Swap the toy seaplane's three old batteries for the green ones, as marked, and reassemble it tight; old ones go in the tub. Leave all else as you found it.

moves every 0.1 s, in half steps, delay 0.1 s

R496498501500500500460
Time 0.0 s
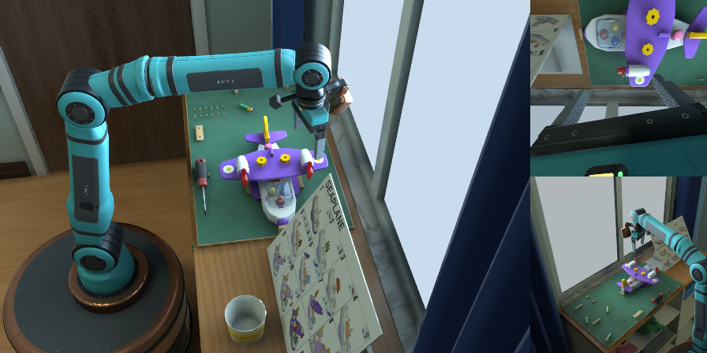C546 R525763528500600500463500593110

R490502504500502500460
R480510510500506500460
R461524519500512500460
R440540530500520500468
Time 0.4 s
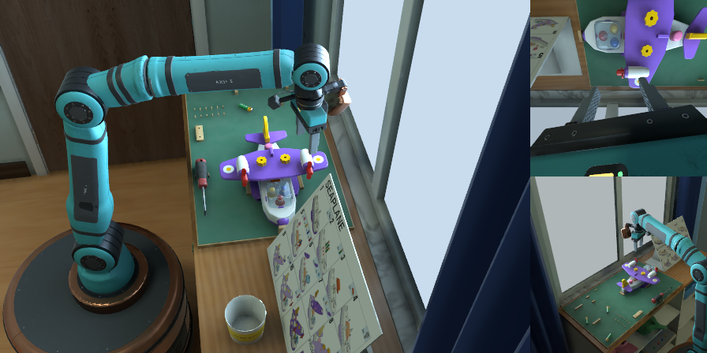C546 R524764529500600500465500594056

R422552539500542500500
R410560544500572500500
R417554540500604500500
R438540529499624499500
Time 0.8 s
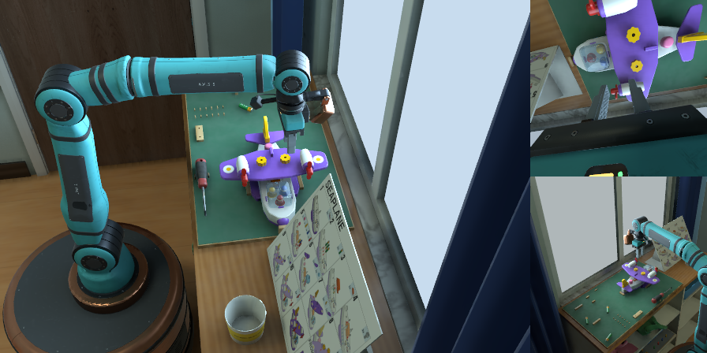C546 R512773535500600500490500600034

R456526520500636500500
R471518516500640500500
R474514513500642500500
R475514512500642500500
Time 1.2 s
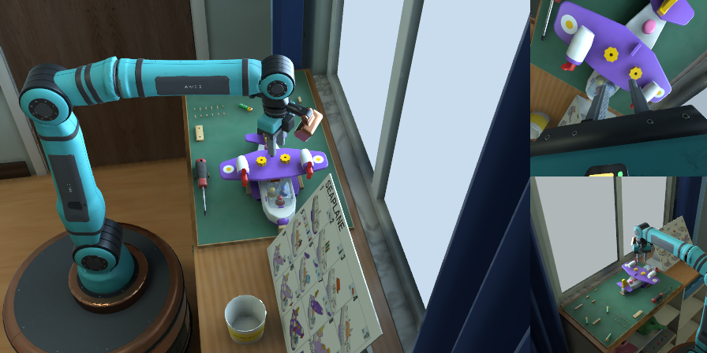C546 R505778538500600500561500579034

R477514510500642500500
R477514510500642500500
R477512510500642500500
R475512512500640500500
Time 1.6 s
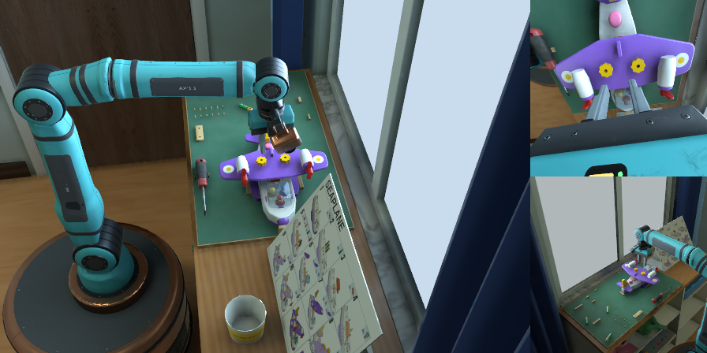C546 R501780540500600500599500512034

R475514512500640500500
R475514512499640501500
R477512510499632501500
R480510507500618500500
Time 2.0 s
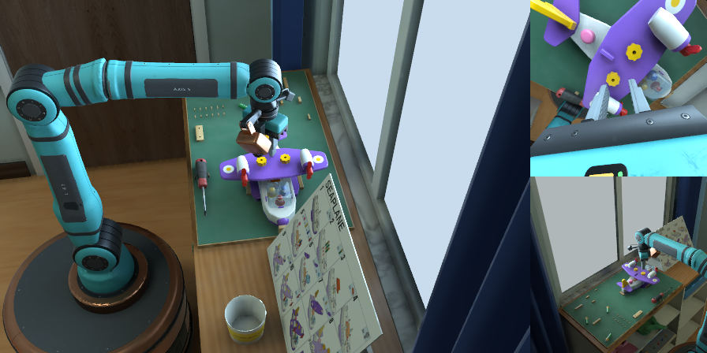C546 R498783542500600500578500438034

R484508506500596500500
R488506505500572500500
R491504505501548501500
hold
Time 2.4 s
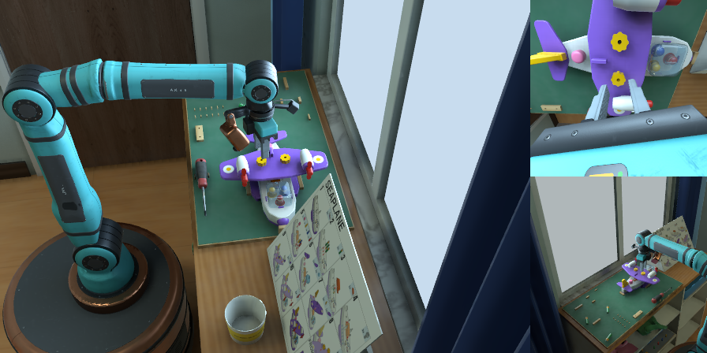C546 R495785543500600500536500407034

hold
R497498500500502500500
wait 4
R497496500
R494496500
hold
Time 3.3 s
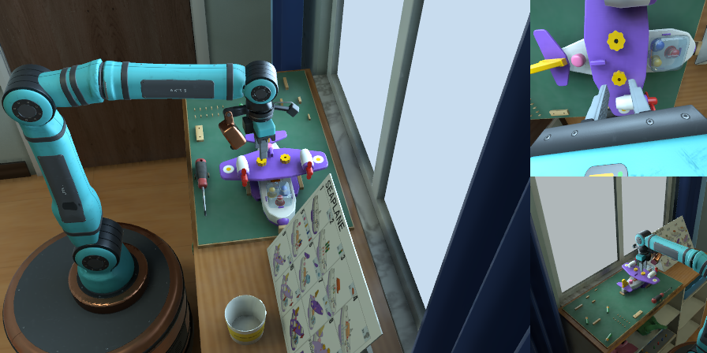C546 R495785543500600500529500404034

hold
hold
hold
R500508500
R501520499
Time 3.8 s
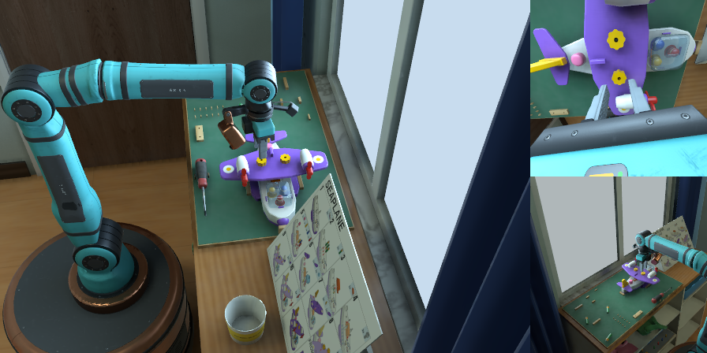C546 R495785543500600500529500404034

R503538500
R503548500
R501548499
R499538499
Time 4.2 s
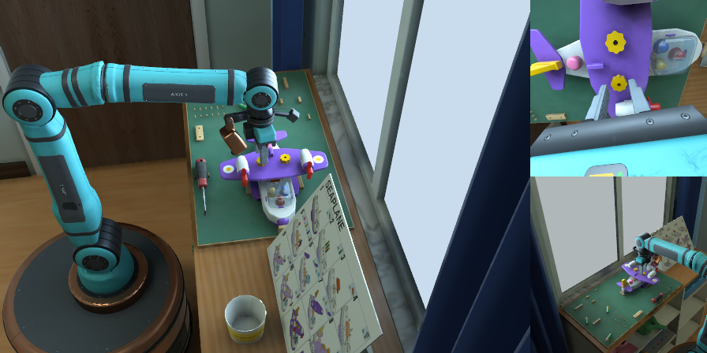C546 R495791543499600500529500404034

R499522499
R497510500500500500466
hold
R499498501500490500500
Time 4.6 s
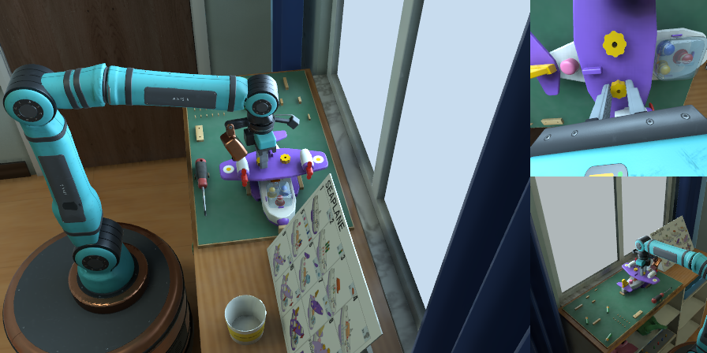C546 R495795543500600500529500404025

R499498501500454500500
R497498500500410500500
R497498500500376500500
R497498500501360499500
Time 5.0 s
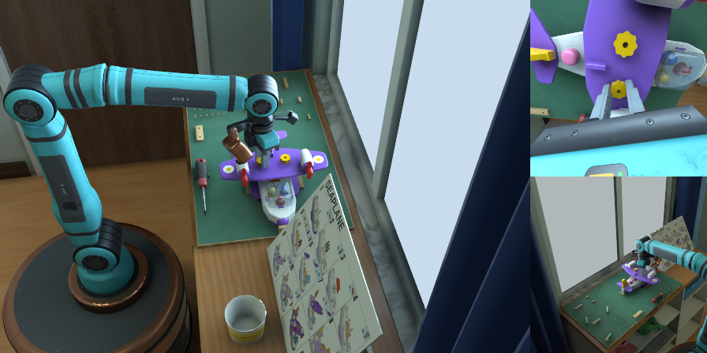C546 R495795543499600500555500416024

R497498500501356499500
R499498499501356499500
R499498499501356499500
R500498500500356500500
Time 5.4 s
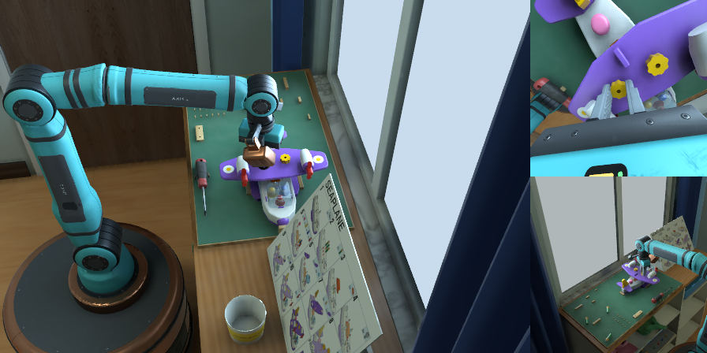C546 R495795543500600500598500481024

R500498500500356500500
R499498501500356500500
R499498501500356500500
R499498501501356499500
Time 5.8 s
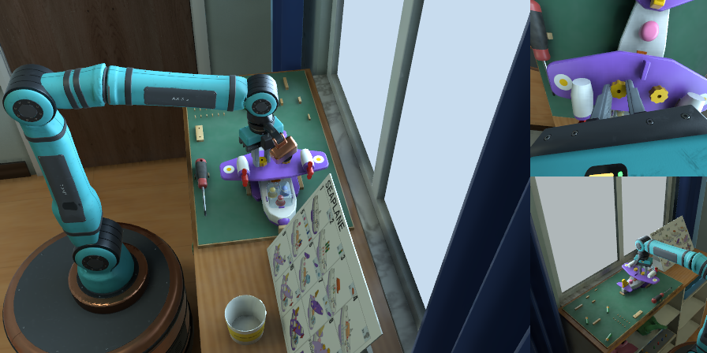C546 R495795543500600500581500558024

R500498500500356500500
R500498500500356500500
R500498500500356500500
R500498500500356500500
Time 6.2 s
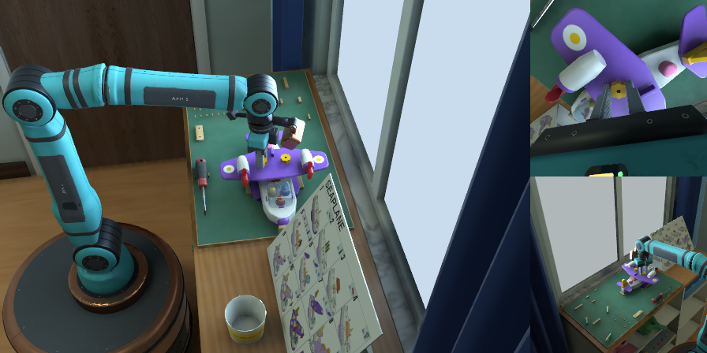C546 R495795543500600500514500599024

R500498500500356500500
R500498500500356500500
R499498501500356500500
R499498501500356500500
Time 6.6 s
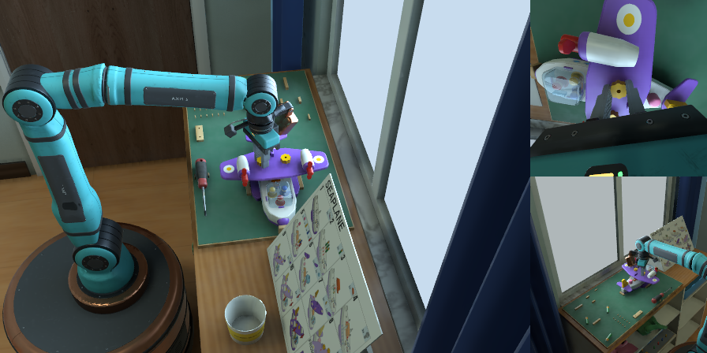C546 R495795543500600500438500578024

R499498501500356500500
R499498501500356500500
R499498501500356500500
R499498501500356500500
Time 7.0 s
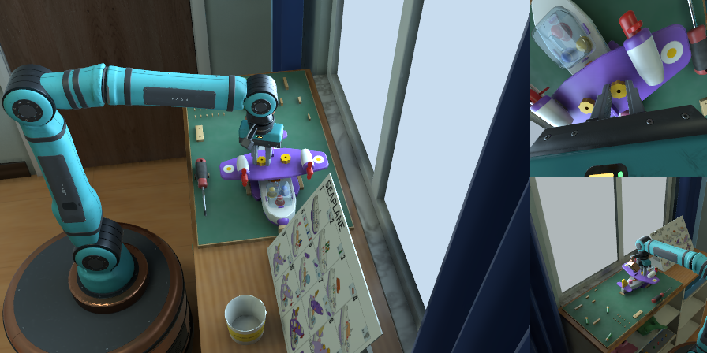C546 R495795543500600500400500509024

R499498501500356500500
R499498501500356500500
R499498501500356500500
R497498500500356500500
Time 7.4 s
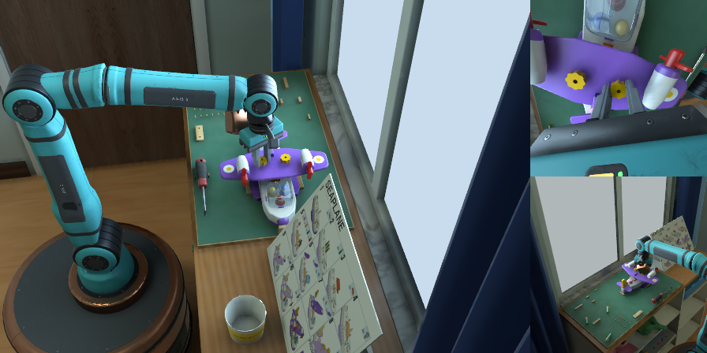C546 R496795543500600500425500434024

R497498500500376500500
R497498500500418500500
hold
hold
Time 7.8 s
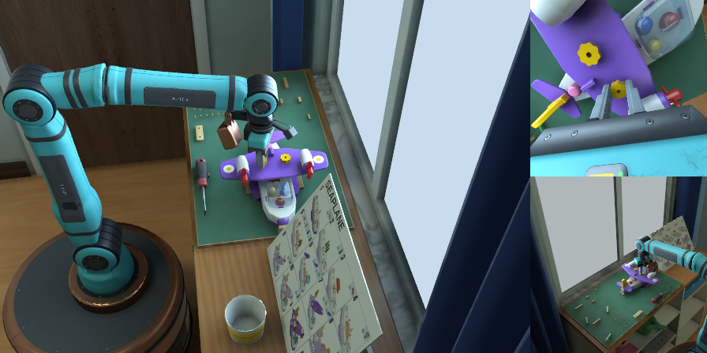C546 R496795543500600500478500402024

hold
hold
R497498500500546500510
R497498500500590500500
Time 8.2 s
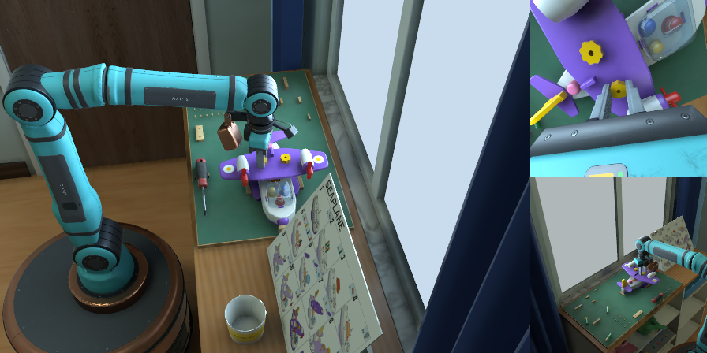C546 R496795543500600500481500402024

R497498500500628500500
R497498500500640500500
R497498500500644500500
R497498500500646500500
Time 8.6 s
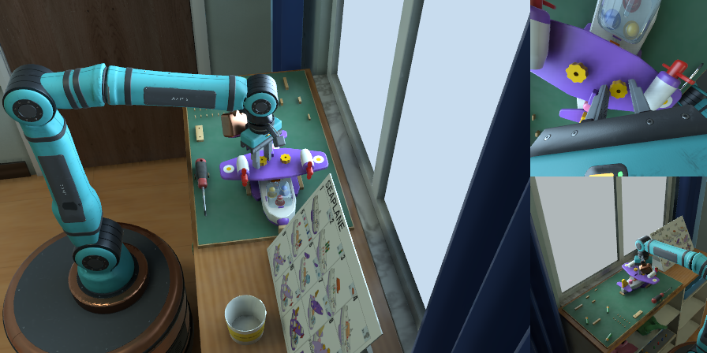C546 R495795543500600500431500428034

R499498501500646500500
R499498501500644500500
R499498501500644500500
R497498500500644500500
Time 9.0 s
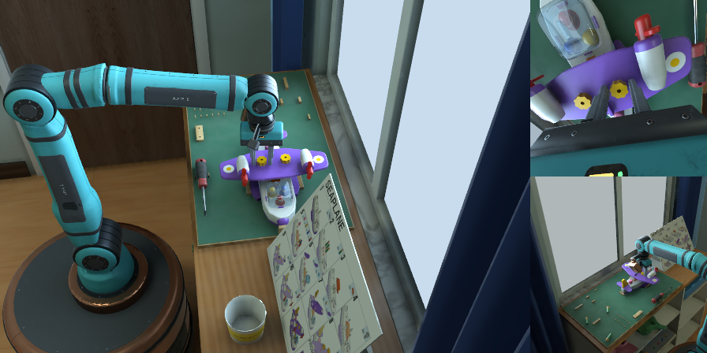C546 R496795543500600500401500511034

R497498500501644499500
R497498500500644497500
R497496500499646499500
R497496500500646500500
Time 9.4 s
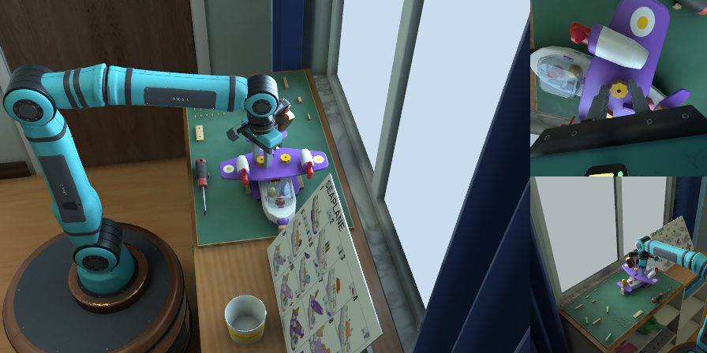C546 R495795543500600500440500580034

R497498500500646500500
R497498500500644500500
R497498500499644499500
R499498501499644499500
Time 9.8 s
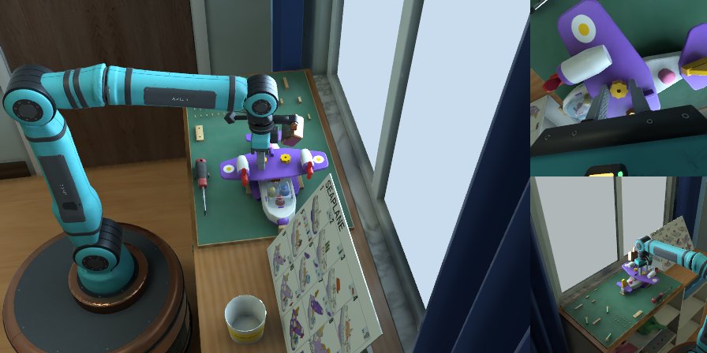C546 R495795543500600500517500599034

R499498501500644500500
R499498501500644500500
R499498499500644500500
R499498499500644500500
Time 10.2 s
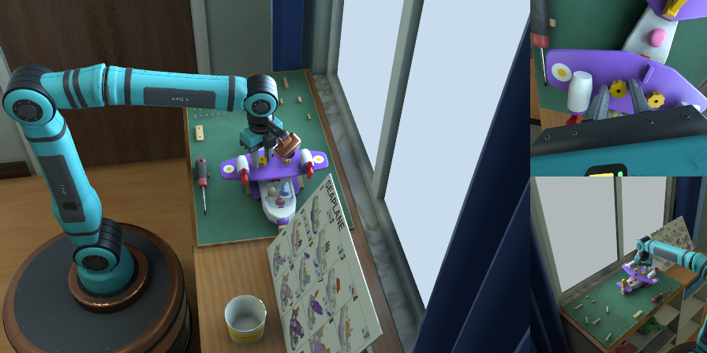C546 R495795543500600500583500556034

R497498500500646500500
R499498501500642500500
R499498501499608501500
R499498501499564501466
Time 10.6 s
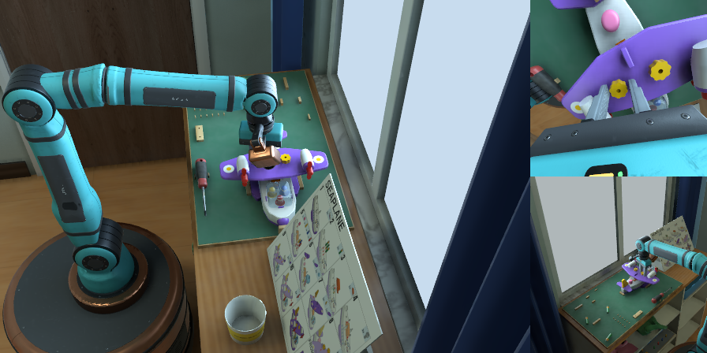C546 R495795543500600500598500478034

hold
R497498500500502500500
R497498500500462500500
R497496500500418500500
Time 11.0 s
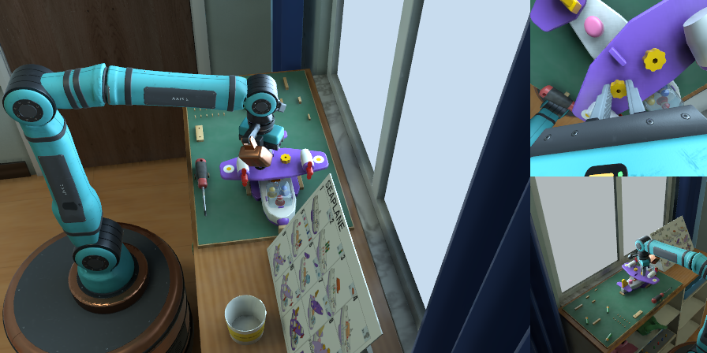C546 R495795543500600500592500462024

R497496500500380500500
R497498500500362500500
R497498500500358500500
R497498500500356500500
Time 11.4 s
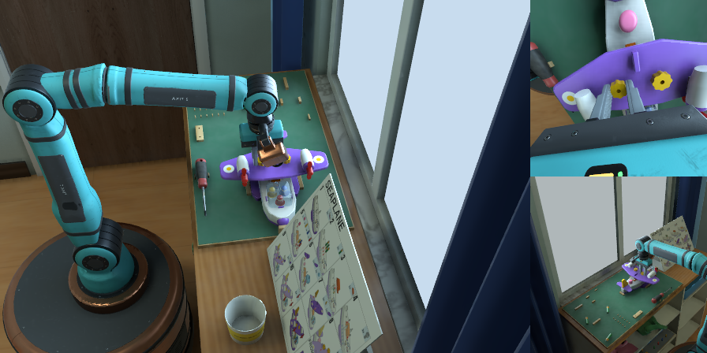C546 R495795543500600500599500514024

R497496500500356500500
R497496500500356500500
R497496500500356500500
R497496500500356500500
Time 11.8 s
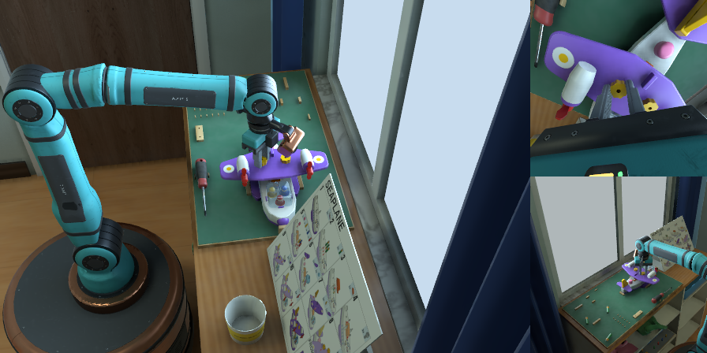C546 R495795543500600500550500587024

R497498500500354500500
R497498500500354500500
R497498500500354500500
R497496500500356500500
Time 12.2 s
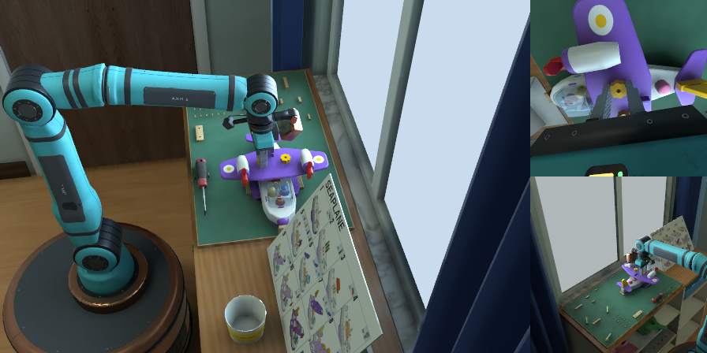C546 R495795543500600500471500596024

R497496500500356500500
R497496500500356500500
R497496500500356500500
R499496499500356500500
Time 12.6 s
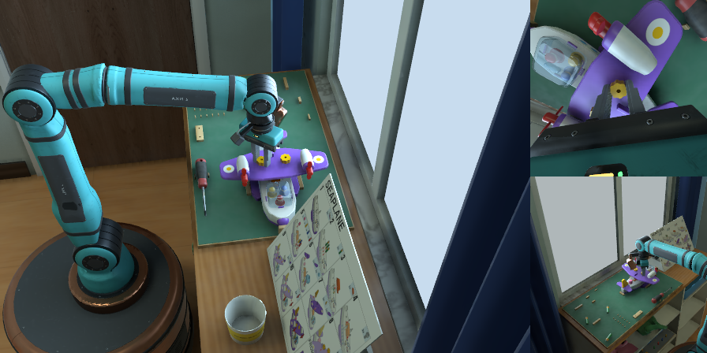C546 R495795543500600500411500545024

R499496499500356500500
R500498500500356500500
R499498501500356500500
R499496501500354500500
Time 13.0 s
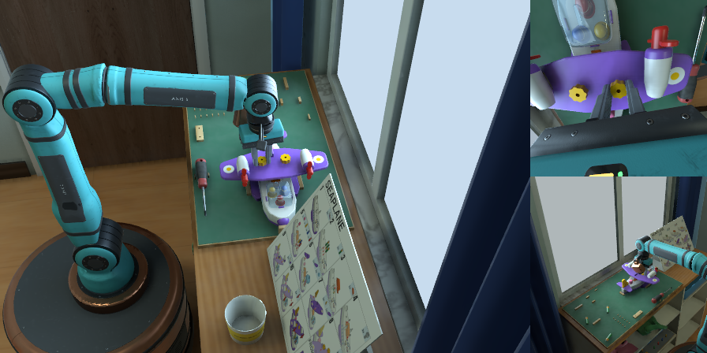C546 R495795543500600500406500466024

R499496501500354500500
R499496501500356500500
R497496500500384500500
R497498500500428500500
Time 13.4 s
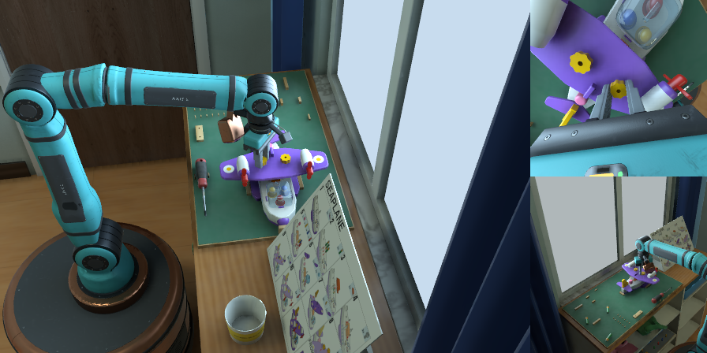C546 R495795543500600500460500408024

hold
hold
hold
hold
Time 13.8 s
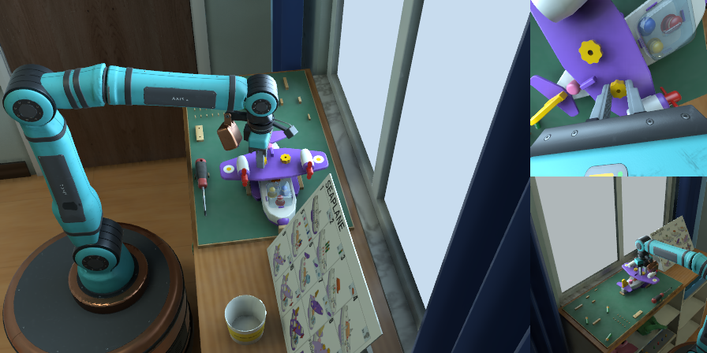C546 R495795543500600500480500402024

R497498500500544500510
R497498500500590500500
R499496501500628500500
R500496500500640500500
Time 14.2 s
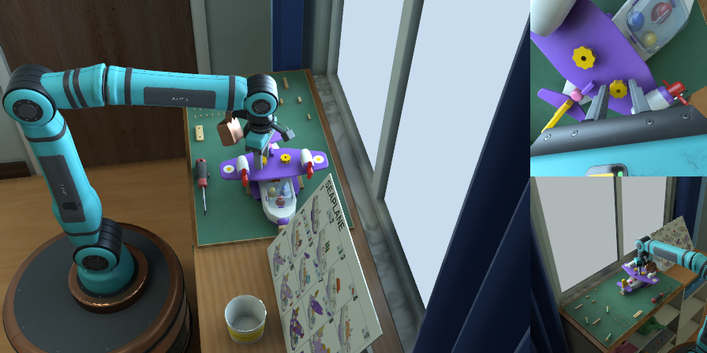C546 R495795543500600500455500411034

R500498500500644500500
R497498500500644500500
R497498500500646500500
R497498500500644500500
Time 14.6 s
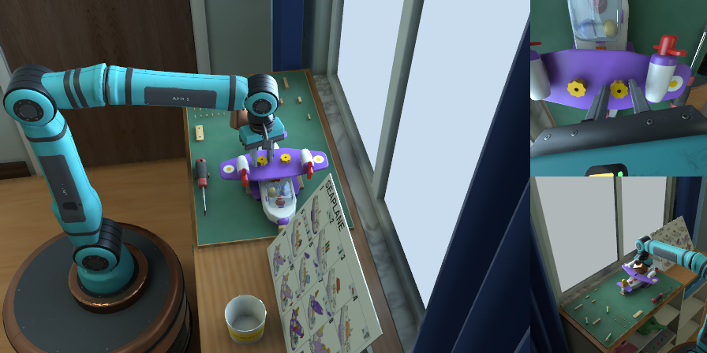C546 R496795543500600500404500471034

R497498500500646500500
R497498500499644499500
R497498500499644499500
R497498500499644499500
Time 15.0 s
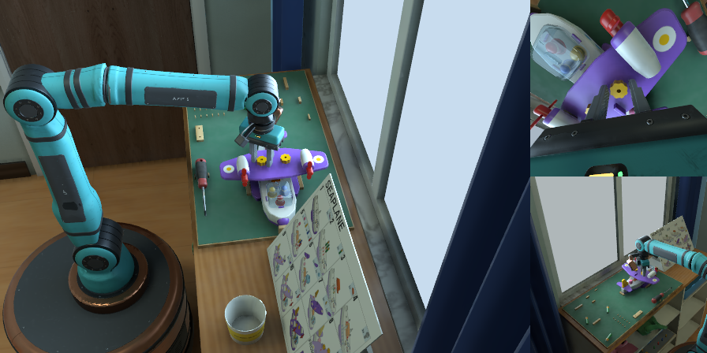C546 R495795543499600500409499541034

R499498501501644499500
R499498501501646499500
R497496500500646500500
R497496500500646500500
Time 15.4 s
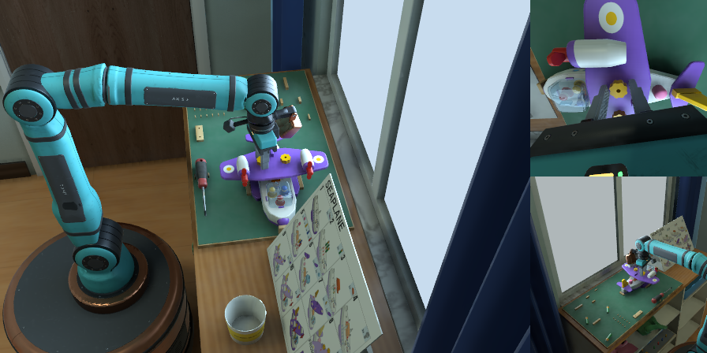C546 R495795543500600501476499597034

R497498500499644499500
R499498501499644499500
R497498500499644501500
R500498500500644500500
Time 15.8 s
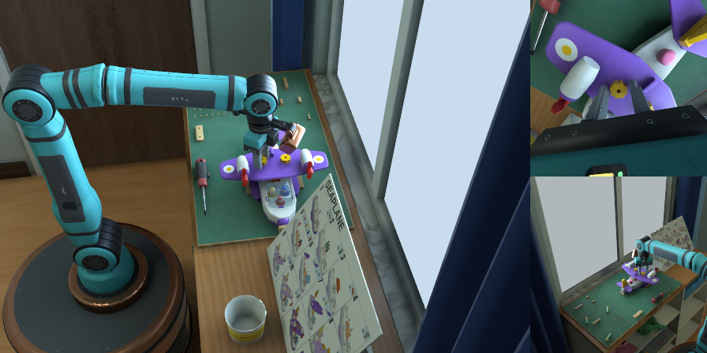C546 R495795543500600500555500584034

R499498499500644500500
R497498500500644500500
R497498500500644500500
R499498501500642500500
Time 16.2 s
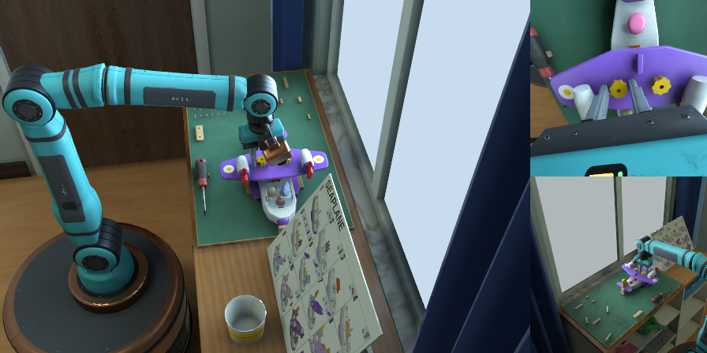C546 R495795543500600500598500518034

R499498501499608501500
R499498501499564501465
hold
R497498500500502500500
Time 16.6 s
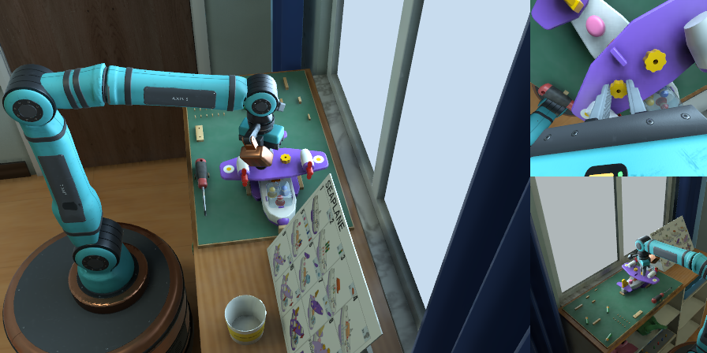C546 R495795543500600500593500462025

R497498500500462500500
R497498500500418500500
R497498500500380500500
R497498500500362500500
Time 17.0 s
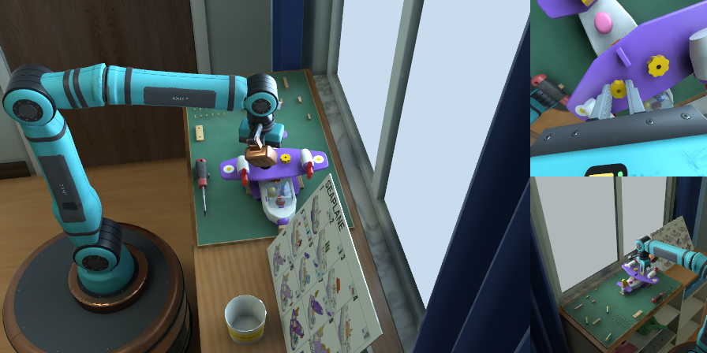C546 R495795543500600500599500485024

R497498500500358500500
R497498500500356500500
R497498500500356500500
R499498499500356500500
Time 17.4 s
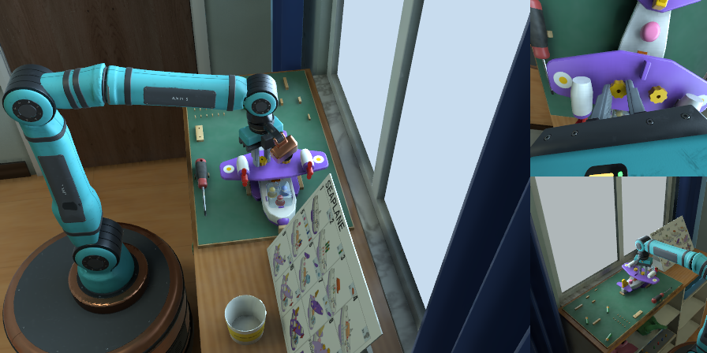C546 R495795543500600500580500560024

R499498499500356500500
R499498499500356500500
R499498501500356500500
R499498501500356500500
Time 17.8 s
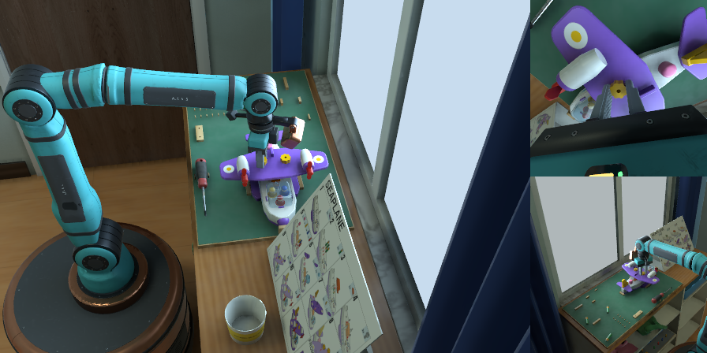C546 R495795543500600500511500599024

R499498501500354500500
R499498501500354500500
R499498501500356500500
R497498500500356500500
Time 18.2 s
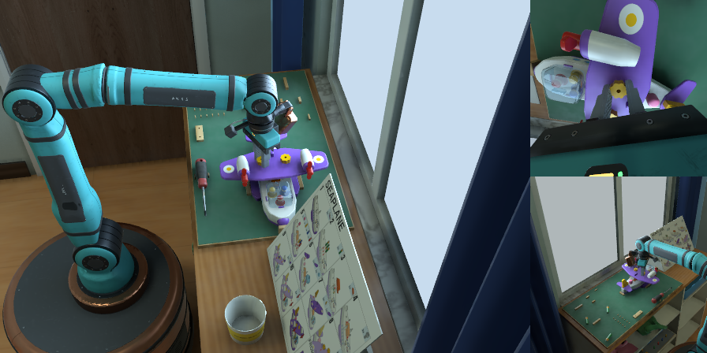C546 R495795543500600500435500576024

R497498500500356500500
R497496500500356500500
R497498500500356500500
R497498500500356500500
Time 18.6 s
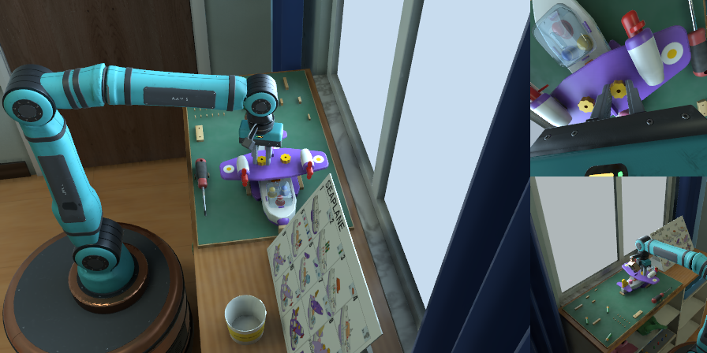C546 R495795543500600500400500506024

R497498500500354500500
R499498501500354500500
R497498500500354500500
R497498500500356500500
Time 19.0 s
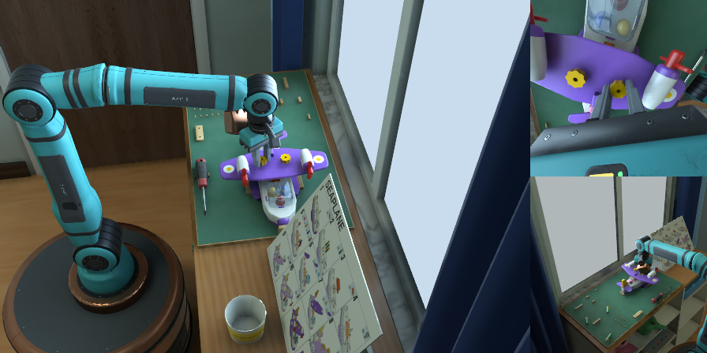C546 R495795543500600500427500431024

R497498500500384500500
R497498500500428500500
hold
hold
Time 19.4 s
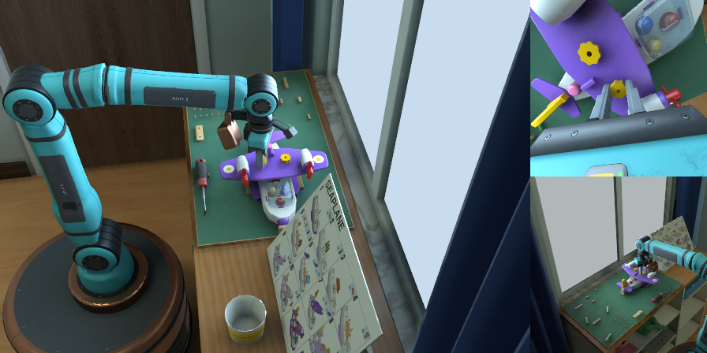C546 R495794543500600500479500402024

hold
hold
R497498500500544500510
R497498500500590500500
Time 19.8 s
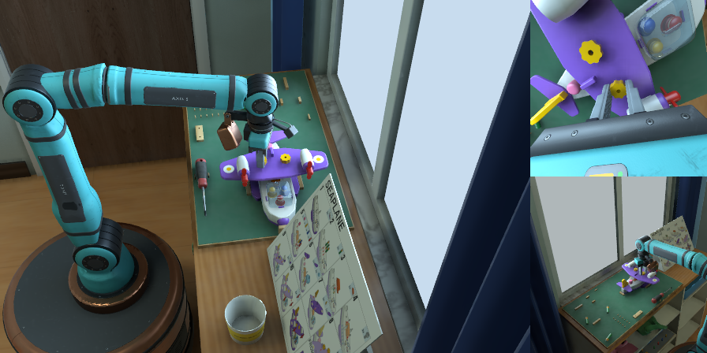C546 R495794543500600500480500402024

R497498500500628500500
R499496501500642500500
R500496500500644500500
R500498500500644500500
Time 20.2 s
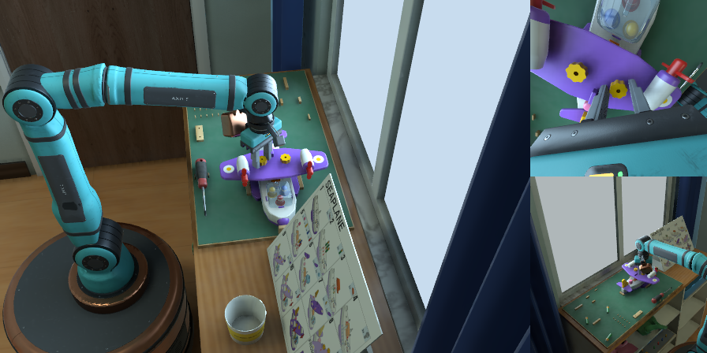C546 R495794543500600500423500436034

R497498500500644500500
R497498500500644500500
R497498500500646500500
R497498500499646499500
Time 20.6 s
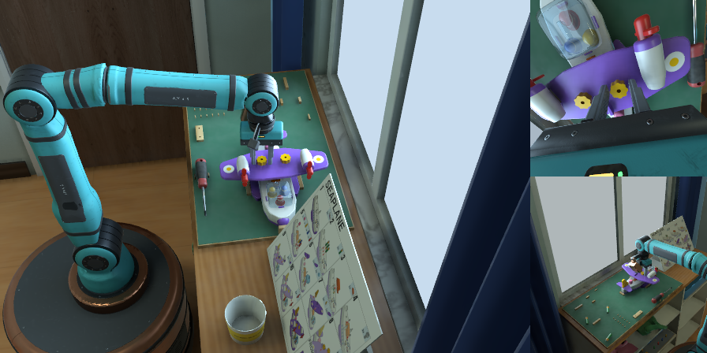C546 R495794543499600500401499511034

R497498500499646499500
R497498500499644499500
R497496500501644499500
R499498501501644499500
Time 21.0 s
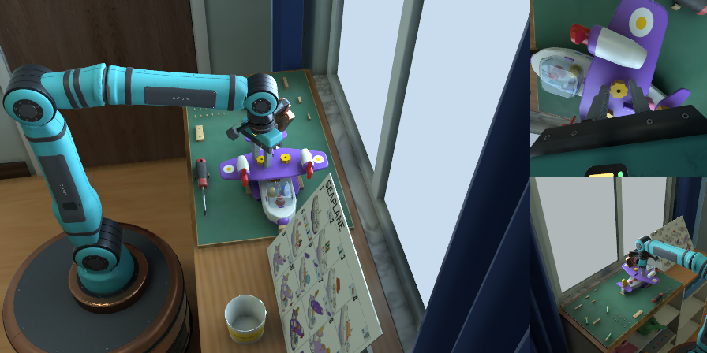C546 R495794543500600500440500580034

R499498501500644500500
R499498501500644500500
R497498500499644499500
R497498500499644499500
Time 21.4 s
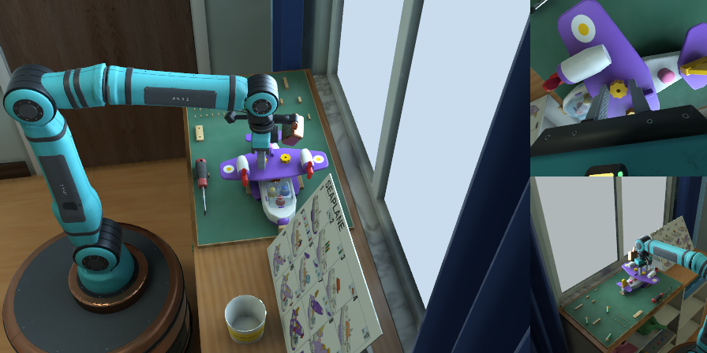C546 R495795543500600500507500600034

R497496500499646499500
R500498500500646500500
R500498500500646500500
R497498500500644500500
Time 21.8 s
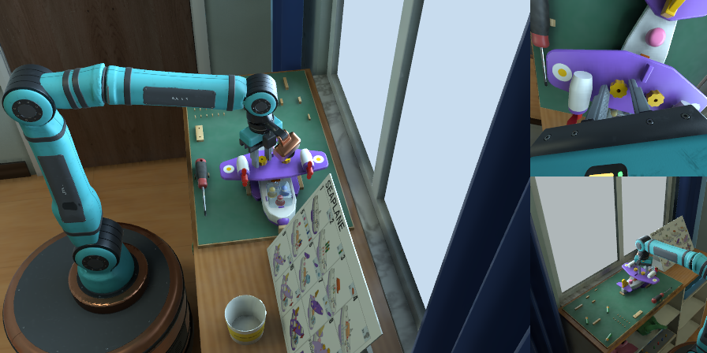C546 R495794543500600500583500555034

R497498500500644500500
R497498500500640500500
R499498501500608500500
R499498501500564500466
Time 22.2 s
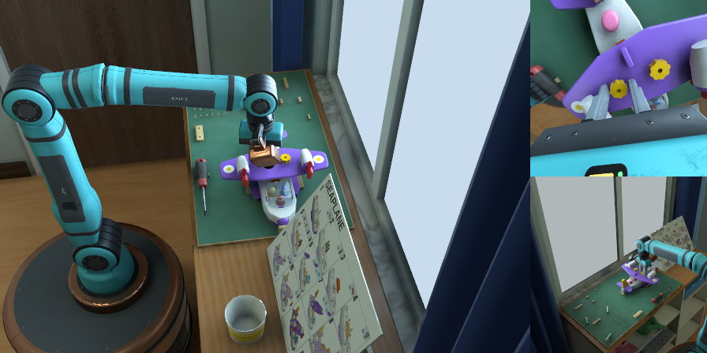C546 R495794543500600500598500479034

hold
R497498500500502500500
R497498500500462500500
R497496500500418500500
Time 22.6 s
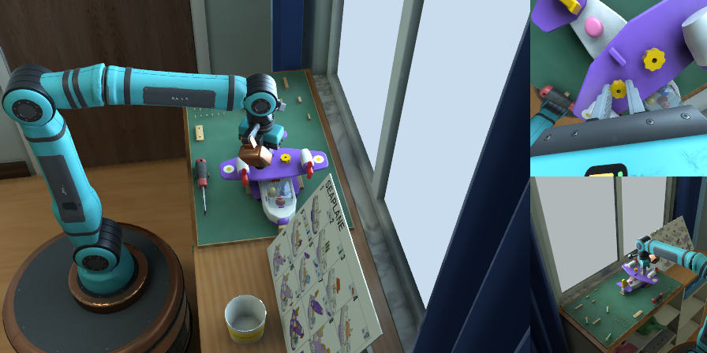C546 R495794543500600500592500462024

R497496500500380500500
R497496500500362500500
R499496499500358500500
R499496499500356500500
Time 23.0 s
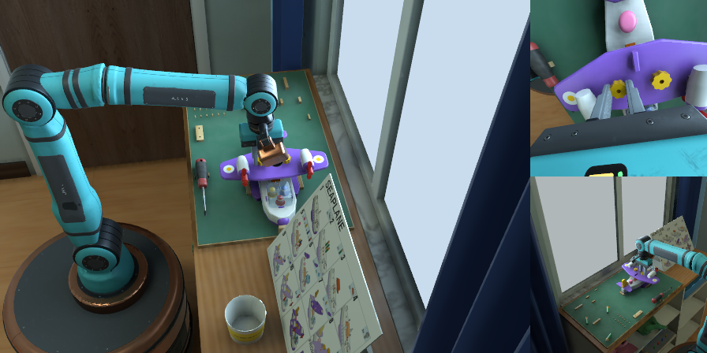C546 R495794543500600500597500524024

R499496499500356500500
R499498501500356500500
R499498501500356500500
R499498501500356500500
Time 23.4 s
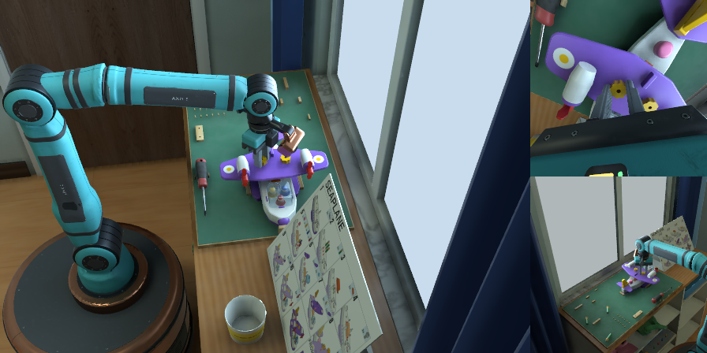C546 R495794543500600500550500587024

R497498500500354500500
R497498500500354500500
R499496499500354500500
R497496500500356500500
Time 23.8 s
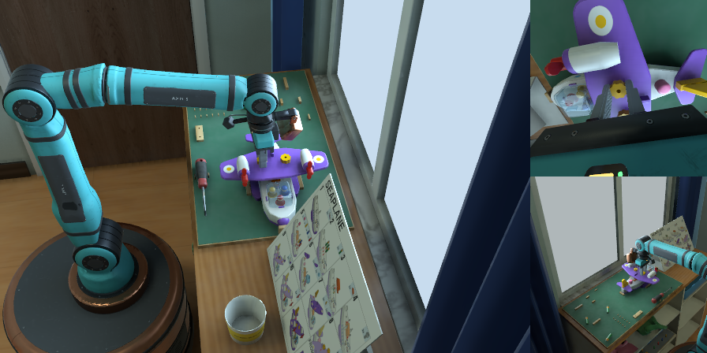C546 R495794543500600500471500596024

R497496500500356500500
R499496501500356500500
R499496501500356500500
R499496501500356500500
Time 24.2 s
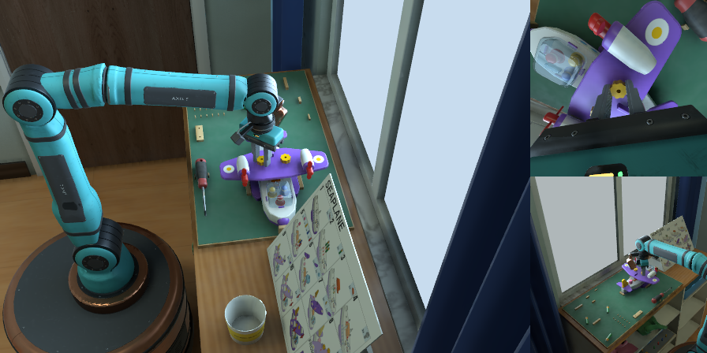C546 R495794543500600500411500545024

R497496500500356500500
R497498500500356500500
R497496500500356500500
R497496500500354500500
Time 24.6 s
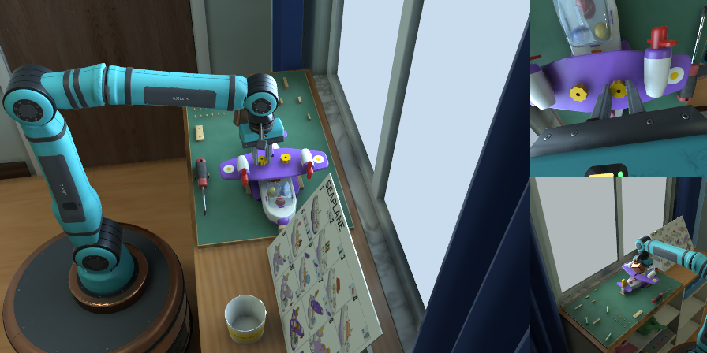C546 R495794543500600500406500466024

R497496500500354500500
R497496500500356500500
R497496500500384500500
R499498501500428500500
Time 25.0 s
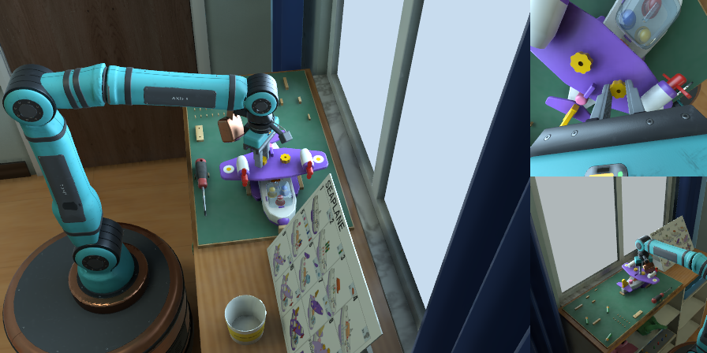C546 R495794543500600500460500408024

hold
hold
hold
hold
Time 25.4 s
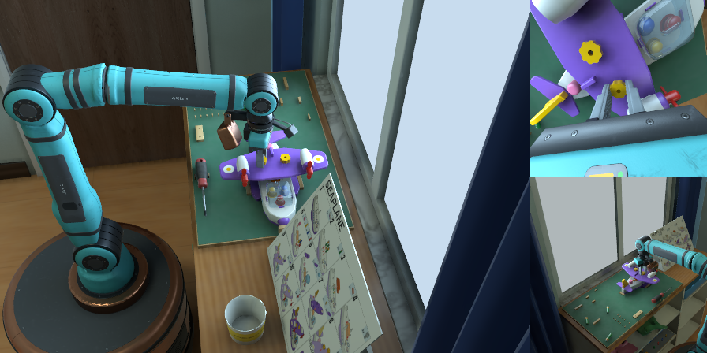C546 R495794543500600500480500402024

R499498501500544500510
R497498500500590500500
R499498499500628500500
R499496499500640500500
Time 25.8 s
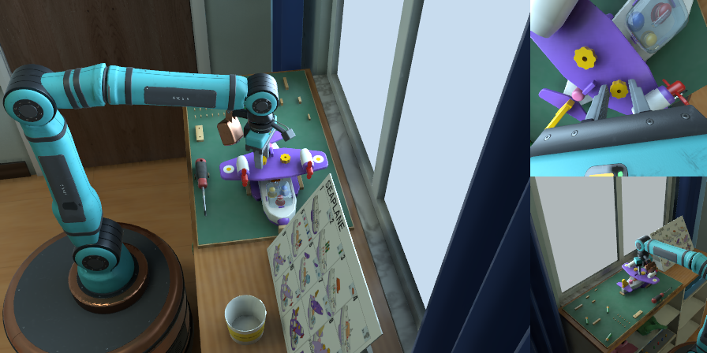C546 R495794543500600500455500411034

R497496500500644500500
R497498500500644500500
R497498500499646499500
R497498500499644499500
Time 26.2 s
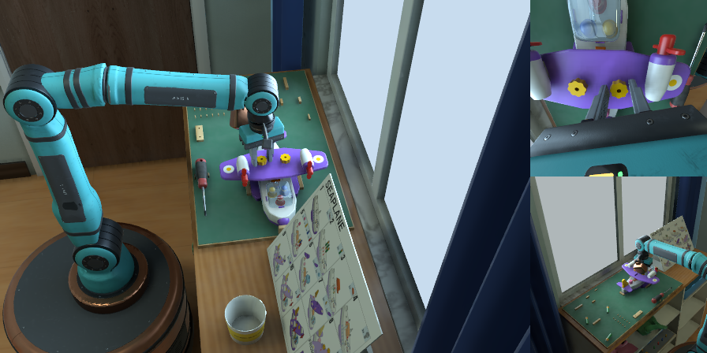C546 R495794543499600500404499471034

R499498501499644499500
R497498500501644499500
R497498500501646499500
R497498500501646499500
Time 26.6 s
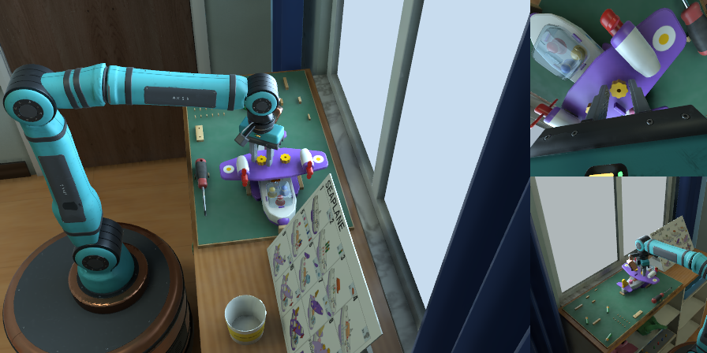C546 R495794543500600500413500549034

R497496500500644500500
R499498501500644500500
R499498501500644500500
R499498501499644499500
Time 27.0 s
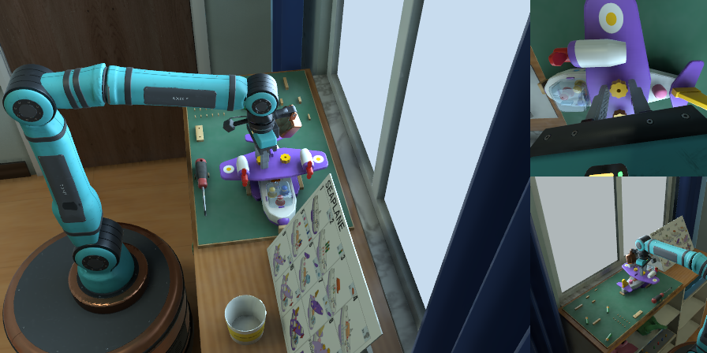C546 R495794543500600501476499597034

R497498500499644499500
R497496500497644500500
R497498500500646500500
R500498500500646500500
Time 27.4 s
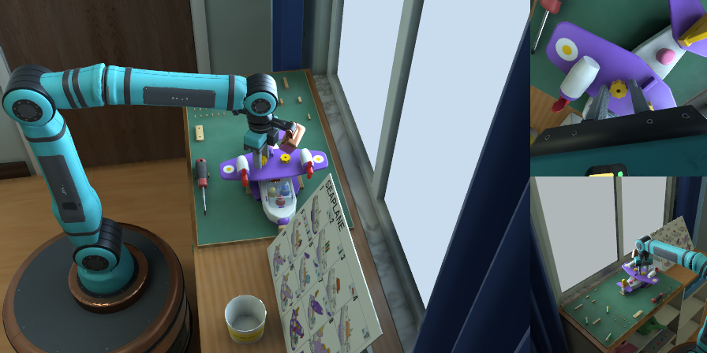C546 R495794543500600500554500584034

R499498499500646500500
R497498500500644500500
R497498500500644500500
R499498501500642500500
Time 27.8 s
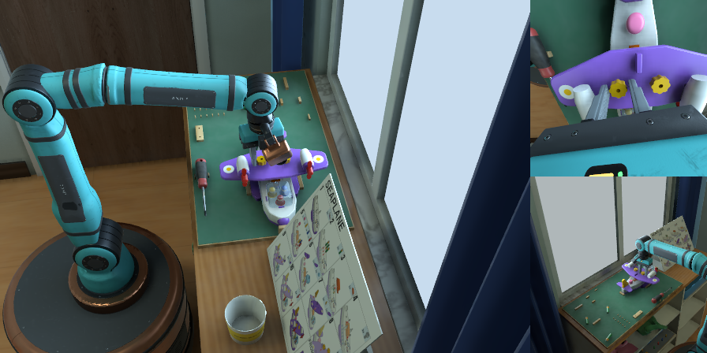C546 R495794543500600500598500518034

R499498501500608500500
R499498501500564500466
hold
R497498500500502500500
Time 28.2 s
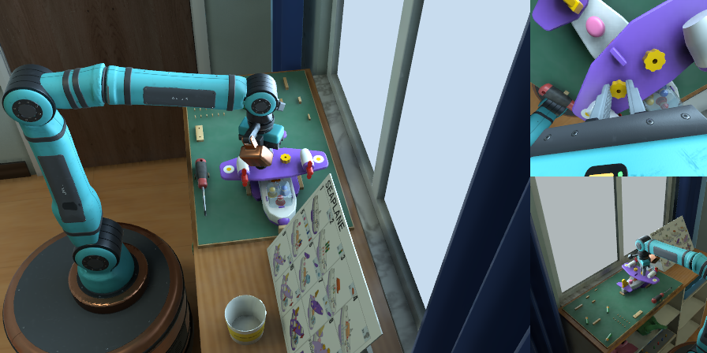C546 R495794543500600500592500462025

R499496499500462500500
R499496499500418500500
R499496499500380500500
R497496500500362500500
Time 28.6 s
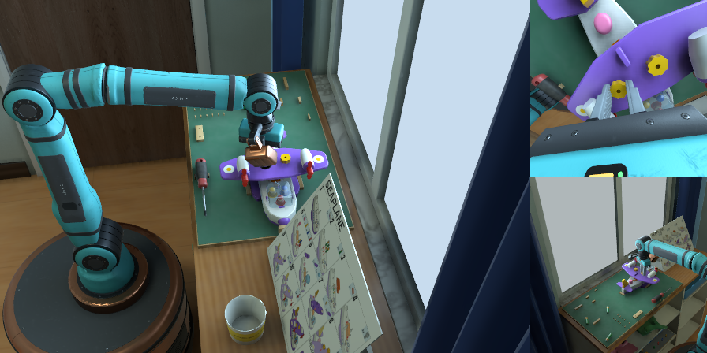C546 R495794543500600500597500477024

R499498501500358500500
R499498501500356500500
R499498501500356500500
R497496500500356500500
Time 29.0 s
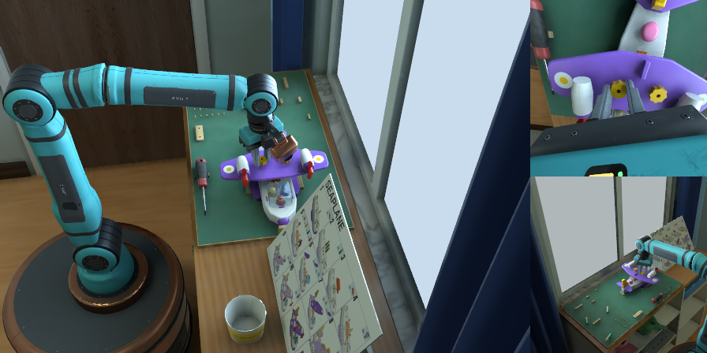C546 R495794543500600500580500560024

R499496499500356500500
R499496499500356500500
R499496499500354500500
R499498501500354500500
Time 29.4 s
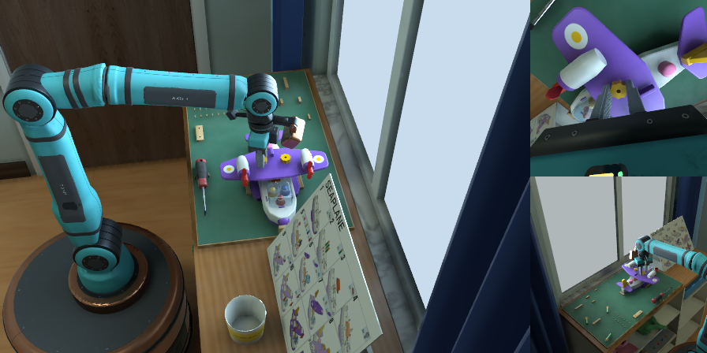C546 R495794543500600500511500599024

R499498501501354499500
R499496501501356499500
R500496500500356500500
R500496500500356500500
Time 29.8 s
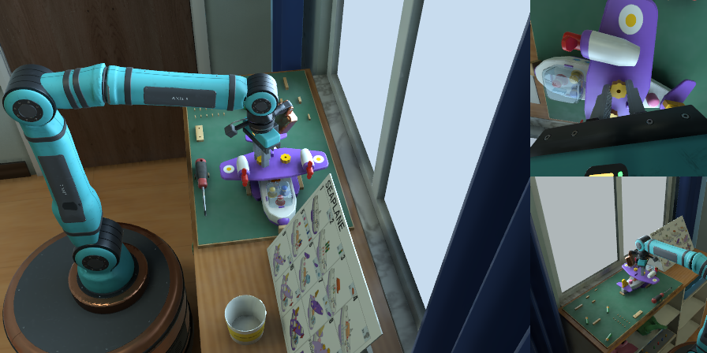C546 R495794543500600500435500576024

R499496501500356500500
R497496500501356499500
R497496500500356500500
R497496500500356500500
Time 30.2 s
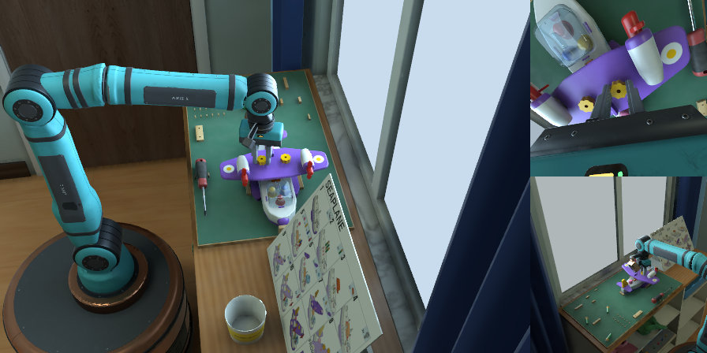C546 R495794543500600500400500506024

R497496500500356500500
R497496500500354500500
R497496500500354500500
R497496500500356500500
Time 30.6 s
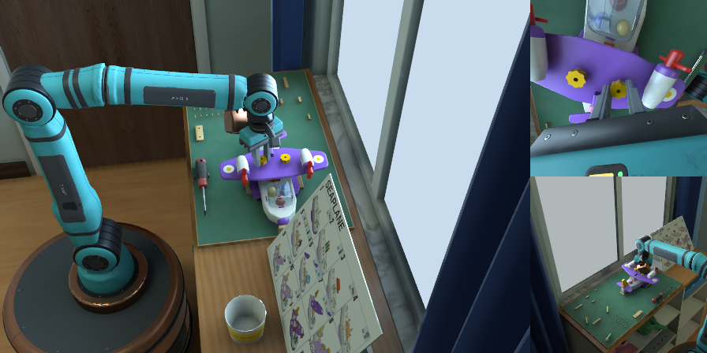C546 R495794543500600500427500432024

R499496501500384500500
R499496501500428500500
hold
hold
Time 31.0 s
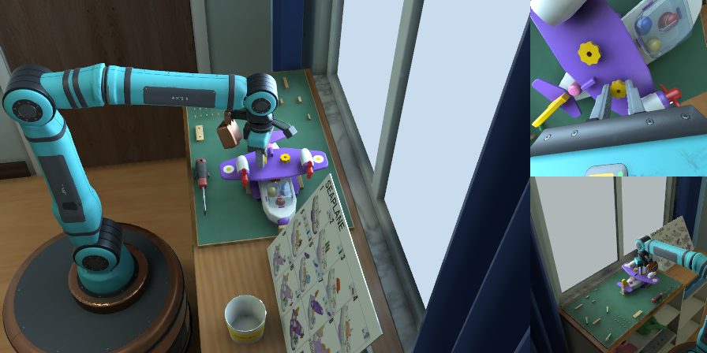C546 R495794543500600500479500402024

R499498499
hold
R499498499500510500510
R497498500500548500500
R499498501500592500500
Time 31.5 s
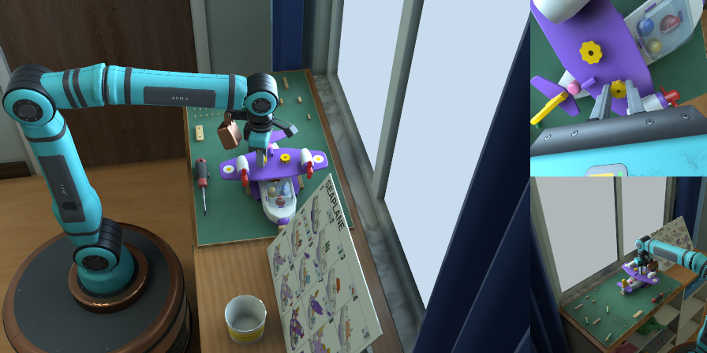C546 R495794543500600500480500402024

R497498500500626500500
R497498500500640500500
R497498500500644500500
R497498500500644500500
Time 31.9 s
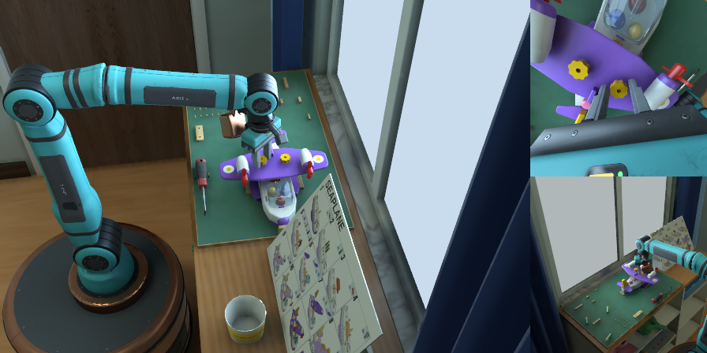C546 R495794543500600500429500429034

R499498501500644500500
R499498501500644500500
R497498500499626499500
R497498500500586497500
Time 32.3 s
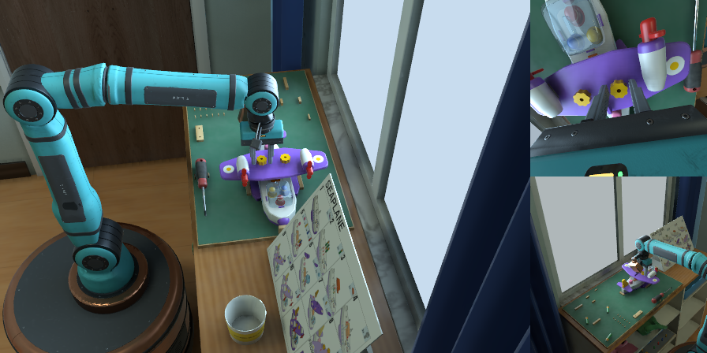C546 R495794543499600500400499503034

R497498500500542497466
hold
R500498500500484500500
R499498499500440500500
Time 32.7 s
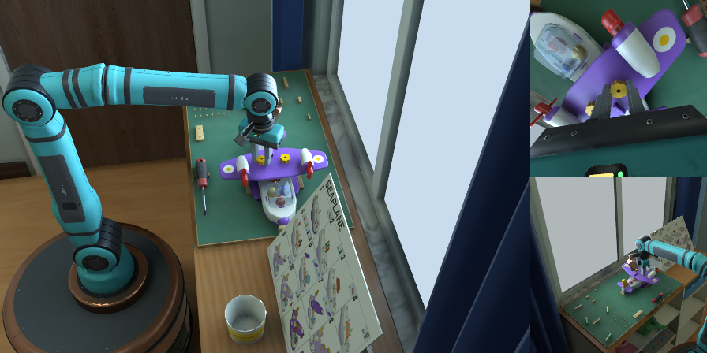C546 R495794543500600500408500539024

R499498499500398500500
R497498500500370500500
R499498501500360500500
R499498501500358500500
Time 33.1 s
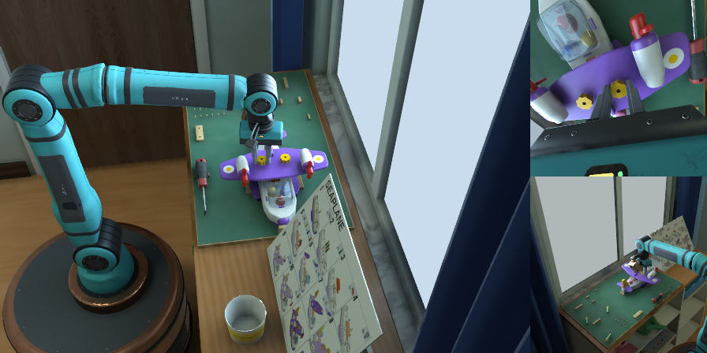C546 R495794543500600500400500496024

R500498500500358500500
R499498499500356500500
R499498499500356500500
R497496500500380500500
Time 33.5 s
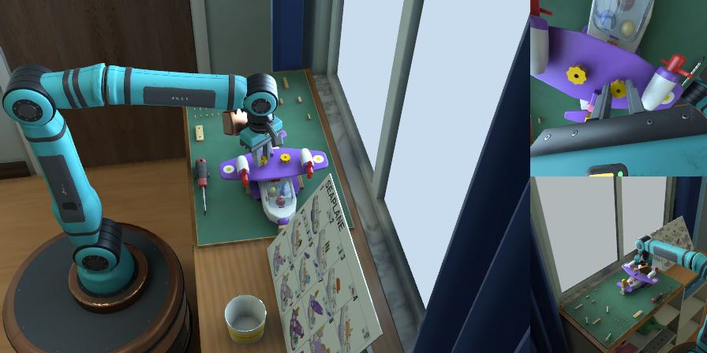C546 R495794543500600500433500426024

R497492500500424500500
hold
hold
hold
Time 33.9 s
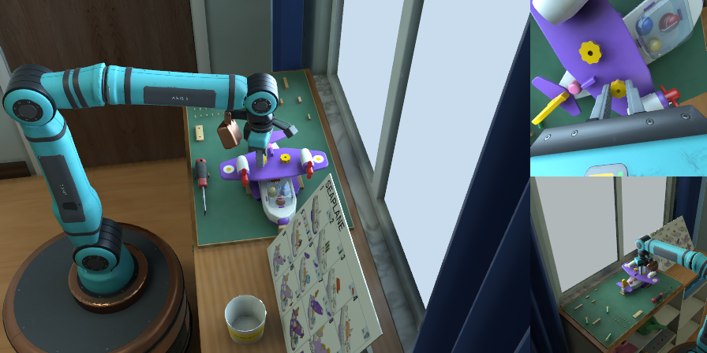C546 R495794543500600501479500402024

hold
R499480501
R496462504499506499500
R485446516499530499500
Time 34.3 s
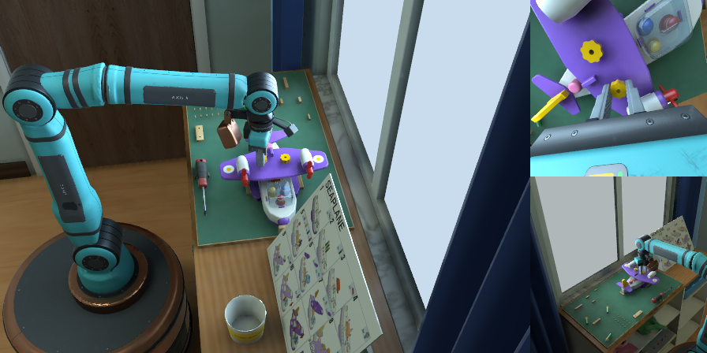C546 R495792543500600500481500402024

R471444534500560500500
R458464552500592500500
R447488564500610500500
R443510568500620500500
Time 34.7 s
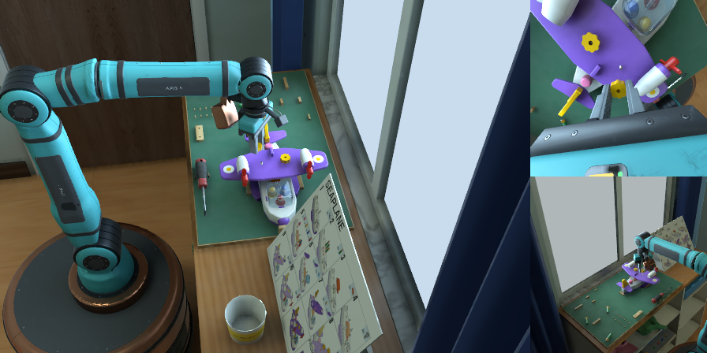C546 R491785548500600500449500414024

R441522569501624499500
R441528569503626500500
R440534571503626500500
R440540571503626500500
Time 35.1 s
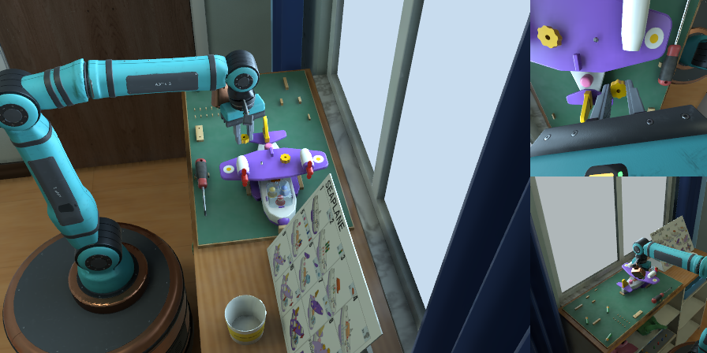C546 R482788559500600499406500467024

R443554571501626499500
R441572569501624499500
R449588560501610499500
R461600546503584500500
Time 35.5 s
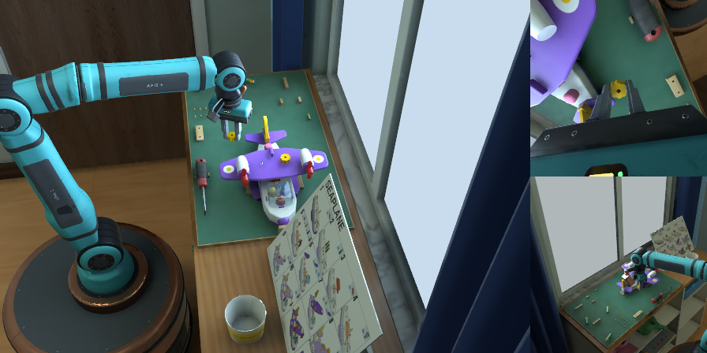C546 R473798571500600499407500536024

R474596528503554500500
R487582515
R493554507500510500500
R496528501
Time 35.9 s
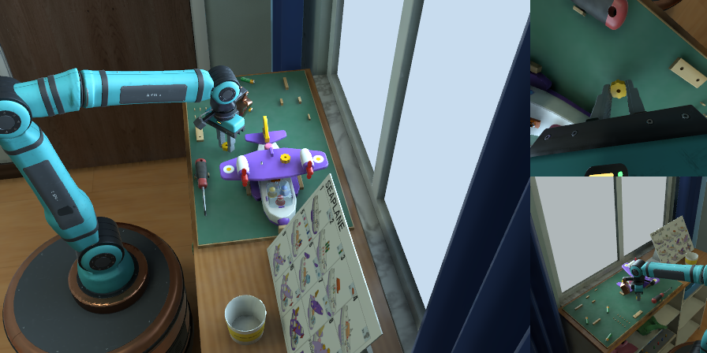C546 R469813576500600500422500562024

hold
hold
hold
R499498499500500500512
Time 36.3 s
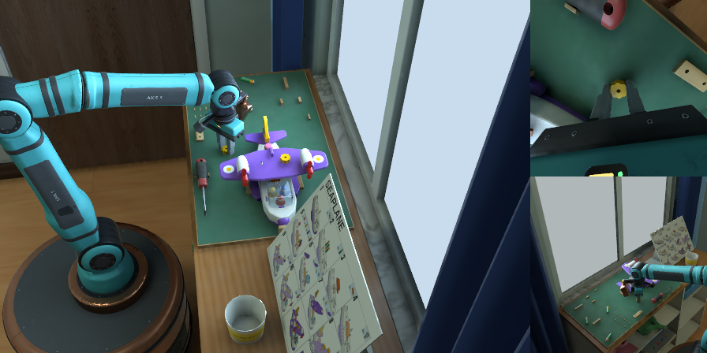C546 R469815576500600500422500563024

hold
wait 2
R500494500
R500482500
R500464500500502500500
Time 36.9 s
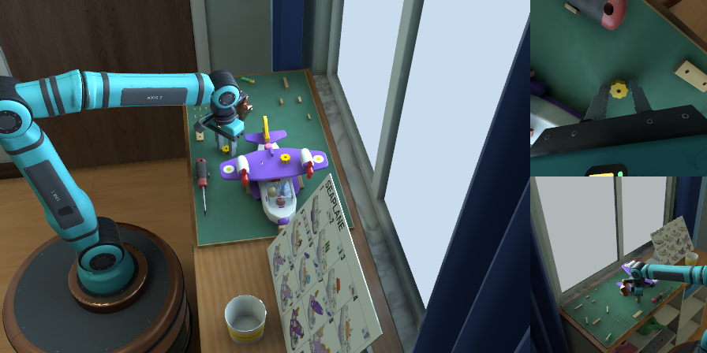C546 R469815576500600500422500563036

R502434496500510500500
R506410492500526500500
R522396483500562500500
R537400472500598500497
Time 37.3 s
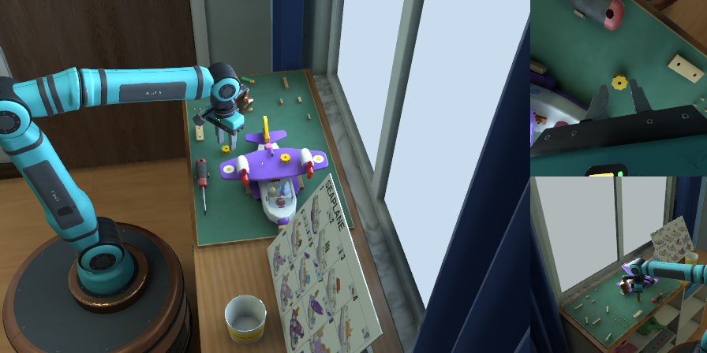C546 R469807575500600500425500566036

R550420463500626500500
R554442459500640500500
R557462456499644499500
R557474456497646500500
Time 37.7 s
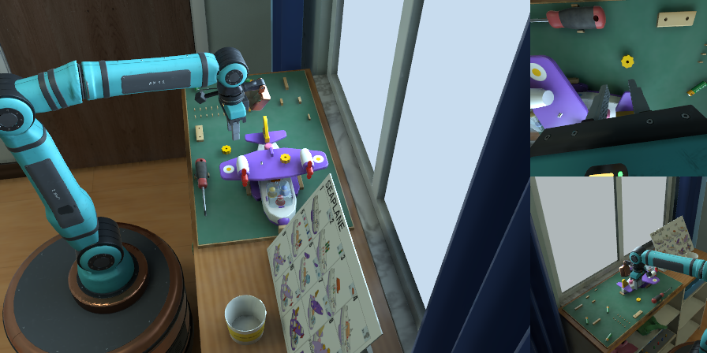C546 R476793570500600501477499597033

R556480458497646500500
R556482458499646501500
R556482458500646500500
R556480458499646499500
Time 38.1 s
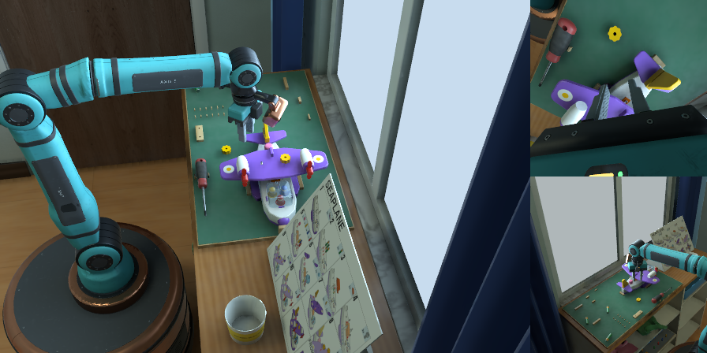C546 R486789564500600500555500583033

R556480458499646499500
R556480458497644500500
R556480458500644500500
R557480459500646500500
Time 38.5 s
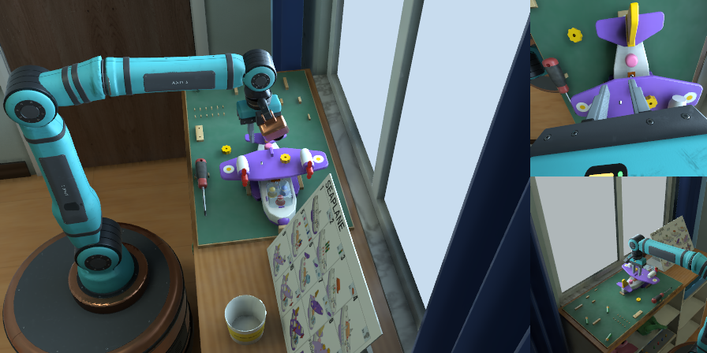C546 R494787558500600500596500526033

R556480458500646500500
R554482459499644501500
R551488462499632501500
R544496465499616501500
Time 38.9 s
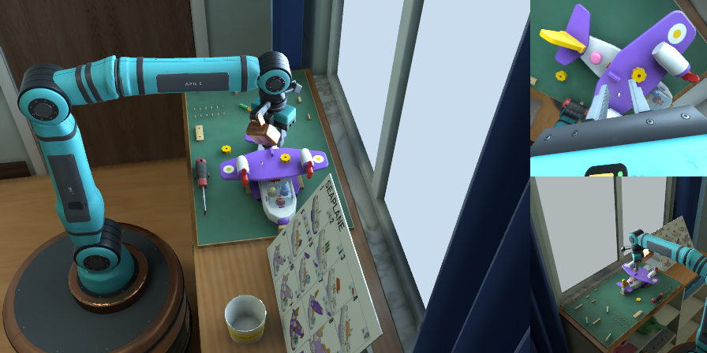C546 R505783550500600500579500439033

R532510476500586500500
R519522483500558500500
R509522492499530499500
hold
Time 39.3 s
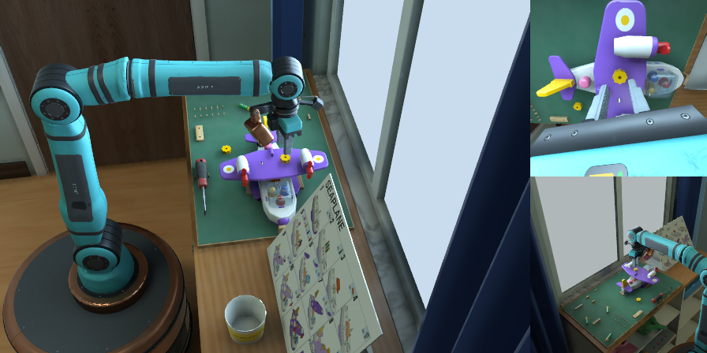C546 R511785545499600500535500406033

hold
hold
hold
R499516501
R498532504
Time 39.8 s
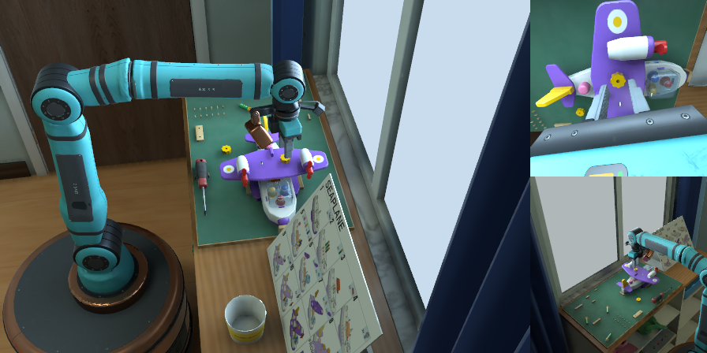C546 R512786545500600500530500405033

R498546504
R500546503
R499534501
R497518500501500499467
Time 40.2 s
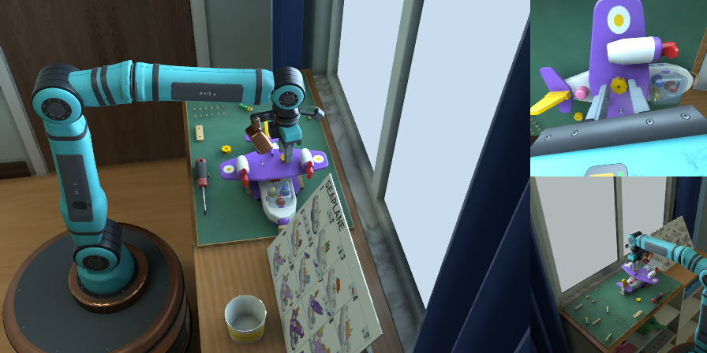C546 R512793545500600500530500405033

R497504500
R497498500500492500500
R497498500500454500500
R497498500500410500500
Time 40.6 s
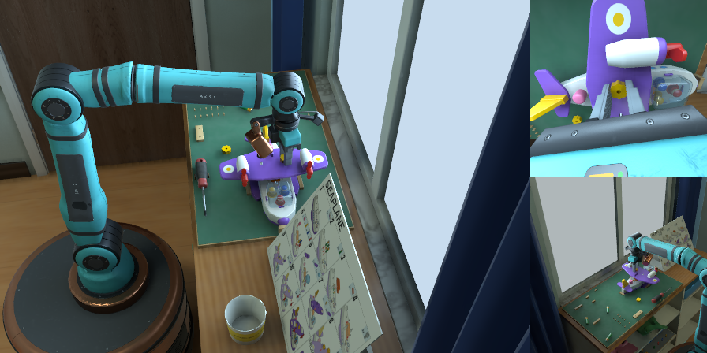C546 R512795545500600500531500405024

R497498500500376500500
R497498500500360500500
R497498500500358500500
R497498500500356500500
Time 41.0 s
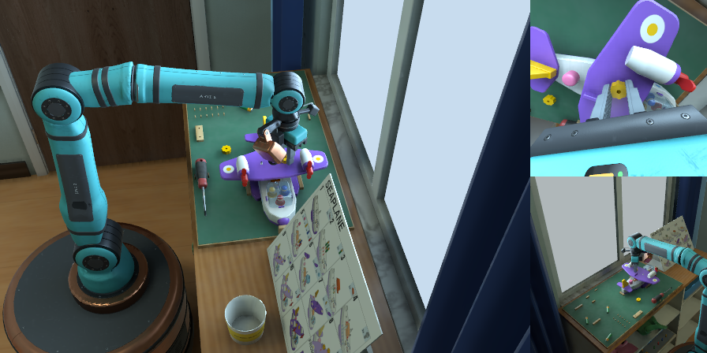C546 R512795546500600500577500437024

R499498499500356500500
R500498500500356500500
R500498500500356500500
R500498500500356500500
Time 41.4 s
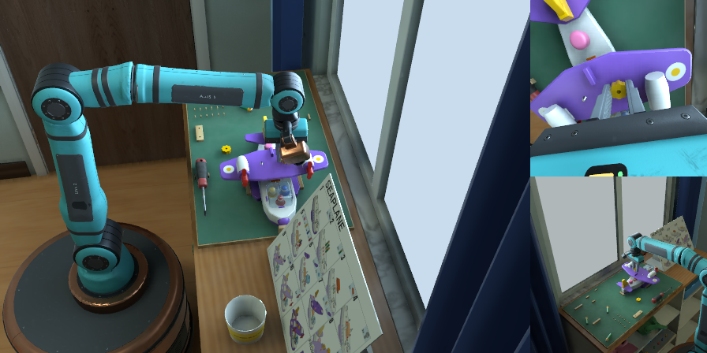C546 R512795546500600500600500502024

R499498499500356500500
R500498500500356500500
R500498500500356500500
R500498500500356500500
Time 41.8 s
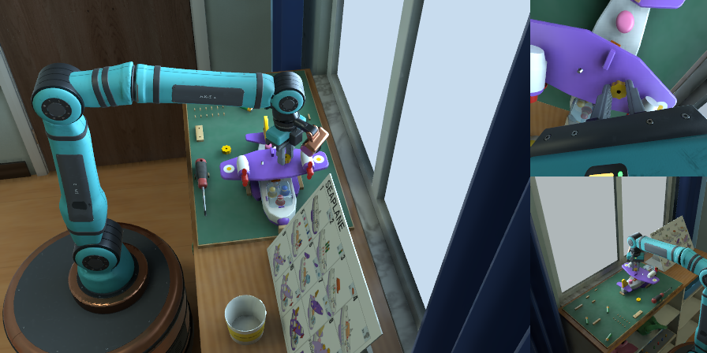C546 R512795545500600500560500580024

R500498500500356500500
R499498501501356499500
R499498501501356499500
R499498501501356499500
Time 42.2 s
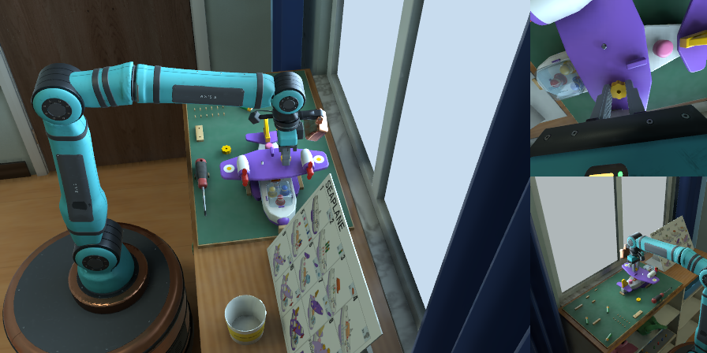C546 R512795545499600500483500599024

R500498503500356500500
R500498503500356500500
R500498503500356500500
R500498503501356499500
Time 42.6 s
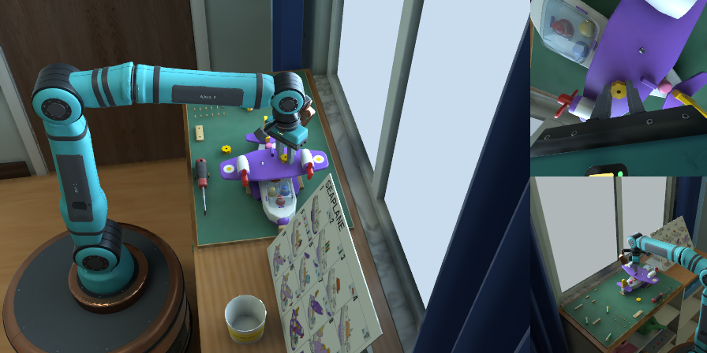C546 R512795545500600500417500556024

R498498504501356499500
R498498504500356500500
R498498504500356500500
R497498503500356500500
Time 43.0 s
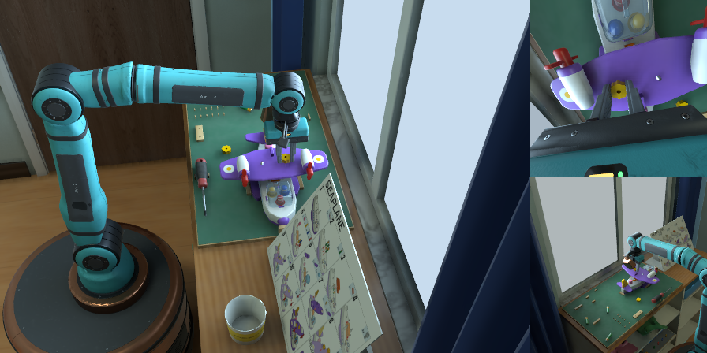C546 R512795545500600500402500479024

R497498503500356500500
R497498503500356500500
R499498501500376500500
R497498500500418500500
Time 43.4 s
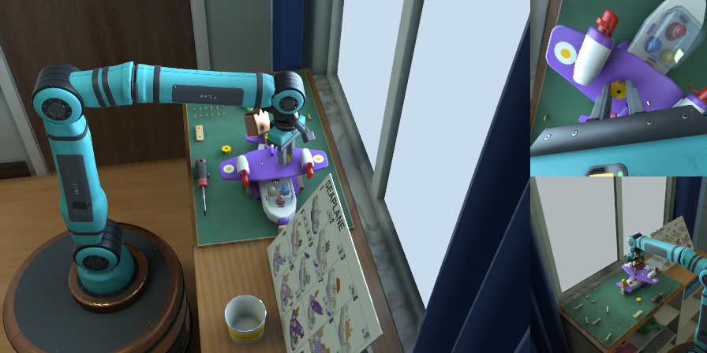C546 R512795545500600500440500420024

R497498500500460500500
hold
hold
hold
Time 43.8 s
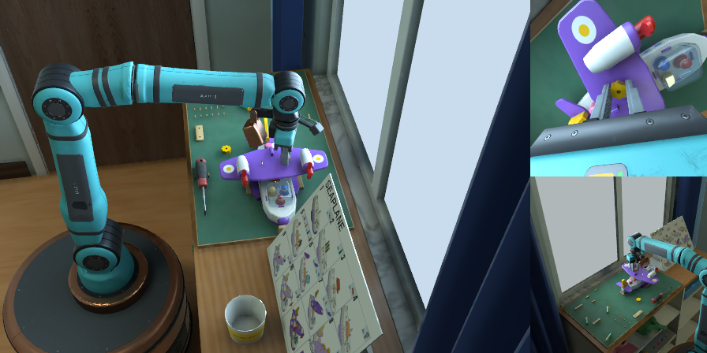C546 R512795546500600500481500402024

R497498500500546500510
R497498500500590500500
R497498500500628500500
R499498501500640500500
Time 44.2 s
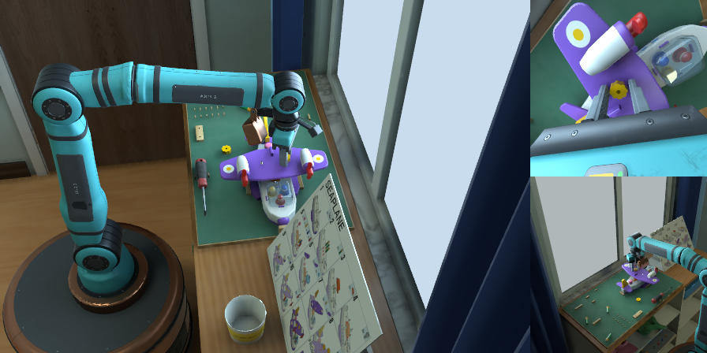C546 R512795545500600500464500407034

R497498500500644500500
R497496500501644499500
R497496500501646499500
R497496500500646500500
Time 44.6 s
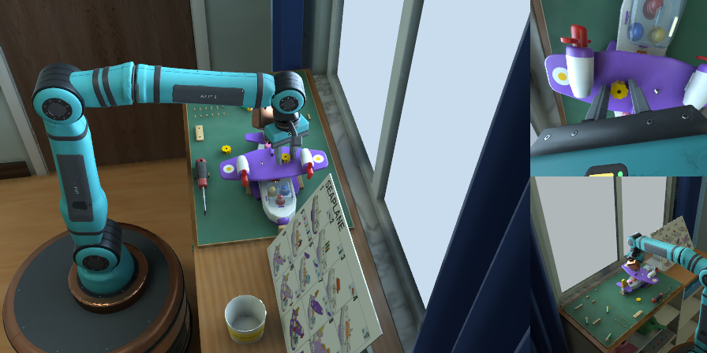C546 R512795545500600500408500461034

R499498501500646500500
R499498501500644500500
R499498501499644499500
R497498500499644499500
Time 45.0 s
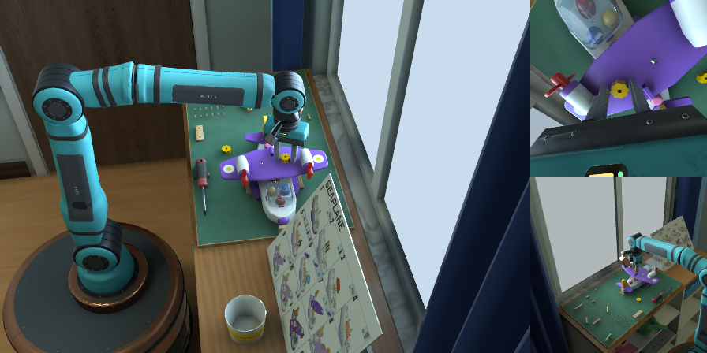C546 R512795545500600500408499540034

R497498500499644499500
R497498500500644500500
R497496500500644500500
R497498500500644500500
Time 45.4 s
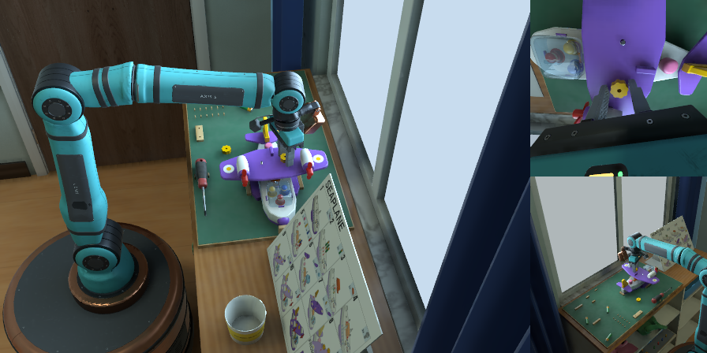C546 R512795545500600500466500594034

R499498501499646499500
R499498501499646499500
R499496501499646499500
R497496500500644500500
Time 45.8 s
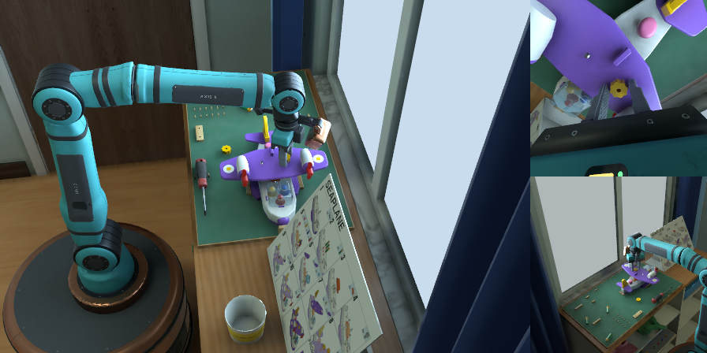C546 R512795545500600500536500593034

R497498500500644500500
R497498500500644500500
R499498501500644500500
R499498501500642500500
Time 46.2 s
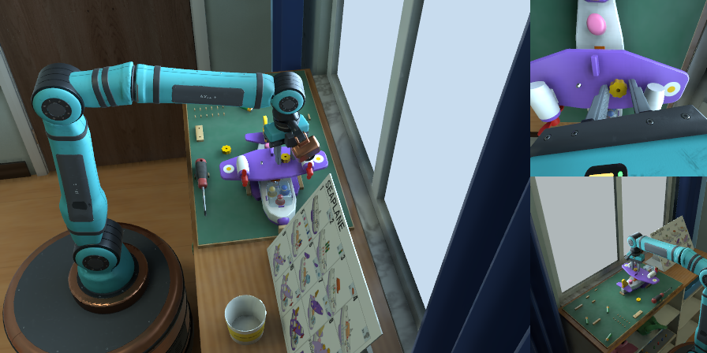C546 R512795545500600500596500529034

R499498501500608500500
R497498500500564500466
hold
R497498500500502500500
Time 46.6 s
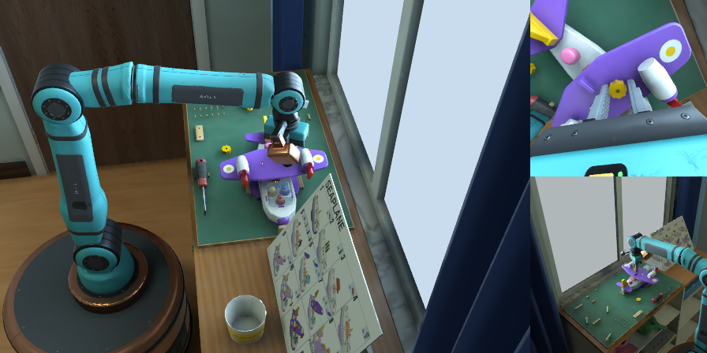C546 R512795545500600500593500464025

R499496501499462501500
R499496501499418501500
R499496501499380501500
R497496500500362500500
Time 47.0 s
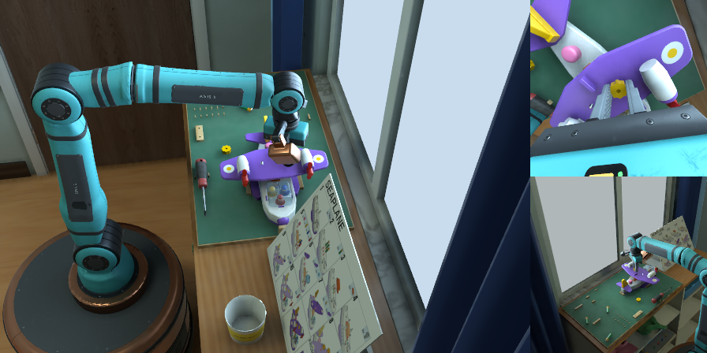C546 R512795546500600500597500478024

R497496500500358500500
R497496500500356500500
R497496500500356500500
R497496500500356500500
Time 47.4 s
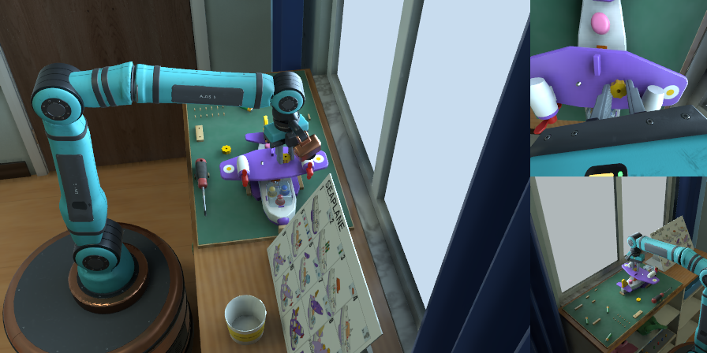C546 R512795545500600500585500552024

R497496500500356500500
R497496500500356500500
R497496500500354500500
R497496500500354500500
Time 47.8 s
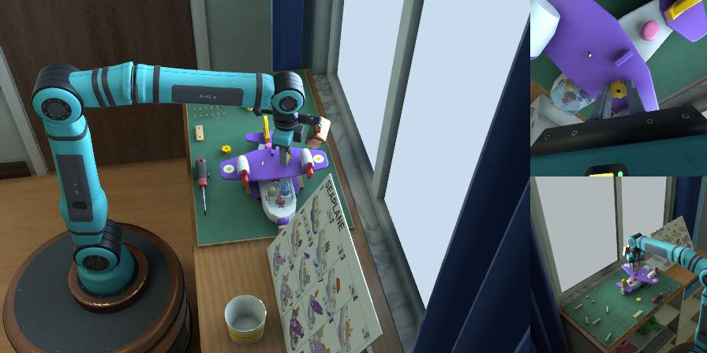C546 R512795546500600500530500595024

R497496500500354500500
R497496500500356500500
R497496500500356500500
R497496500500356500500
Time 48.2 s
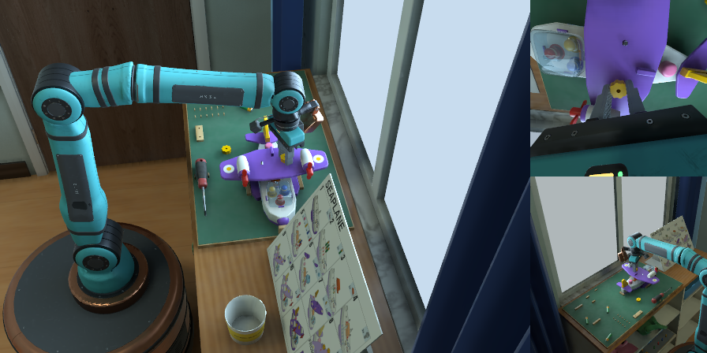C546 R512795546500600500443500582024

R499496499500356500500
R499496499500356500500
R499496499500356500500
R499496501500356500500
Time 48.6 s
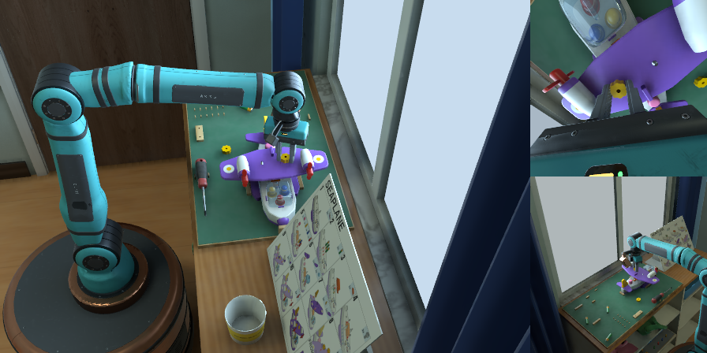C546 R512795545500600500401500515024

R499496501500356500500
R499496501500354500500
R499496501500354500500
R499496501500356500500
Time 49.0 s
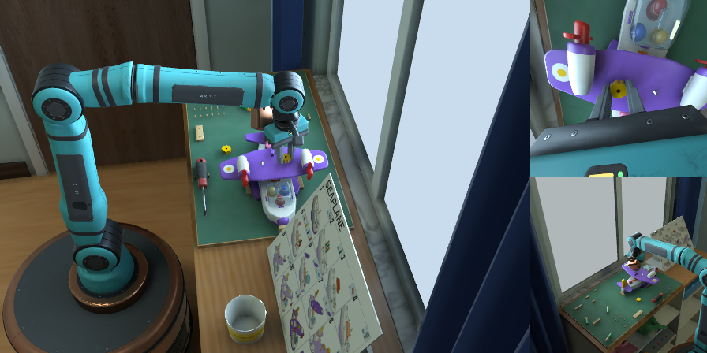C546 R512795545500600500421500439024

R499496501500384500500
R499496501500428500500
hold
hold
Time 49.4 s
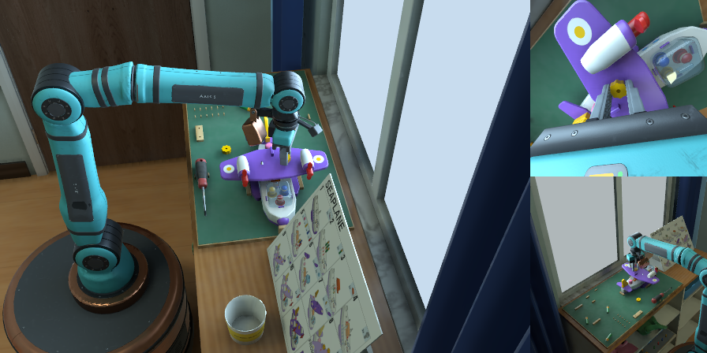C546 R512795545500600500478500403024

hold
hold
R499496501500546500510
R499496501500590500500
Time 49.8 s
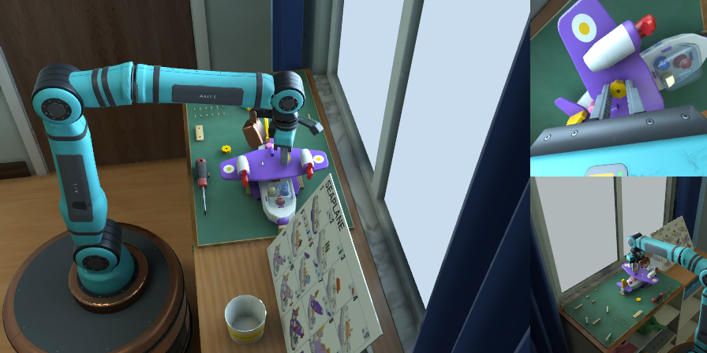C546 R512795545500600500482500402024

R499498501500628500500
R497498500500640500500
R497498500501644499500
R497498500501646499500
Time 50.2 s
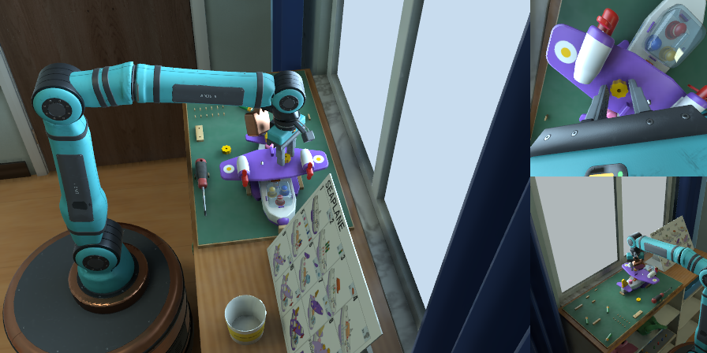C546 R512795546500600500431500427034

R497498500501646499500
R497498500500646500500
R499498501500644500500
R499498501500644500500
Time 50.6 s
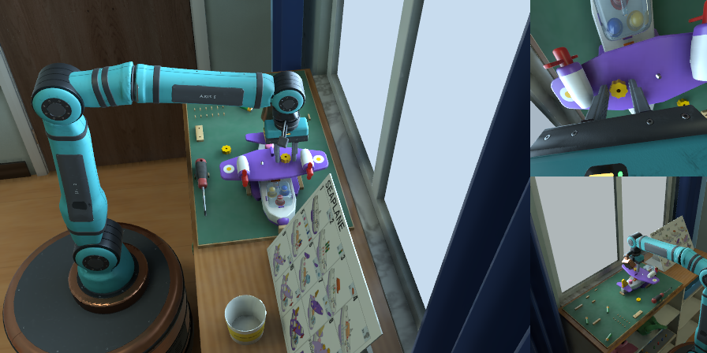C546 R512795545500600500400500490034

R499498501500644500500
R497498500500644500500
R497498500499644499500
R497496500499644499500
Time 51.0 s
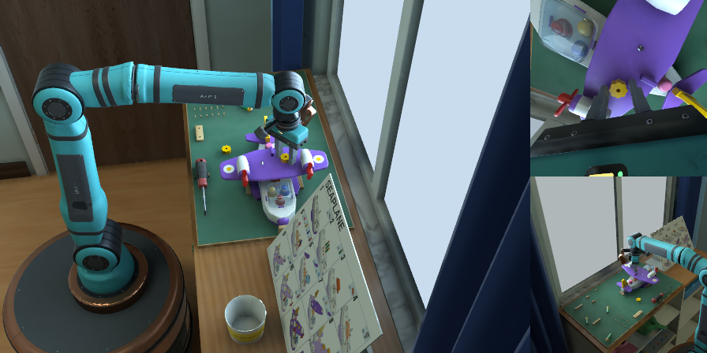C546 R512795546500600500431499573034

R497496500499646499500
R497496500500646500500
R497498500500646500500
R499498501500644500500
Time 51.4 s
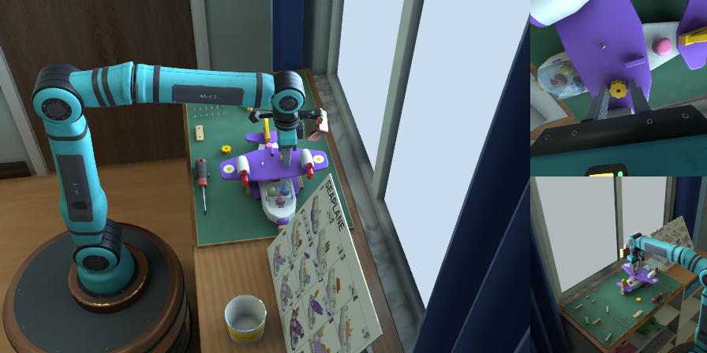C546 R512795545500600500506500600034

R499498501500644500500
R499498501499644499500
R497498500500644500500
R497498500500644500500
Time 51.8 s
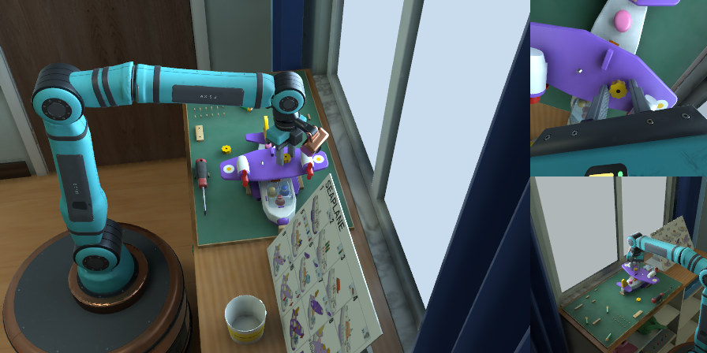C546 R512795545500600500577500564034

R497498500500644500500
R499498501499642501500
R499498501499608501500
R499496501500564500465
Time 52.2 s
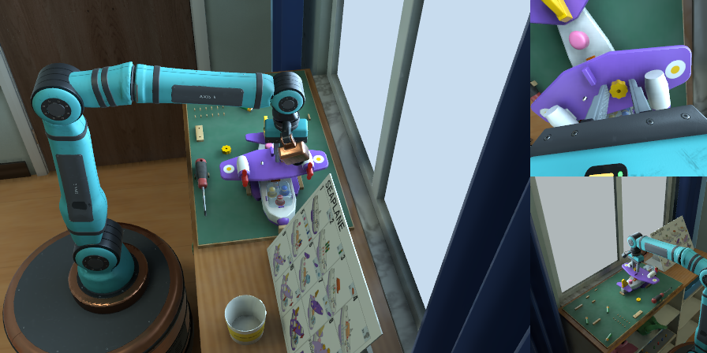C546 R512795545500600500599500489034

hold
R497496500500502500500
R497496500500462500500
R497496500500418500500
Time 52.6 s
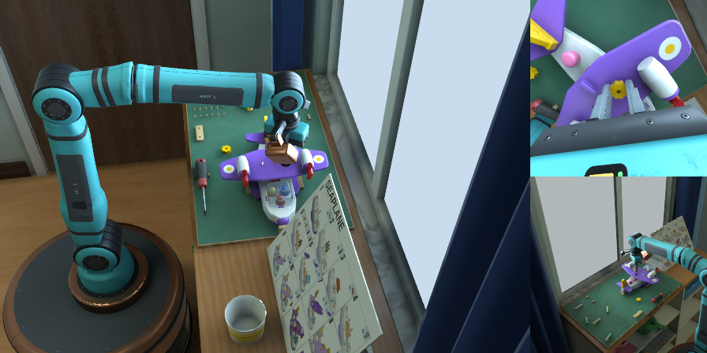C546 R512795545500600500592500462024

R497496500500380500500
R497496500500362500500
R497496500500358500500
R497496500500356500500
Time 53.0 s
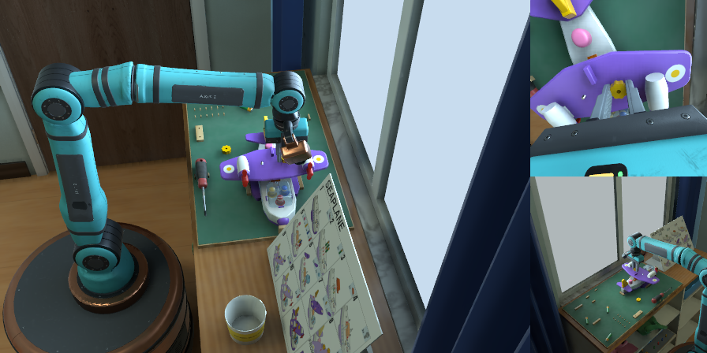C546 R512795545500600500599500515024

R499496501500356500500
R499496501500356500500
R500496500500356500500
R500496500500356500500
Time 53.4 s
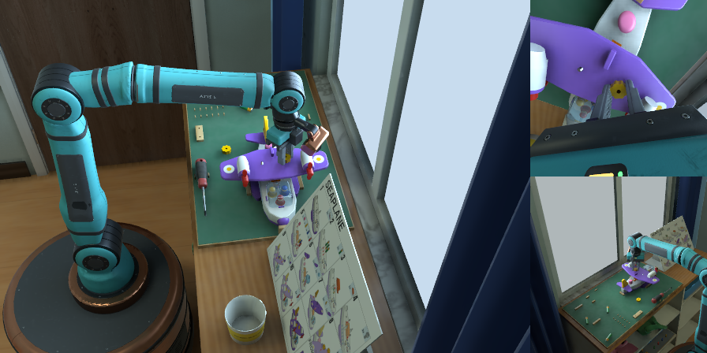C546 R512795545500600500557500582024

R500496500500354500500
R499498501501354499500
R499498501501356499500
R499498501501356499500
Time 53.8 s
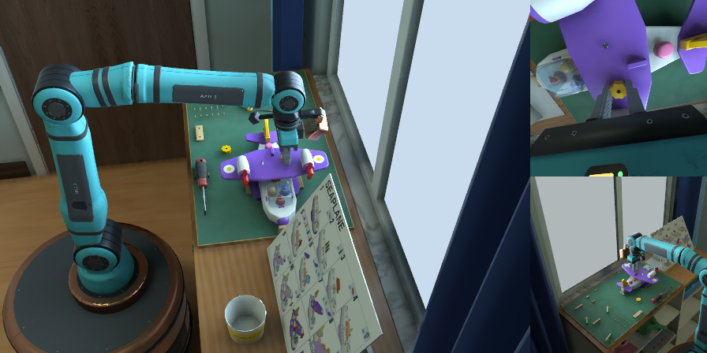C546 R512795545499600500480500598024

R500496503501356499500
R500496503501354499500
R500496503501356499500
R500496503501356499500
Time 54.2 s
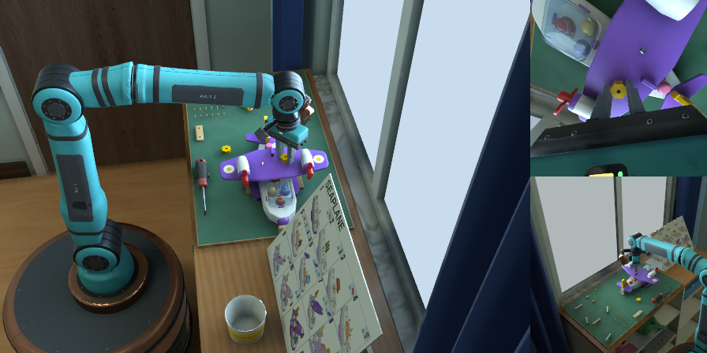C546 R512795545500600500415500553024

R500496503500356500500
R499496501500356500500
R497496503500354500500
R497496503500356500500
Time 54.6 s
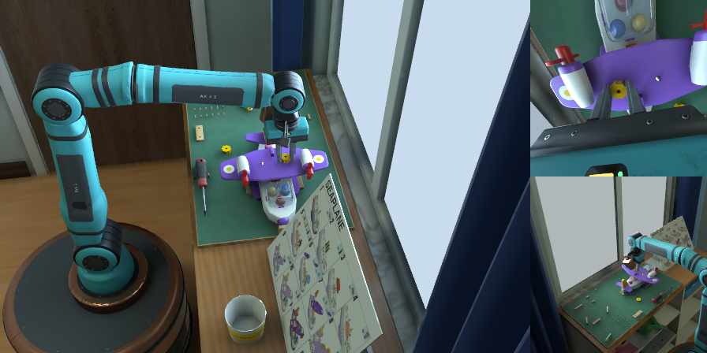C546 R512795545500600500403500475024

R497496503500354500500
R499496501500356500500
R499496501501384501500
R497496500500428500500
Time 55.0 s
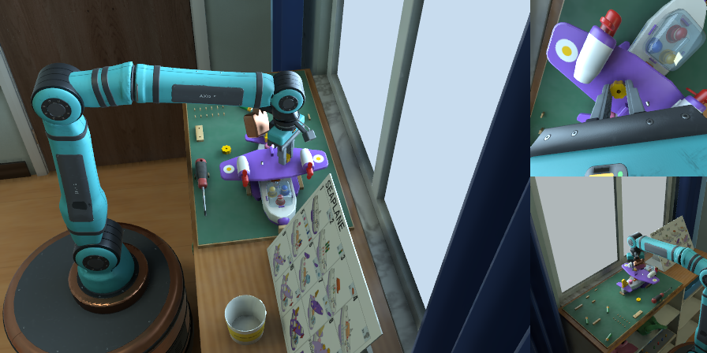C546 R512795545500600500452500412024

R497496500500468500500
hold
hold
hold
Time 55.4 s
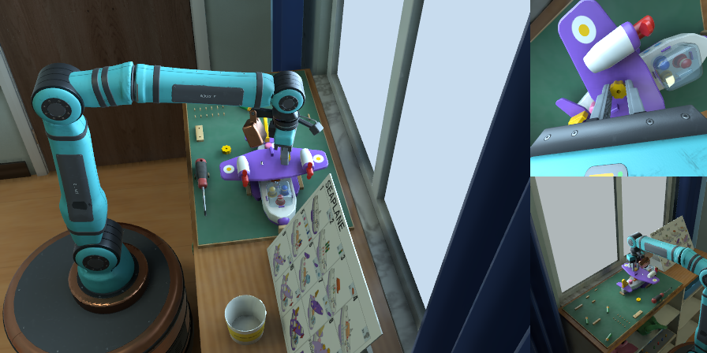C546 R512795545500600500481500402024

R497496500500546500510
R497496500500590500500
R499498501500628500500
R499498501500640500500
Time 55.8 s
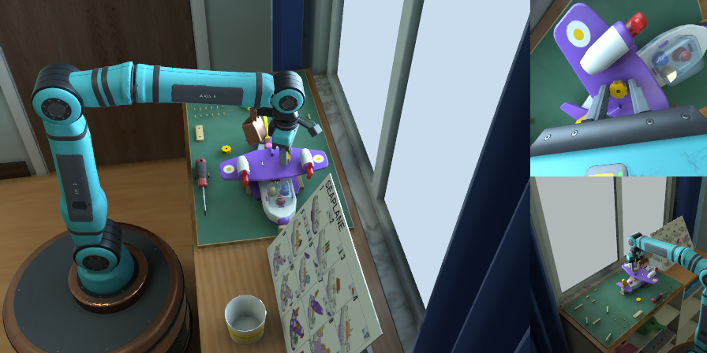C546 R512794545500600500464500407034

R499498501500644500500
R497498500500644500500
R497498500501646499500
R497498500501646499500
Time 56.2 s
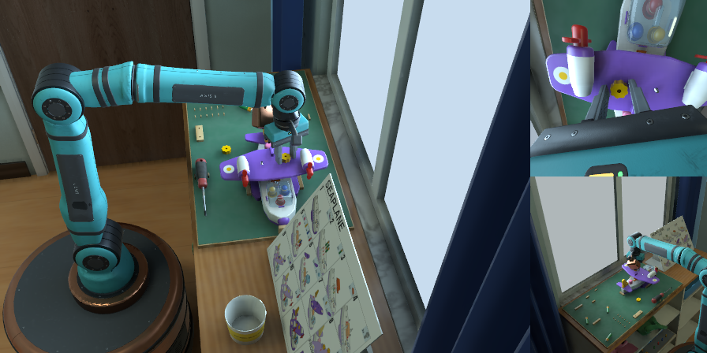C546 R512794545500600500408500461034

R497498500501646499500
R497498500500644500500
R499498501500644500500
R499498501500644500500
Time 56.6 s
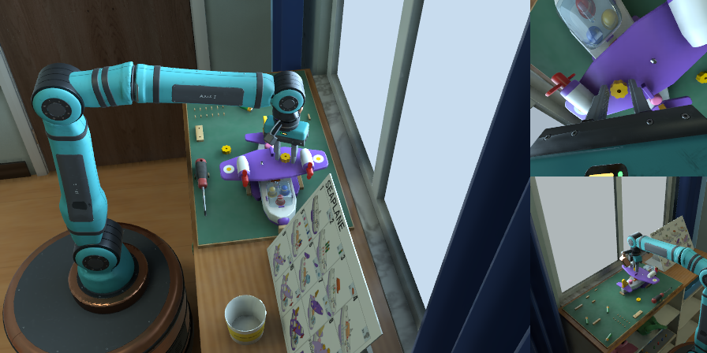C546 R512794545500600500405500531034

R499498501499644499500
R497498500499644499500
R497496500499644499500
R497496500500644500500
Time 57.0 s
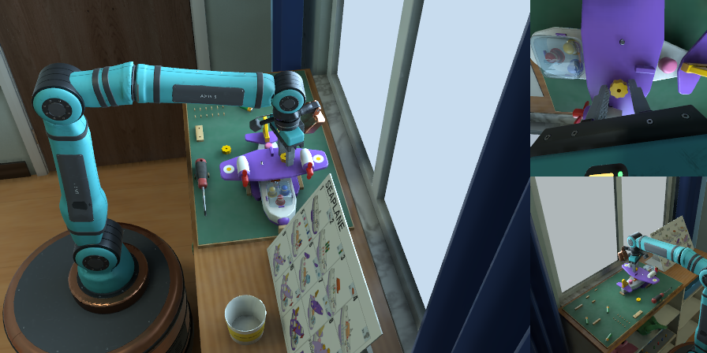C546 R512795545500600500466500594034

R497496500500646500500
R497498500500646500500
R499498501500646500500
R499498501500644500500
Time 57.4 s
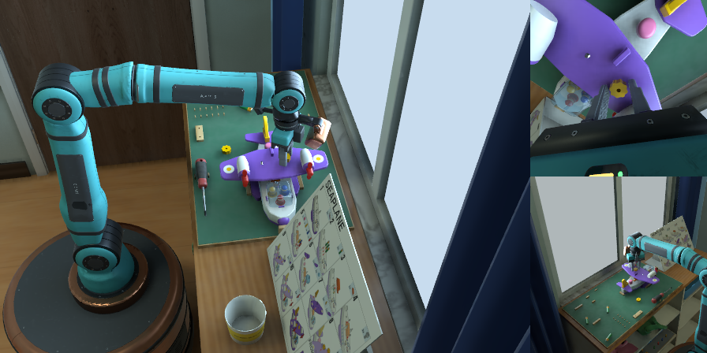C546 R512794545500600500536500593034

R499498501500644500500
R497498500500644500500
R497498500499644501500
R497498500499642501500
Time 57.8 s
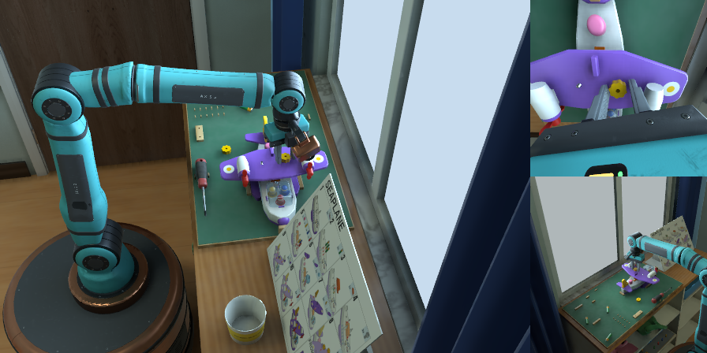C546 R512795545500600501596500529034

R499498501499608501500
R499498501500564500466
hold
R497496500500502500500
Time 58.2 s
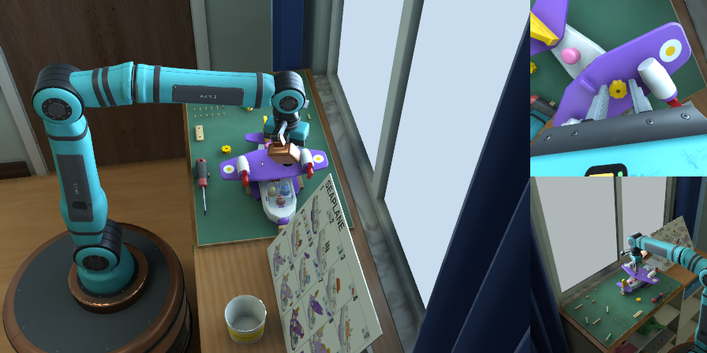C546 R512795545500600500593500464034

R497496500500462500500
R497496500500418500500
R499498501500380500500
R499498501499362499500
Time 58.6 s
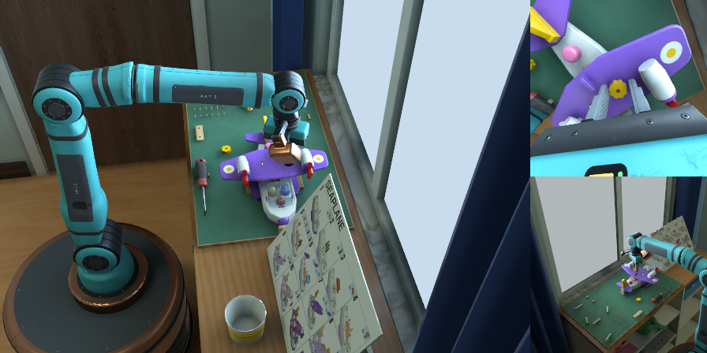C546 R512794545500600500597501478026

R499498501499358499500
R499498501500356500500
R499498501500356500500
R497498500500356500500
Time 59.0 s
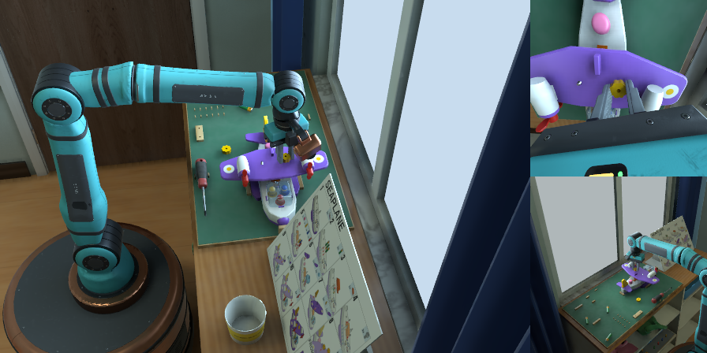C546 R512794545500600500585500552024

R497498500501356499500
R497498500500356500500
R497498500500354500500
R497498500500354500500
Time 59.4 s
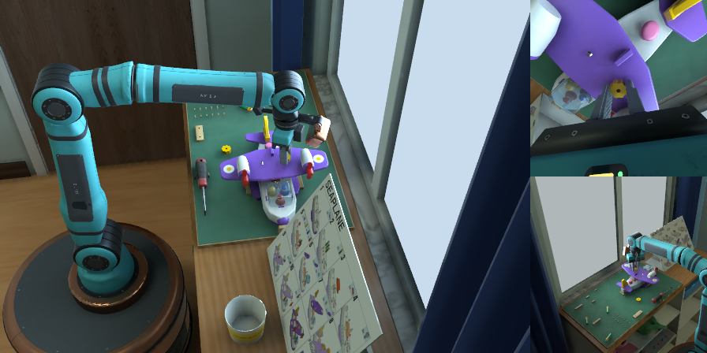C546 R512794545500600500530500595024

R497498500500356500500
R497498500500356500500
R497498500500356500500
R497498500500356500500
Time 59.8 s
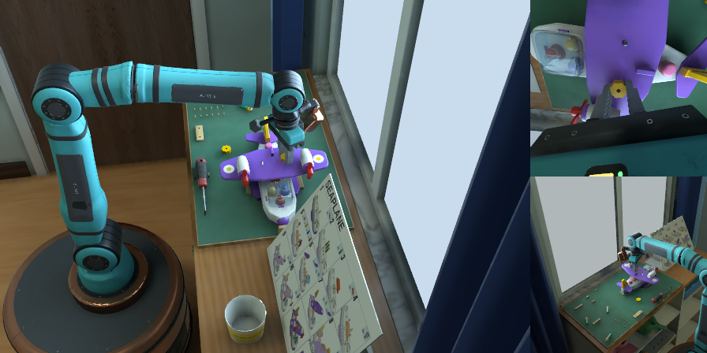C546 R512794546500600500443500582024

R497498500500356500500
R497498500500356500500
R499498499500354500500
R499498499500354500500
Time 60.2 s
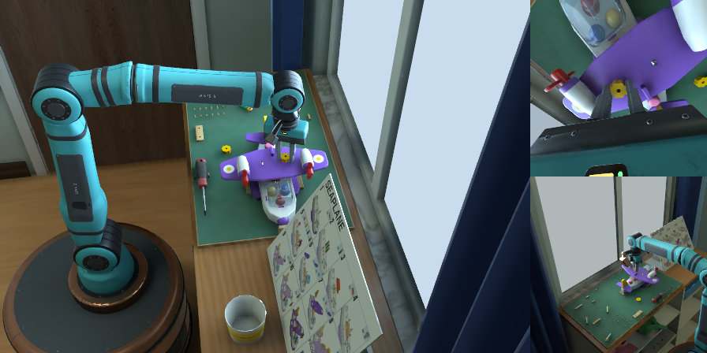C546 R512794546500600500401500515024

R499498499500356500500
R499498501500356500500
R499498501500356500500
R499498501500356500500
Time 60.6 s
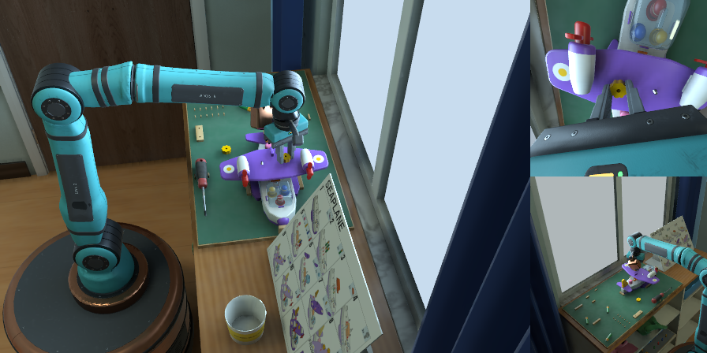C546 R512794545500600500421500439024

R499498501500384500500
R499498501500426500500
hold
hold
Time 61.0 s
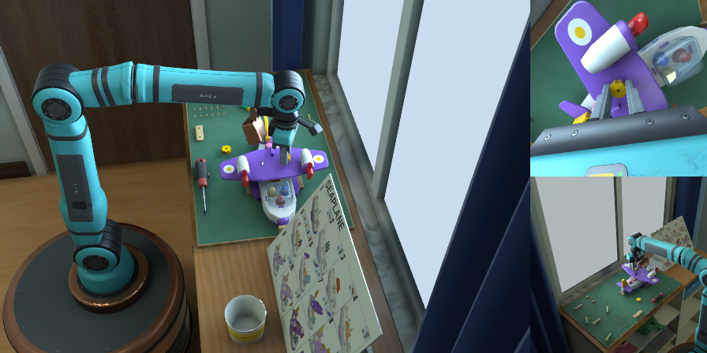C546 R512794545500600500477500403024

hold
hold
R499498501501546499510
R499498501501592499500
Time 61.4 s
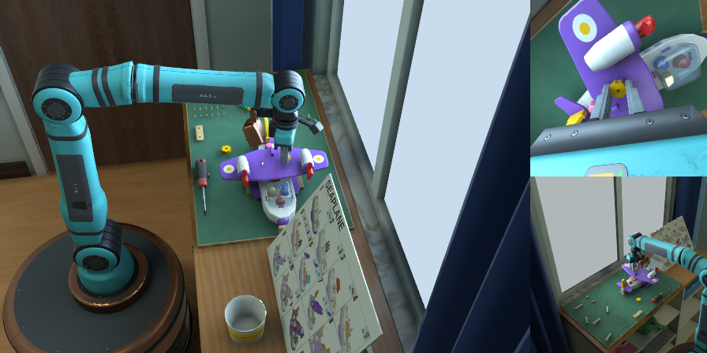C546 R512794545500600500482500402024

R499498501501630499500
R497498500500642500500
R497498500500644500500
R497498500500644500500
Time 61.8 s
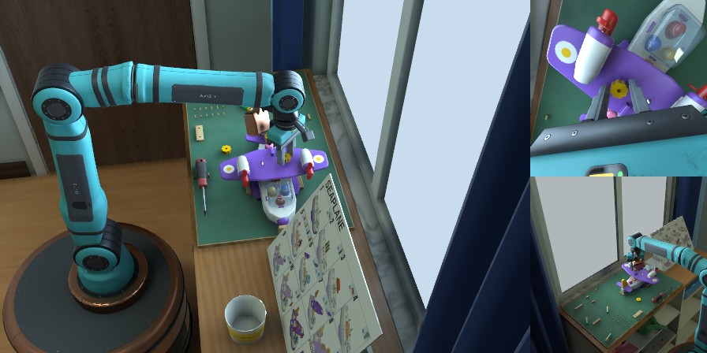C546 R512794546500600500431500427034

R497498500500646500500
R497496500500646500500
R497496500500646500500
R499496501500644497500
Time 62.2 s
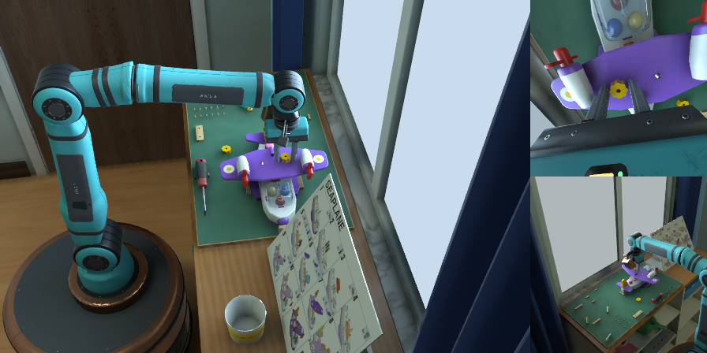C546 R512794545499600500400499500034

R499498501500644497500
R499498501499644499500
R497498500500644500500
R497498500500644500500
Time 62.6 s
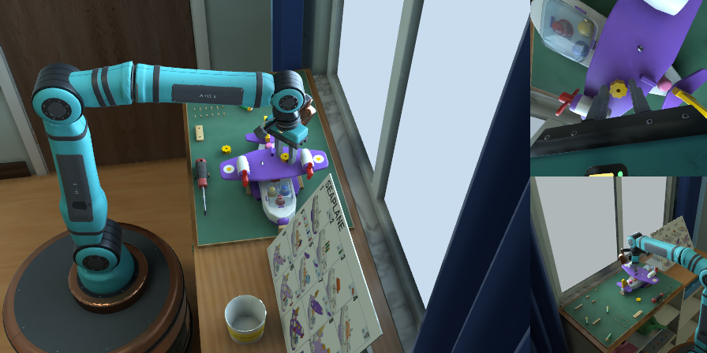C546 R512794546500600500432500573034

R497498500500644500500
R497498500500644500500
R499498501499646499500
R499498501499646499500
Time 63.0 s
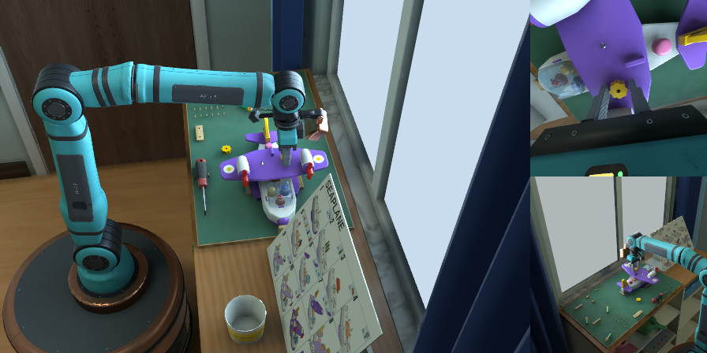C546 R512794545499600500506500600034

R499496501499646499500
R497496500500644500500
R497498500500644500500
R497498500500644500500
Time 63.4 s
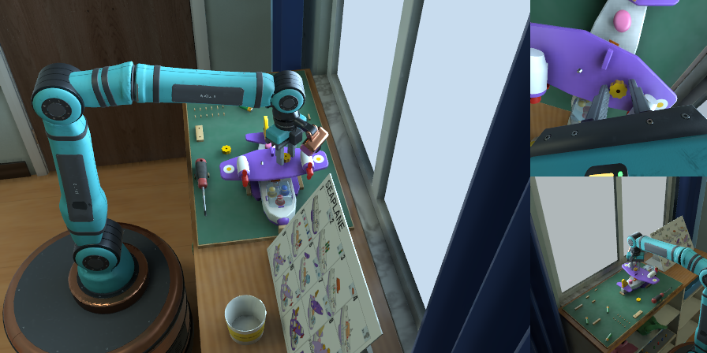C546 R512794546500600500570500572034

R497498500500644500500
R499498501500642500500
R499498501500608500500
R499498501500564500466
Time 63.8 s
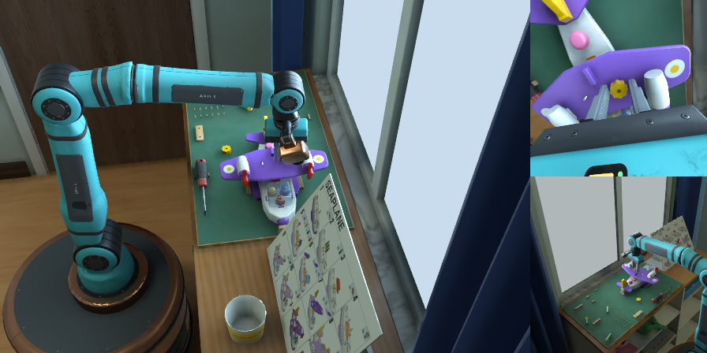C546 R512794545500600500599500489034

hold
R497496500500502500500
R497496500500462500500
R497496500500418500500
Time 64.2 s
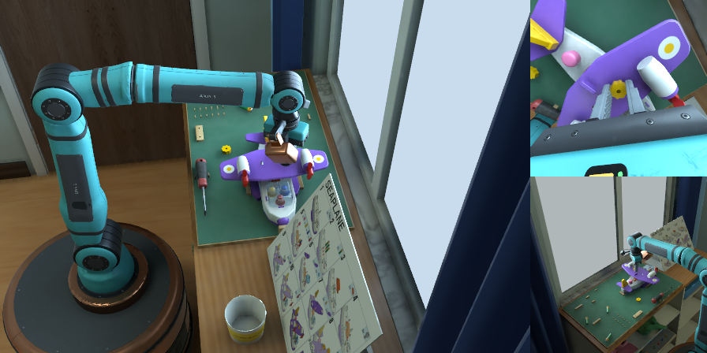C546 R512794546500600500592500462024

R497496500500380500500
R497496500500362500500
R497496500500358500500
R497496500500356500500
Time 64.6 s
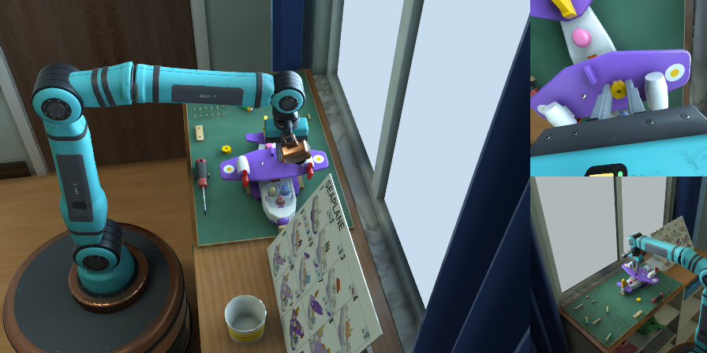C546 R512794546500600500599500515024

R499496499500356500500
R500496500500356500500
R500496500500356500500
R499496501499356499500
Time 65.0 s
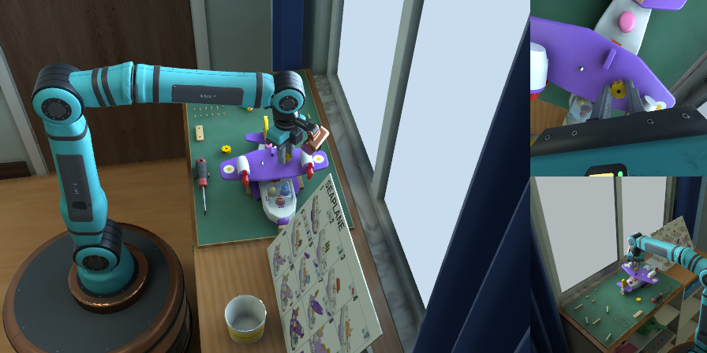C546 R512794545500600500557500582024

R499496501499354499500
R499496501501354499500
R499496501500356500500
R499496501500356500500
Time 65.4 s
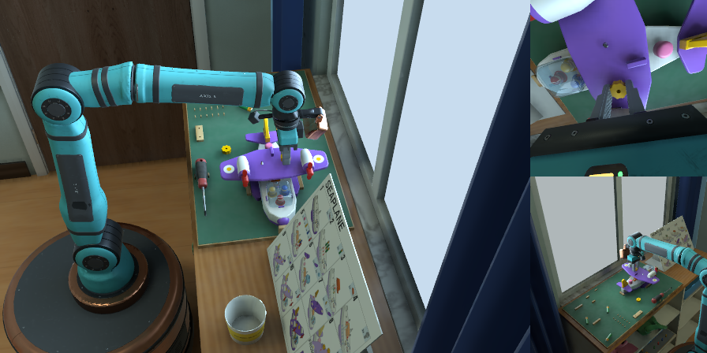C546 R512794545500600500480500598024

R499496501500356500500
R499496501500356500500
R499496501500356500500
R499496501500356500500
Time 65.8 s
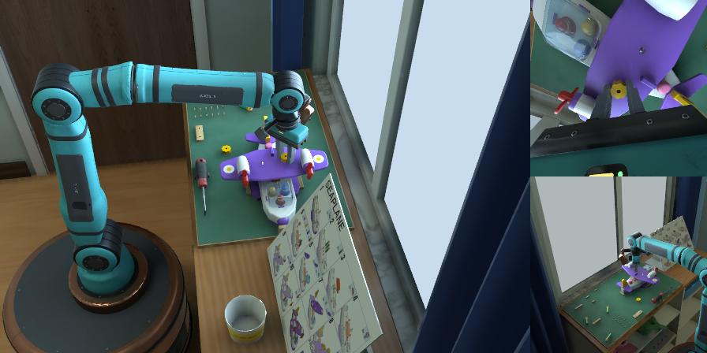C546 R512794545500600500415500553024

R499496501500354500500
R499496501500354500500
R499496501500354500500
R499496501500356500500
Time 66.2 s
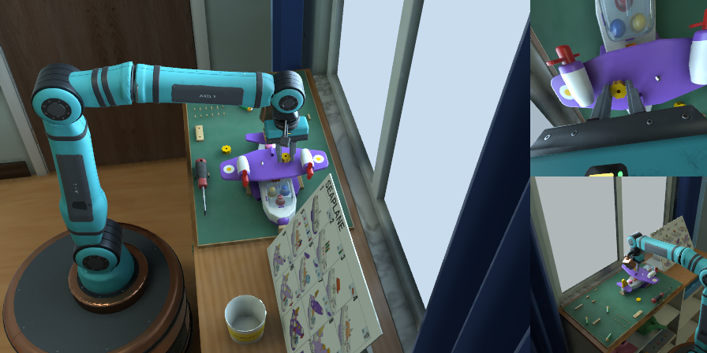C546 R512794545500600500403500475024

R497496503500356500500
R497496503500356500500
R497496503500384500500
R499496501500428500500
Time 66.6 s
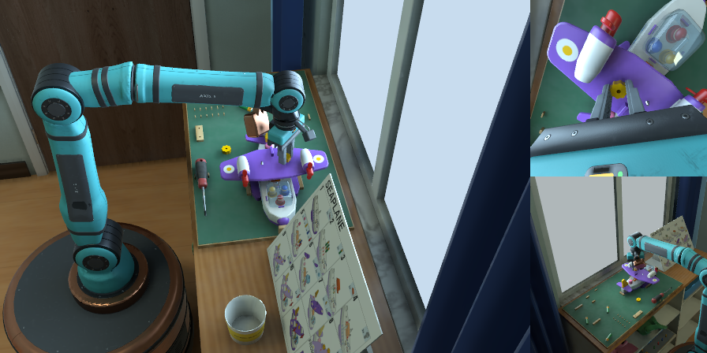C546 R512794545500600500452500412024

R497496500500468500500
hold
hold
hold
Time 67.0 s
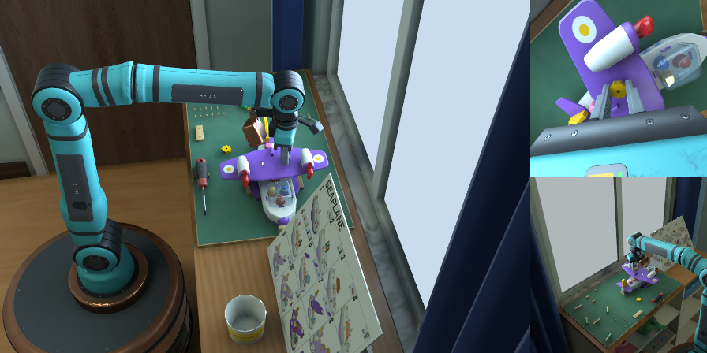C546 R512794545500600500482500402024

R497496500500546500510
R497496500500590500500
R497496500500628500500
R499498501500640500500
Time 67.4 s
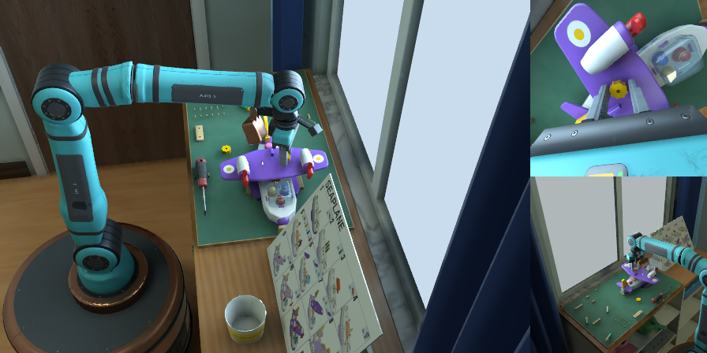C546 R512794545500600500464500407034

R499500501500642500500
R499498501500644500500
R497498500500644500500
R497498500501644499500
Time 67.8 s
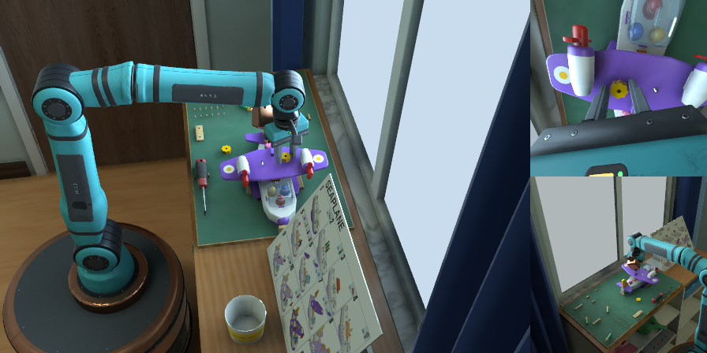C546 R512794546500600500408500460034

R497498500501630499500
R497498500501590499500
R497496500500548500466
R499498501500516500500
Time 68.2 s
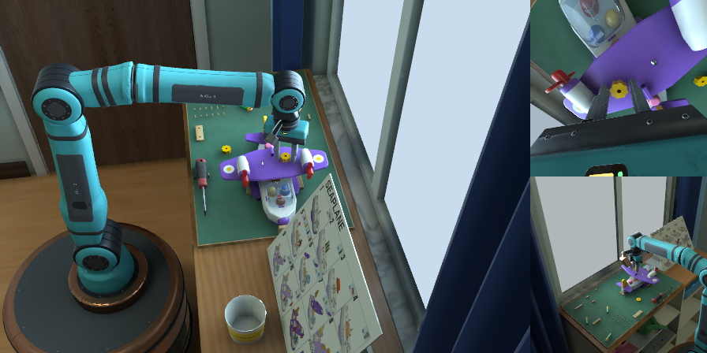C546 R512794545500600500405500532034

R499498501500488500500
R499498501500444500500
R499498501500402500500
R499498501500372500500
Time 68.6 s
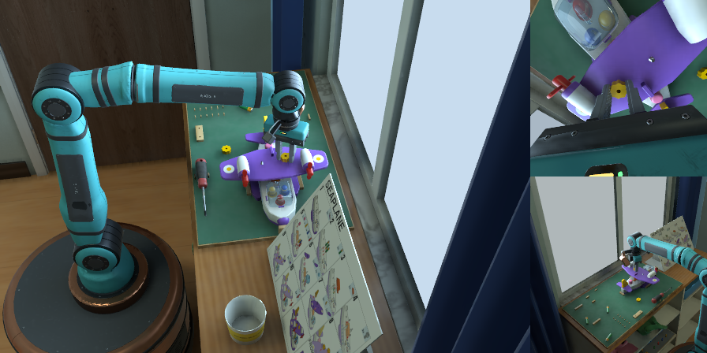C546 R512794545500600500405500531024

R497498500500360500500
R497498500500358500500
R497498500500356500500
R499498501500356500500
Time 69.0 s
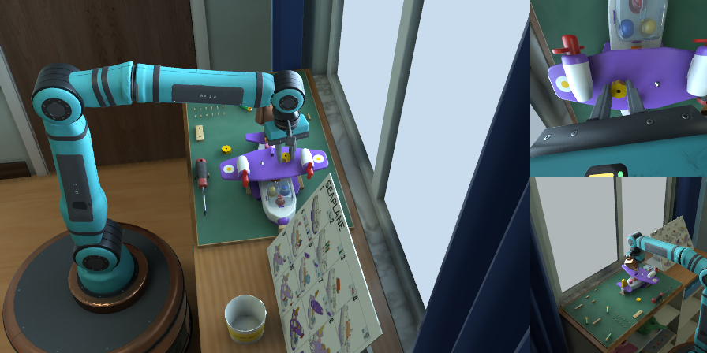C546 R512794545500600500409500459024

R499498501500356500500
R499496501500378500500
R497494500500420500500
R497492500
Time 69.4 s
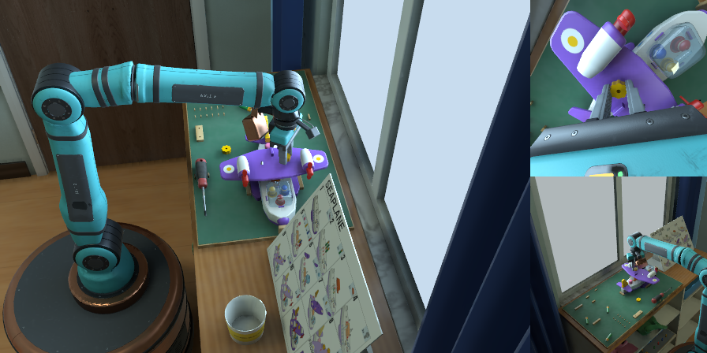C546 R512794546500600500465500406024

hold
hold
hold
R497482500
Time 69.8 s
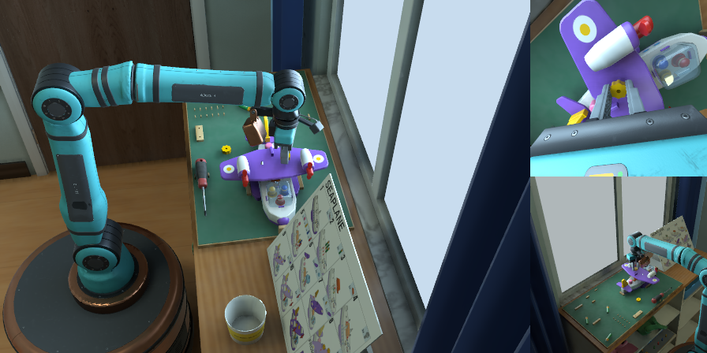C546 R512793545500600500481500402024

R491468502500504500500
R470458511500518500500
R442458523500538500500
R408472535500562500500
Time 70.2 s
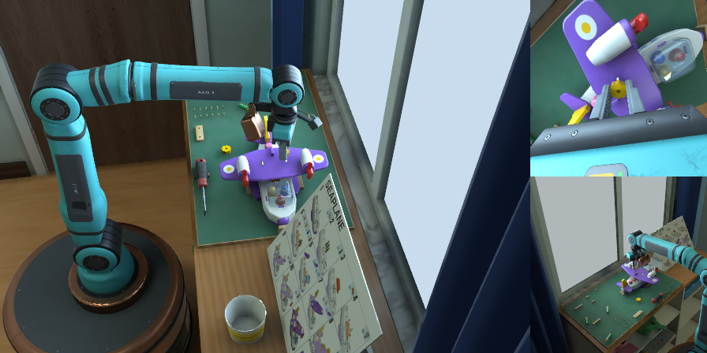C546 R511790546500600500479500402024

R380486544500582500500
R364500550500592500500
R357512554500596500500
R361530553500596500500
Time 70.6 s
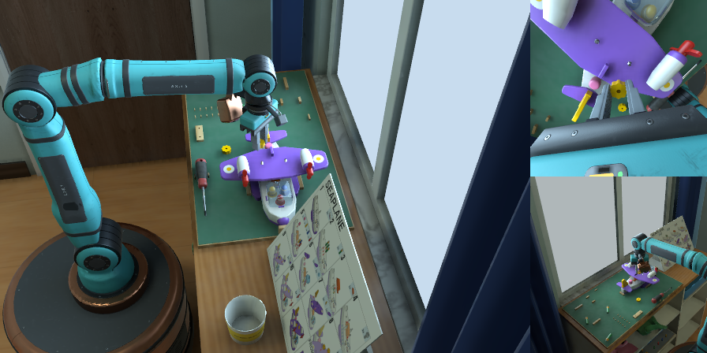C546 R491787553500600500437500422024

R369550549500590500500
R389580541503576500500
R412602531503560500500
R442610520503540500500
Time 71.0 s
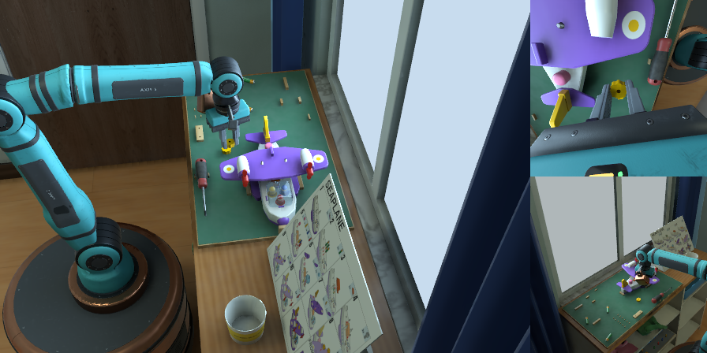C546 R471796561500600499408500461024

R465602512501524501500
R483580505
R491558502
R496532498
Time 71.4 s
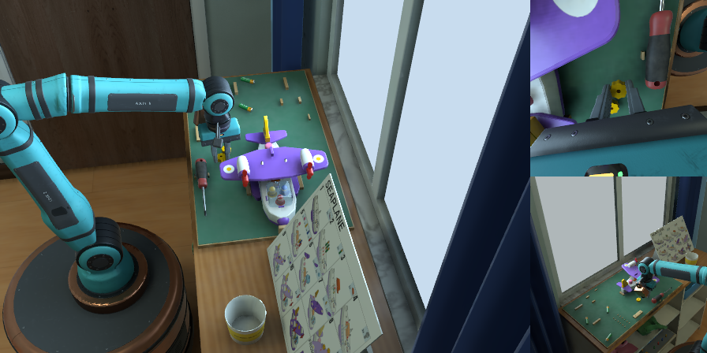C546 R466811563500600500403500474024

hold
hold
hold
hold
R499498501500500500511
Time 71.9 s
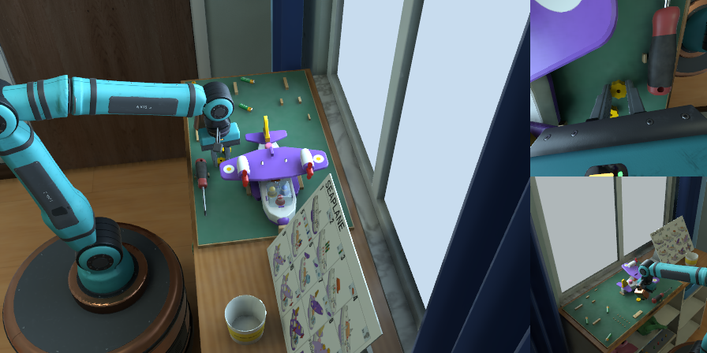C546 R465815563500600500403500474024

hold
hold
R499498499
R499490499
R499474499
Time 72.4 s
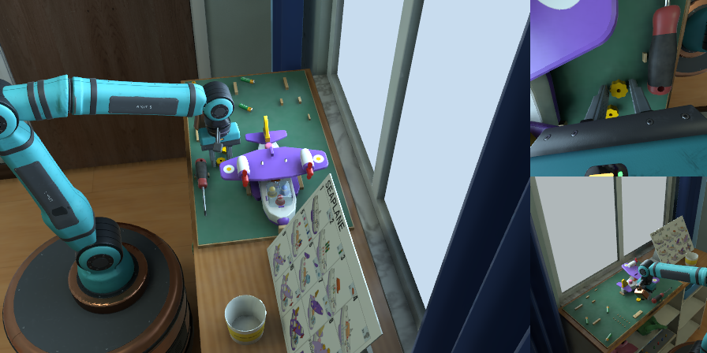C546 R465815563500600500403500474035

R501456513499496499500
R505442538499490499500
R513444577500480500500
R518456616500472500500
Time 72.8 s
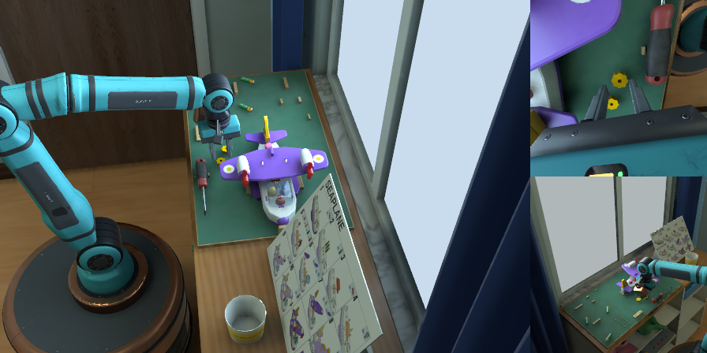C546 R466809566500600500404500471035

R524472643500464500493
R526480657500462500500
R526484663503460500500
R527486664503460500500
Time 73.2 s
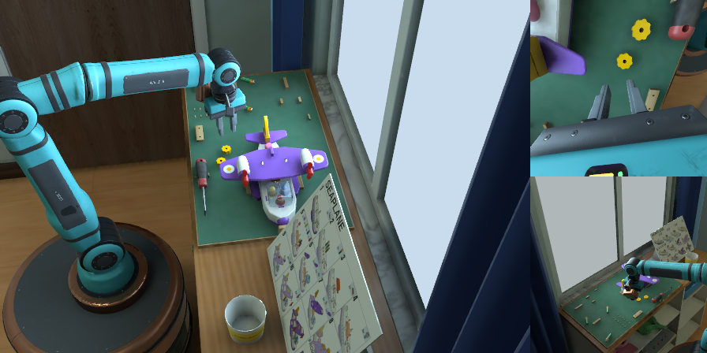C546 R469804585500600499410500456028

R526486666503458500500
R527486664503458500500
R526486666501458501500
R527486664501458501500
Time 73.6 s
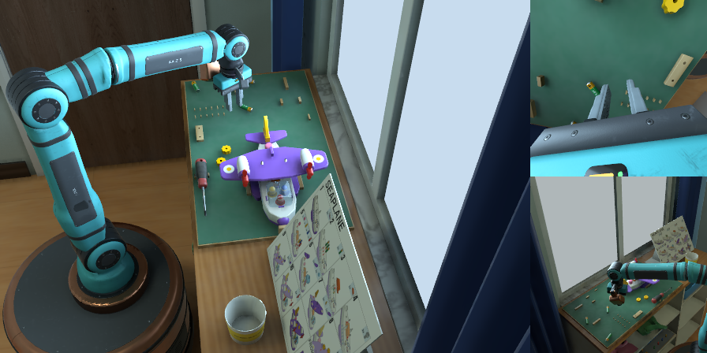C546 R474802611500600499422500437028

R527488664503458500500
R527488664501460499500
R526490654501462499500
R523498641501466499500
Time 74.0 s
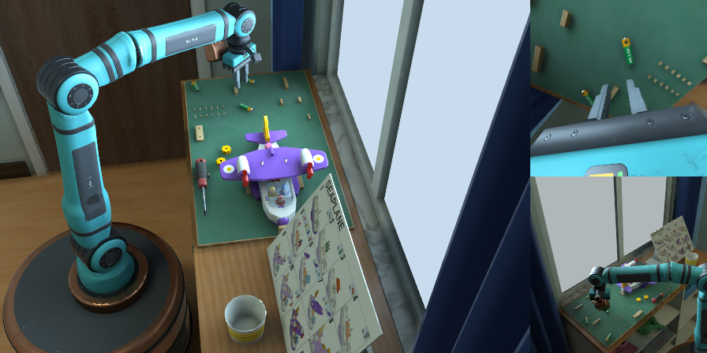C546 R479800641500600499441500419028

R518508613503472500500
R513522577503480500500
R506524543501488501500
hold
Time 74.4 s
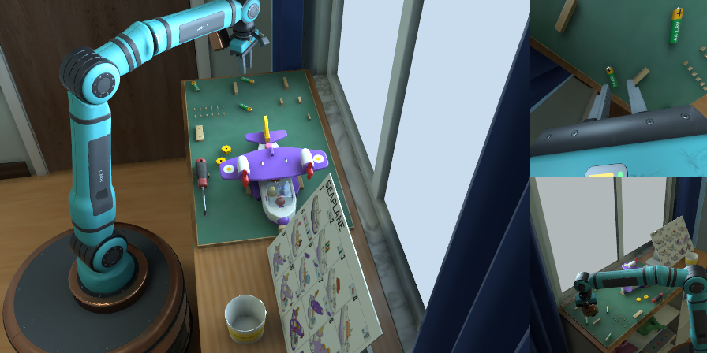C546 R482802659500600500454500411028

R500506506
hold
hold
hold
hold
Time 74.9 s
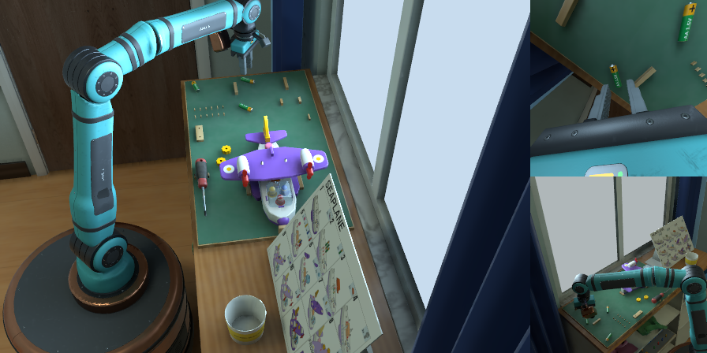C546 R482803661500600500455500411028

hold
R499496496
R500496494
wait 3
R500510500501498499500
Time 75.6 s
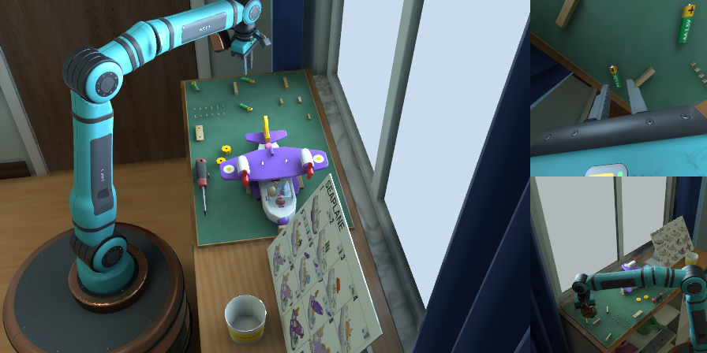C546 R482803660500600500455500411028

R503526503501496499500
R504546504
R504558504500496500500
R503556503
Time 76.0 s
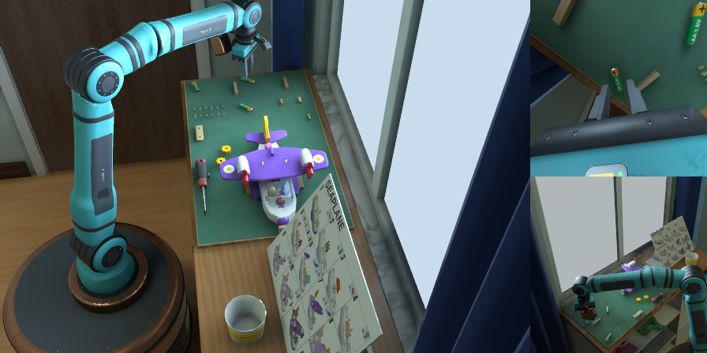C546 R483808661500600500457500410028

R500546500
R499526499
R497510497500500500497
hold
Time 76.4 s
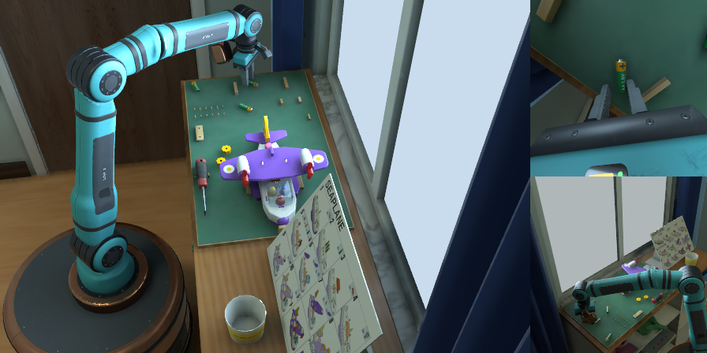C546 R483816662500600500457500409028

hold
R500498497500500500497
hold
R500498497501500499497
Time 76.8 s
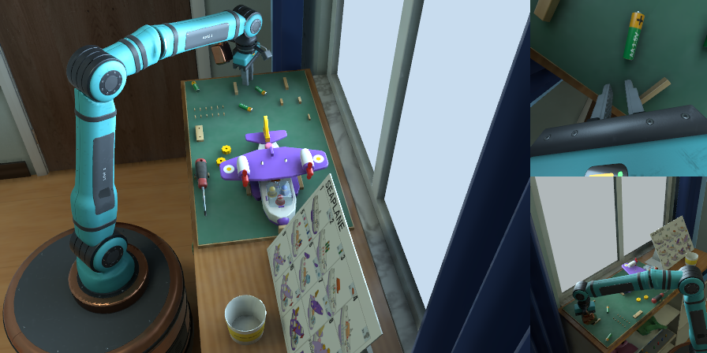C546 R483816661500600500457500410022

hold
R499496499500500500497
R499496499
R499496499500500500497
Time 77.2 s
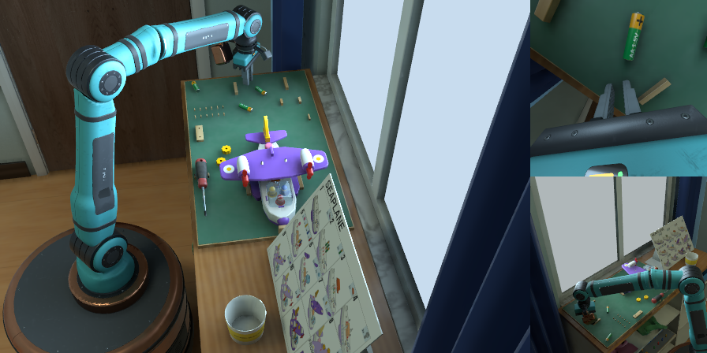C546 R483816661500600500457500410016

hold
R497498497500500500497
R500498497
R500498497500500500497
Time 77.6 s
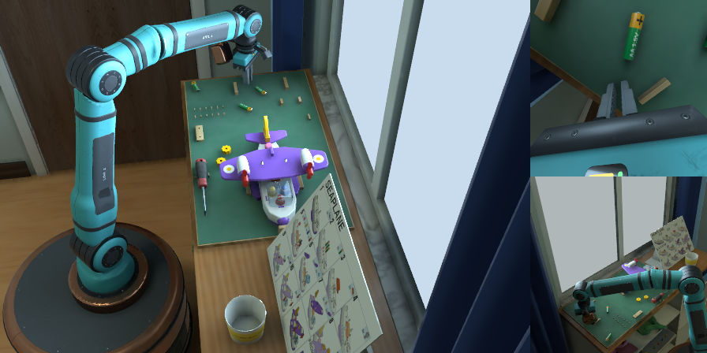C546 R483816661500600500457500410010

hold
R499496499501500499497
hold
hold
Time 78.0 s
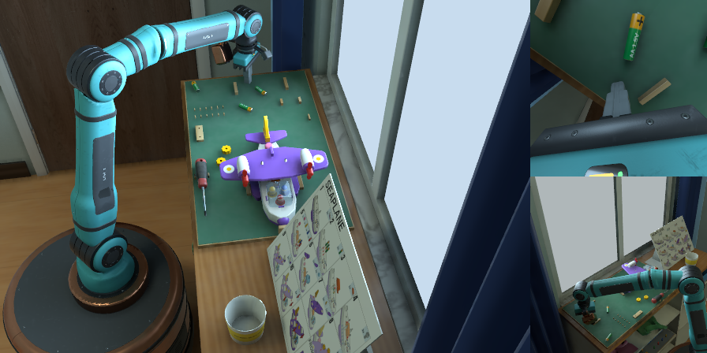C546 R483816661500600500457500410000

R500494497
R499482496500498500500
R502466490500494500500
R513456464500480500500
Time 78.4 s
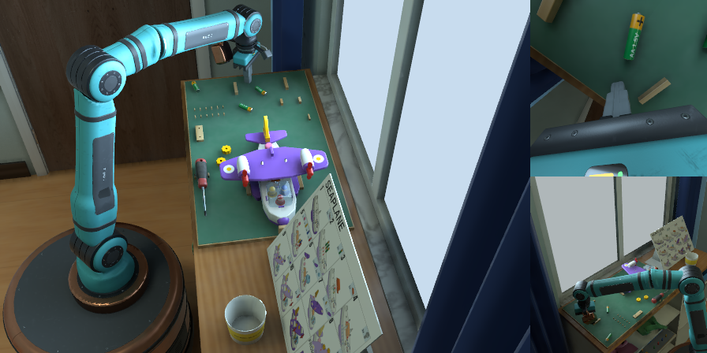C546 R483815661500600500458500409000

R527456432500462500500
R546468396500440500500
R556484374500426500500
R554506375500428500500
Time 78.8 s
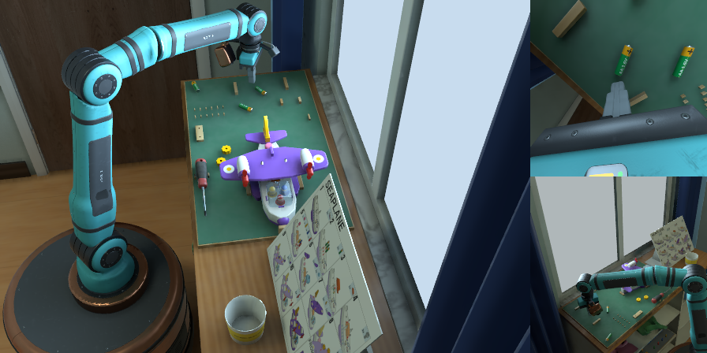C546 R487809653500600500474500403000

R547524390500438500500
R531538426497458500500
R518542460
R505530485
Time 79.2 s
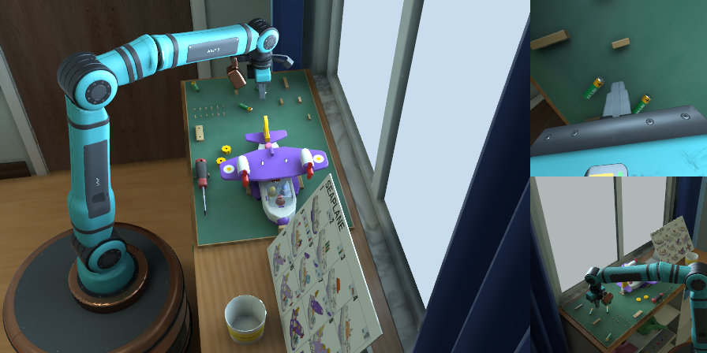C546 R495813635500600501512501401000

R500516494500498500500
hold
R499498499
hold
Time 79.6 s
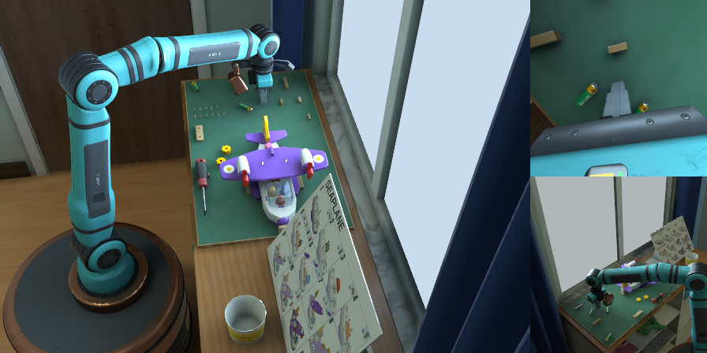C546 R496816634500600500514500401000

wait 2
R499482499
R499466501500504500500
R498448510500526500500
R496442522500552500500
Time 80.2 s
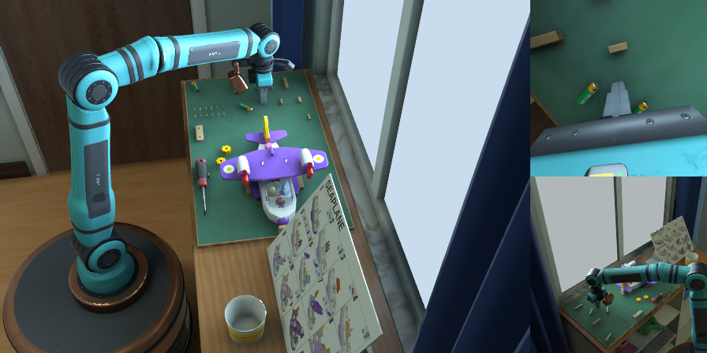C546 R496815634500600500514500401000

R494448538500588500500
R493460549500610500528
R493474552500616500500
R495482548500608500500
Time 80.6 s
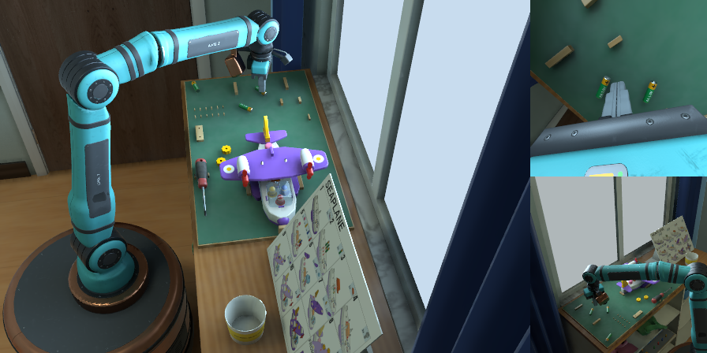C546 R495806639500600500474500403010

R494486538500586500500
R494488527501562499500
R496492514501536499500
hold
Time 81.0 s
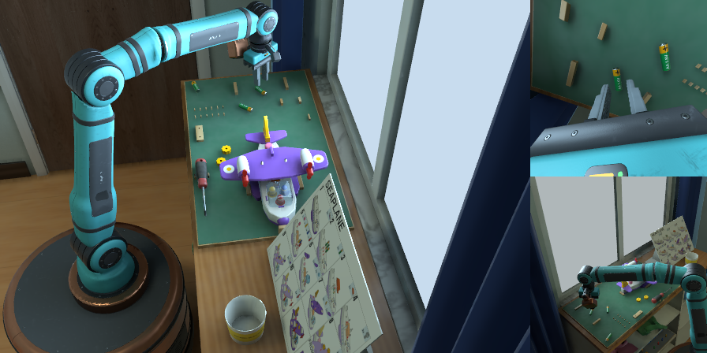C546 R494804646500600500429500430028

R499498501500506500500
hold
hold
hold
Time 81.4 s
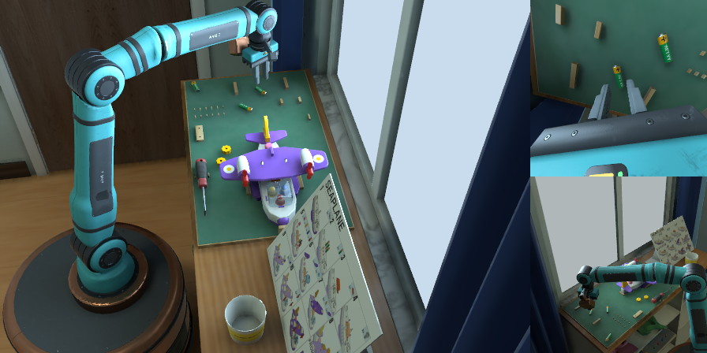C546 R494803647500600500424500435028

R499510496
R499526496
R500546497
R499556499500502500500
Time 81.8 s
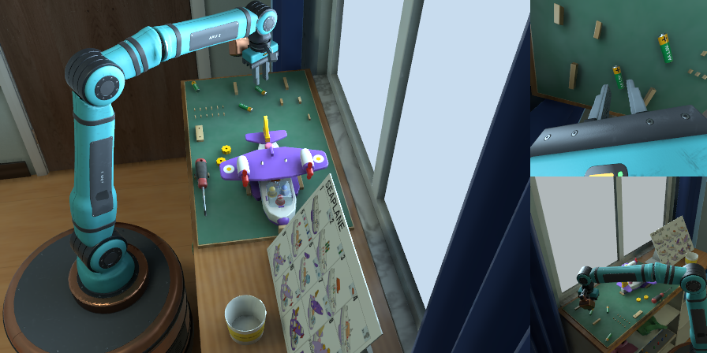C546 R494805647500600500424500435028

R499556499
R497546497
R499526499
hold
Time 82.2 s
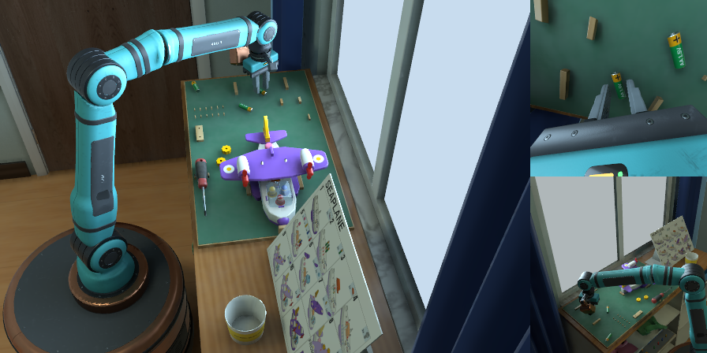C546 R494814647500600499423500436028

hold
R500498497
R499498496501500501497
hold
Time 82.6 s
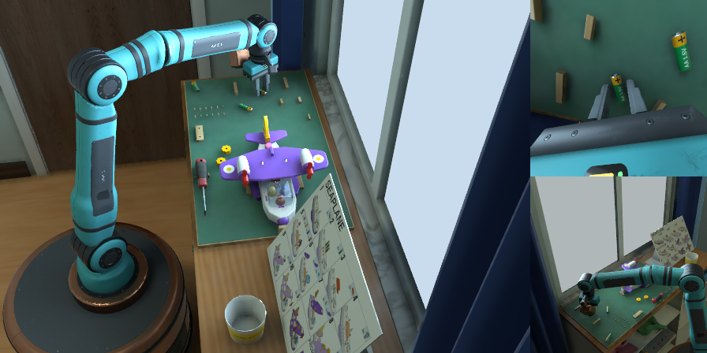C546 R494816647500600500423500436028

R499498499500500500497
R499496499
R499496499501500499497
hold
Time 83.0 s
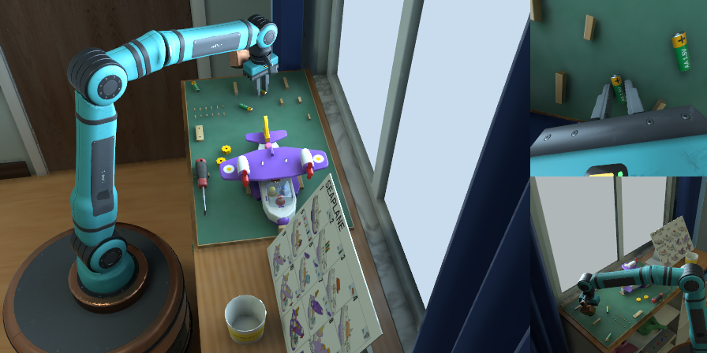C546 R494816647500600500423500436019

R499498499500500500497
R499498499500500500500
R499498499500500500497
hold
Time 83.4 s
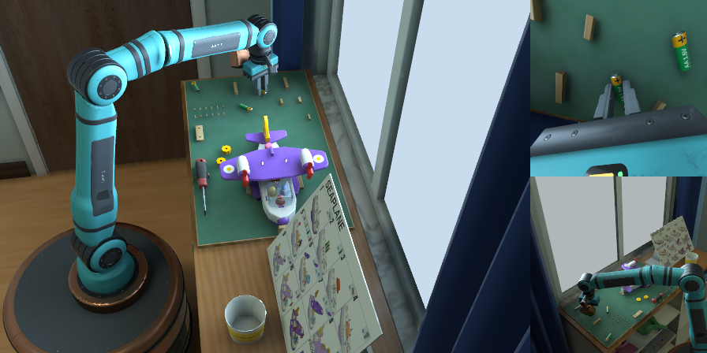C546 R494816647500600500423500436014

R500496497500500500497
hold
hold
hold
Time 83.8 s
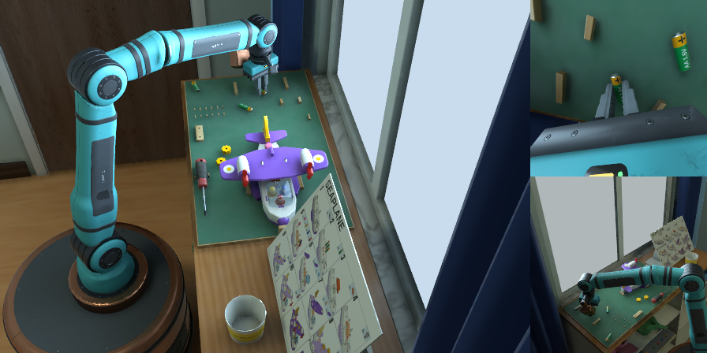C546 R494816647500600500423500436013

hold
R497484497
R497472494
R501458477
R504456453500502500500
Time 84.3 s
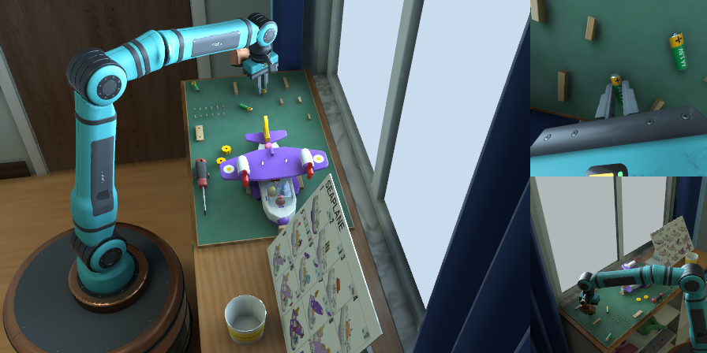C546 R494814647500600500423500436013

R509466424500504500500
R509484403
R509508406500504500500
R508528423500504500500
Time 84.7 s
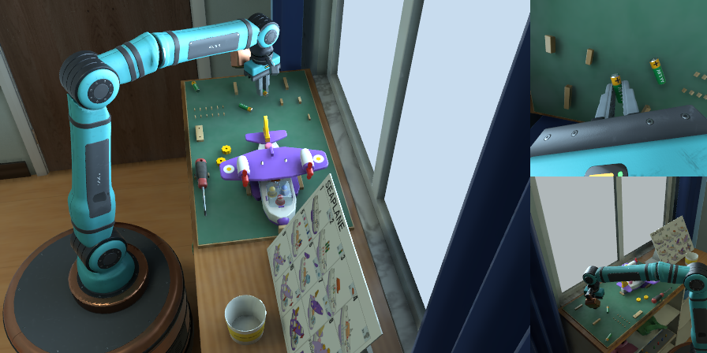C546 R496809635500600500422500437013

R502536452
R500534476
R499524490
hold
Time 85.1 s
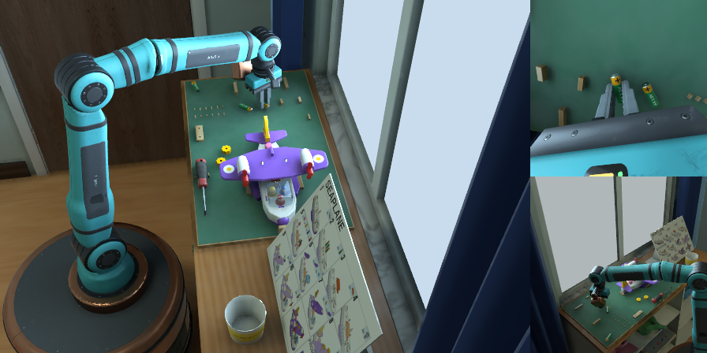C546 R497815628500600500421500438013

hold
R499498499
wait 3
R499498499500500500515
hold
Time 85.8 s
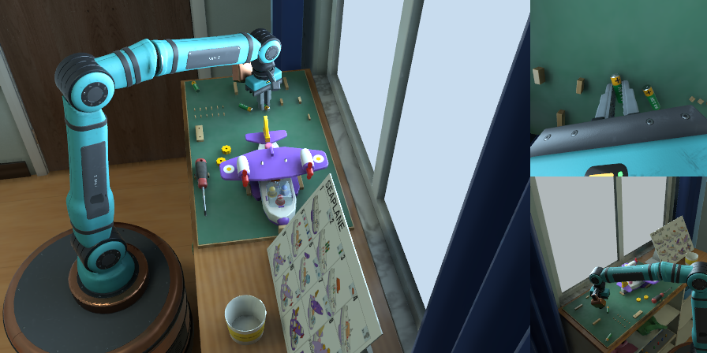C546 R497816627500600500421500438013

hold
hold
R499494499
R499482499
R499466499
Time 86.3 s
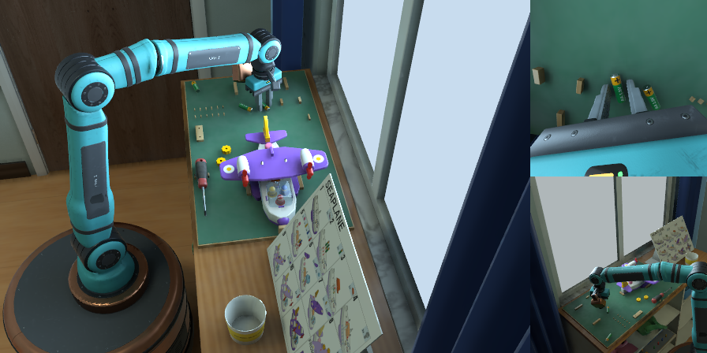C546 R497816627500600500421500438028

R499440493
R499418484500502500500
R502396463501508499500
R503388438500512500500
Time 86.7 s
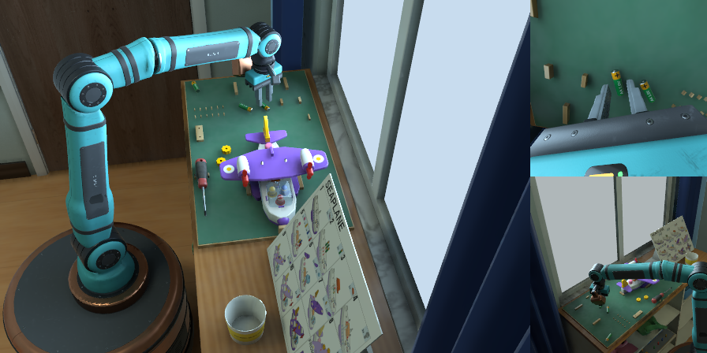C546 R497808627500600500421500439028

R505392407500518500500
R506406384500522500500
R508426369500526500500
R509440357500528500500
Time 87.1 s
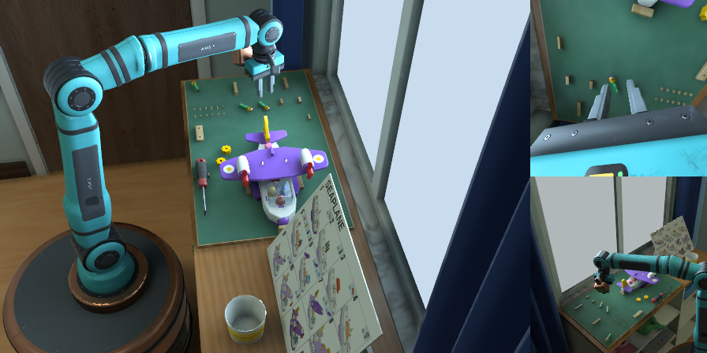C546 R498792615500600500416500445028

R509456352499530499500
R509466349499530499500
R508474347497530500500
R509478346497530500500
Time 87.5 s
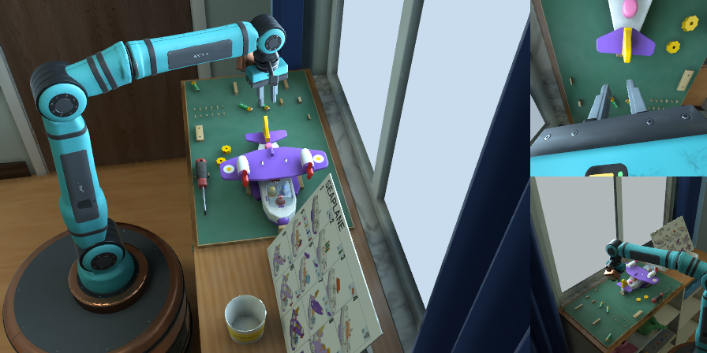C546 R500783592500600501409500460028

R509484346497530500500
R508492350497530500500
R505510369500526500500
R504528391500522500500
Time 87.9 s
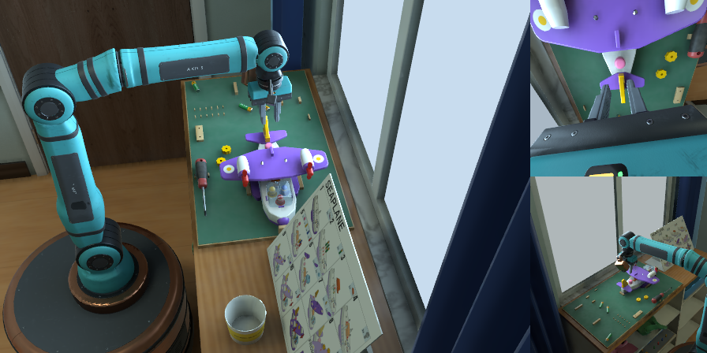C546 R501780567500600501403500475028

R504540427497514500500
R502542458497508500500
R501530483
hold
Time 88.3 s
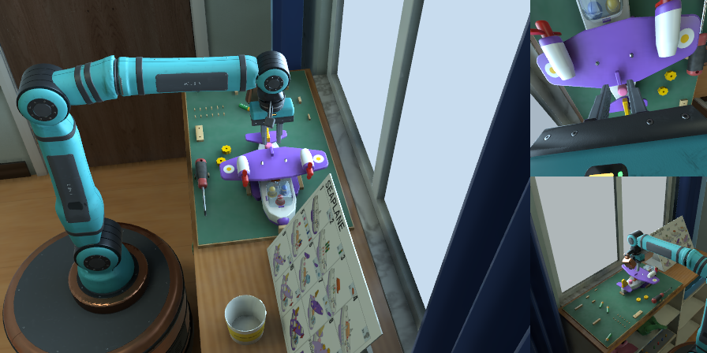C546 R502785553500600501401500485028

hold
R497500500
hold
hold
hold
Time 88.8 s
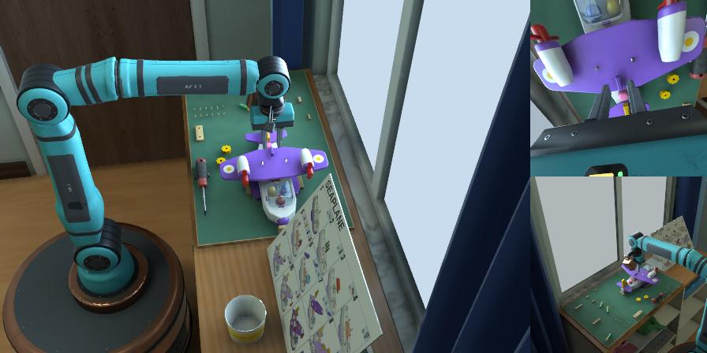C546 R502788552500600500401500486028

hold
R497498503
hold
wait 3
R497512503
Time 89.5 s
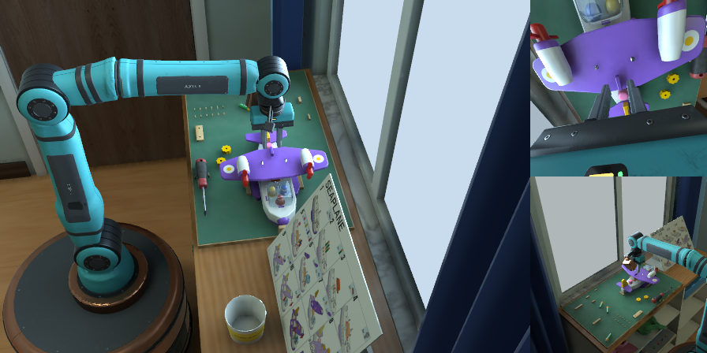C546 R502788552500600500401500486028

R497528503
R497540503
R496540501
R497528500
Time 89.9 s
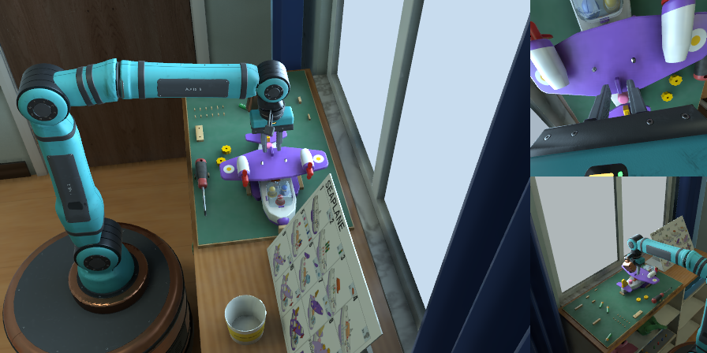C546 R502793553500600500401500486028

hold
hold
hold
R499498501500498500472
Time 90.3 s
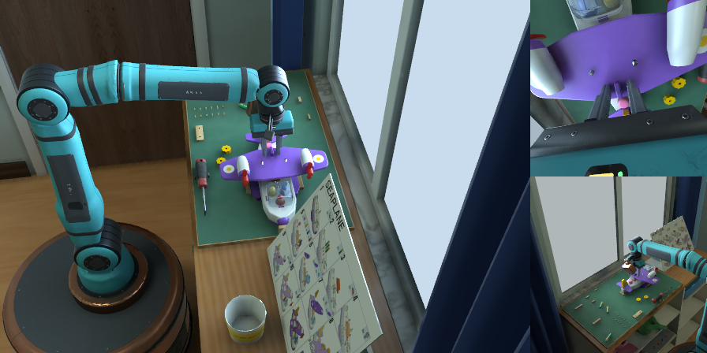C546 R502795553500600500401500486028

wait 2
R497498500
R497496500
R497486500
R497470500
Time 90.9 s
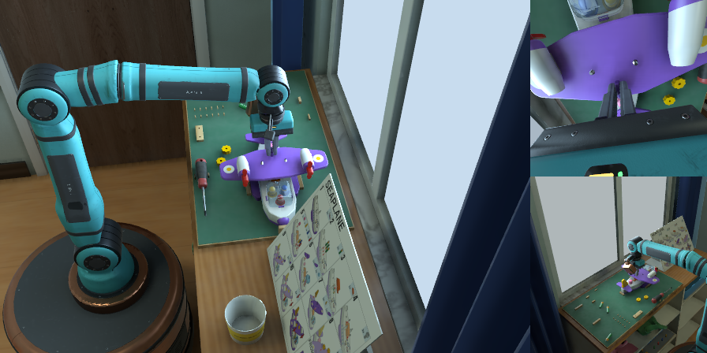C546 R502795553500600500401500485007

R497448503
R497430508
R495416534
R493414561
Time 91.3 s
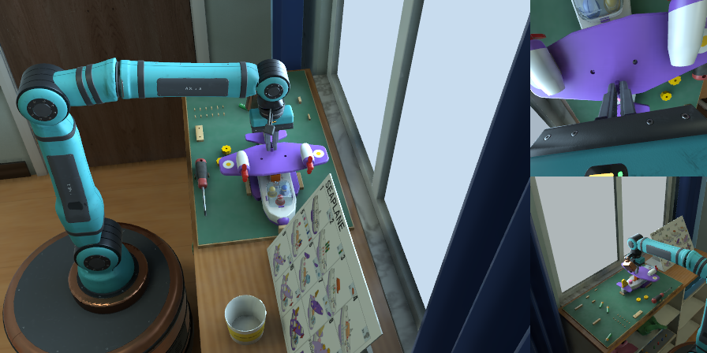C546 R502791553500600500401500485007

R491428594
R489448616
R486472631500502500500
R487490638
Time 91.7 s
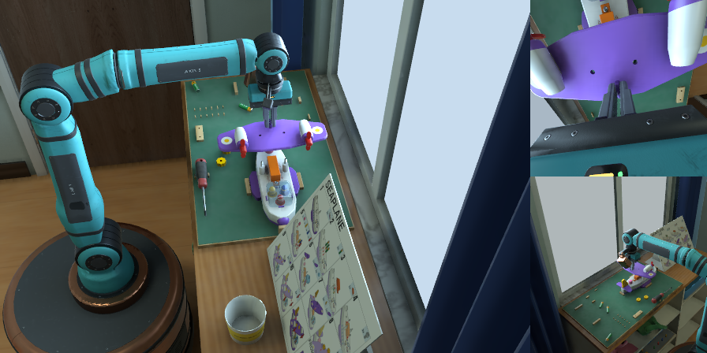C546 R501777565500600500401500485007

R484500641
R486506642
R484508641
R487510641
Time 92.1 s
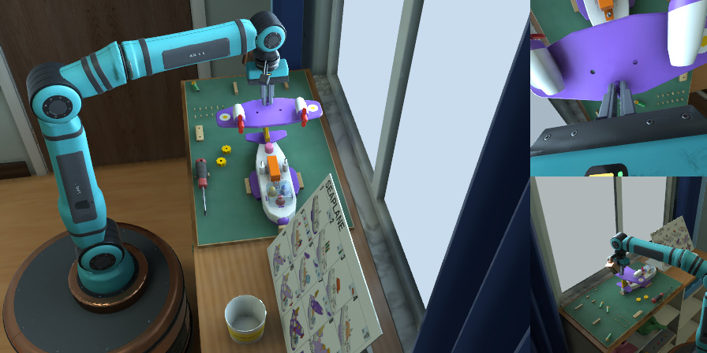C546 R499777588500600499401500486007

R487512641
R486512642
R486512642
R486512639
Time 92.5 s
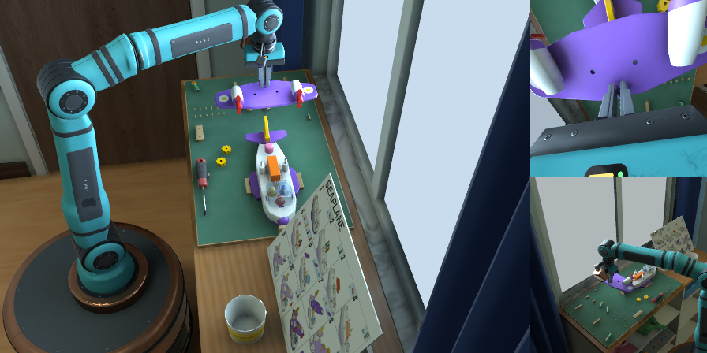C546 R497778608500600499401500486007

R486514639
R487518638
R487528638
R486538634
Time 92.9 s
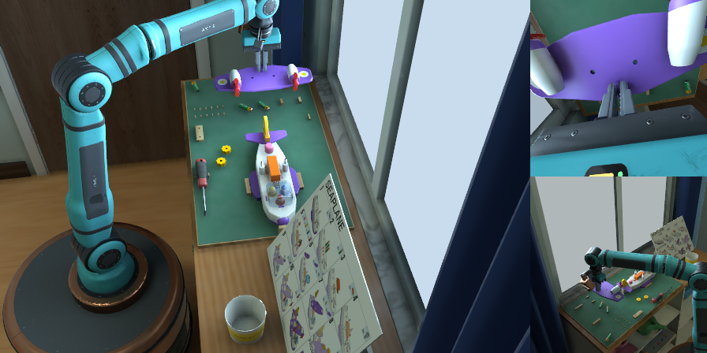C546 R495781630500600499401500486007

R488552627
R488566618
R491582597
R493594576
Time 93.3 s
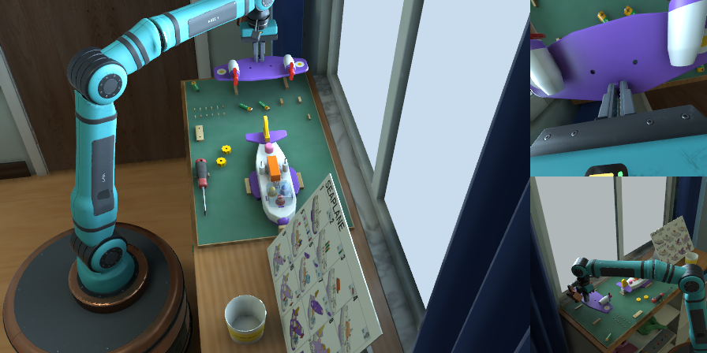C546 R493787652500600499401500486007

R495594548
R497586527
R498566510
R499548501
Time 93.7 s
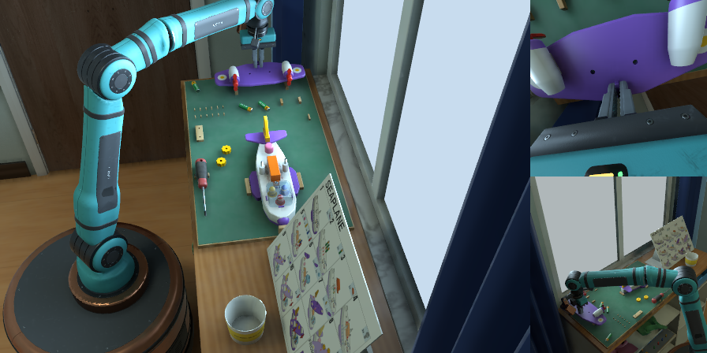C546 R492804665500600500401500486007

R499524499
hold
R500500497
hold
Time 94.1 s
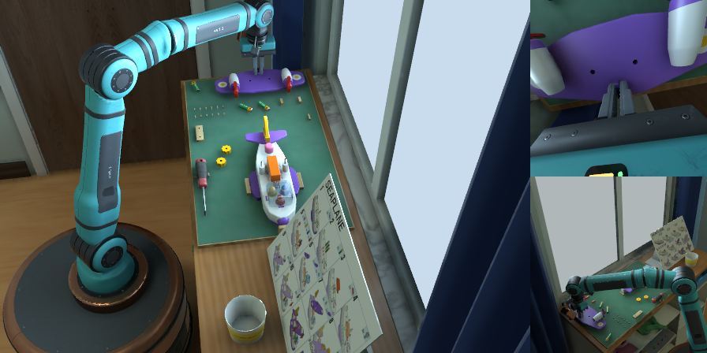C546 R492810666500600500401500486007

hold
R499500499501500499523
hold
hold
hold
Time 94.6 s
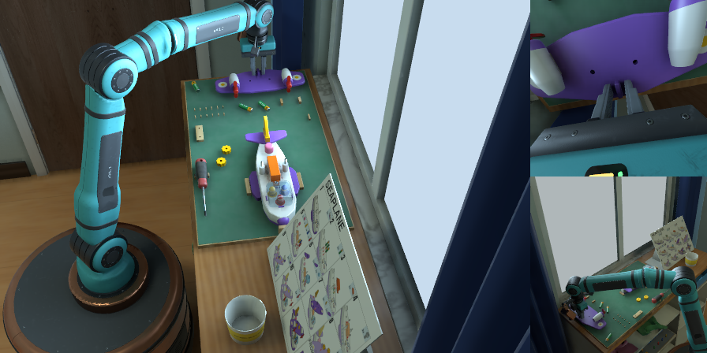C546 R492810666500600499401500486030

R500488497
R500474497
R498450491500506500500
R493424480497516500500
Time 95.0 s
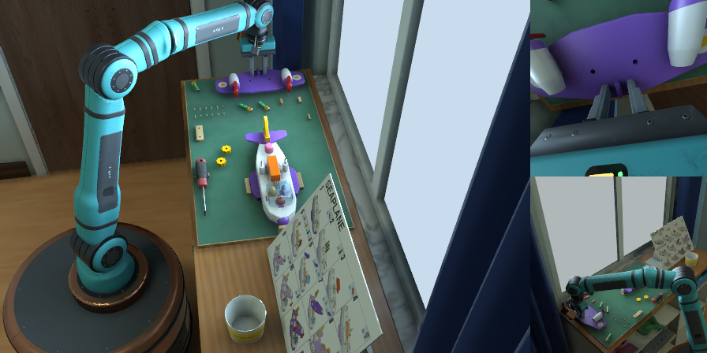C546 R492809666500600500401500486030

R481412452490538498500
R469412415485566495500
R455432379478594490516
R446454354475612485500
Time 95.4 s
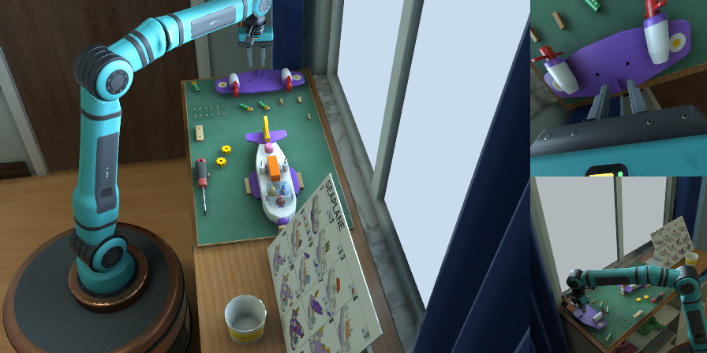C546 R491799662501600497400501497030

R443476344473622479500
R440492341470624473500
R439498340470626467500
R439502340472624460500
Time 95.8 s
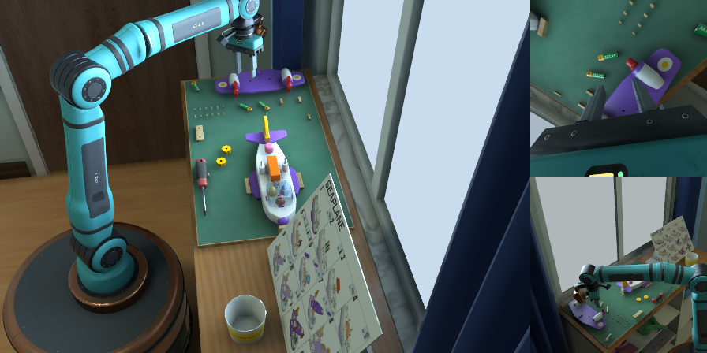C546 R482792636503598481422515561046

R440502338474622456500
R440504338474620451500
R440504338474618445500
R440504341475616439500
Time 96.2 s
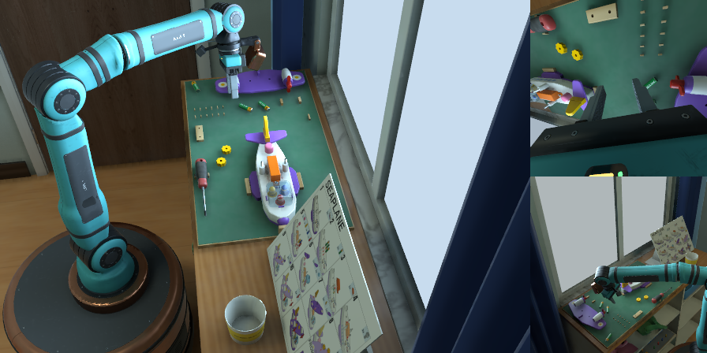C546 R472792611505593464484537592046

R440502341476612435500
R440502341477610429500
R440504341477606427500
R439508343478602422500
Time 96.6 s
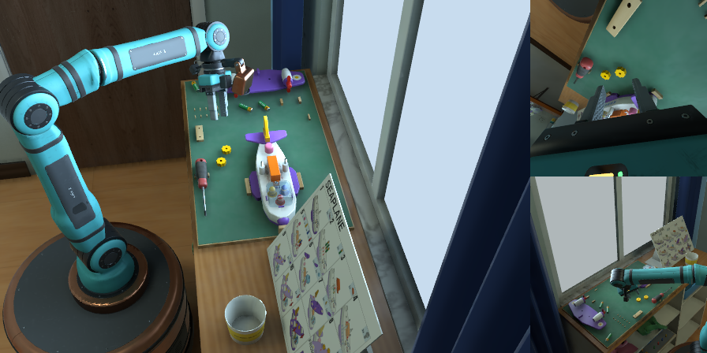C546 R463793585508585448554540574046

R445520356480592424500
R451536377482576433500
R464548409486556448500
R477552442490534468500
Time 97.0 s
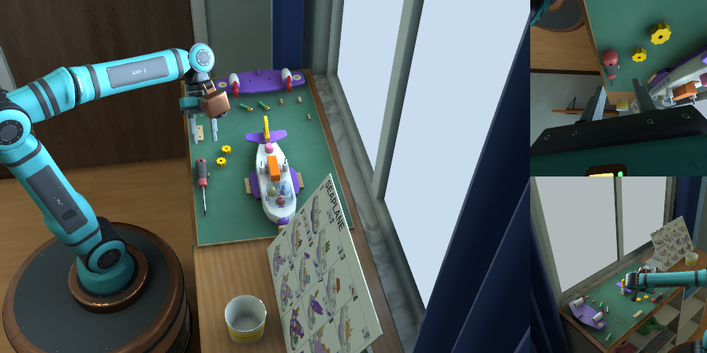C546 R454796561510575435595513529046

R487542471495516483500
R495526488497506494500
hold
hold
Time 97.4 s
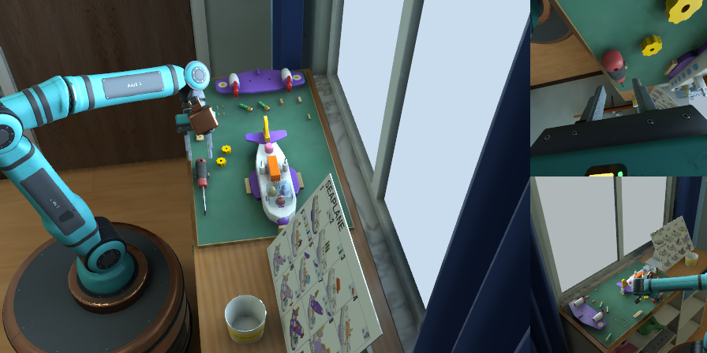C546 R451803554510571430599500514046

hold
hold
R499508499
R499520499
R499538499
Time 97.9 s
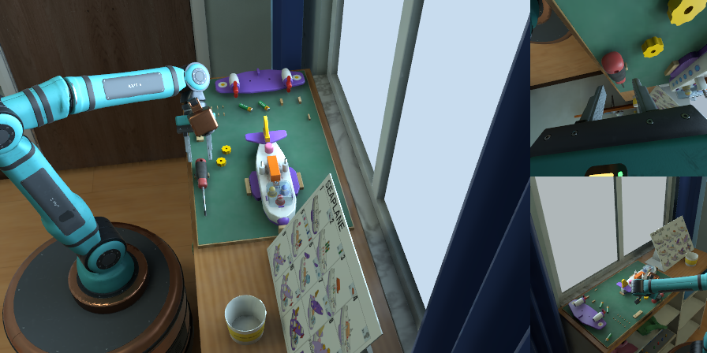C546 R451804554510571430599500514046

R497548500
R497546500
R497536500
R499522499
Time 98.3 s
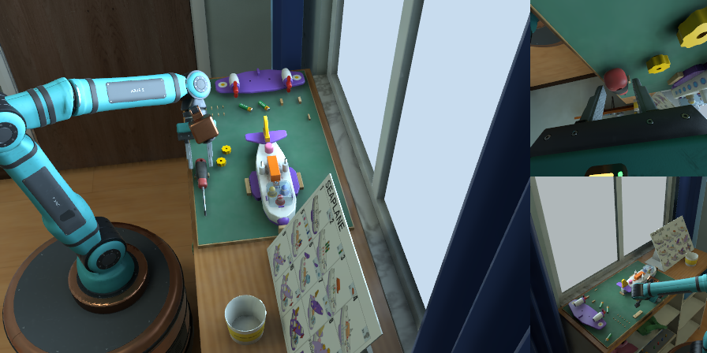C546 R451811554510570430599500514046

R499510499501500499497
hold
hold
R499498501500500500497
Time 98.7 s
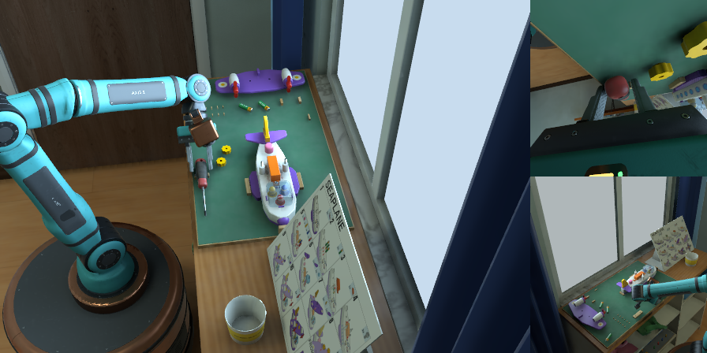C546 R451814554510571430599500514043

hold
R500498500500500500497
R499498499
R499498499500500500497
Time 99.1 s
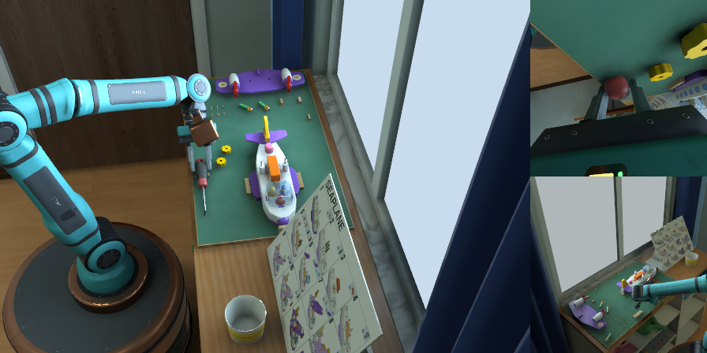C546 R451814554510571430599500514037

hold
R499498499500500500497
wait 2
R497496500
R497484500
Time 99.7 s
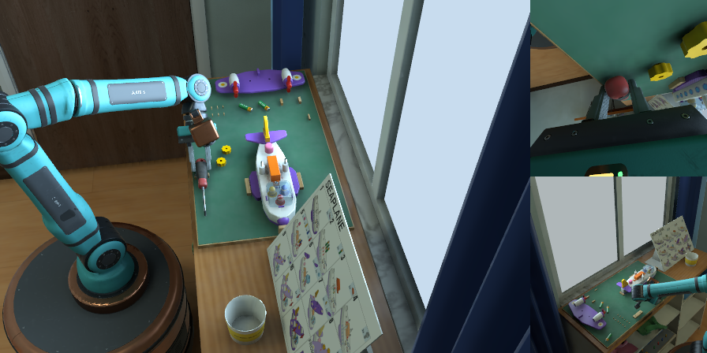C546 R451814554510571430599500514033

R497466500
R499440499500498503500
R500418497504492507500
R503400492512478522500
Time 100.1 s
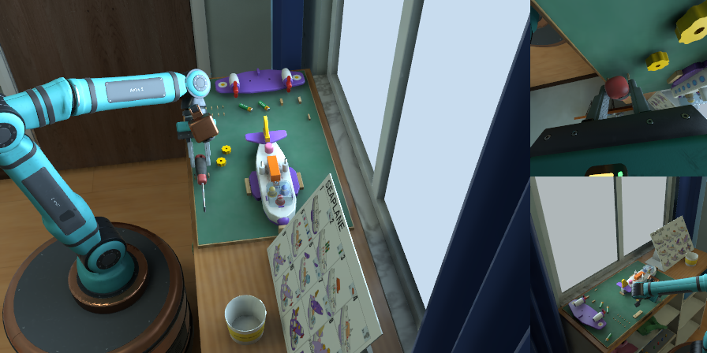C546 R451808554510571430599501515033

R505392488521460538500
R507406483527444548500
R505426482533434551500
R507448481534428550500
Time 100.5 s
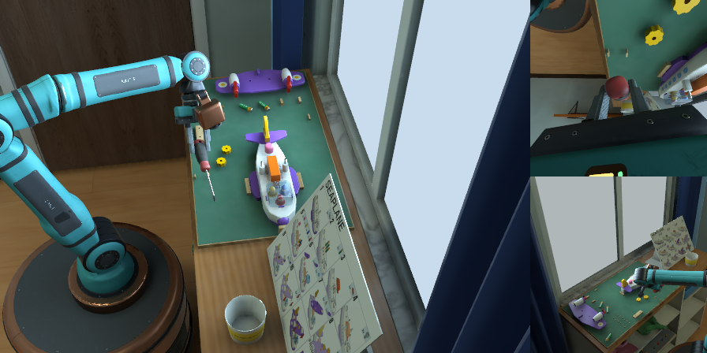C546 R452792552508580441591518537033

R507460481534424547500
R508466482536422543500
R507468483538420539500
R507468483538418533500
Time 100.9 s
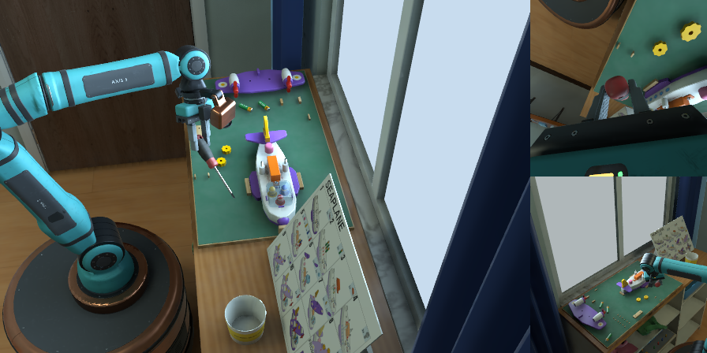C546 R454787550506591459566528570033

R507468481538416527500
R507468481539416522500
R505470482536420516500
R505474488533432510500
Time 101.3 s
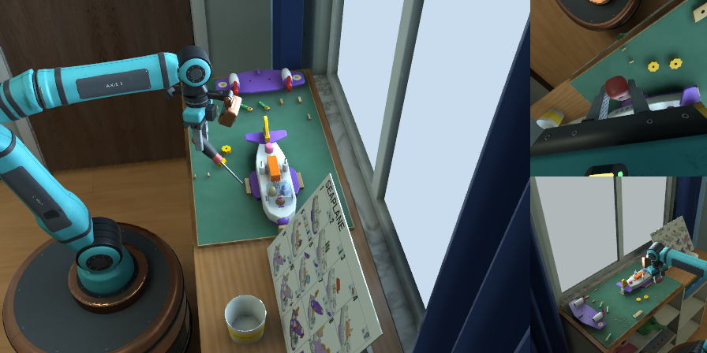C546 R455781546502599485516515598033

R508478490527446506500
R526486496517466504500
R547488501
R565480506
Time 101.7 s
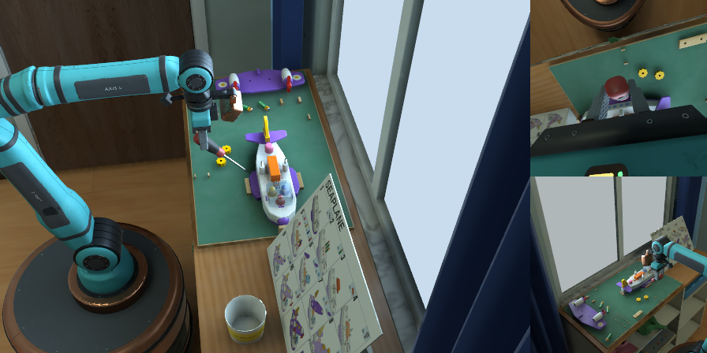C546 R457778545500600499488501599033

R570466509
R572456511
R572456511
R575462511
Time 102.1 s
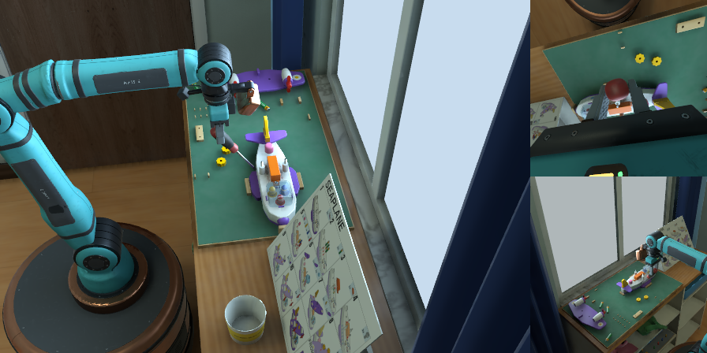C546 R469773547499600500486500599033

R577468511
R579474510501500499497
R577480511501498499500
R568486509
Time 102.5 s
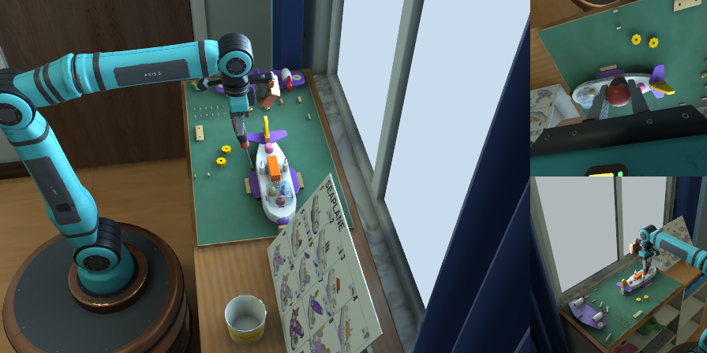C546 R482769549500600500486500599032

R553490508
R532494506
hold
hold
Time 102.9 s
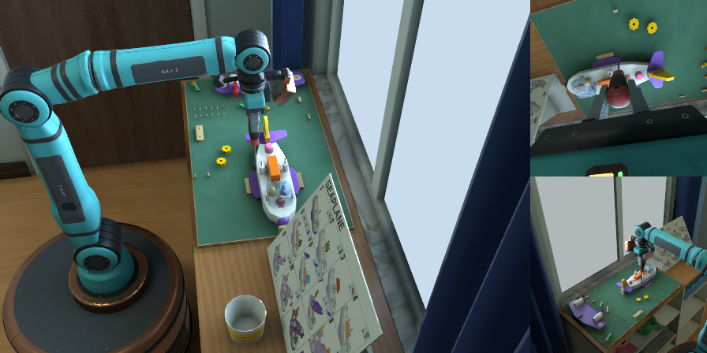C546 R491767550499600500485500599032

hold
R499482499499502499490
R500468500499506499490
R501456501499530499490
R503456506501558499500
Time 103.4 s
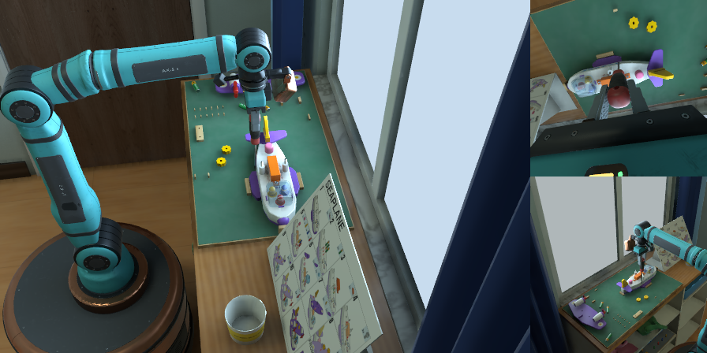C546 R491766550500600500486500599031

R505466506501592499500
R508478509501614499500
R509488510500628500500
R509492510500632500500
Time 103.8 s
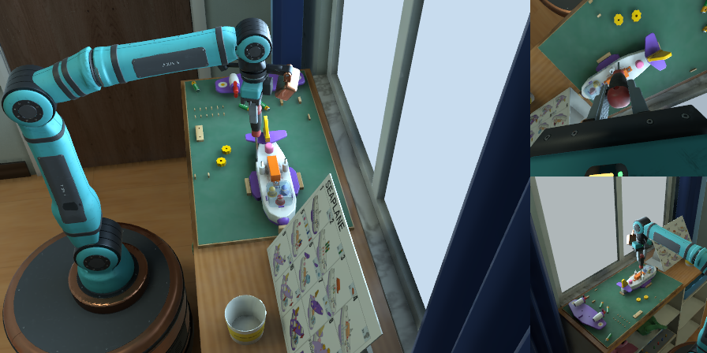C546 R492760551500600500528499596031

R509494510500634500500
R509494510500636500500
R509494510499636501500
R508494512499636501500
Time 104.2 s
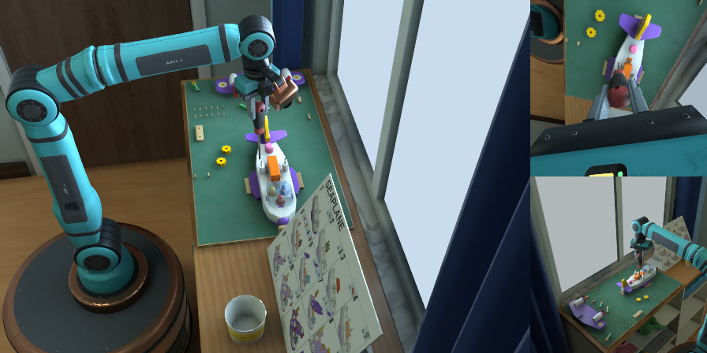C546 R494759552501600500586499552031

R509494510500634500500
R509496510500632500500
R508508509500618500500
R507520507501600501500
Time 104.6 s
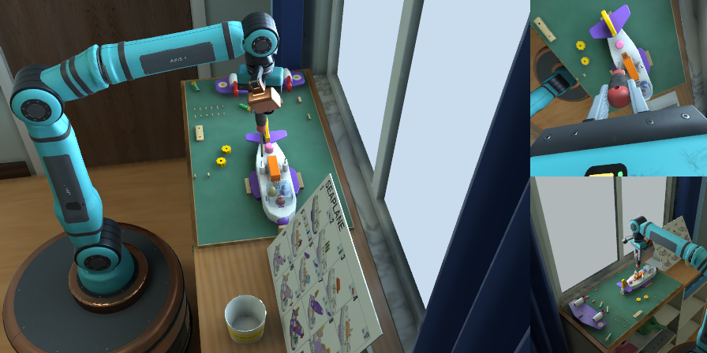C546 R496759554500600500598500479031

R504532504501566501500
R500534503500536500500
R499524501500514500500
hold
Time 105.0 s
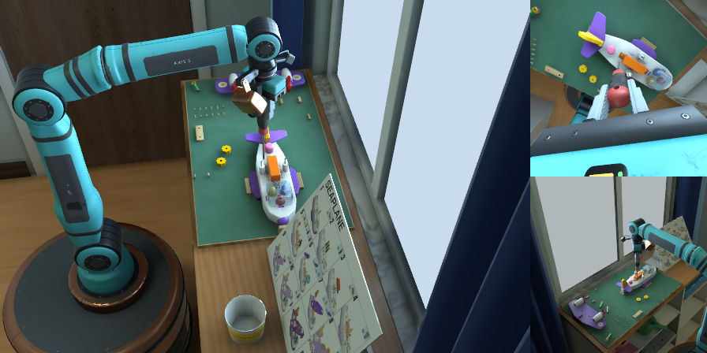C546 R497763555500600500578500438031

hold
hold
hold
hold
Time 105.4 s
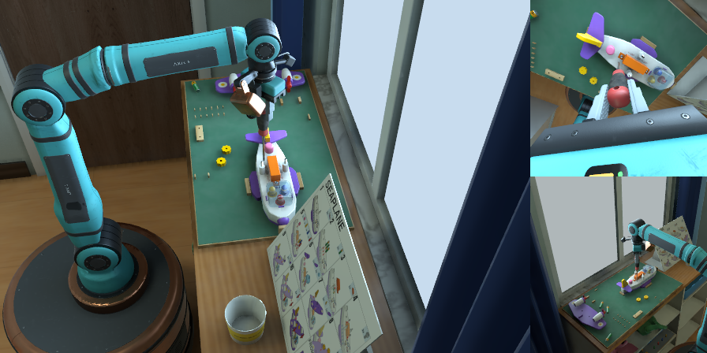C546 R497764555500600500577500436031

R497496500
R500486500
R507480502
R515476502
R522484504
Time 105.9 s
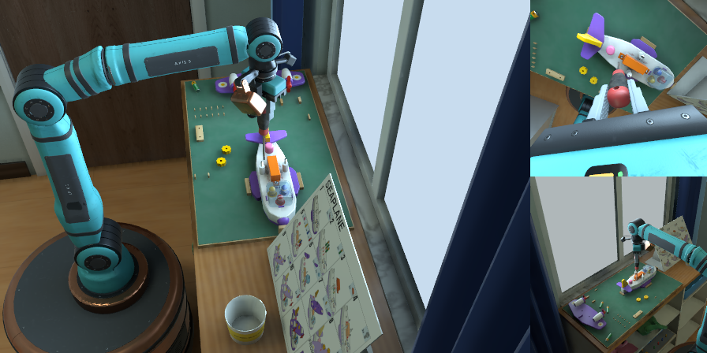C546 R497763555499600500577500436031

R527490506
hold
R510498502
R501504501
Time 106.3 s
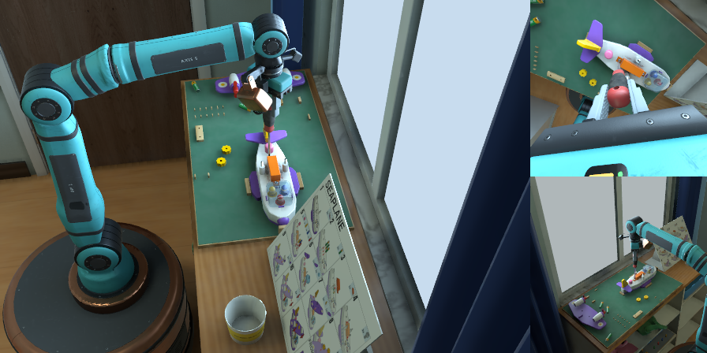C546 R501761556499600500577500437031

R497512500
R497512500
hold
hold
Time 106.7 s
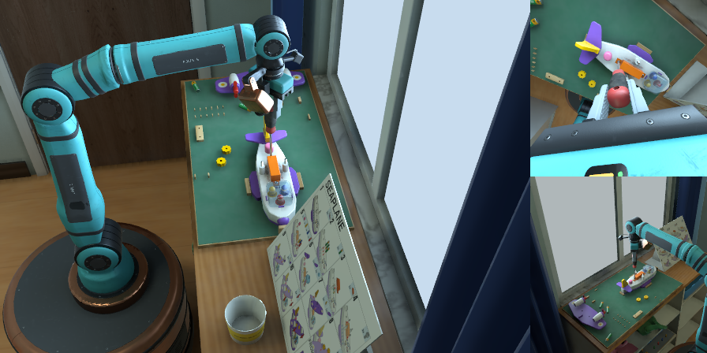C546 R502762556500600500577500437031

hold
R500504500500454500500
R499504499500408500500
R499504499500368500500
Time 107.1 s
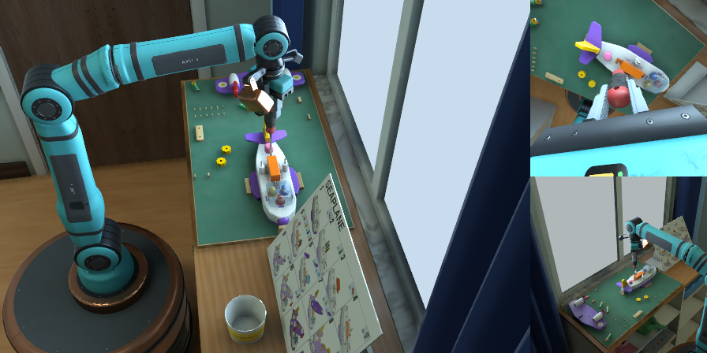C546 R502762556500600500578500437031

R499504499500356500500
R497504500500352500500
R499504501500352500500
R497502500500350500500
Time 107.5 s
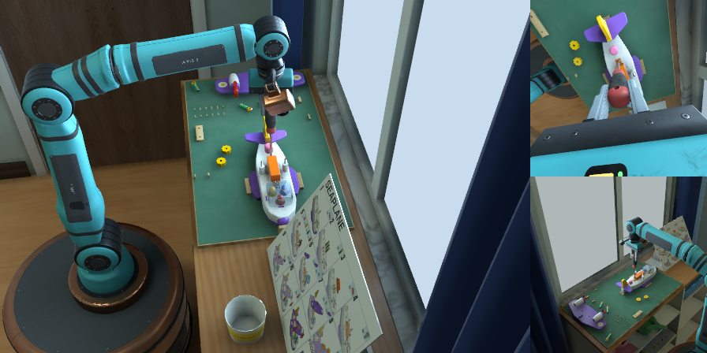C546 R502762556500600500599500510031

R499502499500350500500
R499502499500350500500
R499502499500350500500
R499502501500350500500
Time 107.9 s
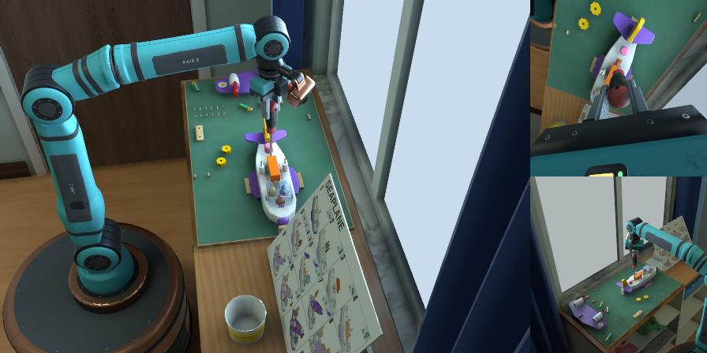C546 R502762556500600500559500581031

R499502501500350500500
R499504501500352500500
R499504499500352500500
R499504499500352500500
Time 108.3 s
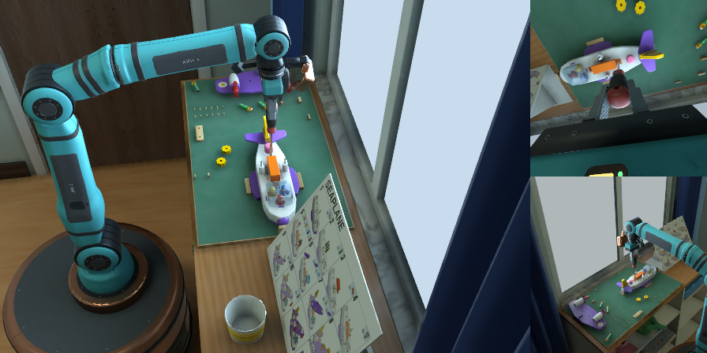C546 R502762556500600500480500598031

R499504499500350500500
R499504499500350500500
R499504501500350500500
R499504501500350500500
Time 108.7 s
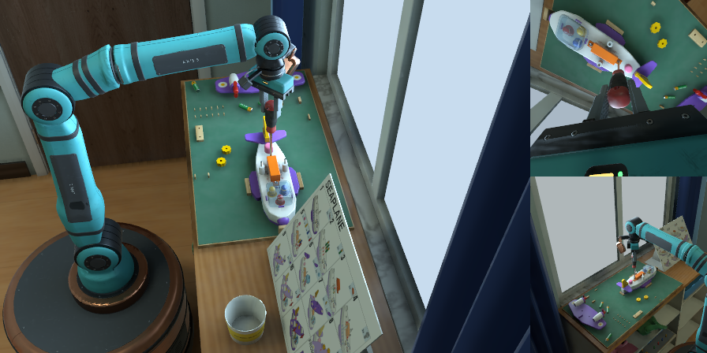C546 R502762556500600500414500551031

R499504501500350500500
R497504500500350500500
R499504499501352499500
R499504499501356499500
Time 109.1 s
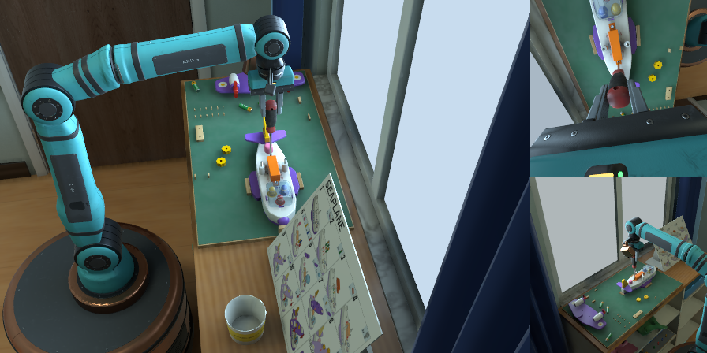C546 R502762556500600500405500470031

R499504499500392500500
hold
R499504501
hold
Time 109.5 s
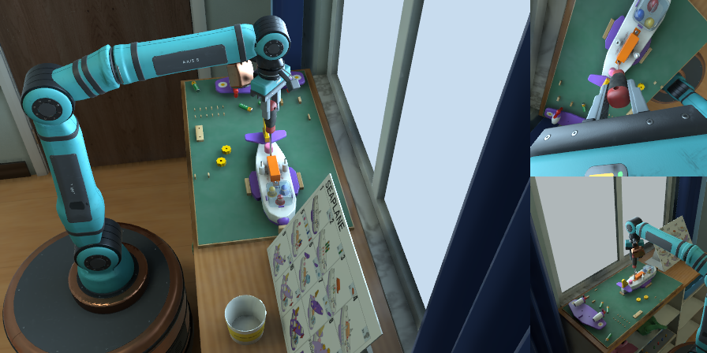C546 R502762556500600500442500418031

hold
hold
R499494499
R499486499501506499500
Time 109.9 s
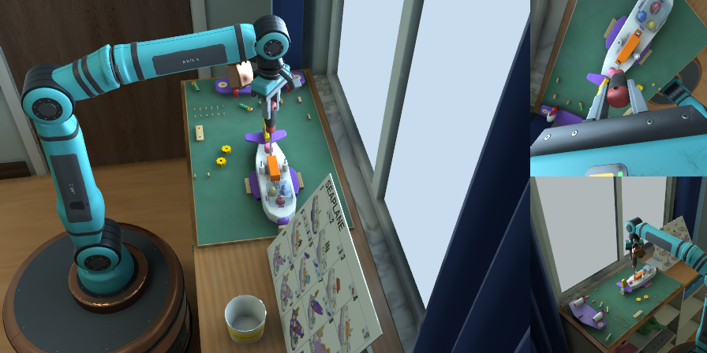C546 R502762556500600500444500417031

R499484499501546499500
R497486500500590497500
R497492500499628499500
R499496501500642500500
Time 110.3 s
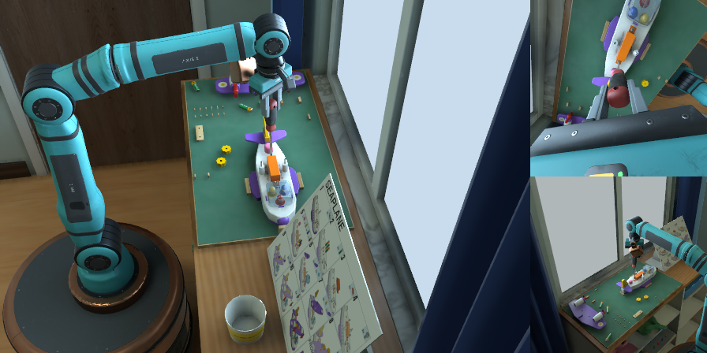C546 R502761556500600500423500436031

R499498501500646500500
R499498501501648499500
R497496500500648500500
R499496499500648500500
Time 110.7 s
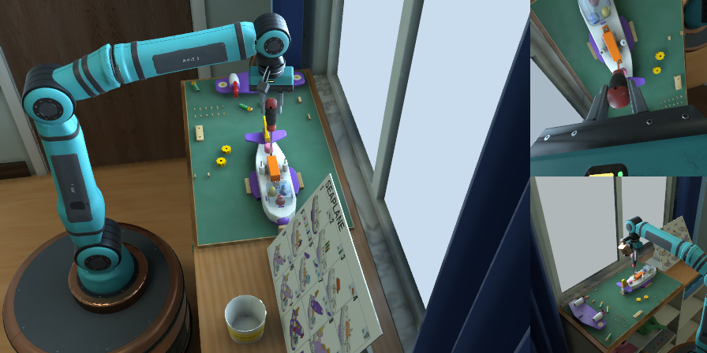C546 R502761556500600500401500512031

R499496499500648500500
R499498499500648500500
R496498498499648499500
R496498498499648499500
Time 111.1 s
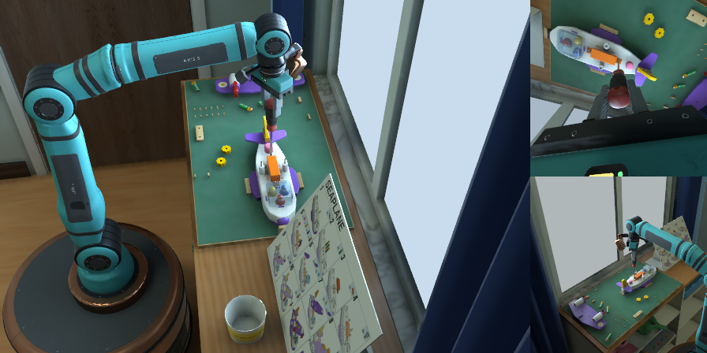C546 R502761556499600500442499582031

R497496500499648499500
R497496500500648500500
R497496500500648500500
R497498500500648500500
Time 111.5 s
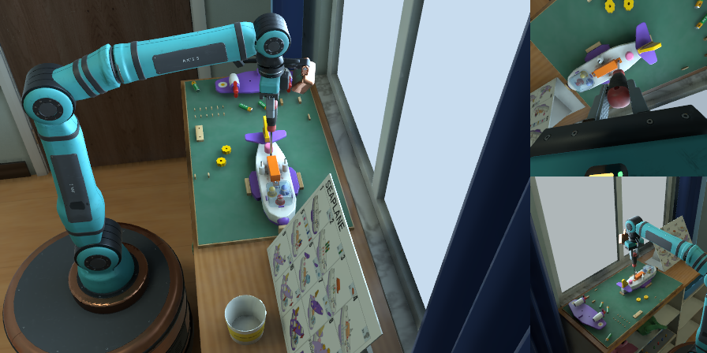C546 R502761556500600500522500598031

R497498500499648499500
R497498500499648499500
R497498500500648500500
R497496500500648500500
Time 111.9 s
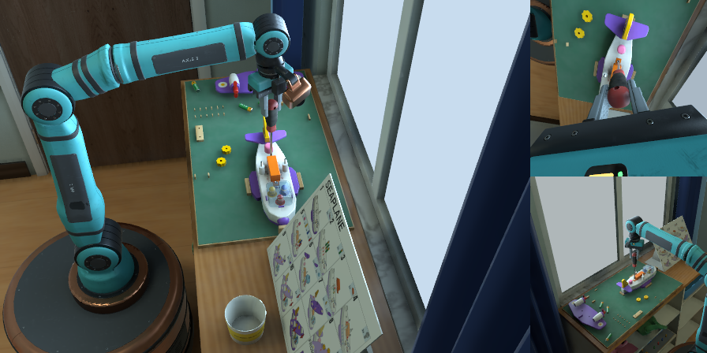C546 R502761556500600500587500550031

R497496500500648500500
R497496500499648501500
R496498501500644500500
R497506503500606500500
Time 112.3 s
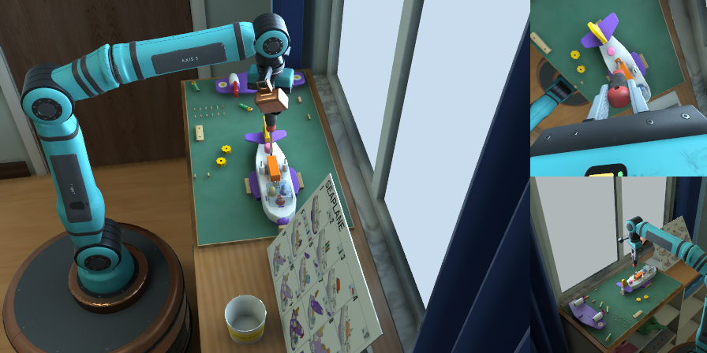C546 R502760556500600500595500469031

R499514501500556500500
R497514500501482501500
R499508499501420501500
R499502499500378500500
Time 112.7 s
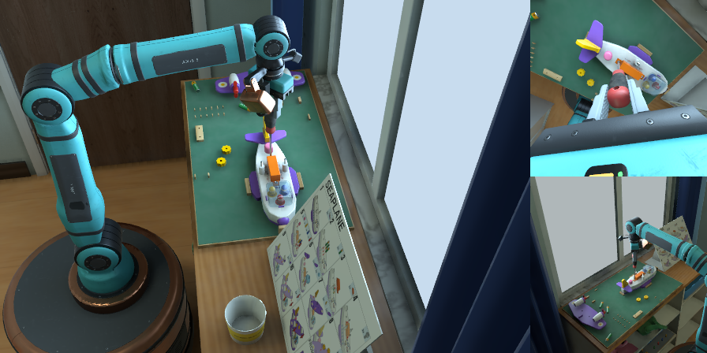C546 R502762556500600500584500445031

R499502499500358500500
R497502500500352500500
R499502499500350500500
R497502500500350500500
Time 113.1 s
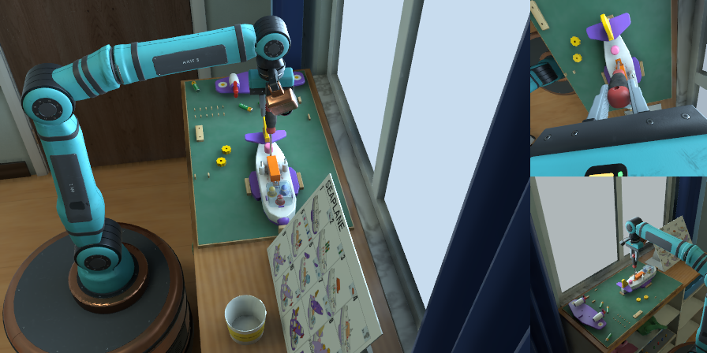C546 R502762556500600500598500519031

R499502499500350500500
R499502499500350500500
R499502499500350500500
R497502500500350500500
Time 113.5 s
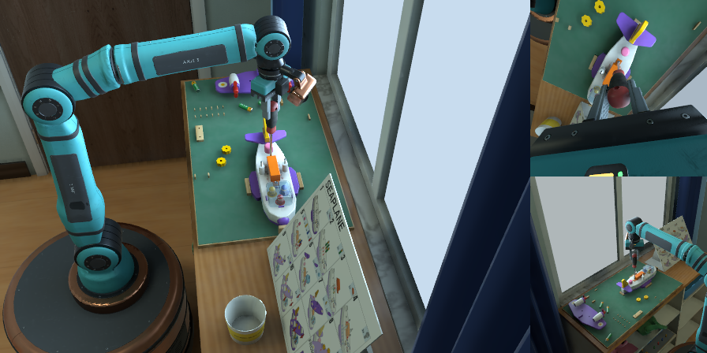C546 R502762556499600500552500585031

R497502500500350500500
R497502500501350499500
R500504500500350500500
R500504500500350500500
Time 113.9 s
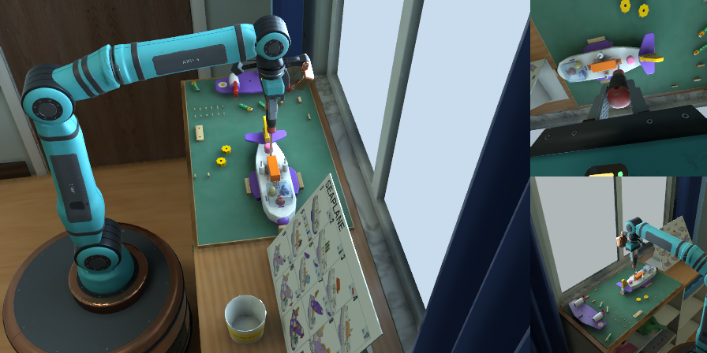C546 R502762556500600500472500596031

R499504501500350500500
R497504500501350499500
R497504500501348499500
R497504500501348499500
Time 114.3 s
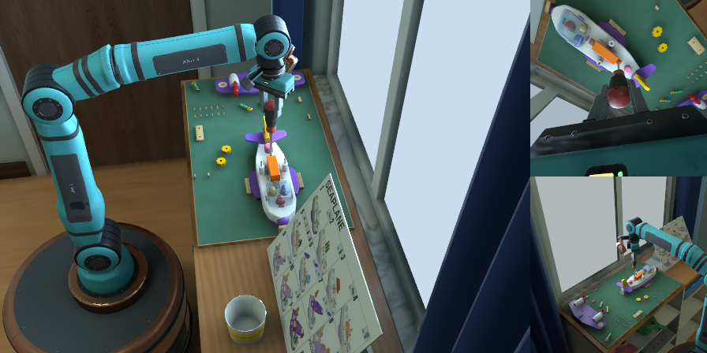C546 R502762556500600500410500544031

R499504501500350500500
R499504501500350500500
R499504501500350500500
R499504499500352500500
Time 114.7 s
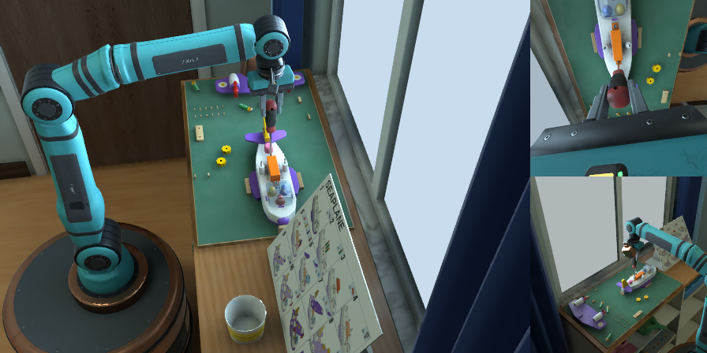C546 R502762556500600500407500463031

R499504499500388500500
R499504499500432500500
R499504501
hold
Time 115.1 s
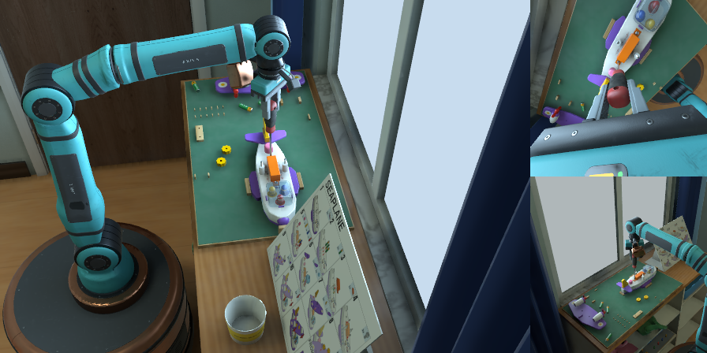C546 R502762556500600500443500418031

hold
hold
R497494500
R497486500501508499500
R497484500501546499500
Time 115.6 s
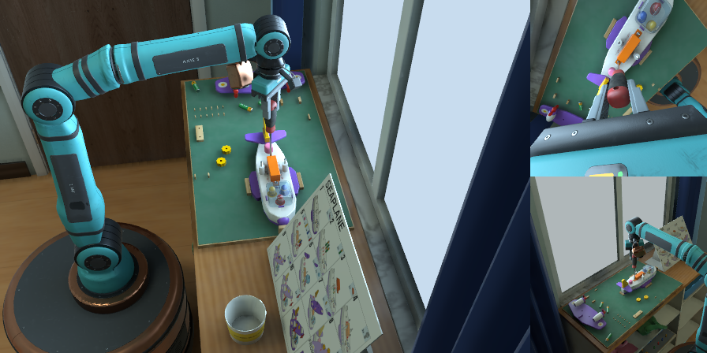C546 R502762556499600500445499417031

R497486500501590499500
R499492499500626500500
R500496500500642500500
R500498500500648500500
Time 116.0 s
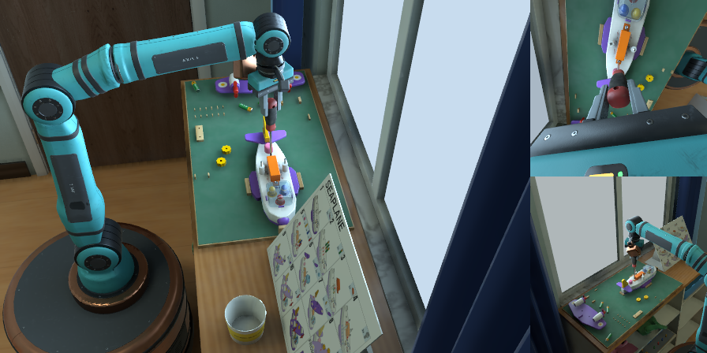C546 R502760556500600500412500452031

R497498500500648500500
R497498500500648500500
R497496500500648500500
R499496499499648499500
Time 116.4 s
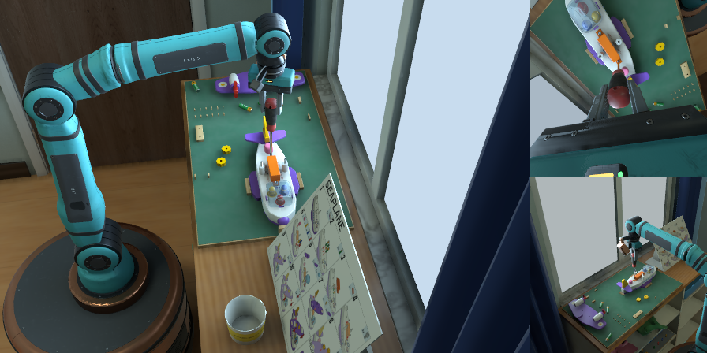C546 R502761556499600500405499532031

R499496499499648499500
R497498497499648499500
R496498498500648500500
R496498498500648500500
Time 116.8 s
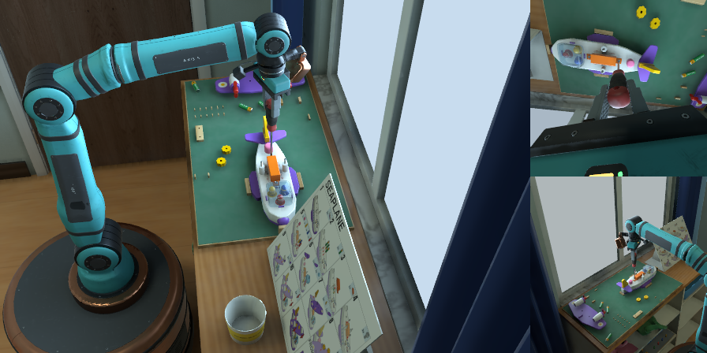C546 R502760556500600500460500592031

R497496500499648499500
R497496500499648499500
R497496500499648499500
R497498500500648500500
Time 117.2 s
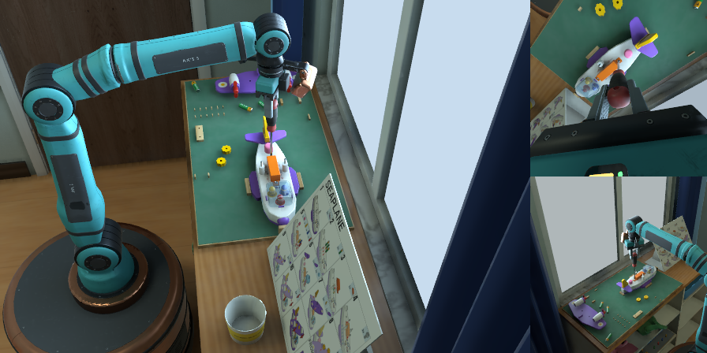C546 R502760556500600500541500591031

R497498500500648500500
R497498500500648500500
R496498501500648500500
R496496501500650500500
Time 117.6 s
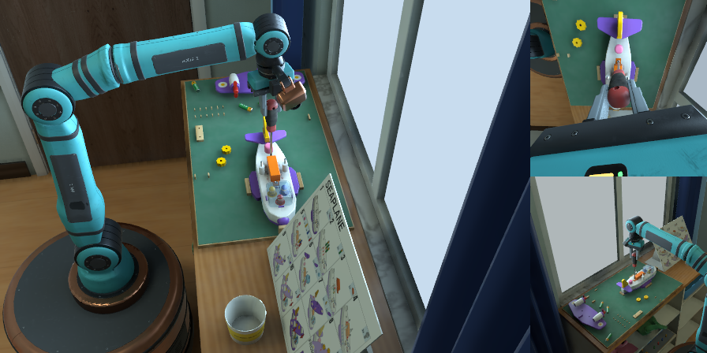C546 R502760556500600500595500531031

R497496503500650500500
R499498501499644501500
R499506501499606501500
R497514500500556500500
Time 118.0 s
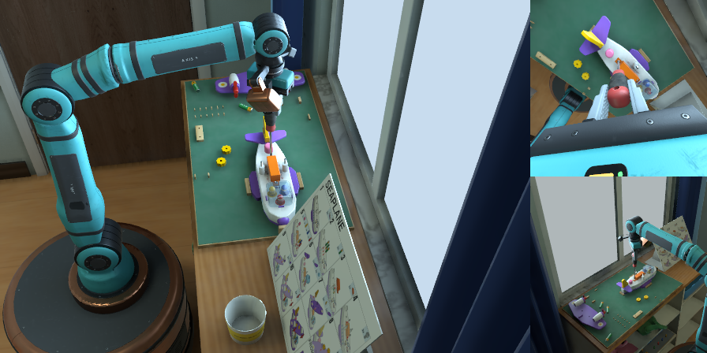C546 R502760556500600500587500451031

R497514500500482500500
R497506500500420500500
R499502499500376500500
R499502499500358500500
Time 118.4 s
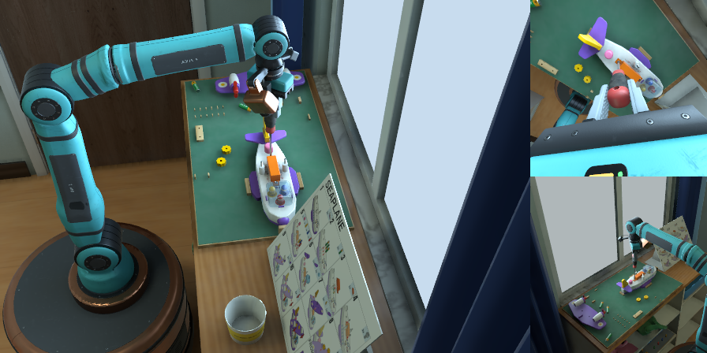C546 R502762556500600500591500459031

R499502499500352500500
R499502499500350500500
R500502500500350500500
R499502499500350500500
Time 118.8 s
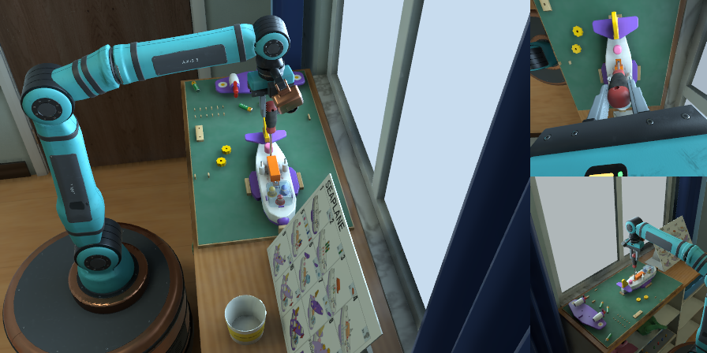C546 R502762556500600500592500538031

R499502499500350500500
R497502500500348500500
R497502500499348499500
R499502501500350500500
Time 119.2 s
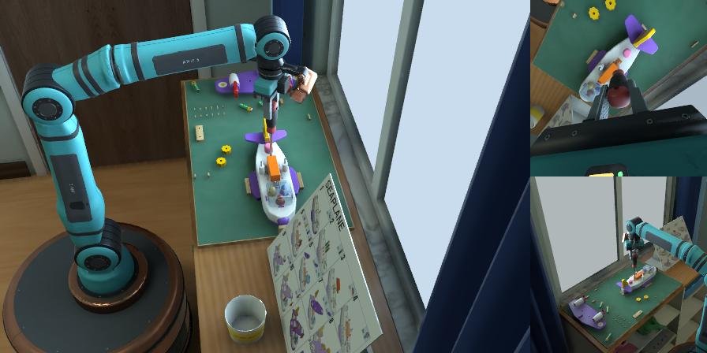C546 R502762556500600500533500594031

R499502499500350500500
R500502500500350500500
R499504499500350500500
R497504500500350500500
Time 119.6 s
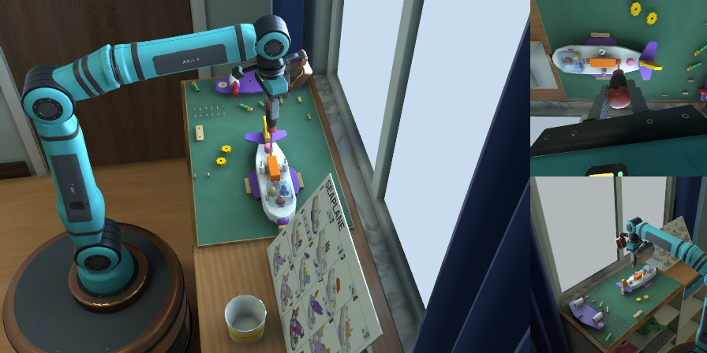C546 R502762556500600500453500588031

R497504500500350500500
R500504500500350500500
R500504500500350500500
R500504500500350500500
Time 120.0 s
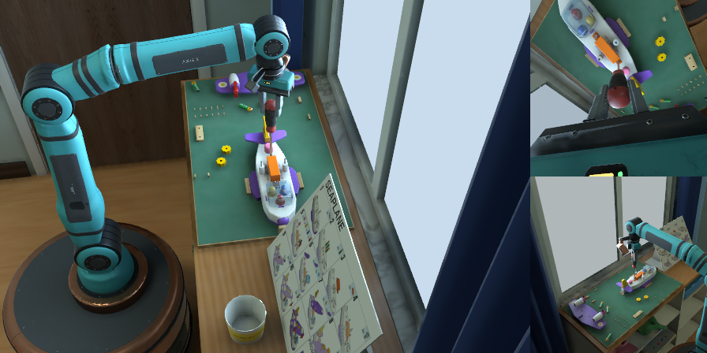C546 R502762556500600500403500524031

R497504500500348500500
R497504500501348499500
R497504500500352500500
R499504501500388500500
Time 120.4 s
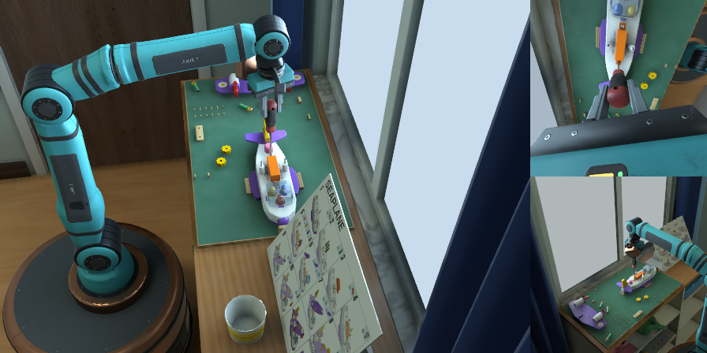C546 R502762556500600500417500444031

R499504501500432500500
hold
hold
hold
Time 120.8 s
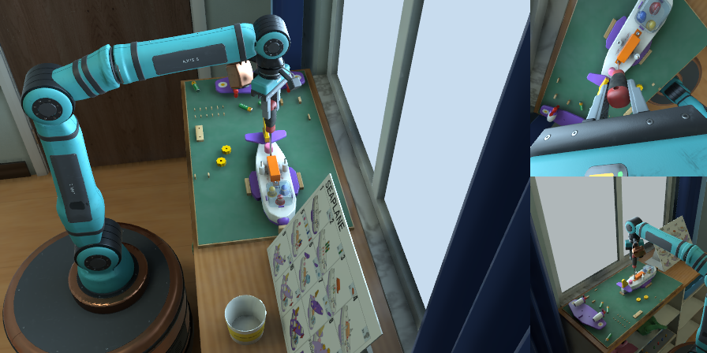C546 R502762556500600500445500417031

hold
R499494499
R499486499500508500500
R500484500500546500500
R497486500499590499500
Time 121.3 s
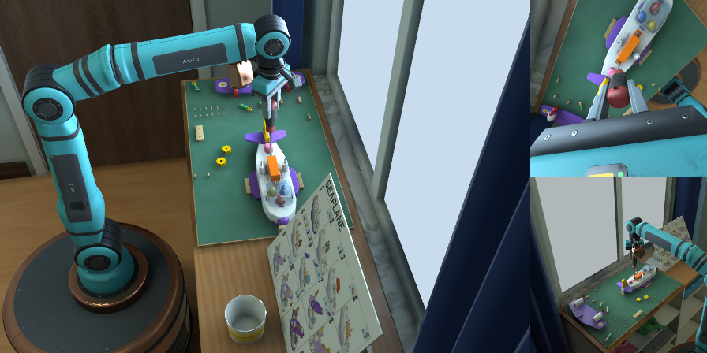C546 R502761556499600500443500418031

R497492500499626499500
R497496500501642499500
R497498500501648499500
R497498500501648499500
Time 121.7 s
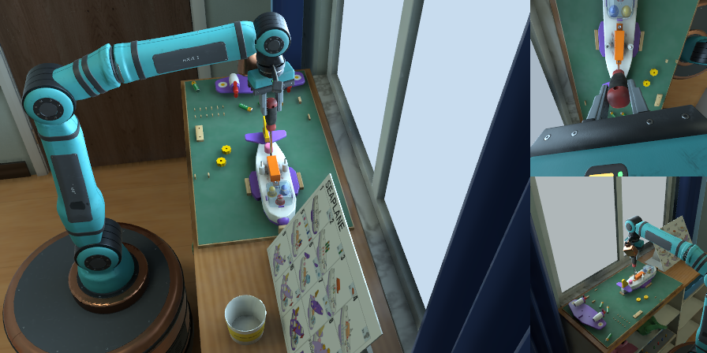C546 R502760556500600500404500471031

R497498500500648500500
R499496499500648500500
R499496499500648500500
R499496499499648499500
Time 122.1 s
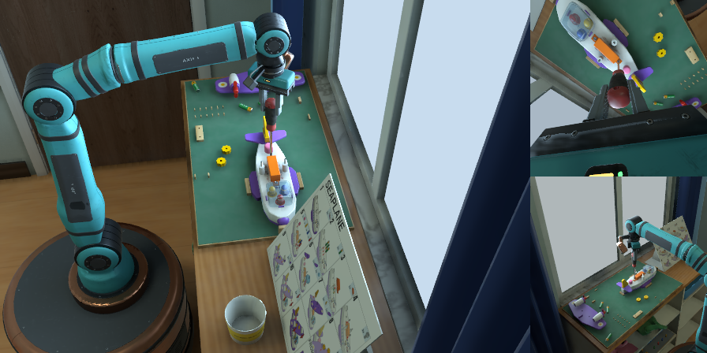C546 R502760556499600500414499551031

R497498500499648499500
R497498500499648499500
R497498500500648500500
R497498500500648500500
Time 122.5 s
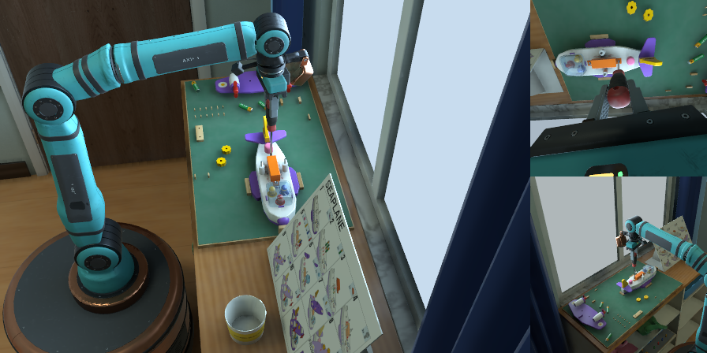C546 R502760556500600500480500598031

R497496500500648500500
R497496500499648499500
R497496500499648499500
R497498500499648499500
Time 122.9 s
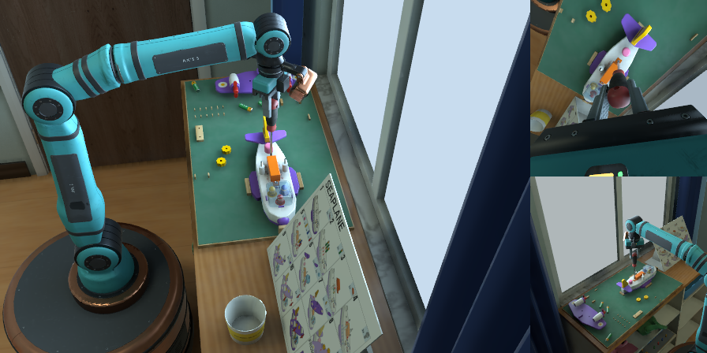C546 R502760556500600500559500581031

R497498500500648500500
R497498500500648500500
R497496500500650500500
R496496501500650500500
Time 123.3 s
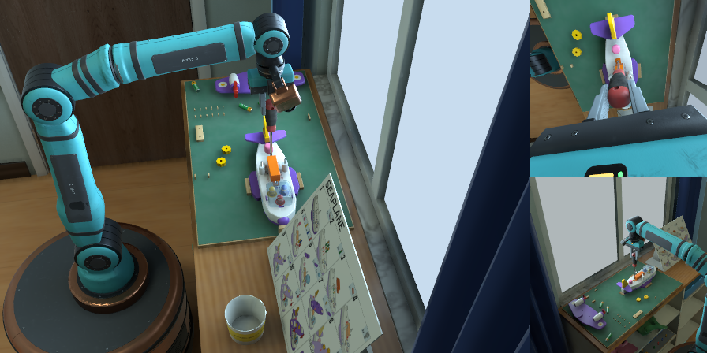C546 R502760556500600500599500511031

R496498501500644500500
R496506501500606500500
R499514501500556500500
R500514500501482501500
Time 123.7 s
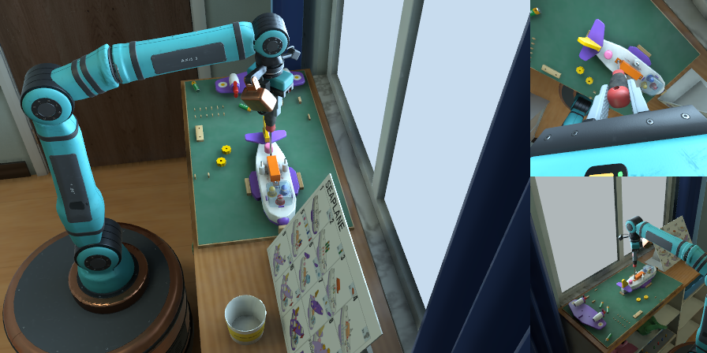C546 R502760556500600500583499445031

R500508500501420501500
R499502499500376500500
R497502500500358500500
R497502500500352500500
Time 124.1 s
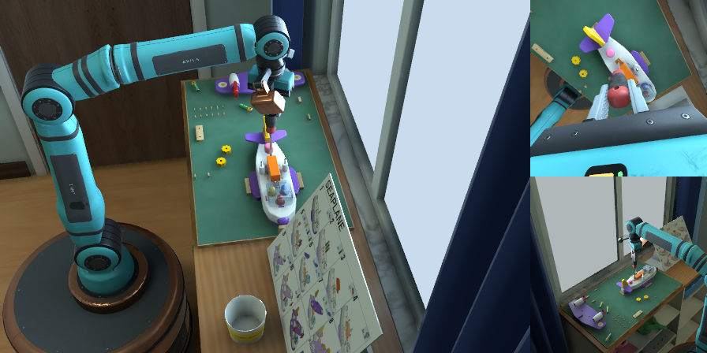C546 R502762556500600500597500478031

R497502500500350500500
R499502499500350500500
R499502499500350500500
R499502499500350500500
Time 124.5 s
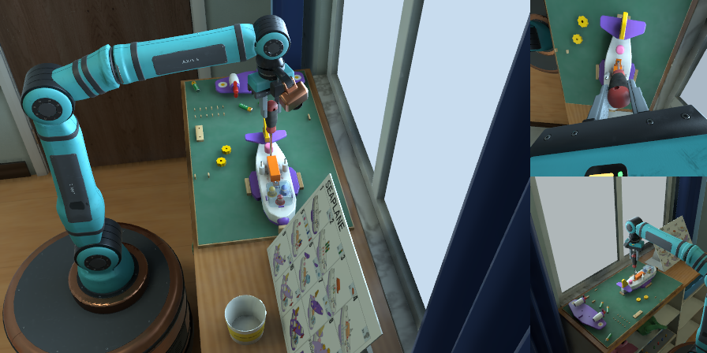C546 R502762556500600500582500557031

R499502499500350500500
R497502500500350500500
R497502500500350500500
R497502500500350500500
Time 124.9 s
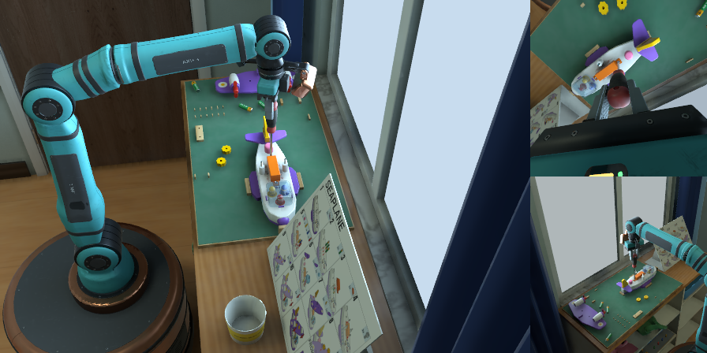C546 R502762556500600500514500599031

R500502500500350500500
R500504500500350500500
R500504500500350500500
R497504500500348500500
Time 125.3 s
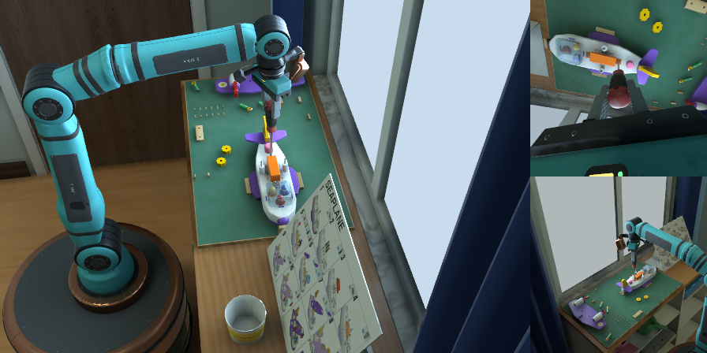C546 R502762556499600500436500577031

R497504500501348499500
R497504500501350499500
R497504500500350500500
R499504501500350500500
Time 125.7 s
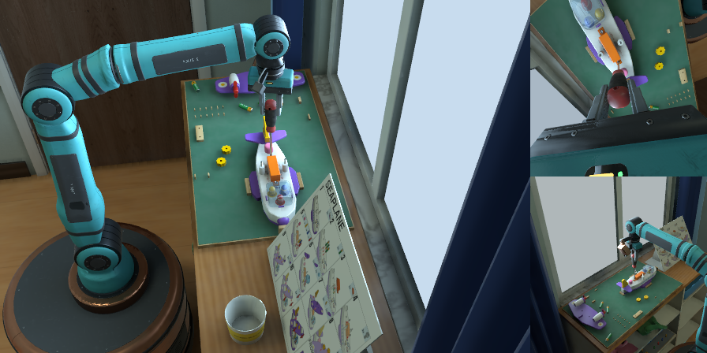C546 R502762556500600500400500504031

R499504501500350500500
R497504500500352500500
R497504500500386500500
R497504500500432500500
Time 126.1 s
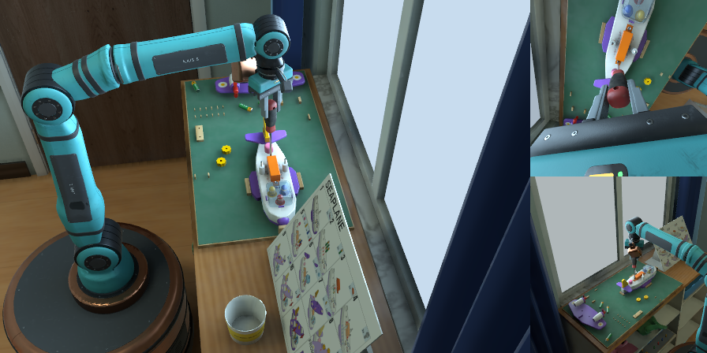C546 R502762556500600500430500429031

hold
R500504500
hold
hold
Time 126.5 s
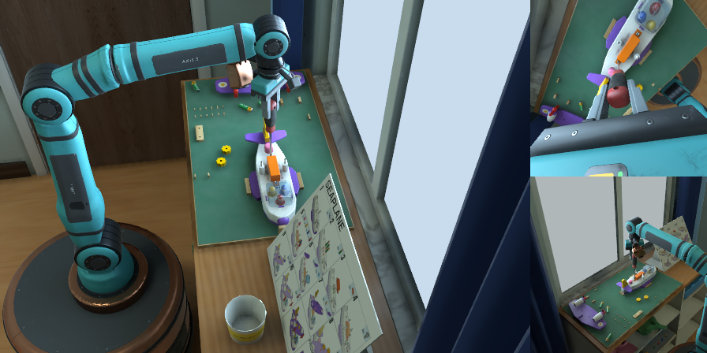C546 R502762556500600500445500417031

R497494500
R497486500501506499500
R497484500501546499500
R497486500501590499500
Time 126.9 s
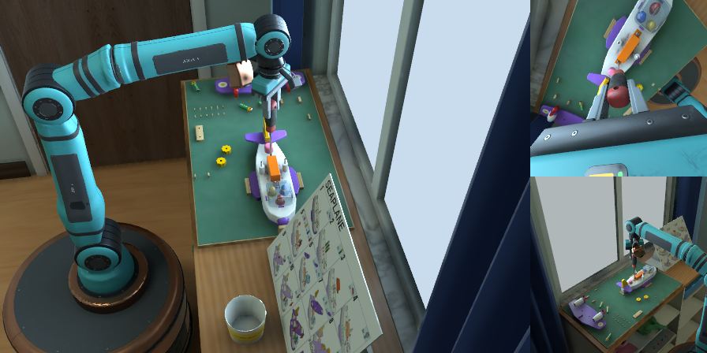C546 R502761556500600500443500418031

R497492500500628500500
R500496500500642500500
R500498500500646500500
R499498499500648500500
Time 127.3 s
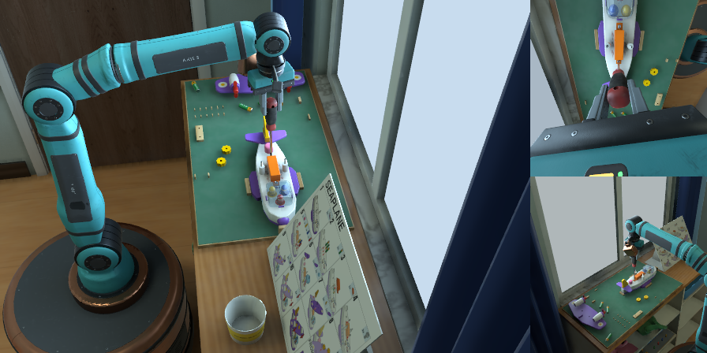C546 R502760556500600500404500471031

R497498500500648500500
R497496500500648500500
R497496500499648499500
R497496500499648499500
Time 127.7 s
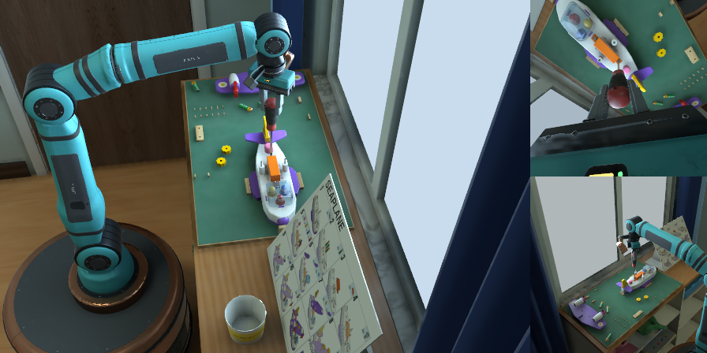C546 R502760556499600500414499551031

R496498498499648499500
R497498500500648500500
R497498500500648500500
R499498499500648500500
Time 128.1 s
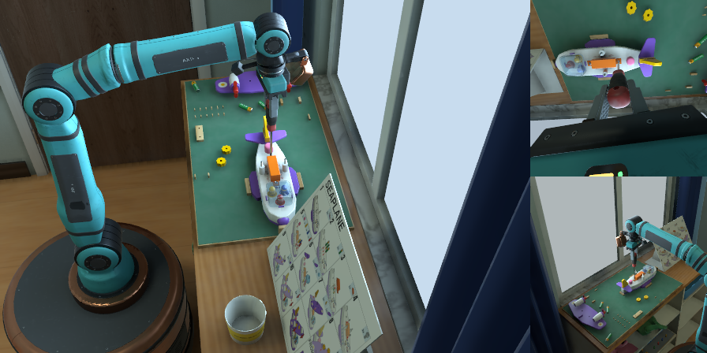C546 R502760556500600500480500598031

R497496500499648499500
R496496498499648499500
R497496500499648499500
R497498500500648500500
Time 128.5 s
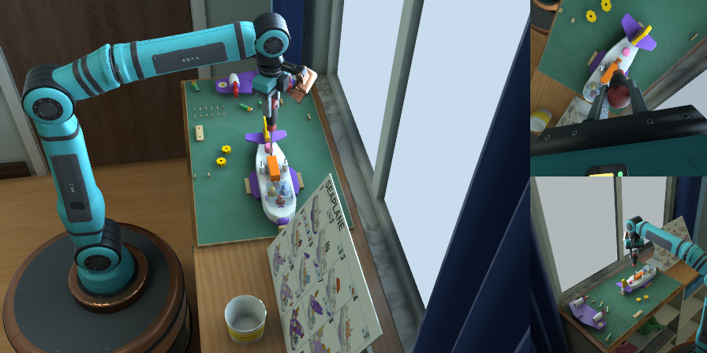C546 R502760556500600500559500581031

R497498500500648500500
R497498500500648500500
R497496500500648500500
R497496500500648500500
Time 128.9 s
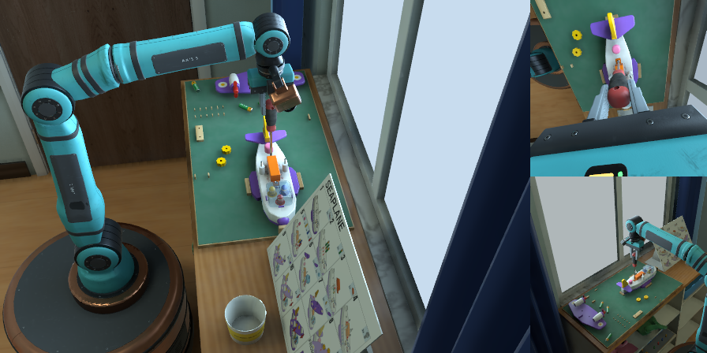C546 R502760556500600500599500510031

R497498503500644500500
R496506501500608500500
R497514500500556500500
R497514500501482501500
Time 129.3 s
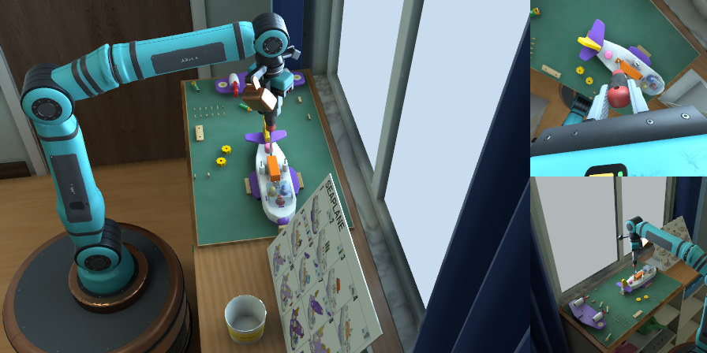C546 R502761556501600500581499441031

R500508500501420501500
R500504500499376501500
R500502500500358500500
R497502500500352500500
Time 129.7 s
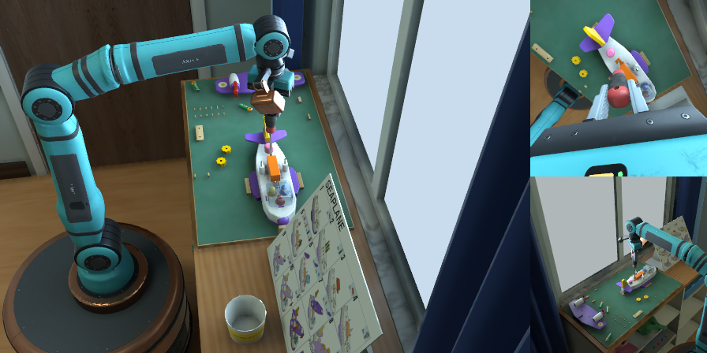C546 R502762556500600500598500478031

R497502500500350500500
R497502500500350500500
R499502499500350500500
R499502499500350500500
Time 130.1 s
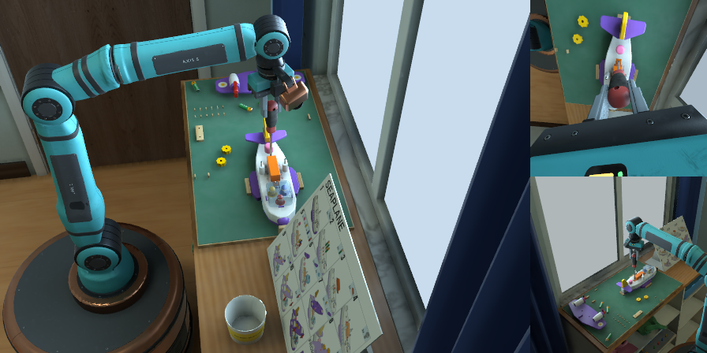C546 R502762556500600500582500557031

R499502499500350500500
R497502500500350500500
R497502500500350500500
R497502500500350500500
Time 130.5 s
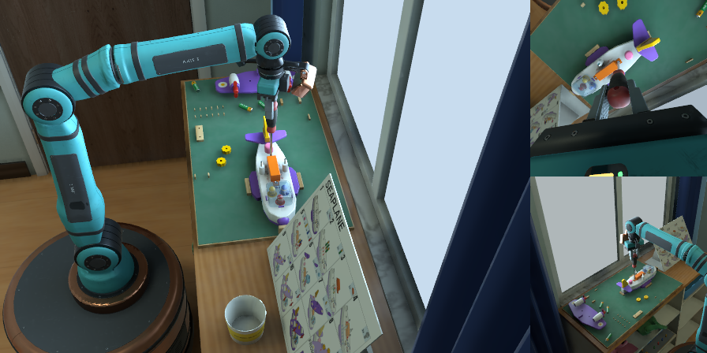C546 R502762556500600500513500599031

R499502499500350500500
R500502500500350500500
R500502500500350500500
R499504501500350500500
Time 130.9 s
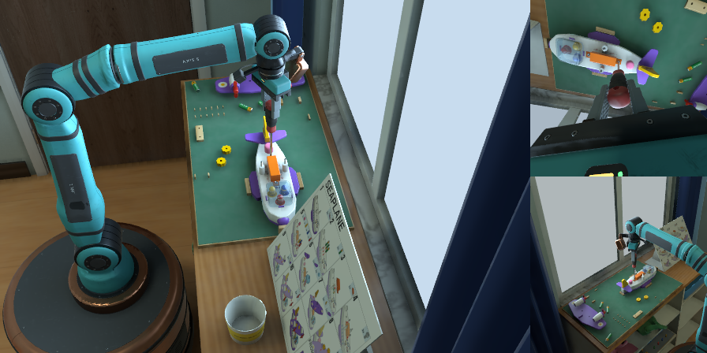C546 R502762556500600500435500576031

R497504500500350500500
R497504500500350500500
R497504500500350500500
R497504500500350500500
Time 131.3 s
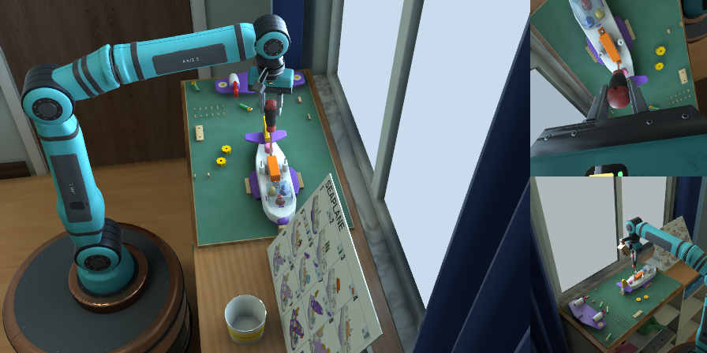C546 R502762556500600500400500504031

R497504500500350500500
R497504500500352500500
R500504500500386500500
R500504500500432500500
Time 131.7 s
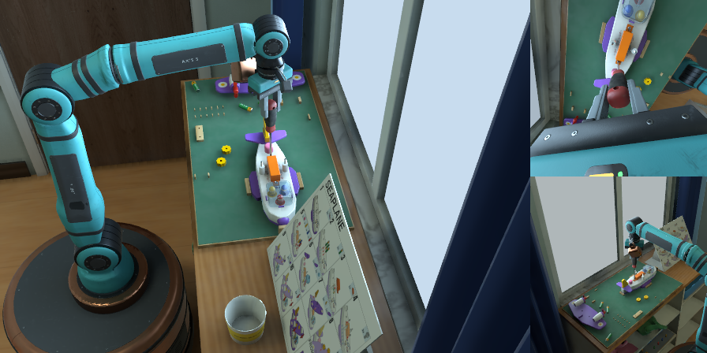C546 R502762556500600500430500429031

hold
hold
hold
hold
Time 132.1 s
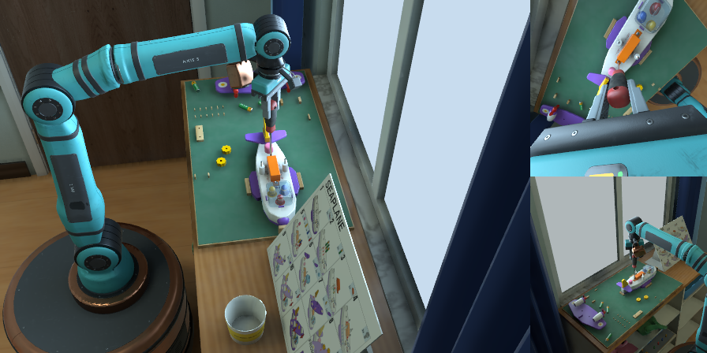C546 R502762556500600500445500417031

R497494500
R497486500500506500500
R497486500500546500500
R497486500500590500500
R497492500500628500500
R499496501500642500500
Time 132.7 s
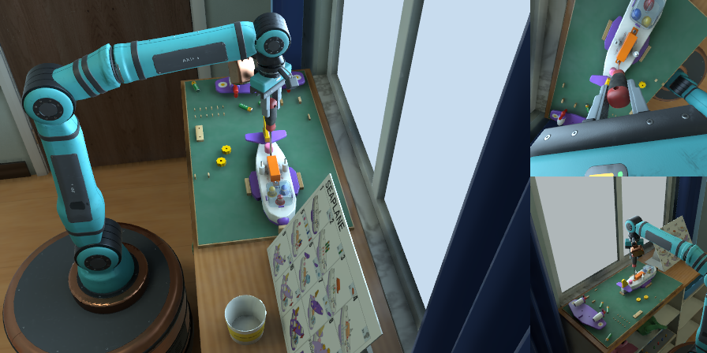C546 R502760556499600500430500429031

R499498501500646497500
R499498499500648497500
R499496499499648499500
R499496499500648500500
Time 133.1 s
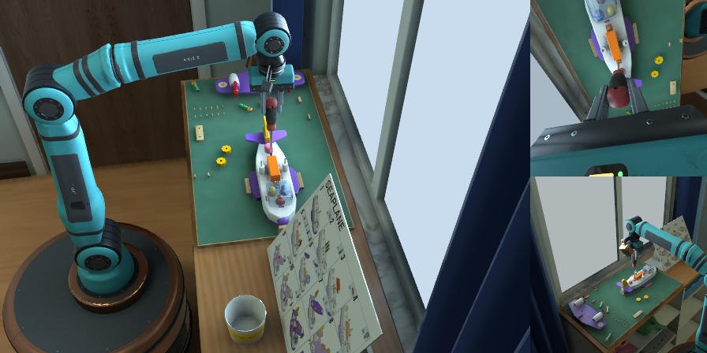C546 R502760556500600500400500502031

R497498500500648500500
R497498500501648499500
R496498498500648497500
R497496500499648499500
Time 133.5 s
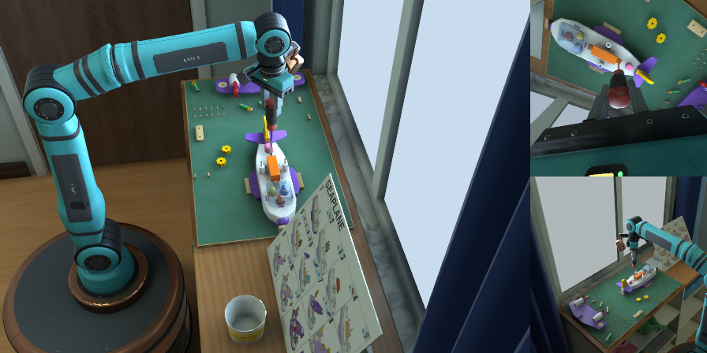C546 R502760556500600500434500575031

R497496500500648500500
R497496500500648500500
R497498500500648500500
R496498498500648500500
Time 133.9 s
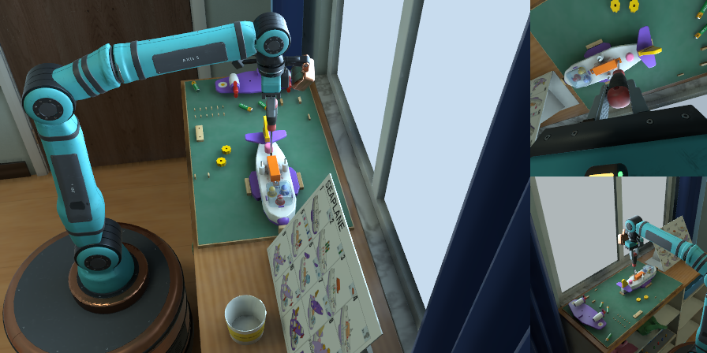C546 R502760556500600500511500599031

R497498500500648500500
R497496500500650500500
R497496500499650501500
R497496500499648501500
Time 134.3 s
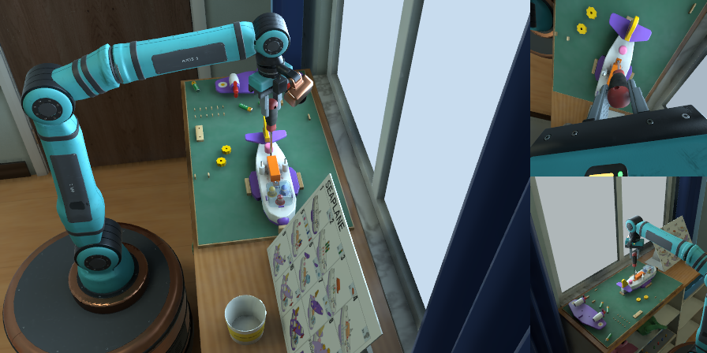C546 R502760556500600501581500559031

R497498500499648501500
R497498500500648500500
R496498501500644500500
R497504500500606500500
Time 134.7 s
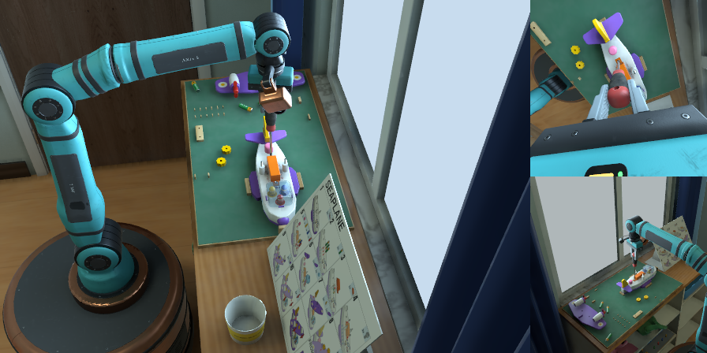C546 R502760556500600500598500479031

R499512501500556500500
R499514501500482500500
R499508501500422500500
R497502500500380500500
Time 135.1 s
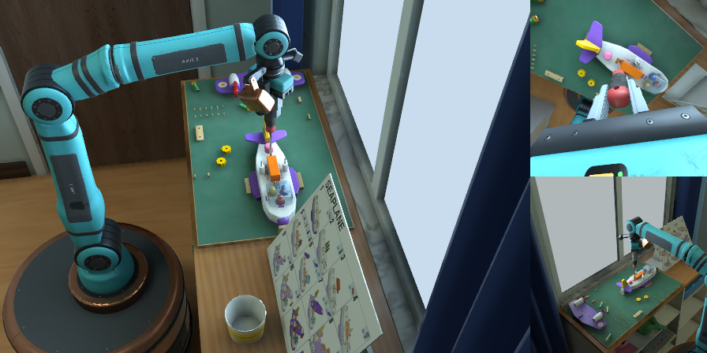C546 R502762556500600500581500441031

R499502499500362500500
R499502499500358500500
R499502499500356500500
R499502499500356500500
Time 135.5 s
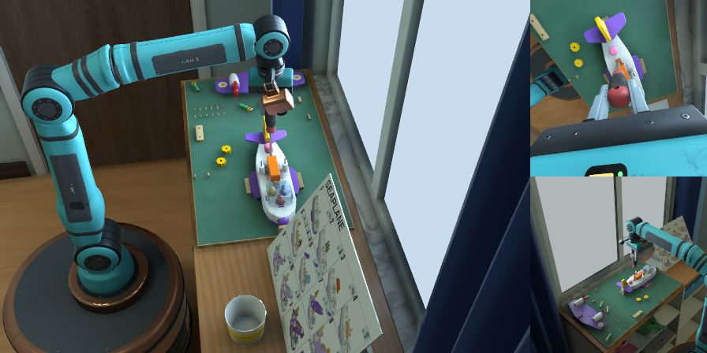C546 R502762556500600500600500506031

R500502500500354500500
R500504500500354500500
R499504501500354500500
R497504500500354500500
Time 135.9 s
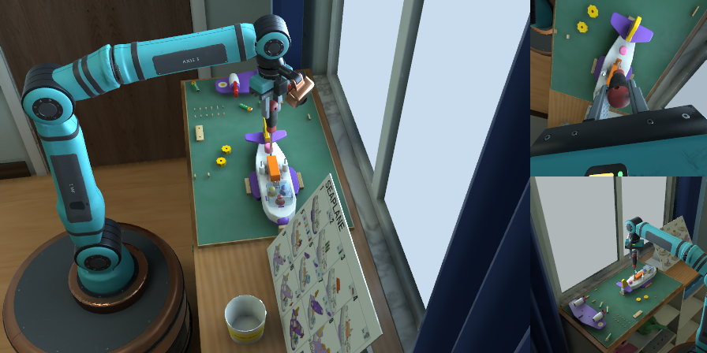C546 R502762556500600500565500576031

R497504500500354500500
R499504499500354500500
R499504499500354500500
R499504499500356500500
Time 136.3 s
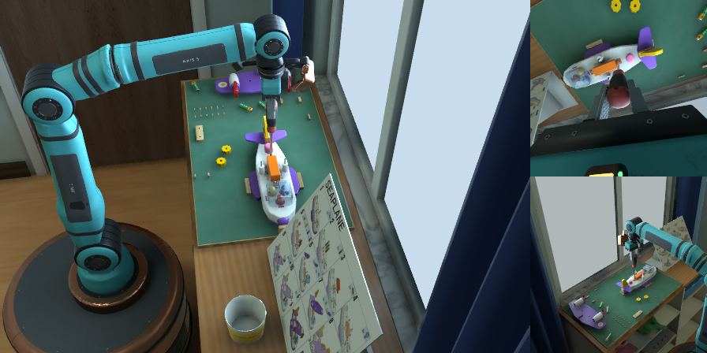C546 R502762556500600500489500599031

R499504501500356500500
R499504501500356500500
R499504501500354500500
R497504500500354500500
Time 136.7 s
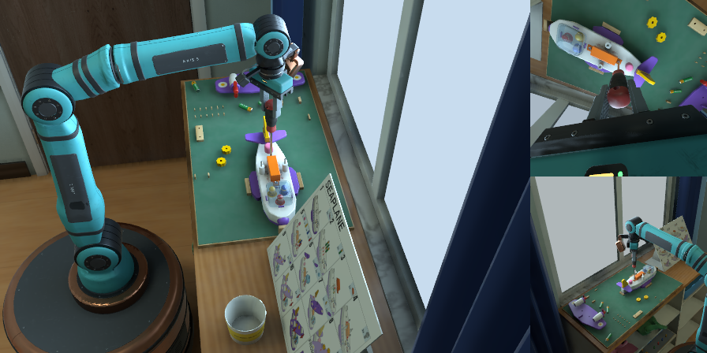C546 R502762556500600500421500562031

R497504500500364500500
R499504499500404500500
R500504500500446500500
hold
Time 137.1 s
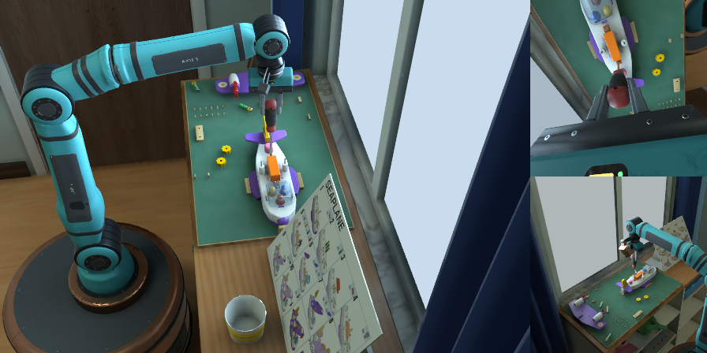C546 R502762556500600500400500492031

hold
hold
R497500500
R497488500500502500500
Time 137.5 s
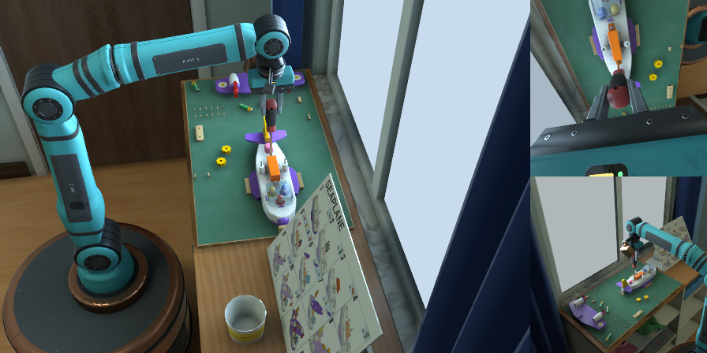C546 R502762556500600500401500483031

R499474499500508500500
R496460493500532500500
R496456487500562500500
R495468480500596500500
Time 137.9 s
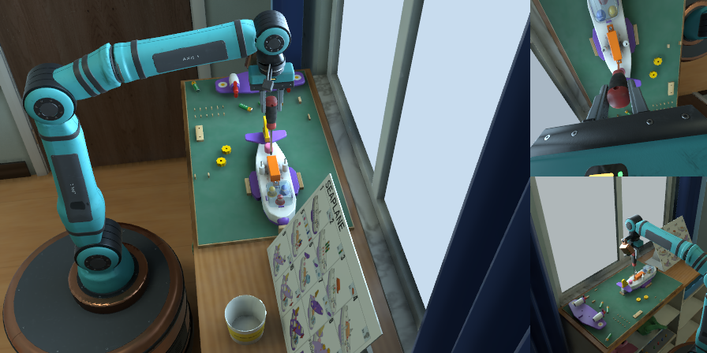C546 R502758556500600500400500492031

R497480476499620499500
R496492471499632499500
R494496470499638499500
R494498470500640500500
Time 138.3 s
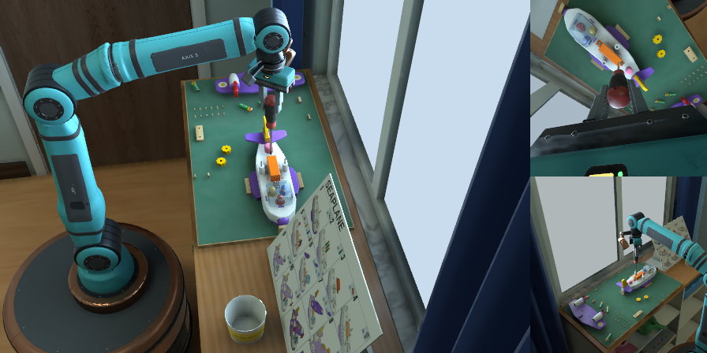C546 R502755552500600500416500554031

R496498471500642500500
R496498471500642500500
R496496471499642499500
R496496471499642499500
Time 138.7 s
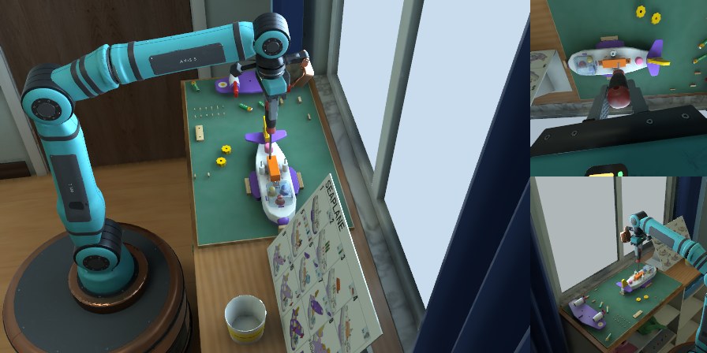C546 R501755547499600500480499598031

R494496470499642499500
R496498471499640499500
R496498471500640500500
R496498471500640500500
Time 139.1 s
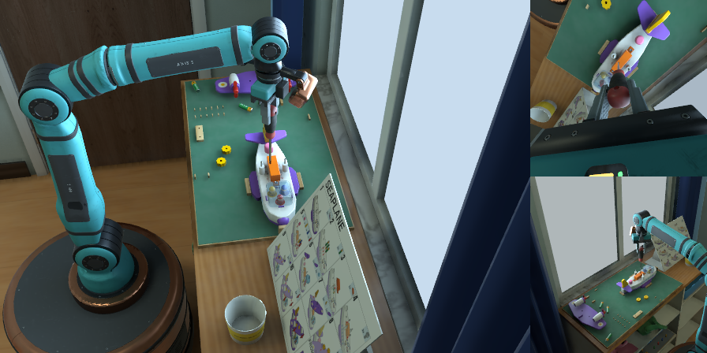C546 R501755543500600500556500583031

R496498471500642500500
R494496473499642501500
R494496473499642501500
R496496471499640501500
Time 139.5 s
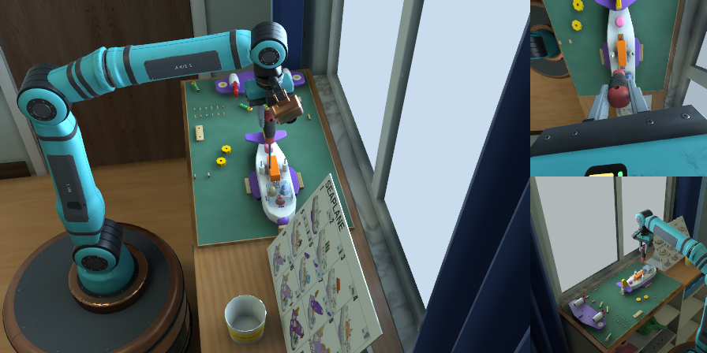C546 R501755538500600500598500518031

R496498471500636500500
R497504476500624500500
R495512480500606500500
R497522484500578500500
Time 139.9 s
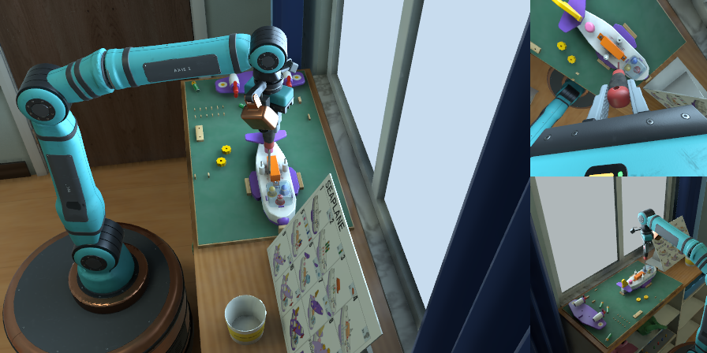C546 R500755533500600500584500446031

R496528490500550500500
R496522496
R497512500500510500500
hold
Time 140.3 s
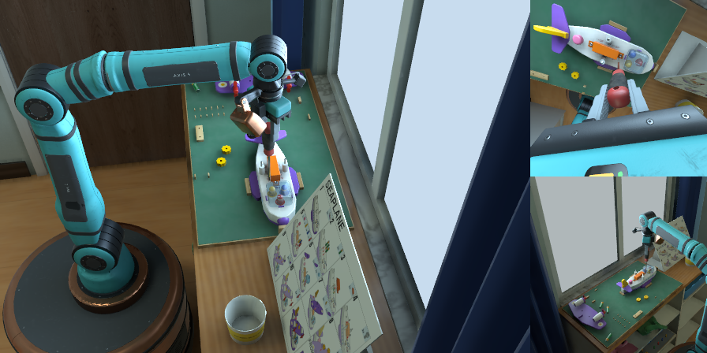C546 R500760532500600500566500425031

hold
hold
R507498502
R517500504
R525500504
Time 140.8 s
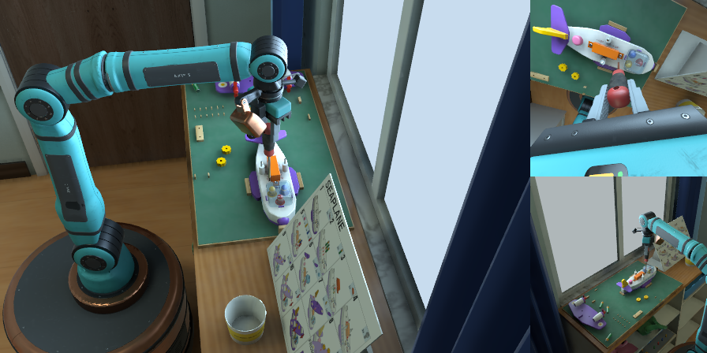C546 R501760532500600500565500424031

R525502504
R517500504
hold
R500506500
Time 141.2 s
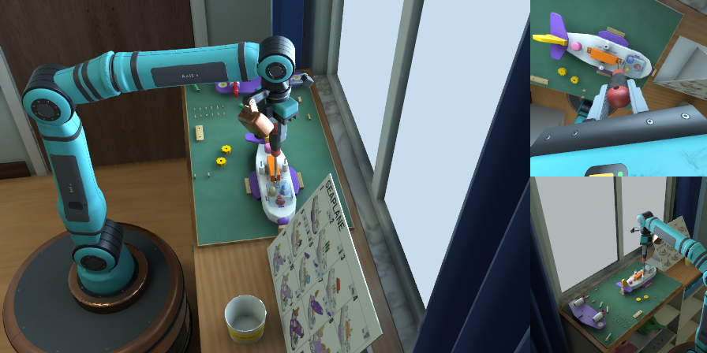C546 R505761532500600500565500424031

R497512500
R497512500
hold
R499504501
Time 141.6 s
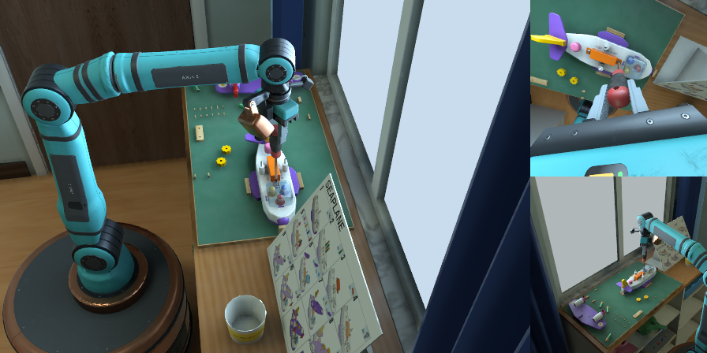C546 R505762532500600500565500424031

hold
hold
R499504501500456500500
R497504500500408500500
R497504500500370500500
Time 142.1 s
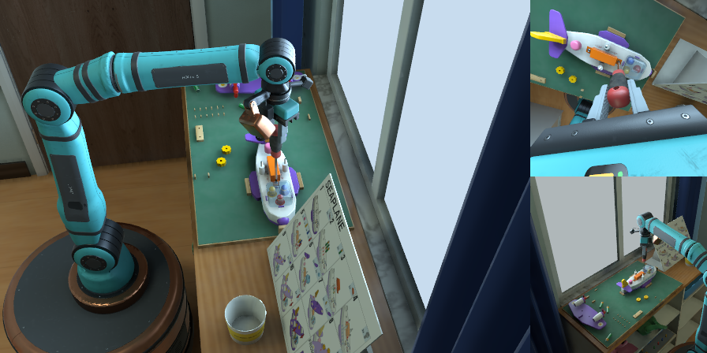C546 R505762532500600500573500431031

R497504500500356500500
R497504500500352500500
R499504501500350500500
R499504501500350500500
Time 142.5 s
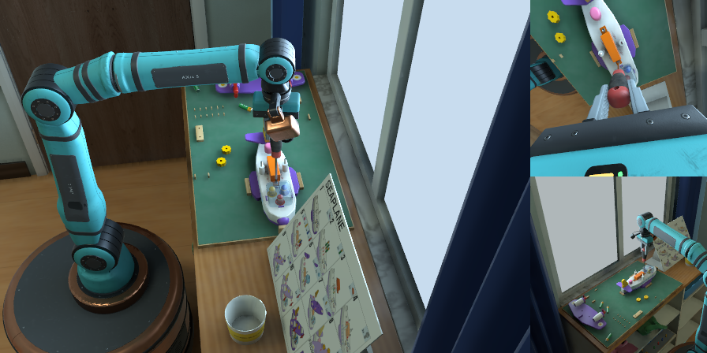C546 R505762532500600500600500503031

R499502501500350500500
R497502500500350500500
R497502500500350500500
R497502500500350500500
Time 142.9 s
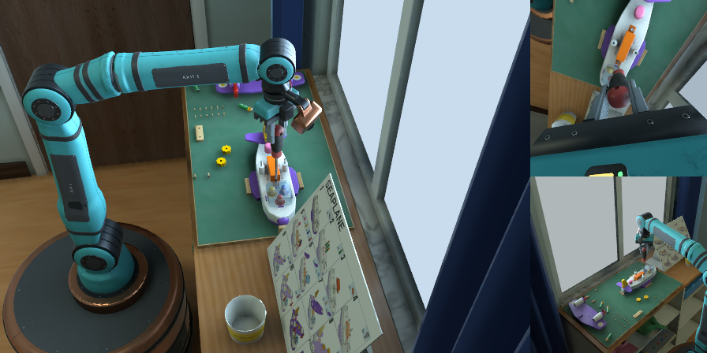C546 R505762533500600500564500576031

R497502500500352500500
R497502500500352500500
R499502499500352500500
R499502499500350500500
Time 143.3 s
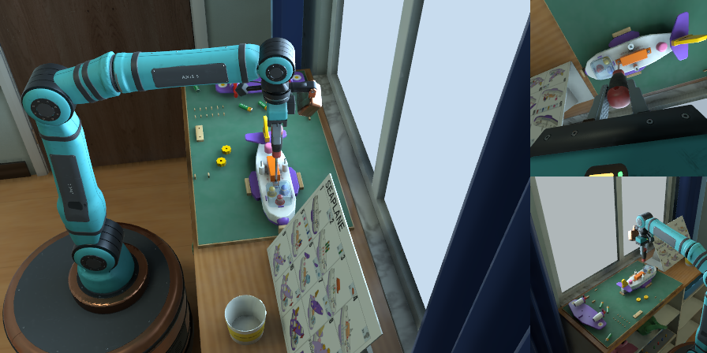C546 R505762533500600500497500600031

R499502499500350500500
R497502500500350500500
R497502500500352500500
R497504500500352500500
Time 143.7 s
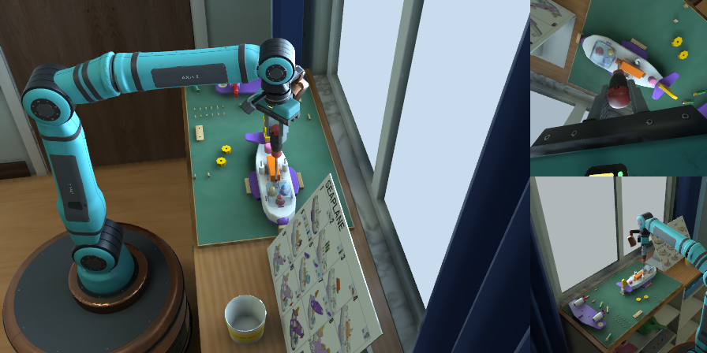C546 R505762533500600500418500557031

R497504500500352500500
R497504500500350500500
R499504501500350500500
R500504500500356500500
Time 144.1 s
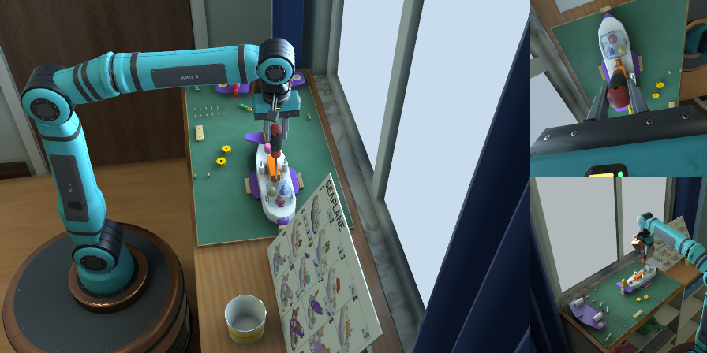C546 R505762533500600500403500477031

R500504500500392500500
R499504501500438500500
hold
hold
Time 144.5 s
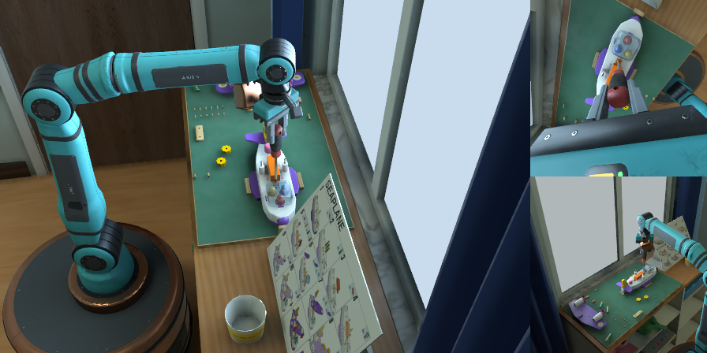C546 R505762533500600500430500429031

hold
hold
R499494499
R499486499500508500500
R497484500500546500500
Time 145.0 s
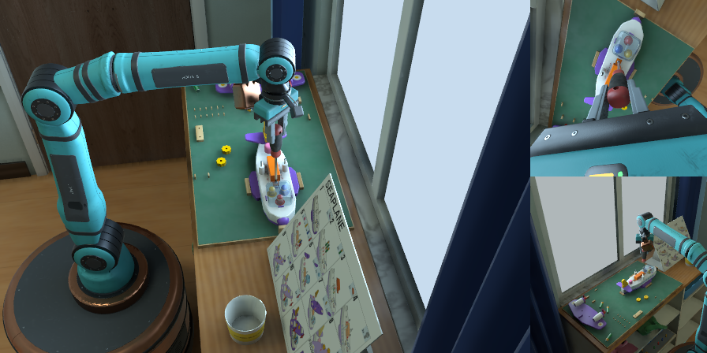C546 R505762533500600500431500428031

R497486500499592499500
R496492501499626499500
R499496501500642500500
R499498501501646499500
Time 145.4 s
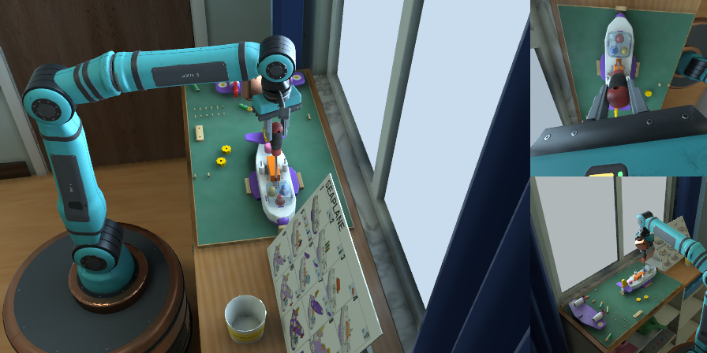C546 R505761532500600500409500459031

R499498501501648499500
R497498500500648500500
R497496500500648500500
R497496500500648500500
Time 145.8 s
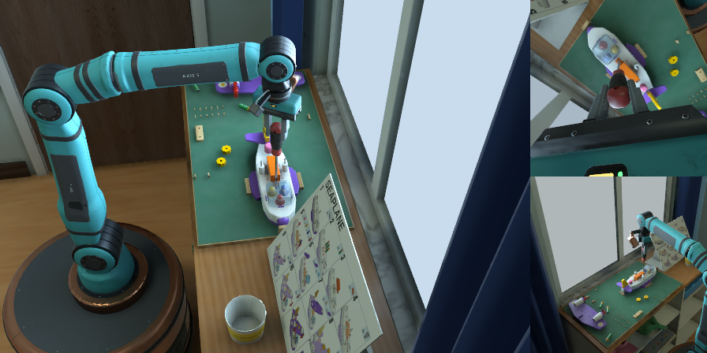C546 R505761533500600500408500539031

R497496500499648499500
R497496500499648499500
R497498500499648499500
R497498500500648500500
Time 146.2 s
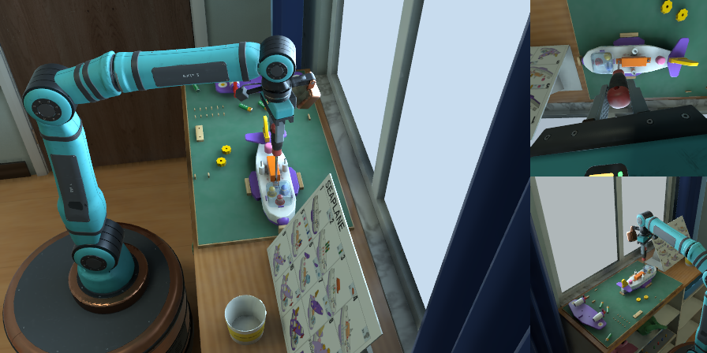C546 R505761532500600500477500597031

R496498501500648500500
R496496501500648500500
R497496503499648499500
R499496501499648499500
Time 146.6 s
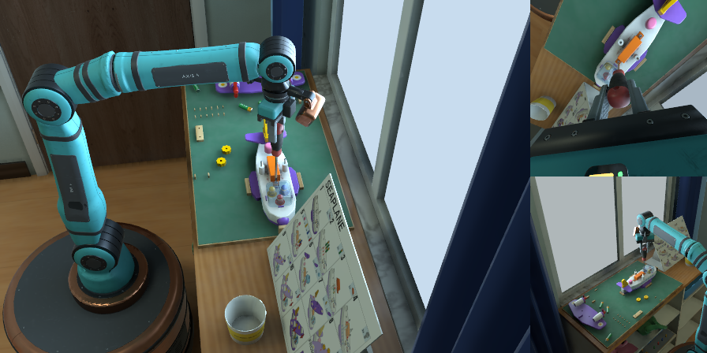C546 R505761532500600500557500582031

R499498501500648500500
R497498500500648500500
R497498500500648500500
R497496500499648501500
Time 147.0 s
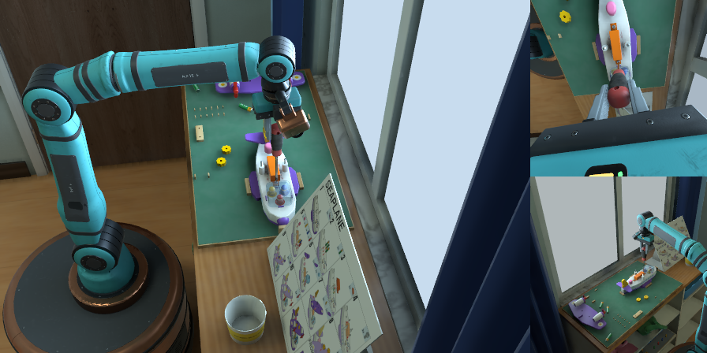C546 R505761532500600500597500524031

R496496501500648500500
R497498503500644500500
R496506501500606500500
R499512501500556500500
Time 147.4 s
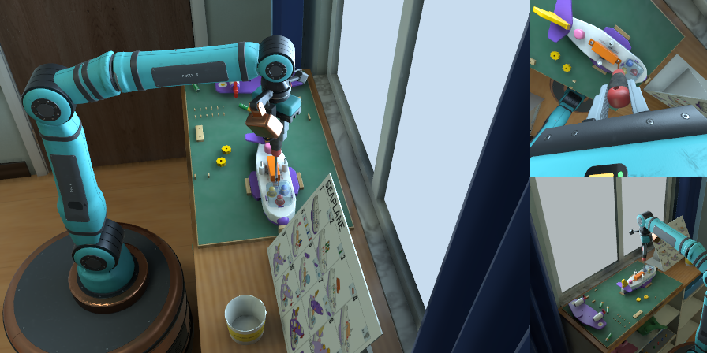C546 R505761532500600500578500437031

R497512500501482501500
R497506500501420501500
R497504500500376500500
R499502501500358500500
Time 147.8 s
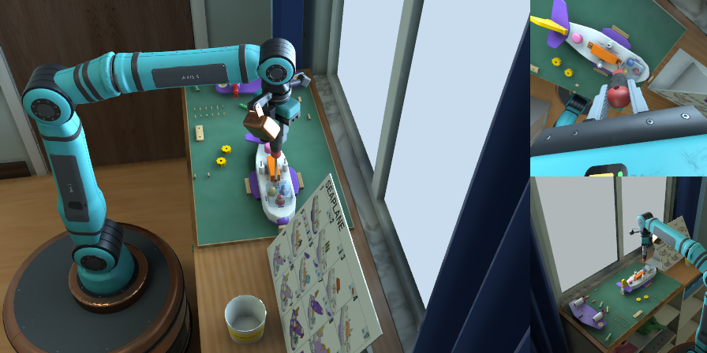C546 R505762532500600500578500437031

R499502501500352500500
R499502501500350500500
R497502500500350500500
R497502500500350500500
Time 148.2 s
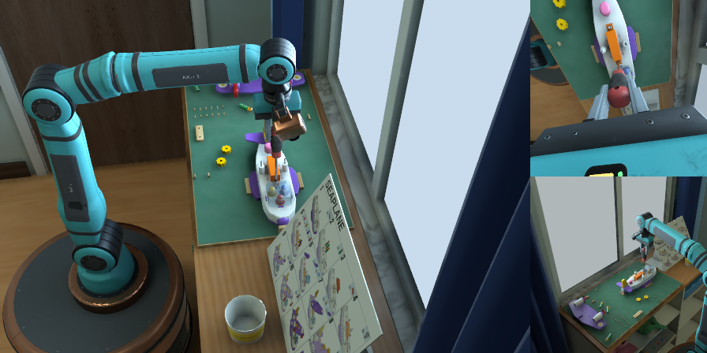C546 R505762532500600500597500522031

R497502500500350500500
R497502500500350500500
R497502500500350500500
R497502500500350500500
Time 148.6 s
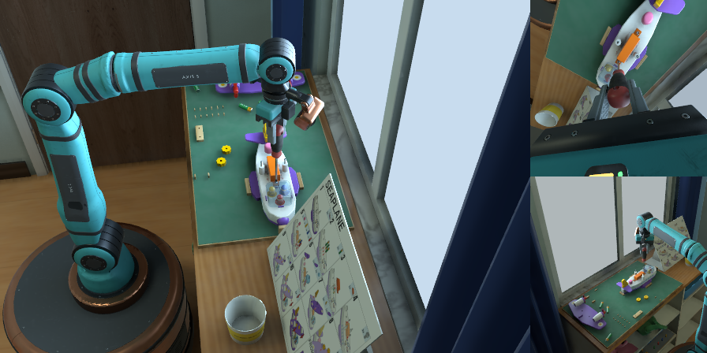C546 R505762533500600500549500587031

R497502500501350501500
R497502500501350501500
R497502500500350500500
R497502500500350500500
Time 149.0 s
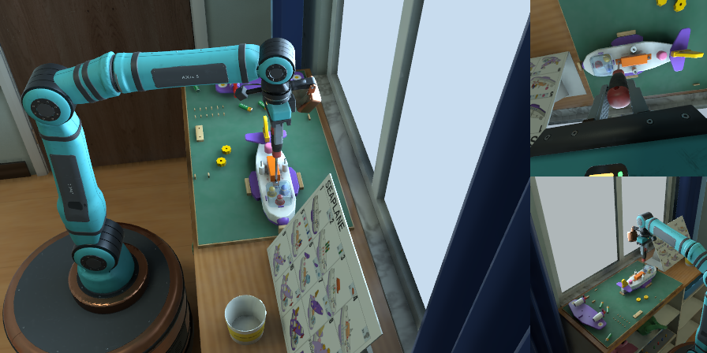C546 R505762533500600500469500595031

R497502500500350500500
R499502501499350501500
R499504501499350501500
R499504501500350500500
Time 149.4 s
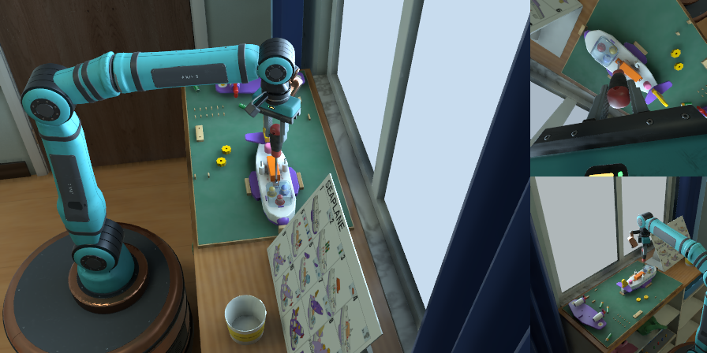C546 R505762533500600500409500541031

R499504499500350500500
R499504499500350500500
R499504499500352500500
R497504500500386500500
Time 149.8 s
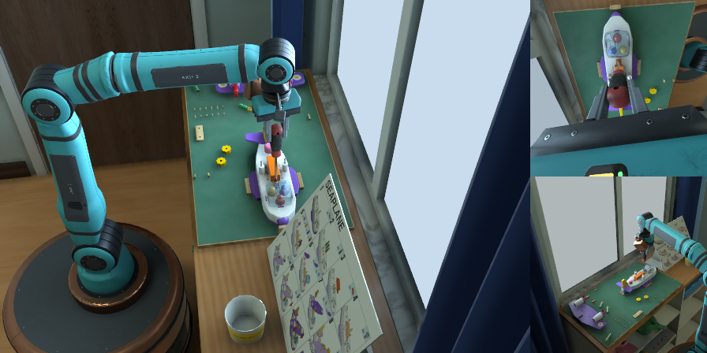C546 R505762533500600500405500469031

R499504501500432500500
R499504501
hold
hold
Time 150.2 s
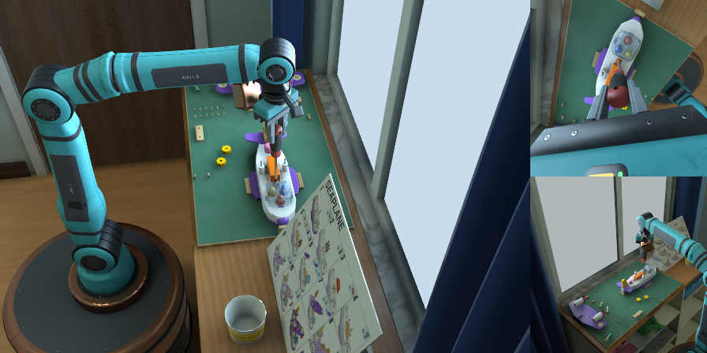C546 R505762533500600500431500428031

hold
R497494500
R497486500500506500500
R497484500500546500500
R497486500499590499500
R497492500500628500500
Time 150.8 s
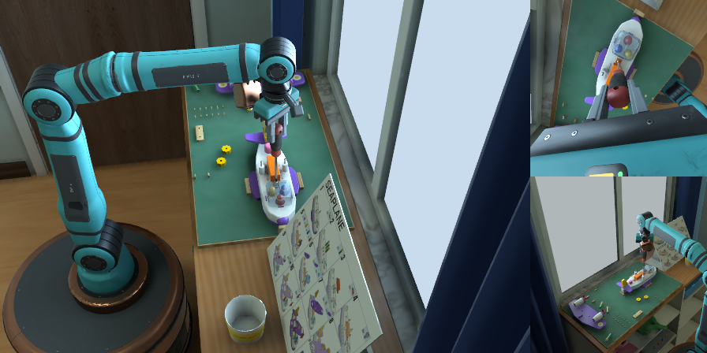C546 R505761532500600500427500431031

R499496501500642500500
R499498501500646500500
R499498501500648500500
R497498500499648499500
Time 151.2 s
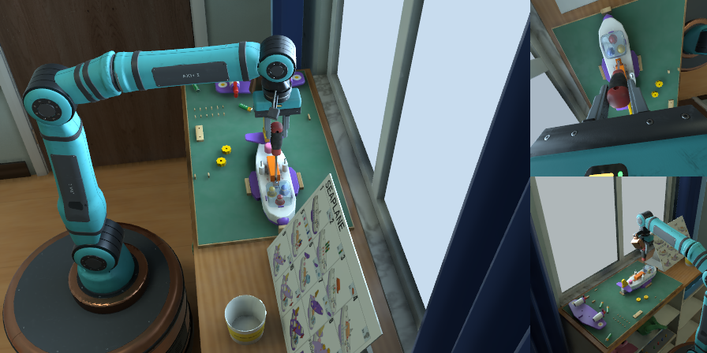C546 R505760532500600500400500498031

R497496500499648499500
R497496500499648499500
R496496501500648500500
R497498500500648500500
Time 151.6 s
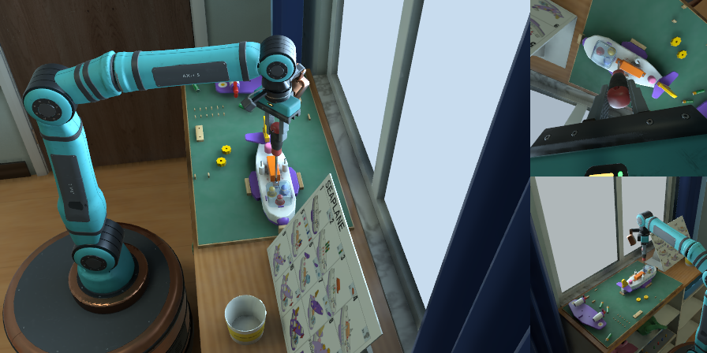C546 R505760532500600500431500573031

R497498500500648500500
R497498500499648499500
R499496501499648499500
R497496503499648499500
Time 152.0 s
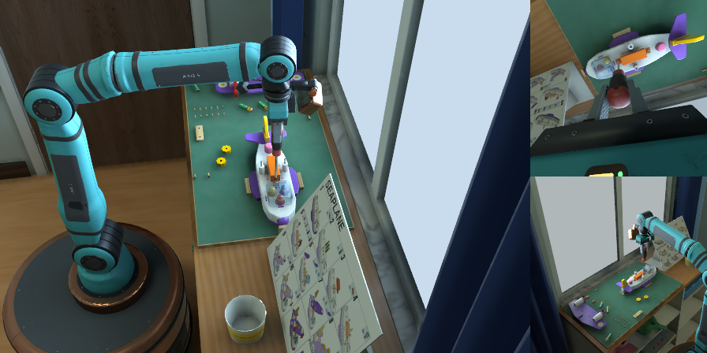C546 R505761532499600500508500600031

R497496503499648499500
R496498501500648500500
R497498500500648500500
R497498500500648500500
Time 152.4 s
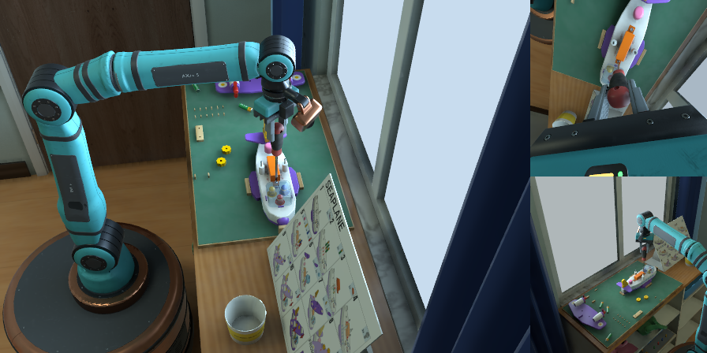C546 R505760533500600500579500561031

R497496500499648501500
R497496500499648501500
R497496500500650500500
R499498501500644500500
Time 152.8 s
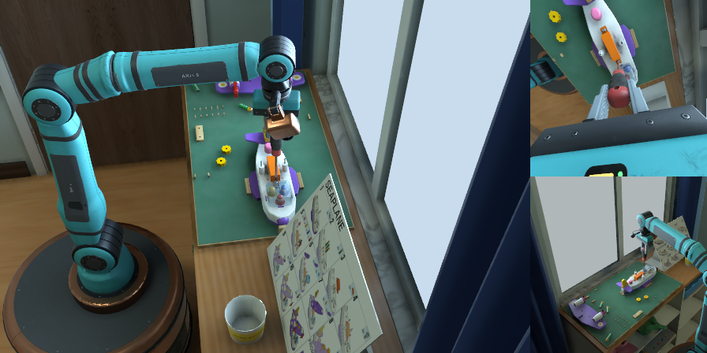C546 R505760532500600500599500483031

R497506503500608500500
R497512503500556500500
R497514500500482500500
R497506500500420500500
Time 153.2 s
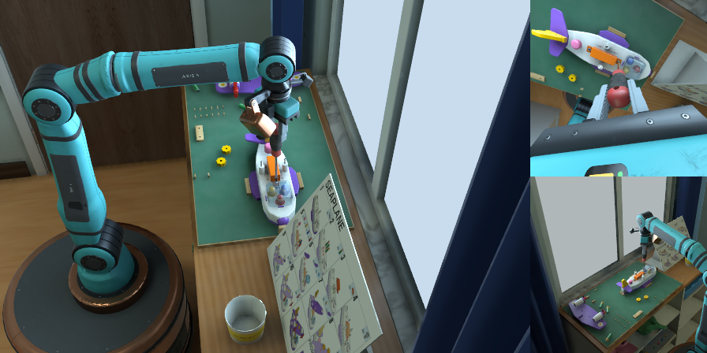C546 R505761533500600500568500426031

R497502500500376500500
R499502501500358500500
R499502501500352500500
R497502500500350500500
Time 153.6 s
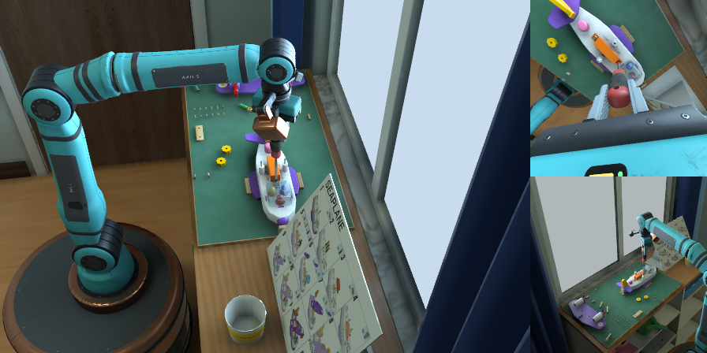C546 R505762532500600500596500471031

R497502500500350500500
R497502500500348500500
R497502500500350500500
R499502501500350500500
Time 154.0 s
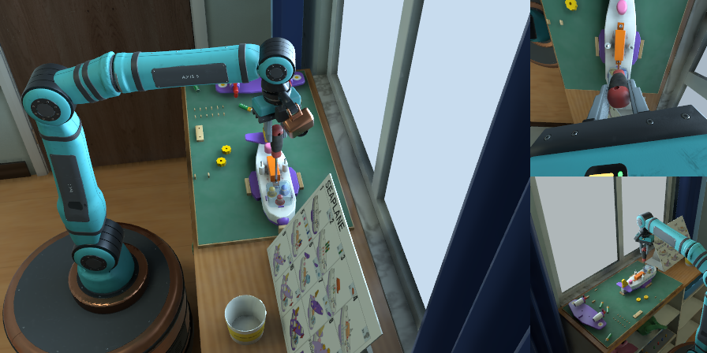C546 R505762532500600500591500542031

R497502500500350500500
R497502500500350500500
R499502499501350501500
R499502499501350501500
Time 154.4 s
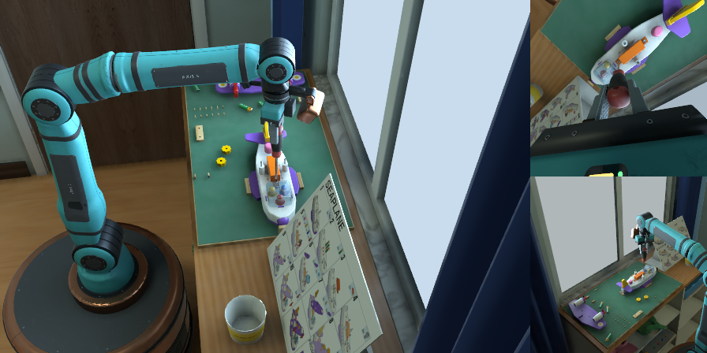C546 R505762533500600500520500598031

R499502499501348501500
R497502500500348500500
R497502500500350500500
R499502501500350500500
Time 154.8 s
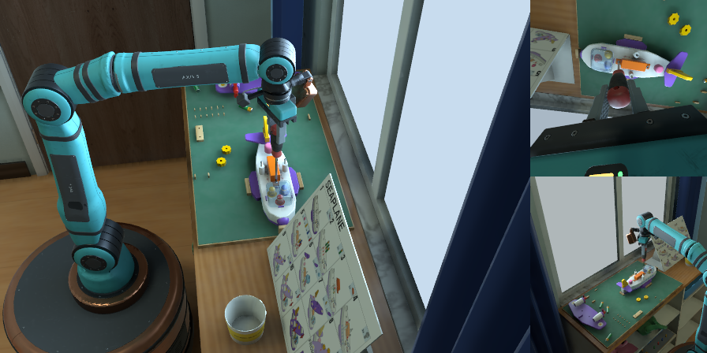C546 R505762532500600500441500581031

R499504501500350500500
R499504501500350500500
R497504500500350500500
R497504500500350500500
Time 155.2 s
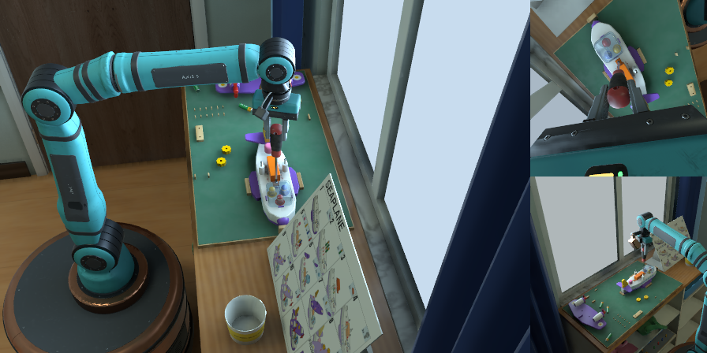C546 R505762533500600500401500510031

R497504500500352500500
R499504501500386500500
R499504501500432500500
hold
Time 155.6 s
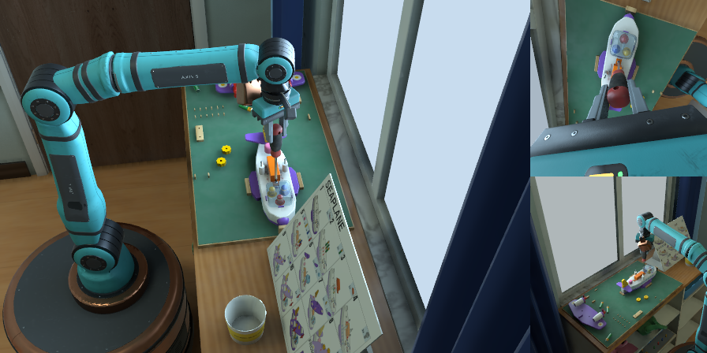C546 R505762532500600500423500436031

hold
hold
R497504500500498500500
hold
R497500500
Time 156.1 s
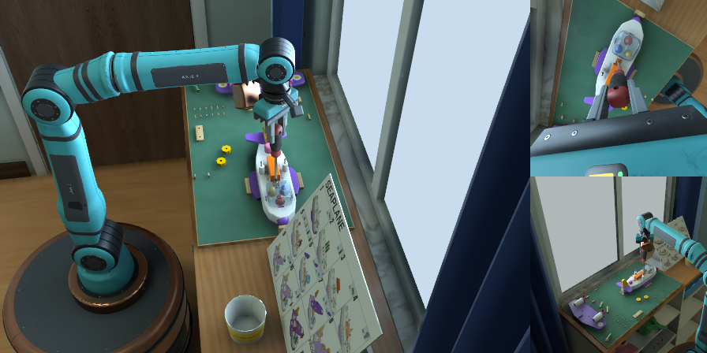C546 R505762533500600500431500427031

R499492501
R499486501500516500500
R497484500500560500500
R497488500500604500500
R497494500500634500500
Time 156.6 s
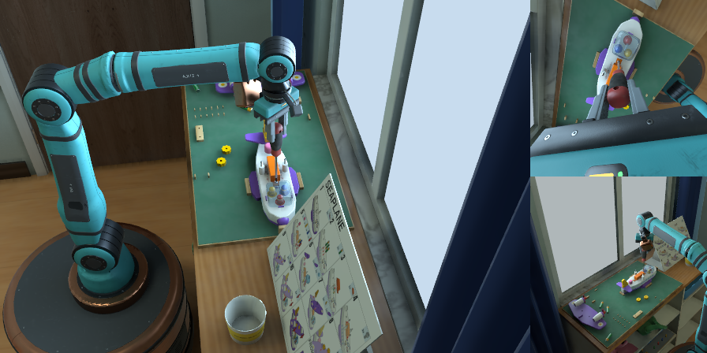C546 R505761533500600500425500434031

R499496501500644500500
R497496500500646500500
R497496500501648499500
R497498500501648499500
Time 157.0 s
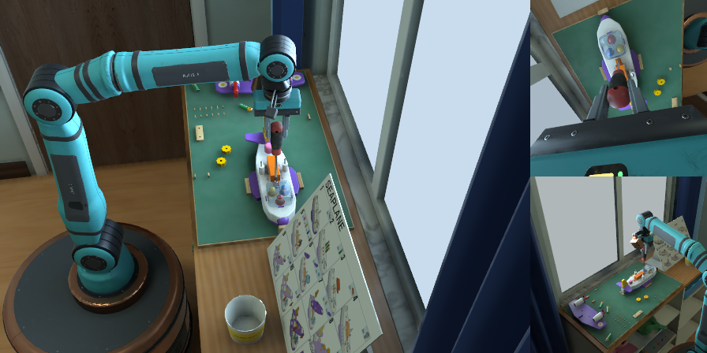C546 R505760533499600500400499505031

R497498500499648499500
R497498500500648500500
R499496501500648500500
R499496501500648500500
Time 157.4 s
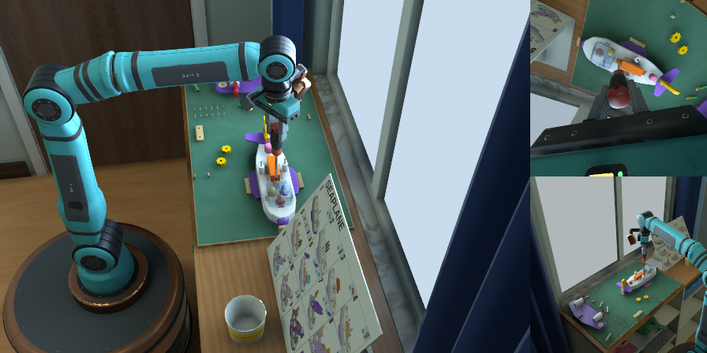C546 R505760532500600500436500577031

R497496500499648499500
R497498500497648500500
R496498501500648500500
R496498501500648500500
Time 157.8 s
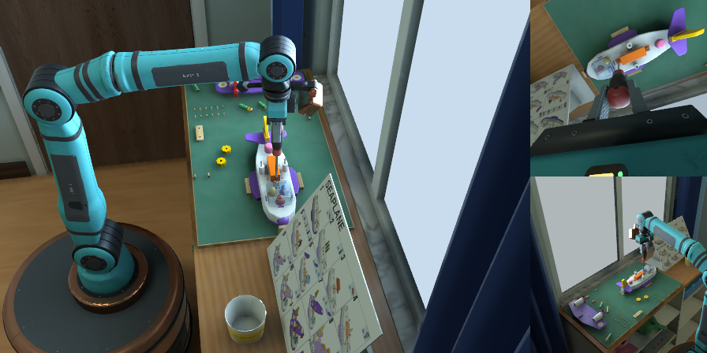C546 R505760532500600500514500599031

R497496500500648500500
R497496500499648501500
R499496501499648501500
R499498501499650501500
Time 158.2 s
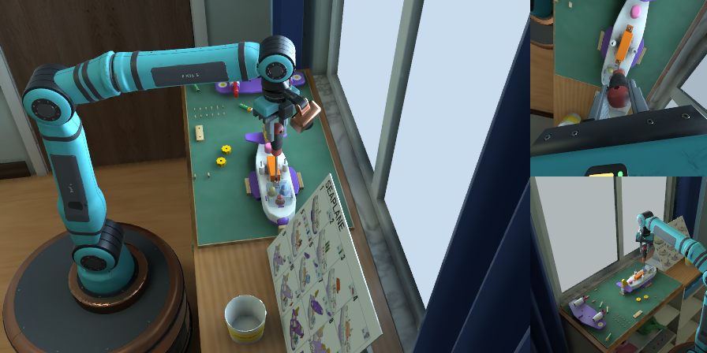C546 R505760532500600500583500556031

R497498503500650500500
R496498501500648500500
R496496501500648500500
R497500500499634501500
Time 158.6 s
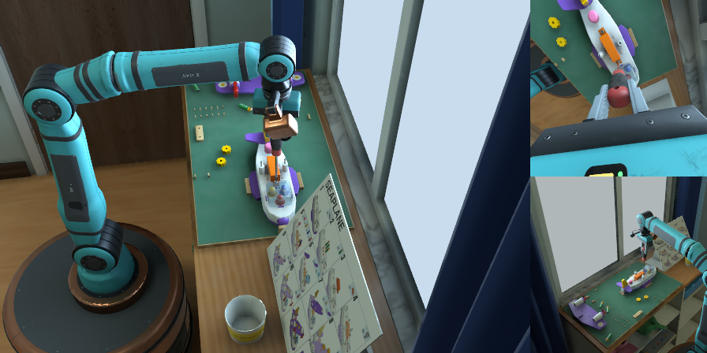C546 R505760532500600500597500476031

R497508500499594501500
R499514501500534500500
R499512501500462500500
R497504500500404500500
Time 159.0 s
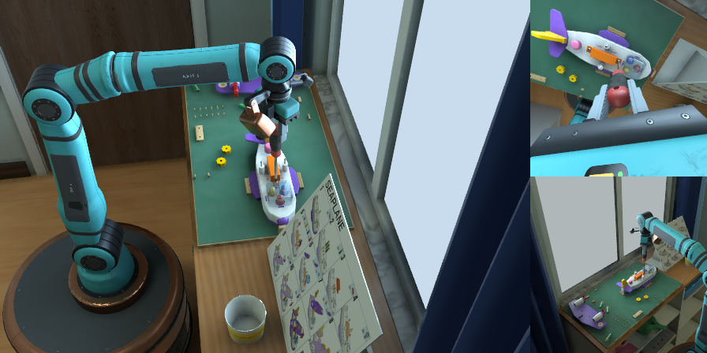C546 R505761532499600500568500427031

R497502500500370500500
R499502499500354500500
R497502500500350500500
R499502501500350500500
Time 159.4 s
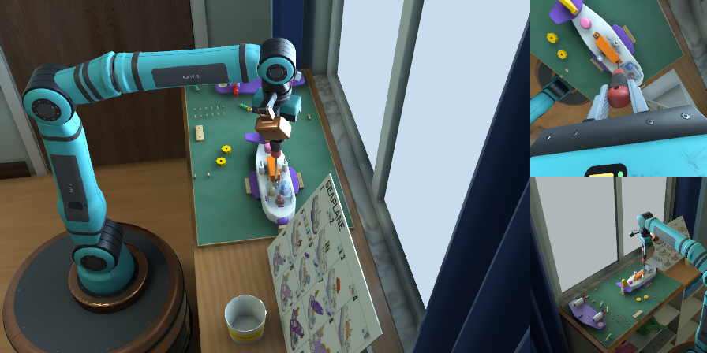C546 R505762532499600500597501477031

R499502501500350500500
R499502501500350500500
R497502500501350499500
R497502500501350499500
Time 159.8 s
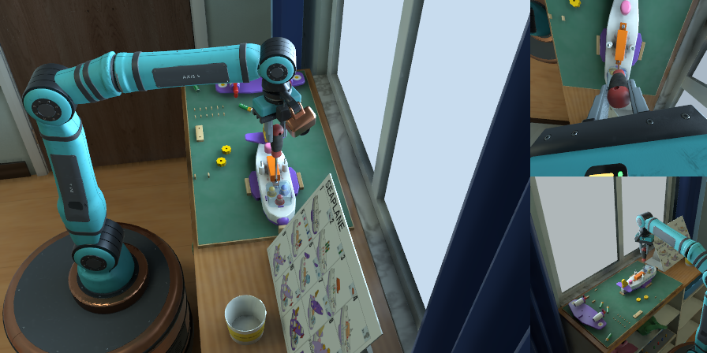C546 R505762533499600500583501556031

R497502500501350499500
R499502501500350500500
R499502501500350500500
R497502500500348500500
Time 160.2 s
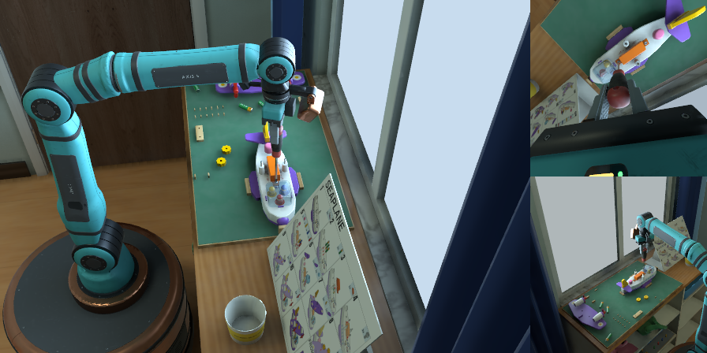C546 R505762533500600500514500599031

R499502499501348501500
R499502499501350501500
R499502499501350501500
R497502500500350500500
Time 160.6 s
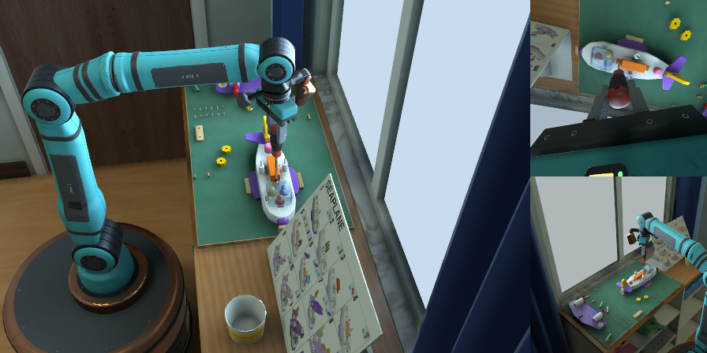C546 R505762533500600500436500577031

R497502500500350500500
R497504500500350500500
R499504501500350500500
R497504500500350500500
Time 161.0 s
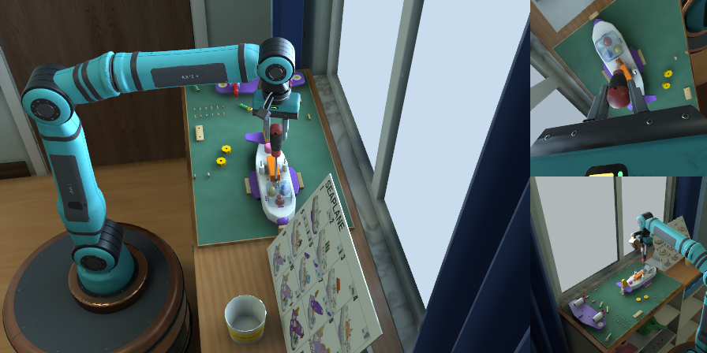C546 R505762533500600500400500504031

R499504501500360500500
R499504501499400501500
R499504501499444501500
hold
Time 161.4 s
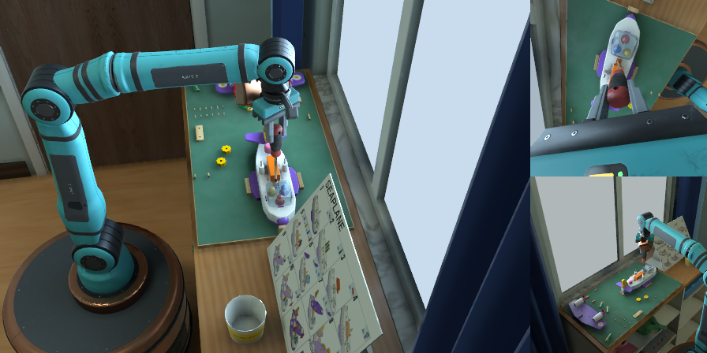C546 R505762533500600500421500439031

hold
hold
R499502499
R499494499
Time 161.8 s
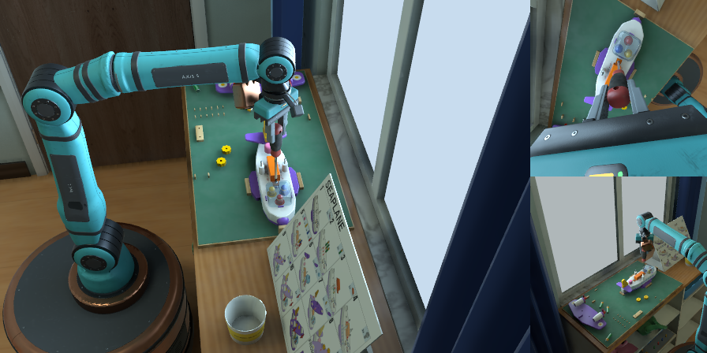C546 R505762533500600500431500427031

R499486499500506500500
R497484500500546500500
R497486500499590499500
R496492501499628499500
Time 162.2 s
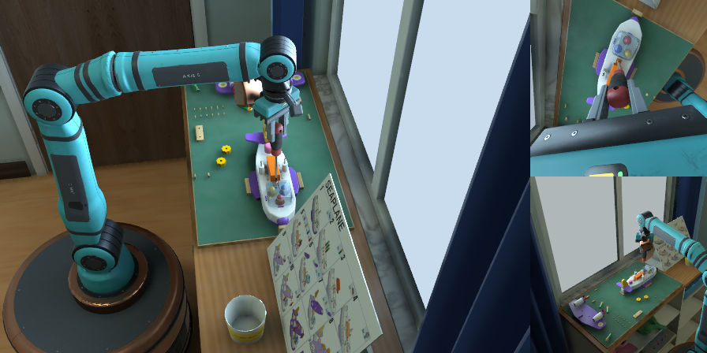C546 R505760532500600500423500436031

R497496500500642500500
R497498500501648499500
R497498500501648499500
R499498501500648500500
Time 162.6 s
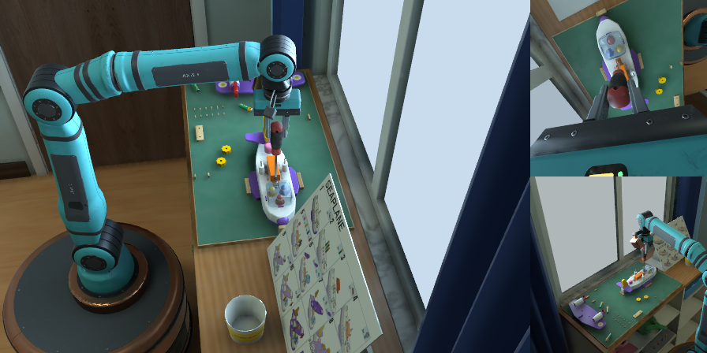C546 R505760532500600500400500509031

R499496501500648500500
R499496501500648500500
R497496500499648499500
R496496501499648499500
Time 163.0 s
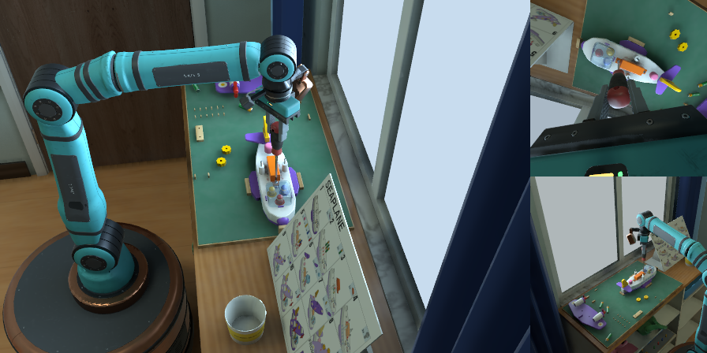C546 R505760533499600501439499580031

R496498501499648499500
R497498500500648500500
R497498500500648500500
R497496500500648500500
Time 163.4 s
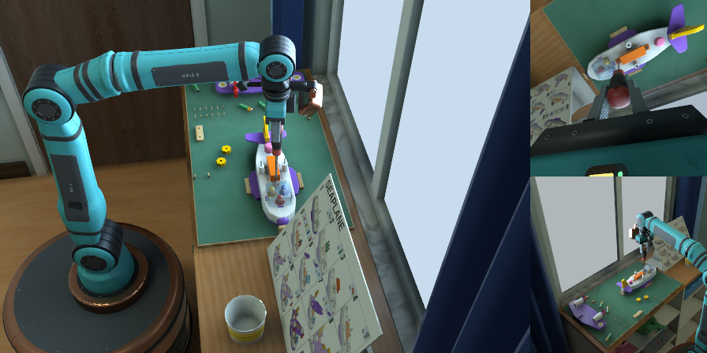C546 R505760532500600500518500598031

R497496500499648499500
R497496500497648500500
R497498500499648501500
R497498503500648500500
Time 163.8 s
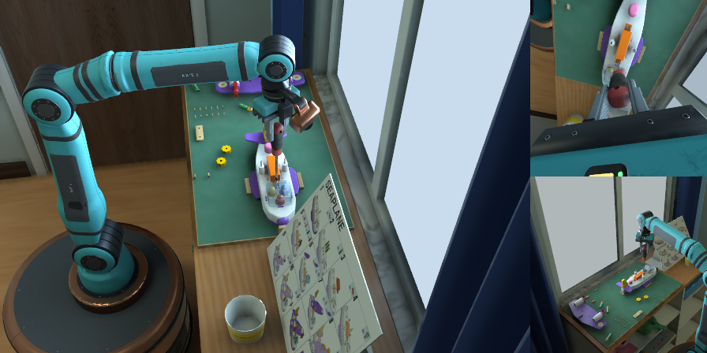C546 R505760532500600500585500553031

R497498503500648500500
R496496501500648500500
R497496500500650500500
R497498500500644500500
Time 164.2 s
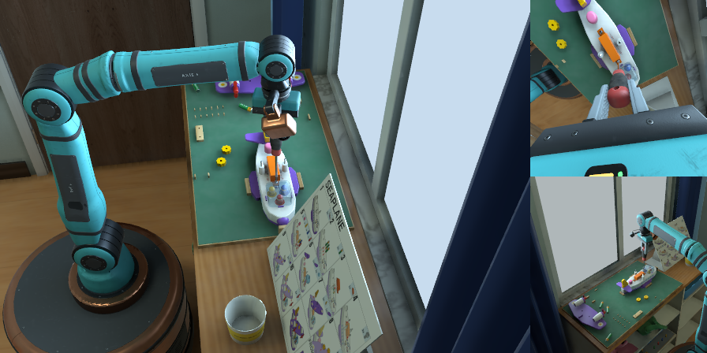C546 R505760532500600500596500473031

R499506501500608500500
R499512501500556500500
R499512501500482500500
R497508500500418500500
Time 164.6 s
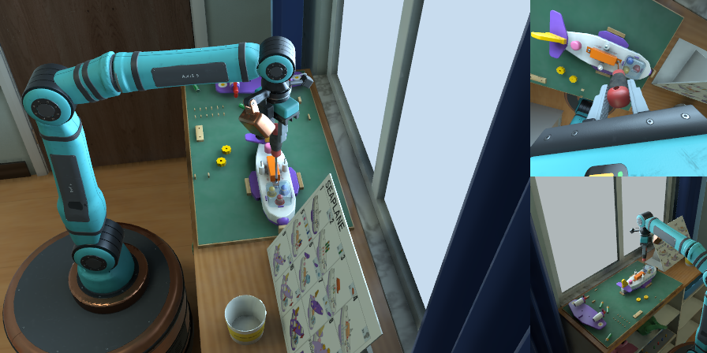C546 R505761533500600500567500426031

R499504499500376500500
R497502500500358500500
R499502501500352500500
R499502501500350500500
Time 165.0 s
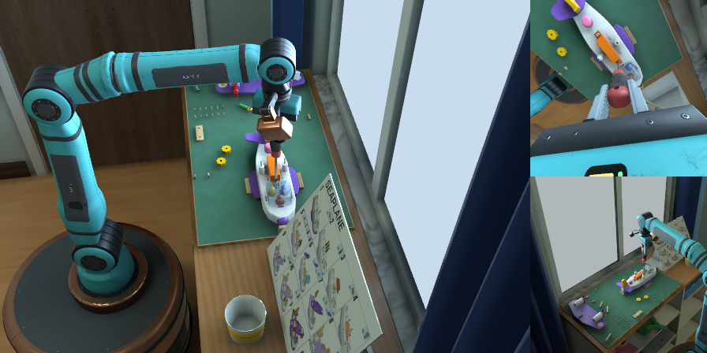C546 R505762532499600500598501481031

R497502500500350500500
R497502500501350499500
R497502500501350499500
R497502500501350499500
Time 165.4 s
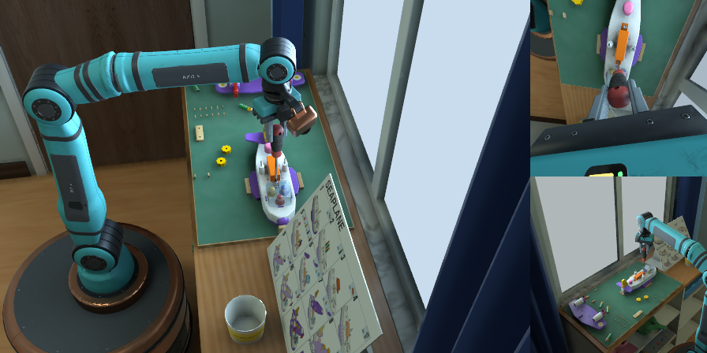C546 R505762532500600500580500560031

R499502501500350500500
R499502501500350500500
R499502501500350500500
R497502500500350500500
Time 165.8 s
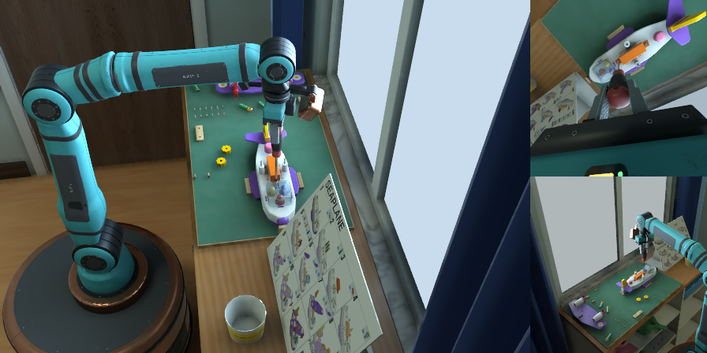C546 R505762533500600500510500600031

R497502500500350500500
R497502500500350500500
R499502499501350501500
R499502499501350501500
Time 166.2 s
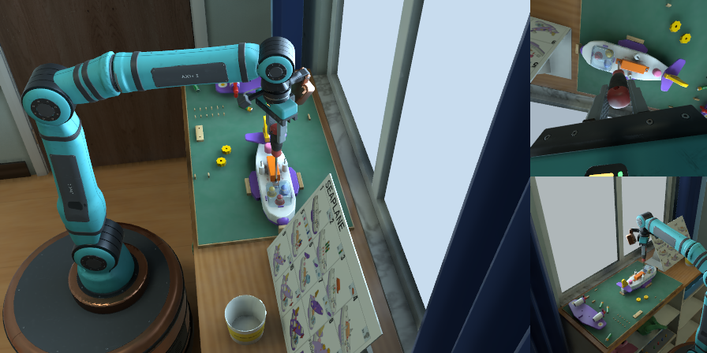C546 R505762533500600500441500581031

R499502499501350501500
R497502500500350500500
R497504500500350500500
R497504500500350500500
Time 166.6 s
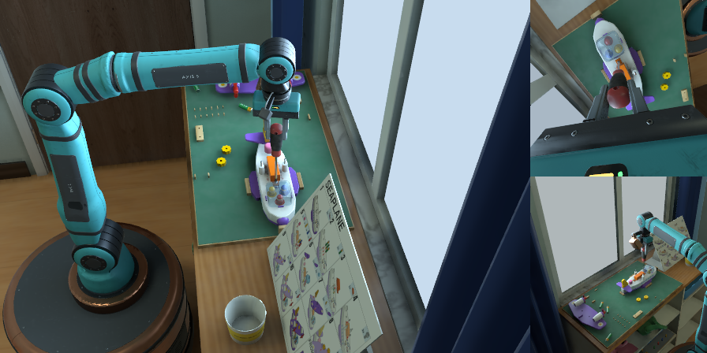C546 R505762532500600500400500500031

R499504501500352500500
R499504501500388500500
R499504501499432501500
hold
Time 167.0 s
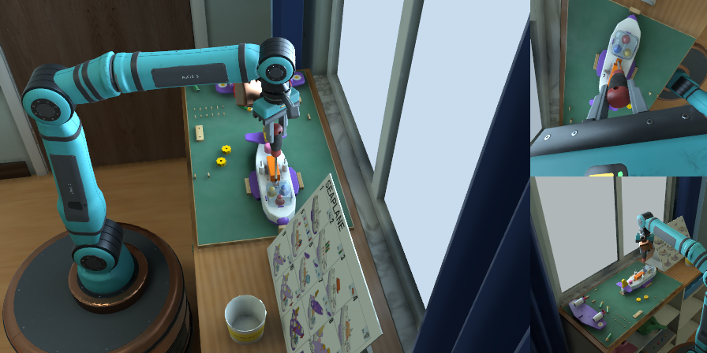C546 R505762533500600500426500432031

hold
hold
hold
R497494500
R497486500500508500500
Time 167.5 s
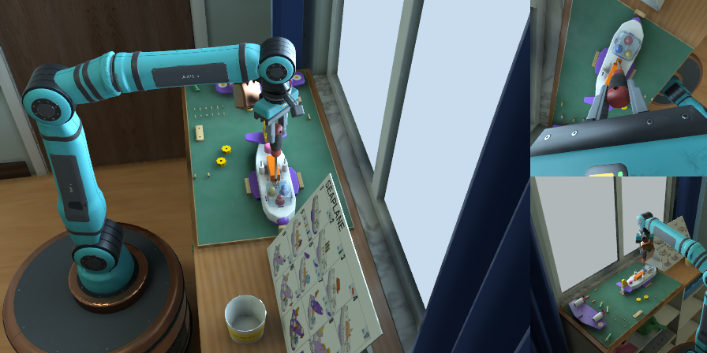C546 R505762533500600500431500427031

R497484500500546500500
R497486500500590500500
R497494500500626500500
R497496500500642500500
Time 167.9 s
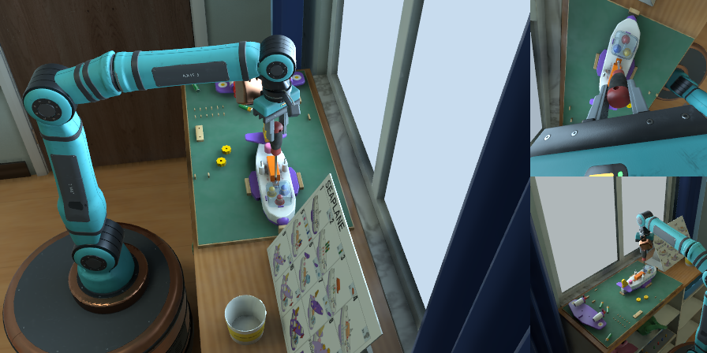C546 R505760533500600500423500436031

R497498500499648499500
R497496500499648499500
R499496501499648499500
R499496501501648499500
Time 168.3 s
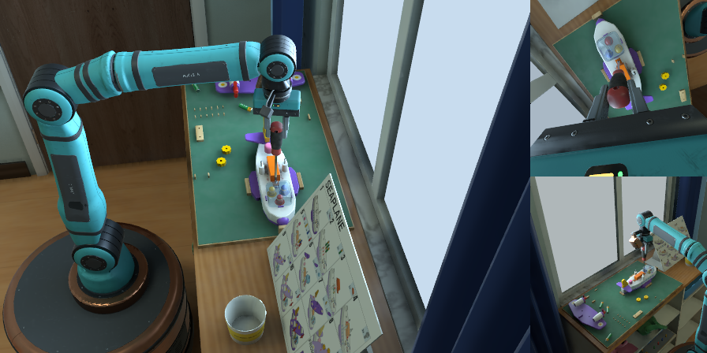C546 R505760532499600500402500519031

R499498501501648499500
R497498500500648500500
R496498501499648499500
R497496500497648500500
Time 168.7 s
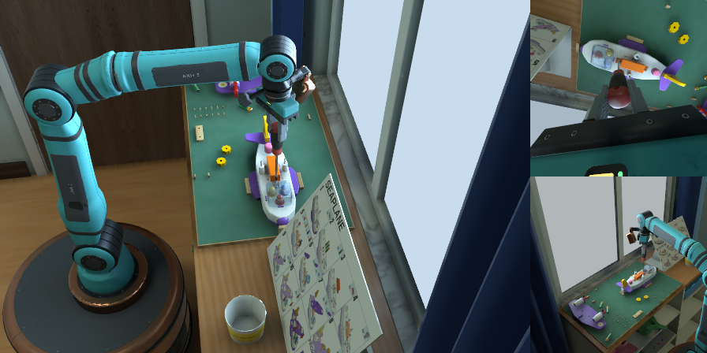C546 R505760532500600501439499580031

R496496501499648499500
R497496500500648500500
R497498500500648500500
R497498500500648500500
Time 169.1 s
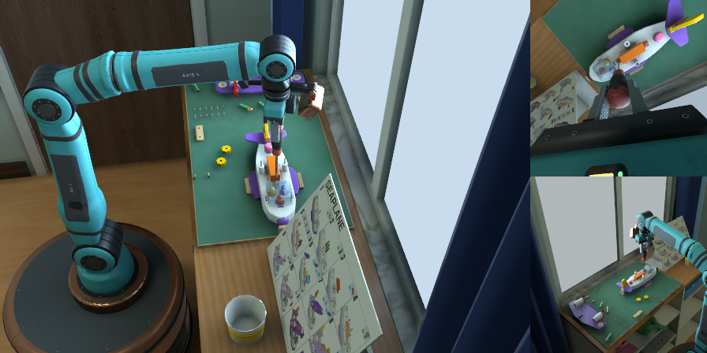C546 R505760532500600500528500596031

R497498500500648500500
R496496501500648500500
R497496503499650501500
R497496503499650501500
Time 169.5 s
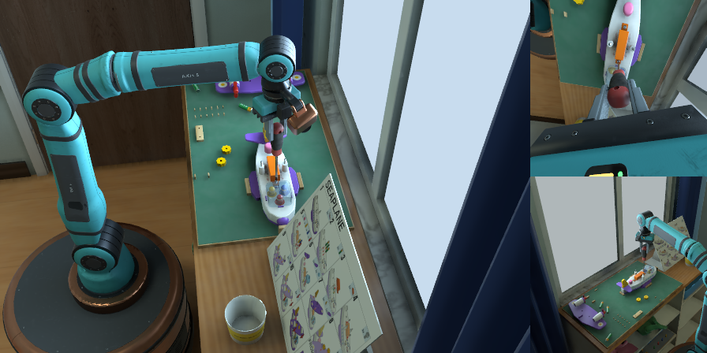C546 R505760532500600500590500544031

R499498501499648501500
R497498500500648500500
R497498500500642500500
R497504500500606500500
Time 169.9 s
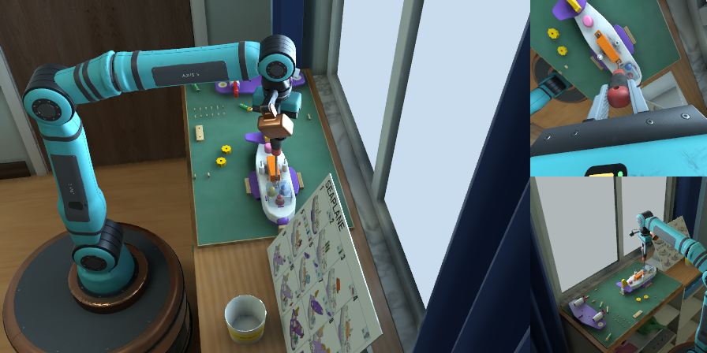C546 R505760532500600500593500463031

R497512500500556500500
R499514501500484500500
R499508501500422500500
R499502501500380500500
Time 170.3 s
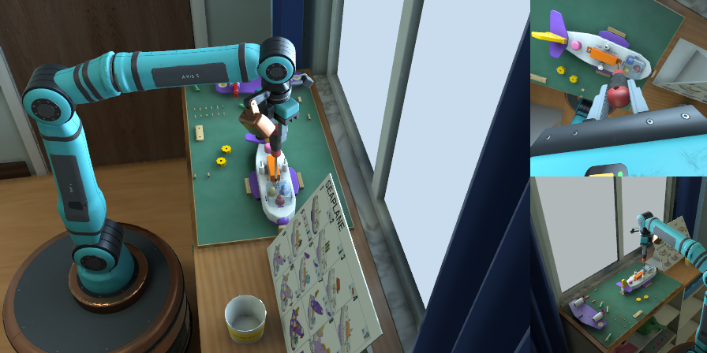C546 R505762532500600500569500428031

R499502501500362500500
R497502500500358500500
R497502500500356500500
R497502500500354500500
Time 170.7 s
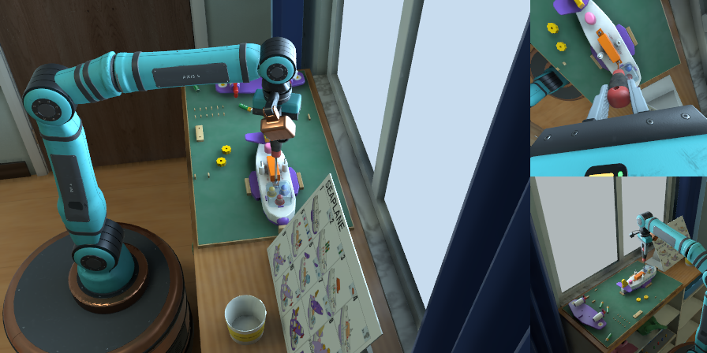C546 R505762532499600500599501489031

R497502500500354500500
R497502500500354500500
R497502500500354500500
R497502500500354500500
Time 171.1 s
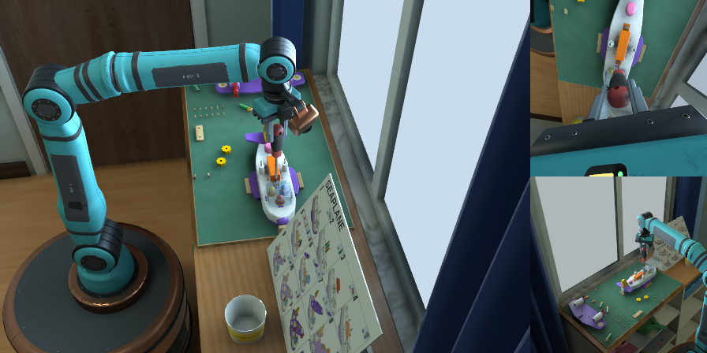C546 R505762532500600500583500556031

R497502500500354500500
R497502500500356500500
R497502500500356500500
R500504500500356500500
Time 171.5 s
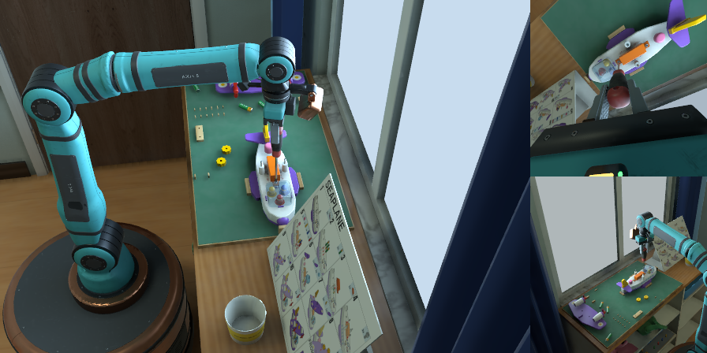C546 R505762533500600500507500600031

R500504500500354500500
R499504501501354501500
R497504500500354500500
R497504500500354500500
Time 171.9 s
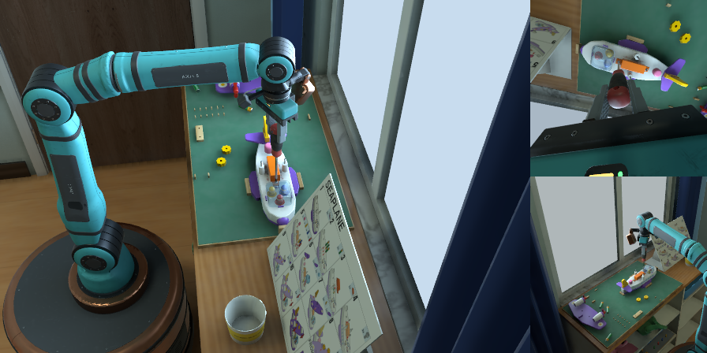C546 R505762533500600500433500574031

R497504500500364500500
R500504500500404500500
hold
R499504501500480500500
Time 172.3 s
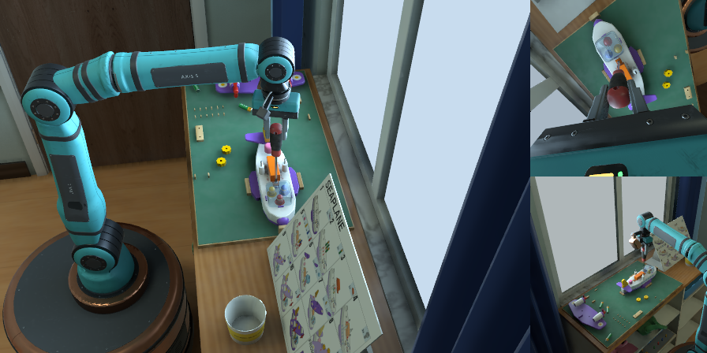C546 R505762533500600500400500509031

hold
R497504500
hold
R499502499500500500508
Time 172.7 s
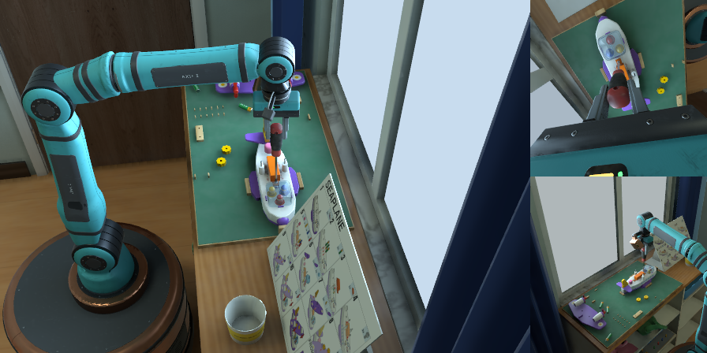C546 R505762533500600500400500501031

R497492500
R499476501
R493450501497508500500
R484420503494522500500
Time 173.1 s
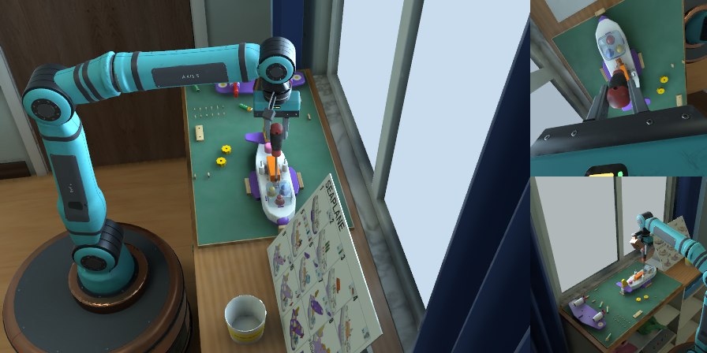C546 R505761533500600500400500501031

R467420505489548497500
R450438510481578493500
R436474512475600487500
R429502513473612482500
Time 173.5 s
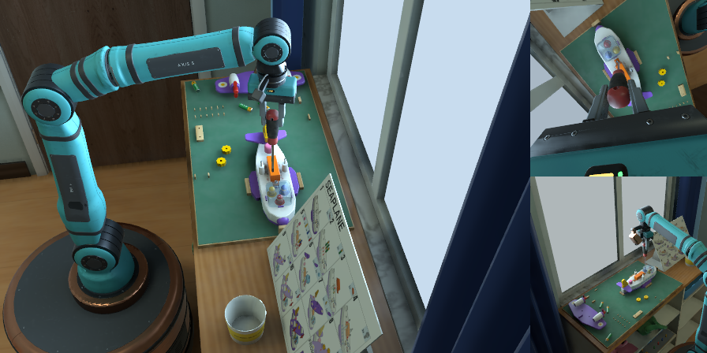C546 R502750533501600495403502522031

R426524513473614476500
R426534513473614470500
R426540513475612466500
R427540515476612462500
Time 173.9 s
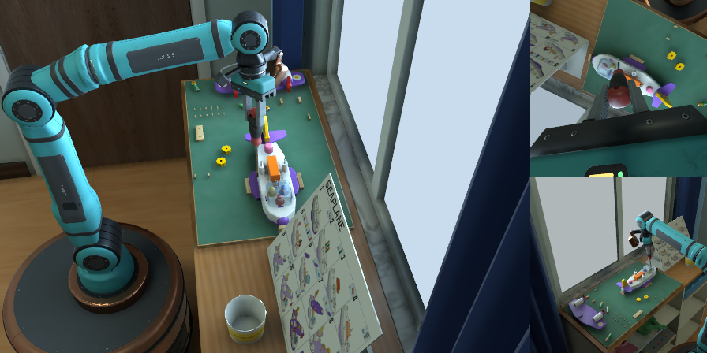C546 R490752535503597478435519574031

R429540513477610456500
R429540513477610454500
R426542513477608448500
R426540513479606444500
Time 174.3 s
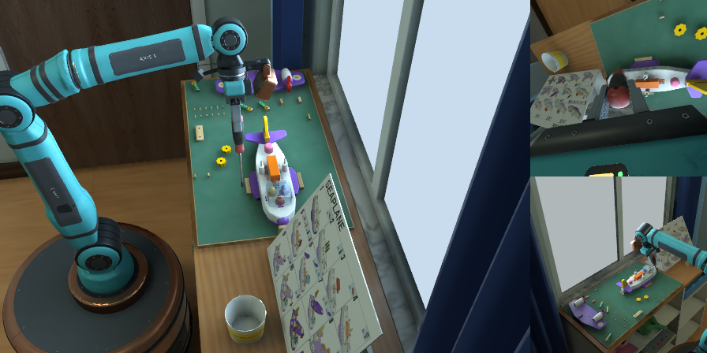C546 R479759537506592462496539592031

R426540513478602439500
R429540513479600435500
R429542513481598431500
R427546515481596425500
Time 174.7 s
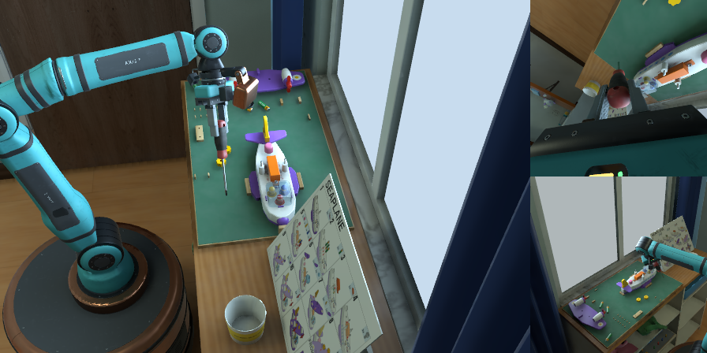C546 R469765539508585448552541575031

R431560514482586430500
R440578511485574436500
R457584509488554451500
R473580506494532470500
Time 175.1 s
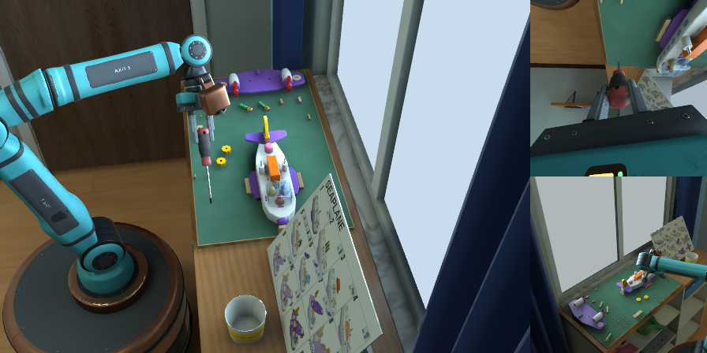C546 R456775542510574434595512528031

R485566511
R491554519
R493552531
R492560542500500500500
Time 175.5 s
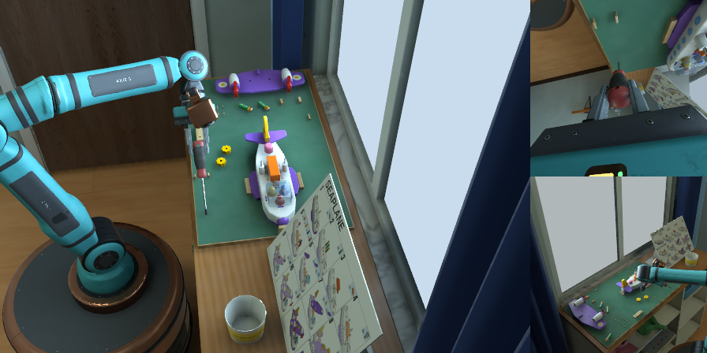C546 R453787543510571430599500515032

R494570544
R492578542
R493582536
R493584528
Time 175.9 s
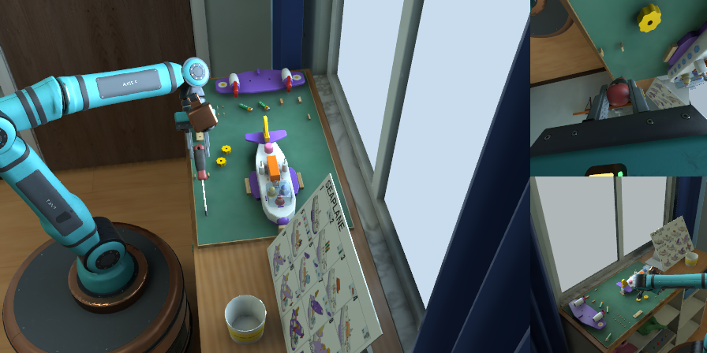C546 R452798550510570429599500515032

R495576521
R496562514
R497540508503502500500
hold
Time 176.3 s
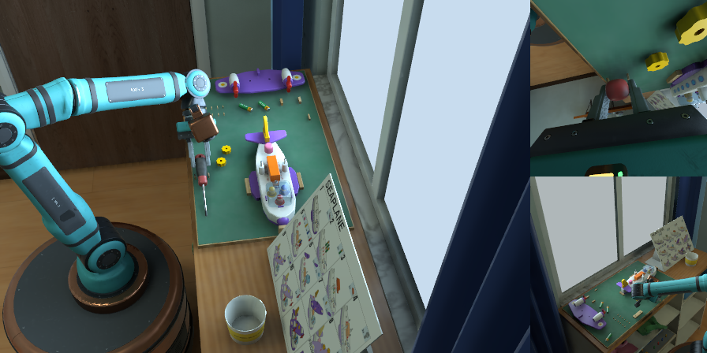C546 R451811554510570429599500515032

hold
R499500499
hold
hold
R499500499500500500514
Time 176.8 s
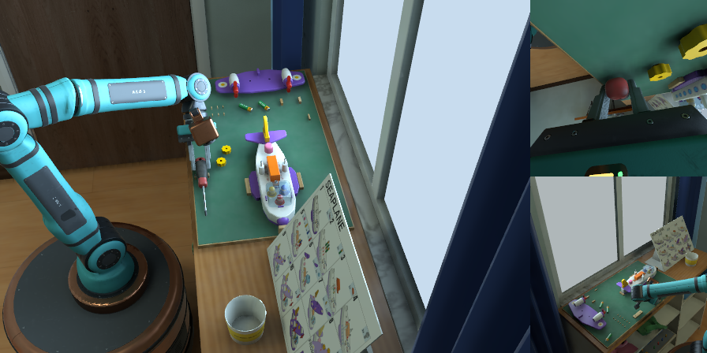C546 R451813555510570430599500514031

hold
hold
hold
R497494500
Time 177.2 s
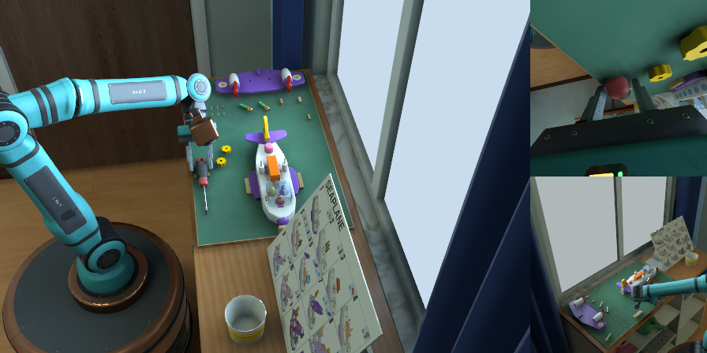C546 R451814555510570430599500514045

R497480500
R499460499501498501500
R501430499501494504500
R510410499504486513500
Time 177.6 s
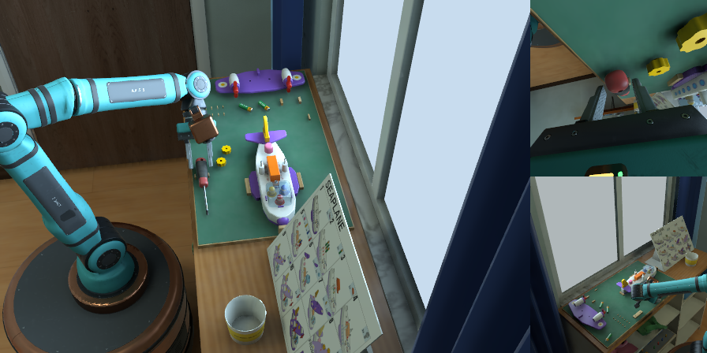C546 R451810555510571430599500514045

R527402497507464534500
R546410494513442556497
R557430492515420570500
R564454490518410573497
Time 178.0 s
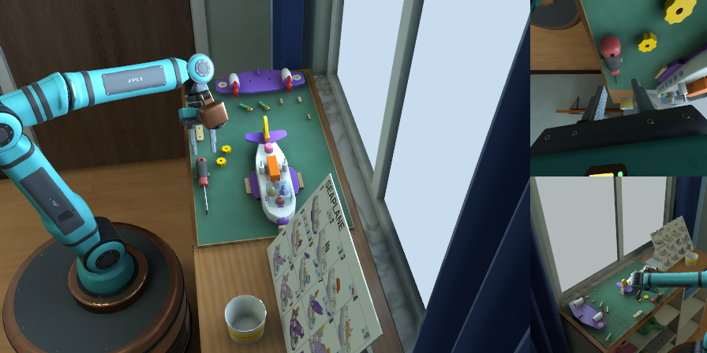C546 R456796554509576435592519535042

R566472492519402572500
R568486492521398568500
R568494492521394565500
R568496492522392561500
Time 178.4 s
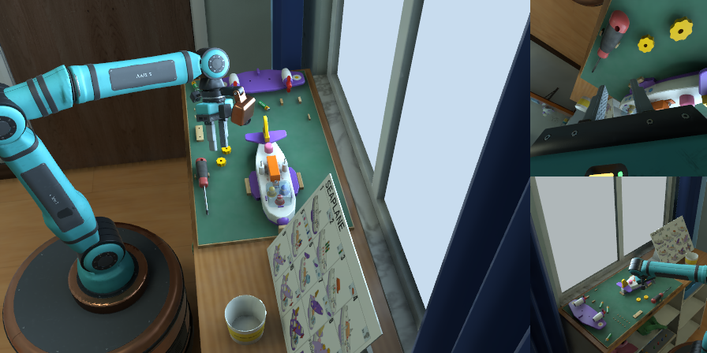C546 R467791553507586449547543577039

R567496493521390556500
R567496493523388552497
R567496493523386546500
R567496491525384542500
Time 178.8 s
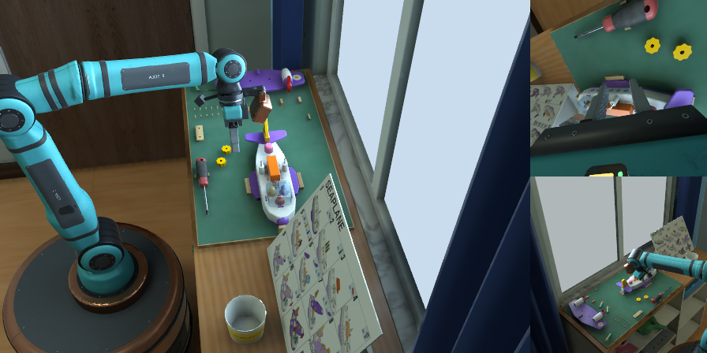C546 R478791552505593464480537591036

R568496492525384537500
R568496492527382532500
R570496494527380527500
R567496493527378521500
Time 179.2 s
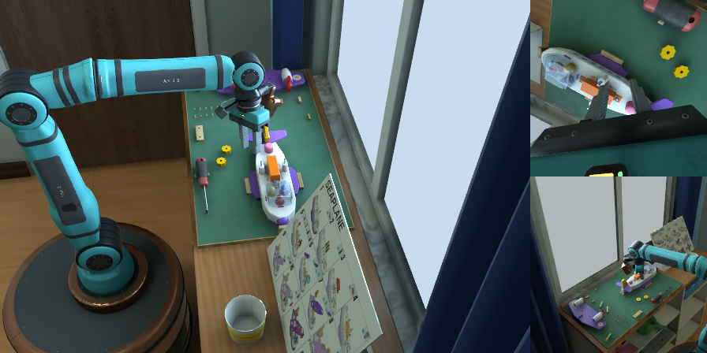C546 R490791551503598480422515561036

R564500493526384517500
R557508494524396511500
R543520496518422508500
R527528497514448504500
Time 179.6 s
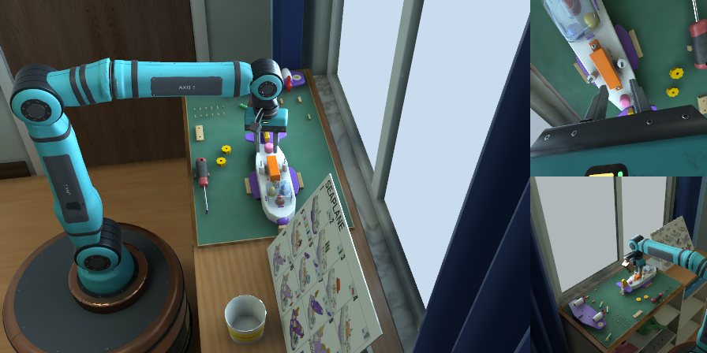C546 R500791550501600496400501504036

R513522499507472502500
hold
hold
hold
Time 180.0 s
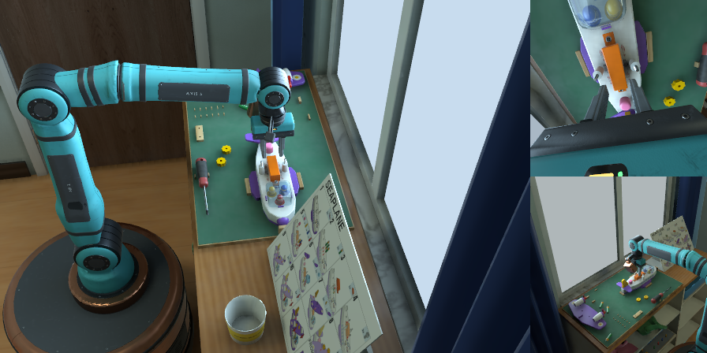C546 R503795550500600500401500486036

R497502500
R496516501
R494534500
R496546501
R496546501
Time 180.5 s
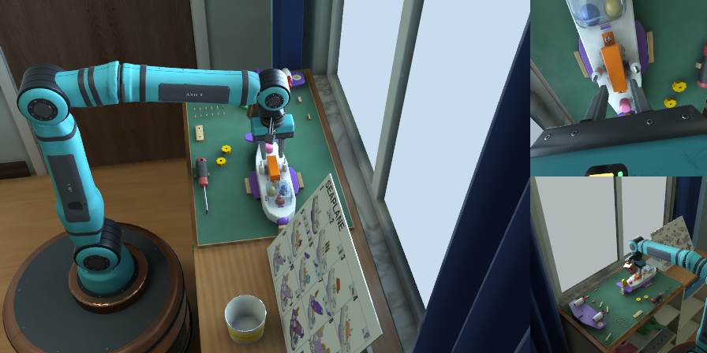C546 R502797550500600500401500486036

R497532500
R497516500500500500497
hold
R497500500500500500497
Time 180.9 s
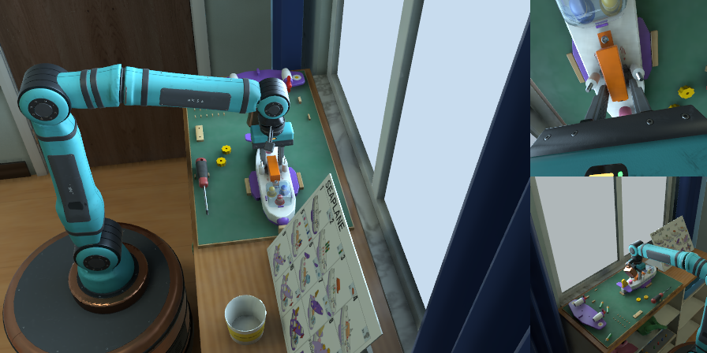C546 R502803550500600500401500486036

hold
R497498500499500499497
hold
R499498501500500500497
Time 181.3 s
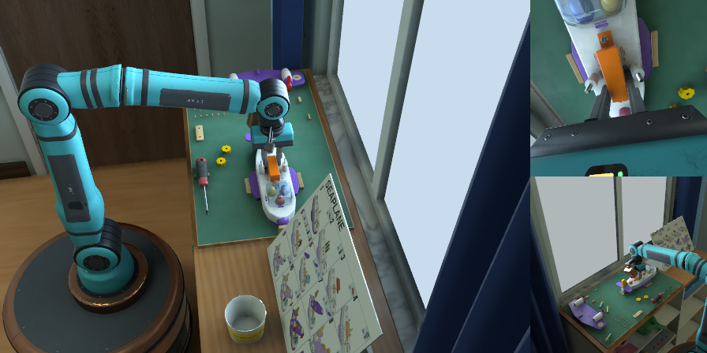C546 R502804550500600500401500486027

R499498501
R499496501501500499497
R497482500
R497462500500500500497
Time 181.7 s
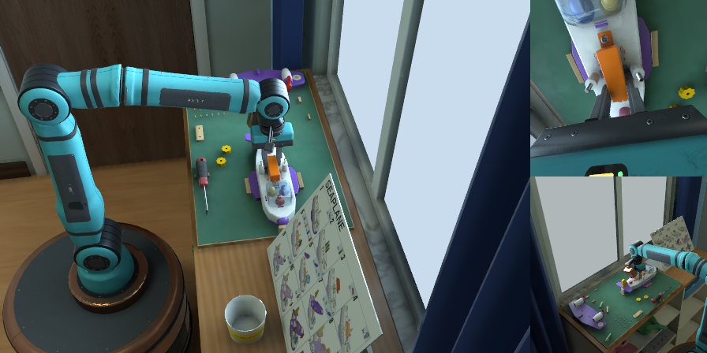C546 R502804550500600500401500486026

R496432498500500500500
R486412496
R454412485
R416428473
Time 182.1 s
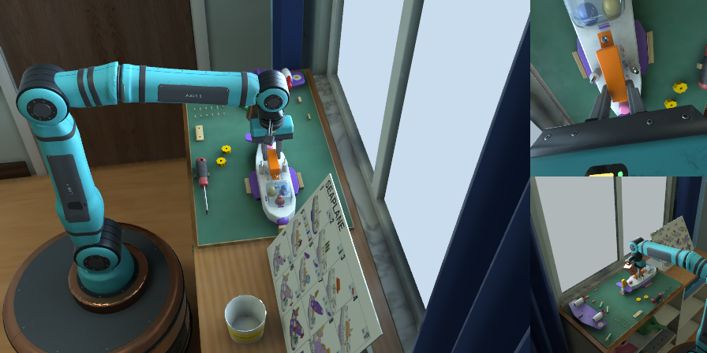C546 R502796550500600500401500486026

R383474463
R372524460
R380574463
R398602468
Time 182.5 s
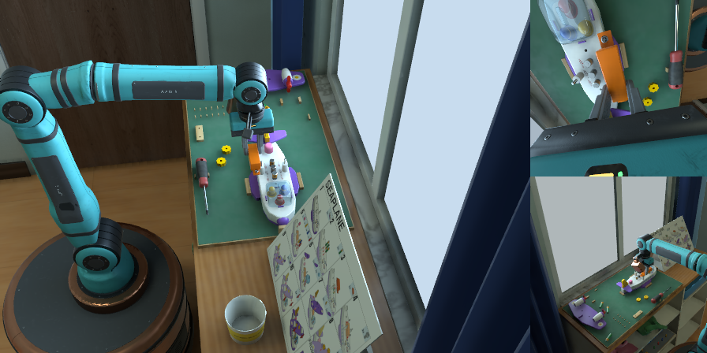C546 R487789545500600500401500486026

R429612478
R455608486
R478588493
R489564497
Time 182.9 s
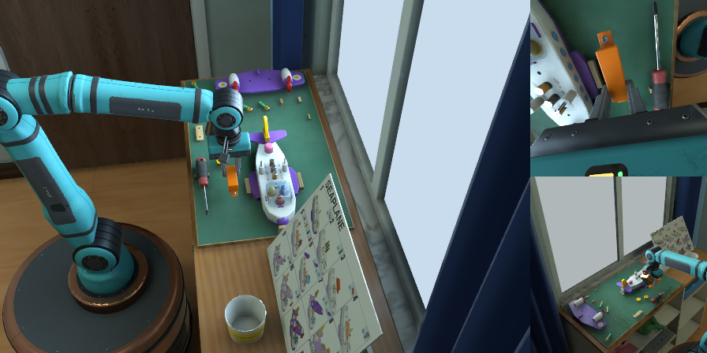C546 R473806541500600500401500486026

R496536498
hold
hold
R497498500
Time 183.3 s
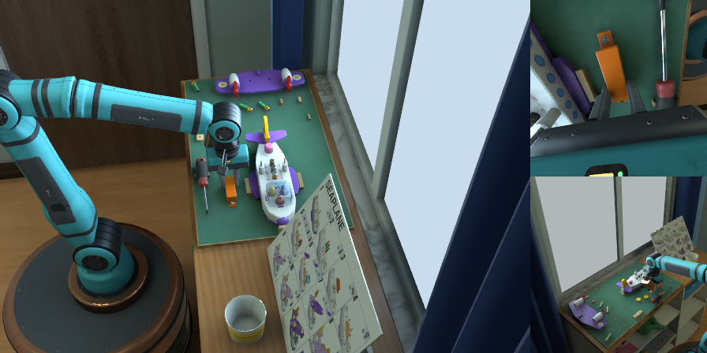C546 R472815540500600500401500486026

hold
hold
R497498500500500500511
hold
hold
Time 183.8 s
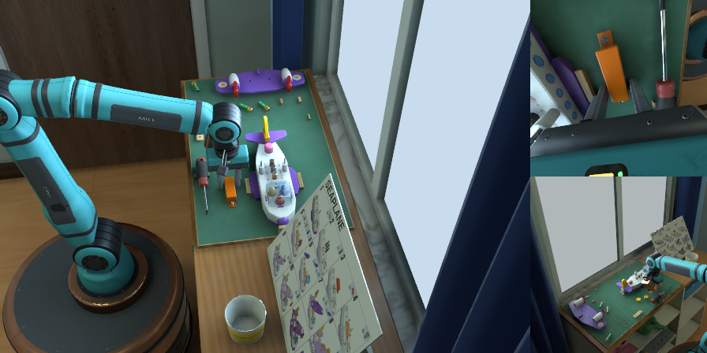C546 R472815540500600500401500486037

hold
R500490500
R500478500
R500454500
R499430499
R507404499
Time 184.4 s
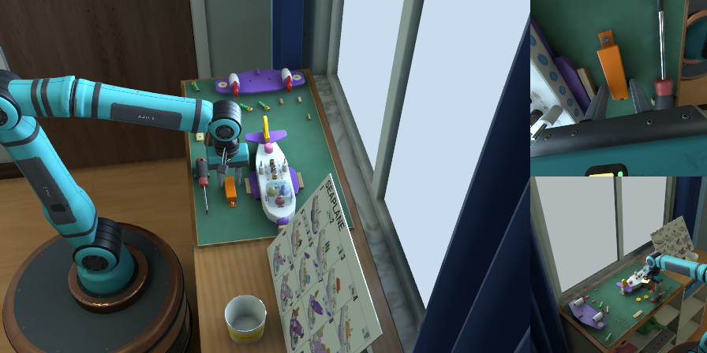C546 R472812540500600500401500486037

R517384498
R545380497500500500497
R575394494
R607426493500500500497
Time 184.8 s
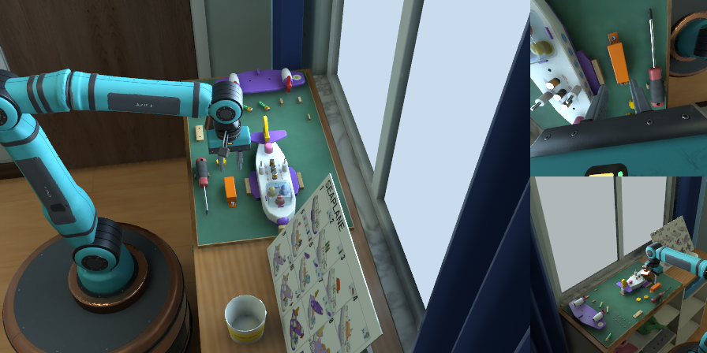C546 R474798540500600500401500486037

R628466492
R626504491500500500497
R608534491
R575550494500500500497
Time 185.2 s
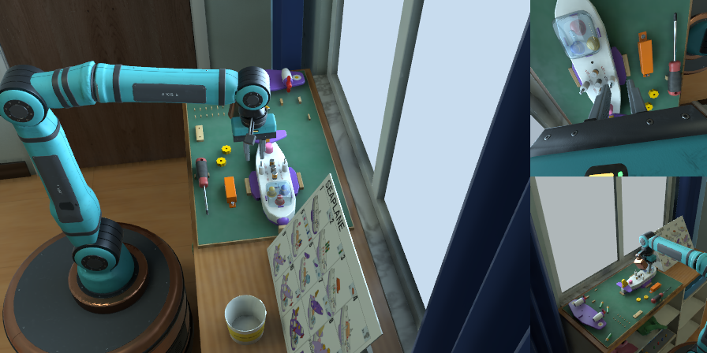C546 R493787539500600500401500486028

R543550496
R520538498
R506522500
hold
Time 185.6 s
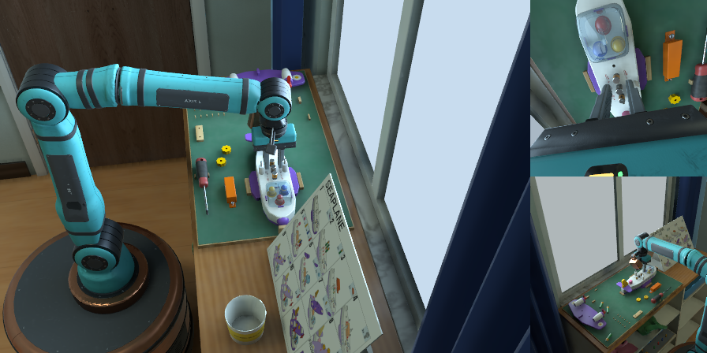C546 R503794538499600500401499486025

R499502501
R499498501499500499497
hold
hold
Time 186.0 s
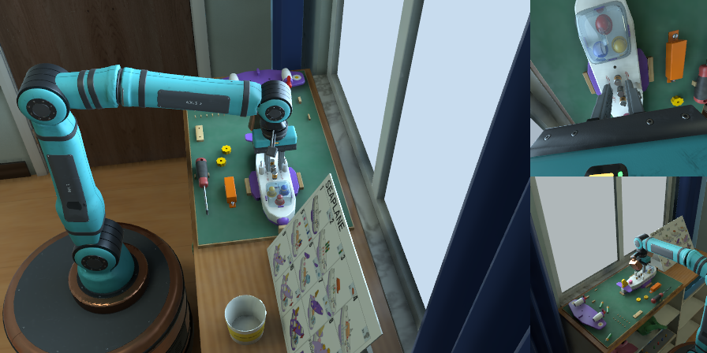C546 R504796538500600500401500486022

hold
R499514499
R500528497
R500540497
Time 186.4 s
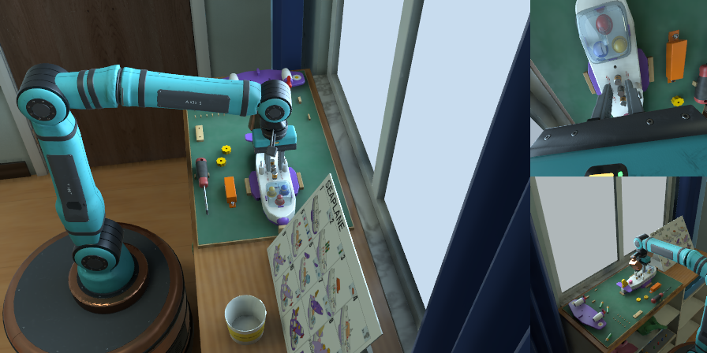C546 R504796538500600500401500486022

R499540499
R497528500
R497514500500500500497
hold
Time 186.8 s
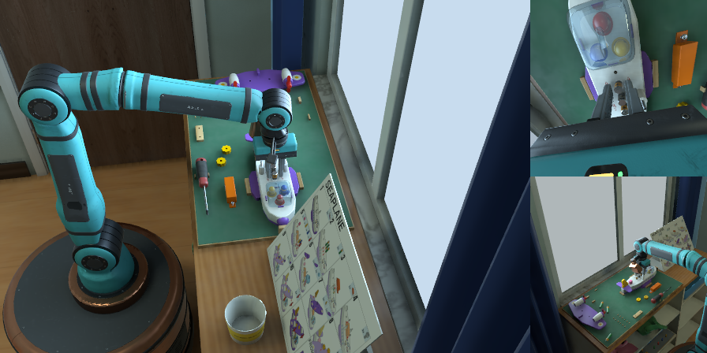C546 R504803538500600500401500486022

hold
R499498501500500500497
hold
R499498501500500500497
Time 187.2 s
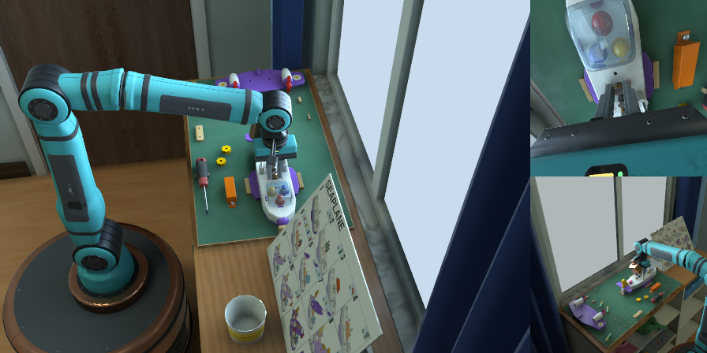C546 R504804538500600500401500486016

hold
R497498500501500499497
hold
hold
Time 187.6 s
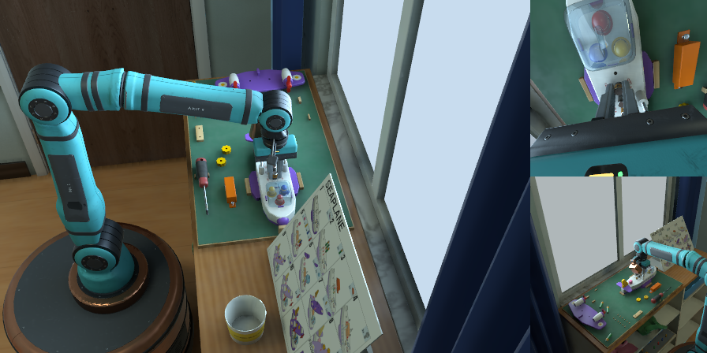C546 R504804538500600500401500486013

R497494500
R499482501
R499464501
R499438499
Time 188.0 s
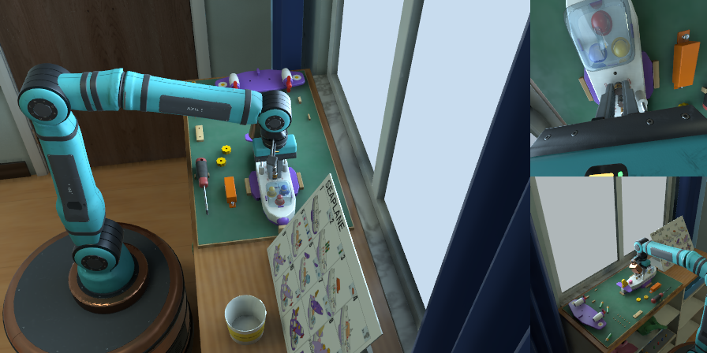C546 R504803538500600500401500486013

R496412493
R494392473
R491382449
R484392414
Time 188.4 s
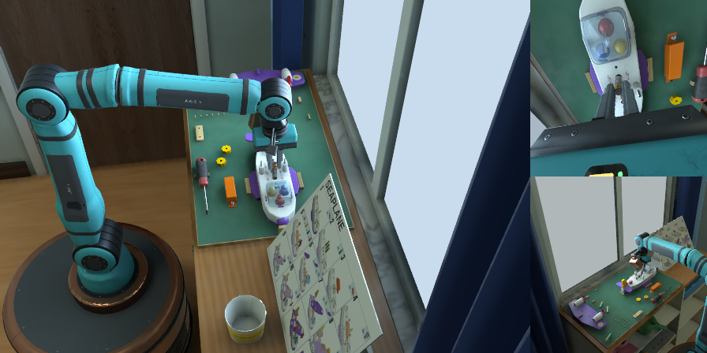C546 R504791537500600500401500486013

R480412386
R477440364
R476462352
R475482347
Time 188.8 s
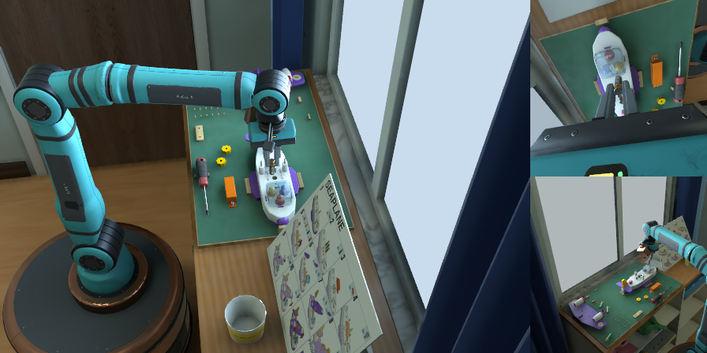C546 R502776521501600501401501486013

R474494343
R474502343
R474506343
R474508343
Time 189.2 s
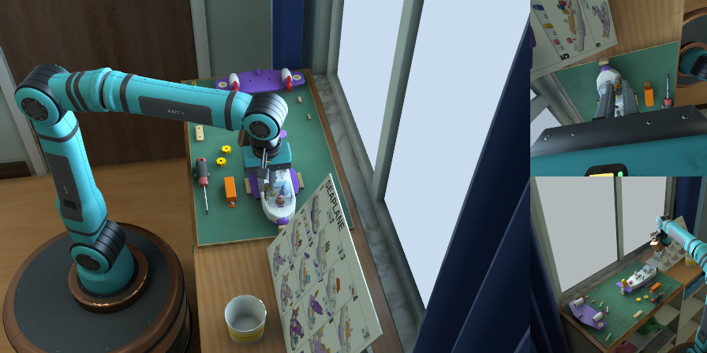C546 R498774496501600501401501486013

R472508344
R472508344
R474510343
R474510343
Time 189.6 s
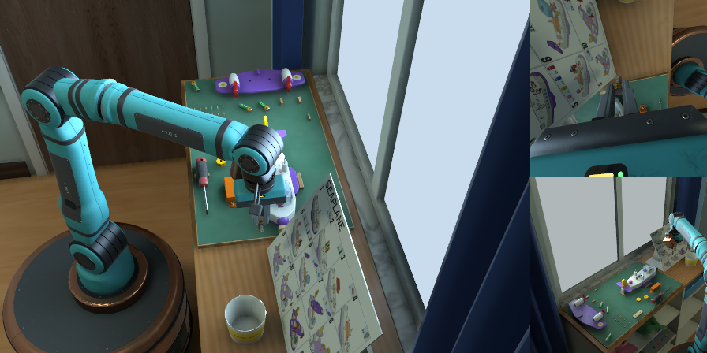C546 R495775471501600501401501486013

R474510343
R474516346
R473522351
R477536370
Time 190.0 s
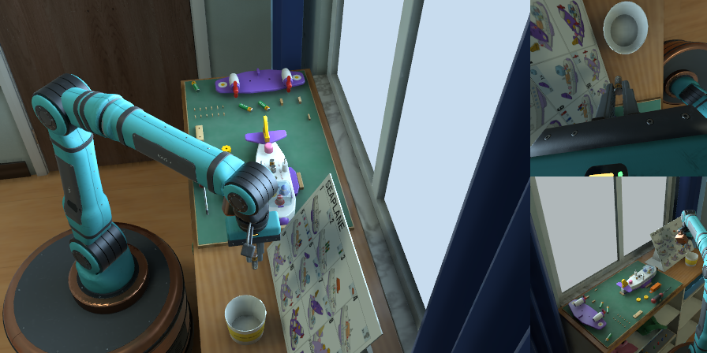C546 R491777446501600501401501486013

R481548396
R486554431
R492550461
R494532484
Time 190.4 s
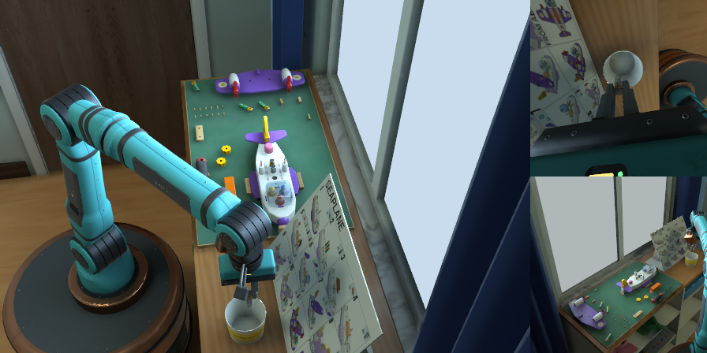C546 R489784427500600501401501486013

hold
hold
hold
hold
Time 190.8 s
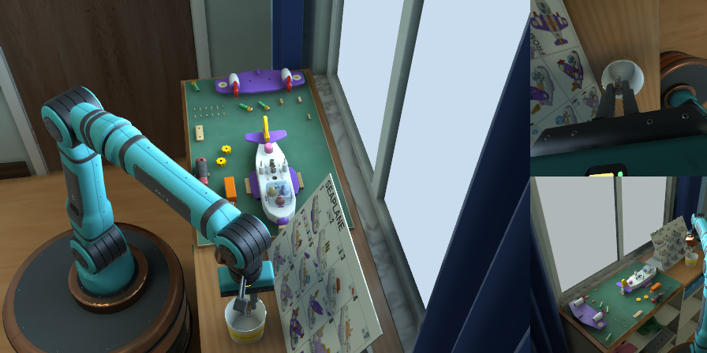C546 R488789425500600500401500486013

R493510498
R489526497
R489552497
R493570498
R496584501
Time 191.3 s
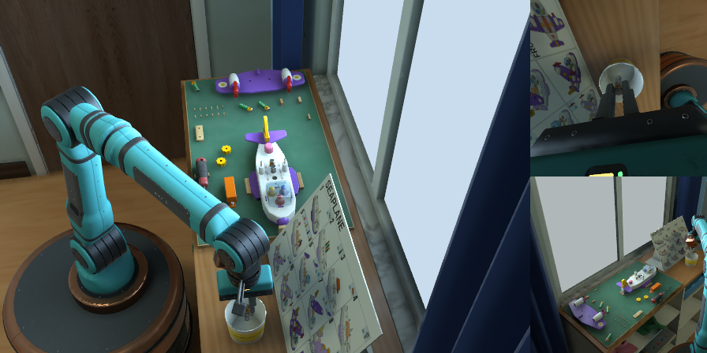C546 R487792425500600500401500486013

R496584501
R496572501
R496554501
R499530501
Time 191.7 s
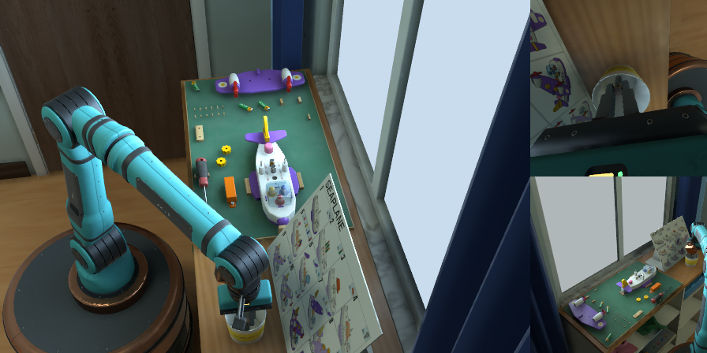C546 R487806425500600500401500486013

R499514501
hold
hold
hold
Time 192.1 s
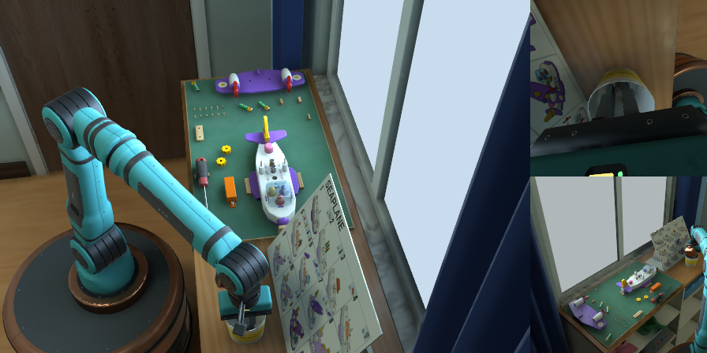C546 R487810425500600500401500486013

R499498501500500500508
hold
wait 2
R497488500
R497474500
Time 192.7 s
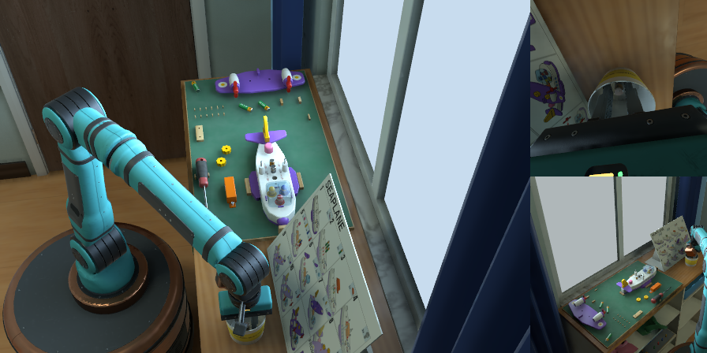C546 R487810425500600500401500486021

R496450501
R497424503
R500414527
R507418567
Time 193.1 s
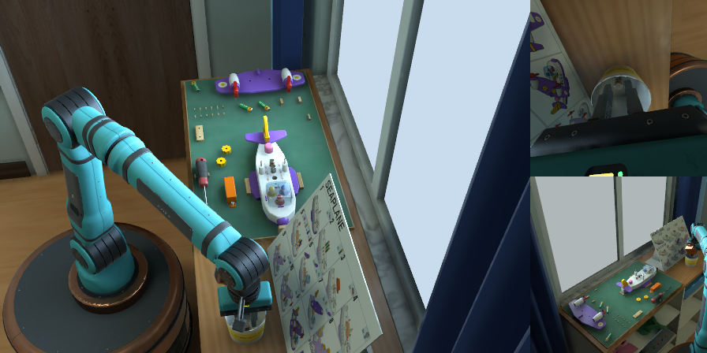C546 R487804425500600500401500486021

R513438610
R517458638
R519476650
R521486654
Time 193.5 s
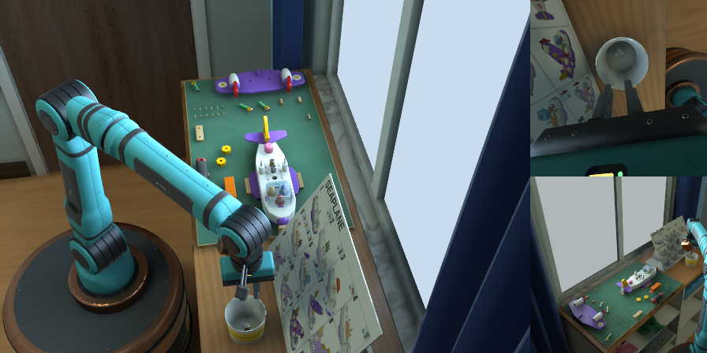C546 R489793438500600500401500486021

R520488657
R520488657
R519488658
R520488657
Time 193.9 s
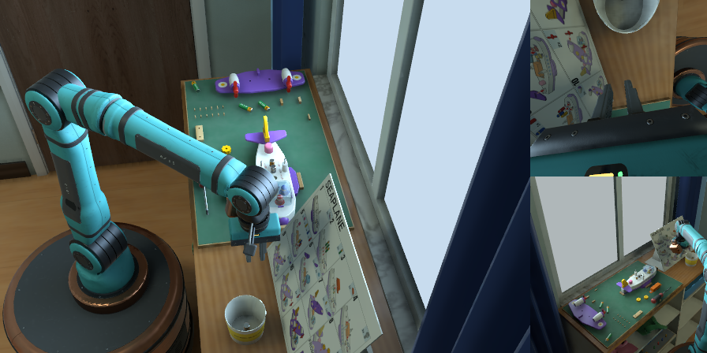C546 R492791463500600499401500486021

R519488658
R520488657
R519488658
R520488657
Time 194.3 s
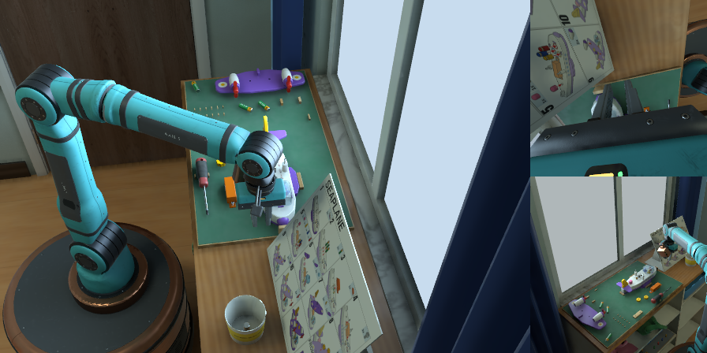C546 R495790485500600499401500486021

R520488657
R519488658
R519492658
R520496657
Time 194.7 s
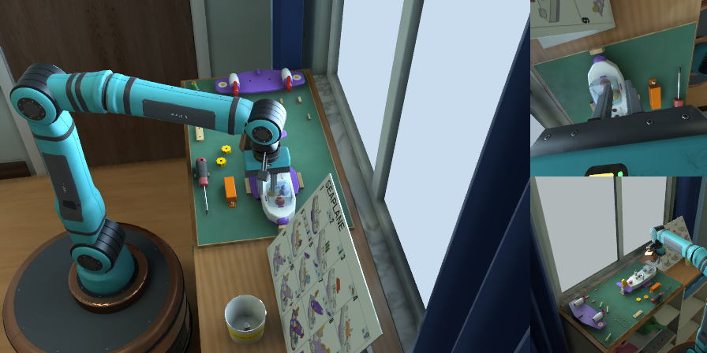C546 R499788513500600499401500486021

R520510644
R516526625
R511540593
R505546560
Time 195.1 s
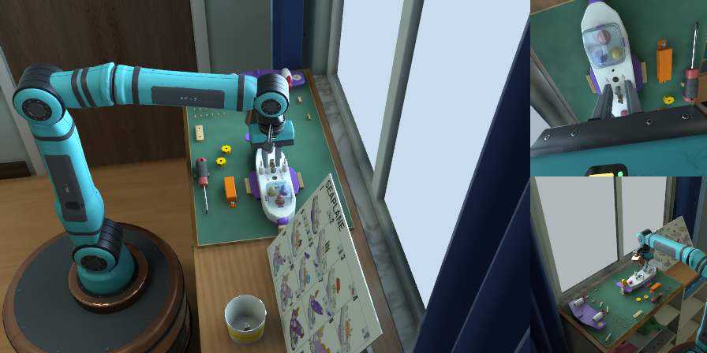C546 R502788534500600499401500486021

R503540530
hold
hold
hold
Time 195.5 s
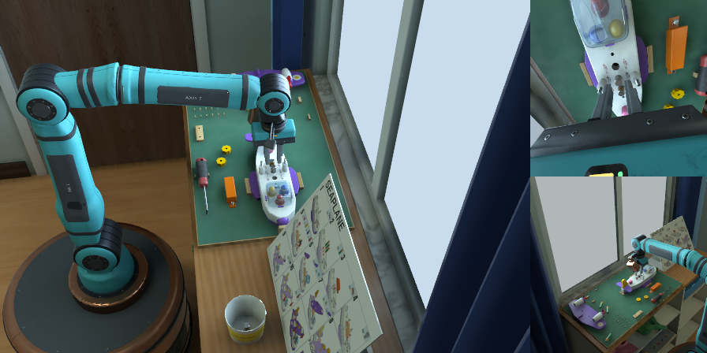C546 R503796544500600500401500486021

hold
R497514500
R497530500
R497542500
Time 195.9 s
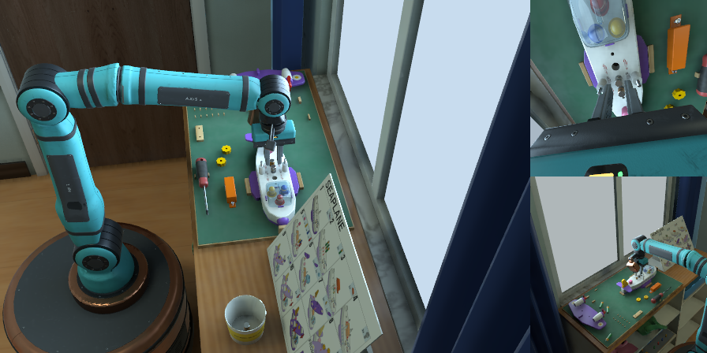C546 R503796544500600500401500486021

R497540500
R497528500
R497514500500500500497
hold
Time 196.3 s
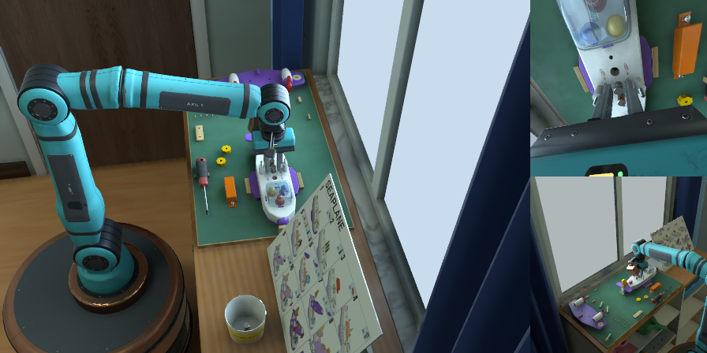C546 R503803544500600500401500486021

R499498501500500500497
R499498501
R499498501500500500497
hold
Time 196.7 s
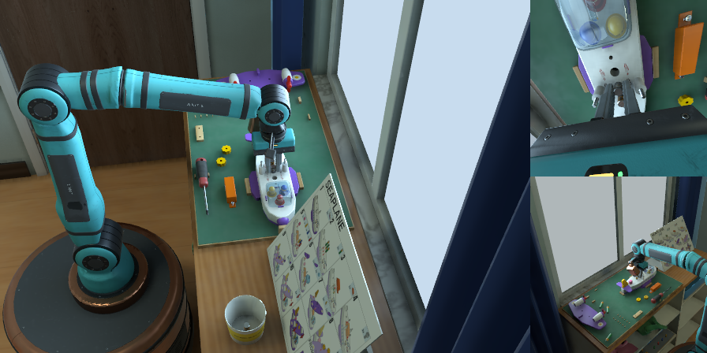C546 R503804544500600500401500486013

R497498500500500500497
hold
R497496500
R497484500
R499466499
R499438499
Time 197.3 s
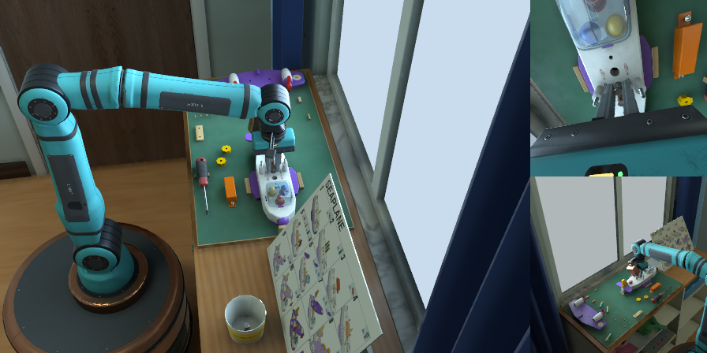C546 R503803544500600500401500486013

R498414491
R493398466
R488394433
R483412397
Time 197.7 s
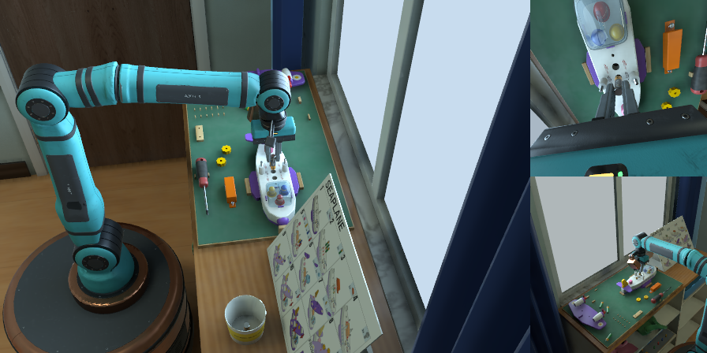C546 R503790542500600500401500486013

R477436373
R475462356
R474478349
R474490346
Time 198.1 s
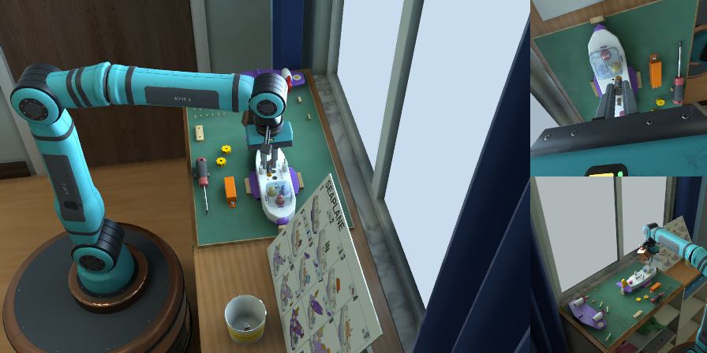C546 R500780525500600501401500486013

R474496346
R472498344
R472498344
R472498344
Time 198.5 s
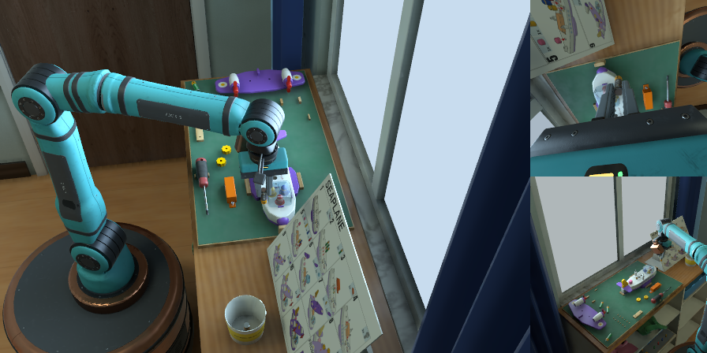C546 R496779497500600501401500486013

R474498343
R475498344
R474498346
R474498346
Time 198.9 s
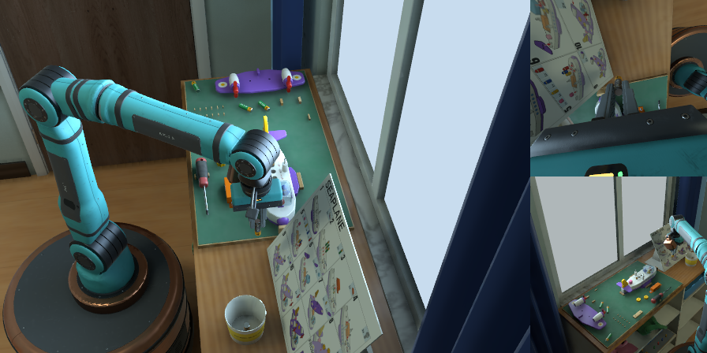C546 R493779475500600501401500486013

R472500344
R472504344
R473512351
R477526370
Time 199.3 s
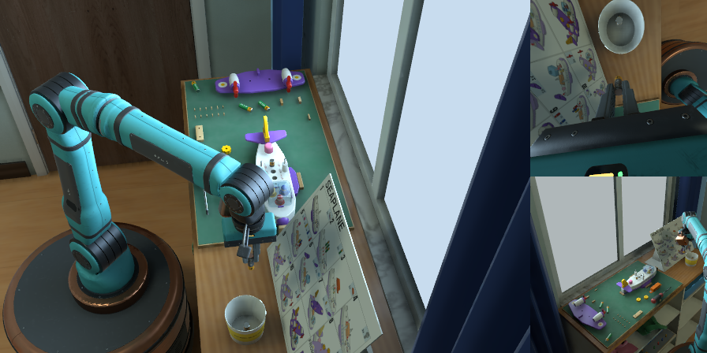C546 R489779447500600501401500486013

R480542394
R487548429
R491548460
R495532483
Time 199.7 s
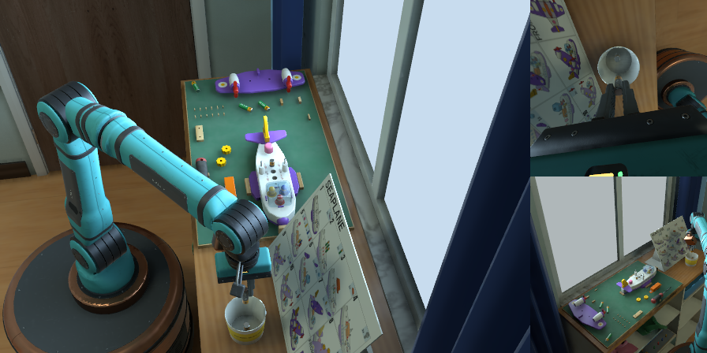C546 R486785430500600501401500486013

hold
R497504500
hold
hold
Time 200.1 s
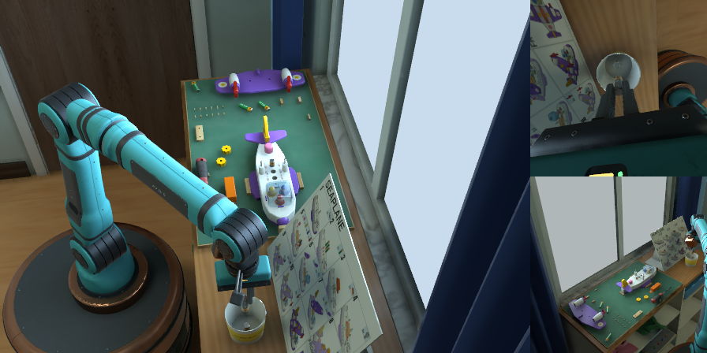C546 R486789429500600500401500486013

hold
R499510501
R499528501
R499552501
R497572500
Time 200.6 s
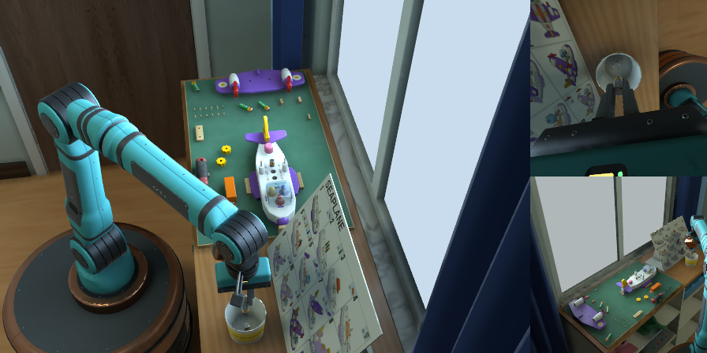C546 R486791429500600500401500486013

R496582501
R496584501
R497570503
R499552501
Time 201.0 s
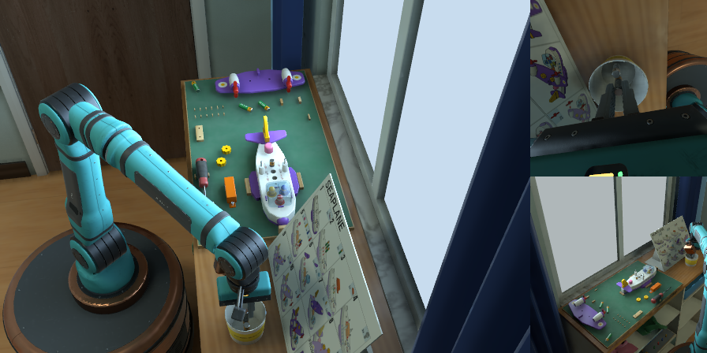C546 R486805429500600500401500486013

R499530501
hold
hold
hold
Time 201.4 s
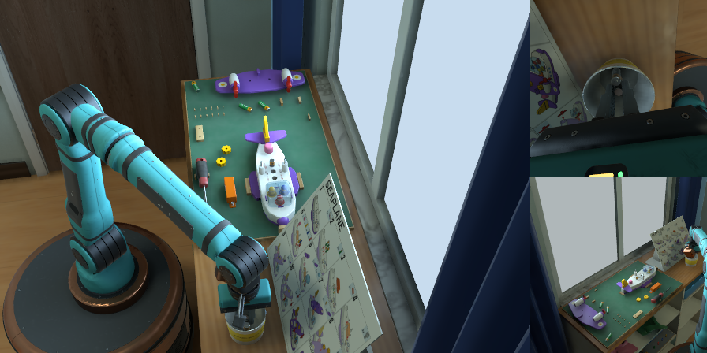C546 R486810429500600500401500486013

R497498500500500500508
hold
hold
hold
R499488501
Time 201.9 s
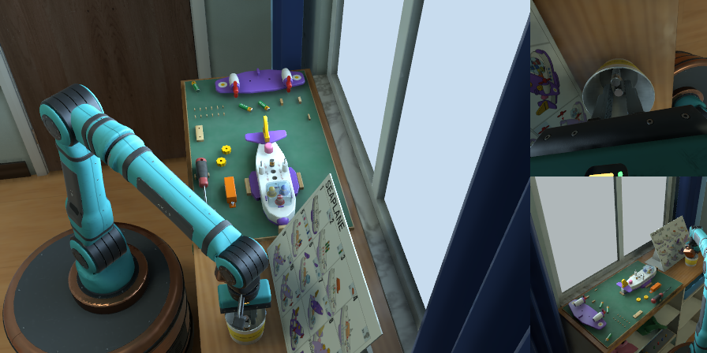C546 R486810429500600500401500486021

R499472501
R497448503
R497420506
R500410530
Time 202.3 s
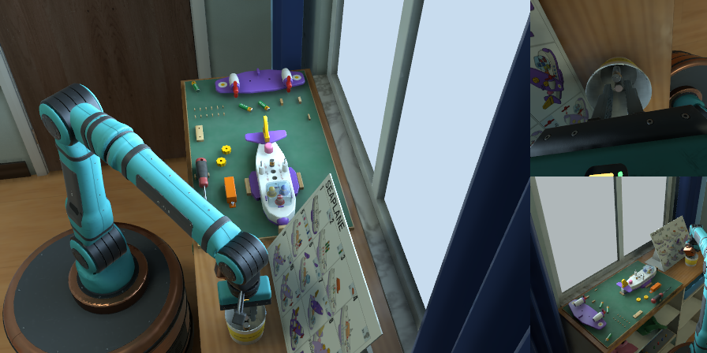C546 R486806429500600500401500486021

R509416573
R515436615
R518456645
R518470657
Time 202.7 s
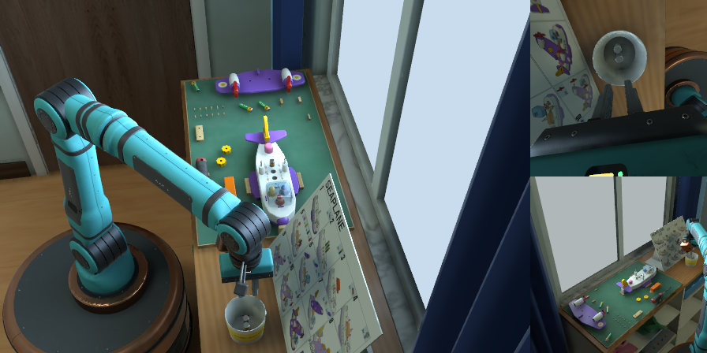C546 R488793441500600500401500486021

R519476658
R520480660
R519480661
R519480661
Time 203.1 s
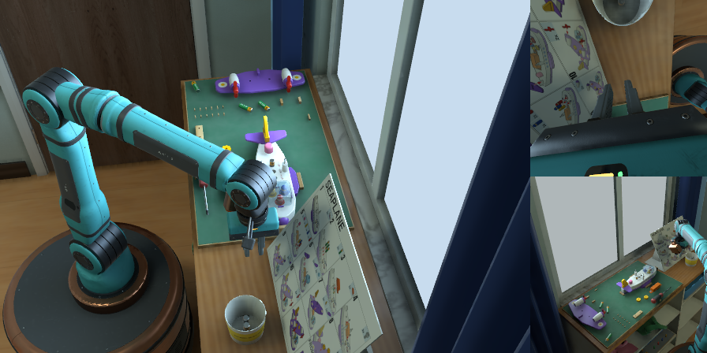C546 R491790466500600499401499486021

R519480661
R519480661
R520480662
R520480662
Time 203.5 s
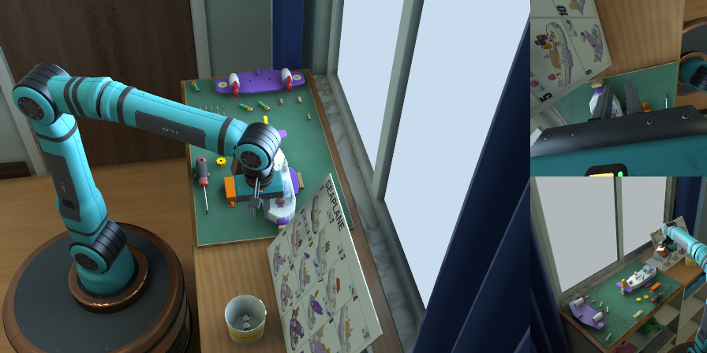C546 R495787492499600499401499486021

R520478662
R520480662
R520484662
R522494661
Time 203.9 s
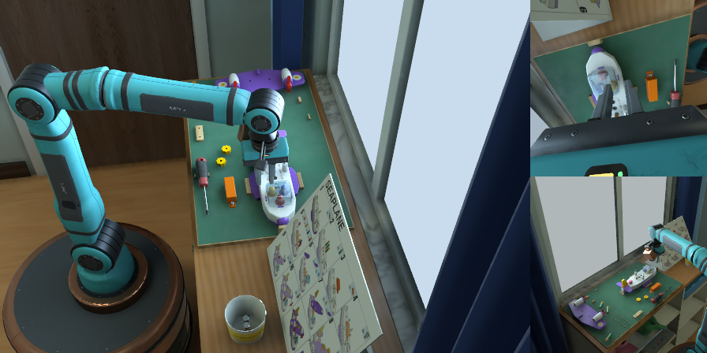C546 R498784514500600499401499486021

R520508660
R518530643
R514554617
R509566581
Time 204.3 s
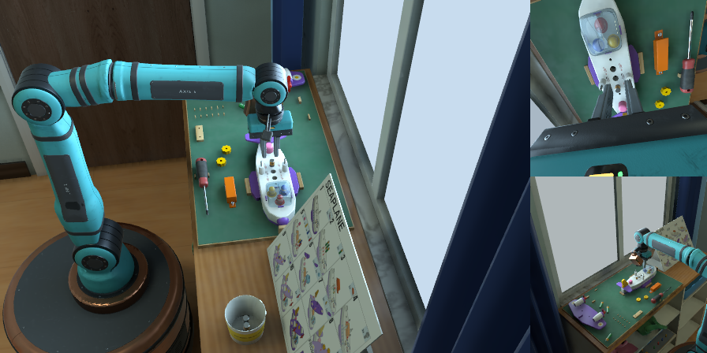C546 R501785542500600499401500486021

R503564548
R502548523
R500528508
hold
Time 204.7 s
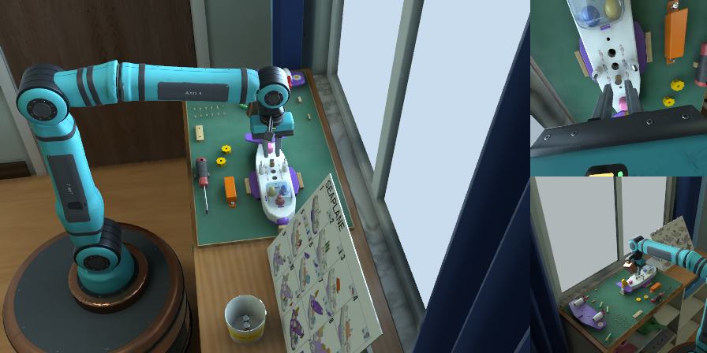C546 R502795550500600500401500486021

hold
hold
hold
R499512501
R499528501
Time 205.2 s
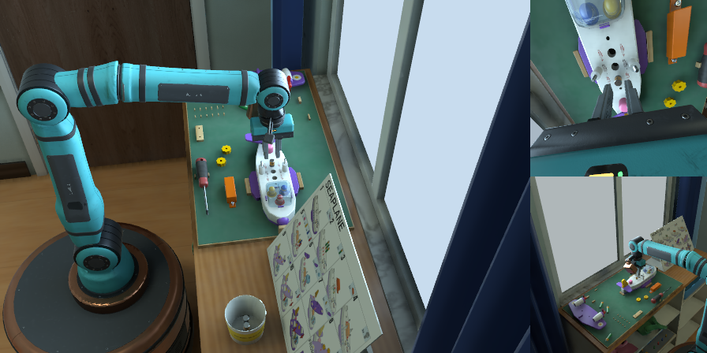C546 R502796550500600500401500486021

R499540501
R499540499
R499528499
R497514500500500500497
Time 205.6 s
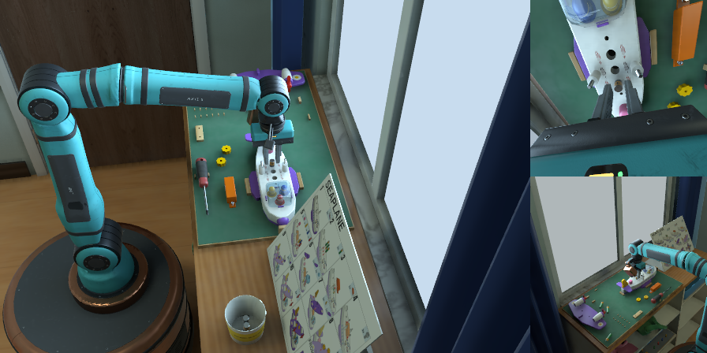C546 R502802551500600500401500486021

hold
R497500500499500499497
hold
R497498500500500500497
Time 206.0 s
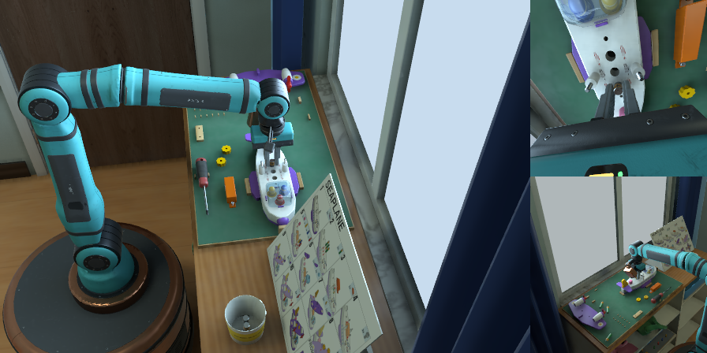C546 R502804550500600500401500486015

hold
R499498501500500500497
hold
R500494500
R499482499
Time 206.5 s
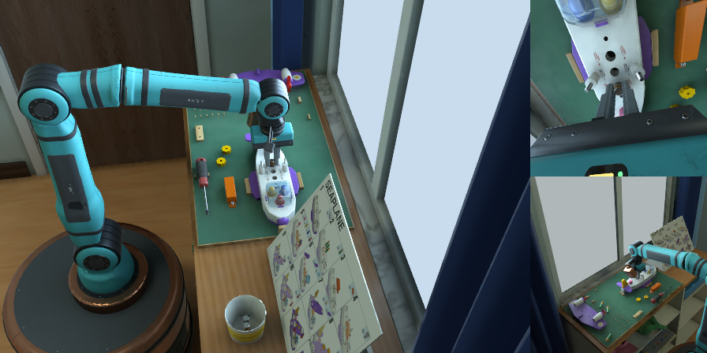C546 R502804551500600500401500486013

R499464499
R496438498
R497414494
R493394474
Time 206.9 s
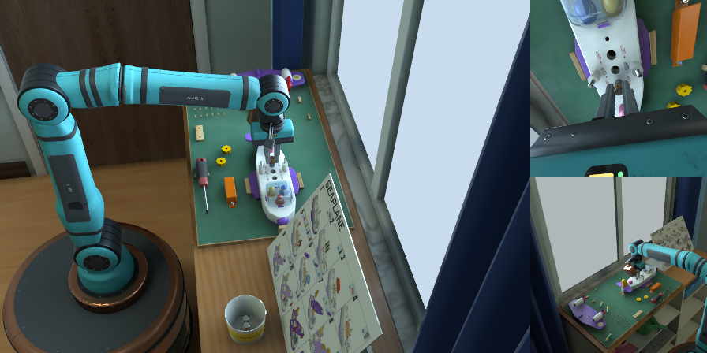C546 R502799550500600500401500486013

R490384447
R485396411
R480420383
R477452362
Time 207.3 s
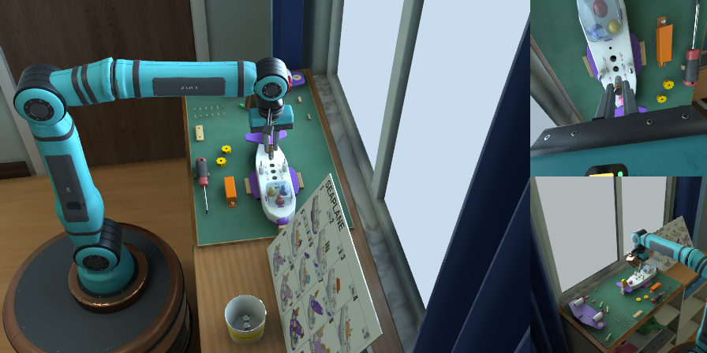C546 R501782544500600500401500486013

R475476350
R475496347
R474508346
R474516346
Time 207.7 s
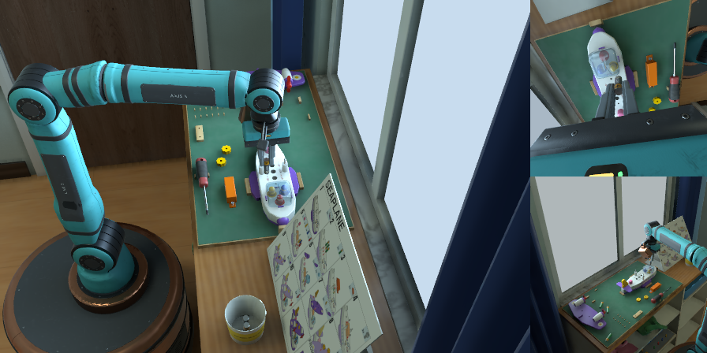C546 R498777521500600501401500486013

R475520344
R475522344
R475522344
R474522346
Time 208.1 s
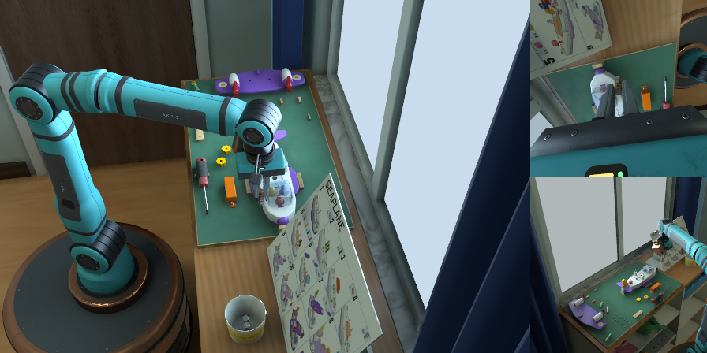C546 R495779499500600501401500486013

R474522346
R474522346
R474522346
R474520346
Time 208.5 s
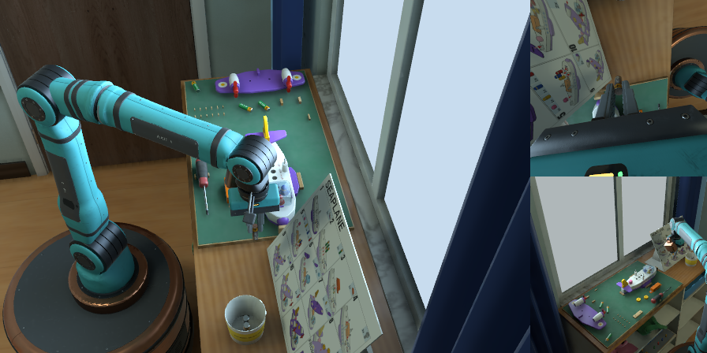C546 R491783471500600501401500486013

R475522350
R476520363
R479518381
R482512408
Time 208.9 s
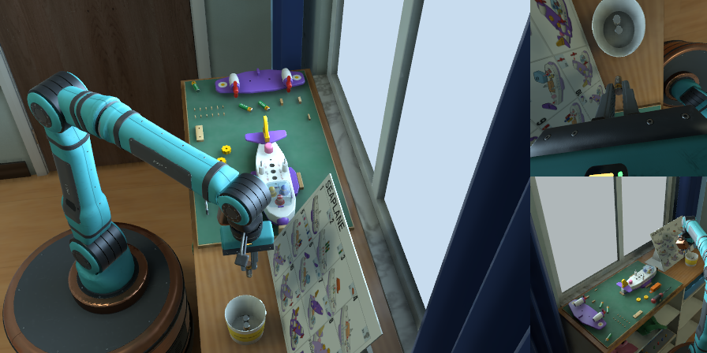C546 R488786447500600501401500486013

R488510433
R491504460
hold
hold
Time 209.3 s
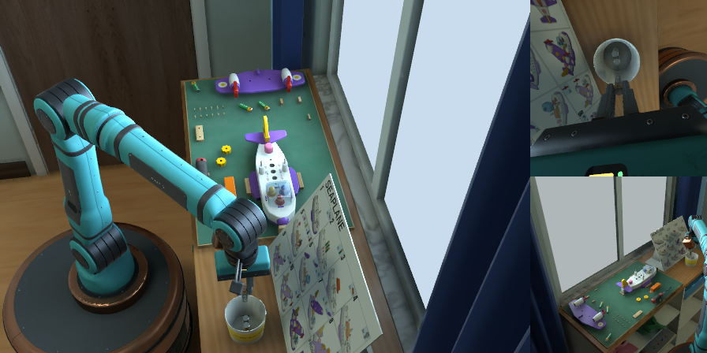C546 R486788434500600500401500486013

hold
hold
R497512500
R497528500
R499554501
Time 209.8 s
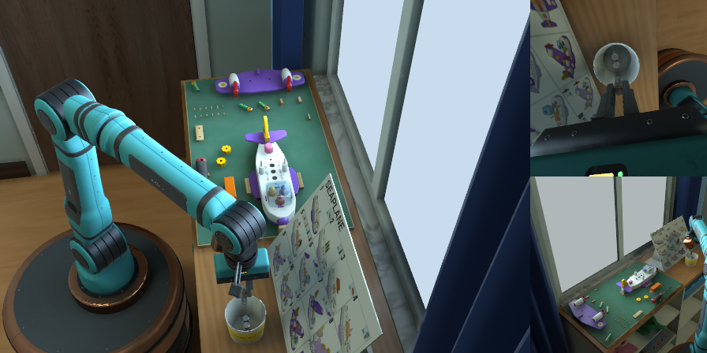C546 R486789433500600500401500486013

R499572501
R499582501
R497584500
R496570501
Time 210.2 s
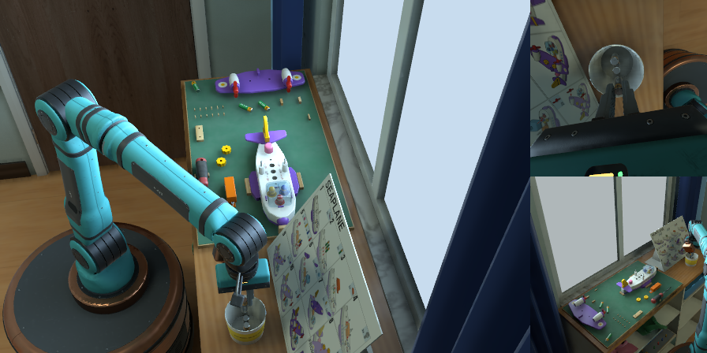C546 R486799433500600500401500486013

R497552503
R497528503
R497512503
hold
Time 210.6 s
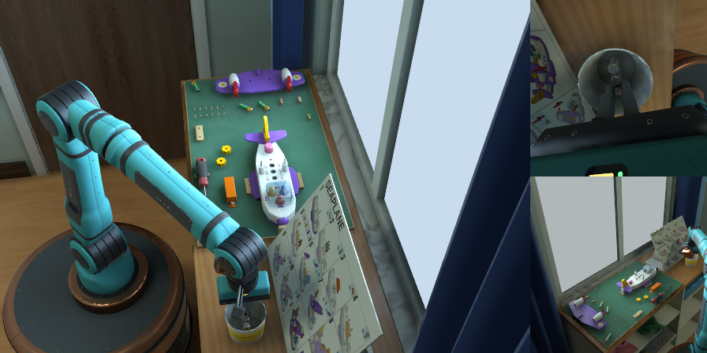C546 R486810433500600500401500486013

hold
R497498500500500500508
hold
hold
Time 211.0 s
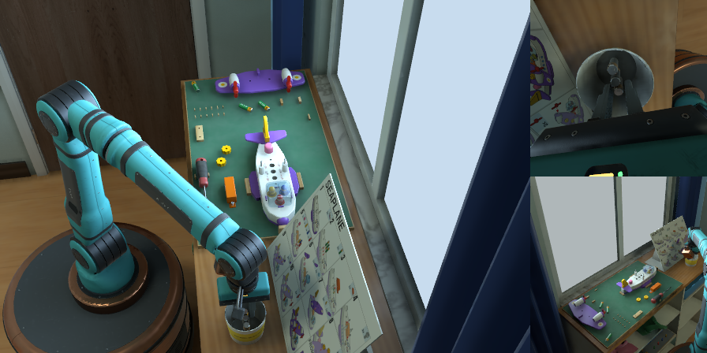C546 R486810433500600500401500486021

hold
R499494501
R499482501
R499462501
R497434503
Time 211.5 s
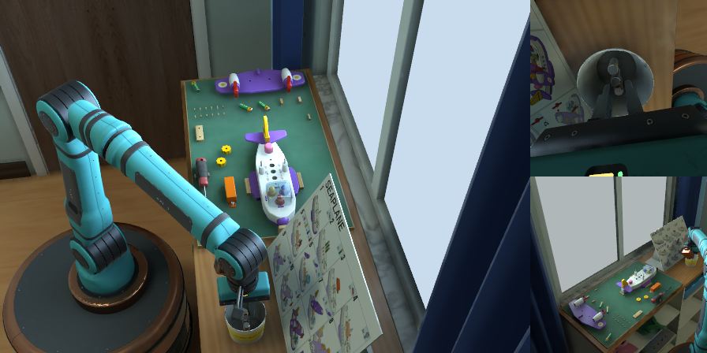C546 R486809433500600500401500486021

R495414512500504500500
R488418549500518500500
R480438594500536500500
R472466633500550500500
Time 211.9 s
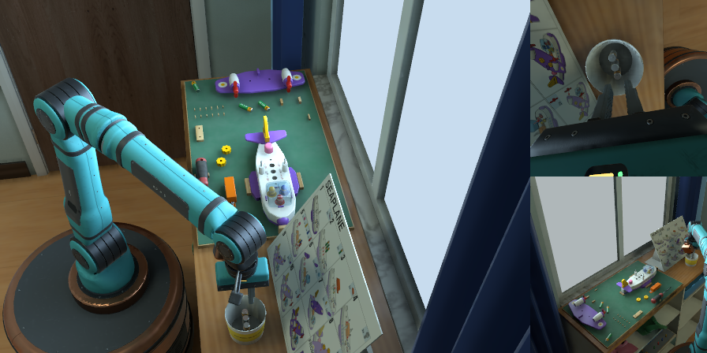C546 R485797437500600500400500491021

R468486650500556500507
R467500657501558499500
R467506657501558499500
R465506658501560499500
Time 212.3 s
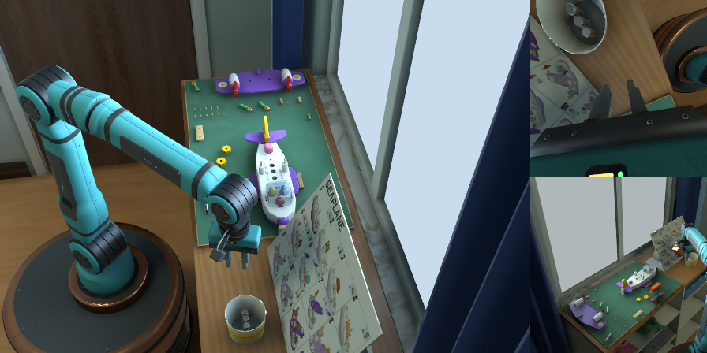C546 R480795460500600499402500522028

R465506658501560499500
R465506658501560499500
R466506660501558499500
R466506660501558499500
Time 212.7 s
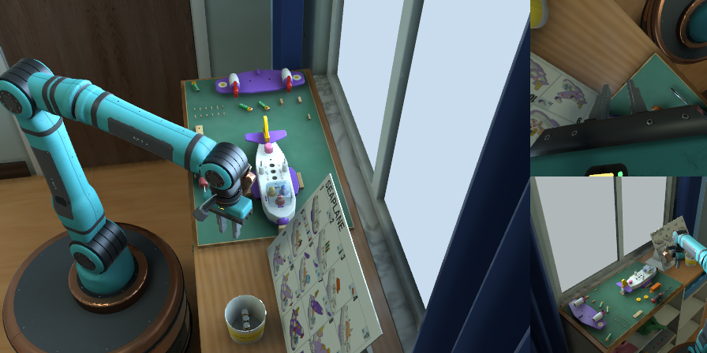C546 R475796486500600499415500553028

R466506660503558500500
R466504660503560500500
R468506658503560500500
R468506658501560499500
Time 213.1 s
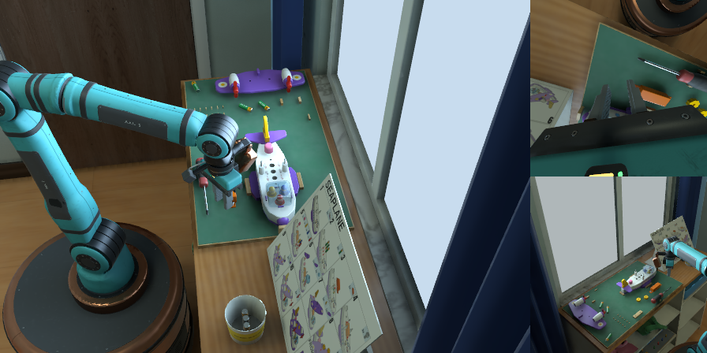C546 R470797511500600499437500577028

R465506658501560499500
R465506658501558499500
R465506658503558500500
R468506658503558500500
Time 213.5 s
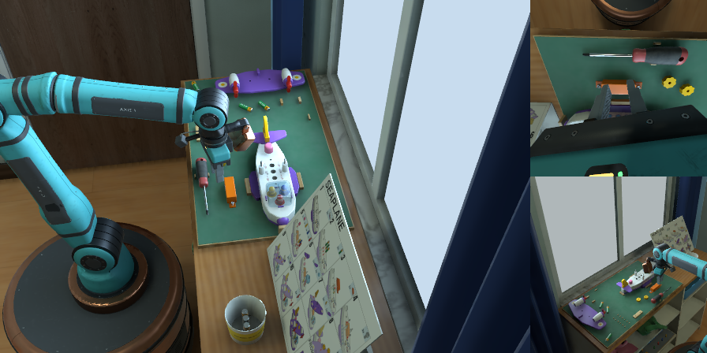C546 R465798537500600499466501594028

R468506658503560500500
R468506658503560500500
R466506660503560500500
R466506660503560500500
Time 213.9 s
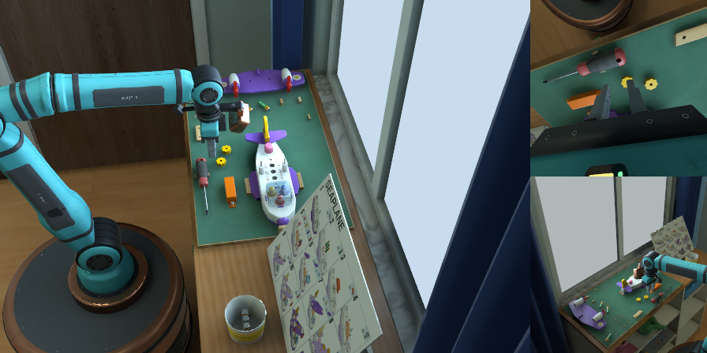C546 R460800562500600499498501600028

R466506660503560500500
R466506660503560500500
R466506660503560500500
R466506660503560500500
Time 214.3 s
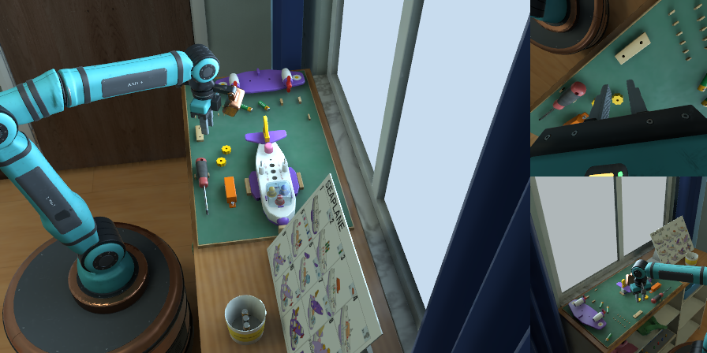C546 R455800584500600499527501596028

R468506658503560500500
R468506658503558500500
R466506660501558501500
R466506660501558501500
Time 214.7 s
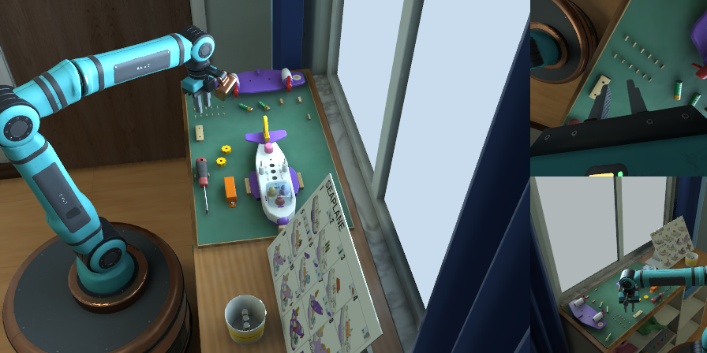C546 R450802609500600499557500582028

R467506657501558501500
R470506643503554500500
R474504626503548500500
R481504598503538500500
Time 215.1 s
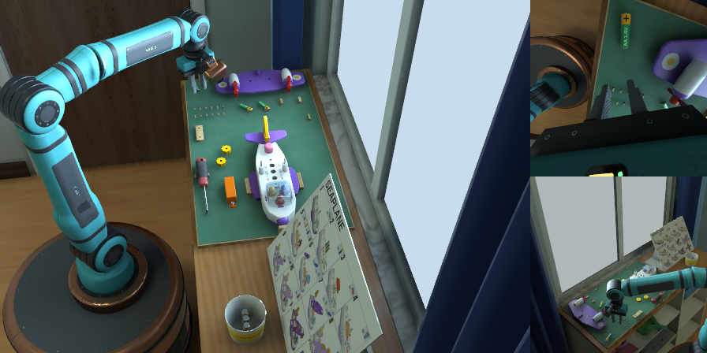C546 R444803637500600499582500557028

R485502573501526501500
R492502542501516501500
hold
R497498506
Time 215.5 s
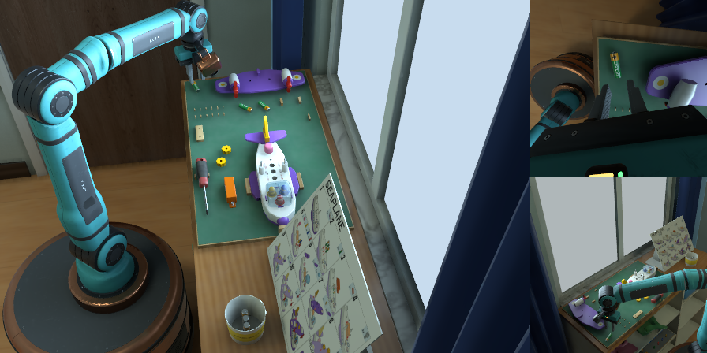C546 R442803649500600500590500544028

hold
R499498499
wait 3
R500498494
hold
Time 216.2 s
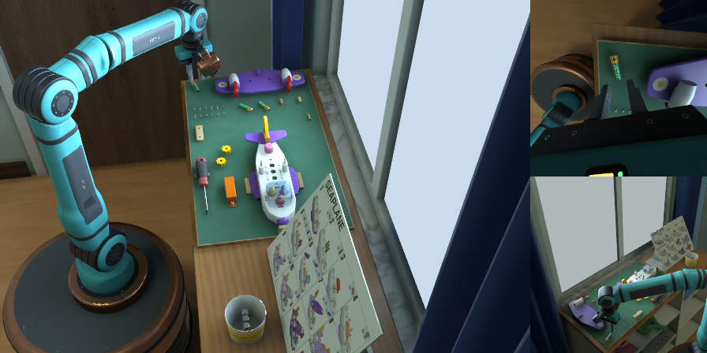C546 R442803649500600500590500543028

hold
hold
hold
R497510500500502500500
R494524503500504500500
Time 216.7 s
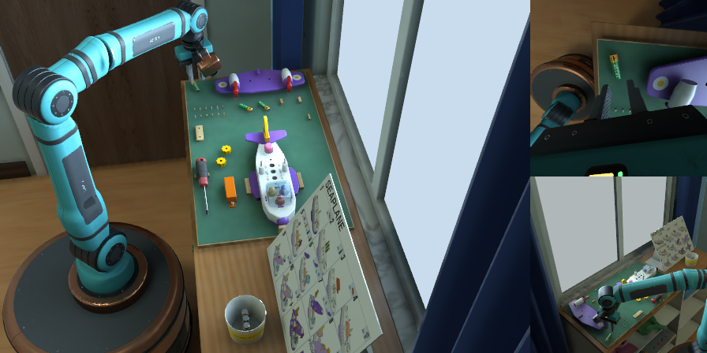C546 R442804649500600500590500543028

R494544505500506500500
R494556505500506500500
R494556503
R497548500
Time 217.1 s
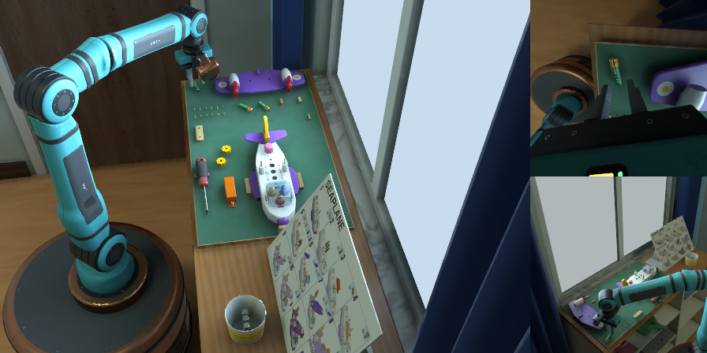C546 R441809649500600500591501541028

R499528499
R499512499501500499497
R499502499501500499496
hold
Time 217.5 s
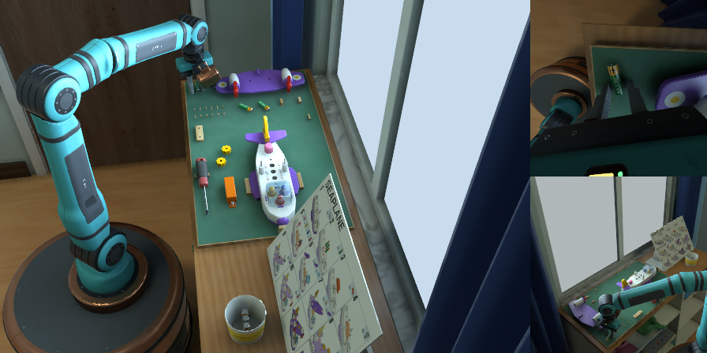C546 R441816650499600500592501540028

R500496497500500500497
hold
R500496497500500500497
hold
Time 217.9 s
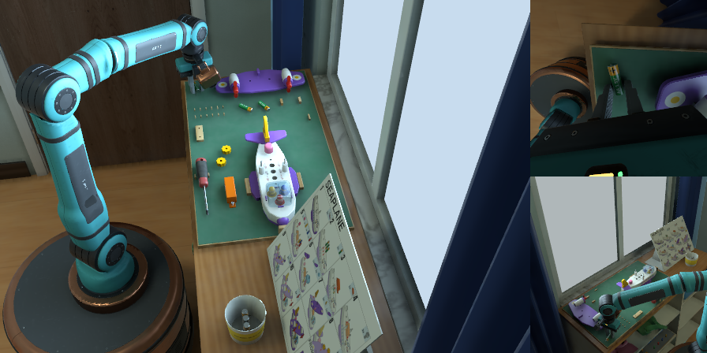C546 R441816650500600500592500540021

R497498497500500500497
hold
R499498499500500500497
hold
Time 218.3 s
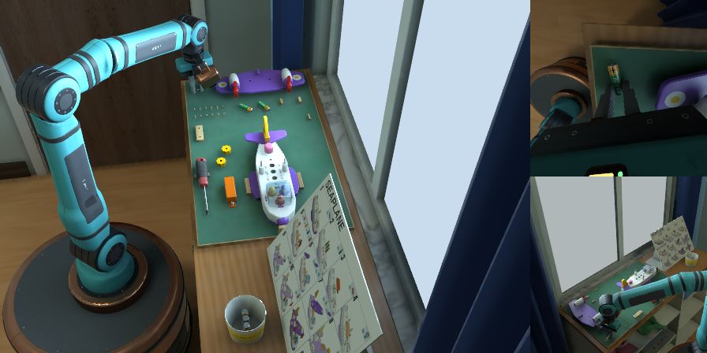C546 R441816650500600500592500540015

hold
R499494499
R499482496
R503466492
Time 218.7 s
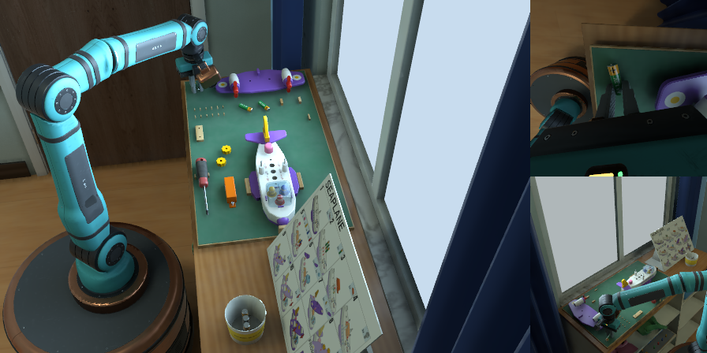C546 R441816650500600500592500540013

R518448475501498499500
R538438452
R563436424502494496500
R581438402502492496500
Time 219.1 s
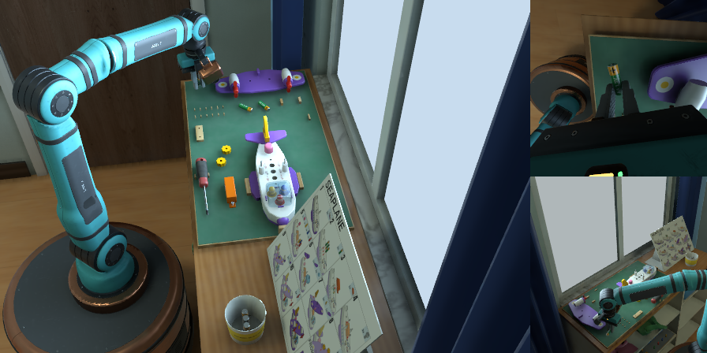C546 R445808646500600500591500541013

R593444389502488493500
R598448382502482490500
R602448381501472483500
R605446381503460476500
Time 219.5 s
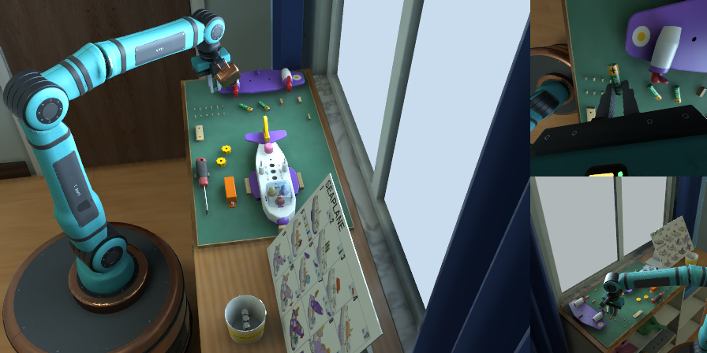C546 R460800629503600502588496548013

R606446382502446469500
R606446382499436463500
R606446382496430457500
R609446382492428453500
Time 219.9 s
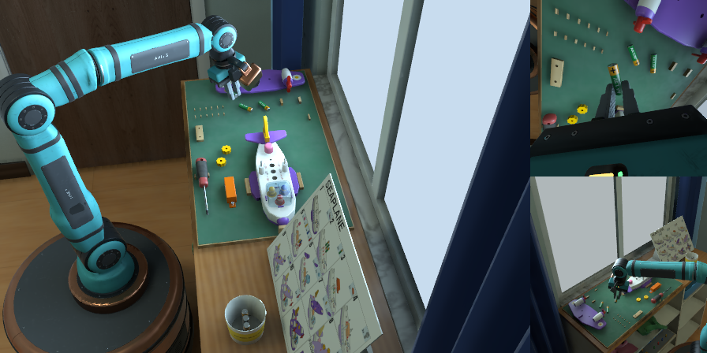C546 R477791610518598507569483571013

R609446382488428451500
R611446381484428450500
R609452379481428449500
R611460378479430447500
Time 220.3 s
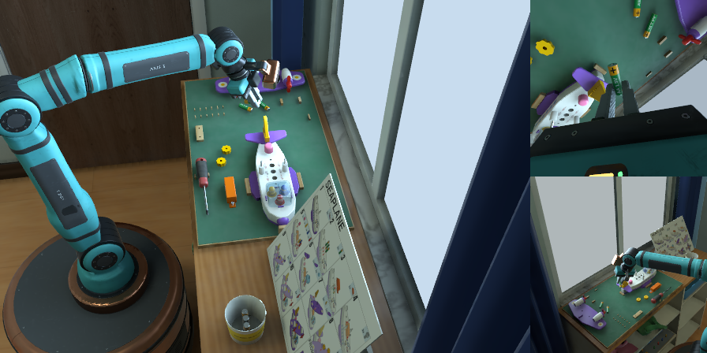C546 R492784594536593513535474590013

R611480378474432445500
R609504382470436443500
R597544393470446449500
R580580409474456456500
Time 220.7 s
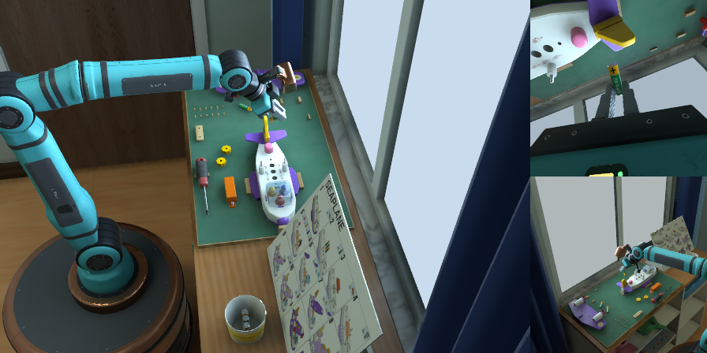C546 R513780573557580521486485598013

R556602436480470469500
R532606461487482480500
R515592481
R503572492
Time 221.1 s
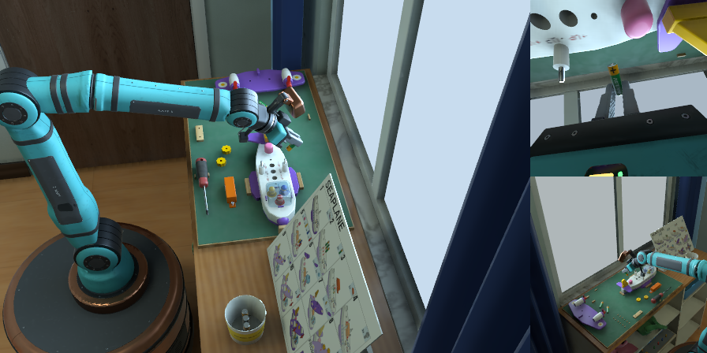C546 R522796563566572523468499595013

R499542496
hold
R497504500
hold
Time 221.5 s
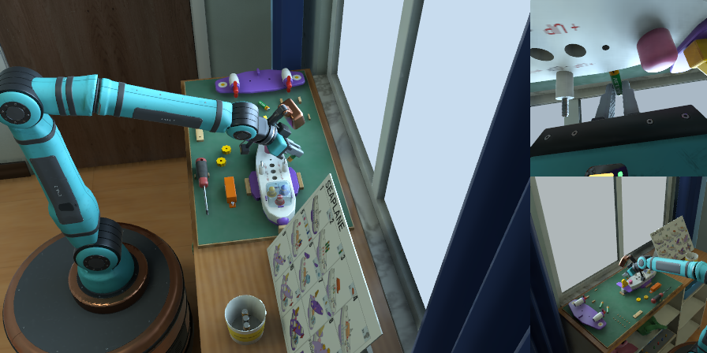C546 R522803562567571523467500595013

hold
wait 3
R497498503
hold
hold
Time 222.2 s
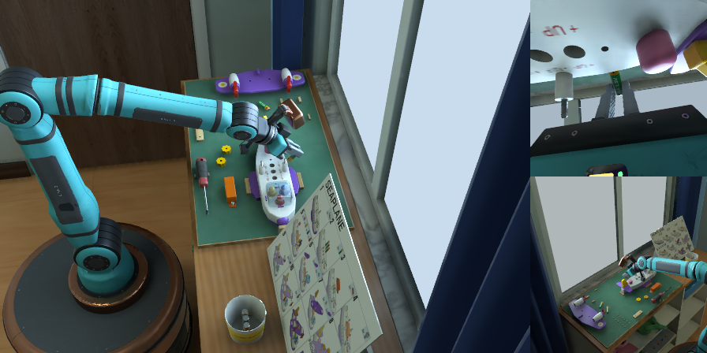C546 R522803562567571523467500595013

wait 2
R493496498499500501500
R488496495498500504500
R485494495495500515500
R486492496492500526500
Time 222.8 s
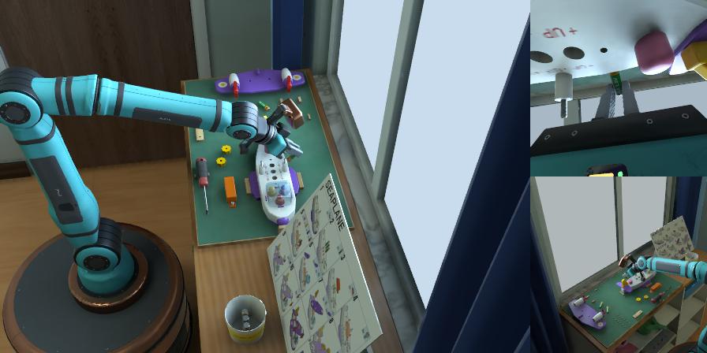C546 R522804562566571523467500595013

R489492497487500539500
R489490497485500543500
R488490495483500547500
R486490496483500547500
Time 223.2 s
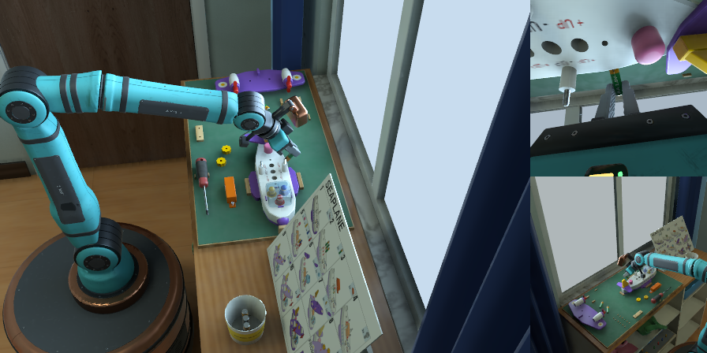C546 R520803562553583518467500595014

R485490495483500547500
R485490495483500547500
R485490495485500549500
R485488495483500547500
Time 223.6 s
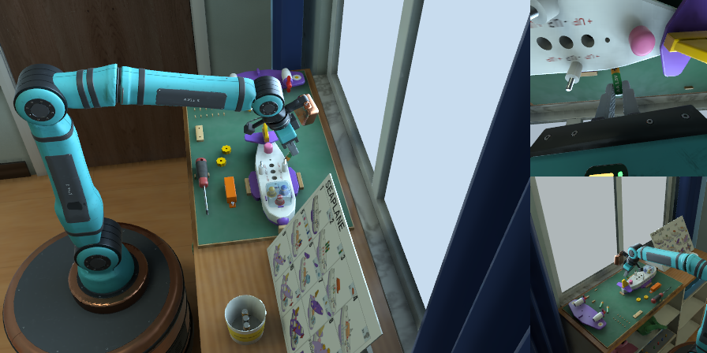C546 R518802561529595510467500594014

R485490495485500543500
R485490495487500536500
R485490495492500524500
R485492495
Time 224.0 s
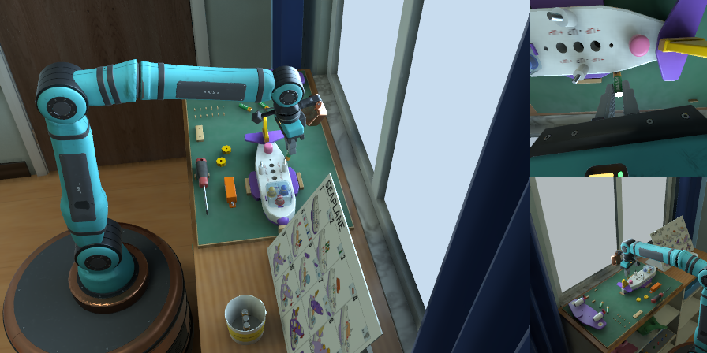C546 R516800560508600503467500594014

R483490496
R486488496
R490478498
R492464494501502501500
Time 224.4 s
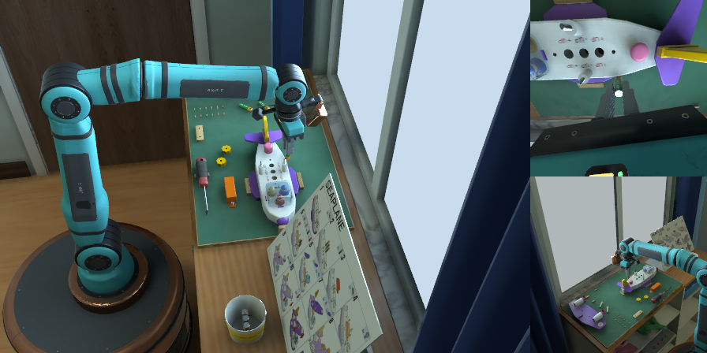C546 R514799559500600500467500594014

R480446478501508501500
R465434456500516500500
R451438434500524500500
R445452421500528500500
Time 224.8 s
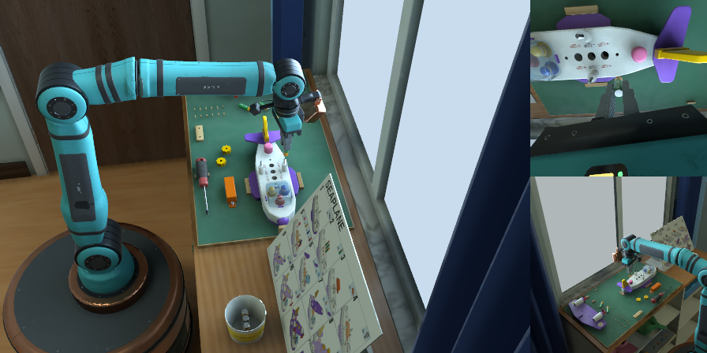C546 R511792557500600500470500596013

R452482432499526501500
R467506452499518501500
R481514476
hold
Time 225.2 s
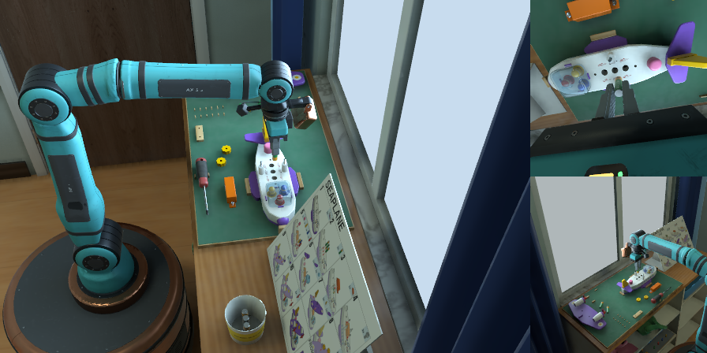C546 R504787546500600500483499599013

hold
hold
hold
R496506501490500498500
R494516503480500496500
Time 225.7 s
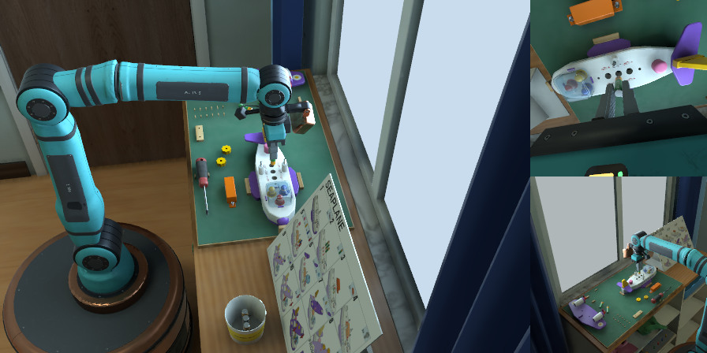C546 R503789544499600500486500599013

R496526504473498494500
R497530506471498494500
R497528506475500496500
R497524503480500496500
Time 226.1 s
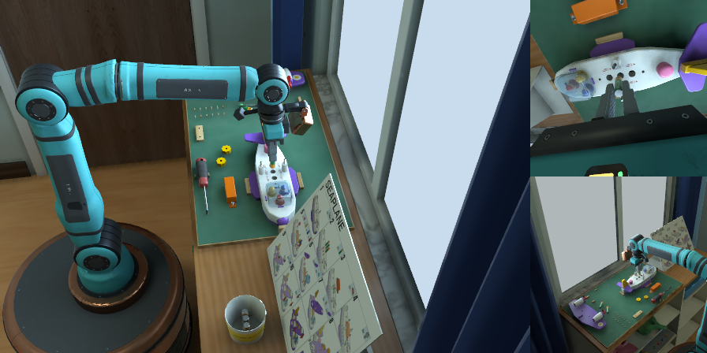C546 R503793545502599488485512598013

R497520503
R499516501
R497510503
R497506506
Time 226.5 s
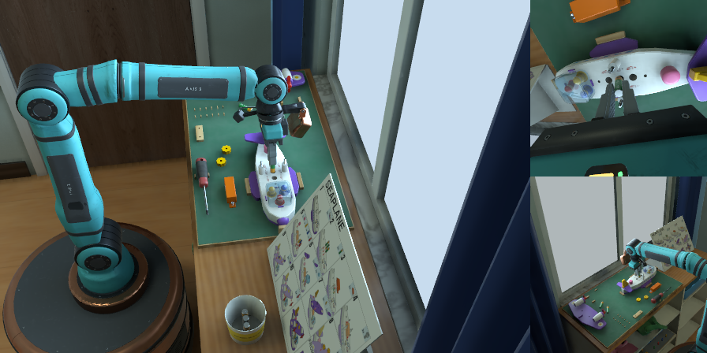C546 R503797545503598480486521597013

R497504506
R496504504504500502500
R497504500513500502500
R499504496518500502500
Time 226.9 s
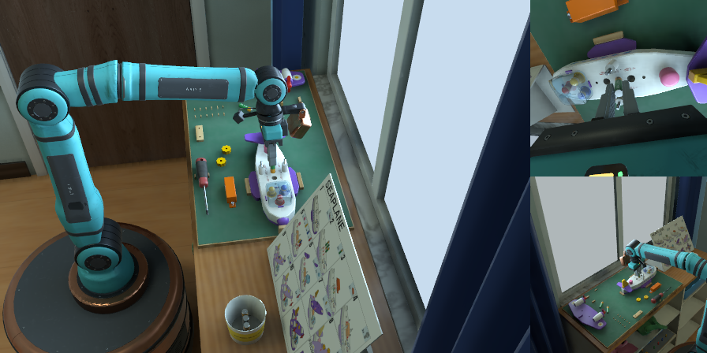C546 R503798546503598480485521597014

R499506493522500504500
R499508493524500503500
R499510493524500503500
R499514493521500502500
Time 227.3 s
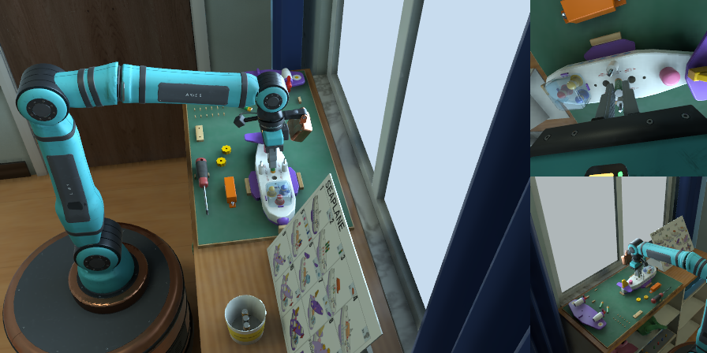C546 R503799545501600491485509598013

R499516496
R500520497
R499518499
R497516500
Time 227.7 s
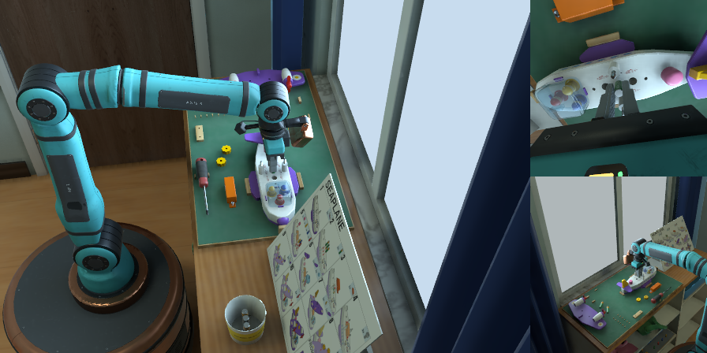C546 R503802544500600500485500599013

R497510500
hold
hold
R497502500500500500507
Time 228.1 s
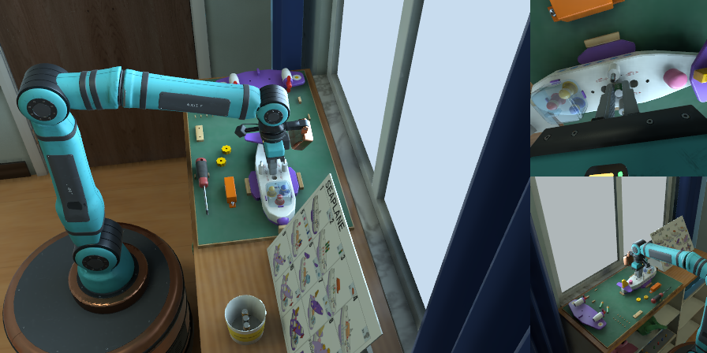C546 R503804544500600500485500599013

hold
hold
hold
R499494501
R499480501
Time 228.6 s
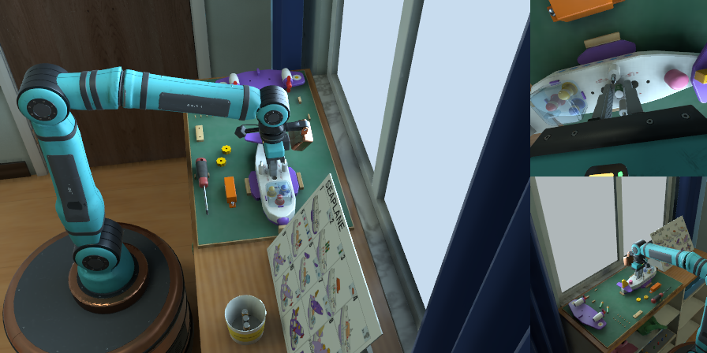C546 R503805544500600500485500599021

R499462501
R498434507500504500500
R498412521500508500500
R497402556500522500500
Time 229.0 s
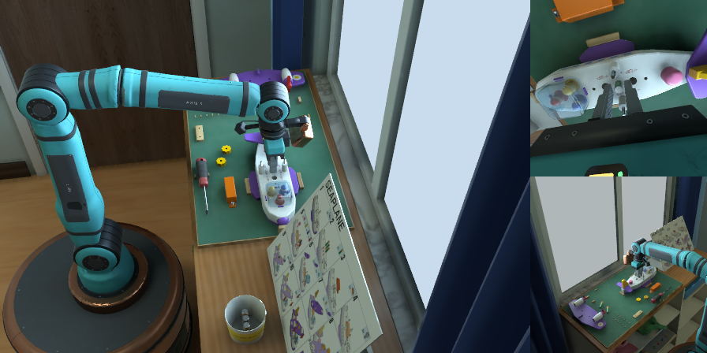C546 R503802544500600500485500599021

R495404593500534500507
R494424627500548500500
R490446647500554500500
R489470658500560500500
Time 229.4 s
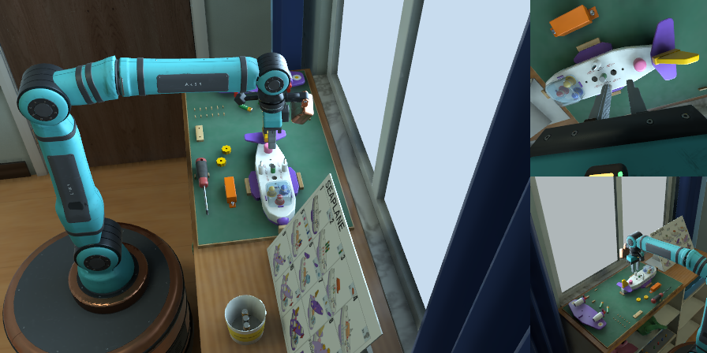C546 R502785556500600500501500600028

R490482662500562500500
R492492664501562499500
R492498664503562500500
R492508664503562500500
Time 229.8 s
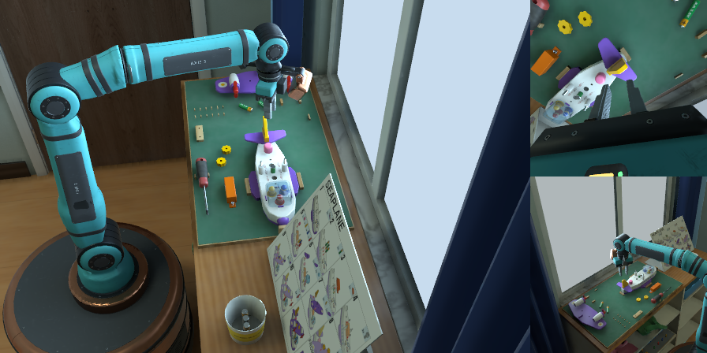C546 R501781579500600499530501595028

R490520662503562500500
R491544654500558500500
R492564640500552500500
R493586612501542501500
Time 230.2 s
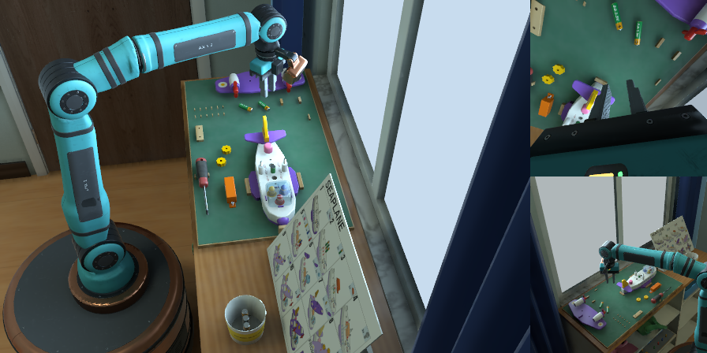C546 R500784608500600499564500577028

R496594579503530500500
R496586544503518500500
R498568521
R497540506
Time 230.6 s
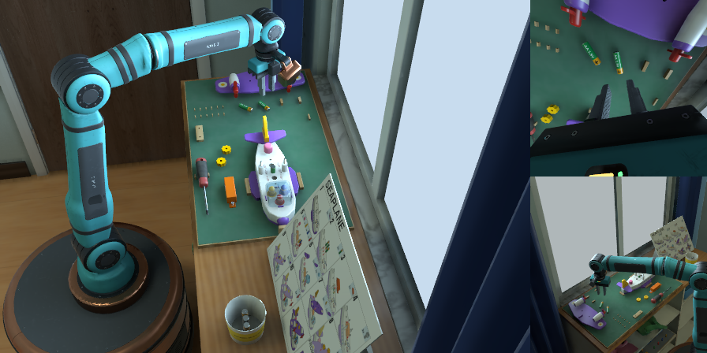C546 R499798624500600499578501563028

hold
hold
hold
hold
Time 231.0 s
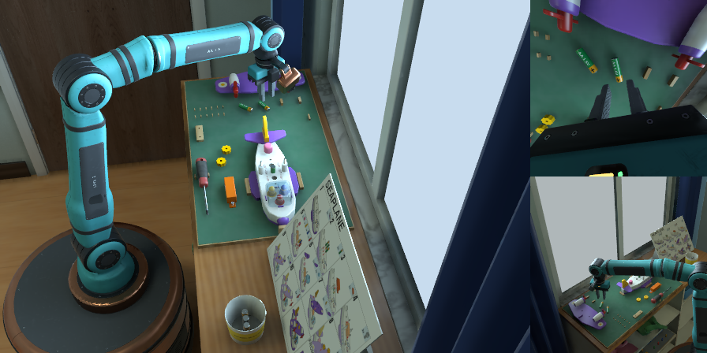C546 R499803625500600500579500562028

hold
hold
R500498497
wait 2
R499510499
R500526497
R500546497
R500558497
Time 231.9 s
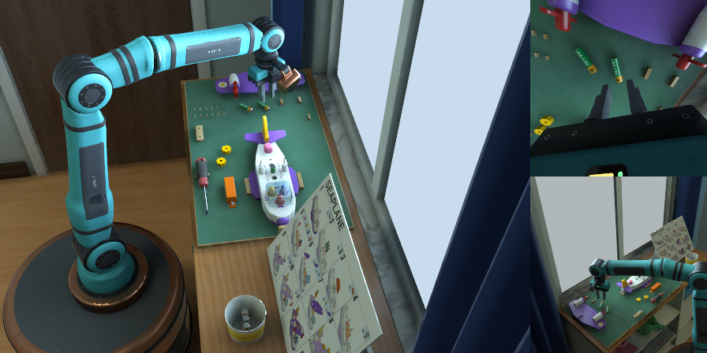C546 R499805624500600500579500562028

R499556499
R499546499
R499528499
R499512499500500500497
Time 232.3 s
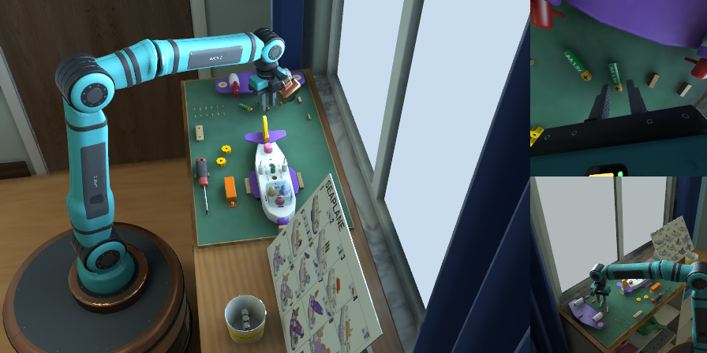C546 R499814624500600500579500562028

R499502499500500500496
R499498499500500500497
hold
R499498499500500500497
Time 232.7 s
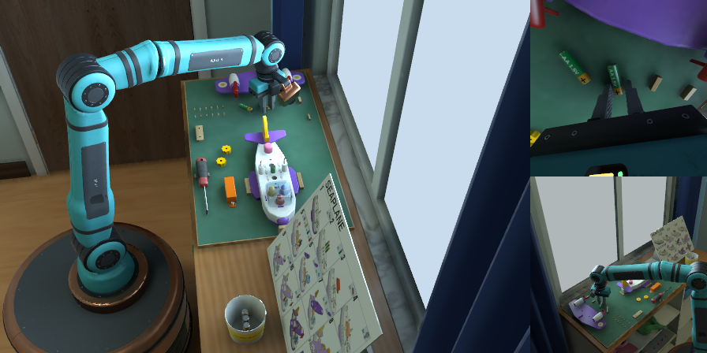C546 R499816624500600500579500562021

hold
R499498499500500500497
hold
R499496499501500499497
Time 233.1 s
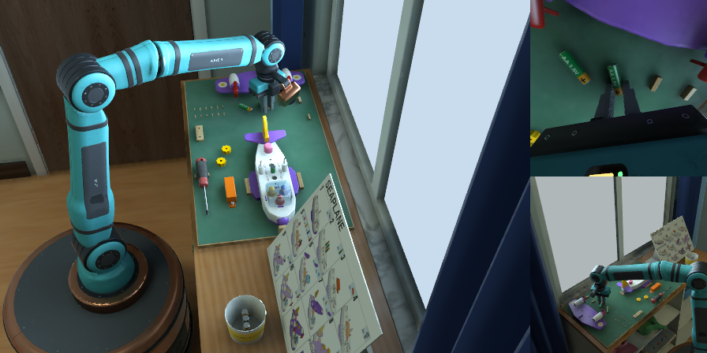C546 R499816624499600500579501562015

hold
R497494497501500499497
R499482496
R500464492500496497500
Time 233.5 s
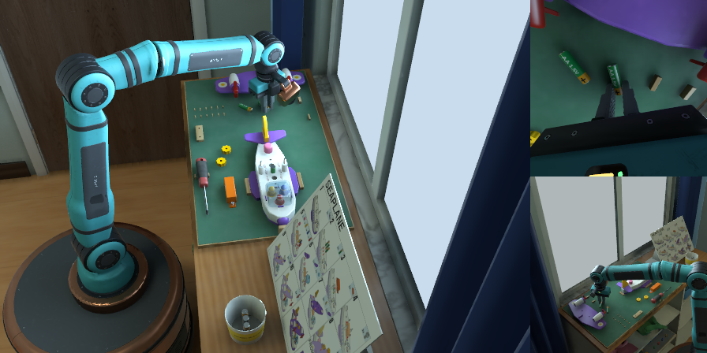C546 R499816624500600500579500562013

R512446468502484490500
R520434439504466478500
R535432401506446465500
R543434375505428452500
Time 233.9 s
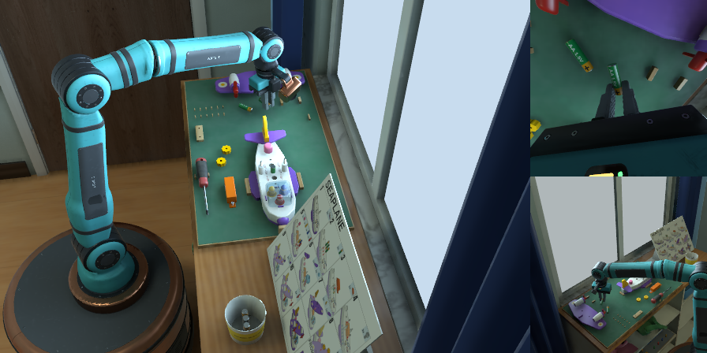C546 R500811622502600501576498565013

R551440357500420446500
R553440350495418440500
R553442347489418437500
R552444348483420434500
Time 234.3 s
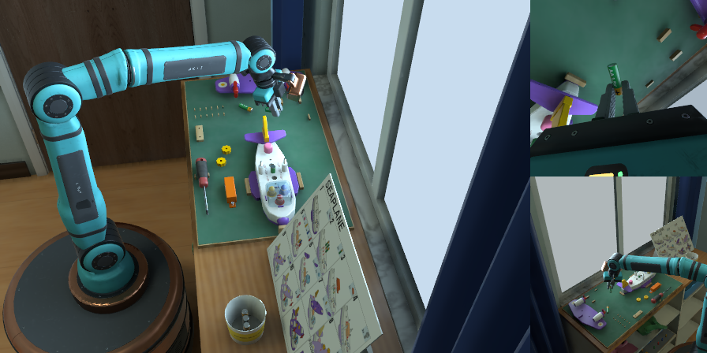C546 R509799600528595510537479591013

R547458355478428437500
R545474365475436439500
R539500382474446445500
R532534401477458454500
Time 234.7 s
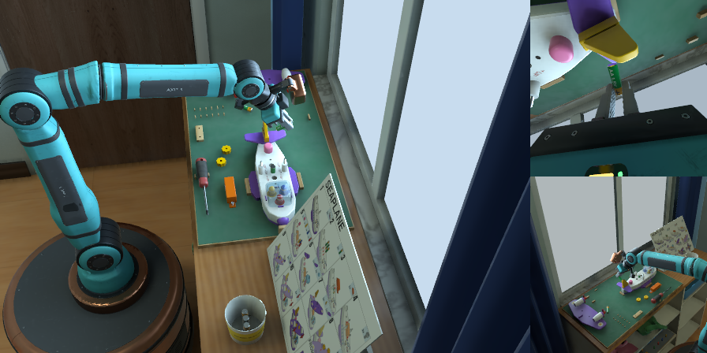C546 R517792577553582519489484598013

R522558426482470465500
R512564457488484478500
R505552479
R500530494
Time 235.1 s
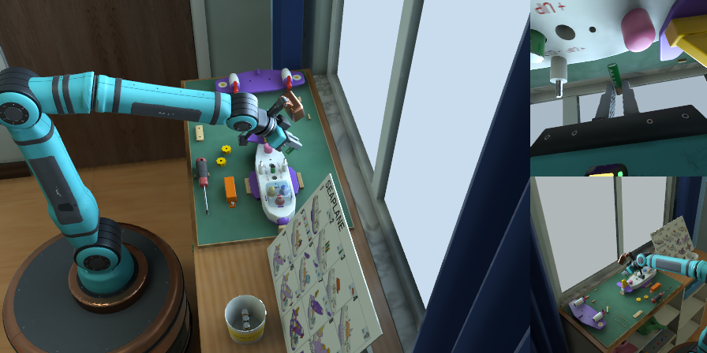C546 R522799563566572524467499595013

hold
R497502500
hold
hold
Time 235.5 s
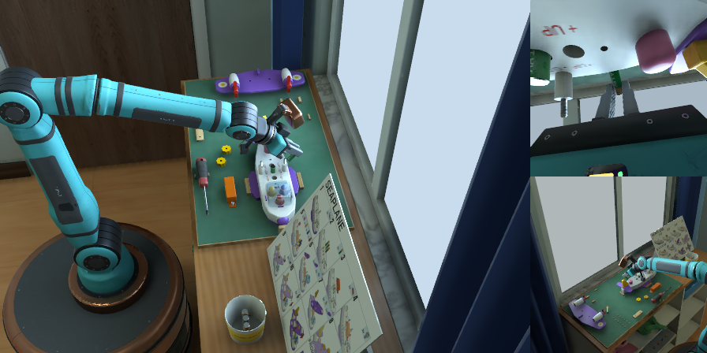C546 R522803563567571523467500594013

hold
hold
R497498500
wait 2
R493498498500500503500
R487496498500500506500
R486494496495500515500
R486492496490500528500
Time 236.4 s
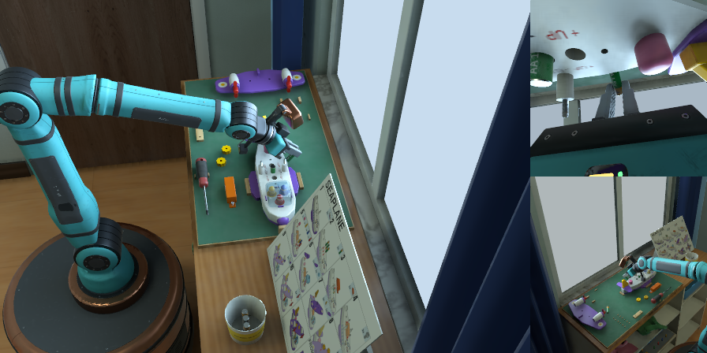C546 R521803562565572523467500594013

R489492497487500539496
R488490495485500543508
R485490495483500547500
R485490495483500547500
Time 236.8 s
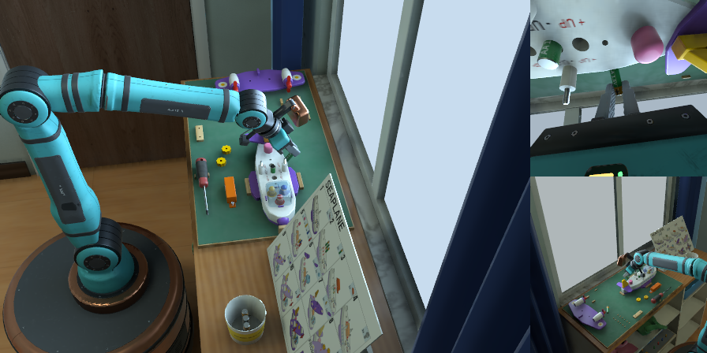C546 R519803562550585518467500594014

R485490495483500547500
R485490495483500547500
R485488495482500549500
R485488495483500547500
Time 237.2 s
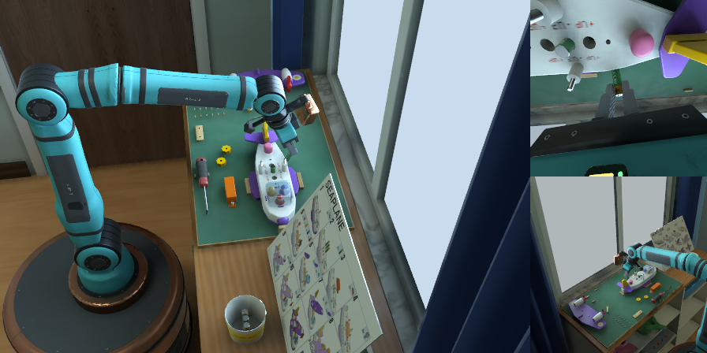C546 R517801561526596509467500594014

R485490495485500543500
R485490495488500538500
R485490495
R485492495
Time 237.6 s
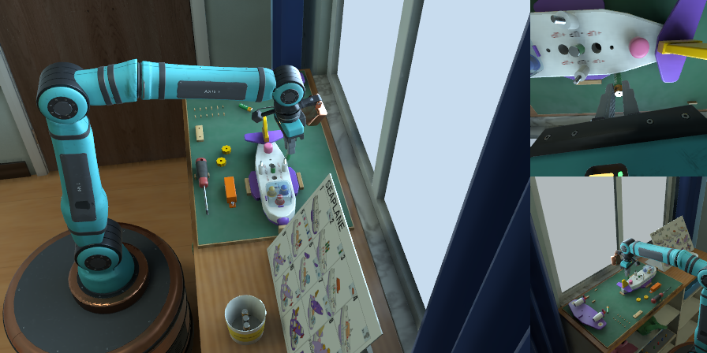C546 R515800560504600501467500594014

R485492495498500504500
R486490496
R490478498
R492460497499494501500
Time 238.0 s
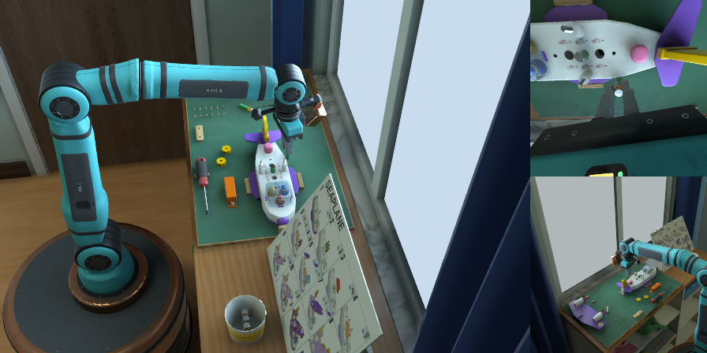C546 R513799560500600500467500594014

R491436487499474501500
R484420471499448501500
R480424454500416500500
R473436441500392500500
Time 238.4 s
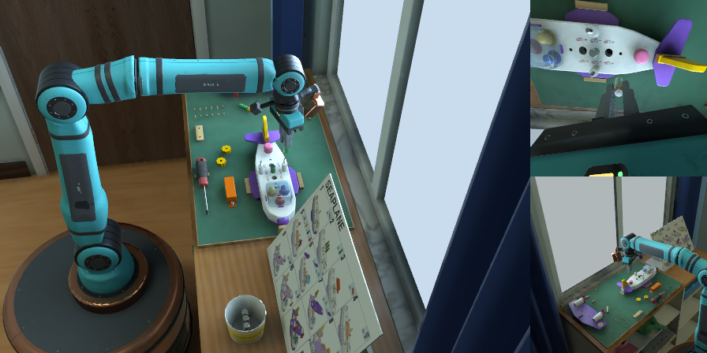C546 R512789557500600500451500587013

R470456430500376500500
R468468429500370500500
R467488430501374501500
R472510436500382500500
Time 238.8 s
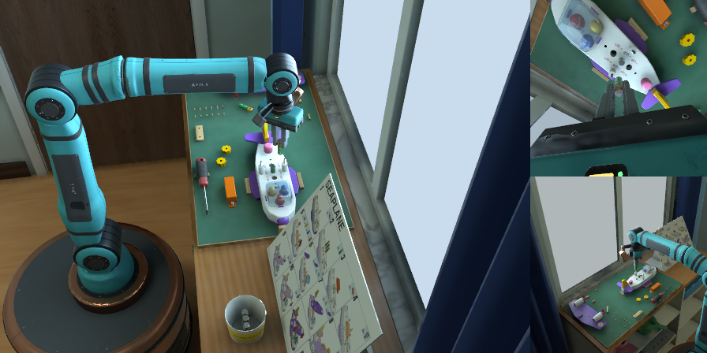C546 R507782546500600500407500537013

R477528451499406501500
R485540468499438501500
R491536484499468501500
R495524494
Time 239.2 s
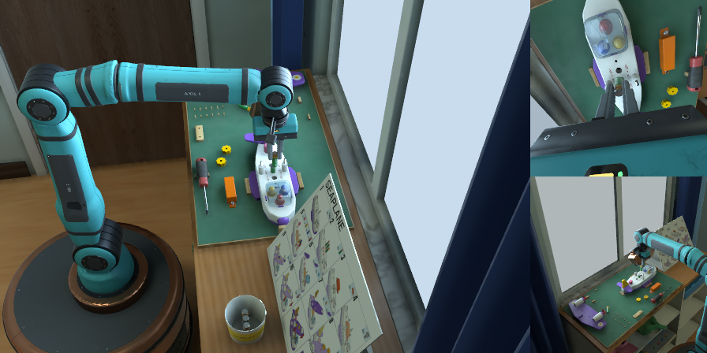C546 R504787538500600500401500488013

hold
R497500500
hold
hold
R497506500502500490500
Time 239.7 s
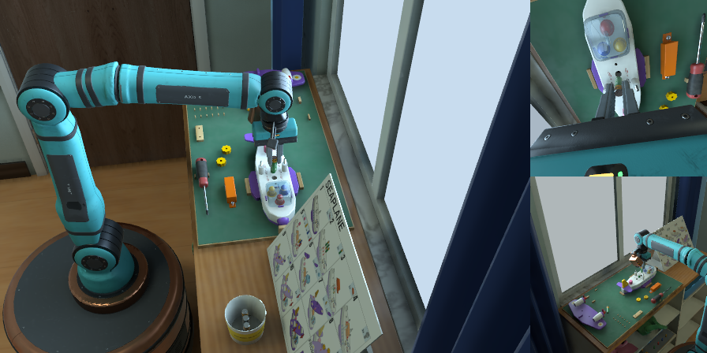C546 R504789538500600500401500485013

R494516500502500479500
R493526498504500472500
R492528500504500469500
R494528500504500475500
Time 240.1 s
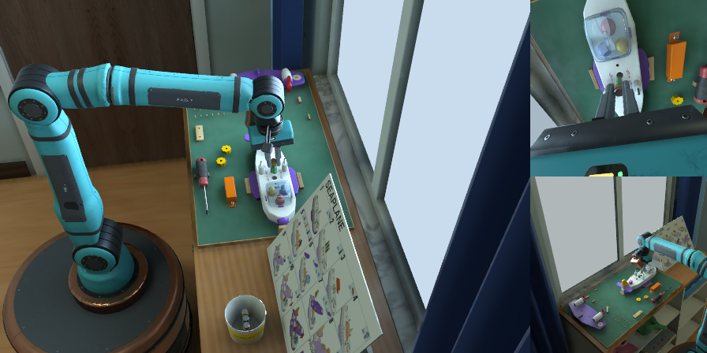C546 R504791538507600501401508485013

R496524501502500479500
R496520501
R496516501
R494510500
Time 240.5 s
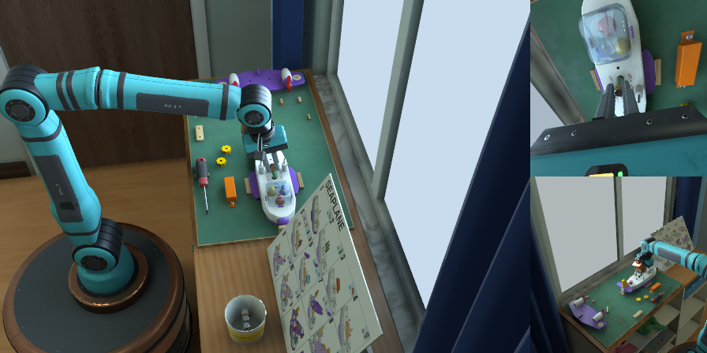C546 R503796538520598503403520486013

R494506500
R493502498500500503500
R494504500500500506500
R497504500499500511500
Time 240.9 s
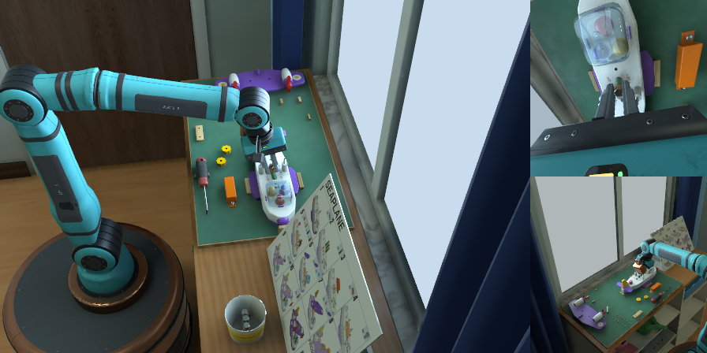C546 R502798538520598503403520486013

R501504501498500518500
R504506502496500522500
R506508500496500525500
R506512500496500522500
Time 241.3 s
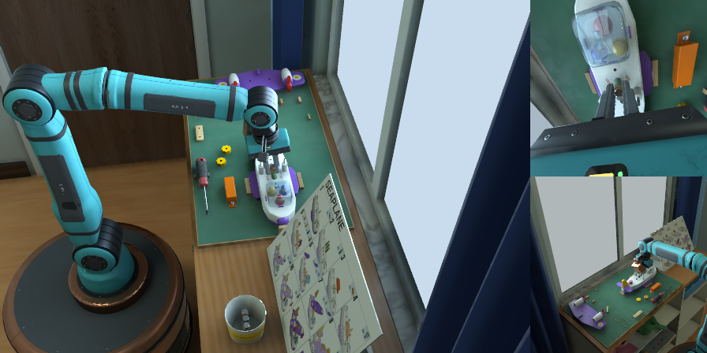C546 R503799538511599502402511485013

R503514500496500520500
R503518500498500513500
R500520500
R499518501
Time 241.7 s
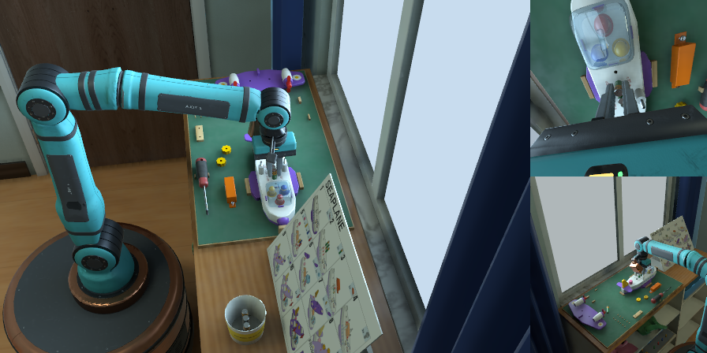C546 R504802538501600500401501485013

R499516501
R499510501
hold
hold
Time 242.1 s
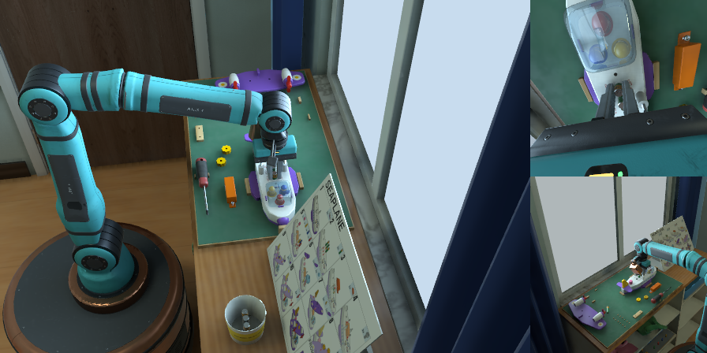C546 R504804538500600500401500485013

R497500500500500500510
R497500500500500500508
hold
hold
R497496500
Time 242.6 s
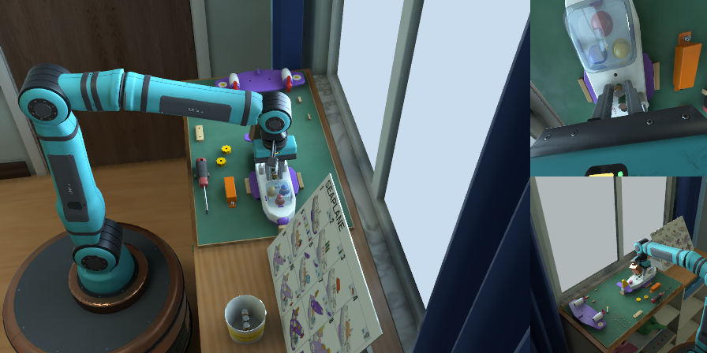C546 R504805538500600500401500485021

R499484501
R499466501
R498438504500502500500
R495414512500510500500
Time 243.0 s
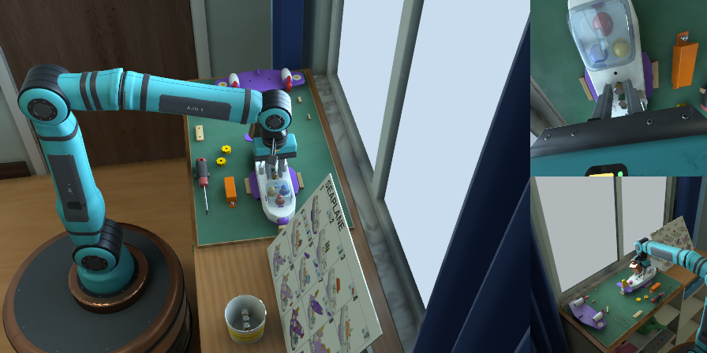C546 R504802538500600500401500485021

R490398536500530500500
R482394567500552500507
R476410602500580500500
R471434626500598500500
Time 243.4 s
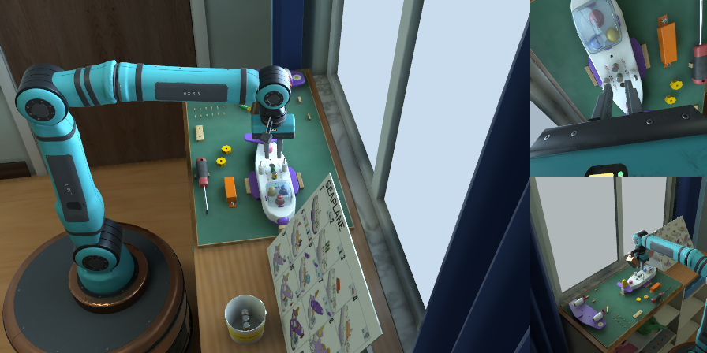C546 R503788542500600500400500498021

R467462640500610500500
R466482644500614500500
R466498647501616499500
R466508647501616499500
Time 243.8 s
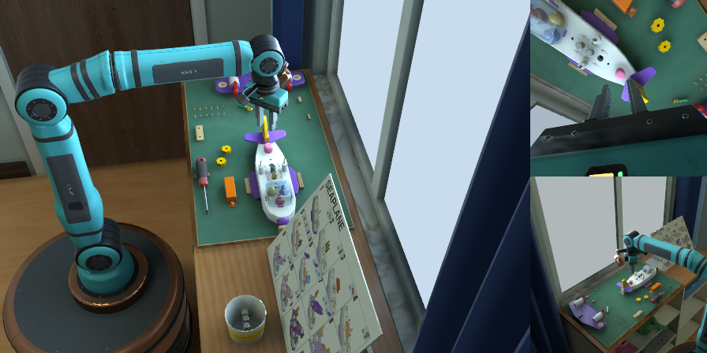C546 R498780566500600499420501560028

R466514647501616499500
R466518644503616500500
R466524644503616500500
R466530647503616500500
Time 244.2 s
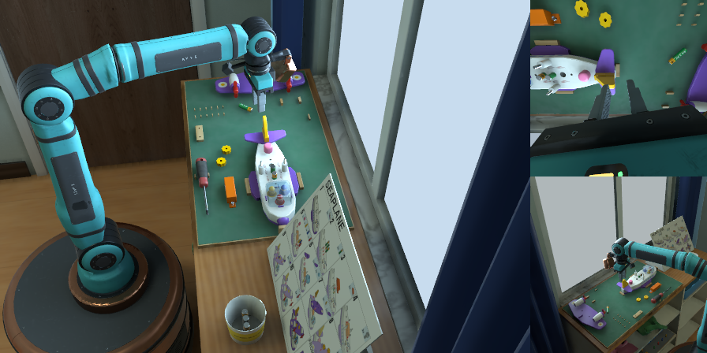C546 R493782590500600499472501596028

R467542646501614499500
R469556639501610499500
R473570616500592500500
R479580590501572501500
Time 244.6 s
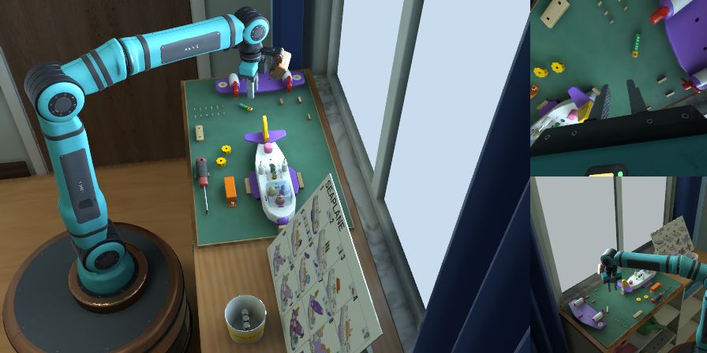C546 R488789613501600499535501594028

R486576556501546501500
R491564529503526500500
R494544511
hold
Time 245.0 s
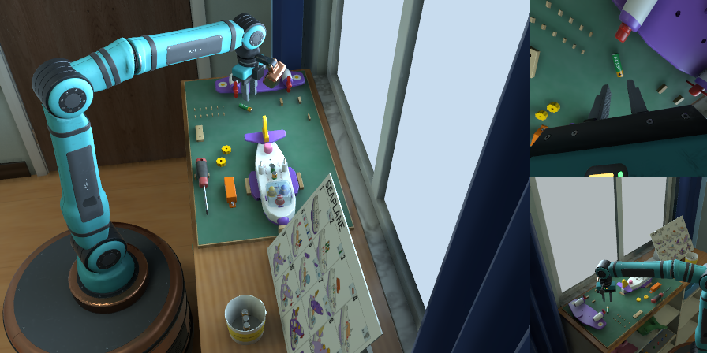C546 R486801622500600499558501581028

hold
hold
hold
R500512500500498500500
R499526501500496500500
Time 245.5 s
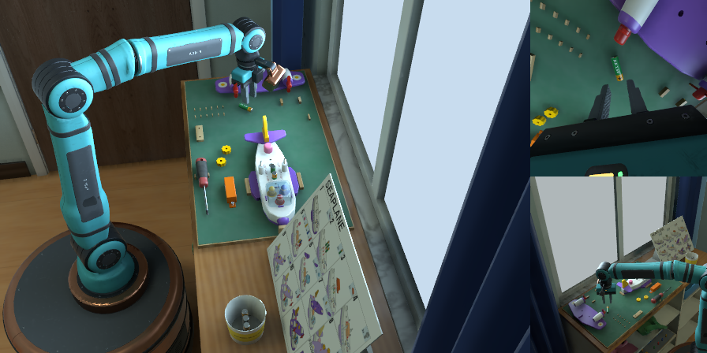C546 R485803623500600500559500581028

R499546501
R497556503500496500500
R497556500
R499546501
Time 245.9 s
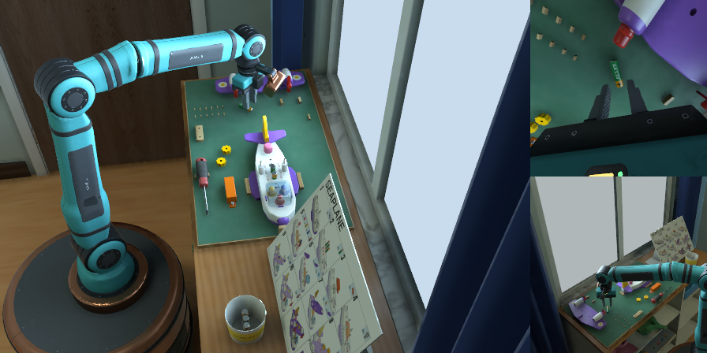C546 R485810623500600500557500582028

R499528499
R499512499501500499497
R499502499500500500496
R499498499500500500497
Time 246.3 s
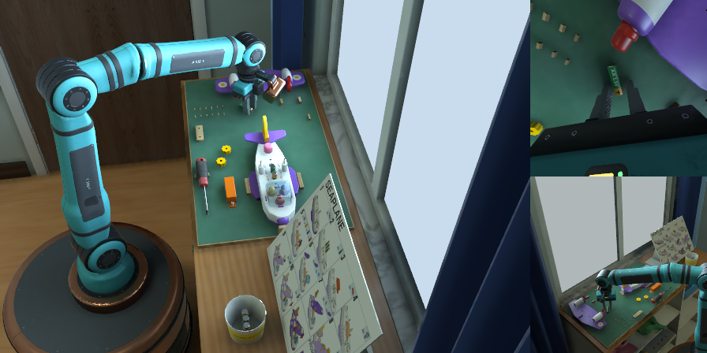C546 R485816623500600500557500582024

R499498499
R499498499500500500497
hold
R499498499500500500497
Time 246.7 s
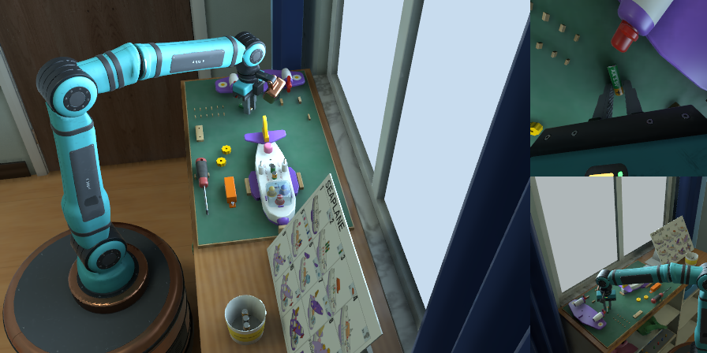C546 R485816623500600500557500582019

hold
R499498499500500500497
hold
R499496499501500499497
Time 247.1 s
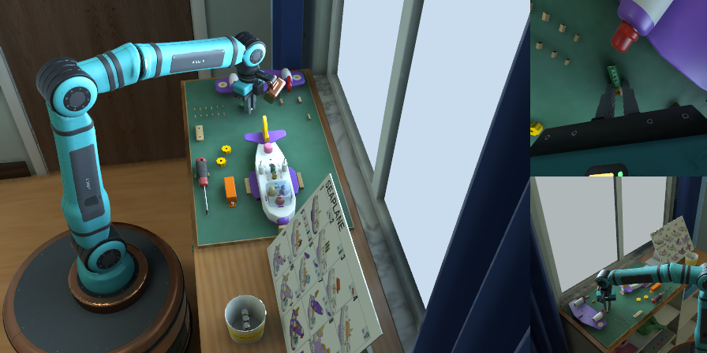C546 R485816623500600500557501582014

hold
R499494499
R499482499
R500464497500498500500
R505436488500494497500
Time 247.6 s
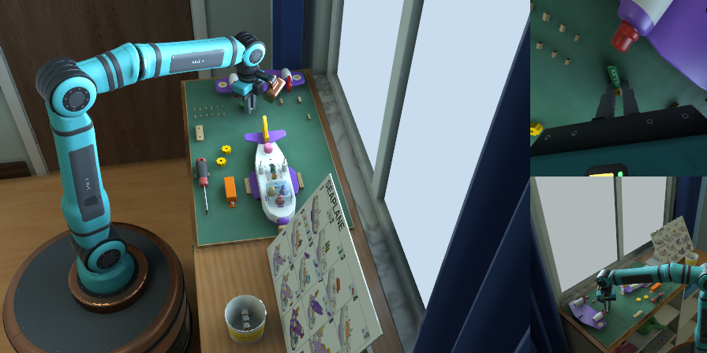C546 R485815623500600500557500582013

R513414475502490490500
R528396450505478482500
R542392424507468472500
R557398400506458465500
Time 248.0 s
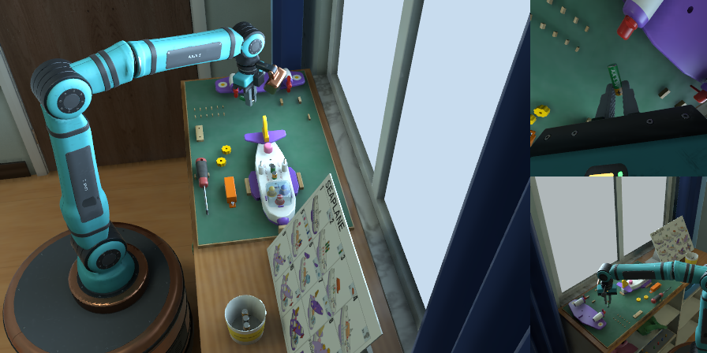C546 R487804620504600501552497585013

R568408384505452458500
R574420376502448452500
R577430371500444449500
R578438365496444445500
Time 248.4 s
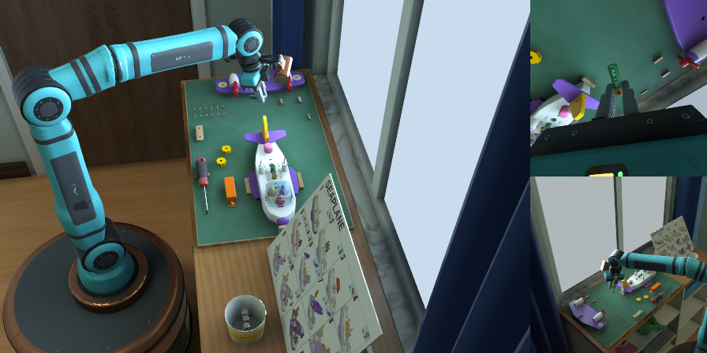C546 R498789604523597509527485595013

R578448362492446443500
R579470361489448440500
R578496365486450440500
R568540379484458447500
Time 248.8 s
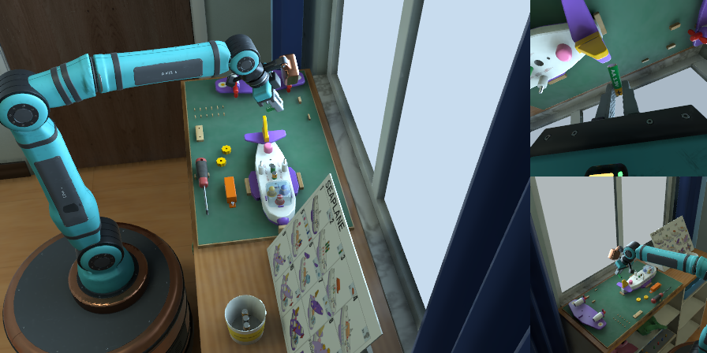C546 R510780582547586517492485598013

R556578398485468454500
R536604430487480468500
R521610457493488480500
R508594479
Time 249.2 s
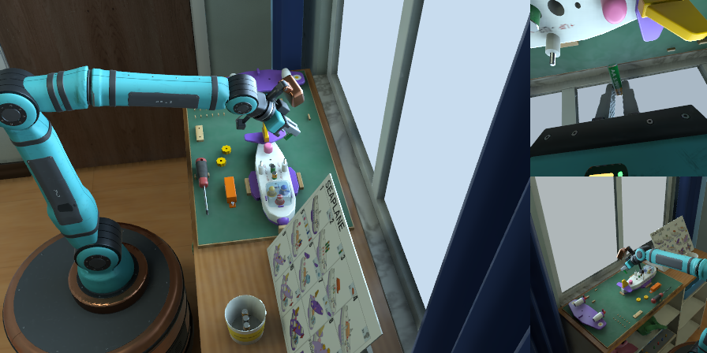C546 R521789565564573524469497595013

R503572492
R500542497
hold
hold
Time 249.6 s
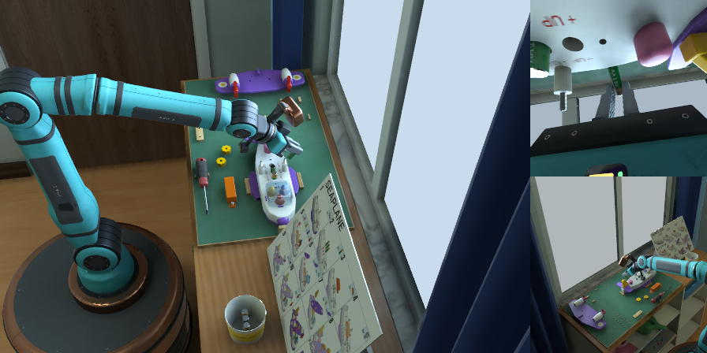C546 R522802563566571524466500594013

R497500500
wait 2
R492498497499500501500
R488496495498500504500
R485494495495500515500
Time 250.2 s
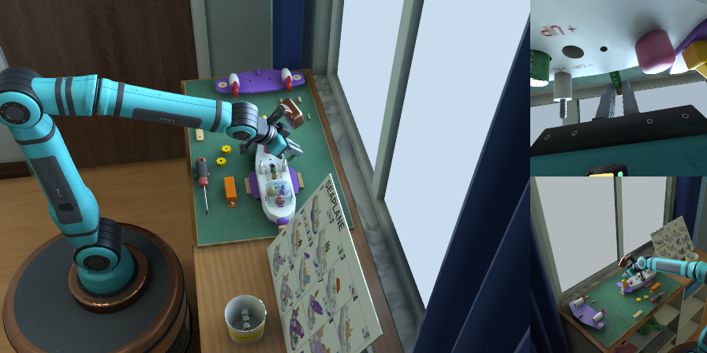C546 R522803563566571524466500594013

R486492496490500528500
R489492497487500539500
R489490497484500544496
R486490494483500547508
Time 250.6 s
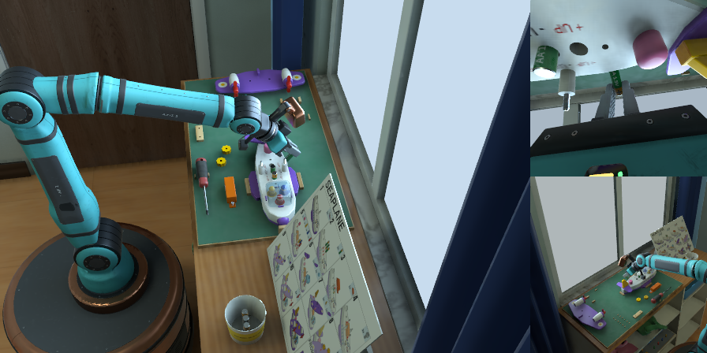C546 R520803562557579521466500594014

R485490495483500547500
R485490495483500547500
R485488495483500547500
R485490495482500549500
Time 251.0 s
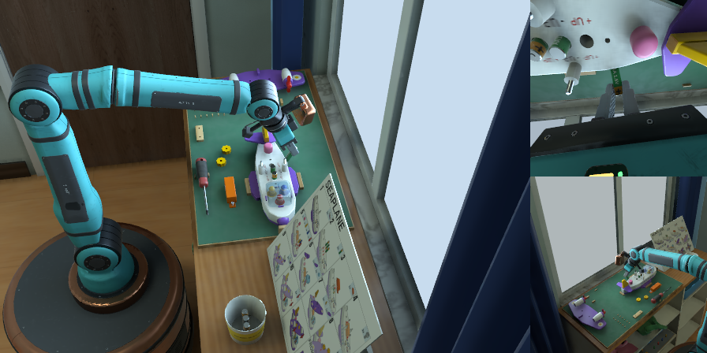C546 R518802561535593513466500594014

R485488495483500547500
R485490495485500543500
R485490495487500536500
R485490495492500524500
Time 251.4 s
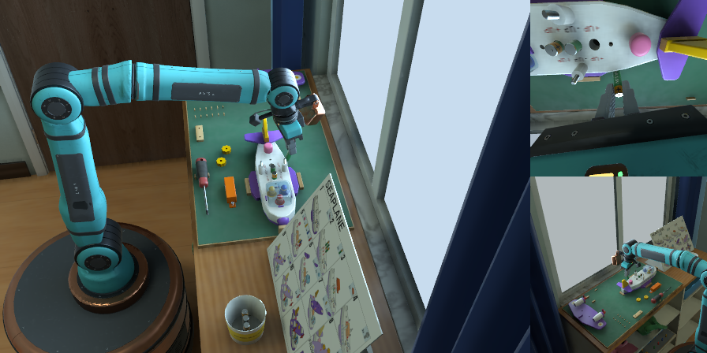C546 R516801561510599504466500594014

R485492495
R485490495
R486490496
R490478498
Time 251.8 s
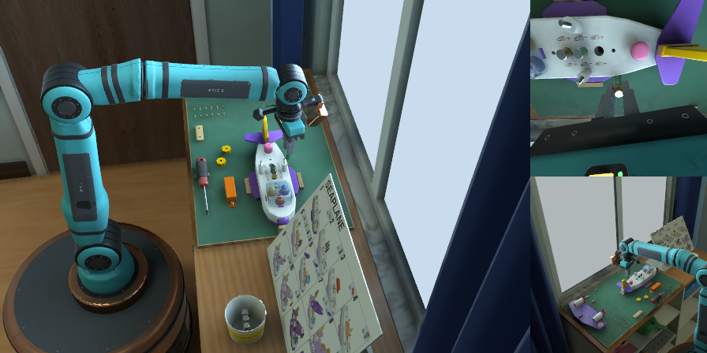C546 R514799560500600500466500594014

R493466498499494501500
R488452492499470501500
R479446486499442501500
R473448479500408500500
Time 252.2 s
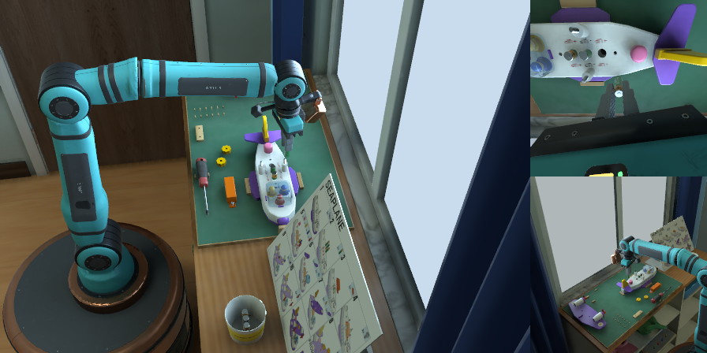C546 R513795559500600500463500593013

R466458474500386500500
R462466470501372501500
R461472468501368501500
R465480470501376501500
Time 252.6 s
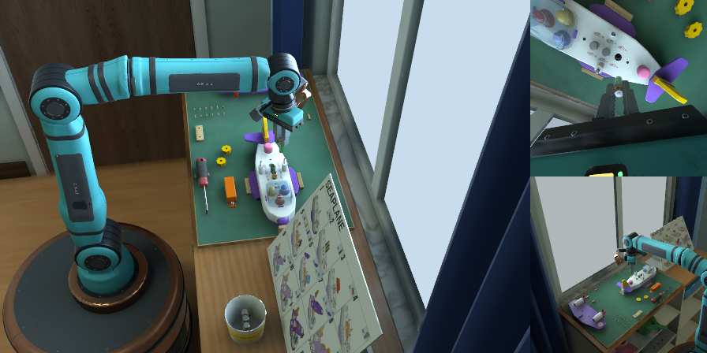C546 R508788556500600500418500558013

R470490476500392500500
R477506483500420500500
R484518488500446500500
R490520492500470500500
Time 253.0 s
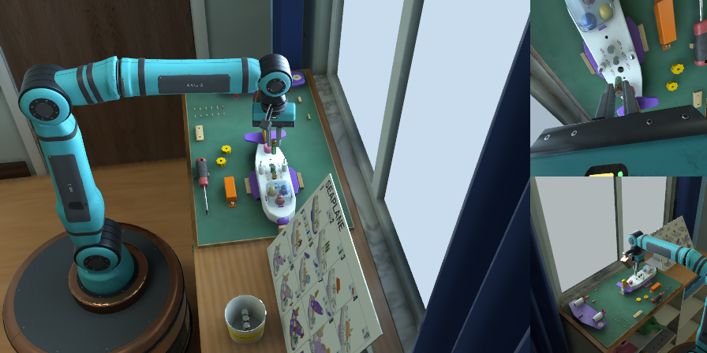C546 R503786551500600500400500498013

hold
hold
hold
hold
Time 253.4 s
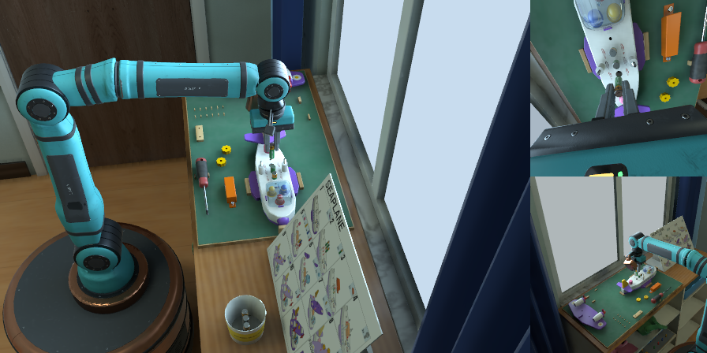C546 R502789550500600500401500485013

R496508501502500490500
R493518501502500482500
R492526500504500472500
R492528500504500469500
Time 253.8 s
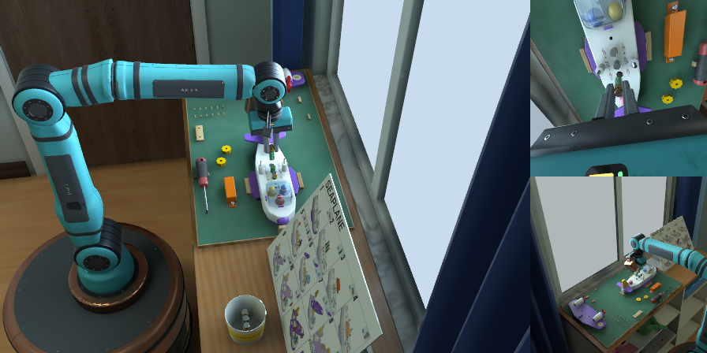C546 R502791550505600501401505485013

R494528500503500473500
R494524500502500479500
R496520501
R497514500
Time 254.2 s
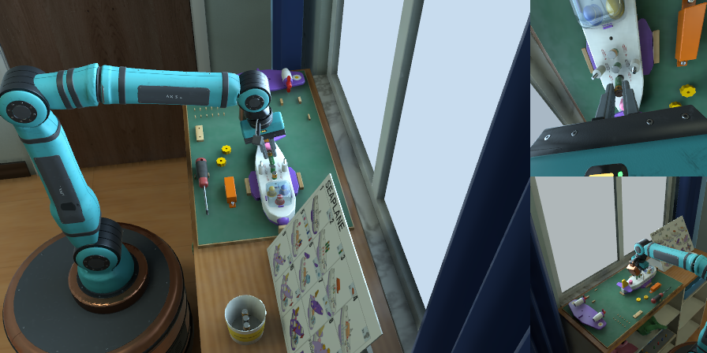C546 R501796550519598503403519485013

R494510500
R494506500
R493504498500500503500
R494504500500500506500
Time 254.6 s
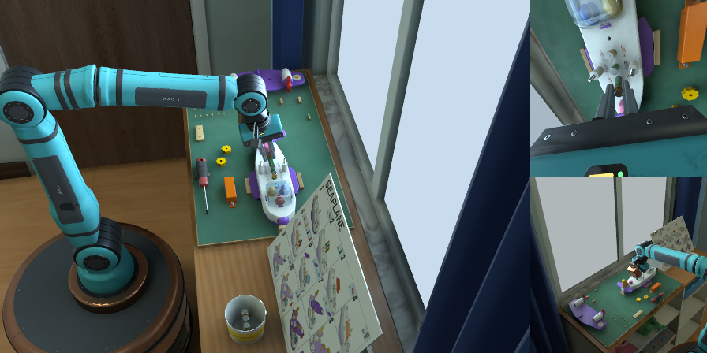C546 R501798550521598503403521485013

R499504499499500511500
R501504501498500518500
R504506502496500522500
R506508500496500525500
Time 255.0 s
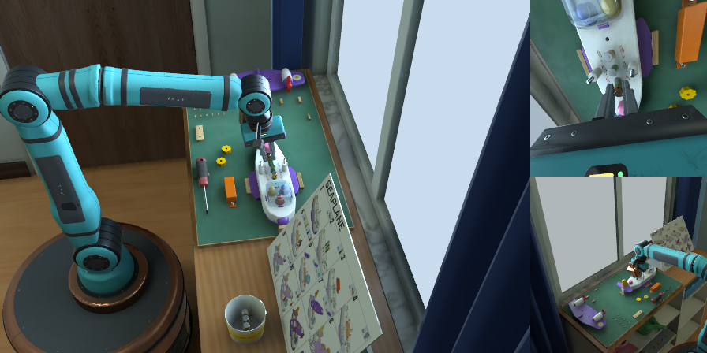C546 R501798550514599503402515485013

R506512500496500522500
R506514500496500520500
R501518501498500513500
R500520500
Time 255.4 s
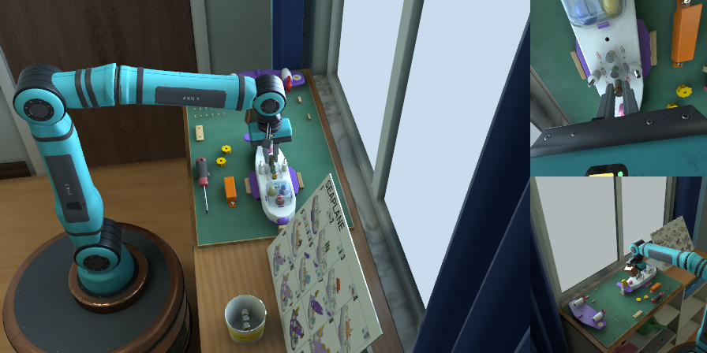C546 R502801550502600500401502485013

R497518500
R497516500
hold
hold
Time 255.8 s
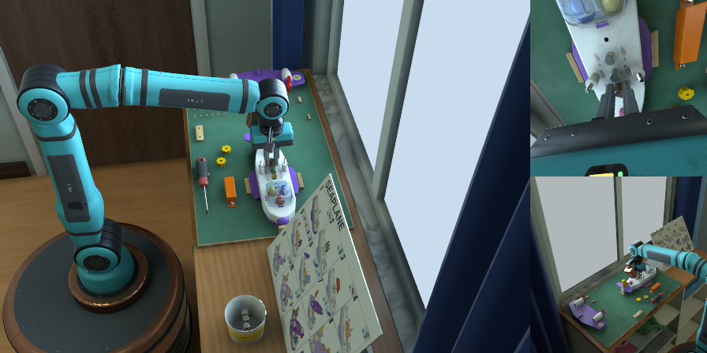C546 R502804550500600500401500485013

hold
R499502501500500500510
R499502501500500500508
hold
hold
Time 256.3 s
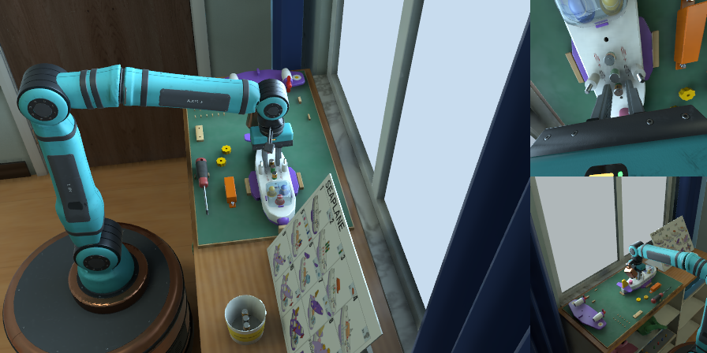C546 R502805550500600500401500485023

R499490499
R499476499
R496456498
R494432500
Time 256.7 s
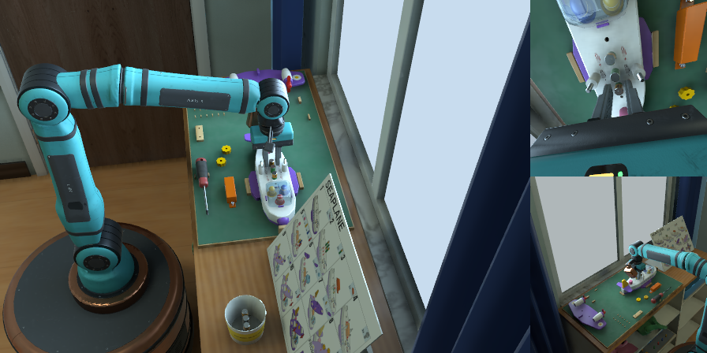C546 R502803550500600500401500485021

R478414493
R453404486
R419420473500502500516
R390454465
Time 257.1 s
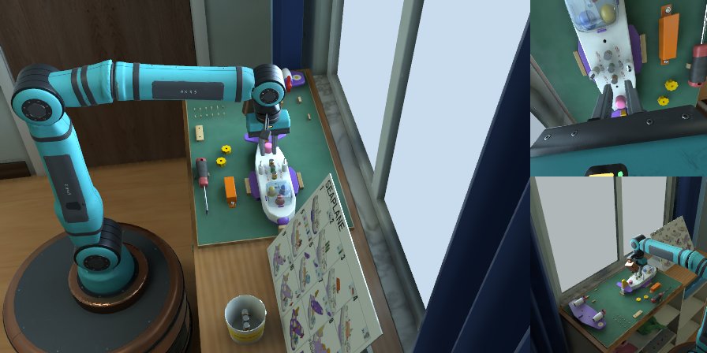C546 R498790549500600500401500485021

R377498460
R379540461
R398568468
R429582478
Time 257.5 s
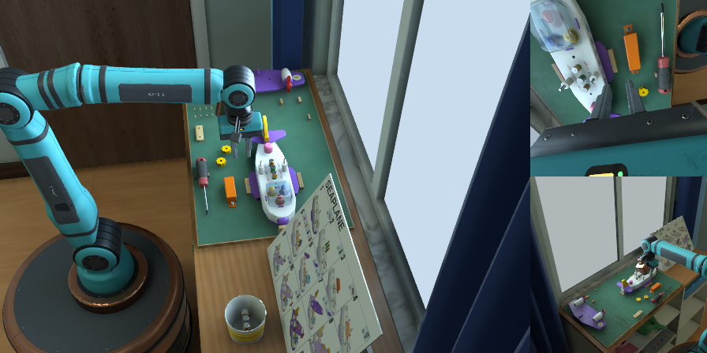C546 R480790543501600500401501486036

R457580485
R478566493
R489544497
R494524500
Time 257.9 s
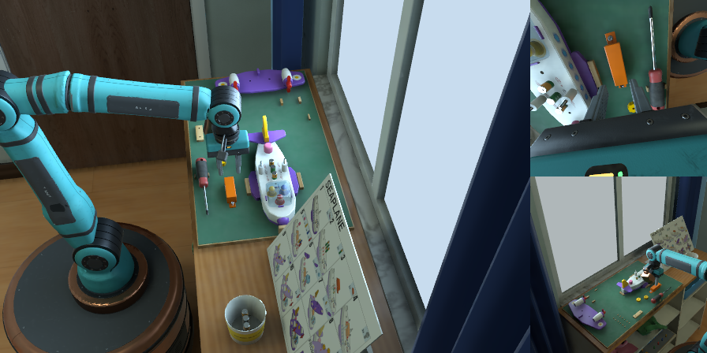C546 R473803540500600500401500486037

R497508500
hold
hold
R497508497
R497520497
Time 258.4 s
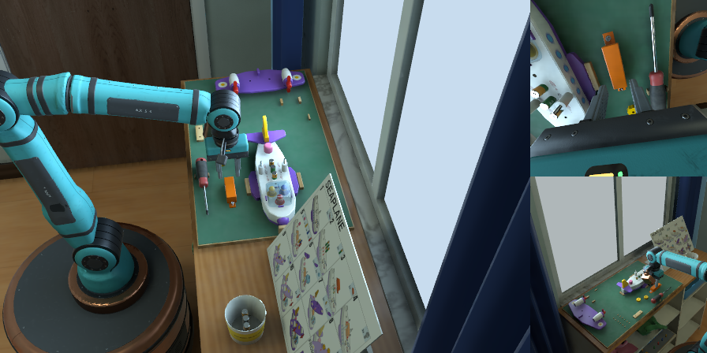C546 R472805540500600500401500486037

R497536497
R496546498
R497544500
R497538500
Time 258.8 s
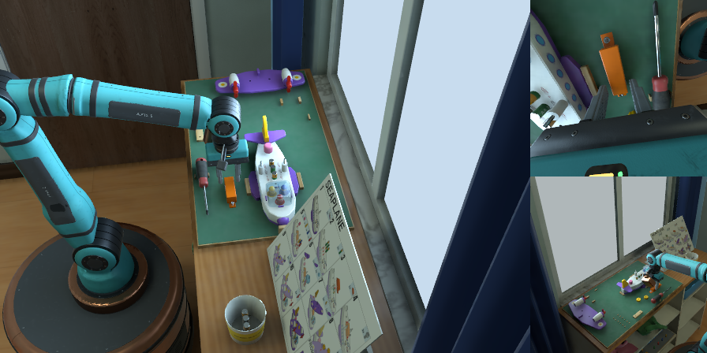C546 R472811540500600500401500486037

hold
R499510499500500500497
hold
R497500500500500500497
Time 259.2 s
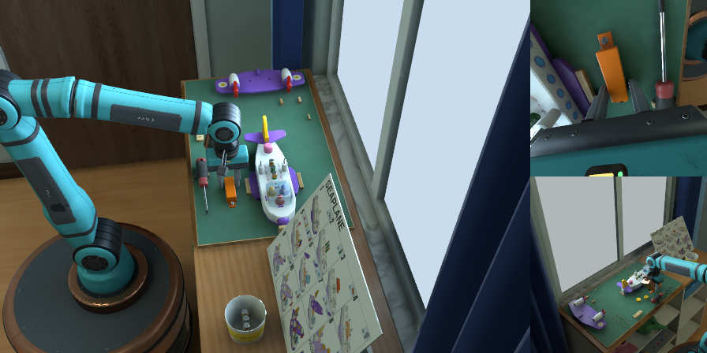C546 R472815540500600500401500486034

hold
R497498500500500500497
hold
R499498499500500500497
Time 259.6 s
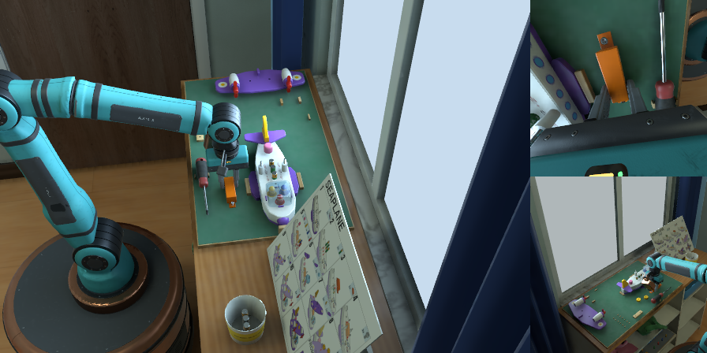C546 R472815540500600500401500486028

hold
R500498500500500500497
hold
R499496501500500500497
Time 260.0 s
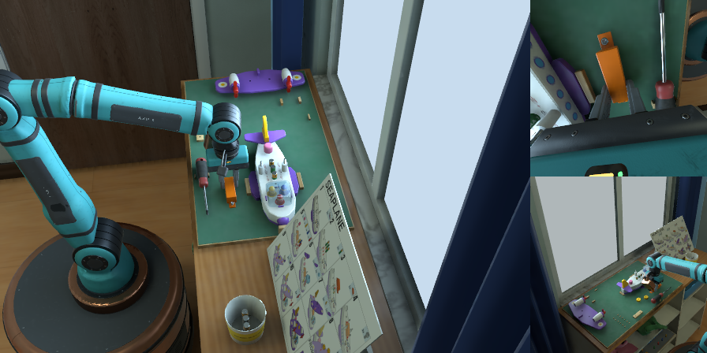C546 R472815540500600500401500486026

R497482500
R501462501
R514432504
R532410512
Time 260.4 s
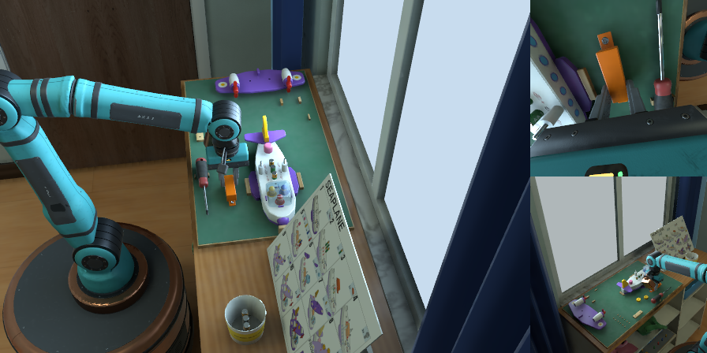C546 R472812540500600500401500486026

R561394520
R586388530
R611396537
R623414540
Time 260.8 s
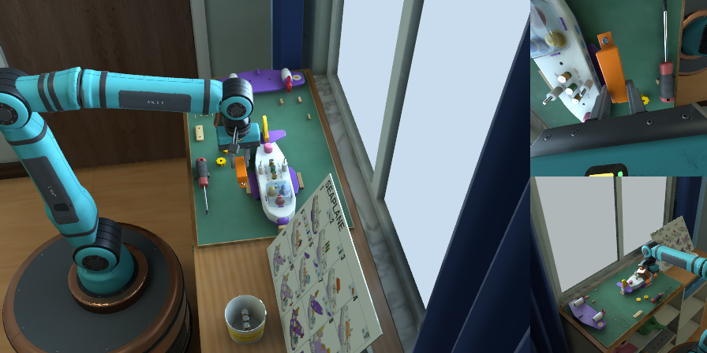C546 R482795543500600500401500486026

R613464538
R592514530500498500500
R556548520
R528552510
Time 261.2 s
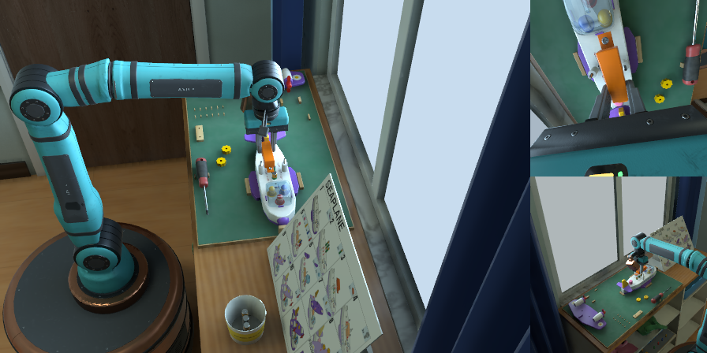C546 R500790549499600500401499485026

R507536505
R500518500
hold
hold
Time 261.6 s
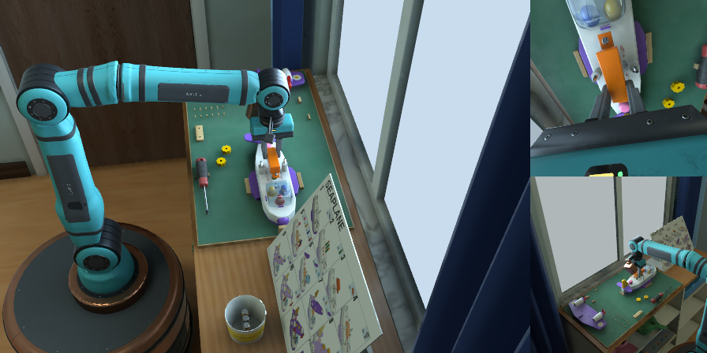C546 R502796550499600500401499485026

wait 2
R499506501
R497516503
R497526503
R497530500
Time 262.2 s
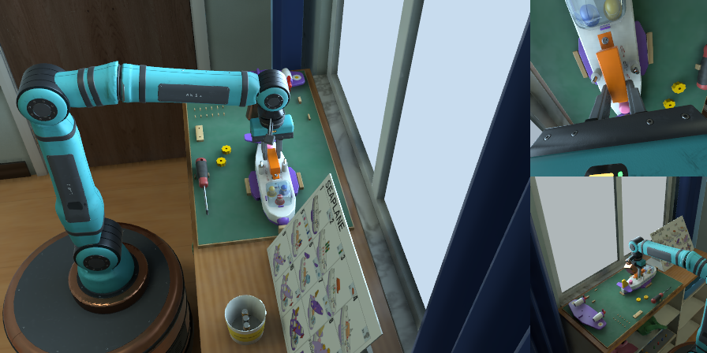C546 R502797550499600500401499485026

R497530500
R497528500
R499518501
hold
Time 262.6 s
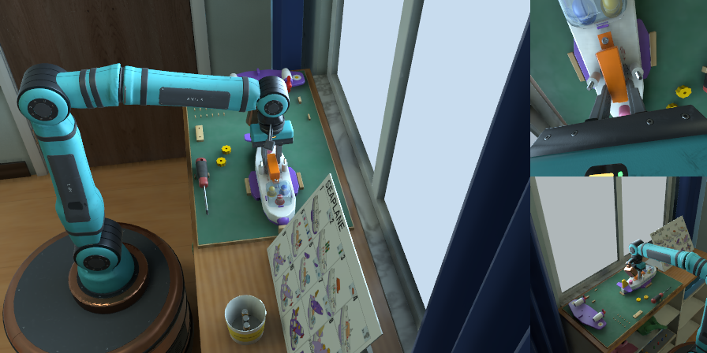C546 R502803550499600500401499485026

hold
R497500500
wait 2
R497500500500500500512
hold
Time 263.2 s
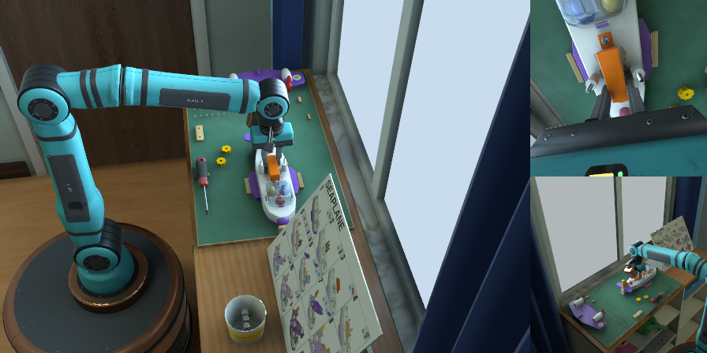C546 R502804550500600500401500485026

hold
hold
R497488500
R497474500
R494450500499508499500
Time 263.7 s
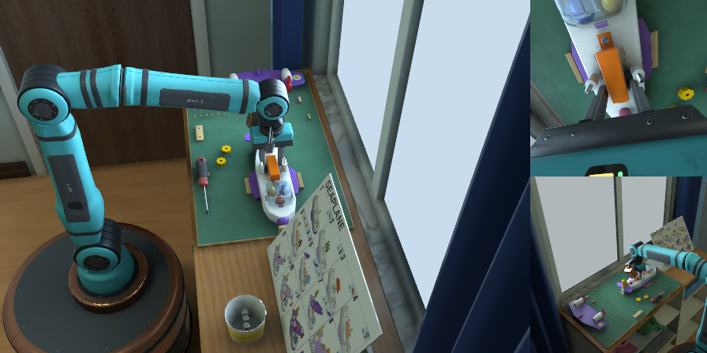C546 R502804550500600500401500485038

R487424501496522498500
R472420501488548495500
R452434503482580492500
R439460504475606487508
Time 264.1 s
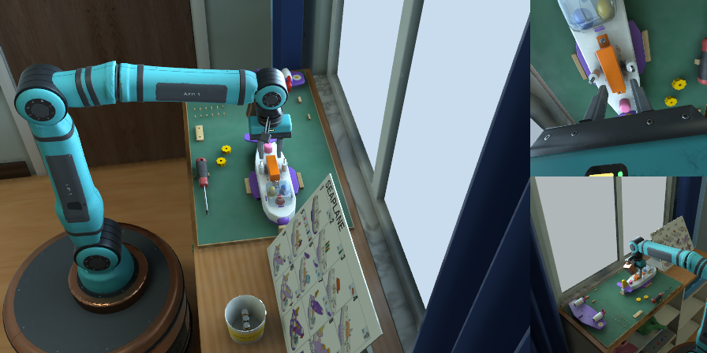C546 R501794550500600498400500495038

R432484505473618482500
R429498505473622476500
R429504505473622470500
R429504505475620466500
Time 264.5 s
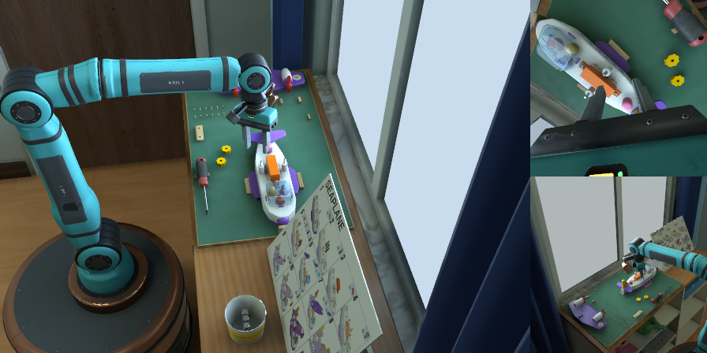C546 R491790551503598482416512553046

R430506504476618462500
R432506505477614456500
R430506504477612451500
R429504505477610448500
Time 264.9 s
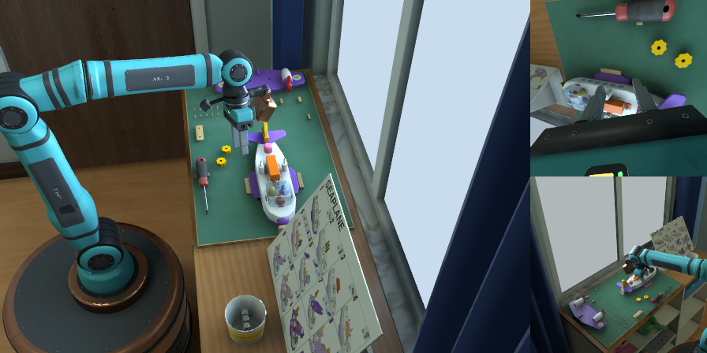C546 R480791552505594466470534589046

R432504505479608444500
R432504505479606438500
R432506505481604434500
R429508505481602428500
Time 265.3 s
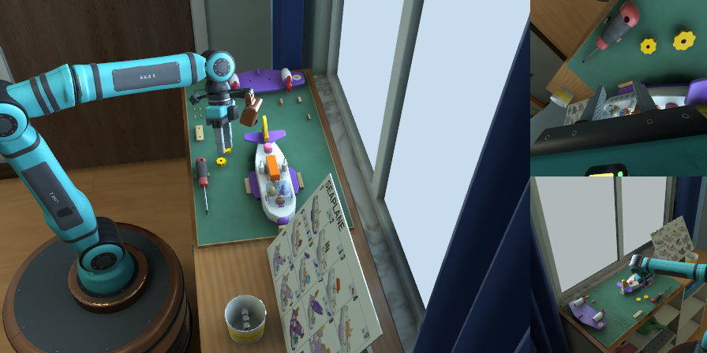C546 R469792553507587451537543582046

R429512505481600425500
R433524507481594425500
R440540505484584428500
R455552503487562444500
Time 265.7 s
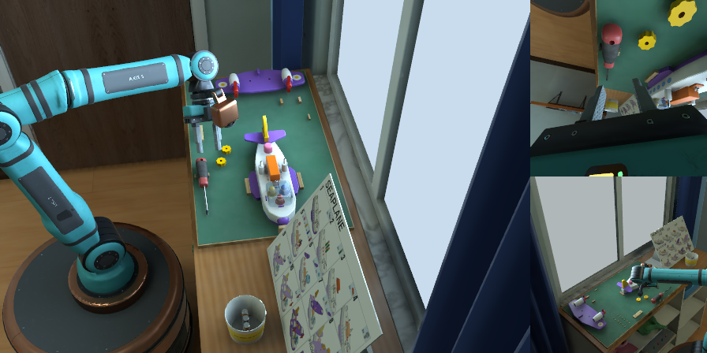C546 R457794553510577437588523542046

R470554500492538464500
R484540501
R493522501
hold
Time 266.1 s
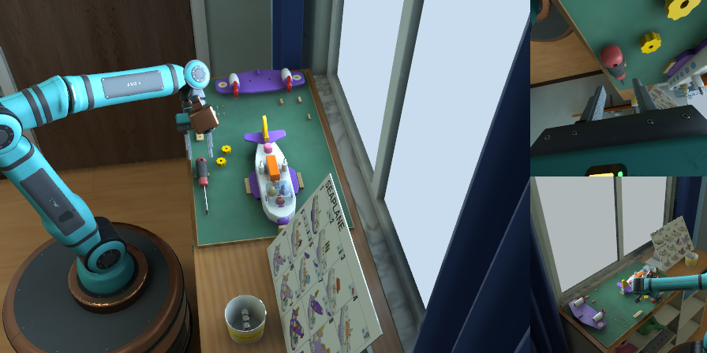C546 R452802554510571430599501516046

hold
hold
R499510499
R499522499
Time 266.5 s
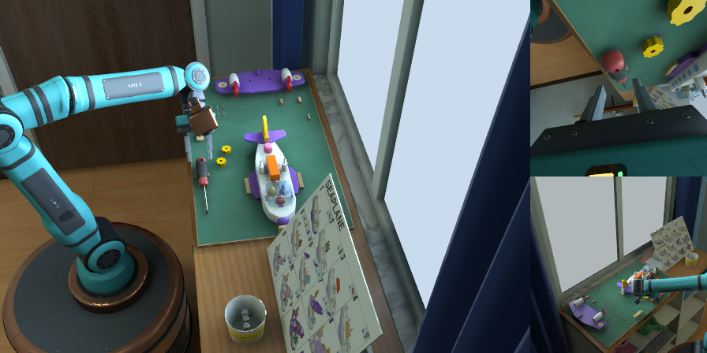C546 R451804554510571430599500514046

R499538501
R499546501
R499544501
R497536500
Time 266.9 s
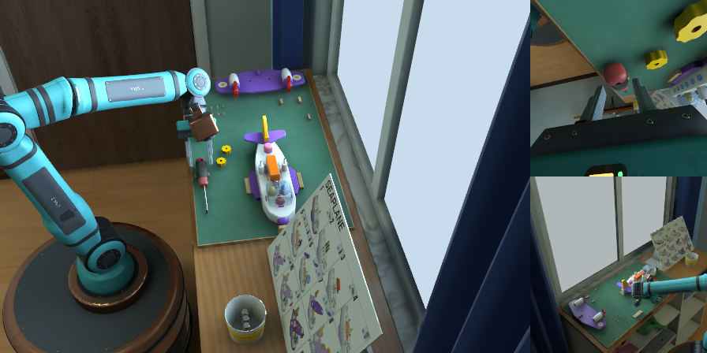C546 R451810554510571430599500514046

R497522500
R497512500500500500497
R499502499
R499498499501502499497
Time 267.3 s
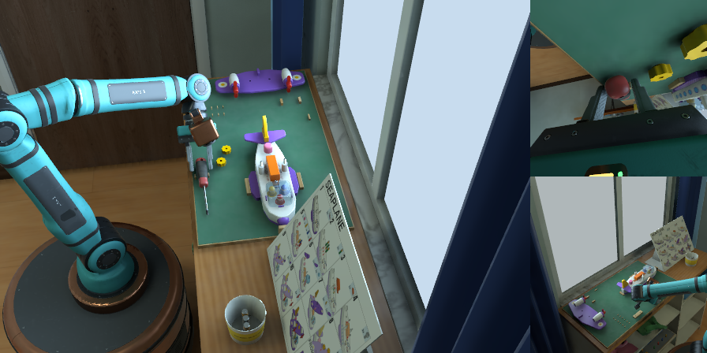C546 R451814554510571430599500514043

R499498499
R499498499500500500497
R500498500500500500500
R500498500500500500497
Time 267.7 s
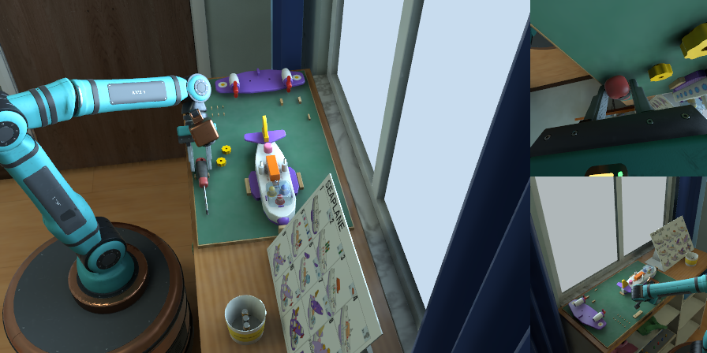C546 R451814554510571430599500514037

hold
R497498500500500500497
hold
R497496500
R499484499
R499466499
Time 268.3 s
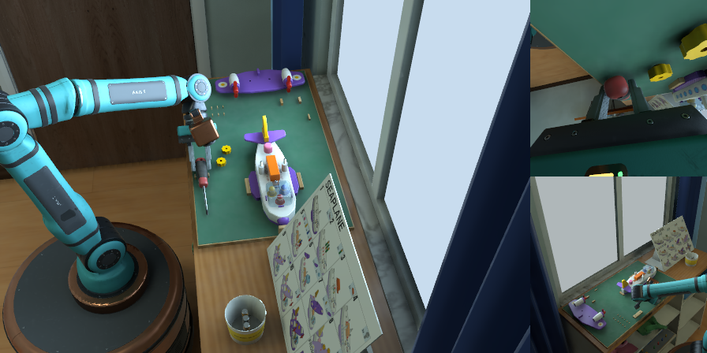C546 R451814554510571430599500514033

R499440499501498501500
R499418496504492507500
R502400493512476522500
R502392487521460538500
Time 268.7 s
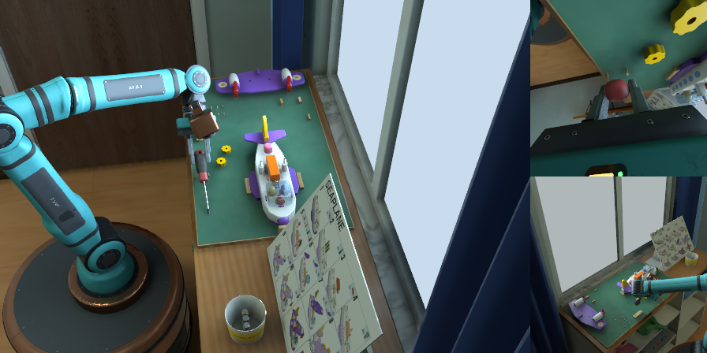C546 R452804554510572431599502516033

R505406485527444548500
R507426481533434551497
R507448481534428550500
R507460481537424547500
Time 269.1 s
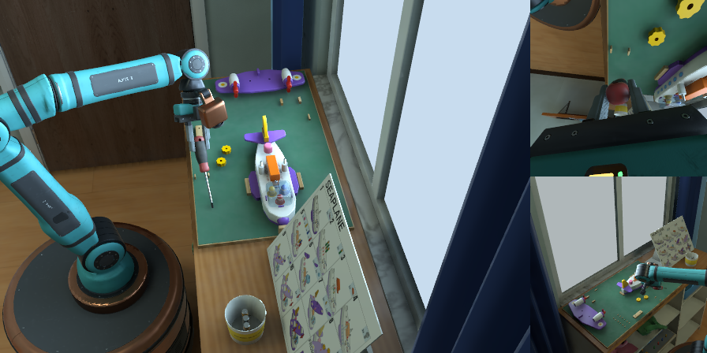C546 R453790552508584446586522546032

R507466481536422543500
R505470482538418539500
R507470483538416533500
R507470483540416529500
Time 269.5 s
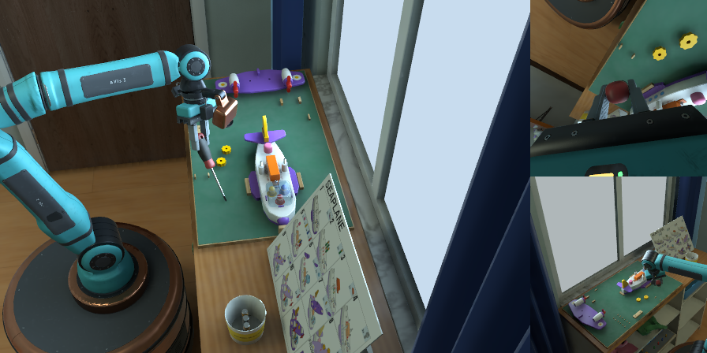C546 R454785549504594467551526582032

R507470483540418523500
R507470483539422516500
R504474486535430512500
R506478489528444507500
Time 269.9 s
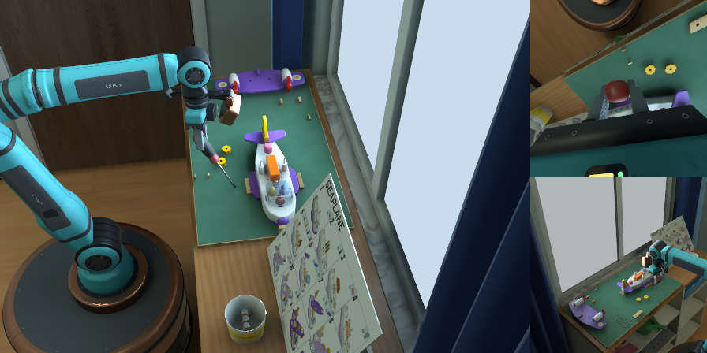C546 R455780546501599490506510599032

R524486494517464504500
R548488502
R565480506
R569468511
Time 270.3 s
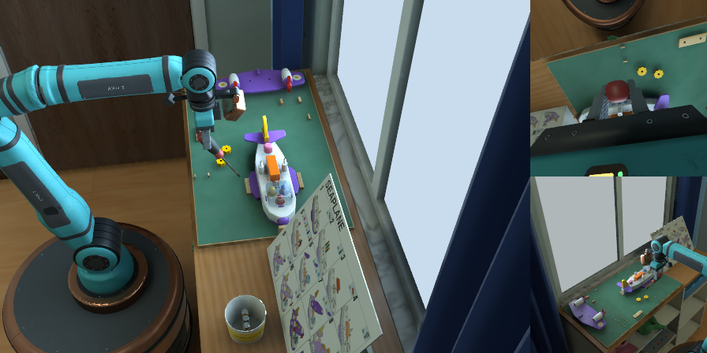C546 R460778546500600500485500599031

R570456509
R572456511
R575460511
R577466511
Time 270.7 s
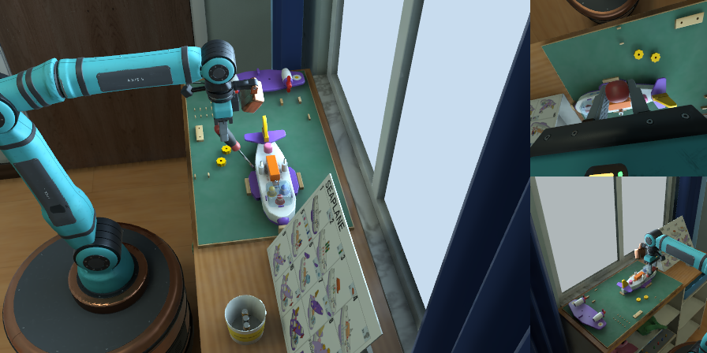C546 R470773547500600500485500599032

R580474511
R579480510
R569488511
R553492508
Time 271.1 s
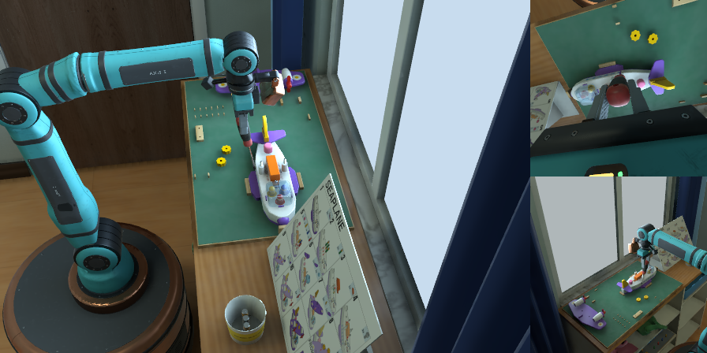C546 R483768549499600500485500599032

R531494504
hold
R503496500
hold
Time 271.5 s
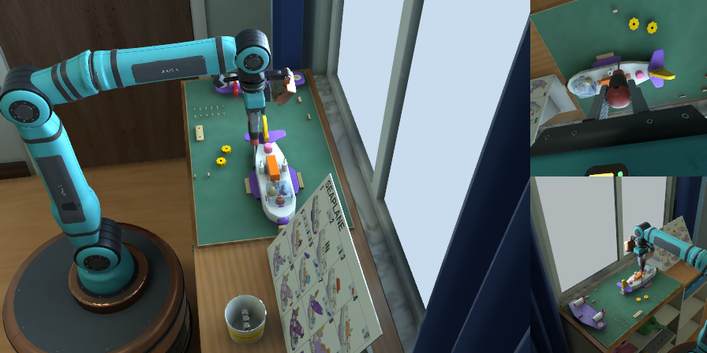C546 R490767550499600500485500599032

hold
R499484501500498497490
R499470501500492497490
R500456503501470499490
R504454504500442500500
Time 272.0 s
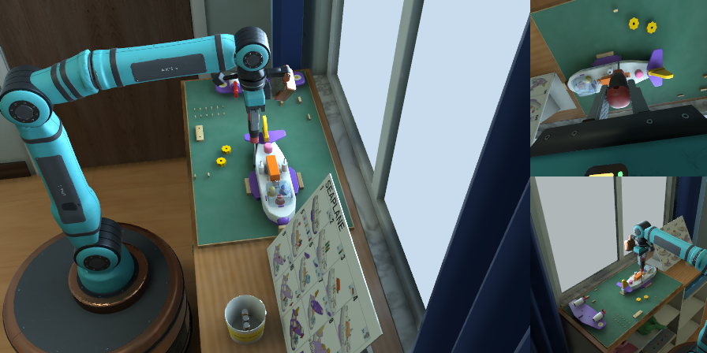C546 R490765550500600500483500599031

R507466507500410500500
R508478509500388500500
R509488510500372500500
R509492510500366500500
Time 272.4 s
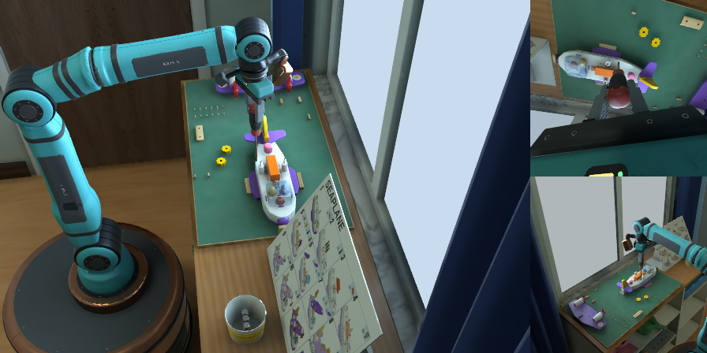C546 R492760551500600500439500579031

R509492510500364500500
R509494510500364500500
R509494510500364500500
R509494510500364500500
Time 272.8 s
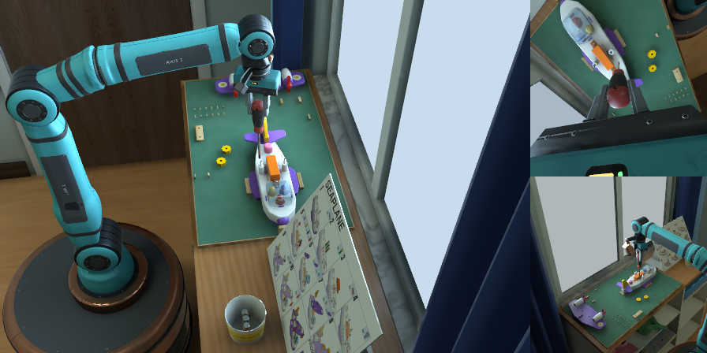C546 R493759553501600500403501524031

R509494510499366501500
R509496510499370501500
R508508509499384501500
R507520507500402500500
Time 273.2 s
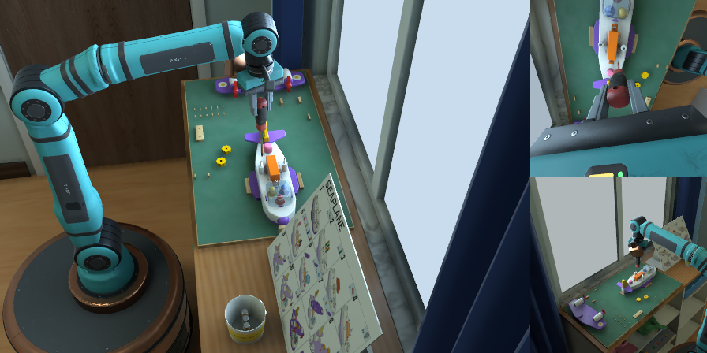C546 R496759555500600500418500443031

R504532504500434500500
R500534503500464500500
R499524501500486500500
hold
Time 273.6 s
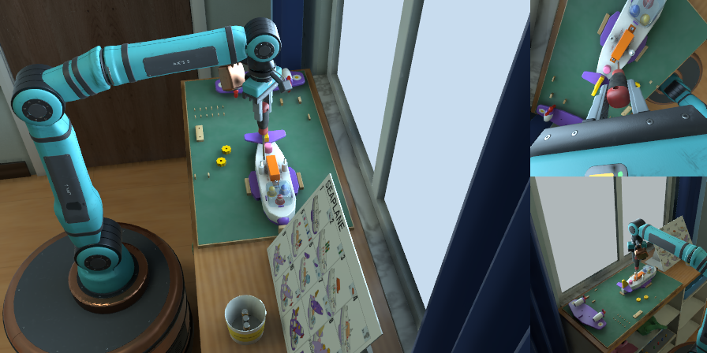C546 R497763556500600500443500418031

hold
hold
R499494501
R500484500
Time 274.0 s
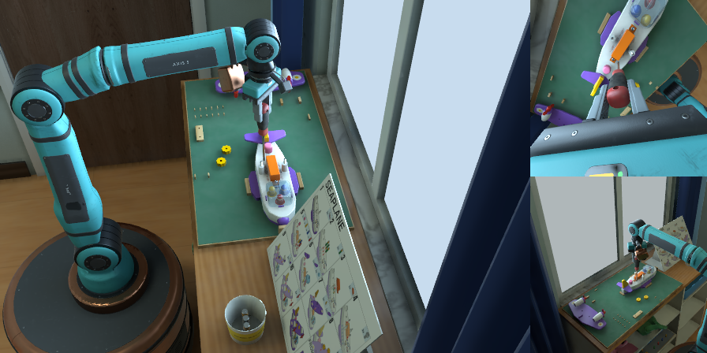C546 R496764556500600500444500417031

R504476502
R511472501
R520480504
R525488504
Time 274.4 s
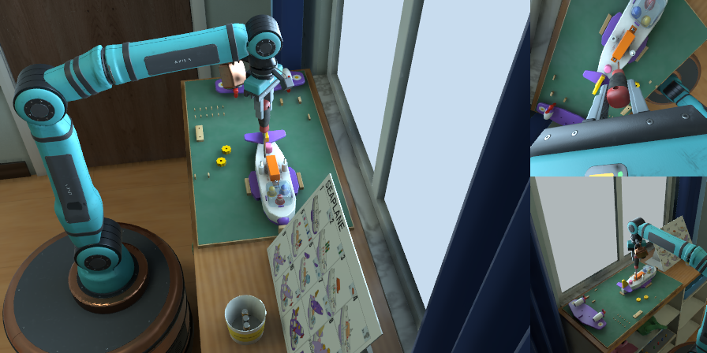C546 R498761556500600500444500417031

R520494504
R510498502
R501506501
R497512500
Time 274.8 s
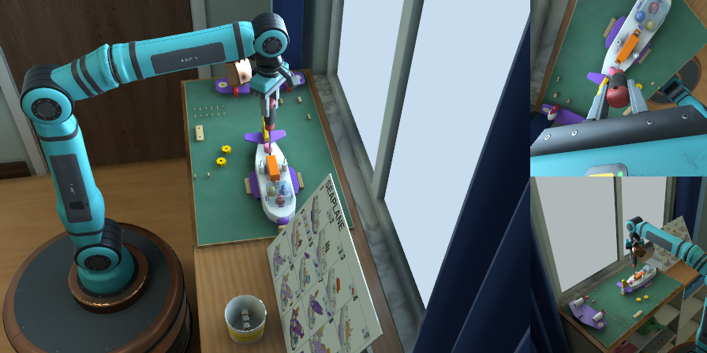C546 R501760556500600500444500417031

R497512500
R499508499500498500500
hold
hold
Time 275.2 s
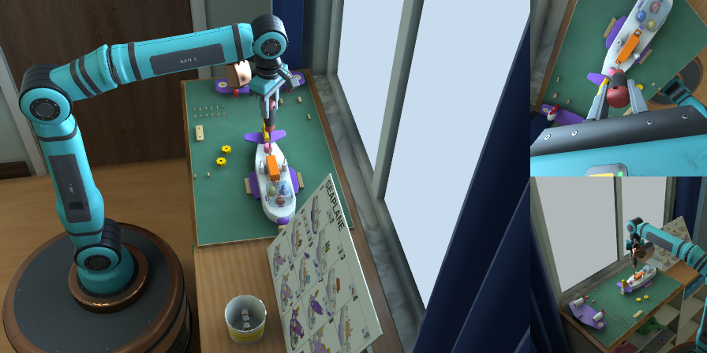C546 R501762556500600500445501417031

hold
R497504500
R499506501500526500500
R499506501500570500500
R499506501500612500500
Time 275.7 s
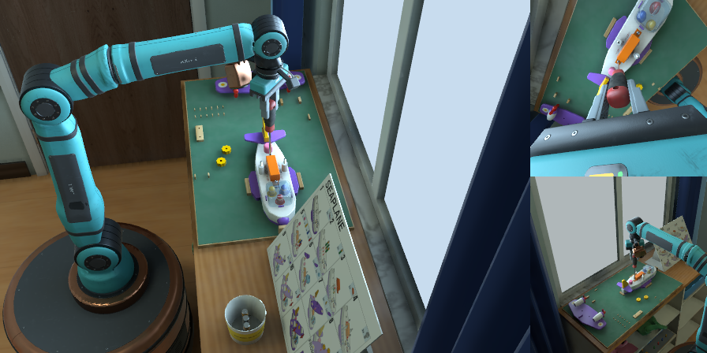C546 R501762556500600500443500418031

R500506500500636500500
R500506500500646500500
R500506500500650500500
R500506500500650500500
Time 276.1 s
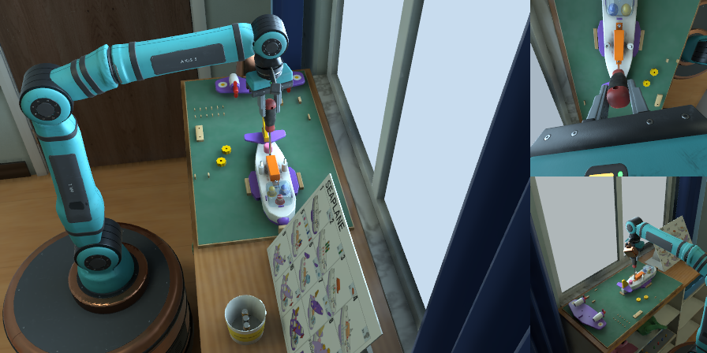C546 R501762557500600500404500471031

R499506499500650500500
R499506499500650500500
R499506499500650500500
R499504499500650500500
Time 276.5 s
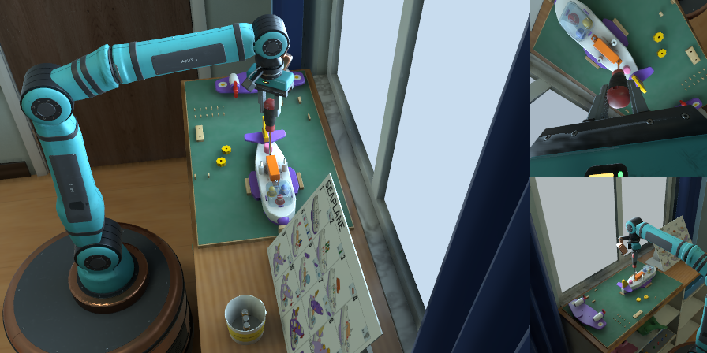C546 R501762557500600500414500551031

R499504499500648500500
R499504499500648500500
R499504499500648500500
R497504500500650500500
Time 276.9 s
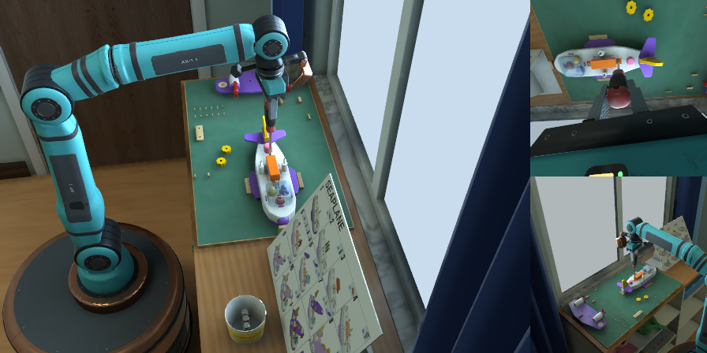C546 R501762556500600500470500595031

R497504500499650501500
R497504500499650501500
R497504500500650500500
R497504500500650500500
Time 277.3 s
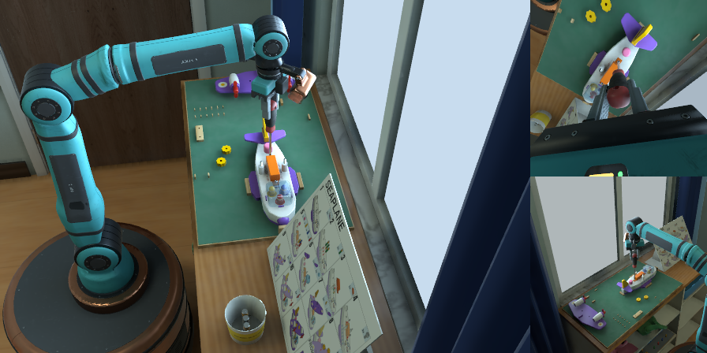C546 R501762556500600500559500580031

R497504500500650500500
R497504500500650500500
R497504500500648500500
R497504500500648500500
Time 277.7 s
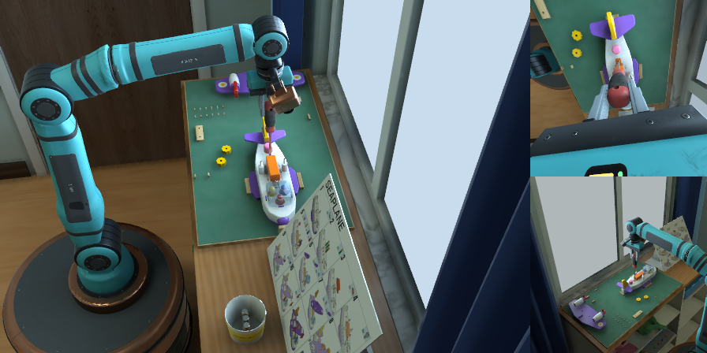C546 R501762556500600500600500510031

R497504500500628500500
R497504500500586500500
hold
hold
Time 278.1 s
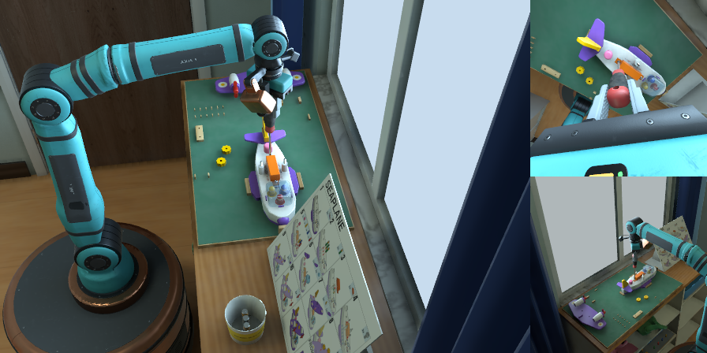C546 R501762556500600500581500441031

hold
hold
R499496499
R499488499500492500500
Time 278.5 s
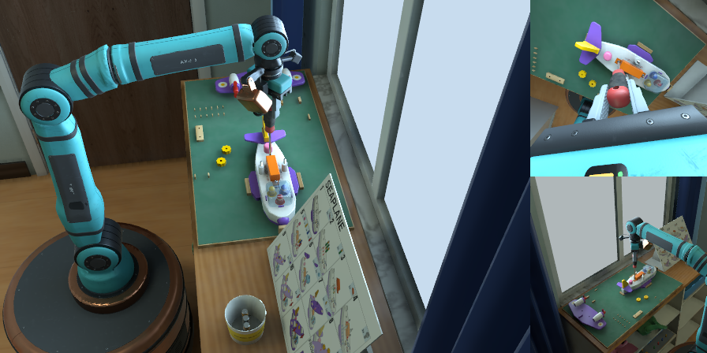C546 R501762556500600500577500436031

R499488499500454500500
R497488500500408500500
R499492501500372500500
R500496500500358500500
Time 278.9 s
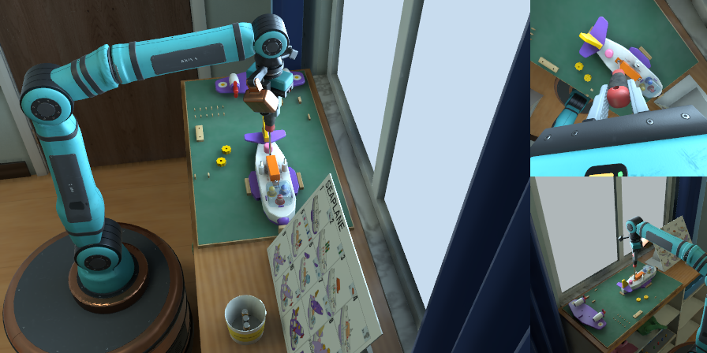C546 R501761556500600500588500453031

R500496500500354500500
R497496500500354500500
R497496500501352499500
R499498501501352499500
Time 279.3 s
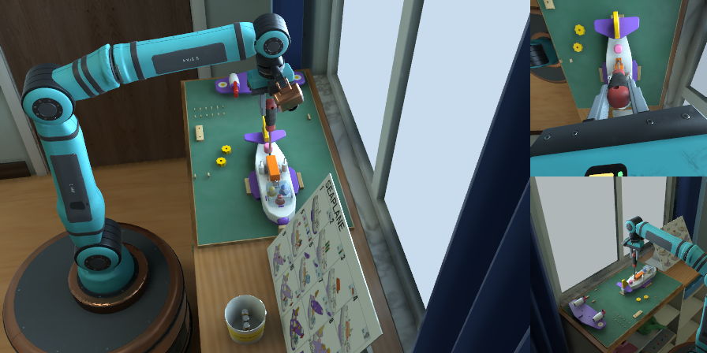C546 R501761556499600500591501541031

R499498501501352499500
R499498501499352499500
R499496501500352500500
R497496500500352500500
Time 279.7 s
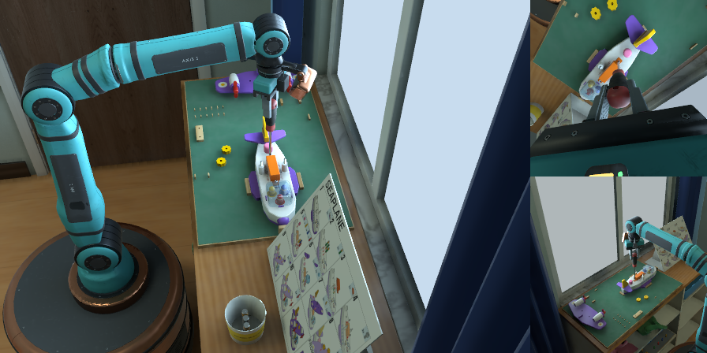C546 R502761556500600500531500595031

R499496501501352499500
R496498501501352499500
R496498501501352499500
R496498501500352500500
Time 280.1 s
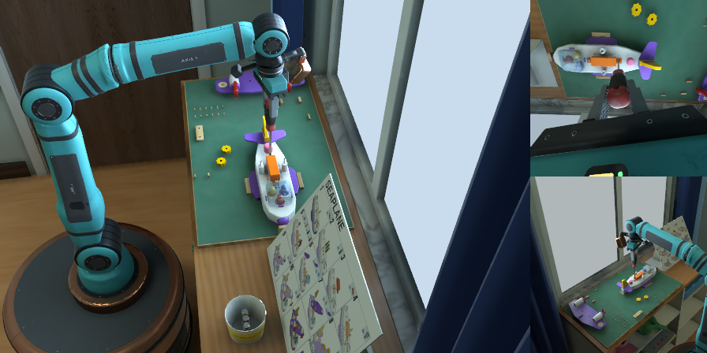C546 R502761556500600500460500592031

R499498501500352500500
R497498500500352500500
R497496500500352500500
R497496500500352500500
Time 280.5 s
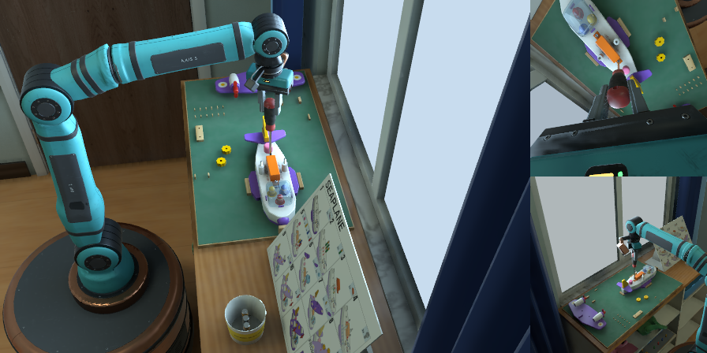C546 R501761557501600500403501522031

R497496500499352501500
R497498500499352501500
R496498498499356501500
R496506498500392500500
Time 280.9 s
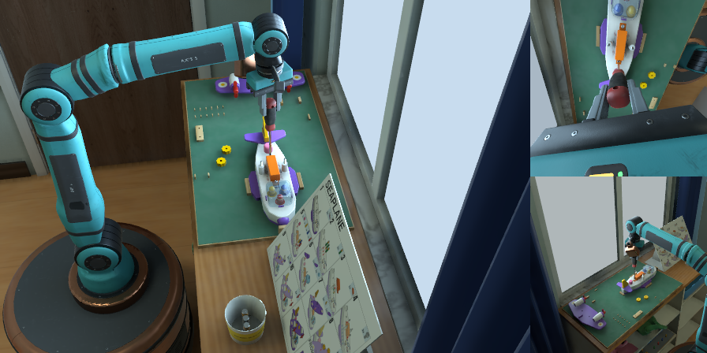C546 R501761557500600500418500443031

R497512500500444500500
R497514500500518500500
R499508501500580500500
R499504501500624500500
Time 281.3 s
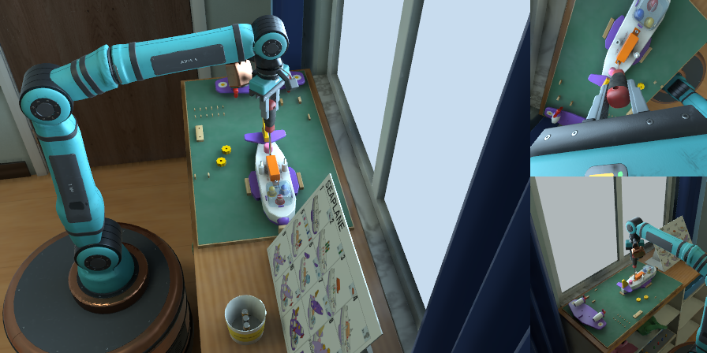C546 R501762557500600500436500423031

R500504500499642501500
R500504500500648500500
R500504500500650500500
R499504499500650500500
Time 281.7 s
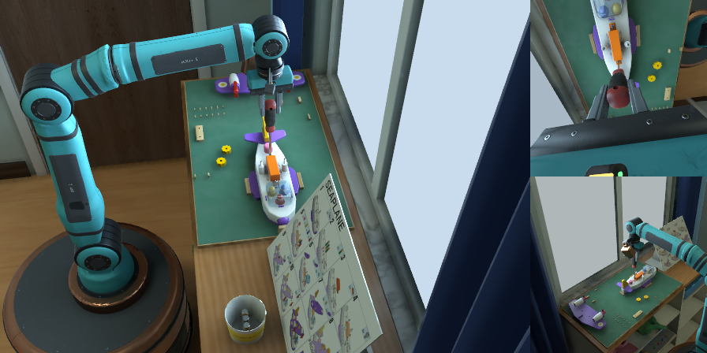C546 R501762557500600500401500489031

R499504499500652500500
R499504499500650500500
R497504500500650500500
R497504500499650501500
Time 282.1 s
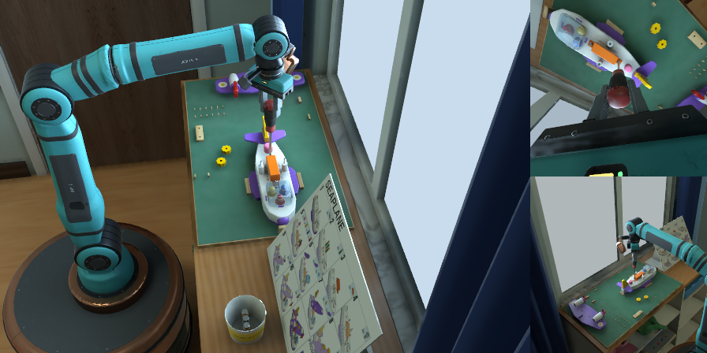C546 R501762557500600500425500566031

R497504500499652501500
R499504499499652501500
R497504497500650500500
R496504498500650500500
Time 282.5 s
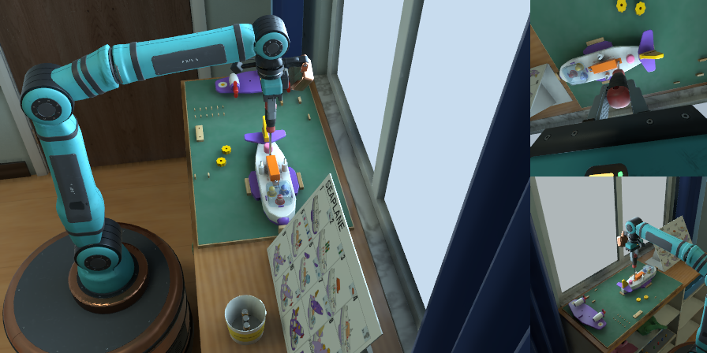C546 R502762556500600500489500599031

R496504498500650500500
R497504500499650501500
R497504500499650501500
R497504500499650501500
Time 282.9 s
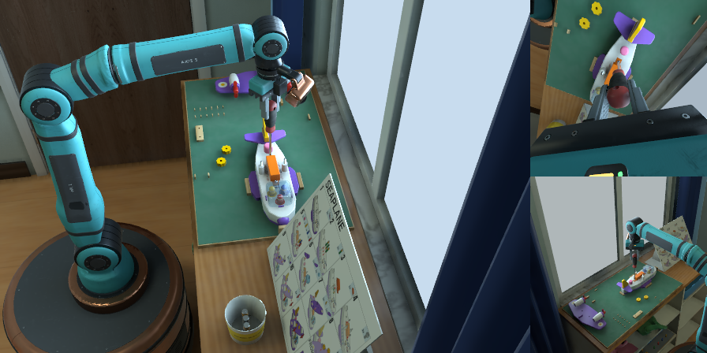C546 R501762556500600500573500568031

R497504500500652500500
R496504498500652500500
R497504500500652500500
R497504500500648500500
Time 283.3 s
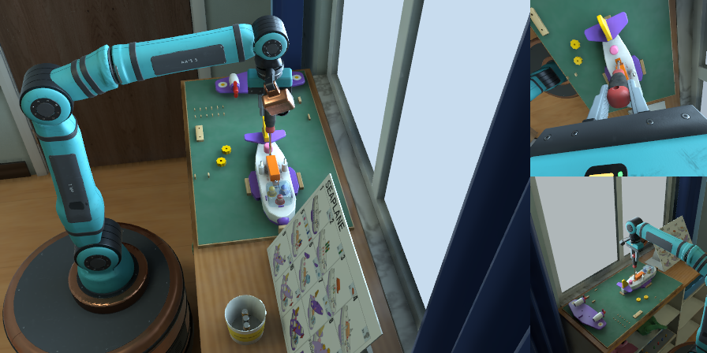C546 R501762556500600500600500491031

R497504500500612500500
R497504500500568500500
hold
hold
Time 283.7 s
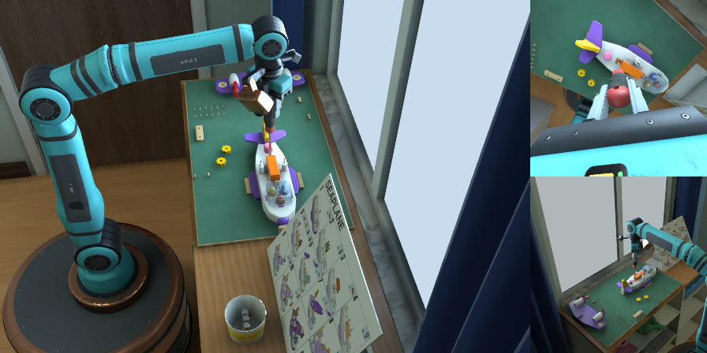C546 R501762556500600500578500438031

hold
hold
R497496500
R497488500500494500500
R499488499500454500500
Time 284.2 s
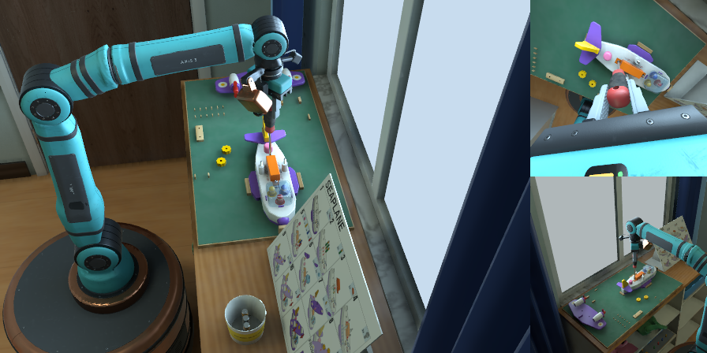C546 R501762556500600500577500436031

R499488499500410500500
R500494500500372500500
R500496500500358500500
R499496501500352500500
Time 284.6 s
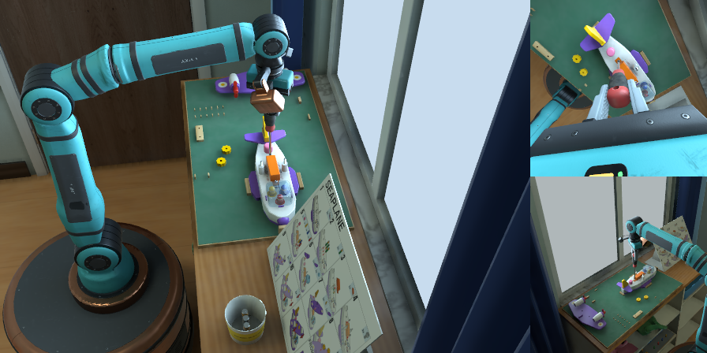C546 R501761556500600500598500480031

R497496500500352500500
R499496501500352500500
R499496501501352499500
R499496501501352499500
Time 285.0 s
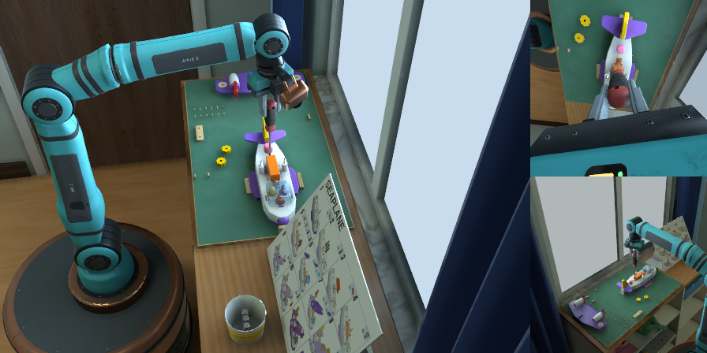C546 R501761556499600500581501559031

R497498500501352499500
R497498500501352499500
R499498501500352500500
R499496501500352500500
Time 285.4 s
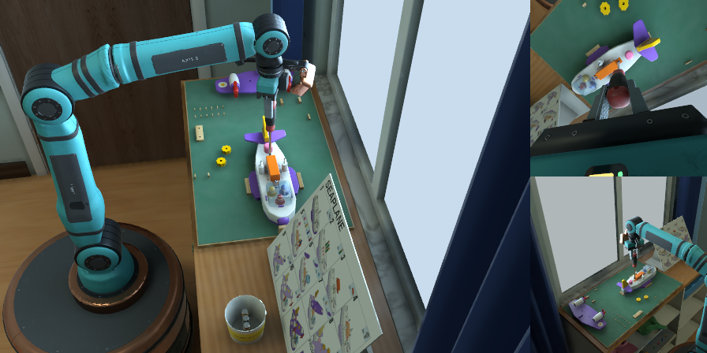C546 R501761556500600500521500598031

R497496503500352500500
R496496501500352500500
R496498501500352500500
R497498500500352500500
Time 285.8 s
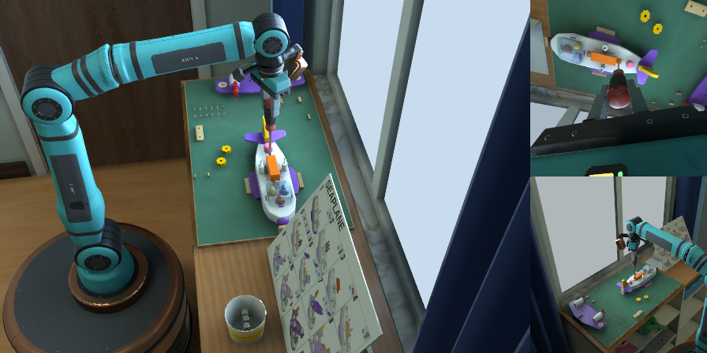C546 R501761557500600500442500582031

R497498500501352501500
R497498500501352501500
R497498500501352501500
R497498500500352500500
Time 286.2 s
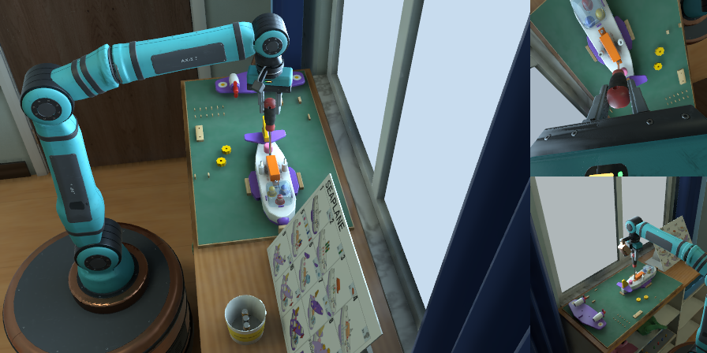C546 R501761557500600500400500502031

R497496500500352500500
R496498498500356500500
R497504500500392500500
R497512500500444500500
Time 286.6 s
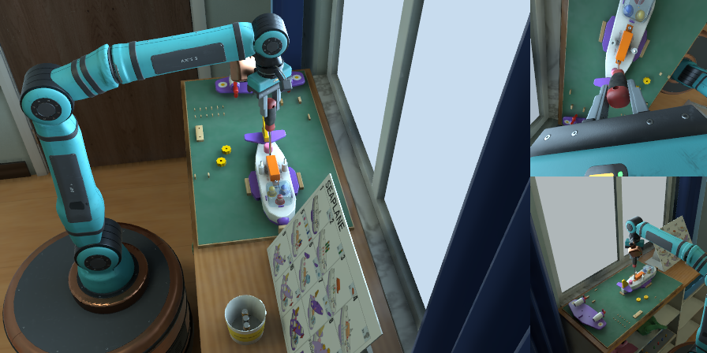C546 R501761557500600500431500428031

R497512500500518500500
R497508500500580500500
R499504501500624500500
R500504500499642501500
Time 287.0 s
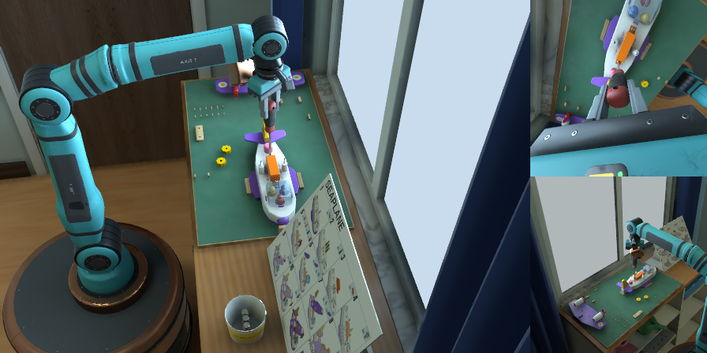C546 R501762557500600501425501434031

R500504500499648501500
R499504499500650500500
R497504500500650500500
R497504500500650500500
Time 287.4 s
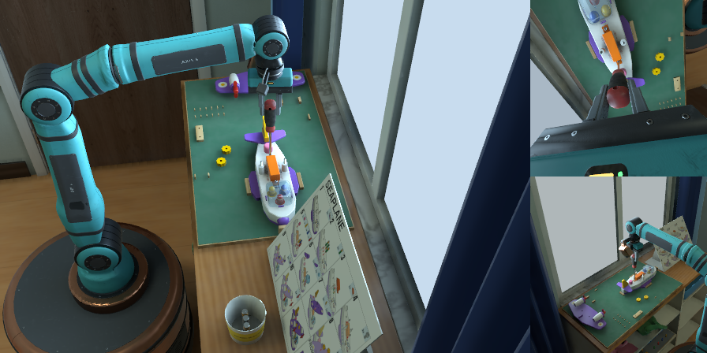C546 R501762557500600500401500510031

R499504499499650501500
R499504499499650501500
R499504499500652500500
R497504500500652500500
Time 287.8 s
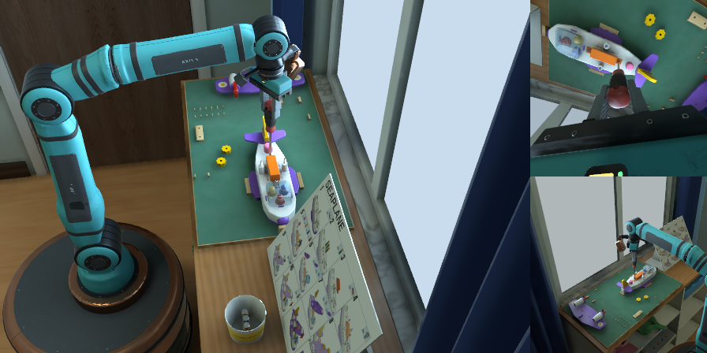C546 R502762557500600500440500580031

R497504500500652500500
R497504500499650501500
R497504500500650500500
R496504498500650500500
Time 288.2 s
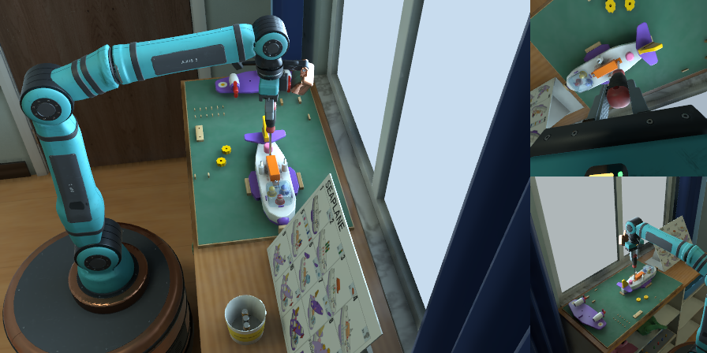C546 R502762556500600500510500600031

R496504498500650500500
R497504500500650500500
R497504500501650501500
R497504500501650501500
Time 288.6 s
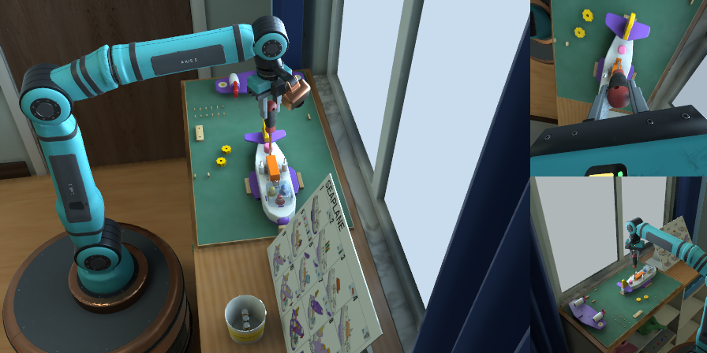C546 R501762556500600500586500551031

R497504500500650500500
R497504500500650500500
R497504500500648500500
R497504500500614500500
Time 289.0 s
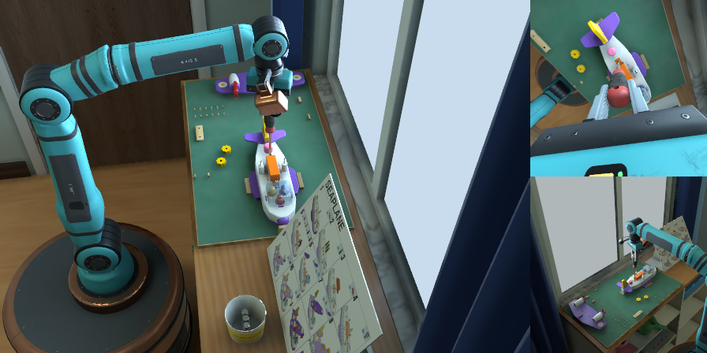C546 R501762556500600500596500471031

R497504500500568500500
hold
hold
hold
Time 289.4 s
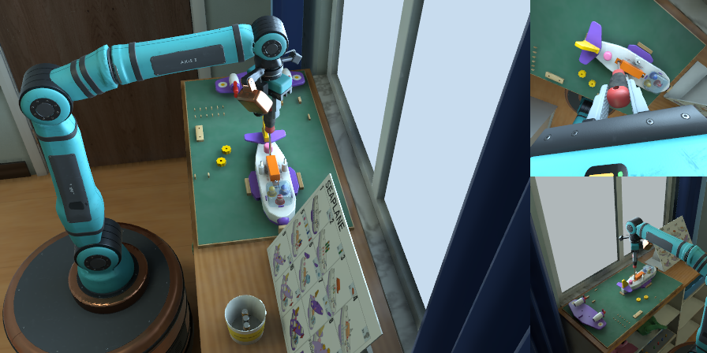C546 R501762556500600500578500437031

hold
R500496500
R500488500500494500500
R499488499500456500500
R497488500500410500500
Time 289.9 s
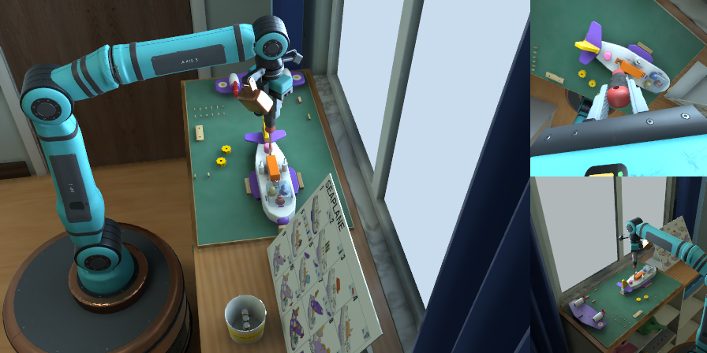C546 R501762556500600500578500438031

R497492500500374500500
R499496501500358500500
R500496500500354500500
R497496500501352499500
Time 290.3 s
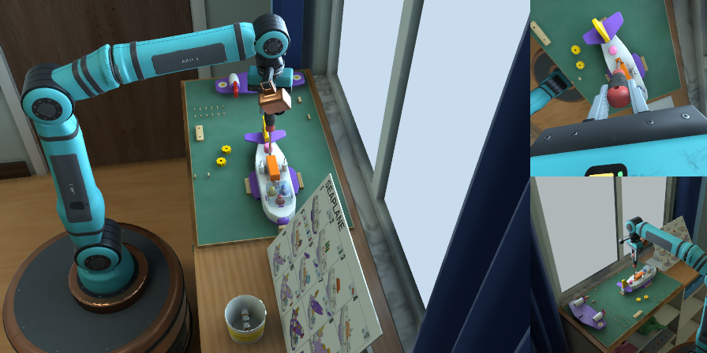C546 R501761556499600500600501500031

R497496500501352499500
R497498500501352499500
R499498501500352500500
R499498501500352500500
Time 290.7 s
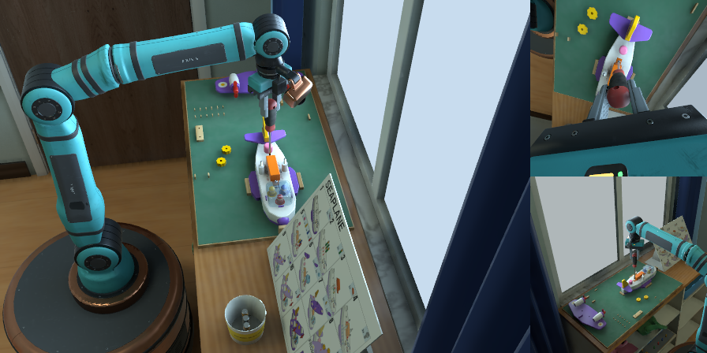C546 R501761556500600500567500574031

R499496501500352500500
R499496501501352499500
R497496500501352499500
R497498500501352499500
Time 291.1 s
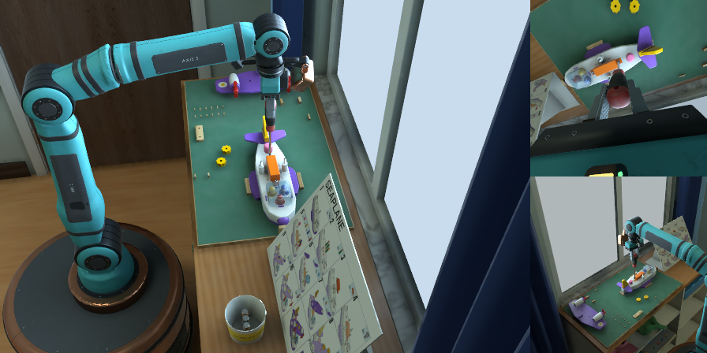C546 R502761556500600500491500600031

R496498501500350500500
R497498503500350500500
R497498503500352500500
R497498500500352500500
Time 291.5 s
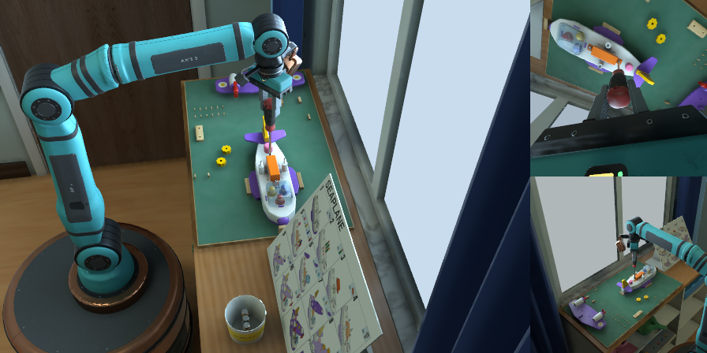C546 R501761557500600500420500560031

R497496500500352500500
R496496498500352500500
R497496500500352500500
R497498500500352500500
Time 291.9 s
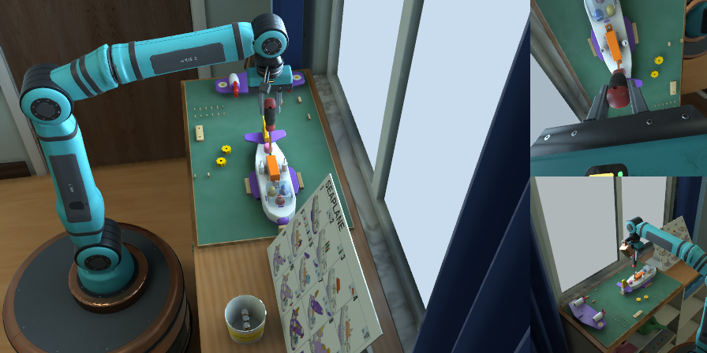C546 R501761557501600500400501491031

R497498500499356501500
R497506500499394501500
R497514500499444501500
R497514500500518500500
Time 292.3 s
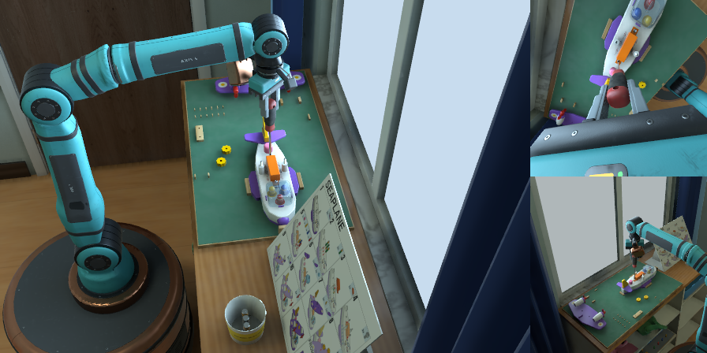C546 R501761557500600500440500420031

R497508500500580500500
R499504499500624500500
R500504500500642500500
R500504500500648500500
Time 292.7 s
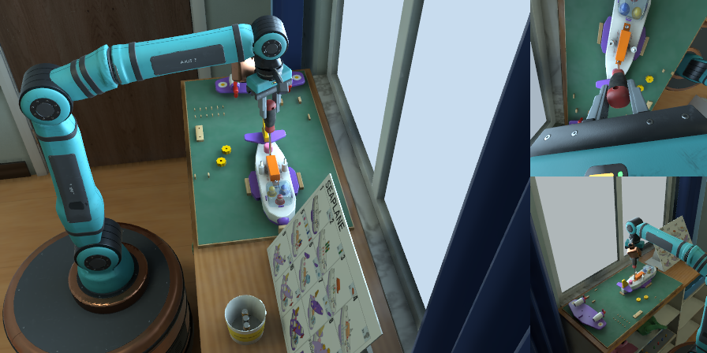C546 R501762557500600500413500450031

R500504500500650500500
R499504499500650500500
R499504499500650500500
R499504499500650500500
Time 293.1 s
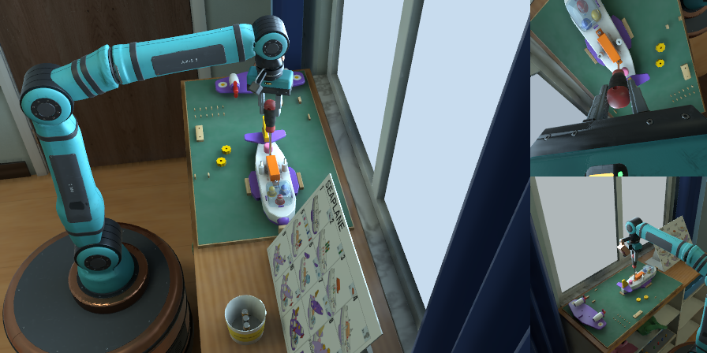C546 R501762557500600500402500520031

R497504500499652501500
R497504500499652501500
R497504500499652501500
R496504498500650500500
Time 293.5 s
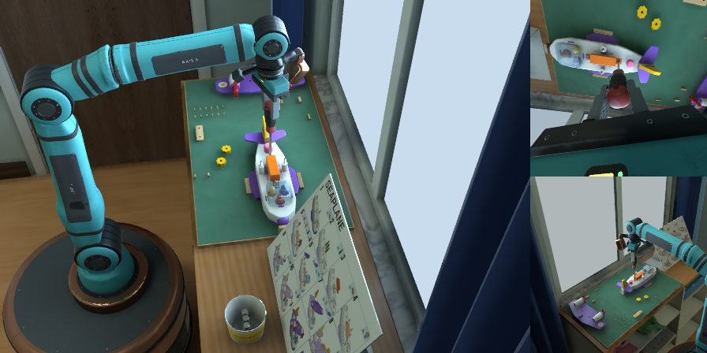C546 R502762557500600500459500591031

R496504498500650500500
R496504498500650500500
R497504500501650501500
R497504500501650501500
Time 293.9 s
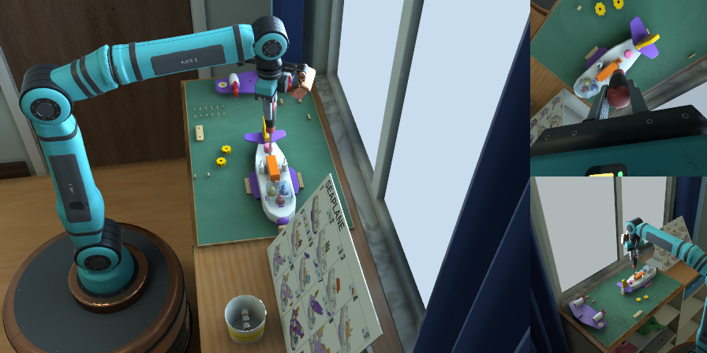C546 R501762556501600500540500592031

R497504500501650501500
R497504500501650501500
R497504500501650501500
R497504500501652501500
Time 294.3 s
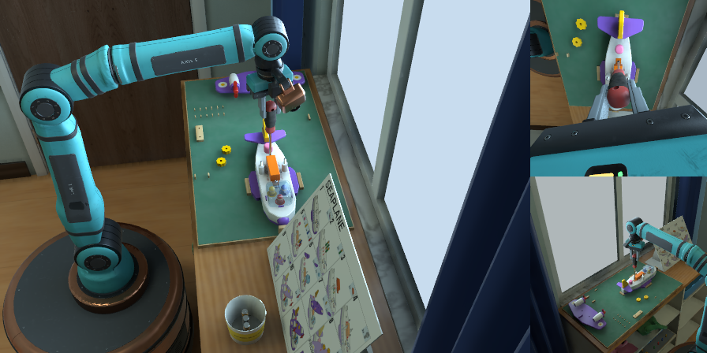C546 R501762556500600500595500533031

R496504501500652500500
R496504501500648500500
R497504500500612500500
R499504501501568501500
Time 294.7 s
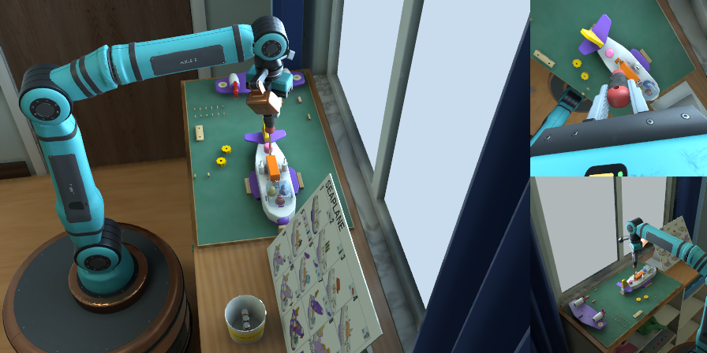C546 R501762556500600500588500452031

hold
hold
R497504500
hold
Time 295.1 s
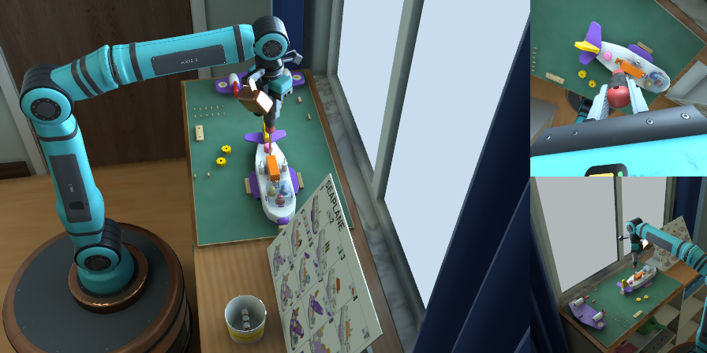C546 R501762556500600500577500436031

R497500500
R497494500
R497488500500484500500
R497486500500440500500
R497488500500396500500
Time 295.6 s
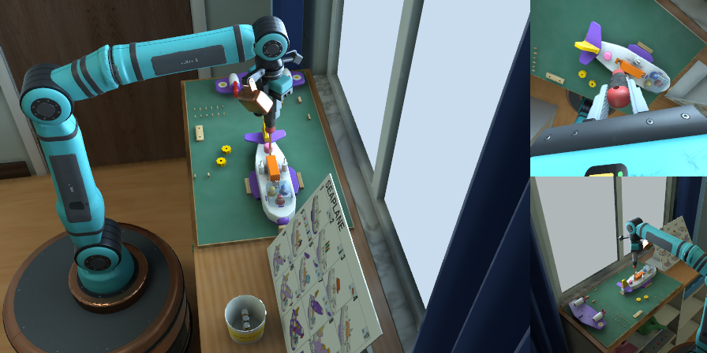C546 R501762556500600500578500437031

R500494500500366500500
R500498500500356500500
R500498500500354497500
R497496500500352497500
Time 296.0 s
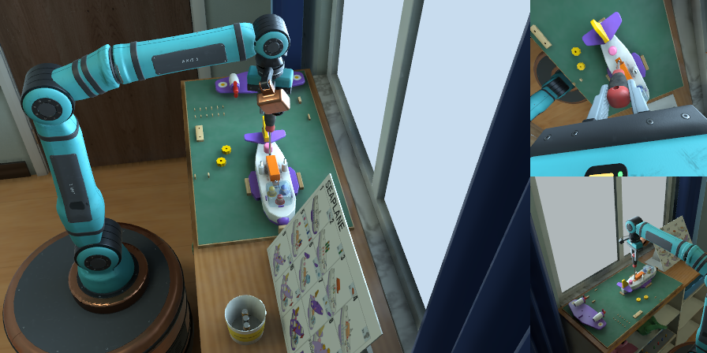C546 R501761556499600500600501496031

R497496500501352499500
R499496501500352500500
R499498501500352500500
R499498501500352500500
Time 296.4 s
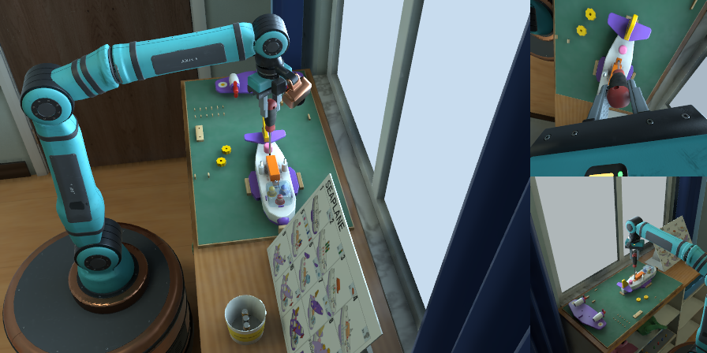C546 R501761556500600500577500564031

R499496501501352499500
R499496501501352499500
R499496501501352499500
R496498501500352500500
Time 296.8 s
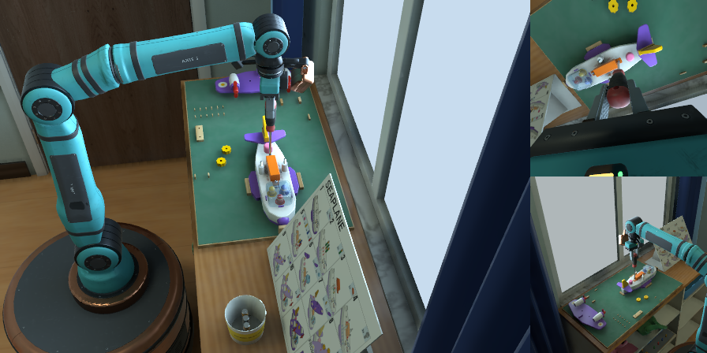C546 R502761556500600500495500600031

R496498501500352500500
R496498501500352500500
R497498500500352500500
R497496500500352500500
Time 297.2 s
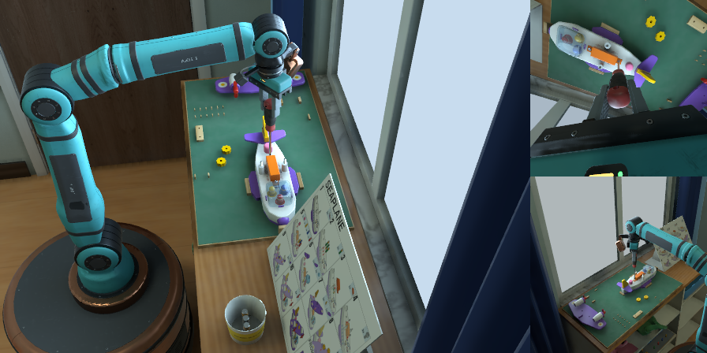C546 R501761557500600500423500563031

R497498500500352500500
R497496500500352500500
R497498500500350500500
R496498498500350500500
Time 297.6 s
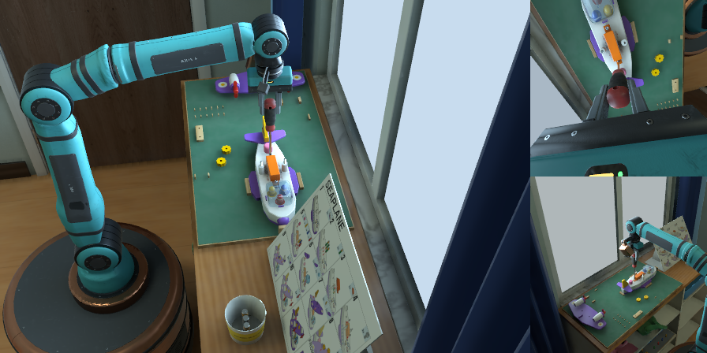C546 R501761557501600500401501485031

R496500498499364501500
R497508500499408501500
R497514500499466501500
R499512501500540500500
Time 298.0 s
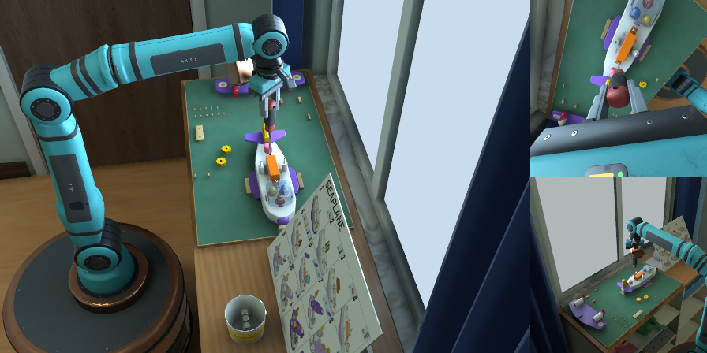C546 R501761556500600500439500421031

R497506500500596500500
R499504501500630500500
R500504500500644500500
R500504500500648500500
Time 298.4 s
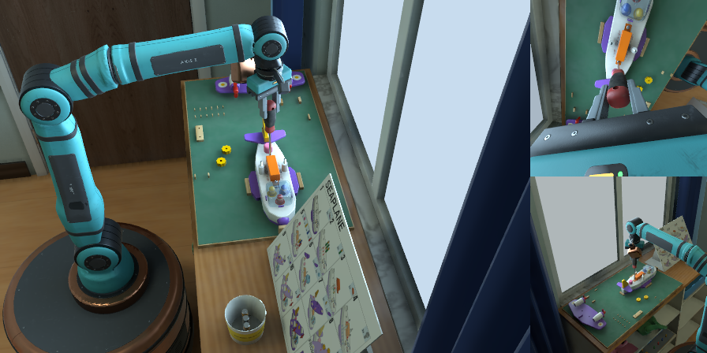C546 R501762557500600500415500447031

R499504499500650500500
R499504499500652500500
R499504499500652500500
R499504499500652500500
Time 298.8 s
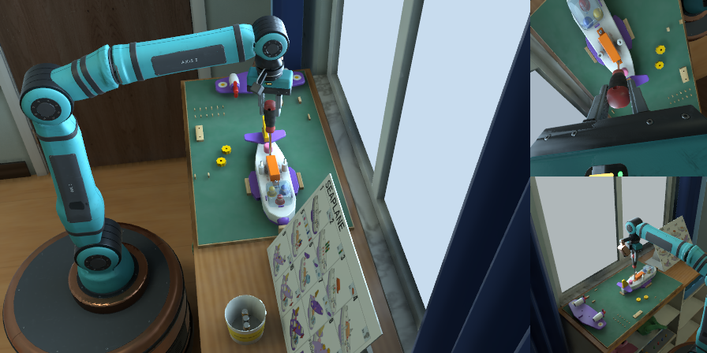C546 R501762557500600500404500526031

R497504500500650500500
R497504500500650500500
R497504500500650500500
R499504499500650500500
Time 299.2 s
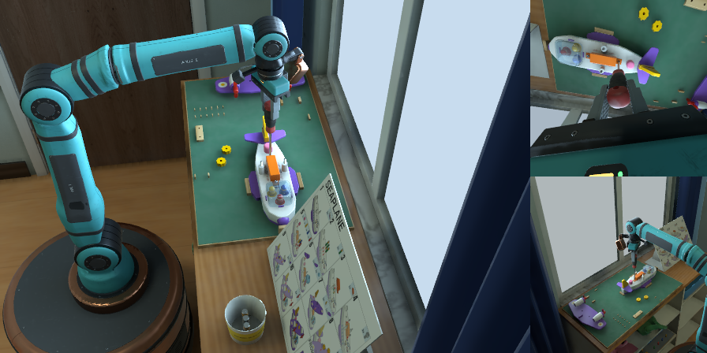C546 R501762556500600500455500589031

R499504499501650501500
R497504500500650500500
R497504500500650500500
R497504500500650500500
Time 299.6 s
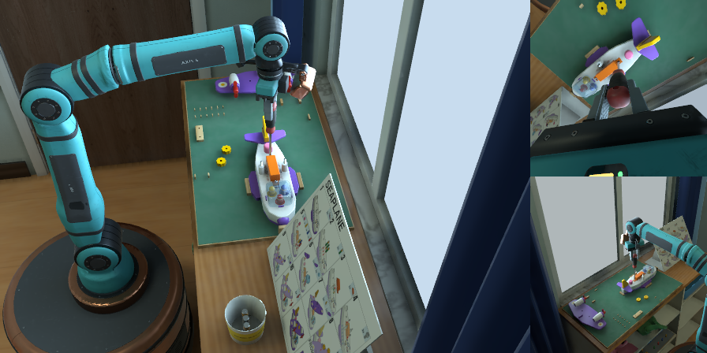C546 R502763556500600500536500593031

R497504500500652500500
R497504500501652501500
R497504500500652500500
R497504500500650500500
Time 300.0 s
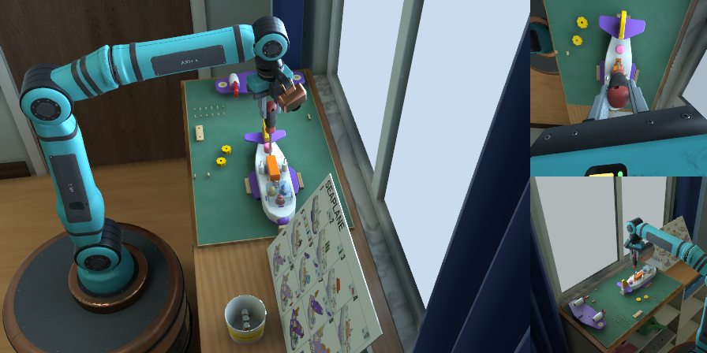C546 R501763556500600500593500536031

R497504500500650500500
R497504500500640500500
R497504500500600500500
hold
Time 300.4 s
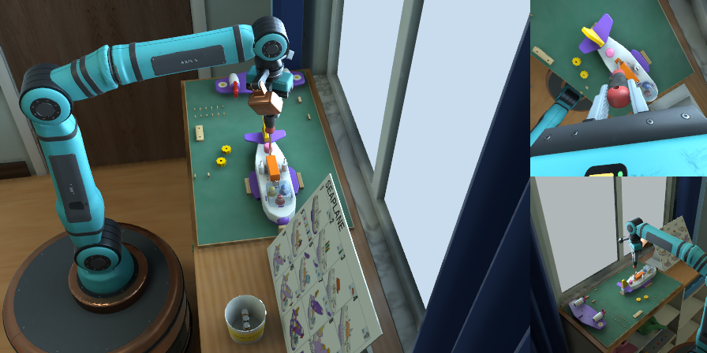C546 R501763556500600500594500465031

hold
hold
hold
R497502500500502500500
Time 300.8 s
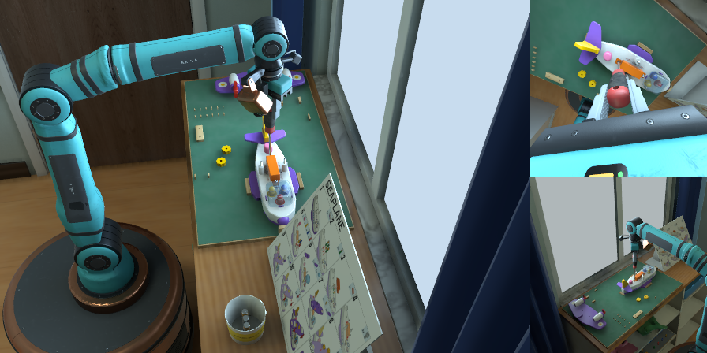C546 R501763556500600500577500436031

R497496500
R497488500500494500500
R497486500500456500500
R497488500500410500500
R500494500500372500500
R500496500500356500500
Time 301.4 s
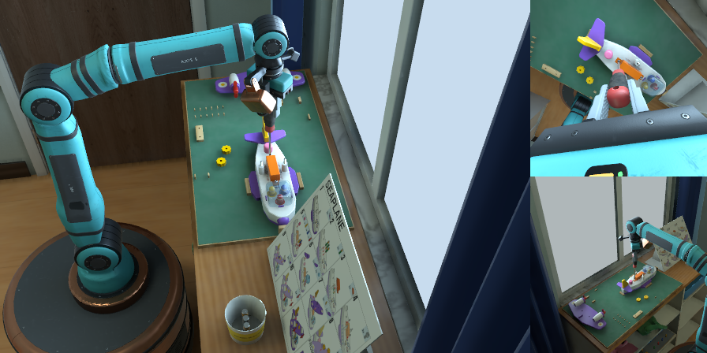C546 R501761556500600500588500452031

R500496500500352500500
R499496501500352497500
R499496501501352499500
R497496500501352499500
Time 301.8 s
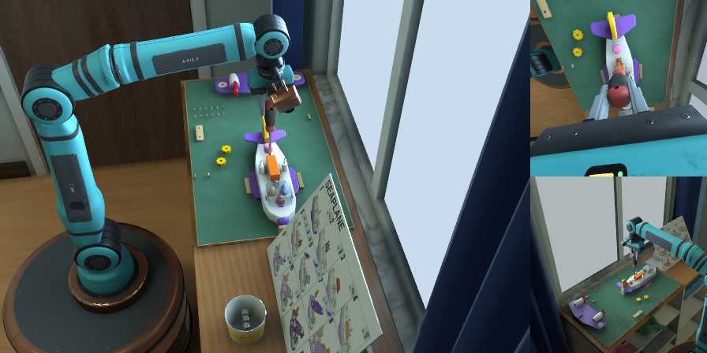C546 R501761556499600500595501531031

R497498500500352500500
R499498501500352500500
R499498501501352499500
R499496501501352499500
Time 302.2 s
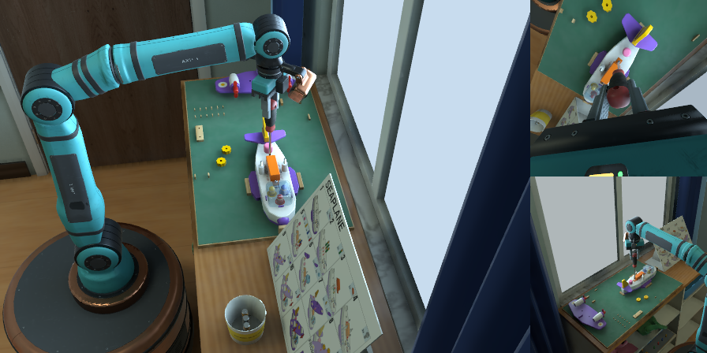C546 R501761556500600500541500591031

R497496500501352499500
R496496501500352500500
R496498501500352500500
R497498503500352500500
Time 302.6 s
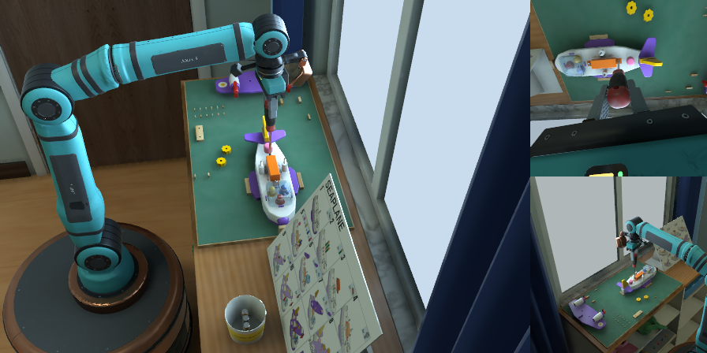C546 R501761556500600500460500592031

R497498500500352500500
R497498500500352500500
R497498500500352500500
R497498500500352500500
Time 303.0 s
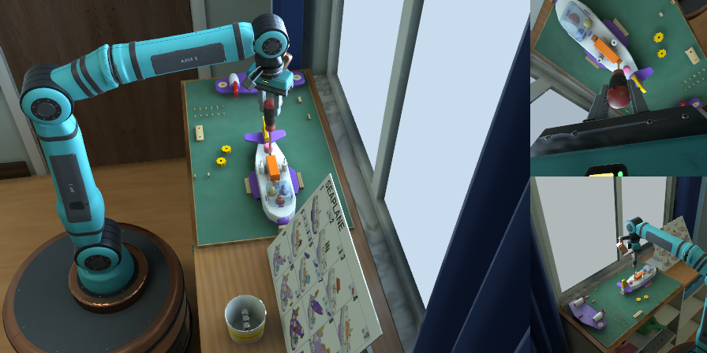C546 R501761557500600500405500532031

R497496500500352500500
R497496500500352500500
R497498500500356500500
R497506500500394500500
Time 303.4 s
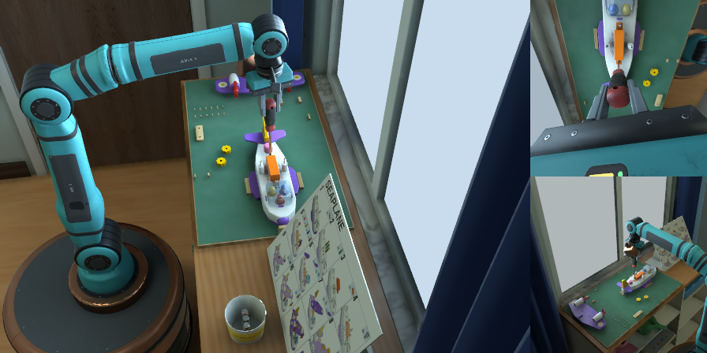C546 R501761557500600500412501452031

R497514500499444501500
R497514500499516501500
R497508500499576501500
R497504500500618500500
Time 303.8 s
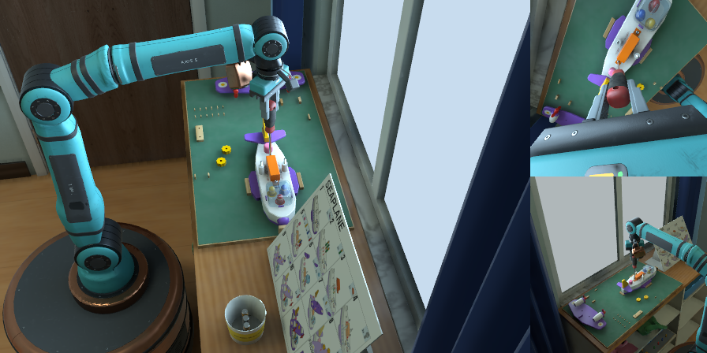C546 R501763557500600500440500420031

R500504500500636500500
R500504500500642500500
R500504500500644500500
R499504499500644500500
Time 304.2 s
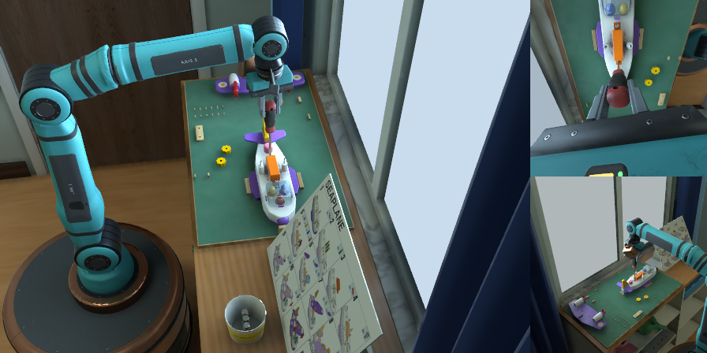C546 R501763557500600500403500476031

R499504499500644500500
R499504499500644500500
R497504500500644500500
R497504500500644500500
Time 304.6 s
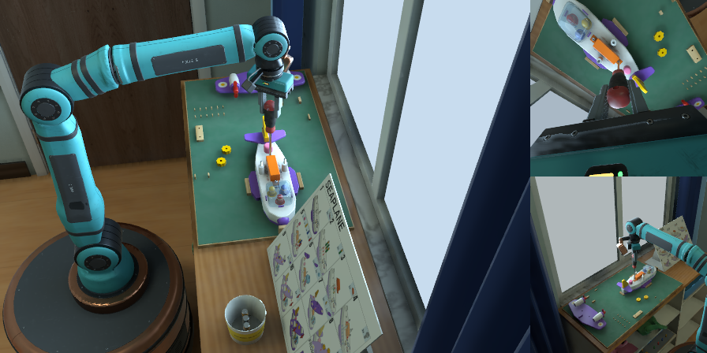C546 R501763557500600500415500552031

R497504500500644500500
R497504500500644500500
R499504499500640500500
R497504500500604500500
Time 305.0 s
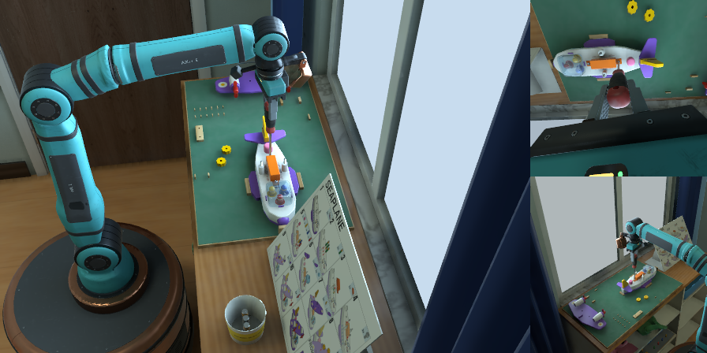C546 R501763556500600500478500598031

R497504500500560500500
R497504500500524500500
hold
hold
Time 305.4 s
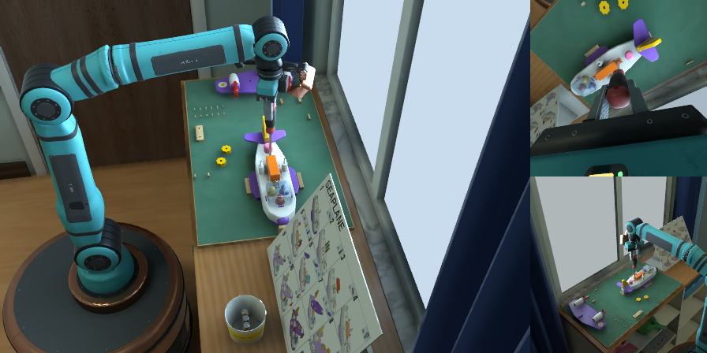C546 R501763556500600500522500598031

hold
R497504500500546500500
R497504500500592500500
R497504500500630500500
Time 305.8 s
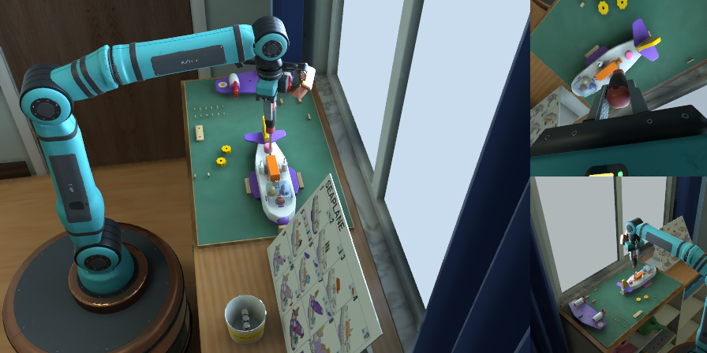C546 R501763556500600500527500596031

R497504500501642501500
R497504500501646501500
R497504500501642501500
R497504500500604500500
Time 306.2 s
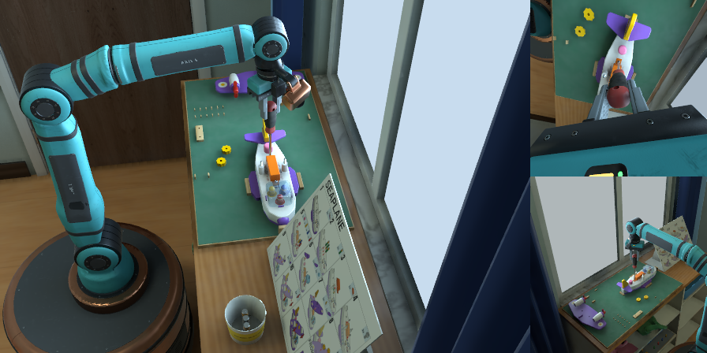C546 R501763556500600500584500554031

R497504500499562501500
hold
hold
hold
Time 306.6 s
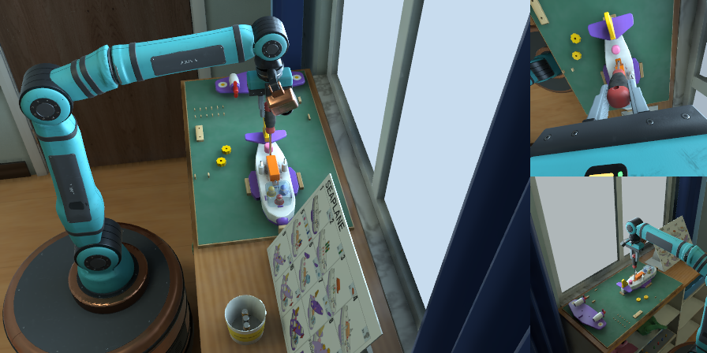C546 R501763556500600500599500514031

hold
R497504500501496501500
R497502500501490501500
R497488500501488501500
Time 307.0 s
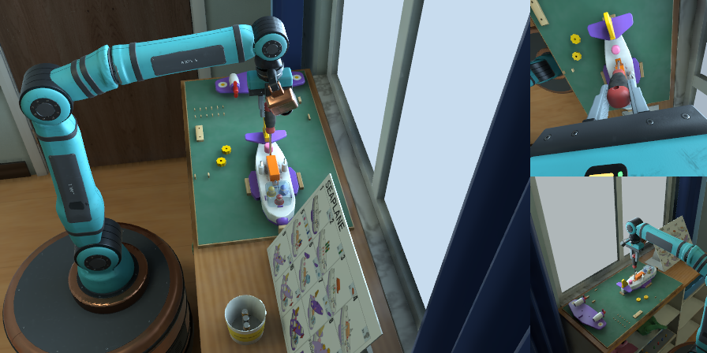C546 R501763556500600500599500513031

R497472500500488500500
R497448494500470500500
R496432487500446500500
R497440479500410500500
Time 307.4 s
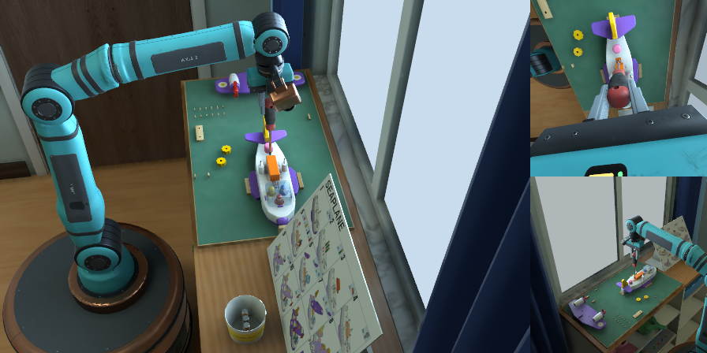C546 R501758556500600500597500525031

R496460474500386500500
R496482471500370500500
R494494470500364500500
R494500470500364500500
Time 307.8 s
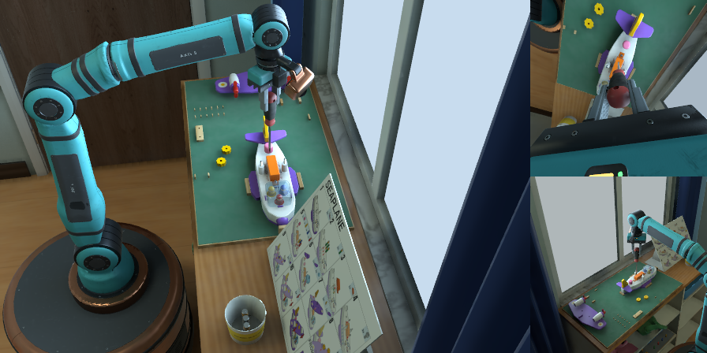C546 R501752552500600500564500577031

R496502469501364499500
R496502469501364499500
R496502469501364499500
R494502470500364500500
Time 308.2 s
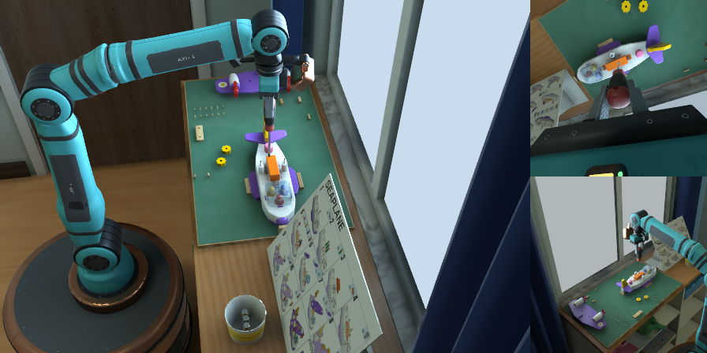C546 R501753547500600500503500600031

R494502470500364500500
R496502471500364500500
R497502470500364500500
R497504470500364500500
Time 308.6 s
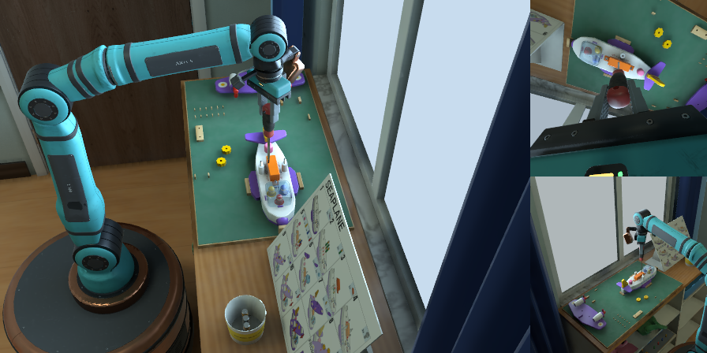C546 R500754542500600500426500567031

R497504470500362500500
R494504470500362500500
R494502470500362500500
R494504470500368500500
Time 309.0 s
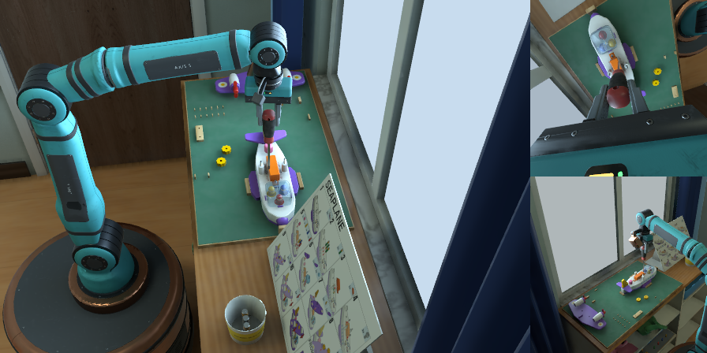C546 R500755538500600500400500506031

R496510474500380500500
R497520479500404500500
R498528486500434500500
R498528491499460499500
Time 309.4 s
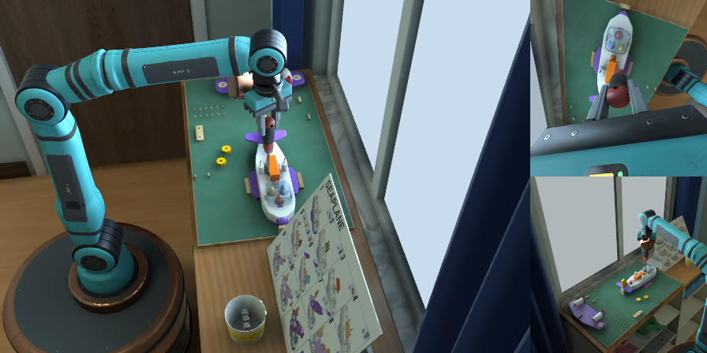C546 R500757533500600501422500437031

R497518497
hold
hold
hold
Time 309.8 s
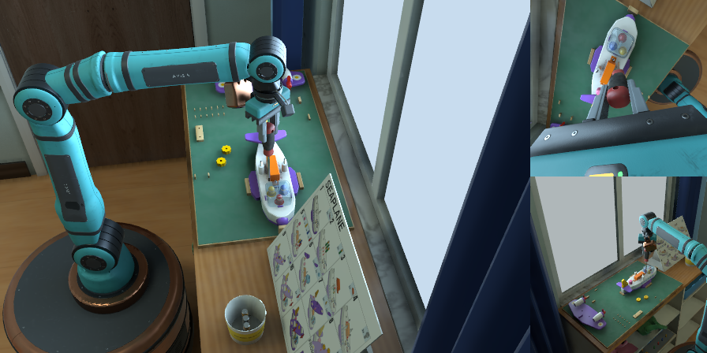C546 R500760532500600500430500428031

R506496503
R515496505500498500500
R524496505
R524498505
R517498504
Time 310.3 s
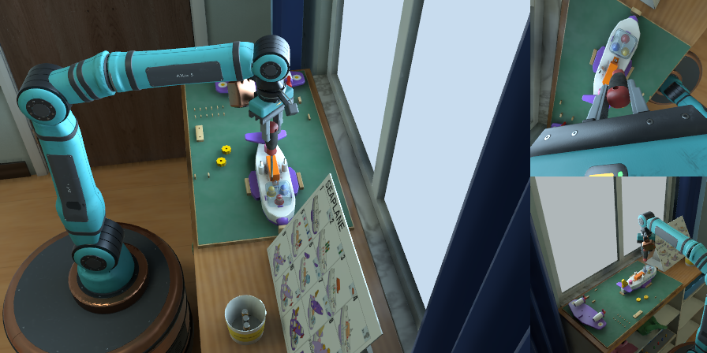C546 R503760533500600500431500427031

hold
R499504501
R497512500
R497514500
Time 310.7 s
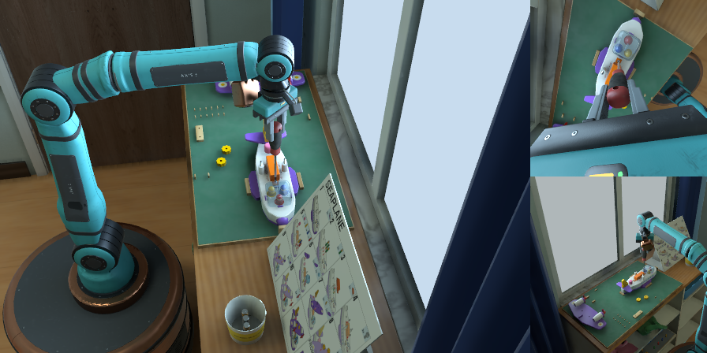C546 R504760533500600500431500427031

hold
hold
hold
R499504501499546501500
R499506501500592500500
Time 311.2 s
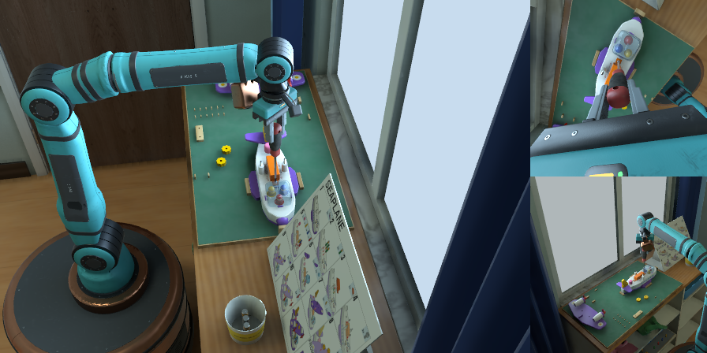C546 R504762533500600500431501427031

R500506500500632500500
R500506500500646500500
R500506500500650500500
R500506500500650500500
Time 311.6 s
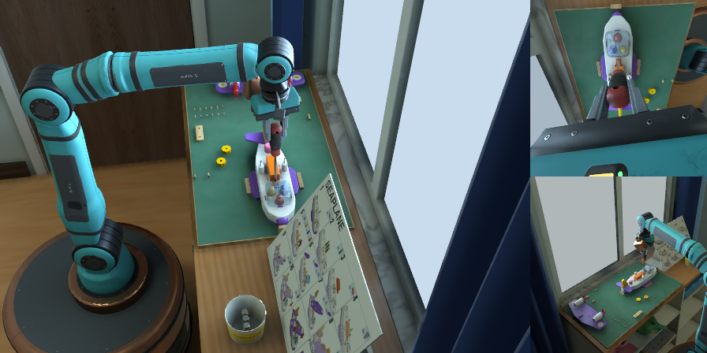C546 R505762533500600500403500478031

R500506500500650500500
R500506497500648500500
R499504499500648500500
R499504499500650500500
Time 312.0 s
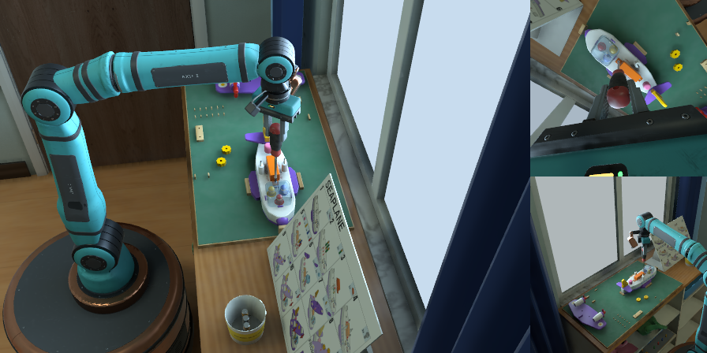C546 R505762533500600500418500557031

R499504499500650500500
R499504499500650500500
R497504497500650500500
R496504498500650500500
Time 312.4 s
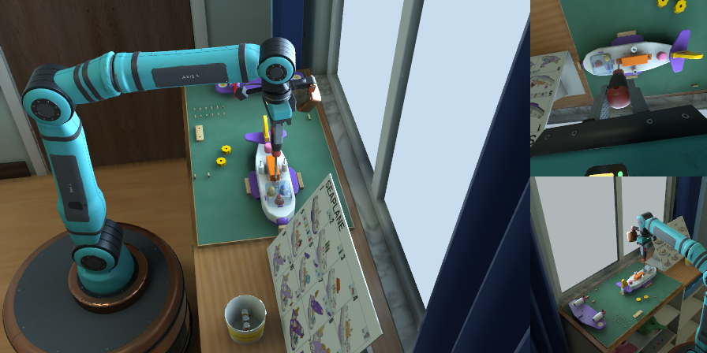C546 R505762533500600500477500597031

R496504498500650500500
R497504500500650500500
R497504500499650501500
R497504500499648501500
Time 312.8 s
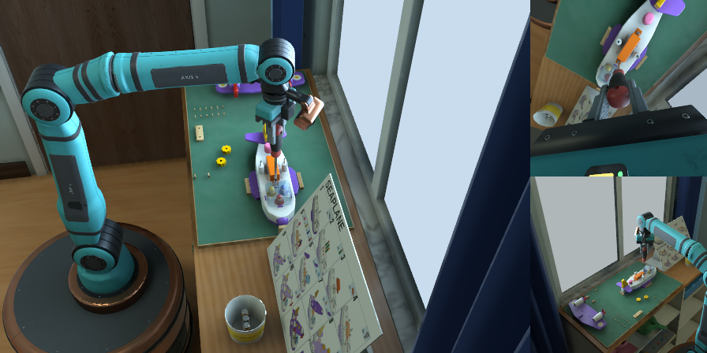C546 R505762532500600500565500576031

R496504501500648500500
R496504501500650500500
R496504501500650500500
R497504503500650500500
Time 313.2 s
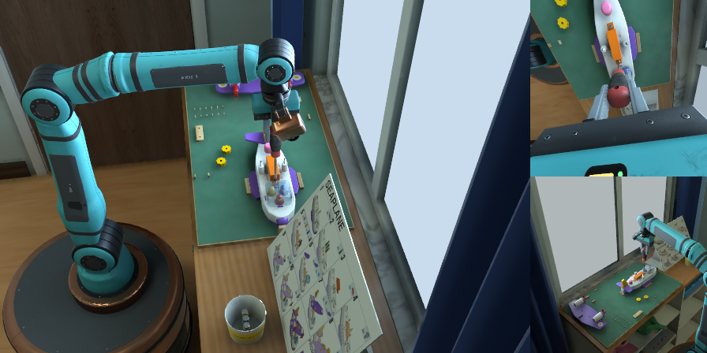C546 R505762532500600500600500503031

R497504503500644500500
R499504501500608500500
R497504500500562500500
hold
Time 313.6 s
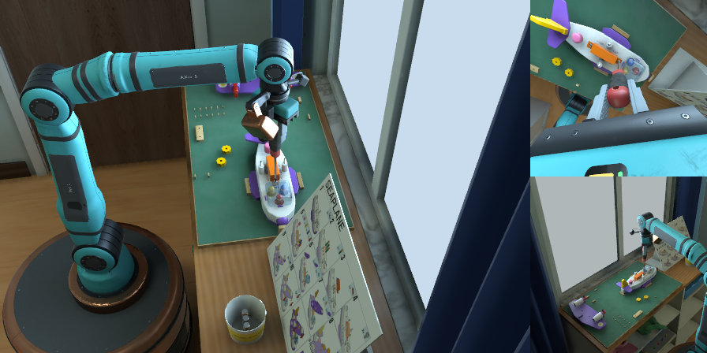C546 R504762533500600500573500431031

hold
hold
hold
R499496501
R499488501500494500500
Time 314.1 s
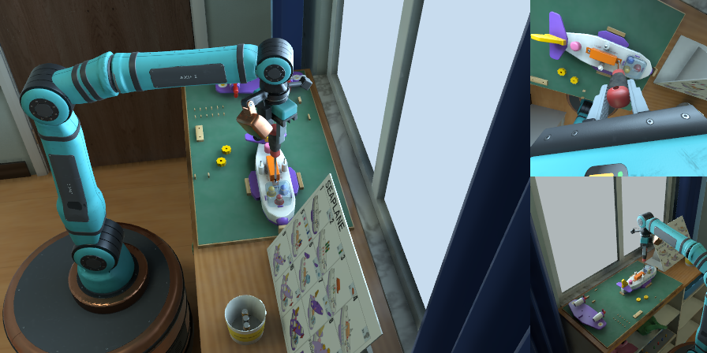C546 R504762532500600500565500424031

R500486500500454500500
R499488499500410500500
R499492499500372500500
R499496499500358500500
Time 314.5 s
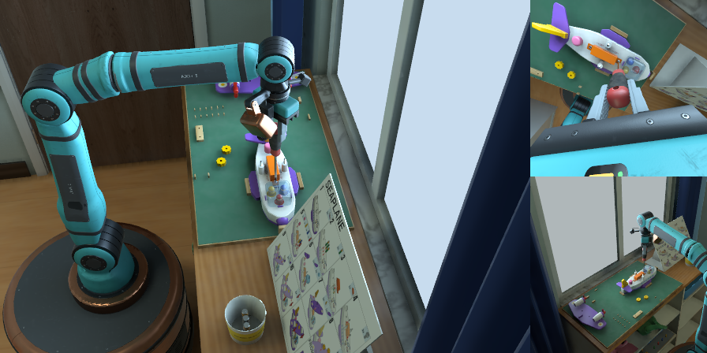C546 R505761532500600500574500432031

R499496501499354499500
R499498501499354499500
R499498501499352499500
R499498501500352500500
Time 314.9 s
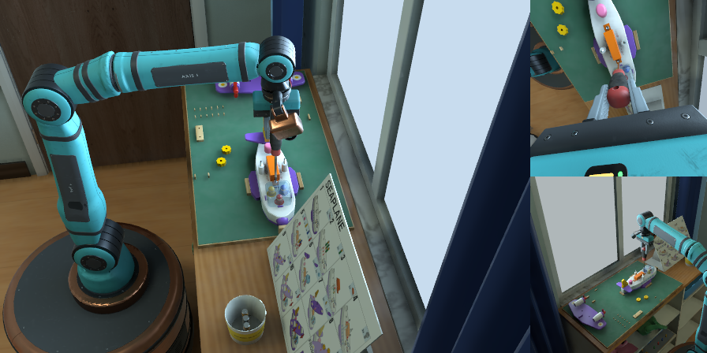C546 R505761532500600500599500514031

R499496501500352500500
R499496501500352500500
R499496501501352499500
R499498501501352499500
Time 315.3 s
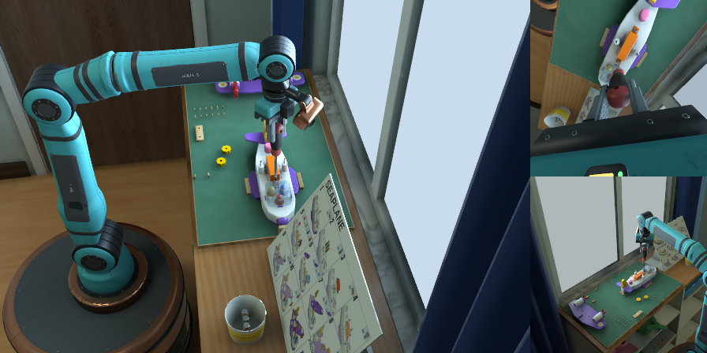C546 R505761532500600499556501583031

R499498501500352500500
R497498503500352500500
R497496503500352500500
R497496503501352501500
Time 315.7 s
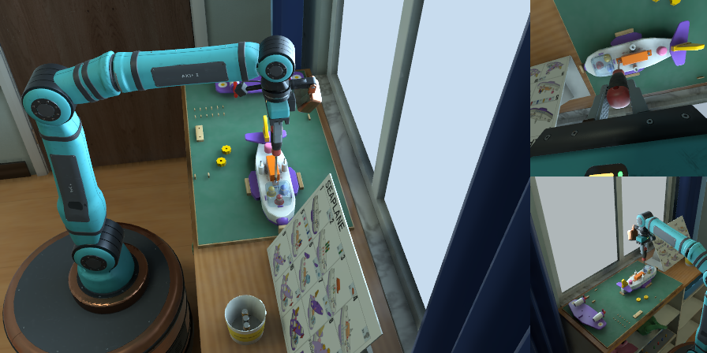C546 R505761533500600500477501597031

R497496503501352501500
R497498503500352500500
R496498501500352500500
R494498500500352500500
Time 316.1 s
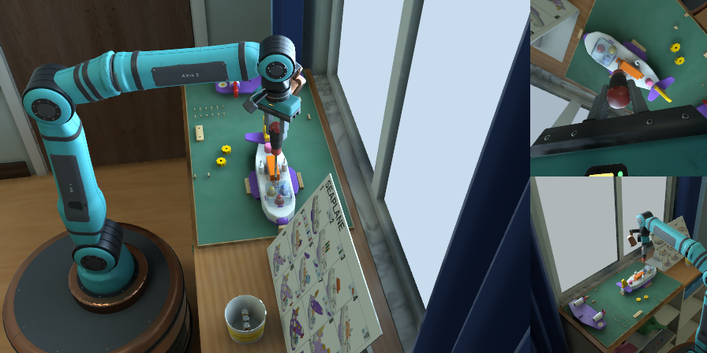C546 R505761533500600500412500548031

R494496500500352500500
R496496501500352500500
R496498501500356500500
R496504501500392500500
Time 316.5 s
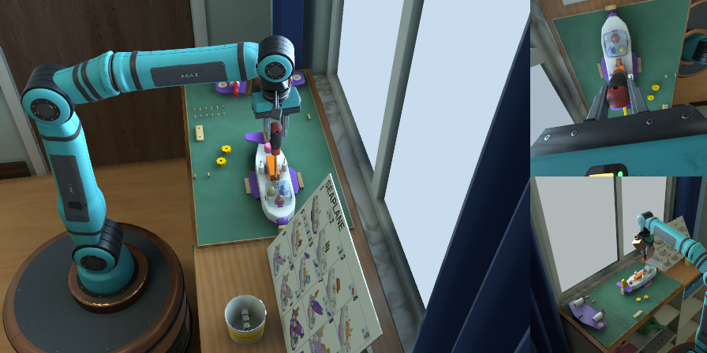C546 R505761533500600500402500478031

R497512500500444500500
R497512500499518501500
R499508501499580501500
R499504501499624501500
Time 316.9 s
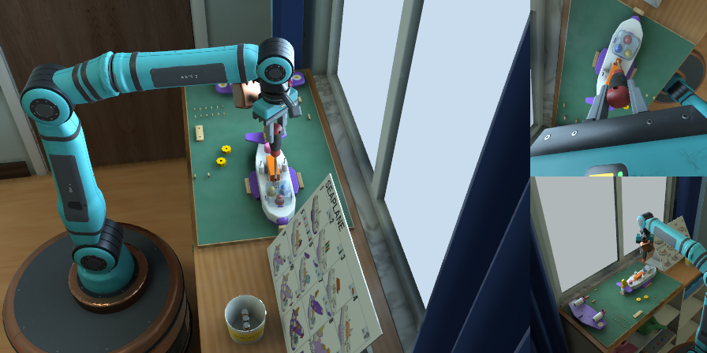C546 R505762533500600501429501430031

R500504500499642501500
R500504500500648500500
R499504499500650500500
R499504499500650500500
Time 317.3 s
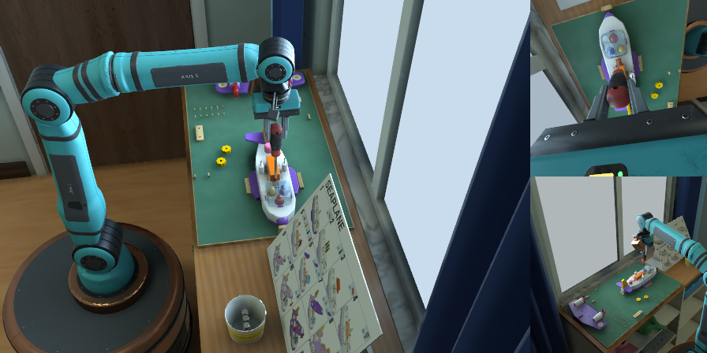C546 R505762533500600500400500496031

R499504499500652500500
R499504499500652500500
R499504499499652501500
R499504499500650500500
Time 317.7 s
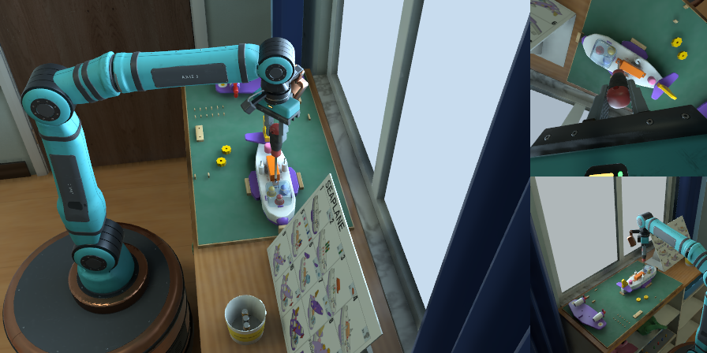C546 R505762533500600500423500564031

R499504499500650500500
R496504498500650500500
R496504498500650500500
R496504498499650501500
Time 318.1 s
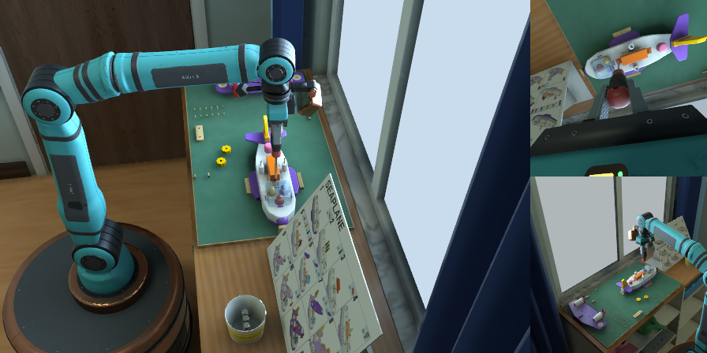C546 R505762532500600500506500600031

R497504500499650501500
R497504500499652501500
R496504501499652501500
R494504500500650500500
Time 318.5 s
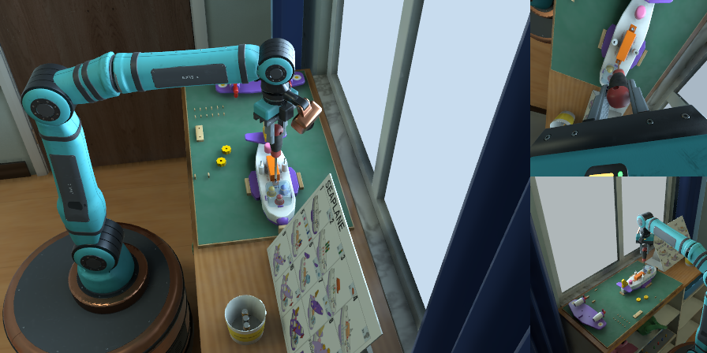C546 R505762532500600500578500563031

R496504501500650500500
R496504501500650500500
R497504503499650501500
R497504503499648501500
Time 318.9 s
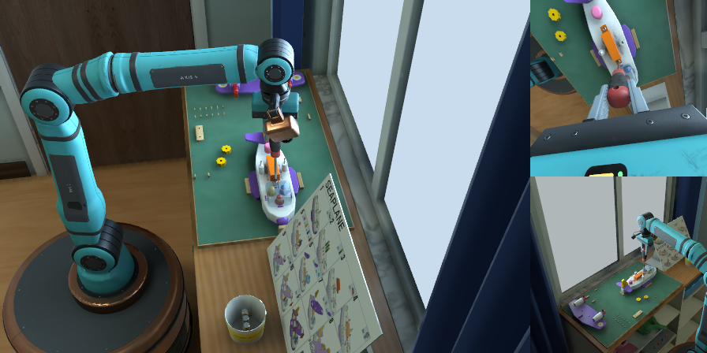C546 R504762532500600500599500484031

R497504500500614500500
R497504500500568500500
hold
hold
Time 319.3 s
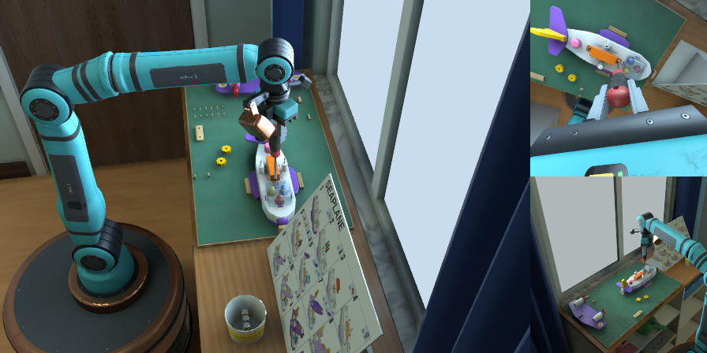C546 R504762532500600500567500426031

hold
hold
R497496500
R497488500500494500500
R499486499500456500500
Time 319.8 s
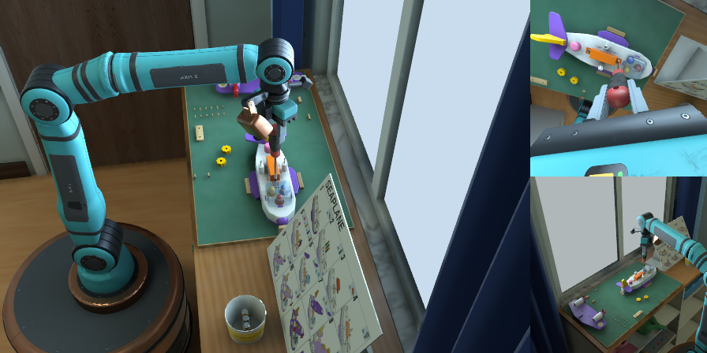C546 R504762532500600500565500424031

R499488499500410500500
R499492499500374500500
R500496500500358500500
R499496501500354500500
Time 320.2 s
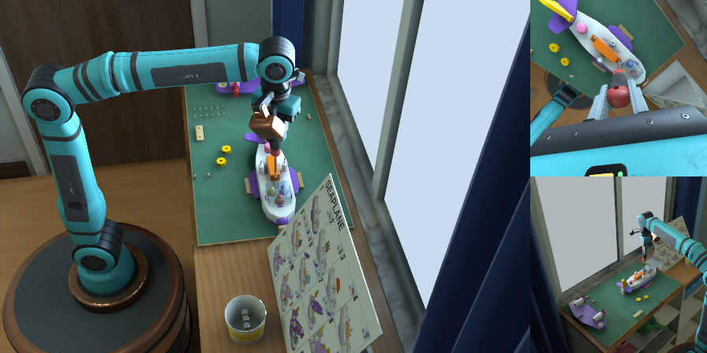C546 R505761532500600500589500454031

R499498501499352499500
R499498501499352499500
R499498501501352499500
R499496501500352500500
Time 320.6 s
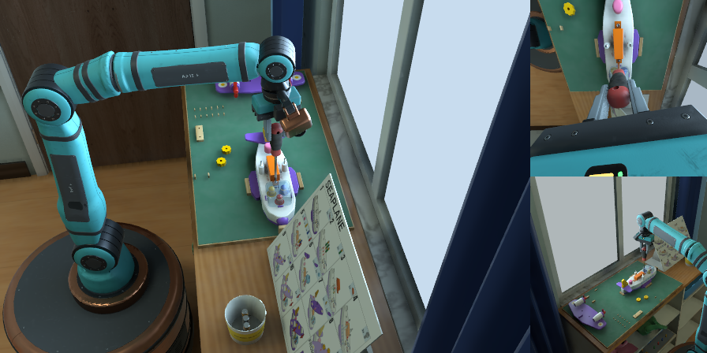C546 R505761532500600500594500534031

R499496501500352500500
R499496501500350500500
R499498501501352499500
R499498501501352499500
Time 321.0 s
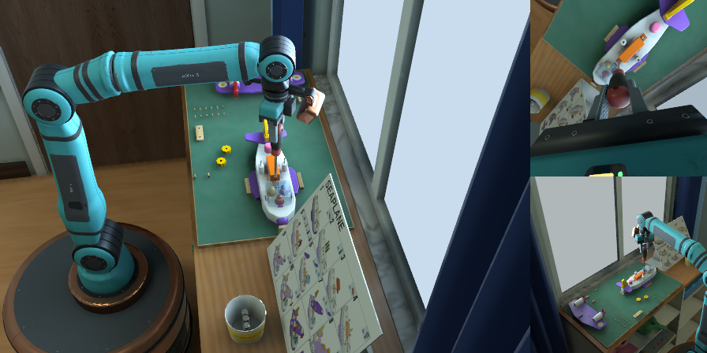C546 R505761532500600499528501596031

R497498503500352500500
R497496503500352500500
R497496503500352500500
R497496503501352501500
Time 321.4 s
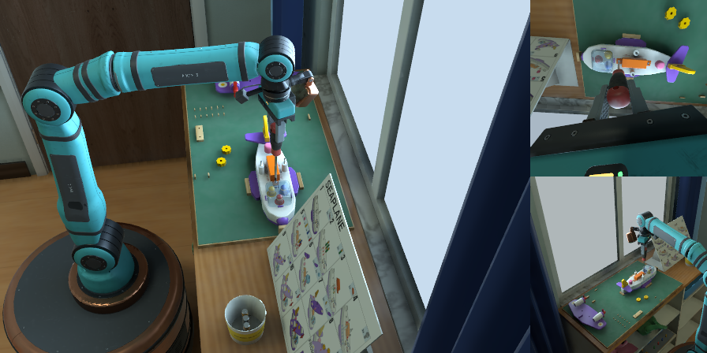C546 R505761533500600500448501585031

R496498501500352500500
R496498501500352500500
R496498501500352500500
R496496501500352500500
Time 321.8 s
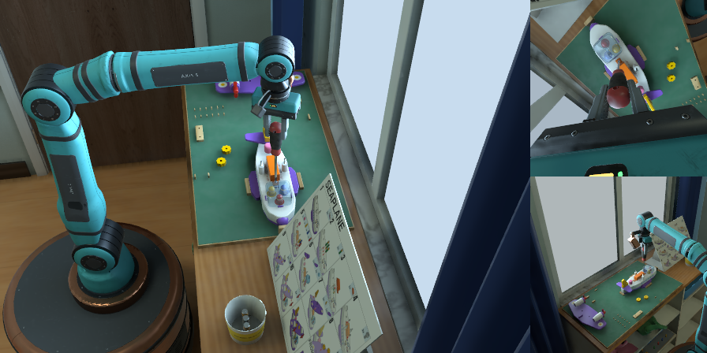C546 R505761533500600500402500519031

R496496501500352500500
R496498501500356500500
R496504501500392500500
R497512500499444501500
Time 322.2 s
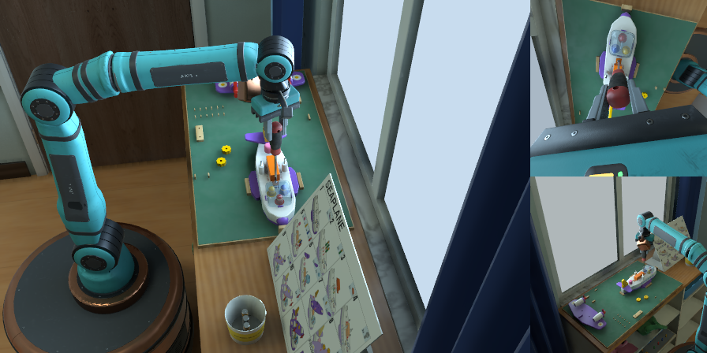C546 R505761533500600501419501441031

R497512500499518501500
R499508501499580501500
R499504501499624501500
R500504500499642501500
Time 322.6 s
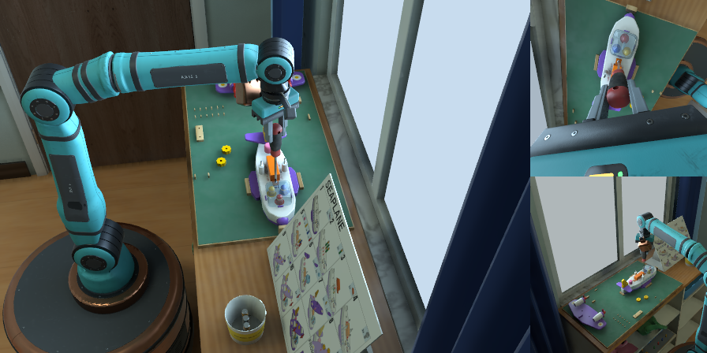C546 R505762533500600500414500448031

R499504499500648500500
R499504499500650500500
R499504499500650500500
R499504499499650501500
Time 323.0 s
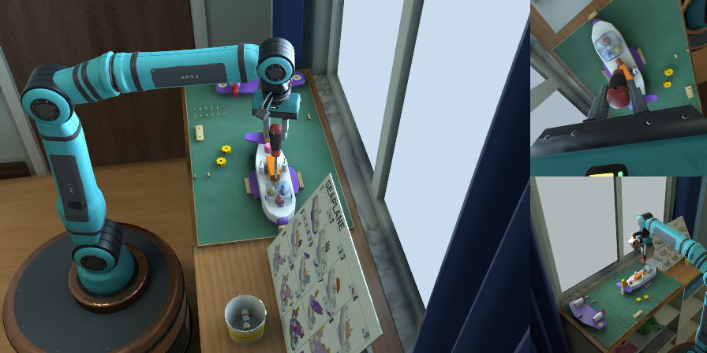C546 R505762533500600500404500527031

R499504499499650501500
R499504499499652501500
R497504497500652500500
R496504498500652500500
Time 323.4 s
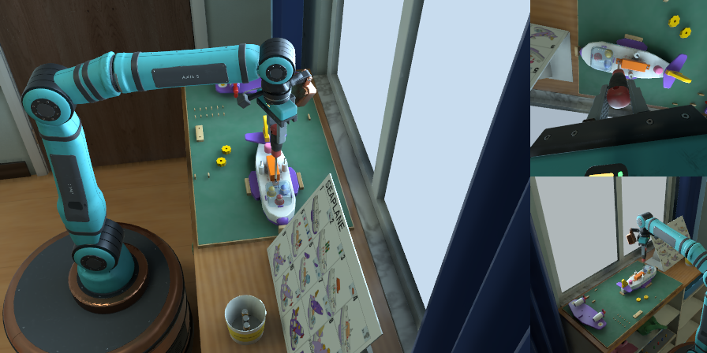C546 R505762533500600500456500590031

R496504498500650500500
R497504500499650501500
R497504500499650501500
R497504500499650501500
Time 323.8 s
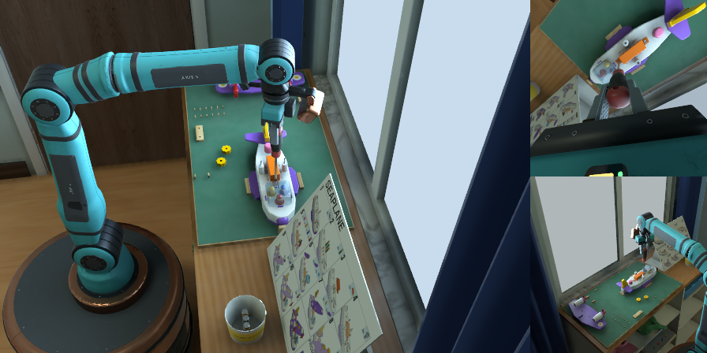C546 R505762532500600500537500593031

R494504500500650500500
R494504500500650500500
R494504500500650500500
R496504501500650503500
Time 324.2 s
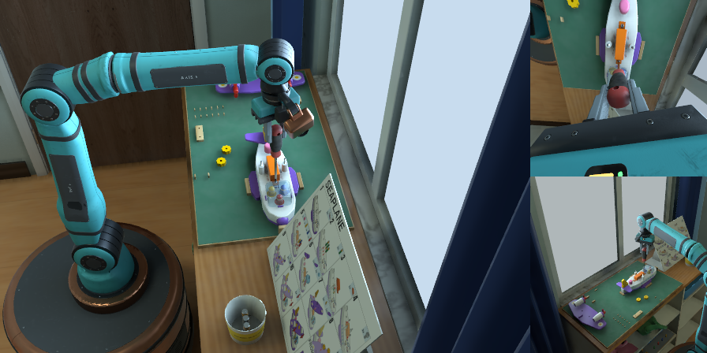C546 R505762532501600500593499536031

R496504501500650503500
R496504501500652503500
R496504501500648500500
R496504501500614500500
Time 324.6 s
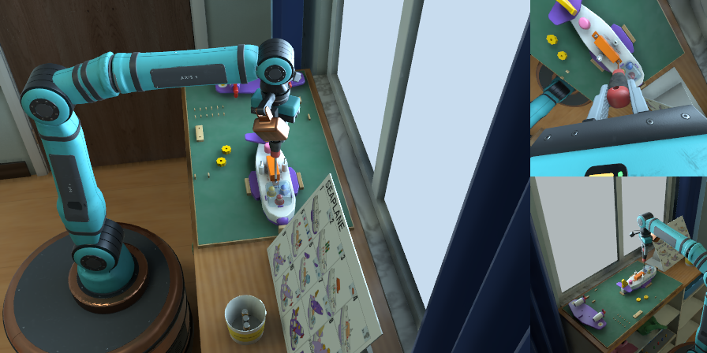C546 R504762532500600500589500455031

R499504501499568501500
hold
hold
hold
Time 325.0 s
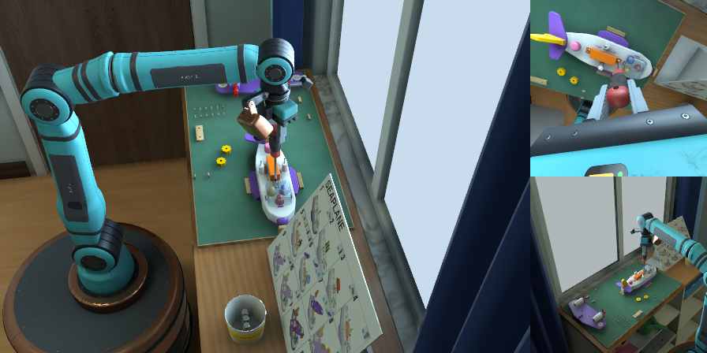C546 R504762532500600500565500424031

hold
R497496500
R497488500500494500500
R497486500500454500500
R497488500500410500500
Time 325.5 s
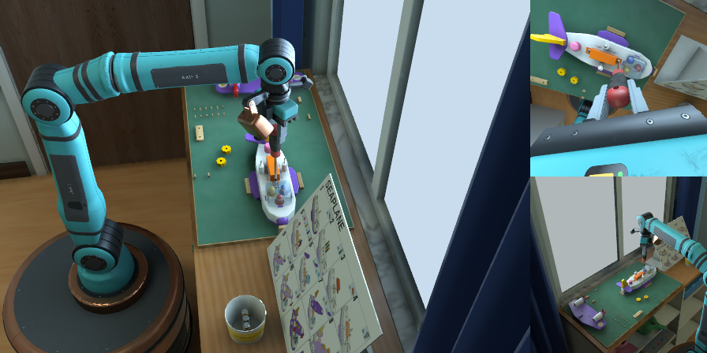C546 R505762532500600500566500425031

R499492499500372500500
R499496499500358500500
R499496499501354499500
R499498501501352499500
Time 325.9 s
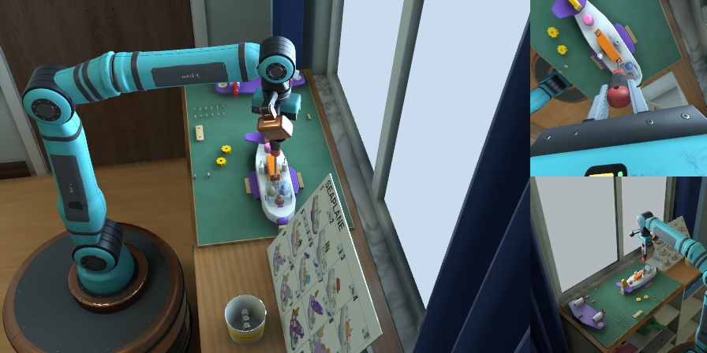C546 R505761532499600500599501483031

R499498501501352499500
R500498503499352499500
R499498501499352499500
R499496501500352500500
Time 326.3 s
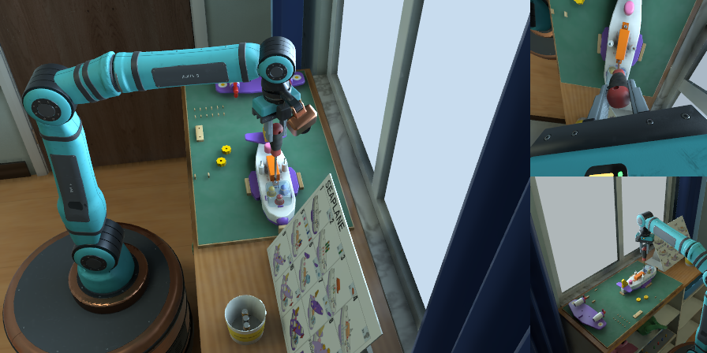C546 R505761532500600500579500561031

R499496501500352500500
R499496501501352499500
R497498503501352499500
R497498503501352499500
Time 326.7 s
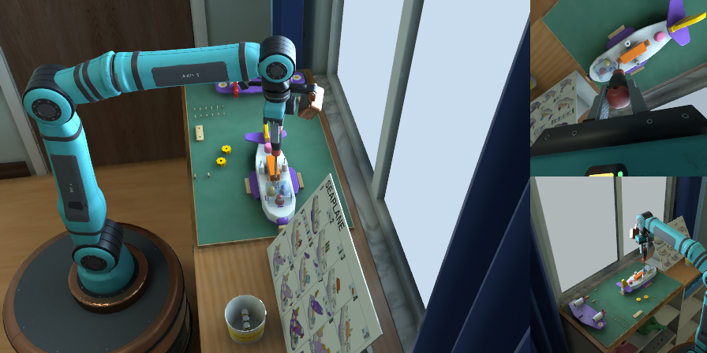C546 R505761532500600500508500600031

R497498503500352500500
R497496503500352500500
R497496503500352500500
R496496501500352500500
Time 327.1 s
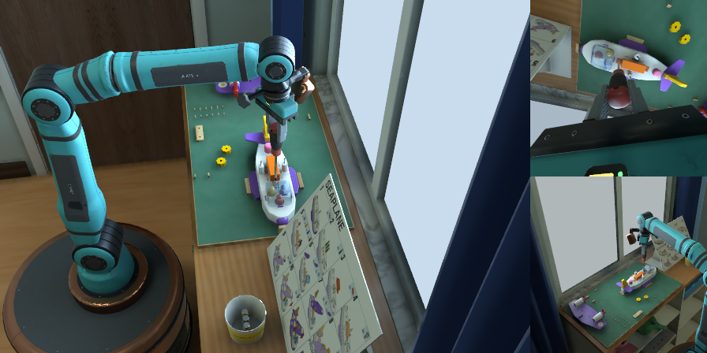C546 R505761533500600500432500573031

R496496501500350500500
R496498501500350500500
R496498501500352500500
R496498501499352501500
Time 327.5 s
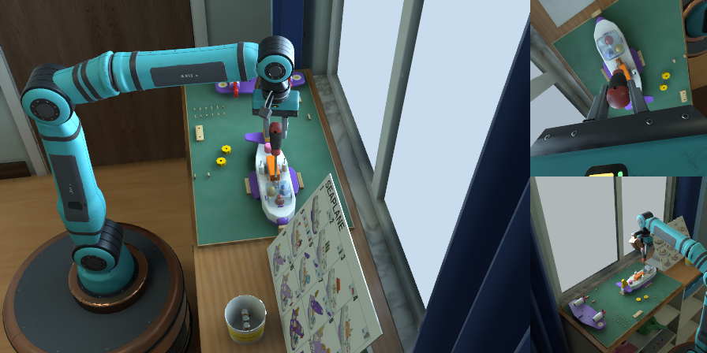C546 R505761533501600500400501498031

R496498501499358501500
R496504501499394501500
R497512500500444500500
R497512500500518500500
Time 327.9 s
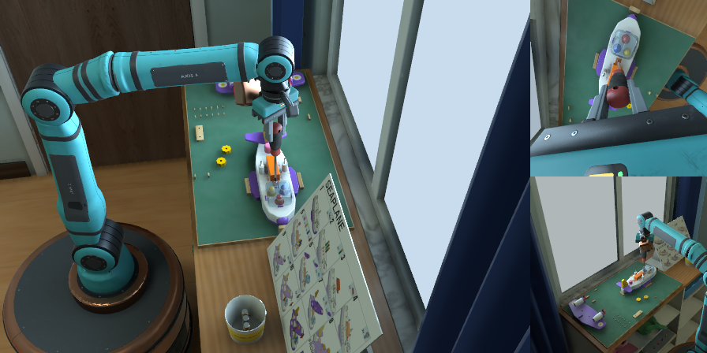C546 R504762533500600500427500432031

R497508500500580500500
R500504500499624501500
R500504500499642501500
R500504500499648501500
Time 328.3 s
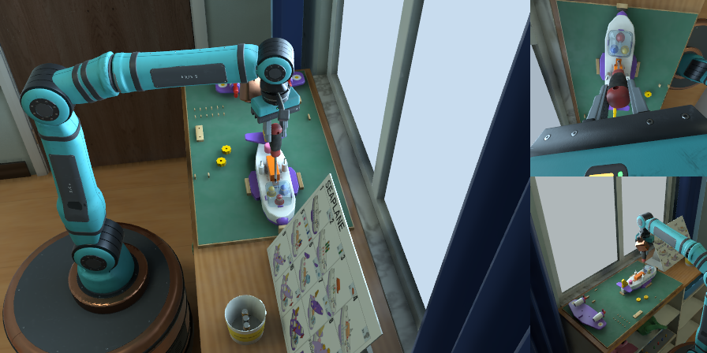C546 R505762533500600500406500466031

R499504499500650500500
R499504499500650500500
R499504499500650500500
R499504499499650501500
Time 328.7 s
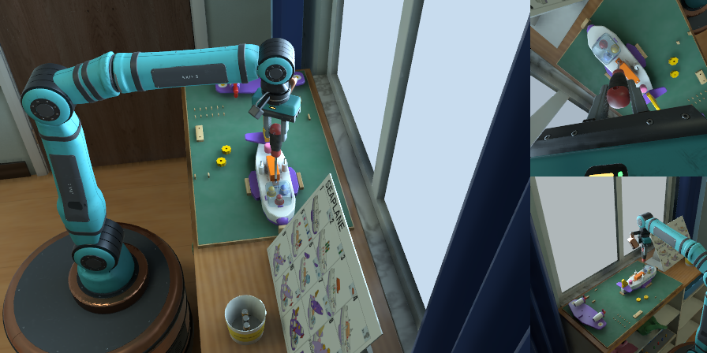C546 R505762533500600500411500547031

R499504499499650501500
R499504499499650501500
R496504498500650500500
R496504498500652500500
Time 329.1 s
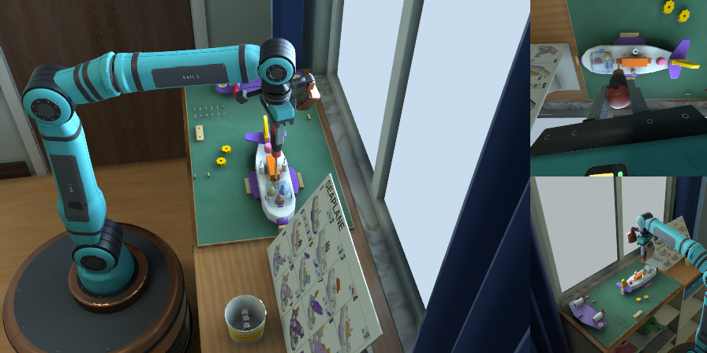C546 R505762533500600500475500597031

R496504498500652500500
R497504500499652501500
R497504500499650501500
R496504501499650501500
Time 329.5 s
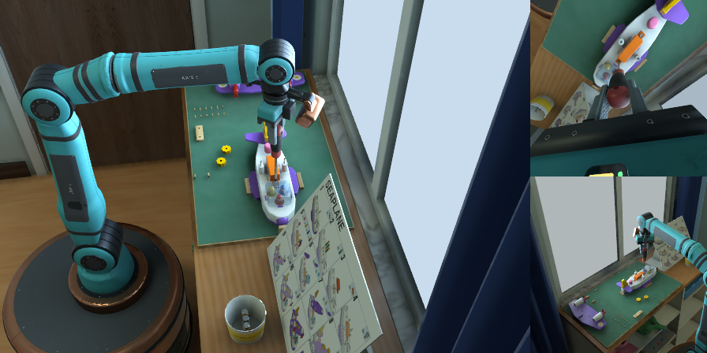C546 R505762532500600500555500583031

R494504500500650500500
R494504500500650500500
R496504501500650500500
R496504501500650500500
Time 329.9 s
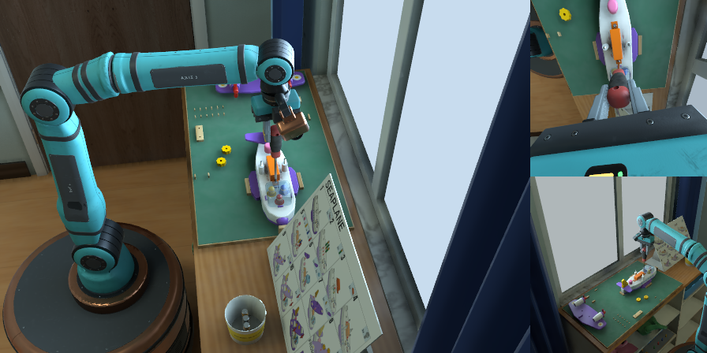C546 R505762532500600500599500515031

R497504503500650500500
R497504503500648500500
R499504501500614500500
R499504501500568500500
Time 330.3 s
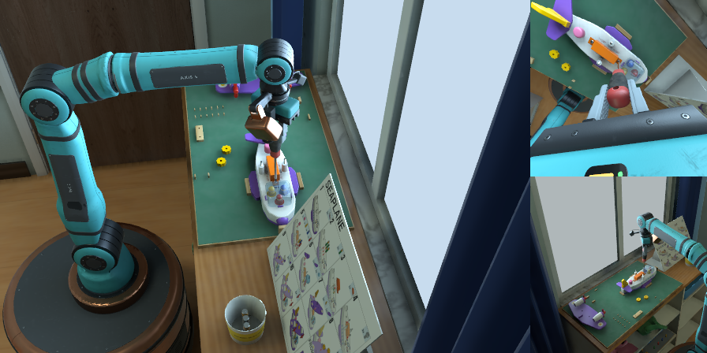C546 R504762532500600500584500446031

hold
hold
hold
R497504500500502500500
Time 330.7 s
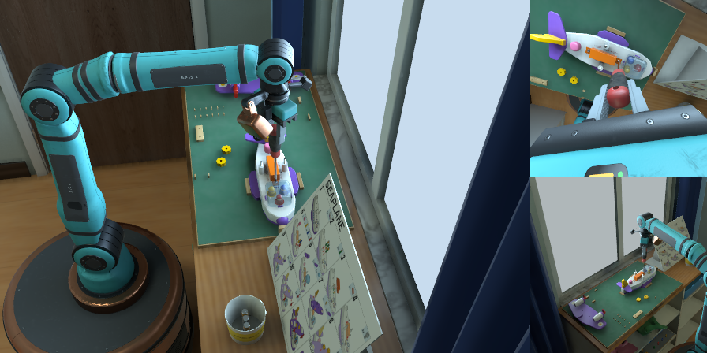C546 R504762533500600500565500424031

R497500500
R497492500
R497488500500484500500
R499486499500440500500
R499490499500396500500
R500494500500366500500
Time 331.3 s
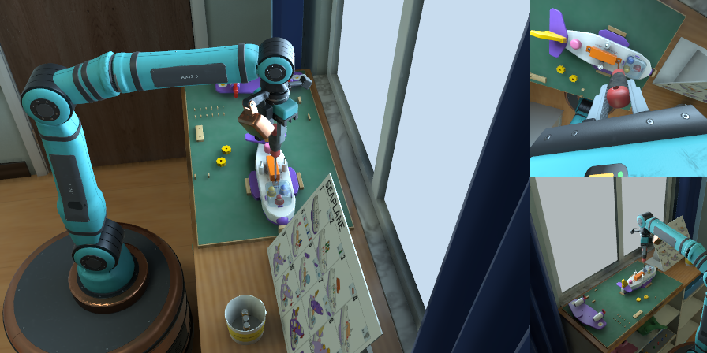C546 R504762532500600500571500430031

R500496500500356500500
R499496501500354497500
R499496501501352499500
R499498501501352499500
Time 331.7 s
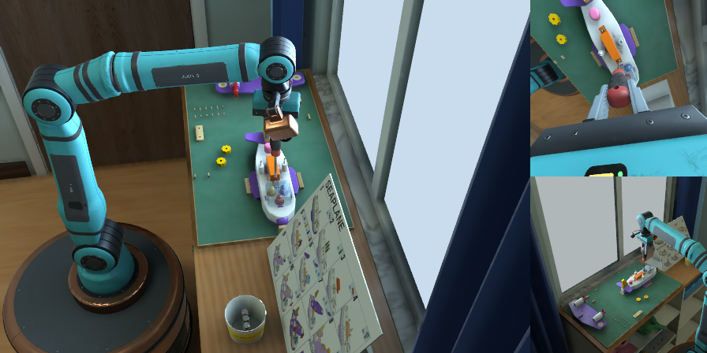C546 R505761532499600500599501489031

R499498501500352500500
R499498501500352500500
R499496501499352499500
R499496501501352499500
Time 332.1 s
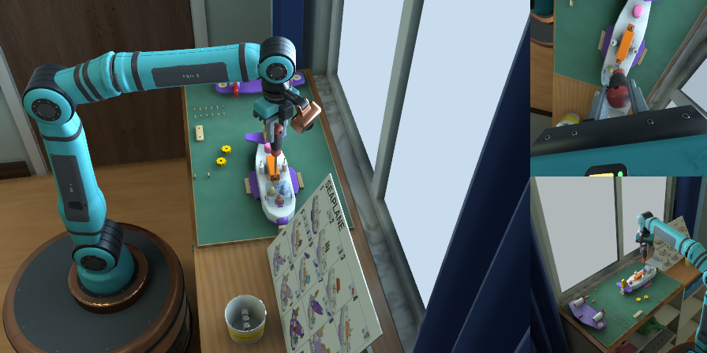C546 R505761532499600500568501573031

R499496501501352499500
R497498503500352500500
R497498503500352500500
R497498503500352500500
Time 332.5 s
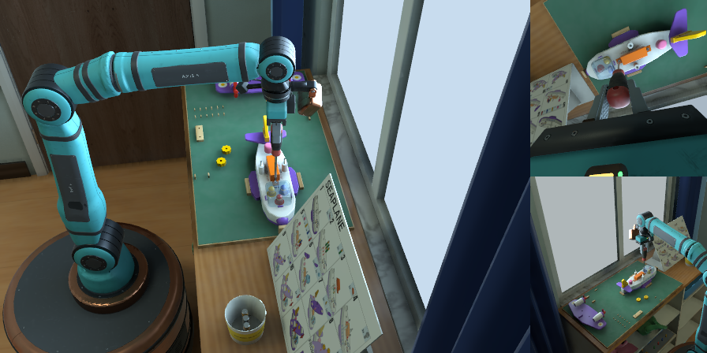C546 R505761532500600500491500600031

R497496503501352501500
R497496503500352500500
R496496501500352500500
R496498501500352500500
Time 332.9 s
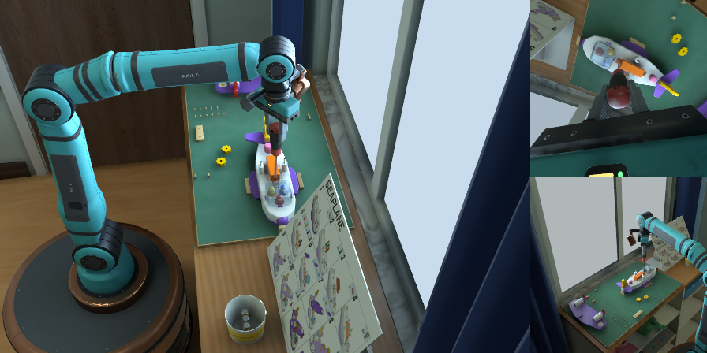C546 R505761533500600500420500561031

R496498501500352500500
R496498501500352500500
R496496501500352500500
R494498500500364500500
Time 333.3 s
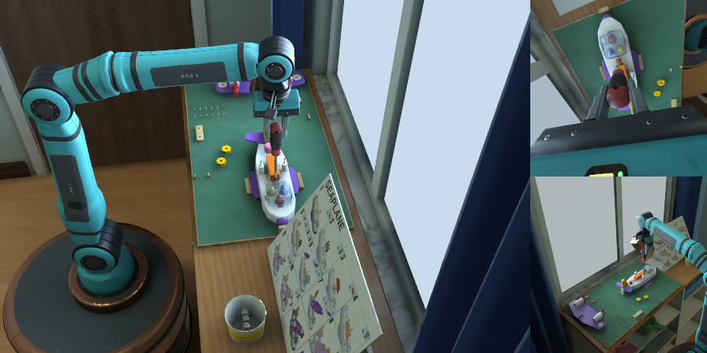C546 R505761533500600500402500482031

R497506500500406500500
R497514500500464500500
R499512501499538501500
R499506501499596501500
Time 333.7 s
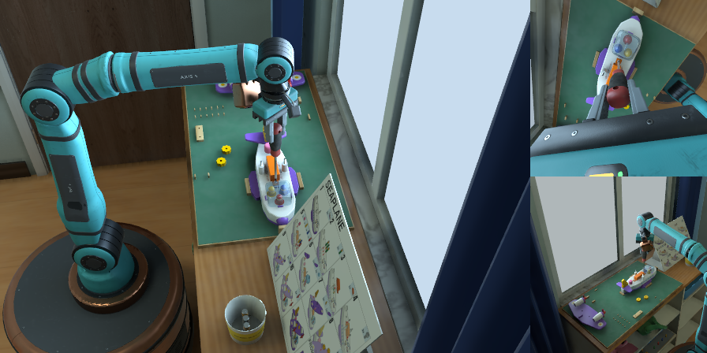C546 R505762533500600501429501430031

R499504501499632501500
R500504500500646500500
R499504499500648500500
R499504499500650500500
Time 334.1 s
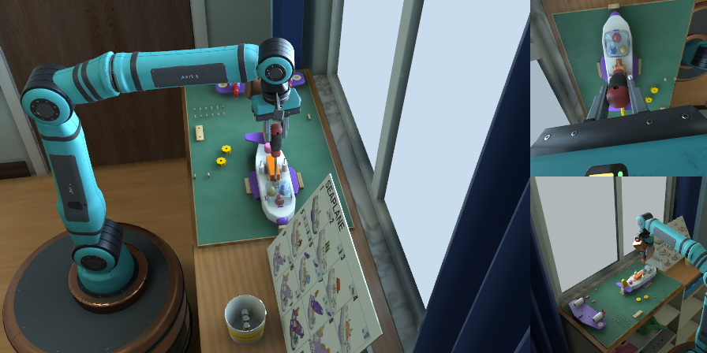C546 R505762533500600500402500482031

R499504499500650500500
R499504499500650500500
R499504499500650500500
R499504499500650500500
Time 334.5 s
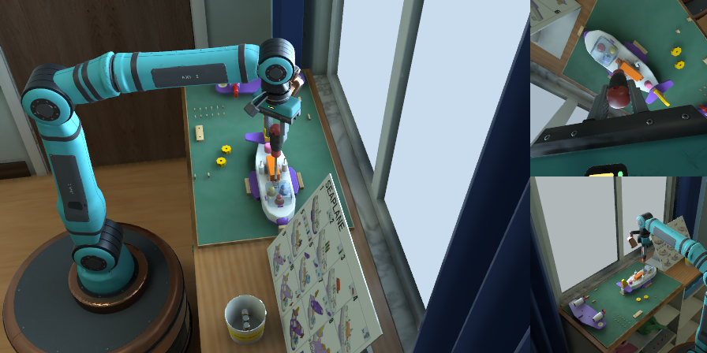C546 R505763533500600500421500561031

R497504500500650500500
R497504500500650500500
R496504498500650500500
R496504498500650500500
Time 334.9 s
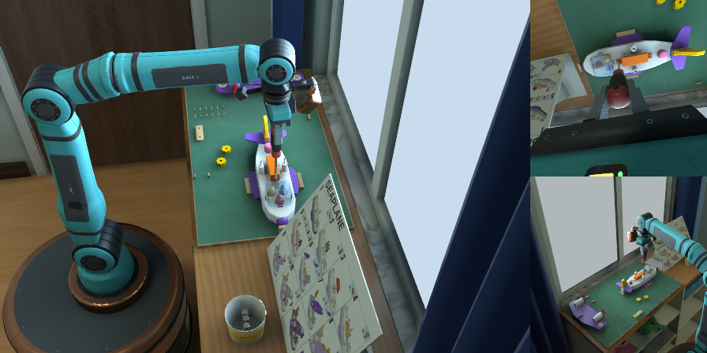C546 R505763533500600500481500598031

R496504498500650500500
R497504500500650500500
R497504500500650500500
R497504500500650500500
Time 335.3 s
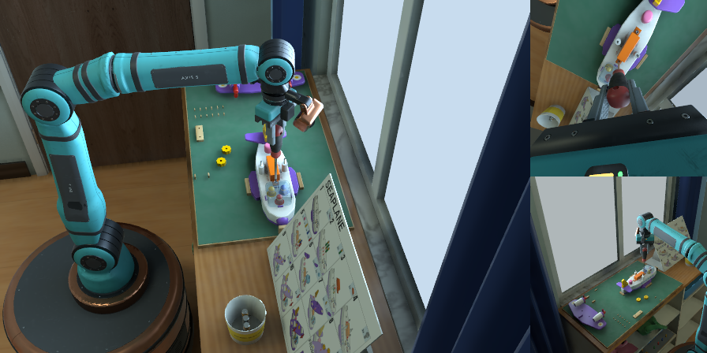C546 R505763532500600500568500573031

R496504501500650500500
R496504501500650500500
R496504501500650500500
R497504503500652500500
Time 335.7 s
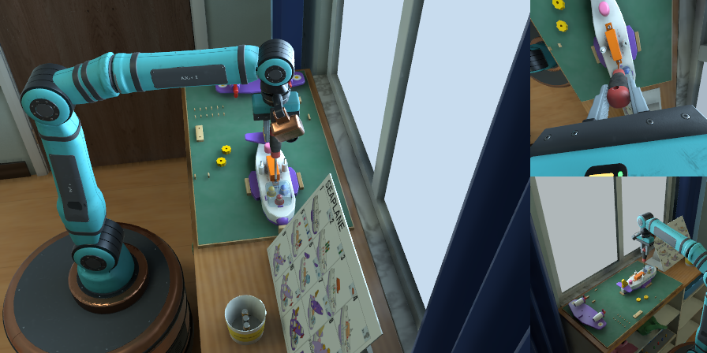C546 R504763532500600500600500499031

R497504503499640501500
R499504501499600501500
hold
R497504500500520500500
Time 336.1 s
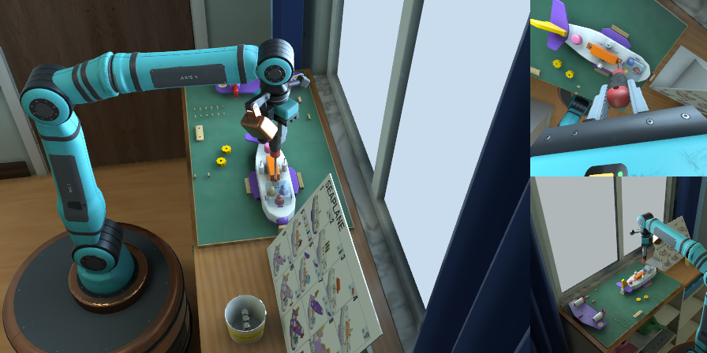C546 R504763533500600500571500430031

hold
hold
R497502500
R497494500
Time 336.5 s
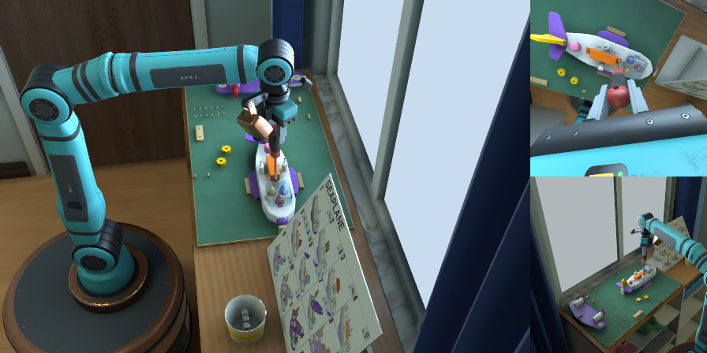C546 R504763532500600500565500424031

R497488500500494500500
R499486499500456500500
R499488499500410500500
R500492500500372500500
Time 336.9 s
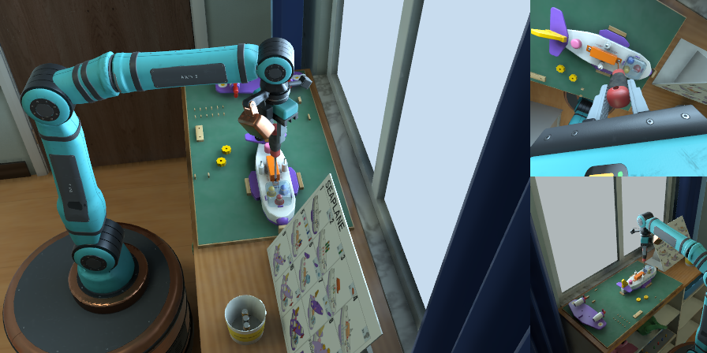C546 R504761532500600500573500432031

R500496500499356499500
R499496501499352499500
R499498501499352499500
R499498501500352500500
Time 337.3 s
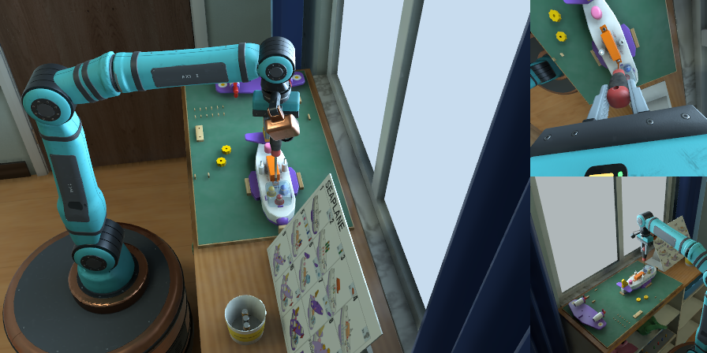C546 R505761532500600500600500504031

R499498501500352500500
R499498501501352499500
R499496501501352499500
R499496501501352499500
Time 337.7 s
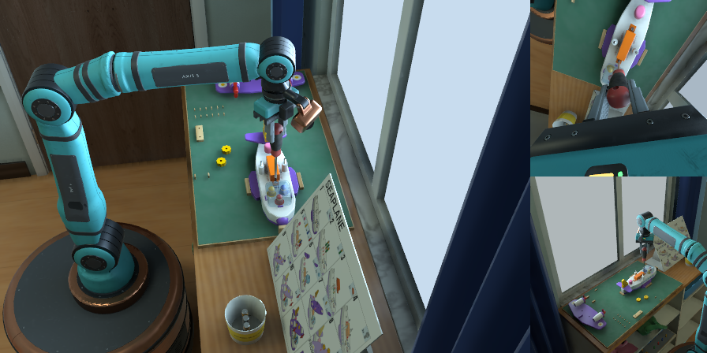C546 R505761532500600500564500576031

R499496501500352500500
R499498501500352500500
R497498503500352500500
R497498503500352500500
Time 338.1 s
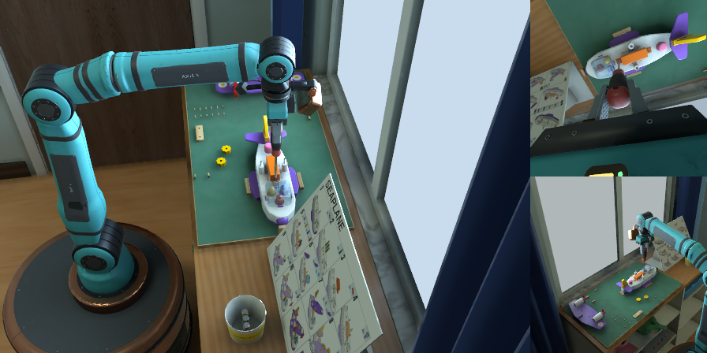C546 R505761533500600500487500599031

R497496503500352500500
R497496503500352500500
R496496501501352501500
R496496501501352501500
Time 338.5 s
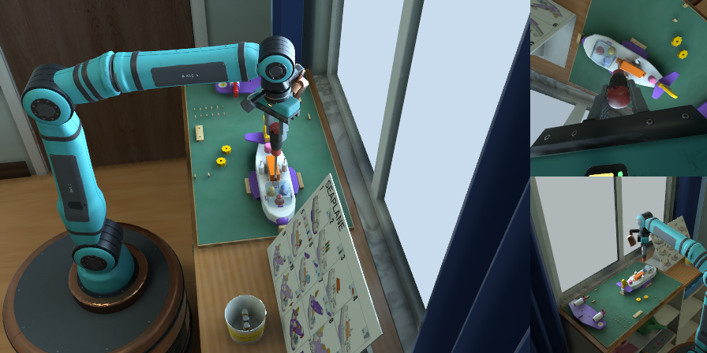C546 R505761533500600500418501557031

R496498501500352500500
R496498501500352500500
R496498501500352500500
R494498500500356500500
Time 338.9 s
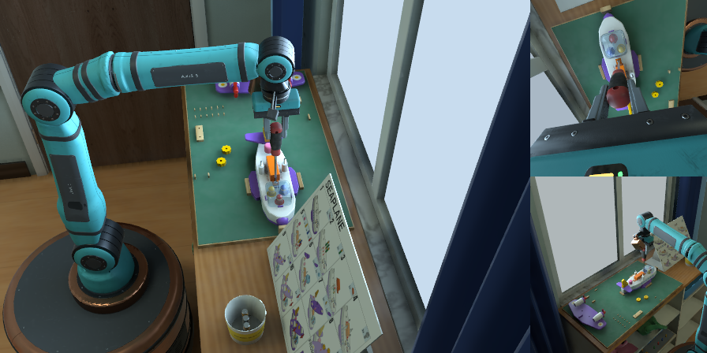C546 R505761533500600500403500478031

R497504500500394500500
R497512500500444500500
R499512501499516501500
R499508501499576501500
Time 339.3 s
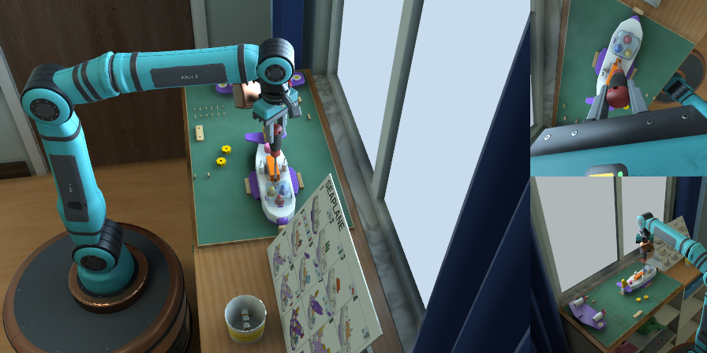C546 R505762533500600501429501430031

R499504501499618501500
R499504501500636500500
R497504500500642500500
R499504499500644500500
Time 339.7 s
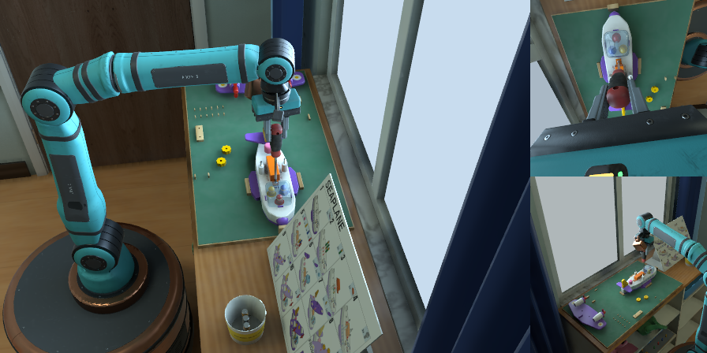C546 R505763533500600500401500483031

R499504499500644500500
R499504499500644500500
R499504499500644500500
R497504500500644500500
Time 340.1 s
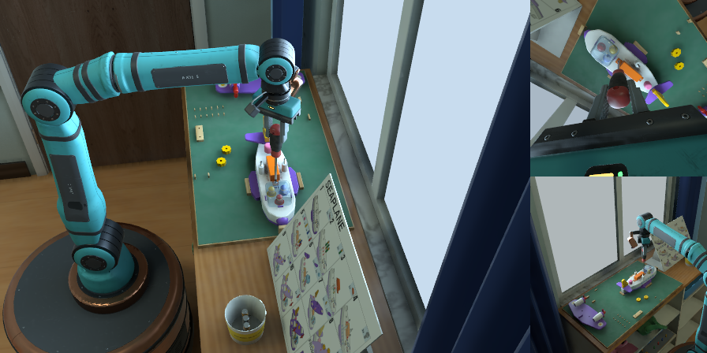C546 R505763533500600500419500559031

R499504499500644500500
R497504500500644500500
R497504500500644500500
R497504500500638500500
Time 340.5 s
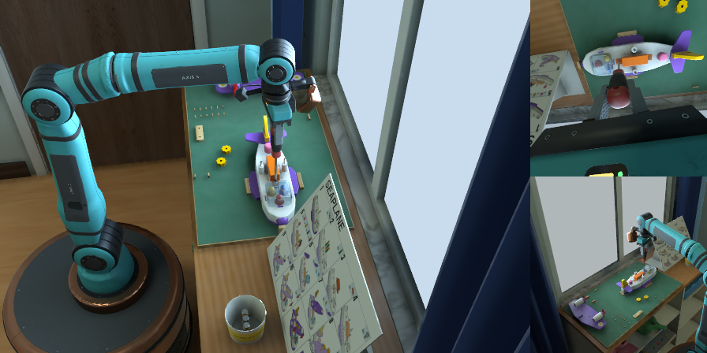C546 R505763533500600500476500597031

R497504500500604500500
hold
hold
hold
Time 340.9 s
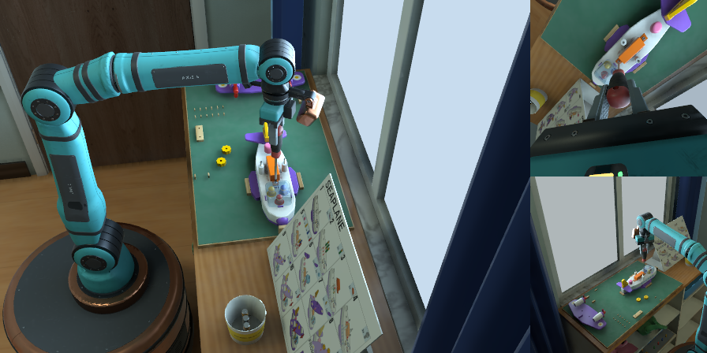C546 R505763532500600500537500593031

hold
hold
R497504500500548500500
R497504500500594500500
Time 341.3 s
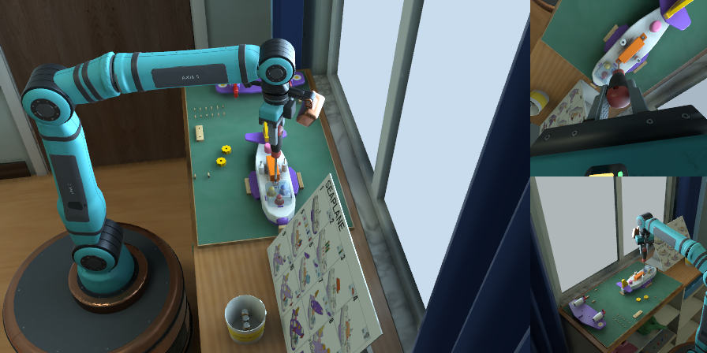C546 R505763532500600499540501592031

R496504498500632500500
R496504498500644500500
R496504498500648500500
R496504501500642500500
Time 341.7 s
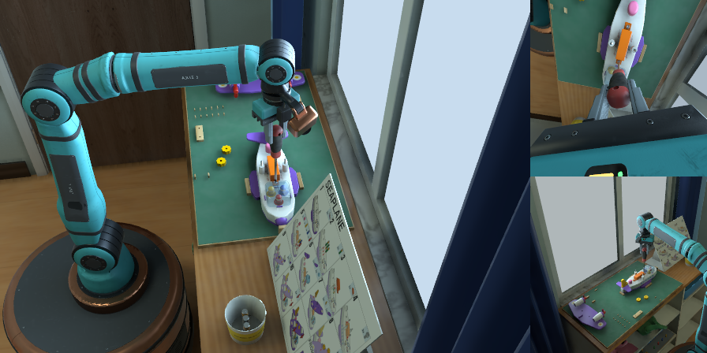C546 R505763532500600500588500548031

R497504500500604500500
R499504501500562500500
hold
hold
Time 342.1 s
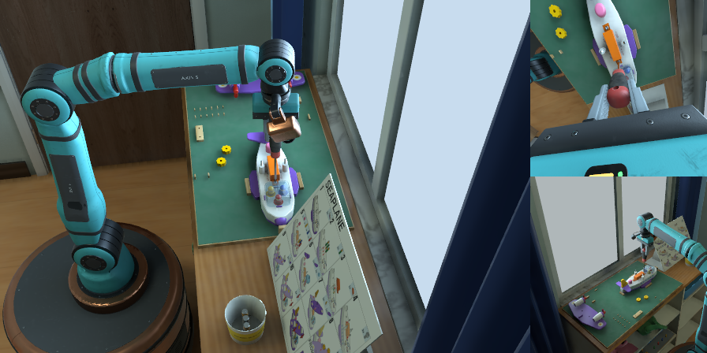C546 R505763532500600500600500497031

hold
hold
R497504500500498500508
R497502500500492500500
R497488500500490500500
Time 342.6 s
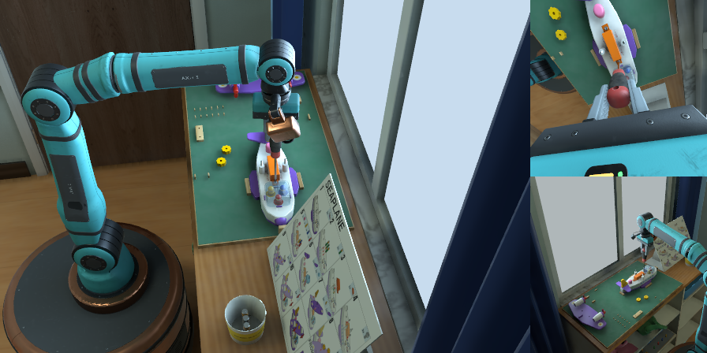C546 R505763532499600500600501496031

R496472501
R484448503499496499500
R466436510497498497500
R431466519492498497500
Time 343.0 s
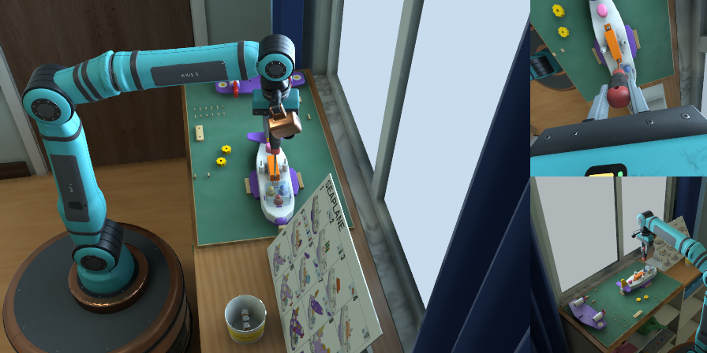C546 R504758532499600500600501500031

R400508526485498498500
R378548529470496497500
R371564528458492495500
R373568523445490496500
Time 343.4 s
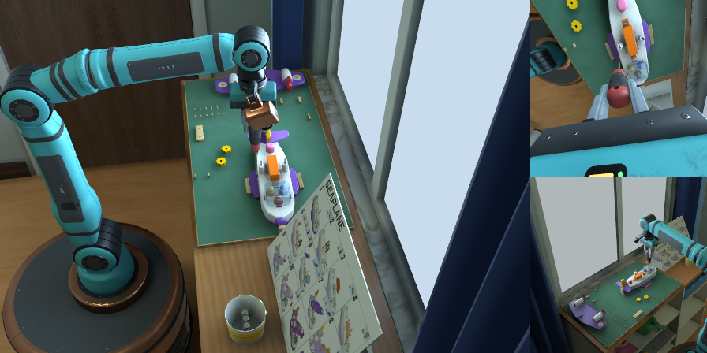C546 R489760536501599489600499502031

R376568521437488495500
R380566519432490497500
R383564520432490497500
R393564519438490497500
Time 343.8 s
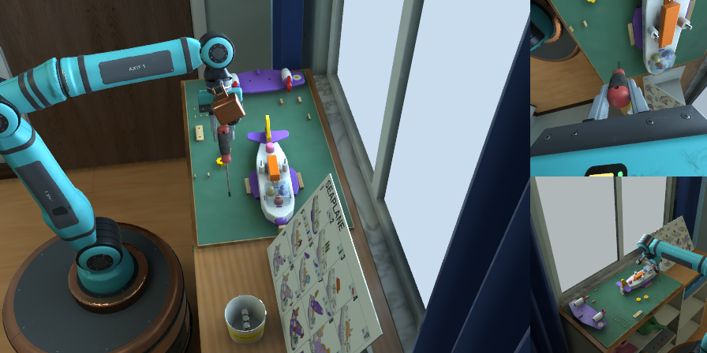C546 R469771540506589456600498509031

R404568516445492499500
R430566512462494499500
R457564506476498500500
R480556510
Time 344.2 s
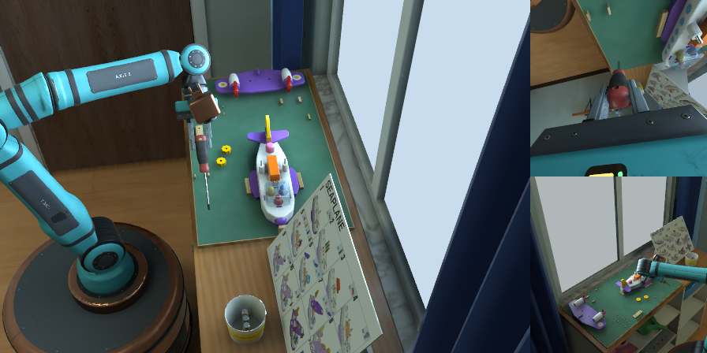C546 R454782542510572432599499514031

R489550521
R493552534
R491560543
R492572545
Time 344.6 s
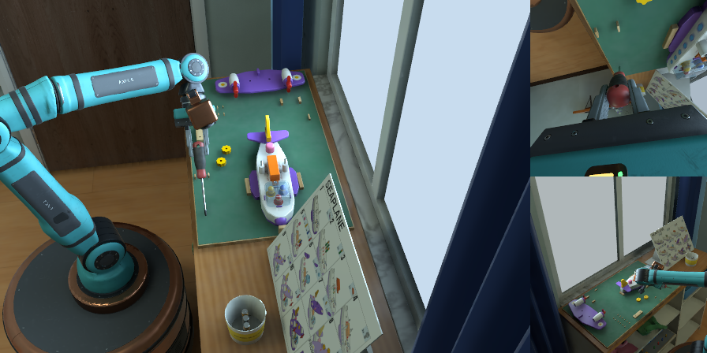C546 R453791546510570429599500514032

R492578542
R494582535
R493582528
R495574521
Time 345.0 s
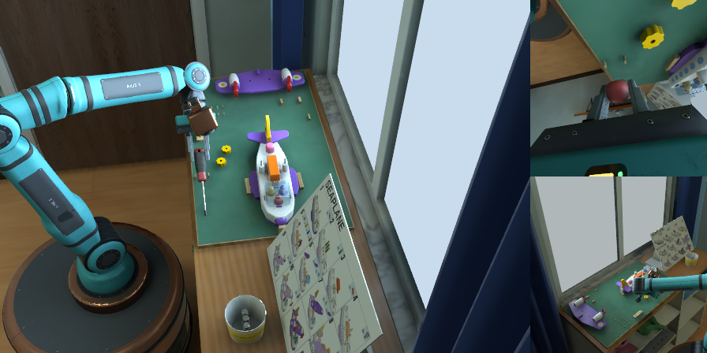C546 R452804552510570429599500514032

R496560514
R497538506
R499520501
hold
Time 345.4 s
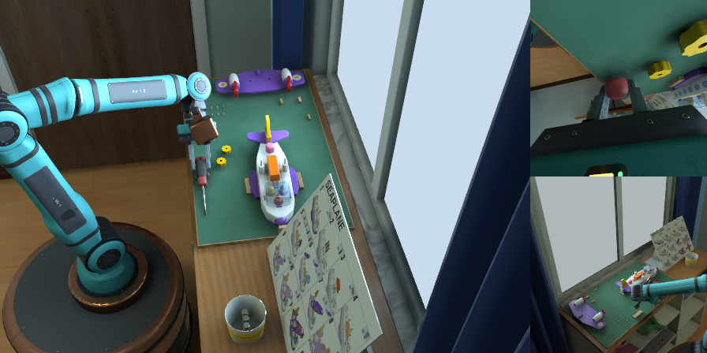C546 R451813555510570429599500514032

hold
hold
R499500499503498500514
hold
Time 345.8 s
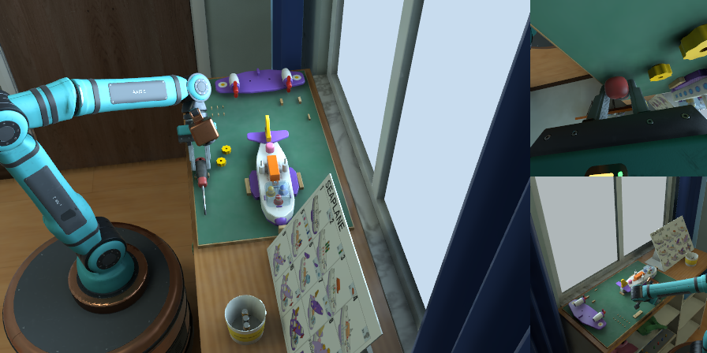C546 R451814555510570429599500513032

hold
R497496500500500500500
R499492501
R499478501
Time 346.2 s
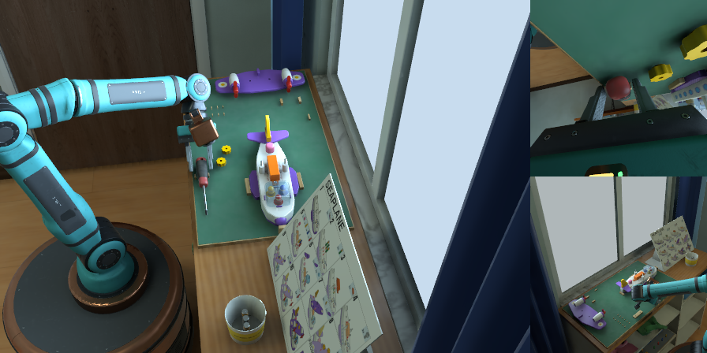C546 R451814555510571430599500514046

R499458501
R501430507
R507410523506500500500
R521402556513500502500
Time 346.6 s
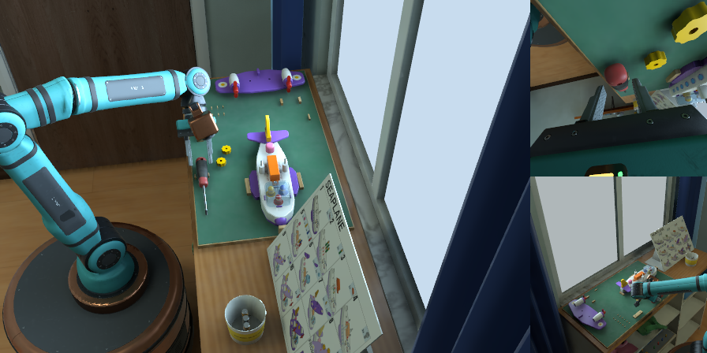C546 R451807555510571430599500514046

R535410592520500501497
R548434624525500504500
R554458643528500504497
R555480653531500504500
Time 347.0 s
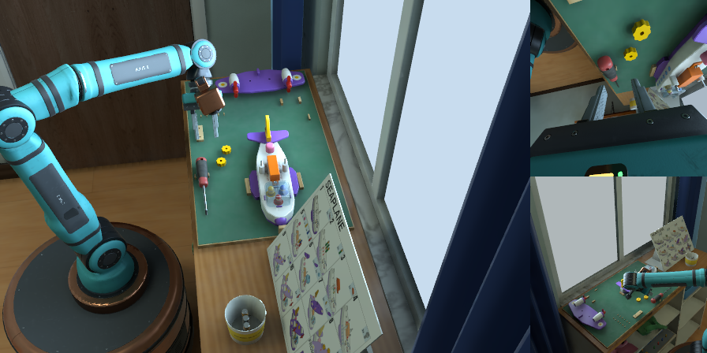C546 R457793570509578438599500514040

R556492657532500503497
R557498659534500505500
R559500660534500505497
R559500660534500505500
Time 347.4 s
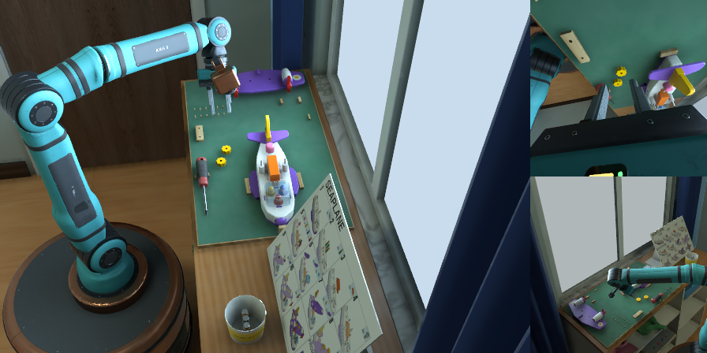C546 R466792595507588452599500514034

R559500660534500505497
R559500660534500505500
R559500660534500505500
R560500662534500505500
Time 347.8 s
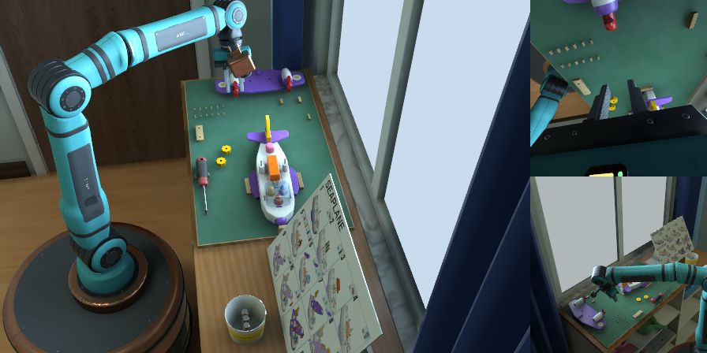C546 R476792621504595469599500514031

R559500660535502503500
R559504660535502503500
R556512652534500505500
R550528633530500503500
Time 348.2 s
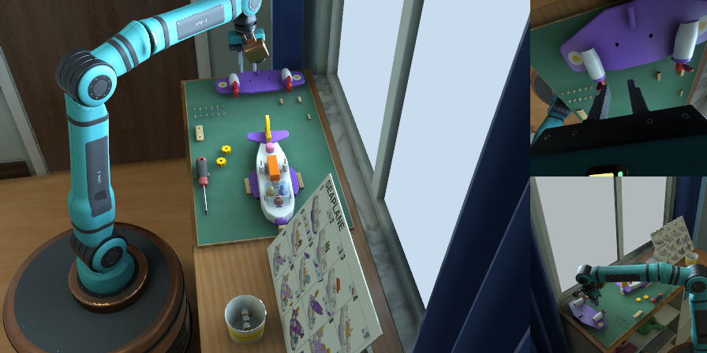C546 R485792647502599486599500514031

R540542607524500503500
R525550569517500501500
R514546536511500501500
R505530514
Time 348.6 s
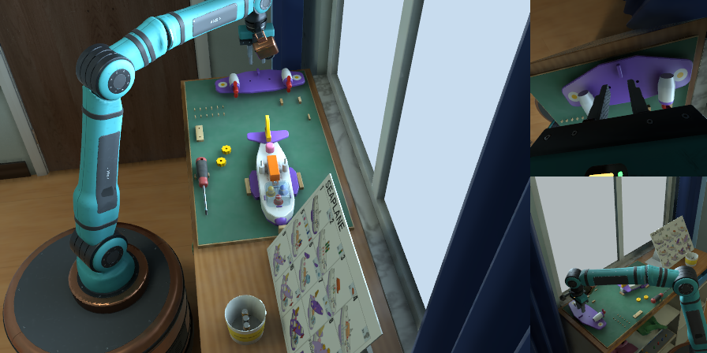C546 R491798664500600498599500514031

R503514503
hold
hold
hold
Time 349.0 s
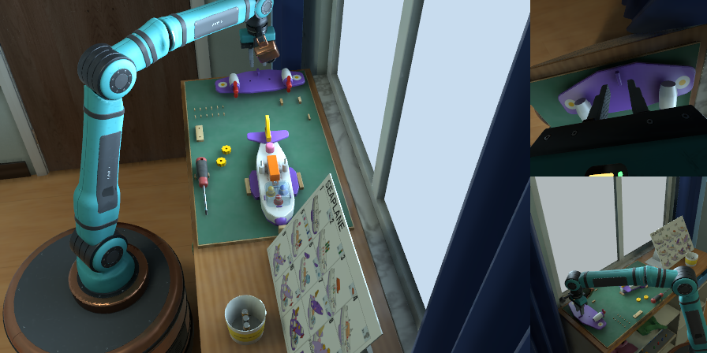C546 R492802665500600500599500514031

hold
hold
R499498496
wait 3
R500514500
R500532500500502500500
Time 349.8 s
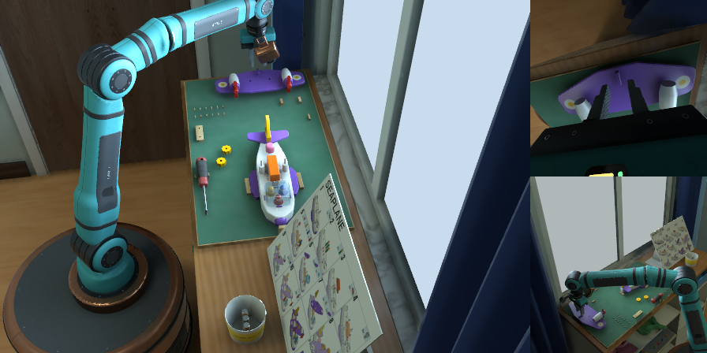C546 R492802665500600500599500514031

R499546501
R499548499
R499532499
hold
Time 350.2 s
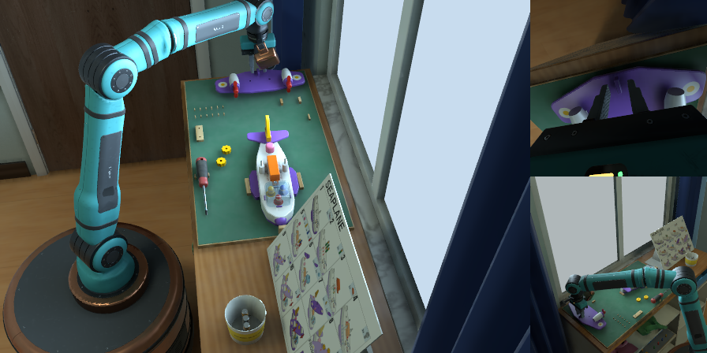C546 R492809666500600500599500513031

hold
hold
R499496499500500500469
hold
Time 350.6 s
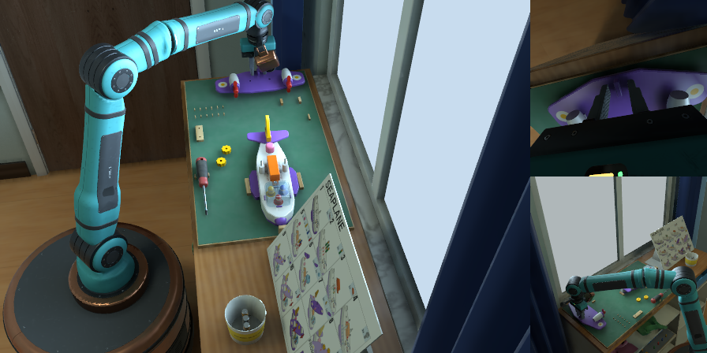C546 R492810666500600500599500513029

hold
hold
hold
R500484497
R499470496
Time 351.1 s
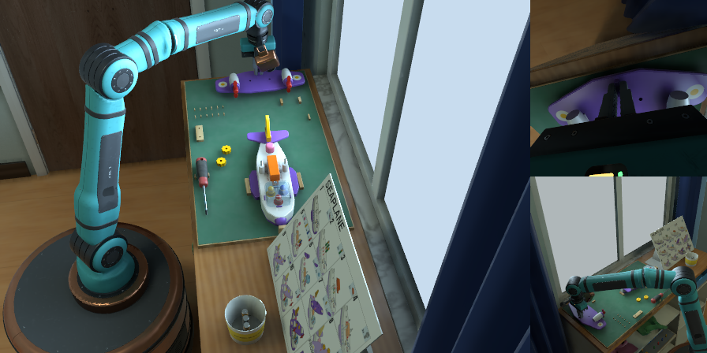C546 R492810666500600500599500513007

R499446493
R499428487
R501410472
R502400452
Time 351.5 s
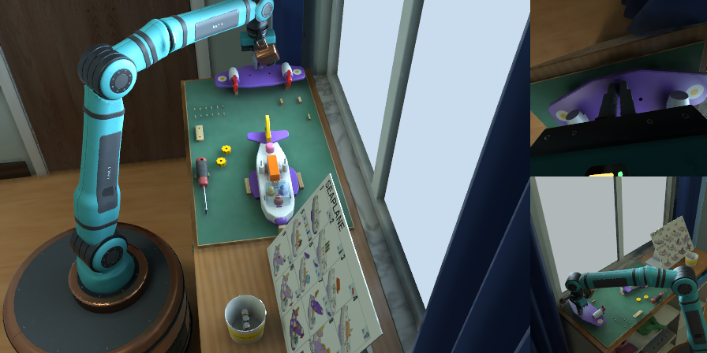C546 R492804665500600500599500513007

R505404422
R506414400
R509432381
R509448370
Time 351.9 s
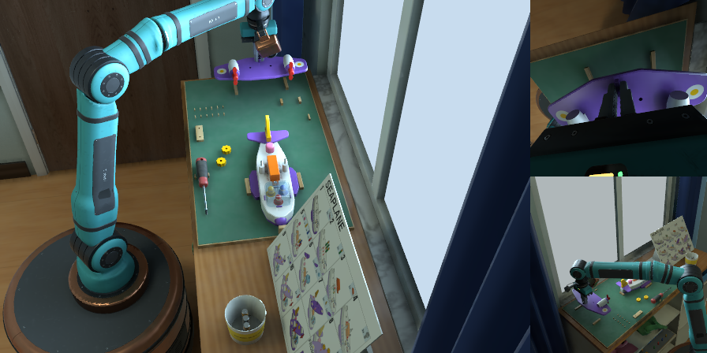C546 R493788653500600500599500513007

R511462363
R510474359500502500500
R510482359
R509488357
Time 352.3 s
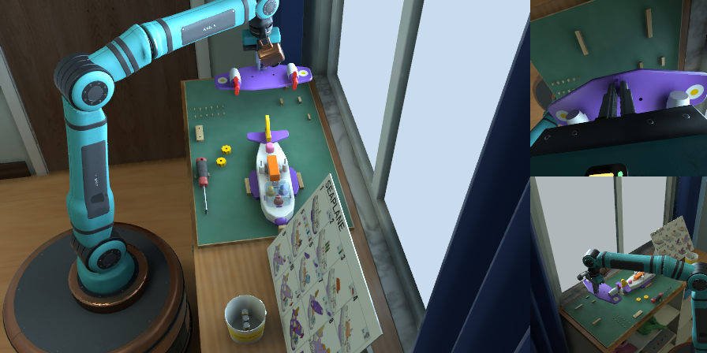C546 R495782632500600501599500513007

R510492356497502500500
R510494356
R511494358
R510494359
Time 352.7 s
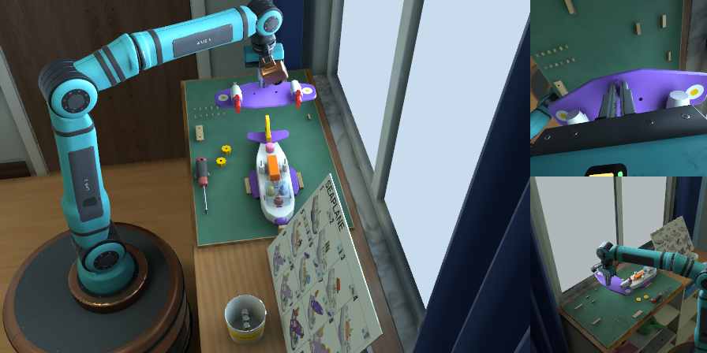C546 R497781609499600501599500512007

R510492359497502500500
R511494358
R510494356
R511494358499502499500
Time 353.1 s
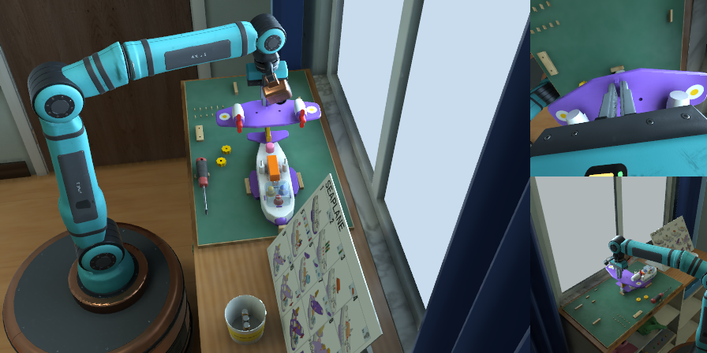C546 R499780586499600501599501511007

R510494362
R509496370
R507504386
R506512403
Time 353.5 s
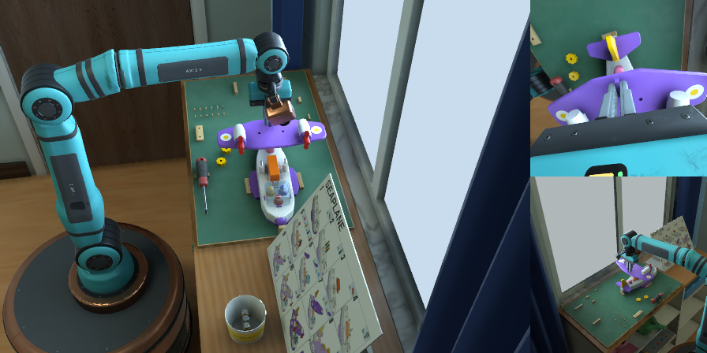C546 R501780564500600501599500510007

R505520431
R502524458
R500520479
hold
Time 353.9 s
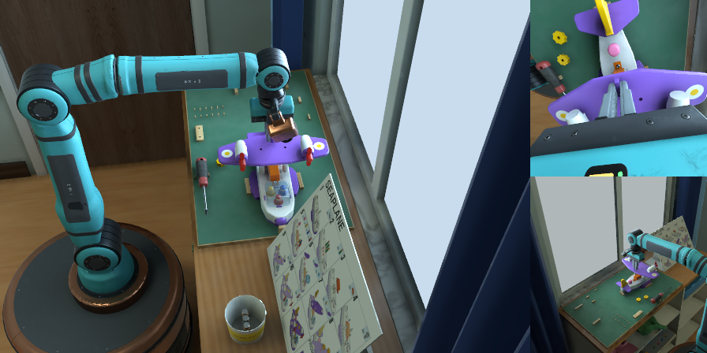C546 R502783554500600501599500510007

hold
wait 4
R497498503
hold
hold
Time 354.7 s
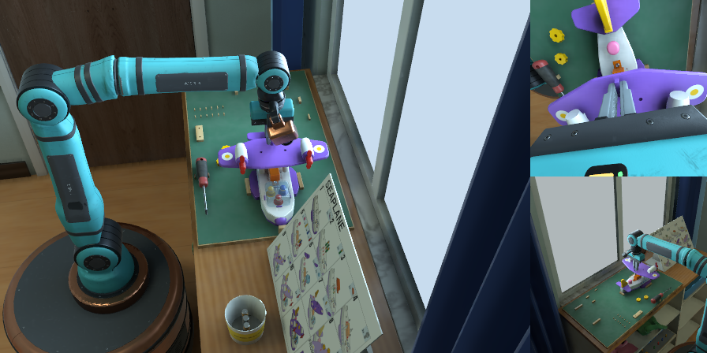C546 R502785553500600500599500510007

R499496501
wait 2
R499508501
R499518501
R499526501499502499500
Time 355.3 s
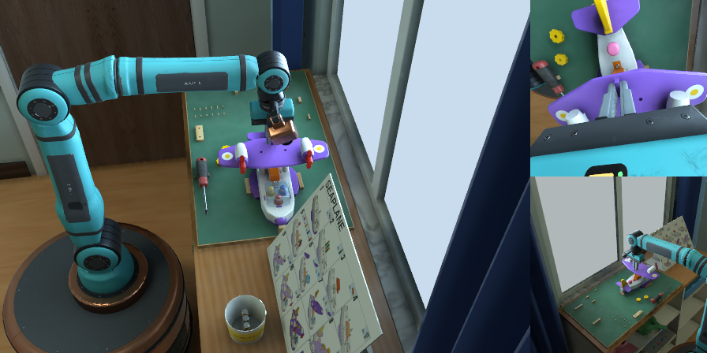C546 R502785553500600500599500510007

R499526501
hold
R499508501
R497510500
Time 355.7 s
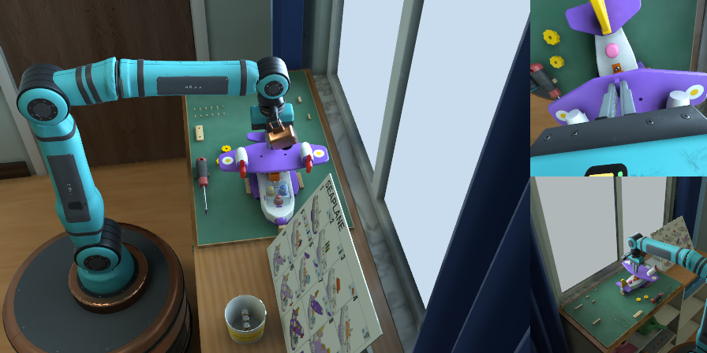C546 R502789553500600500600500510007

R497516500
R497514500
hold
hold
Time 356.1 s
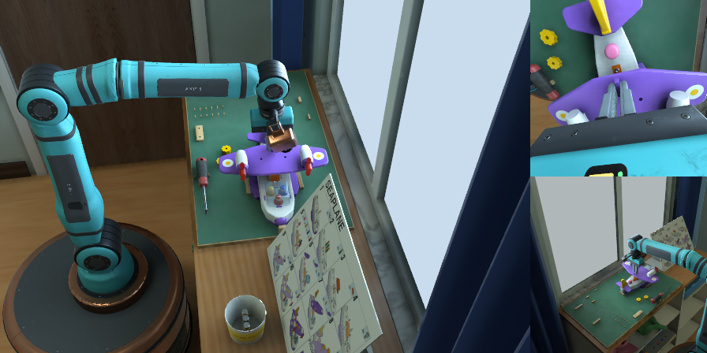C546 R502792553500600500600500510007

hold
R497504500
R497512500
R499518501
R499516501
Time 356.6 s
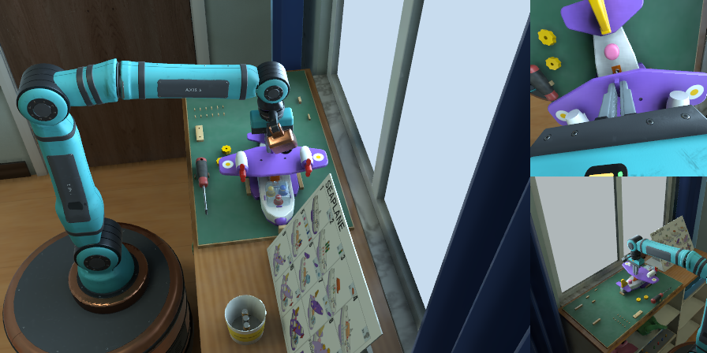C546 R502793553500600500600500510007

R499510501
R497504500
hold
hold
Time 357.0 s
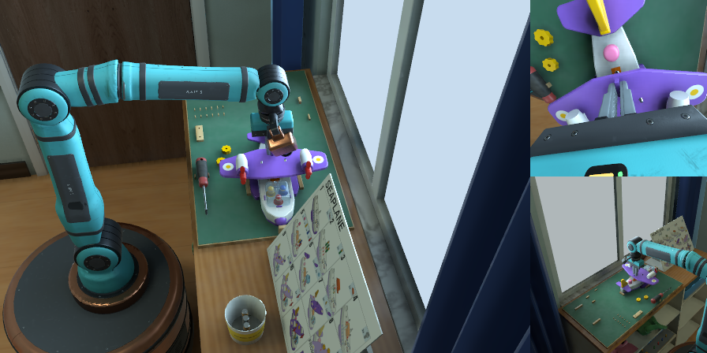C546 R502795553500600500600500510007

hold
R499498499500500500523
hold
hold
hold
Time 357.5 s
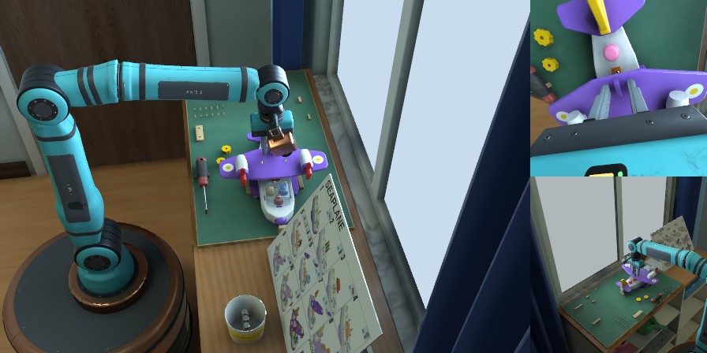C546 R502795553500600500600500510030

R499490501
R499476501
R491460505500488500500
R481448512500466500500
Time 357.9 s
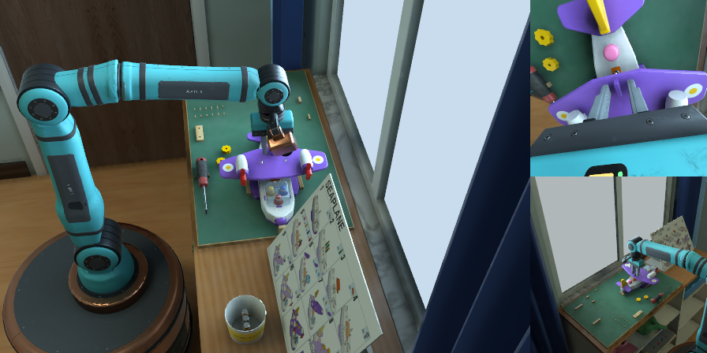C546 R503795553500600500600500510030

R463450522500434500500
R449468533500402500500
R436486539500378500506
R431500543500366500500
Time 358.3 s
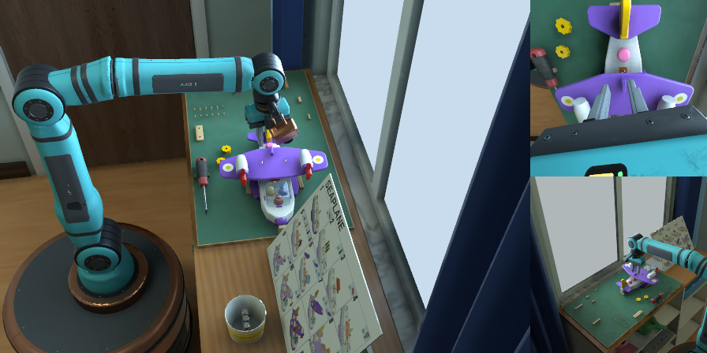C546 R498787556500600500593500538030

R428504546500362500500
R428506546500360500500
R430508547500360500500
R430512547501358501500
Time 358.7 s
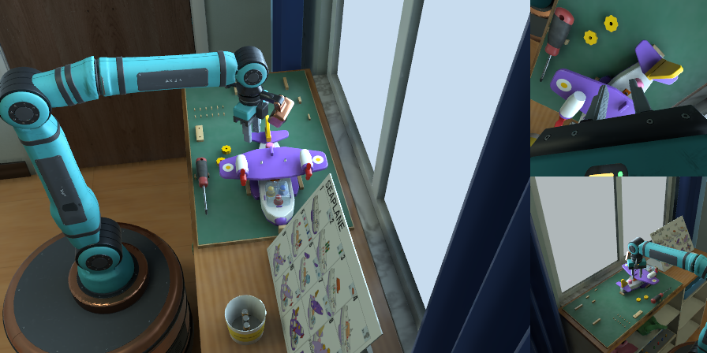C546 R487788563500600499541500591036

R430520545501360501500
R430534545501360501500
R434552541501374501500
R446574533501396501500
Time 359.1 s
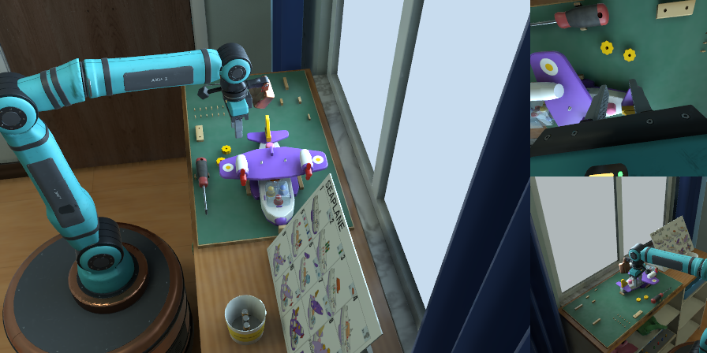C546 R476791571500600499464501593036

R462580524501428501500
R480572513501458499500
R488550505
R496526501501494499500
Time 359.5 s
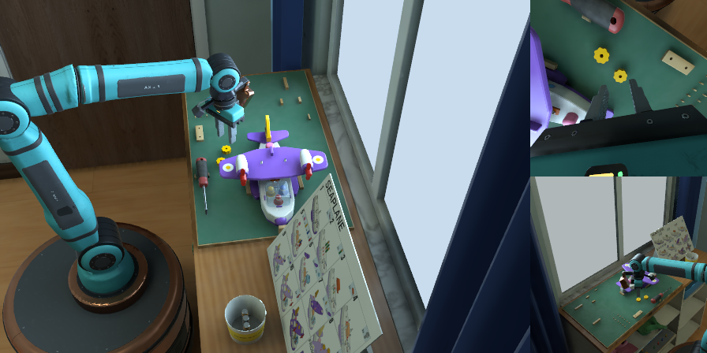C546 R469803575500600499424500565036

hold
hold
hold
hold
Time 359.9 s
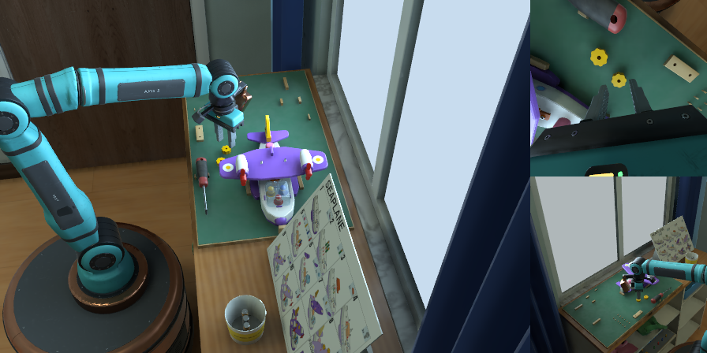C546 R469807576500600500422500563036

R497496500500484500500
R497498500500468500500
R497514500500448500500
R497532500500440500500
R497548500500452500500
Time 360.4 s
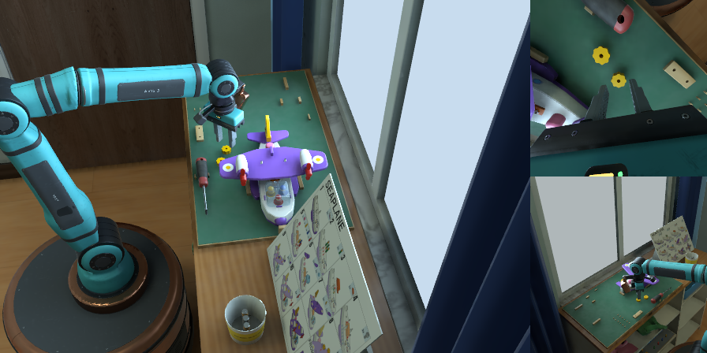C546 R469807576500600500416500555036

R496550498
R497534500
R496518498500498500464
hold
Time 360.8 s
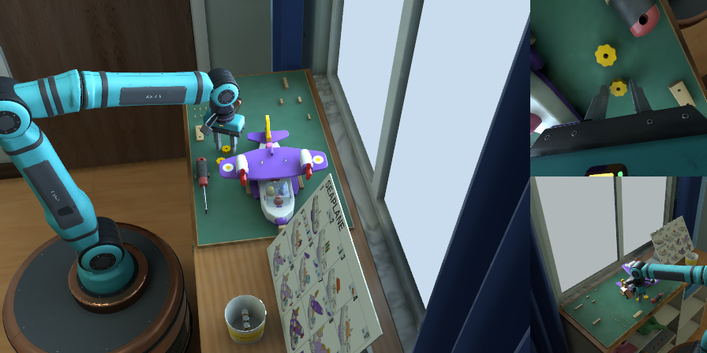C546 R468815576500600500405500532036

hold
hold
R500496500
R500482500
R501462499500498500500
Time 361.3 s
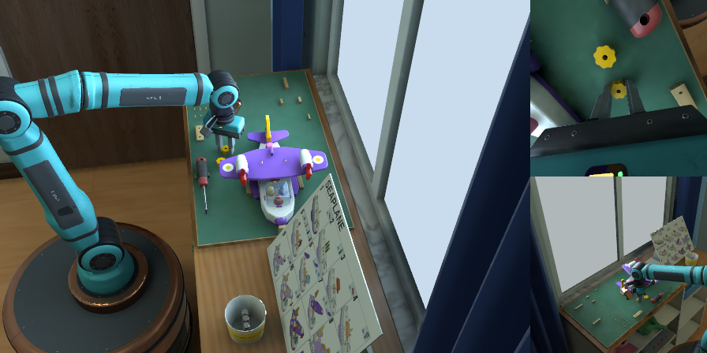C546 R468815576500600500405500532024

R509432492500486500500
R521410481500470500500
R544402463500440500500
R565404444500410500500
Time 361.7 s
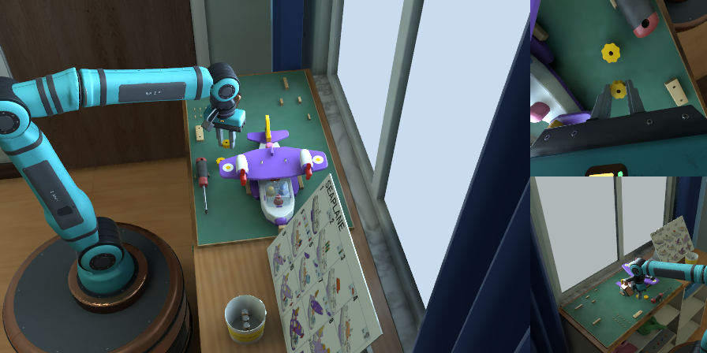C546 R470807575500600500404500526024

R581420432499390501500
R587436427499380501500
R592452425497378500500
R592460425499376499500
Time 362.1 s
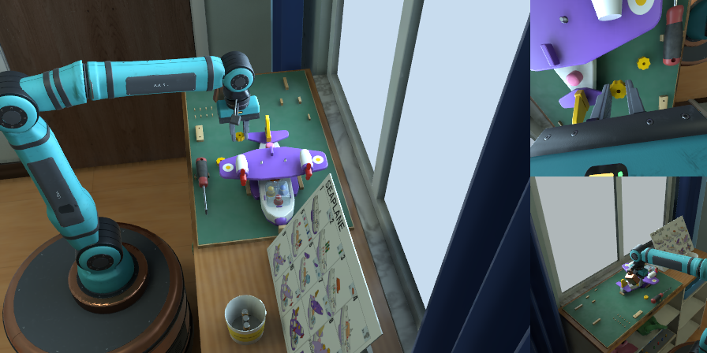C546 R481793566500600501404500473024

R590466427499378499500
R587474429499382499500
R580484433499390499500
R562502446499414499500
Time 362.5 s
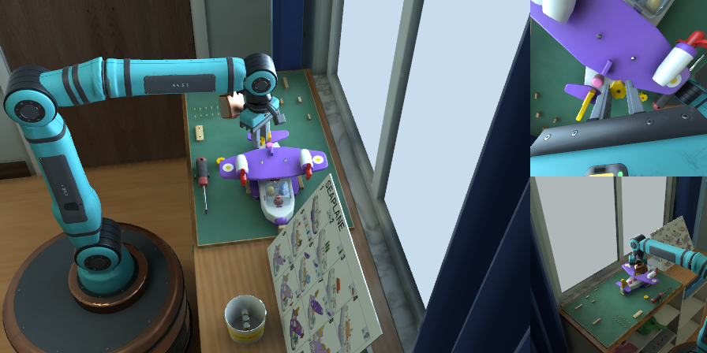C546 R496787554500600501443501418024

R543518464497440500500
R522518480497468500500
R509512492
hold
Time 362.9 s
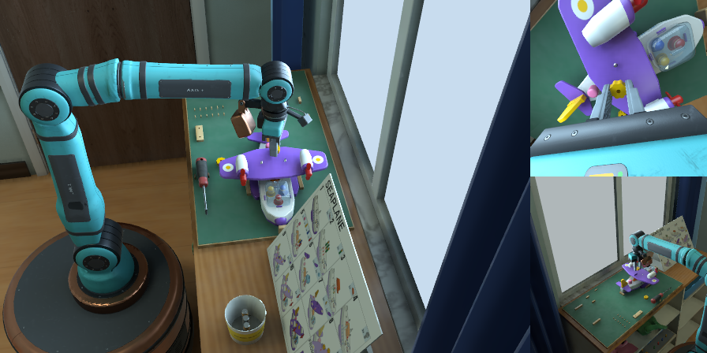C546 R505789547500600500480500402024

hold
hold
R511504498
R523510495
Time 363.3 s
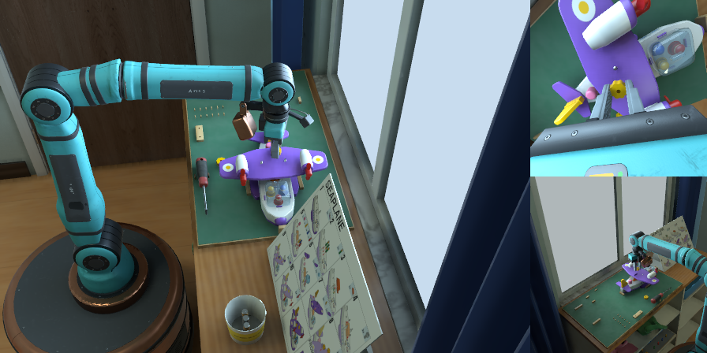C546 R505789547500600500482500402024

R534514493
R534514493
R524508494
R511504498
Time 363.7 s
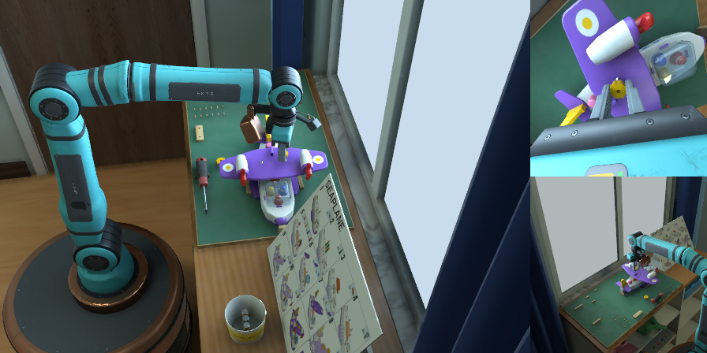C546 R511792546499600500482500402024

R503508500
R499514501
hold
hold
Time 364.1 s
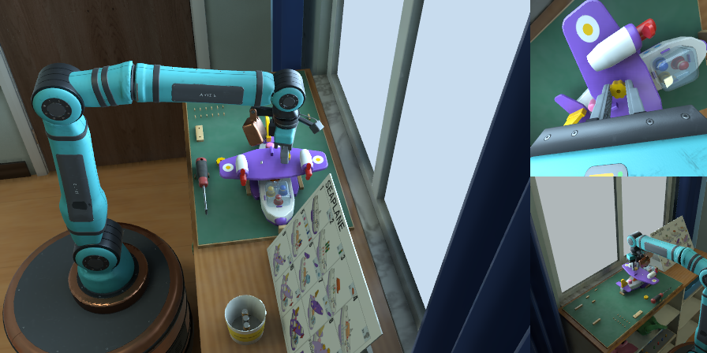C546 R512794545500600500482500402024

hold
hold
R499500501500506500500
R499500501500544500500
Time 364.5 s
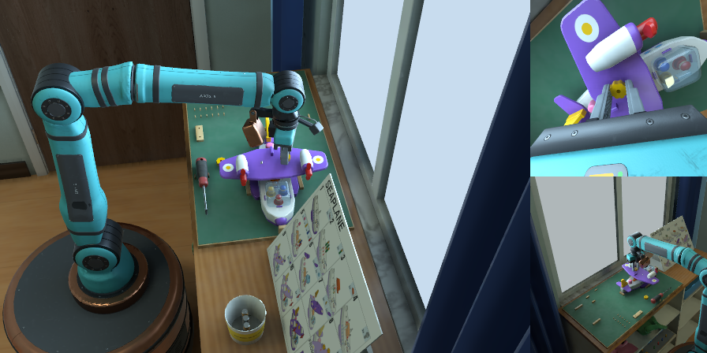C546 R512794545500600500482500402024

R499500501500588500500
R499500501500624500500
R499500501500638500500
R499500501500644500500
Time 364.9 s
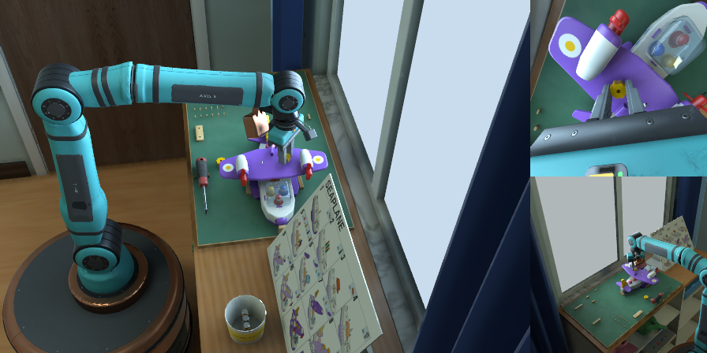C546 R512794545500600500439500420024

R499500501500644500500
R499500501500646500500
R499500501500644500500
R499500501500646500500
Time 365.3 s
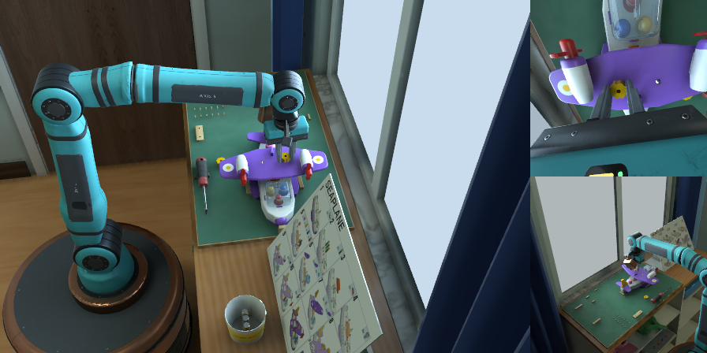C546 R512794545500600500401500488024

R499500501500644500500
R499500501500646500500
R499500501500644500500
R500500500500646500500
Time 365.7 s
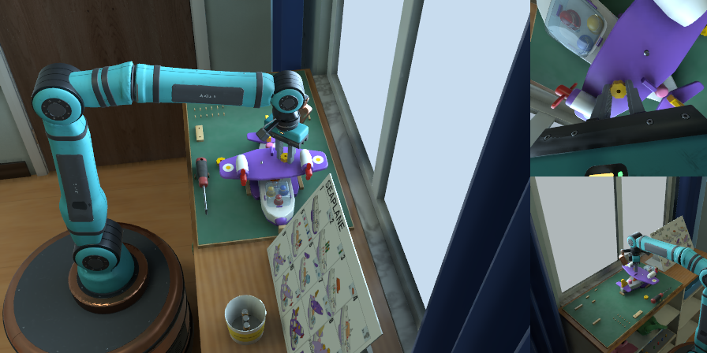C546 R512794545500600500423500564024

R500500500499644499500
R500500500499646499500
R500500500499644499500
R500500500499646499500
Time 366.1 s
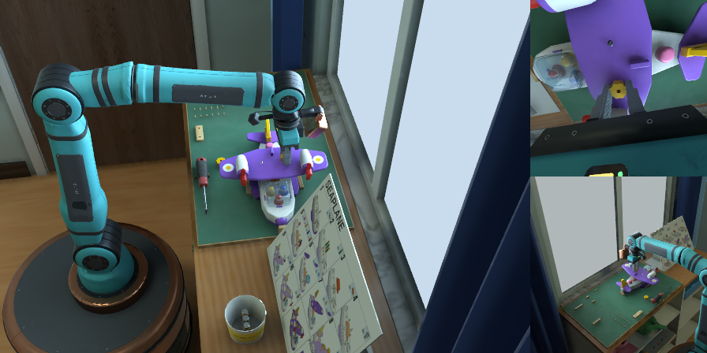C546 R512794545499600500493500600024

R500500500499644499500
R500500500499646499500
R500500500499644499500
R500500500499646499500
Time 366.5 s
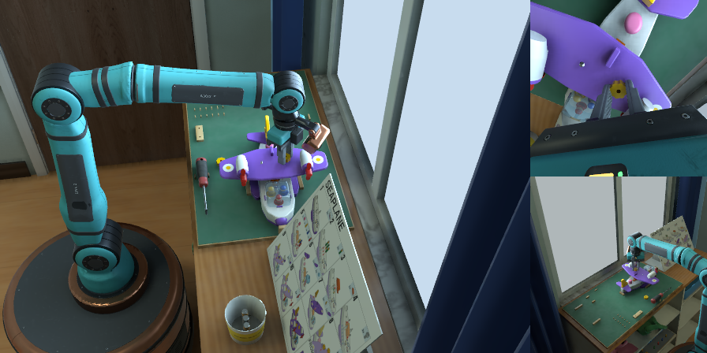C546 R512794545500600500567500574024

R500498500500644500500
R500498500500646500500
R500498500500644500500
R500500500499646499500
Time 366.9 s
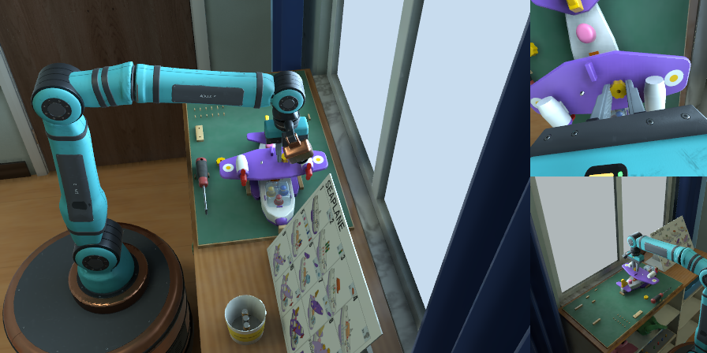C546 R512794545500600500600500503024

R500498500500644500500
R500498500500646500500
R500498500500644500500
R497498500500624500500
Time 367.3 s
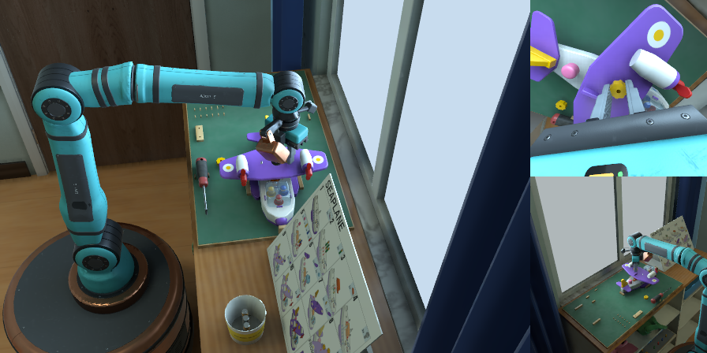C546 R512794545500600500571500430024

R497498500500582500500
hold
R499498501500514500500
hold
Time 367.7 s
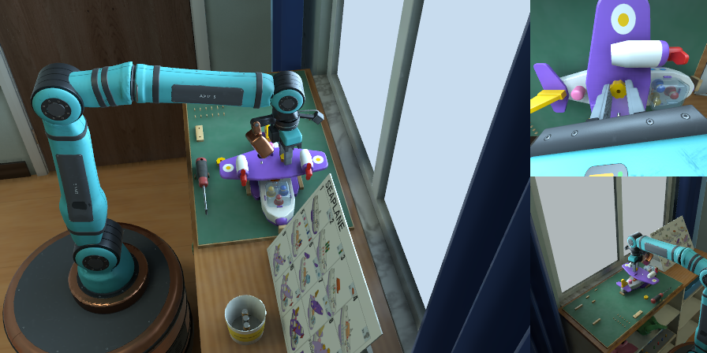C546 R512794545500600500534500406024

hold
R499498501500456500510
R499498501500410500500
R497498500500372500500
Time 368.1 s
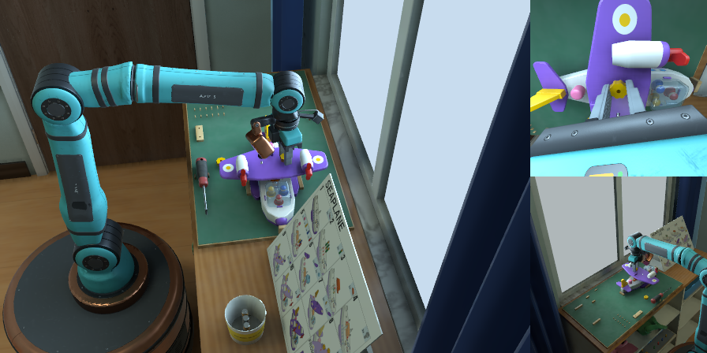C546 R512794545500600500541500409034

R497498500500358500500
R497498500500356500500
R497498500499356499500
R497498500499356499500
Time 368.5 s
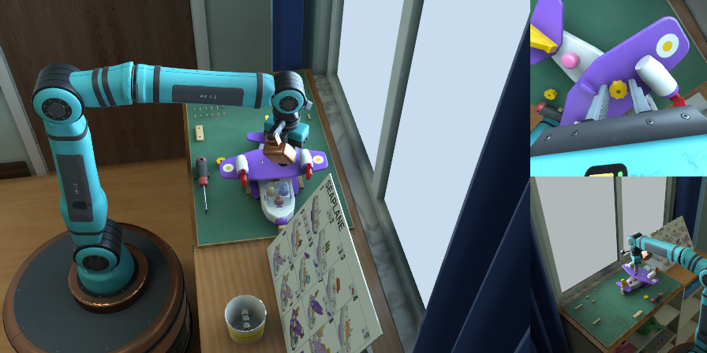C546 R512795545499600500593501464034

R497498500499356499500
R497498500500354500500
R499498501500354500500
R499498501500356500500
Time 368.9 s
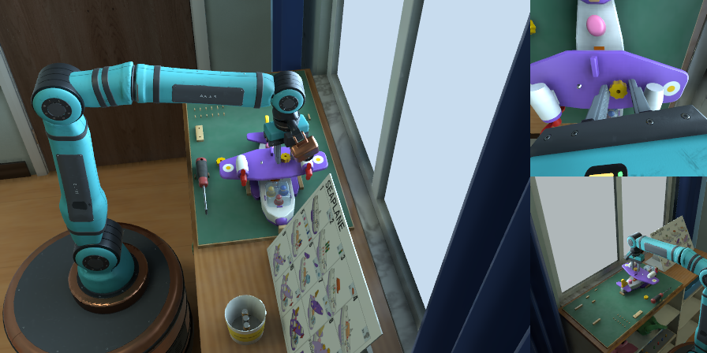C546 R512795545500600500594500534034

R497496500500356500500
R497496500501356499500
R497496500501356499500
R497498500501356499500
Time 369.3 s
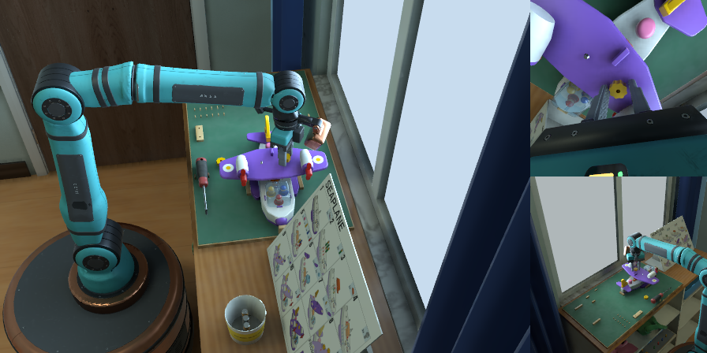C546 R512795545500600499540501592034

R497498500500356500500
R499498501500354500500
R499498501500354500500
R499498501500354500500
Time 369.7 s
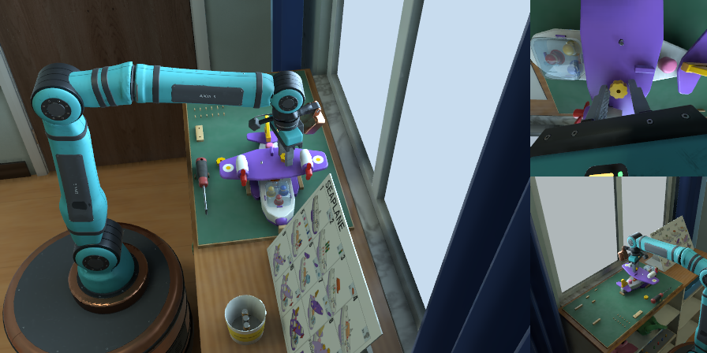C546 R512795545500600500452500588034

R497498500500356500500
R497498500500356500500
R499498499500356500500
R499498499500356500500
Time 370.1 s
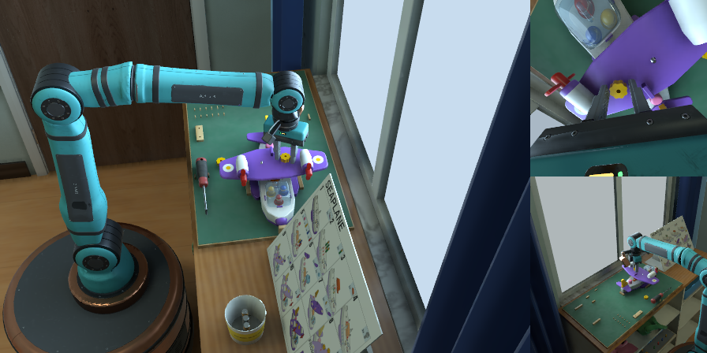C546 R512795545500600500403500525034

R499496501500358500500
R499496501500392500500
R499496501500436500466
hold
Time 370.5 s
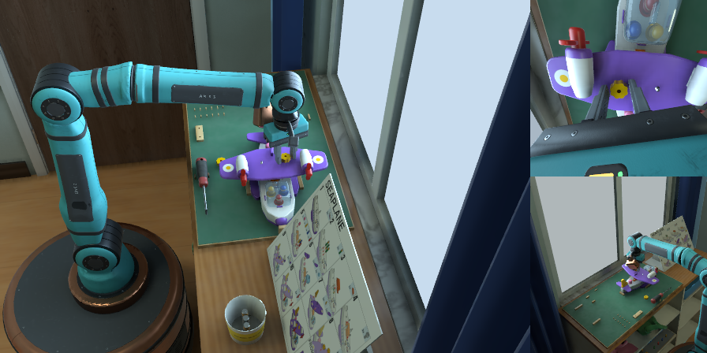C546 R512795545501600500411501454034

R497498500499498501500
R499498501499538501500
R499498501500582500500
R499498501500620500500
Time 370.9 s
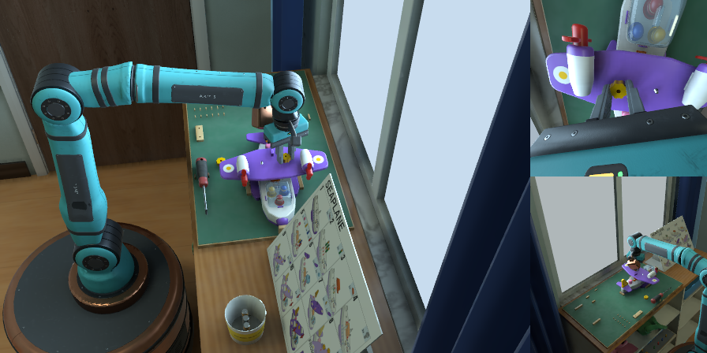C546 R512795545500600500410500457024

R499498501500638500500
R499498501500644500500
R499498501500646500500
R499498501500646500500
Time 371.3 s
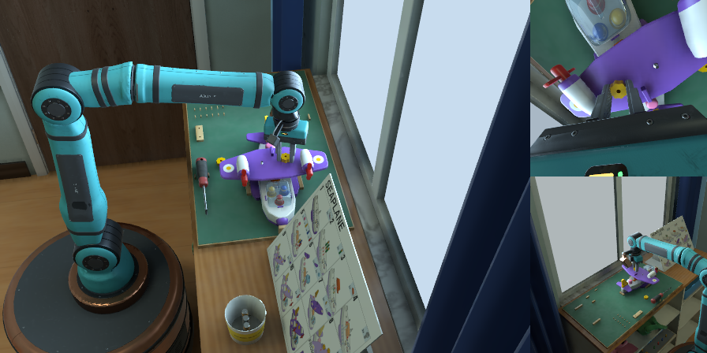C546 R512795545500600500405500530024

R499498501500646500500
R499498501500646500500
R499498501501646499500
R499498501501646499500
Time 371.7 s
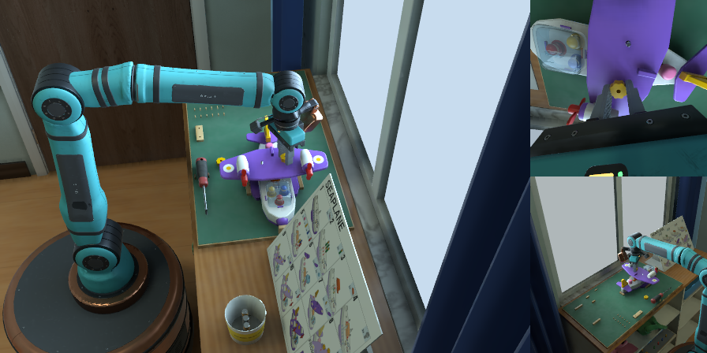C546 R512795545500600499456500590024

R499498501501646499500
R499498501500646500500
R499498501500646500500
R499498501500646500500
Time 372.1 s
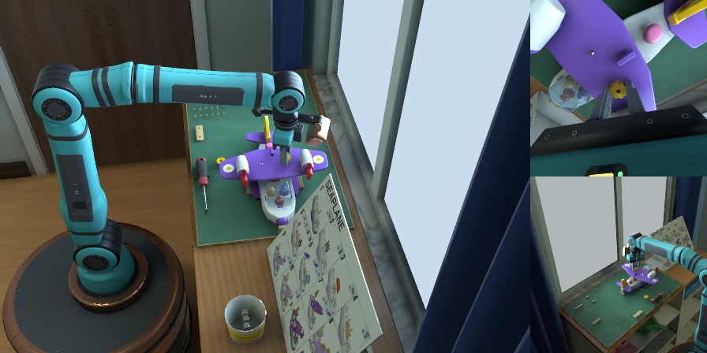C546 R512795545500600500535500594024

R499498501500646500500
R499498501500646500500
R499498501499646499500
R499498501499646499500
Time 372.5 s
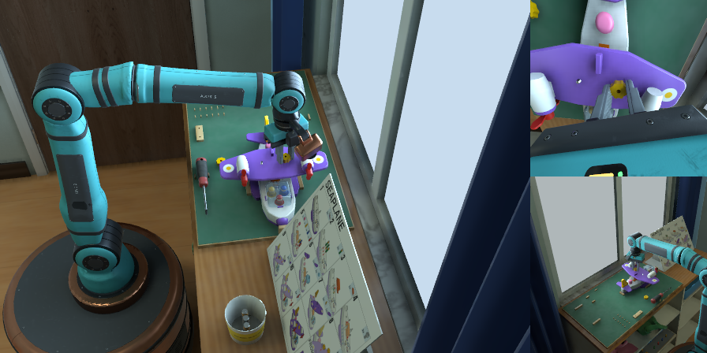C546 R512795545499600500588501548024

R499498501499644499500
R499498501500644500500
R499498501500646500500
R499498501500646500500
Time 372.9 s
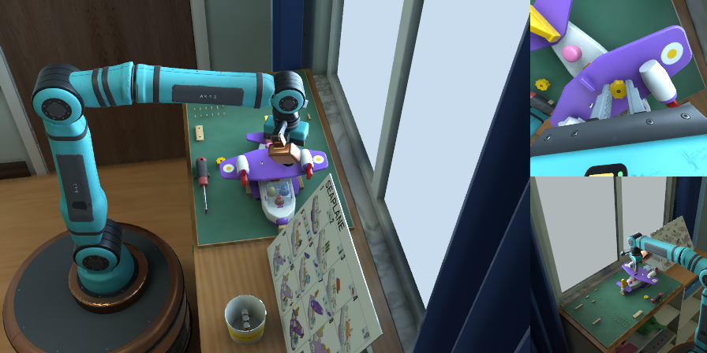C546 R512795545500600500592500460024

R499498501500646500500
R499498501500618500500
R499498501500574500500
hold
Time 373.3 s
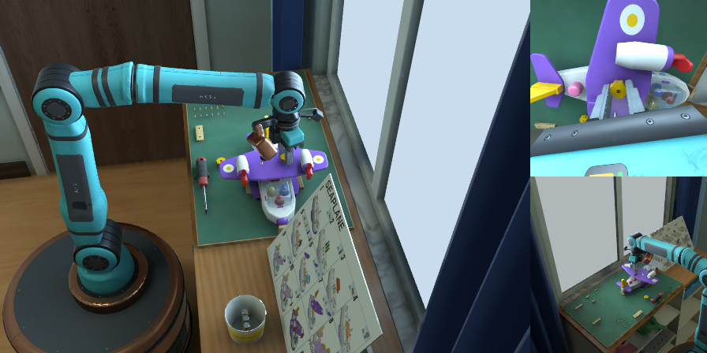C546 R512795545500600500545500411024

hold
hold
hold
R499498501499456499510
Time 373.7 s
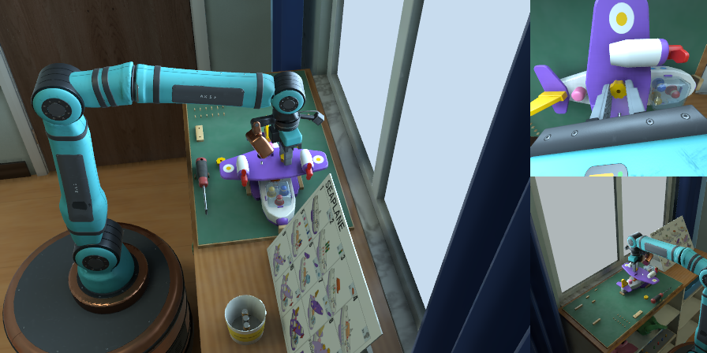C546 R512795545500600500532500405024

R499498501499410499500
R497498500500372500500
R497498500500360500500
R497498500500356500500
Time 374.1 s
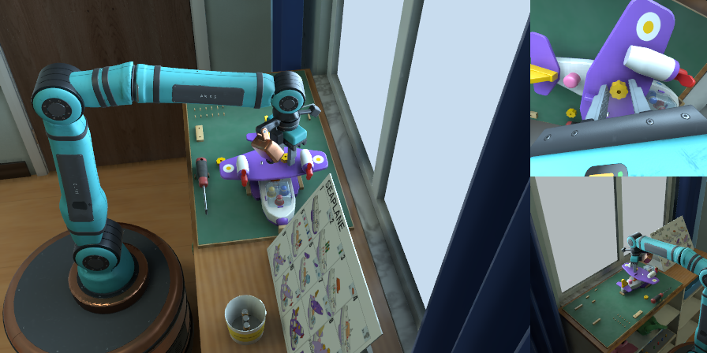C546 R512795545500600500572500430034

R497498500500356500500
R497498500500354500500
R497498500500356500500
R499498501501354499500
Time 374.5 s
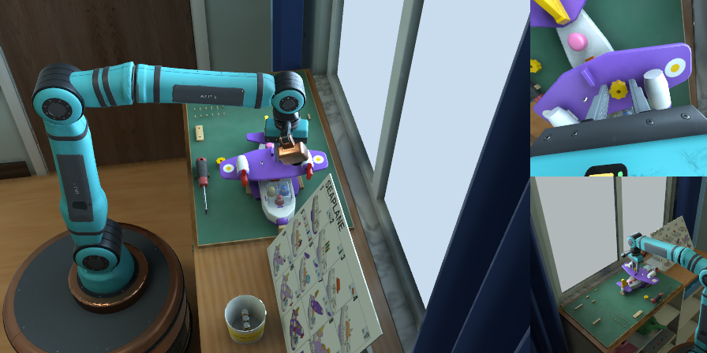C546 R512795545499600500600501504034

R499496501501356499500
R497496500501356499500
R497496500500356500500
R497498500500356500500
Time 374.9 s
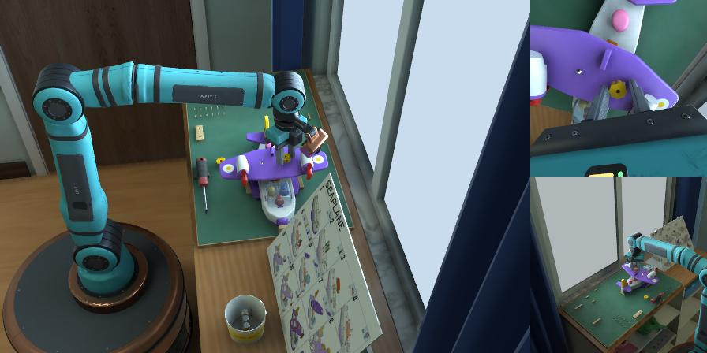C546 R512795545499600500566500575034

R499498501500354500500
R499498501501354499500
R497498500501354499500
R497498500501356499500
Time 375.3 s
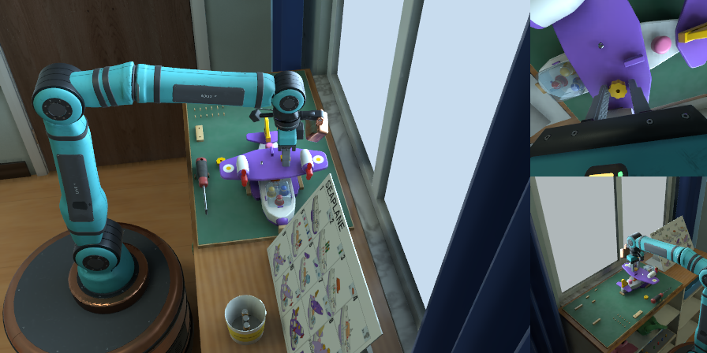C546 R512795546499600500500500600034

R497498500500356500500
R497498500500356500500
R497498500500356500500
R497498500500356500500
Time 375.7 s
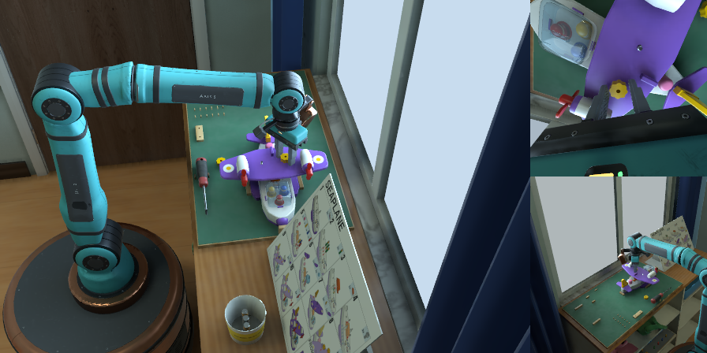C546 R512795545500600500421500561034

R499496501500356500500
R499496501500356500500
R499496501500358500500
R497498500500392500500
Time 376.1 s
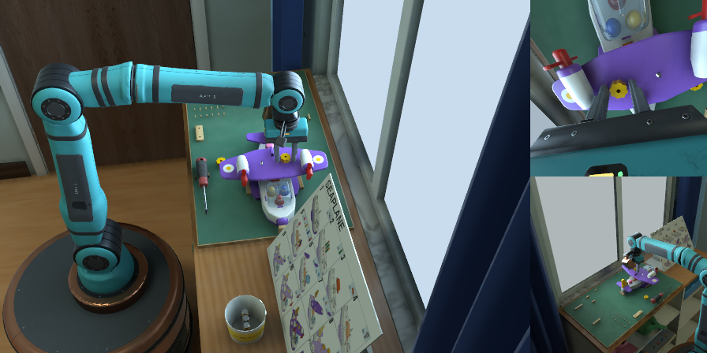C546 R512795546500600500401500485034

R497498500500436500466
hold
R499498501500498500500
R499498501500536500500
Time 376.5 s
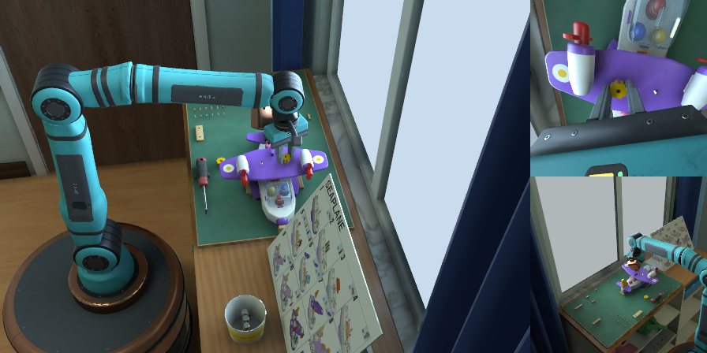C546 R512795545500600500414500449025

R499498501500582500500
R499498501500620500500
R499498501500638500500
R499498501500642500500
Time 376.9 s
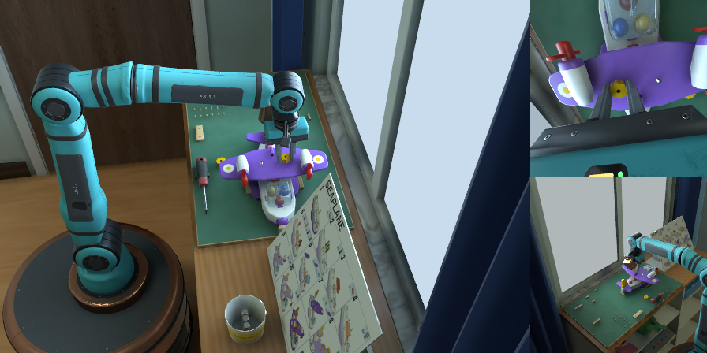C546 R512795545500600500400500491024

R497498500500644500500
R497498500500644500500
R497498500500644500500
R497498500500644500500
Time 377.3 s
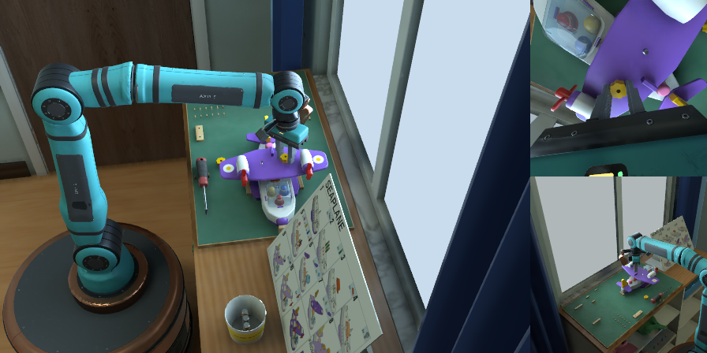C546 R512795545500600500425500566024

R497498500500644500500
R499498501500646500500
R499498501500646500500
R499498501500646500500
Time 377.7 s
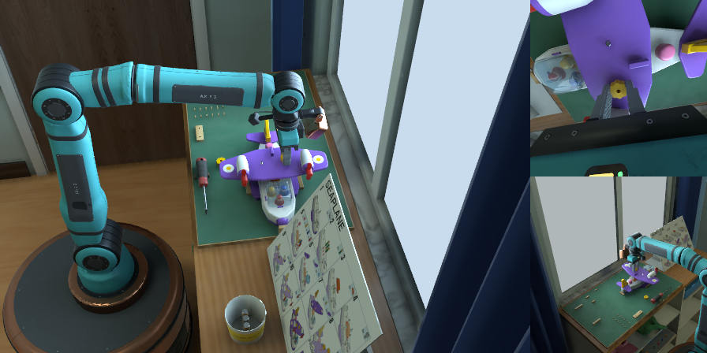C546 R512795545500600500496500600024

R499498501500644500500
R499498501500644500500
R499498501500644500500
R499498501500644500500
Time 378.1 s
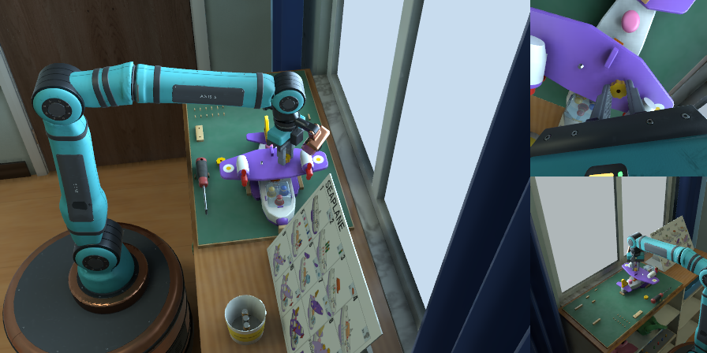C546 R512795545500600500570500572024

R499498501500644500500
R499498501500644500500
R499498501500644500500
R499498501500644500500
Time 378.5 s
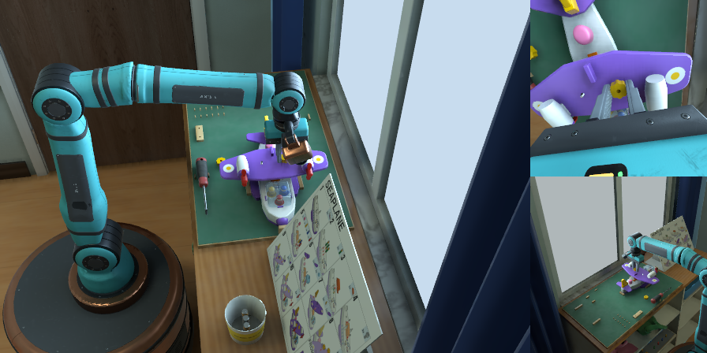C546 R512795545500600500600500499024

R499498501500646500500
R499498501500646500500
R499498501500644500500
R499498501500616500500
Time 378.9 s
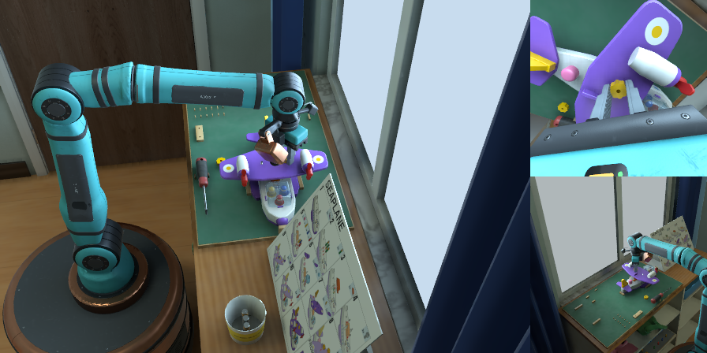C546 R512795545500600500568500426024

R499498501500572500500
hold
hold
hold
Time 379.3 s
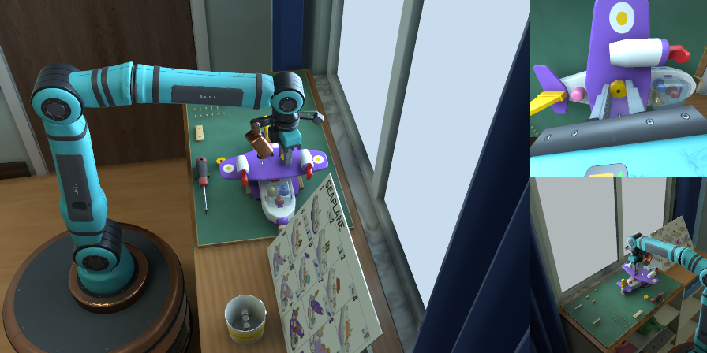C546 R512795545500600501532500405024

hold
R499498501500454500510
R499498501500410500500
R499498501500370500500
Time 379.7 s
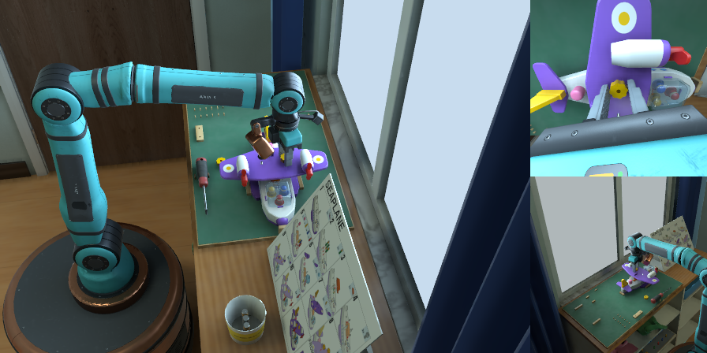C546 R512795545500600501541501409034

R497498500499358499500
R497496500499356499500
R497496500499356499500
R499496501500356500500
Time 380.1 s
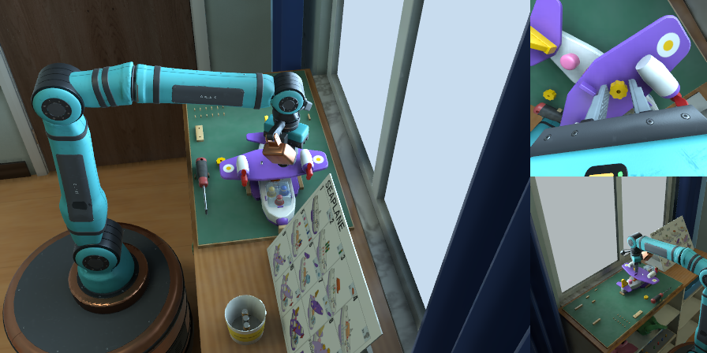C546 R512795545500600500589500455034

R499498501500356500500
R499498501500356500500
R497498500500354500500
R497498500500354500500
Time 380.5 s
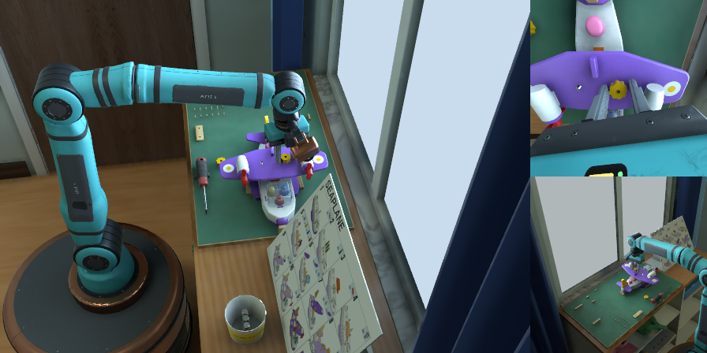C546 R512795546499600500590501543034

R497498500501354499500
R497498500501356499500
R497498500501356499500
R497498500500356500500
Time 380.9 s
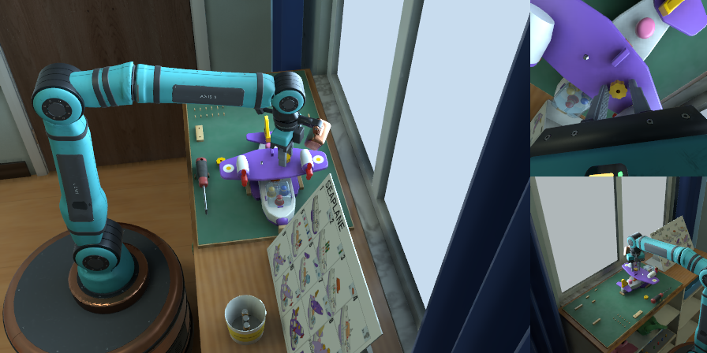C546 R512795545500600500530500595034

R499498501500356500500
R499498501500356500500
R499496501500356500500
R497496500500356500500
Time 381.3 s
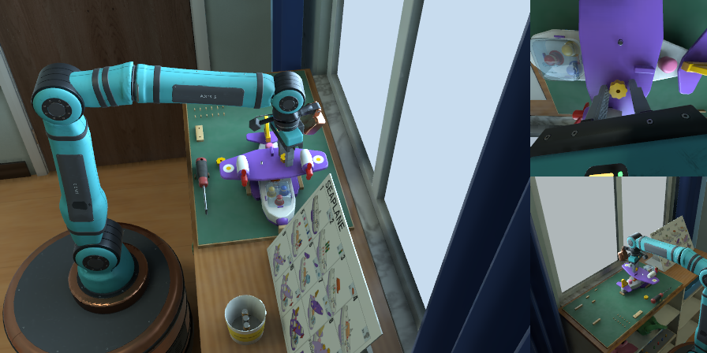C546 R512795546500600500452500588034

R497496500500354500500
R497498500500354500500
R499498499501354501500
R497498500501356501500
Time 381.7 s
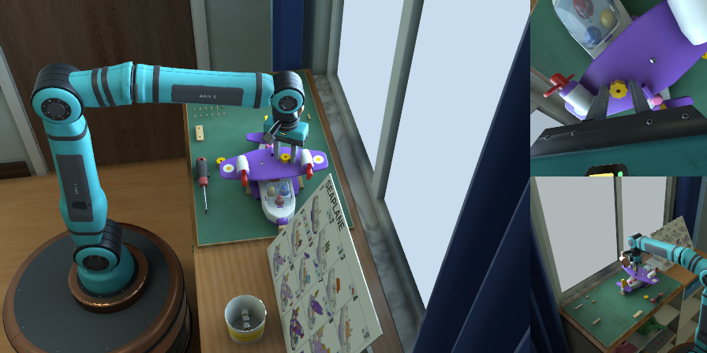C546 R512795545500600499403500525034

R500498500501358501500
R499498501500392500500
R499498501500436500465
hold
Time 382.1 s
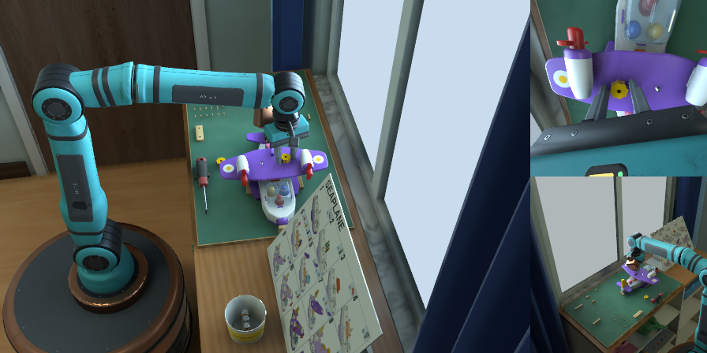C546 R512795545500600500411500454034

R497498500500498500500
R499498501500538500500
R499498501500584500500
R499498501500620500500
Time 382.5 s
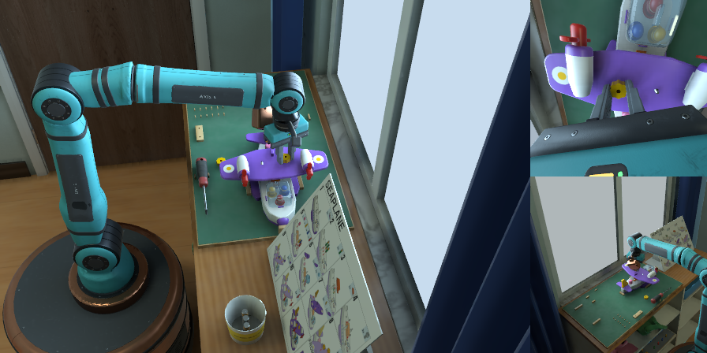C546 R512795545500600500410500457024

R499498501500638500500
R499498501500642500500
R499498501500644500500
R497498500500644500500
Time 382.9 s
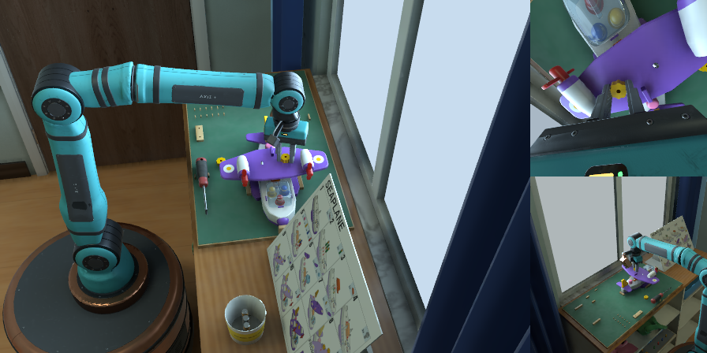C546 R512795545500600500405500531024

R497498500500644500500
R497498500500644500500
R499498501500646500500
R499498501500646500500
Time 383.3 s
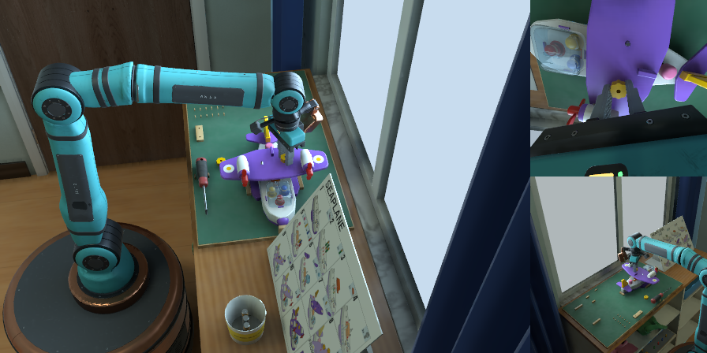C546 R512795545500600500457500590024

R499498501500646500500
R499498501500644500500
R499498501500644500500
R499498501500644500500
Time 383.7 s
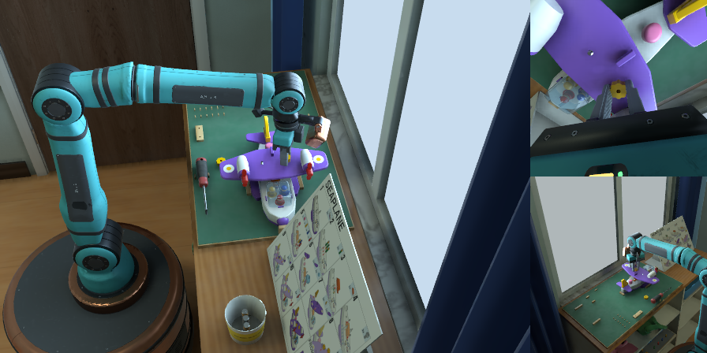C546 R512795545500600500536500593024

R499498501500644500500
R499498501499644501500
R499498501499644501500
R499498501499644501500
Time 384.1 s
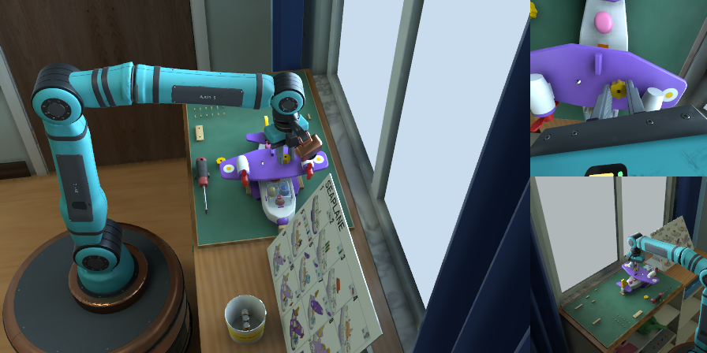C546 R512795545500600500592500538024

R499498501499644501500
R499498501500644500500
R499498501500646500500
R499498501500646500500
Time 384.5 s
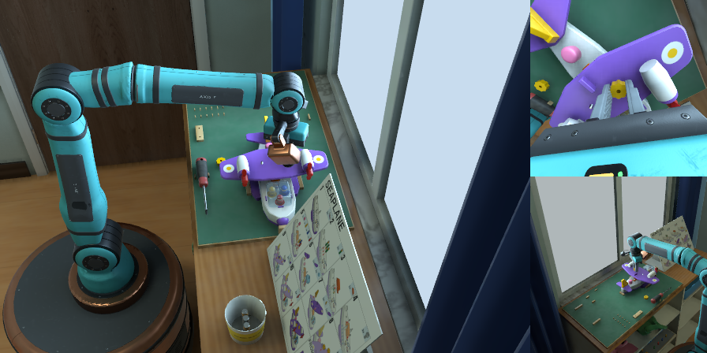C546 R512795545500600500591500460024

R499498501501644501500
R499498501501616501500
R499498501500572500500
hold
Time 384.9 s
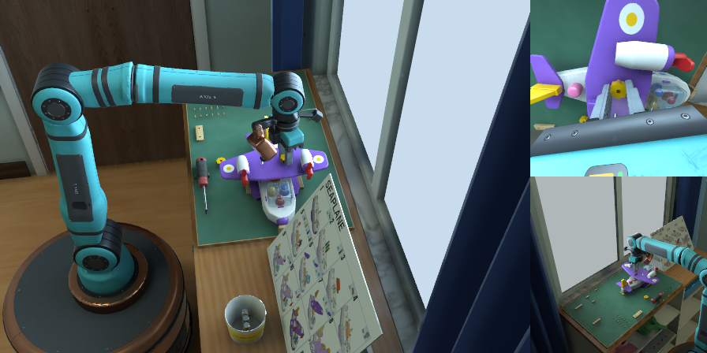C546 R512795545500600500539500408024

hold
hold
R499498501500500500500
R499498501500490500510
R499498501500450500500
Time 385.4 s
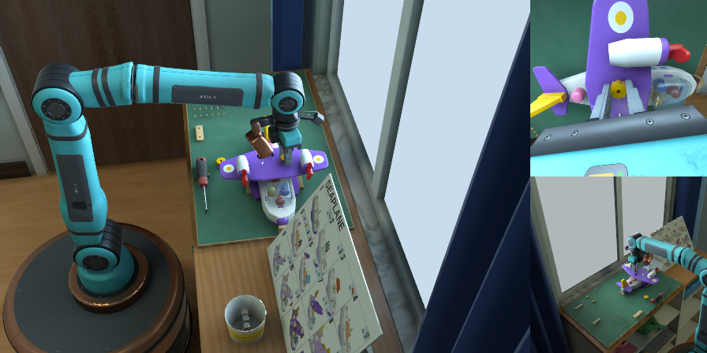C546 R512795545500600500532500405024

R499498501500406500500
R497496500500372500500
R497496500500360500500
R497496500500356500500
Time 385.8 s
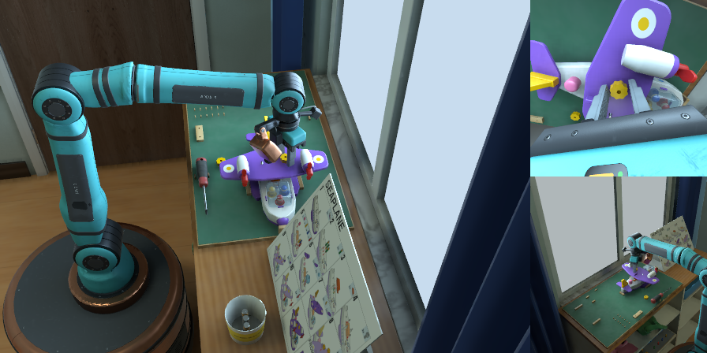C546 R512795546500600500566500425034

R497498500500356500500
R497498500500356500500
R497498500500356500500
R499498501501354499500
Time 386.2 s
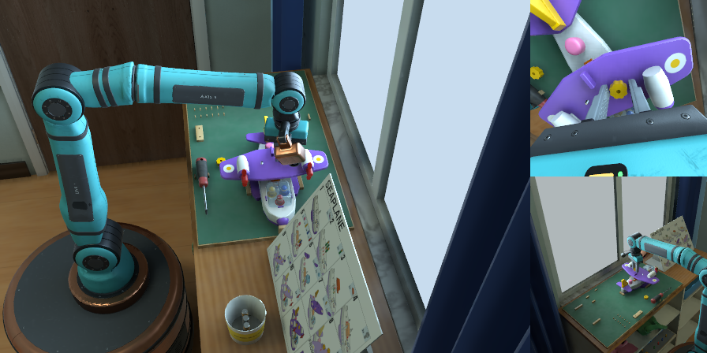C546 R512795545499600500600501496034

R499498501501354499500
R497498500501354499500
R497498500500356500500
R497498500500356500500
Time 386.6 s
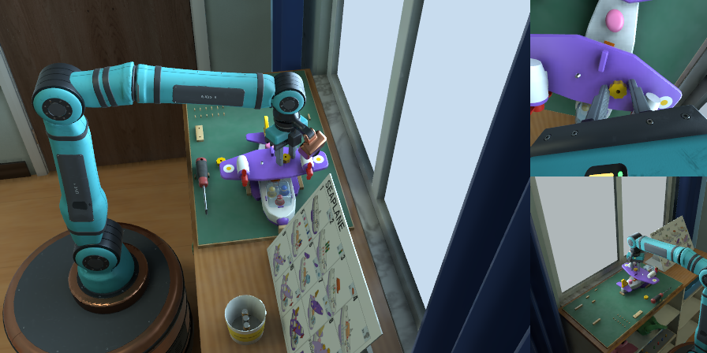C546 R512795545499600500571500570034

R499498501500356500500
R497496500501356499500
R497496500501356499500
R497496500501356499500
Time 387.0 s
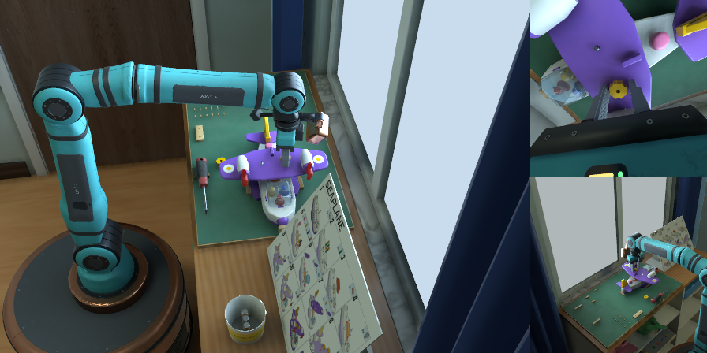C546 R512795545499600500508501600034

R499498501500356500500
R499498501500354500500
R499498501500354500500
R497498500500354500500
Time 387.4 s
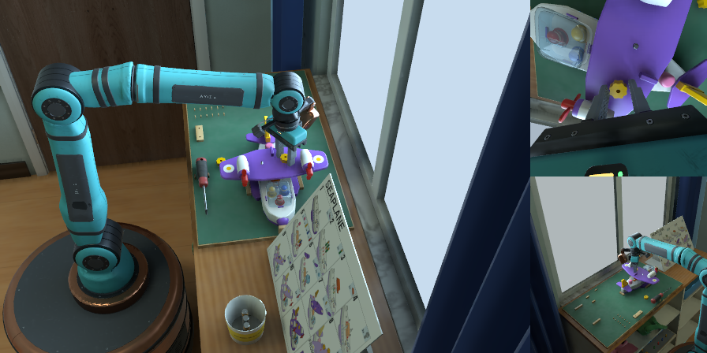C546 R512795546500600500426500568034

R497498500500356500500
R497498500500356500500
R497498500500360500500
R497496500500396500500
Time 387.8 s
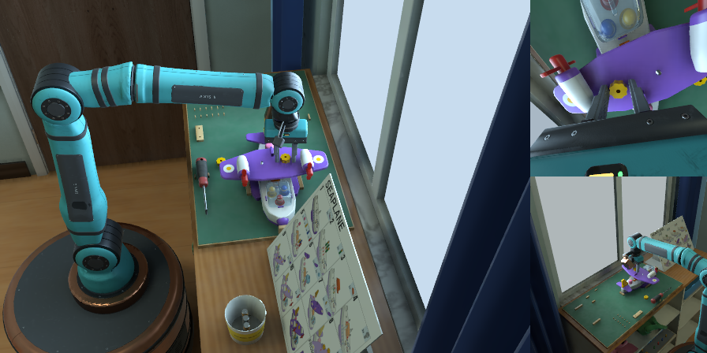C546 R512795545500600500400500493034

R499496501500440500466
hold
R500498500500502500500
R500498500500542500500
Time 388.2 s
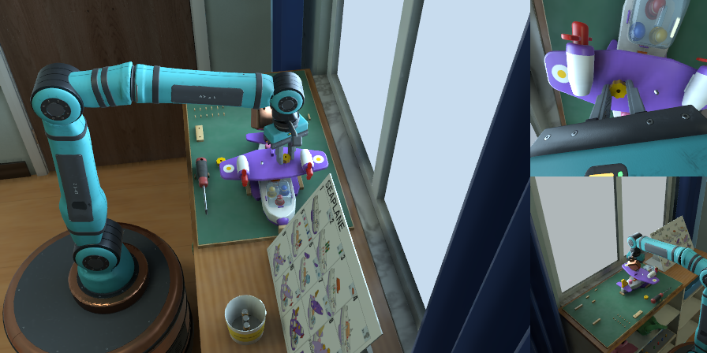C546 R512795545500600500414500449025

R499498499500588500500
R497498500500622500500
R497498500500640500500
R497498500500644500500
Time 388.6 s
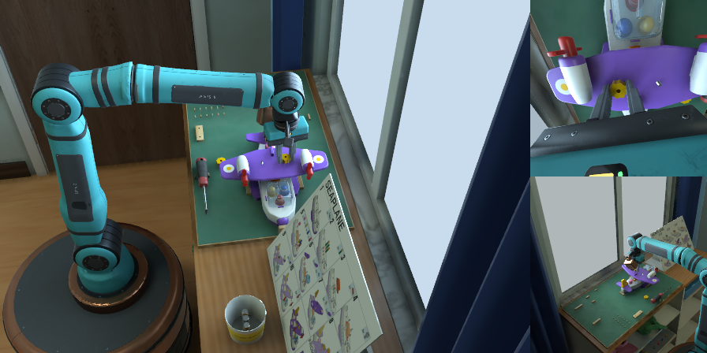C546 R512795545500600500402500483024

R497498500500646500500
R497498500500644500500
R497498500500644500500
R497498500500644500500
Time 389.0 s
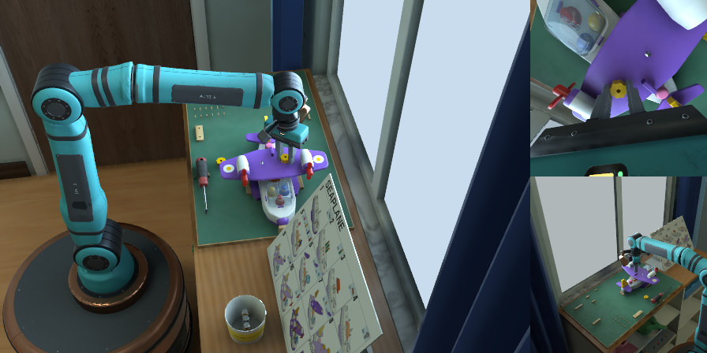C546 R512795545500600500420500560024

R497498500500644500500
R497498500500646500500
R497498500500646500500
R497498500500646500500
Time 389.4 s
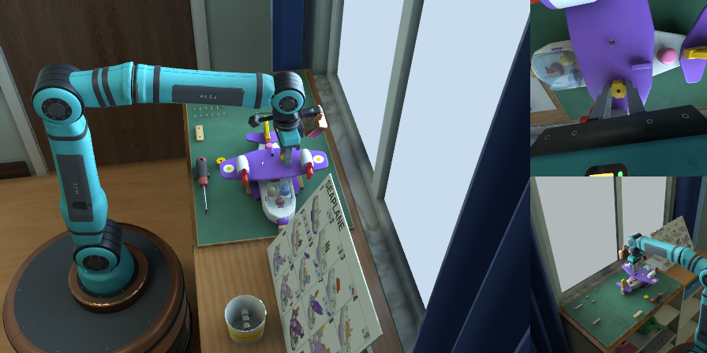C546 R512795545500600500488500599024

R497498500500644500500
R499498501500644500500
R499498501500644500500
R499498501500644500500
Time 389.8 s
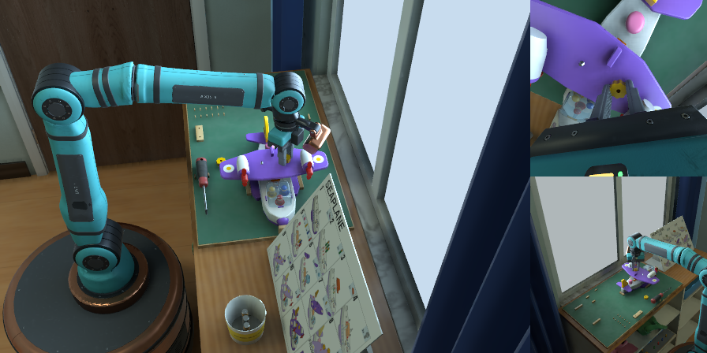C546 R512795545500600500556500583024

R499498501500644500500
R499498501500644500500
R499498501500644500500
R499498501500644500500
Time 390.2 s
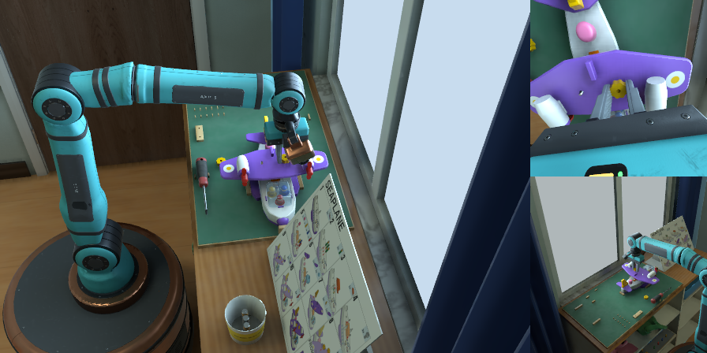C546 R512795545500600500600500507024

R499498501500644500500
R499498501500646500500
R499498501500644500500
R499498501500612500500
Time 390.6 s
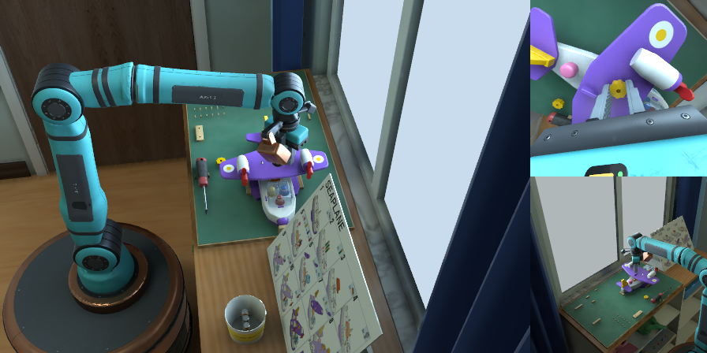C546 R512795545500600500574500432024

R499498501500568500500
hold
hold
hold
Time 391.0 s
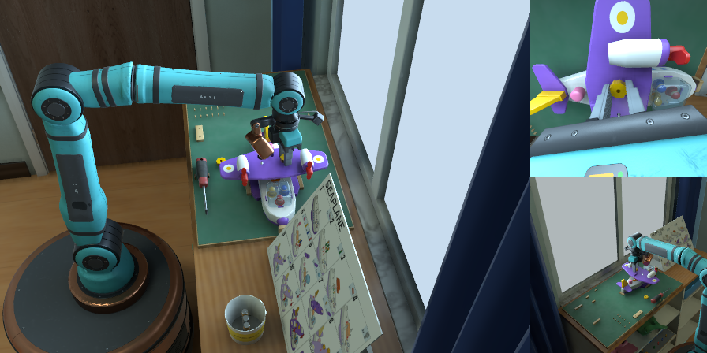C546 R512795545500600500533500406024

hold
R499498501500456500510
R499498501500410500500
R499498501500372500500
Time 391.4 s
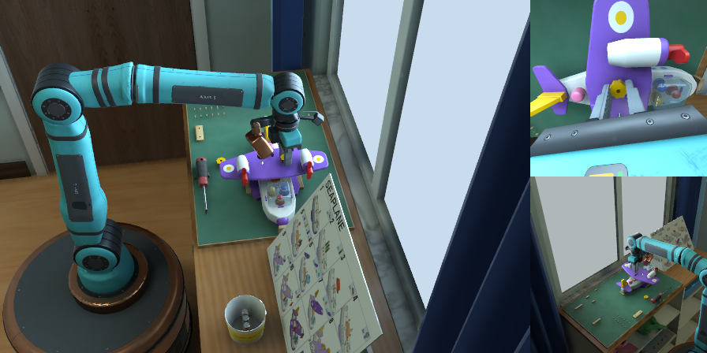C546 R512795545500600500535500406028

R497498500500360500500
R497498500500358500500
R497498500499356499500
R499498501500356497500
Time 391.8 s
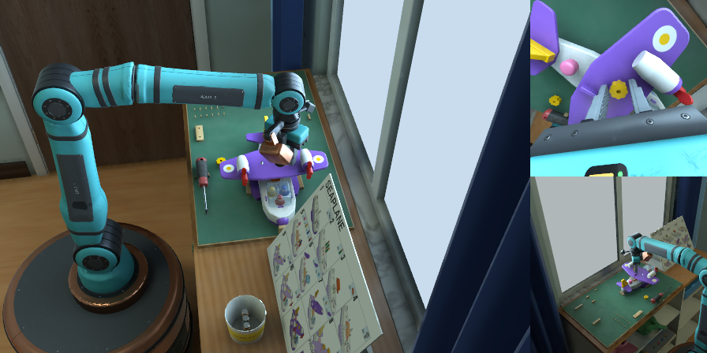C546 R512795545499600500589501454034

R499498501501356499500
R497496500500356500500
R497498500500356500500
R497498500500364500500
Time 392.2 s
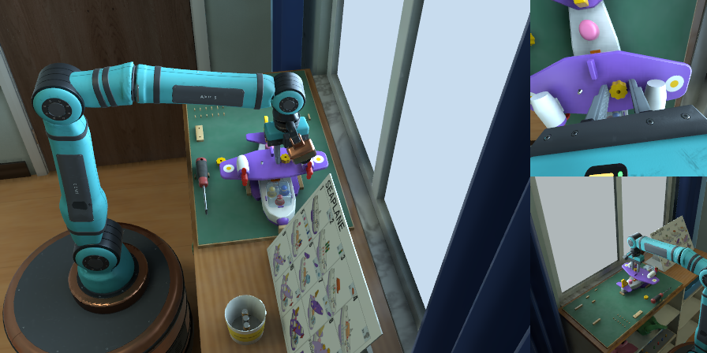C546 R512795546500600500597500523034

R497498500501400499500
R497498500501444499466
hold
R499496501500506500500
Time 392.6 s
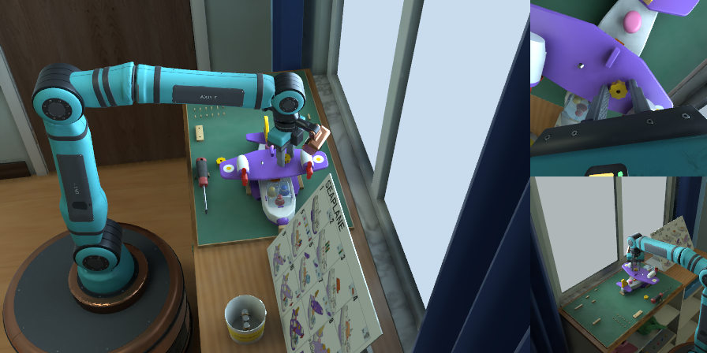C546 R512796545500600500557500582026

R499496501500546500500
R499496501500590500500
R499496499499624499500
R499496499499640499500
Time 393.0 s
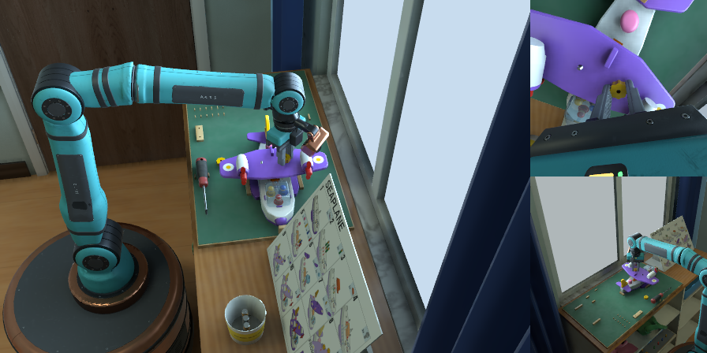C546 R512796546500600500565500576024

R499496501500644500500
R499498501500646500500
R499498501500646500500
R499498501500648500500
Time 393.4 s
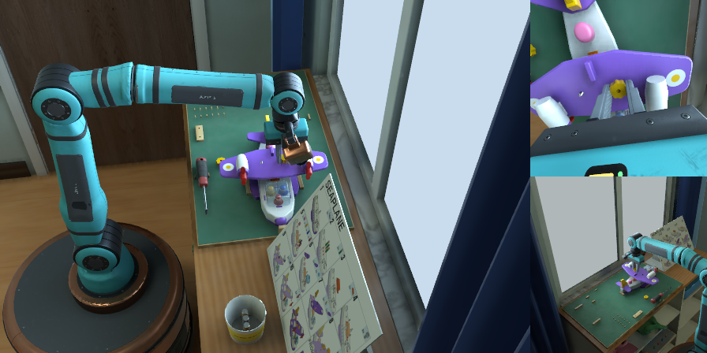C546 R512795545500600500600500502025

R499498501500632500500
R500498500500592500500
hold
hold
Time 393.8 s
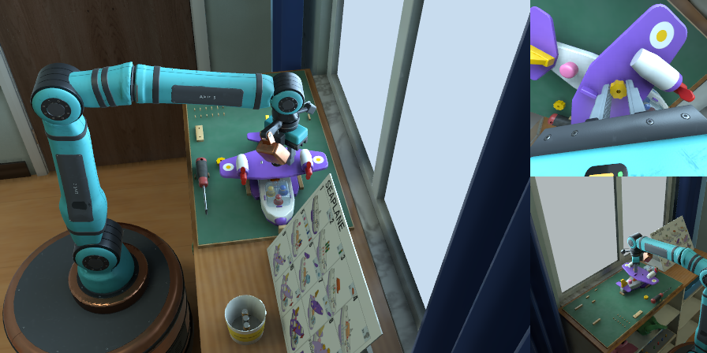C546 R512796545500600500575500434025

R500496500500506500500
hold
hold
R500496500500544500500
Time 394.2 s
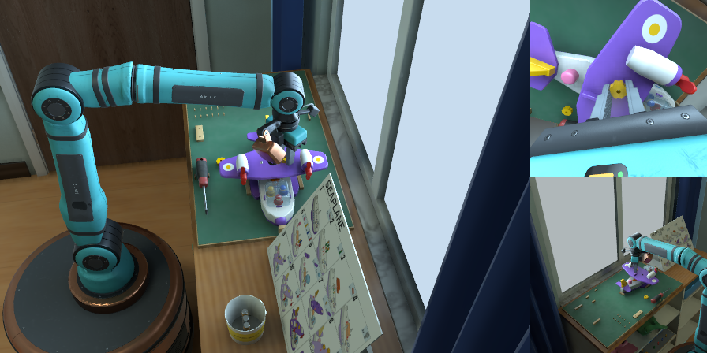C546 R512796546500600500570500428024

R500496500500586500500
R499498499500592500500
R499498499500562500500
R499498499500528500500
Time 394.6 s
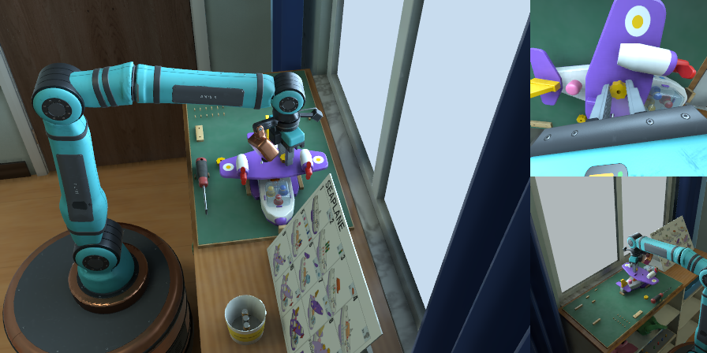C546 R512795546500600500543500410025

hold
hold
hold
R499498499500456500510
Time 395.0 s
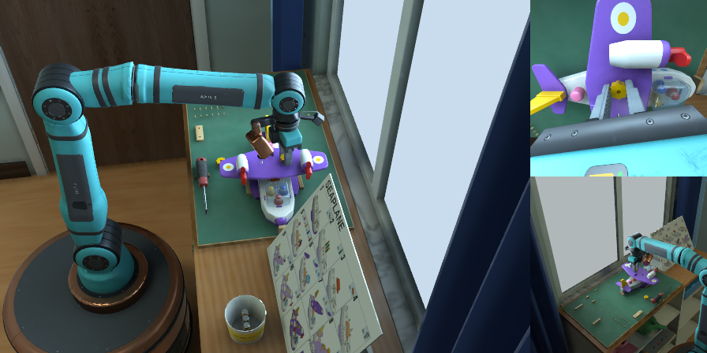C546 R512795546500600500532500405024

R499498499500410500500
R497498500500372500500
R497498500500360500500
R496496501500358500500
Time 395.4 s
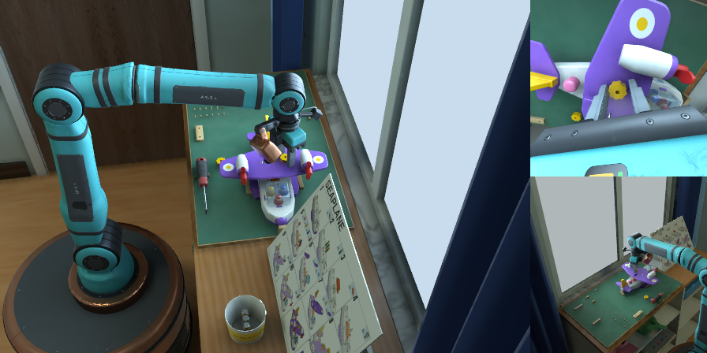C546 R512796545499600500564501423034

R497496500501356499500
R499498501501356499500
R499498501501356499500
R499498501499356499500
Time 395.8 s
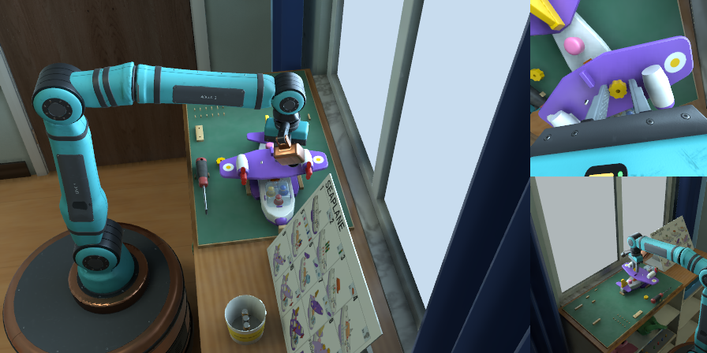C546 R512795545499600500600501493034

R497498500499356499500
R497498500499364499500
R497498500501402499500
R497496500501444499466
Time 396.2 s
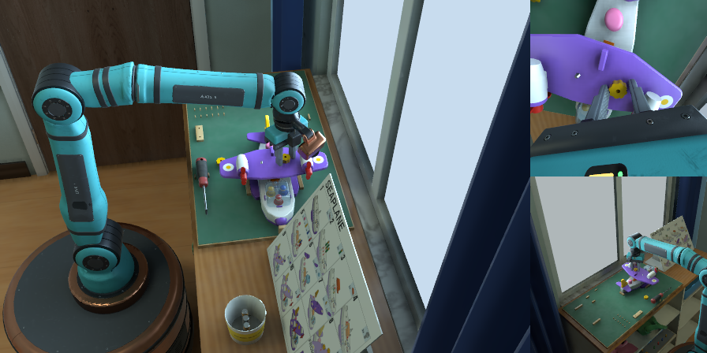C546 R512796545500600499574501567034

R497496500501480499500
R497496500500504500500
R499498501500546500500
R499498501500590500500
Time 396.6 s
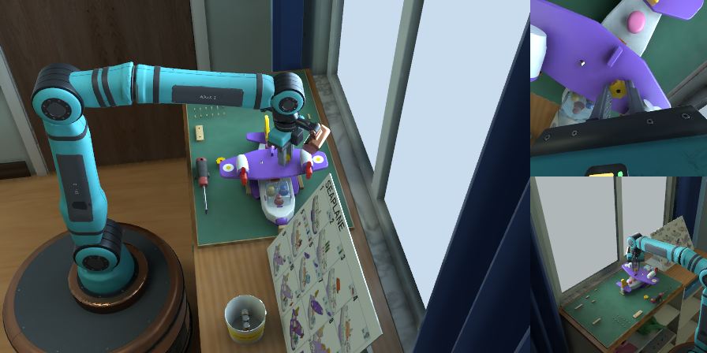C546 R512795545500600500556500583024

R499498501500624500500
R499498501500640500500
R499498501500646500500
R499498501500648500500
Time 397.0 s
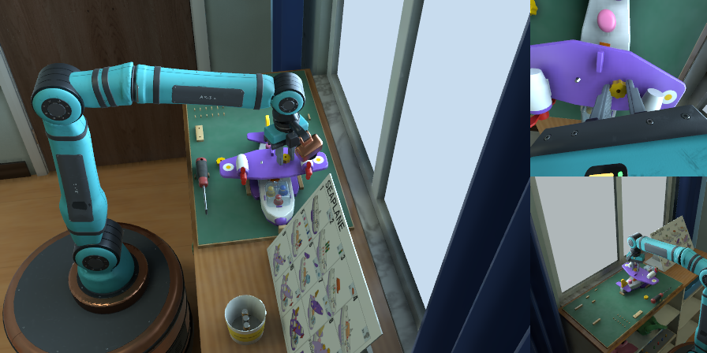C546 R512796545500600500591500541025

R499498501500646500500
R499498501500648500500
R499498501500634500500
R499496501500594500500
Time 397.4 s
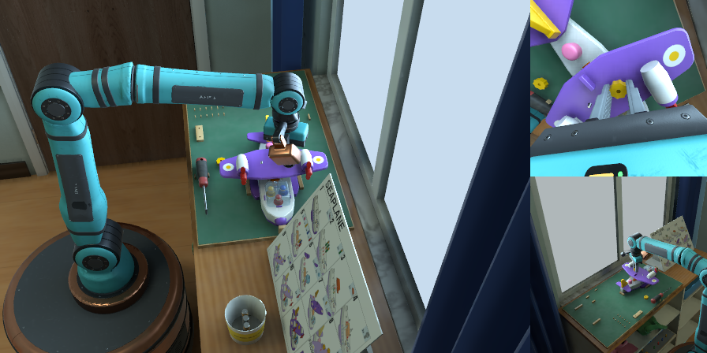C546 R512796545500600500593500462025

hold
hold
hold
hold
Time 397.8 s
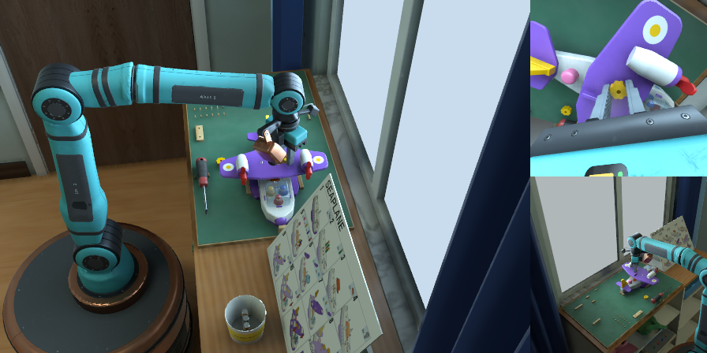C546 R512796546500600500570500429024

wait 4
R499496499
hold
hold
R499496499500546500500
R499496499500588500500
R499496499500592500500
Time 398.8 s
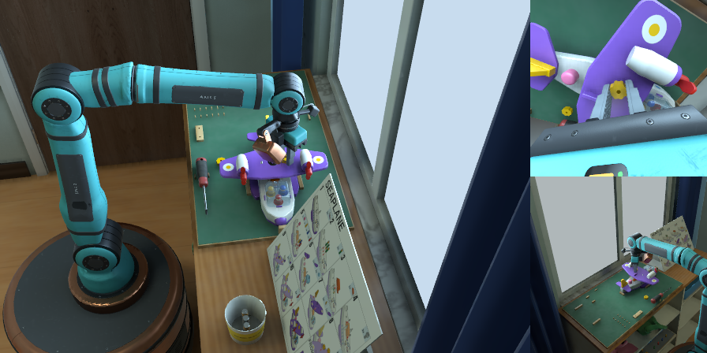C546 R512796546500600500570500428024

R499496499500562500500
hold
hold
hold
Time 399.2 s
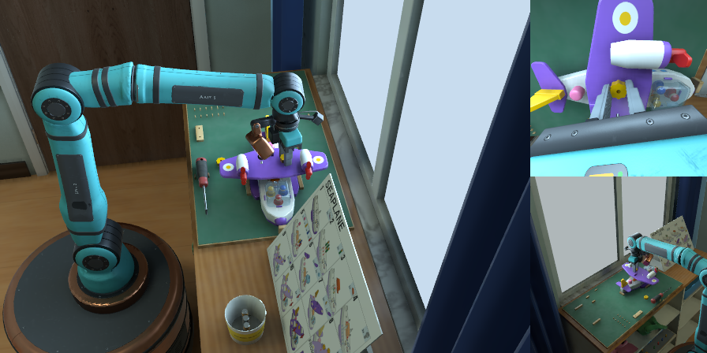C546 R512795545500600500535500406025

hold
R499496499500504500511
hold
hold
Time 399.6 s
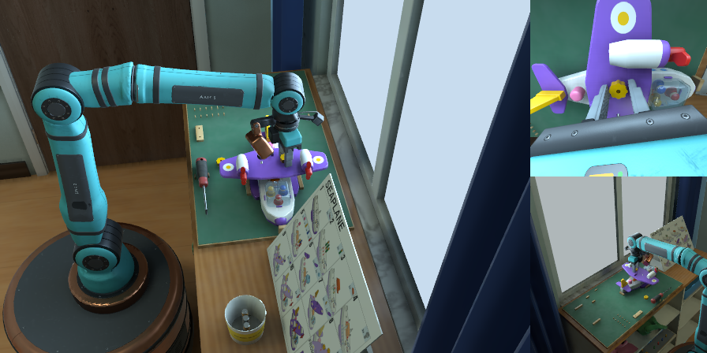C546 R512795545500600500532500405035

hold
R497492503
R499478501
R496458501500492500500
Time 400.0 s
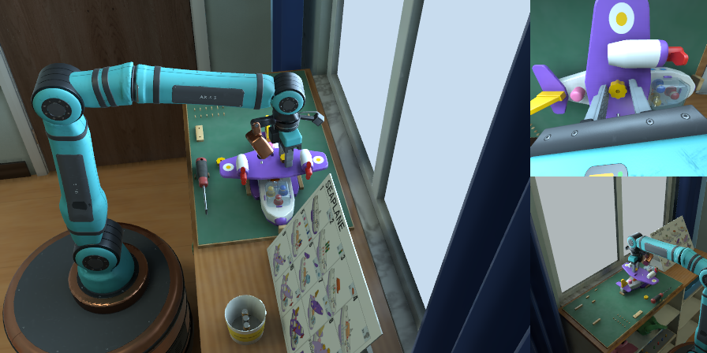C546 R512795545500600500532500405035

R490434504500478500500
R480422507500452500500
R468432513500416500500
R458452516499386499500
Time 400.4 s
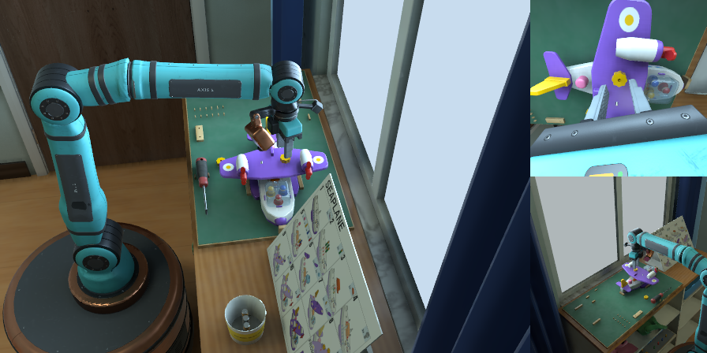C546 R510785546500600500546500411035

R451476517500368500500
R449490519500362500500
R448496517500360500500
R449498519500358500500
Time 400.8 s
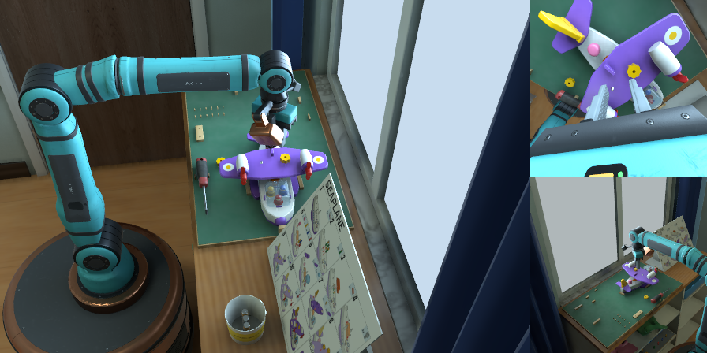C546 R503781549500600500593500463035

R449500519500358500500
R449500519500358500500
R449500519501358499500
R447500519501358499500
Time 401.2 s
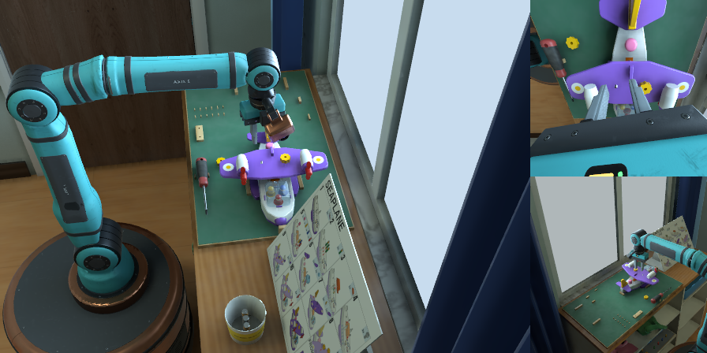C546 R495781552500600500591501541035

R447500519501358499500
R448500517500358500500
R449500519500358500500
R449500519500358500500
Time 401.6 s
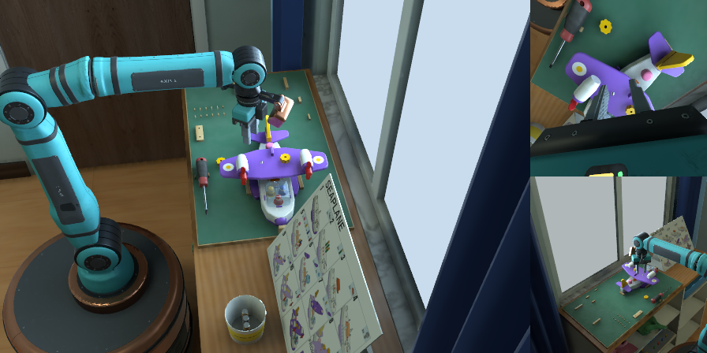C546 R487782554500600500534500594035

R449500519500358500500
R448500517500358500500
R450502516501358501500
R448508517501358501500
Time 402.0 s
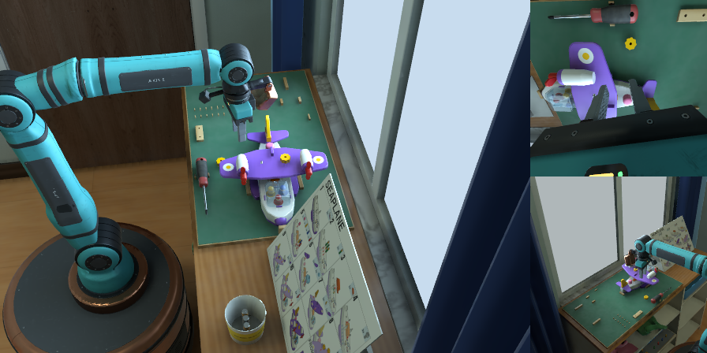C546 R479782557500600499456501590035

R449516519501358501500
R449532519500360500500
R449556519500362500500
R455580516500374500500
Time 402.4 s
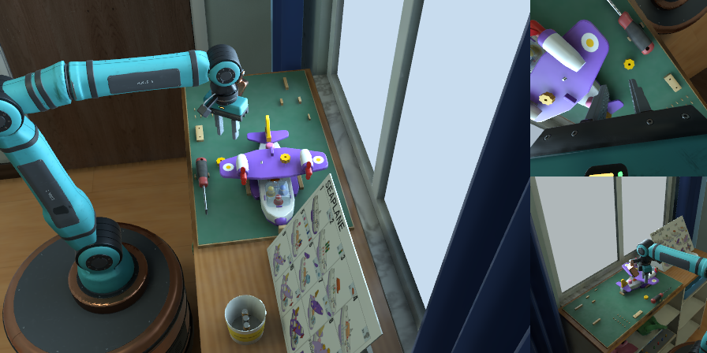C546 R471786560500600500405500532035

R464596511501402501500
R477596507501434501500
R487580504501464501500
R491558502
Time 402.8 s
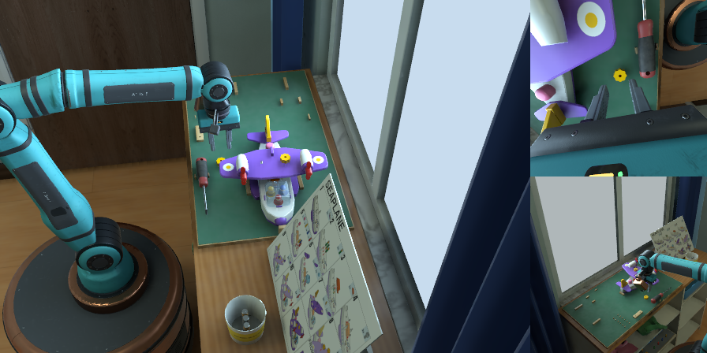C546 R466799562500600500402500481035

R494532500500494500500
R497512500
hold
hold
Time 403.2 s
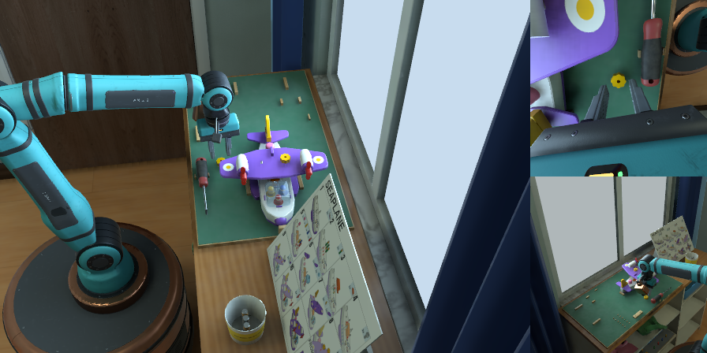C546 R465806563500600500403500474035

hold
hold
hold
R499500499
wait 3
R497516500
R497534500
R497548500
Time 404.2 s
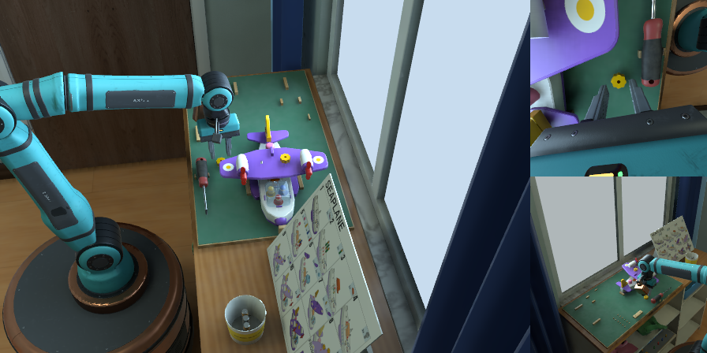C546 R465807563500600500403500474035

R499548499
R499534499
R499518499501500499465
hold
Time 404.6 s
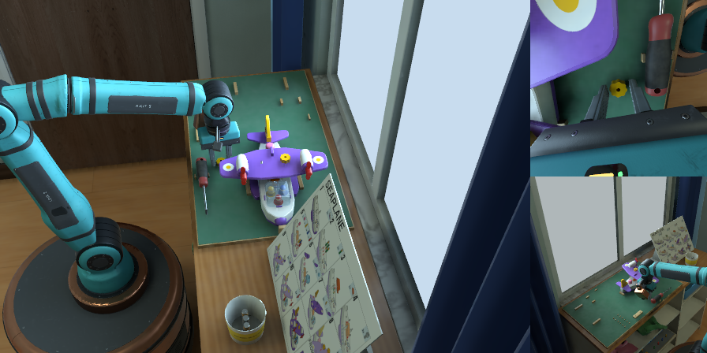C546 R465815562500600500403500474035

hold
hold
R499496501
R499484501
R500468500
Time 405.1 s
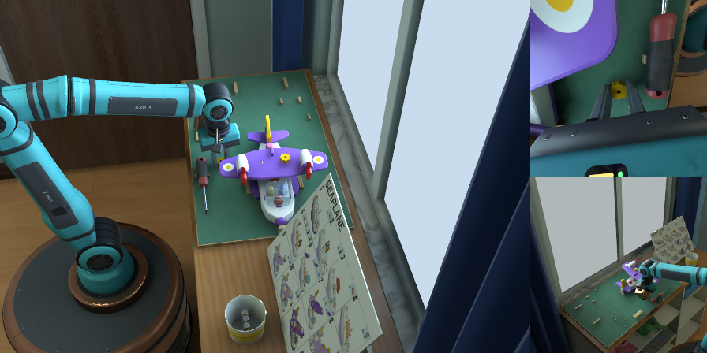C546 R465815562500600500403500474024

R500442497500498500500
R503418494500492500500
R513394488500480500500
R527378479500462500500
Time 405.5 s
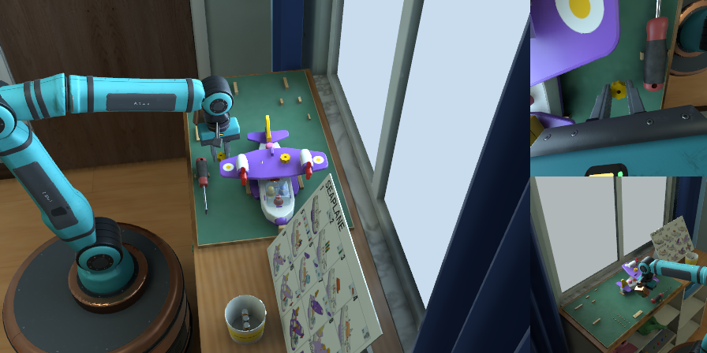C546 R466808562500600501404500473024

R547380463499434501500
R566392448497408500500
R581420438497390500500
R587448432499382499500
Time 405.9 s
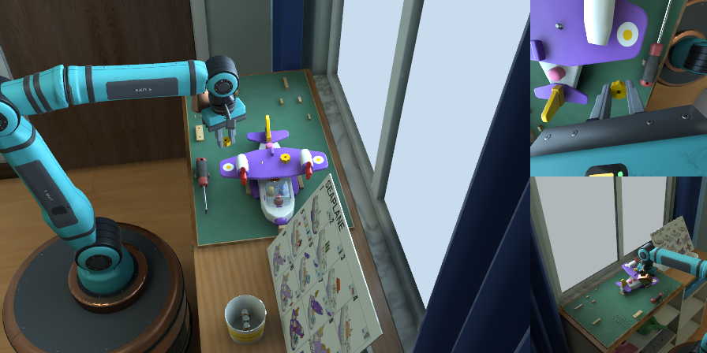C546 R472790558500600501416500445024

R581482438500390500500
R571510444500402500500
R549530461499432499500
R530538476499458499500
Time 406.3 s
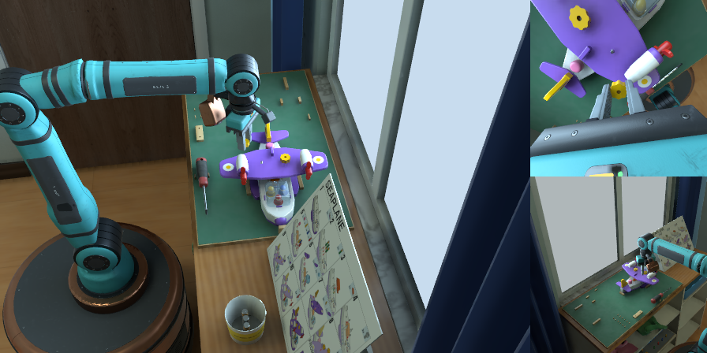C546 R484784549500600501458501409024

R512530489
hold
hold
hold
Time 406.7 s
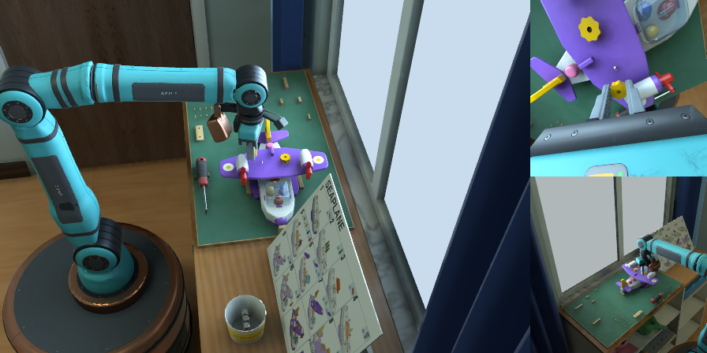C546 R489789545500600501481500402024

hold
R511504498
R523508495
R534514493
R534514493
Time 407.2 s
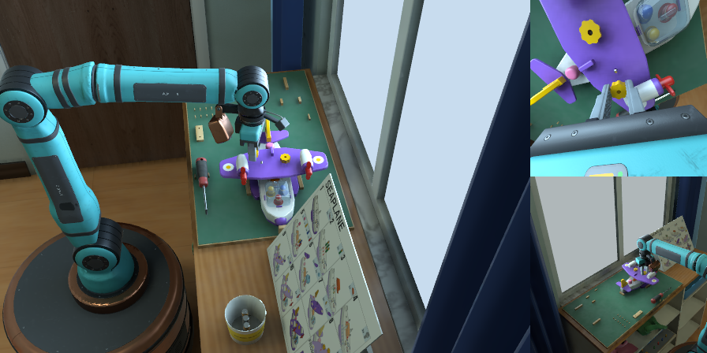C546 R491790545500600500481500402024

R524508494
R513504496
R503508497
R497514500
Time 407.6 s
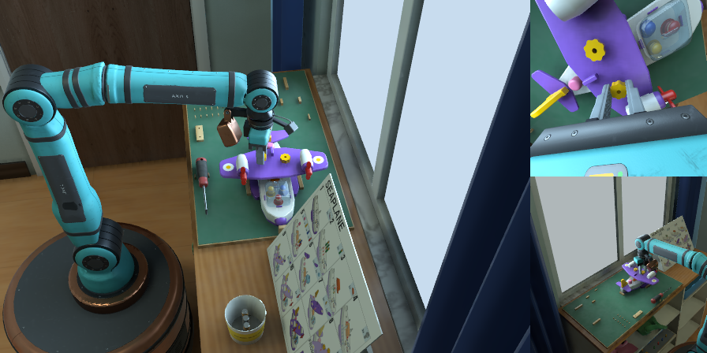C546 R496792544500600500481500402024

R497514500
hold
hold
hold
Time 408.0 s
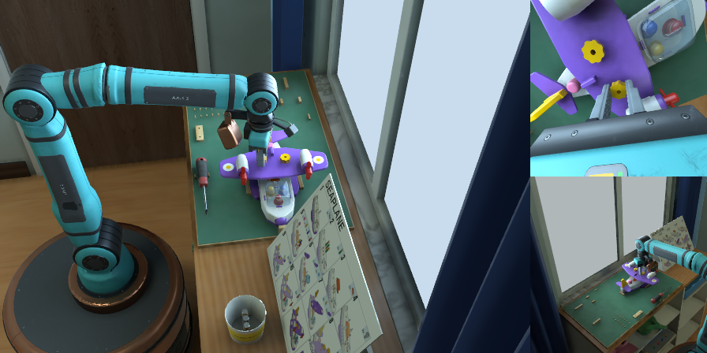C546 R495794544500600500481500402024

R499500501500544500500
R499500501500590500500
R499500501500628500500
R499500501500640500500
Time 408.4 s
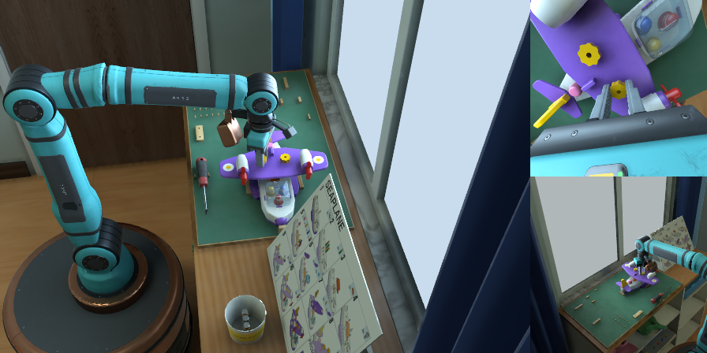C546 R495794544500600500464500407024

R499500501500644500500
R500500500500644500500
R500500500500644500500
R500500500500644500500
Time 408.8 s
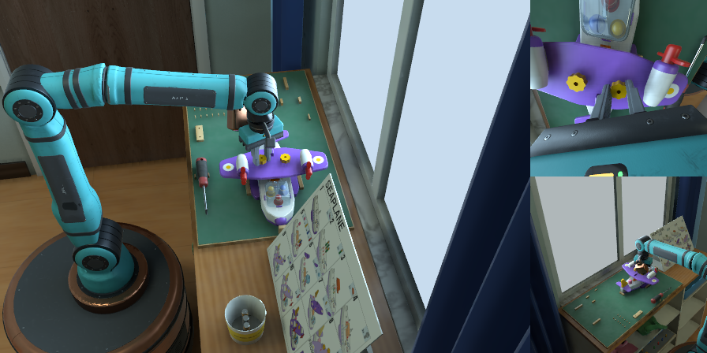C546 R495794543500600500408500460024

R501500501500646500500
R501500501500646500500
R501500501500646500500
R501500501499644499500
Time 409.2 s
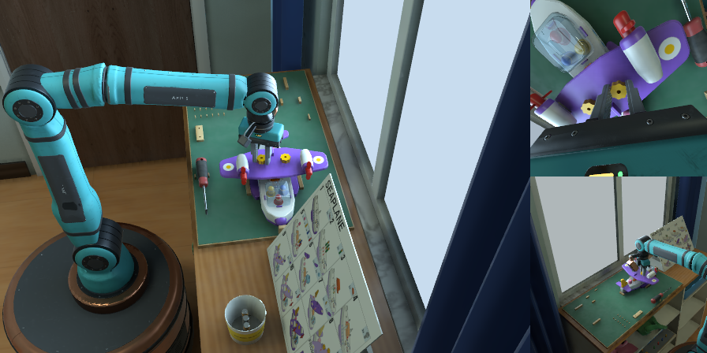C546 R495794543500600500408500538024

R501500501499644499500
R501502501499644499500
R501502501500646497500
R501502501500646497500
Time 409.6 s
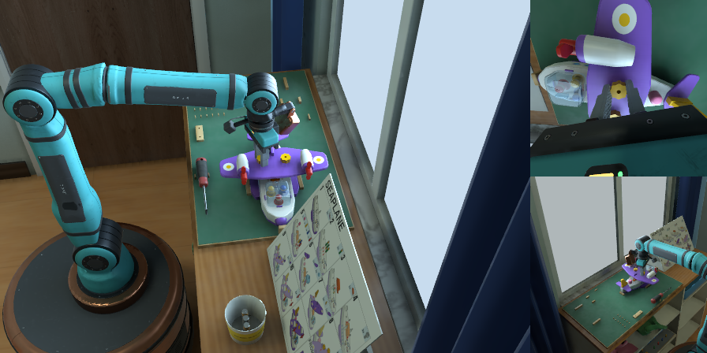C546 R495794544499600500464500593024

R503500500499646499500
R503500500500644500500
R503500500500644500500
R501500501500644497500
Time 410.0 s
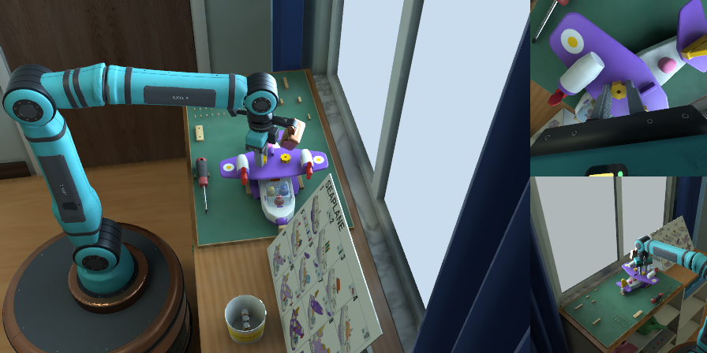C546 R495794544499600500543501590024

R501500501500646497500
R501500501499646499500
R500500500500646500500
R500500500500644500500
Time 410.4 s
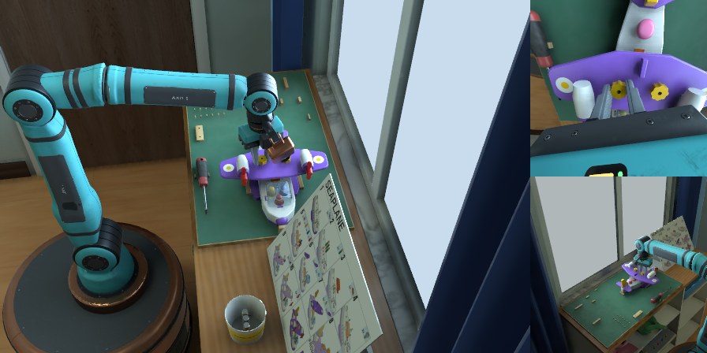C546 R495794544500600500591500541024

R500500500500644500500
R500500500500644500500
R500500500500646500500
R500500500500646500500
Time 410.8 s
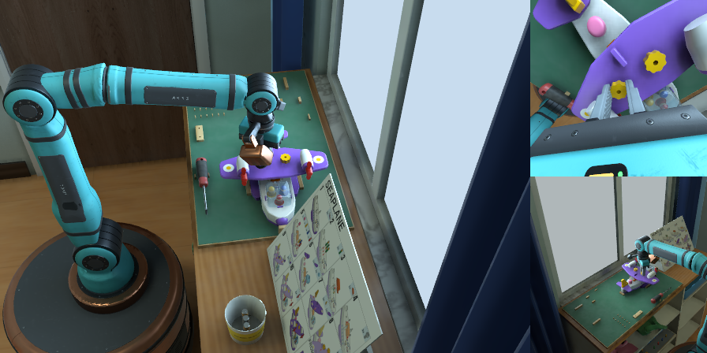C546 R495794544500600500589500454024

R499500501500626500500
R499500501500582500500
hold
hold
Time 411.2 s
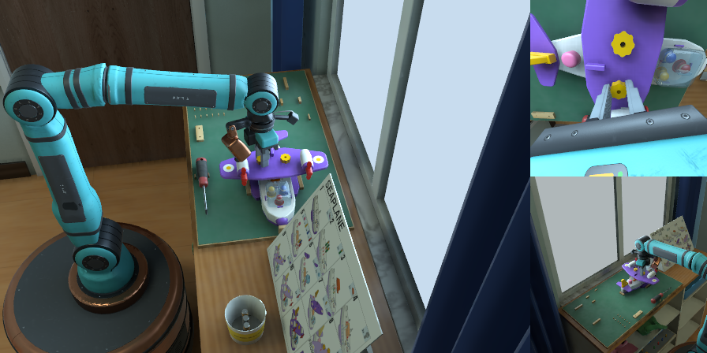C546 R496794543500600500537500407024

R499500501500504500500
hold
hold
R499500501500456500510
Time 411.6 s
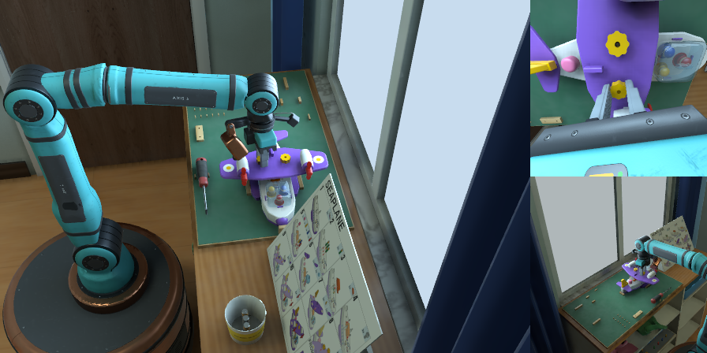C546 R496794543500600500532500405024

R499500501500410500500
R499500501500372500500
R497496500500358500500
R497496500500356500500
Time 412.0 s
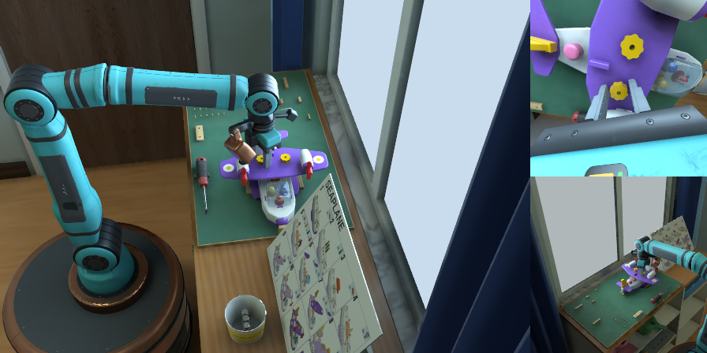C546 R496795544500600500564500423034

R497496500500356500500
R497498500501356499500
R497498500501354499500
R497498500501354499500
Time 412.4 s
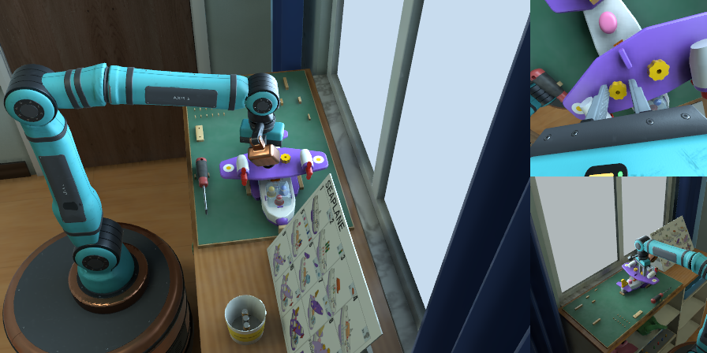C546 R496795544499600500600501493034

R497498500500354500500
R499498501500356500500
R499496501500356500500
R497496500501356499500
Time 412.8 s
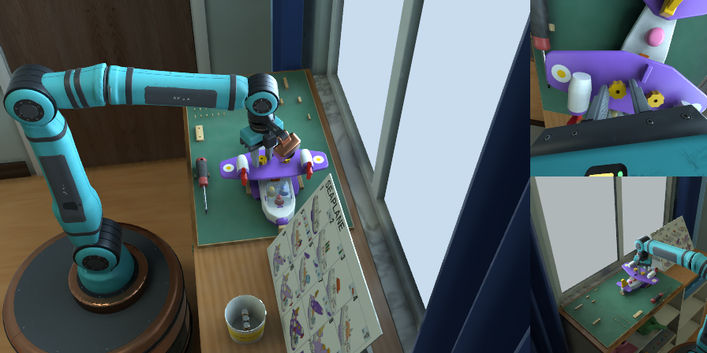C546 R496795544499600500573501568034

R497496500501356499500
R497498500501356499500
R497498500500356500500
R497498500500356500500
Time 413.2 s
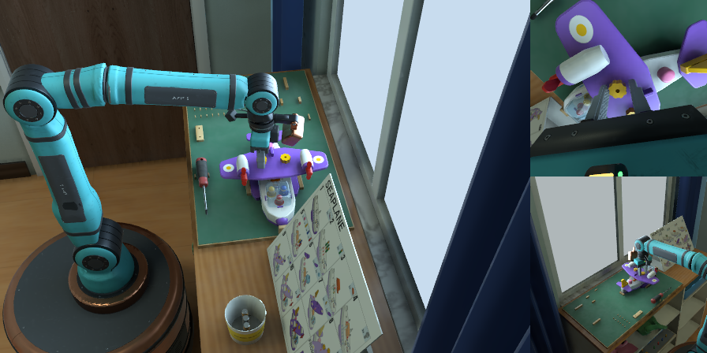C546 R496795544500600500501500600034

R497498500500354500500
R500498500501354499500
R500498500500354500500
R500498500500356500500
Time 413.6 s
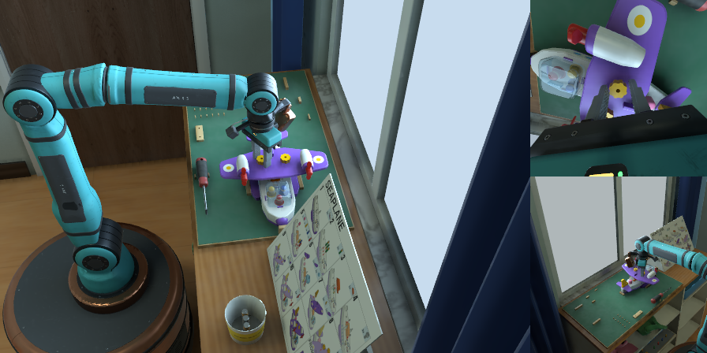C546 R495795544500600500428500569034

R497498500500356500500
R497498500500356500500
R497498500500358500500
R499498501500392500500
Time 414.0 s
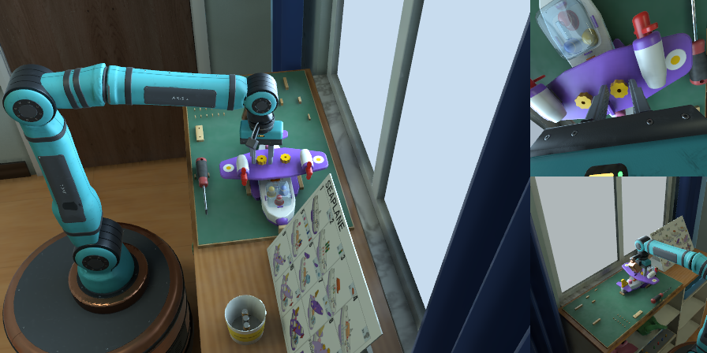C546 R496795544500600500400500505034

R499498501500436500465
hold
R497498500500498500500
R500498500500538500500
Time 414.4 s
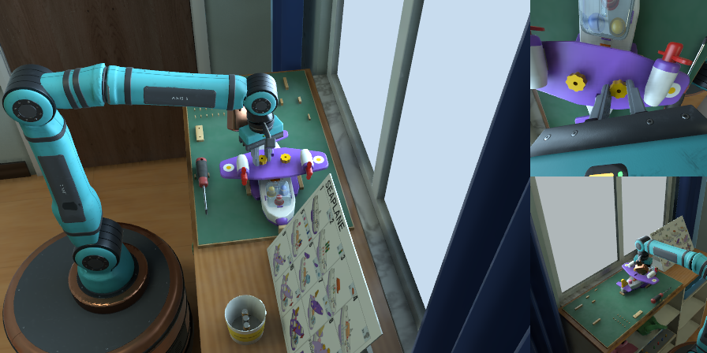C546 R495795544500600500414500450025

R500498500500582500500
R500498500500620500500
R500498500500640500500
R500498500500646500500
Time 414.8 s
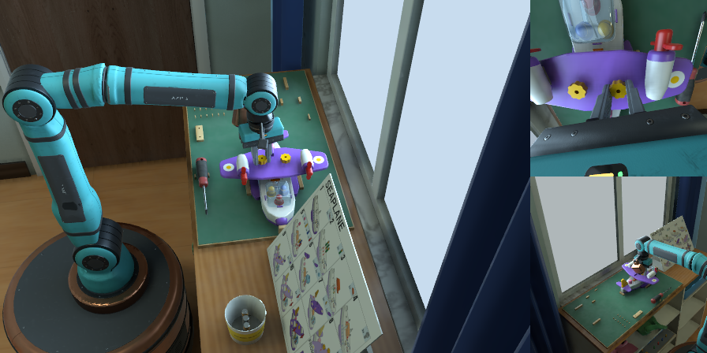C546 R495795544500600500402500481024

R500498500500646500500
R500498500501646499500
R499498501501646499500
R499498501501648499500
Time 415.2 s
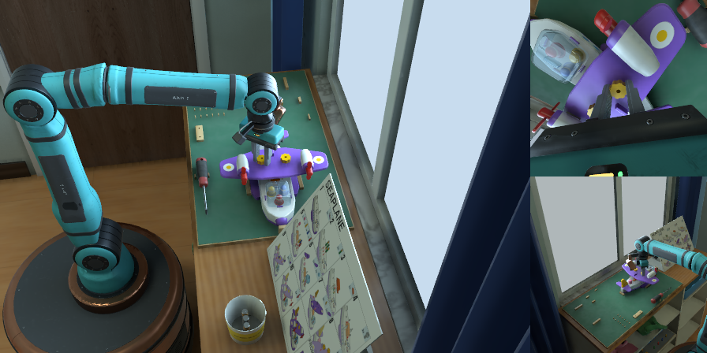C546 R496795544500600499418500557024

R499498501501648499500
R499498501501648499500
R499498501501646499500
R500496500500646500500
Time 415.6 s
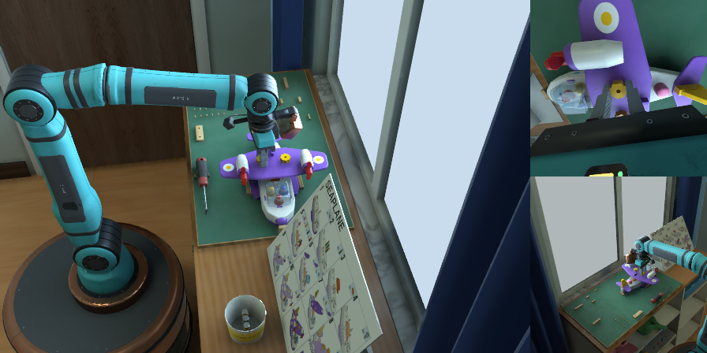C546 R495795544500600500486500599024

R500496500500646500500
R500496500500648500500
R499498501500648497500
R499498501500648497500
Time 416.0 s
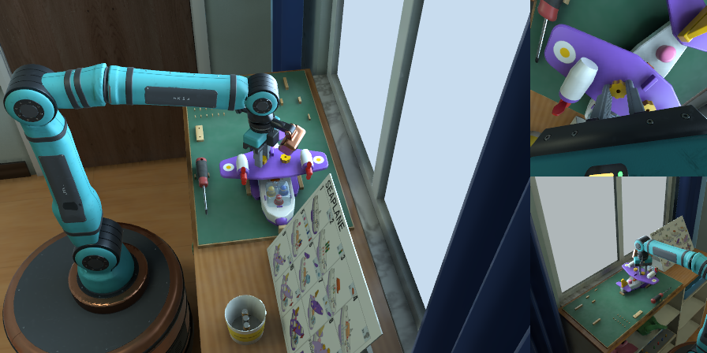C546 R495795543499600500562501579024

R499498501500646497500
R501496501500646500500
R501496501500646500500
R501496501500648500500
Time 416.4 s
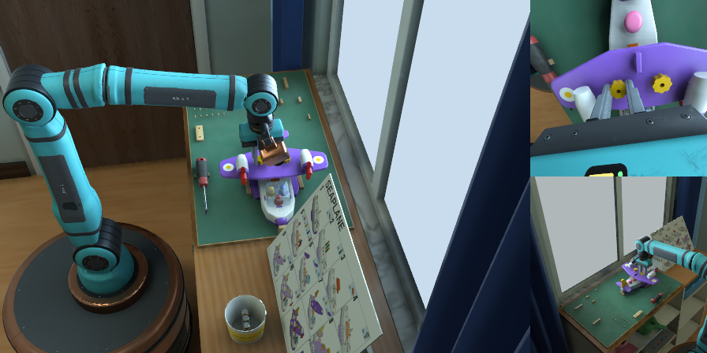C546 R495795543500600500600500509024

R500498500499648499500
R500498500499648499500
R501498501499646499500
R501498501499618499500
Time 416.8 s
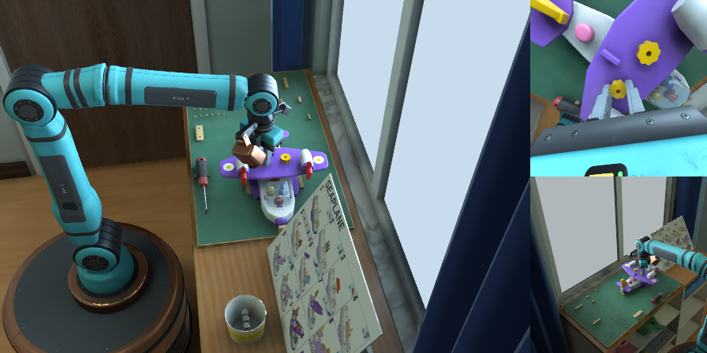C546 R495795544499600500575501434024

R501498501499574499500
hold
hold
hold
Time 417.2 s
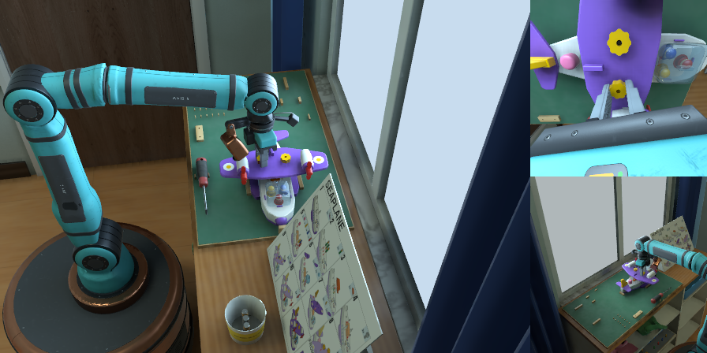C546 R495795544499600500533500406024

hold
R500498500500458497510
R500498500501412499500
R500498500501374499500
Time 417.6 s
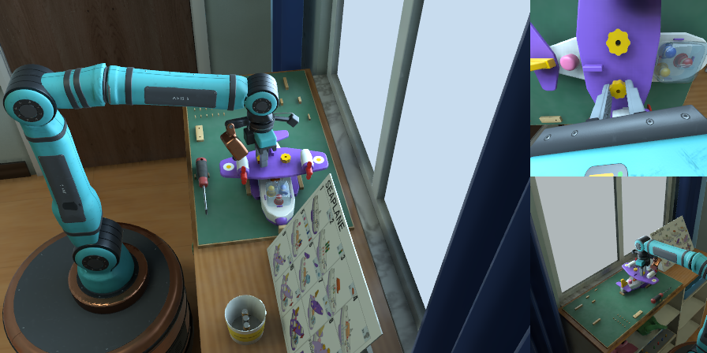C546 R495795544499600500536500407030

R497498500500360500500
R497498500499356499500
R497498500499354499500
R497498500499354499500
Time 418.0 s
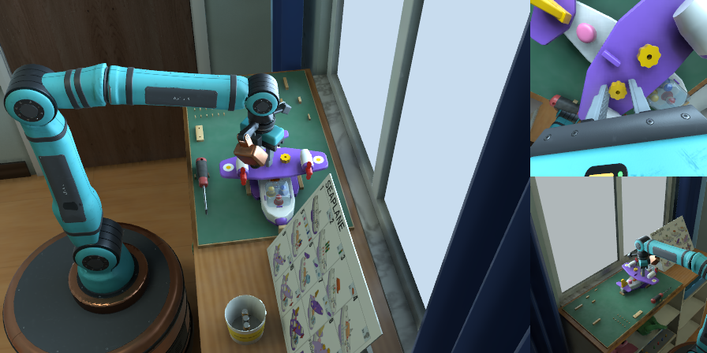C546 R496795544499600500589501454034

R497496500500356500500
R497498500500356500500
R497498500501356499500
R497498500501356499500
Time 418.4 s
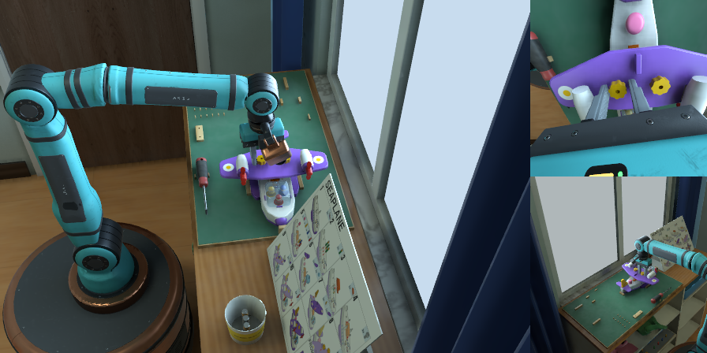C546 R496795544499600500594501533034

R497496500501356499500
R500496500500354500500
R500498500500354500500
R500498500500354500500
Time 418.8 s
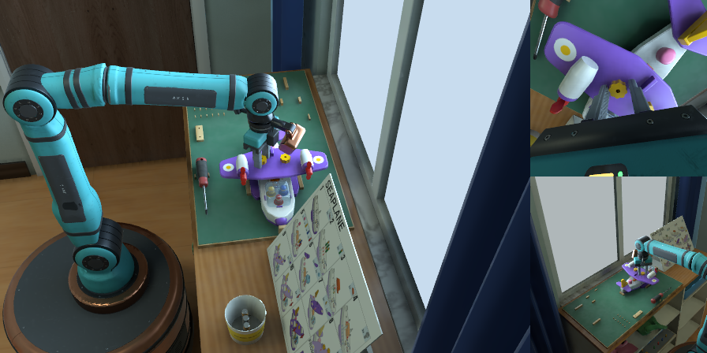C546 R496795544500600500541500591034

R497498500500356500500
R497498500500356500500
R497498500500356500500
R497498500500356500500
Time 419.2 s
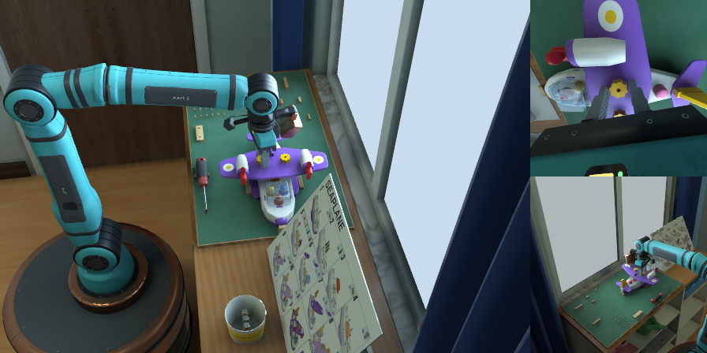C546 R496795544500600499461501592034

R497498500501356501500
R497498500501356501500
R500498500501356501500
R500498500500354500500
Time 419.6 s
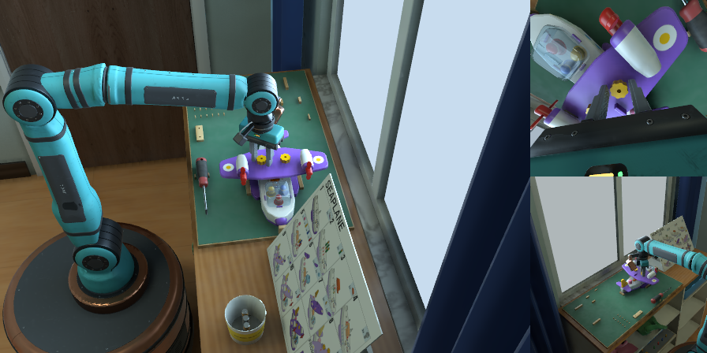C546 R496795544500600500406500535034

R497498500500358500500
R497498500500392500500
R497498500500436500466
hold
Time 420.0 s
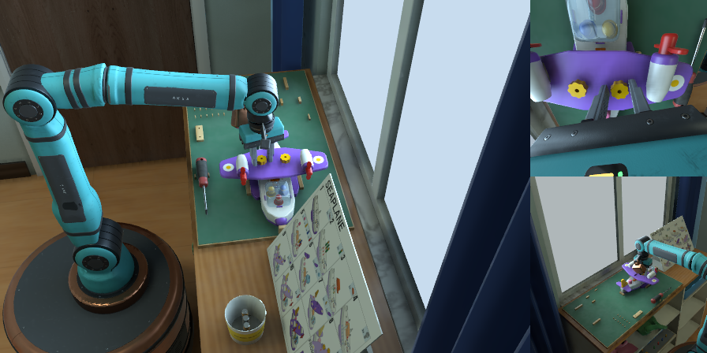C546 R496795544500600500409500460034

R499498501500498500500
R500498500500538500500
R500498500500582500500
R500498500500620500500
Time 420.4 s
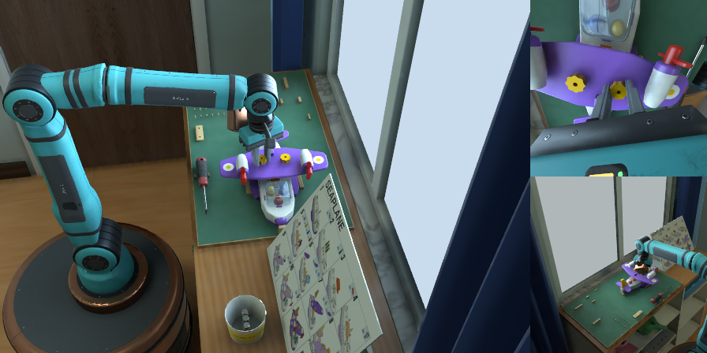C546 R495795543500600500412500453024

R500498500501640499500
R501498501501646499500
R501498501500646497500
R501498501500646497500
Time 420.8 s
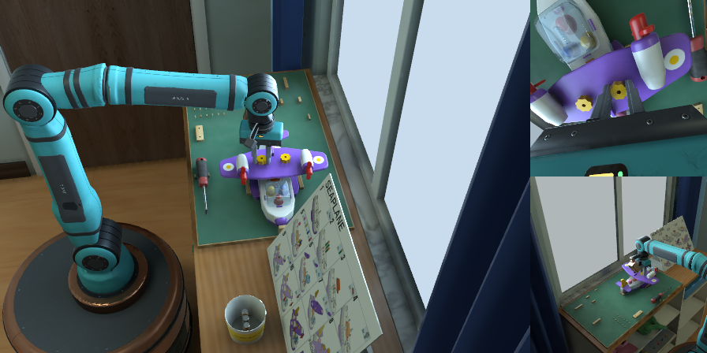C546 R495795543499600500401499511024

R501498501500646497500
R501500501500648497500
R501500501500648497500
R501500501499648499500
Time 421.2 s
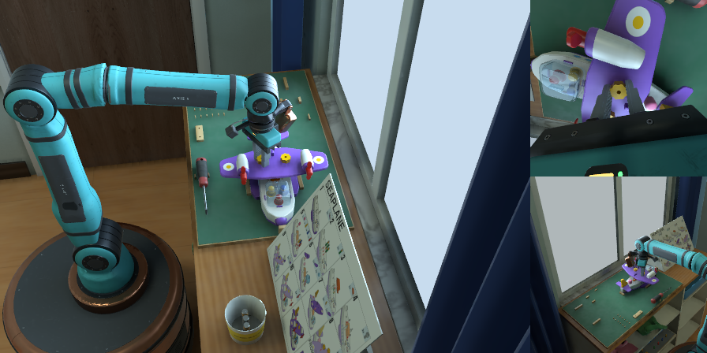C546 R495795544499600500447499585024

R503500500499646499500
R503498500499646499500
R503500500499646499500
R501500501499646499500
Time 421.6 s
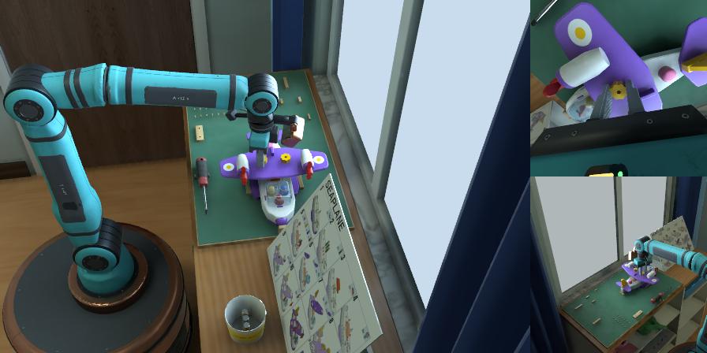C546 R495795544499600500526500597024

R500500500499648499500
R500500500499648499500
R500500500499648499500
R500498500499646499500
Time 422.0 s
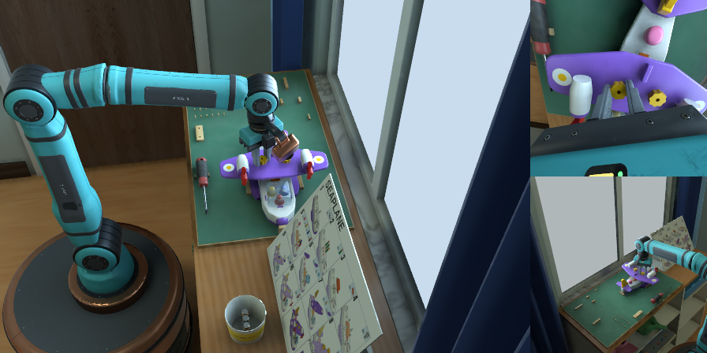C546 R495795544499600500588500548024

R500498500500646500500
R500498500500646500500
R500498500500646500500
R499498501500646500500
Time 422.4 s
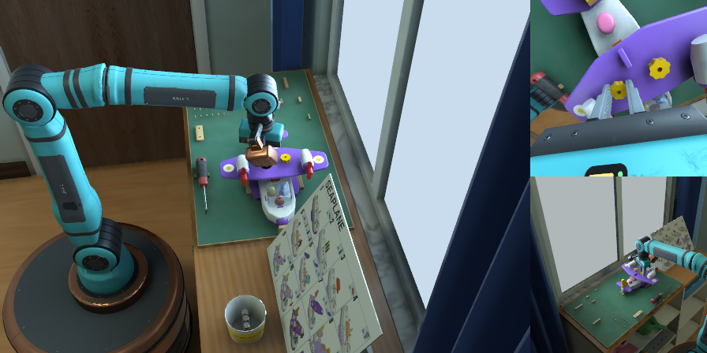C546 R495795544500600500595500469024

R499498501500646500500
R499498501501620501500
R499498501501576501500
hold
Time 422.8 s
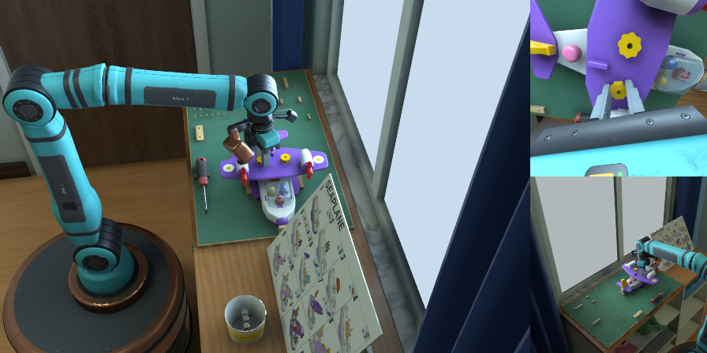C546 R496795544500600500545500411024

hold
hold
hold
R499498501500454500510
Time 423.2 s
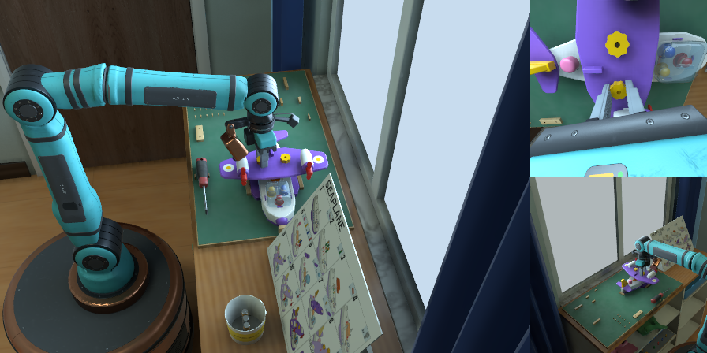C546 R496795544500600500531500405024

R499498501500410500500
R499498501501372501500
R497496500501360501500
R497496500500356500500
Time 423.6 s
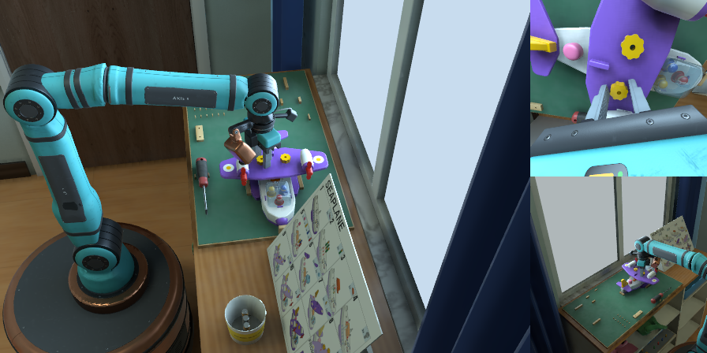C546 R496795544500600500564500423034

R497496500501354499500
R497498500501354499500
R497498500500356500500
R497498500500356500500
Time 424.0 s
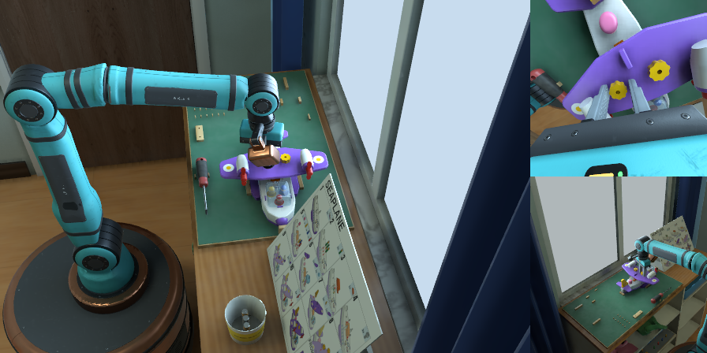C546 R496795544500600500600500494034

R497498500499356499500
R497498500501356499500
R497498500501356499500
R497498500500356500500
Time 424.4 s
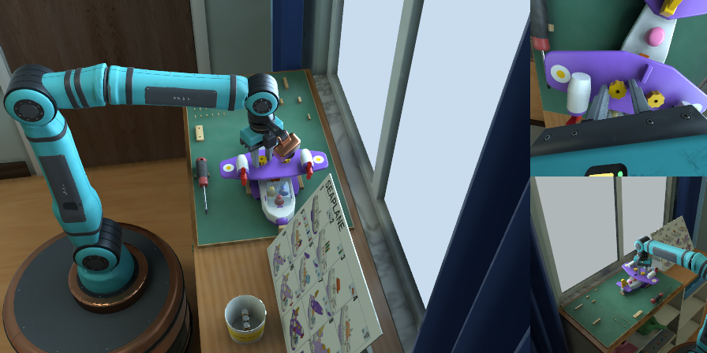C546 R496795544500600500573501568034

R497498500500354500500
R499498501500354500500
R499498501501354499500
R500498500501356499500
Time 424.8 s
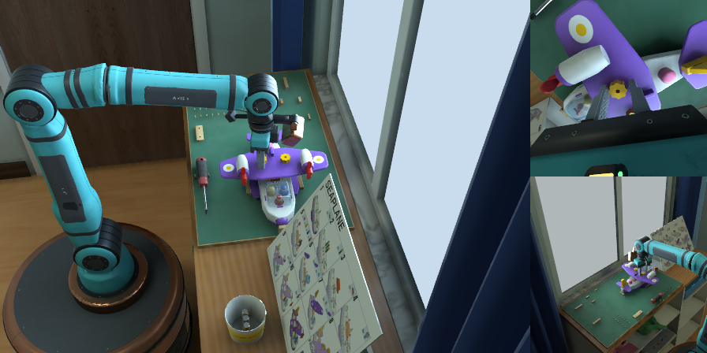C546 R496795544500600499501501600034

R499496499501356499500
R499496499500356500500
R497498500500356500500
R497498500500356500500
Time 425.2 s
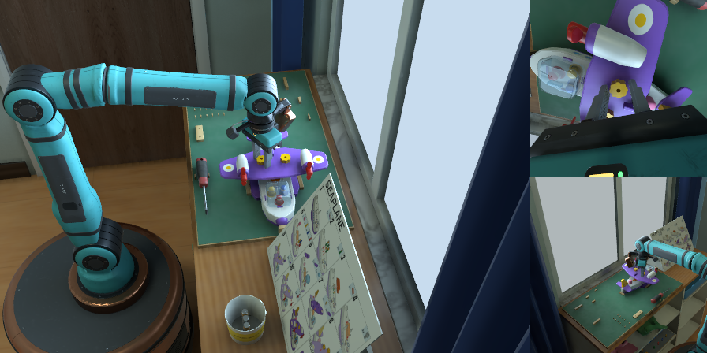C546 R496795544500600500428500569034

R497498500500356500500
R497498500500354500500
R499498501500358500500
R499498501500392500500
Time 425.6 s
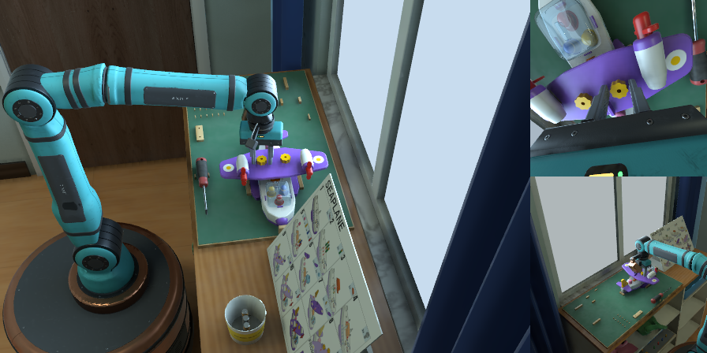C546 R496795544500600500400500495034

R500498500500436500466
hold
R499498499499498501500
R500498500500538500500
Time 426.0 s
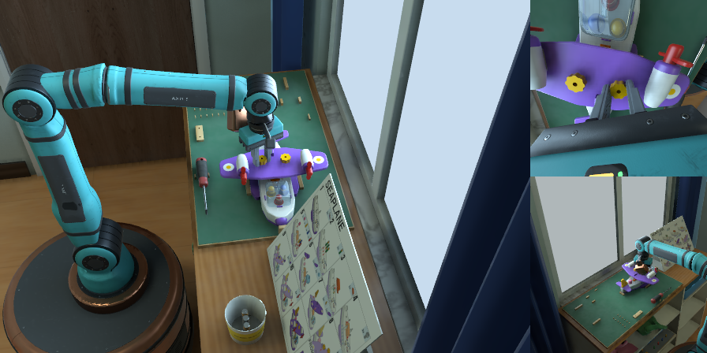C546 R495795544500600500414500450025

R500498500500582500500
R499498501500620500500
R499498501500640500500
R499498501500646500500
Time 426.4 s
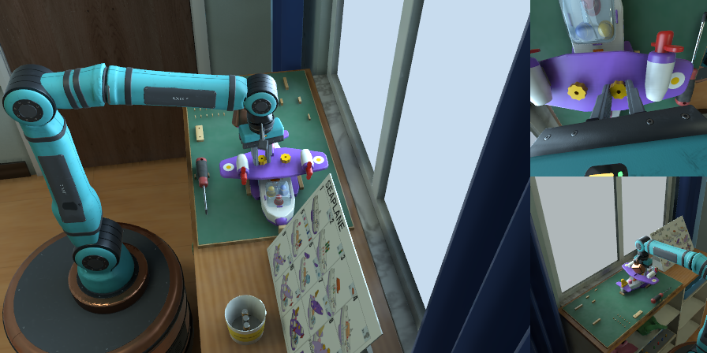C546 R495795543500600500402500481024

R500498500500646500500
R500498500500646500500
R500500500500646500500
R500500500501648499500
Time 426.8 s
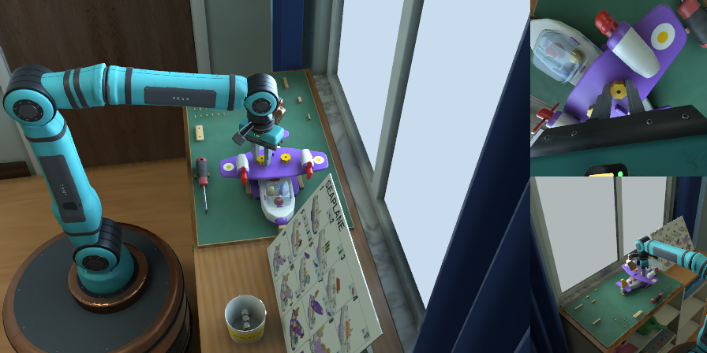C546 R495795544500600500413500549024

R500500500500648497500
R500500500500648497500
R501498501500646500500
R501498501500646500500
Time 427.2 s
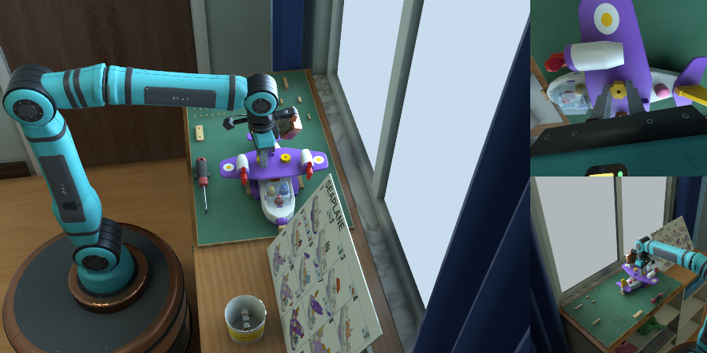C546 R495795543500600500485500599024

R501498501500646500500
R500500500500648497500
R500500500500648497500
R500500500500648497500
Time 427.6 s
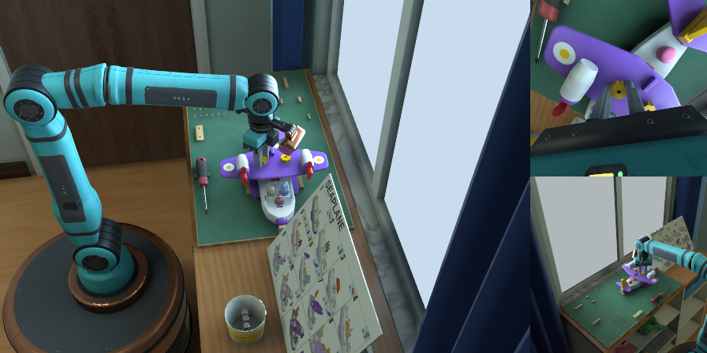C546 R495795544499600500553501585024

R501498501500646500500
R501498501500646500500
R501498501500646500500
R500498500499648499500
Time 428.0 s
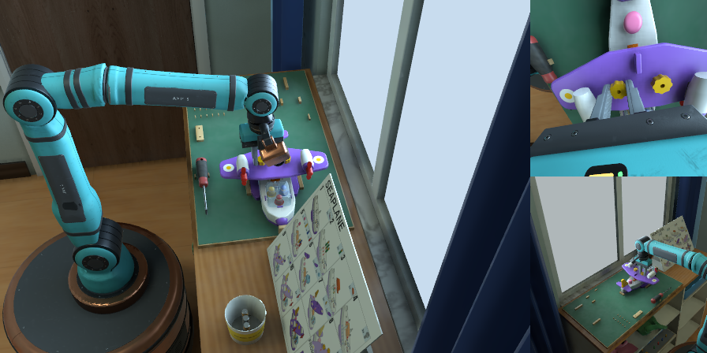C546 R495795543499600500600501510024

R500498500499648499500
R500498500500648500500
R500498500500646500500
R499498501500618500500
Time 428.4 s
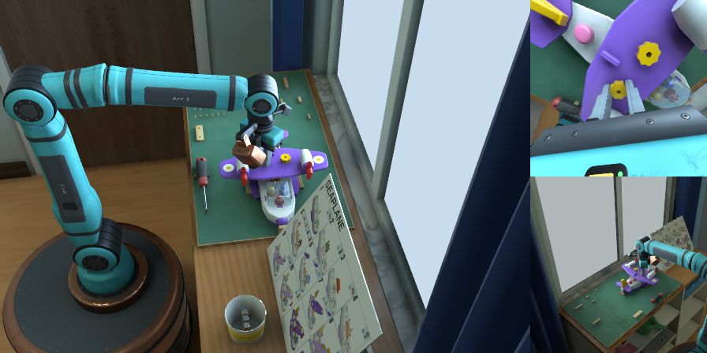C546 R495795543499600500581500442024

R499498501500574500500
hold
R500498500500512500500
hold
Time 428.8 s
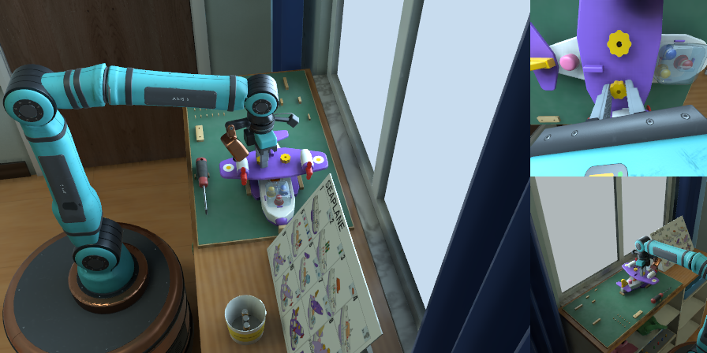C546 R495795544500600500533500406024

hold
R500498500499456499510
R499498501499412499500
R499498501499374499500
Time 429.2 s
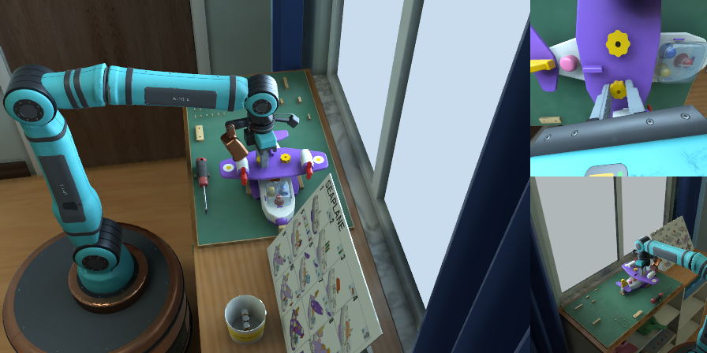C546 R495795543499600500536500407024

R499496501500360500500
R497496500500356500500
R497498500500354500500
R497498500500356500500
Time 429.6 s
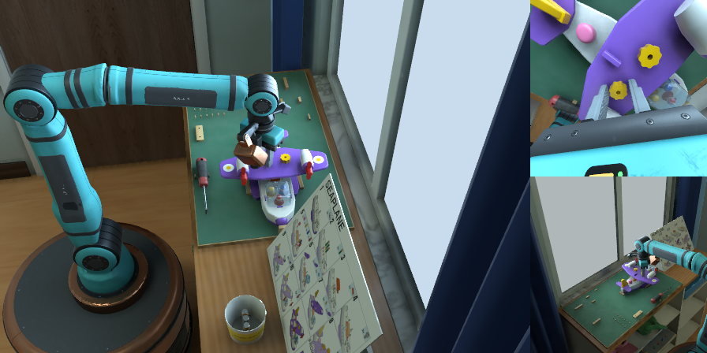C546 R496795544500600500584500446034

R497498500501356499500
R497498500501356499500
R497498500501354499500
R497498500500354500500
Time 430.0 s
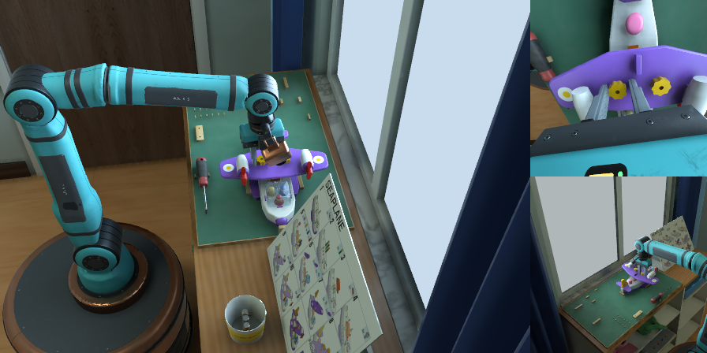C546 R496795544500600500594500533034

R499496501500356500500
R500498500500356500500
R497498500501356499500
R497498500501356499500
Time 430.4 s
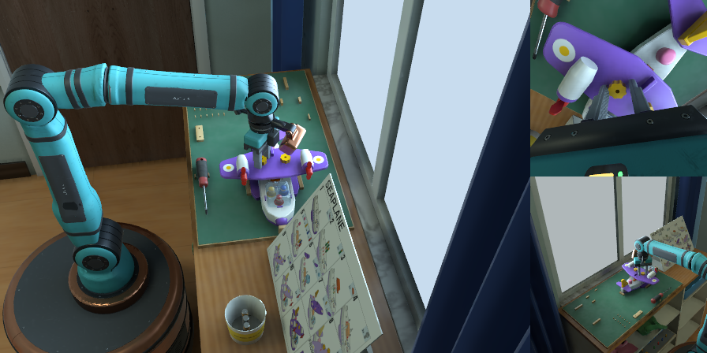C546 R496795544499600500541500591034

R497496500501356499500
R499496501500356500500
R500498500500354500500
R499498499500354500500
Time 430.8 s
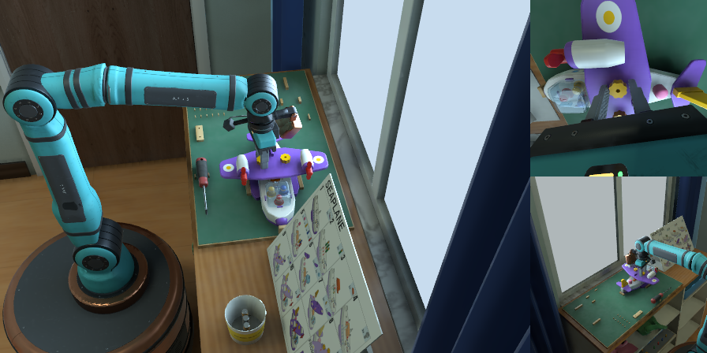C546 R496795544500600500471500596034

R499498499500354500500
R497498500500356500500
R497498500500356500500
R499498501500356500500
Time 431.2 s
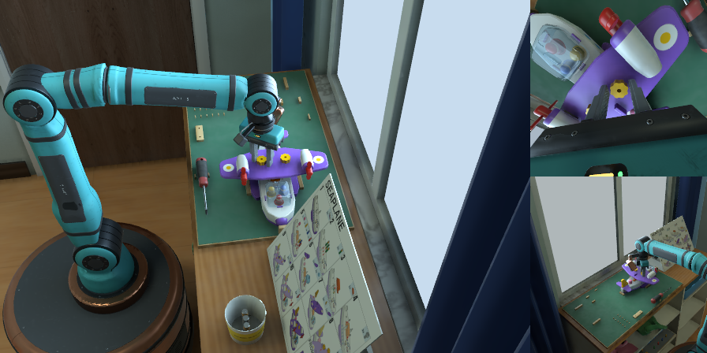C546 R496795544500600500406500535034

R497498500500358500500
R499498501500392500500
R497498500500436500466
hold
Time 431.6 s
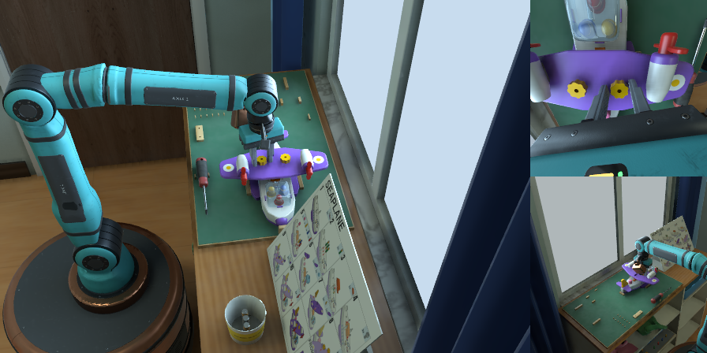C546 R496795544500600500409500459034

R497498500500498500500
R500498500500538500500
R500498500500582500500
R500498500500620500500
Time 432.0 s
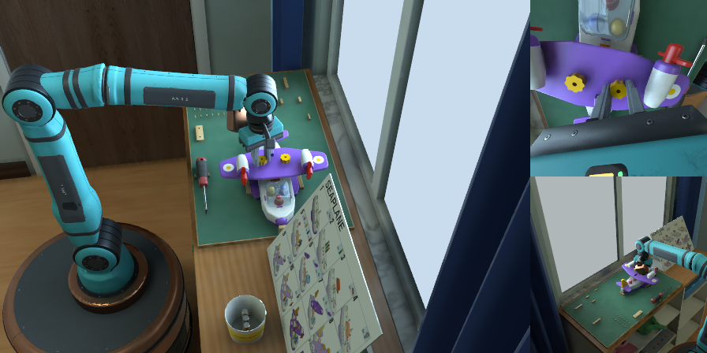C546 R495795544500600500412500453024

R500498500500640500500
R500498500500646500500
R500498500500646500500
R500498500500646500500
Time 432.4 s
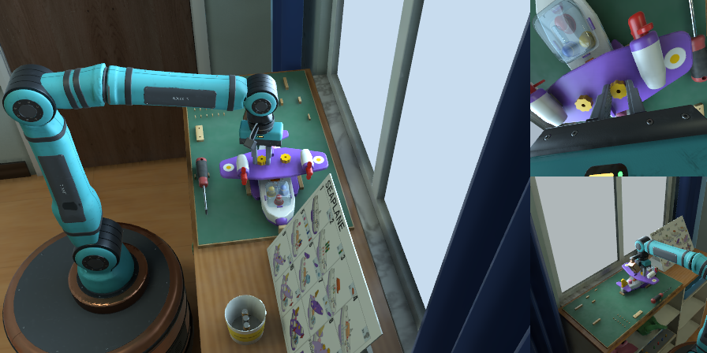C546 R495795544500600500401500511024

R500498500501646499500
R499498501501648499500
R499498501501648499500
R499498501501648499500
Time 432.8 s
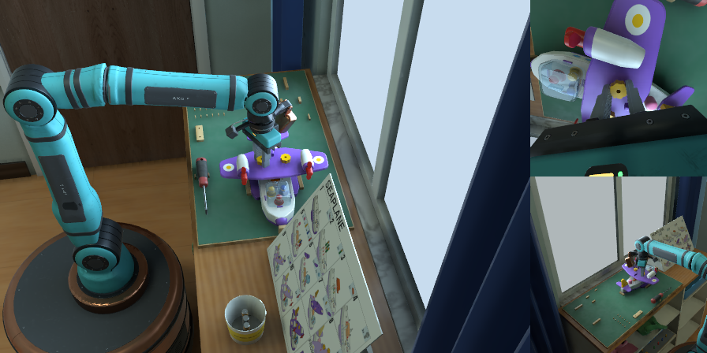C546 R495795543500600500439500579024

R500498500500646500500
R500498500500646500500
R501498501500646500500
R500498500499646499500
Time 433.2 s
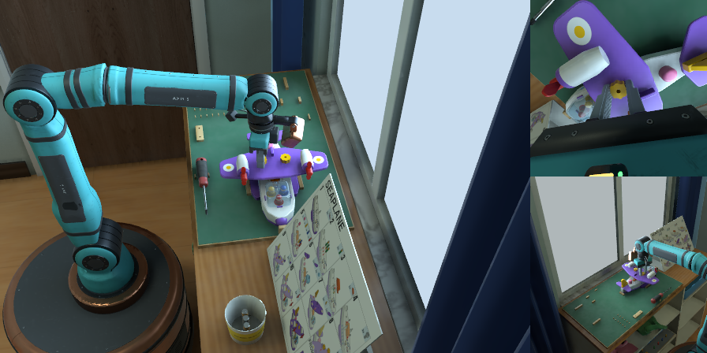C546 R495795543499600500526500597024

R500498500499648499500
R500498500499648499500
R501498501499648499500
R501498501499646499500
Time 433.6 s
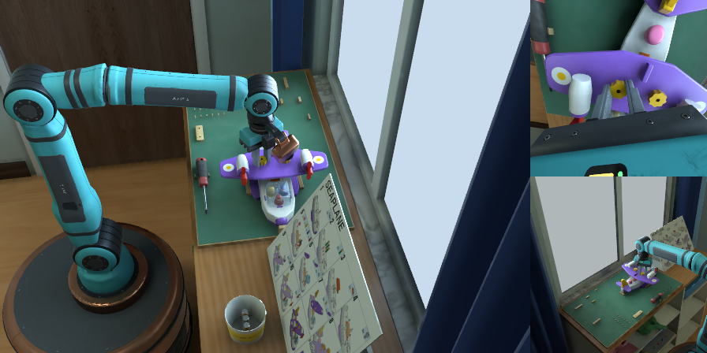C546 R495795543499600500588501548024

R501498501499646499500
R500498500499646499500
R500498500499648499500
R500498500499648499500
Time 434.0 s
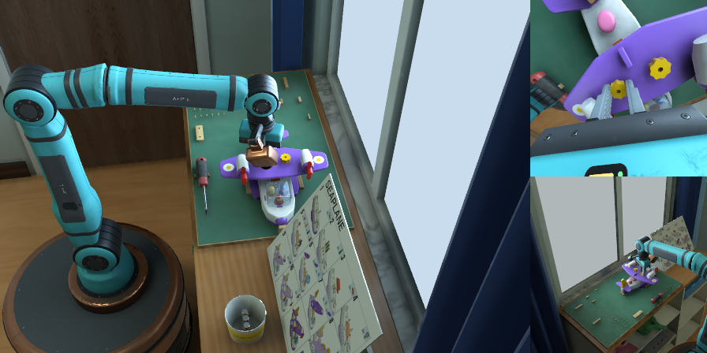C546 R495795543499600500595501469024

R501498501499646499500
R501498501499618499500
R501498501500574500500
hold
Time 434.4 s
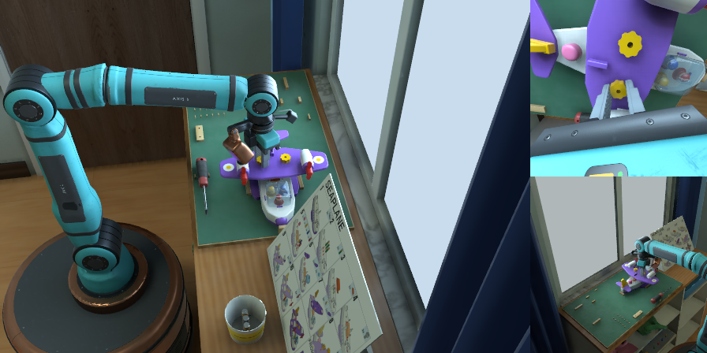C546 R495795544499600500545500411024

hold
hold
hold
R500500500500458497510
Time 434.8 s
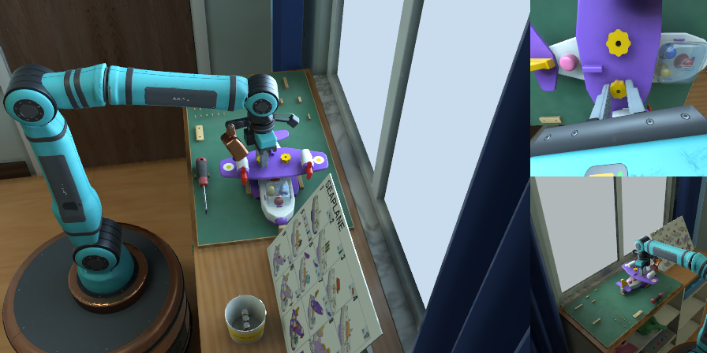C546 R495795544499600500533501405024

R500500500500412497500
R500498500500374497500
R497496500500362500500
R497496500500358500500
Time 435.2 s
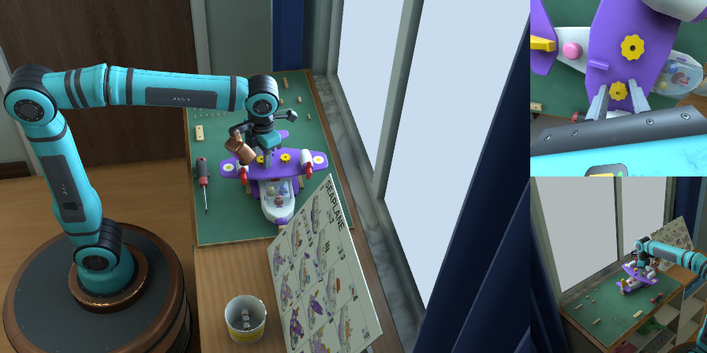C546 R496796544500600500564500423034

R497498500500356500500
R497498500500356500500
R497498500500356497500
R497498500500356497500
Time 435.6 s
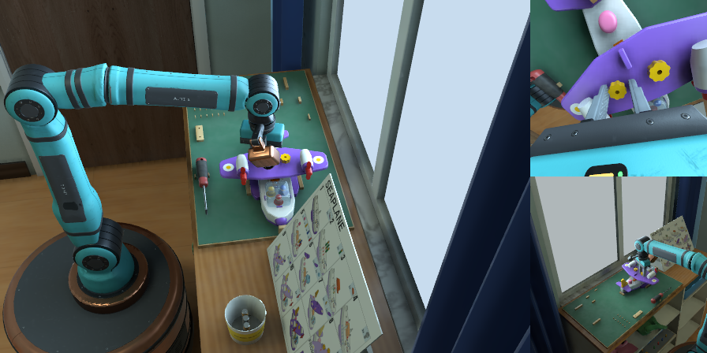C546 R496795544499600500599501483034

R497498500501356499500
R497496500500364500500
R497498500500400500500
R497498500500444500465
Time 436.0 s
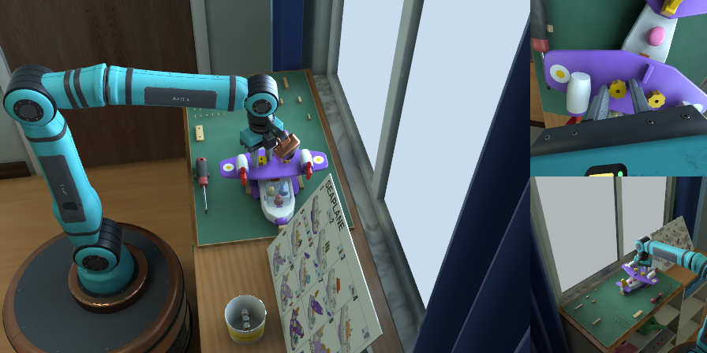C546 R496795544500600500574500567034

R497498500
R499498501500506500500
R500498500500546500500
R500498500500590500500
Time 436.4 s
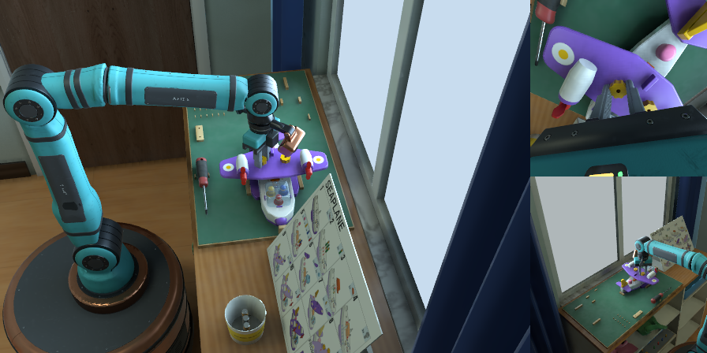C546 R495795544499600500556500583024

R500498500500624500500
R500498500499640499500
R500498500499646499500
R500498500499648499500
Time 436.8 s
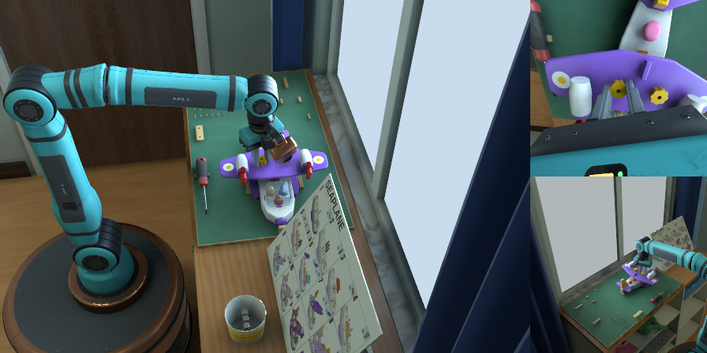C546 R495795544499600500591500540024

R500498503500648500500
R500498503500648500500
R501498501500636500500
R501498501500596500500
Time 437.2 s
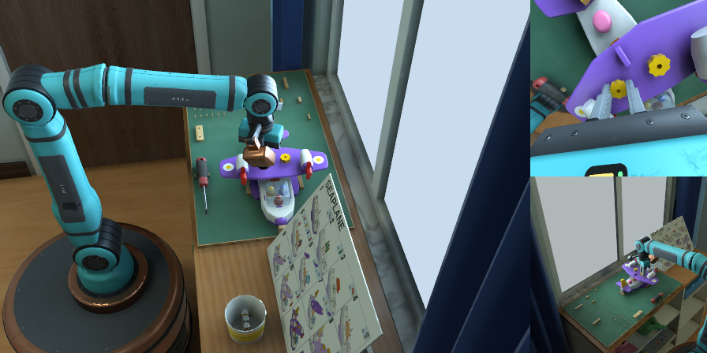C546 R495795544500600500593500463025

hold
hold
hold
hold
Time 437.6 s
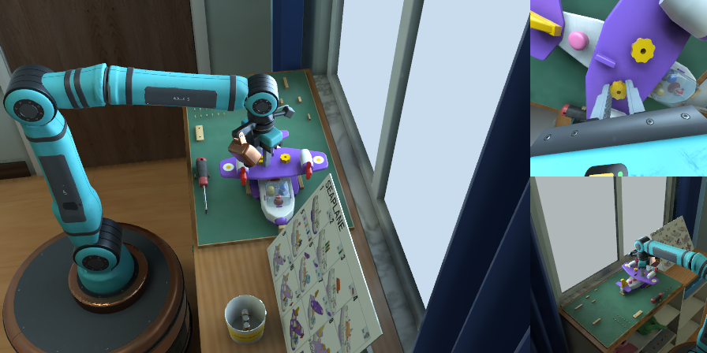C546 R495796544499600500571500430024

R499498499500506500512
hold
hold
hold
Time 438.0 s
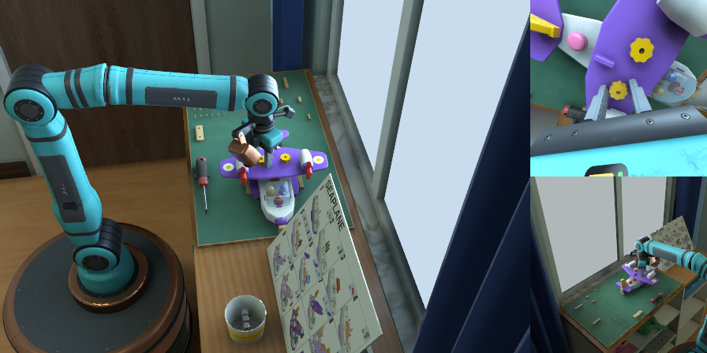C546 R496796544499600500570501428036

R497496500
R499486499
R499468499
R497438500
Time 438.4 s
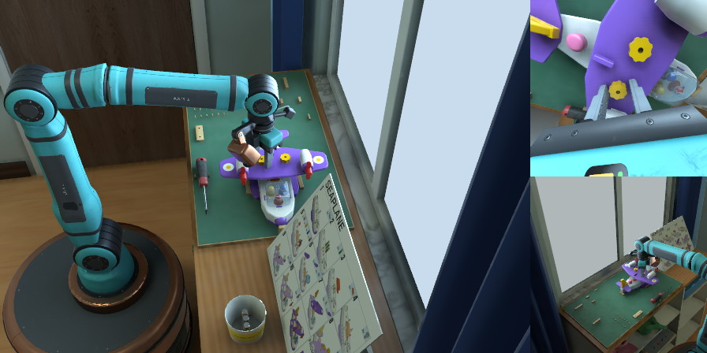C546 R496795544499600500569501428036

R497410500
R496380498
R494358497501500499534
R493352495
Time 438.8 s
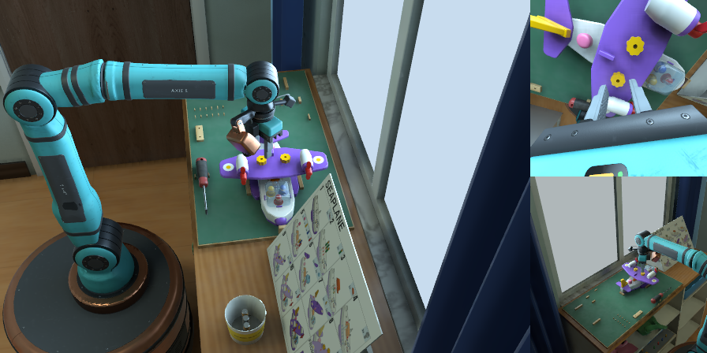C546 R496783543499600500569500428036

R493360495
R494384497
R496412498
R496444498
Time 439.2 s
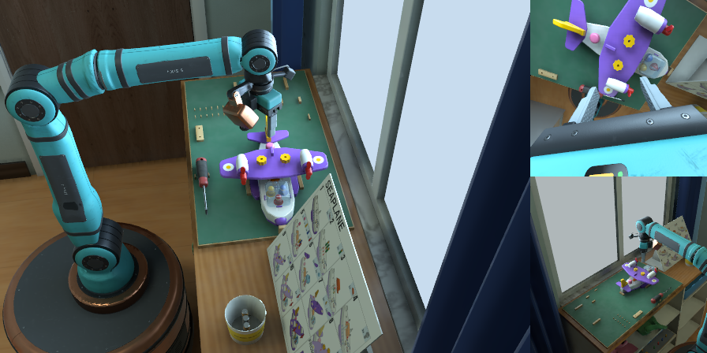C546 R495761543500600501569500428070

R496470498
hold
hold
hold
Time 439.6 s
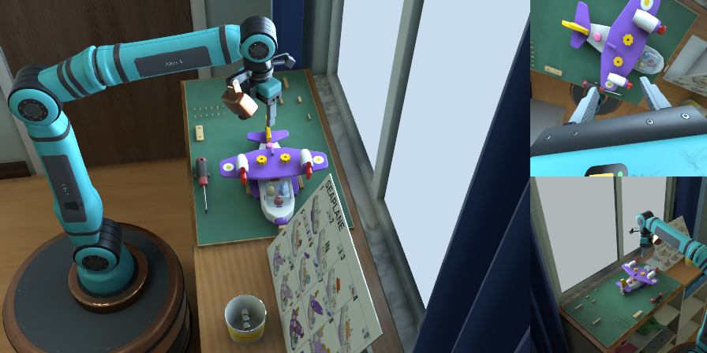C546 R495754543500600501569501428070

hold
hold
hold
hold
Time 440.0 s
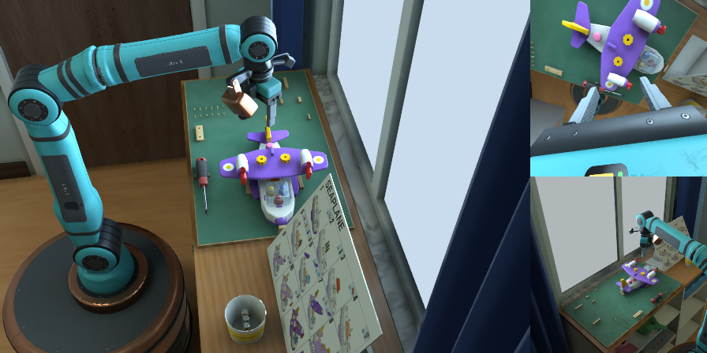C546 R495754543500600501569501428070

hold
hold
hold
hold
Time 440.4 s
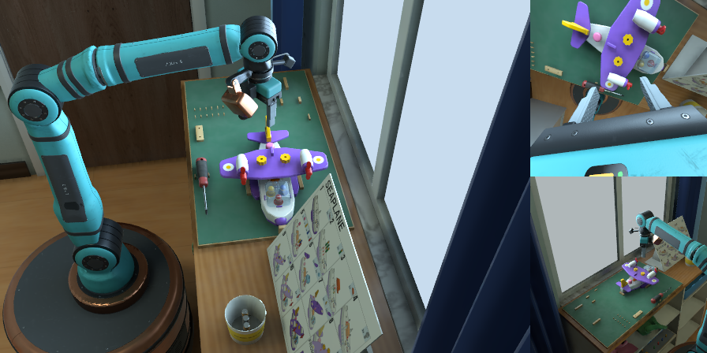C546 R495754543500600501569501428070

done
